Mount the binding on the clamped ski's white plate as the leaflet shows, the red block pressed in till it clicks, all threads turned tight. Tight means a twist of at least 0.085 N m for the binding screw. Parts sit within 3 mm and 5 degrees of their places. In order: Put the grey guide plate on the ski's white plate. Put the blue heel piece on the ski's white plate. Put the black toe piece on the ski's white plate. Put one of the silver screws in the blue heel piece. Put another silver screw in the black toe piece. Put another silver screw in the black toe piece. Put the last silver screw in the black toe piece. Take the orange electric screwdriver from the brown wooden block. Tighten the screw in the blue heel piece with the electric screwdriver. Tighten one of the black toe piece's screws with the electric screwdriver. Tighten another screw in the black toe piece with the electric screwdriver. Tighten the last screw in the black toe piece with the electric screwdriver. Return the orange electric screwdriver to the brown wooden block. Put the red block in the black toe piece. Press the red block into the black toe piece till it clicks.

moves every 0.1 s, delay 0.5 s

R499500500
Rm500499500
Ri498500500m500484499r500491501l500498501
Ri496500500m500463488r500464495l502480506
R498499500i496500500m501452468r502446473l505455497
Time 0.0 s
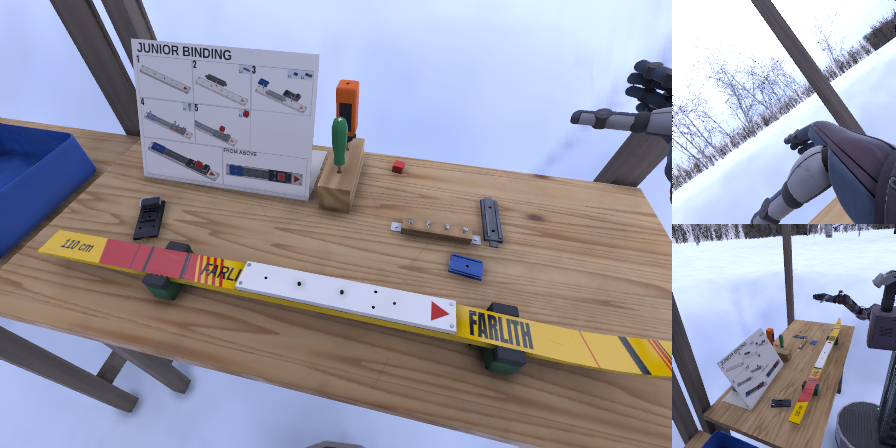C548 R571540332446510583580478555081t513490603i518589604m503590605r489590602l476588586e610584243

Ri497500500m502463463r502455456l506448474
Rm502483472l504465460
Rr501496480
Rm500498494l500499487
Rm500500496r500500498l501500498
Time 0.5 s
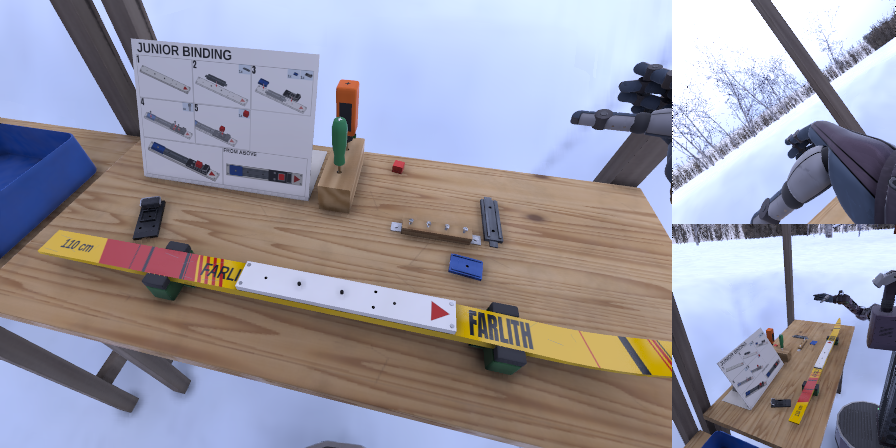C548 R571540332446510583580478555074t513490603i515589604m503563600r489567602l477577590e610584243

R499500501r500501496l500501497
R498502502499500498500r500501497l500501497
R498506505497499496500e500500501
R497510509495498493500r500500499e499500504
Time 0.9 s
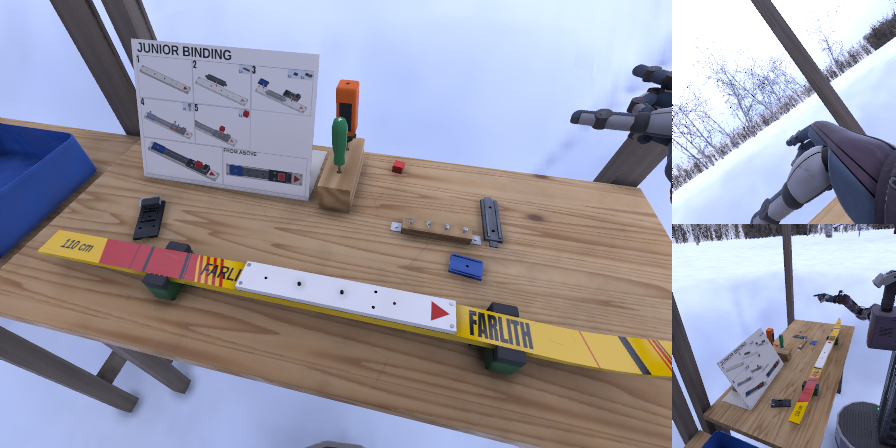C548 R571539332446510583580478555061t513489603i513589604m505537566r492533560l482532553e610584243

R496514512493497491500e499500506
R494518514491495488500e499498508
R494521516489494485500e499498510
R493524517488492483500e499497511
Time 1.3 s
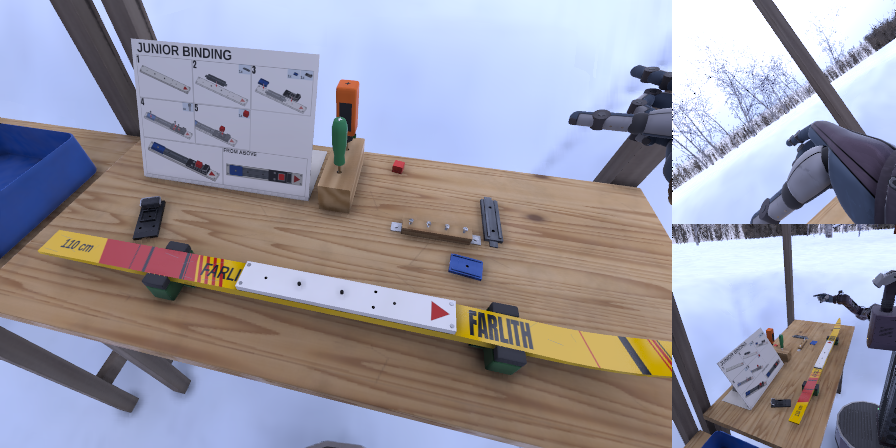C548 R571540332446512583580477556061t513489603i513589604m505537563r492534556l482533550e610583243

R491528518488490481500e499496512
R490531518487487478500e499495514
R489532517487485476500e499493516
R489533516488483475500e499491516
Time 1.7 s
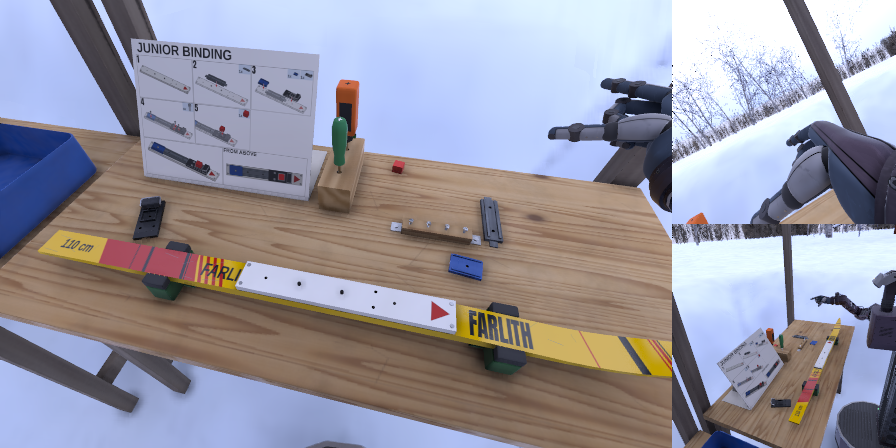C548 R569547337444529578573473563061t513489603i513589604m505537563r492534556l482533550e609583246

R489533514489480474500e499490516
R490533512490477474500e499489516
R491531510491475474500e499488516
R493529509493473474500e498487517
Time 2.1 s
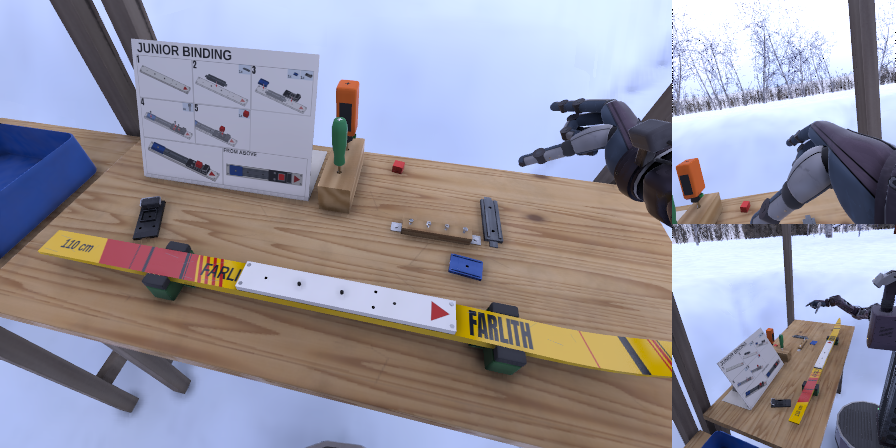C548 R566560344446557562554467578061t513489603i513589604m505537563r492534556l482533550e609582251

R495527507495471475500e498485517
R498524506496471477500e498484516
R501520506498471478500e498483515
R504516506501470480500e498482514
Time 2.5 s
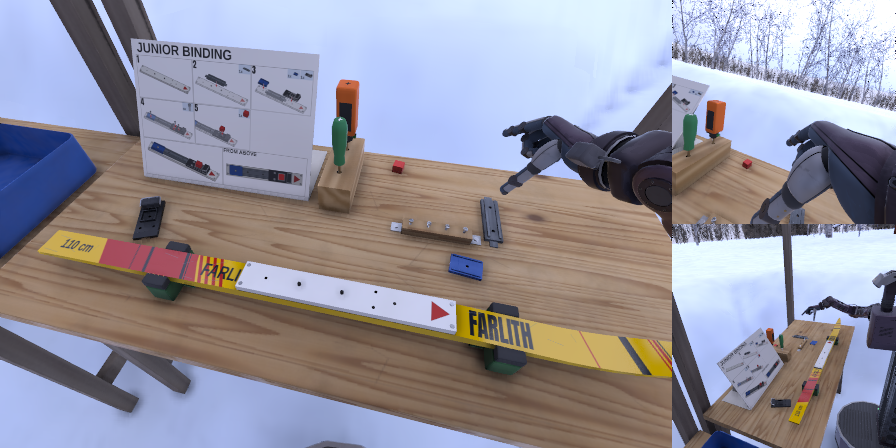C548 R563575349456582536516467593061t513489603i513589604m505537563r492534556l482533550e608578258

R507513506503470482500e498482513
R509510506504472484500e498482511
R511507507505474485500e498482509
R512503507507476486500e498482509
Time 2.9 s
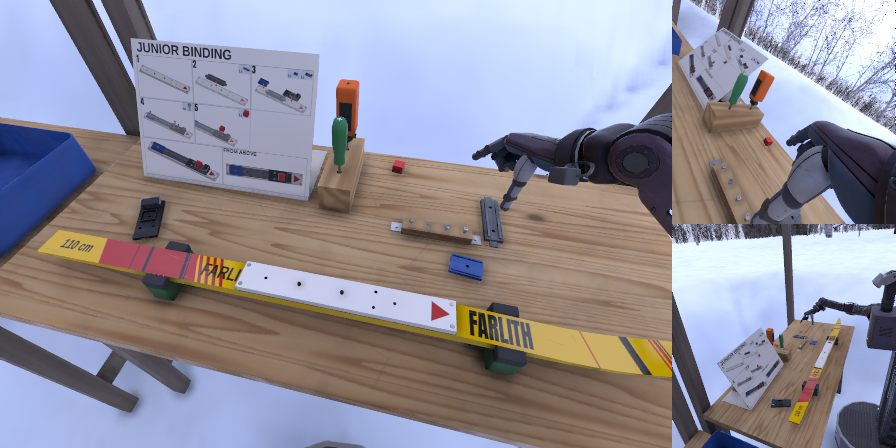C548 R562586351477596516469477592061t513489603i513589604m505537563r492534555l482533550e607573265

R514500507508478488500e498484508
R515498507508480489500e498484507
R516496507508482491500e499483504
R515495507508484492500e499483503
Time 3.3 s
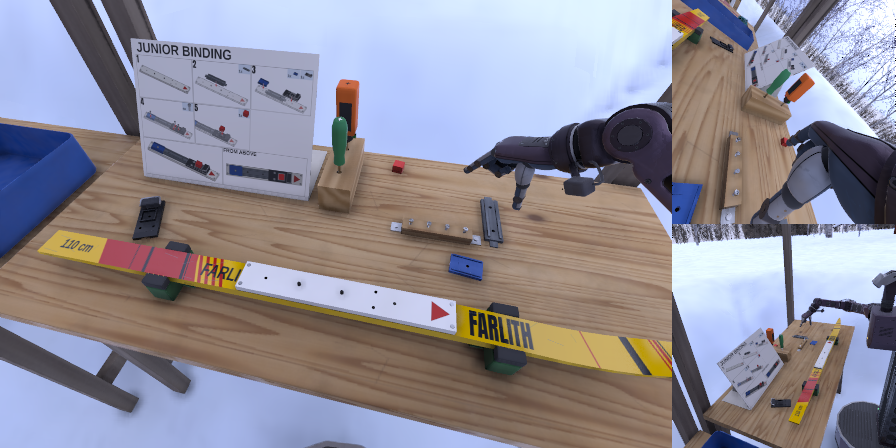C548 R566592354494599514431486571061t513489603i513589604m505537563r492534555l482533550e606566271

R514493506508487493500e499486504
R512493506508489493500e499490503
R511494505507491494500e500492502
R509494503505493496500
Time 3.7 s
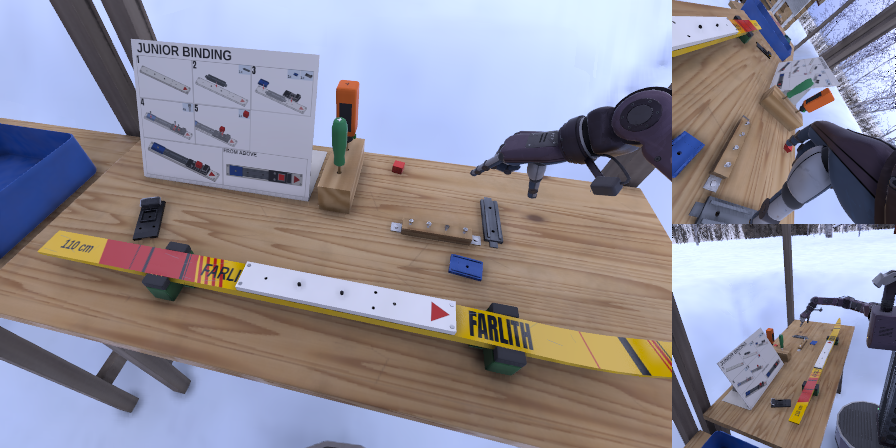C548 R572592357505597524411493545061t513489603i513589604m505537563r492534555l482533550e605559274

R506495502504495497500
R503497501503497498500
hold
hold
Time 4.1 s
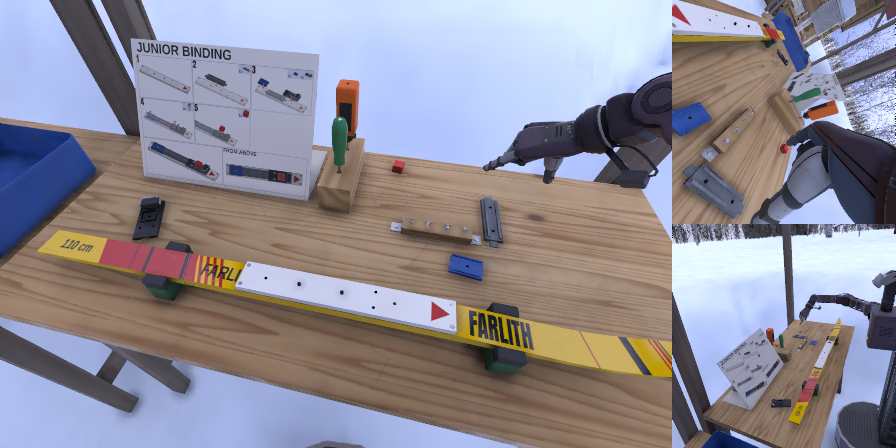C548 R579589361508593536404498528061t513489603i513589604m505537563r492534555l482533550e605553275

hold
hold
hold
R498498499
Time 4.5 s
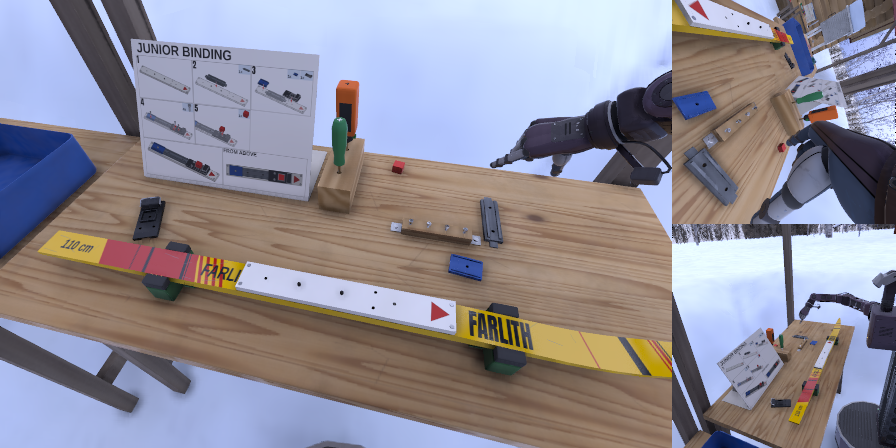C548 R581588362509591541402500522061t513489603i513589604m505537563r492534555l482533550e604552276

R498498498
Re500494500
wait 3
R499513499t500507501i500493501
R499527500t500511498i500489497
R500540500t500511495i500487492e500515499
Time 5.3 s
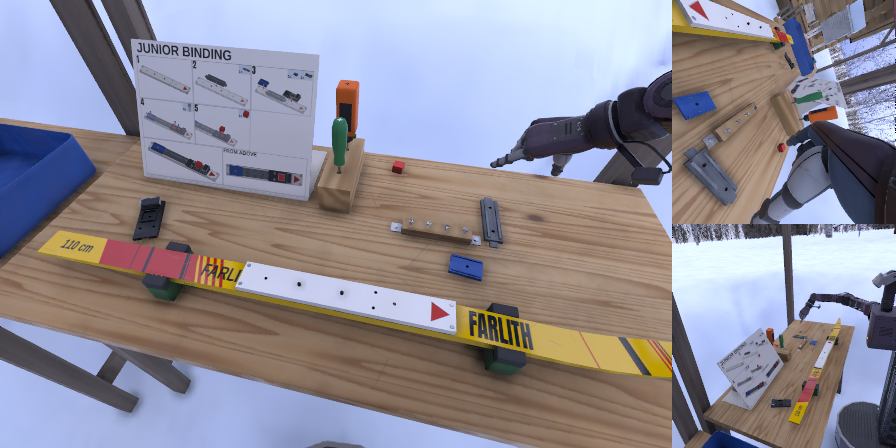C548 R581588362509591541402500522061t513489603i513589604m505537563r492534555l482533550e605551276

R500545500t500512489i500488487e498518502
R500543499t501512492i500493495e498517501
R499534499t501516497i501487498m500500498r500500498l500500499
R499519499t500502495i500499497m500500499r499500500l501500500
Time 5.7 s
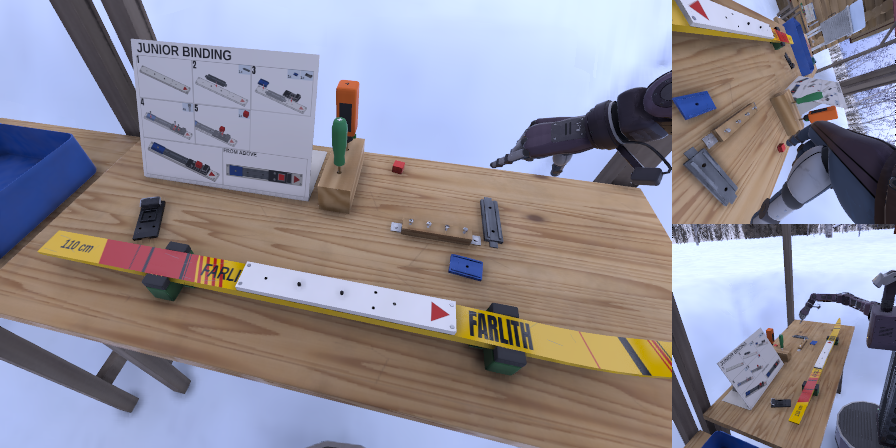C548 R581589362509591541402500522059t513491604i513587604m505537563r492534555l482533550e605552276

Rt500506499i501493497m500500499r500500499l500500499
R499499499t499493498i499505497m500500501r500500501l500500501
R499499499t499496498
Ri499505499
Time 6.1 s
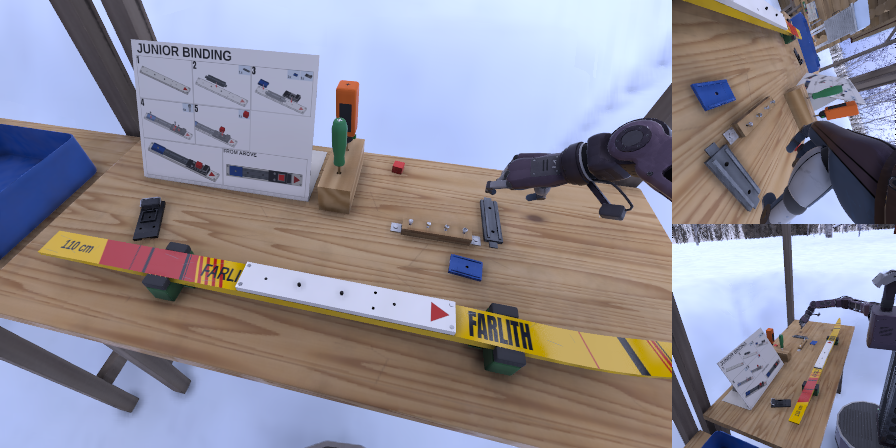C548 R581607362509591541402500522034t513507596i513570594m505537563r492534555l482533550e604559276

Rt500499498
hold
hold
R500511503
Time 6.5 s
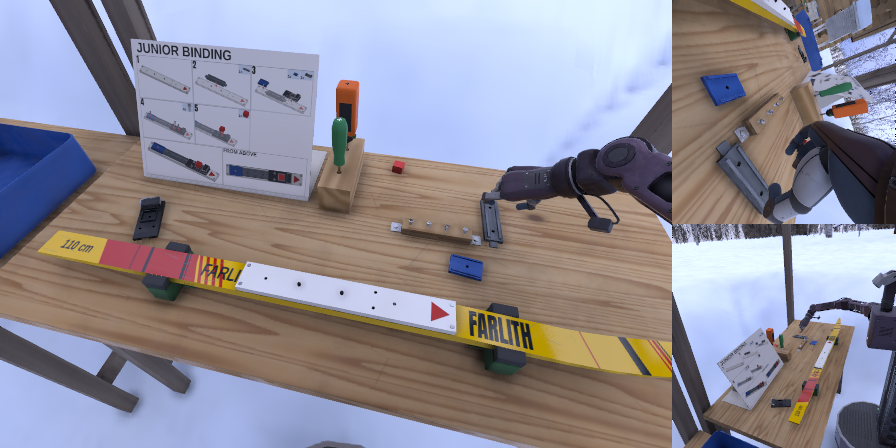C548 R581611362509591541402500522025t513513593i514565593m505537562r492534555l482533549e604561276

R502523507
R502529509499500500500
R502528508
R501523507
R501518505
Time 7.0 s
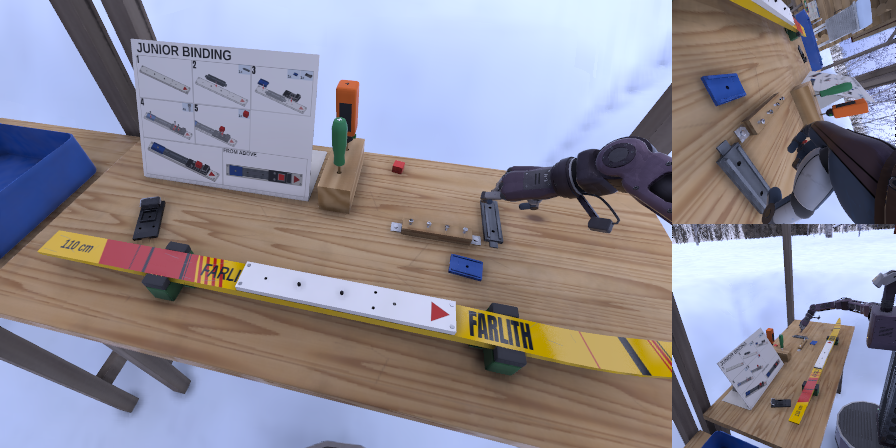C548 R581611362509591541402500522032t513509591i513570592m505537562r492534555l482533550e604561276

R501514505
R500513504
hold
R499502500
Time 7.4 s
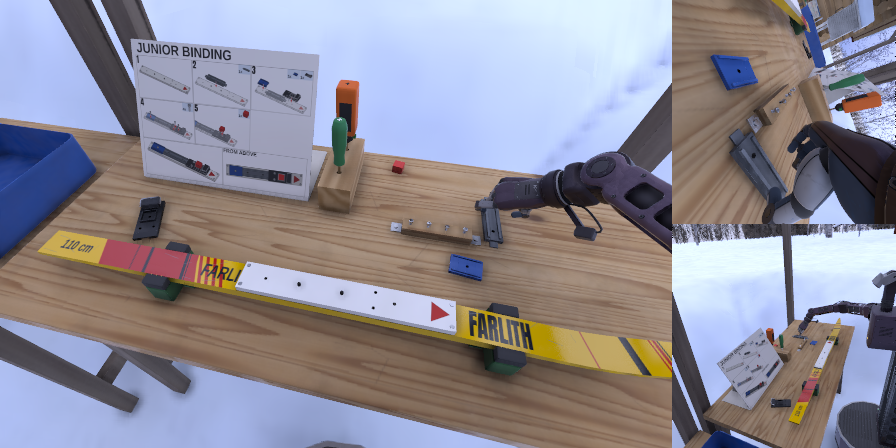C548 R582622365509591540402500522031t513509591i513570592m505537562r492534555l482533550e599567281

hold
hold
hold
Rt501504500i501495500
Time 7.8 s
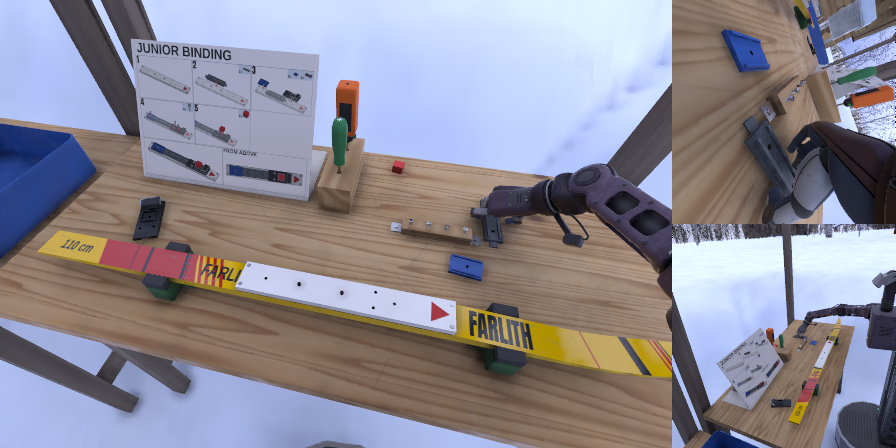C548 R583629368509591540402500522031t513509591i513570592m505537562r492534555l482533550e595571284

hold
Ri501495500
Rt500505500i500495500
Ri500495500
Ri500495500
Rt500501500
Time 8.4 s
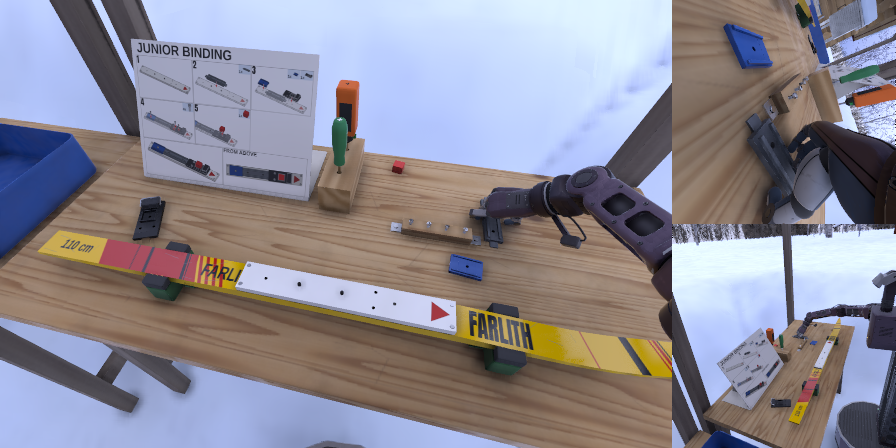C548 R583630368509591541402500522031t513510591i513569592m505537562r492534555l482533550e594571285

Rt500500499i500498499l501500499
Rt500503498i501496498m500500497r500500498l501500498
Rt500504499i501495498
Ri501494499r500500497l501500498
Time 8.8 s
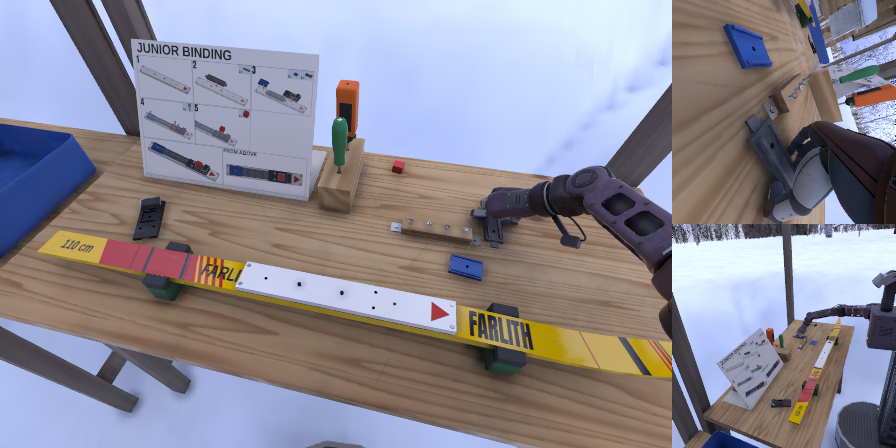C548 R583630368509591541402500522022t513515591i514563592m505537562r492534555l482533550e594571285

Ri500496500m500500497l500500498
Rt500502500i500497500r500500498l500500498
Rm500500497r500500498
Rt501502499r500501498l500501499
R499498499
R499490499
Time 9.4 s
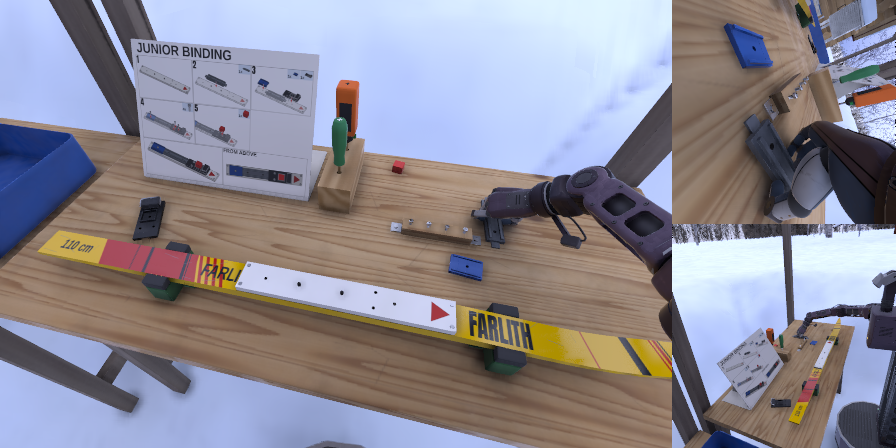C548 R583630368509591541402500522020t513516591i514560591m505537560r492534554l483533548e594571284

R499480500
R499468501502500499500e509482495
R500459502504500498500e512476492
R502454503507501497500
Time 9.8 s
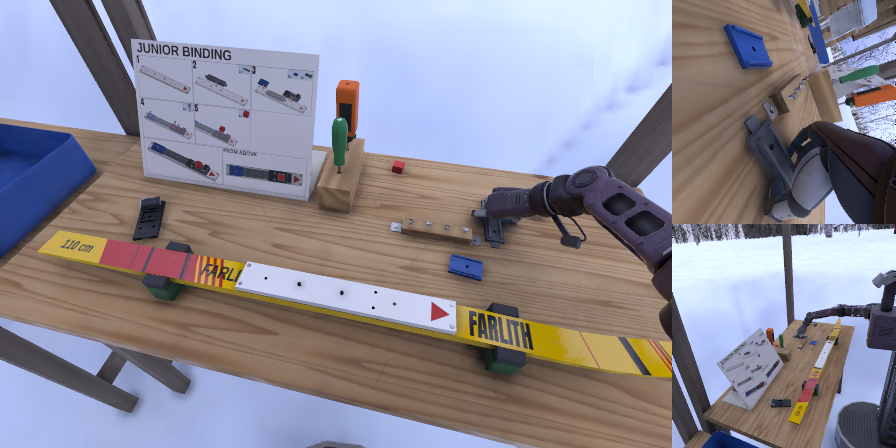C548 R583630368509591541402500522020t513516591i514560592m505537557r492534551l482533546e594571285

R503452506509501496500
R503452507510501495500
R502456507509501496500
R502463505508501496500
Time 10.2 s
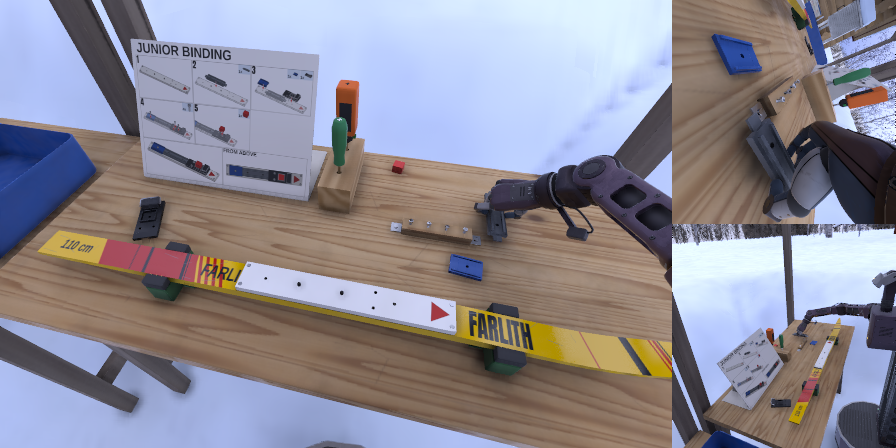C548 R583623368510591541402500522020t514516591i514561592m505537556r492534551l482534546e597568283

R502471504506501497500
R501483502504501498500
hold
hold
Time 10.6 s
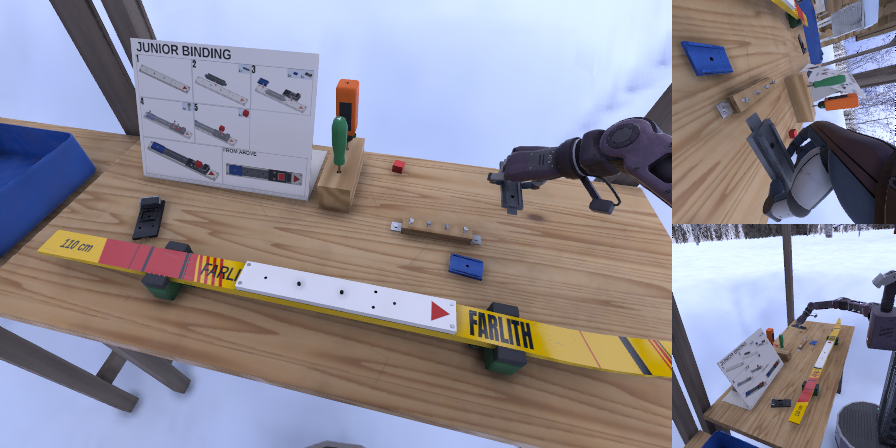C548 R585603371515585551403503523020t514516591i514561592m505537556r492534551l482534546e601558280

Rt499501499m500500501
hold
R499497499e500496501
R499491499e500490500
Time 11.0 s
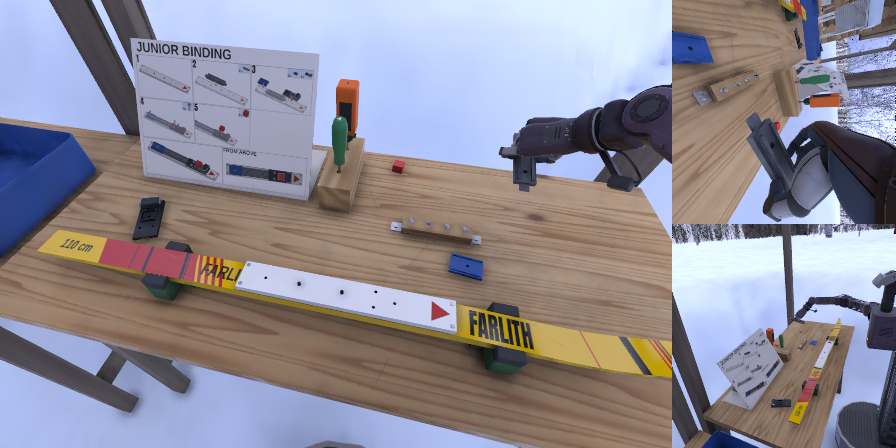C548 R586591373519579558403505525020t514516591i514561592m505537556r492534551l482534546e603554278

R499482499e500482500
R498476498e500475500
R498471498e500472500
R499469499e500472500
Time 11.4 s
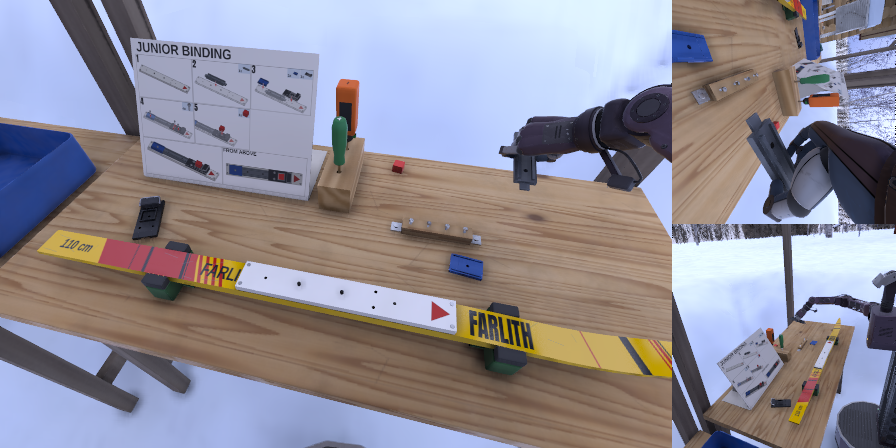C548 R586591373519579558403505525020t514516591i514561592m505537557r492534551l482534546e603554278

R499470499e500474500
R499474499e500476500
R498481499e500479500
R499491499
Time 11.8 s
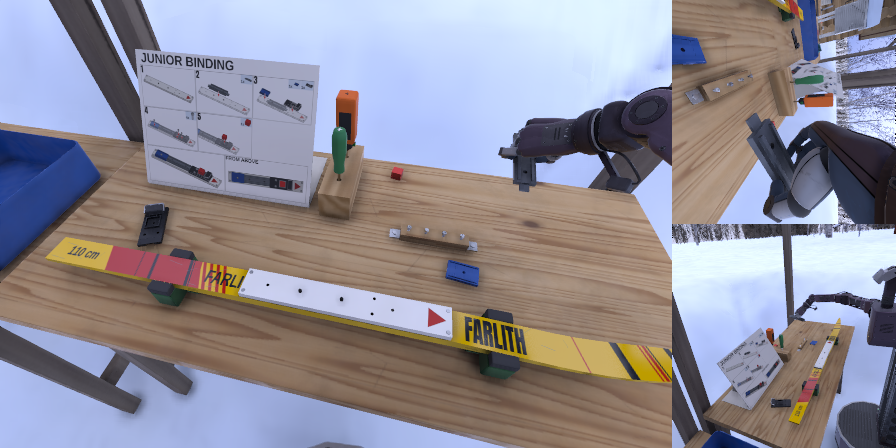C548 R586592373519579558403505525020t514516590i514561592m505537557r492534551l482534546e603554278

hold
hold
hold
hold
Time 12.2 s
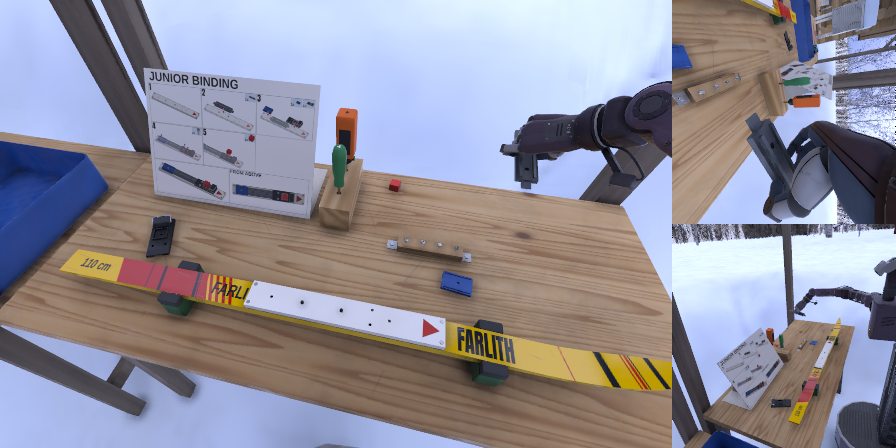C548 R586590373519579558403505525020t514516590i514561592m505537557r492534551l482534546e603553278

R488500492500496499500
R476503485499491498500
R465506478499486496500
R458508474498483495500
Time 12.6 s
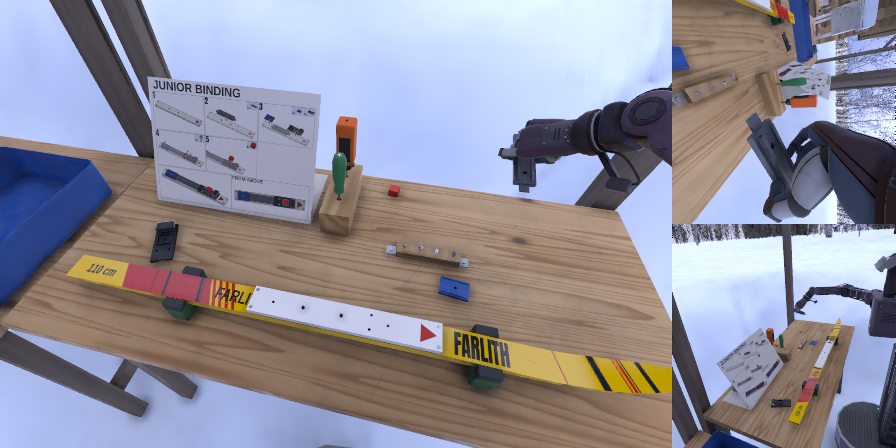C548 R586592373519579558403505525020t514516590i514561592m505537557r492534551l482534546e603554278

R455508472498482495500e503499496
R454508471498481495500t499502500i501495498e502497497
R454508471499481495500t499503500m500500499l500500499
R453508471499481495500i501494497m500500498r500501499
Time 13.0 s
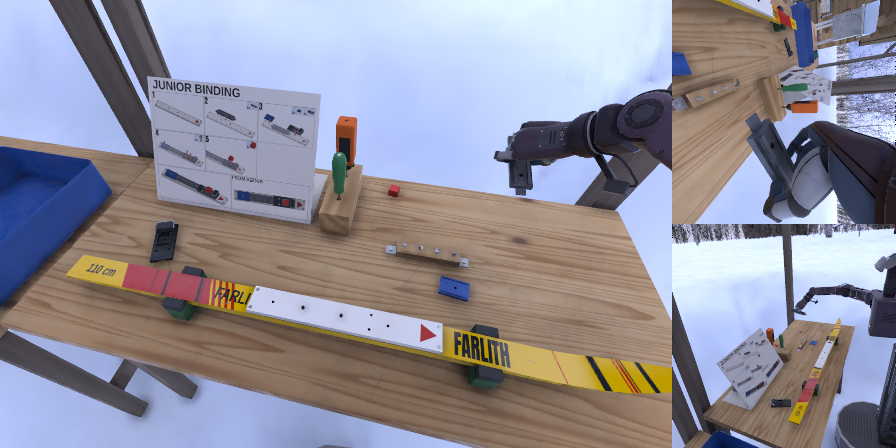C548 R582593371517579559402506520020t514516590i514561592m505537557r492534551l482534546e604554277

R454509471499481496500t500504499i501494498r500501498l500501498
R454509471499481496500t500505499i501493498m500500498
R454508472500481495500t500506498m500500498r500501498l500501498
R454508472500481495500t500505498i501494498e491498513
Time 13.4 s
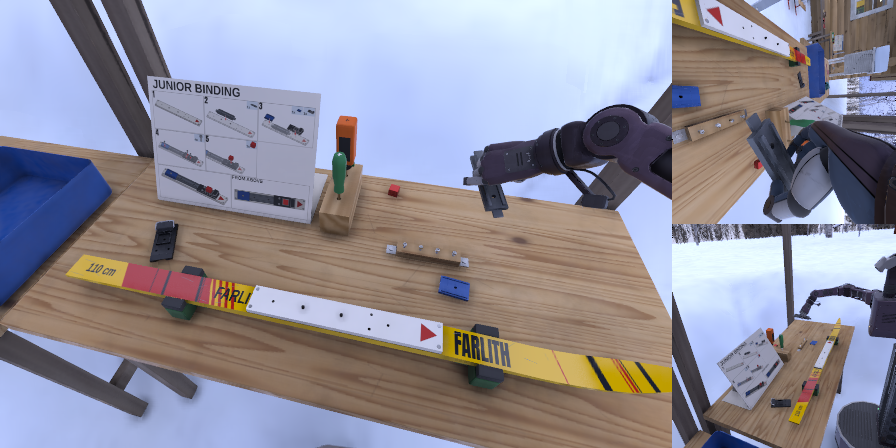C548 R565596360508579560401514495020t514516591i514561592m505537557r492534551l482534546e605554275

R453509472500481495500t500504498i501495498m500501498
R454509472501482495500t500503499m500501500
R454509471501482495500t500502499i501496498l500500501
R456509472502482495500t500501500m500500502r500499501
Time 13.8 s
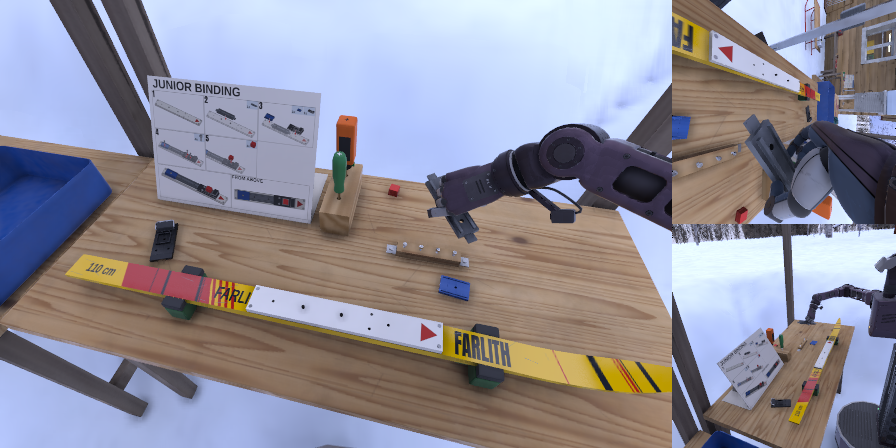C548 R546600348497580561407520469020t513516591i514560591m505537555r492535549l482535544e604554277

R456509472502481496500i500496499m500499502r500499502l501499502e478501522
R455509472502481496500m500499502e474499524
R457510474500481496500m500499502
R460512476498481497500
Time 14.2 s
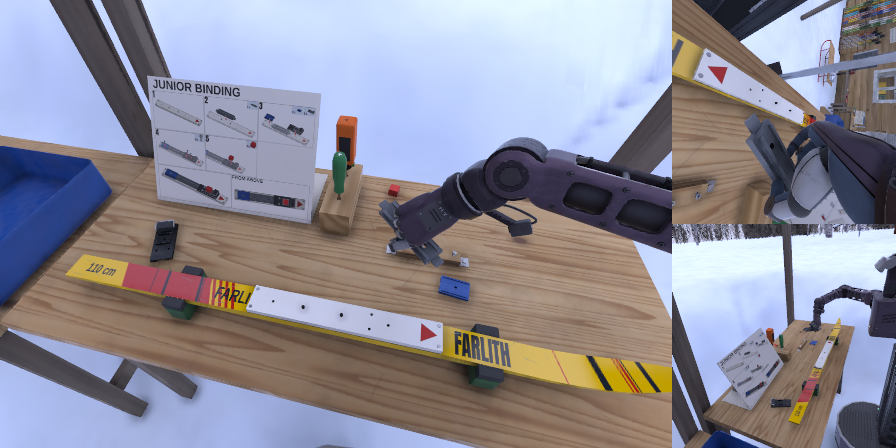C548 R527603337487580559420527447020t513516591i514561591m505538553r492536548l482535543e599554283

R466514480494482498500
R472515484491483499500
R481516490488486500500
R488517494486488501500
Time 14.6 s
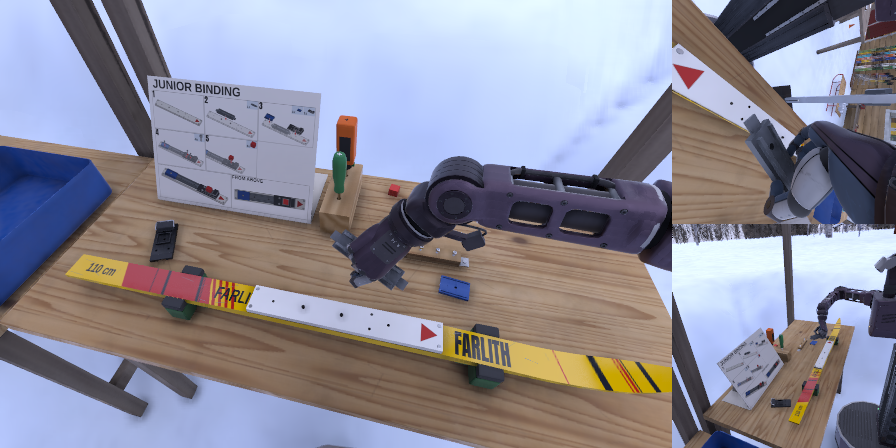C548 R509607326477579557438533429020t513516591i514561591m505537555r492535549l482534545e590555292

R494518498485490501500
R498517501485491501500
R499514501486493501500
R499510501489495501500
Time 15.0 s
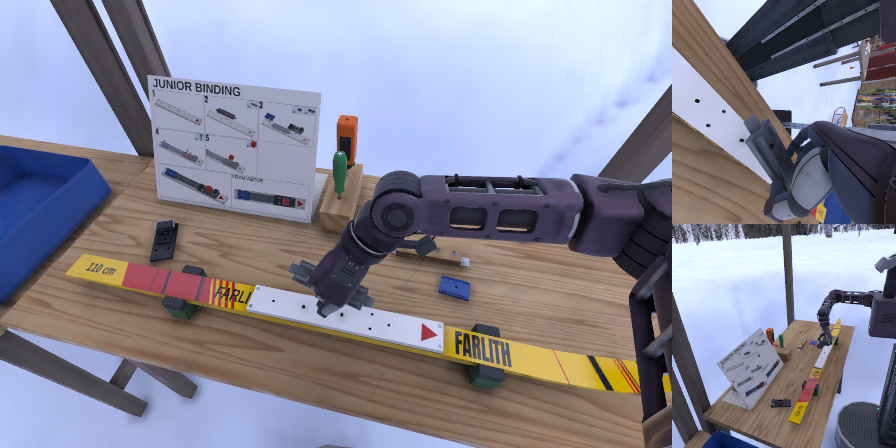C548 R495613317467584544460530413020t513516591i514561591m505537557r492535550l482534545e578558300

R499505500494497500500
hold
R499500499
hold
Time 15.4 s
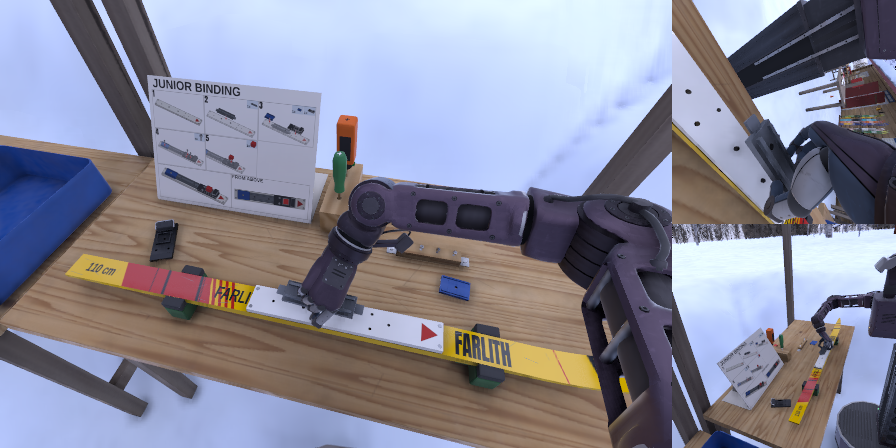C548 R492620315461590520474510404020t513516591i514560591m505537557r492535550l482534545e571567303

hold
hold
hold
R500506500501501501500e500500500
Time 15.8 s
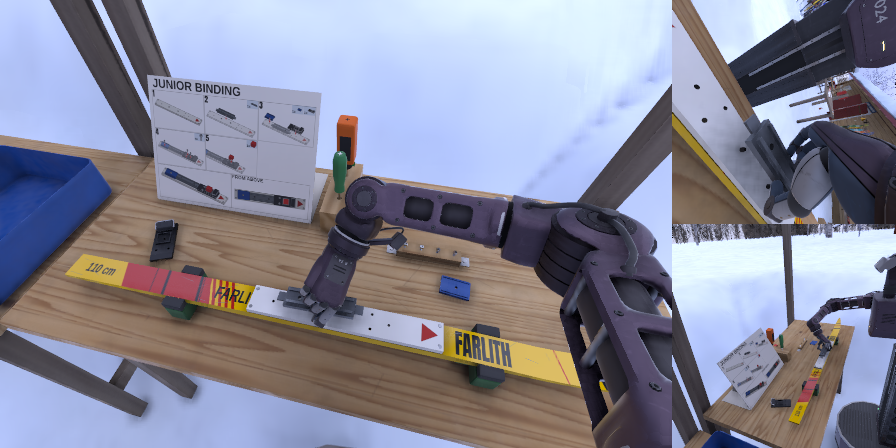C548 R492623315459591509479500402020t513516591i514560591m505537557r492535550l482534545e568570303

R501512501
R502514502501501501500
R502513501501501500500
R501511501501501500500
R500509500
R499507499
R499506499
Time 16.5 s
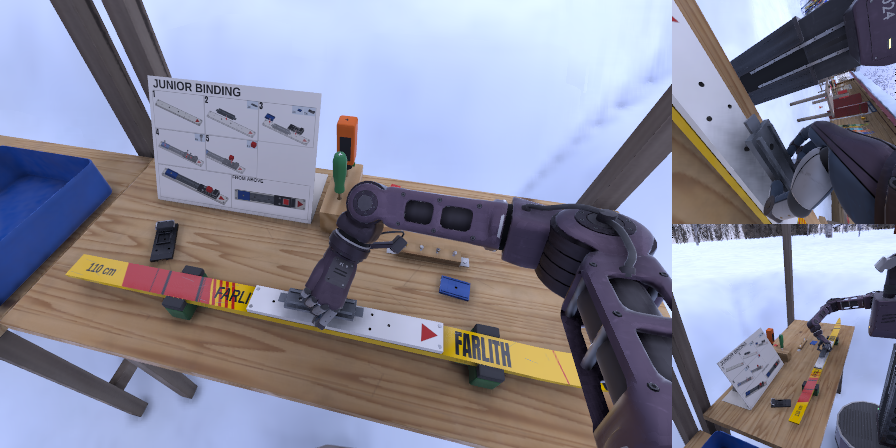C548 R492626316459590510478501403020t513516591i514560591m505537557r492535550l482534545e568571303

Rt500503499
R499503500m500500499
Rt502504498i501495499r500500499
Ri501494499m500501498l500501499
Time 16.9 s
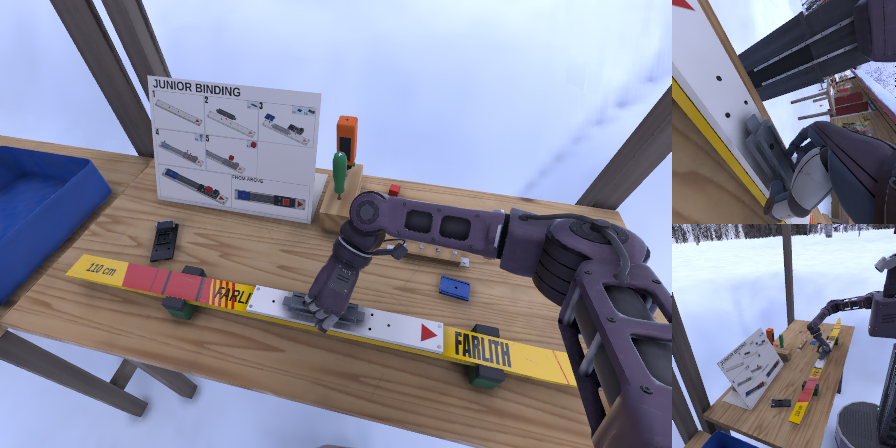C548 R493631316458590511477501403020t513516591i514560591m505537557r492535550l482534545e568574302

Rt502505499i501493499r500501498
Rm500500498l500501498
Rm500500498
Rr499500499
hold
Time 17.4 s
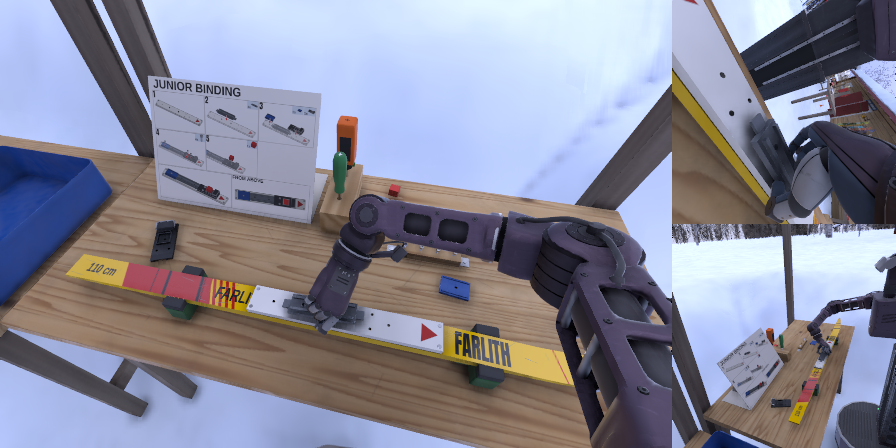C548 R493632316458590511477501403020t512517590i514561591m505537556r492535549l482534545e568575302

hold
R499499499
R498498499
R498497499501501500500
R498498498501502500500t501503499i501495498
R499500498t500501499i500497499m500500501r500500501l500500501
Rm500500502r500500502l500499502
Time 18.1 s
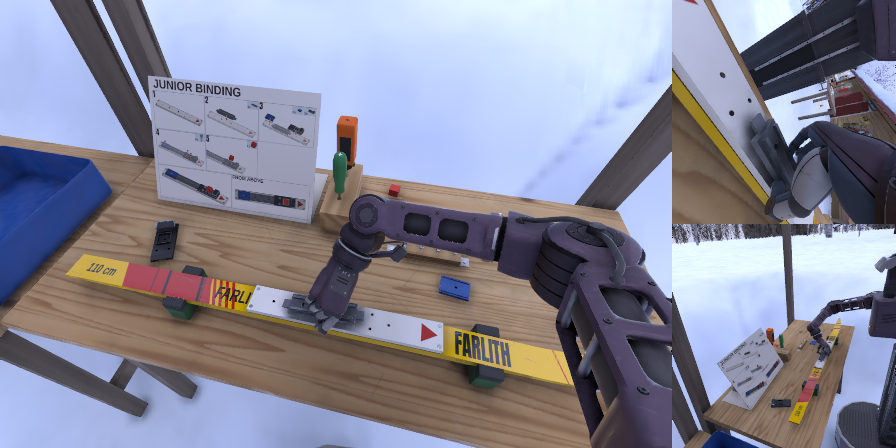C548 R493632316458590511477501403020t513517590i514561591m505537553r491536547l482535543e568575302

R499502499m500500503
R499503500r500499502
R499503500
R499504500t501502500i501495499l501500501
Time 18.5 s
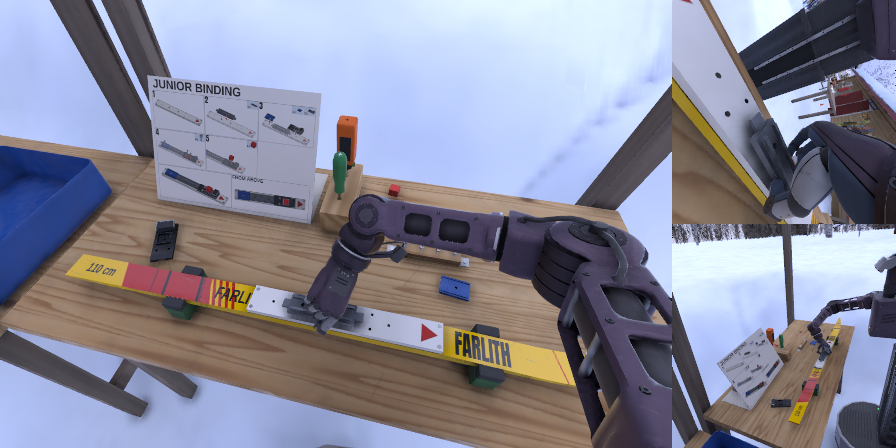C548 R492631316458590512476502403020t514516591i514560592m505537553r491536547l482535543e568574302

Rl501500500
Rt501503500i501494499m500500499r500501499
Rt501504500m500500498r500501498l500501499
Ri501493498l500501498
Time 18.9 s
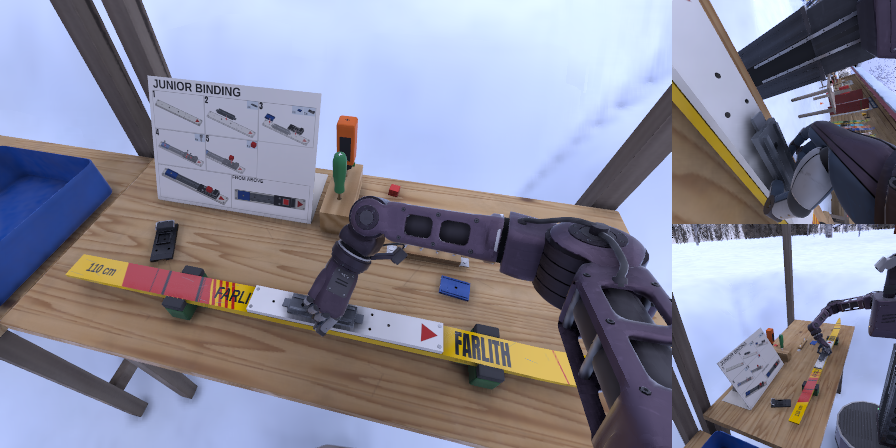C548 R492632316458590513475502403020t513516590i514561592m505537556r491535549l482534545e568575302

Rt501505499m500500498r500501498
hold
hold
R499501500
R499500500
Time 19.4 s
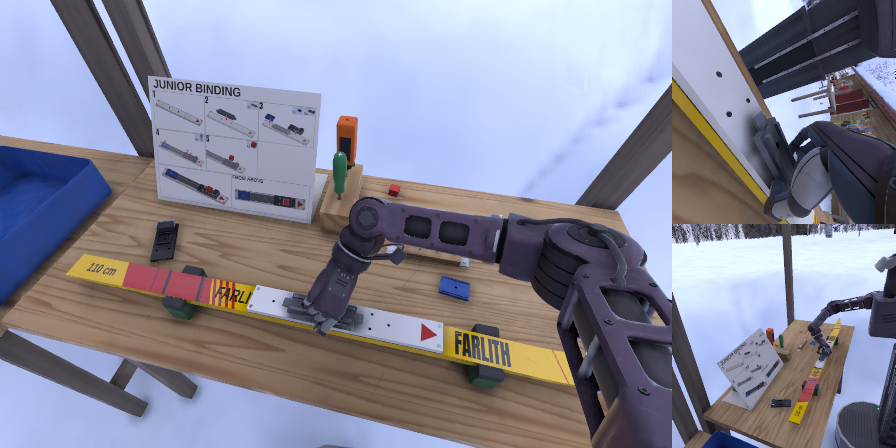C548 R492632316458590513475502403020t514517590i514561591m505537555r491535549l482535545e568575302

hold
R500500500500499500500
hold
R499501501
R499501501500499500500t500503499i501494498m500501499r500500499
Ri501494499
hold
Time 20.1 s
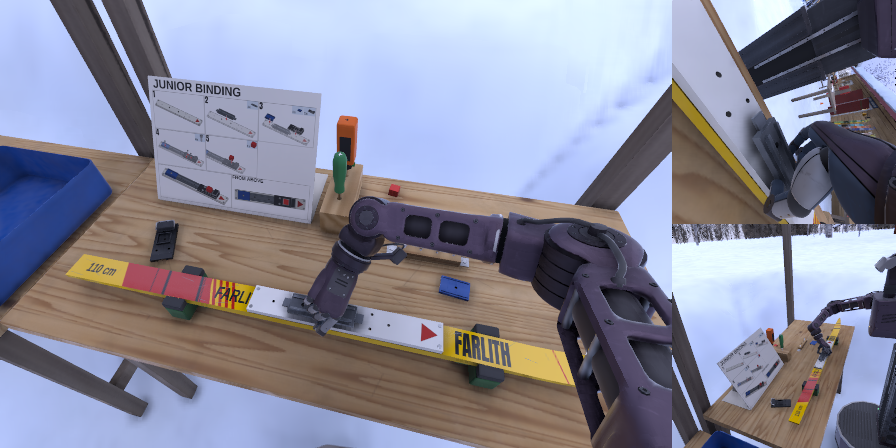C548 R492632316458590513475502403020t514517590i514561591m505537553r491536548l482535543e568575302

Rt500504499i501493498
hold
hold
hold
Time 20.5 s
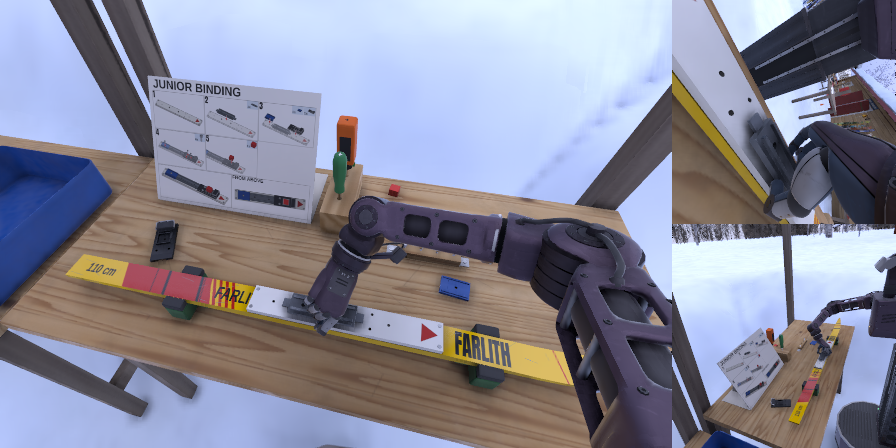C548 R493632316458590512477502403020t514517591i514561591m505538553r491536548l482535543e568575302

R499499500t500502499i500496499
Rt500500499i500499500
R499497500t500498500i500502500
R499496500t499495500i500504500
R499493499t497492501i499508500m500499502r500500501l500500501
R499493499t499493501m500499506r500500503l500499503
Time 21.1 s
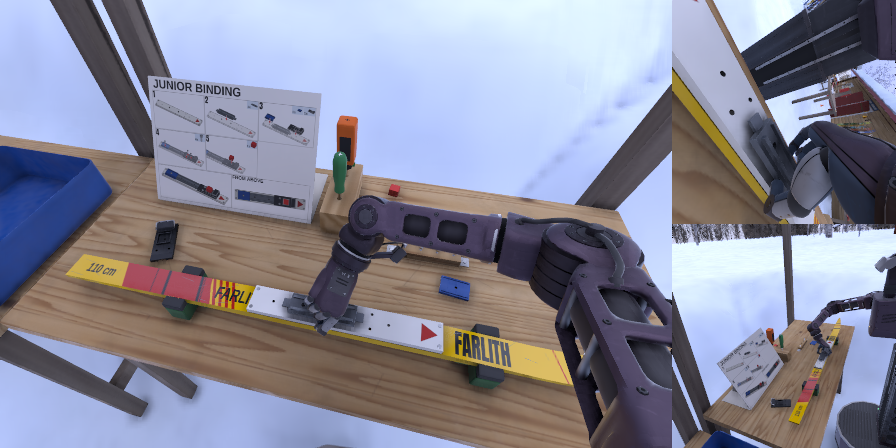C548 R493632316458590512477502403020t514517591i514561591m505538552r491536547l482535543e568575302

R499495499t500496500m500498506r500499503
Rt501499500m500499506r500498505l501498504
R499499499m500500505r500499503l500500503
Rt500501500r500500503
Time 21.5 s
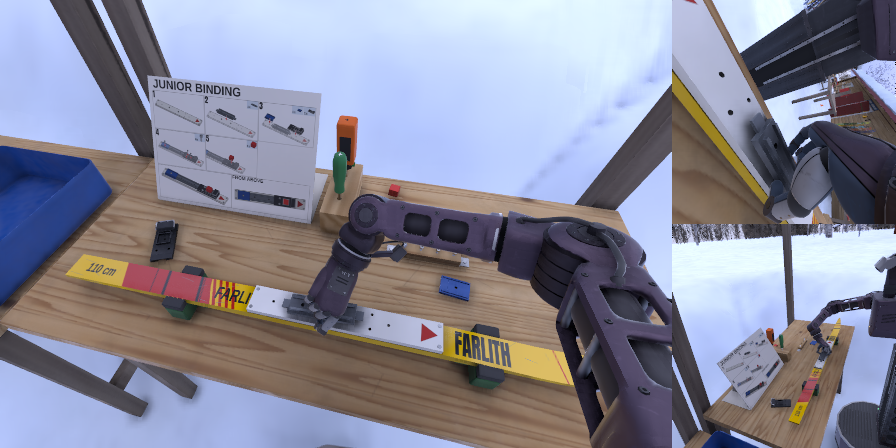C548 R493631316458590512477502403023t514515591i514563591m505538552r491536547l482535543e568575302

Rr500500502l500500501
Rl500500501
hold
Rr500500501
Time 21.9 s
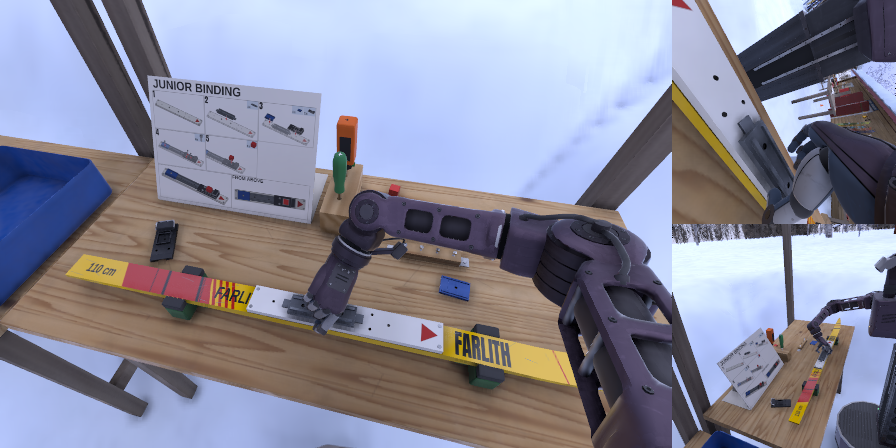C548 R492629316458590512477502403032t513508591i513570591m505536559r492535551l482534546e568574302

hold
R502493499500501500500t500499501i500501501
R506481498499503500500r500499501e510486500
R510478499499507499500
R512485501499513498500l501499501
R513494502498517498500
R513499503498520498500
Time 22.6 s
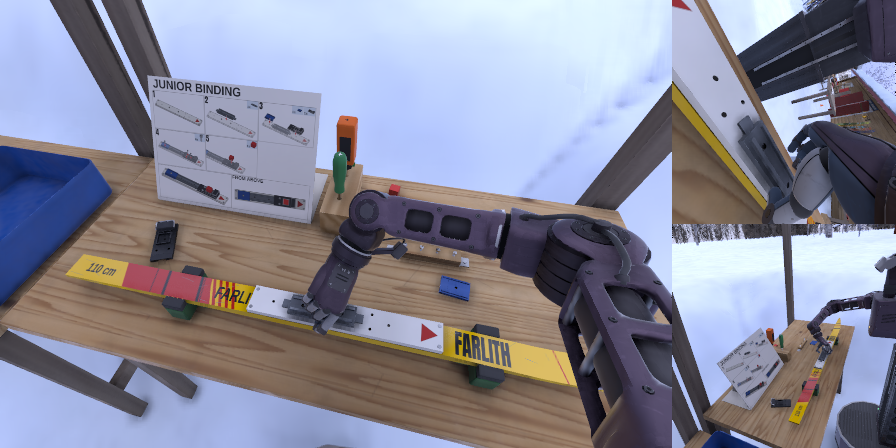C548 R493629316458590512477502403032t513509591i513570591m505537562r492534555l481534549e568574302

R513501503498520498500
R513502503498520498500
R512502503498520498500
R512502503498520497500e516493490
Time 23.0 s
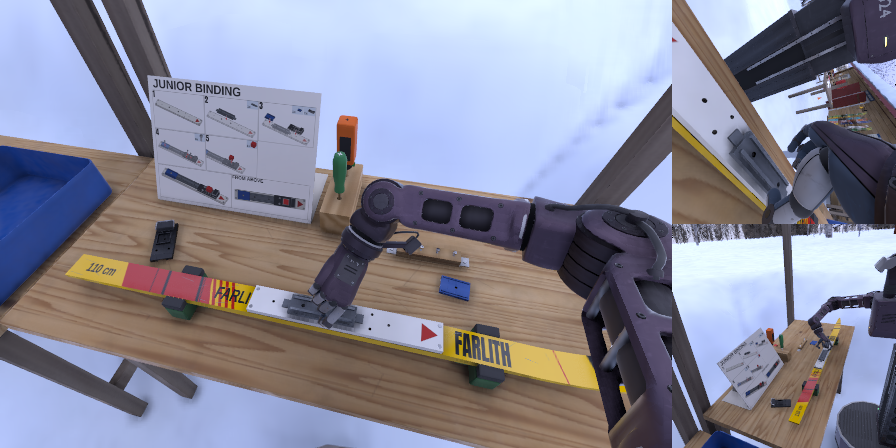C548 R496623316461591515467501406033t513508592i513571592m505537562r492533556l482534549e574569301

R513501503498520498500e516490490
R513501503498520498500e516492489
R512501503498520498500e515494489
R512501503498520498500e513494490
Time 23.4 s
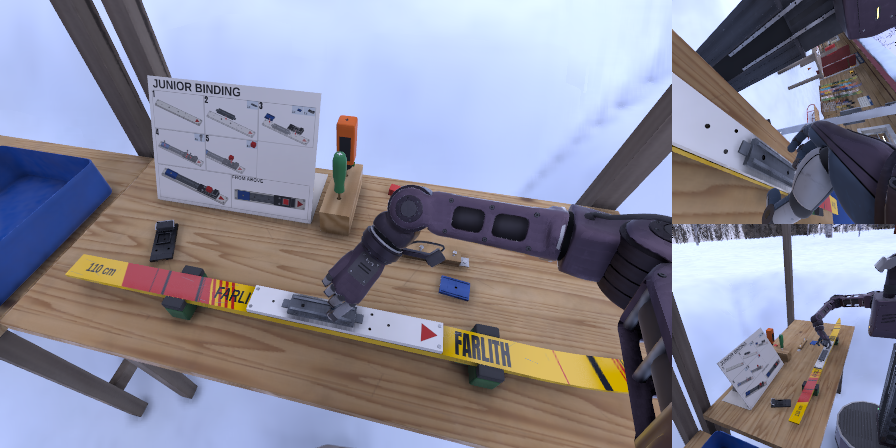C548 R502623318468592522442500418033t513508592i513571592m505537562r492533556l482533550e582568296

R512501504498520499500e512494490
R513501504498520499500e512492490
R513502504497520499500
R513502504497520499500
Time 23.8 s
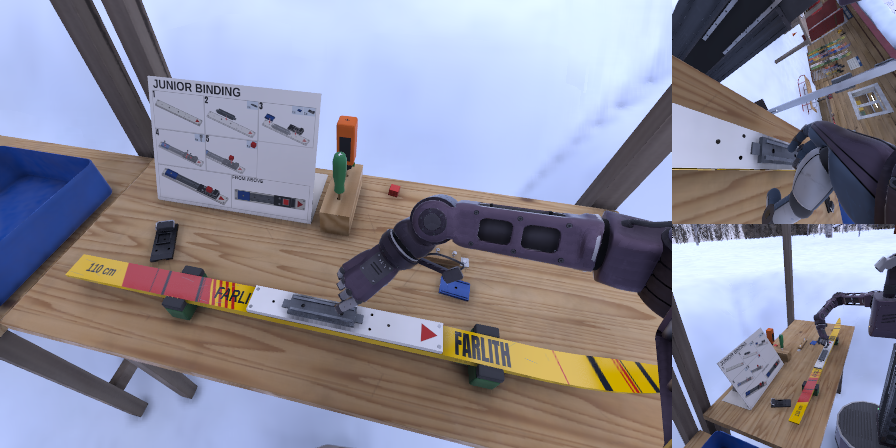C548 R508624320478594527422500438033t513508592i513571592m505537562r492533556l482533550e589565292

R512501504497520499500
R512501504498520500500
R513501504497520500500
R513501504497520500500
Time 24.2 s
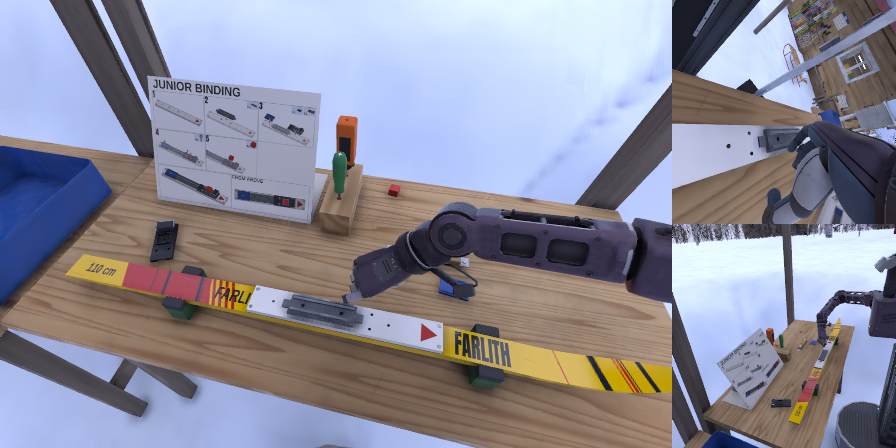C548 R514624322488595529407500462033t513508592i513571592m505537562r492533556l482533550e594562288

R512501505497520500500
R512502505497520500500
R513502505497520500500
R513502504498520500500
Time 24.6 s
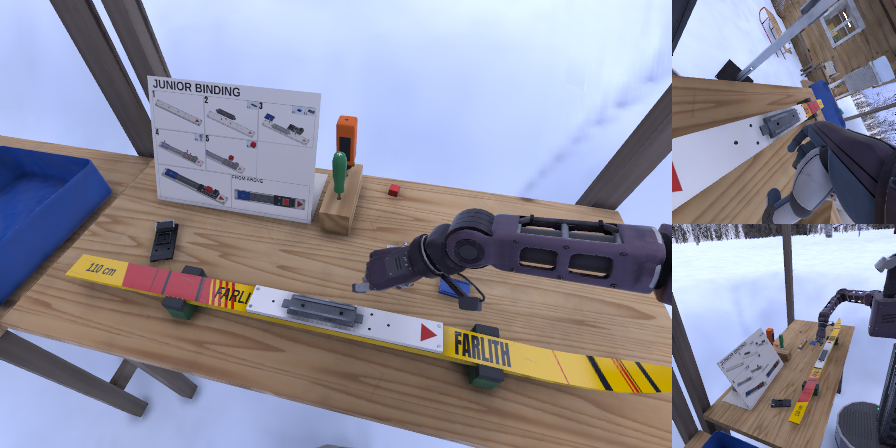C548 R520625324497596527400500490033t513508592i513571592m505537562r492533556l482533550e597560285

R513501504498520501500
R513501504498520501500
R513501504498520502500
R513502504498521502500
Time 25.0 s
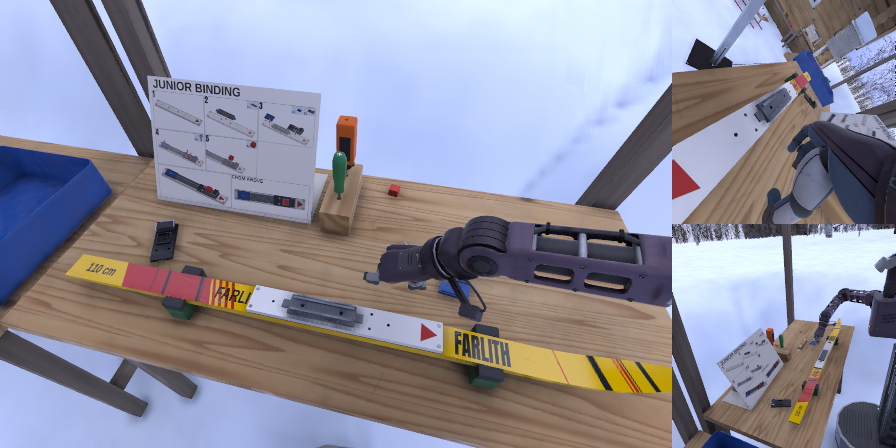C548 R526626326504597523402500518033t513508592i513571592m505537562r492533556l482533550e600561281

R513502504497520502500
R513501505498520501500
R514501505498520501500
R513502504498520502500
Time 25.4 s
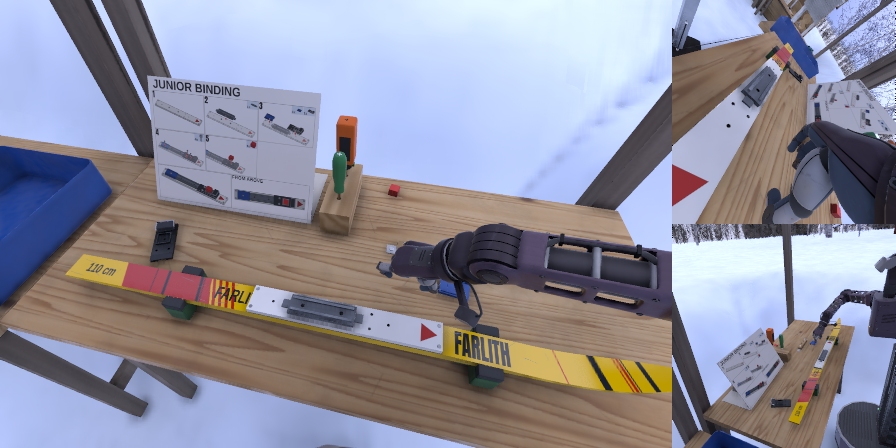C548 R531626328508598518411500545033t513508592i513571592m505537562r492533556l482533550e603564277

R513502505498520502500
R513502505499520502500e502502496
R514501504499520502500
R514501504499520502500
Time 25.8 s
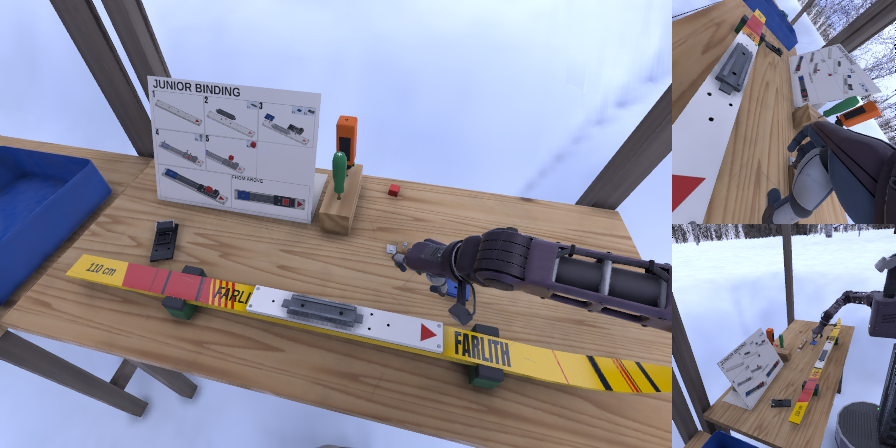C548 R537627330510599512427499568033t513508592i513571592m505537562r492533556l482533550e604567274

R514502504499520502500
R513501505500520502500
R513501504500520503500
R513501504500520503500
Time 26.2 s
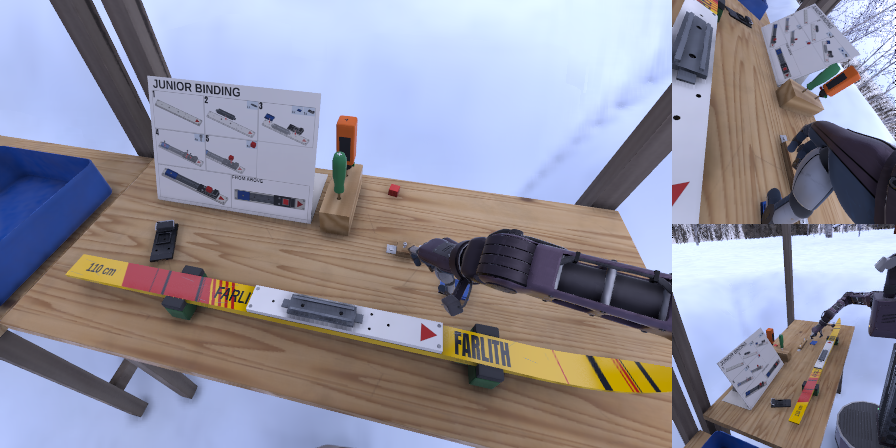C548 R543628331510599506449500586033t513508592i513571592m505537562r492533556l482533550e605569272

R514502504500520502500
R514502505500520502500
R513502504500520503500
R513501504500519503500
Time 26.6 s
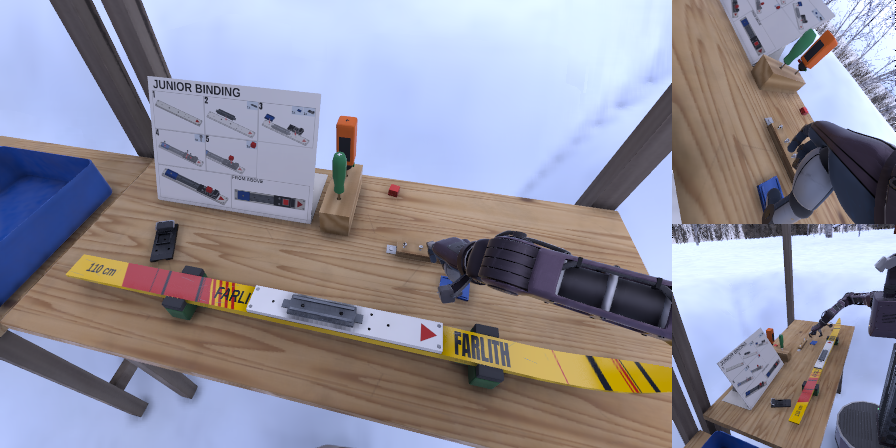C548 R549629333508600503476499597033t513508592i513571592m505537562r492533556l482533550e605570270

R512501504500517502500e499500502
R510501503500515501500e499499503
R506500502500510501500
R502499501500505500500
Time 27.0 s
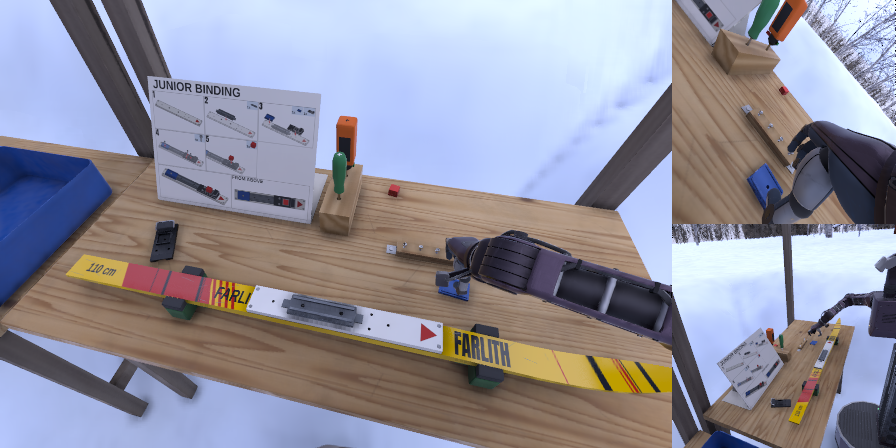C548 R555630335504600501504499600033t513508592i513571592m505537562r492533556l482533550e605572270

R500499500
hold
R499500499500500500500
hold
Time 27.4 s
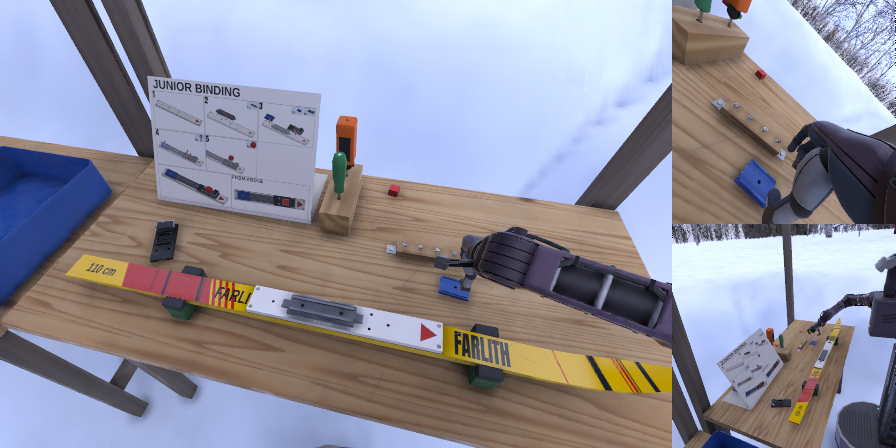C548 R560630337500600500528500596033t513508592i513571592m505537562r492533556l482533550e604573271

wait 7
R499512500
R500525501
R500533500
R500532500
R499527500
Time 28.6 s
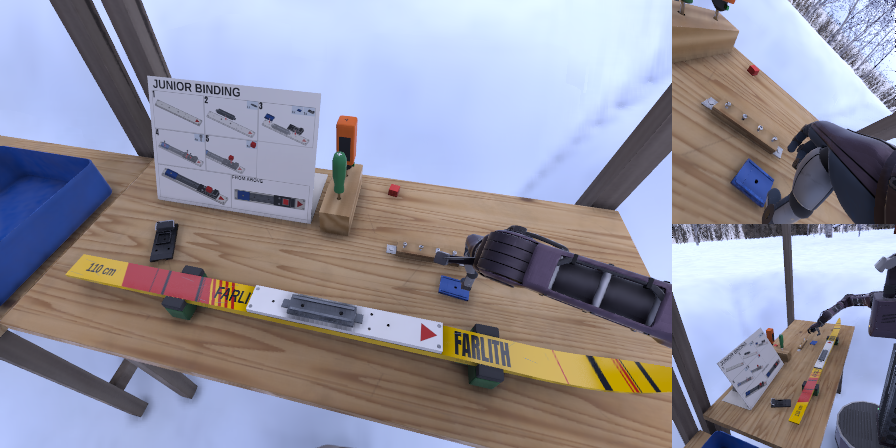C548 R561630337500600500533500594033t513508592i513571592m505537562r492533556l482533550e604573271

R499521500
R499517499
R499514499
R499509499
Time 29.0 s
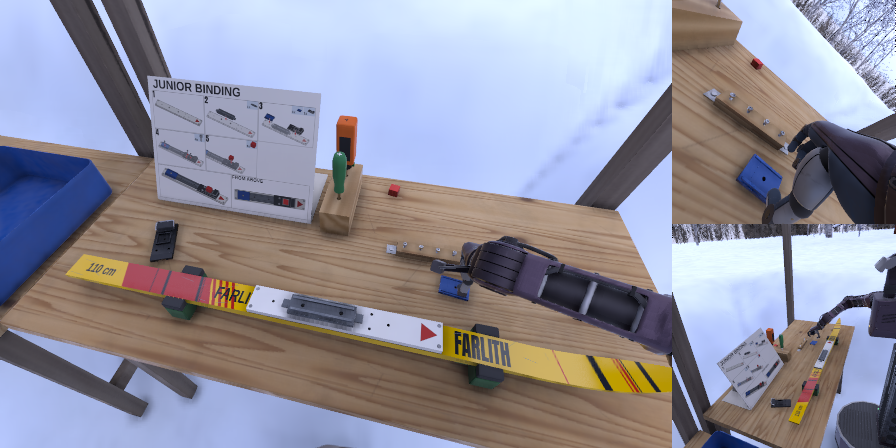C548 R561639337500600500533500594033t513508592i513571592m505537562r492533556l482533550e603577271

hold
hold
Rt501503499i501494499
Rt501504499
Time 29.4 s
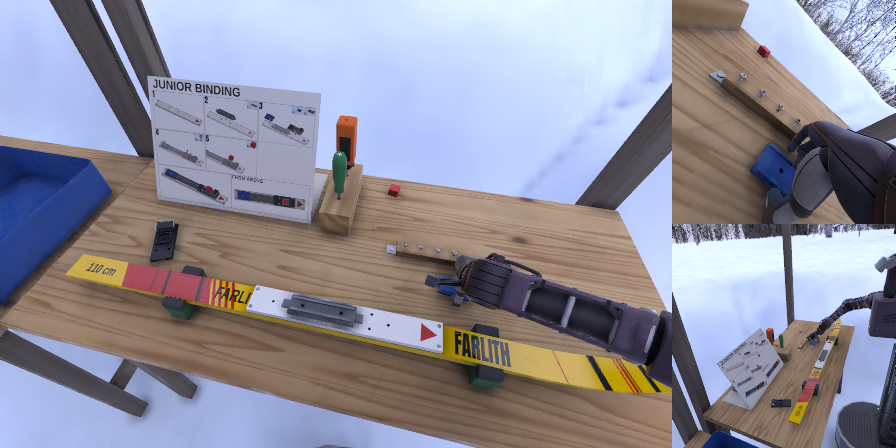C548 R562648337500600500533500594033t513508592i513571592m505537562r492533556l482533550e601582271

Rt501504499
Rt501506499i500495500
Rt501505500i500495501
Rt501503500i500498500
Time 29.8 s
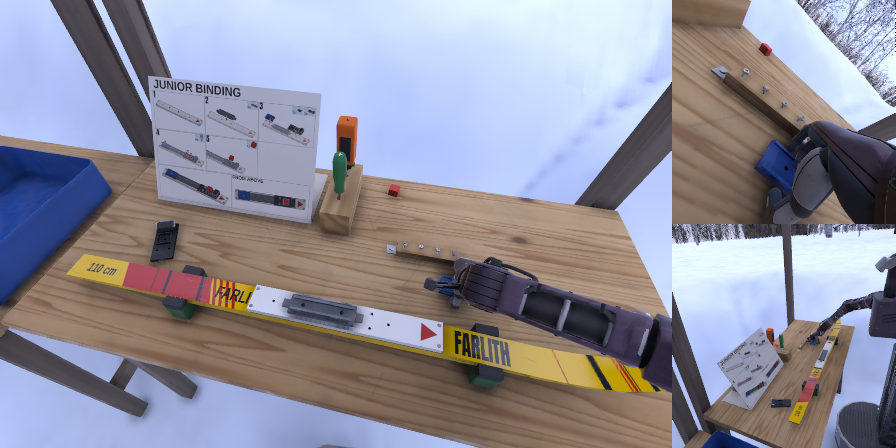C548 R561650338500600500533500594033t512509591i513571592m505537562r492533556l482533550e600583271

Rt500501500i500498500
Rt500504499i501496499m500500498r500500498l500500498
Rt500505499i501494499m500500497
Rr500500497l501500498
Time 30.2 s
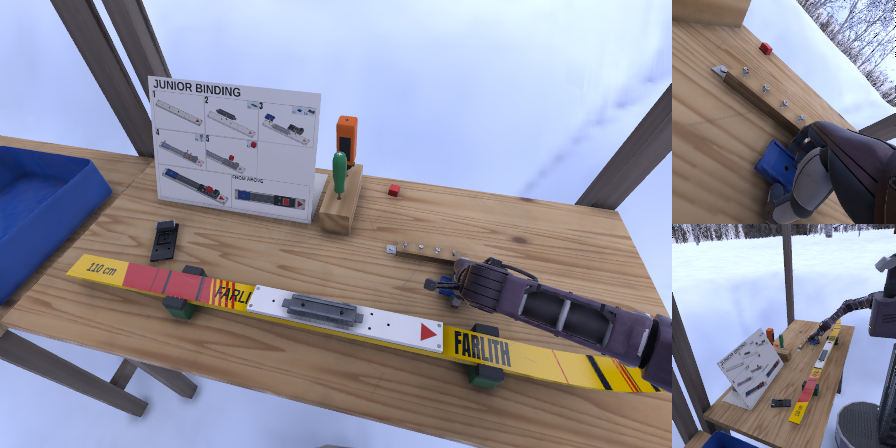C548 R562650338500600500533500594025t513513590i513565591m505537562r492533556l482533550e600583271

Rt500505499m500500497l501500498
Rr500500498
hold
Rm500500497r500500498l500500498
R499496499
R499486500e504490501
R500471500i501493499m500500498r500500498l500501498e507484501
R499459500e509479500
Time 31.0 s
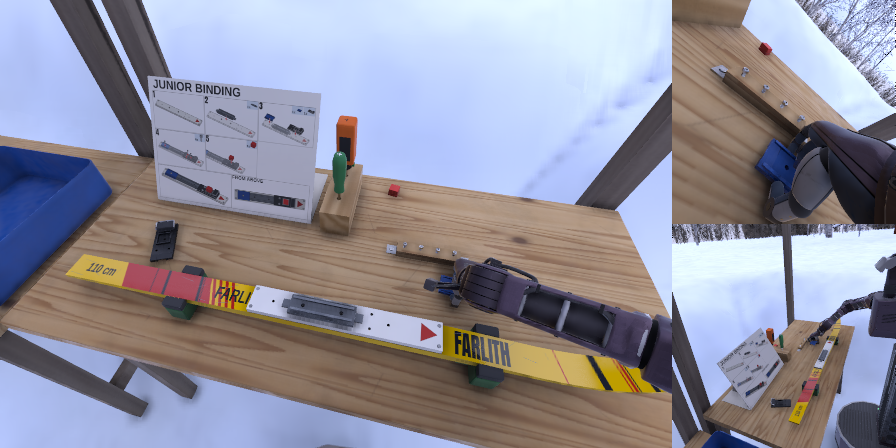C548 R562650338500600501533500594024t513515590i514565591m505537558r492533552l483533547e600583271

R499452499
R499448500m500501498r500501499l500501499
R499447500
R499448500e507470502
R499454499e506463504
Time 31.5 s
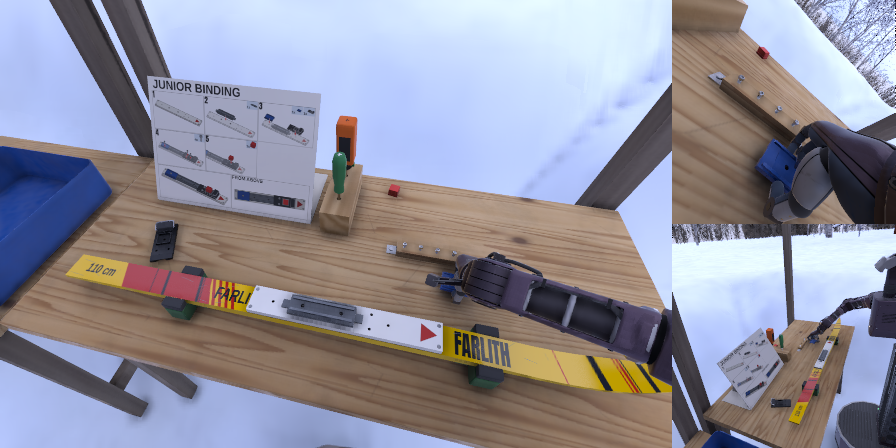C548 R561645337500600500533500594024t513515590i514565591m505537555r492533550l482533545e601580271

R499462499r500501499e504467503
R499475499e502480501
R499488500e501491500
hold
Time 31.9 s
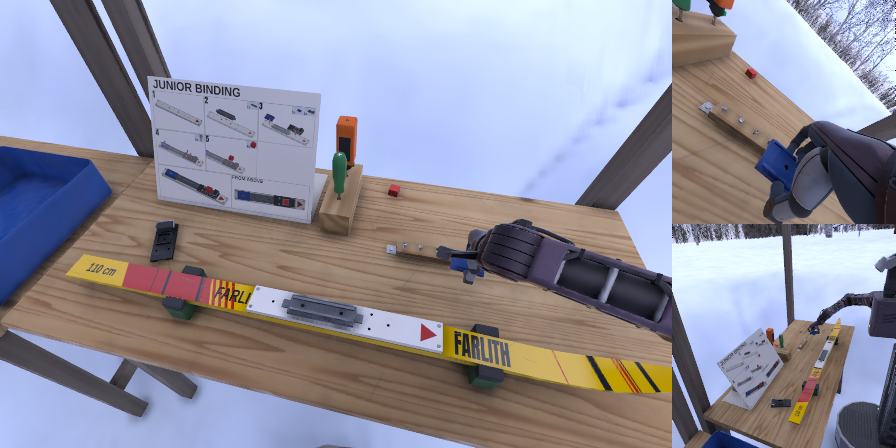C548 R561625338500600500533500594024t513515590i514565591m505538553r492534549l482535543e605571271

Rr499501499
hold
hold
hold
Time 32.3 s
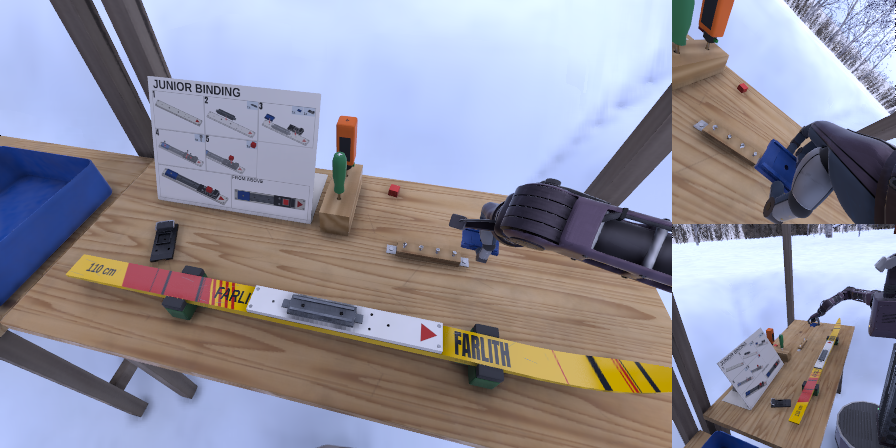C548 R562609337500600500533500594024t513515590i514565591m505538552r492535548l482535543e607559272

B501502504
B504508515
B508518531
B512527548
B515535560
B516539569
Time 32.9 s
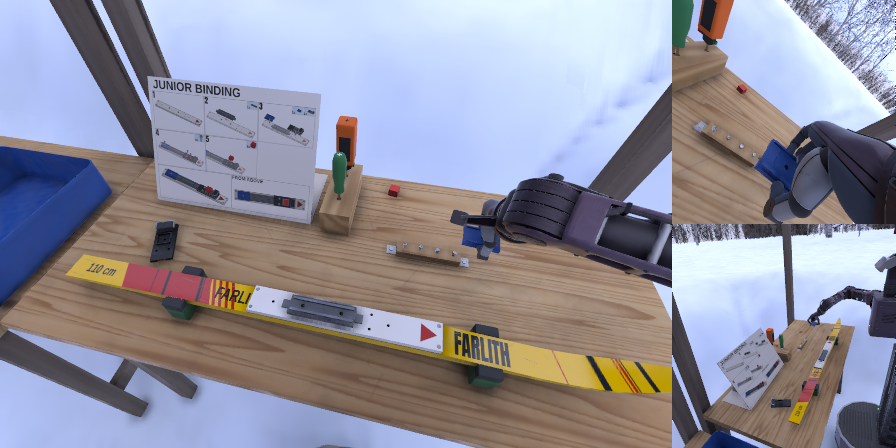C548 R562609337500600500533500594024t513515590i514565591m505538552r491535547l482535543e607558272

B517542573
B516542573
B516539567
B513532557
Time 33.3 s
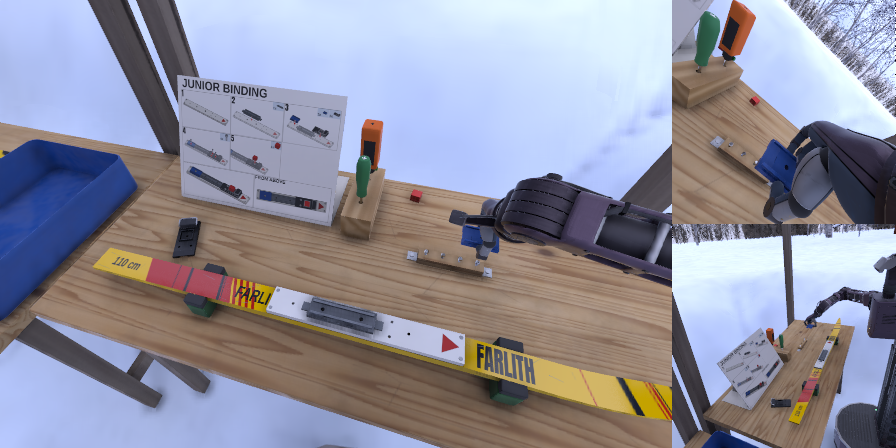C548 R561609338499600500533500594024t513515590i514565591m505538552r491535547l482535543e605558273

B511524544
B507516529
hold
hold
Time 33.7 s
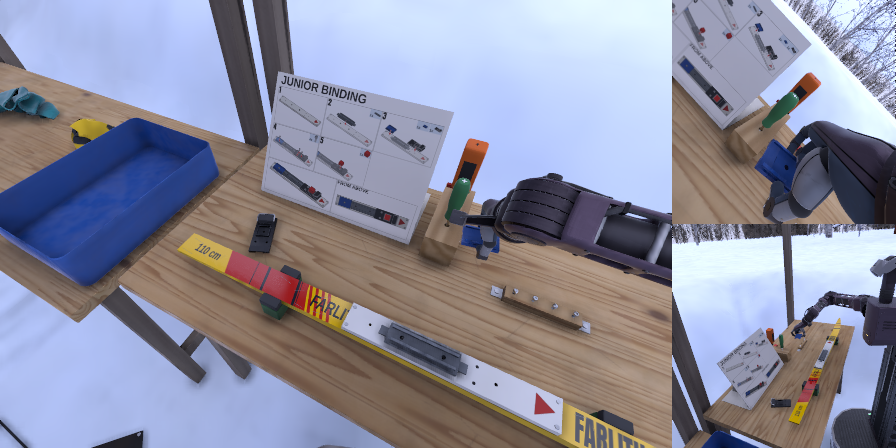C548 R561609337500600500533500594024t513515590i514565591m505538552r491535547l482535543e606558272

hold
hold
hold
hold
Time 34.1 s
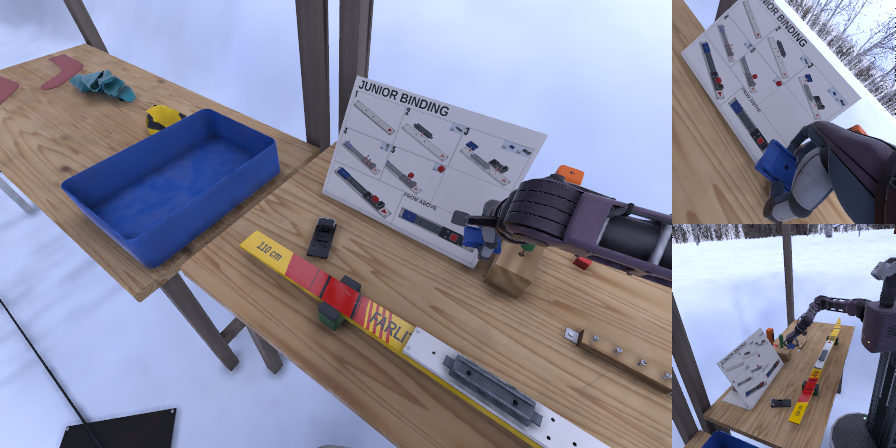C548 R562609337500600500533500594024t513515590i514565591m505538552r491535547l482535543e608558271

hold
hold
R499499499500499500500
R497499497500495500500
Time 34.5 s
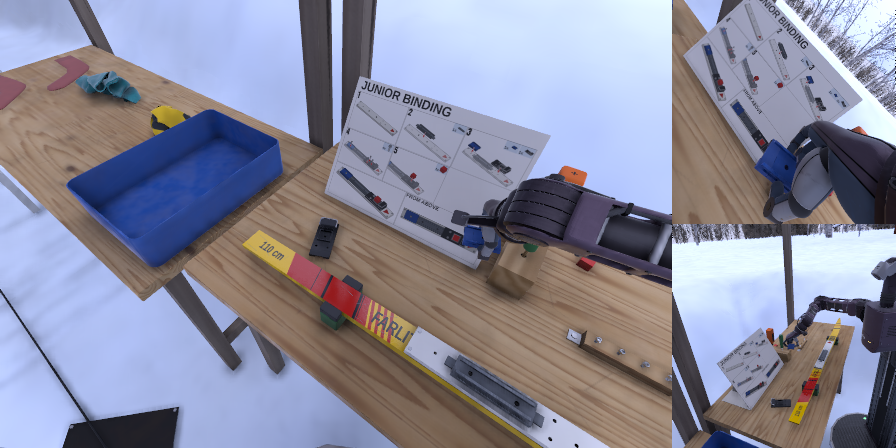C548 R562609338500600500533500594024t513515590i514565591m505538552r491535547l482535543e606558272

R496500495500491500500e504496493
R495500492500486500500e506496489
R494499491500482500500e507496487
R494500490500480500500e508496485
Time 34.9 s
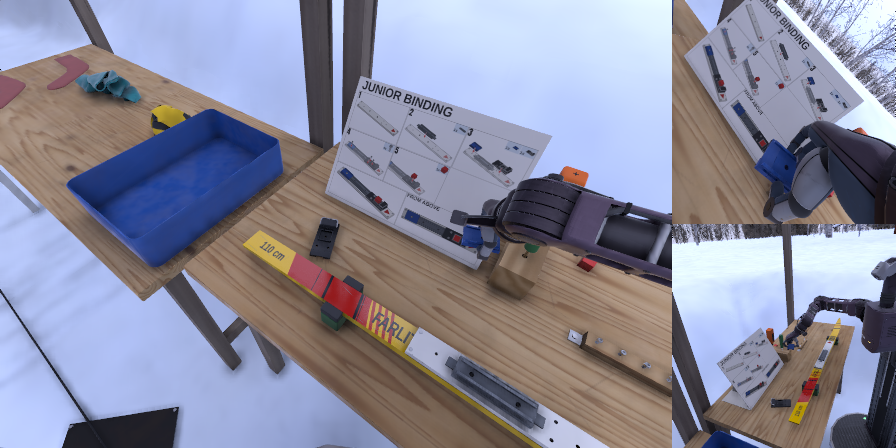C548 R562609337500600500533500594024t513515590i514565591m505538552r491535547l482535543e607558272

R494500490500480500500e507496486
R494499490500481500500e506499486
R493499490500480500500e506498487
R494500490500480500500
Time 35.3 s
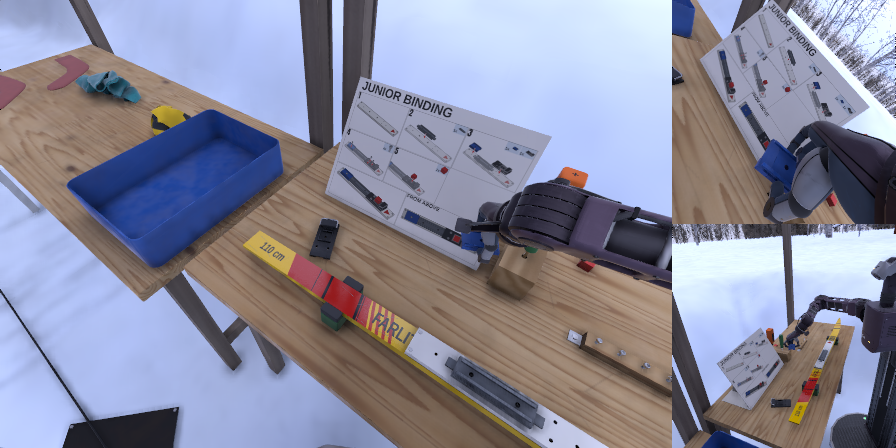C548 R560609336500600500522500598024t513515590i514565591m505538552r491535547l482535543e608558270

R494500490500480500500
R494499490500481500500
R493500490500480500500
R493500490500480500500
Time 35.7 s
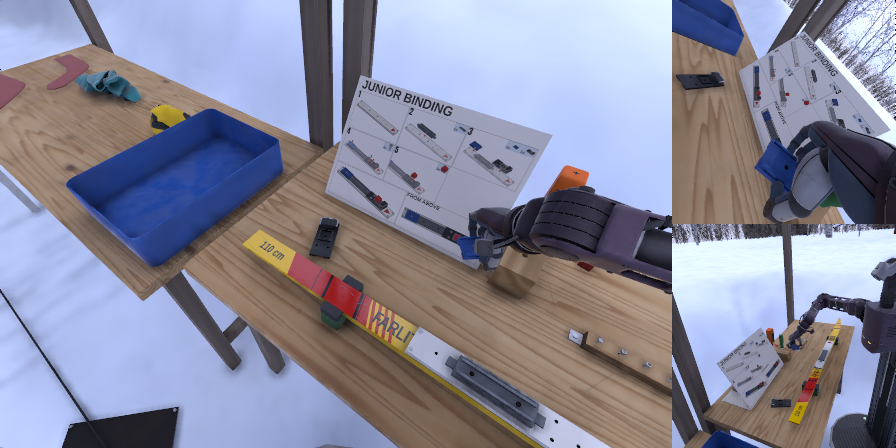C548 R558609332500600500494500600024t513515590i514565591m505538552r491535547l482535543e611556264

R494500491500480500500
R494500490500481500500
R494500490500480500500
R494500490500480500500
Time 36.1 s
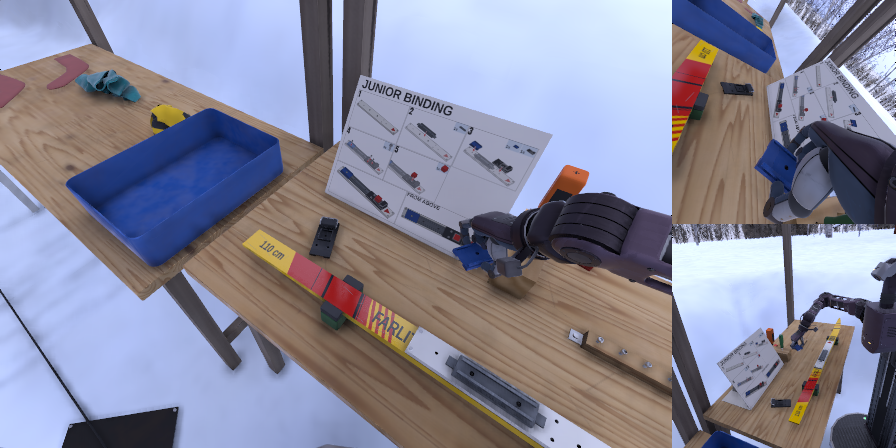C548 R556608328500600500466500594024t513515590i514565591m505538552r491535547l482535543e612555260

R494499491500480500500
R493499491500480500500
R493500490499480500500
R493500490499480500500
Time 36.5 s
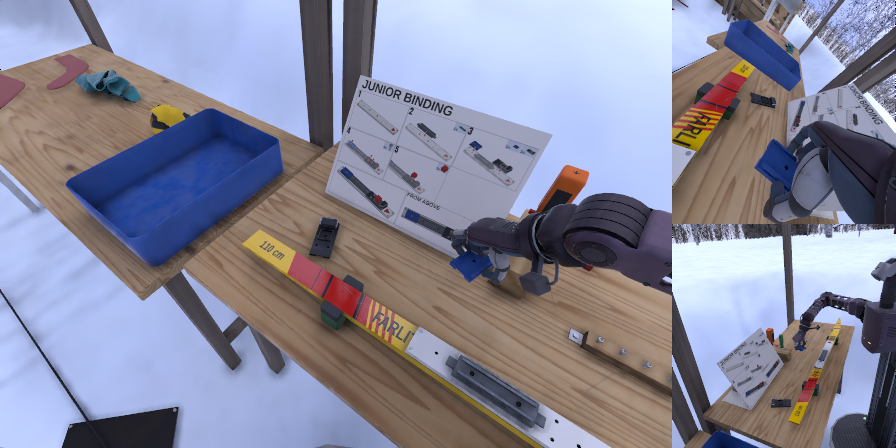C548 R554608324500600500442500581024t513515590i514565591m505538552r491535547l482535543e613554258

R494500490500480500500
R494500490500480500500
R494500490500480500500
R493500491500480500500e497499508
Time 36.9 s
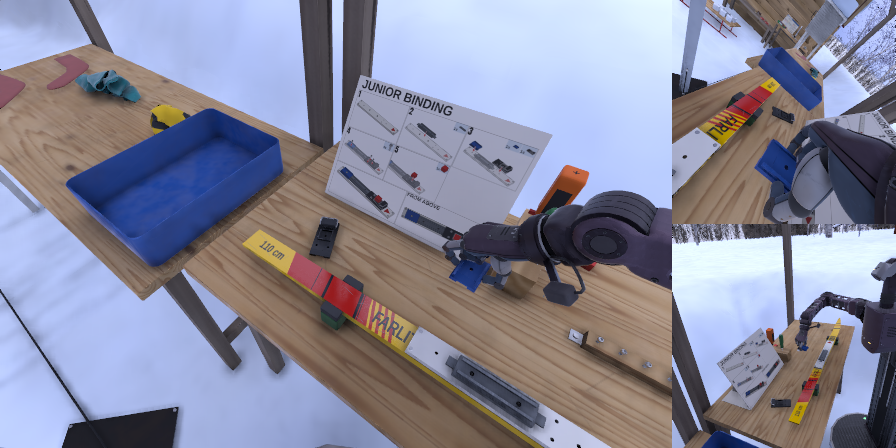C548 R552608320500600500421500562024t513515590i514565591m505538552r491535547l482535543e613554257

R493500491500480500500e497499508
R494500490500480500500e497498508
R494500490500481500500e497502507
R494500490500481500500e496502509
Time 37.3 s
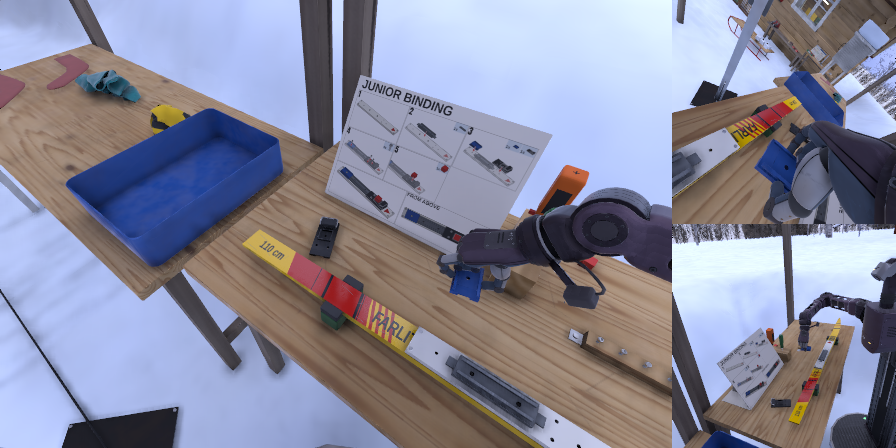C548 R550608316500600500407500537024t513515590i514565591m505538552r491535547l482535543e613555259

R493500490500480500500
R494500490500480499500
R494499490500480499500
R493500490499480500500e494496513
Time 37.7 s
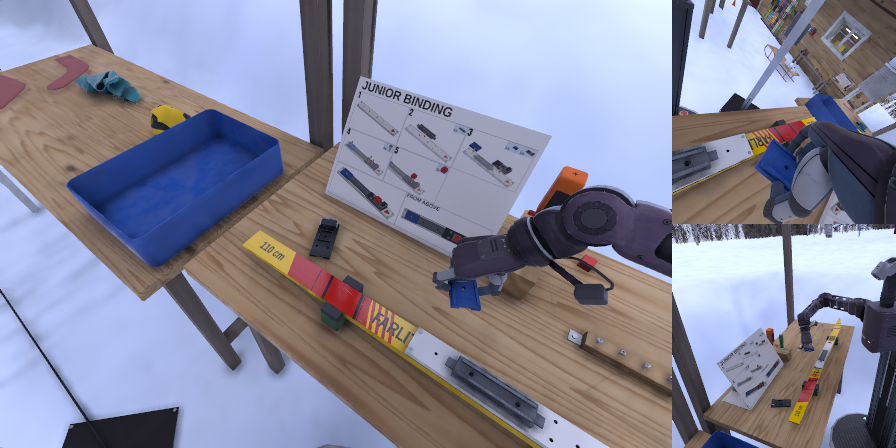C548 R547609313500600500400500510024t513515590i514565591m505538552r491535547l482535543e612555262

R493500490499480500500e495497511
R494499491500481500500e494500511
R494500490500481500500t500504500i501493497r500501500e493500512
R494500490500480500500e493494513
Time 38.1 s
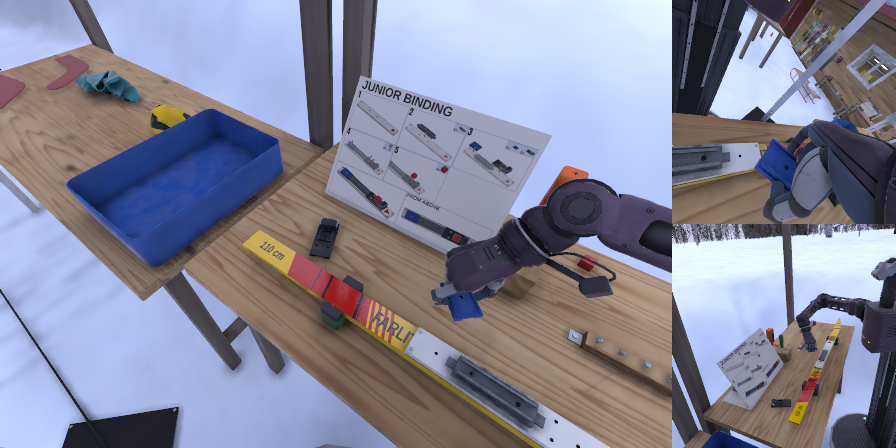C548 R545609309500600500402500482024t513515590i514565591m505538552r491535547l482535543e610556266

R493499490500480500500e492489514
R493500491500480500500
R493503490500481500500
R495518491500484499500
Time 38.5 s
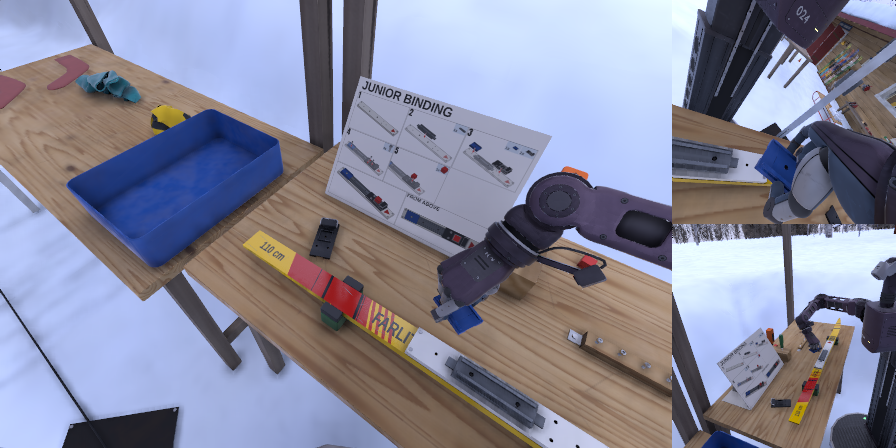C548 R543609305500600500410500456024t513515590i514565591m505538552r491535547l482535543e607556271

R496532493500487499500
R498538496e488493516
R498533499500497500500e490491513
R500519501e495497506
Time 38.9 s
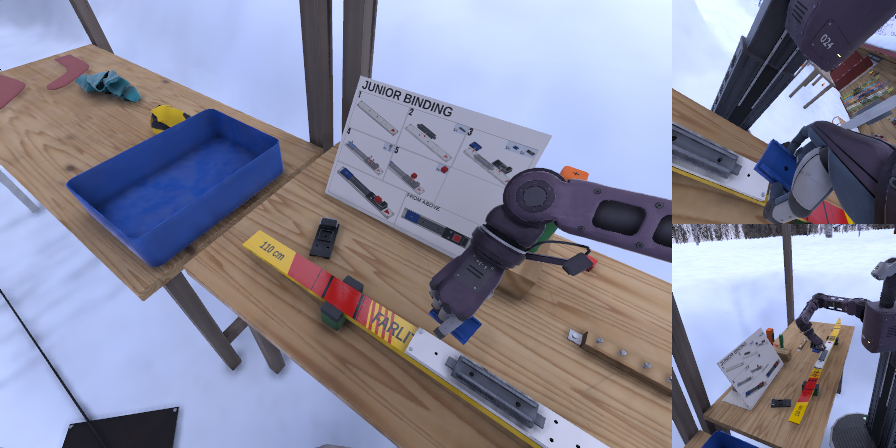C548 R541609301500600500427499432025t513514591i514564590m505538552r491536547l482535543e604553276

Re500504500
hold
R499499499
R498499499
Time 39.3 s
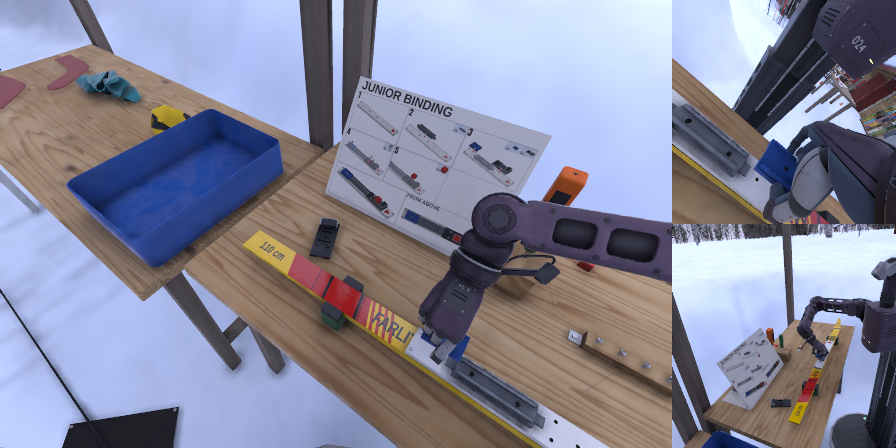C548 R539620298500600499440499420025t513514591i514564590m505538552r491536547l482535543e600555282

Rt501506499i500495500
hold
hold
hold
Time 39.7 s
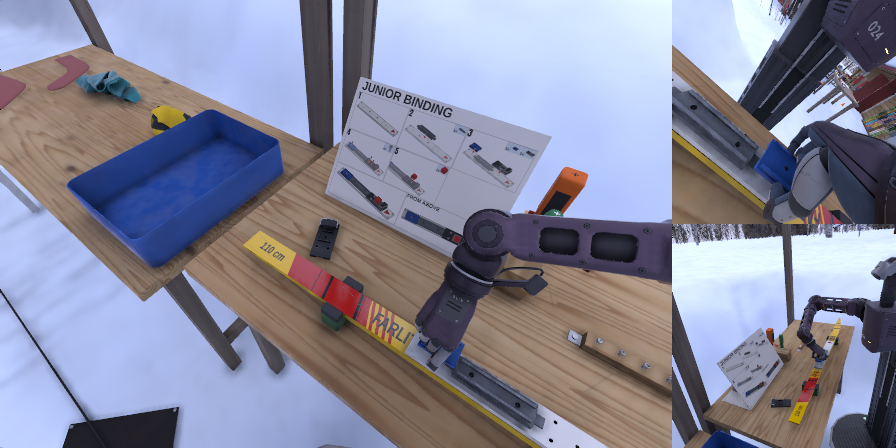C548 R540625298500600500441500419025t513514591i514564590m505538552r491536547l482535543e599555283

hold
hold
R499504499
R499509498
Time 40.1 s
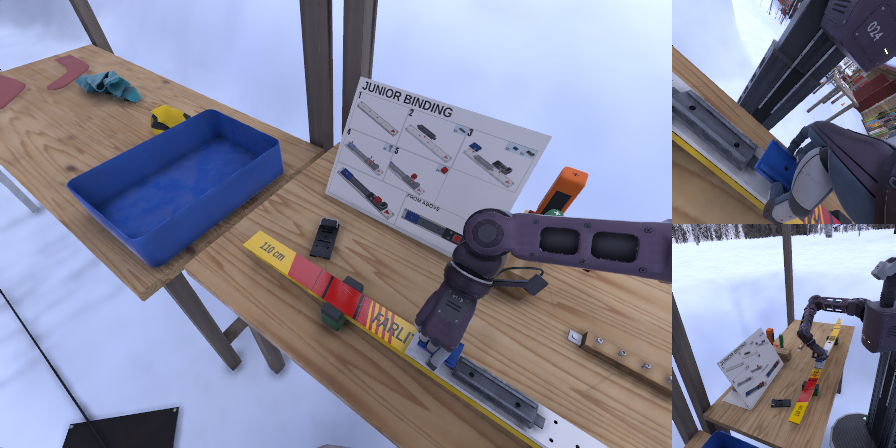C548 R540625298500600500441500420025t513514591i513564591m505538552r491536547l482535543e599555283

R499512497499499500500
R500512497
R499511498
R499510499
R499508499
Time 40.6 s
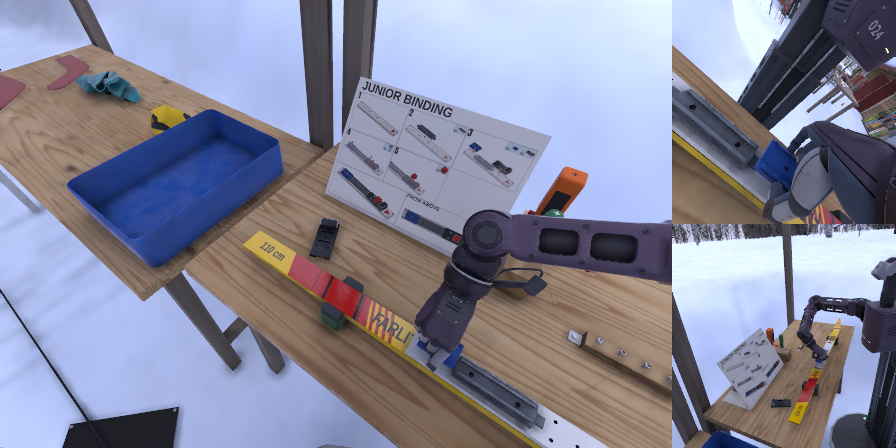C548 R540626298500600499441500420025t513514591i513564591m505538552r491536547l482535543e599555284

R499505499
R500503501
R501502502
R501502503
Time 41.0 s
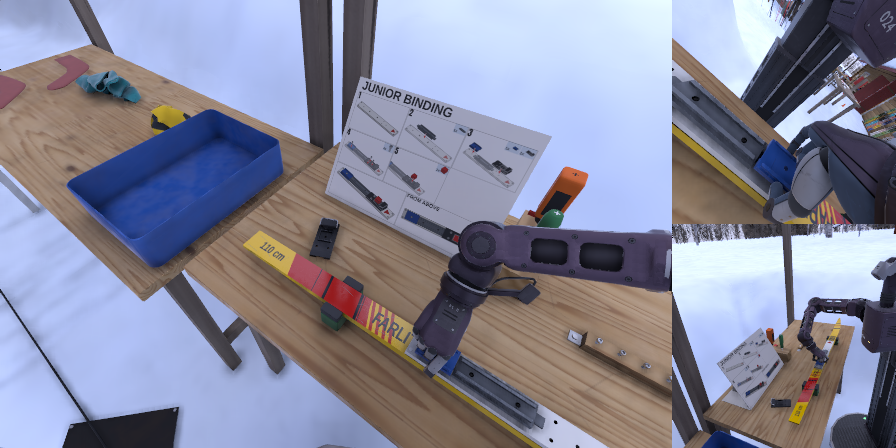C548 R540631297500600499441499419025t513514591i513564591m505538552r491536547l482535543e598558284

R502501504
R502501504
hold
hold
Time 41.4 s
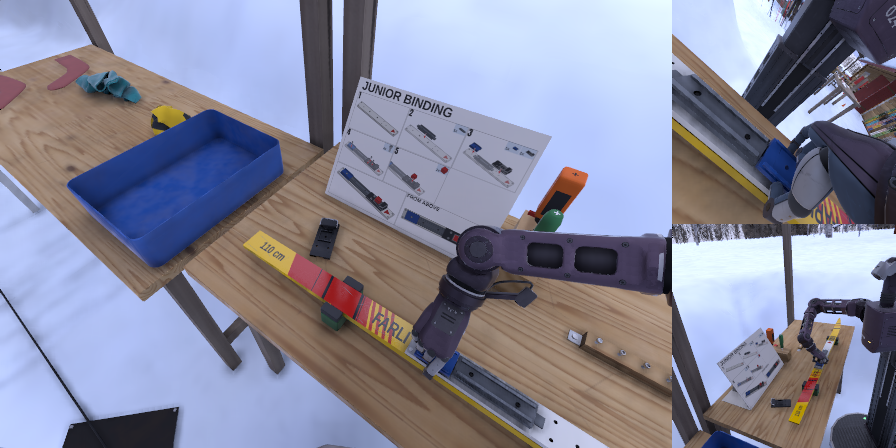C548 R540633298500600499441499419024t513514590i513564591m505538552r491536547l482535543e598559284

R500501500
R499501497
R498501495
R500501494
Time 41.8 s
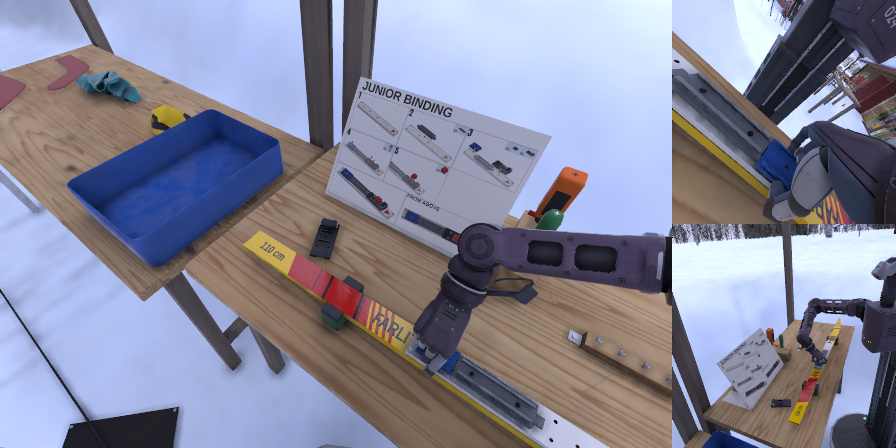C548 R541633299500600499441499419024t514515590i513565591m505538552r491536547l482535543e598560285

R501500495
R500501498
R499501500t500505499i501493498
Re498496503
hold
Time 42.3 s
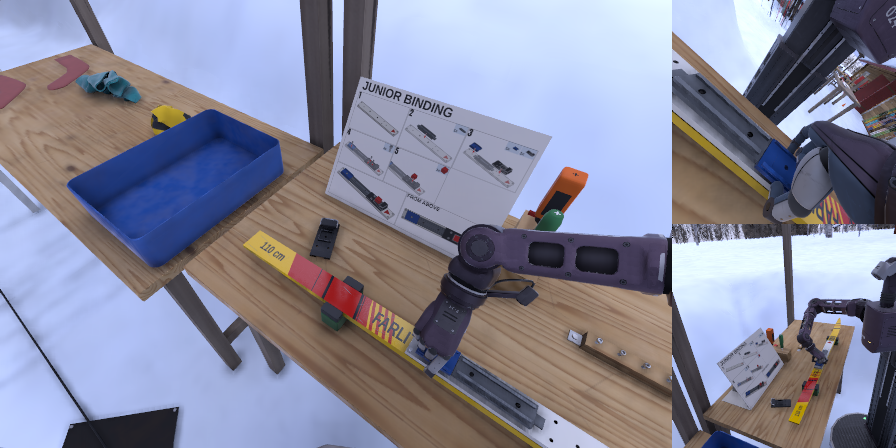C548 R541633298500600499441499419024t513514590i513564591m505538552r491536547l482535543e598560284

hold
hold
hold
hold
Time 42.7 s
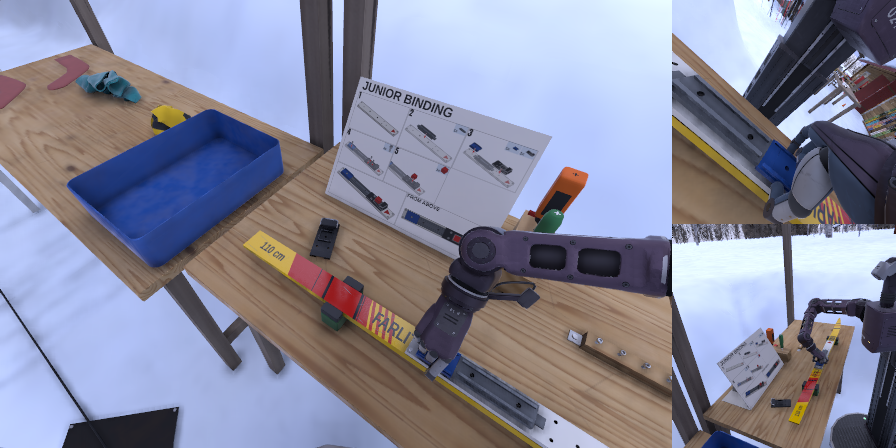C548 R541633297500600499441499419024t513514590i513564591m505538552r491536547l482535543e598560284

hold
Rt500503500i500497499
Rt499500500i500499500
Rt500498500i500502500
Rt498496501i499504500
Rt500495501
Ri500503500
Rt500495501
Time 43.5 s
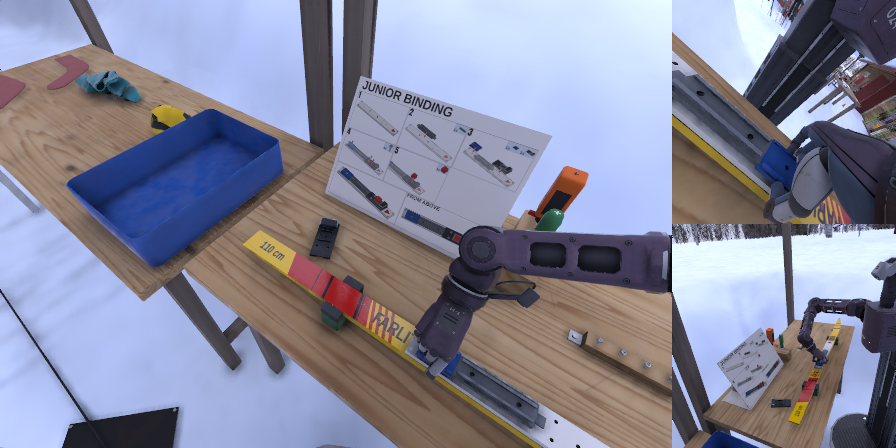C548 R541633297500600499441499419024t513514590i513564591m505538552r491536547l482535543e598558284

hold
Rt501495501
hold
R500497501t501495501
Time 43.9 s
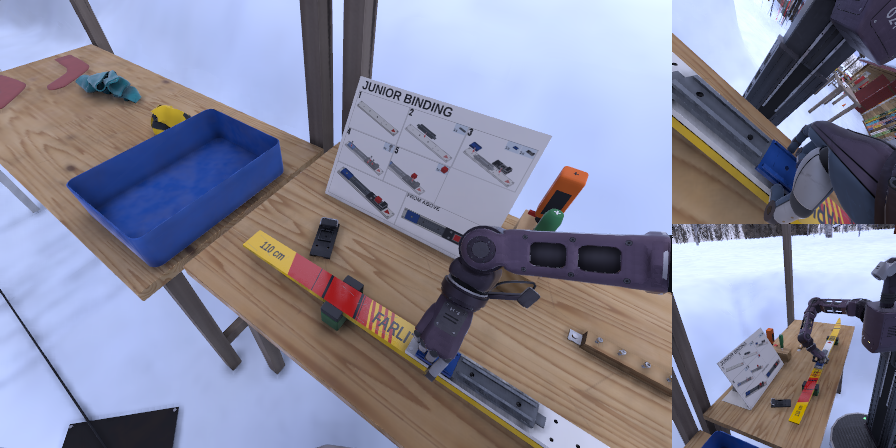C548 R541633297500600499441499419028t512512591i513568591m505538552r491536547l482535543e598558285

R500487501t501495501
R499477500t500498500m500499502r500500501l500500501
R499472499t500501499i500501501m500499506r500498503
R499477499t500502499m500498506r500497504l500498504
Rm500499506r500499504l500499503
R499497500t500501500m500500505r500500503l501498503
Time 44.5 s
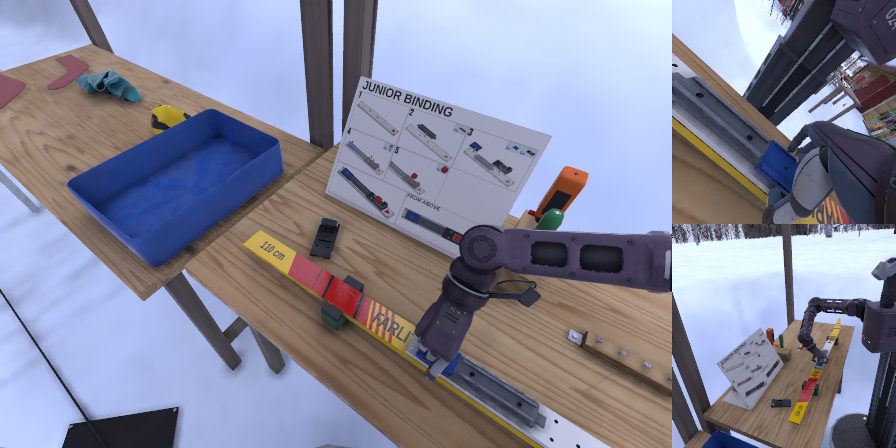C548 R541632297500600499441499419034t513507592i513569591m505538552r491536547l482535543e598558284

Rr500500502l501499502
Rr500500502l501499502
Rl500500501
Rt500499503i500502504m500500504
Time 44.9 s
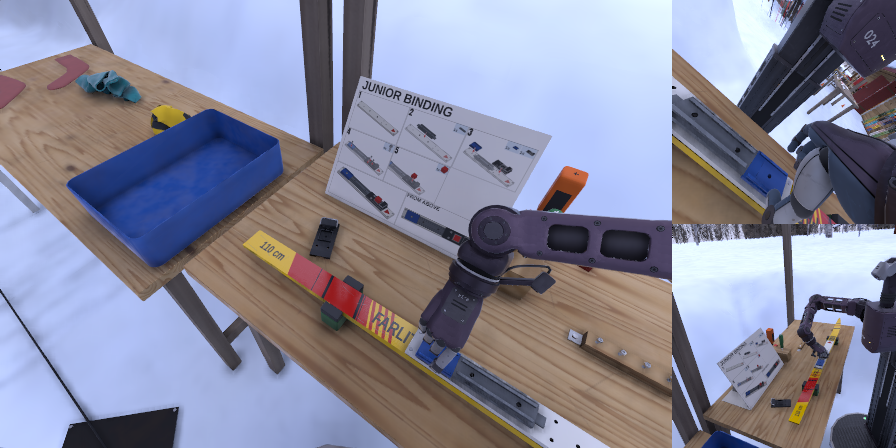C548 R541622297500600499441499419033t513508591i513570592m505536558r491534550l482534545e600553282

Rt501494509i501508511m499503519r500500501l500501501
Rt501487512i503515512m499522537
Rt501483509i504515508m500544539r500500501
Rt502487503i505507503m501546524r500500501l500500501
Rt499493500i505503500m501535507
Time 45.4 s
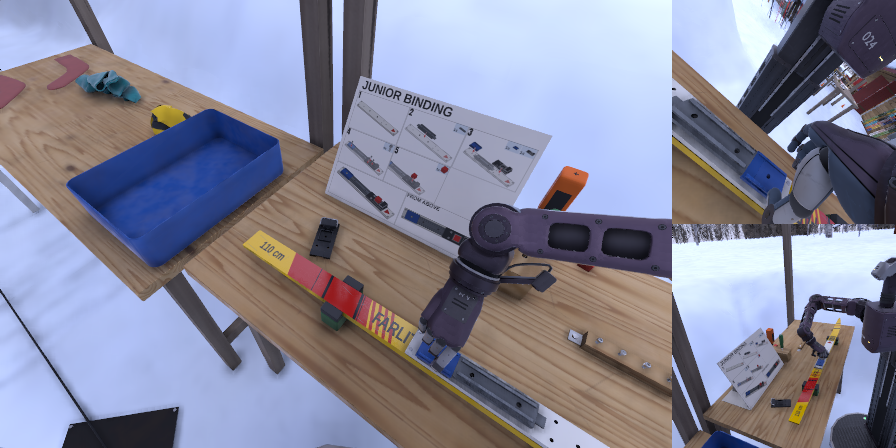C548 R541622297500600499441499419032t513509591i513570592m505537562r491534554l482532548e600553282

Ri503501500m501517500
hold
hold
hold
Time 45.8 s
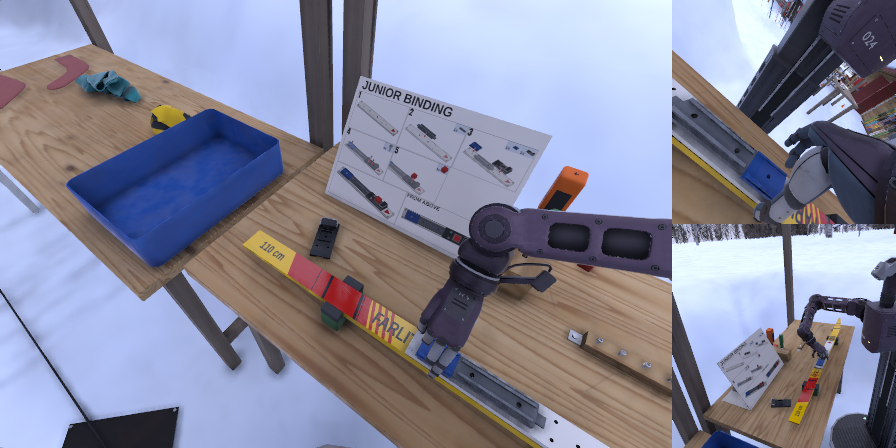C548 R541622297500600499441499419070t514494604i516588604m504564603r491534555l482533549e600553282

Ri499500500m499495500
Ri497500500m498474496
Ri494500500m499454478
Ri494500500m500456463
Rm500473465
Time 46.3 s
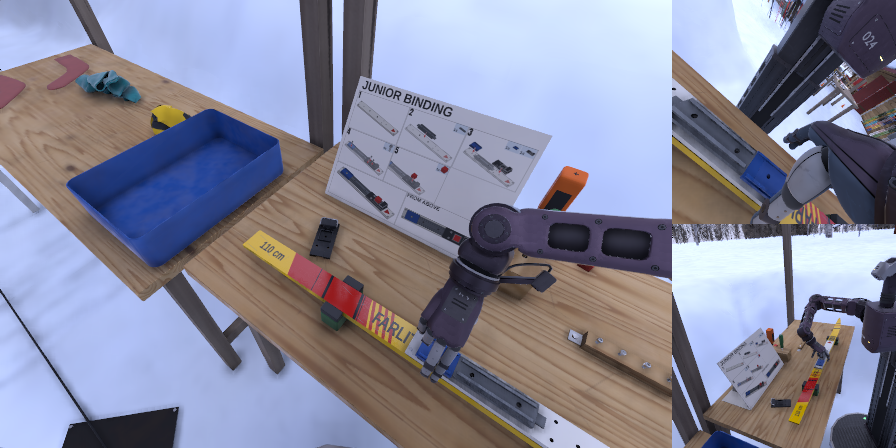C548 R541622297500600499441499419081t513489603i520589604m506589606r492534555l482533550e600553282

Rm500491479
hold
Rm501499495
R499500499t500505501i500495501
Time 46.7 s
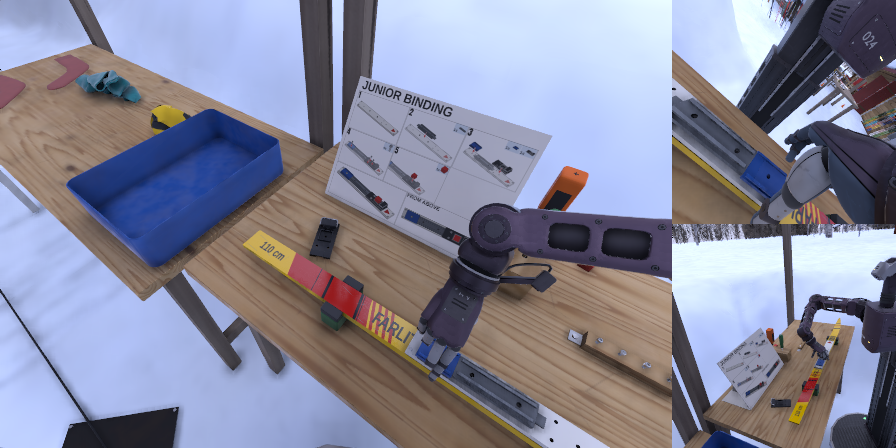C548 R541622297500600499441499419069t513489603i516589604m506553595r492534555l482533550e600553282

R498503499501500500500t500510499i499489495
R497505499t500511495i500488491m500500499
R498504499501500500500t500513489i500491489
Rt500509494i500498498
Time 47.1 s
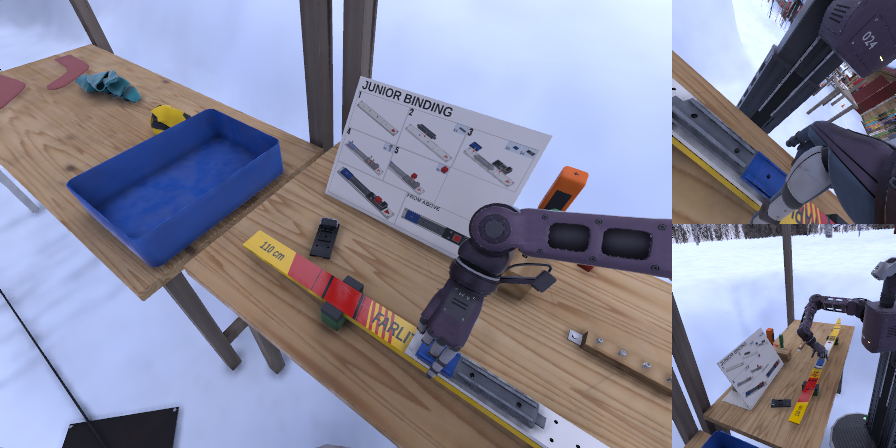C548 R541622297500600499441499419060t513490603i513587604m505537566r492534555l482533550e600553282

Rt500508498i500496501m500500498r500500498l501500499
Rt500501498i500499499m499500500r500499500l501500500
Rt500502498i501496497m500500499
Rt500504498i501495497m500500498r500500498l500500498
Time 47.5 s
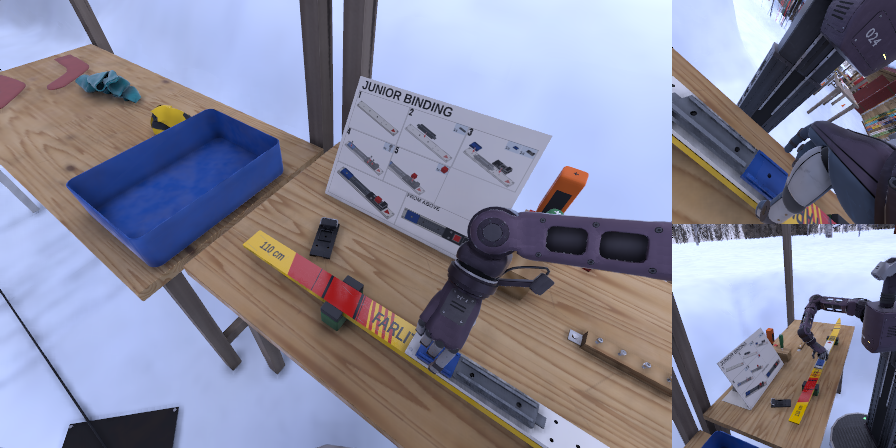C548 R540624297500600499441500419042t513501601i513574600m506536563r491534555l482533550e600554282

Rt500499497i500501496m500500501r500500501l500500501
Rt500499500i500501500m500500501r500501500l500500501
Rt500497498i499503498r500500502
Rt500500501i500499499l500500499
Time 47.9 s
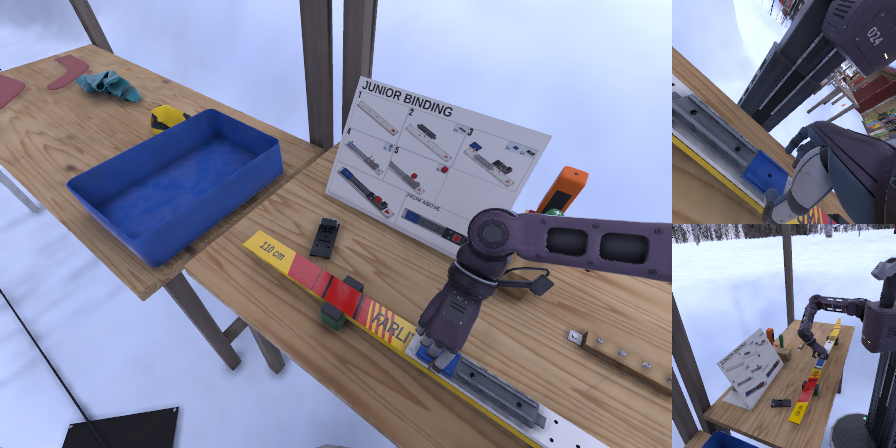C548 R540624297500600500441500419033t513509596i513571597m505537562r492534555l482533550e600554282

Rt500499500i500502500l500500499
R499503499t500499499i500501500l501500500
R499508499l500500501
R499513500500499500500
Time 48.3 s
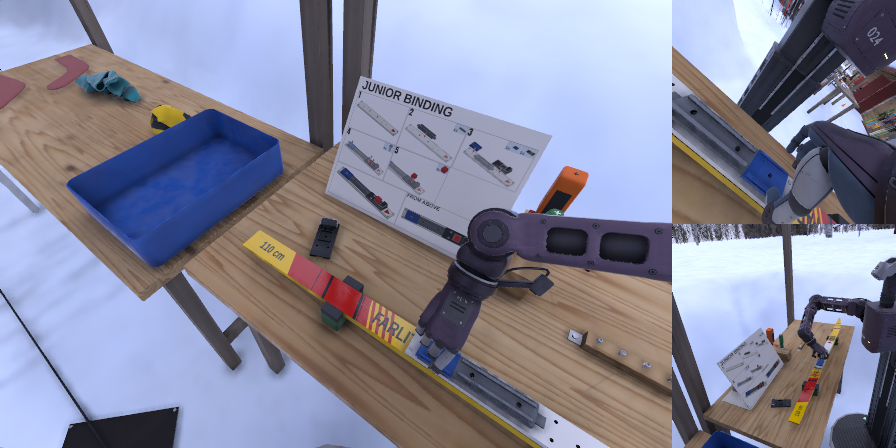C548 R540624297500600500441500419033t513508593i513570594m505537562r492534555l482533550e600554282

R499515500
R498514500
R498513499
R499511499501499499500
hold
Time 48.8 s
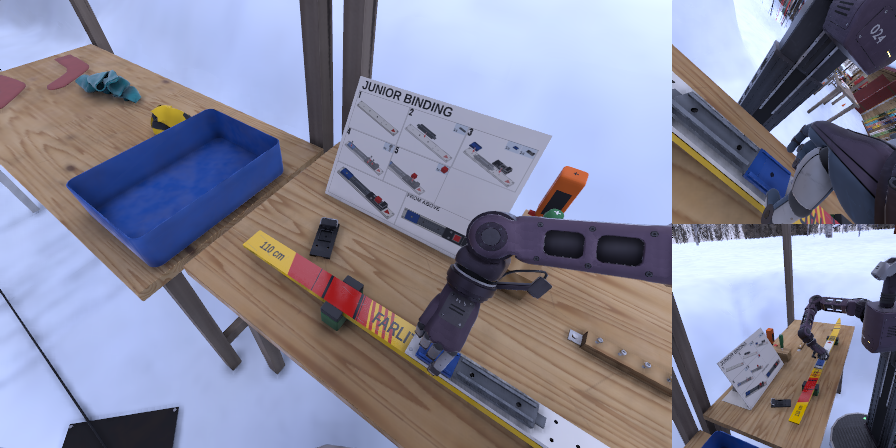C548 R540626297500600500441500419034t513508593i513571594m505537562r492534556l482533550e600555282

R499501499500500500500
hold
hold
Rt500505498i500496498
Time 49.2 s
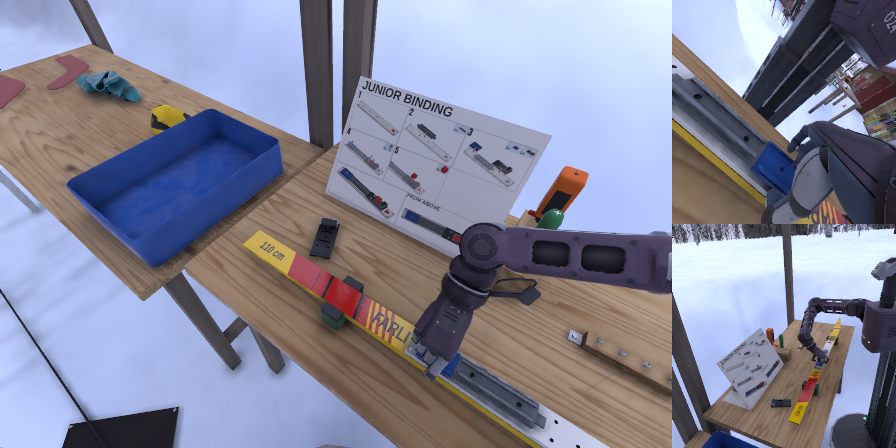C548 R540632297500600500442500418034t513507592i513571594m505537562r492534556l482533550e598558284

hold
Rt500505498i500496498
Rt499499500i500496499
Ri501495500
Rt500501499i500499500
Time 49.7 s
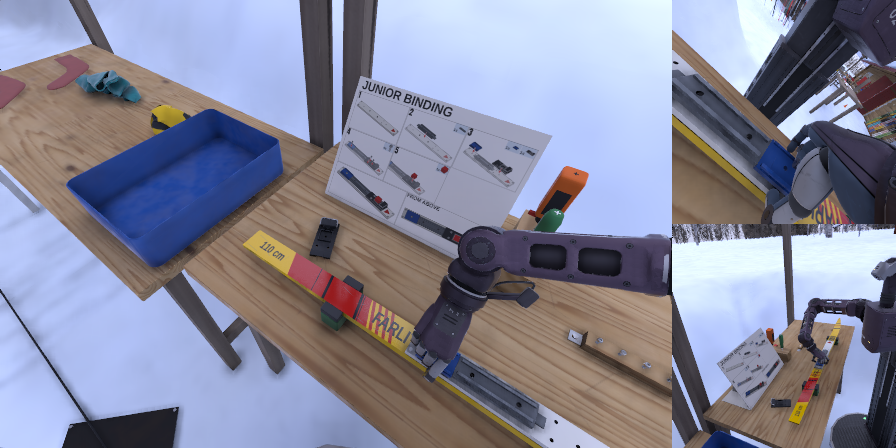C548 R540633297500600500442500418034t513507592i513571594m505537562r492534556l482533550e598559284

Rt500506499i500498500m500500499r500500499l500500499
Rt500509498i500497499m500500497r500500497l501500498
Rt500509498i500496498
Rm500500497l501500498
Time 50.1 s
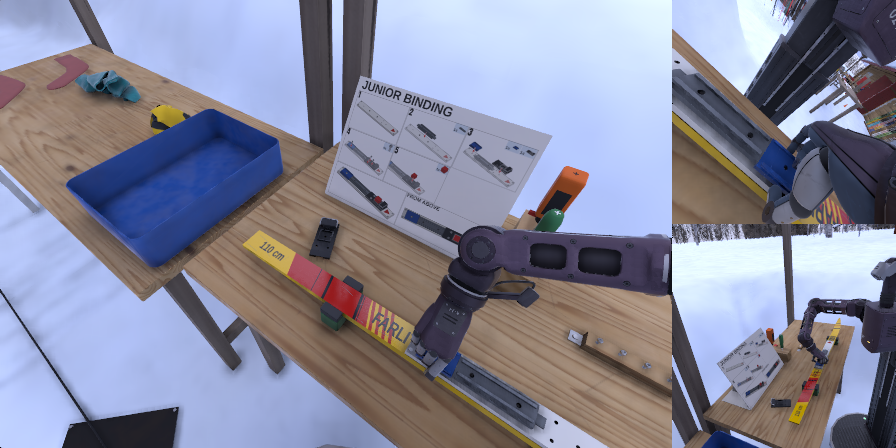C548 R540633297500600500442500418028t513511591i513566591m505537562r492534556l482533550e598559283

Rm500500497r500500498l501500498
Rr500500498
Ri500497500m500500497r500500498l500500498
Rr500500498l500500498
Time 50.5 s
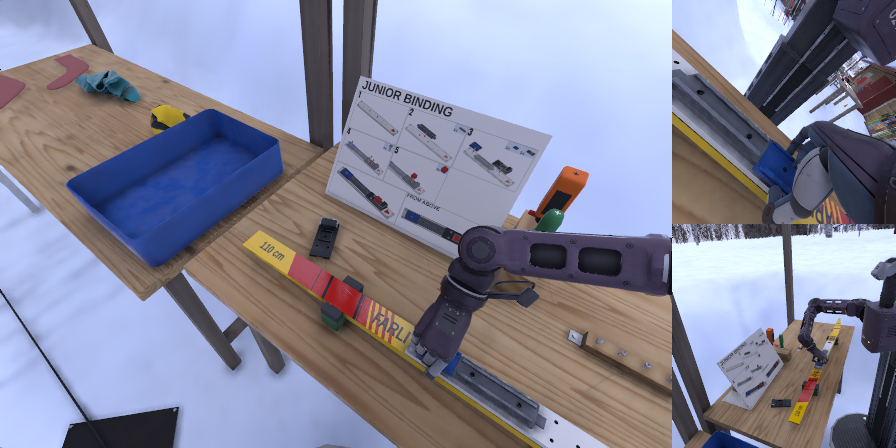C548 R540633297500600500442500418027t513511591i513564591m505537561r492534555l482533550e598559284

Rm500500498r500500498
Rm500500498r500500498l500500498
R498500498m500500498r500501498
R499500499m500501498
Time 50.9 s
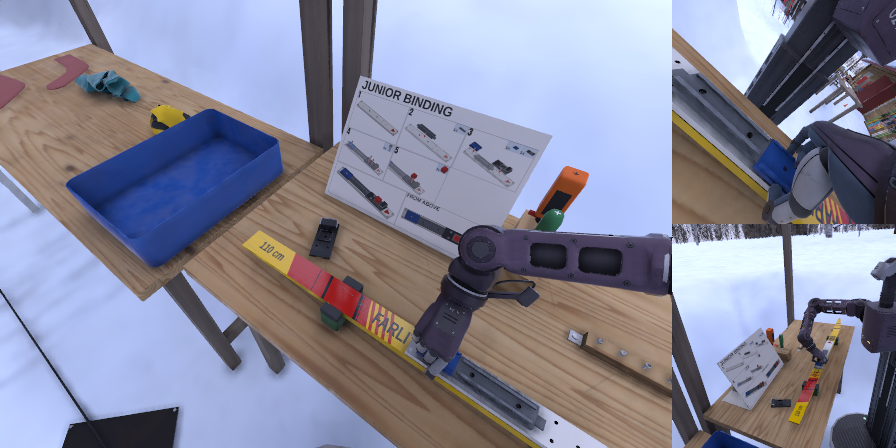C548 R540633297500600500442500418026t513512591i514563590m505537557r492533552l483533547e598559283

R499499499500499500500l500501499
R498499498500498500500r500501499e499496502
R497500497i501494498
Rt500506499i501493498l500501499
hold
Rr499501499
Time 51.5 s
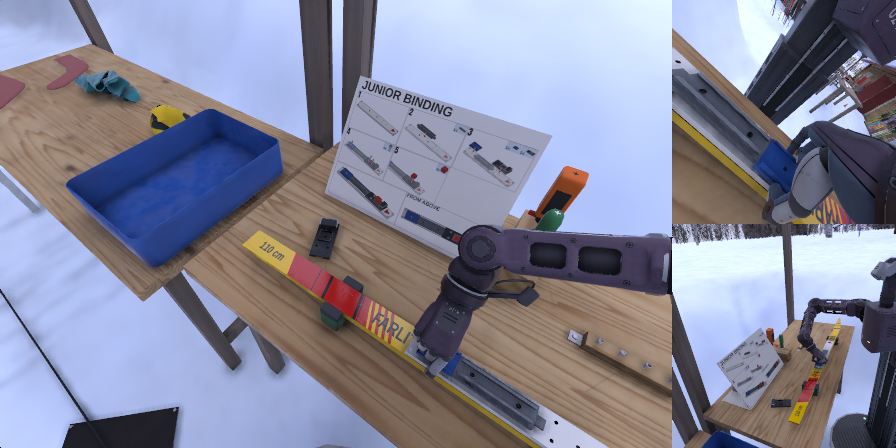C548 R540633298500600500442500418025t514512591i513564591m505537554r492534549l482533544e598559284

hold
hold
hold
hold
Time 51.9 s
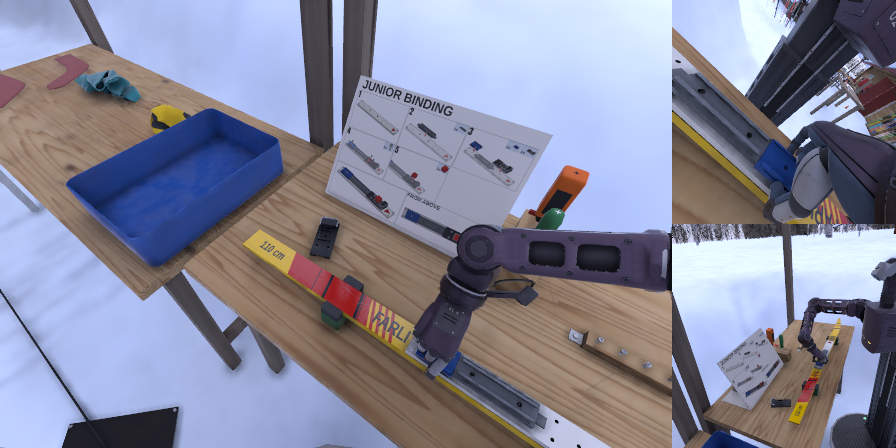C548 R540632297500600500444500417024t513514590i513564591m505538553r492535548l482534543e598558285

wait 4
R500500500500501500500
R500500500500502500500
hold
hold
R499500500
hold
hold
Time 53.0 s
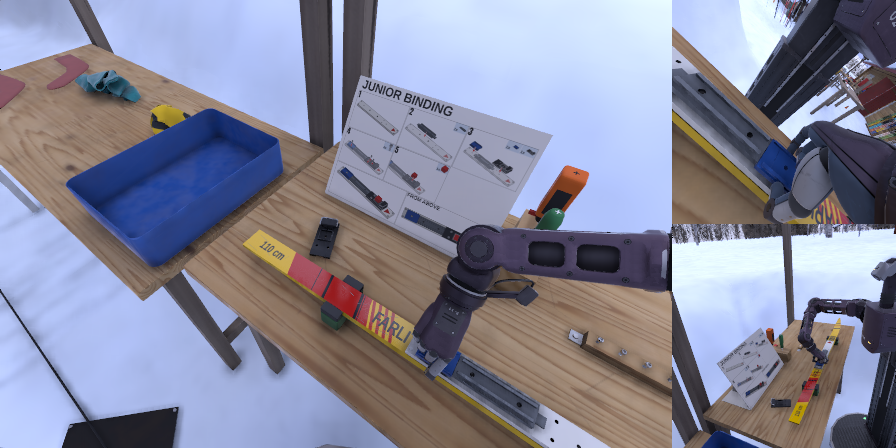C548 R540632297500600500443500418024t513514591i513564591m505538553r491536547l482535543e598558284

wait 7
R500500500
hold
hold
hold
Rt501503500i501497500
Rt501500500i500499500
Rt499498500i500502500
Rt498496500i499504500
Rt499494501i499506501m500499502r500500501l500500501
Rt500494502i499506502m500500505r501497503l500499504
Rt501497501i499505502m500500505r500499505
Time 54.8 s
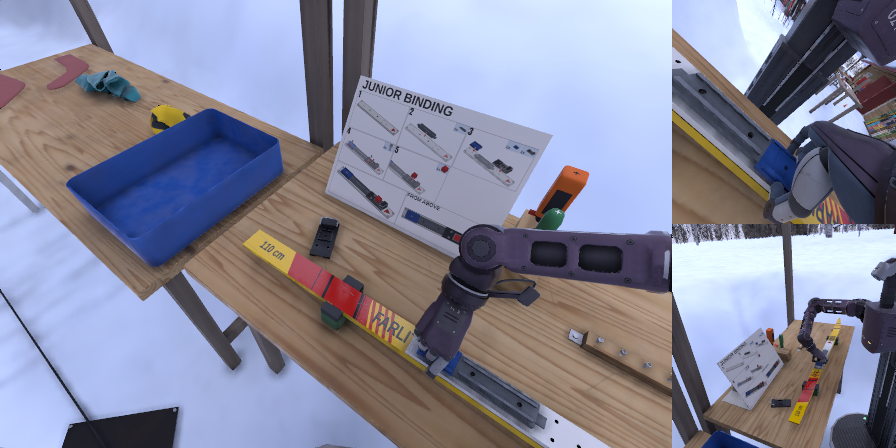C548 R541632298500600500442500418025t513514591i514564591m505538553r491536547l482535543e598558284

Ri500501500m500500505r500499503l501498504
R499494499m500500504r500500502
R499485499t500501500m500499504r500500502l501499503
R499476499i500499500l500500501
R498473499r500500502l500500502
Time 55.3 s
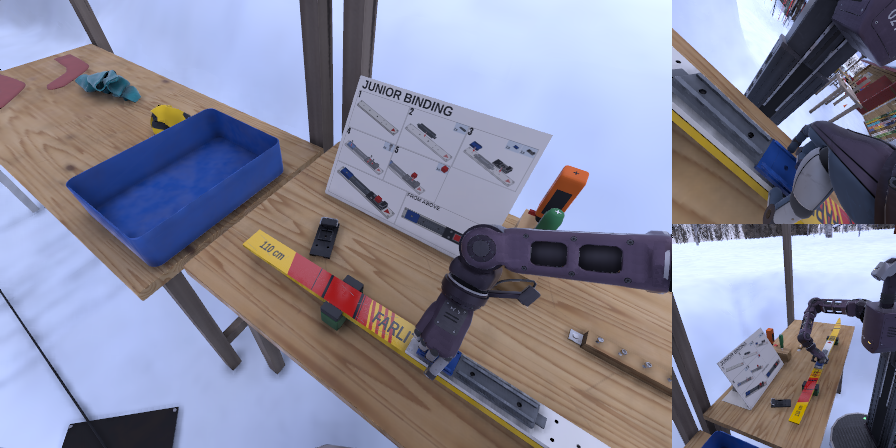C548 R541633298500600500442500418033t512508592i513570592m505537555r491535548l481534544e598558284

R499478499r500500502
R499488500
Rr500500502
Rr500500501
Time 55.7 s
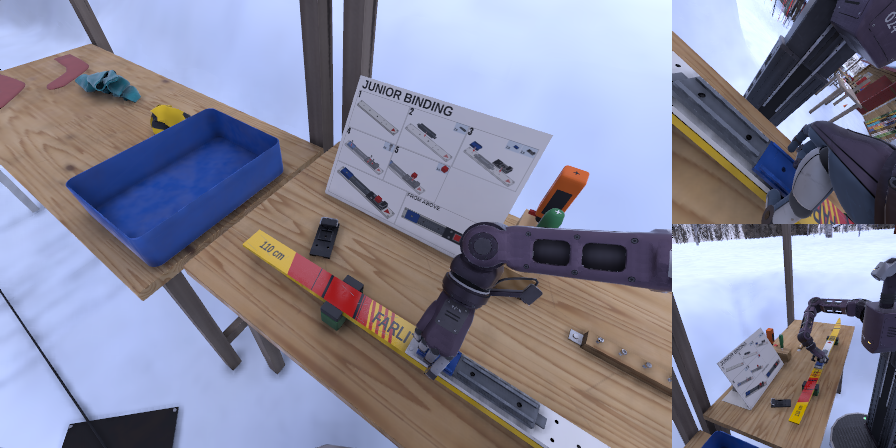C548 R541630298500600500442500418034t513508592i513571592m505537561r492534552l482532548e598557284

hold
hold
Rt500499503i500503504m500500504
Rt501494509i502509510m499503519
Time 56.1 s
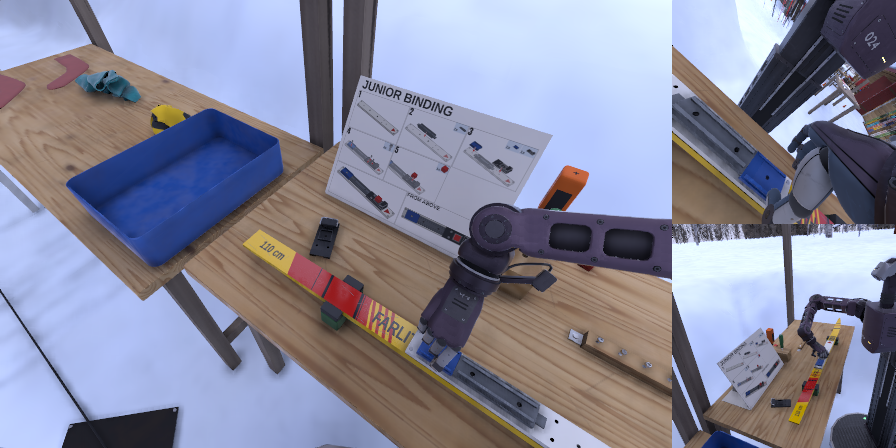C548 R541622298500600500442500418033t513508592i512570592m505536562r492534555l482532550e600553282

Rt503487511i504515512m499521536
Rt501484508i506514508m500542537
Rt501488503i505508502m501549524
Rt498494501i504503500m501533508
Rt498497500m501518501
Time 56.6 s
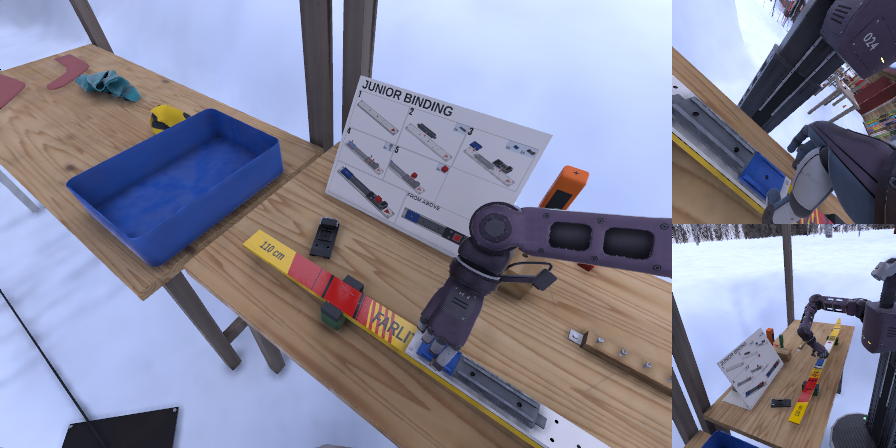C548 R541622298500600500442500418034t513508594i512572595m505536564r492534555l482532550e600553282

hold
hold
R499497503505501500500t500505501i500493501m500494500
R499493508510502500500t500515501i500485501m500488500
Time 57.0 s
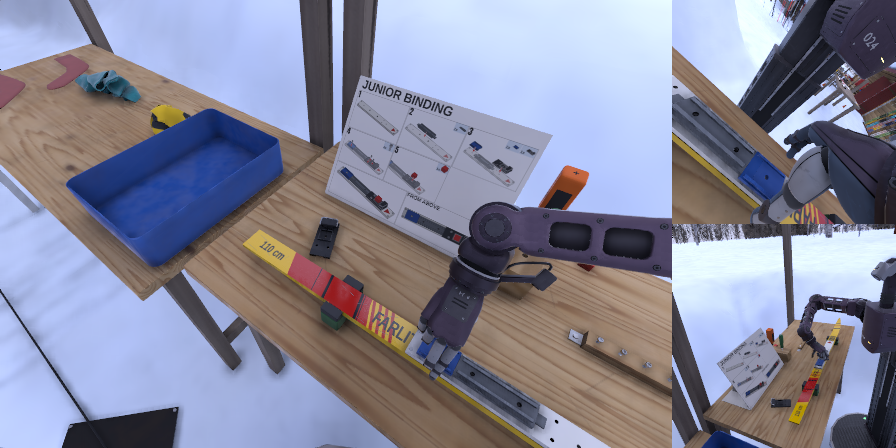C548 R541622298500600500442500418079t514492604i518587605m505579605r492534555l482532550e600553282

R499489512515502500500i500486501e508488490
R499488514518503501500t500507501i500499500m500498500e509486488
R499488516520503501500t500505500i500498500m500497500r500500499e510488486
R499487517520503501500t500502500i500498500m500495500r500500501
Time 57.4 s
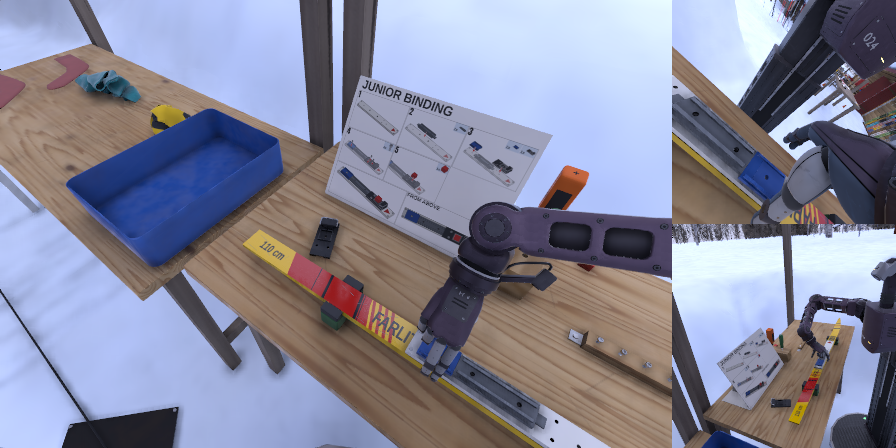C548 R541622298500600500442500418081t512490603i520589604m506589605r492534555l482532550e600553282

R498488518520504501500t500504500i500498500m500498500r500500499
R495487521519506501500t500508500i500497500m500497500r500500498l500501498
R489489528517509502500t500499500i500501500m500500499r500501500l501500500
R481490535513513504500t500502500i500498500m500497500r500500501
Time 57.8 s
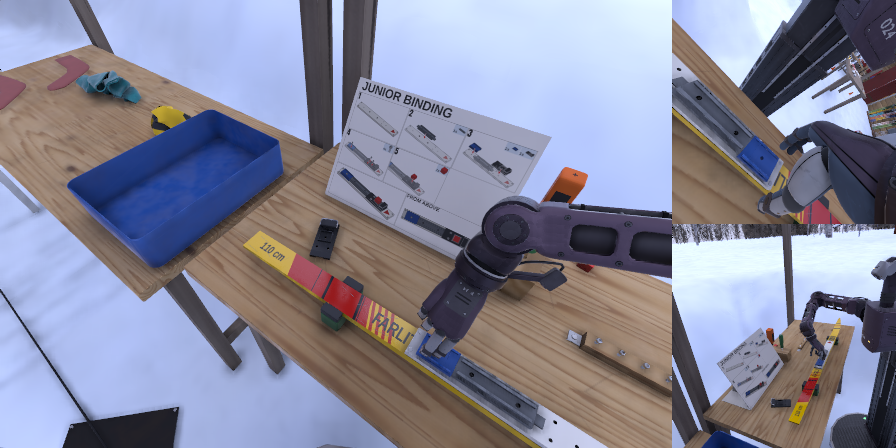C548 R541619304499597522439517423063t513503605i520577606m505579605r492534555l482532550e602551279

R474494541507516505500t500496500m500499500l500500501
R470497542502518506500i500499500
R467499542498519506500e473499532
R467500540496519507500e469500532
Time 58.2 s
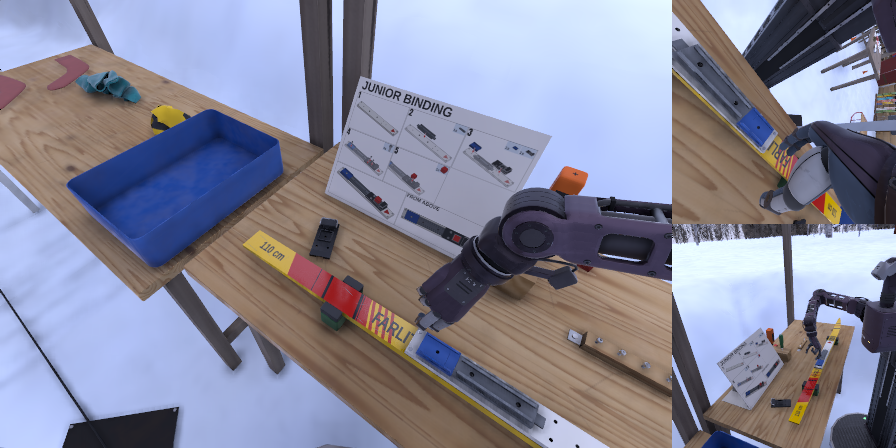C548 R539613313501588548434536435053t513509605i520574606m505575605r492534554l482533549e605547275

R467500539495518508500
R468501538496518508500
R468501538496518508500
R467501538497519509500
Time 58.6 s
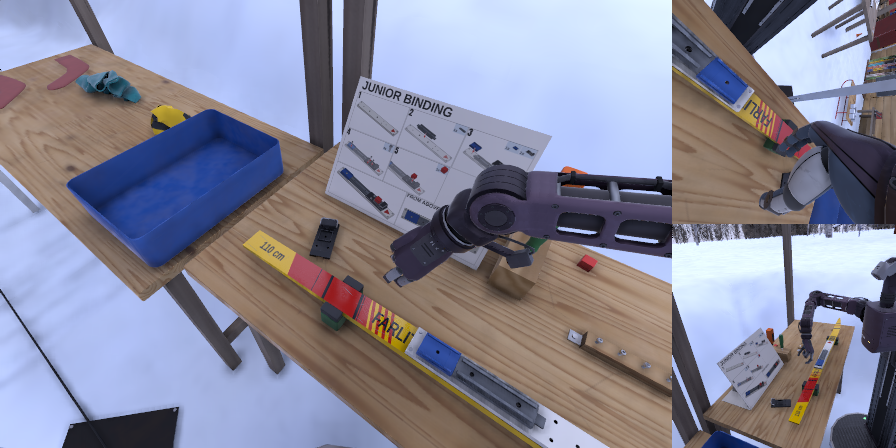C548 R530610329507584554418536455055t513506605i520573606m505574605r492534555l482533550e599547283

R467501539498519509500
R468501538499518509500e467508518
R468501538499518509500e463507517
R468503537499518509500e463509514
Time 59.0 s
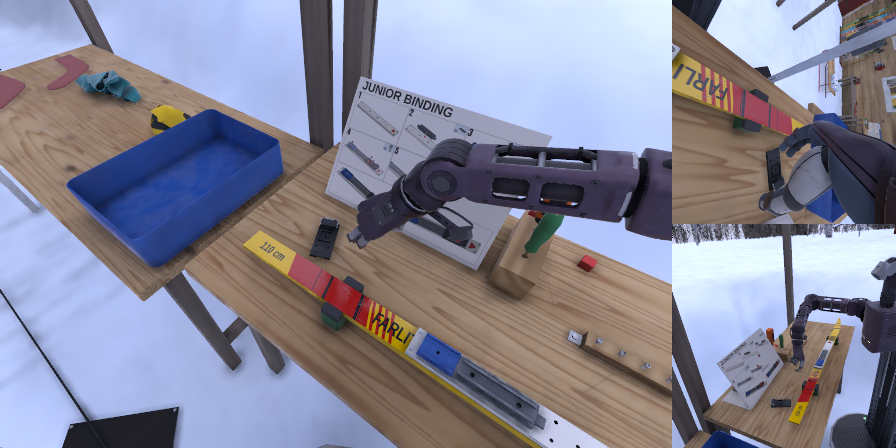C548 R517611345511588546406524475055t513506605i520573606m505574605r492534555l482533550e586548295

R472514533499516509500e464517512
R477527527500513507500
R486535515500508504500
R494534505
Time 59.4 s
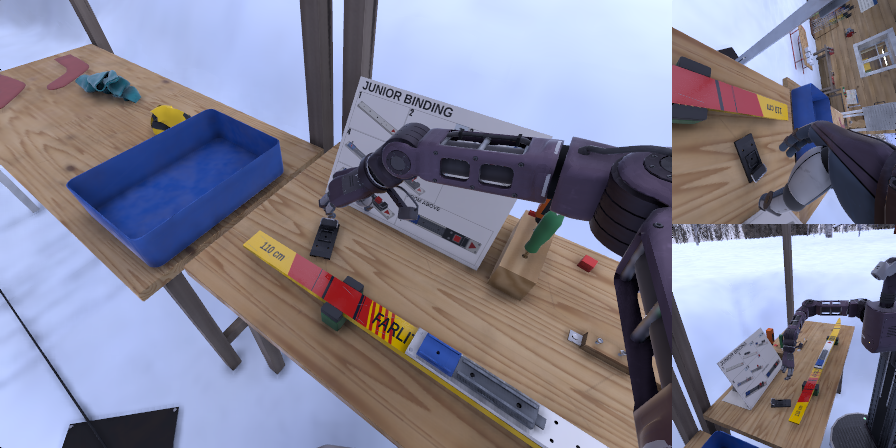C548 R504611361510591540401511500055t513506605i520573606m505574605r492534555l482533550e573552303

R499521500
R500508499
hold
hold
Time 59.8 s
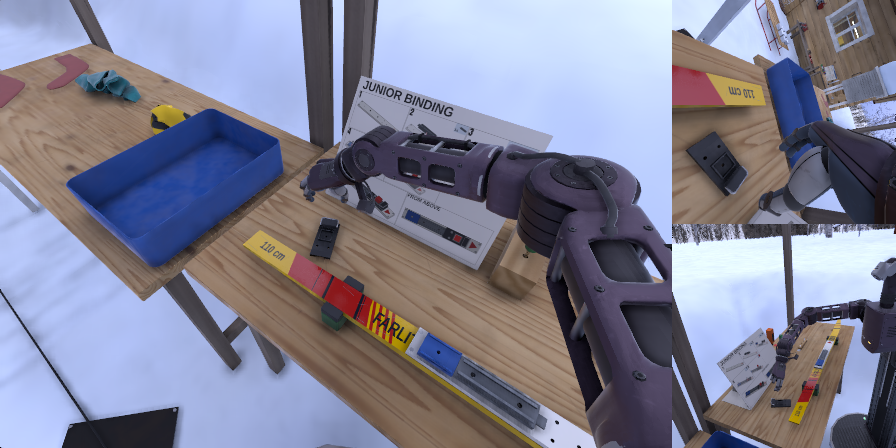C548 R494618374508593537402501520055t513506605i520573606m505574605r492534555l482533550e559558308

hold
hold
hold
R501512502
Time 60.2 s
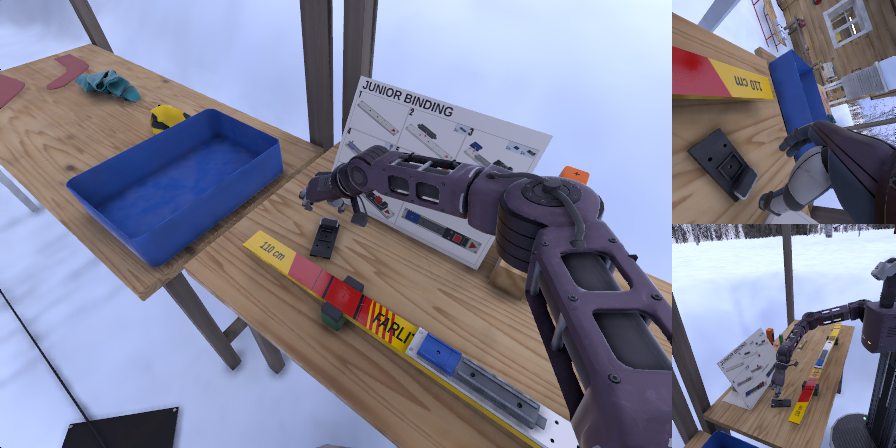C548 R493626374508593537402500521055t513506605i520573606m505574605r492534556l482533550e555564308

R502524505500501500500
R502531507
R501529507
R501525506
R500520505
R500515504
R500513503
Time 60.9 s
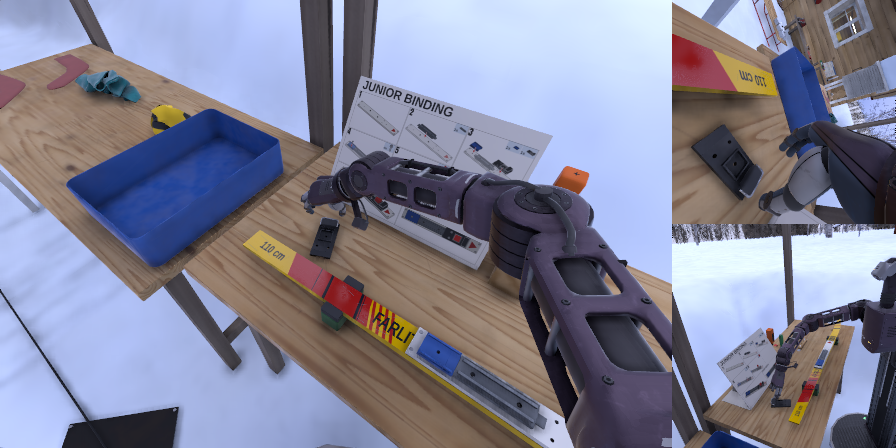C548 R494630375508593536402500522055t513506605i520573606m505574605r492534556l482533550e553568308

R500508502
hold
hold
hold
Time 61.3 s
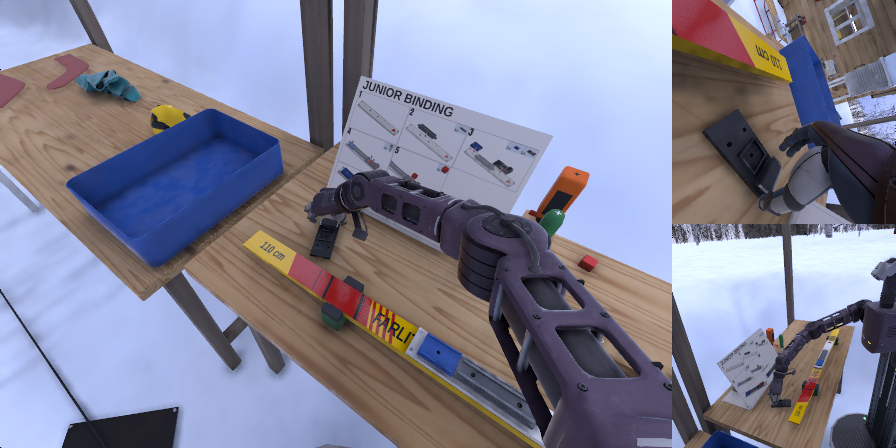C548 R495641378508593536403500522055t513506605i520573606m505574605r492534556l482533550e546577306

hold
hold
R500499499
hold
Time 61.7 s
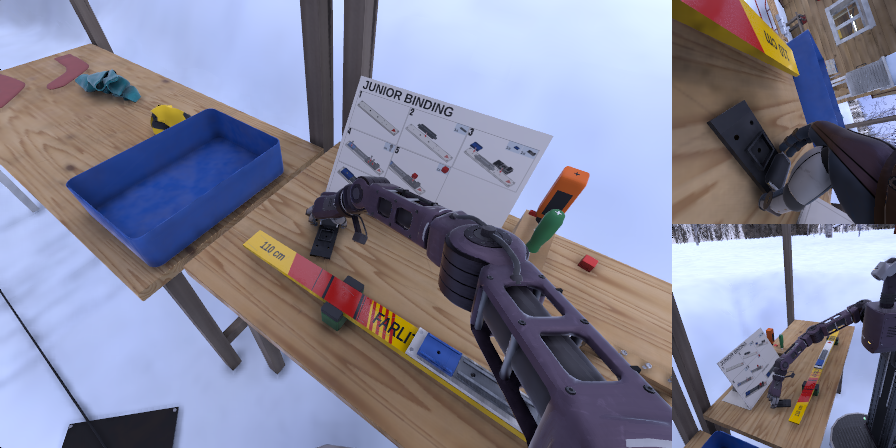C548 R495645379508593536402500522055t513506605i520573606m505574605r492534556l482533550e542580305

hold
R499499498
hold
R499499499
Rt500503500i500496500m500495500
hold
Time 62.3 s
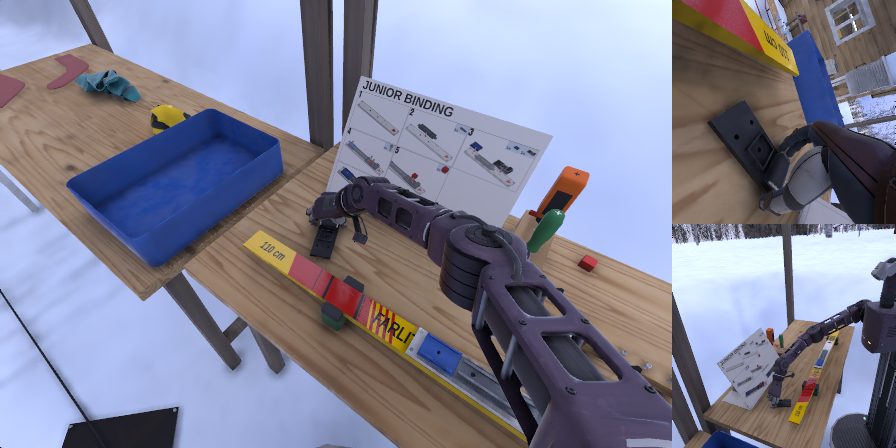C548 R495645379508593536403500522055t513506605i520573606m505574605r492534556l482533550e543580305

Rm500495500
Rt500502500i500496500m500495500
Rt500503500i500496500m500495500
Ri500495500m500495500
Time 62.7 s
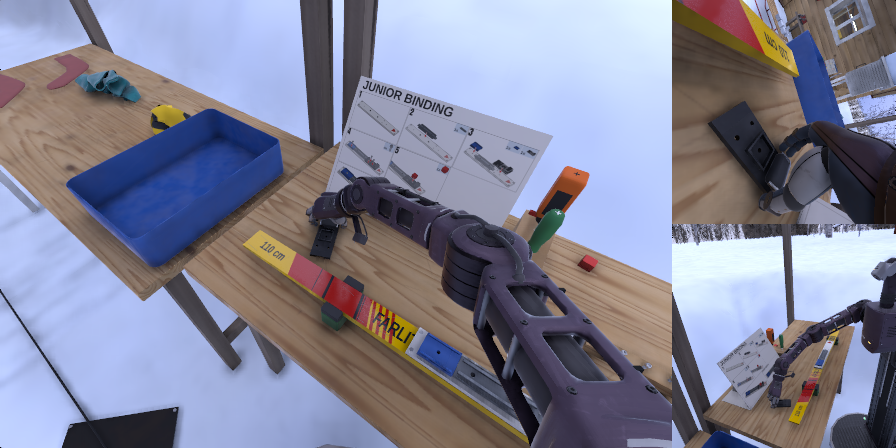C548 R495644379508593536403500522055t513506605i520573606m505574605r492534556l482533550e543580305

Rt500503500i500495500m500495500
Rt500503500i500495500m500495500
Rt500504500i500494500m500495500
Rt500499500i500494500m500497500
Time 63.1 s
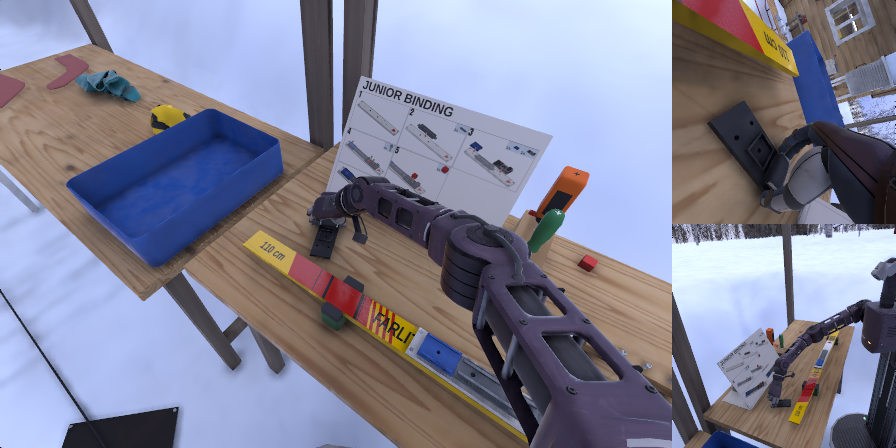C548 R495644379508593536403500522048t513508605i520569606m505568605r492534556l482533550e543580305

Ri500494500m500500499
Rt500509499i500496499m500496499
Rt502525494i499491497m500490496r500500498l501500498
Rt503538488i498485495m499484494
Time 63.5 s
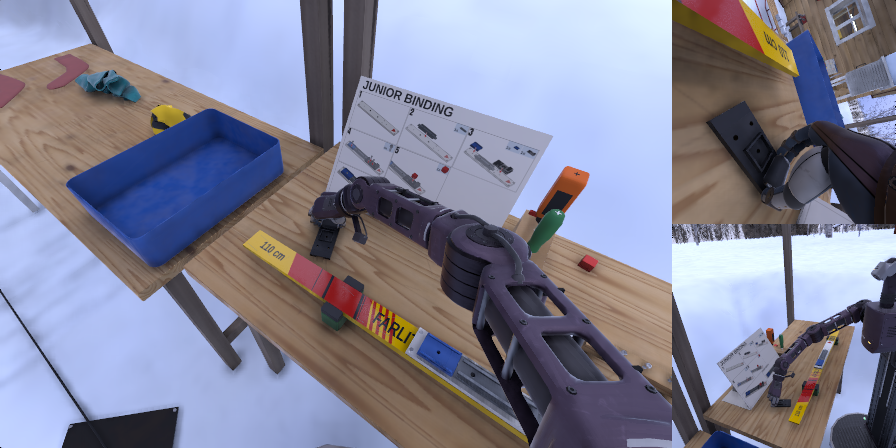C548 R495644379508593536403500522039t513511605i520563606m505562605r492534556l482533550e543580305

Rt504539486i498482494m499483493r500500497
Ri498480494m499481493l501500498
Rr500500498
Rr500500498l500500498
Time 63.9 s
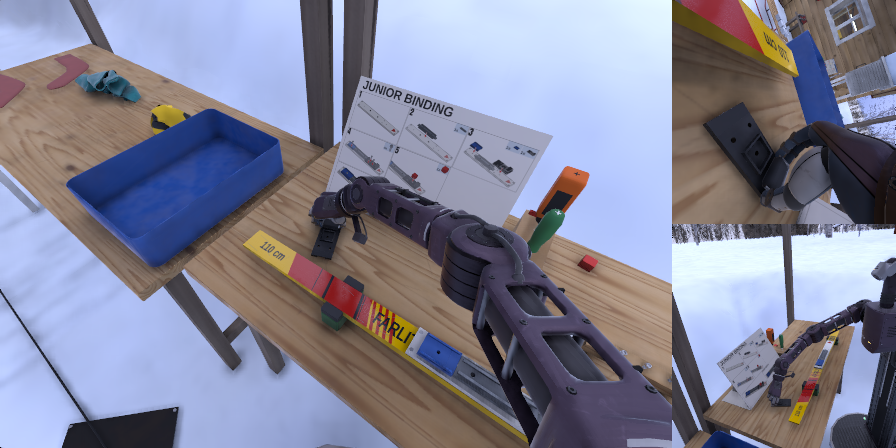C548 R495644379508593536403500522038t513509605i520559606m505560605r492534556l482533550e543580305

Rm499480492r500500498l500500498
R499498499
R499488499r500500498l500500498
R500474500e514480506
R500459499e519469509
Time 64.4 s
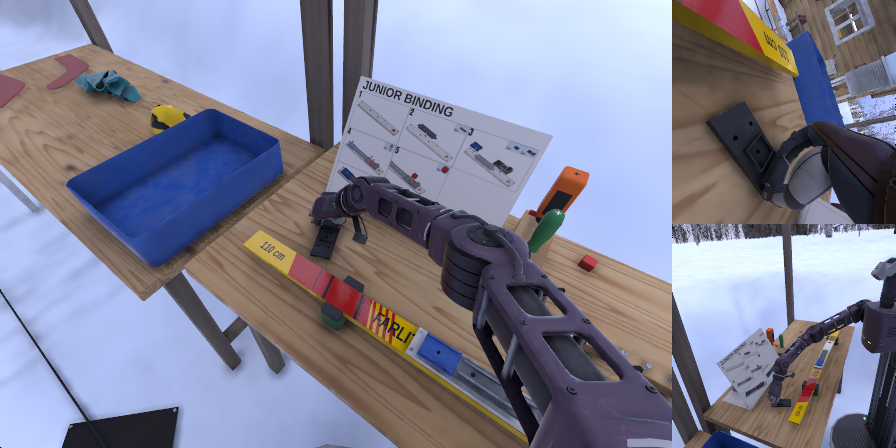C548 R495644379508593536403500522034t513514604i520560606m505560605r492534552l483533546e543580305

R500449498r500501498l500501499
R499444498
R499445499
R499453499
R499463499
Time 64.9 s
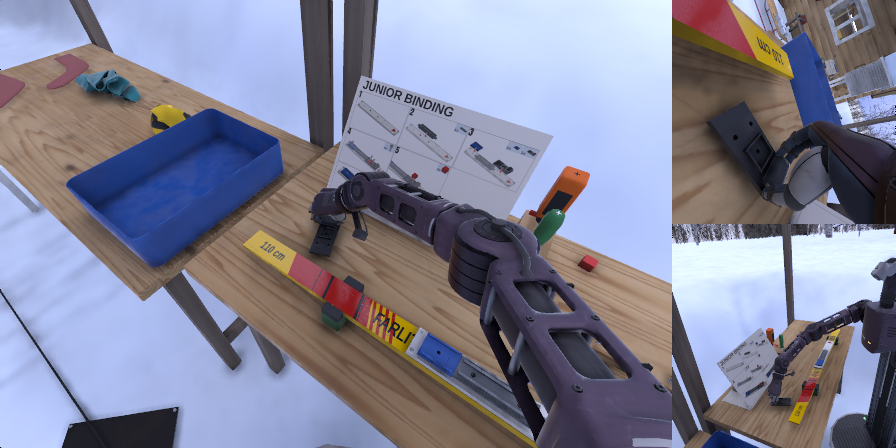C548 R495640379508593537403500522034t513514604i520560606m505560605r492533550l482533544e546577306

R499479499t503537487r499501499l500501499
Re499492501
hold
hold
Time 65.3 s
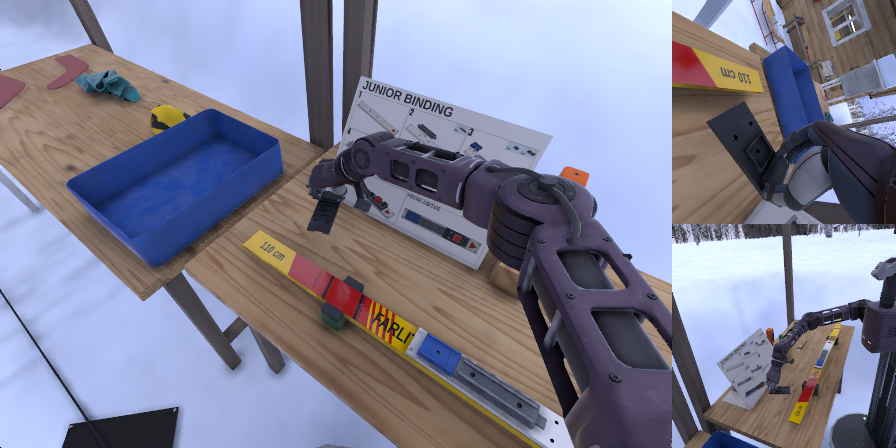C548 R495619379509593537403500522034t513513604i520560606m505560605r492534548l482534543e553562309

hold
R499499499
hold
B499502494
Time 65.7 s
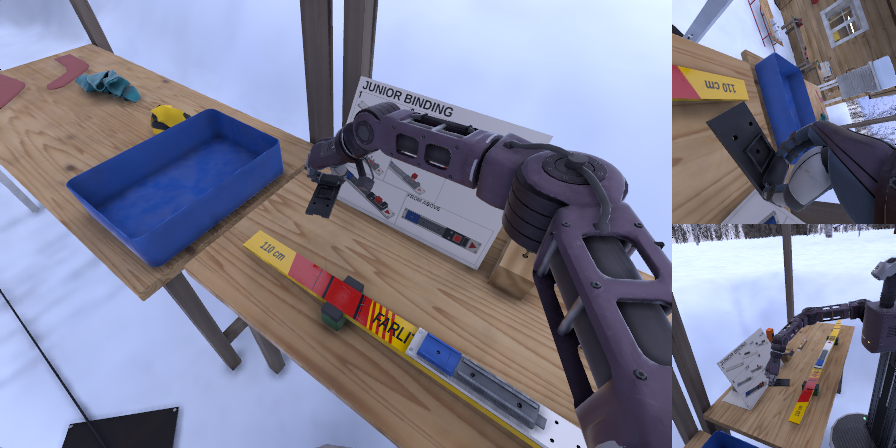C548 R495609379508593536403500522034t513513605i520560606m505559605r491535547l482535543e555557309

B499507484
B498512471
B497517460
B496521449
B496525440
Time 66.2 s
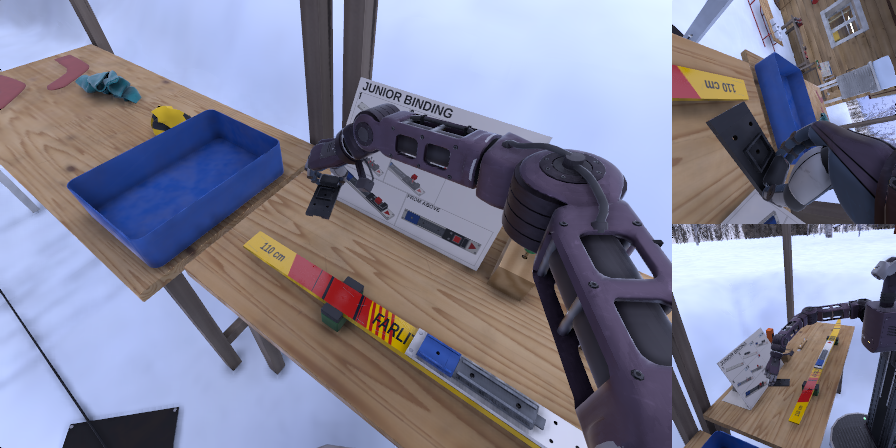C548 R495610379508593536403500522034t513513605i520560606m505559605r491535547l482535542e555557309

B496529432
B496532425
B496533421
B496534418
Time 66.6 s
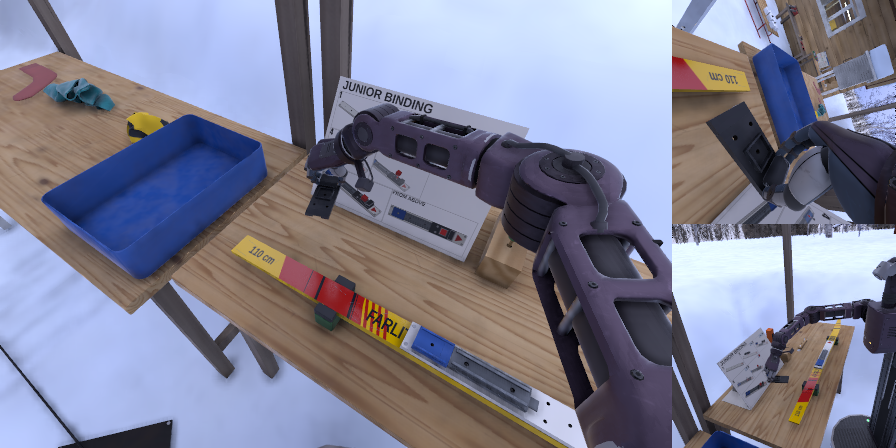C548 R495610379508593536403500522034t513513605i520560606m505559605r491535547l482535542e554556310

B496534418
B495534418
B495533420
B496531426
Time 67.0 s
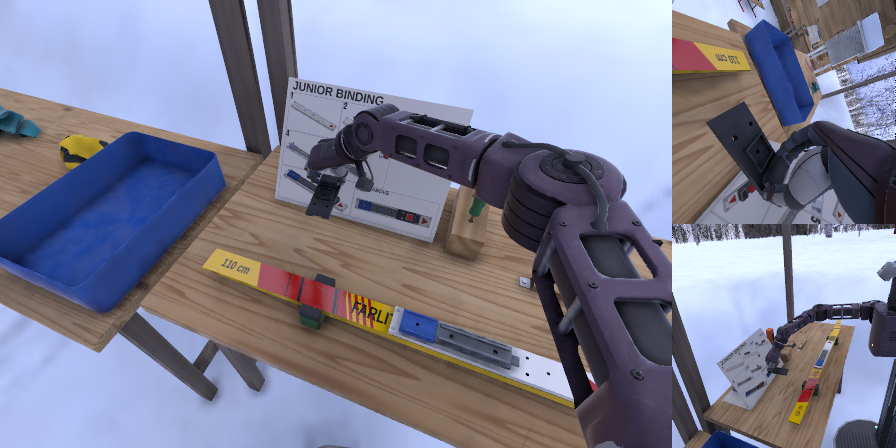C548 R495610379508593537403500522034t513513605i520560606m505559605r491535547l482535542e554556311

B497528432
B497525441
B496521450
B497516461
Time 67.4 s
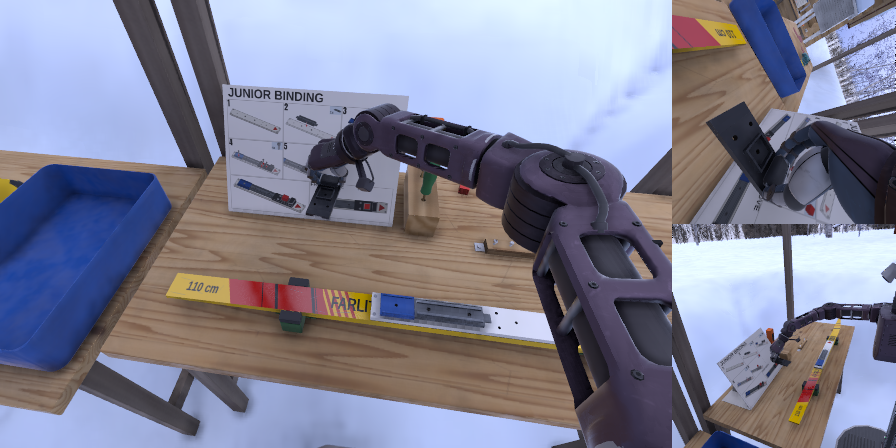C548 R495610379508593536403500522034t513513605i520560606m505559605r491535547l482535542e554557311

Rt502537487m500480491r500501500 B498511472
B499507484
hold
hold
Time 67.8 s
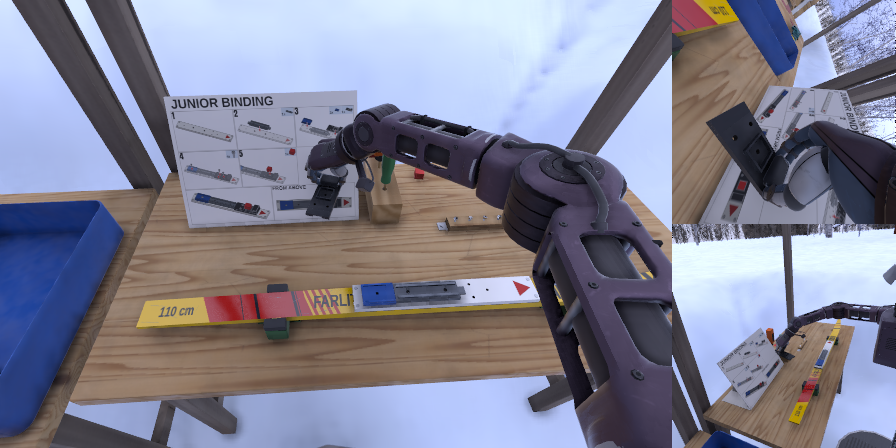C548 R495610379508593536403500522034t513513605i520560606m505559605r491535547l482535542e554557310

hold
hold
hold
R509499493500505500500
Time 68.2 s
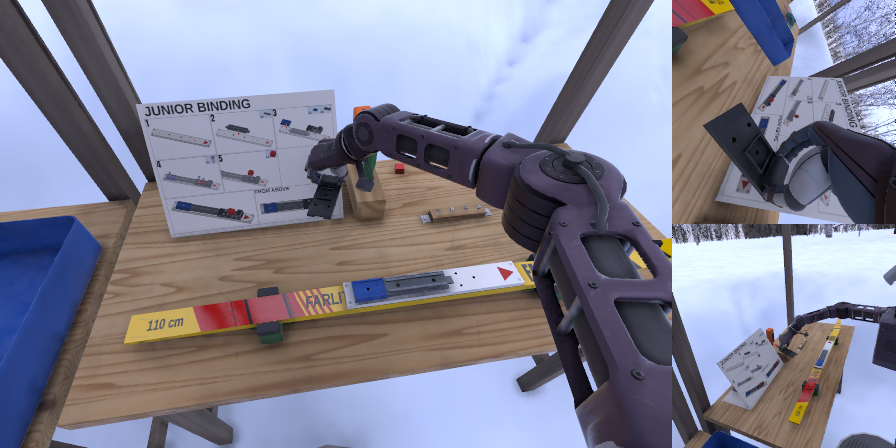C548 R495610379508593536403500522034t512513604i520560606m506560605r491536547l482535542e555557309

R522499487500510500500
R534499480500515500500t505537487
R540499476500517500500
R543499474500519500500
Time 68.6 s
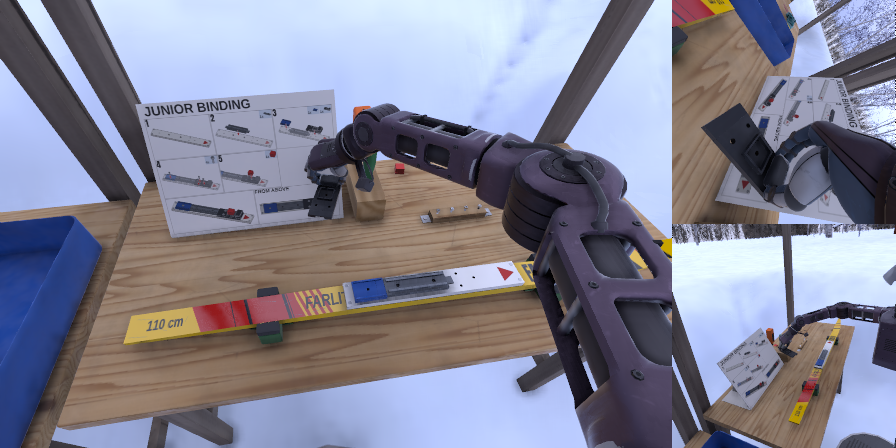C548 R495610379508593536403500522034t511513604i520560606m506560605r491536547l482535542e555557309

R544500474499520500500
R543500475499520500500
R544500475499521500500
R544499475500520500500e535500475
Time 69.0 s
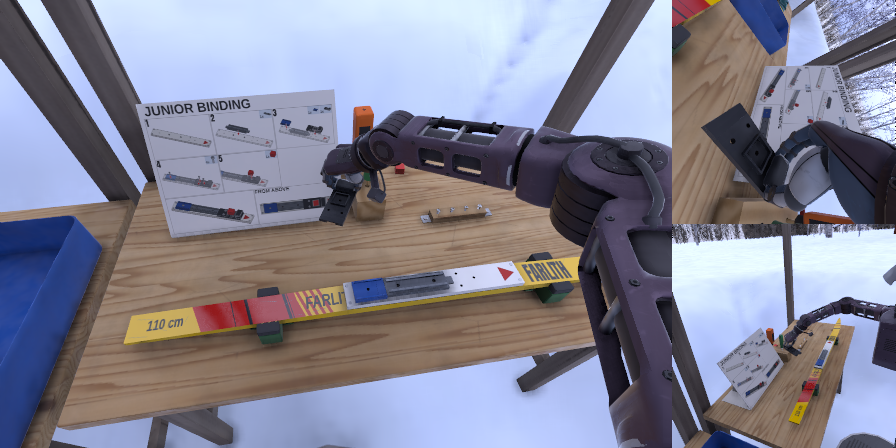C548 R505610374514593535407500537034t512513604i520560606m506560605r491536547l482535542e564552307

R544499474500520500500e531500475
R544499475500520500500
R543500475499520500500
R544499475499520500500
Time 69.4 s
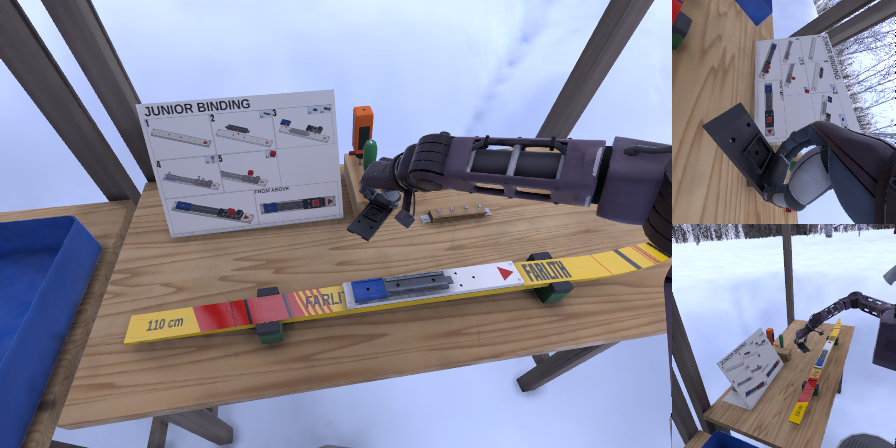C548 R524610364523593530421500561034t512513605i520560606m506559605r491536547l482535542e580547299

R544500475499520499500t505538487
R544500475500520499500e520501472
R543501476500520500500e519501471
R542506477500519500500e517504472
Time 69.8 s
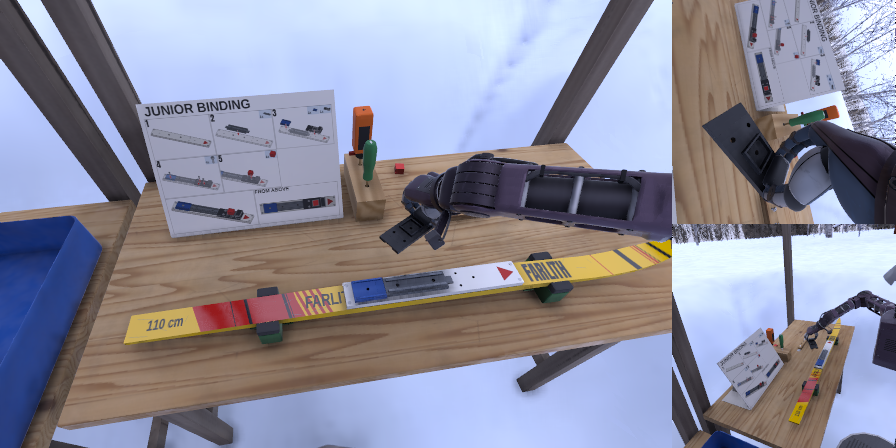C548 R542610354530593523441499581034t512513605i520560606m506559605r491536547l482535542e594548289

R537513480499517499500
R523522487499510499500
R508527494500504500500
R500519499500501500500
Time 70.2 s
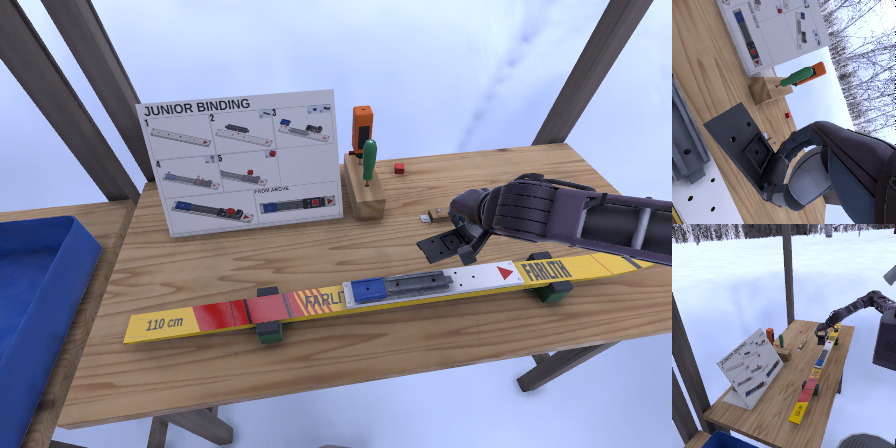C548 R561609343535593513466499594034t513513605i520560606m506559605r491536547l482535542e604549277

R498508500
hold
hold
hold
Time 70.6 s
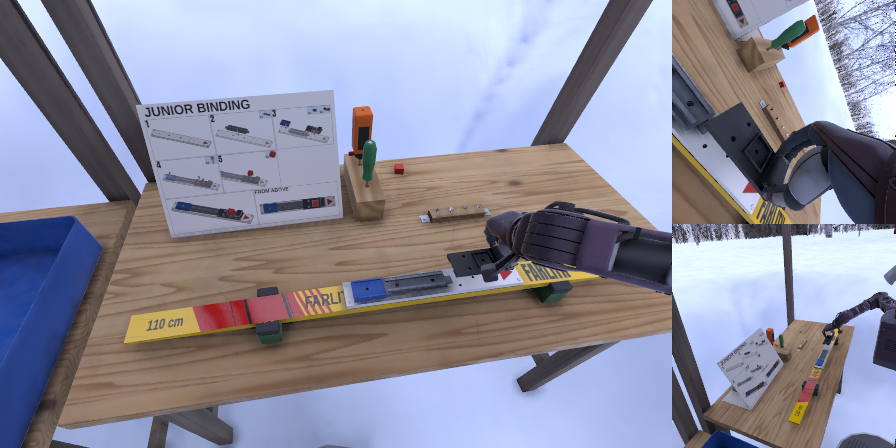C548 R574617337537593506484500599034t513513605i520560606m506559605r491536547l482535542e609552268

hold
hold
hold
hold
hold
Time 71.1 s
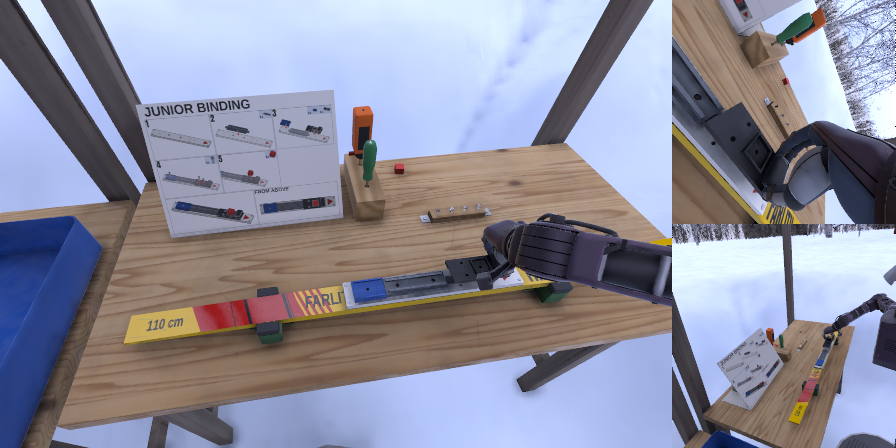C548 R574620336537593506485500599034t513513605i520560606m506559605r491536547l482535542e609555268

R498499500
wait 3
R500504499501499501500
R500509499502499502500
R501511499502498502500
R500511499502498502500
R500511499
R500510499
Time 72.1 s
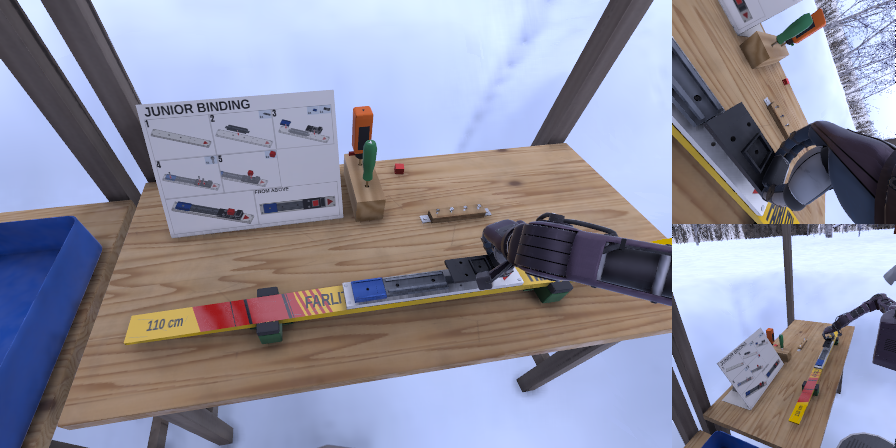C548 R574620337537593506485500599034t513513605i520560606m506559605r491536547l482535542e609555269

R499507500
R499505500
R498503501
R498502502
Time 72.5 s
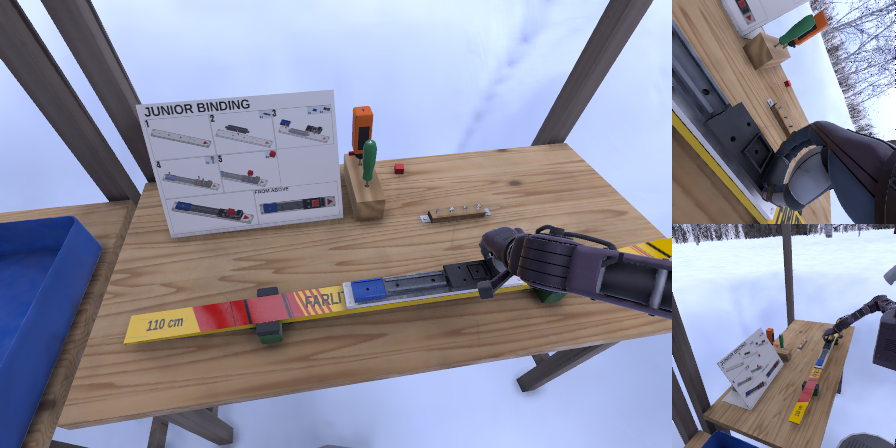C548 R574625336534594509482497598034t513513605i520560606m506559605r491536547l482535542e609557267

R499502503t506538486m498480490
R499501504
R499501504
R499501504
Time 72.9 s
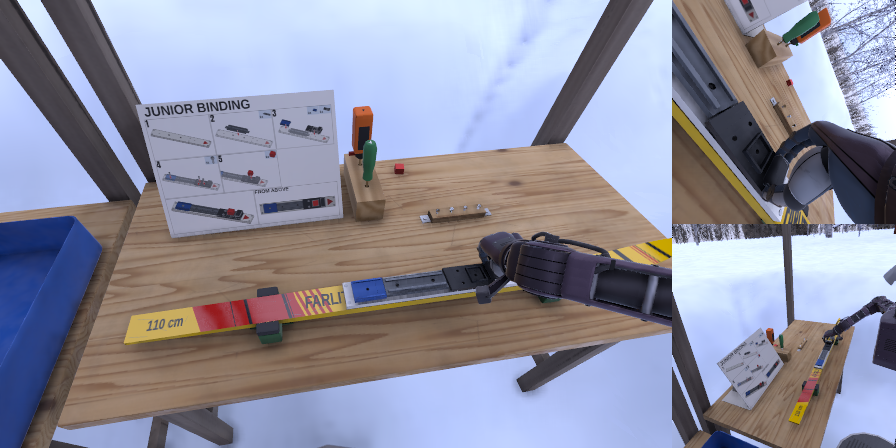C548 R574628337534594510482496598034t513513605i520560606m506559605r491536547l482535542e609559268

R499501502
R499501500
R499501497
R498501495
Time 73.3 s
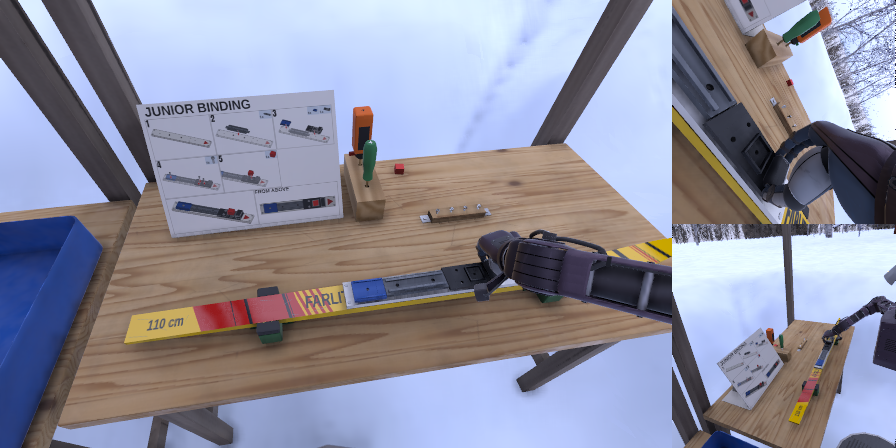C548 R574628338534594509482497598034t513513605i520559606m506559605r491536547l482535542e608559269

R496501495
R495501496
R497501498
R499501500e499497502
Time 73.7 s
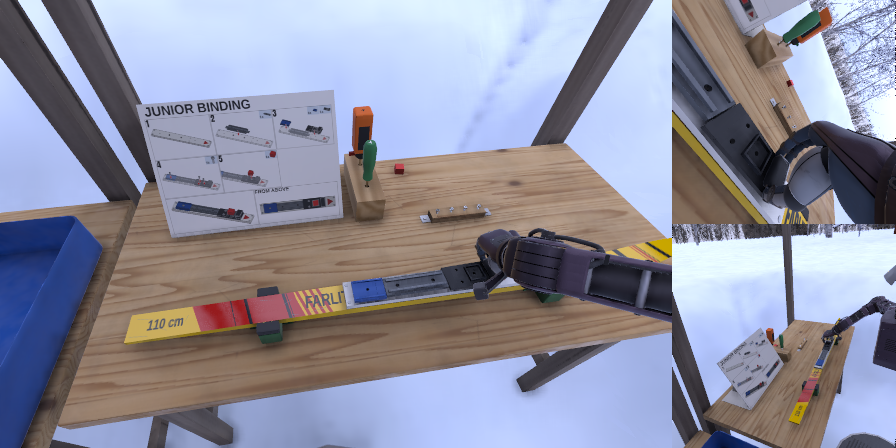C548 R574628338534594509482497598034t512512605i520559605m506559604r491536547l482535542e608559269

hold
hold
hold
hold
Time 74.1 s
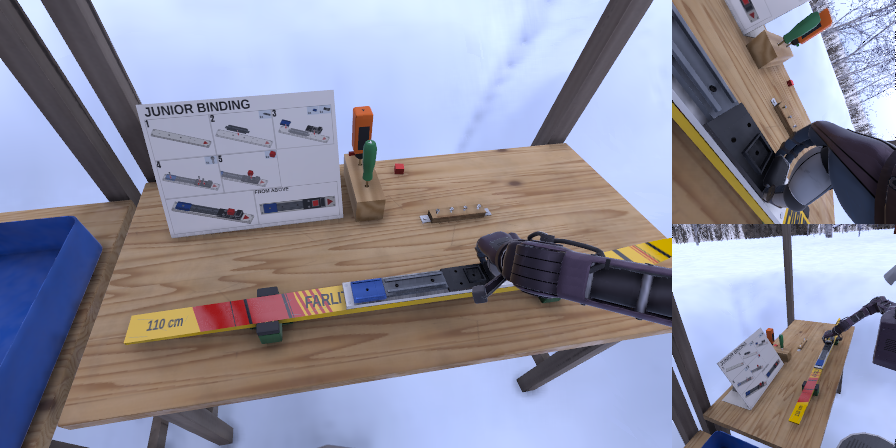C548 R573628337534594509483496598034t513512605i520559606m506559604r491536547l482535542e608559269

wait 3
Rt503521496i499490497m499490496
Rt499500500i500499500m500499500
Rt500498500i500502500m500502500
Rt500496500i500504500m500504500
R499501499t501493499i500512500m500511500r500500501l500500501
Ri500513499m500511500r500498503l500498504
Rt500498500m500507500r500498505l500499503
Rt500502501i500502500r500499503l501498505
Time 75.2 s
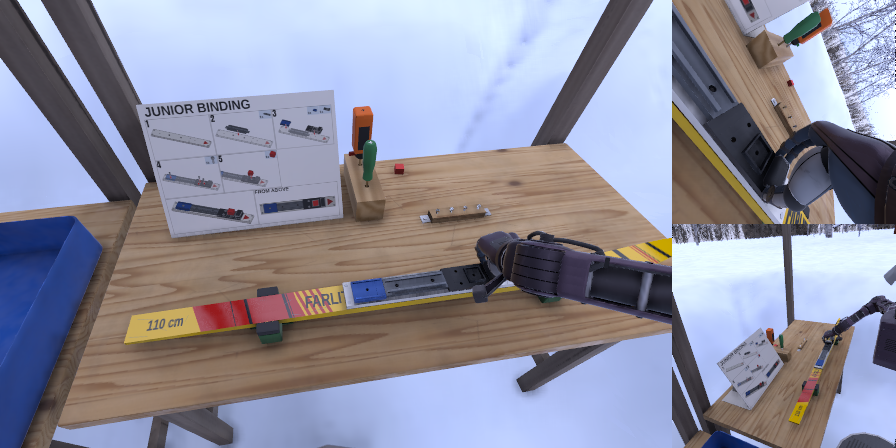C548 R574628337534594509482497598035t512511605i520559605m505559605r491536547l482535542e608558269

R499494499r500500502
R498484499t500503500r500500502l501499503
R496476499
R494473498i500499500r500500502l500500501
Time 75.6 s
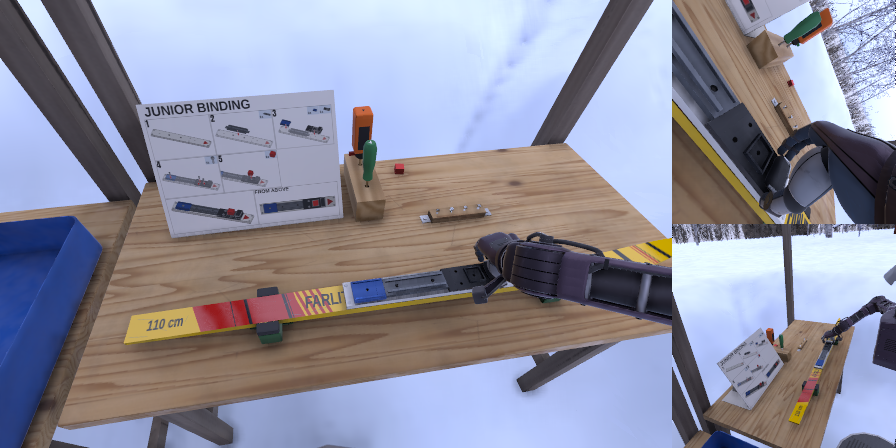C548 R573629337534594509482496598051t513505604i520569606m506568605r491535548l481535544e608558269

R495479498r500500502l500500501
R497488499
R498497500
Rr500500501
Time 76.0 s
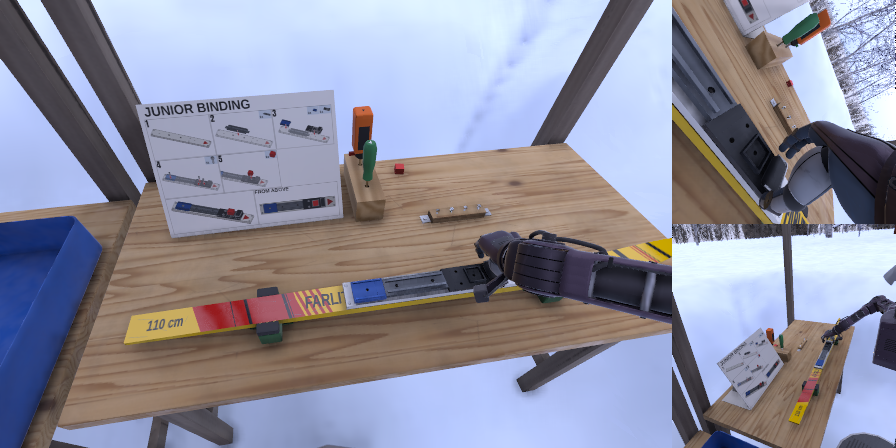C548 R573626337534594509483496598052t513507605i520571605m506571605r491534552l482533548e609557268

hold
hold
Rt500498500i499503500m499496499
Rt500492501i497509501m499483492
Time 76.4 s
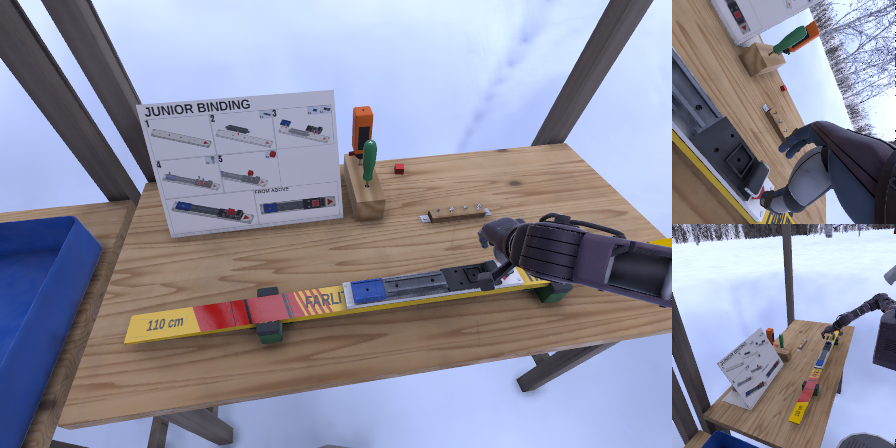C548 R572618336534594509482496598050t513508604i520571605m506571605r491534554l482532550e609554267

Rt500486500i495515499m499471477
Rt500484499i494515498m500472464
Rm501482470
Rm501494483
Rm500498494
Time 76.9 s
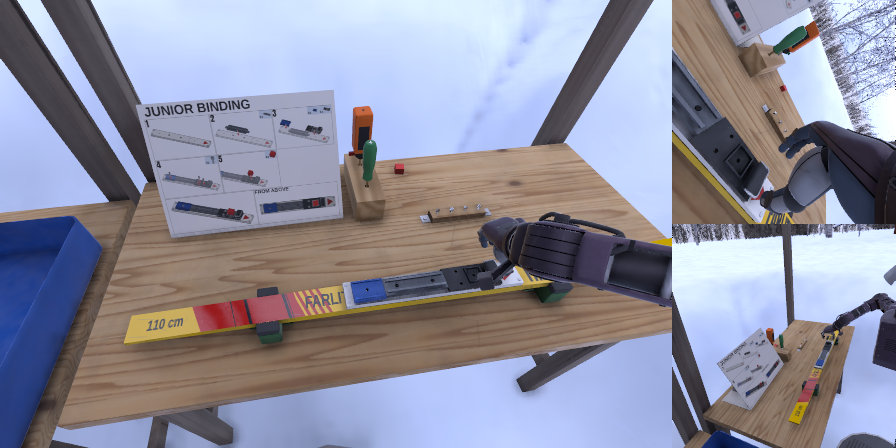C548 R572618336534594509482496598050t513508604i520571605m505570605r492534555l482532550e609554267

Rm500500495
hold
B507496500
B520489500
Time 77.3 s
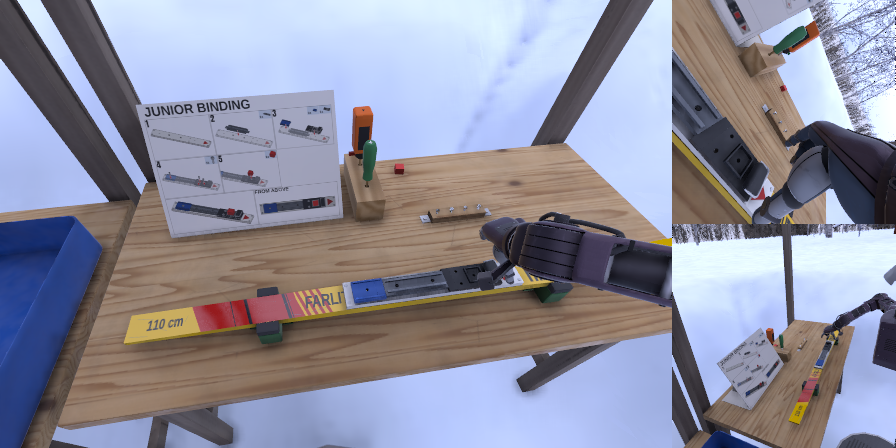C548 R572618336534594509482496598059t513491604i514588604m505538571r492534555l482532550e609554267

B534481500
B545476500
B552472500
B553471499
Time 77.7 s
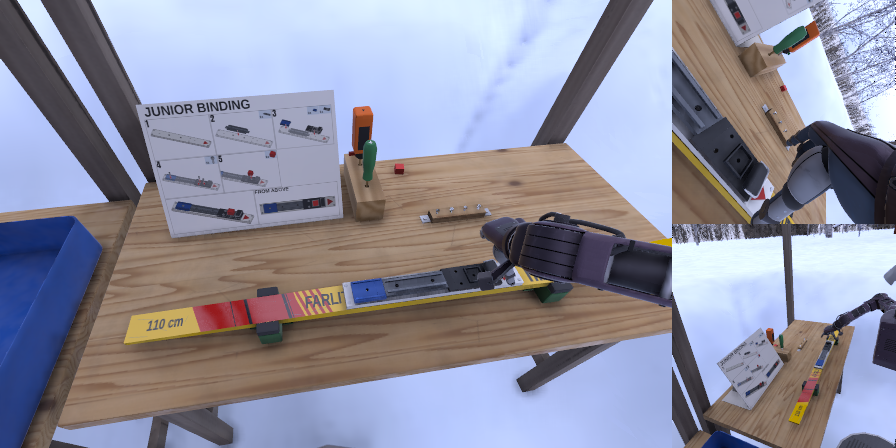C548 R572618336534594509482496598061t513490603i513589604m505537563r492534555l482532550e609554267

B549473499
B542477500
B530484500
B516491500
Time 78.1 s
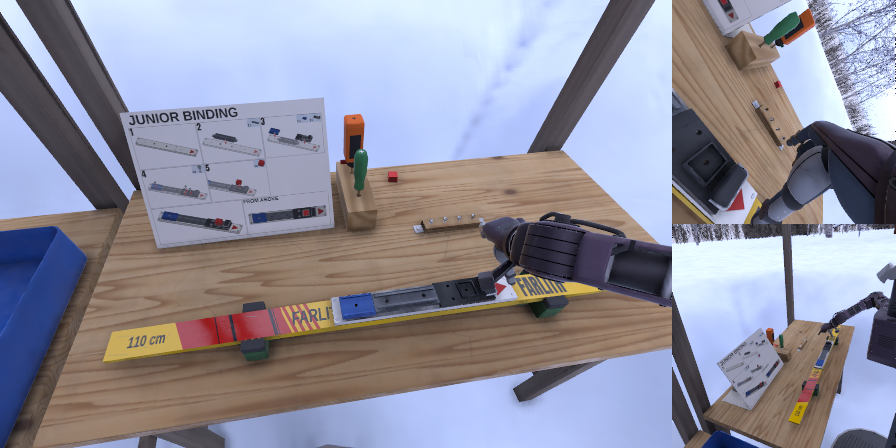C548 R572618337534594510483496598061t513490603i513589604m505537563r492534555l482532550e610554268

hold
hold
hold
hold
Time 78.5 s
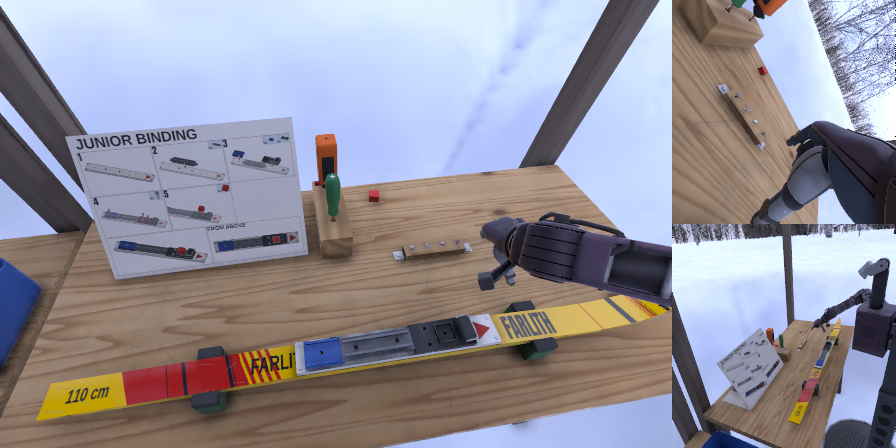C548 R571618336534594509482497598061t513490603i513589604m505537563r492534555l482532550e608554267

hold
hold
hold
hold
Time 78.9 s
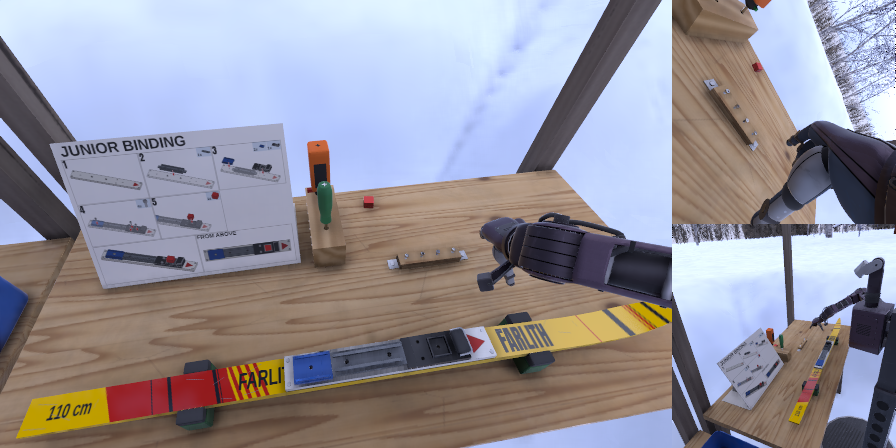C548 R571618336534594510482496598061t513490603i513589604m505537563r492534555l482532550e609554267

R494499502499495501500t500506501i500494502
R489499506498490503500t501511498i500488497
R485499509498485504500t500515492i500488496
R482499511498483505500t500513488i500488488
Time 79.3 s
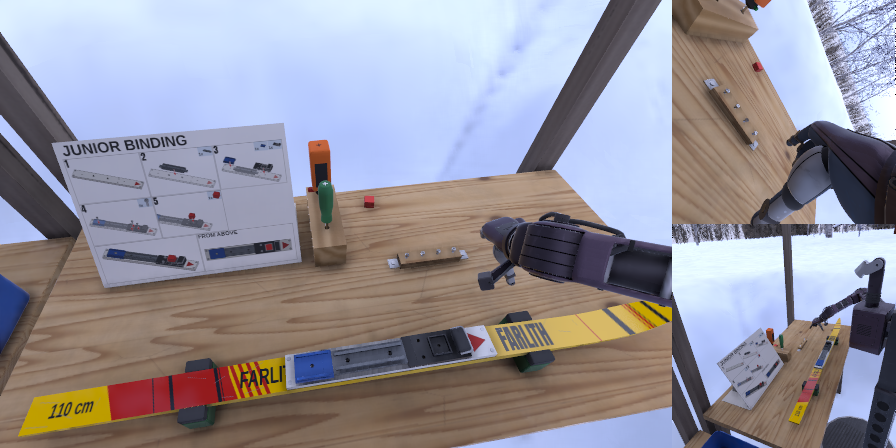C548 R572618336534594509482497598061t513490603i513589604m505537563r492534555l482532550e609554267

R480500512497481505500t500510488i500490488
R479500512496481505500t500511493i500490492
R479500512496480505500t501511497i501490497
R479499512496480505500t501510499i502489499
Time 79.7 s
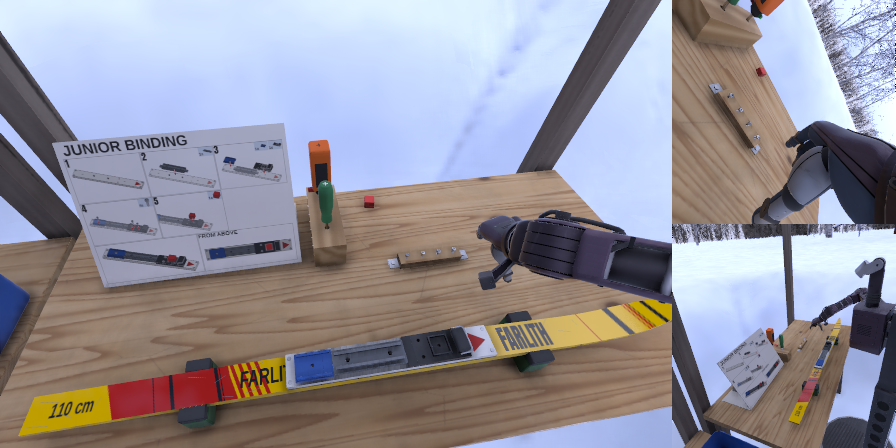C548 R570618338531594510476498597052t513495604i513583605m505537563r492534555l482532550e609554268

R480499512496481505500t501510500i501488500
R480499512496481505500i501495500
R480499512496481504500i500495500
R480499513495480503500t500501500i500499500
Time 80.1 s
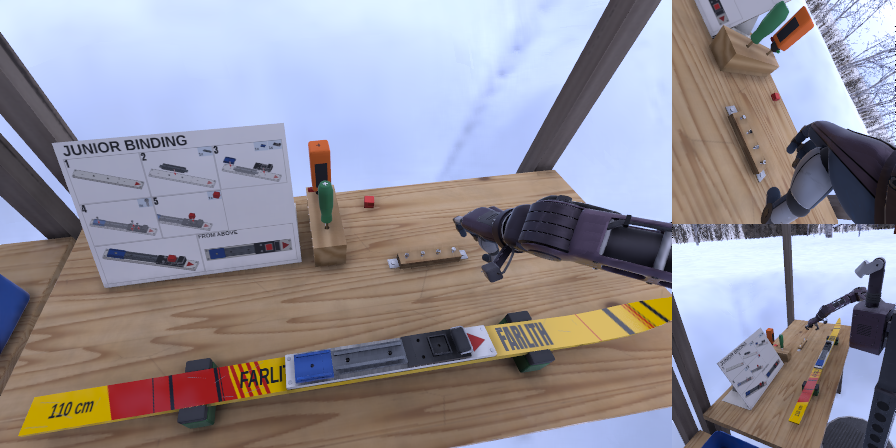C548 R562618342522597513453499588029t513511592i513567592m505537563r492534555l482532550e607552271

R479499513495480503500t500498498i501492497m500500499r500500499
R479500512494480503500t500497500i500499500m501500500r500500501
R479502512494480503500t501503498i501496498m500500499r500499500
R479507511495481503500t501511496i501492496m500500498r500500498l500501498
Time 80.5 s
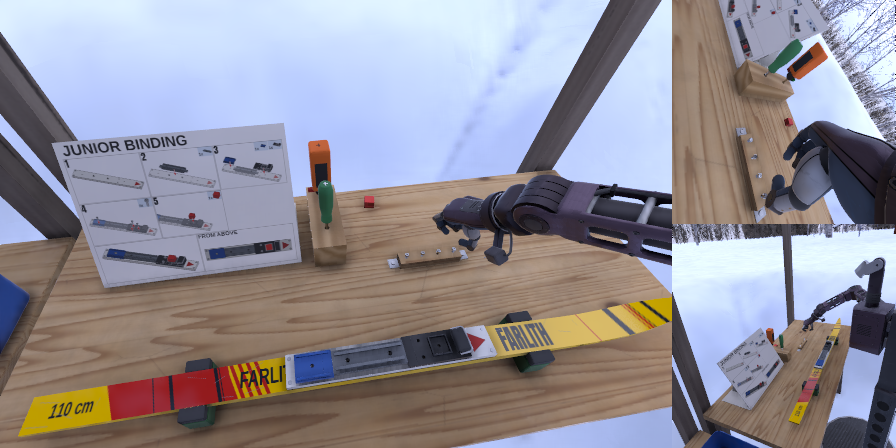C548 R554618347512599511430500572011t514523591i514555592m505537562r492534555l482532550e603549278

R483525509496485503500t500502500i500499500m499500500r500500499l500501500e475524520
R488541506497489502500t499500501i499504502m500500501r500500501l500500501
R494544502t500496502
R497537500r500500501
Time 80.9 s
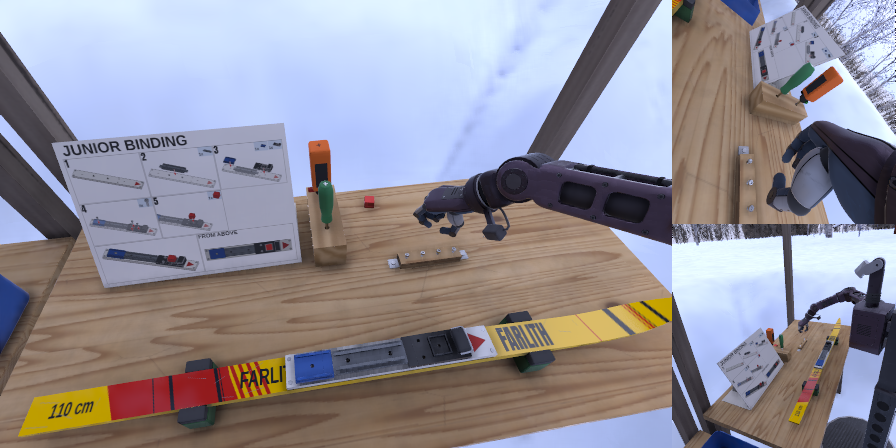C548 R546618353505600506413501550008t514523590i515551591m505536562r492534555l482532550e596553286

R499521499
hold
R499500499
hold
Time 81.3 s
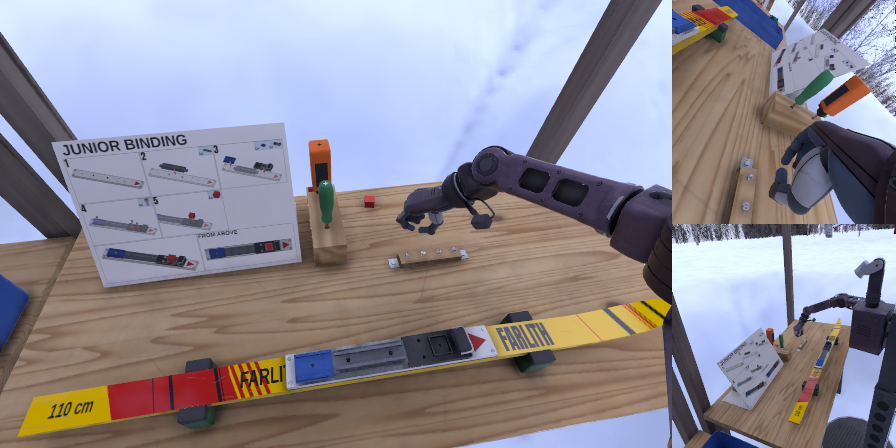C548 R539627357500600500405500530003t515528589i515549590m505536561r492534554l482533549e586562295

hold
hold
hold
R498504497
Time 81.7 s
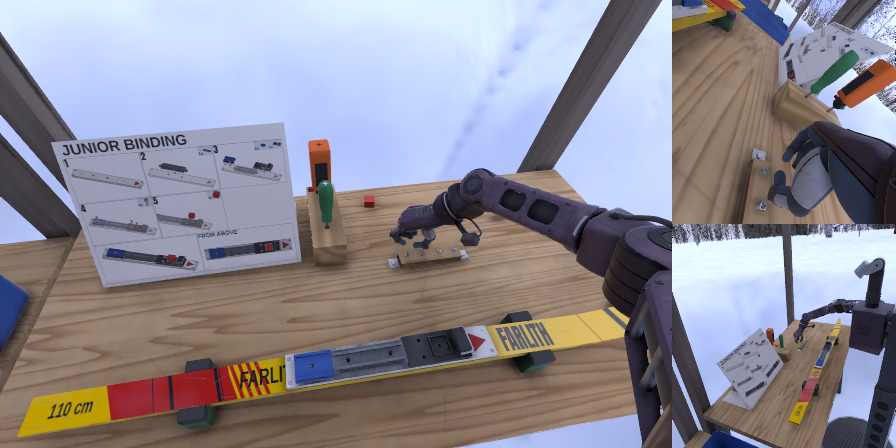C548 R539637357500600500404500528006t515526590i515553592m505536562r492534556l482533550e583569295

R498509495
R498512494
R498510496
R498508497
R499506499
R499503499
hold
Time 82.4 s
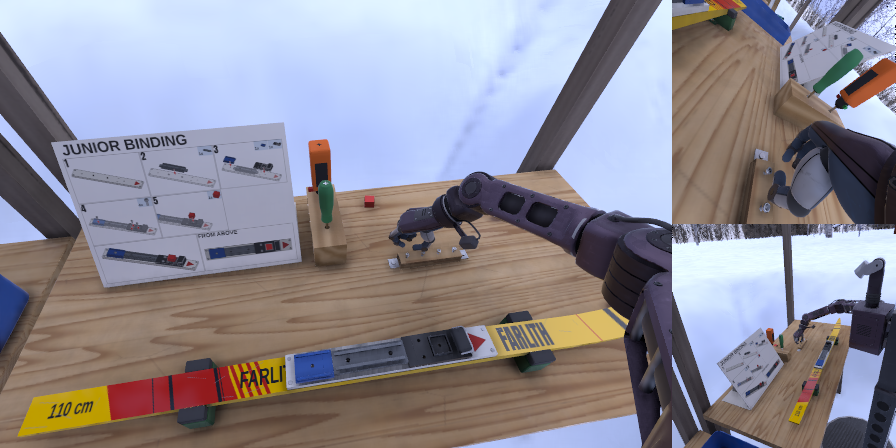C548 R538639356500600500404500529007t515526590i515553592m505536562r492534556l482533550e583570295

hold
hold
Rt500505500i501495500
hold
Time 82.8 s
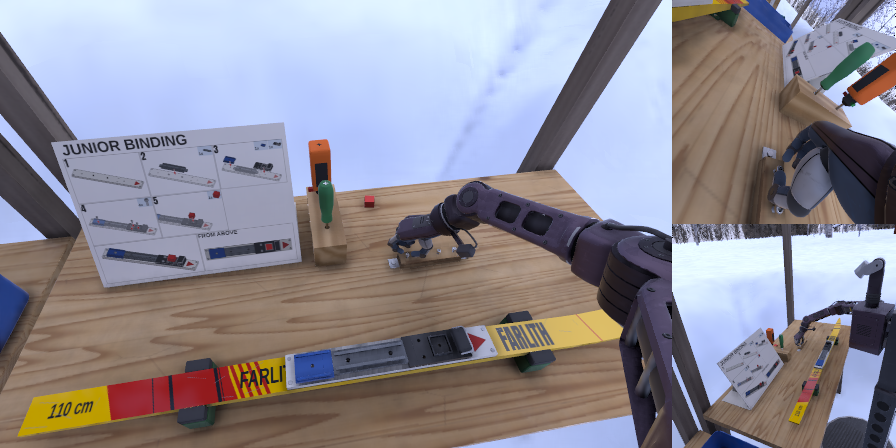C548 R538643355500600500404500529007t515526590i515553592m505536562r492534556l482533550e582573295

Ri501495500
Ri500495500
Rt499502500i500495500
Rt500498500i500499499
Rt500500499i500499499m500500499r500500499l501500499
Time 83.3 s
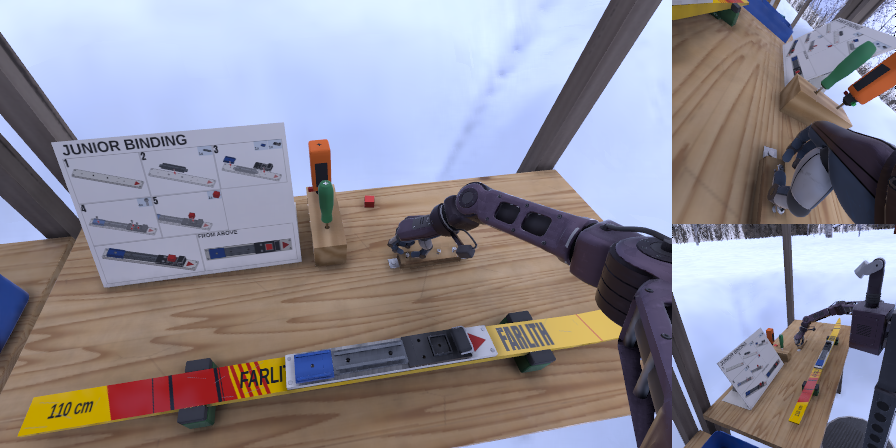C548 R538643355500600500404500529006t515526590i515552592m505536562r492534556l482533550e582573295

Rt501502499i501498499m500500498r500500498l501501498
Rt500502499
Rm500500498r500501498
Ri500498499l500500499
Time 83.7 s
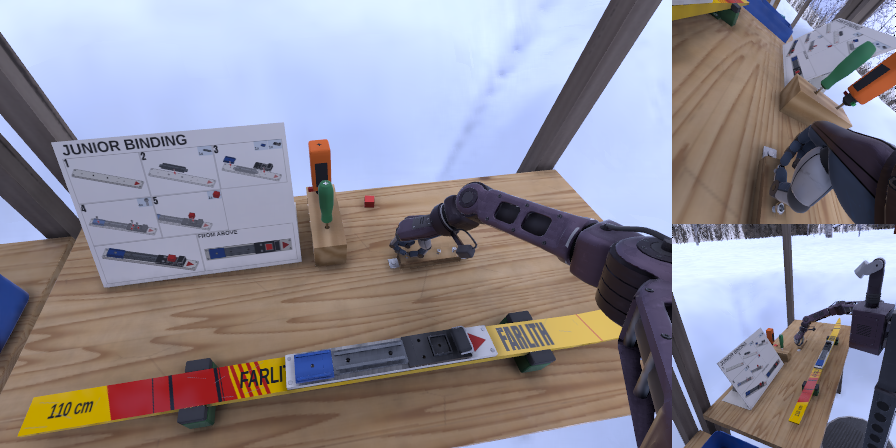C548 R538643355500600500404500529000t515530591i515547592m505536562r492534556l482533550e582573295

hold
hold
hold
hold
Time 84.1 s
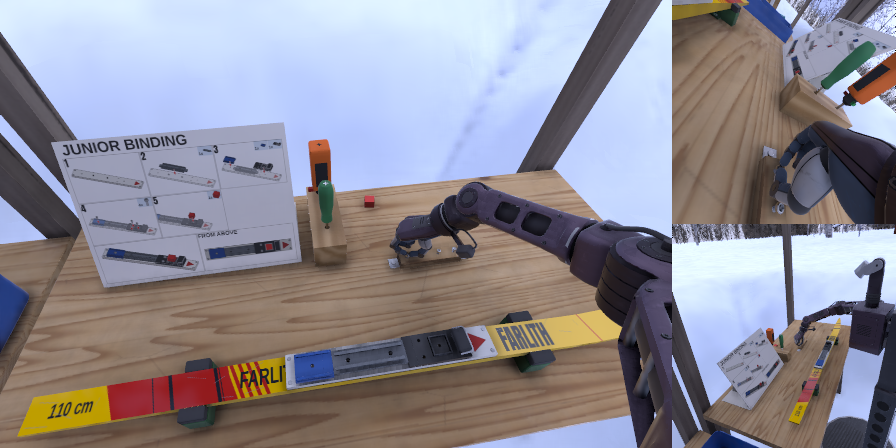C548 R538643355500600500404500529000t515529590i516546592m505537560r492534554l482533549e582573295

R499500499
hold
hold
R499499499
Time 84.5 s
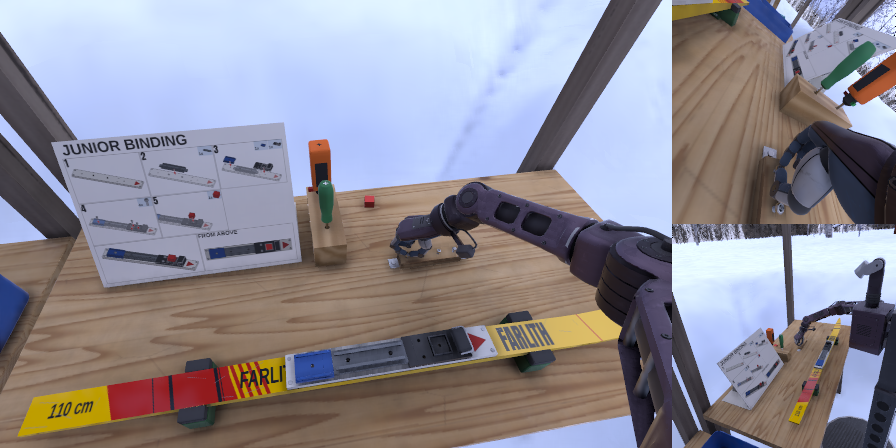C548 R538643355500600500404500529000t514529590i516546592m505536559r492534553l482533548e582573295

R499498499
R499496499
R499494499
R499492499e502493501
R500491499e502492501
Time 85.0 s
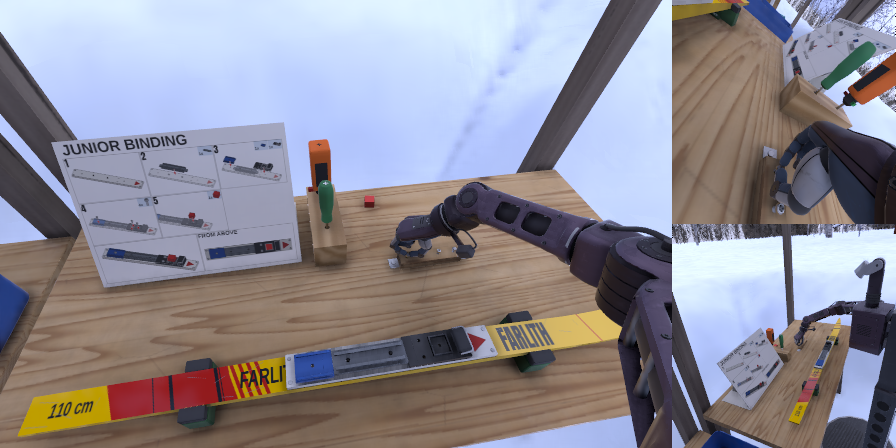C548 R538643355500600500404500529000t514529590i516546592m505536559r492534553l482533548e582573295

R500490499
R499491499
R499494499
hold
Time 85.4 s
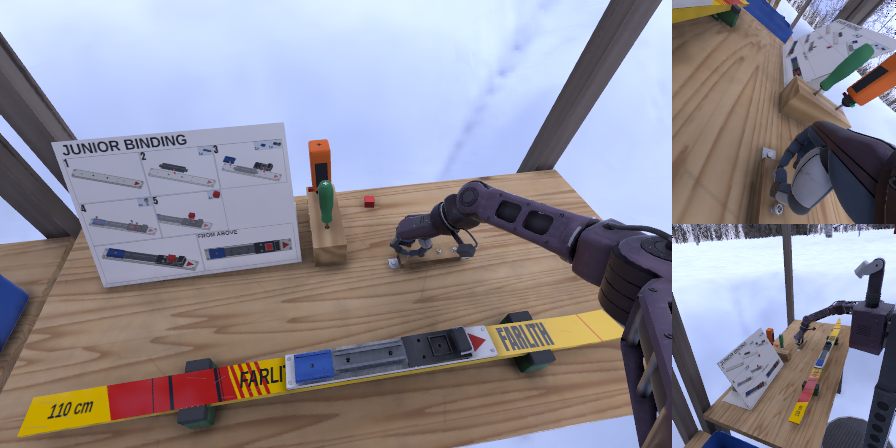C548 R538642355500600500404500529000t514529590i516546592m505536559r492534553l482533548e583572294

hold
hold
hold
hold
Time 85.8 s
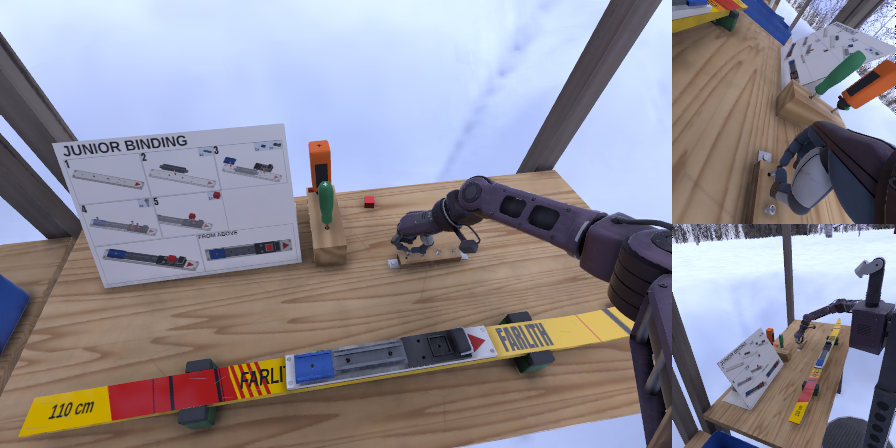C548 R538639355500600500404500529000t514529590i516546592m505536559r492534553l482533548e584569294

hold
R498484499500499500500
R496468497500498500500
R491457489500496500500
R484457479499493500500e513471494
R475466468498489500500e510475495
R468479460497486500500e504483499
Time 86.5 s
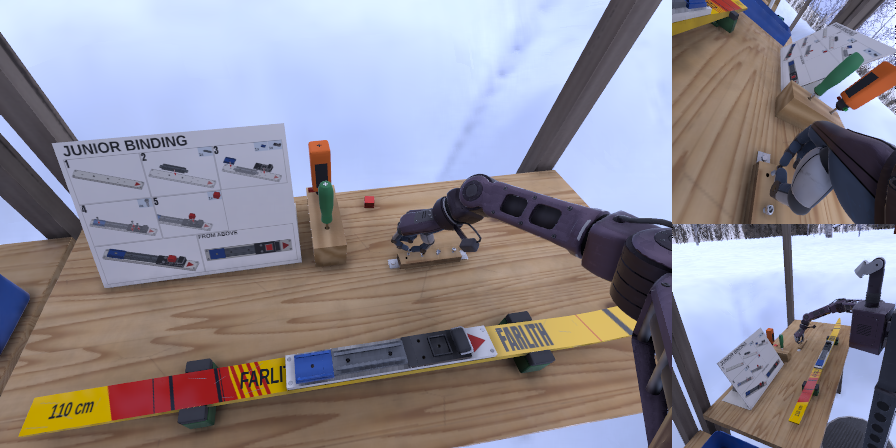C548 R538638355500600500404500529000t514529590i516546592m505536559r492534553l482533548e584569294

R464491457496484500500
R463496455496483500500
R463500454497483501500
R463501454497483501500e491498507
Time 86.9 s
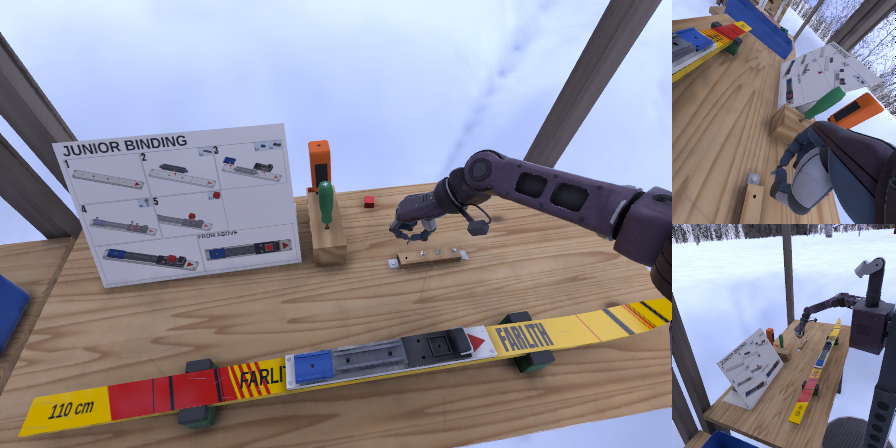C548 R534622349500600500402500521000t514529590i516546592m505536559r492534553l482533548e588560293

R463500454497483501500
R463499455497484500500
R463500454496484500500
R463500455497483500500e474501516
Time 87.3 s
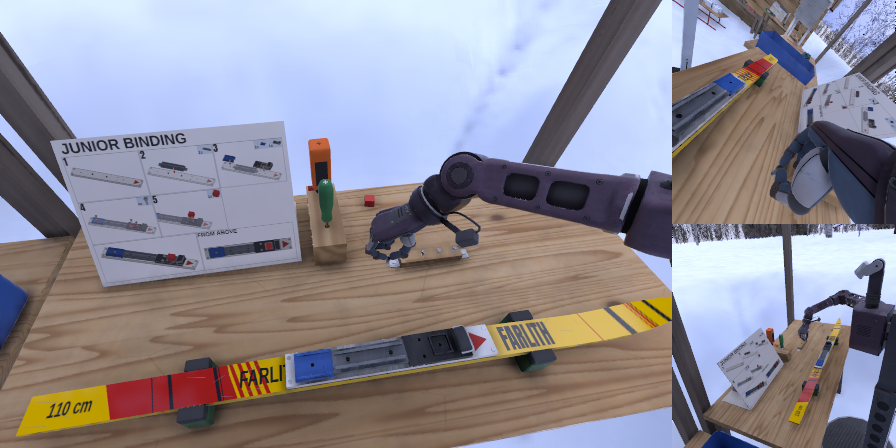C548 R520617332501600495400501499000t514529590i516546592m505536559r492534553l482533548e589554293

R464500455497483500500e473500516
R466502458497485500500e469501516
R475512470498489501500
R485520483499494501500
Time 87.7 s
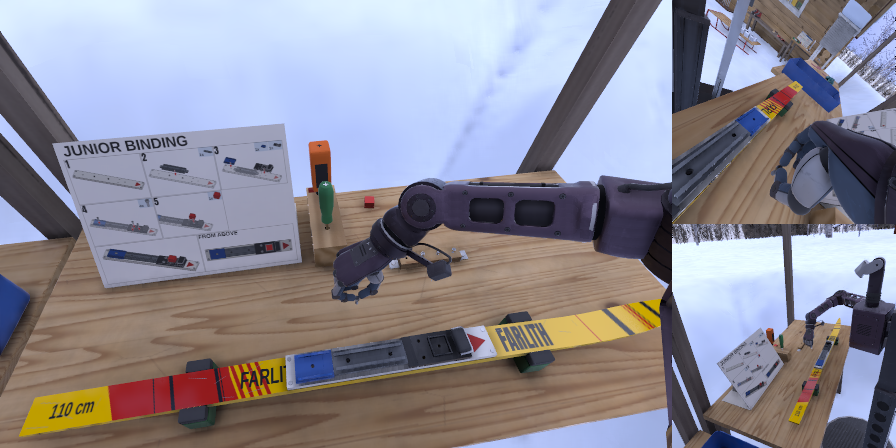C548 R505619313502600492403500476000t514529590i516546592m505536559r492534553l482533548e584555297

R494516493499498500500
hold
R500501499500500500500
hold
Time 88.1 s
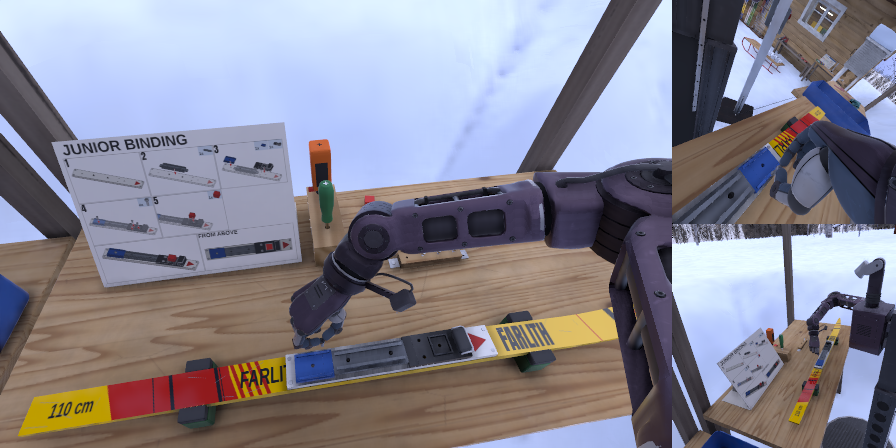C548 R492619296504599489411499455000t514529590i516546592m505536559r492534553l482533548e573555303

hold
hold
hold
R498502499
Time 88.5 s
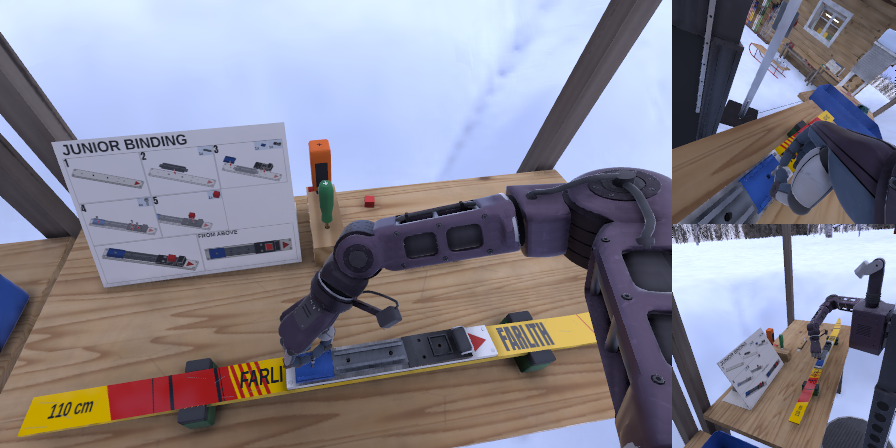C548 R490624293504599488412498452000t514529590i516546592m505536559r492534553l482533548e568559305

R498504499
R498504499
R498504500
R499504500
R499504499
R499503499
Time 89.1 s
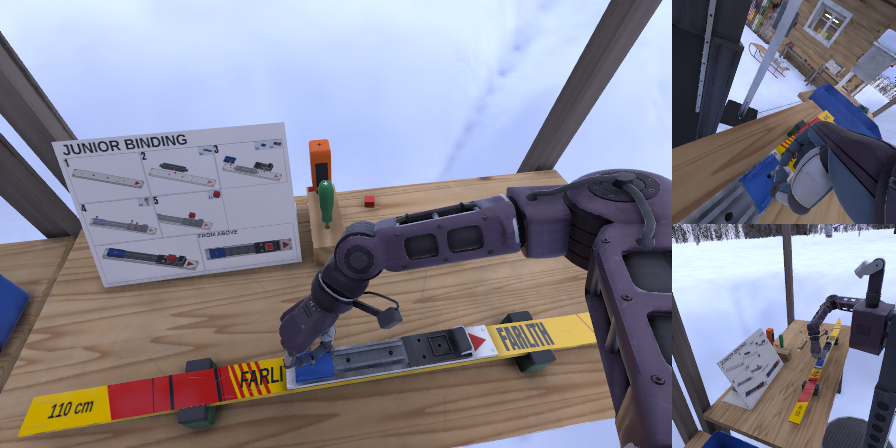C548 R490625293504599488412498452000t514529590i516546592m505536559r492534553l482533548e568559305

R499503499
R499504499
R499505499
R499505499
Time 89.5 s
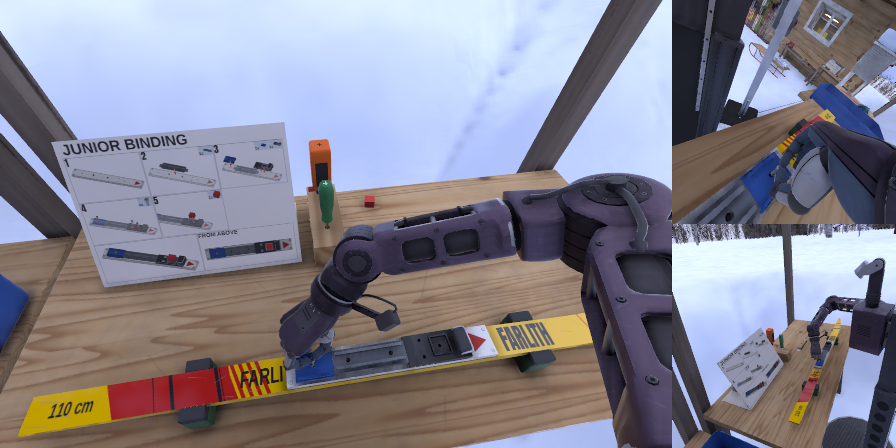C548 R489626293504599488412498452000t514529590i516546592m505536559r492534553l482533548e568560305

R499504499
hold
R499501500
hold
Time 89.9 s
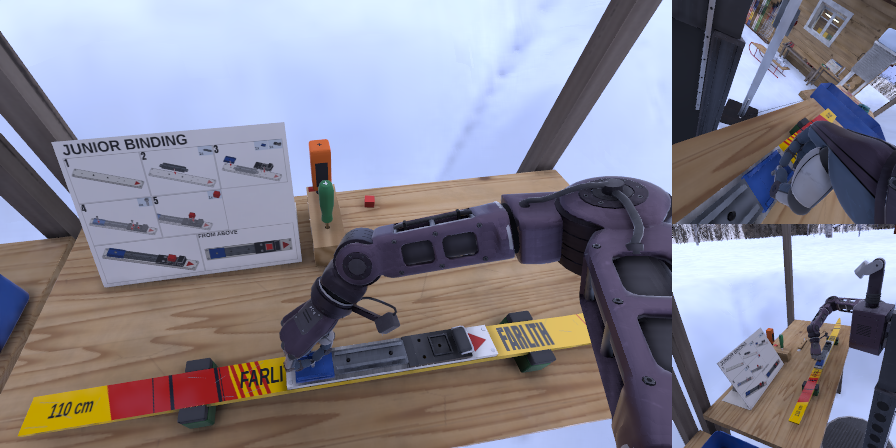C548 R489628293504599488412498452000t514529590i516546592m505536559r492534553l482533548e568561305

hold
hold
R499500499
R499498499
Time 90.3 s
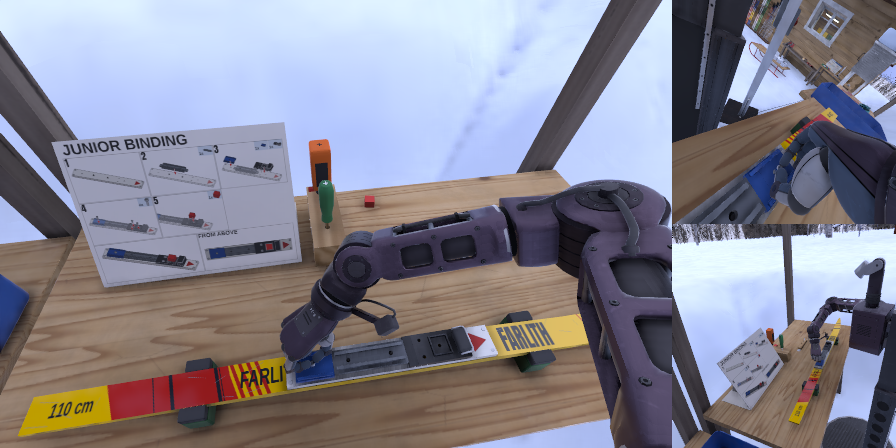C548 R489629293504599488412498452000t514529590i516546591m505536559r492534553l482533548e568563305

hold
hold
hold
R499499499
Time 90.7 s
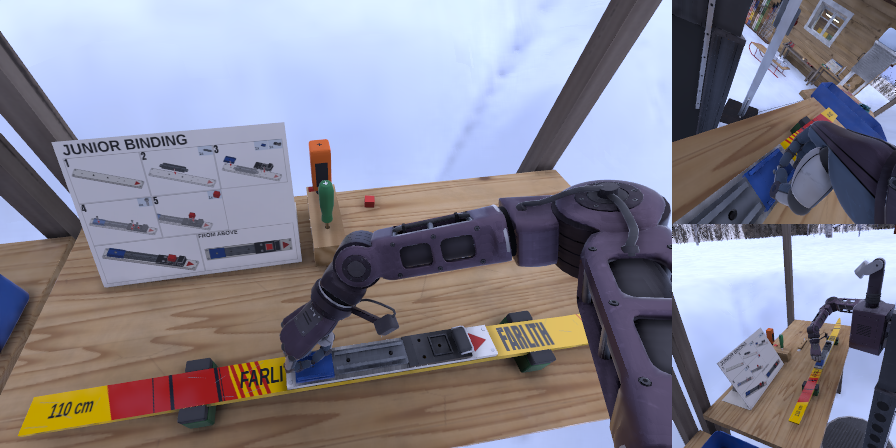C548 R489629293504599488412498452000t514529590i516546591m505536559r492534553l482533548e568563305

R499498499
hold
R499500498
R499502498
R499504499
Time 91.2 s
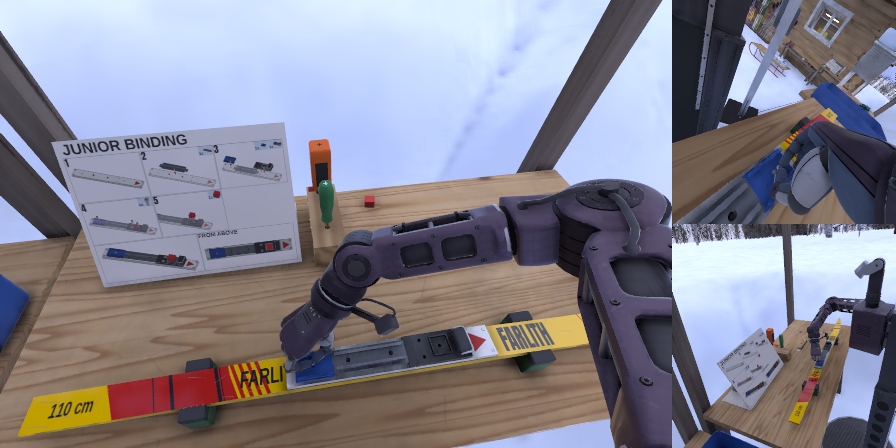C548 R489629293504599488412498452000t514529590i516546592m505536559r492534553l482533548e568562305

hold
hold
R499500499
hold
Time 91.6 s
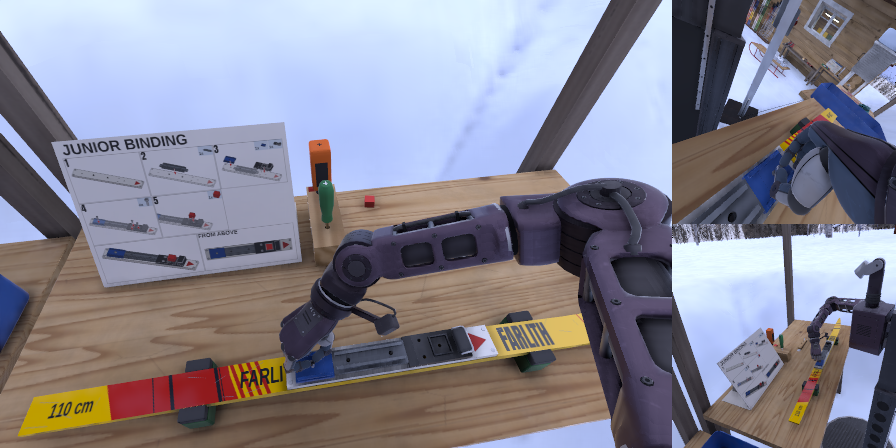C548 R489628293504599488412498452000t514529590i516546592m505536559r492534553l482533548e568562305

hold
R499499499
R499498499
R499497499
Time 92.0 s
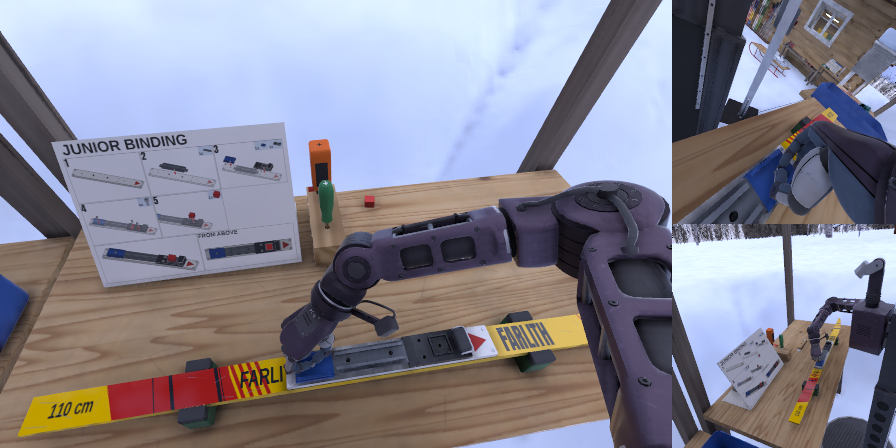C548 R489629293504599488412498452000t514529590i516546592m505536559r492534553l482533548e568563305

R499498499
hold
Rt500504501i500498501m500500503r500499503l500499502
hold
Rt500492501i499511501m500500502r500500502
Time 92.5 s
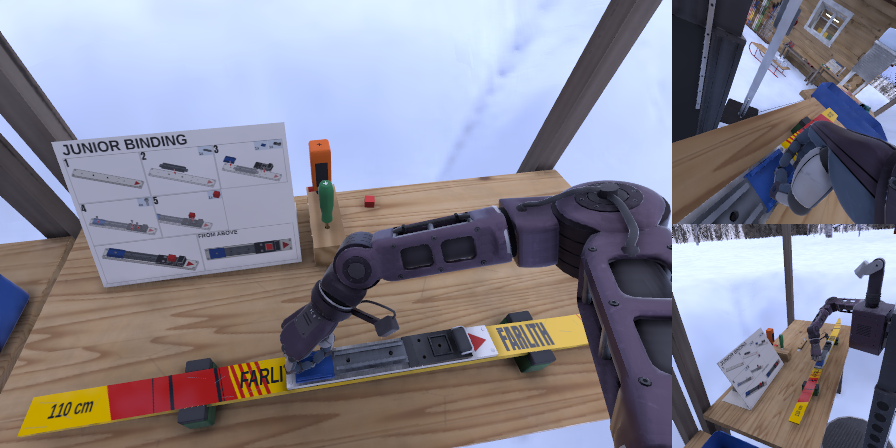C548 R489629293504599488412498452000t514529590i516545591m505536559r492534553l482533548e568563305

Rm500500501l500500501
Ri499510499
hold
hold
hold
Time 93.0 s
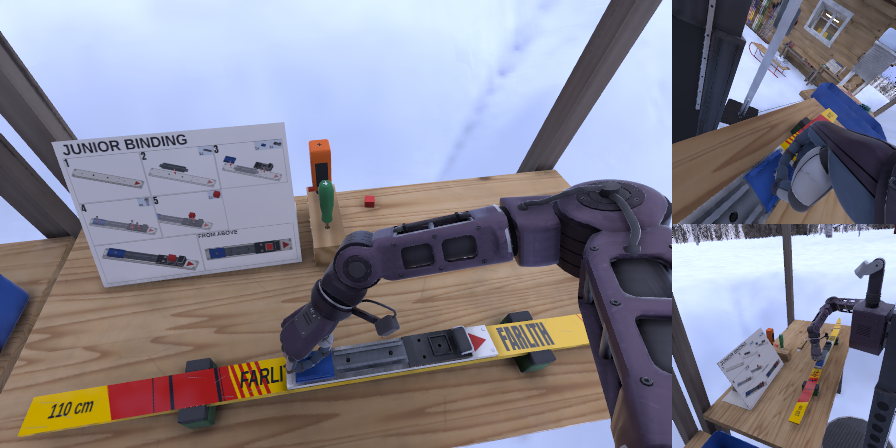C548 R489629293504599488412498452000t515533590i516544592m505536561r492534555l482533549e568562305

hold
hold
R499489499t500502499i500499500e501489501
R500477501m500500499r500500499l500501499
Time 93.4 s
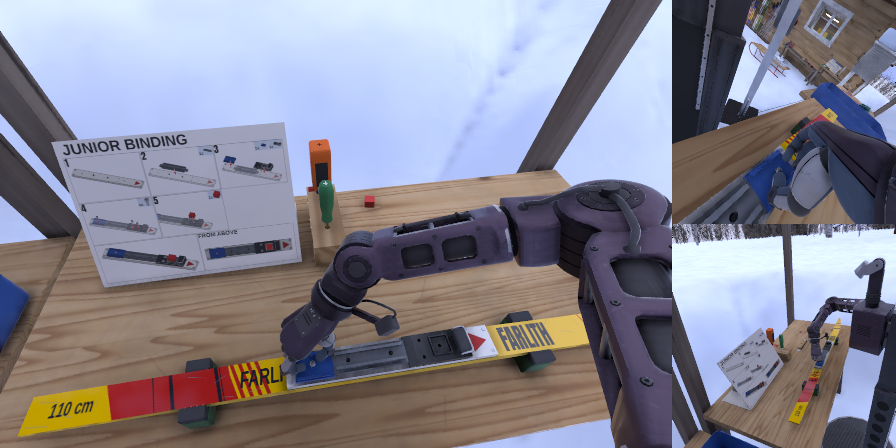C548 R489629293504599488412498452009t515524591i515555591m505536562r492534555l482533550e568562305

R507472508500502500500m500501500r500499500
R515476517501504500500i500499500m500500499r500500499
R526485528502505500500t500501500m500500498r500500498l501500499
R532494536502507500500
R535500540502508500500t500499500m500500501r500500501l500499501e525499486
R536501541502508500500t500501500i500499500m500500501r500500501l500500501
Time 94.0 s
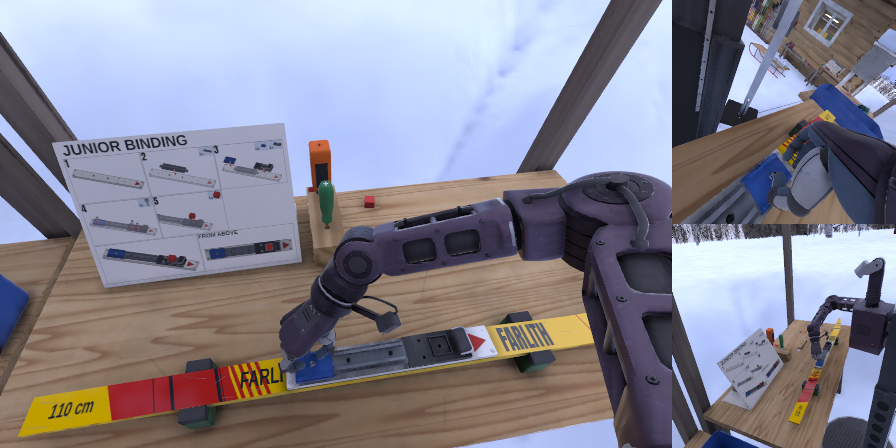C548 R490625293504599488412498452008t515525590i515554591m505536562r492534555l482533550e568559305

R536500541503508500500m499500500r500501500l500500499
R535500540503508500500t500501500m500500499r500500499
R535499540503508500500t500499500m500500501r500500501l500500501
R535500540503508499500t500500501e507501495
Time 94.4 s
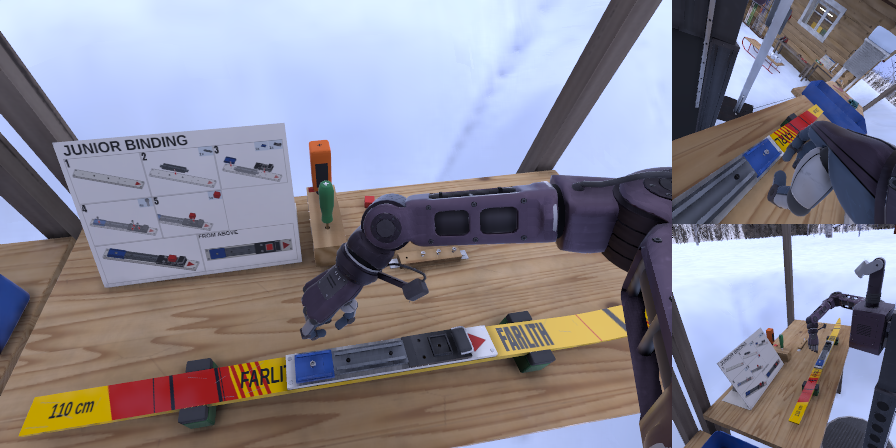C548 R499618304503599490409498458007t515526590i515554591m506536560r492534553l482533549e578556301

R535500540503508499500e502500499
R535499540503508500500e501501499
R535499540503508500500e498503501
R535501539502508500500e493504505
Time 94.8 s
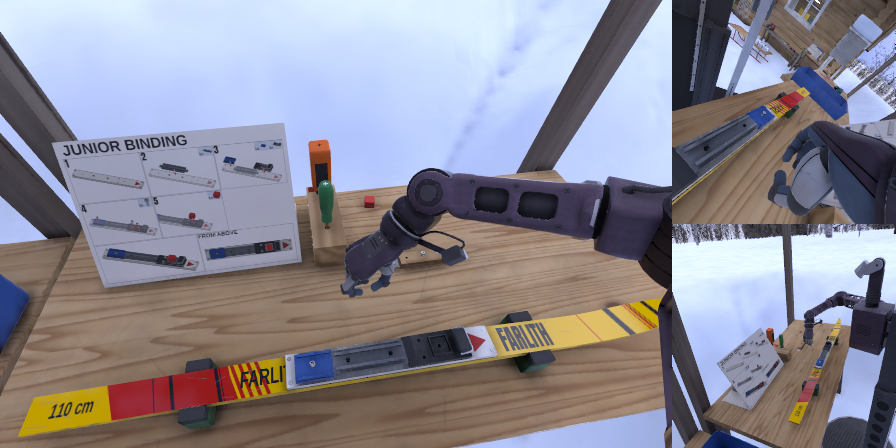C548 R514618320501600493405499469006t515526590i515553591m505536560r492534554l482533548e585557296

R534505539502507499500
R531513536503507499500
R523528527503505499500
R513540516502503499500
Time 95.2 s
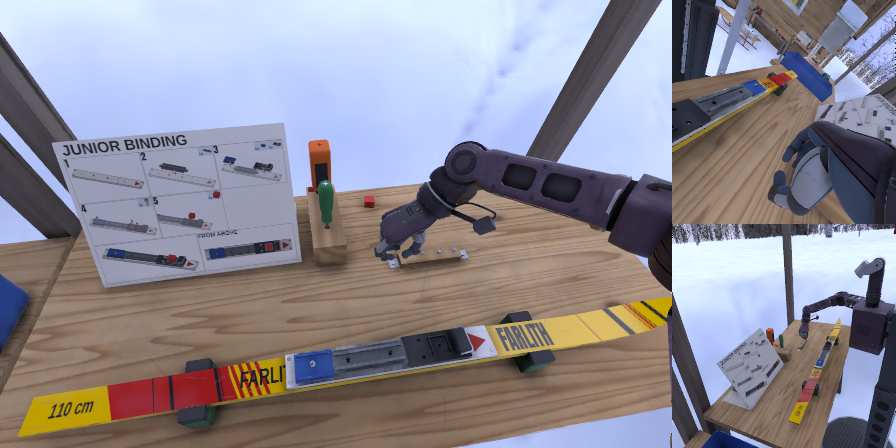C548 R529618337500600496402499480006t515526591i515553591m505536562r492534555l482533550e587558294

R505541506
R500534501
R499519499
hold
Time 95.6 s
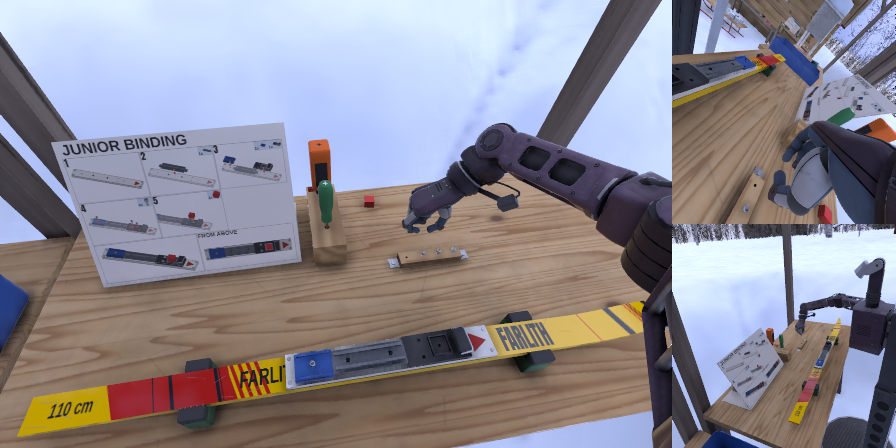C548 R543620353500600499400499490006t515526591i515553591m505536562r492534555l482533550e582561297

hold
hold
hold
hold
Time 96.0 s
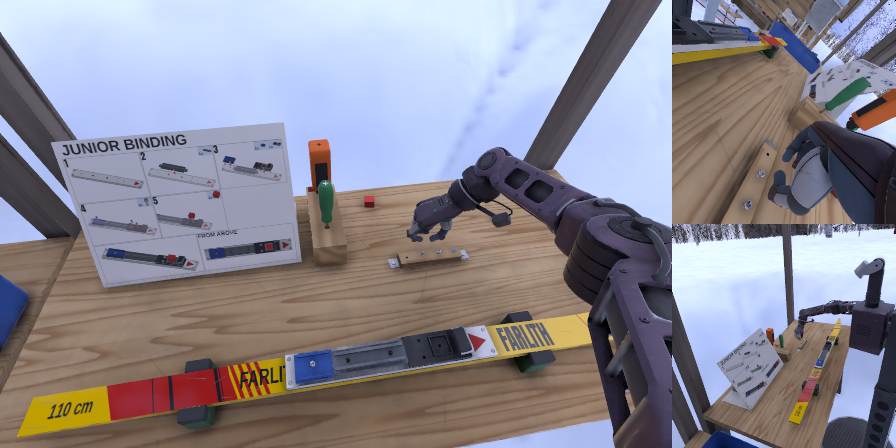C548 R547635358500600500400500493006t515526591i515553591m505536562r492534555l482533550e574571300

hold
R498505497
R498510496
R499512495
R499510497
R499508498
R499506499
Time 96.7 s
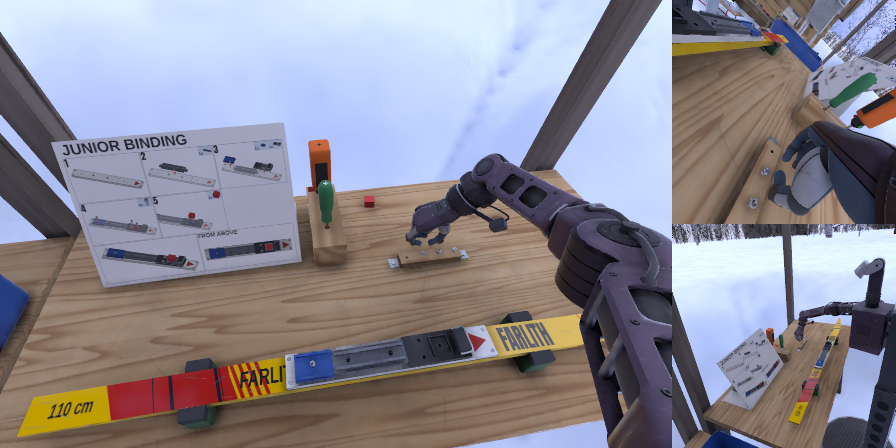C548 R547637358500600500400500493006t515526591i515553591m505536562r492534555l482533550e573572300

hold
hold
hold
hold
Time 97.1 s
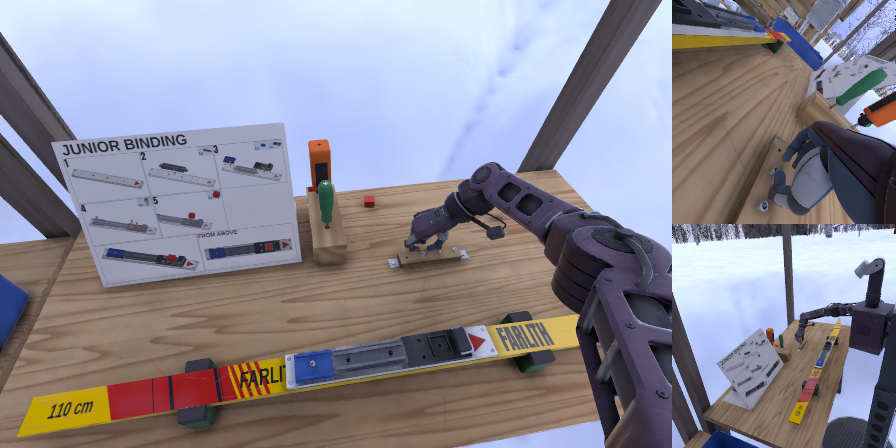C548 R547642356500600500400500493006t515526591i515553591m505536562r492534555l482533550e573575299

Rt500505500i501496501
hold
Ri501495500
Rt500503500i500494500
hold
Rt500500499i500498499
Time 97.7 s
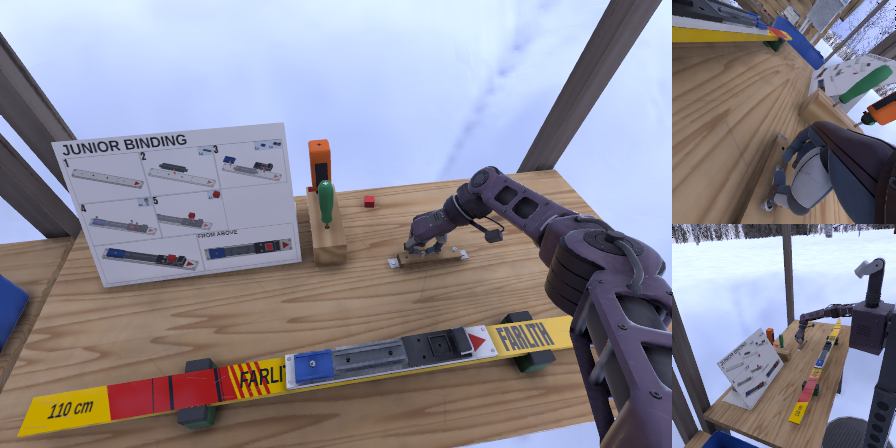C548 R547643356500600500400500493006t515526591i515553591m505536562r492534555l482533550e572576300

Rt500500498m500500499r500500499l500500499
R499501499i500500498m500500498r500500498l500500498
hold
Rt500502500i500499500m500500498r500500498
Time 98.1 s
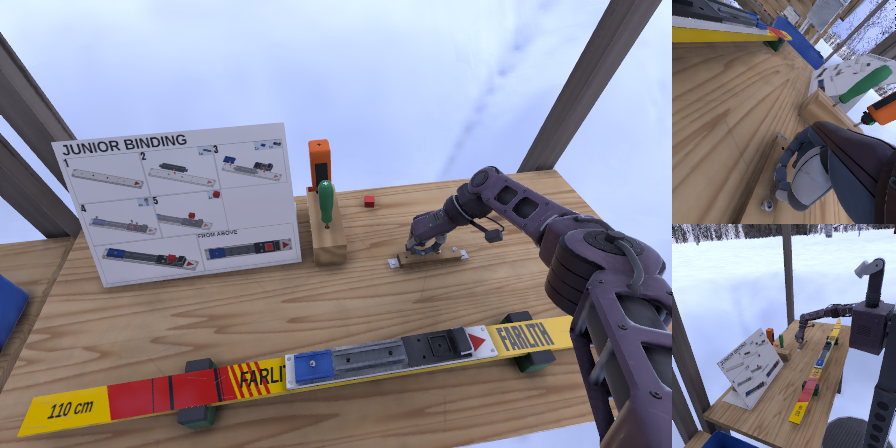C548 R547643356500600500400500493000t515531591i516548592m505536562r492534555l482533550e572576300

Rl501500499
hold
R499499499
R499498499
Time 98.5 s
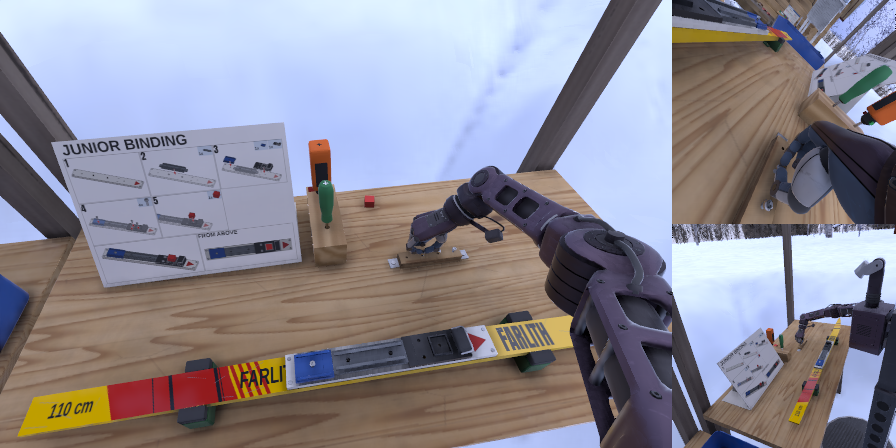C548 R547643356500600500400500493000t514530590i516547591m505536561r492534555l482533549e572576300

R499497499
R499495499
R500493499e503493501
R500491499
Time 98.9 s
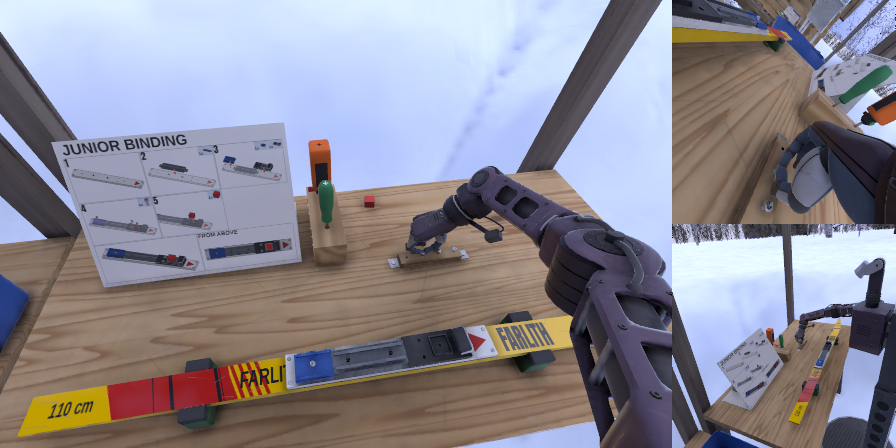C548 R546643356500600500400500493000t514530590i515547592m505536559r492534553l482533548e572576300

R499490499
R498490499
R499492499
hold
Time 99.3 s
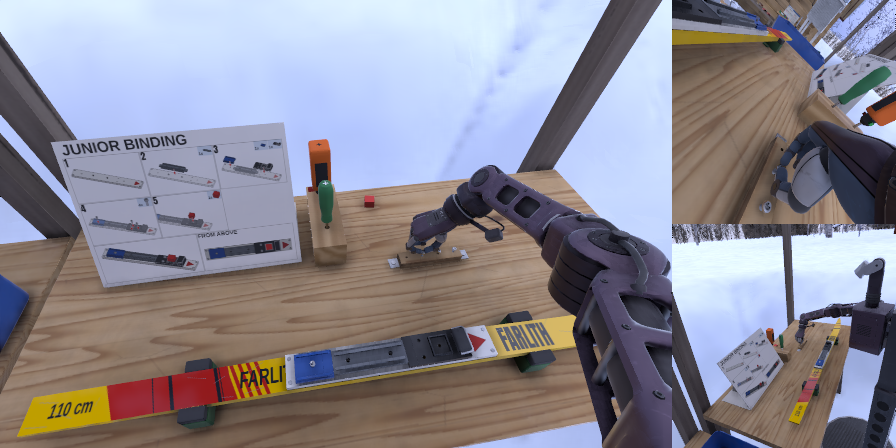C548 R546642356500600500400500493000t514531591i515547592m505536559r492534553l482533548e573575299

R499498499
hold
hold
hold
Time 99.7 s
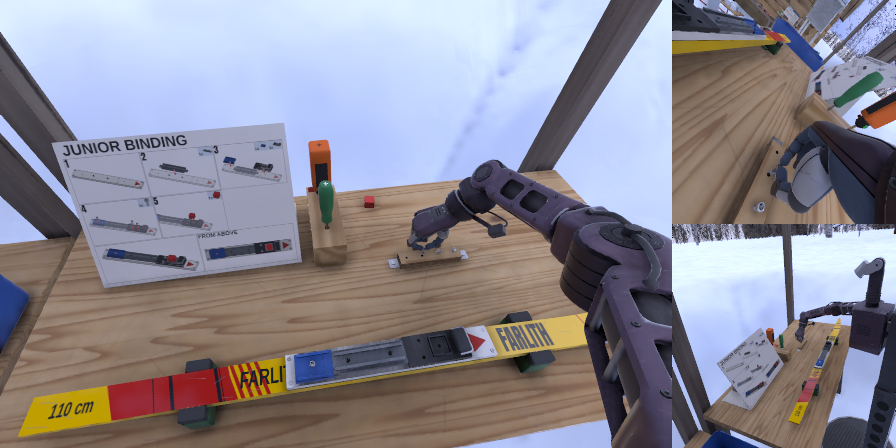C548 R546639356500600500400500493000t514531591i515547592m505536559r492534553l482533548e575572299

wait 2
R499484499
R498469496i500498499
R496457486500497500500
R493457474500494501500e531471485
R489466461500491500500
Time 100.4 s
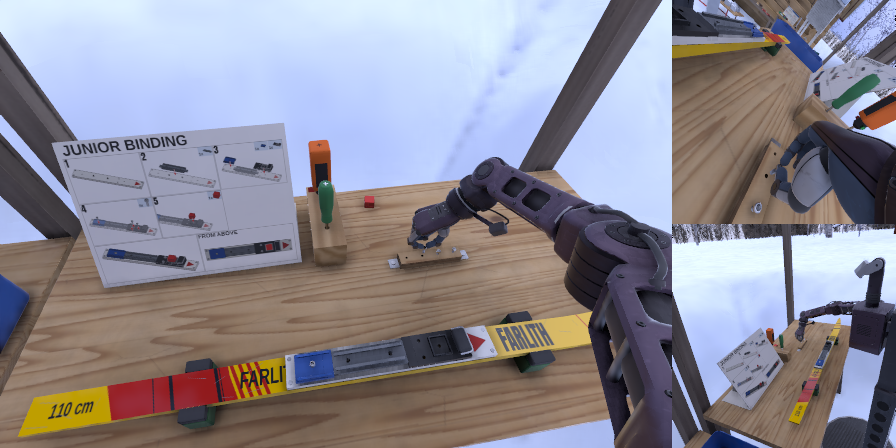C548 R546638356500600500400500493000t514531591i515547592m505536559r492534553l482533548e575572299

R486479451499489500500
R485490445499487500500
R485497444499487501500e522493479
R485500443499487501500
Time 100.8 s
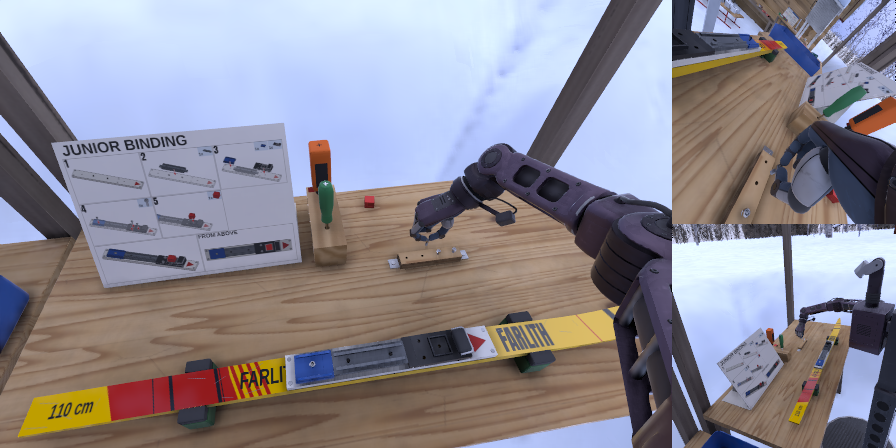C548 R546628354500600500400500492000t514530591i515547592m505536559r492534553l482533548e581566297

R484500442499487500500
R484501443499487500500
R485503447499487500500
R489512462499491500500e505505493
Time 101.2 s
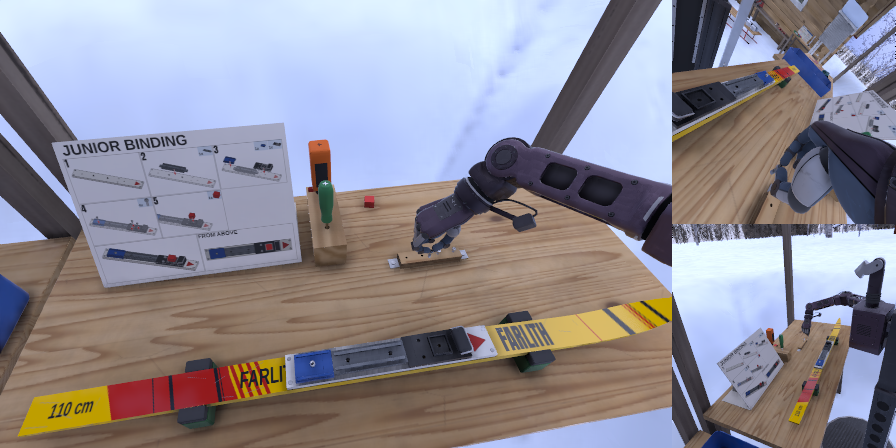C548 R541618337501600501403501477000t514530591i515547592m505536559r492534553l482533548e594558289

R494520478499495500500e501507498
R497516491e499507500
R498507497e500502500
hold
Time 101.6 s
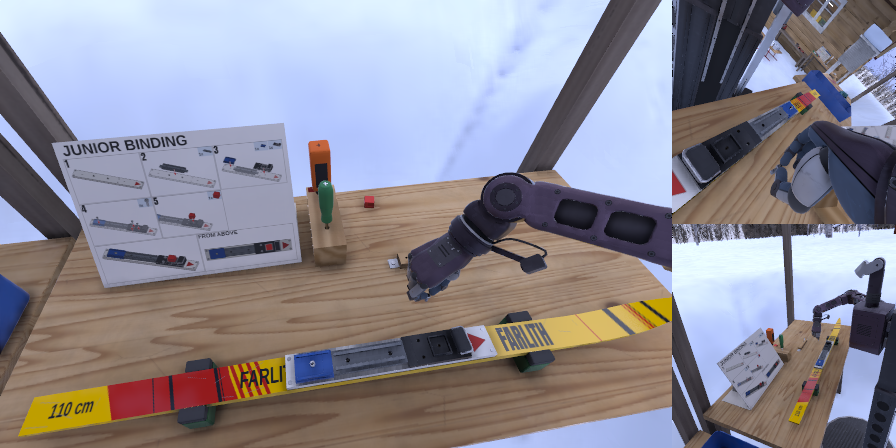C548 R536618314500600501408501460000t514530591i515547592m505536559r492534553l482533548e601557281

hold
R499499500
hold
hold
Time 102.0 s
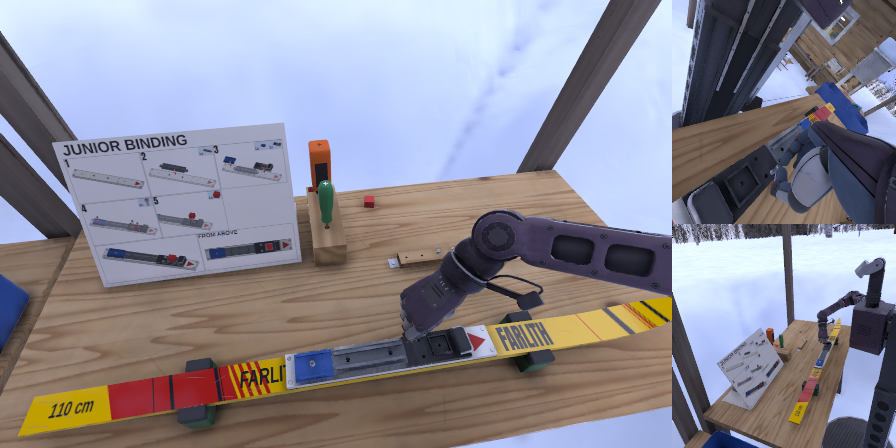C548 R533624303500600500412500452000t514530591i515547592m505536559r492534553l482533548e602559279

hold
R499502500
R499504501
R499505501
R499504500
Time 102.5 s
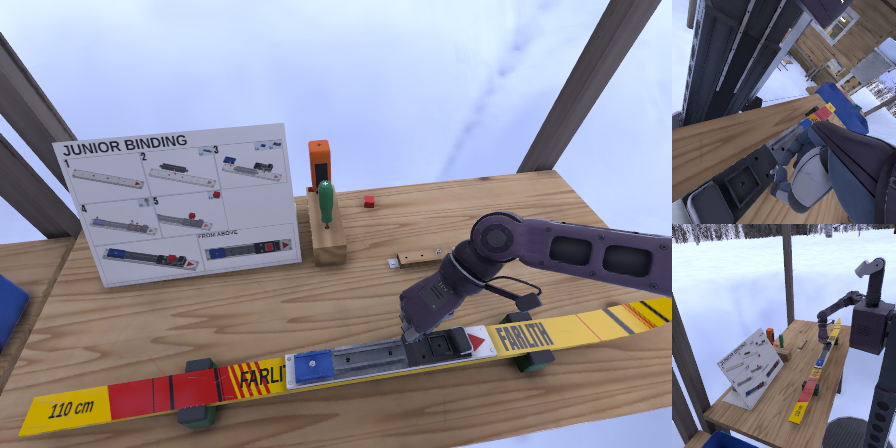C548 R533624303500600500412500452000t514530591i515547592m505536559r492534553l482533548e601559280

R499504499
R499504499
R499503500
R499503500
R499504500
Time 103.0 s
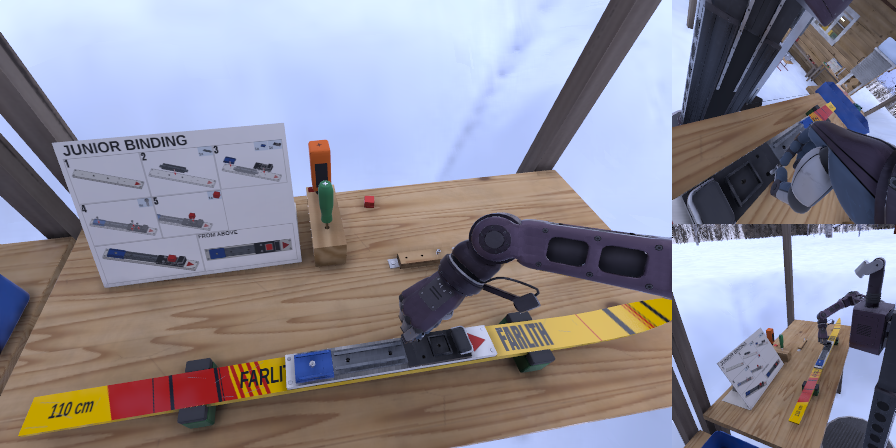C548 R533625303500600500412500452000t514530591i515547592m505536559r492534553l482533548e601559280

R499504499
R499504499
R499504500
R499503500
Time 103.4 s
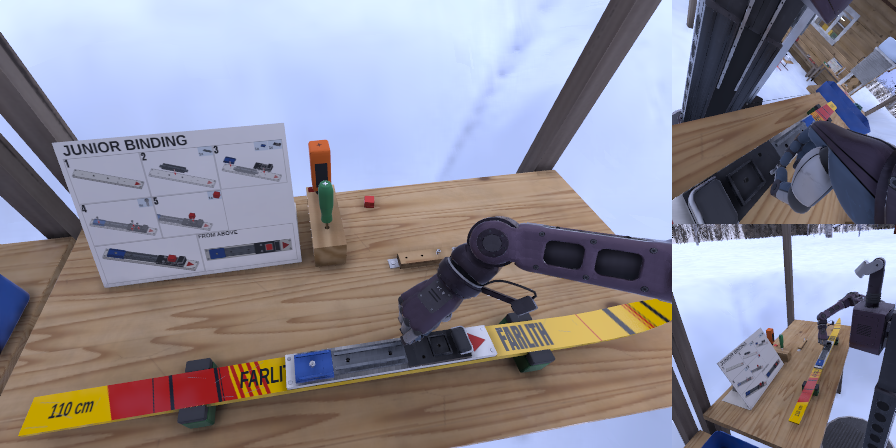C548 R533627303500600500412500452000t514530591i515547592m505536559r492534553l482533548e601560280

Ri500498499
hold
hold
R499498499
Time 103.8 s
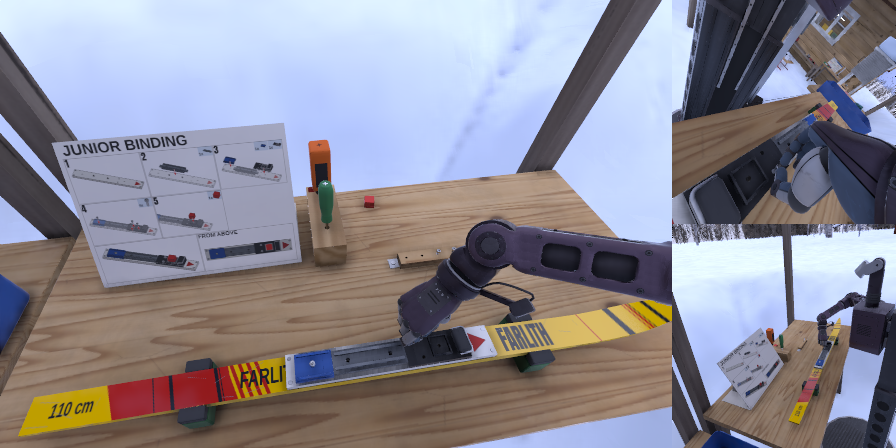C548 R533629303500600500412500452000t514530591i515547592m505536559r492534553l482533548e601561280

R499497499
hold
Ri500499500
Ri500499500
Rt500504500i500497500m500500503r500500503l500500502
hold
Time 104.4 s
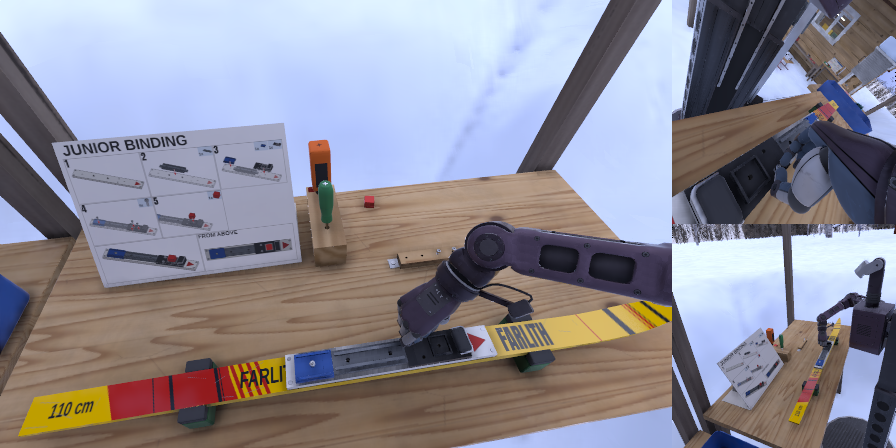C548 R533629303500600500412500452000t514530591i515546592m505536559r492534553l482533548e600562280

Rt500491500i499511500m500500502r500500502
Rt500490500m500501501l500500501
Ri499510500
hold
hold
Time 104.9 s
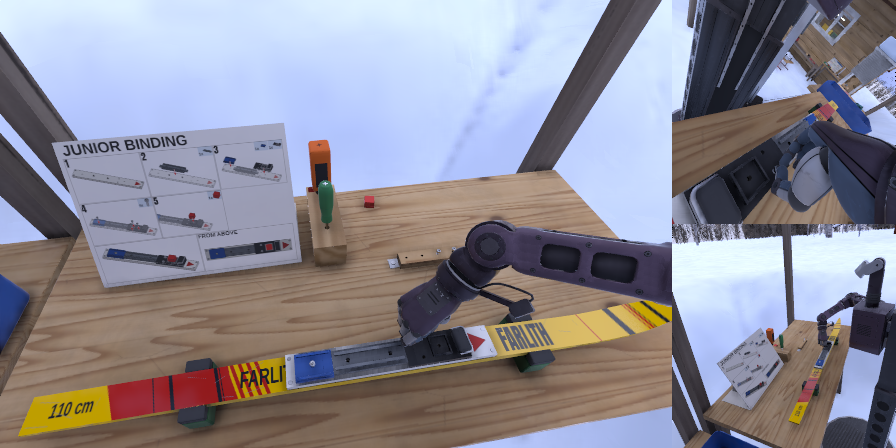C548 R533629303500600500412500452000t514533590i516544591m506536560r492534554l482533549e601561280

hold
hold
hold
R499487500t500502499i500498499
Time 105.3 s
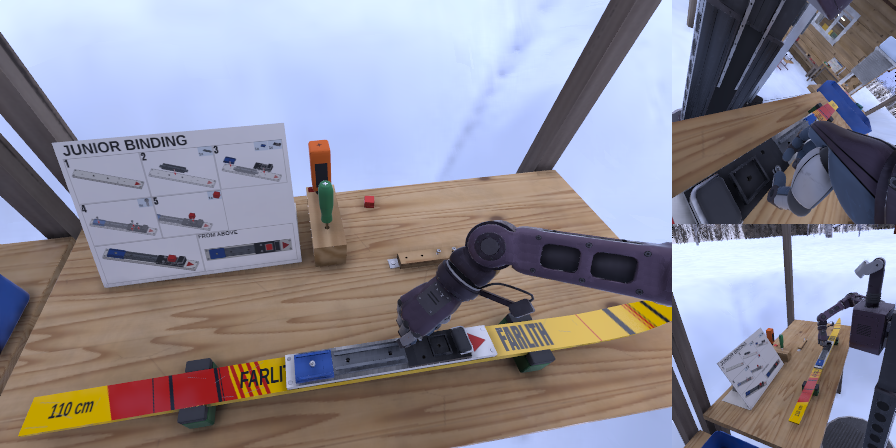C548 R533629303500600500412500452009t514524590i515555592m506537562r492534555l482533550e601561280

R499475501m500500499r500500499l500500499
R503472508501504500500m500499500r499500500l501500500
R506477516500510500500t500501500m500500499r500500499l500500499
R510487525500515500500m500500499r500500499l500500499
R513495531500519500500m500500498r500500498l500500498e503495496
R514499534500520500500e501496499
R514500534500520500500m500500502r500500501l500500501
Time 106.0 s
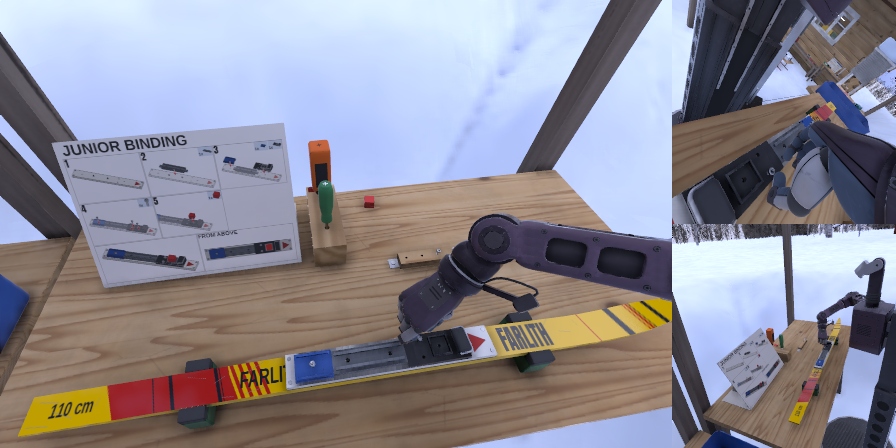C548 R533624304500600500412500452008t514525590i515554591m506537562r492534555l482533550e601559280

R513500533500520500500i500499500m500500501r500500501l500500501
R514499533501520500500m499500500r500501500l501500500
R514500533501520500500t500501500m500500498l500500499
R514500533500520499500t500499501i500501501m500500501r500500501l500500501
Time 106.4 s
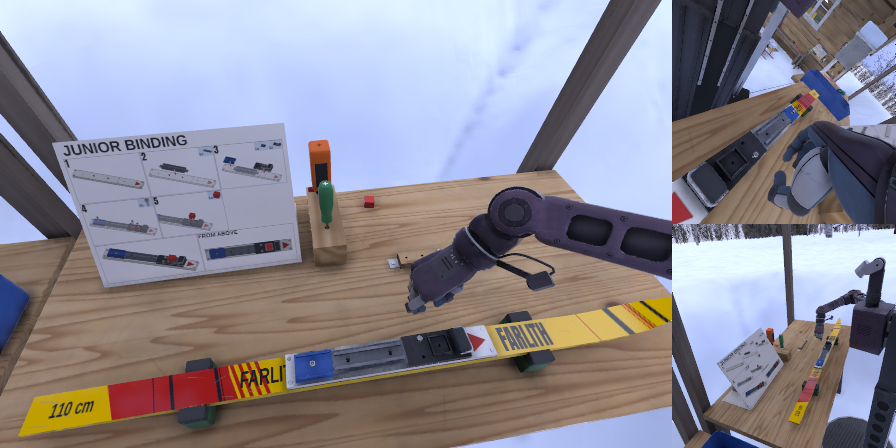C548 R537618313500600500405500470007t514526590i515553591m506537561r492534554l482533549e603557278

R513500533500520499500t500501500i500499500m500500501r500500501l500500501e495498507
R513499534501520500500t500500501i500500501m500500502e495496507
R513499533501520500500r500500501l500500501
R514499533501520500500
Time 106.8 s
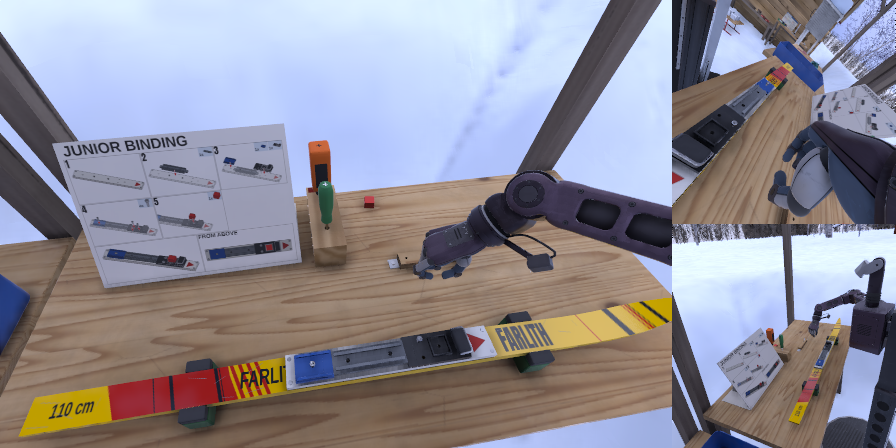C548 R543618327500600500400500498006t514526590i515553591m505537561r492534554l482533549e602557279

R514502533501520499500
R513509532500519499500
R509526524500514500500
R506541516501509500500
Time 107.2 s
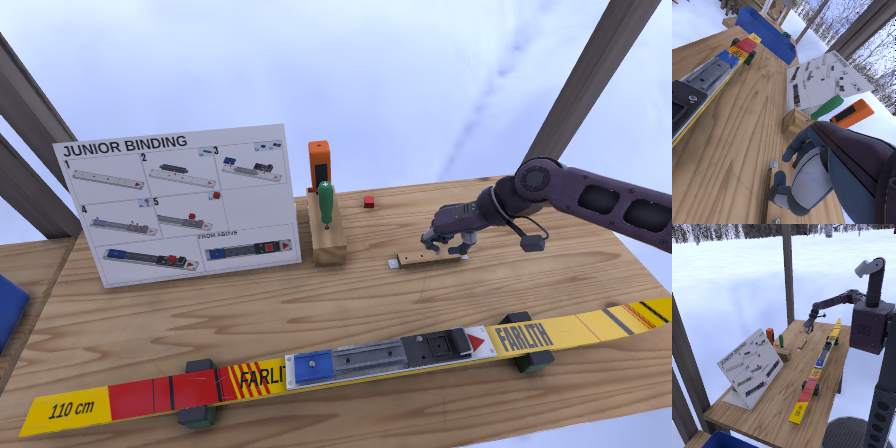C548 R549619341500600500403500526006t515526590i515552591m505536561r492534555l482533549e601556281

R503544507501505499500e489524506
R500536501e491519505
R498521499e494511503
hold
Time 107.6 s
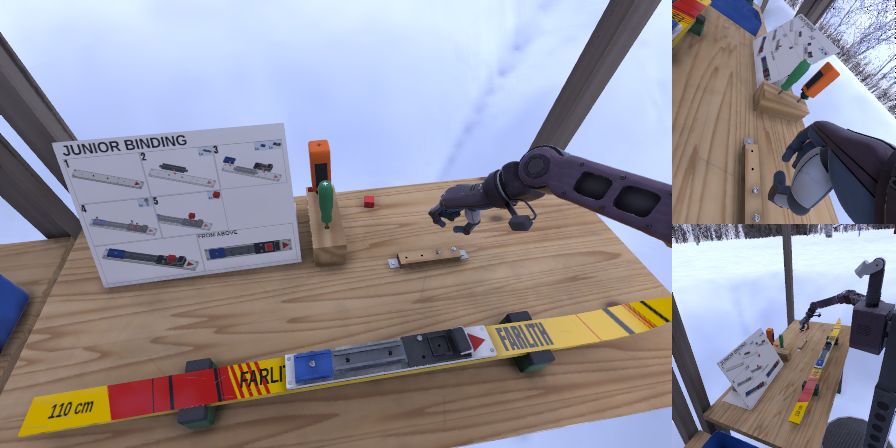C548 R555620355500600500414500552006t515526591i515553592m505536562r492534555l482533550e597557285

R499500499
hold
hold
hold
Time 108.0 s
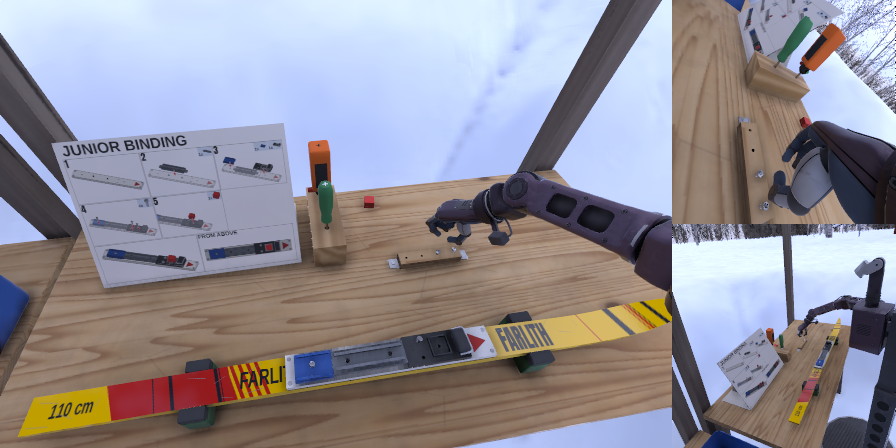C548 R557636359500600500419500559006t515526591i515553592m505536562r492534555l482533550e592566288

hold
R498504497
R497510495
R497512495
R497509497
R498507498
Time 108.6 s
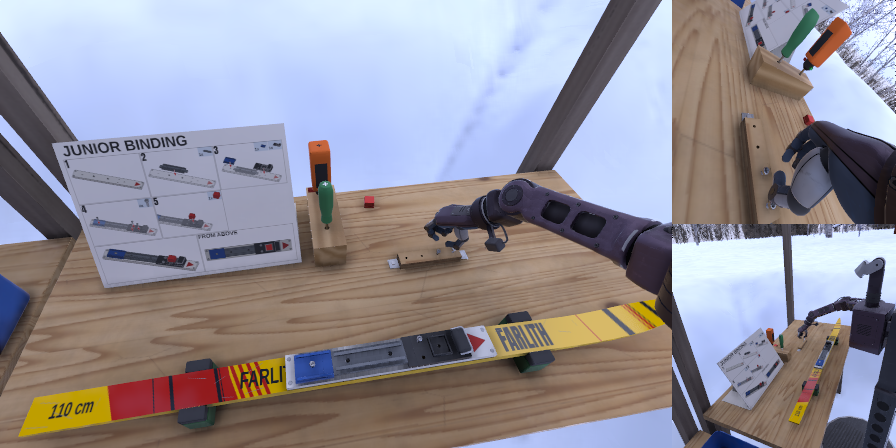C548 R557638359500600500419500559006t515526591i515553592m505536562r492534555l482533550e592567289

R499505499
R499503499
hold
hold
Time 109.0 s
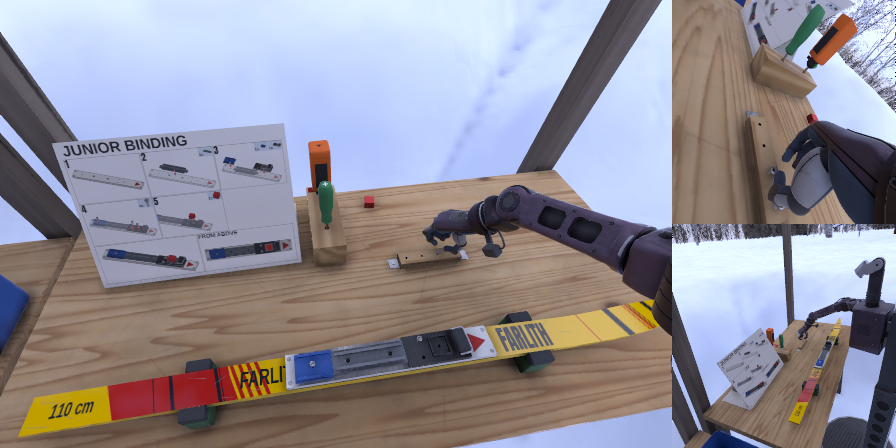C548 R556641358500600500419500559006t515526591i515553592m505536562r492534555l482533550e591569288

hold
Rt500505500i500495500
hold
Ri501495500
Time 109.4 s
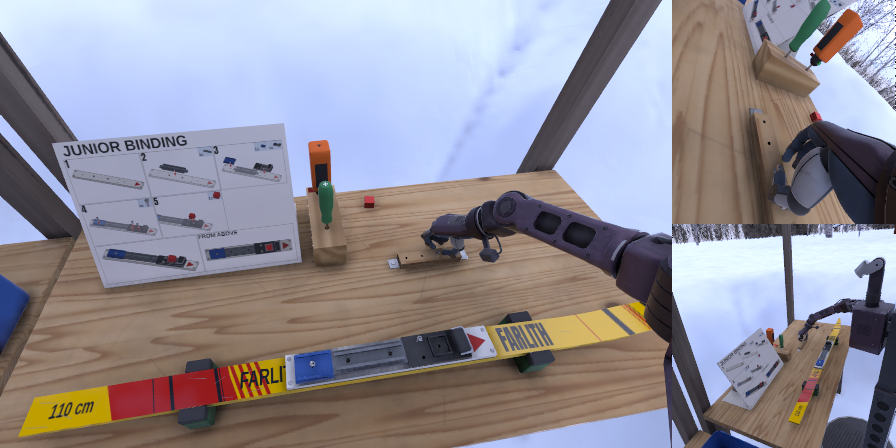C548 R556644358500600500419500559006t515526591i515553592m505536562r492534555l482533550e591571288

Rt500503500i501494500
Rt500498499i500499499
Rt500500498i500499498m500500499r500500499l501500499
Rm500500498r500500498l501500498
Rt500502499i500497499
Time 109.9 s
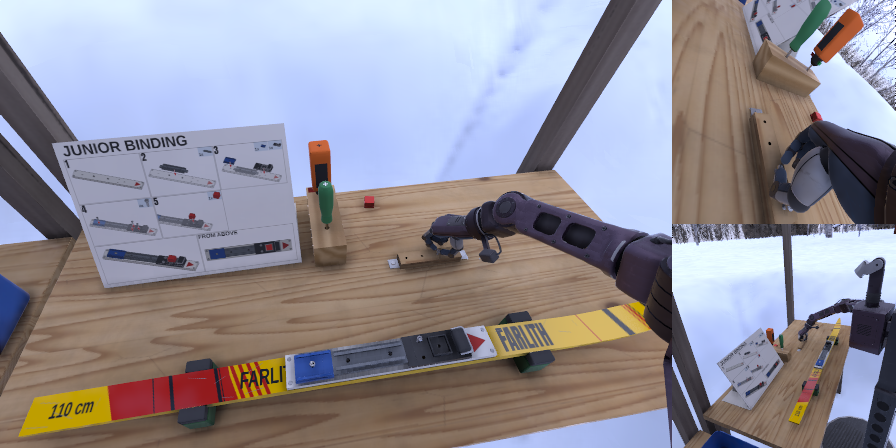C548 R556644358500600500419500559000t515530591i515549592m505536562r492534555l482533550e591571288

Ri500497500m500500498r500500498
hold
Rl500500499
hold
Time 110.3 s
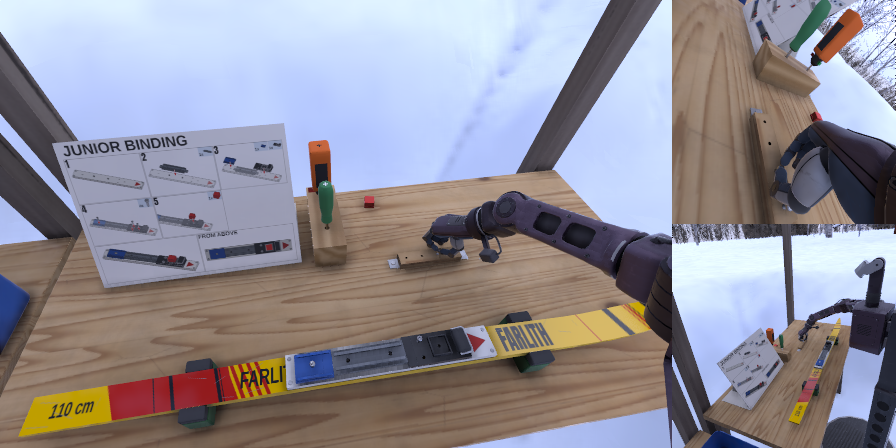C548 R556644358500600500419500559000t514529590i516547591m505536562r492534555l482533550e591571288

R499499500
R499497499
R499495499
R499494499
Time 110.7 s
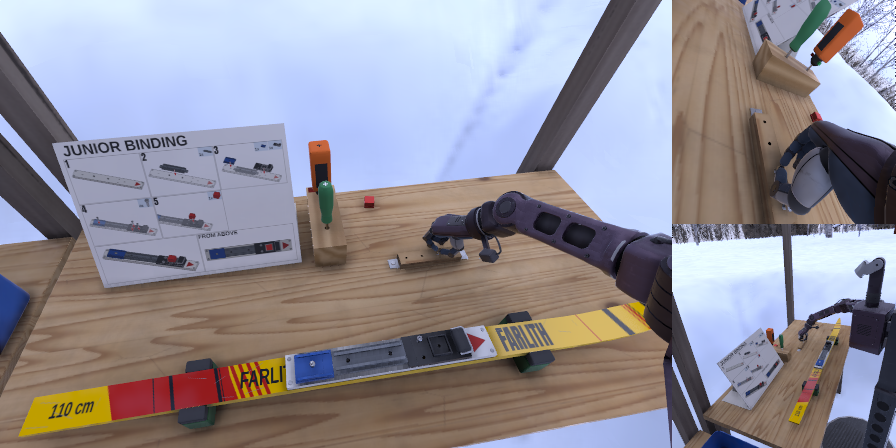C548 R556644358500600500419500559000t514529590i516546592m506537559r492534553l482533548e591571288

R499492499
R499491499
R499490499
R499491499
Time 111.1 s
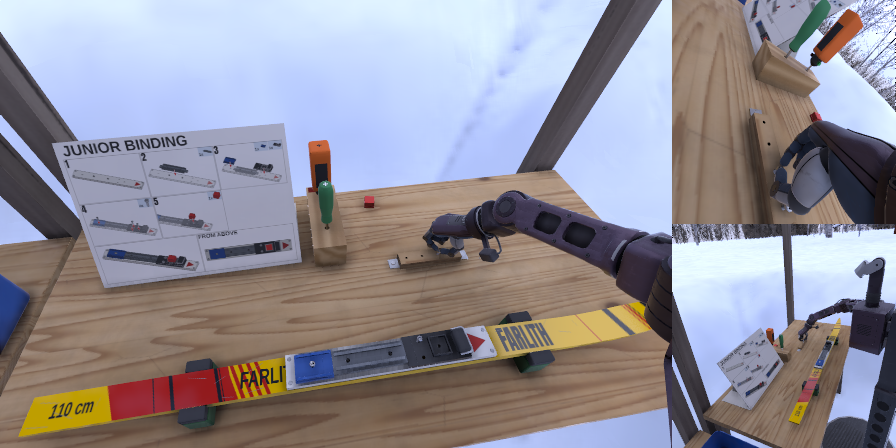C548 R556643358500600500419500559000t514529590i516546592m506536559r492534553l482533547e591571288

R499493500
hold
hold
hold
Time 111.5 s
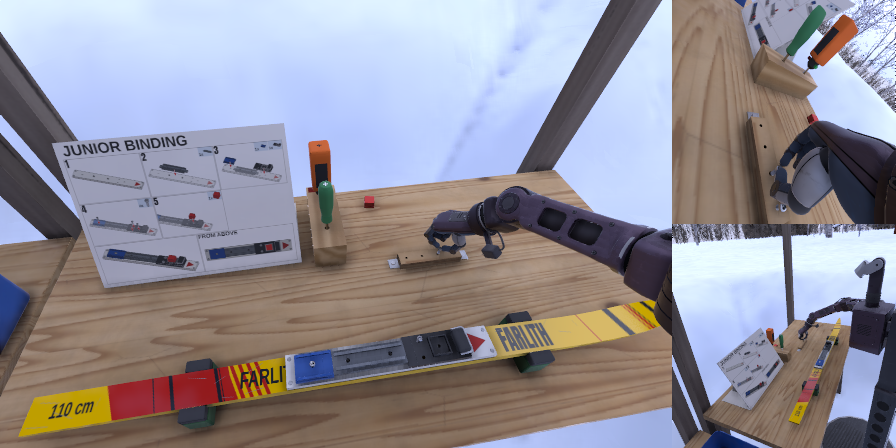C548 R556640358500600500419500559000t514529590i516546592m506536559r492534553l482533547e592569288

hold
hold
hold
R499485498
R498470495500499500500e509479497
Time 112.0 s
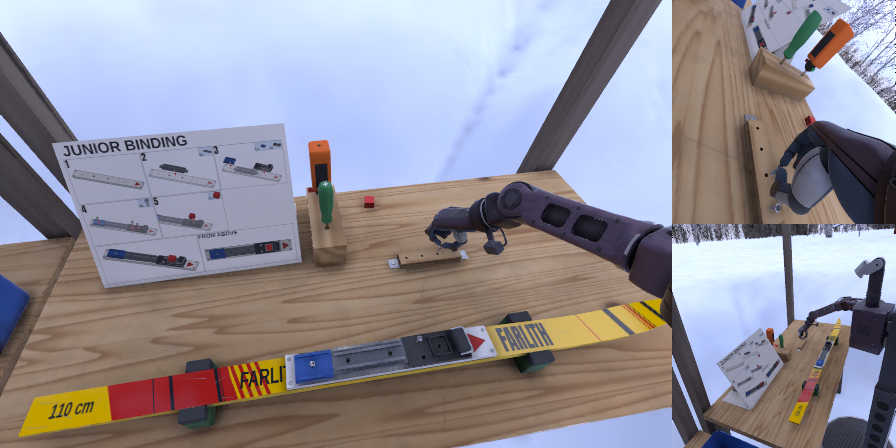C548 R556638358500600500419500559000t514529590i516546592m506536559r492534553l482533547e592567288

R495458487499496500500e513471493
R490457476499492500500e516471487
R486465464498488499500
R483478454498485499500
R481490448497483499500
R480496446497483499500
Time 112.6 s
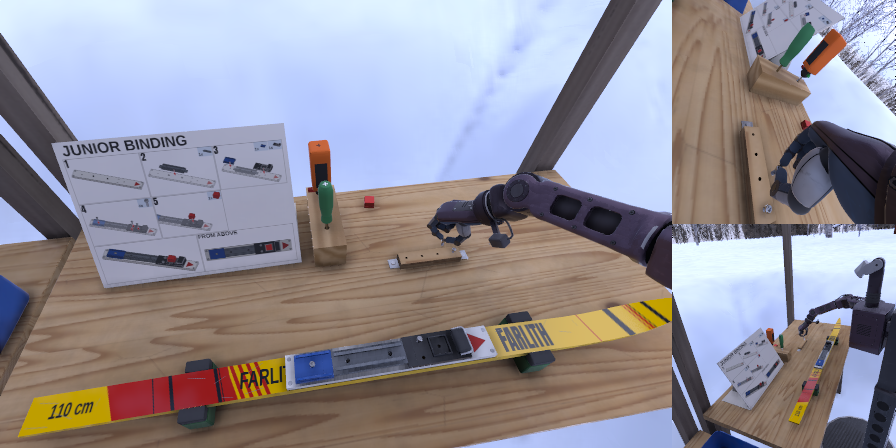C548 R556631357500600500419500558000t514529590i516546592m506536559r492534553l482533547e594563287

R479500446497483499500e511495486
R479500446497482499500
R479500446497482499500
R480500446497482499500
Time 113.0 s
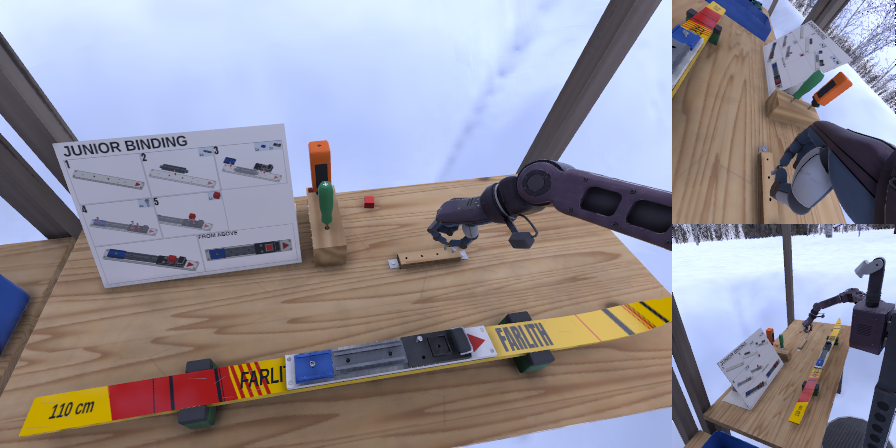C548 R550619342502600499410502543000t514529590i516546592m506536559r492534553l482533547e601554281

R480501446497482499500e504499494
R481503450497484499500e502500498
R486512464497488499500e499504502
R492521480498493499500
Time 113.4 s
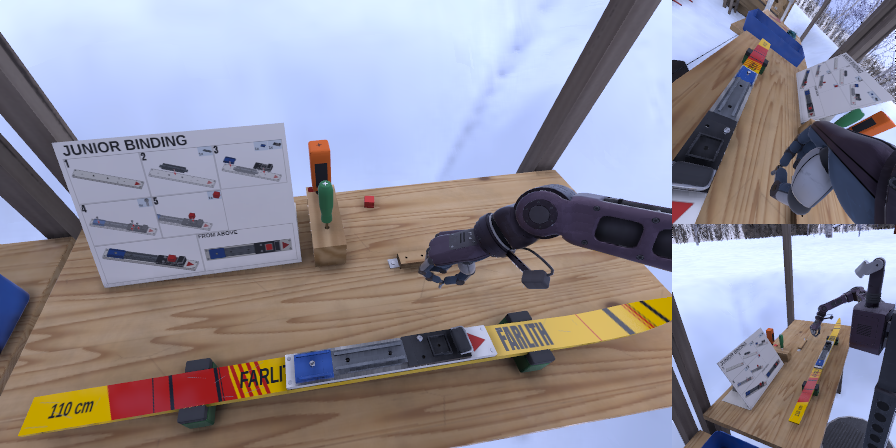C548 R543618320504600496402505521000t514529590i516546592m506536559r492534553l482533547e605552274

R496517492
hold
hold
hold
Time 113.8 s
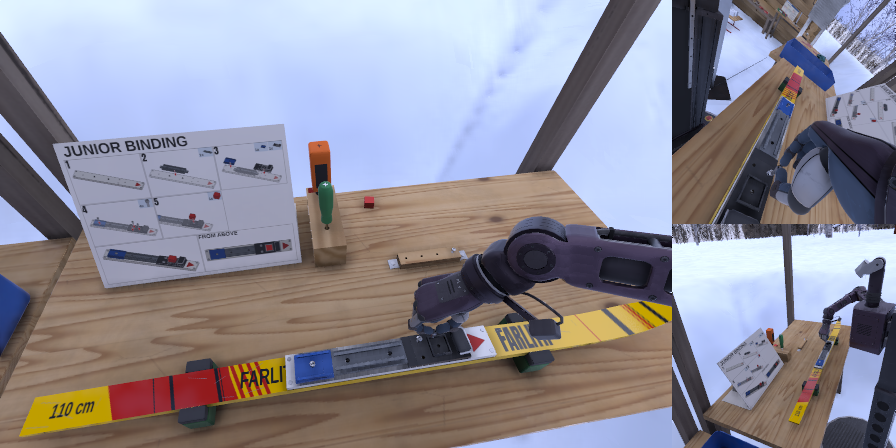C548 R535619300507600494400507497000t514529590i516546592m506536559r492534553l482533547e607552272

hold
hold
hold
hold
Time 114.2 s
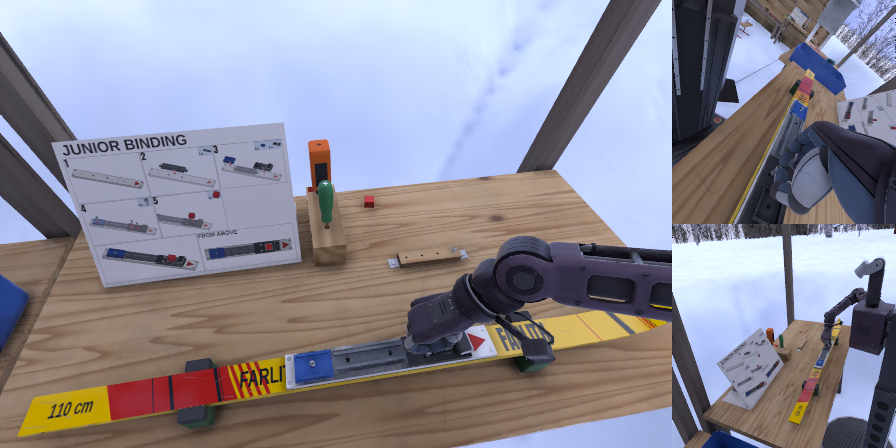C548 R534624296508599493400507493000t514529590i516546592m506536559r492534553l482533547e606554273

R498502500
R497505501
R498506501
R499504500
R499503500
R499504500
R499504500
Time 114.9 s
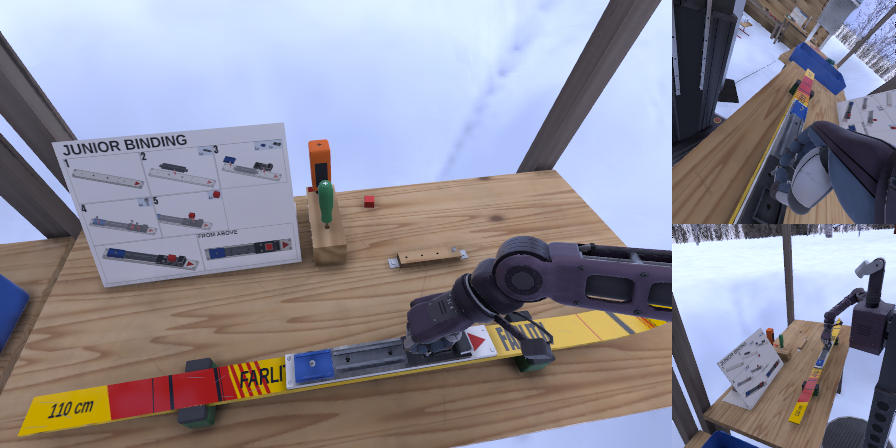C548 R534624297508599493400507493000t514529590i516546592m506536559r492534553l482533547e606554273

R499503499
R499503499
R499504499
R499505500
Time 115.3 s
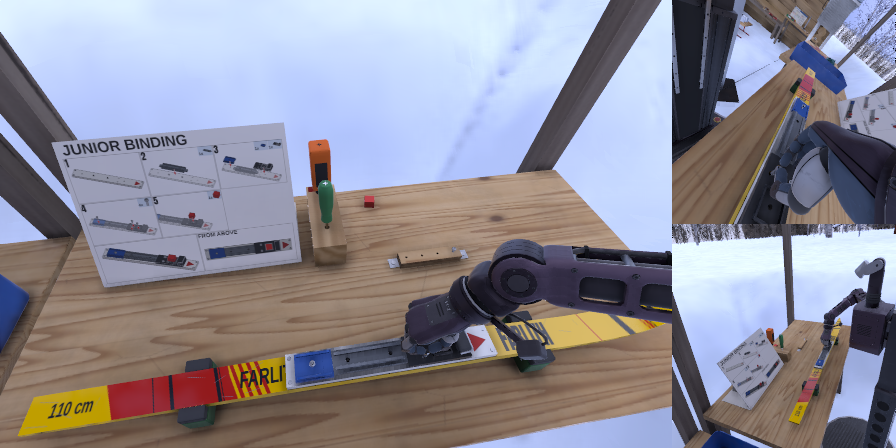C548 R534626297508599493400507493000t514529590i516546592m506536559r492534553l482533547e606555274

R499504500
hold
R499501499
hold
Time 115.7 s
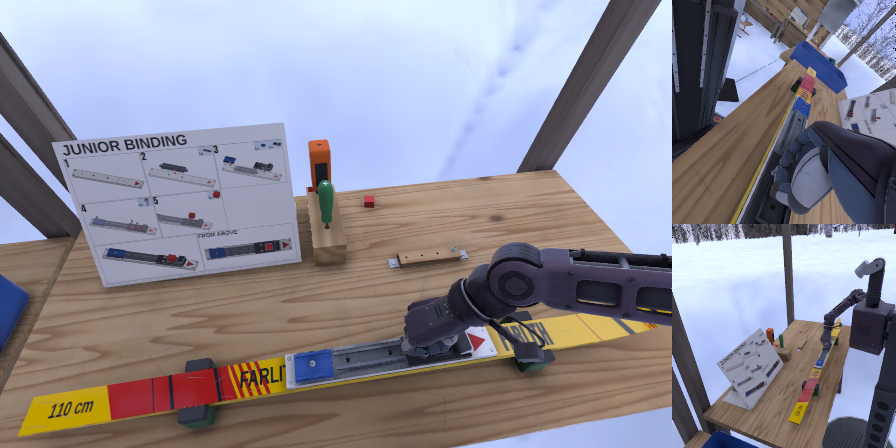C548 R534628297508599493400507493000t514529590i516546592m506536559r492534553l482533547e606556274

hold
hold
R499498500
R499497500
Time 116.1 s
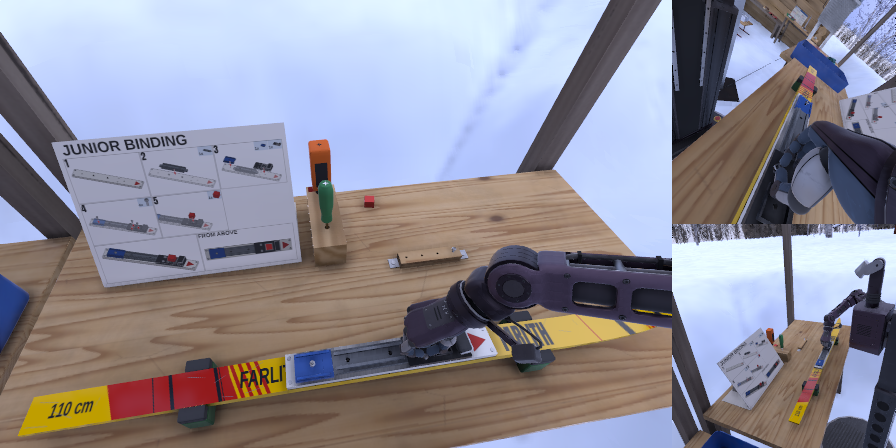C548 R534629297508599493400507493000t514530590i516546592m506536559r492534553l482533547e605557274

hold
hold
hold
R499499499
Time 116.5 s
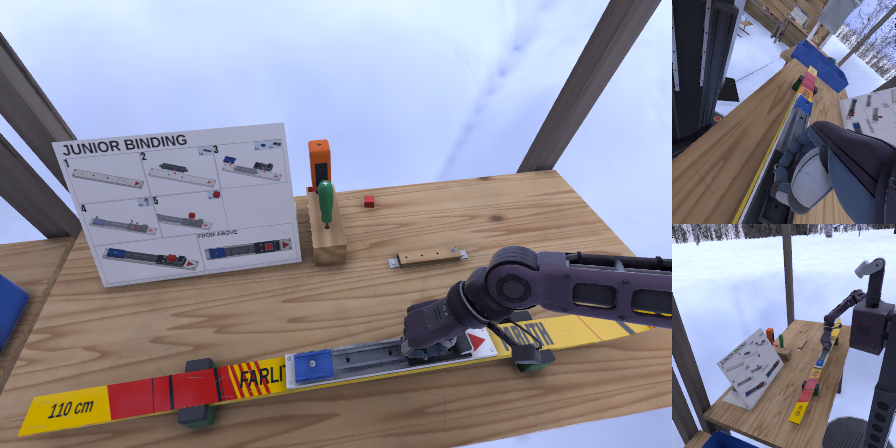C548 R534629297508599493400507493000t514530590i516546592m506536559r492534553l482533547e605557274

R499498499
R500498500
R500500500
R500502500
R500504500
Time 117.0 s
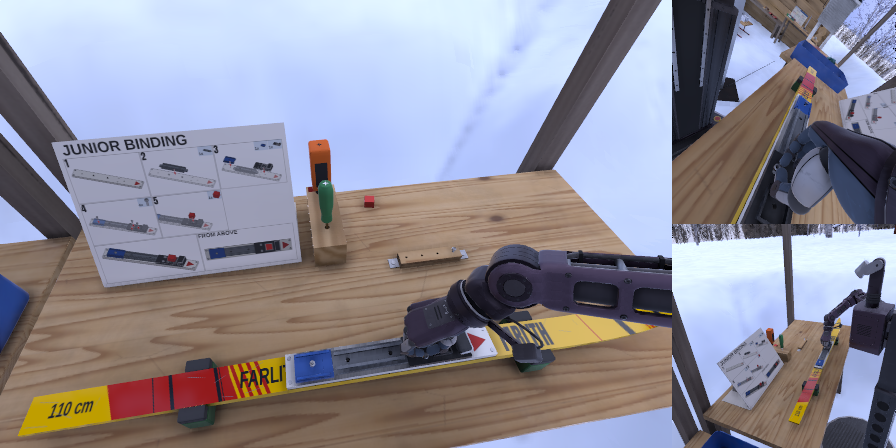C548 R534629297508599493400507493000t514530590i516546592m506536559r492534553l482533547e605556274

hold
R499502499
hold
R499500499
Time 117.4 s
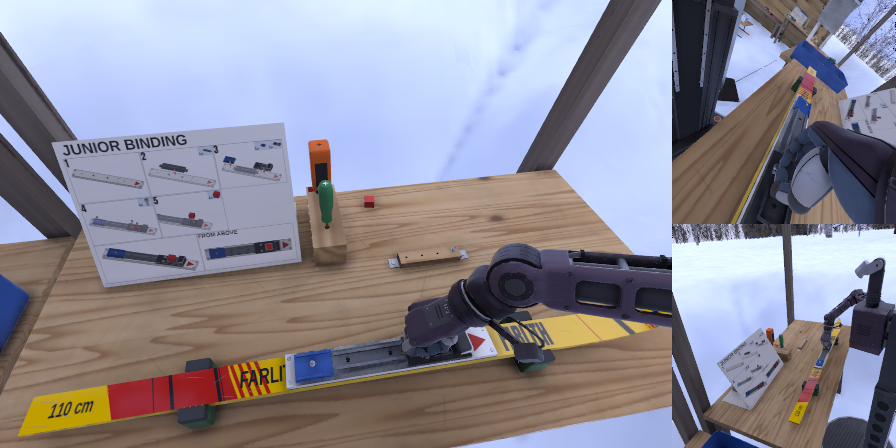C548 R534628297508599493400507493000t514530590i516546592m506536559r492534553l482533547e606556274

hold
R499499500
R499498500
R499497500
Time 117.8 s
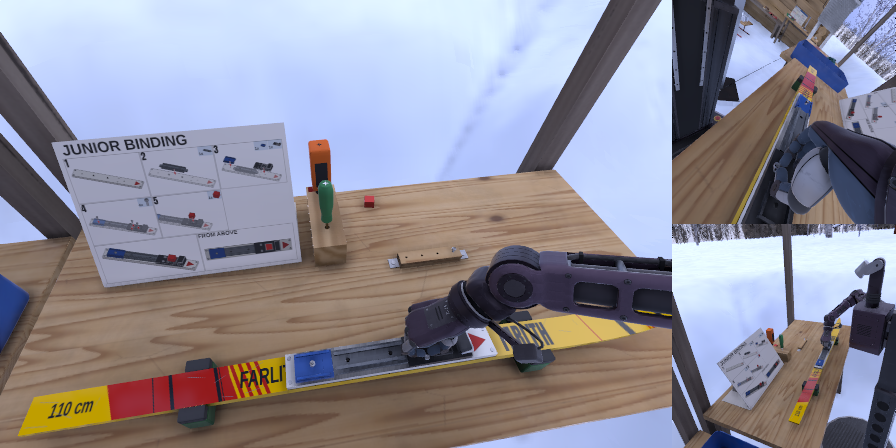C548 R534630297508599493400507493000t514530590i516545591m506536559r492534553l482533547e606557274

hold
hold
Rt500501500
Rt500504501i500498501m500500503r500500503l500500503
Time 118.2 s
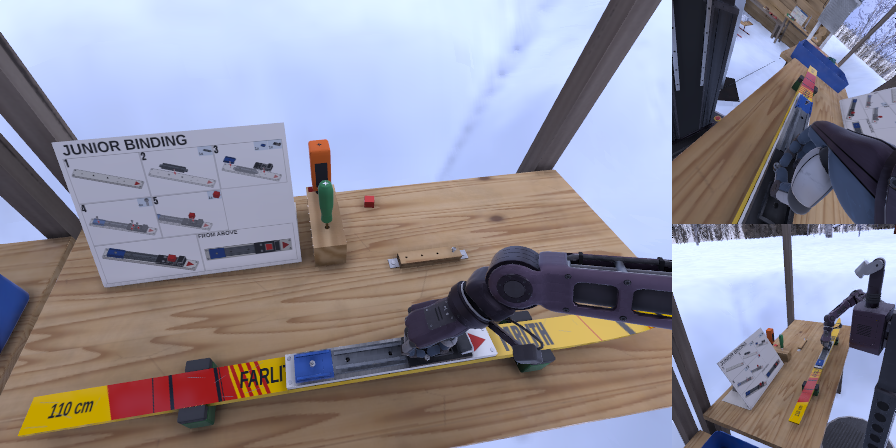C548 R534629297508599493400507493000t514530590i516545591m506536559r492534553l482533547e606557274

Rt500495501i499508501m500500502r500500502l500500501
R499500499t500491501i499511501l500500502
Rm500500501r500500501
Rt500495500i499505500
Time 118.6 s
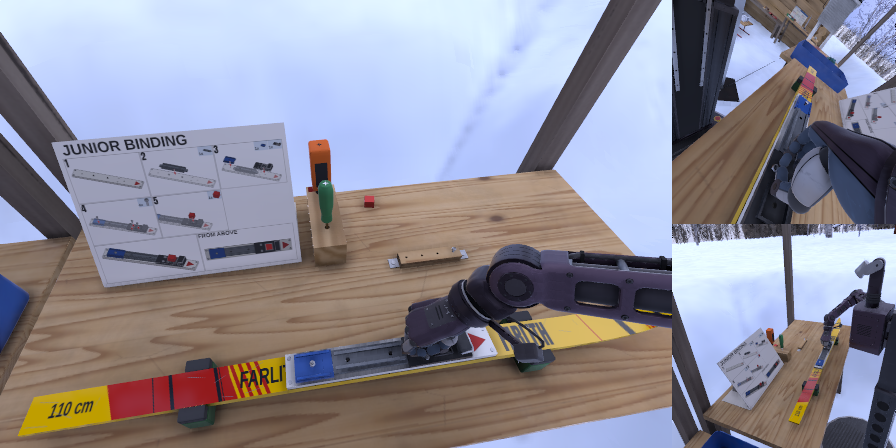C548 R534629297508599493400507493000t514531590i516545591m506536559r492534553l482533547e606556274

hold
hold
hold
hold
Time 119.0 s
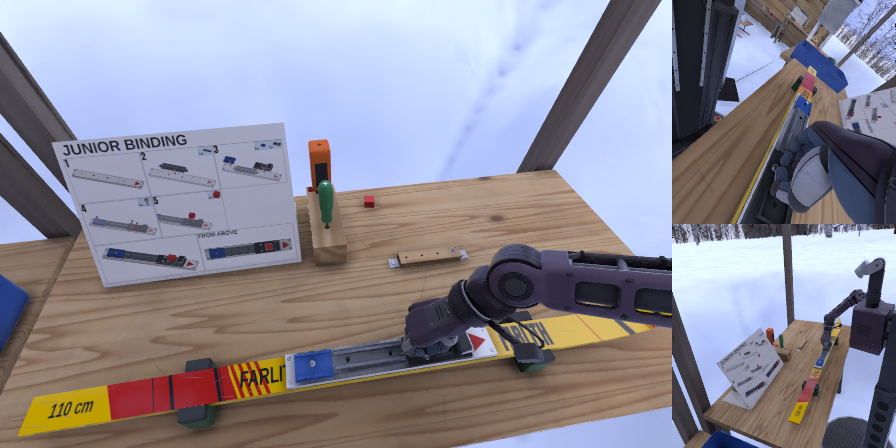C548 R534629297508599493400507493002t515529591i515550592m506536561r492534555l482533549e606556274

R499492500t500502499i500497499
R499484500m500500499r500500498l500500499
R499481500502500502500i500498499m499500500r500500499l501500500
R500485500504500504500m500500499r500500499l500500499
R500495499505500505500t500500501m500500501r500500501l500500501
R501503500505500505500t500500501i500499500m500501500r499500500l500500499
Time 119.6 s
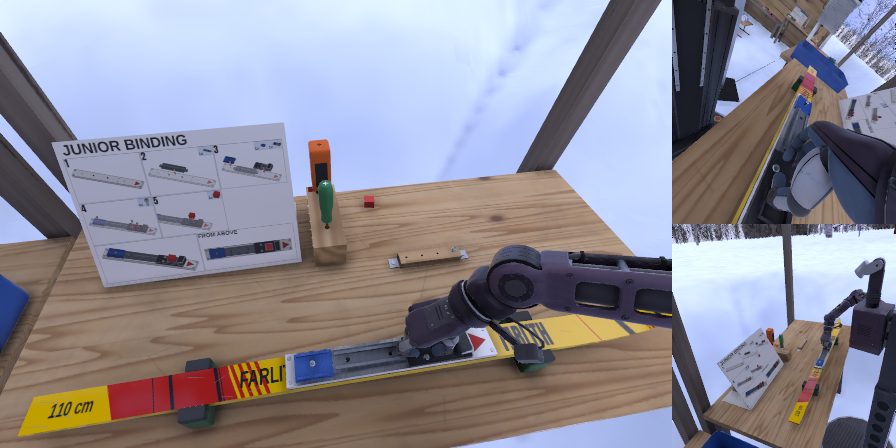C548 R534629297508599493400507493009t514524591i514555592m506536562r492534555l482533550e606557274

Rt500501500m500500499r500500499
Ri500500501m500500501r500500501l500500501
Rl500500501
Ri500501500
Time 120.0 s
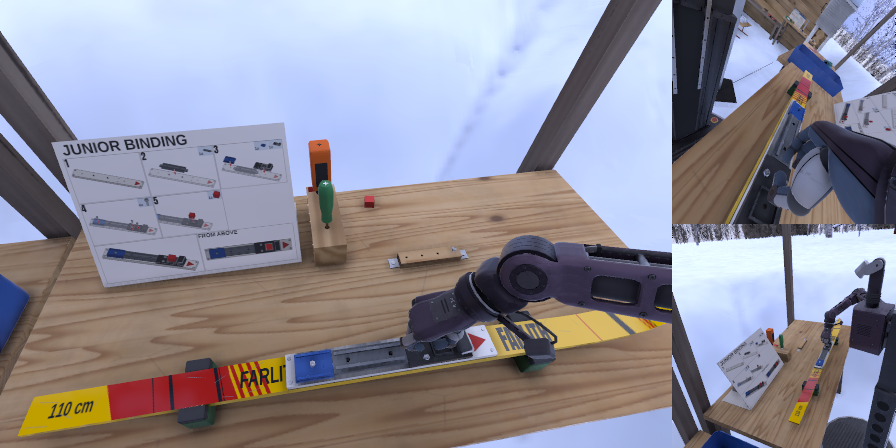C548 R535623297505600496400505494006t515525590i515553591m505536561r492534554l482533549e608554271

hold
hold
hold
R499503498503500503500
R499505497507500506500
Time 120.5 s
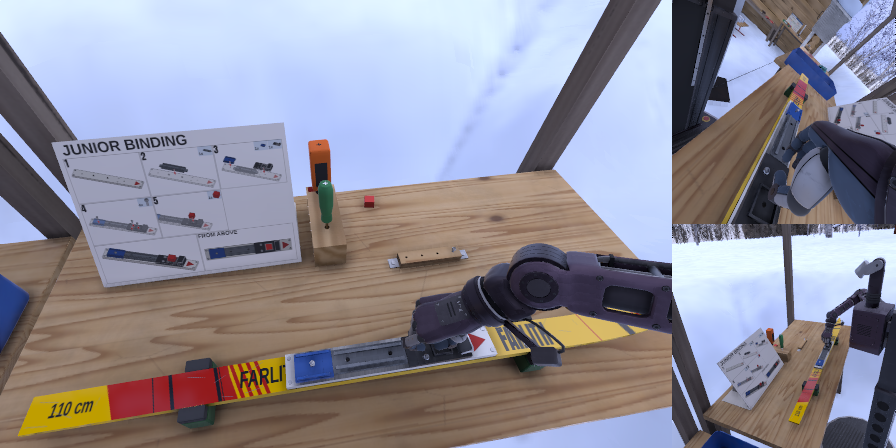C548 R535623297501600500400501494005t515526590i515553592m505536562r492534555l482533550e609556268

R500507495510500508500e509505480
R501508494511500508500e508504480
R500509495510500507500e506505483
R499508497508500505500e504507487
R499507499504500503500
R498507500
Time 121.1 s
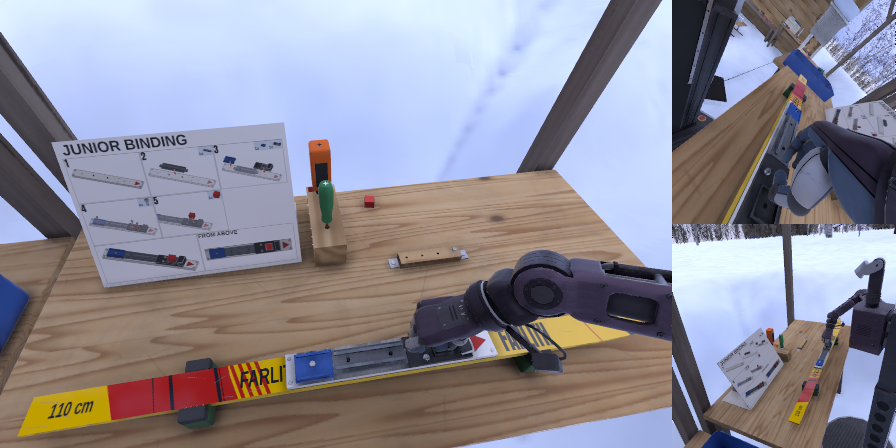C548 R535625297497600504400497494006t515527590i515553591m505536563r492534556l482533550e610557265

hold
R498502500
hold
hold
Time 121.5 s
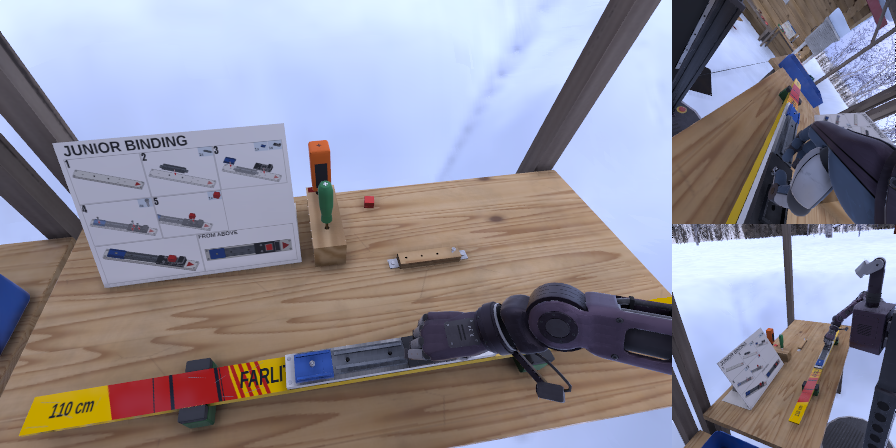C548 R535628296487597518401488493006t515527590i515553591m505536563r492534556l482533550e612559259

hold
R499499500
hold
hold
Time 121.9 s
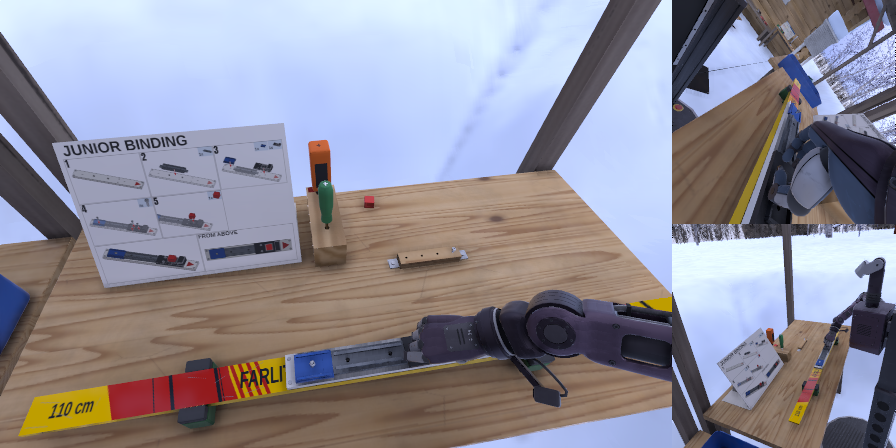C548 R534630296486597519401487492006t515527590i515553591m505536563r492534556l482533550e612560259

hold
Rt500504500i500495500
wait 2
Rt500502500i501495500
Rt500502500i501495500
Rt500502500i501495500
Rt500500499i500499499m500500499r500500499
R499500500m500500498r500500498l501500499
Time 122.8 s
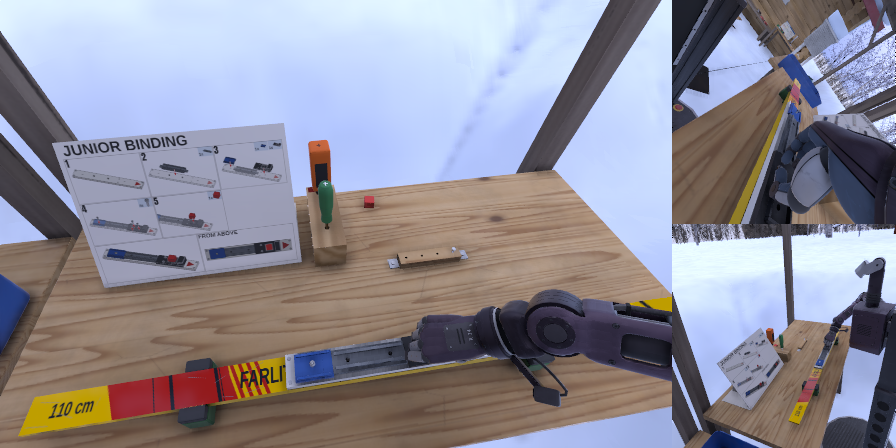C548 R534630296486597519401487492000t515530590i515549592m505536563r492534556l482533550e612560259

Rl501500498
Rt500503499i500498499m500500498r500500498
hold
hold
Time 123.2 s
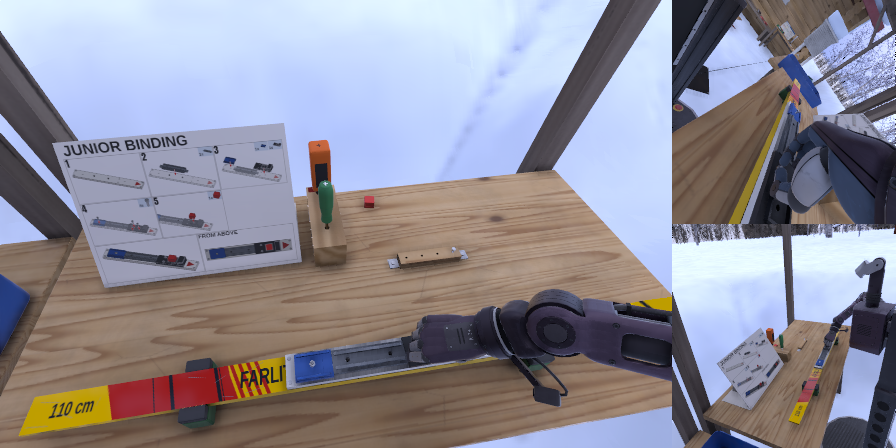C548 R534630296486597519401487492000t514530591i516546593m505536563r492534556l482533550e612560259

R499499499m500500499
R500498499
R500496499t501502499
R500494499
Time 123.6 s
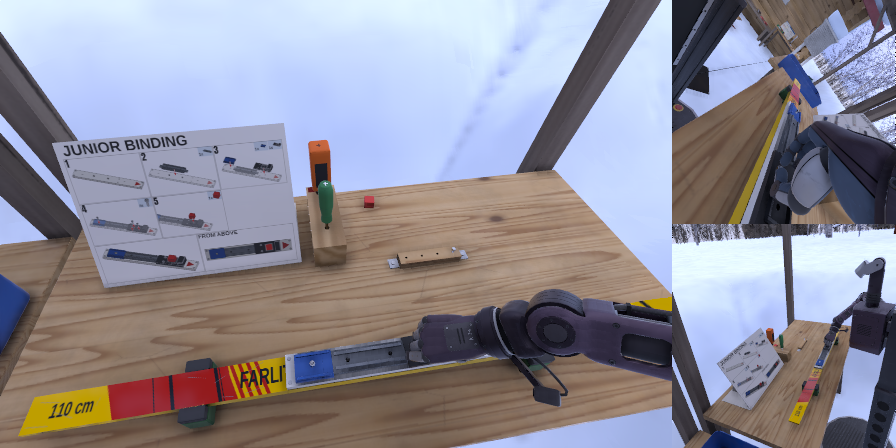C548 R535630296486597519401487492000t514530590i515547592m506536560r492534553l482533548e612560259

R499492499
R500492499
R500491499
R499491499
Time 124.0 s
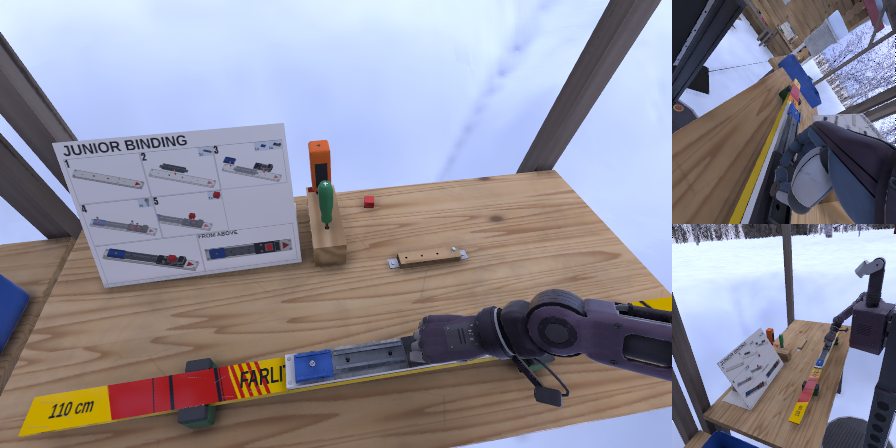C548 R535629296486597519401487492000t514530590i515547592m506536559r492534553l483533548e612560259

R498494499
hold
hold
hold
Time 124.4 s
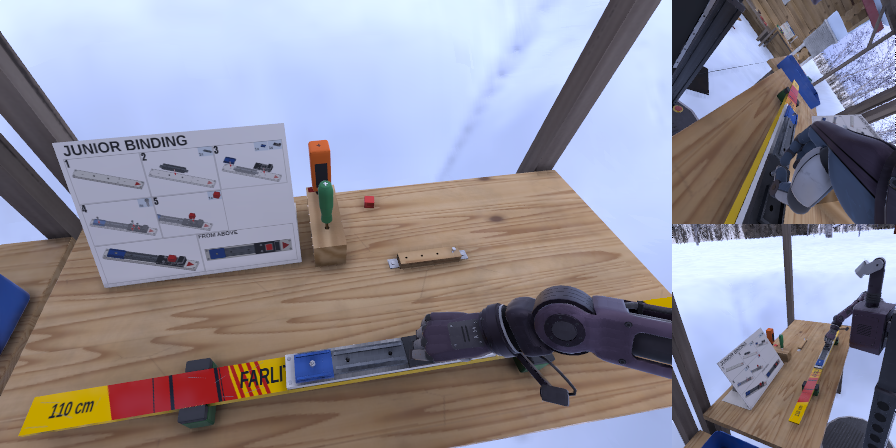C548 R535626296486597519401487493000t515530590i515547592m506536559r492534553l483533548e613559257

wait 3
R498499501496500498500
R498499502492500496500
R497499504489499494500
R496500504487499492500
R496500504487500493500
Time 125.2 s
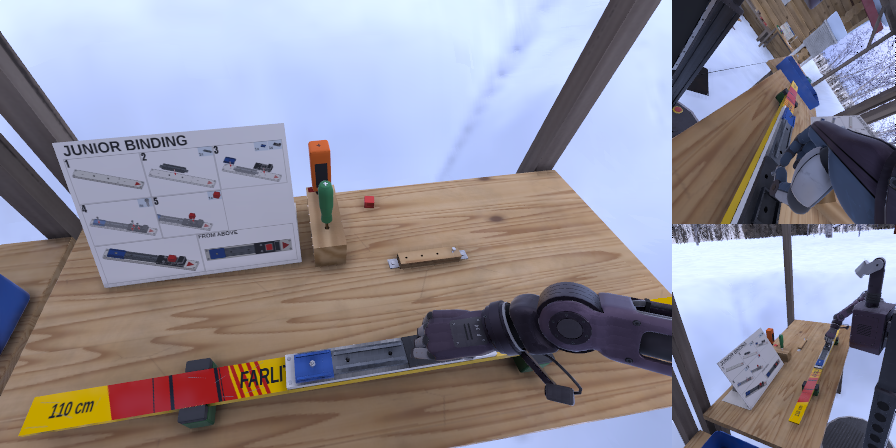C548 R535624295486597519401487492000t515530590i515547592m506536559r492534553l483533548e613558257

R497499503489500494500
hold
hold
R499500499
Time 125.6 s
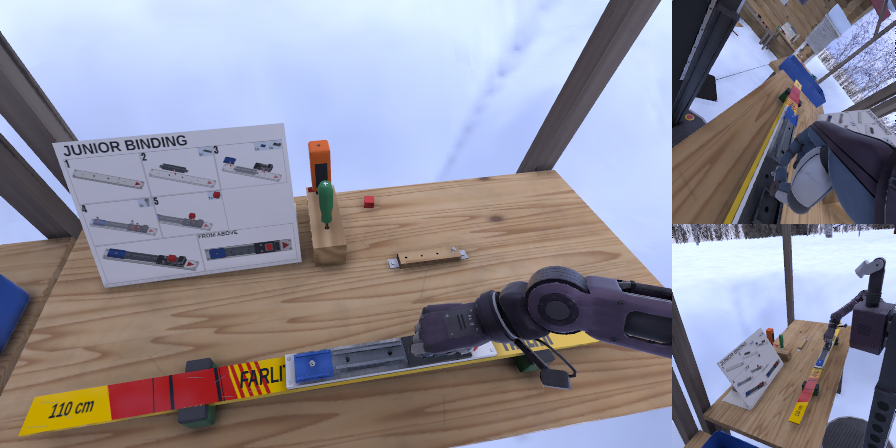C548 R535624296491599507401492493000t515530590i515547592m506536559r492534553l483533548e612558261

hold
hold
hold
hold
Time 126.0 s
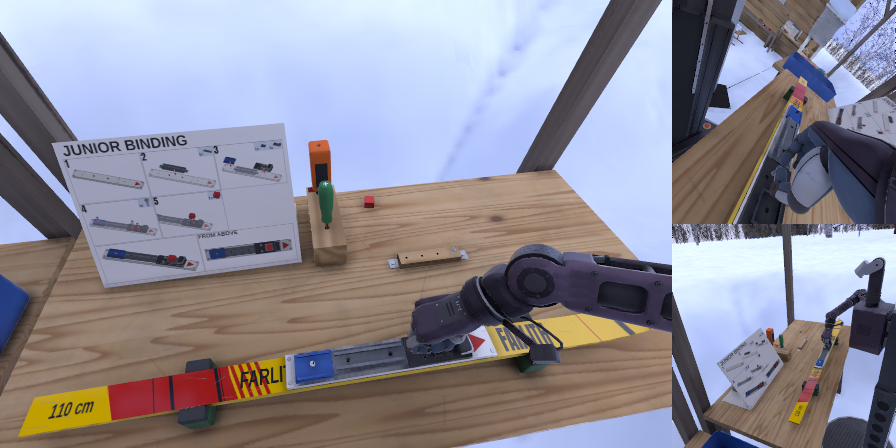C548 R534624296498600495400498494000t515530590i515547592m506536559r492534553l483533548e609557268

R499502499
R499505499
R499506500
R499505500
R499504500e499499502
R499503500
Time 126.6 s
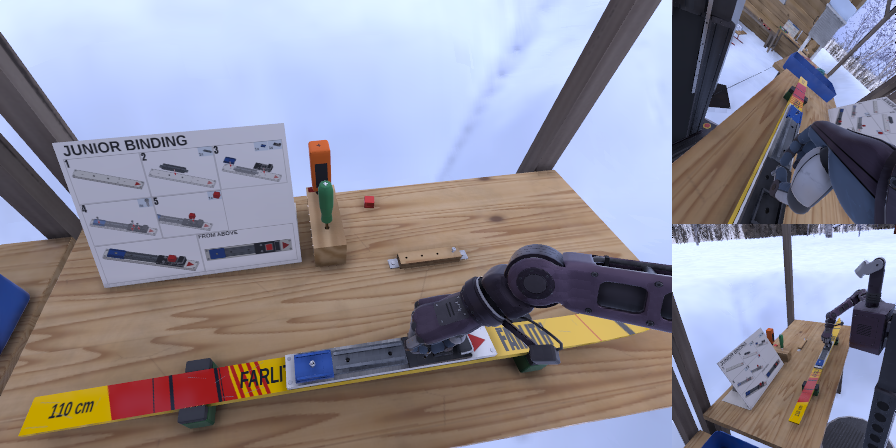C548 R534624296498600495400498493000t515530590i515547592m506536559r492534553l483533548e609557269

R499503500
R499503500
R499504500
R499504500
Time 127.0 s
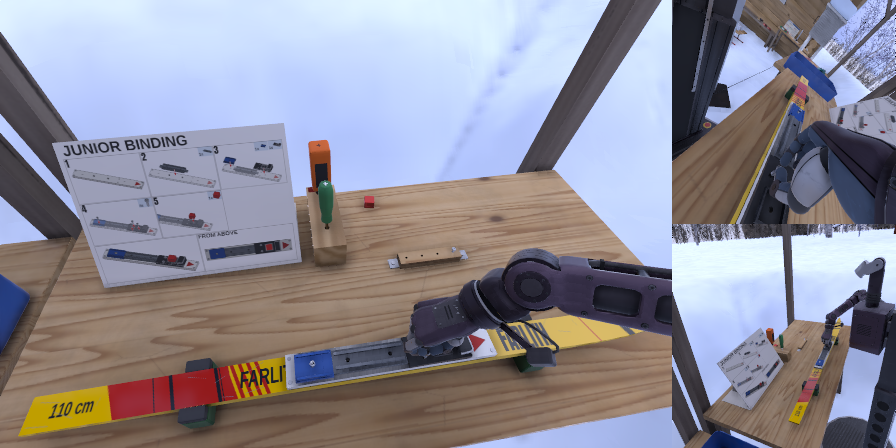C548 R534626296498600495400498493000t515530590i515547592m506536559r492534553l483533548e608558269

R499504499
R499504499
R499503500
hold
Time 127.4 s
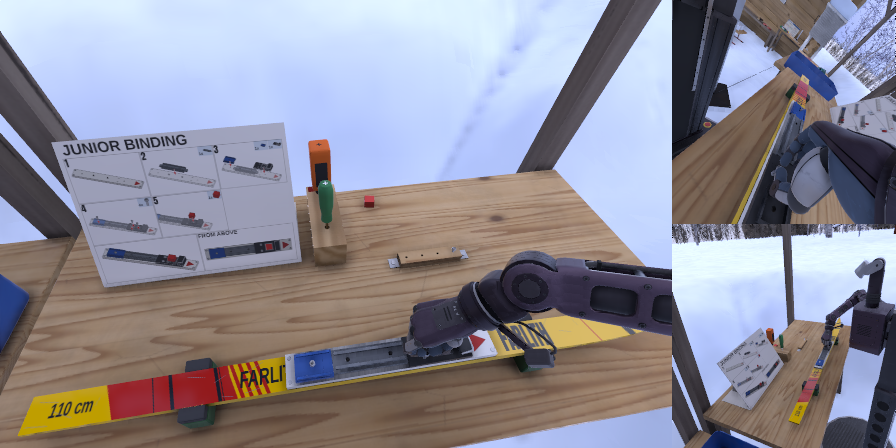C548 R534628297498600495400498493000t515530590i515547592m506536559r492534553l483533548e608557270

hold
hold
R499500499
R499499499
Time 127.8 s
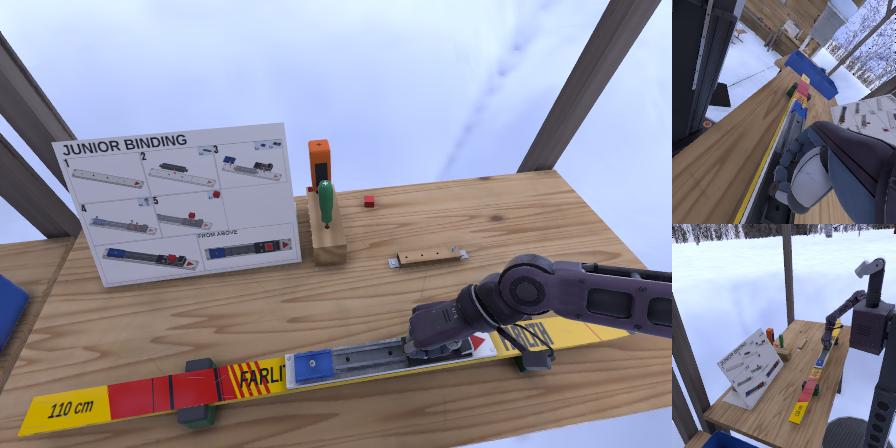C548 R534629297498600495400498494000t515530590i516546592m506536559r492534553l483533548e608558270

hold
R499499500
hold
hold
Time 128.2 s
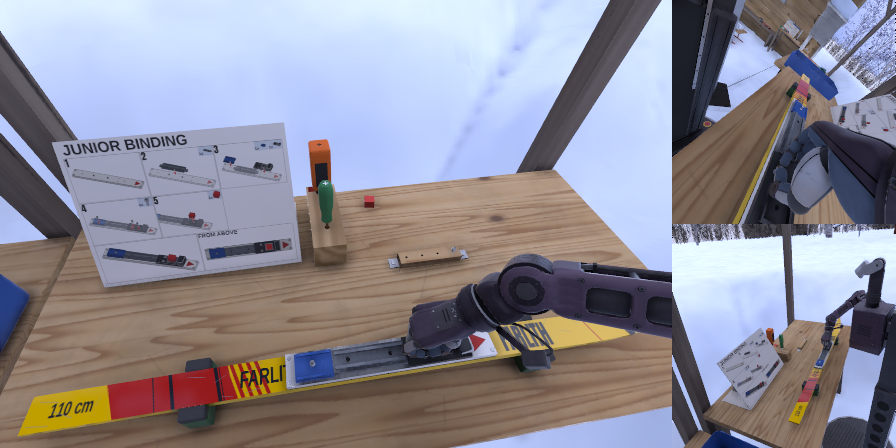C548 R534629297498600495400498494000t515530590i516546592m506536559r492534553l483533548e608558270

R499498500
hold
R498498500
R498500500
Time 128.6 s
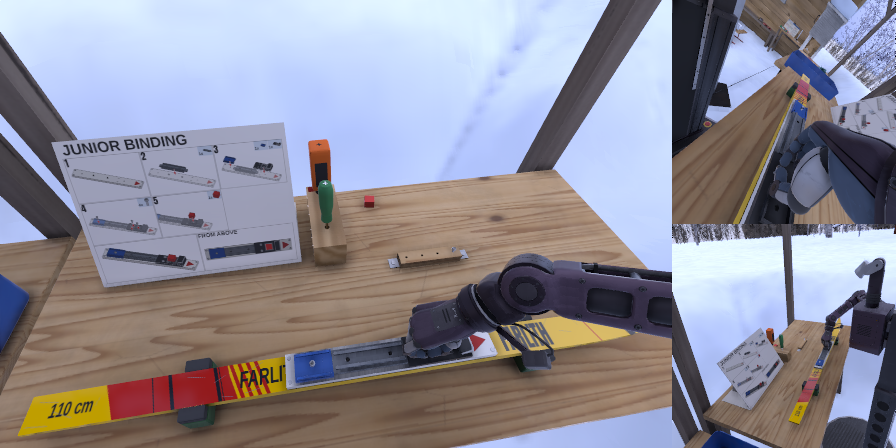C548 R534629297498600495400498493000t515530590i515546592m506536559r492534553l483533548e608558270

R498502500
R499505500
hold
hold
hold
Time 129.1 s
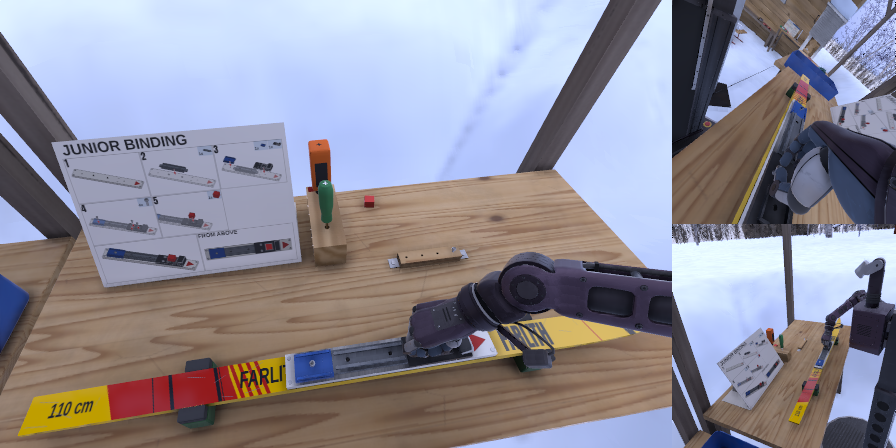C548 R534628297498600495400498494000t515530590i515546592m506536559r492534553l483533548e608558270

R498498499
R498497499
Rt500503499
hold
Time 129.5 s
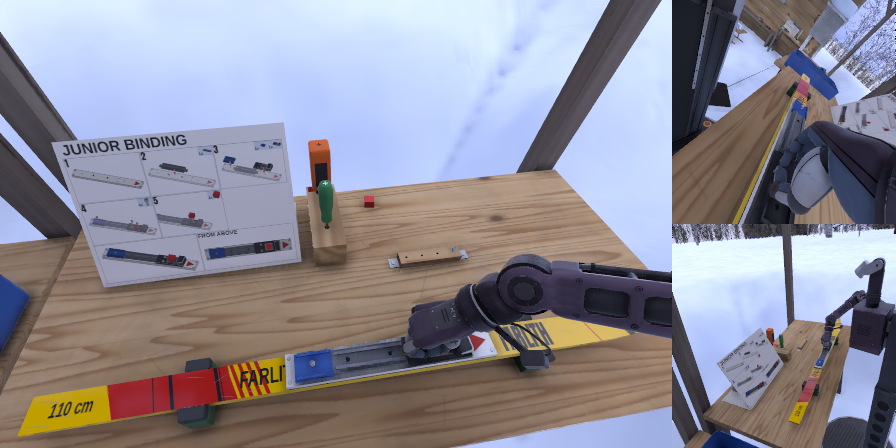C548 R534630297498600495400498494000t515529590i516546592m506536559r492534553l483533548e607558270

Ri500499500
Rt499503501i500497501m500500503r500500502l500500502
Rt499504501
Rt500491501i499511500m500500502
Rm500501501r500500501
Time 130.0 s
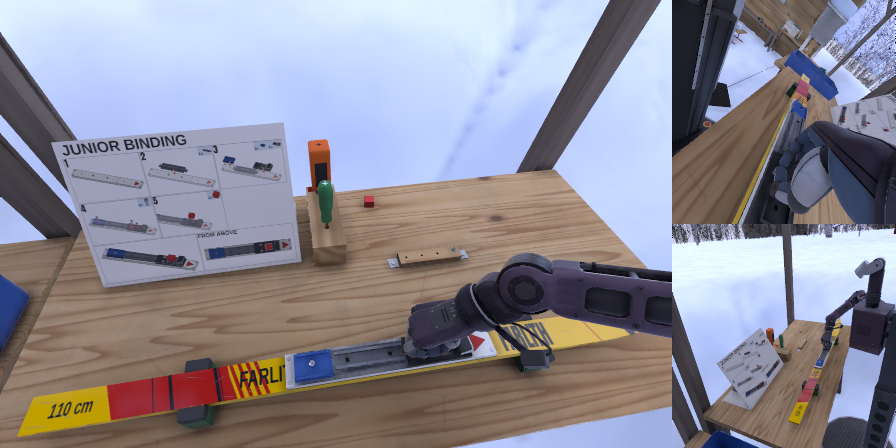C548 R534629297498600495400498493000t515531590i516545591m506536559r492534553l483533548e607558270

hold
hold
hold
hold
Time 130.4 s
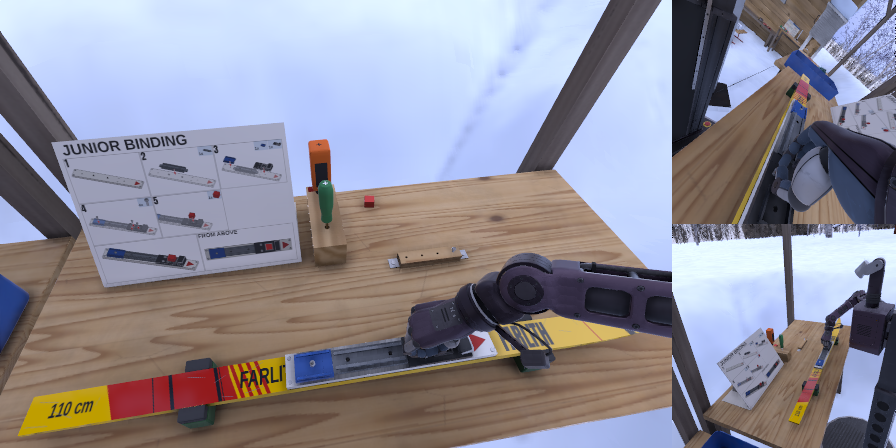C548 R534629297498600495400498493000t514533591i516543592m506536561r492534554l482533549e608558270

hold
hold
R499487500t500502499i500498500
R500475502500501500500m500500499r500500499l500500499
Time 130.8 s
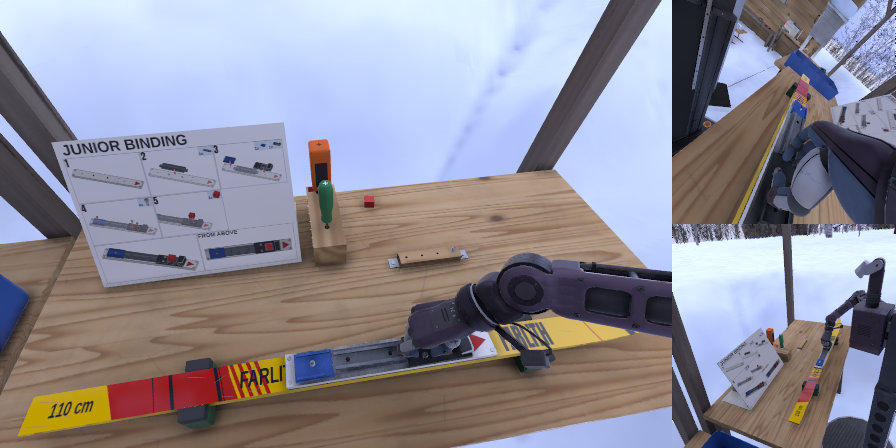C548 R534629297498600495400498493010t515523591i515555591m506537562r492534555l482533550e608558270

R506472512500504500500m499500500r499500500l500500499
R513477526500508499500t500502500m500500499r500500499
R519487540500512499500t500501500i500499500m500500501r500500501l500500501e501491500
R523495548501515499500m500500499r500500499l500500499e498495504
R525499552502517499500i500498500e495498509
R525500552501517499500i499500500m500500501r500500501l500500501
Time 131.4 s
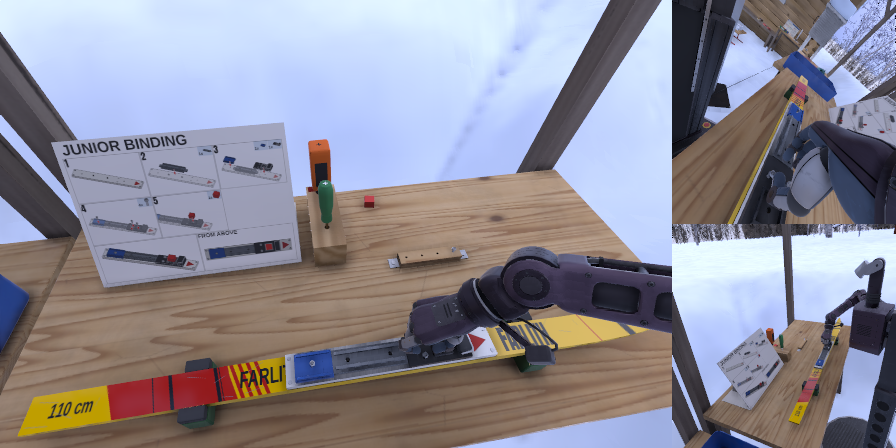C548 R534624297498600495400498494008t515524590i515554591m506537562r492534555l482533550e608556269

R525499552501517499500i500501500r500500501
R525500552502517499500i500501500
R526500553502517498500e489501517
R526501552502517498500e487502519
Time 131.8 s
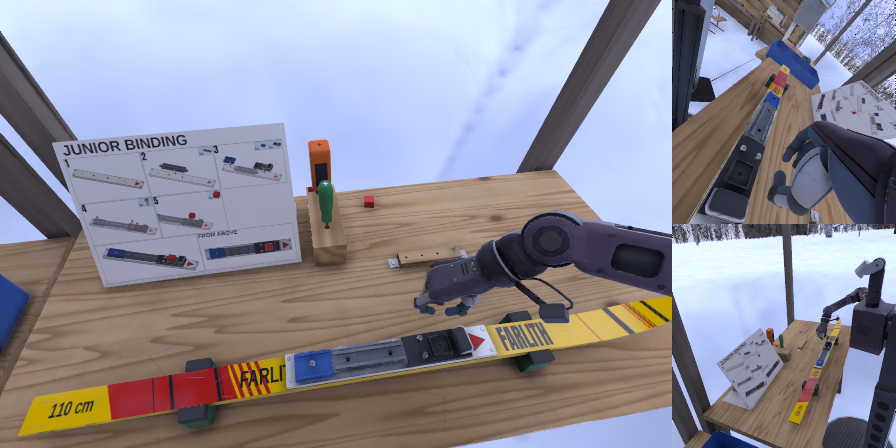C548 R541618312498600496400499509006t515526590i515553591m505537562r492534555l482533550e608553269

R525504551502516498500e484506522
R524511549502516499500e481510524
R517526537501512499500
R511540524501508499500
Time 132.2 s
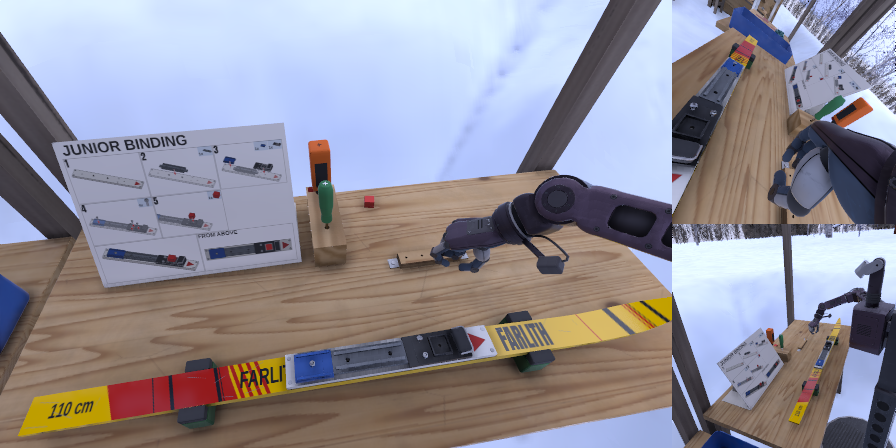C548 R552618333498600497405499533006t515526590i515553592m505537562r492534555l482533550e606554274

R505545511
R501537503
R499522499
hold
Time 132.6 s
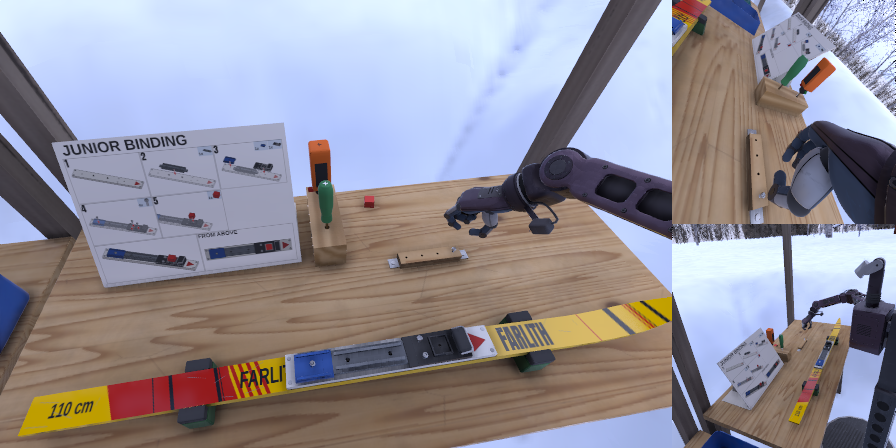C548 R562620354499600499415500553007t515526590i515553592m505537563r492534555l482533550e599556283

hold
hold
hold
hold
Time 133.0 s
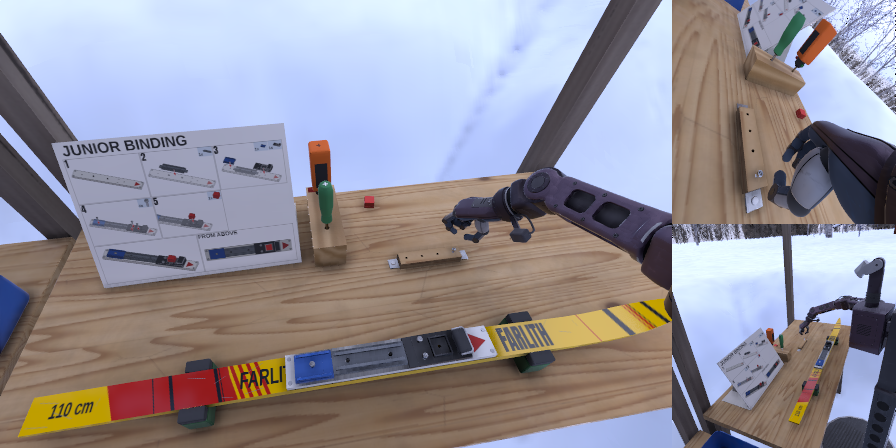C548 R566636361499600499419500559007t515526590i515553592m505537563r492534555l482533550e592567288

hold
R497505497
R495510496
R495512495
R497509497
R498508498
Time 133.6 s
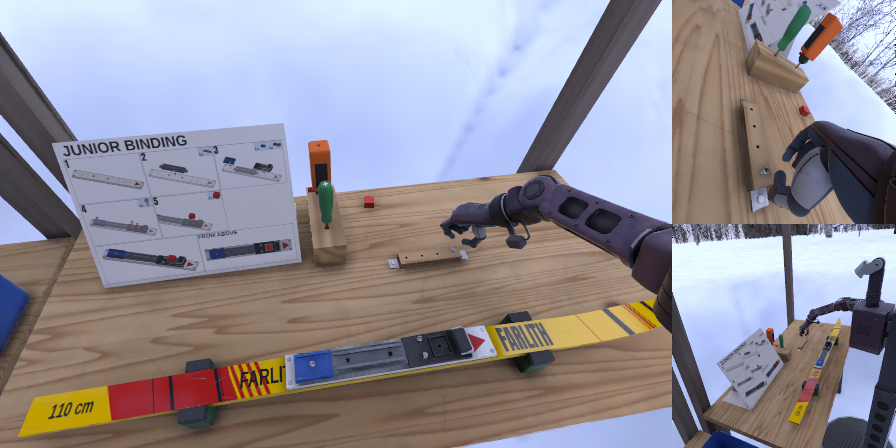C548 R566638361500600500419500559007t515526590i515553592m505537563r492534555l482533550e592568288

R499506499
R499503499
hold
hold
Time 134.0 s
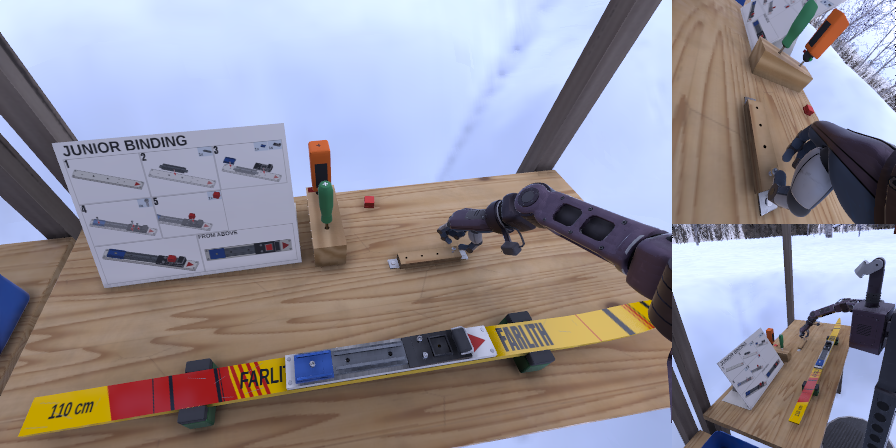C548 R565642359500600500419500559007t515526590i515553592m505537563r492534555l482533550e591570288

Rt500504500i501495500
hold
Rt500504500
Rt500503500i500495500
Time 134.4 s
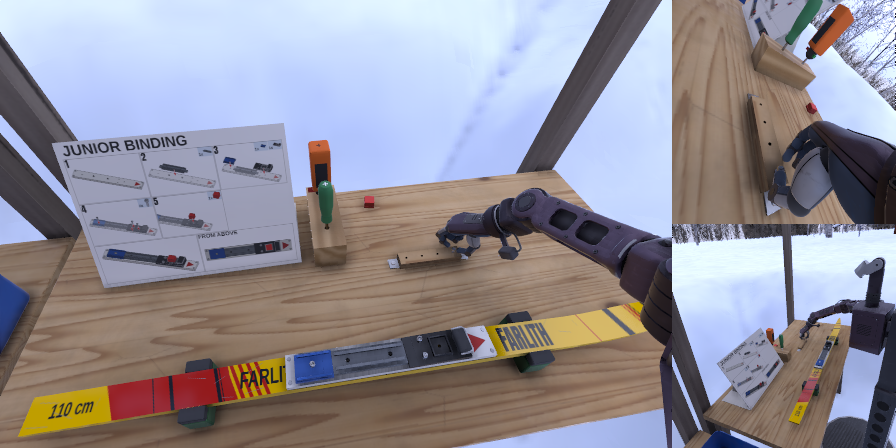C548 R564644359500600500419500559007t515526590i515553592m505537563r492534555l482533550e591572288

Ri500495500
Rt500500501i500499500
Rt500500499i500499499m500500499r500500499l501500499
Rm500500498r500500498l501500498
Rt500502499i500497499m500500497
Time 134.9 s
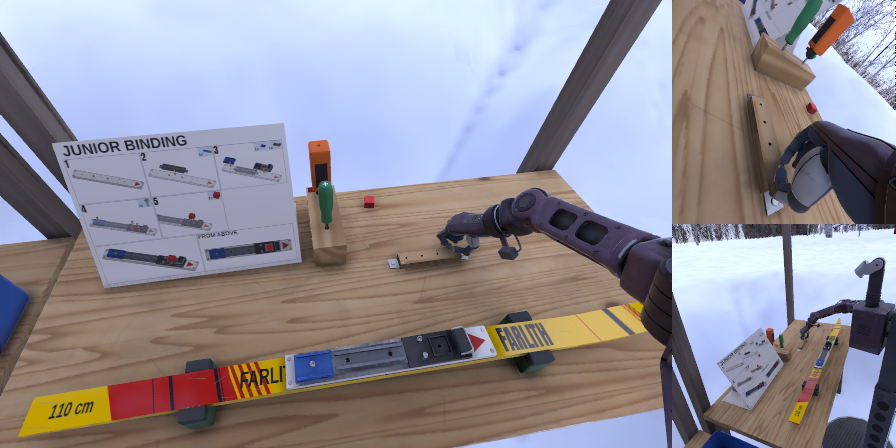C548 R565644359500600500419500559000t515530590i516548592m505537563r492534555l482533550e591572288

Ri500498499
Rr500501499l500501499
hold
Rm500500499
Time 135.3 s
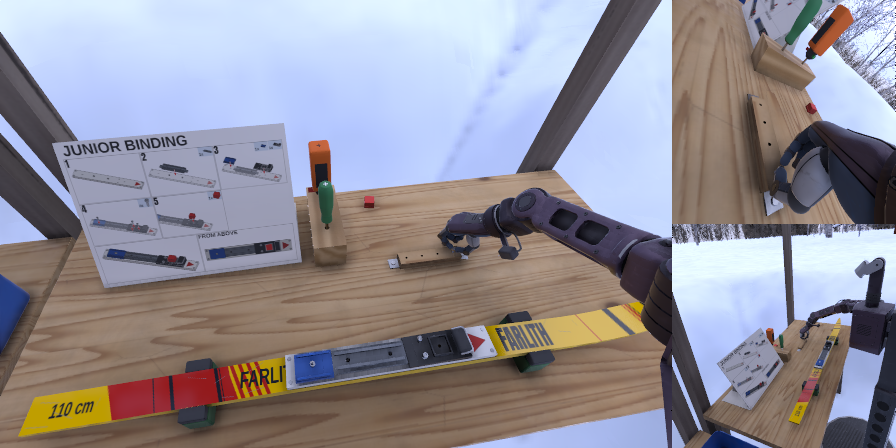C548 R565644359500600500419500559000t515529591i515547592m505537562r492534555l482533550e591572288

Rr500500499
R499499499
R499498499
R499496500
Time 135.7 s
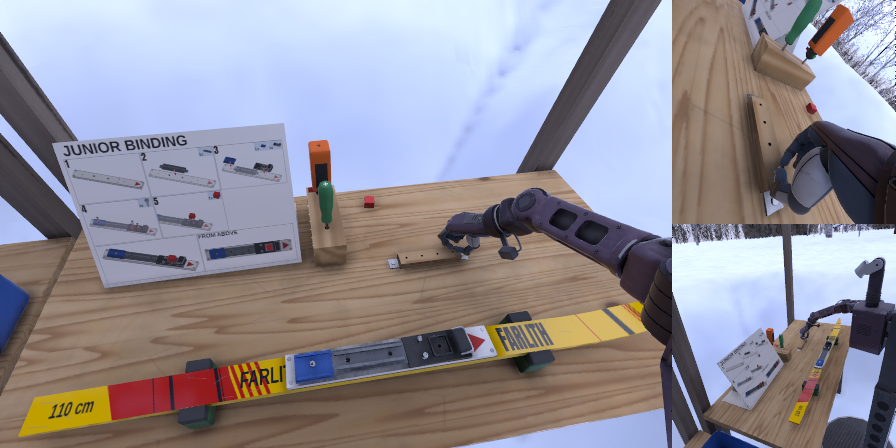C548 R565644359500600500419500559000t514529590i515547592m506537560r492534553l482533548e591572288

R499494500
R499493499
R499492499
R499491499
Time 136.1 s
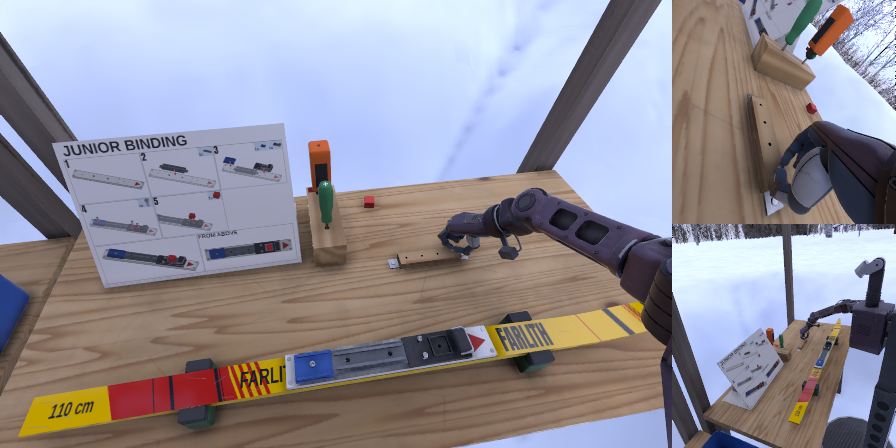C548 R565644359500600500419500559000t514529591i515547592m506537559r492534552l482534548e591572288

R499490499
R499491499e503491499
hold
hold
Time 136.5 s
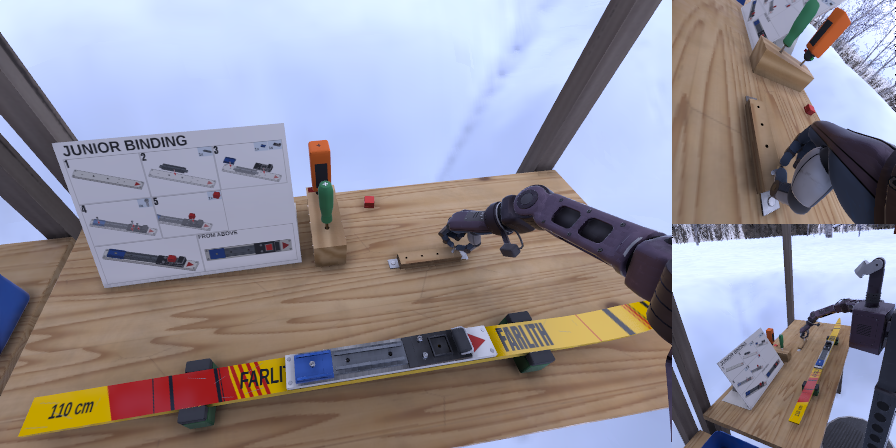C548 R565642359500600500419500559000t514530591i515547592m506537559r492534552l482534548e591571288

hold
hold
hold
hold
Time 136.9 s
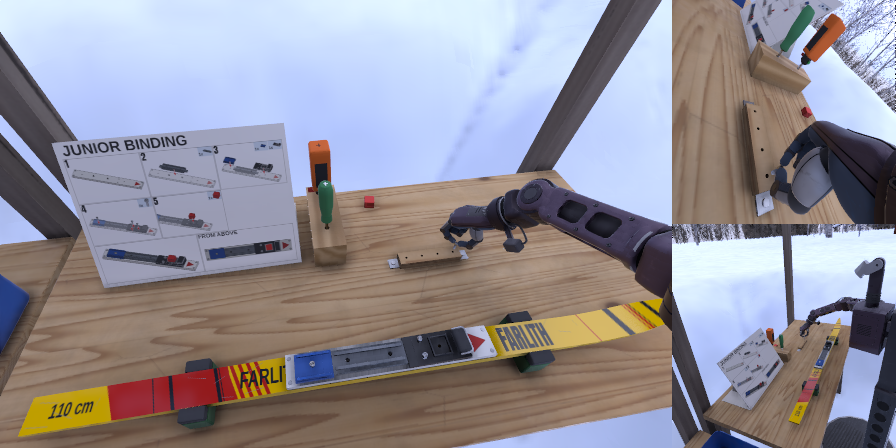C548 R565638359500600500419500559000t514530591i515547592m506537559r492534552l482534548e593568288

hold
R498484498
R498468497500499500500
R496456491500495500500
R493455483500489500500
R490465477500484500500e512479489
R488480473500482500500e510488489
R487492470499480500500e508496490
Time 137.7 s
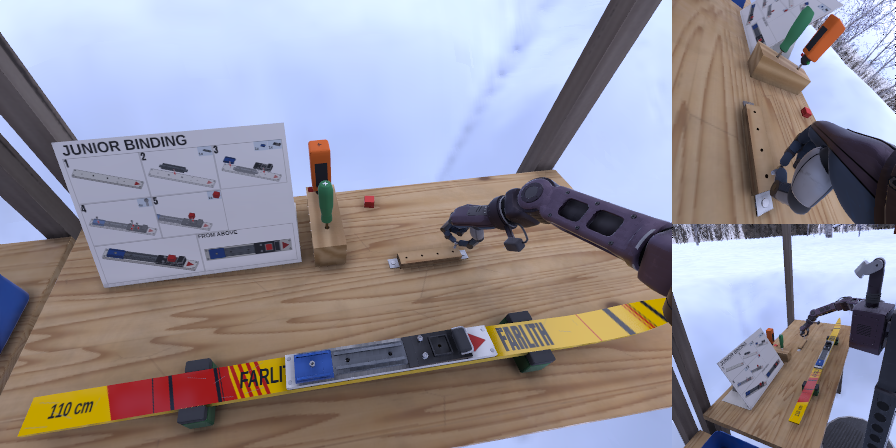C548 R564636359500600500419500559000t514530591i515547592m506537559r492534552l482534548e593566287

R487498470499480500500e507499490
R487500470500480500500
R488500471500480500500
R488500471500480500500
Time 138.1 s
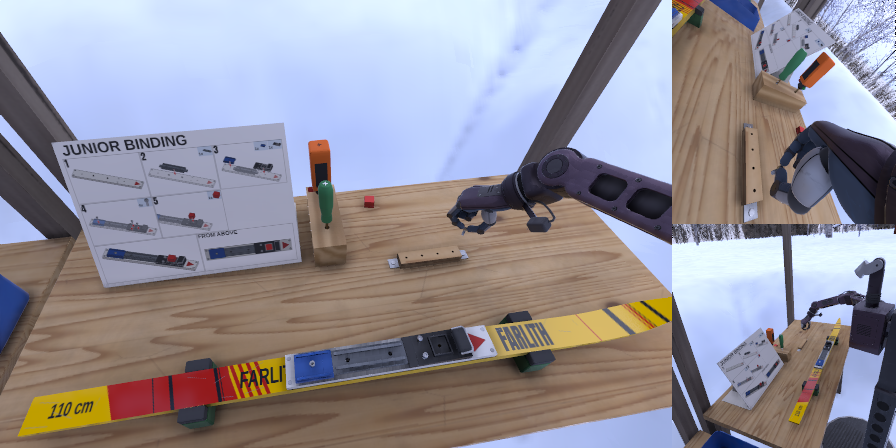C548 R562620354500600501412500548000t514530591i515547592m506537559r492534552l482534548e599557283

R487499470499480500500
R487499470499480500500
R487500470499480500500
R488500471500481500500
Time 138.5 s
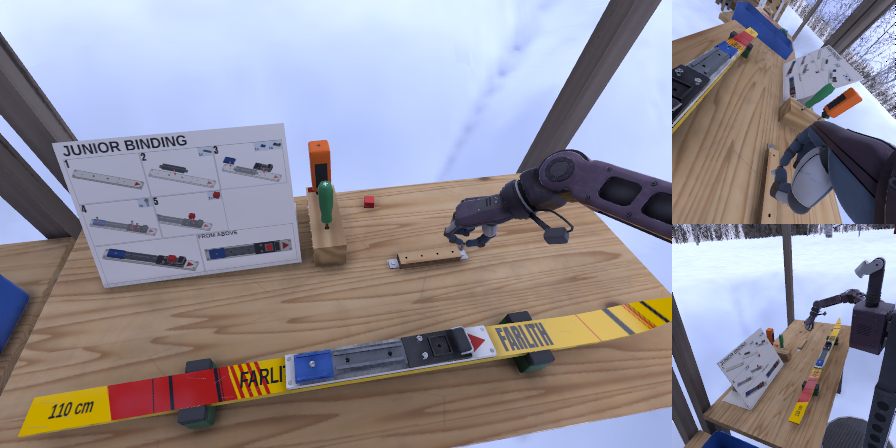C548 R558618342500600501402500522000t514530591i515547592m506537559r492534552l482534548e602556279

R488500471500481500500e501497499
R487500471500480500500
R487499470499480500500
R487499470499480500500
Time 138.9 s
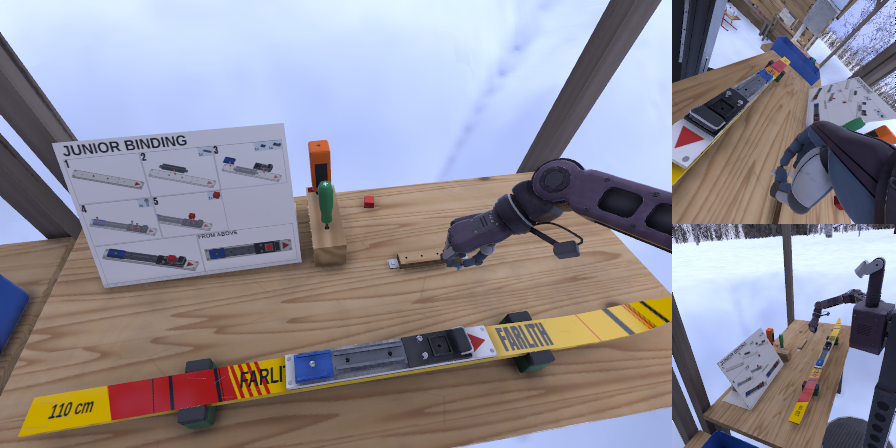C548 R553618330500600500400500493000t514530591i515547592m506537559r492534552l482534548e603556277

R488500471499480500500
R488500472500481500500
R488502473500482500500
R491511479500487500500e497502504
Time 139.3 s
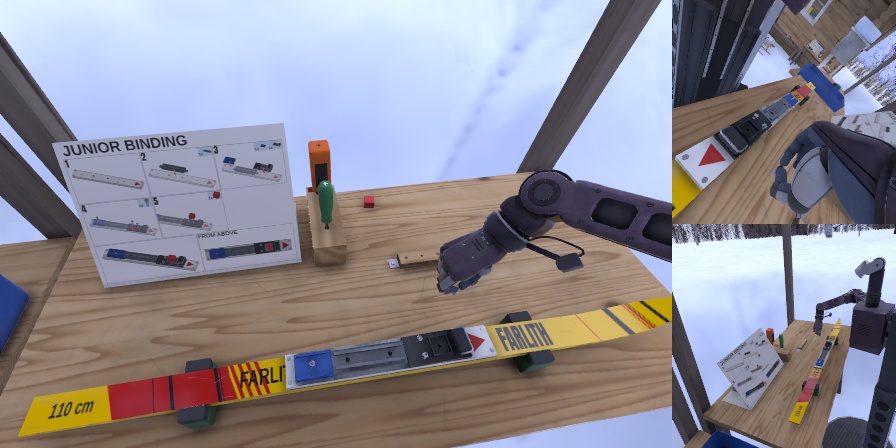C548 R548618318500600501406500466000t514530591i515547592m506537559r492534552l482534548e604556276

R494520487499492500500
R497516495
R499507499500499500500
R499500500
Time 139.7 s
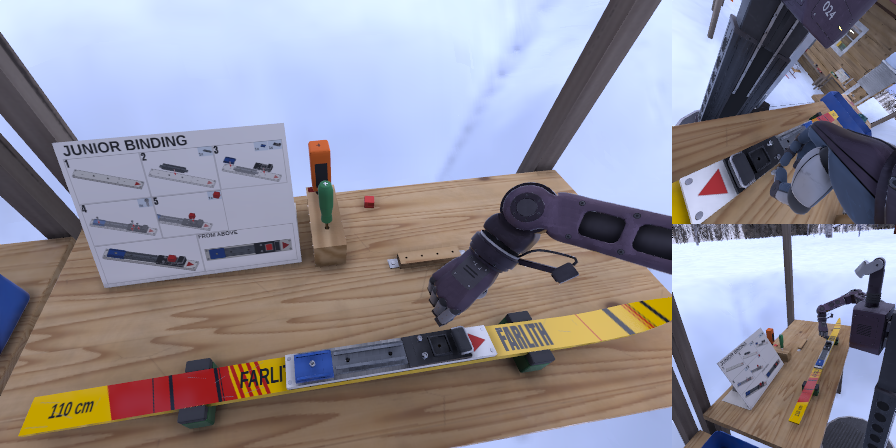C548 R544618306500600500419500441000t514530591i515547592m506537559r492534552l482534548e604556277

hold
hold
hold
hold
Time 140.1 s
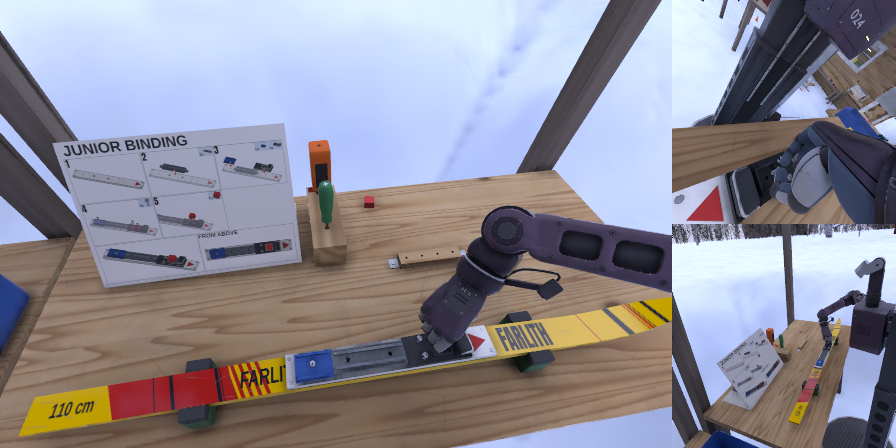C548 R541624300500600500428500431000t514530591i515547592m506537559r492534552l482534548e603558278

R499502500
R499504500
R499505500
R499504500
R499504500
R499503500
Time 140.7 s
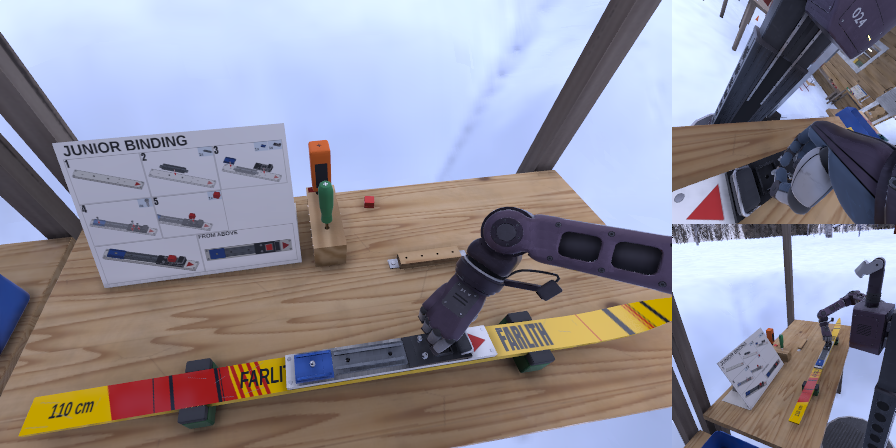C548 R541624300500600500428500431000t514530591i515547592m506537559r492534552l482534548e603558278

R499503500
R499503500
R499504499
R499504499
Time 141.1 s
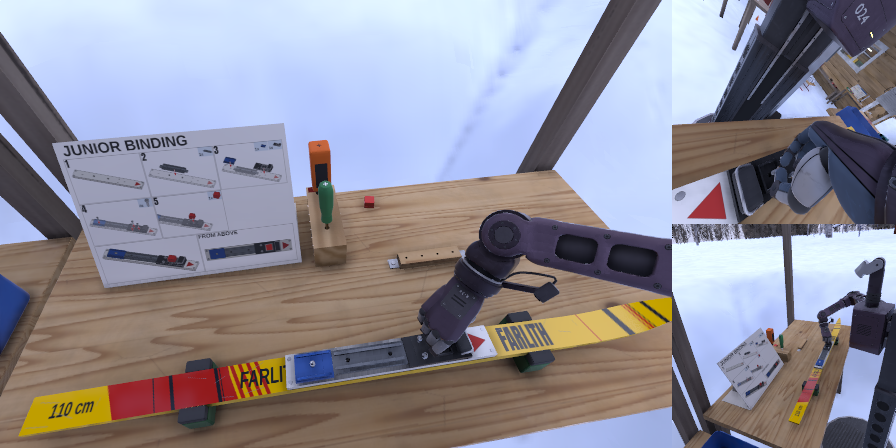C548 R541626301500600500428500431000t514530591i515547592m506537559r492534552l482534548e602559278

R499504499
R499504500
R498503500
hold
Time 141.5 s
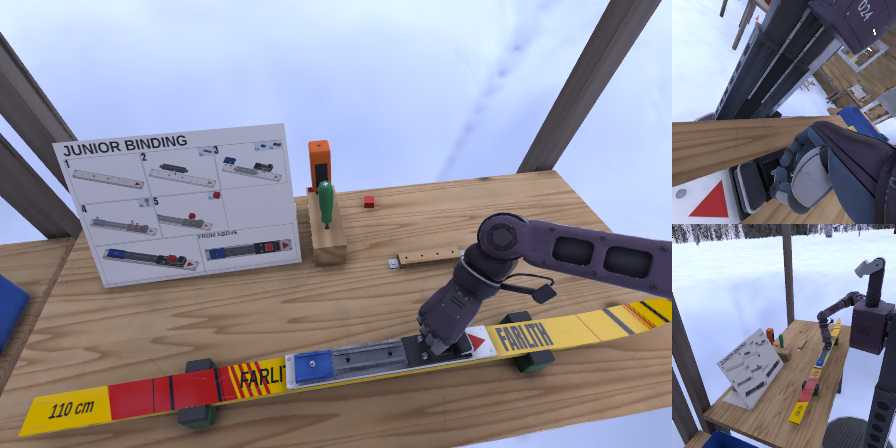C548 R541628301500600500428500431000t514530591i515547592m506537559r492534552l482534548e602560279

R499500499
hold
hold
R499498499
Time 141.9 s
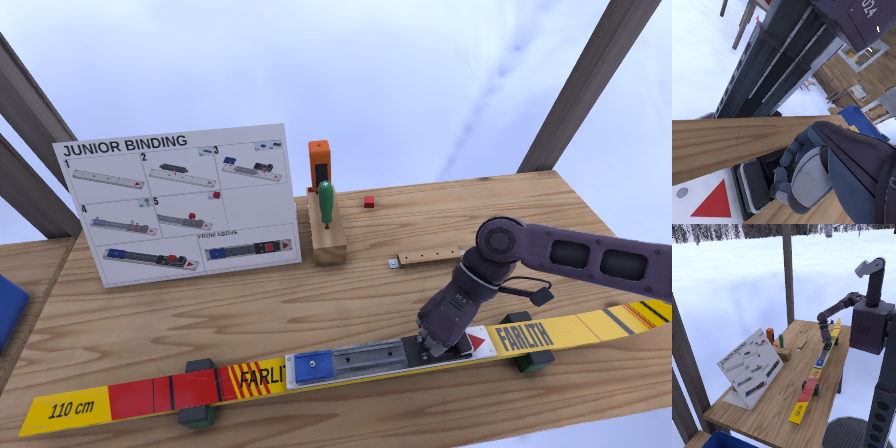C548 R541629301500600500428500431000t514530591i515547592m506537559r492534552l482534548e602561279

R499497499
hold
R499499500i500499500
Ri500499500
Rt500504501i500497501m500500504r500500503l500499502
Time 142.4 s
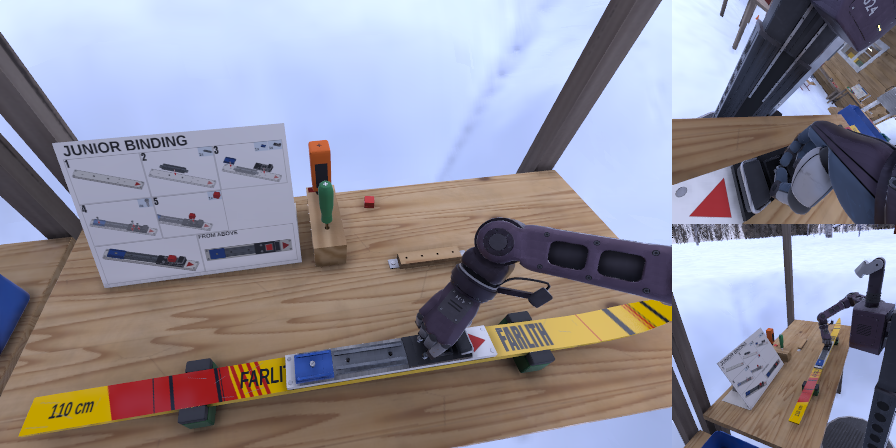C548 R541630301500600500428500431000t514530591i516546592m506537559r492534552l482534548e602561279

hold
Rt500491500i499511500m500500503r500500502
Rt500490500r500500501
hold
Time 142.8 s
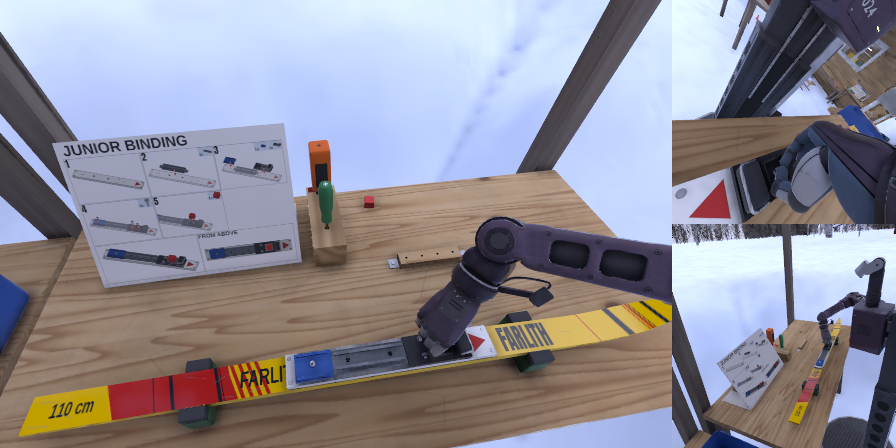C548 R541629301500600500428500431000t515531590i516545591m506537559r492534552l482534548e602561279

Rt500496500
hold
hold
hold
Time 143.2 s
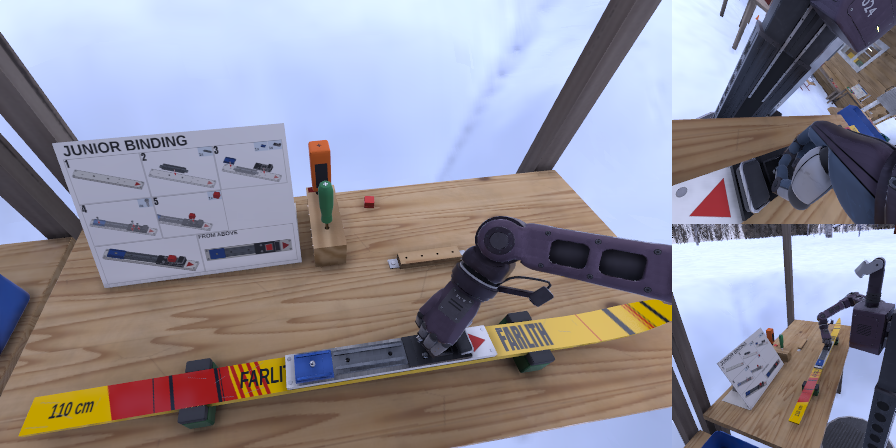C548 R541629301500600500428500431000t515532591i516545592m506537562r492534555l482533550e602561279

hold
R499491499
R499483499
R499478499
R499479500
R499487500
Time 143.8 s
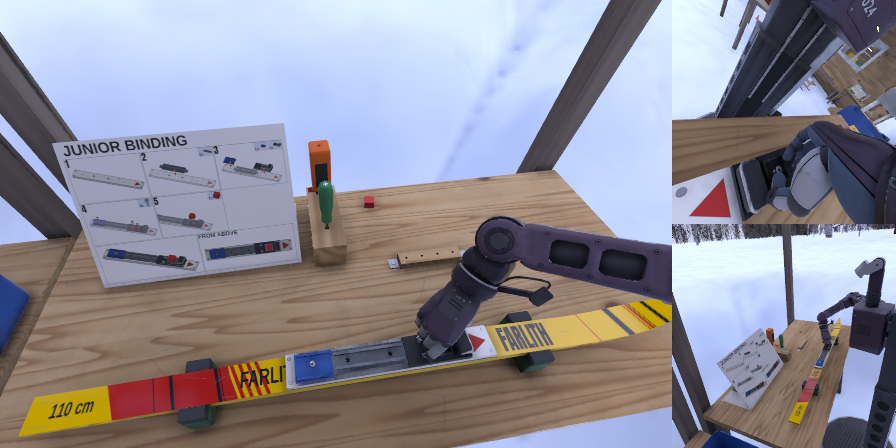C548 R541629301500600500428500431010t515523591i515555591m506537562r492534555l482533550e602561279

R499495500
hold
hold
Rt500499501i499501502m500500501
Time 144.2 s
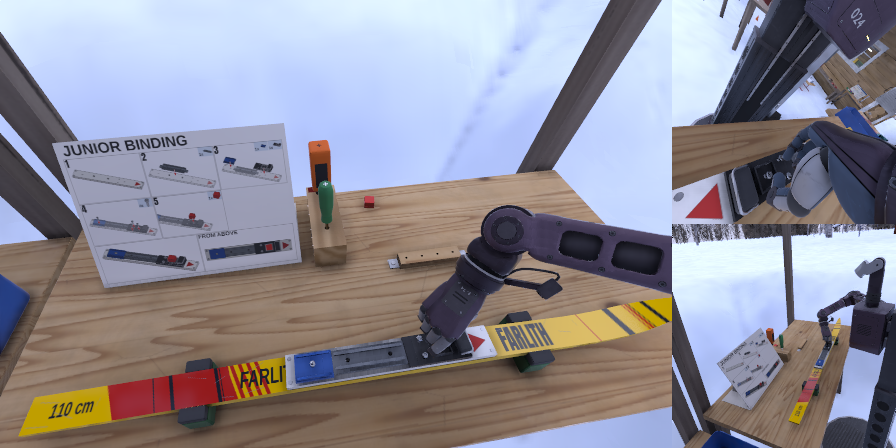C548 R541623301500600500428500431010t515523591i515555591m506537562r492534555l482533550e603559278

Rt500494507i499508509m499501510r500499504l500500501
Rt500482513i500521514m498509527r499501521l501498512
Rt500474512i501526511m498532539r497523543l499508532
Rt500474506i503522504m499550532r497549542l495535540
Rt498482501i504511500m500539517r499550526l493554525
Rt498490499i503507499m500524503r500532507l495547505
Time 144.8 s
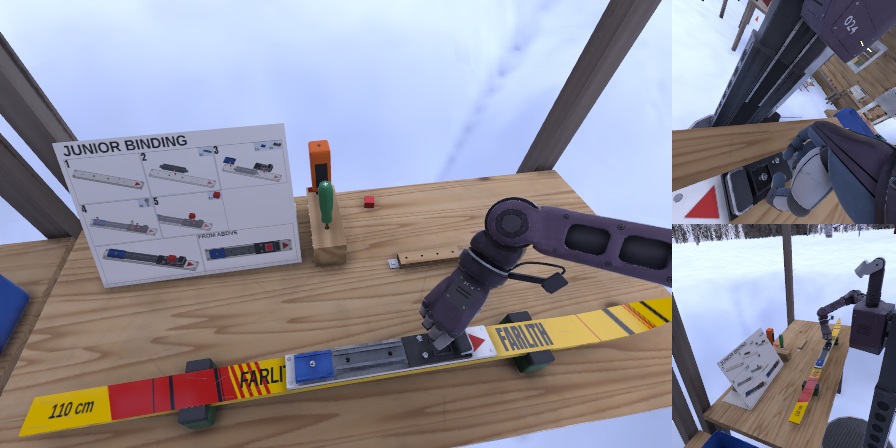C548 R541620301500600500428500431010t515523591i515555592m506537562r492534555l482533550e603557278

R499499499m500511499r501515499l499523495
Rr500509499l500509495
hold
R499498502503500500500t500505501i500495501m500494500r500497499l500499501
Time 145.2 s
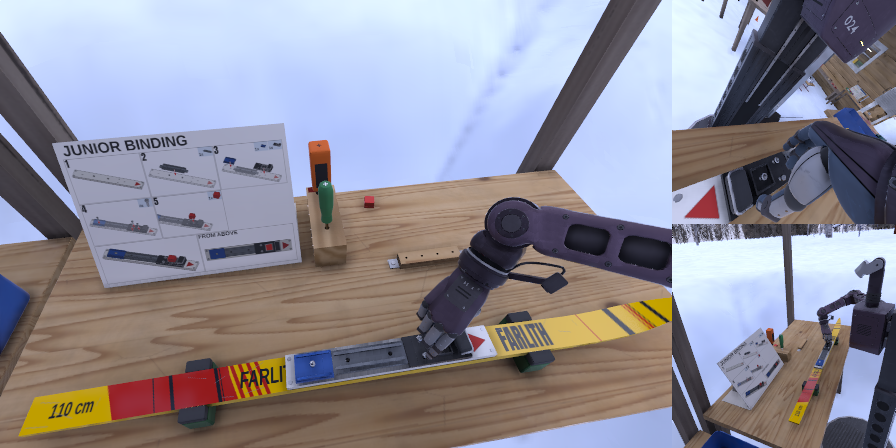C548 R541620301500600500428500431061t515499604i515582606m503563602r490551597l481539581e603557278

R499495506507501500500i500495501m500494501r500496499
R499491510512502500500t500507501i500496500m500494500
R500489513517503500500t500505500i500500499m500496500r500496500e508488489
R500487516521504501500i500502499m500497500
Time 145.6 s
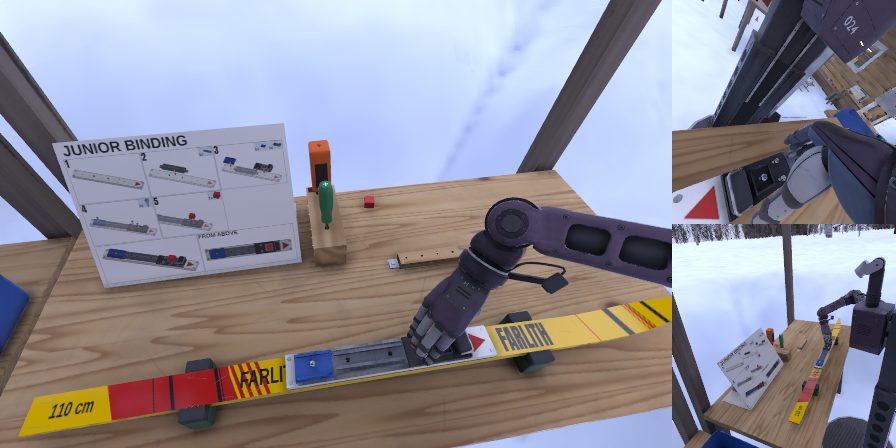C548 R541620301500600500428500431081t513489603i518588605m503589605r490587603l477583589e603557278

R499486518522504501500i500503498
R498485521521506501500i500503498
R496484525520508501500i500504498l500502499
R493483529516512503500i500500499l499500500
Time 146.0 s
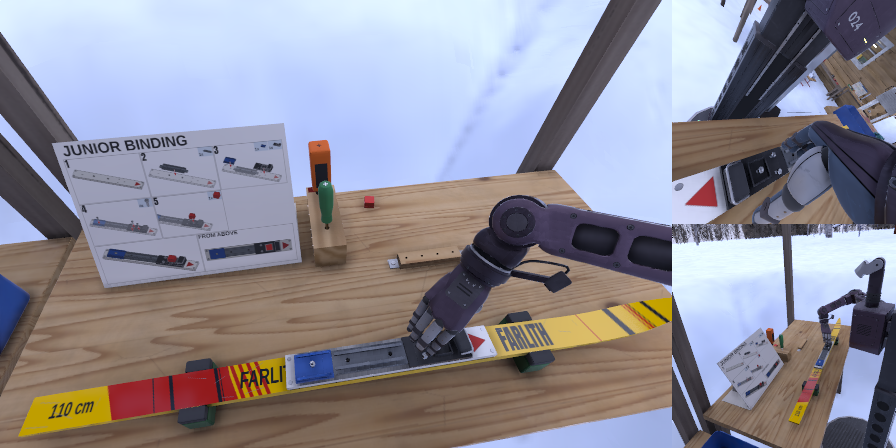C548 R541619303500600509427506432075t513495604i518580607m503584605r490585602l477582589e604556276

R490482533511516505500i500503499
R488483534504519506500l500499500
R487485533498520507500i500504498
R486487530494520508500l501499500
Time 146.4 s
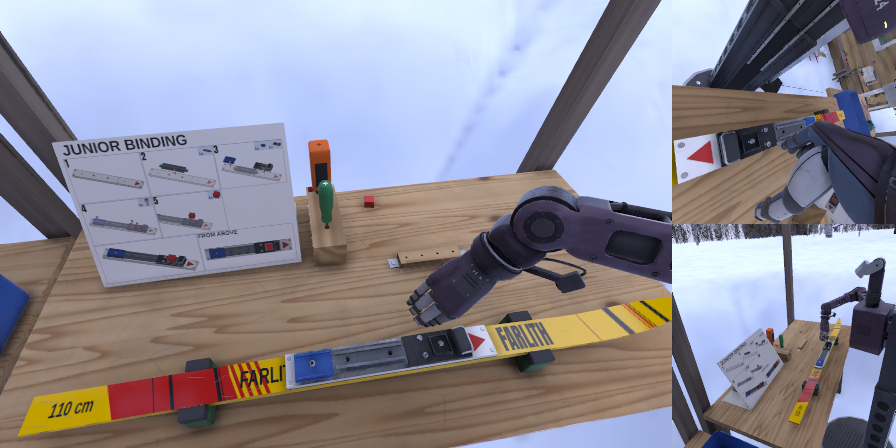C548 R541613312500593537422524442069t513498604i517579607m504581605r490581602l477581589e607552271

R486489527492519508500l501499501e488496518
R487490526492518509500l500499501e487494517
R487490526493518510500l500499501e488495515
R488490525494519510500l500501500e490499512
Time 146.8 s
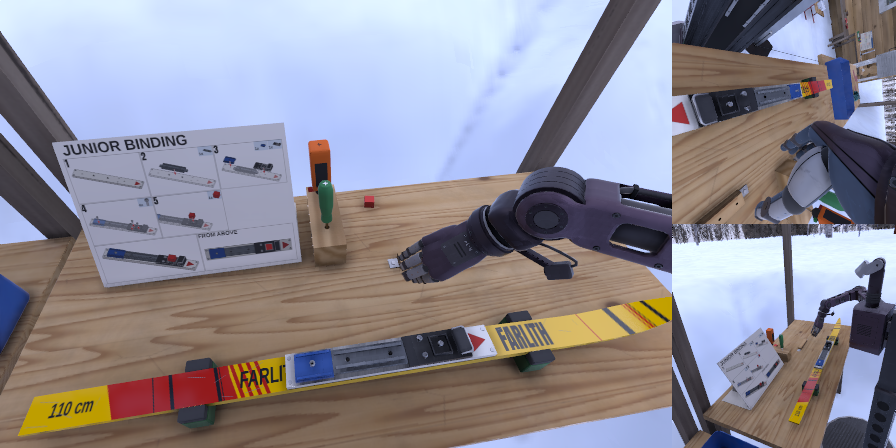C548 R538606325505586551411527463069t513498604i517578607m504581605r490581602l476581589e606551273

R488488525495519510500
R488490524496519511500
R488490524497518512500
R488491523498518512500
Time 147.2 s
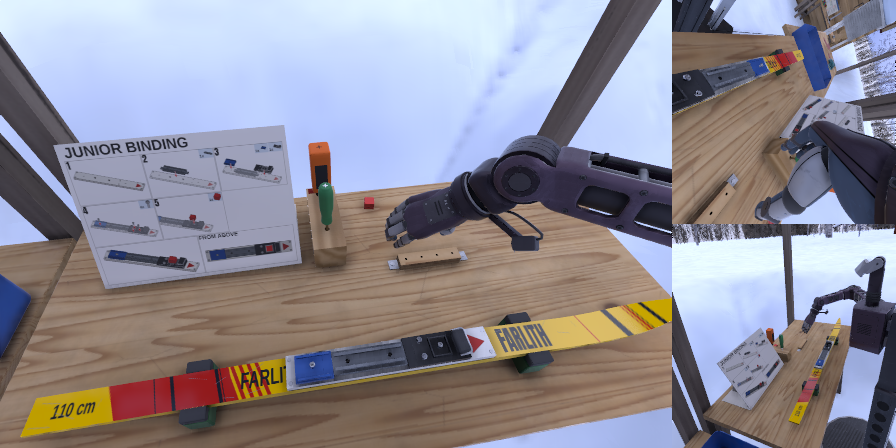C548 R533602337507591540402513487069t513498604i517578607m504581605r490581602l477581589e601550281

R488491523498519512500
R489491523499519512500
R489491522500519512500
R489491521501519511500
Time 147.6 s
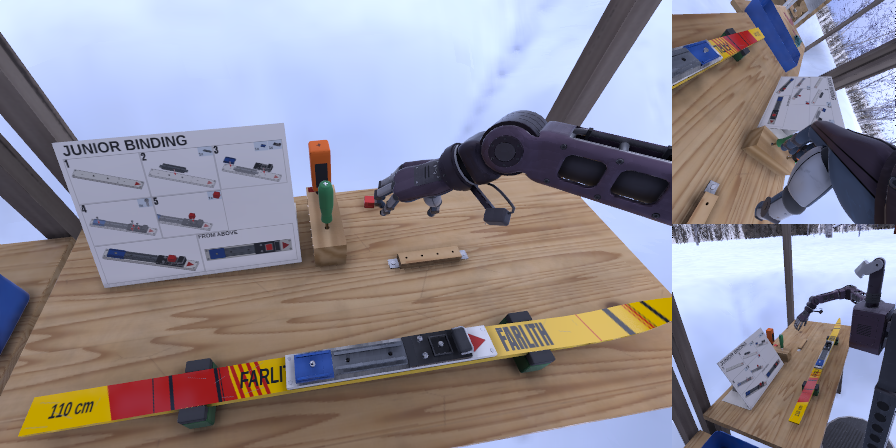C548 R528597347503595531401499513069t513498604i517578607m504581605r490581602l477581590e596548286

R488491522502519511500e491495508
R488491521503519511500
R488492521504519511500
R488492520505519511500
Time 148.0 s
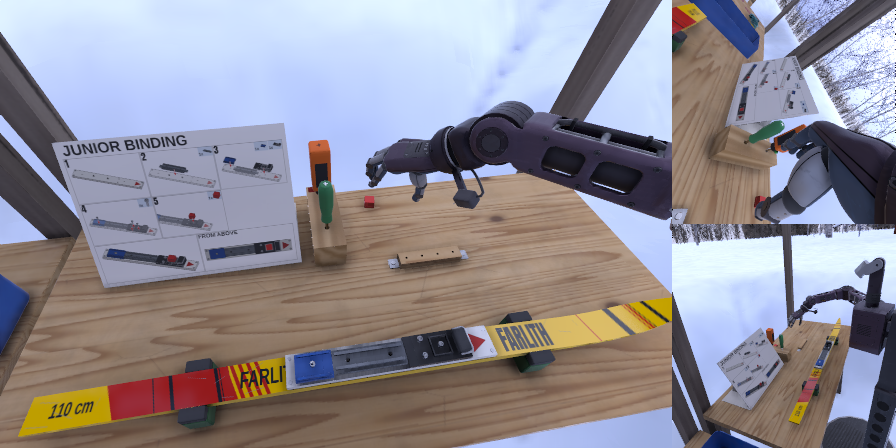C548 R524594357494596528409483539069t513498604i517578607m504581605r490581602l477581590e593549289

R489492520506519510500
R489491520506519510500
R489491520507520510500
R489492520506519510500
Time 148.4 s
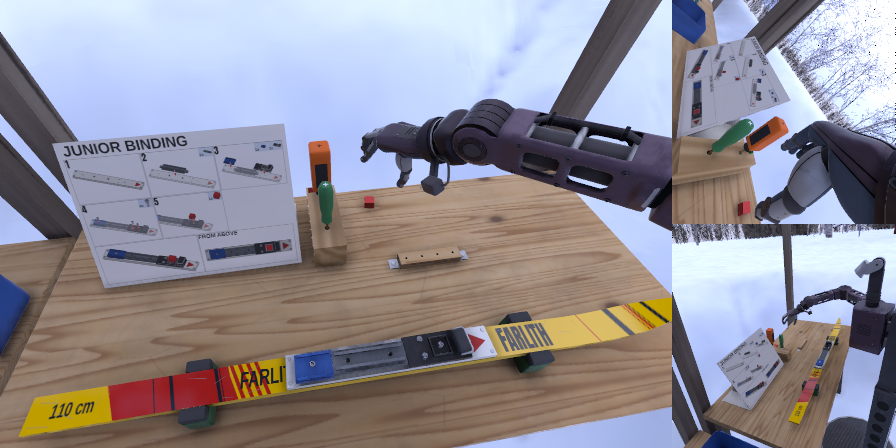C548 R519591366487594532427469561069t513498604i517578607m504581605r490581602l477581590e590548292

R489494520504519512500
R490496519500516514500
R492499517495513515500
R494502513491507516500
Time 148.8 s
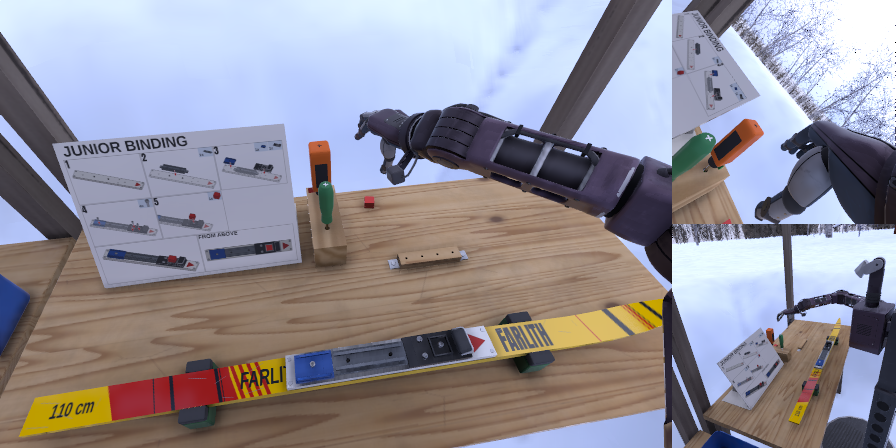C548 R515587375484589543450455574069t513498604i517578607m504581605r490581602l477581590e585557296

R497504509488502517500e494498504
R499507505487498516500e499495502
R501508502486496515500
R501509501485494515500
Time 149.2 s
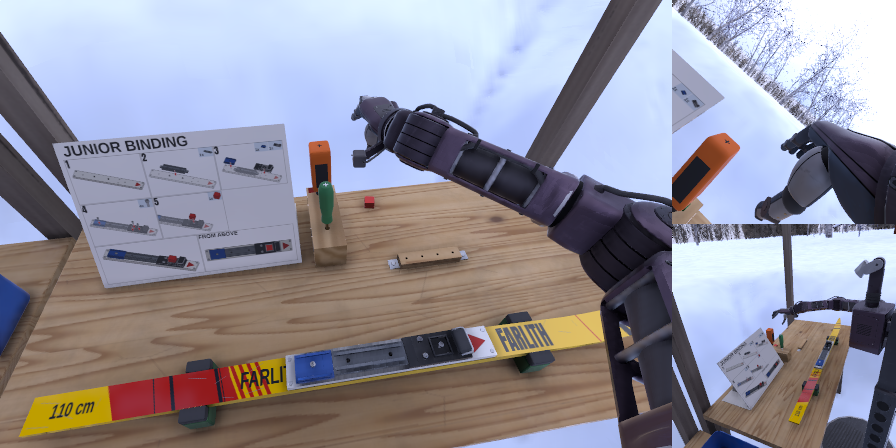C548 R511585384481584551479446582069t513498604i517578607m504581605r490581602l477581590e577566300

R501508501485493515500
R501508502485493515500
R500509501485494515500
R500509501485494515500
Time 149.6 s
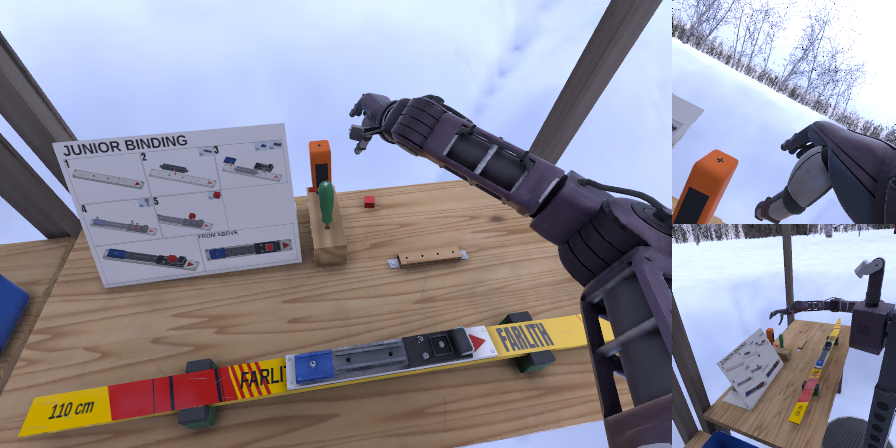C548 R509586388464585538495457590069t513498604i517578607m504581605r490581602l477581590e573566302

R500509501485494514500
R499508500487494513500
R499507500490495511500
R499504499493497507500
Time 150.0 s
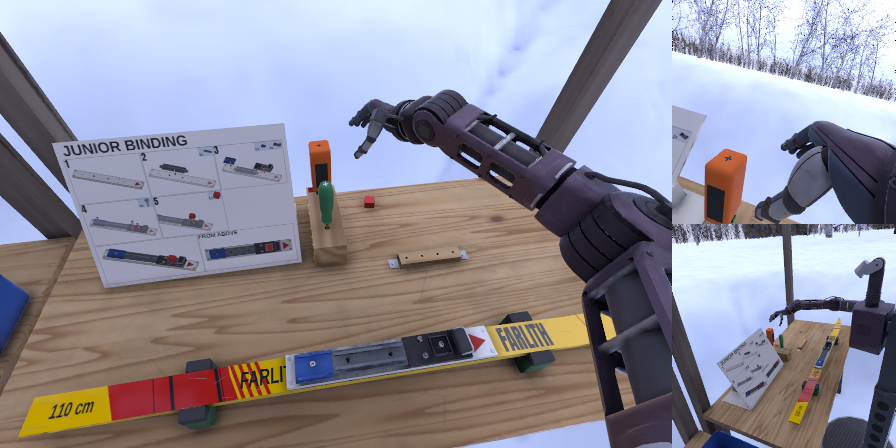C548 R509590388444581516494476597069t513498604i517578607m504581605r490581602l477581590e573565302

R499502499
hold
hold
hold
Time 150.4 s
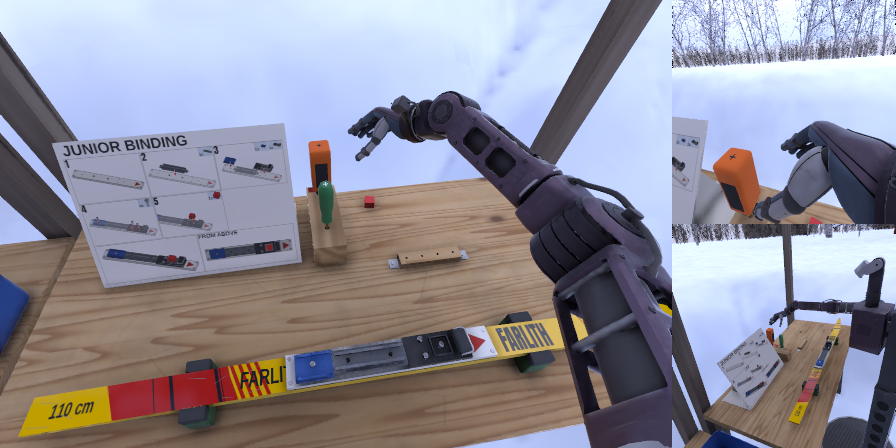C548 R509594388428570495489495599069t513498604i517578607m504581605r490581602l477581590e566569304

hold
hold
hold
hold
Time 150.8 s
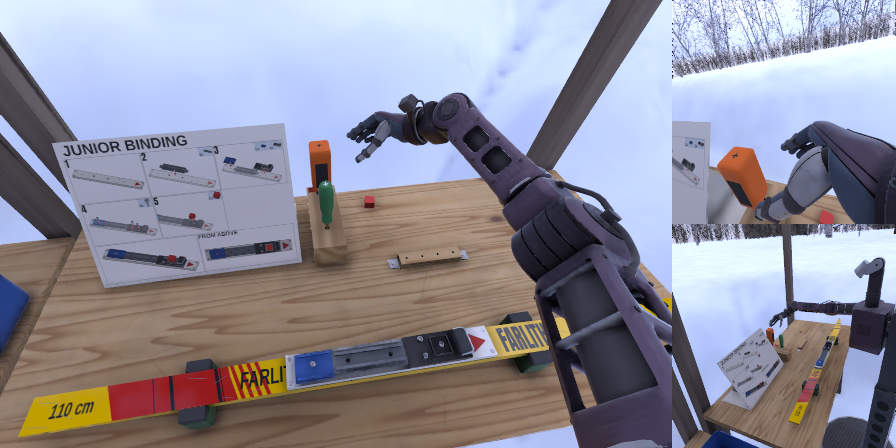C548 R509595388424564489486500599069t513498604i517578607m504581605r490581602l477581590e563570305

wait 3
R487502497
R475506496
R468508495
R469507495
R474505495
R477505496
R479504496
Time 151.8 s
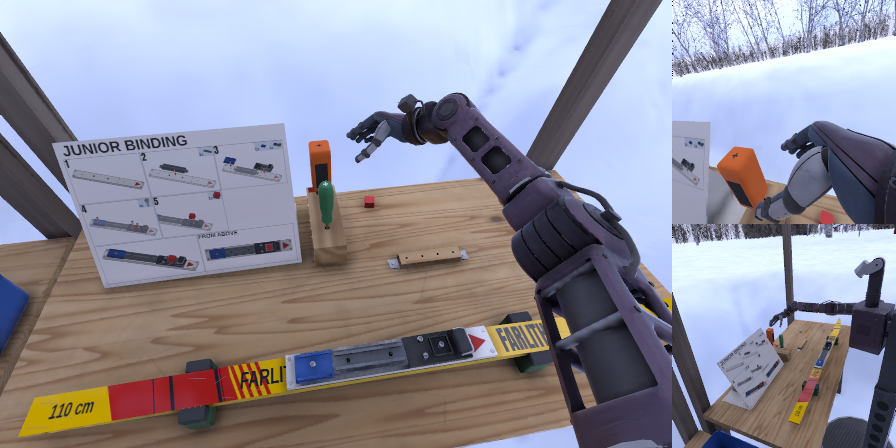C548 R508595388424564489486500599069t513498604i517578607m504581605r490581602l477581590e562570305

R482503497
R488501498
hold
hold
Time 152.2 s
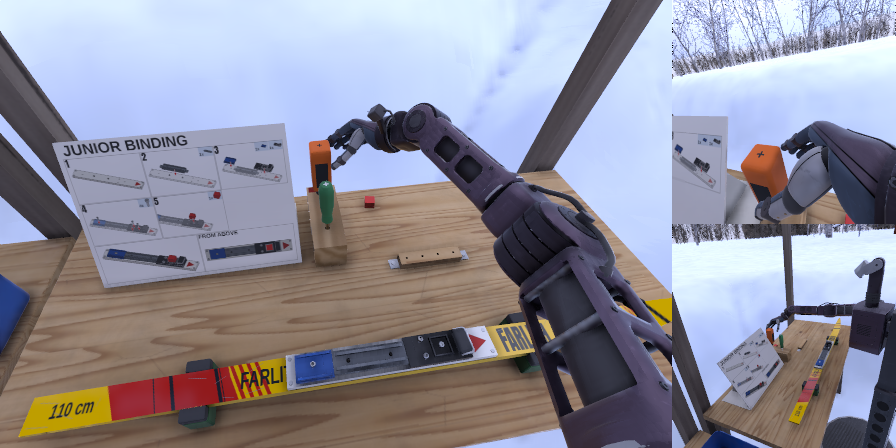C548 R497598386424565489486500599069t513498604i517578607m504581605r490581602l477581590e558572306

hold
hold
Rt501508501i501509498m500495500r500495500l500499500
Rt503521501i501501500m500484500r500481500
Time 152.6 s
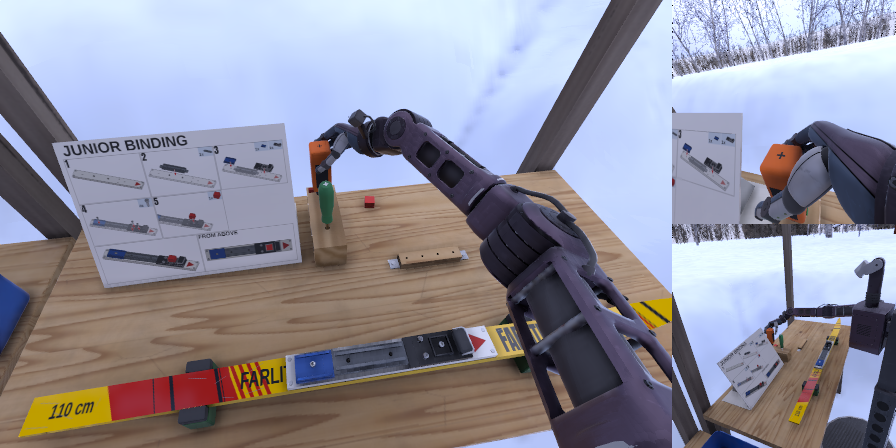C548 R490600385424564489486500599069t513498604i517578607m504581605r490581602l477581590e555573306

Rt503531501i501498500m500484500
Rt503527500i501493501m500486500r500486500
Rt502521499i500494501r500493499l499503499
R499500498t502532492i500492500m500487498r500488498
Rt501537489m500486498
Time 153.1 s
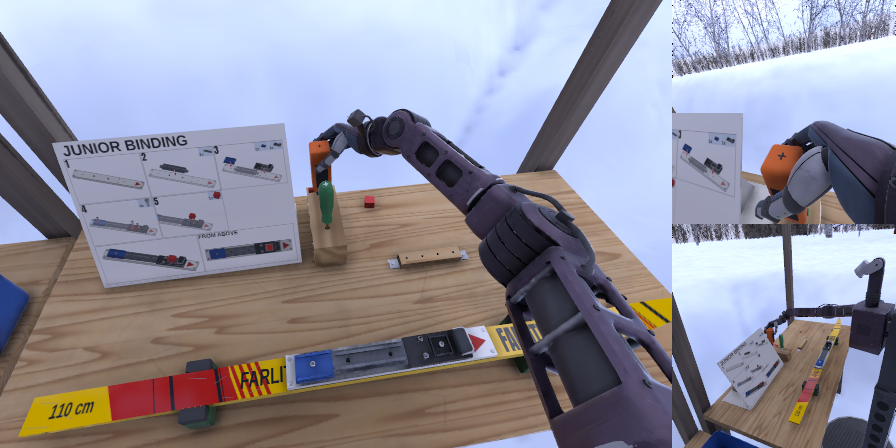C548 R490600386424564489486500599066t513501605i517581607m504578605r490579602l477579590e555573306

R499500498500500501500t499537489
Rt497537487i500494499
Rt495536487i500490499
Rt493533488
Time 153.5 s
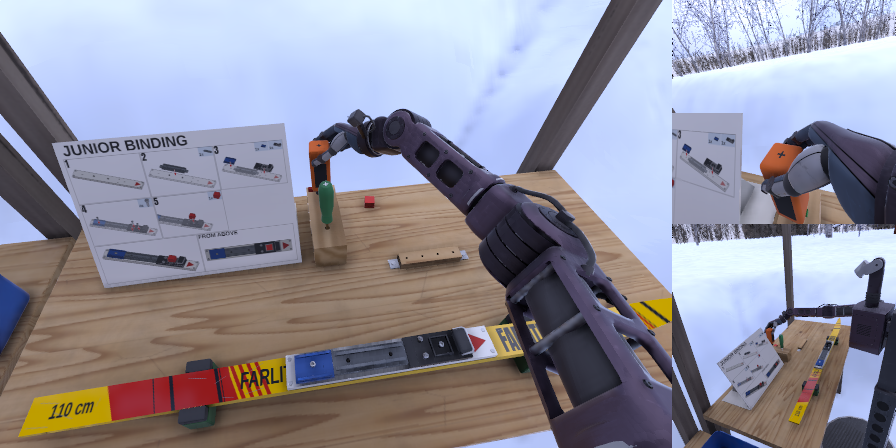C548 R490600386424565489486500599040t517519607i518575608m503569606r489567603l477578591e555573306

hold
hold
R498489499
R498476499
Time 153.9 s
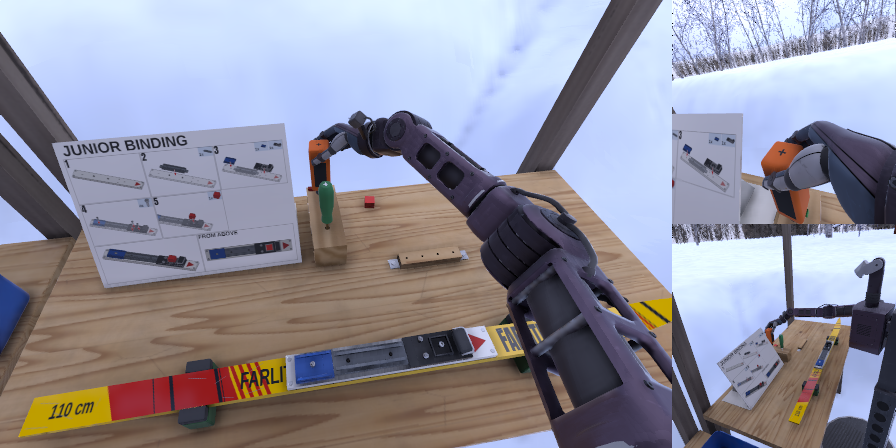C548 R490600386424564490486499599036t517523607i518573607m502570607r488569603l477580590e555573306

R498460500500500500500e506475505
R499449499
R500444498
R500444498
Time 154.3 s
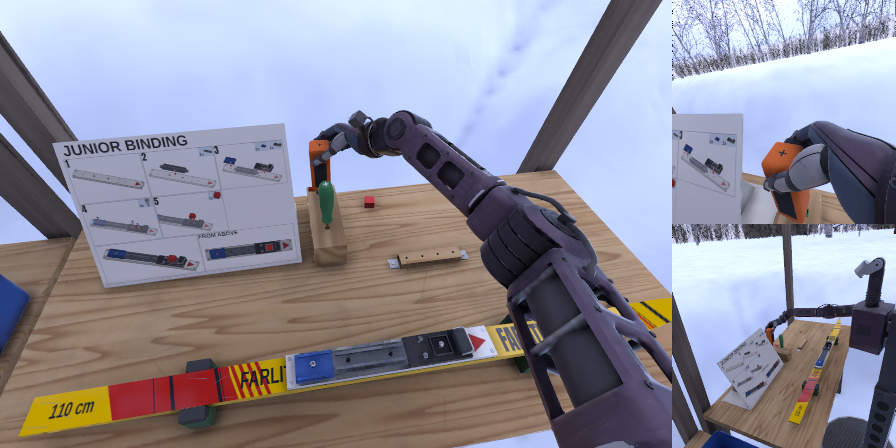C548 R490599385424564490486499599036t515522607i518572607m502570607r488569603l476580590e555573306

R499446499
R498448499
R499454499
R499465498
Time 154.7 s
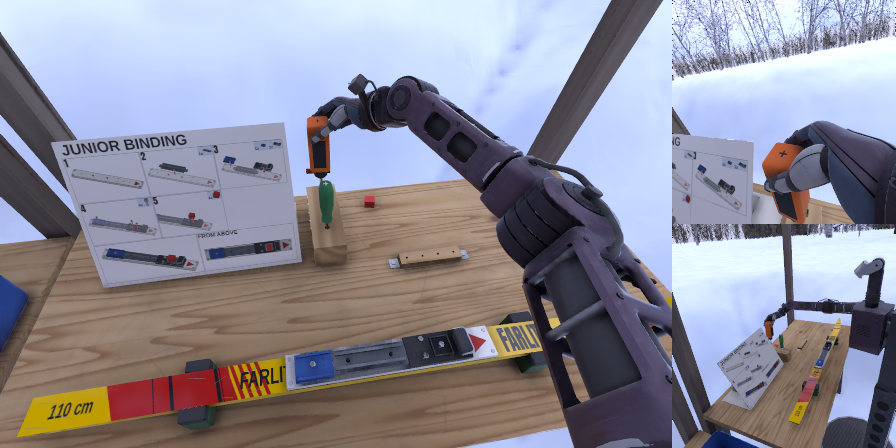C548 R489583385424564489486500599036t514522607i518572607m502570607r488569603l476580590e557565307

R499480498
hold
R499498499
hold
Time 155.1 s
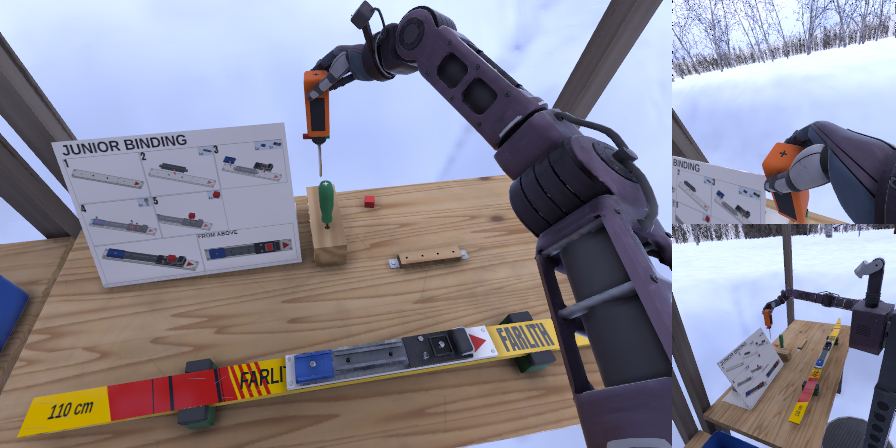C548 R490562385424564489486500599036t514522607i518572607m502570607r488569603l476580590e557553309

hold
hold
hold
B498493500
B494482500
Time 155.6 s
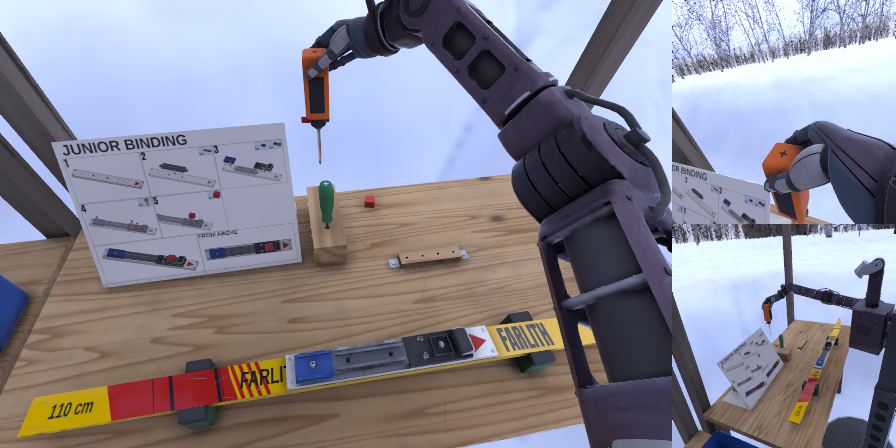C548 R490555385424564489486500599036t514522607i518572607m502570607r488569603l476580590e555548309

B489468500
B485457500
B482448500
B480442500
B480440500
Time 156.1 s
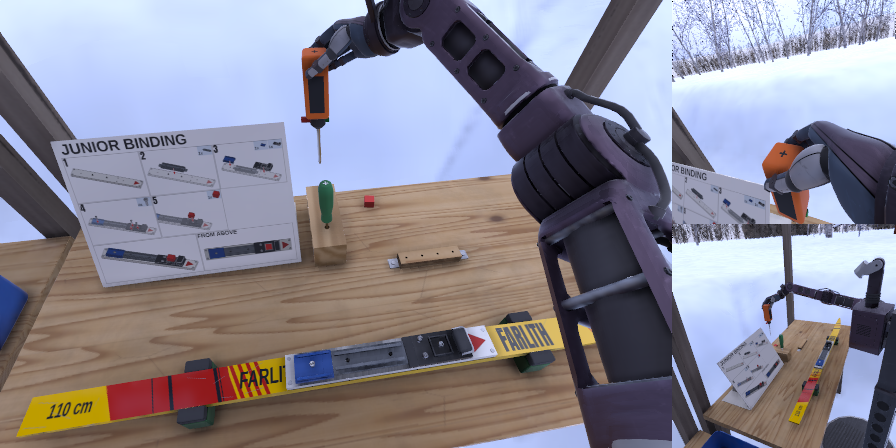C549 R490556385424564489486500599036t514522607i518572607m502570607r488569603l476580590e556548309

B481441500
B482446500
B484454500
B488464500
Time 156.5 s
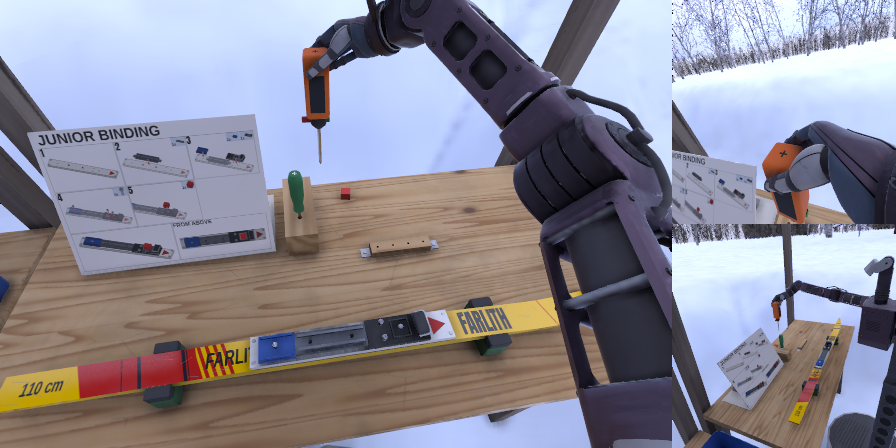C548 R490555385424564489486500599036t514522607i518572607m502570607r488569603l476580590e553548310

B492477500
B497490500
hold
hold
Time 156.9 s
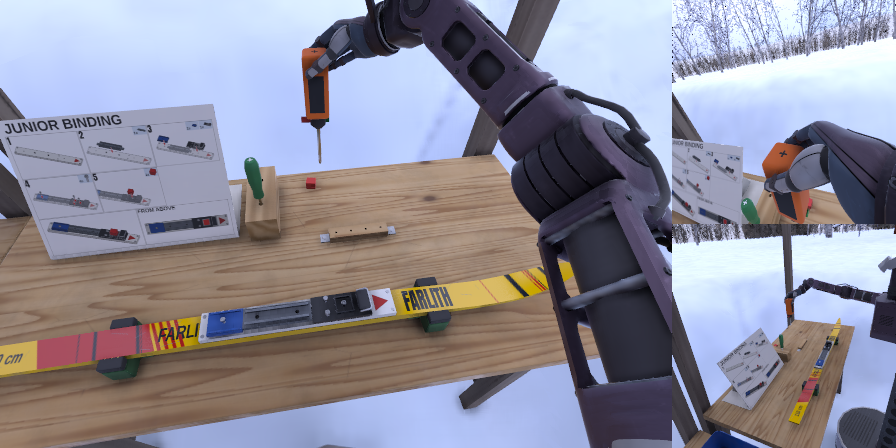C548 R489555385424564489486500599036t514522607i518572607m502570607r488569603l476580590e552548310

hold
hold
hold
hold
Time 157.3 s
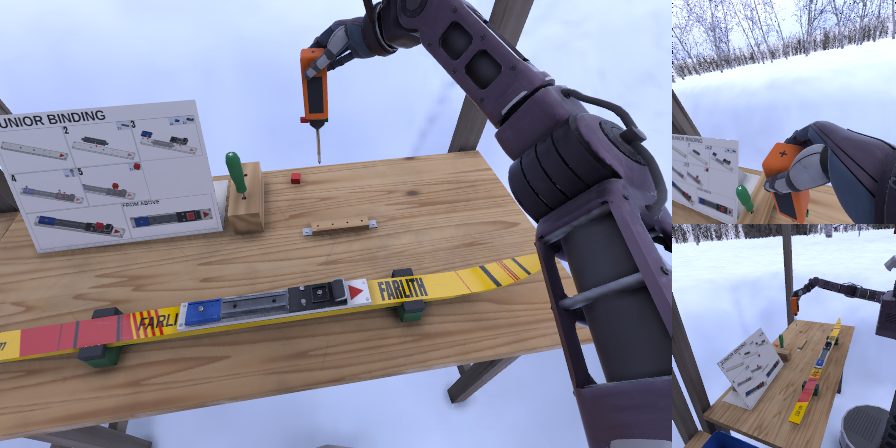C548 R489555386424564489486500599036t514522607i518572607m502570607r488569603l476580590e553548309

hold
hold
hold
hold
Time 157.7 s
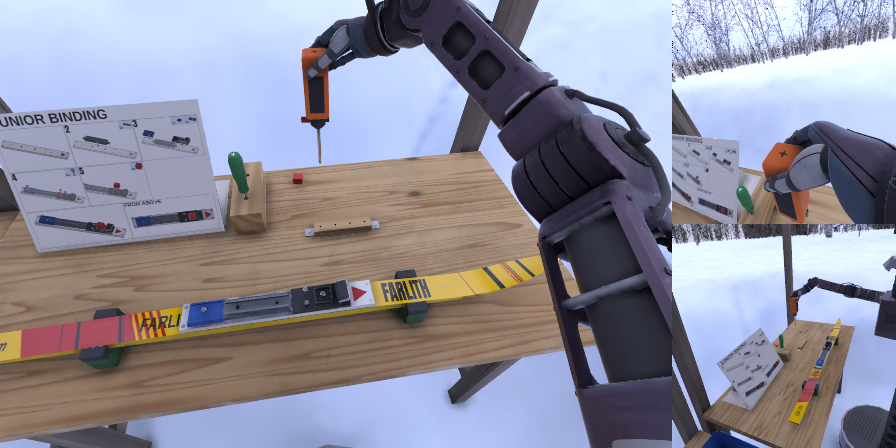C548 R490555385424564489486500599036t514522607i518572607m502570607r488569603l476580590e555548309

R492499488500499500500
R484499477500498500500
R476498465500496499500
R472498459500495499500
R470499456500495500500
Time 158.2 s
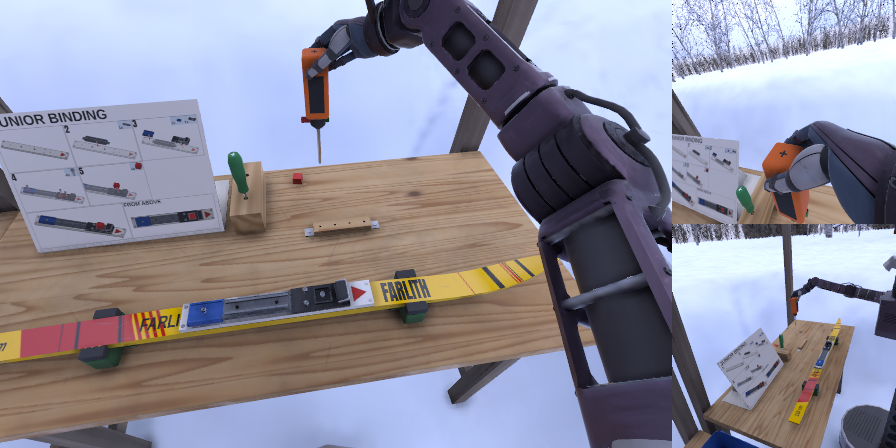C548 R490555385424564489486500599036t514522607i518572607m502570607r488569603l476580590e555548309

R469499455500495500500e509496497
R469499454500495499500
R469498454500494499500
R468499454500494499500
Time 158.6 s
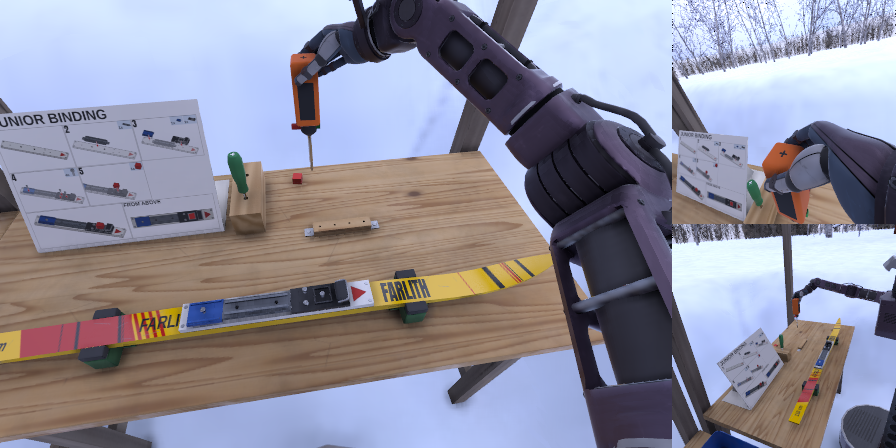C548 R484555378424564487483500599036t514522607i518572607m502570607r488569603l476580590e559549308

R468499455500495500500
R468499455500495500500
R469499455500495499500e486491503
R468499454500494499500e485491503
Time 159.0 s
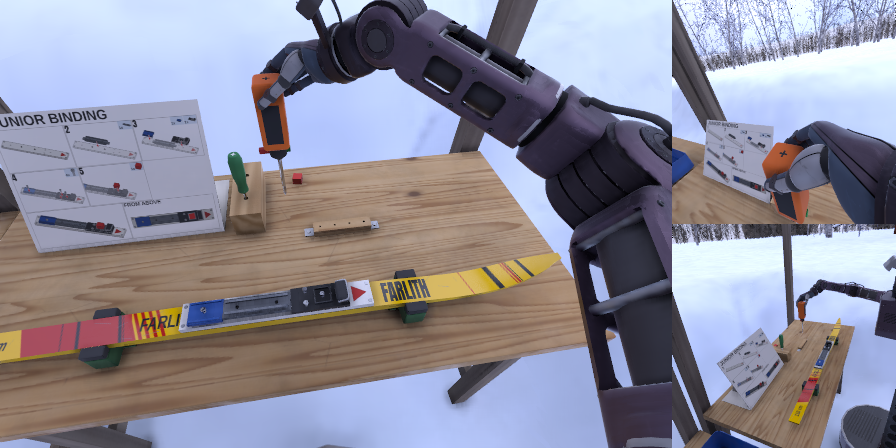C548 R472555360426565483477500597036t514522607i518572607m502570607r488569603l476580590e563548307

R469499454500495499500e480494504
R469502455500495500500e477497504
R471507458500495500500e477498503
R478522467500496500500
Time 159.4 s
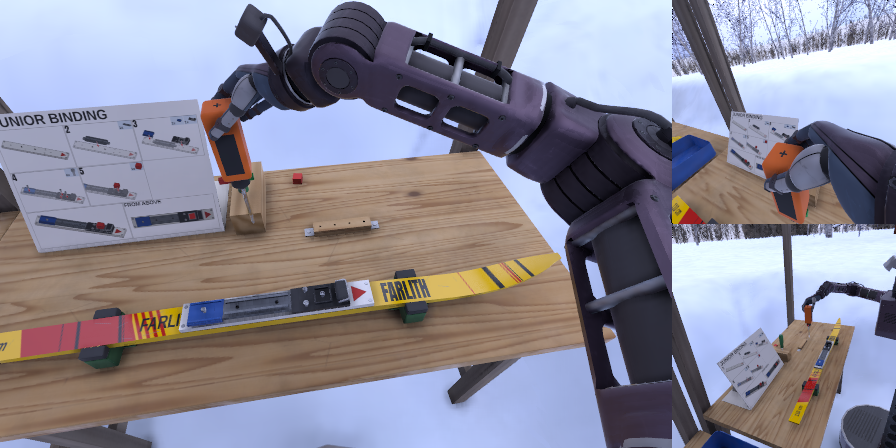C548 R460555341427565477470500595036t514522607i518572607m502570607r488569603l476580590e561546308

R485535478500497499500
R493538490
R498533496
R501518499
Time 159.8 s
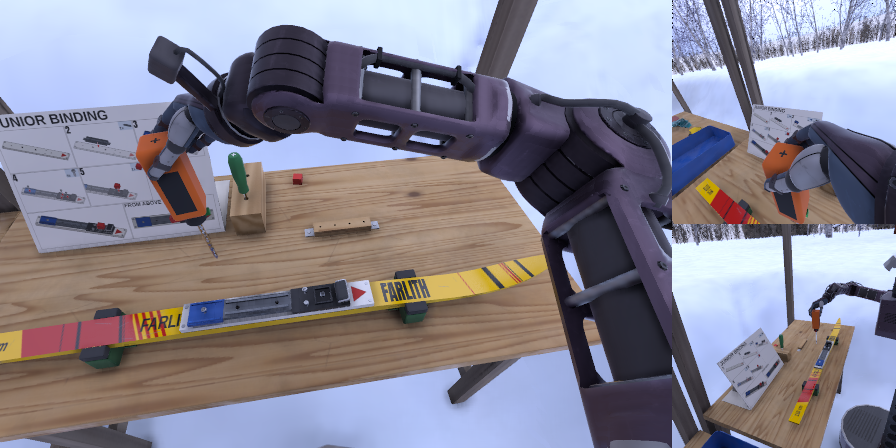C548 R448556323430566472463500593036t514522607i518572607m502570607r488569603l476580590e553544309

R501506499
R500500499500500500500
hold
hold
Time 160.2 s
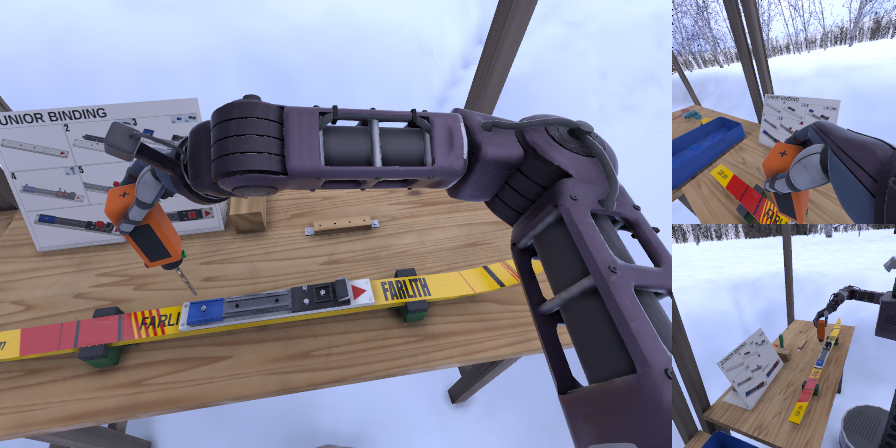C548 R441567313432566469459501591036t514522607i518572607m502570607r488569603l476580590e547550310

hold
hold
R499502499501500501500
R499507499502500501500
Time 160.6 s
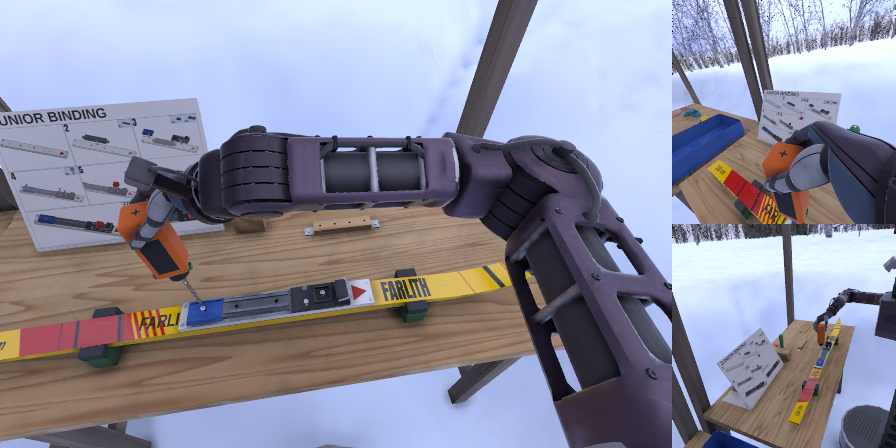C548 R441572313432566469459501591036t514522607i518572607m502570607r488569603l476580590e548554310

R499509499502500502500
R499509498
R499505498501500501500
hold
hold
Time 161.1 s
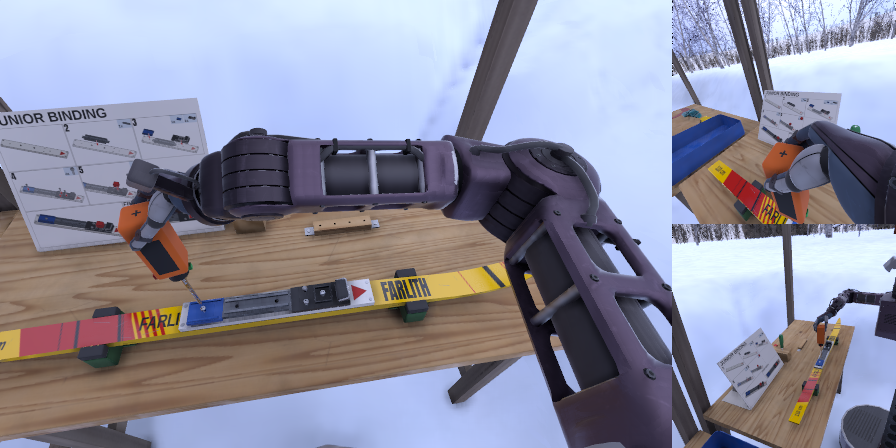C548 R441573313431566469459500591036t514522607i518572607m502570607r488569603l476580590e548554310

R500501499
R500503500
R500503500
R500502499
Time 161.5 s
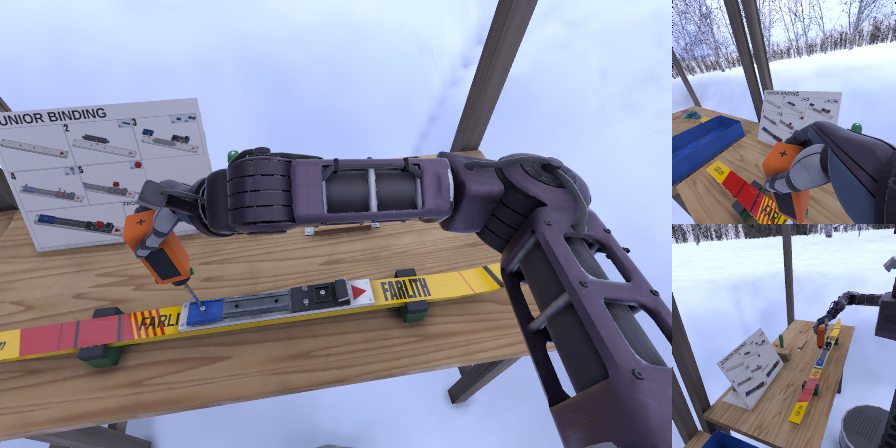C548 R441576313430565471459498591036t514522607i518572607m502570607r488569603l476580590e548558310

R500502499
R500503499
R500504499
R500504499
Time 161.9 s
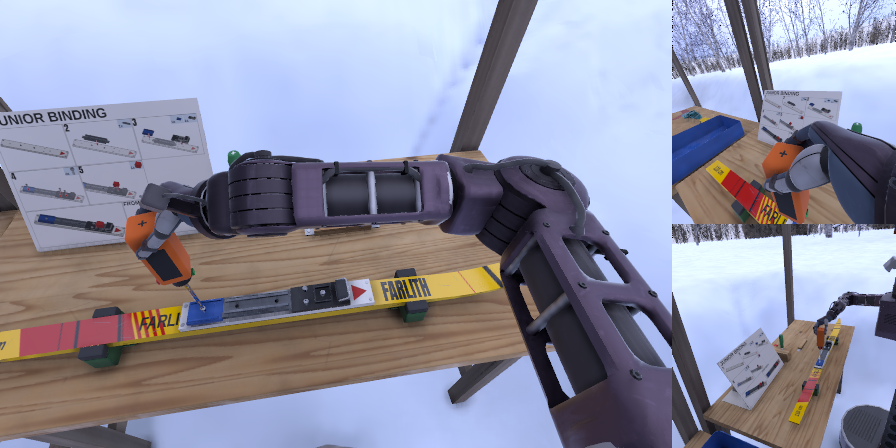C548 R441577313430565471459497591036t514522607i518572607m502570607r488569603l476580590e548559310

R500504499
R499505499
R499506499
hold
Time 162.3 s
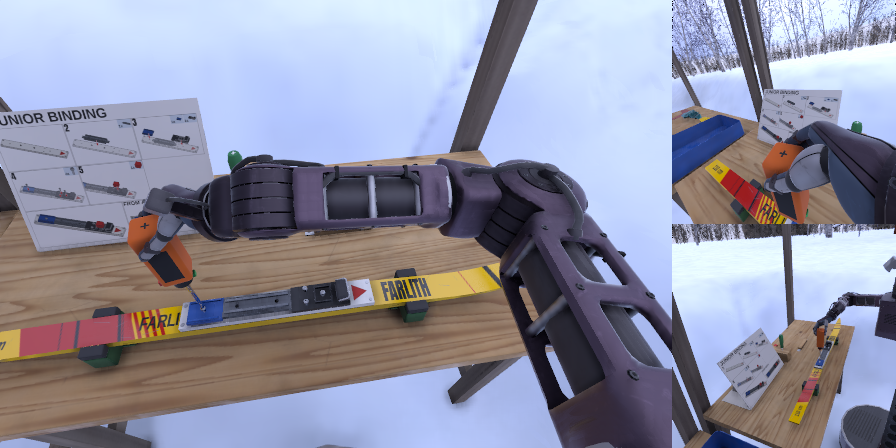C548 R441578313430565471459497591036t514522607i518572607m502570607r488569603l476580590e548560310

hold
hold
hold
hold
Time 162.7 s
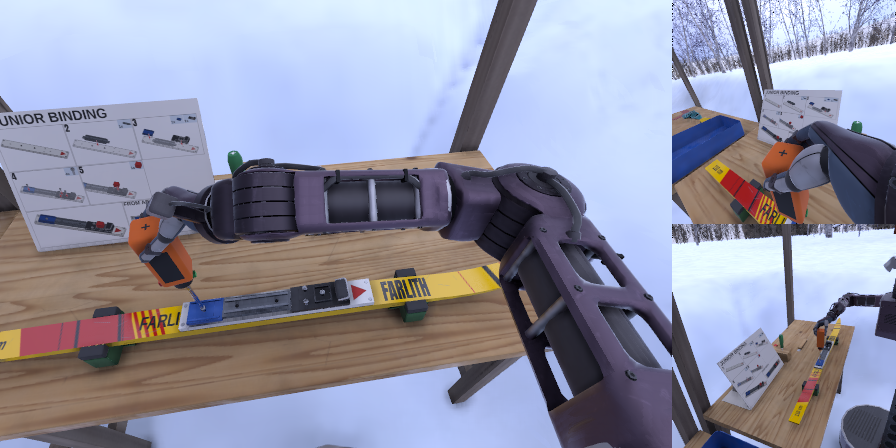C548 R441579314429565471459497591036t515522607i518572607m502570607r488569603l476580590e548561310

hold
hold
hold
hold
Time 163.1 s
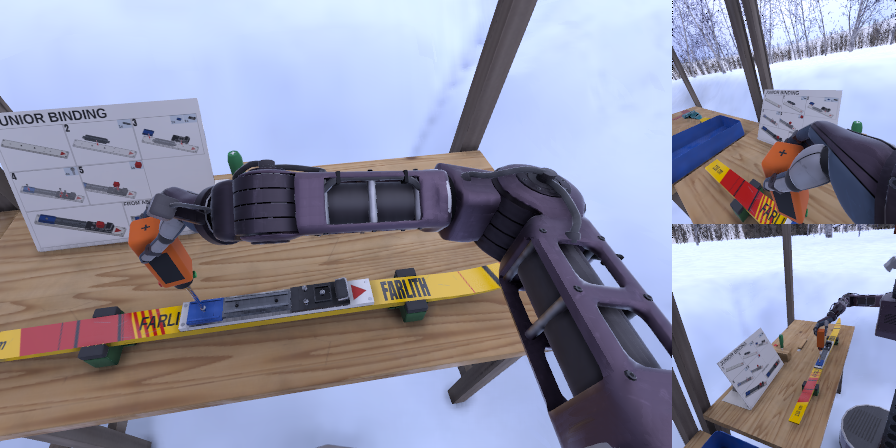C548 R441579314429565471459496591036t515522607i518572607m502570607r488569603l476580590e548562310

hold
hold
hold
hold
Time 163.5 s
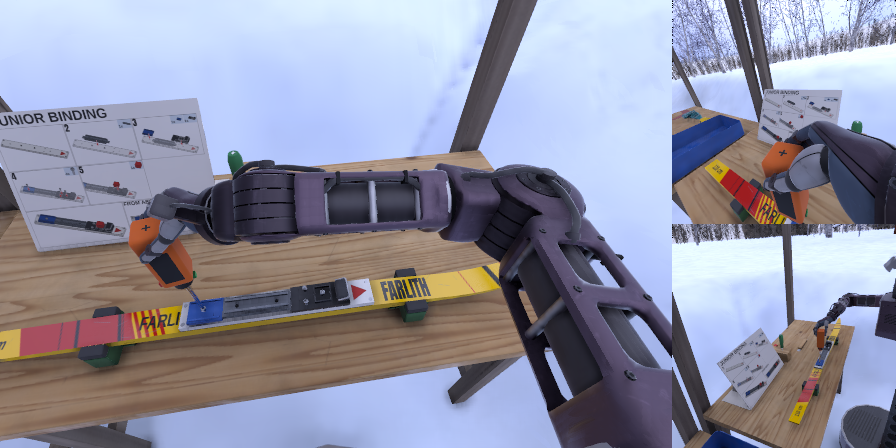C548 R441579314429565471459497591036t515522607i518572607m502570607r488569603l476580590e548562310

R499504500
R499505500e501498500
hold
R499505499
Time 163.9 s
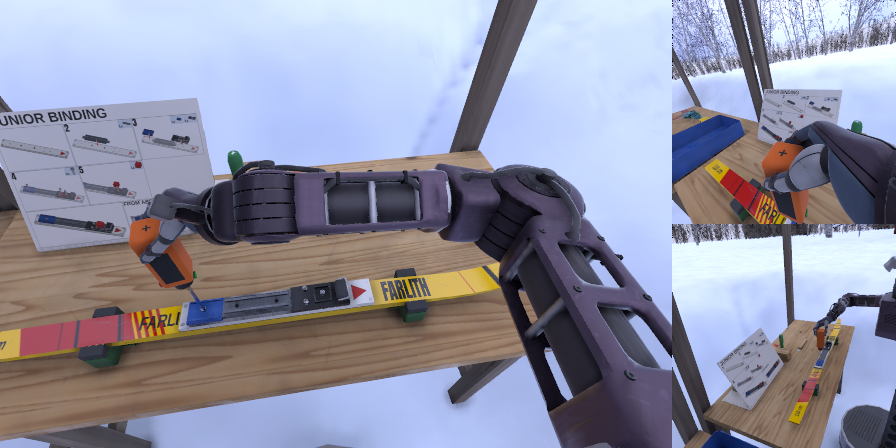C548 R441579314430565471459497591036t515522607i518572607m502570607r488569603l476580590e548562310

hold
hold
R498505500
hold
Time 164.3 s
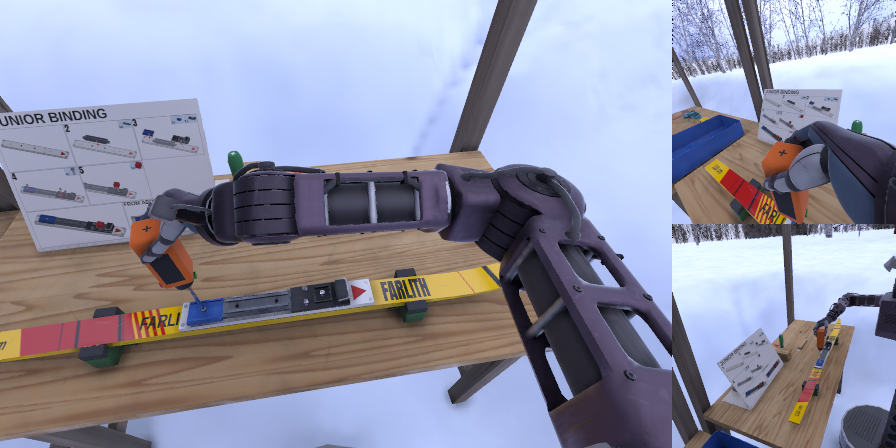C548 R441580314429565471459497591036t515522607i518572607m502570607r488569603l476580590e548562310

R499505500
R499505499
R499506499
hold
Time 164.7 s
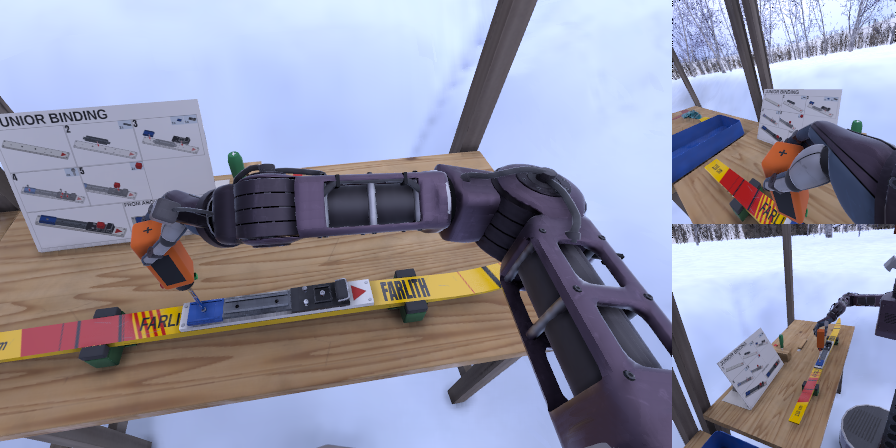C548 R441580314429565471459497591036t515522607i518572607m502570607r488569603l476580590e548562310

hold
hold
hold
R499506500
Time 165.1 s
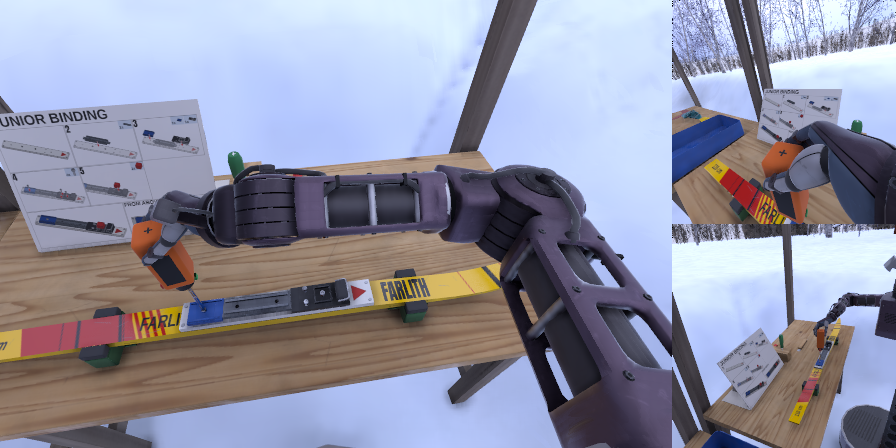C548 R441581314429565471459497591036t515522607i518572607m502570607r488569603l476580590e548562310

hold
hold
hold
R498505500
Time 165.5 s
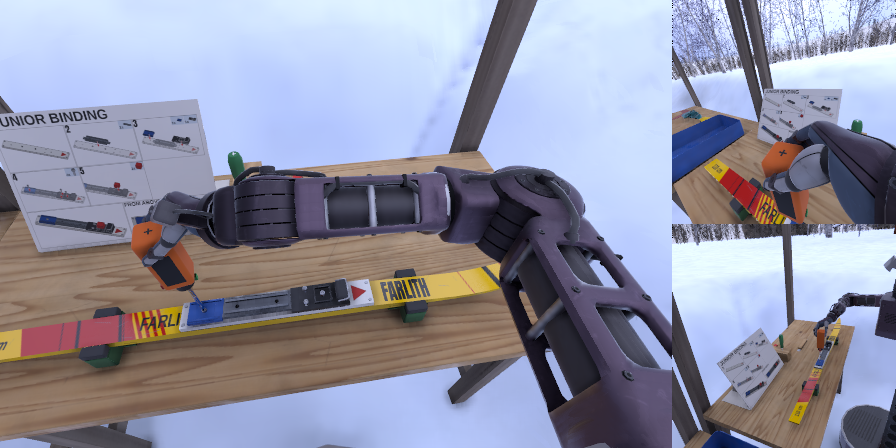C548 R441581314429565471459496591036t515522607i518572607m502570607r488569603l476580590e548562310

hold
R498505500499500499500
hold
R499505500
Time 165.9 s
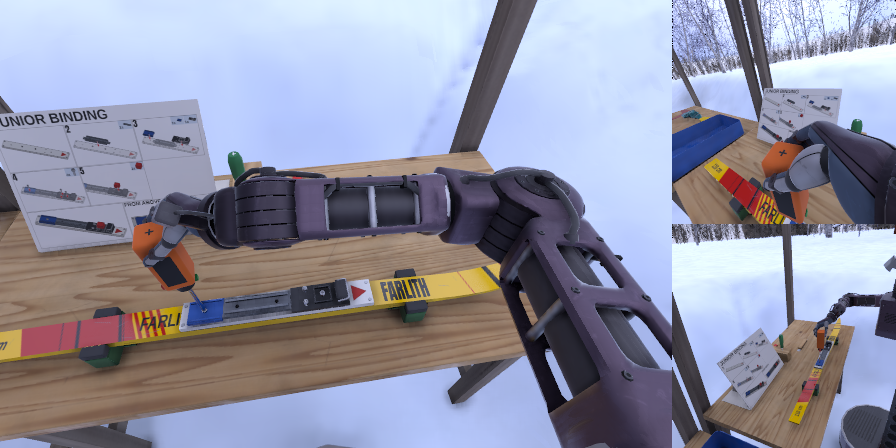C548 R441581314429565471459496591036t515522607i518572607m502570607r488569603l476580590e548562310

hold
hold
hold
R499503501
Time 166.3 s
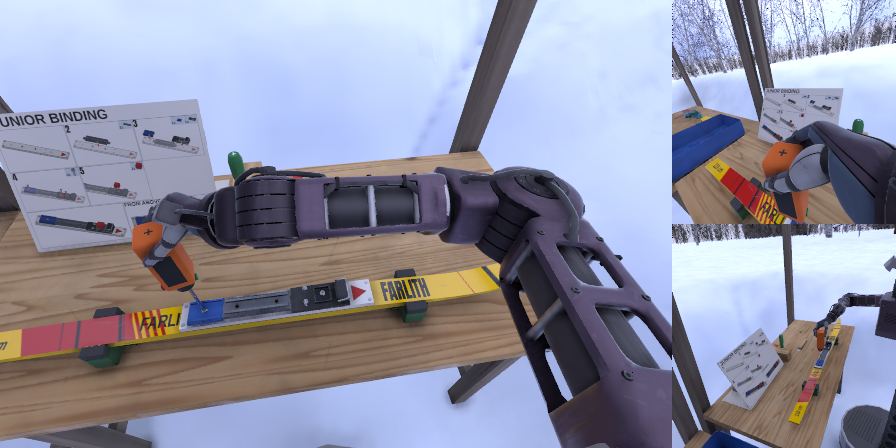C548 R441581314430564470458497591036t515522607i518571607m503570607r489569603l476580590e548562310

R499500501500502499500
R499499501501499499500
R499499501501497499500
R500499501501495499500
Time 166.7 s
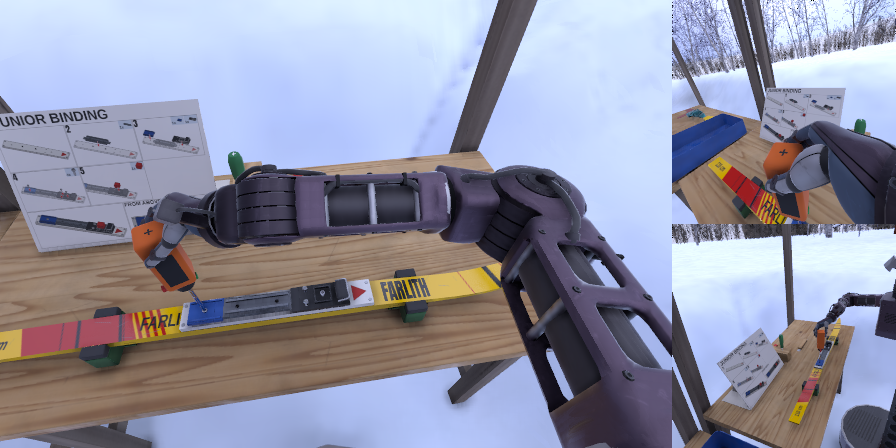C548 R441581313430564469457497590036t513522607i519571607m503571608r489571603l477580590e548562310

R500497501501495500500
R500492501501497500500
R501486500
R509483500
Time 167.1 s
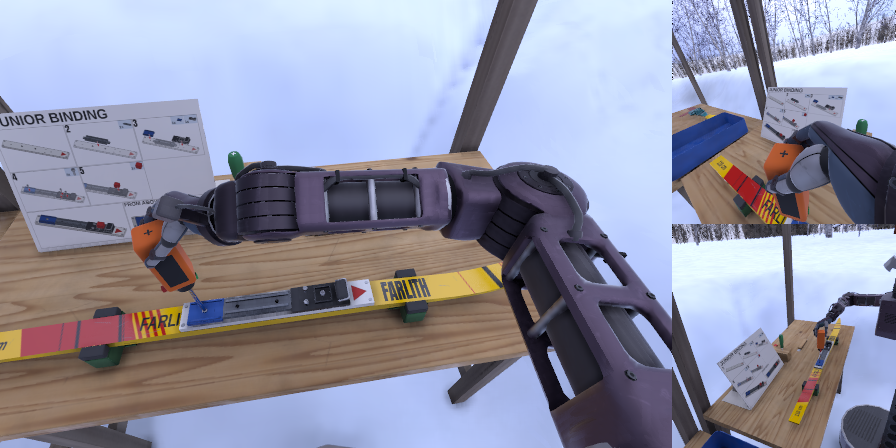C548 R441581313431565467455498589036t512522607i518571607m502571608r488571603l477580590e549561310

R519485500500501500500
R535489501500503500500e535490494
R548493502500504500500e547492489
R555495502500504500500e553496483
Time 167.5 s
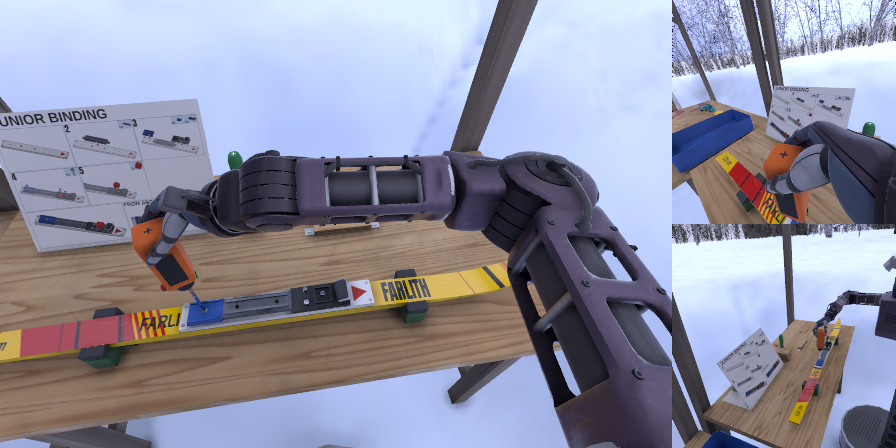C548 R441579313434565463450498586036t512522607i518571607m502570608r488570603l476580590e549558310

R556495502501503500500e554494479
R554496502501503500500
R551497502500504500500
R544497502
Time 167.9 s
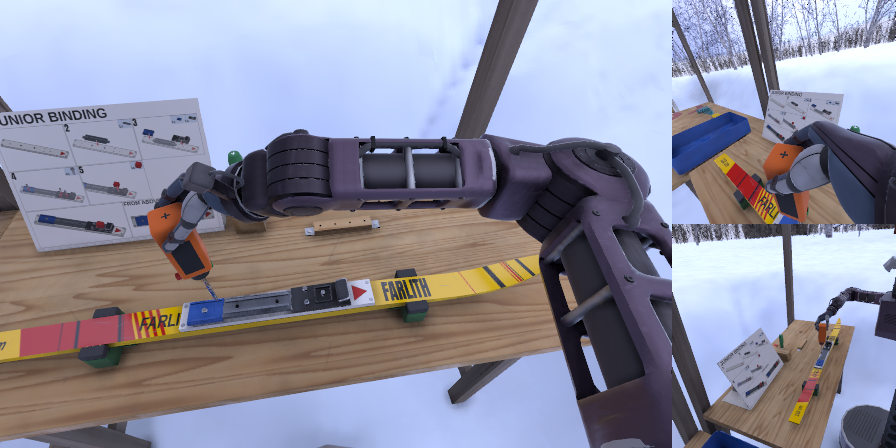C548 R451573314433565465452498588036t512522607i518571607m502570608r488570603l476580590e557553309

R533497501500502500500
R518498501
hold
hold
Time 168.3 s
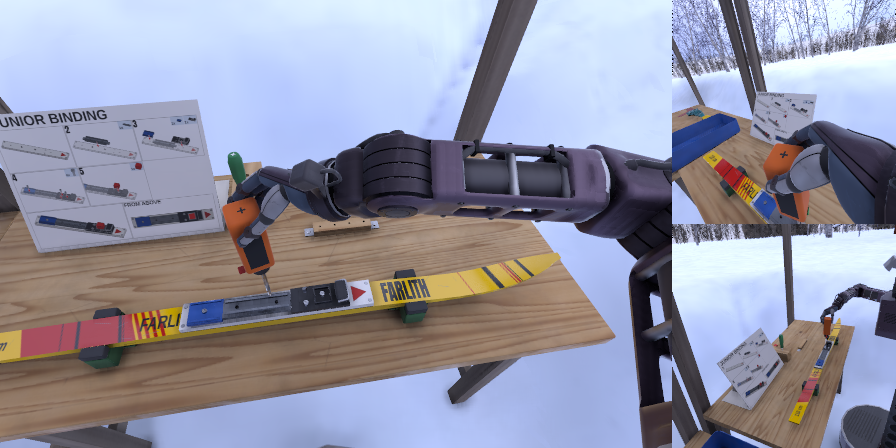C548 R473573316431565469457497590036t512522607i518571607m502570608r488570603l476580590e578552301

hold
hold
hold
hold
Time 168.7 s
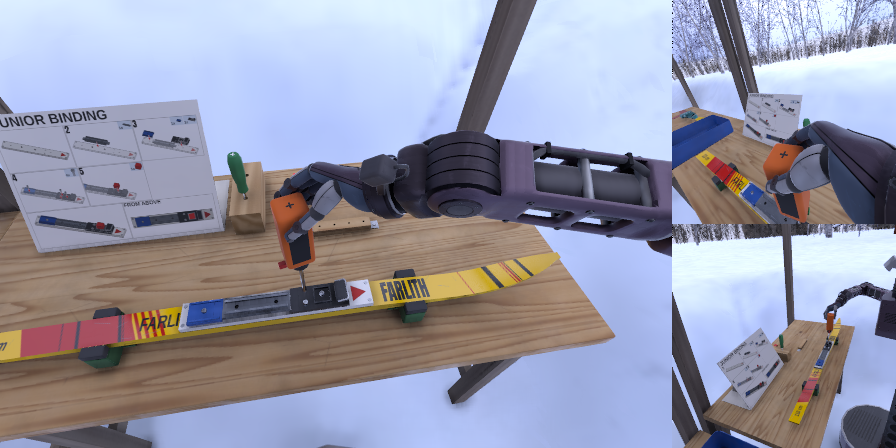C548 R485572317429565471460497591036t512522607i518571607m502570608r488570603l476580590e590551292

hold
R499504499499500499500
R499509499
R499511500499500500500
R499510500499500500500
R499506499
R499502499
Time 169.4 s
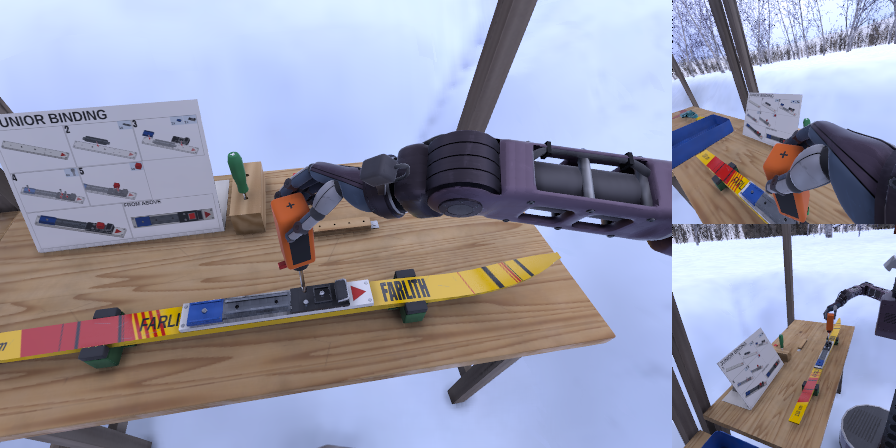C548 R485572317430565471459497591036t512522607i518571607m502570608r488570603l476580590e591551292

hold
hold
R499500499
R499502500500501500500
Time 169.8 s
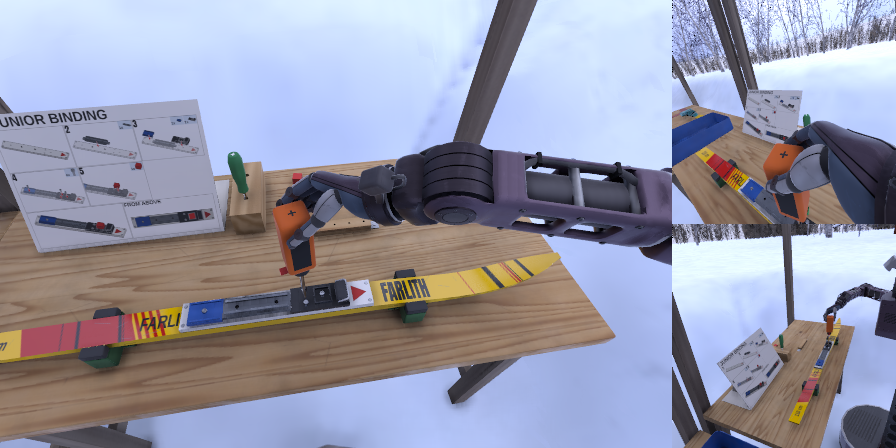C548 R485576317430564470459499591036t512522607i518571607m502570608r488570603l476580590e591554292

R499503499
R499502499
R499502499
R499503499
R499504499
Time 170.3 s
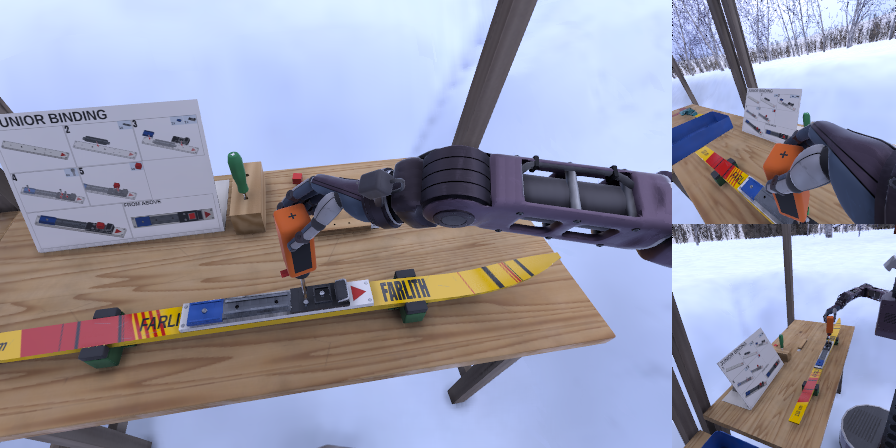C548 R485577317430565469459499591036t512522607i518571607m502570608r488570603l476580590e591554292

R499504499e499500500
R499505499e499500500
R499506500e499502500
R499506500499500499500e500502500
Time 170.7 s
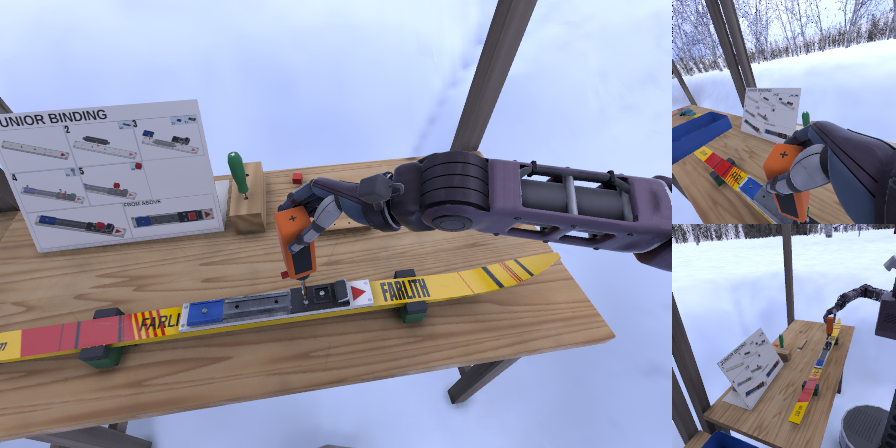C548 R485578317430564470460499592036t512522607i518571607m502570608r488570603l476580590e591555292

R499506500e500503500
Re500503500
hold
hold
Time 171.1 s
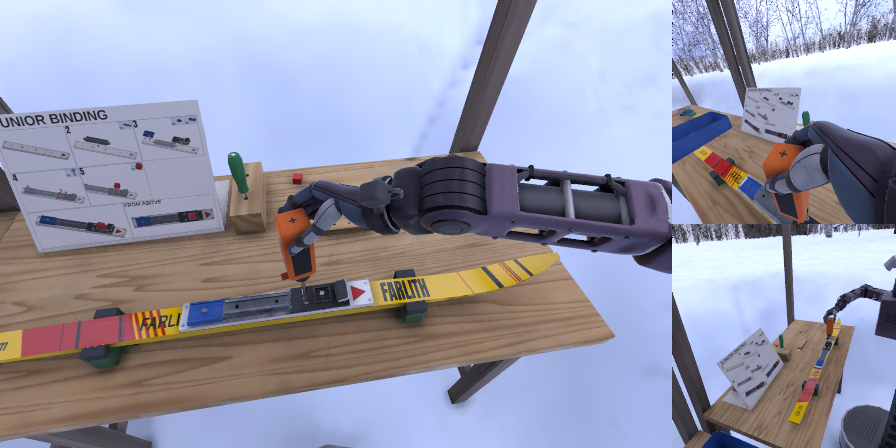C548 R485580317429564470460499592036t513522607i518571607m502570607r488569603l476580590e591556292

hold
hold
hold
hold
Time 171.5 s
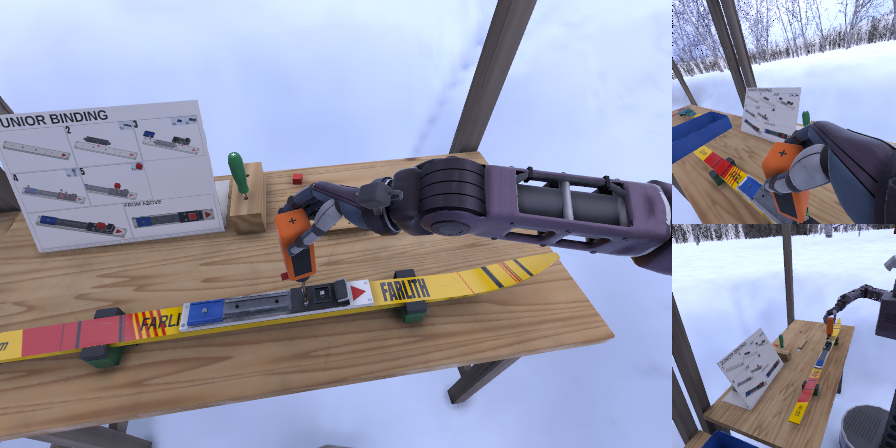C548 R485580317429564470460498592036t514522607i518571607m503570607r489569603l476580590e591556292

hold
hold
hold
hold
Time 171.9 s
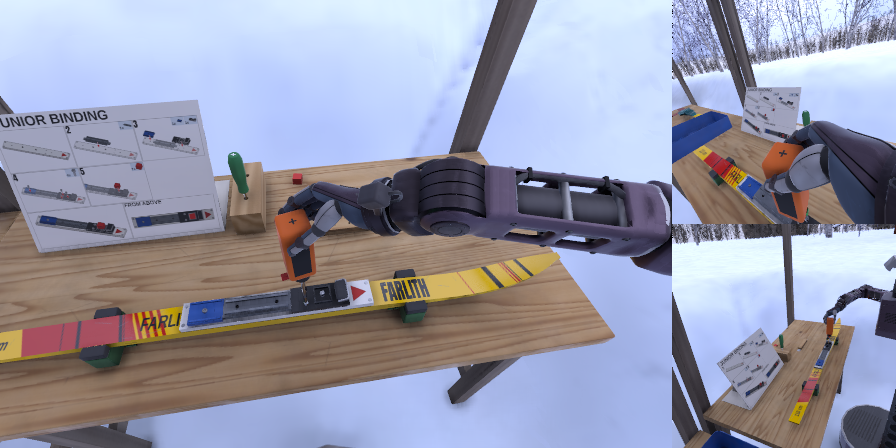C548 R485580317430564470460498592036t514522607i518571607m503570607r489569603l476580590e591556292

hold
hold
hold
R499504499
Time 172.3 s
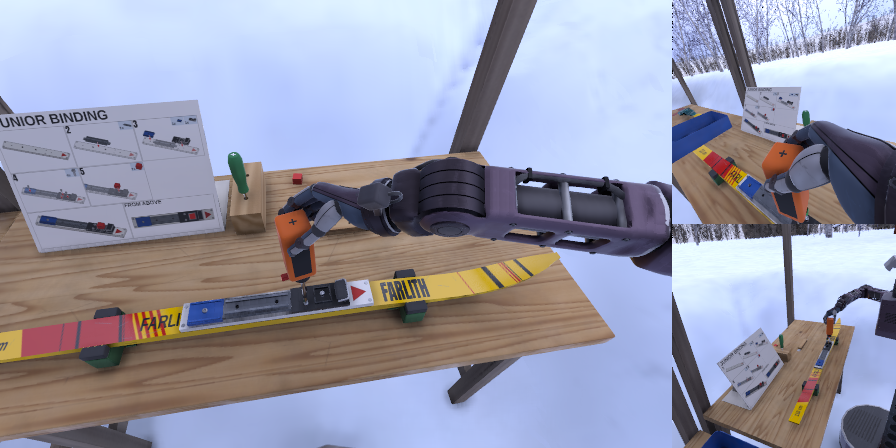C548 R485580317430564470460499592036t514522607i518571607m503570607r488569603l476580590e591556292

hold
R499504500
R499504500
hold
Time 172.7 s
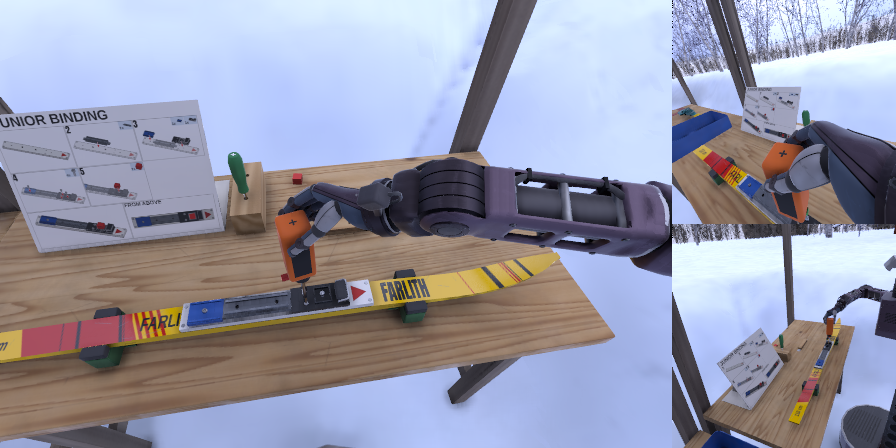C548 R485581317430564470460499592036t514522607i518571607m503570607r488569603l476580590e591556292

R499505499
hold
hold
hold
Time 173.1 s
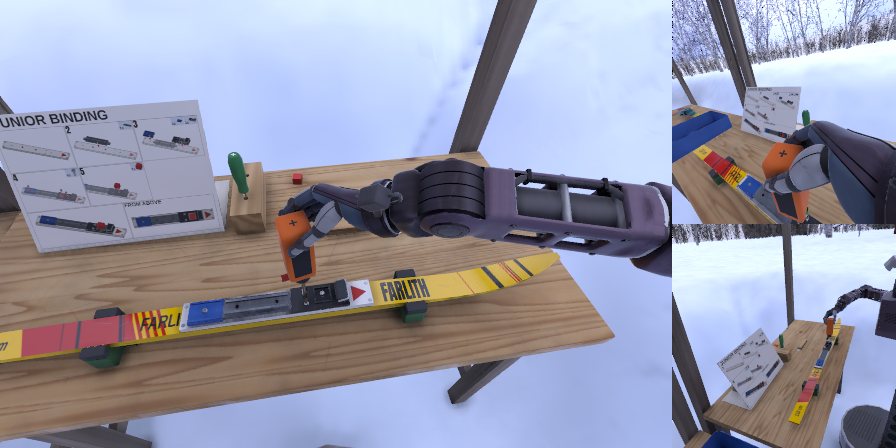C548 R485581317430564470460499592036t514522607i518571607m503570607r488569603l476580590e591557292

R499505500
hold
hold
hold
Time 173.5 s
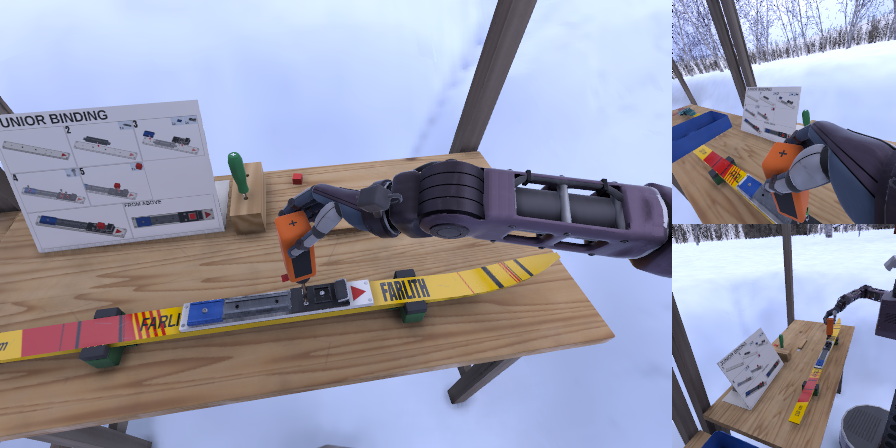C548 R485581317430564470460499592036t514522607i518571607m503570607r488569603l476580590e591557292

R499505500
hold
hold
R499505499
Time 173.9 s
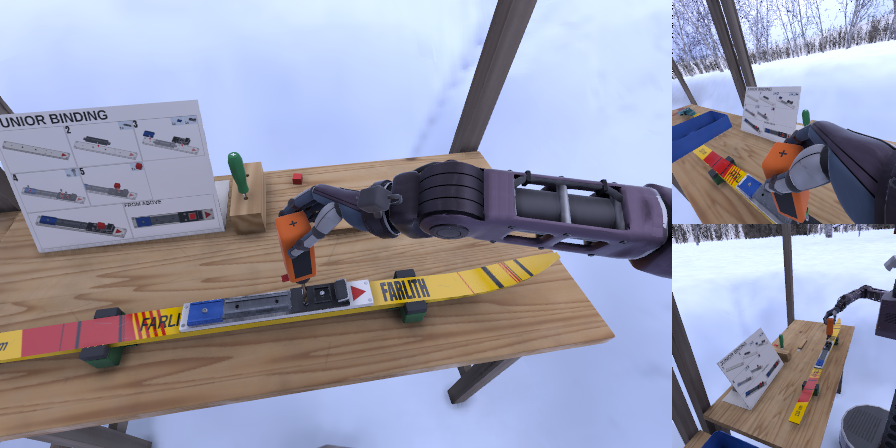C548 R485581317430564470460498592036t514522607i518571607m503570607r488569603l476580590e591557292

hold
hold
R499505500
hold
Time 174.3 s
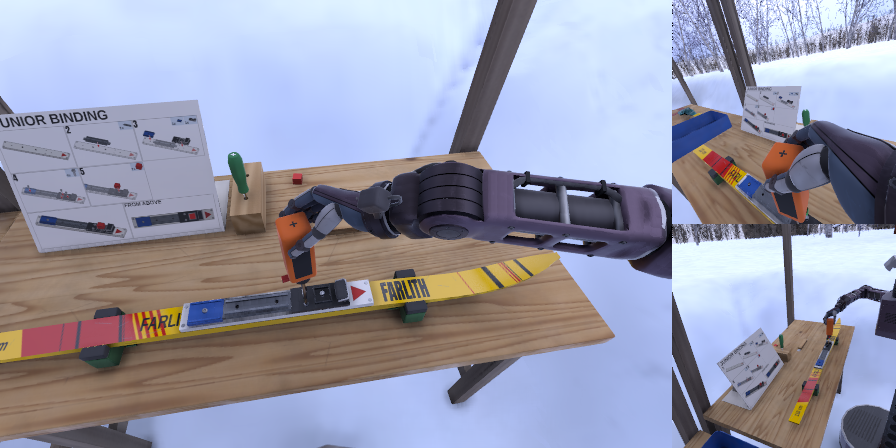C548 R485582317430564470460499592036t514522607i518571607m503570607r488569603l476580590e591557292

hold
hold
hold
hold
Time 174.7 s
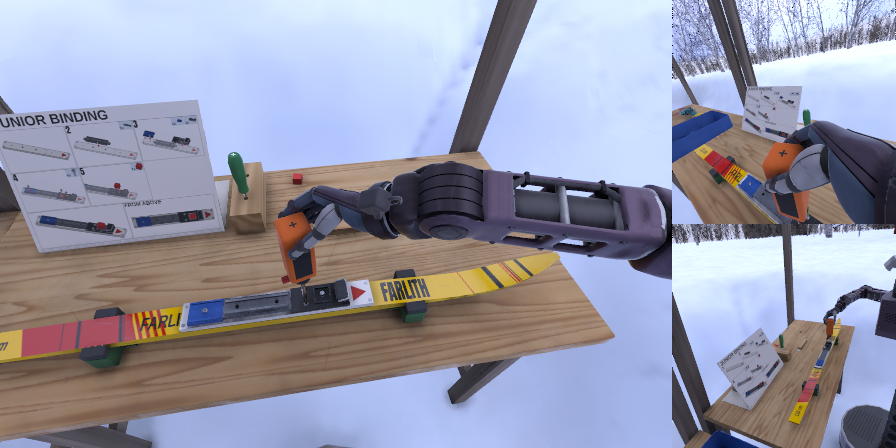C548 R485582317430564470459498591036t513522607i519571607m503570607r489570603l476580590e591557292

R500503502
R500501502
R500500502500500499500
R500500501500497499500
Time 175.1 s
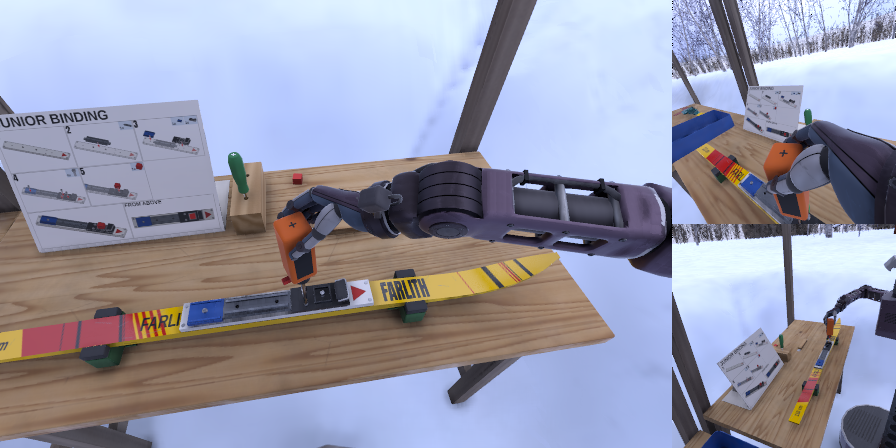C548 R485581317430564468458499591037t511521607i519570607m503571608r489571603l477580590e590557292

R500500501500495499500
R500498502500494500500e499492501
R500494501
R499489501501499500500
R498482503501502500500
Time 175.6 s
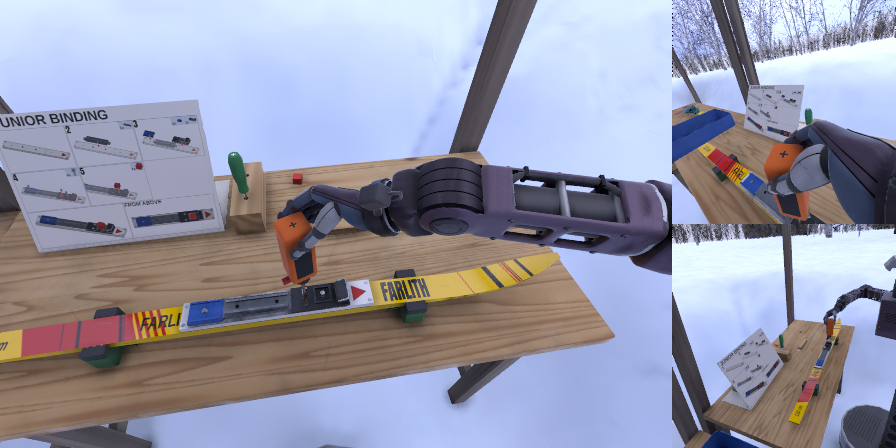C548 R485581317431564467457500590036t511521607i518570607m503571608r488571603l477580590e590556292

R498480506501504500500
R497482512501507500500
R496487516501508500500e494490504
R496493512501506500500e496494503
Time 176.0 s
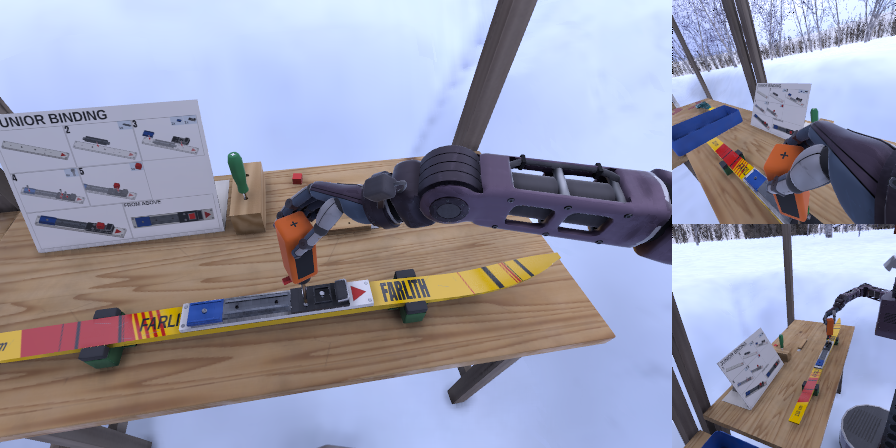C548 R485580317434564462450500587036t511521607i518571607m502570608r488570603l476580590e590553292

R498497505e498496501
hold
hold
hold
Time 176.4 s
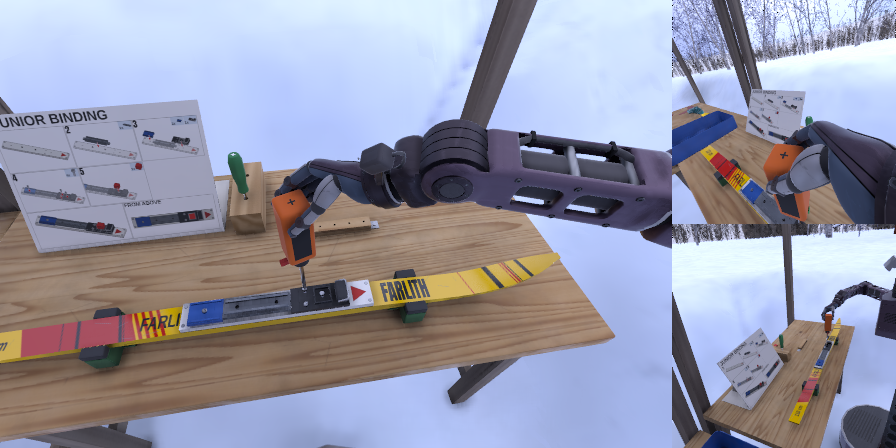C548 R485573321431565467456499590036t511521607i518571607m502570608r488570603l476580590e589550293

hold
hold
hold
R498507499499500500500
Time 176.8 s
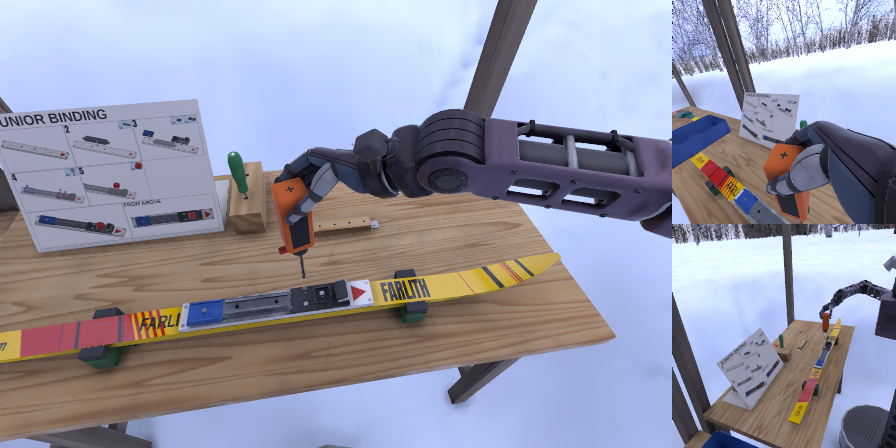C548 R484572323430565470460499592036t511521607i518571607m502570608r488570603l476580590e588547294

R498513499
R498513499499500500500
R499507499
R499504499
R499503499
R499503499
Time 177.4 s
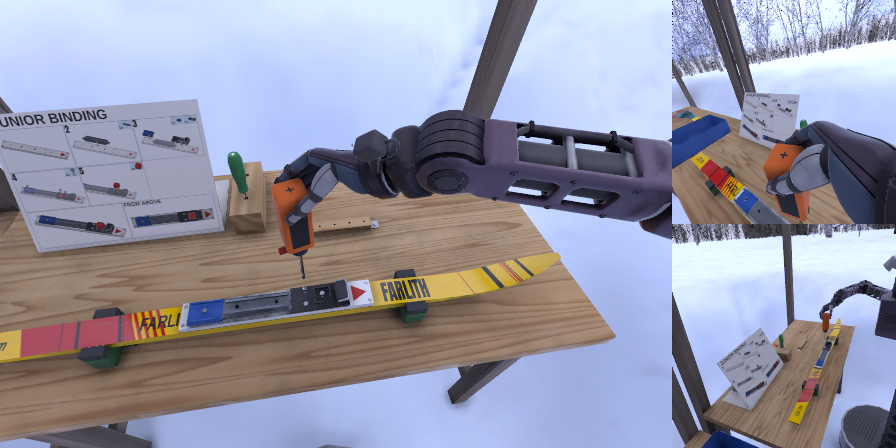C548 R484573323430564470460499592036t511521607i518571607m502570608r488570603l476580590e588548294

R499502499
R499502499
R499503499
R499504499
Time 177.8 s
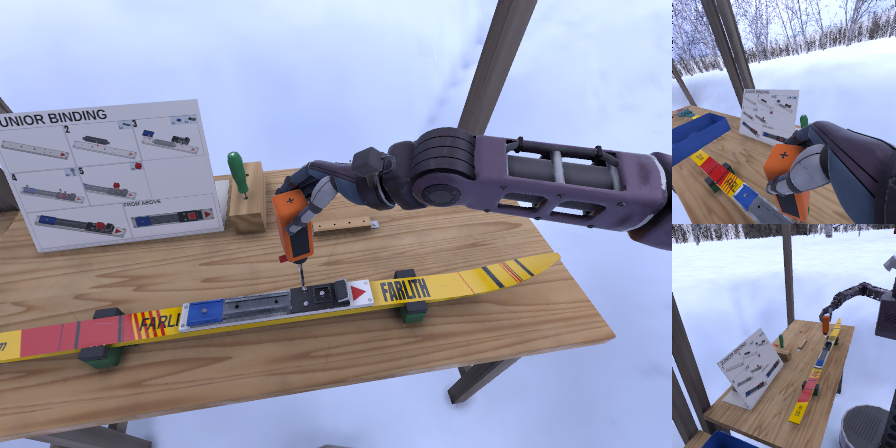C548 R484577323430564469460500592036t511521607i518571607m502570608r488570603l476580590e588551294

R499504499
R499505499
R499506499
hold
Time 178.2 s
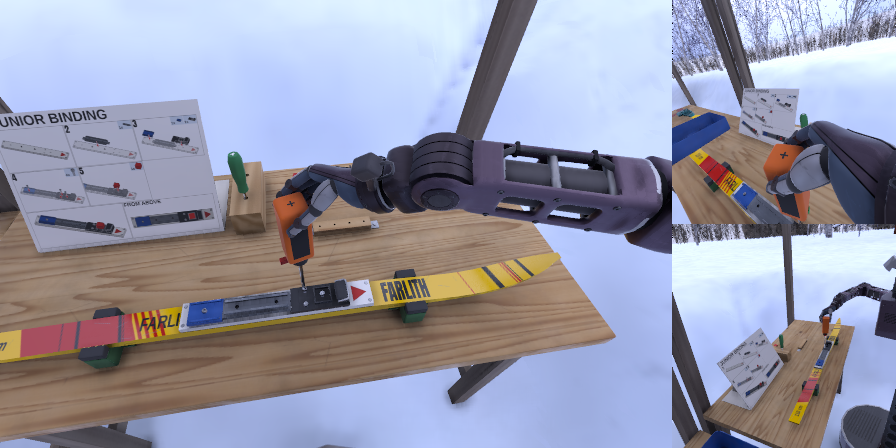C548 R484578323430564469460500592036t511521607i518571607m502570608r488570603l476580590e588552294

R499506499
hold
hold
hold
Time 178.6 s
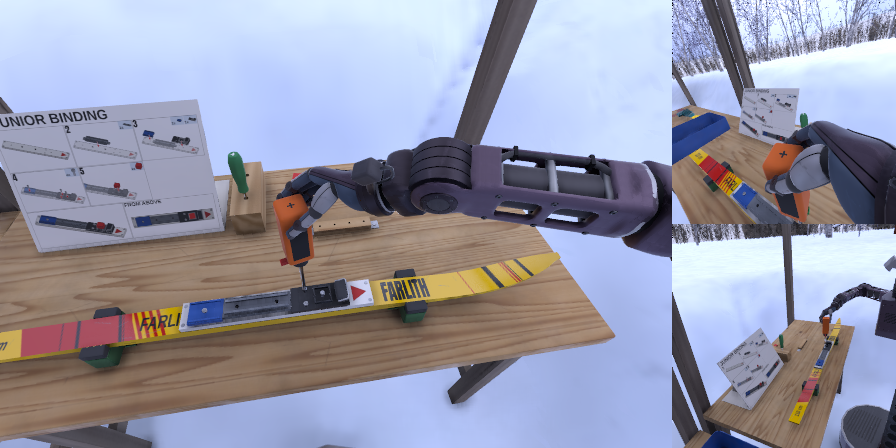C548 R484579324430564469460499591036t513521607i518571607m502570607r488570603l476580590e588553294

R499505500
hold
hold
hold
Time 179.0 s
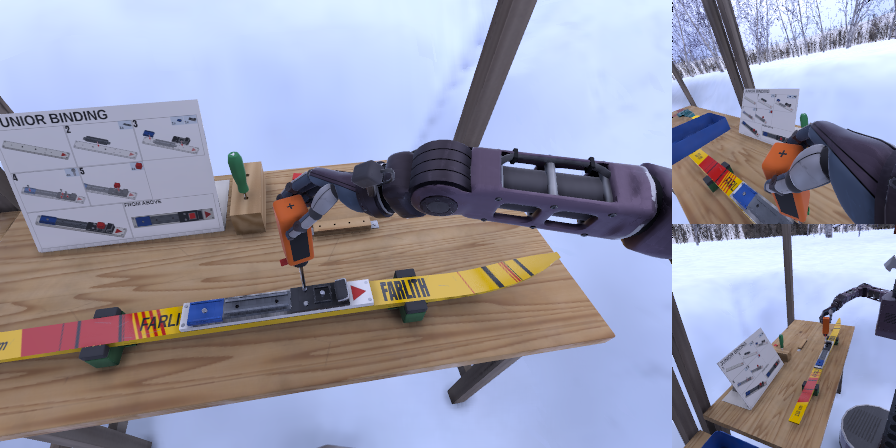C548 R484580324429564470460499591036t513521607i518571607m503570607r489569603l476580590e588553294

hold
hold
hold
hold
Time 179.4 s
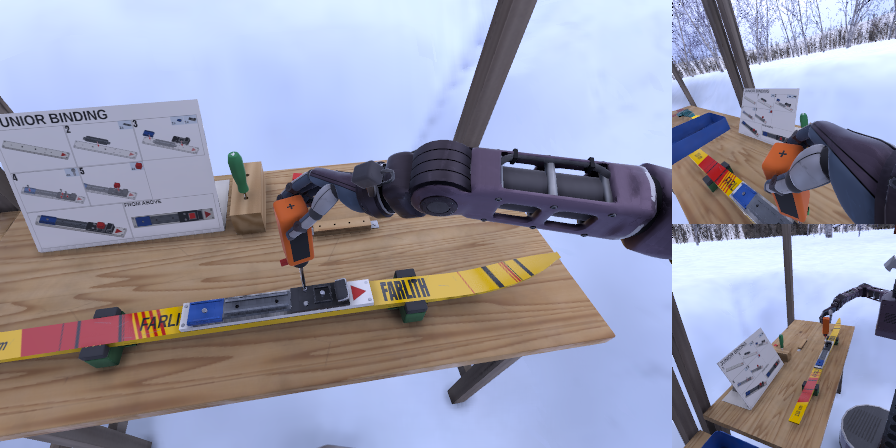C548 R484580324429564470460499591036t513521607i518571607m503570607r489569603l476580590e588553294

hold
hold
hold
hold
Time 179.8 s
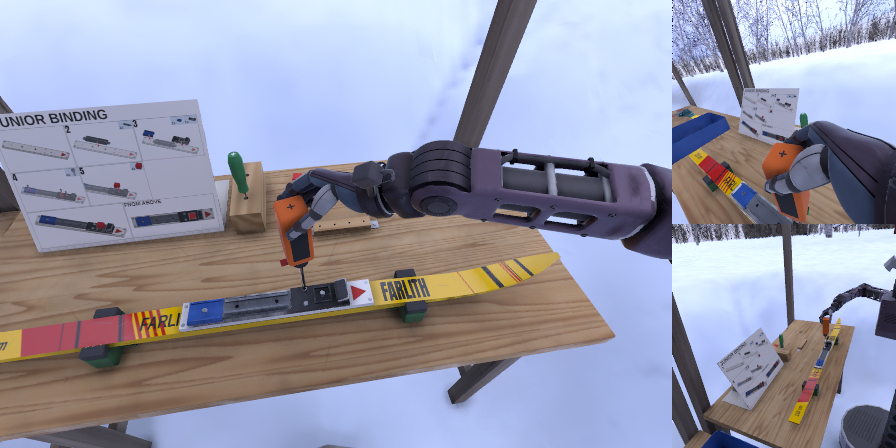C548 R484580324429564470460499591036t513521607i518571607m503570607r488569603l476580590e588553294

R499504499
hold
R499505499
hold
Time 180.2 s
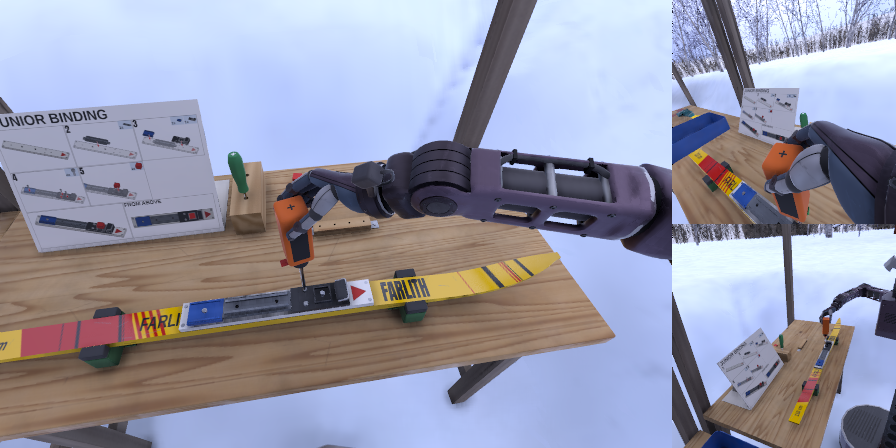C548 R484580324429564469460499592036t513521607i518571607m503570607r488569603l476580590e588553294

hold
hold
hold
R499505499
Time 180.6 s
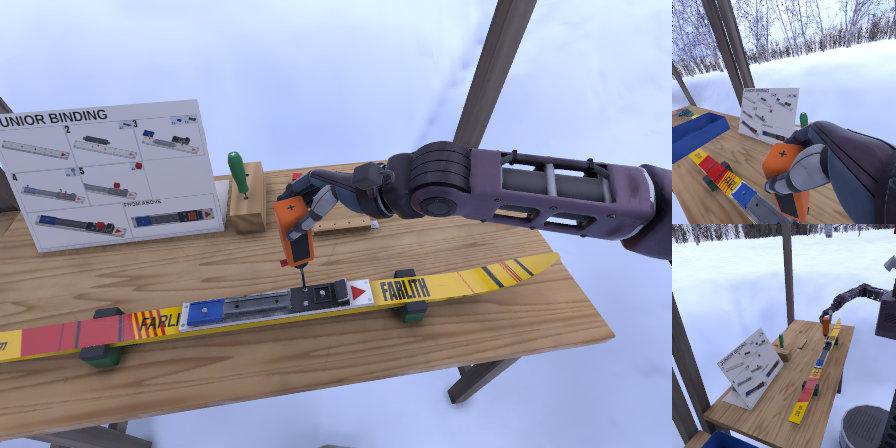C548 R484580324429564469460499591036t513521607i518571607m503570607r488569603l476580590e588553294

hold
hold
R498505500
hold
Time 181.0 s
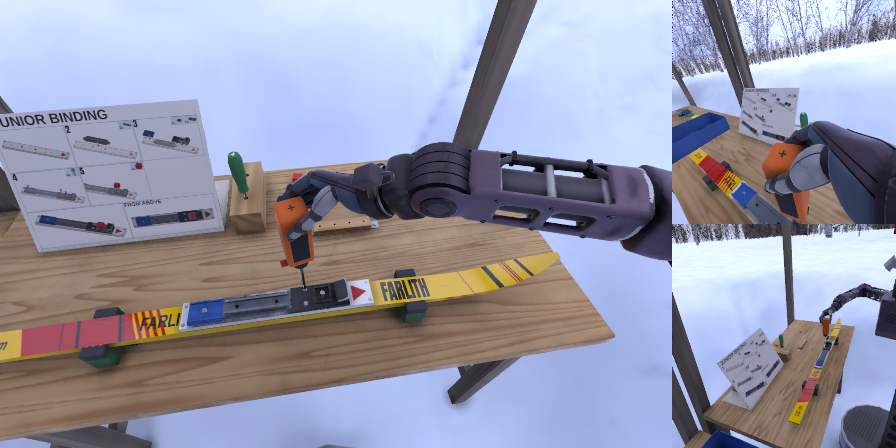C548 R484580324429564470460499591036t513521607i518571607m503570607r488569603l476580590e588554294

R499505499
R499505499
hold
R499505500
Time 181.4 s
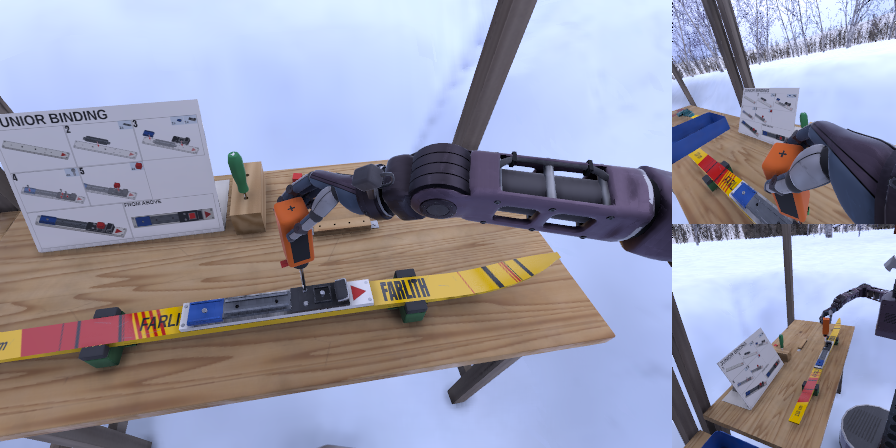C548 R484581324429564470460499591036t513521607i518571607m503570607r488569603l476580590e588554294

R499506500
hold
hold
R499505499
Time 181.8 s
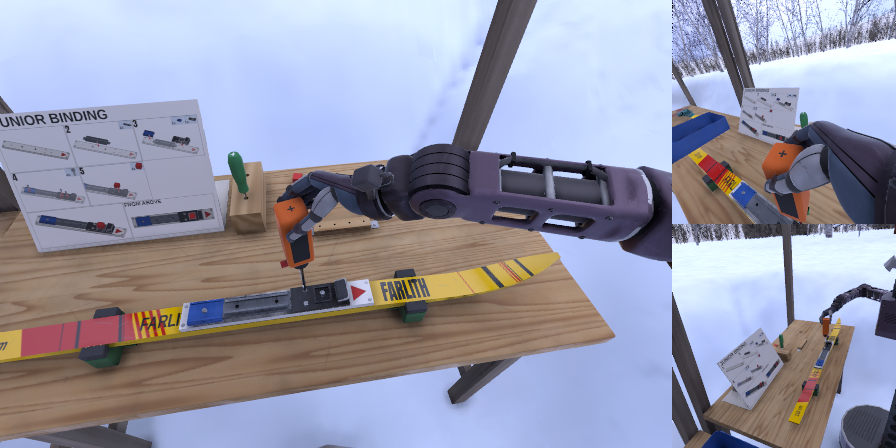C548 R484581324429564470460499591036t513521607i518571607m503570607r488569603l476580590e588554294

hold
hold
hold
hold
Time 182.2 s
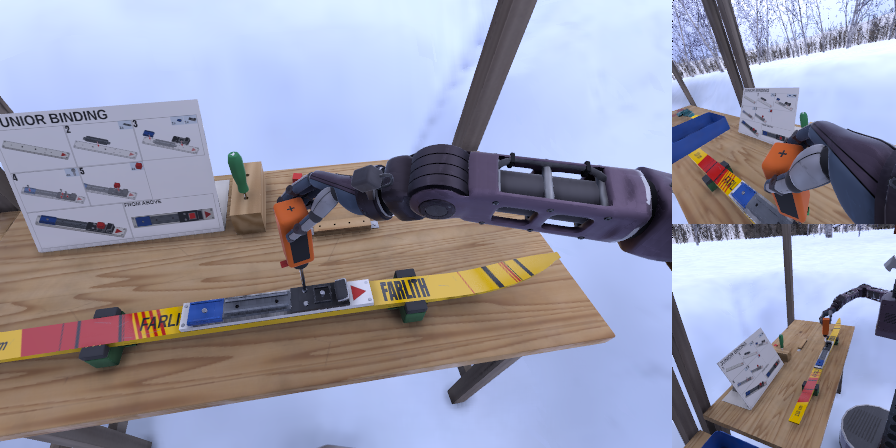C548 R484581324429564470460499591036t514521607i518571607m503570607r488569603l476580590e588554294

hold
hold
R500503501
R500500501
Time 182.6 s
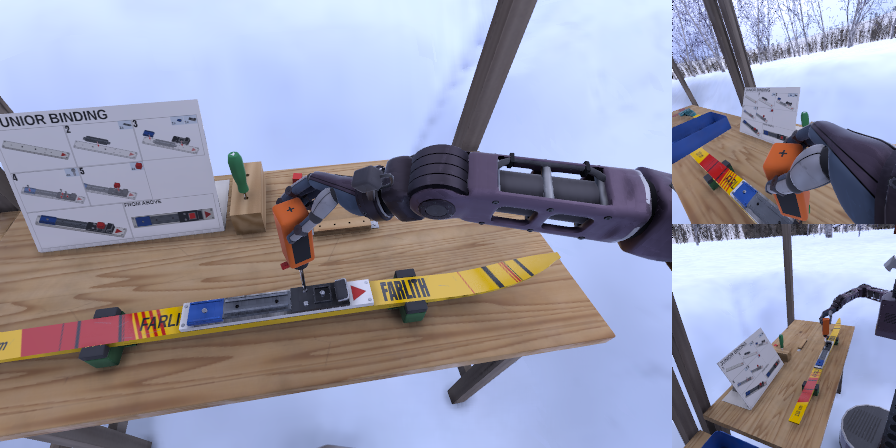C548 R484581323430564469459499591037t511521607i519570607m503570608r489571603l477580590e588554294

R500500501500500499500
R500500502500497499500
R500500502500495499500
R500498501500494500500e499494501
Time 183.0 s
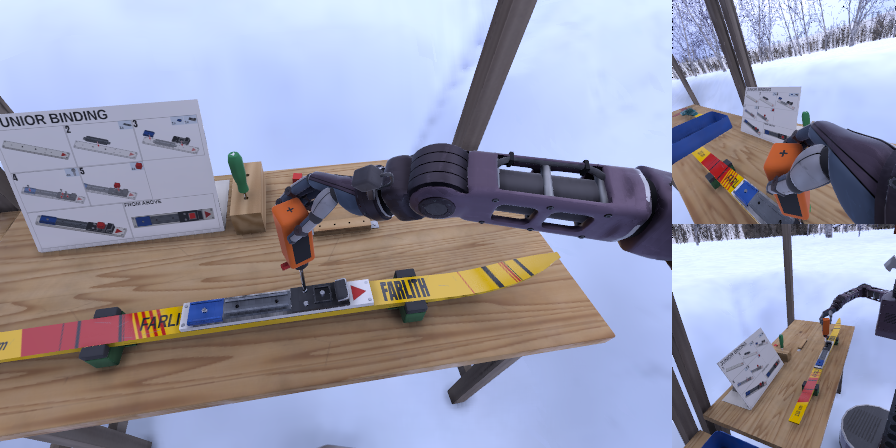C548 R484581323430564468458500591037t511522607i519570607m503571608r489571603l477580590e588554294

R500494501
R500488500501499500500
R504481498501502500500
R510479495501504500500
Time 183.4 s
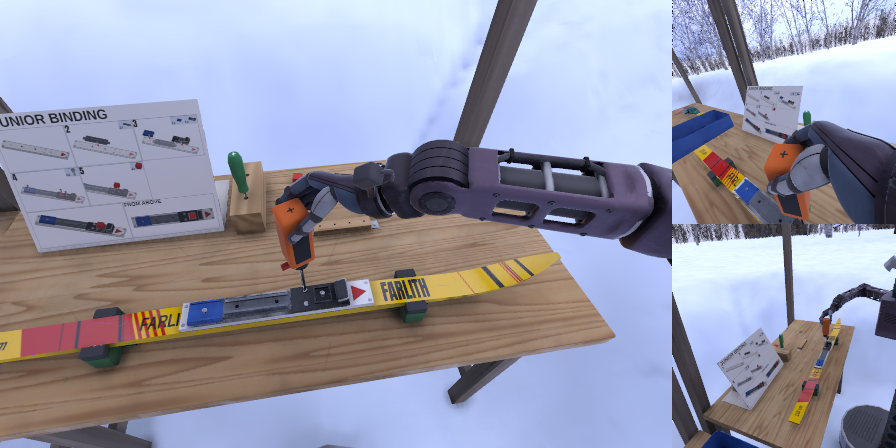C548 R484581323431564466456500590036t510521607i518570607m503571608r488571603l477580590e588553294

R518482493501507500500
R522487492500508500500
R515493494500506500500
R505497497
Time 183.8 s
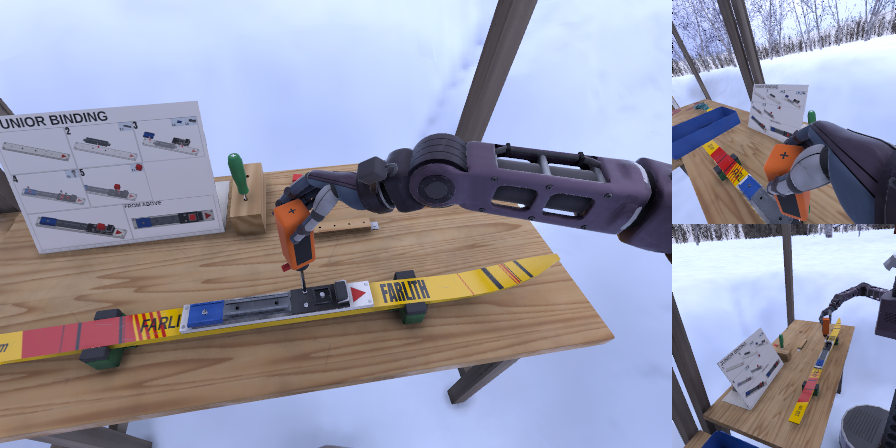C548 R484580323433564461450501587036t510521607i518570607m502570608r488571603l476580590e587552294

hold
hold
hold
hold
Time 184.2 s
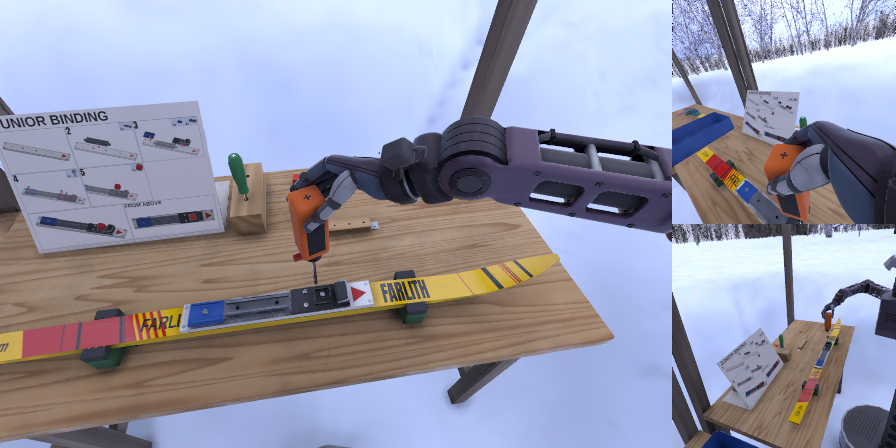C548 R491573321430564468458500591036t510521607i518570607m502570608r488570603l476580590e594548289

hold
hold
R498507500e498501501
R498513500499500499500e499502501
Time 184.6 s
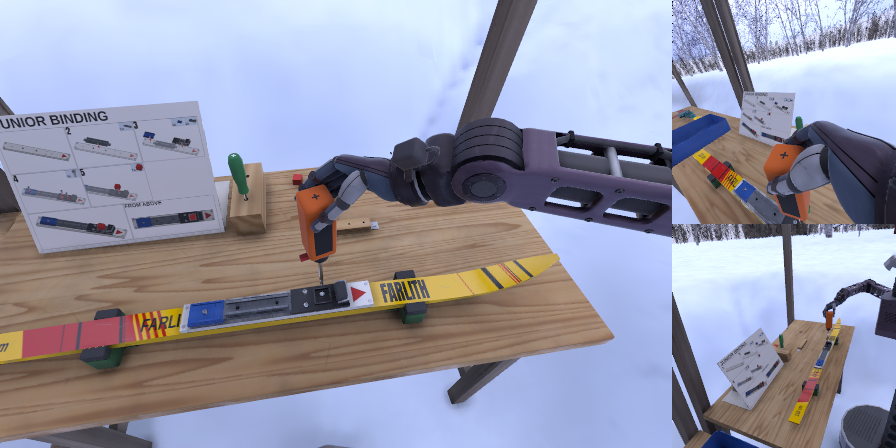C548 R492573321430564469460500592036t510521607i518570607m502570608r488570603l476580590e595547288

R498513500
R499507500
R499505499
R499503499
R499503499
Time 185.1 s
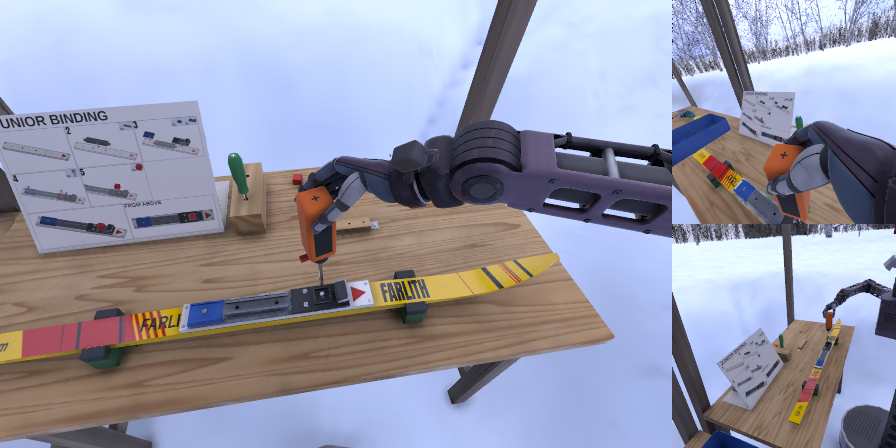C548 R492574321430564469460500592036t510521607i518570607m502570608r488570603l476580590e595547288

R499503499
R499503499
R499502499
R499503499
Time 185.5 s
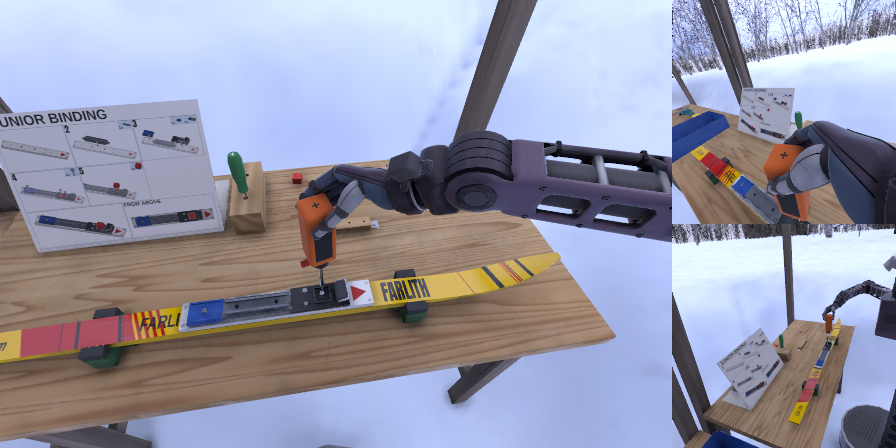C548 R492577321430564468460501592036t510521607i518570607m502570608r488570603l476580590e594548288

R499504499
R499505499
R499506499
hold
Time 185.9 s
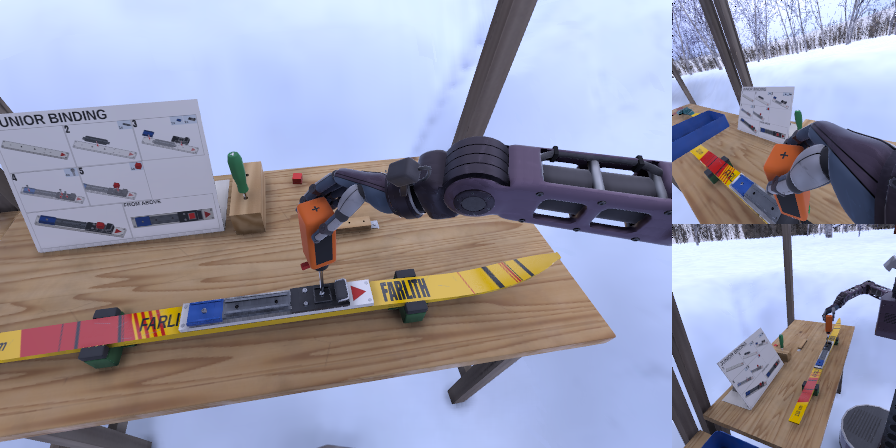C548 R492579321430564468460501592036t510521607i518570607m502570608r488570603l476580590e594549288

R499506500
hold
hold
R499505499
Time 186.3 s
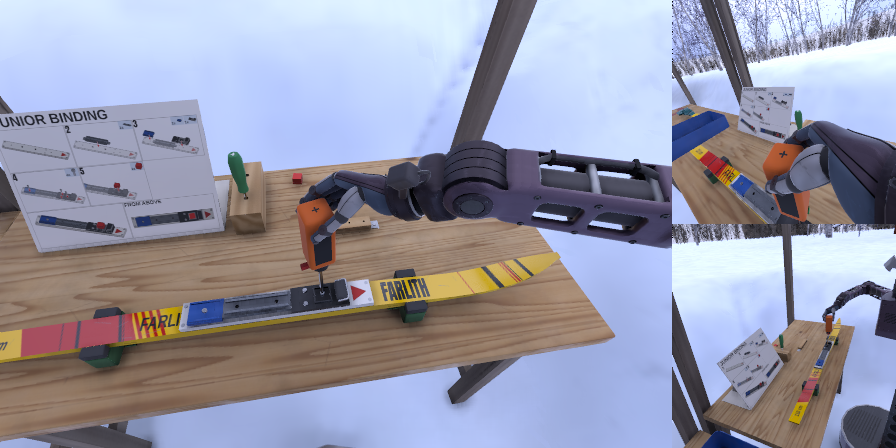C548 R492579322430564469460500592036t512521607i518570607m503570607r488570603l476580590e594550289

hold
hold
hold
hold
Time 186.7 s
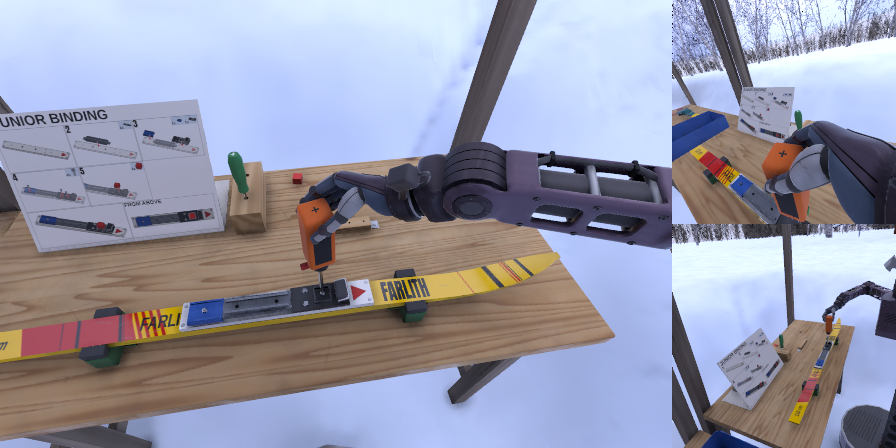C548 R492580322430564469460500592036t513521607i518571607m503570607r489569603l476580590e594550289

hold
hold
hold
hold
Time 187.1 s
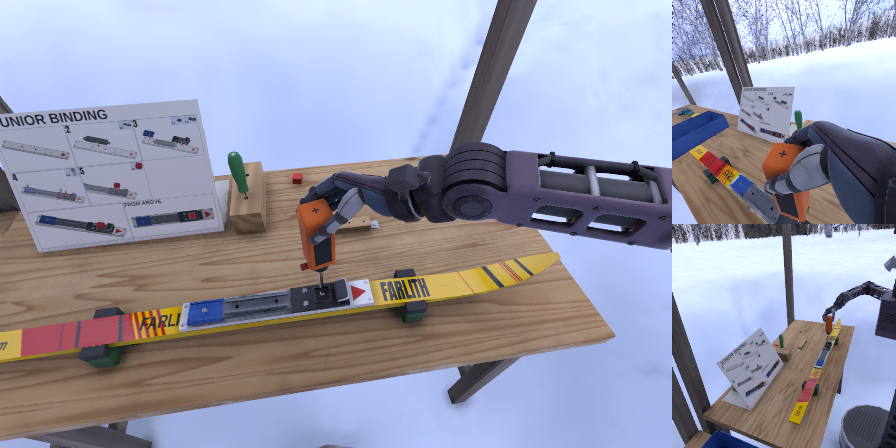C548 R492580322430564469460500592036t513521607i518570607m503570607r489569603l476580590e594550289

hold
hold
hold
hold
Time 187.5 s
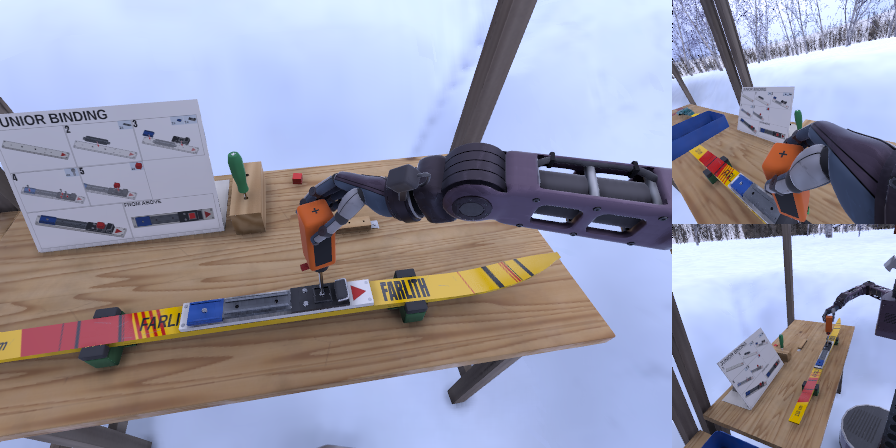C548 R492580322430564469460500592036t513521607i518570607m503570607r488569603l476580590e594550289

hold
R499504499
hold
R499504499
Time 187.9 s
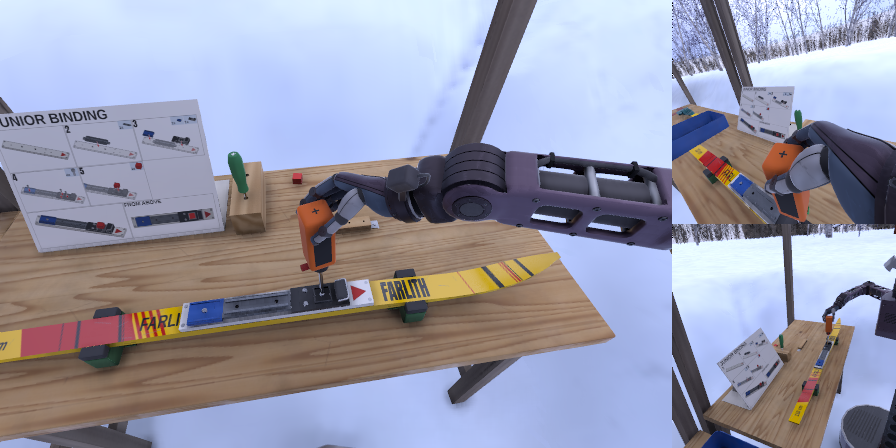C548 R492580322430564469460500592036t513521607i518570607m503570607r488569603l476580590e594550288

R499505499
hold
hold
hold
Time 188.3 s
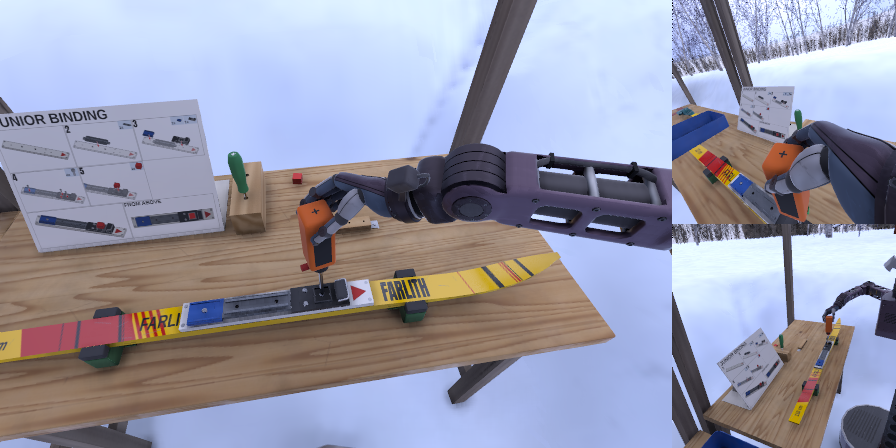C548 R492580322430564469460500592036t513521607i518570607m503570607r488569603l476580590e594550288

hold
R499505499
hold
R499505499
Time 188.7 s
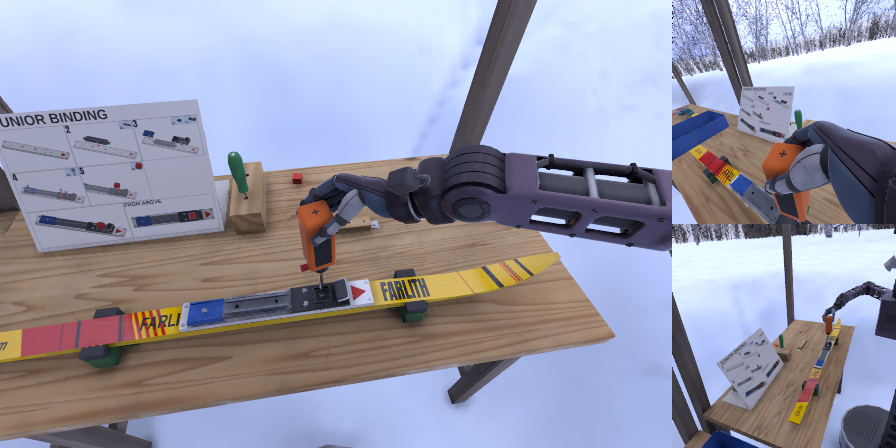C548 R492580322430564469460500592036t513521607i518570607m503570607r488569603l476580590e594550289

hold
R499505500
hold
R499505499
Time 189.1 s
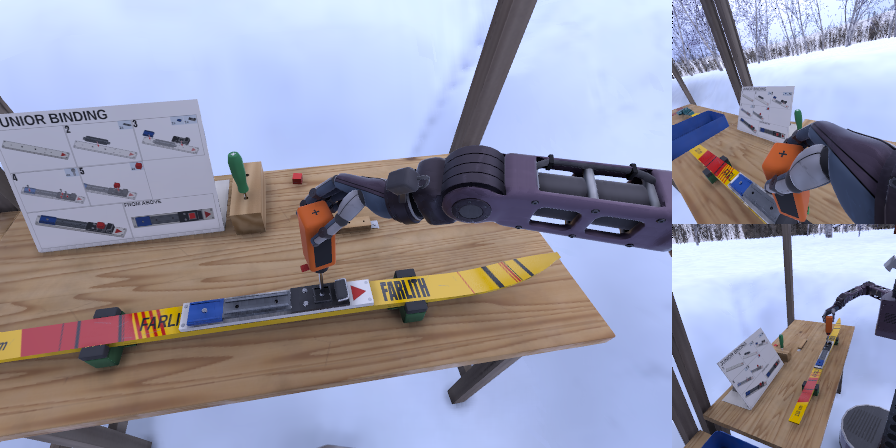C548 R492581322430564469460500592036t513521607i518570607m503570607r488569603l476580590e594551289

hold
R499505499
hold
R498505500
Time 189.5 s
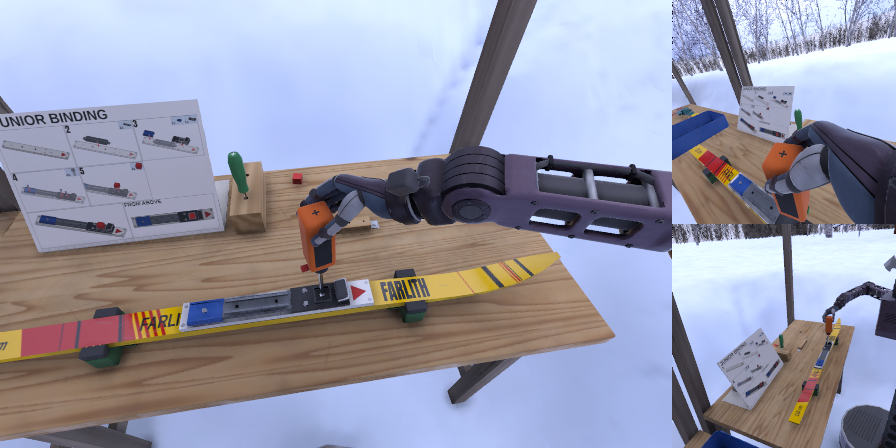C548 R492581322430564469460500592036t513521607i518571607m503570607r488569603l476580590e594551289

hold
hold
hold
hold
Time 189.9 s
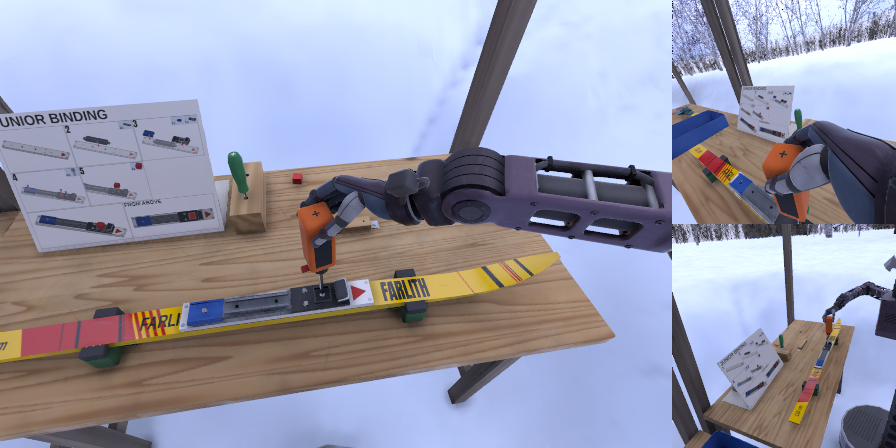C548 R492581322430564469460500592036t513521607i518570607m503570607r488570603l476580590e594551289

R500505500
hold
hold
R500503501
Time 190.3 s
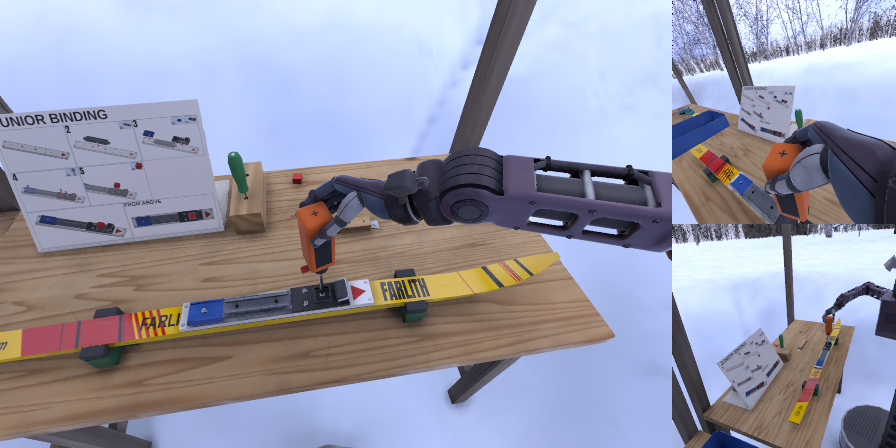C548 R492581322430564469459500591037t512521607i519570607m503570607r489570603l476580590e594551289

R500500501
R500500501500499499500
R500499501500497499500
R500499501500495500500
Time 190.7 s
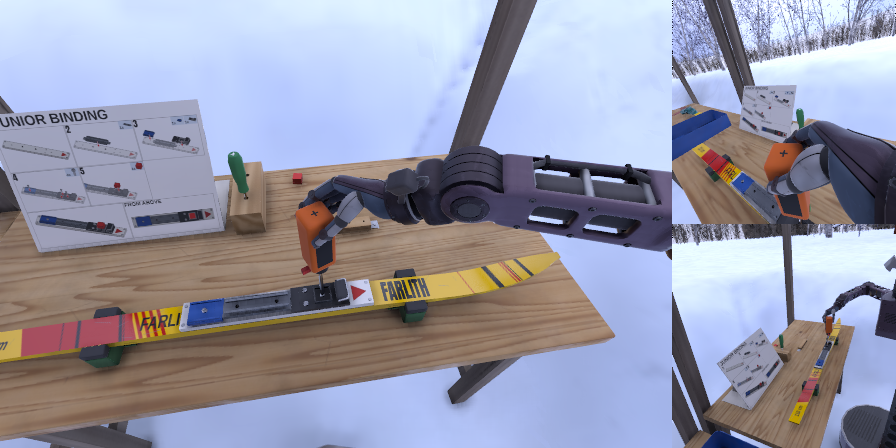C548 R492581321430564467458500591037t510521607i519570607m503571608r489572603l477580590e594551289

R500497501501495500500
R500492501501496500500
R500486500e499491500
R499476499e500483499
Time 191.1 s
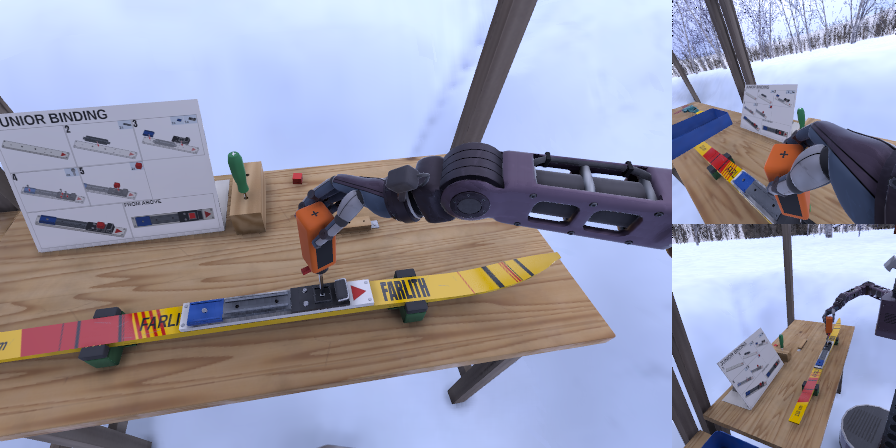C548 R492581321431564465456501590036t510521607i518570607m503571608r488571603l477580590e594550289

R499469498
R499458499
R499450499
R498445499
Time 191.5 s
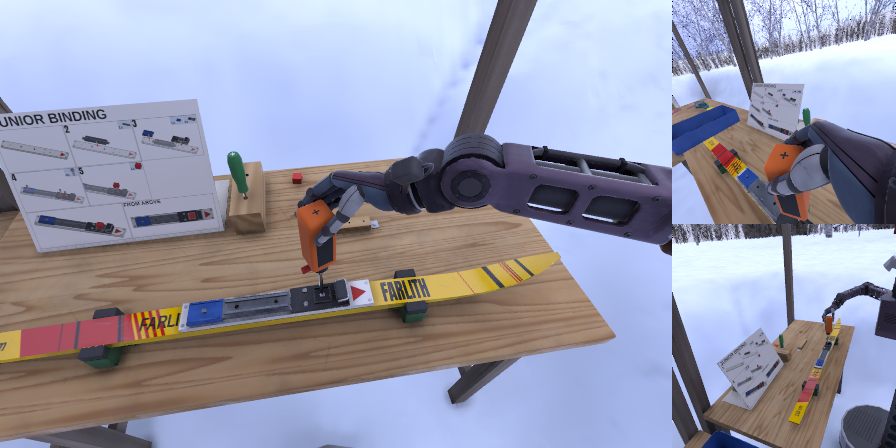C548 R492579321434564461450501587036t510521607i518570607m502570608r488571603l476580590e593551289

R498446499
R499454499e496478498
R499464499e496482498
R499479499
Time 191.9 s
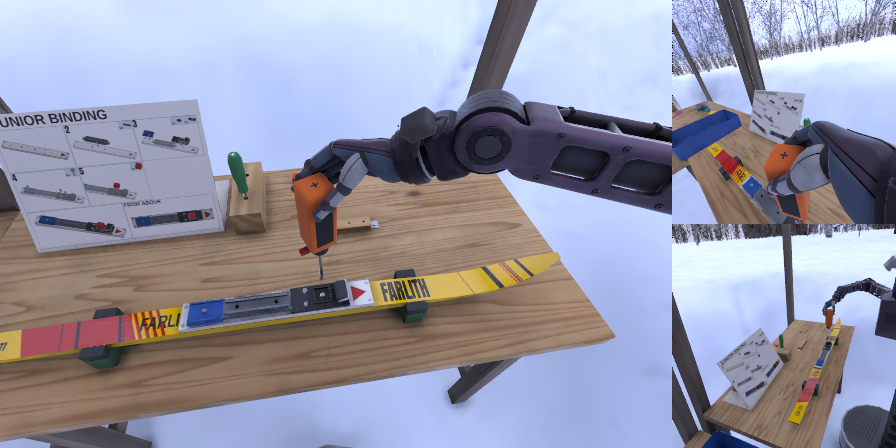C548 R492566321434564461450501587036t510521607i518570607m502570608r488570603l476580590e593544289

hold
hold
hold
hold
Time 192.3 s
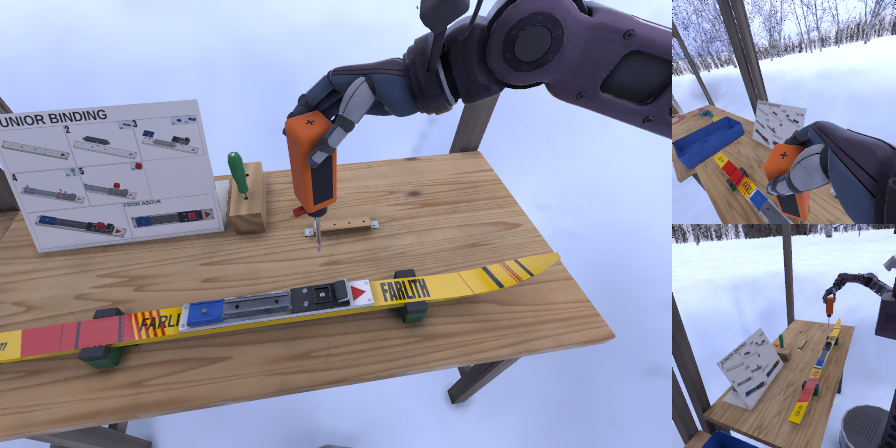C548 R492546321434564461450501587036t510521607i518570607m502570608r488570603l476580590e592535288

hold
B501498506
B504495516
B507491529
B510488540
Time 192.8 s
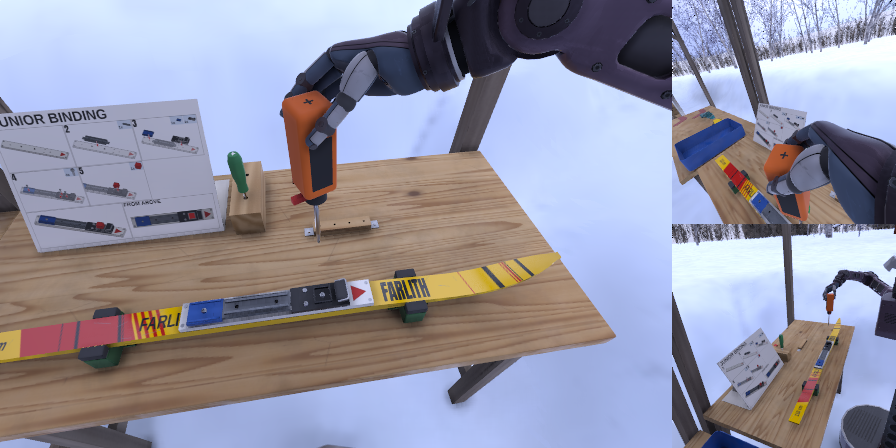C548 R492542321434564461450501587036t510521607i518570607m502570608r488570603l476580590e591532288

B513485551
B515482559
B517480568
B519478575
B520477579
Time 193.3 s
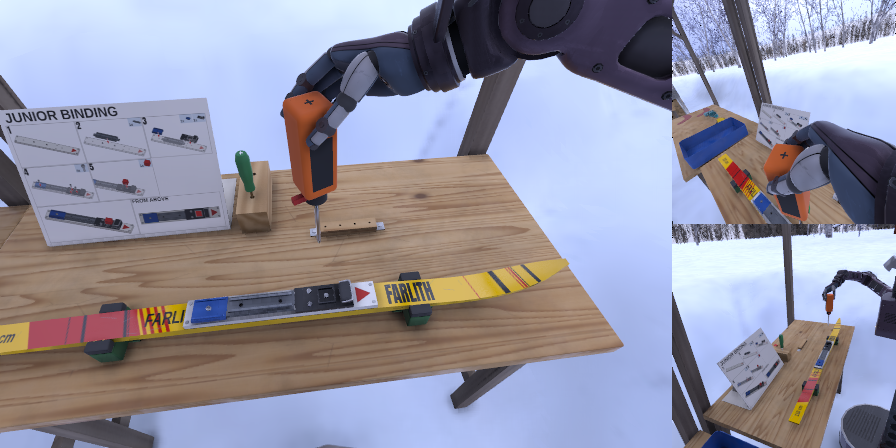C548 R492542321434564461450501587036t510521607i518570607m502570608r488570603l476580590e591533289

B521476581
B521476584
B521477582
B520477580
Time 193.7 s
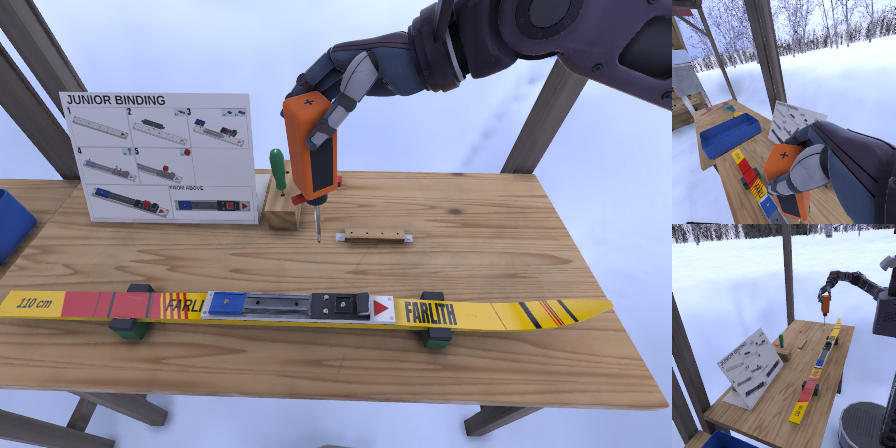C548 R492542321434564461450501587036t510521607i518570607m502570608r488570603l476580590e591533288

B519478575
B517480568
B515482561
B513484553
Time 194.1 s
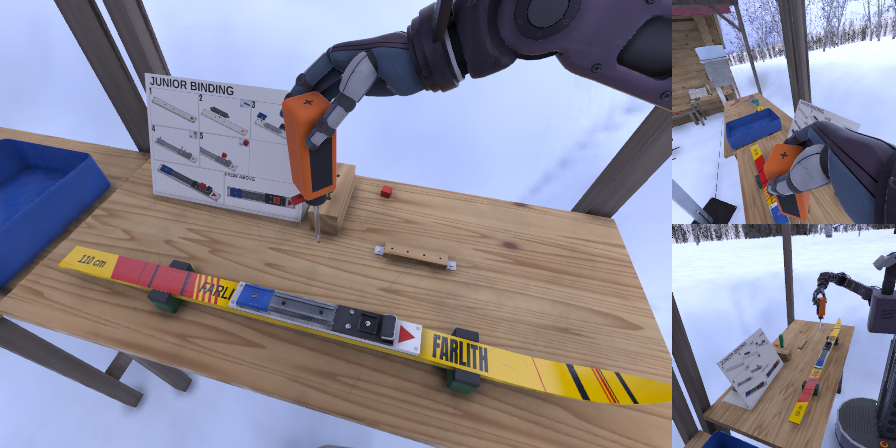C548 R492542321434564461450501587036t510521607i518570607m502570608r488570603l476580590e591532288

R498499498 B510488542
B507491530
B504495518
hold
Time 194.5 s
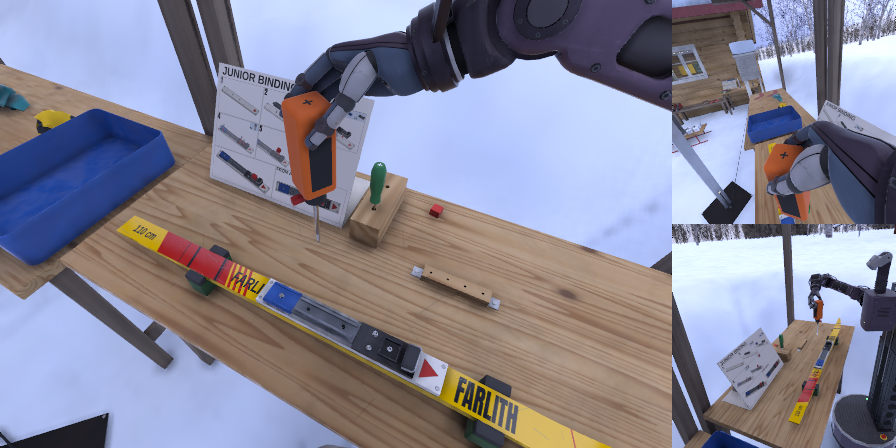C548 R492542321434564461450501587036t510521607i518570607m502570608r488570603l476580590e590532288

hold
hold
hold
hold
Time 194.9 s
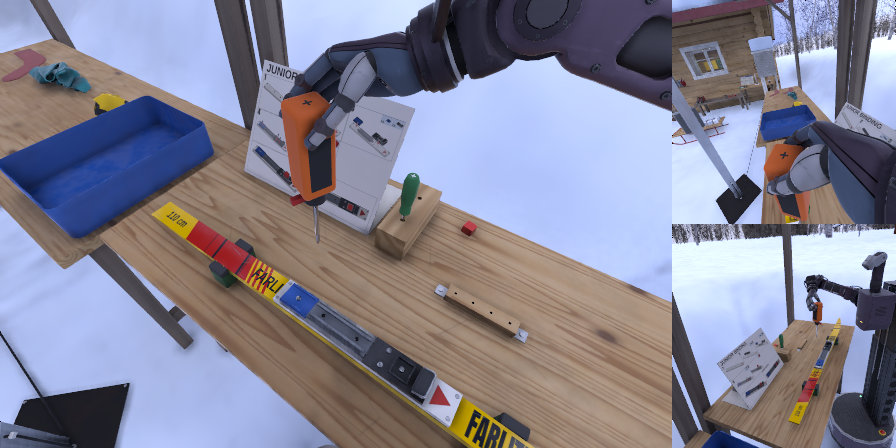C548 R492542321434564461450501587036t510521607i518570607m502570608r488570603l476580590e590532288

R508499508500505500500
R518499517500510500500
R528499526501515500500
R534499531501519500500
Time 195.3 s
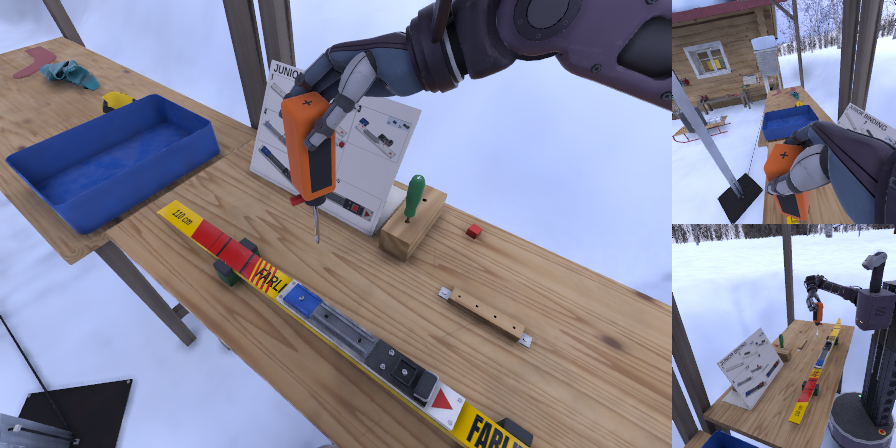C548 R492542321434564461450501587036t510521607i518570607m502570608r488570603l476580590e591532288

R536499534500520500500
R536499535500521500500
R535499535500521499500e507494489
R535498534501521499500e506494490
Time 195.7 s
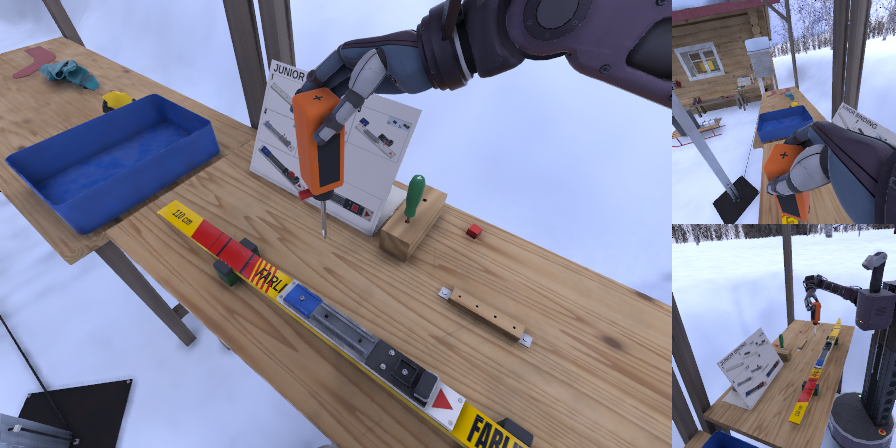C548 R496542325431564466456501590036t510521607i518570607m502570608r488570603l476580590e593533287

R535498534501520500500e504495493
R535499535501520500500
R535499535500521500500
R535499535500521499500
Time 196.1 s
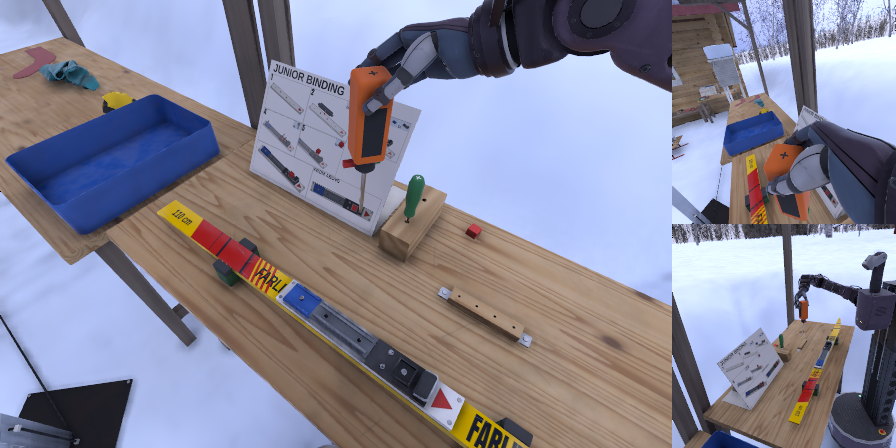C548 R510542339424564485482501598036t510521607i518570607m502570608r488570603l476580590e597533281

R534498534500521499500
R534499535501521500500
R534505535501521500500e493497507
R533513534500520500500
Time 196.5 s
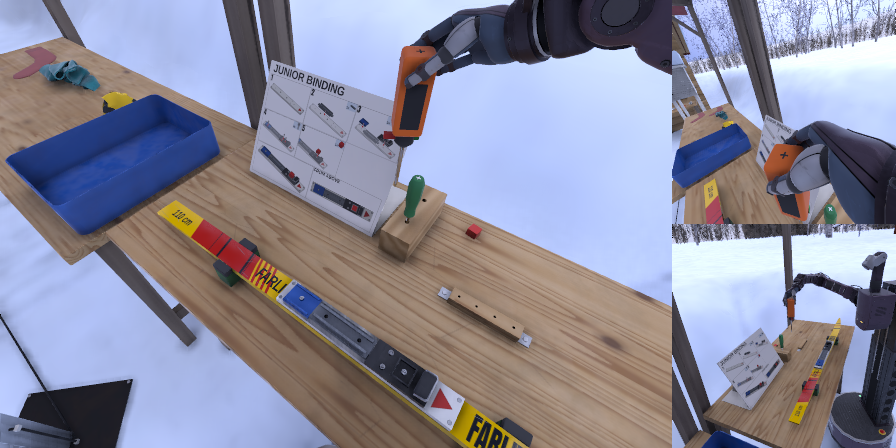C548 R525543355423564508510501599036t510521607i518570607m502570608r488570603l476580590e599531278

R527527528500517500500
R519542520500513500500
R511552511500508499500
R503554504e502523505
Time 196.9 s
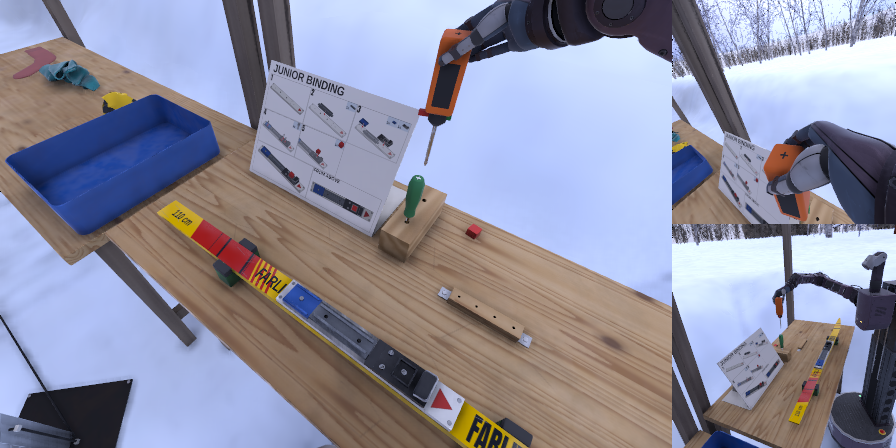C548 R540543370429564529539501592036t510521607i518570607m502570608r488570603l476580590e598530280

R499548500e503522502
R498537498e502518502
R498520498e501510501
Re500504501
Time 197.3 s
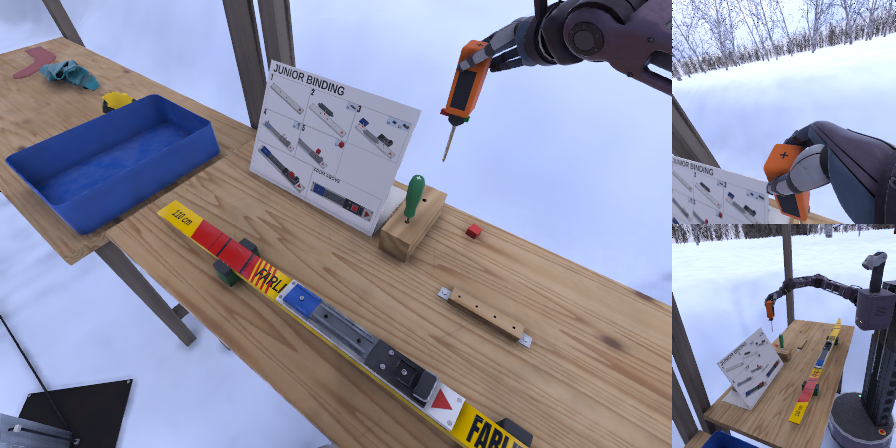C548 R552553383437564545560501580036t510521607i518570607m502570608r488570603l476580590e596533283

hold
hold
hold
hold
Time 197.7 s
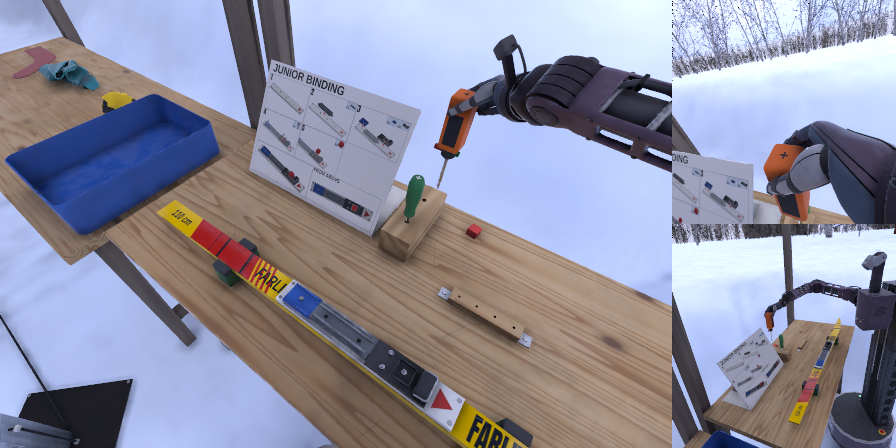C548 R553573384439564547562501579036t510521607i518570607m502570608r488570603l476580590e596542285

hold
hold
R499498498
R499497498
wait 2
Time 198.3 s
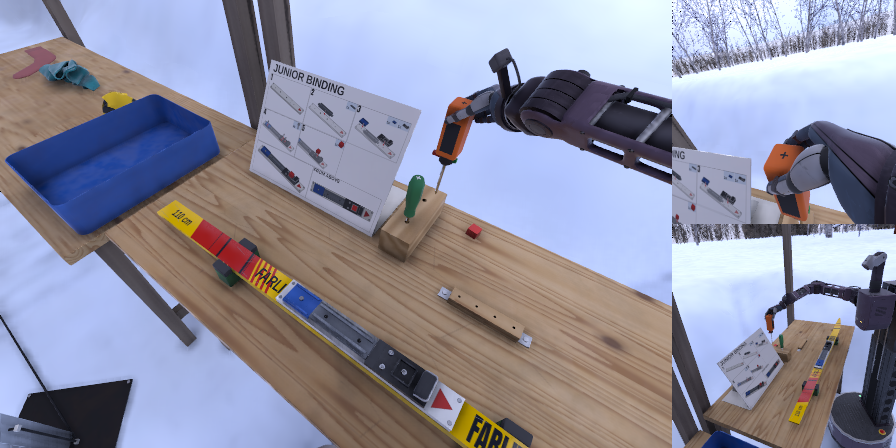C548 R553575384439564547562501579036t510521607i518570607m502570608r488570603l476580590e596543285

hold
R494504501
R490508504
R488511506
R489511505
R493511502
R497510499
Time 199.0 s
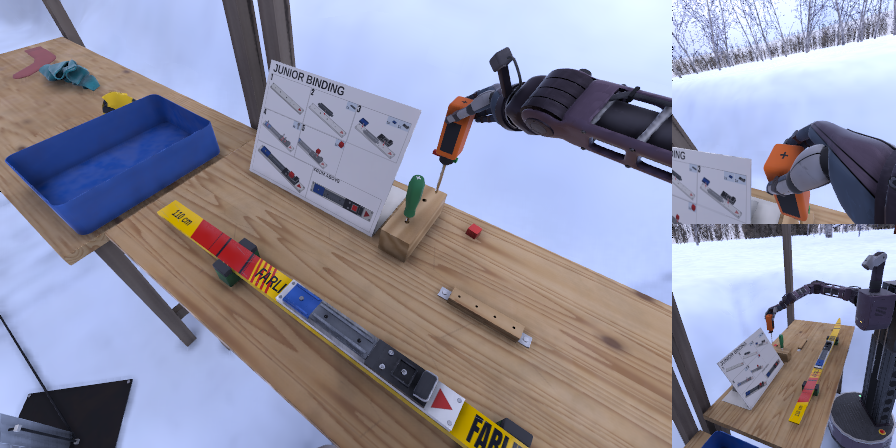C548 R553575384439564547562501579036t510521607i518570607m502570608r488570603l476580590e596543285

R499510498e500503500
R499512498
R498517499
R498523499
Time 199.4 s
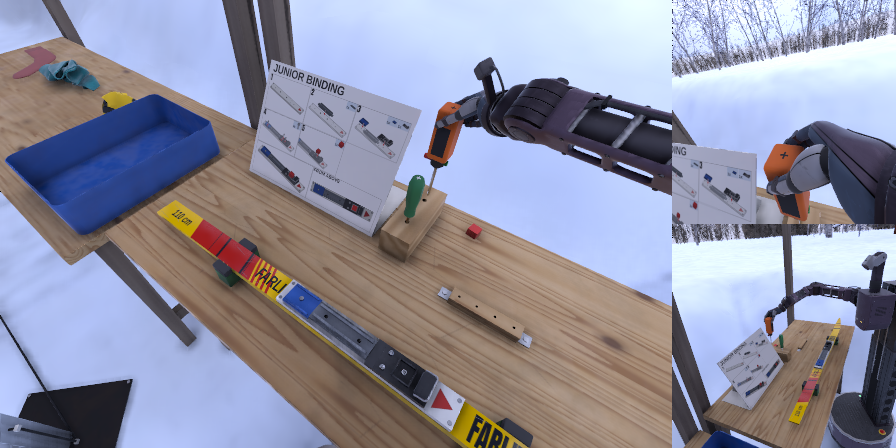C548 R550579386439564547562501579036t510521607i518570607m502570608r488570603l476580590e594546288

R499524499
R499523498
R499519498
R499514499
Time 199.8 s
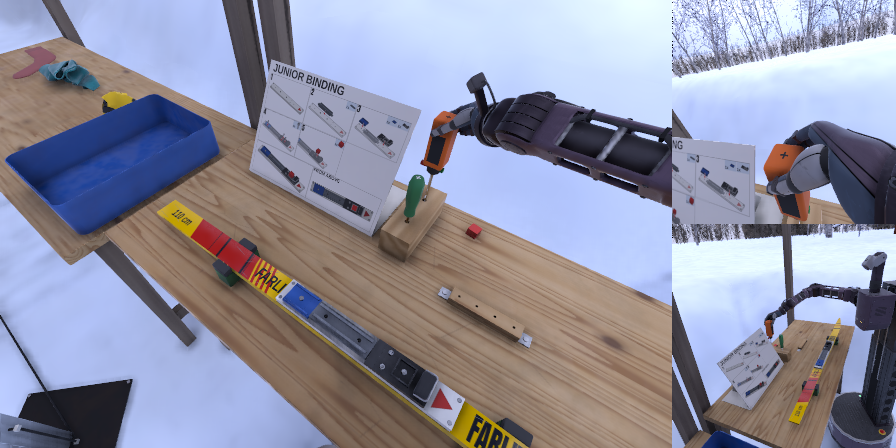C548 R549584387439564547562501579036t510521607i518570607m502570608r488570603l476580590e593548289

R499507499
hold
hold
hold
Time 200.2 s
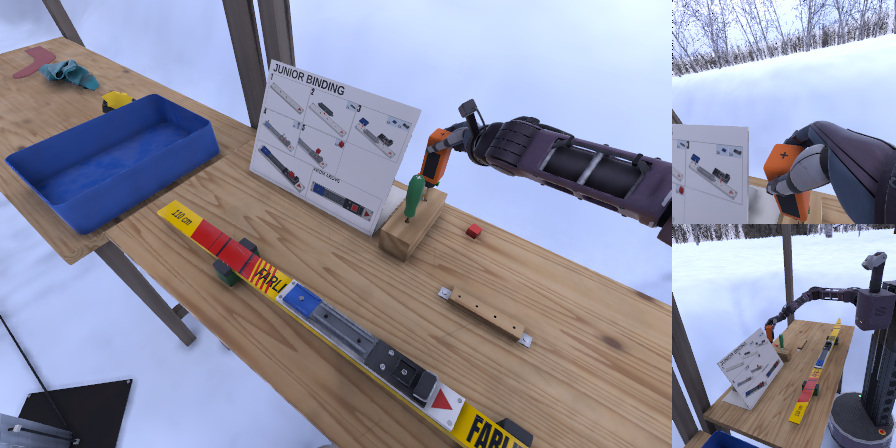C548 R549594387439564547562501579036t510521607i518570607m502570608r488570603l476580590e593554289

R499499499t499518496i500496500m501492499r501492499
R500499498t501500500i500499500m500499500r500499500
R507498492t500498500i500502500m500502500r500502500l500502499e507496494
R516496485t500497499i500505500m500505499r500505500l500504498e515493485
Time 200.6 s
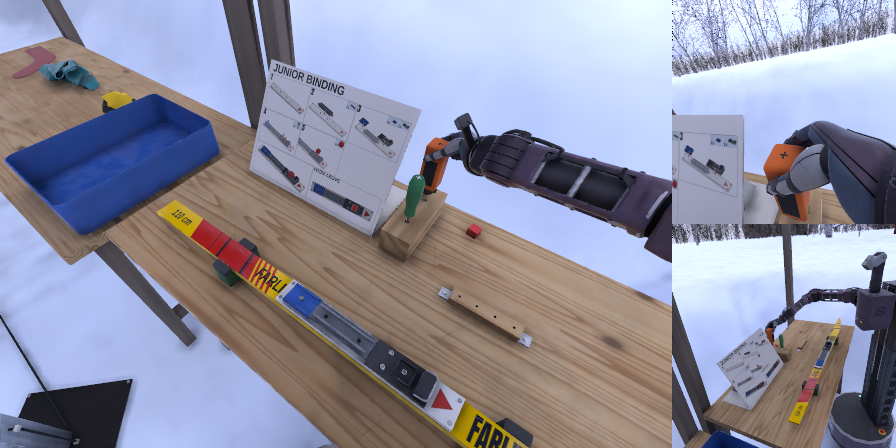C548 R549598387439564547562501579036t511521607i518570607m502570608r488570603l476580590e593557289

R526492479t500489497i500510500m500510498r500511499l500508496
R530490475t501471494i500512499m501518498r501518499
R528490476499500500500t501477497i500512498m501512499
R522490481t501487499i500508498m501503499r501506499
R512493489t501500500i500505498m501495499r501497500
R503497495500500500500r501493500
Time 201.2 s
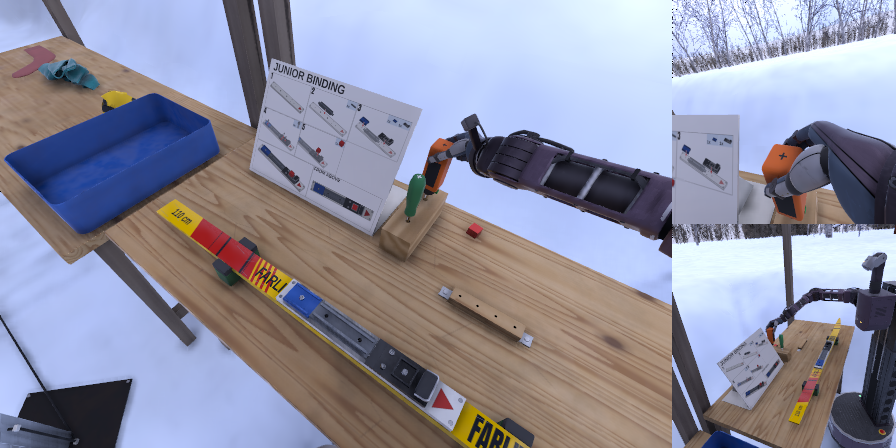C548 R552597384439564547562501579042t511518607i518572607m502572607r488572603l476581590e596555287

Rt500503500i500499500m500497500r500494500l500499501
Ri500496501r500496500l500496502
Ri500493501l500494503
hold
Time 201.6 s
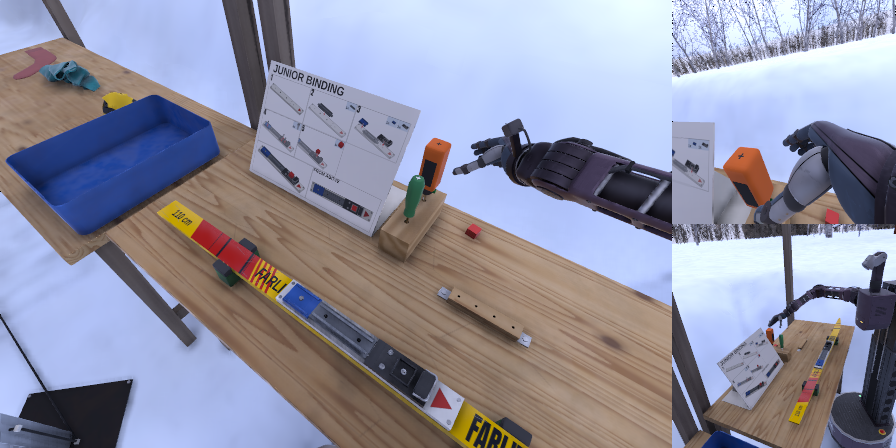C548 R563594376439564547562501579079t512494604i518586605m503586606r489589602l476588586e603553277

Rl500498501
Rt500499500i500501500r500499500l500499501
Rt500496500i501504500m501502500r500485498l501494502
Rt500493499i502506499m501506500r501461484l503472502
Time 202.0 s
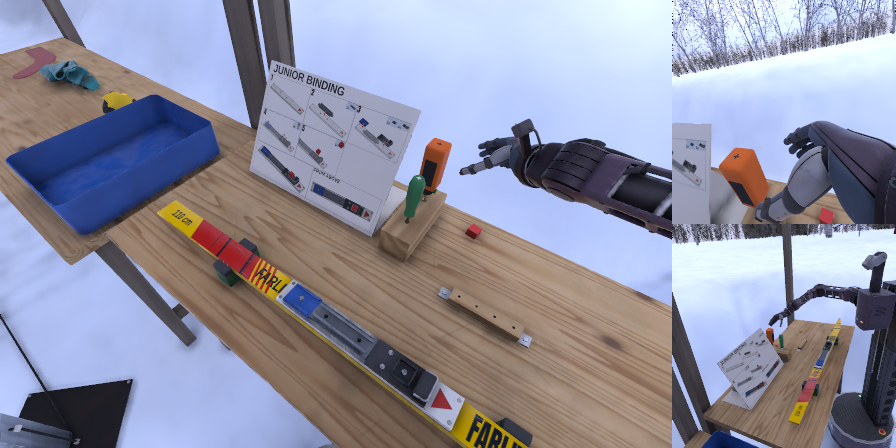C548 R565593374439564547562502578074t512498604i518587605m503581605r489582602l476586587e605552276

Rt500493499i502506499m502508500r502455463l506453486
Rr502470458l505458466
Rr501489472l502478460
Rl501496474
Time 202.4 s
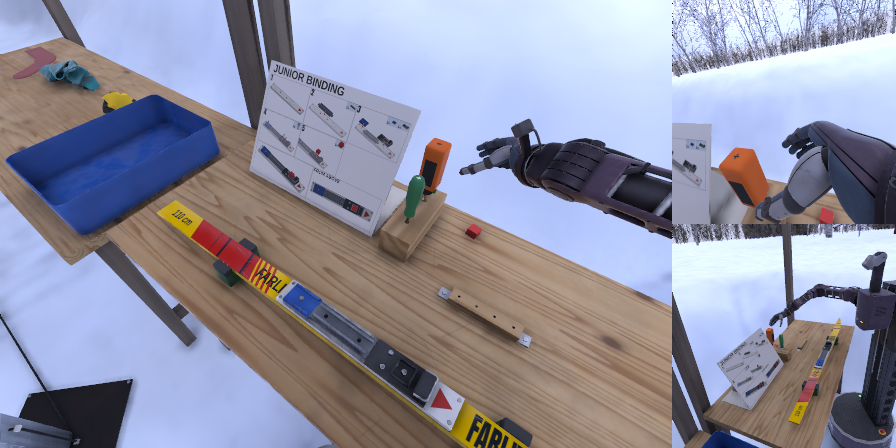C548 R565593375439564547562502578071t512498604i518582605m503581605r489580602l476582589e605552276

Rr500500498l501501492
Rr500500498l501500498
Rl500500498
Rr500500498
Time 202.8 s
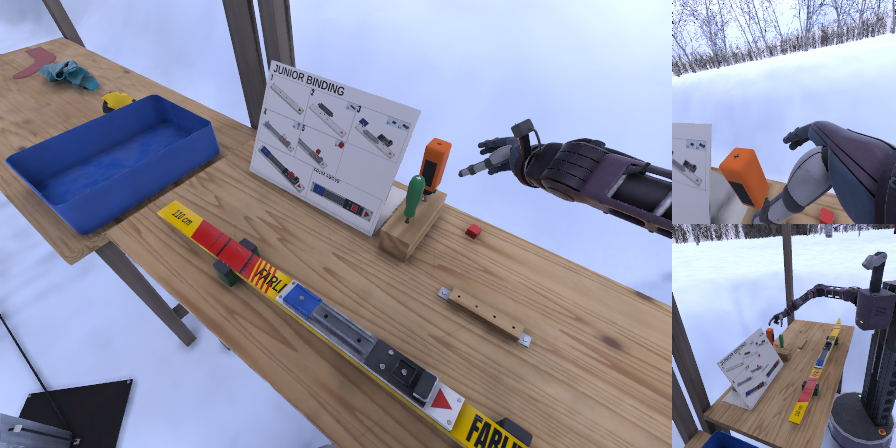C548 R565593375439564547562502578081t512490603i520589604m505589605r491534564l482532568e605552276

Rr500500498
hold
R500501499499498498500t500516501i500485501m500488500r500500498
R501503499498495495500
R502506499496491492500t500515501i500486501m500488500
R503508499495488489500t500505500i500495500m500488500e494480507
R504510499495486488500t500505500i500495500m500495500
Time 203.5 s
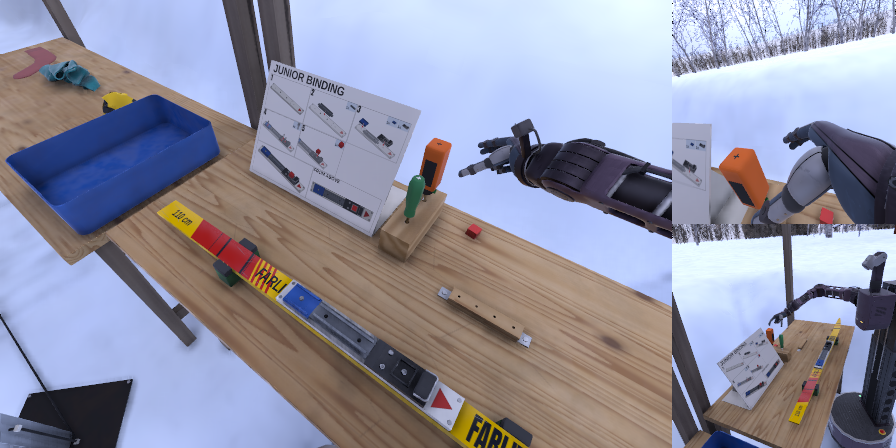C548 R565593375439564547562502579081t512490603i520589604m505589605r491533557l482532550e605552276

R505510499495485487500m500495500e492486509
R505510499495485487500t500504500i500499500e494496507
R504510498495485486500t501516499i500494500m500492499r500501498l500501499e495502507
R503510498495485486500t501506500i500496500m500497500r500501500l501500500e495506508
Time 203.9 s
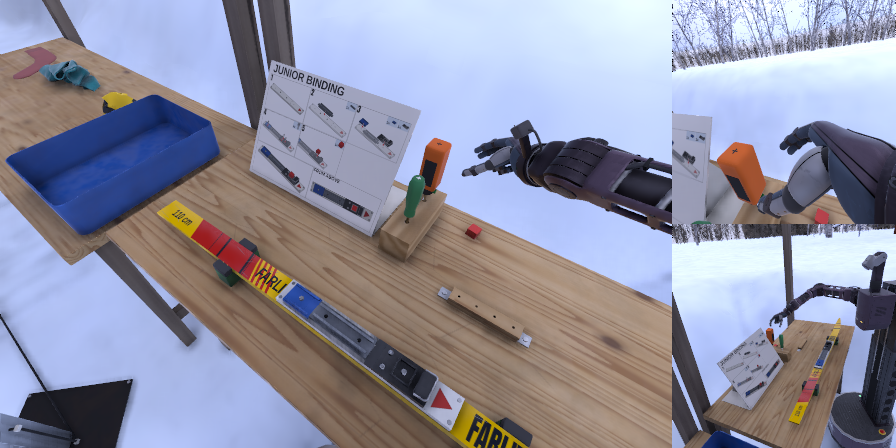C548 R565595374440569541556500583059t512505604i520574605m505578605r491533556l482532550e604550277

R503511498496485486500t500498500i500499500m500499500
R503511498497484486500m500502500r500500501l500500501
R503511497498484486500m500502500
R503511497498485486500
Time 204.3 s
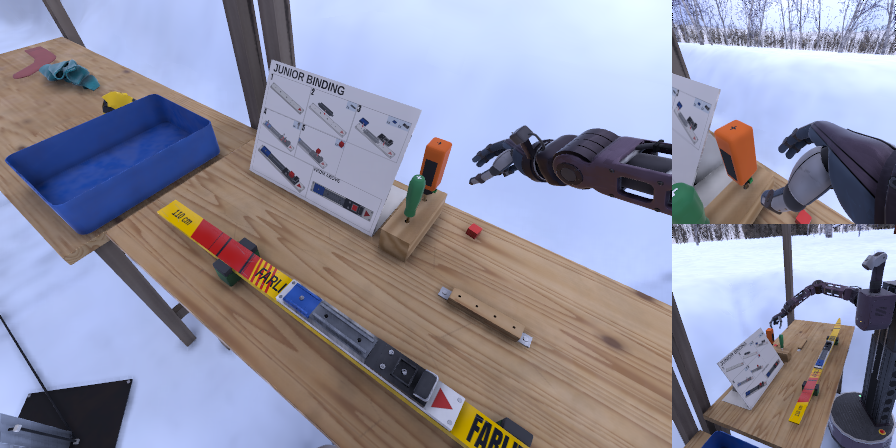C548 R568600374447581524539498592048t512509604i520570605m505571605r491533555l482532550e601544280

R503511497499485485500
R503510498500485485500
R503511497501485486500
R503512497502485486500
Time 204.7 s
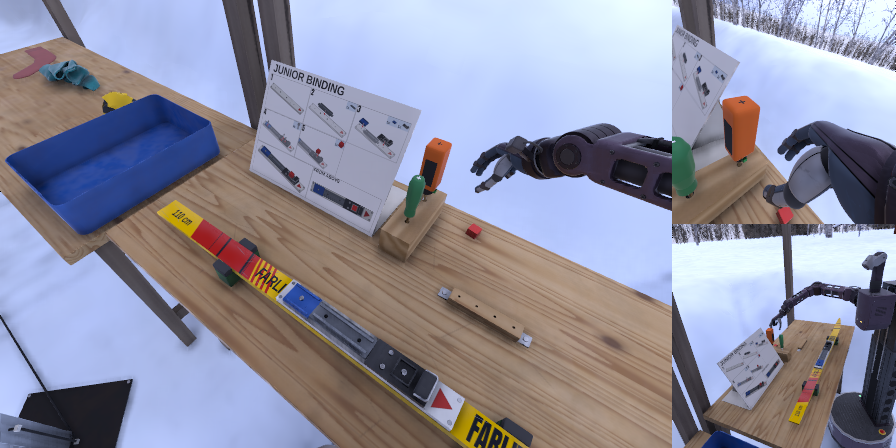C548 R570605373460591509518498598042t513513605i520568605m505568605r491534555l482533550e599547283

R503511496503485486500
R503511496503485486500
R503512496504485486500
R503512496505485487500e501502500
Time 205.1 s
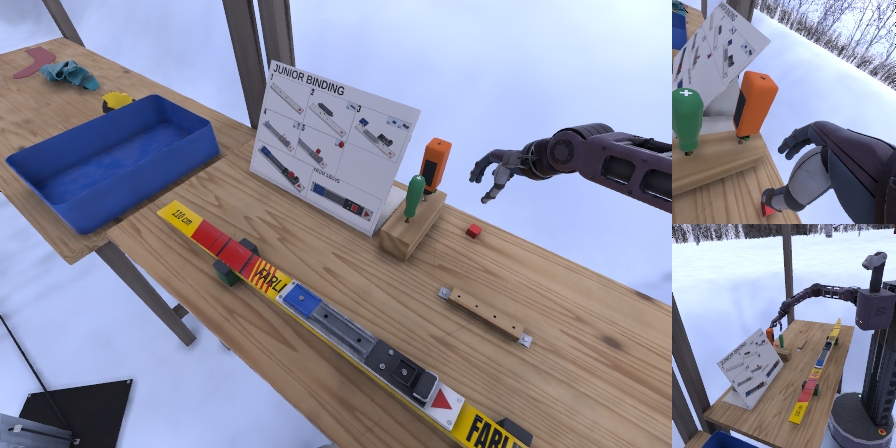C548 R573610372479598501496499600046t512511604i520568605m505569605r491534555l482533550e597549285

R503511496506485487500
R503511496506485487500
R503512495506485487500
R504512495507486488500
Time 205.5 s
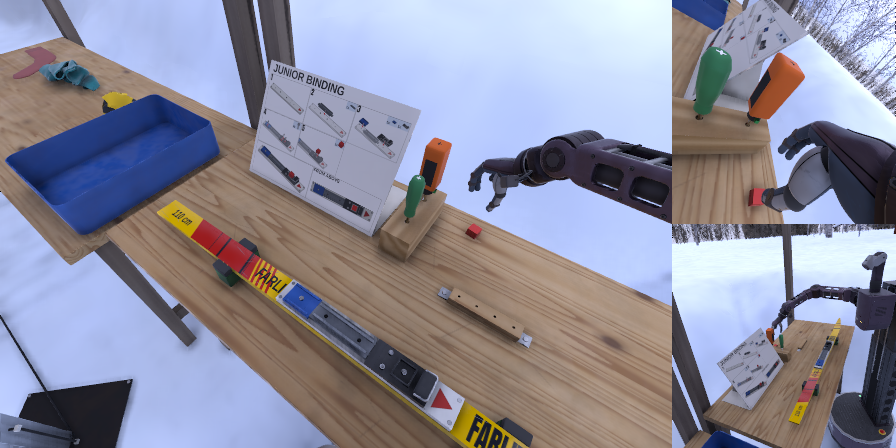C548 R575615371498600501474498597046t512510604i520568605m505569605r491534555l482533550e596551286

R503512495507486488500
R503510496506487490500
R502509497505488491500
R501506497504492494500
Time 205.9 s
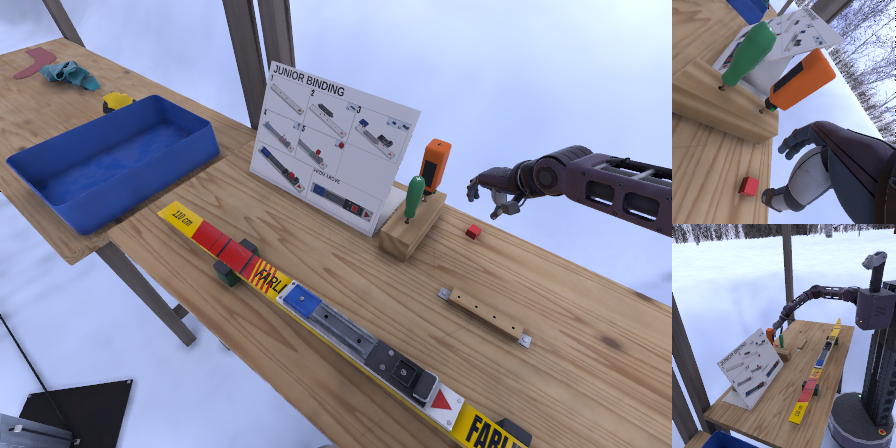C548 R577620370515598510454498589046t512510604i520568605m505569605r491534555l482533550e597553285

hold
hold
R499499499
hold
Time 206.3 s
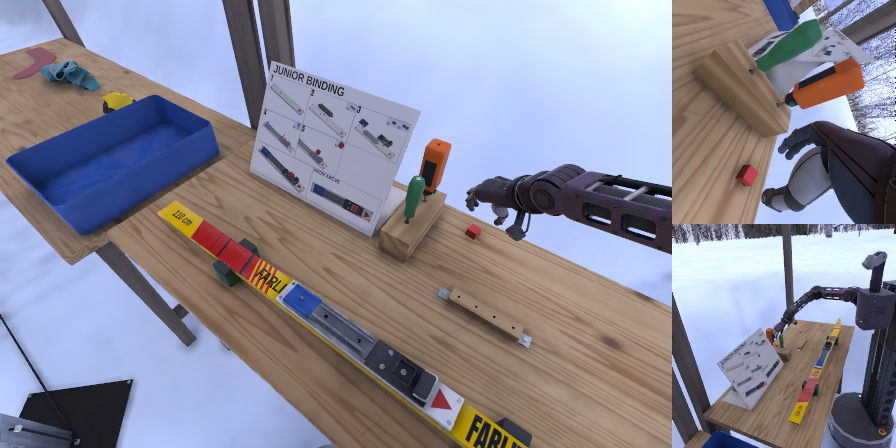C548 R579625369528593524437499578046t512510604i520568605m505569605r491534555l482533550e598555284

hold
hold
hold
hold
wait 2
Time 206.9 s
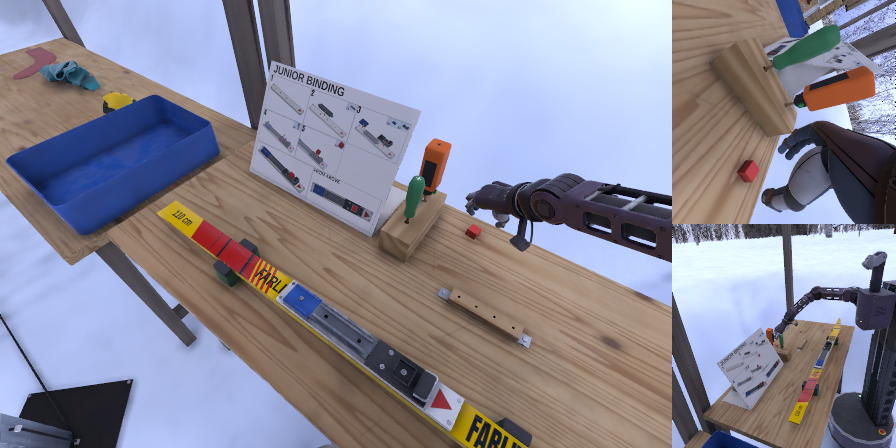C548 R580627368530591529432500573046t512510604i520568605m505569605r491534555l482533550e599556283

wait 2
R499511504
R498523509
R498531512500501499500
R499529512
R501524508
R502519505
R503515503
R503513503
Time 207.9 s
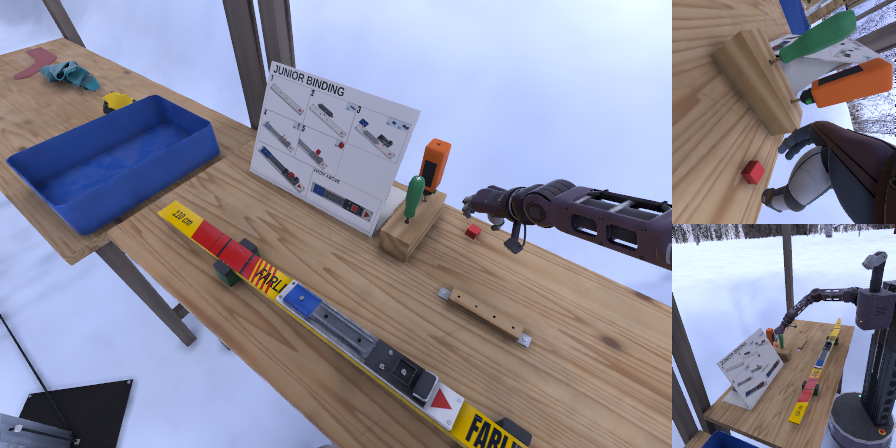C548 R580633371530591529432500573046t512510604i520568605m505569605r491534555l482533550e597559285

R501508502
hold
hold
hold
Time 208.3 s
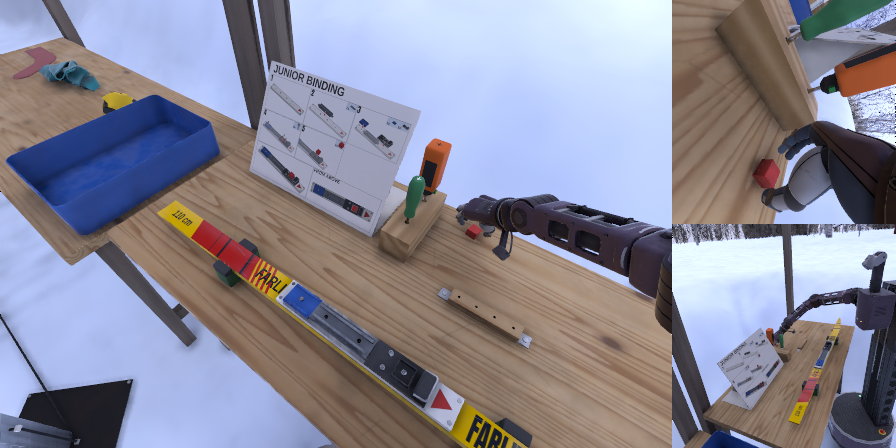C548 R581643374531591528432500574046t512510604i520568605m505569605r491534555l482533550e591568289

Rt502513500i498487500m498488500
Rt502518500i498490501m498489501
Ri499490501m498489501
Ri499490500m500489500
Rt501508499i499487498m500487498
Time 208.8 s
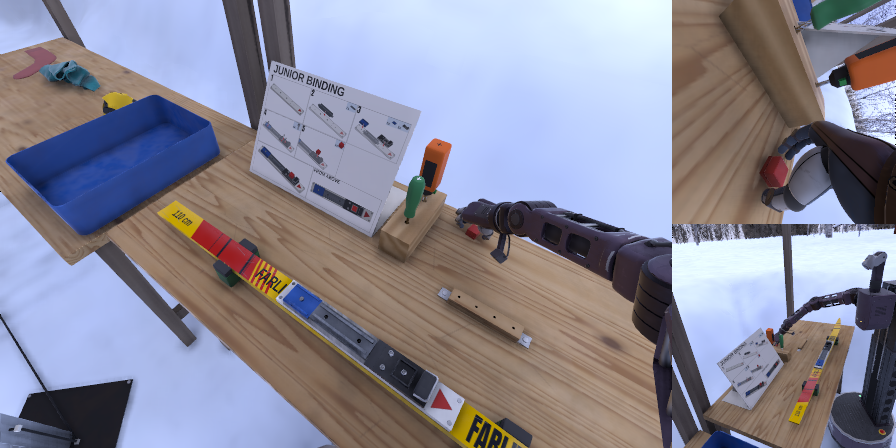C548 R581646375531591529432500574046t512510604i520568605m505569605r491534555l482533550e589573289

Rt501512498i499485497m501486497
Rt501518496m501487496
Rt501525492
Rt501529491
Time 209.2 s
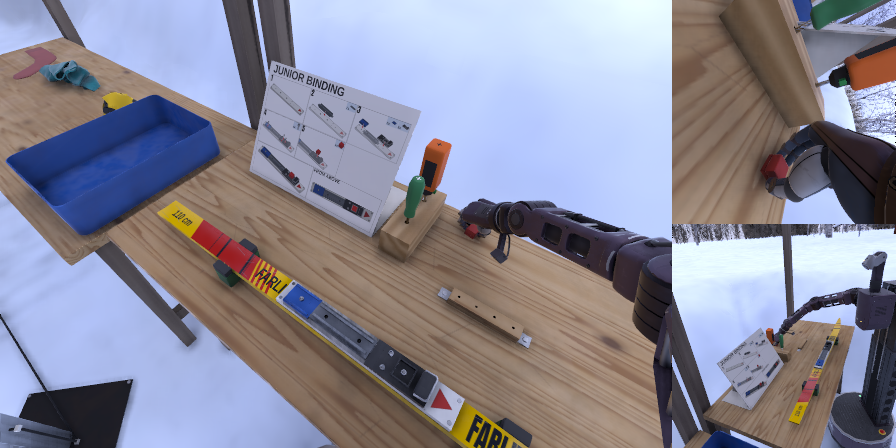C548 R582646375531591529432500574023t514524605i518559607m503559606r491534555l482533550e589573289

Rt501531490
hold
hold
R499500499
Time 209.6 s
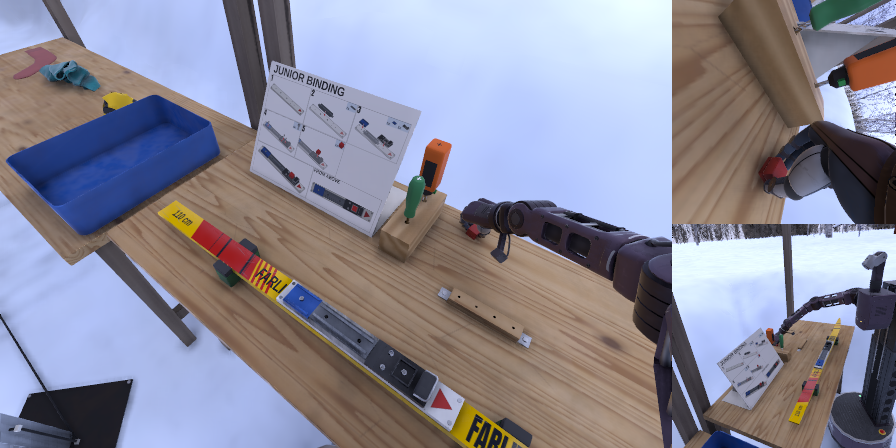C548 R582645375531590529432500574021t514520606i518554607m503553607r491534555l482533550e589573289

R499493499
R499482499e507484500
R498468502503499501500e511477498
R496458505507496502500e514478493
R494454508511494503500
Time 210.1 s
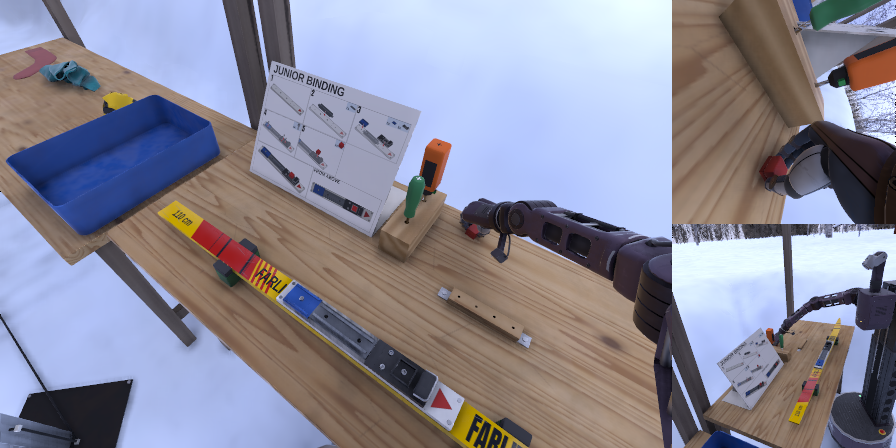C548 R582645375532590529432500574020t514523606i518556607m504555608r491534555l482533550e589573289

R492454510514492504500
R490458507514490504500
R487463500513487503500
R484471488510484502500
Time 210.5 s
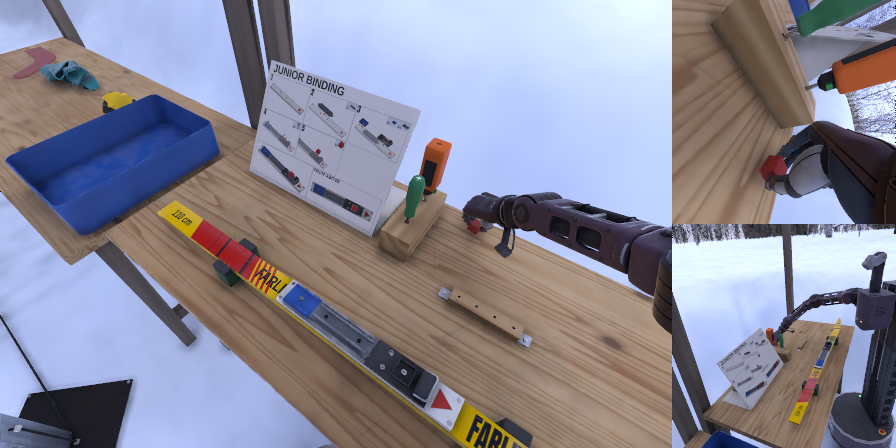C548 R581639376531590530432499573020t514523606i518556607m504555608r491534555l482533550e591567289

R482481475505482501500
R480490465501481500500
R479496461498481499500
R479499459497481498500e512499481
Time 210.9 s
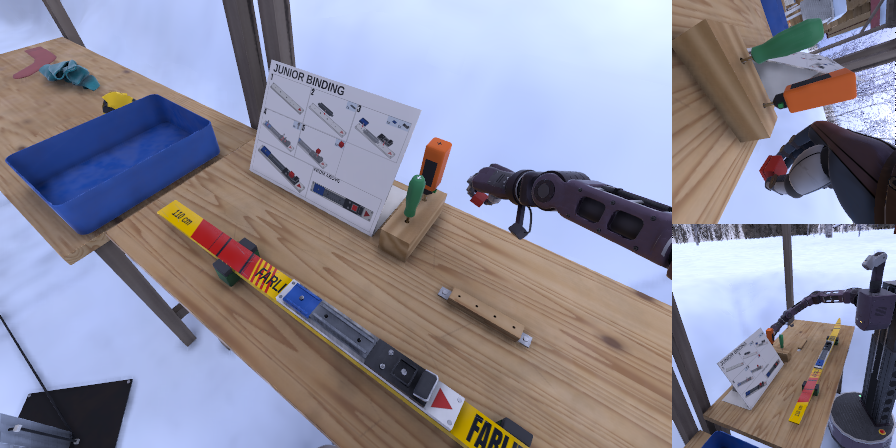C548 R579621380522585548425484564020t514523606i518556607m504555608r491534555l482533550e597563284

R479500459496480498500e511496481
R479500458496480498500
R478501458496480498500
R479501459497481497500
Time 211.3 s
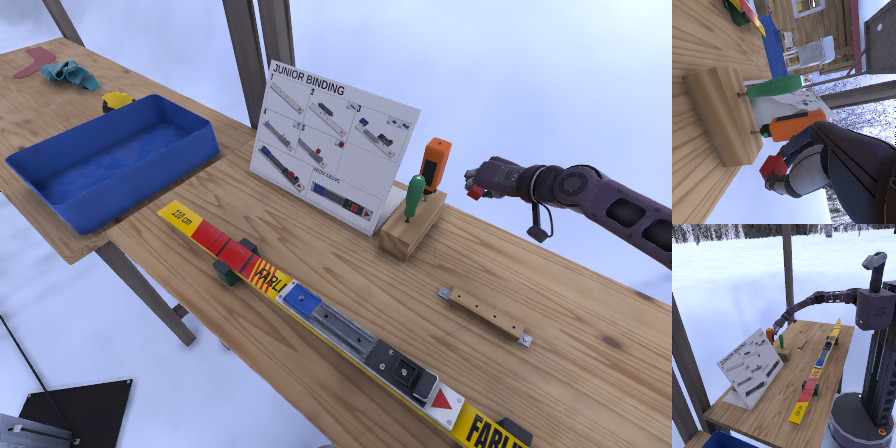C548 R572612372508580559412477543020t514523606i518556607m504555608r491534555l482533550e603566275

R478501459497480497500
R478501459497480497500
R479501459497480496500
R479501459497481496500e504494492
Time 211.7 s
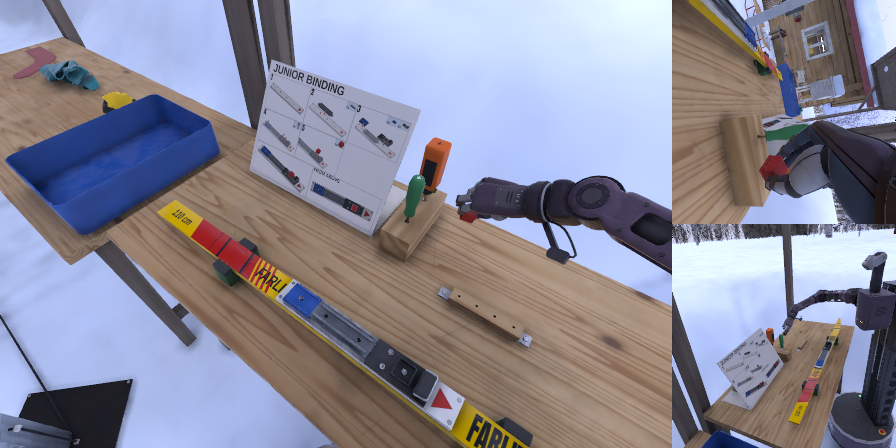C548 R563611356495583556403481518020t514523606i518556607m504555608r491534555l482533550e608565267

R479500459498481496500
R478500459498481496500
R479500460498481496500
R479501460499480496500
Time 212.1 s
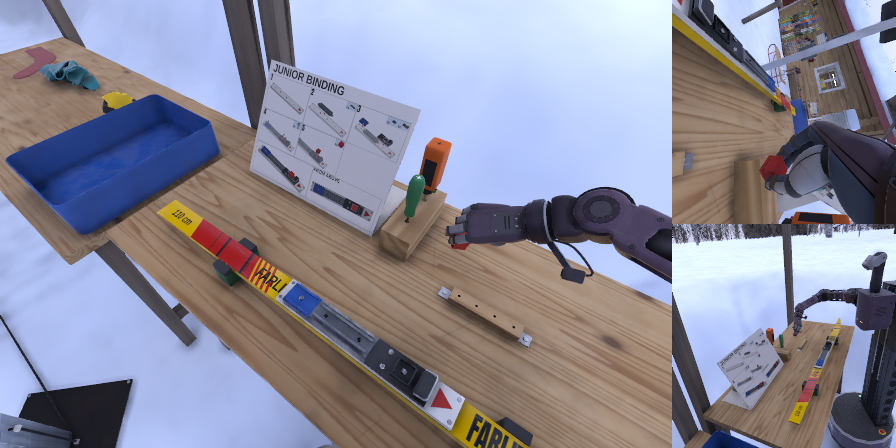C548 R555611339483585550401486492020t514523606i518556607m504555608r491534555l482533550e610565262

R478500460499480496500
R478500460500481496500
R479500461500481496500e499497504
R479500461500481496500
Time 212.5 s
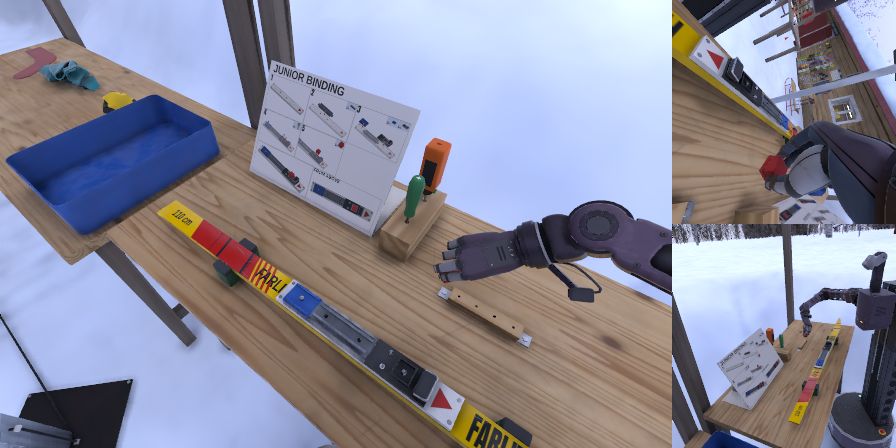C548 R546612322476587543406491466020t514523606i518556607m504555608r491534555l482533550e612563259

R479499462500481497500
R482506468499484497500
R488517478500489498500
R494519489500494499500
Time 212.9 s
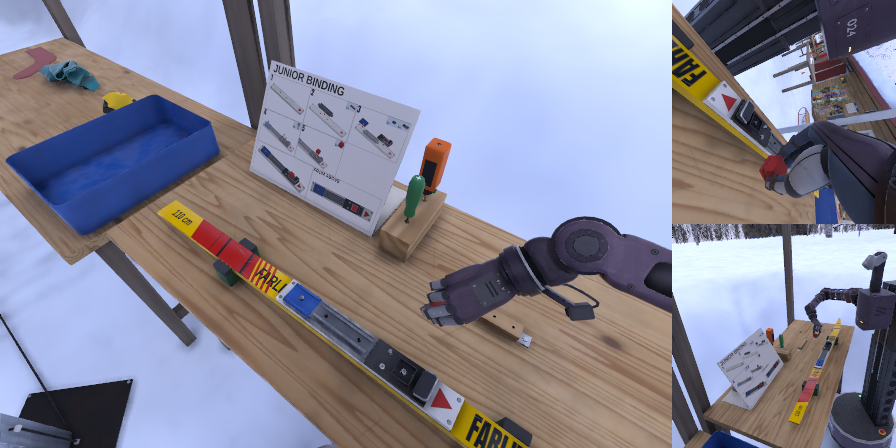C548 R538612306470589536419496442020t514523606i518556607m504555608r491534555l482533550e612564258

R498511496
R499503499
hold
hold
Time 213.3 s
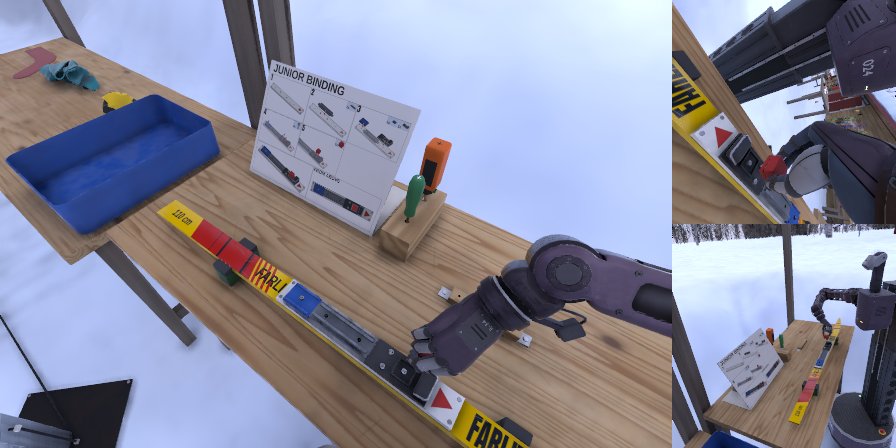C548 R530612291467590528436500423020t514524606i518556607m504555608r491534555l482533550e611564262

hold
hold
hold
hold
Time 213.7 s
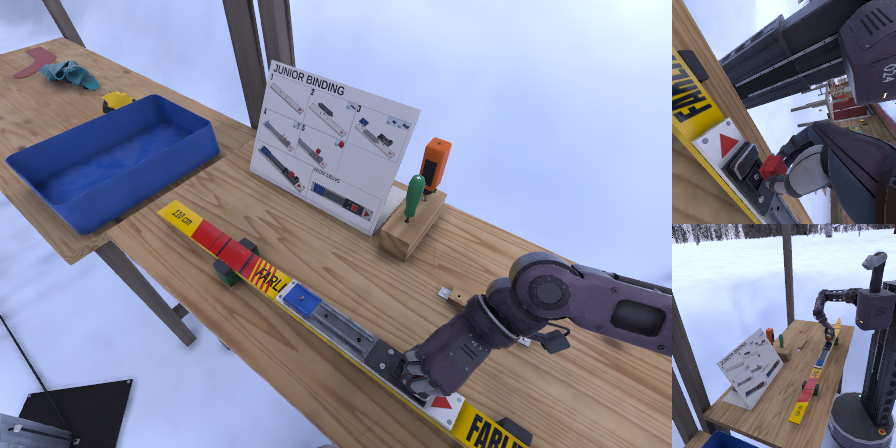C548 R529618288466590526440500420020t514524606i518556607m504555608r491534555l482533550e610566262

hold
R499501501
hold
R499500501
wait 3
R497504501499499502500
R496507502499497504500
R494509504499495506500
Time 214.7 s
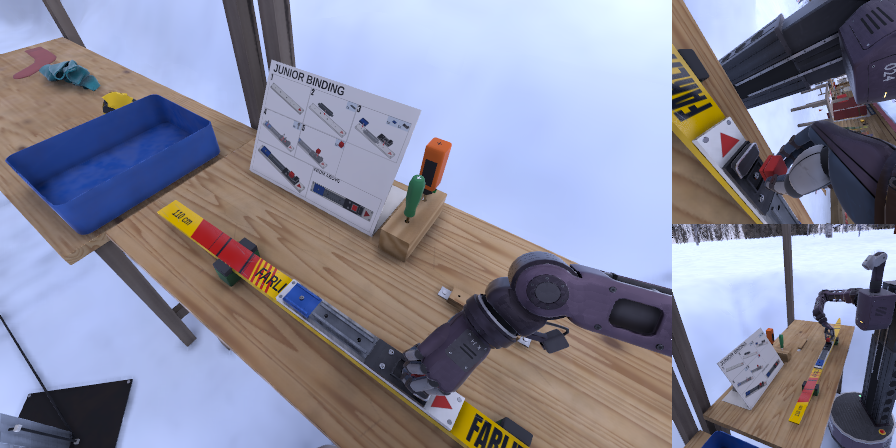C548 R529618288466590526440500420020t514524606i518556607m504555608r491534555l482533550e610566263

R494510504499495507500
R494510504498495506500
R495508503499496505500
R496507502
R498506500500499501500
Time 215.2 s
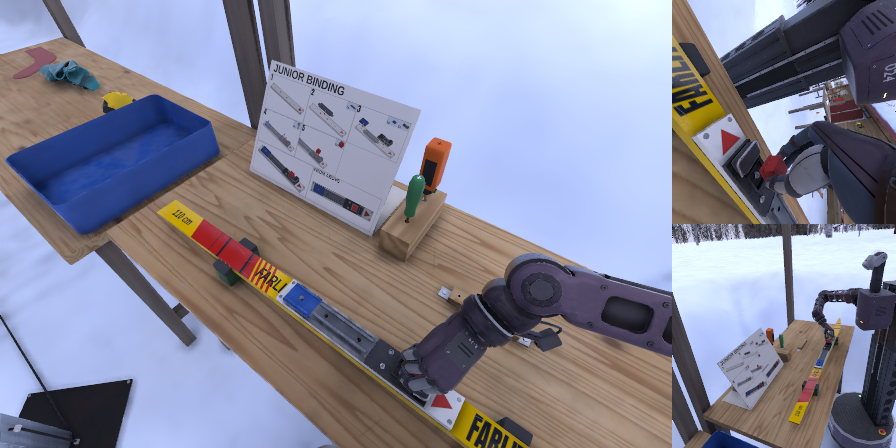C548 R528619289462589524442497418020t514524606i518556607m504555608r491534555l482533550e610567263

R500504499
hold
R502501500
R504501501
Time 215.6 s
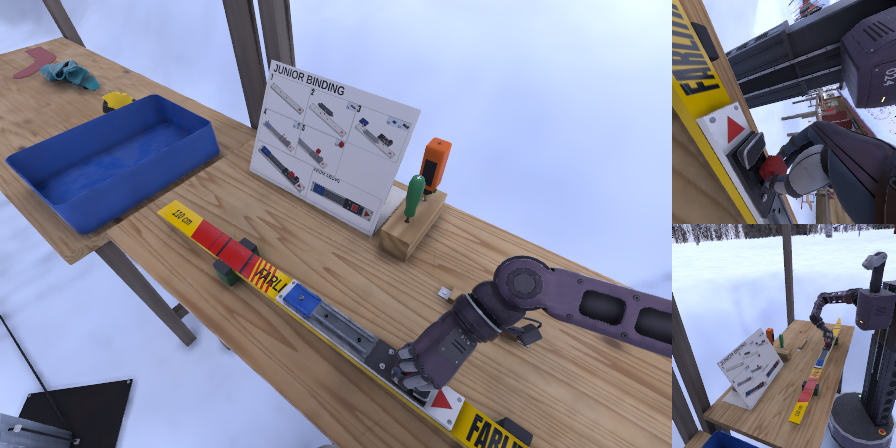C548 R526623290453586520448491415020t514524606i518556607m504555608r491534555l482533550e608571265

R505501501500500498500
R504501501500500496500
R501500501501500493500
R499501500502500490500
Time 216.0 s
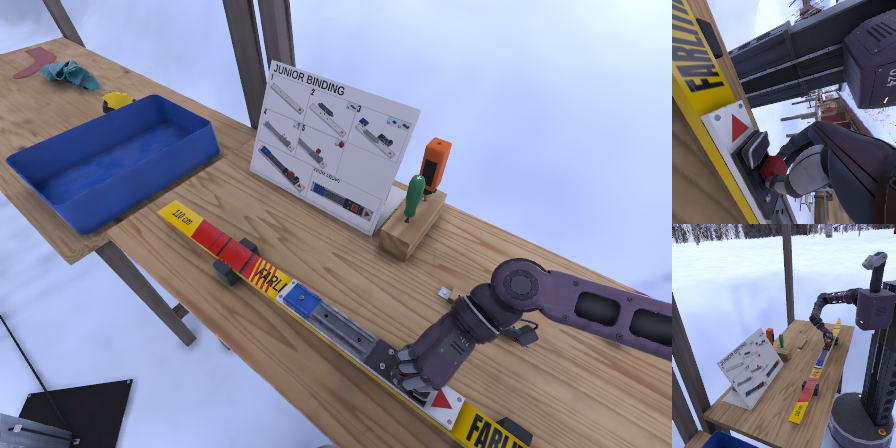C548 R526624290453586519448491415020t514524606i518556607m504555608r491534555l482533550e607572266

R498501500502500492500
R497501500501500495500
R497501499
hold
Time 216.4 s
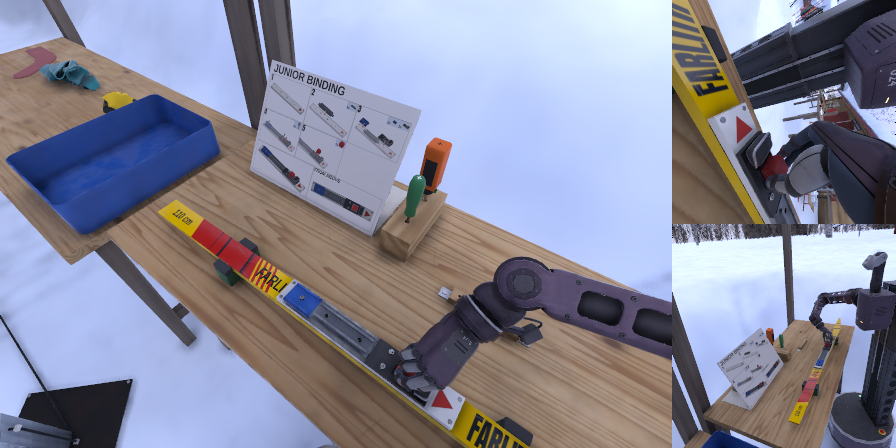C548 R528625291455587519448493415020t514525606i518558608m503557608r491534555l482533550e608572265

hold
Rt498503499i500489498m500489497
Rt499501499i500496499m500496499
Rt500499500i500502500m500501500
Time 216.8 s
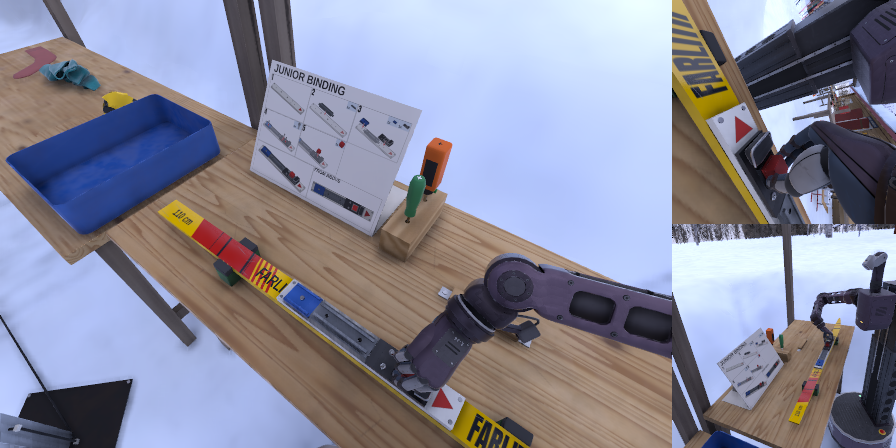C548 R527625291463591521448499415020t514525606i518558608m504557608r491534555l482533550e607571268

Rt501500500i499505500m500505500
R500500501t500498500i499507500m500506500
Rt500489498i500509498m501512497
Rt499492498i501505498m501506497
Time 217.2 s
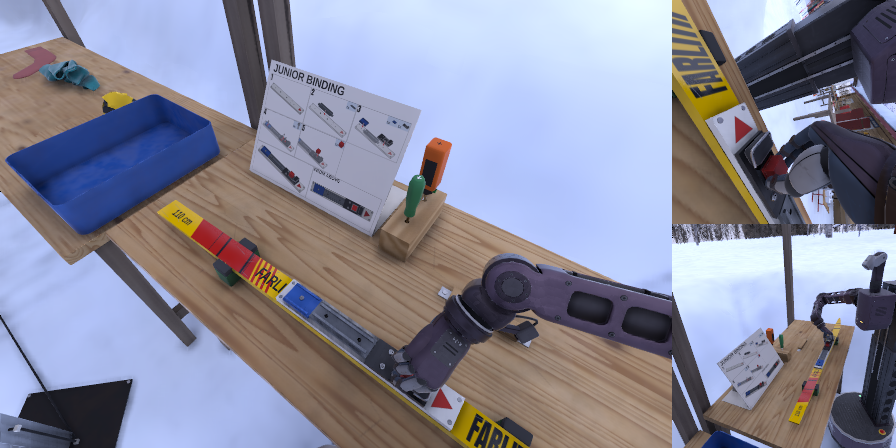C548 R526625290463591521448499415021t514523606i518557608m503556608r491534555l482533550e606571268

Rt499495499i502501499m501502498
Ri502498499m501497499
Rt499501500
hold
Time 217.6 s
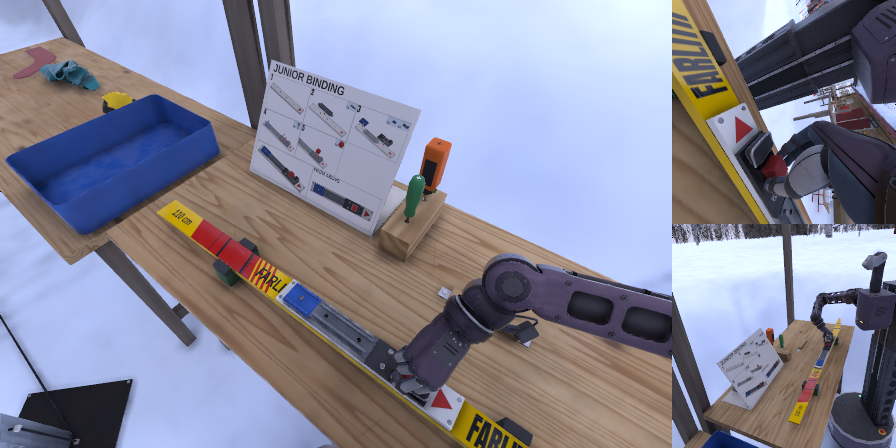C548 R526625290464591521448499415028t514521606i517562607m503561608r491534555l482533550e606571268

Ri500499500
Rt500501500
R499498500e501495501
R499495500
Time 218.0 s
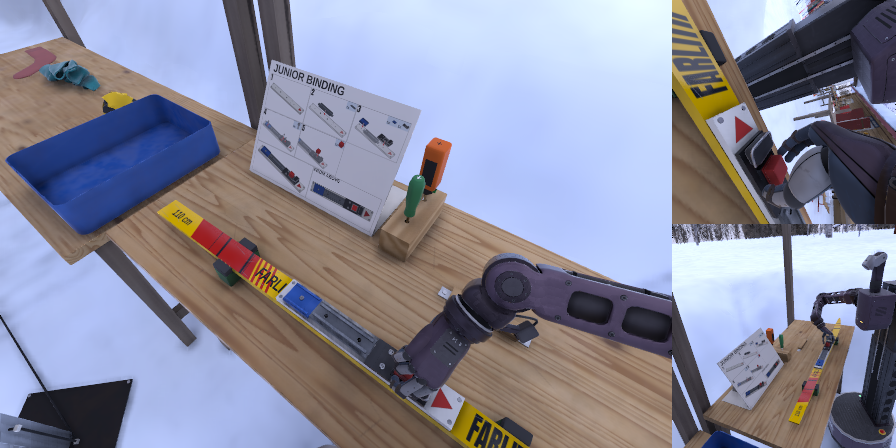C548 R526625290464591521448499415038t513514605i519564606m505565605r491534555l482533550e606571268

R499492500
R499491499
R499491499
R499492500
R499495500
hold
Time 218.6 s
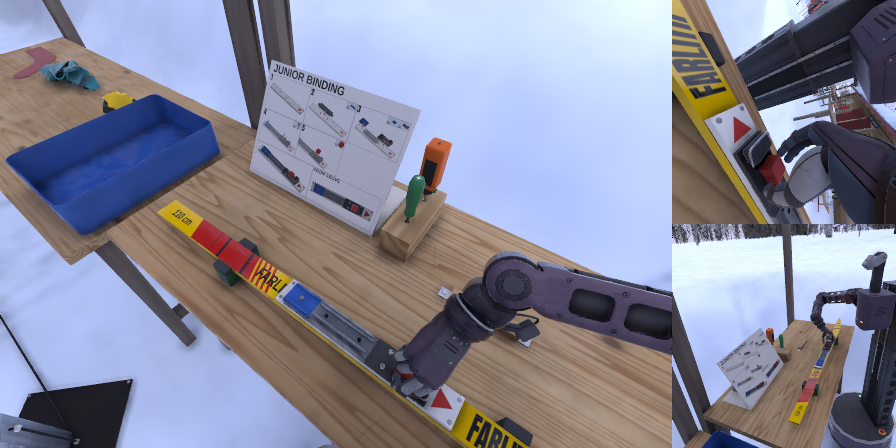C548 R526624290464591521448499415035t513515605i520563605m505564605r491534555l482533550e606570269

hold
Ri500501500
Rt513505500i501509500m500503501r500499501
Rt534522494i502527497m500517502r500500514l501499505
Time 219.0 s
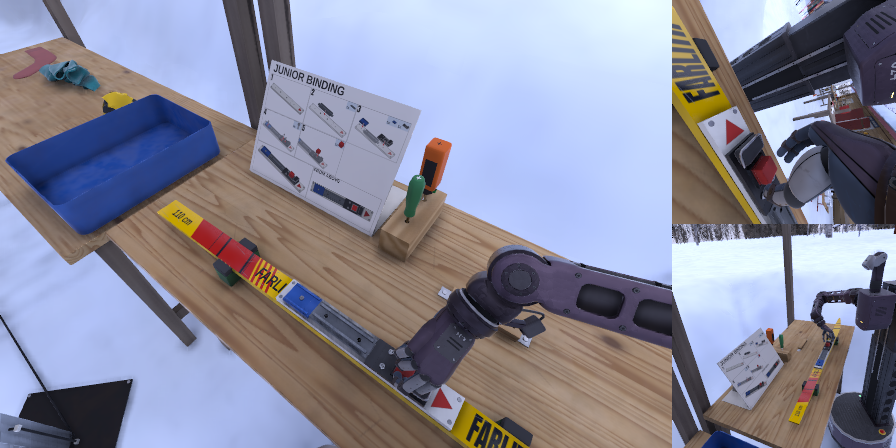C548 R527621290464591521448499415035t513515605i520563605m505564605r491534555l482533550e607568269

Rt543540481i503545486m500540498r497522540l498505523
Rt532553468i502543481m499552487r494566539l490535537
Rt503555461i501531480m499543483r494583515l481563521
Rt488539471r497566491l485561502
Rt488519485i499504496m499510491l496540486
Rt496503499i497491508m499500500r500508493l499514490
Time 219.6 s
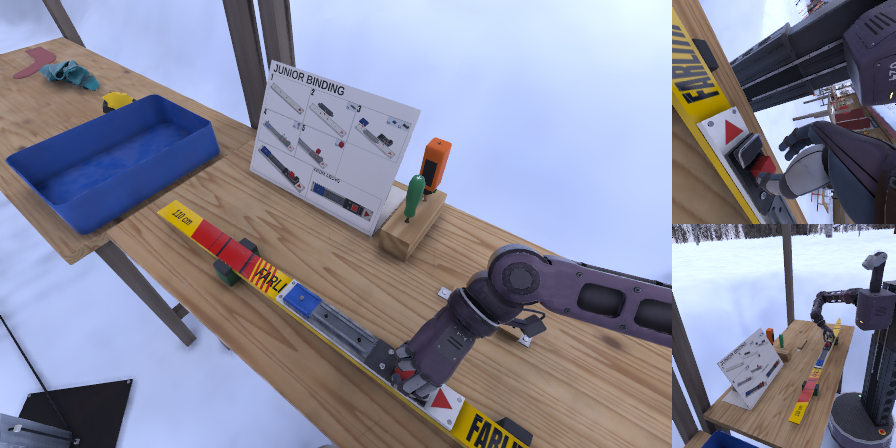C548 R527621290464591521448499415038t535526604i521580605m505573607r492533563l482532553e607568269

Rt499488508i492466522m499468514r500484509l501499501
Rt492475512i493438522m500427504r503441511l506467512
Rt481464508i496434512m501420475r506420483l513438497
Rt473463498i499456502m502445458r506436462l514440474
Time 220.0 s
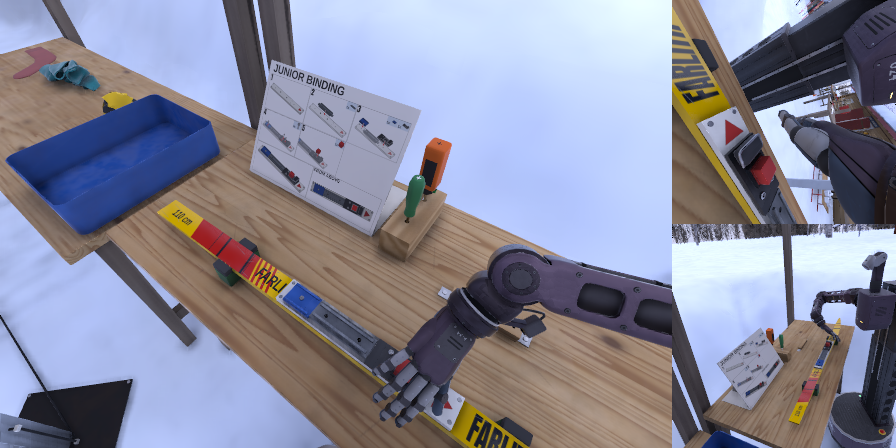C548 R527621290464591521448499415023t551584564i523618584m504623592r486614589l465593581e607568269

Rt479474495r504471459l505464466
Rt487484497i500492498r501495479l503490477
Rt495494497l503500493
R499500500499500500500t498498498i500495498m500500499r500500497l502500496
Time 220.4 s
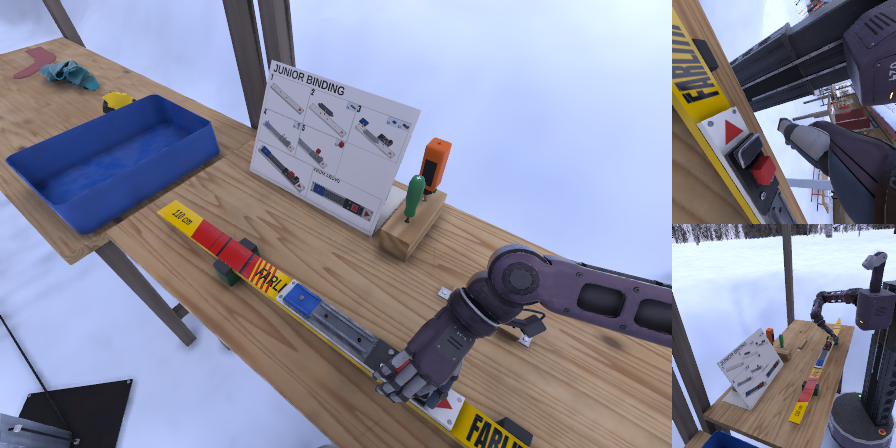C548 R526621290464591521448499415000t543571573i514576607m503573603r487581600l470581586e607568269

R498500501495499499500t499499499i500497499l502501497
R497500501491498497500t498499498r500500499
R497501502486497496500t499499499i500499500
R497501502484496496500i500499500
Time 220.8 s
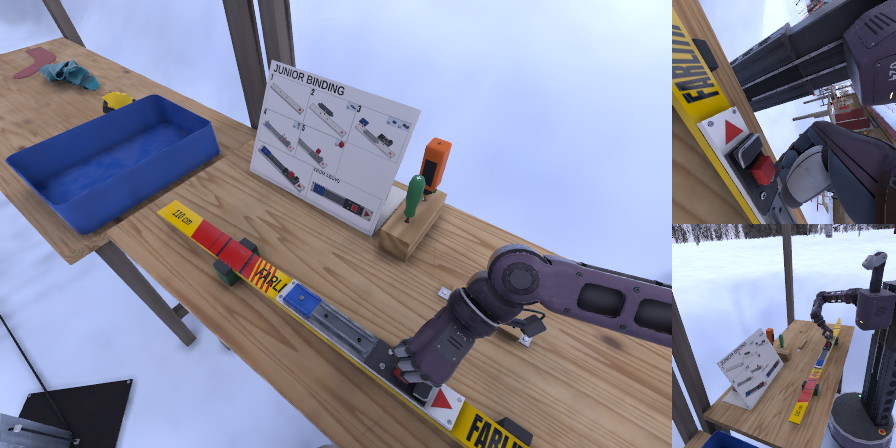C548 R526621290464591521448499415000t520539570i514544606m505536563r492534557l480532554e607568269

R497501502485496496500e486499521
R497501502488497496500
R498504501e493496511
R499507499498500499500
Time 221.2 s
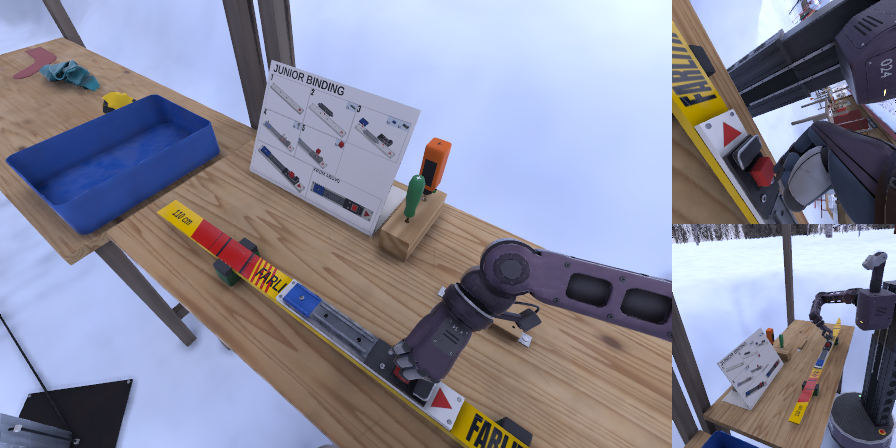C548 R526621290465593513449493414000t518538568i514540605m505536563r492534556l482533551e605569271

R499508499
R499508499500500500500
R499510500
R500513500
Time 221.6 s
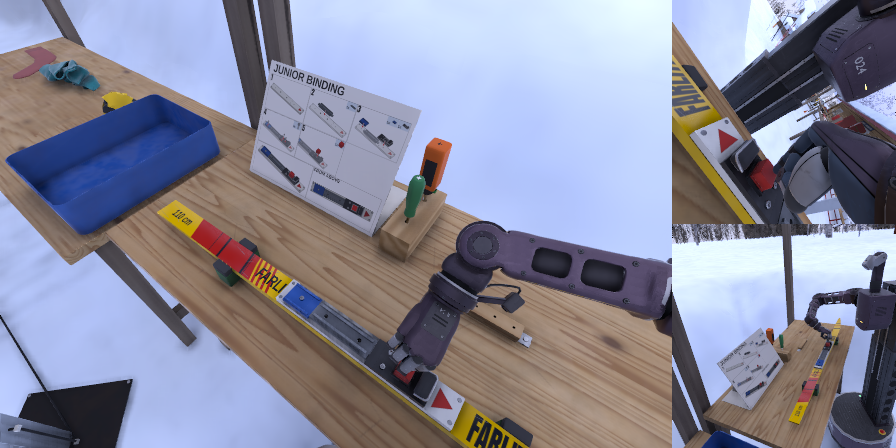C548 R526622291470595493453479415000t518537568i514540605m505536563r492534556l482533551e600569279

R500515500i500501500
R500516500
hold
hold
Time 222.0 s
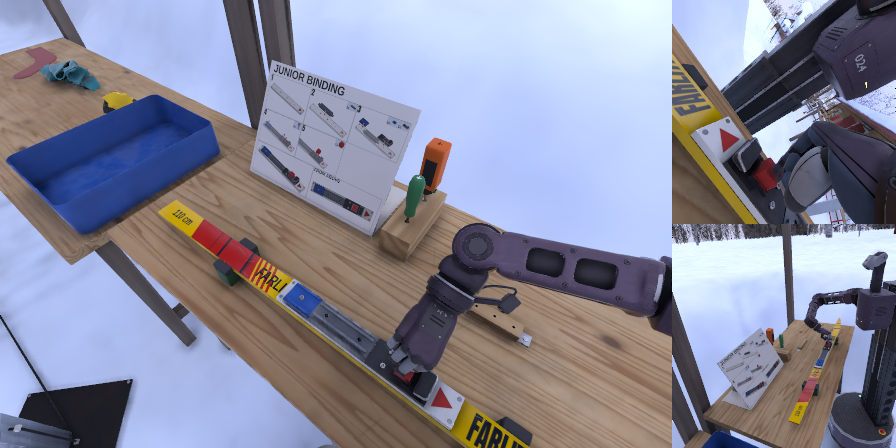C548 R526623291470595492453478415000t518537568i514540605m505536563r492534556l482533551e599569281

hold
R500511500
R500505500
R500496500
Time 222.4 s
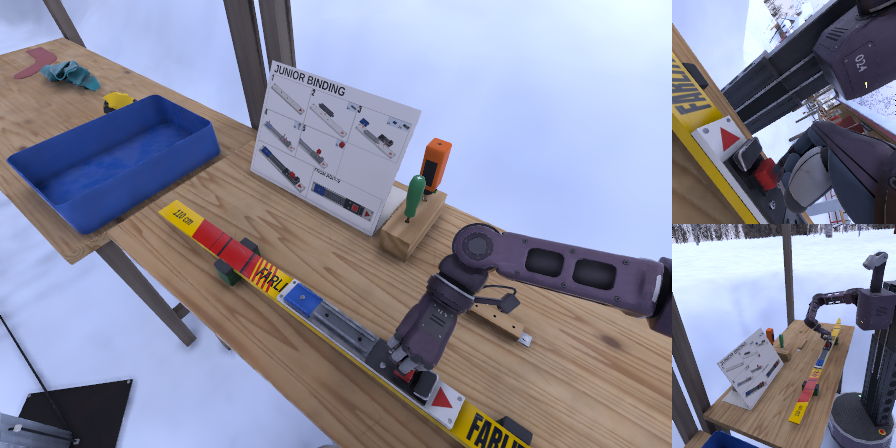C548 R526624291470595492453477415000t518537568i515539604m505536563r492534556l482533551e599570281

R500484499i500502501e502488501
R499468499e504475502
R498457499i500502501e504470502
R498452500
R499452500
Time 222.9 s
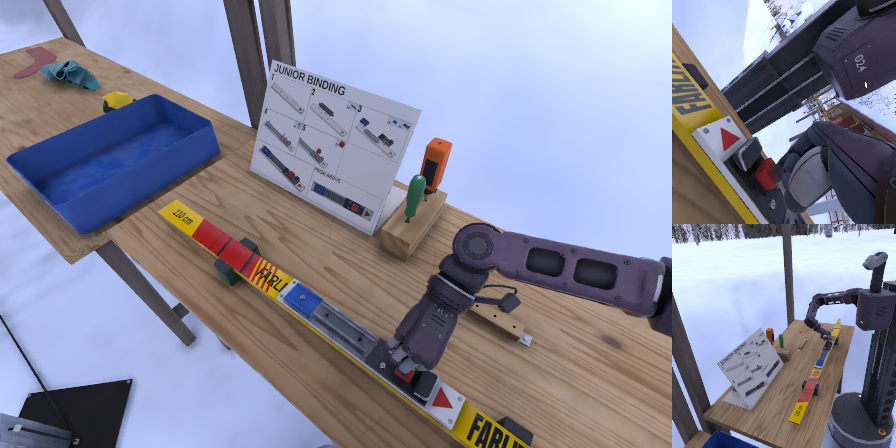C548 R526623291470595492453478415000t518537568i515539604m505536563r492534556l482533551e599570280

R499458499i500499500
R499468499
R498482499
hold
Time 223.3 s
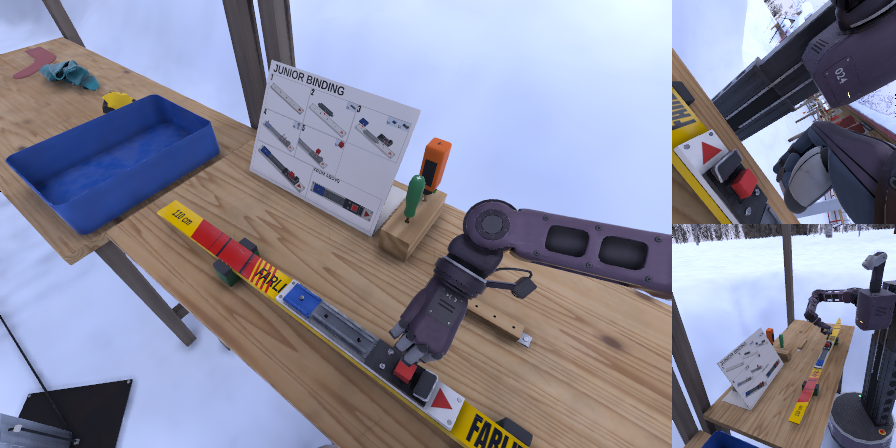C548 R526610291471595492453478415000t518537568i515541605m505536563r492534556l482533551e600562281

R499499500
hold
hold
Rt500500502i499503501
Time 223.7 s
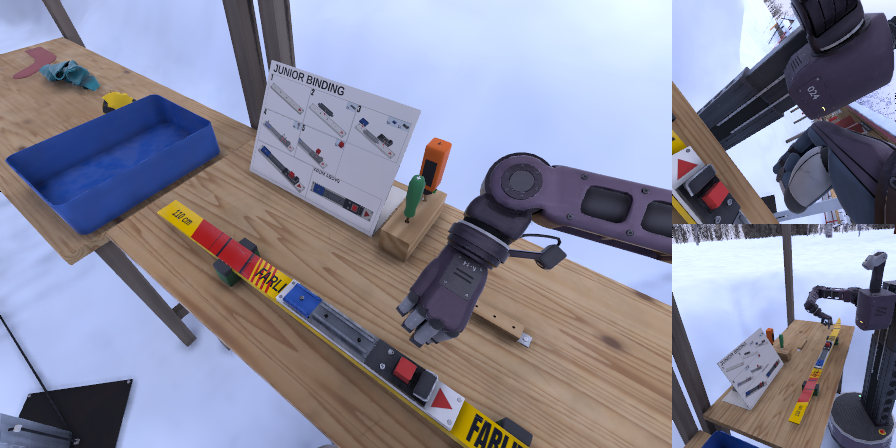C548 R526594291470595492452478415000t518537568i515540605m505536563r492534556l482533551e602555280

Rt499498514i499515503m500501509r500499504l500499500
Rt497484532i500532504m499509527r499501521l500498512
Rt496465534i501540500m498533539r498523542l499509532
Rt496456522i503537497m498550533r498546543l495535539
Ri503523496m499539517r499554525l494553525
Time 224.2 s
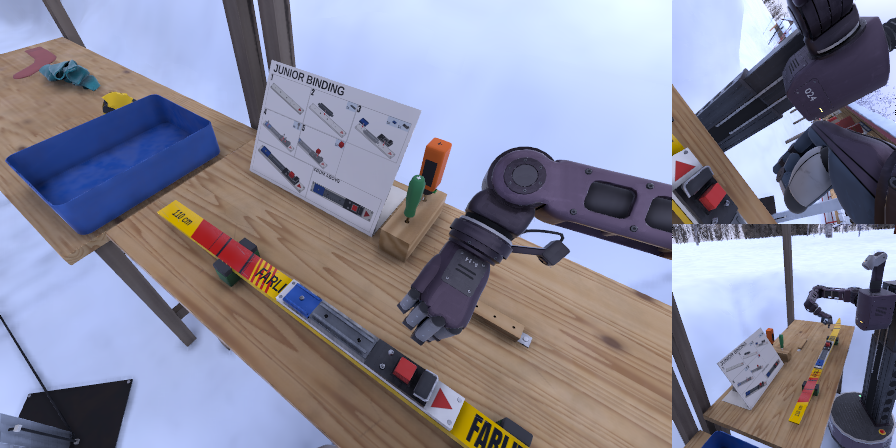C548 R526594291470595492453478415000t518537568i515540605m505536563r492534556l482533551e602554280

Rt499482499i503511497m500523502r500534506l496547505
Rt500492499m500511500r500516498l499523496
Rr500507499l500510495
Rm500504500
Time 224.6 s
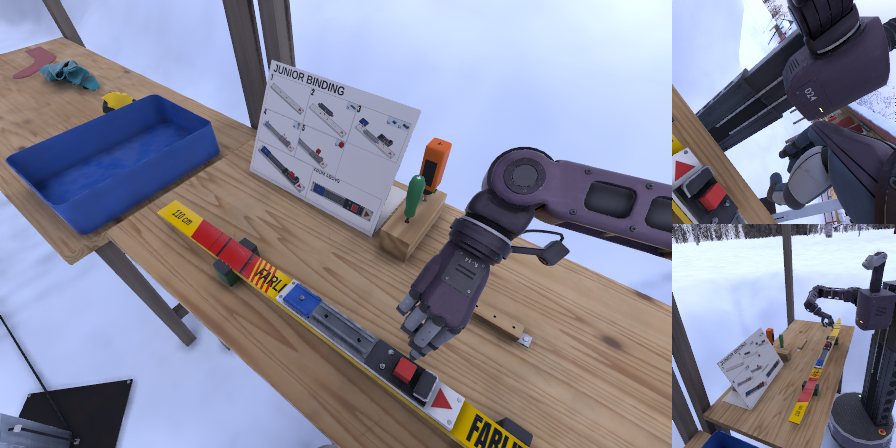C548 R526594291470595492453478415033t514517602i515572608m504553597r491541588l481533573e602554280

Rl500503498
hold
hold
hold
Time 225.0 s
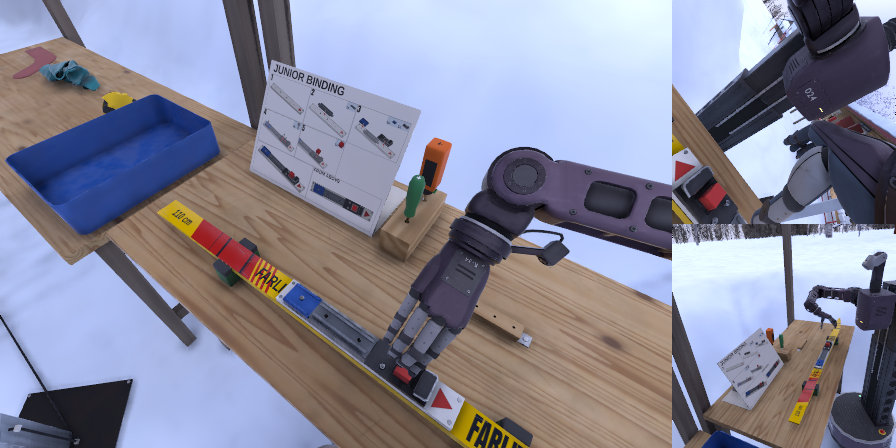C548 R526594291470595492453478415081t513490603i518587605m503588605r490586602l476584588e602554280

hold
hold
hold
hold
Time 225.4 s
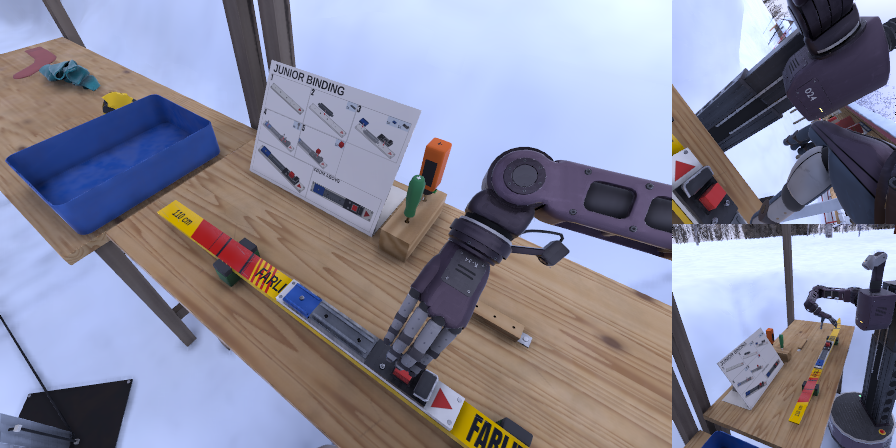C548 R526594291470595492453478415081t513489603i518587605m503590605r490590602l477585587e602554280

hold
hold
hold
hold
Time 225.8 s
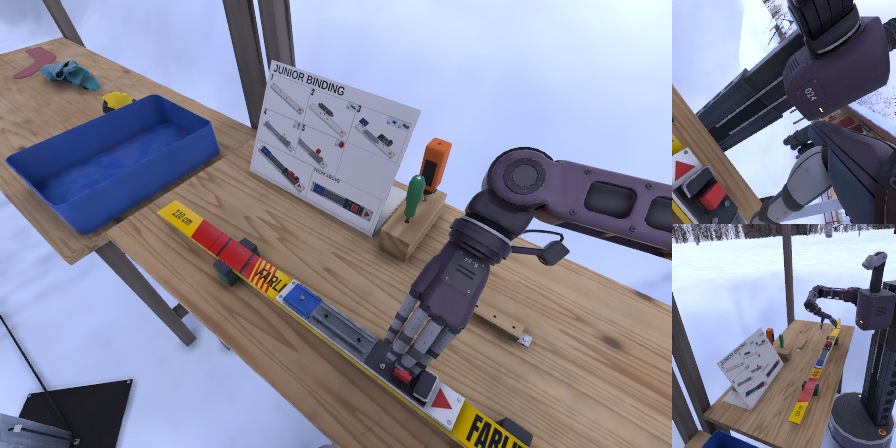C548 R526594291470595492453478415081t513489603i518587605m503590605r490590602l477585587e602554280

done
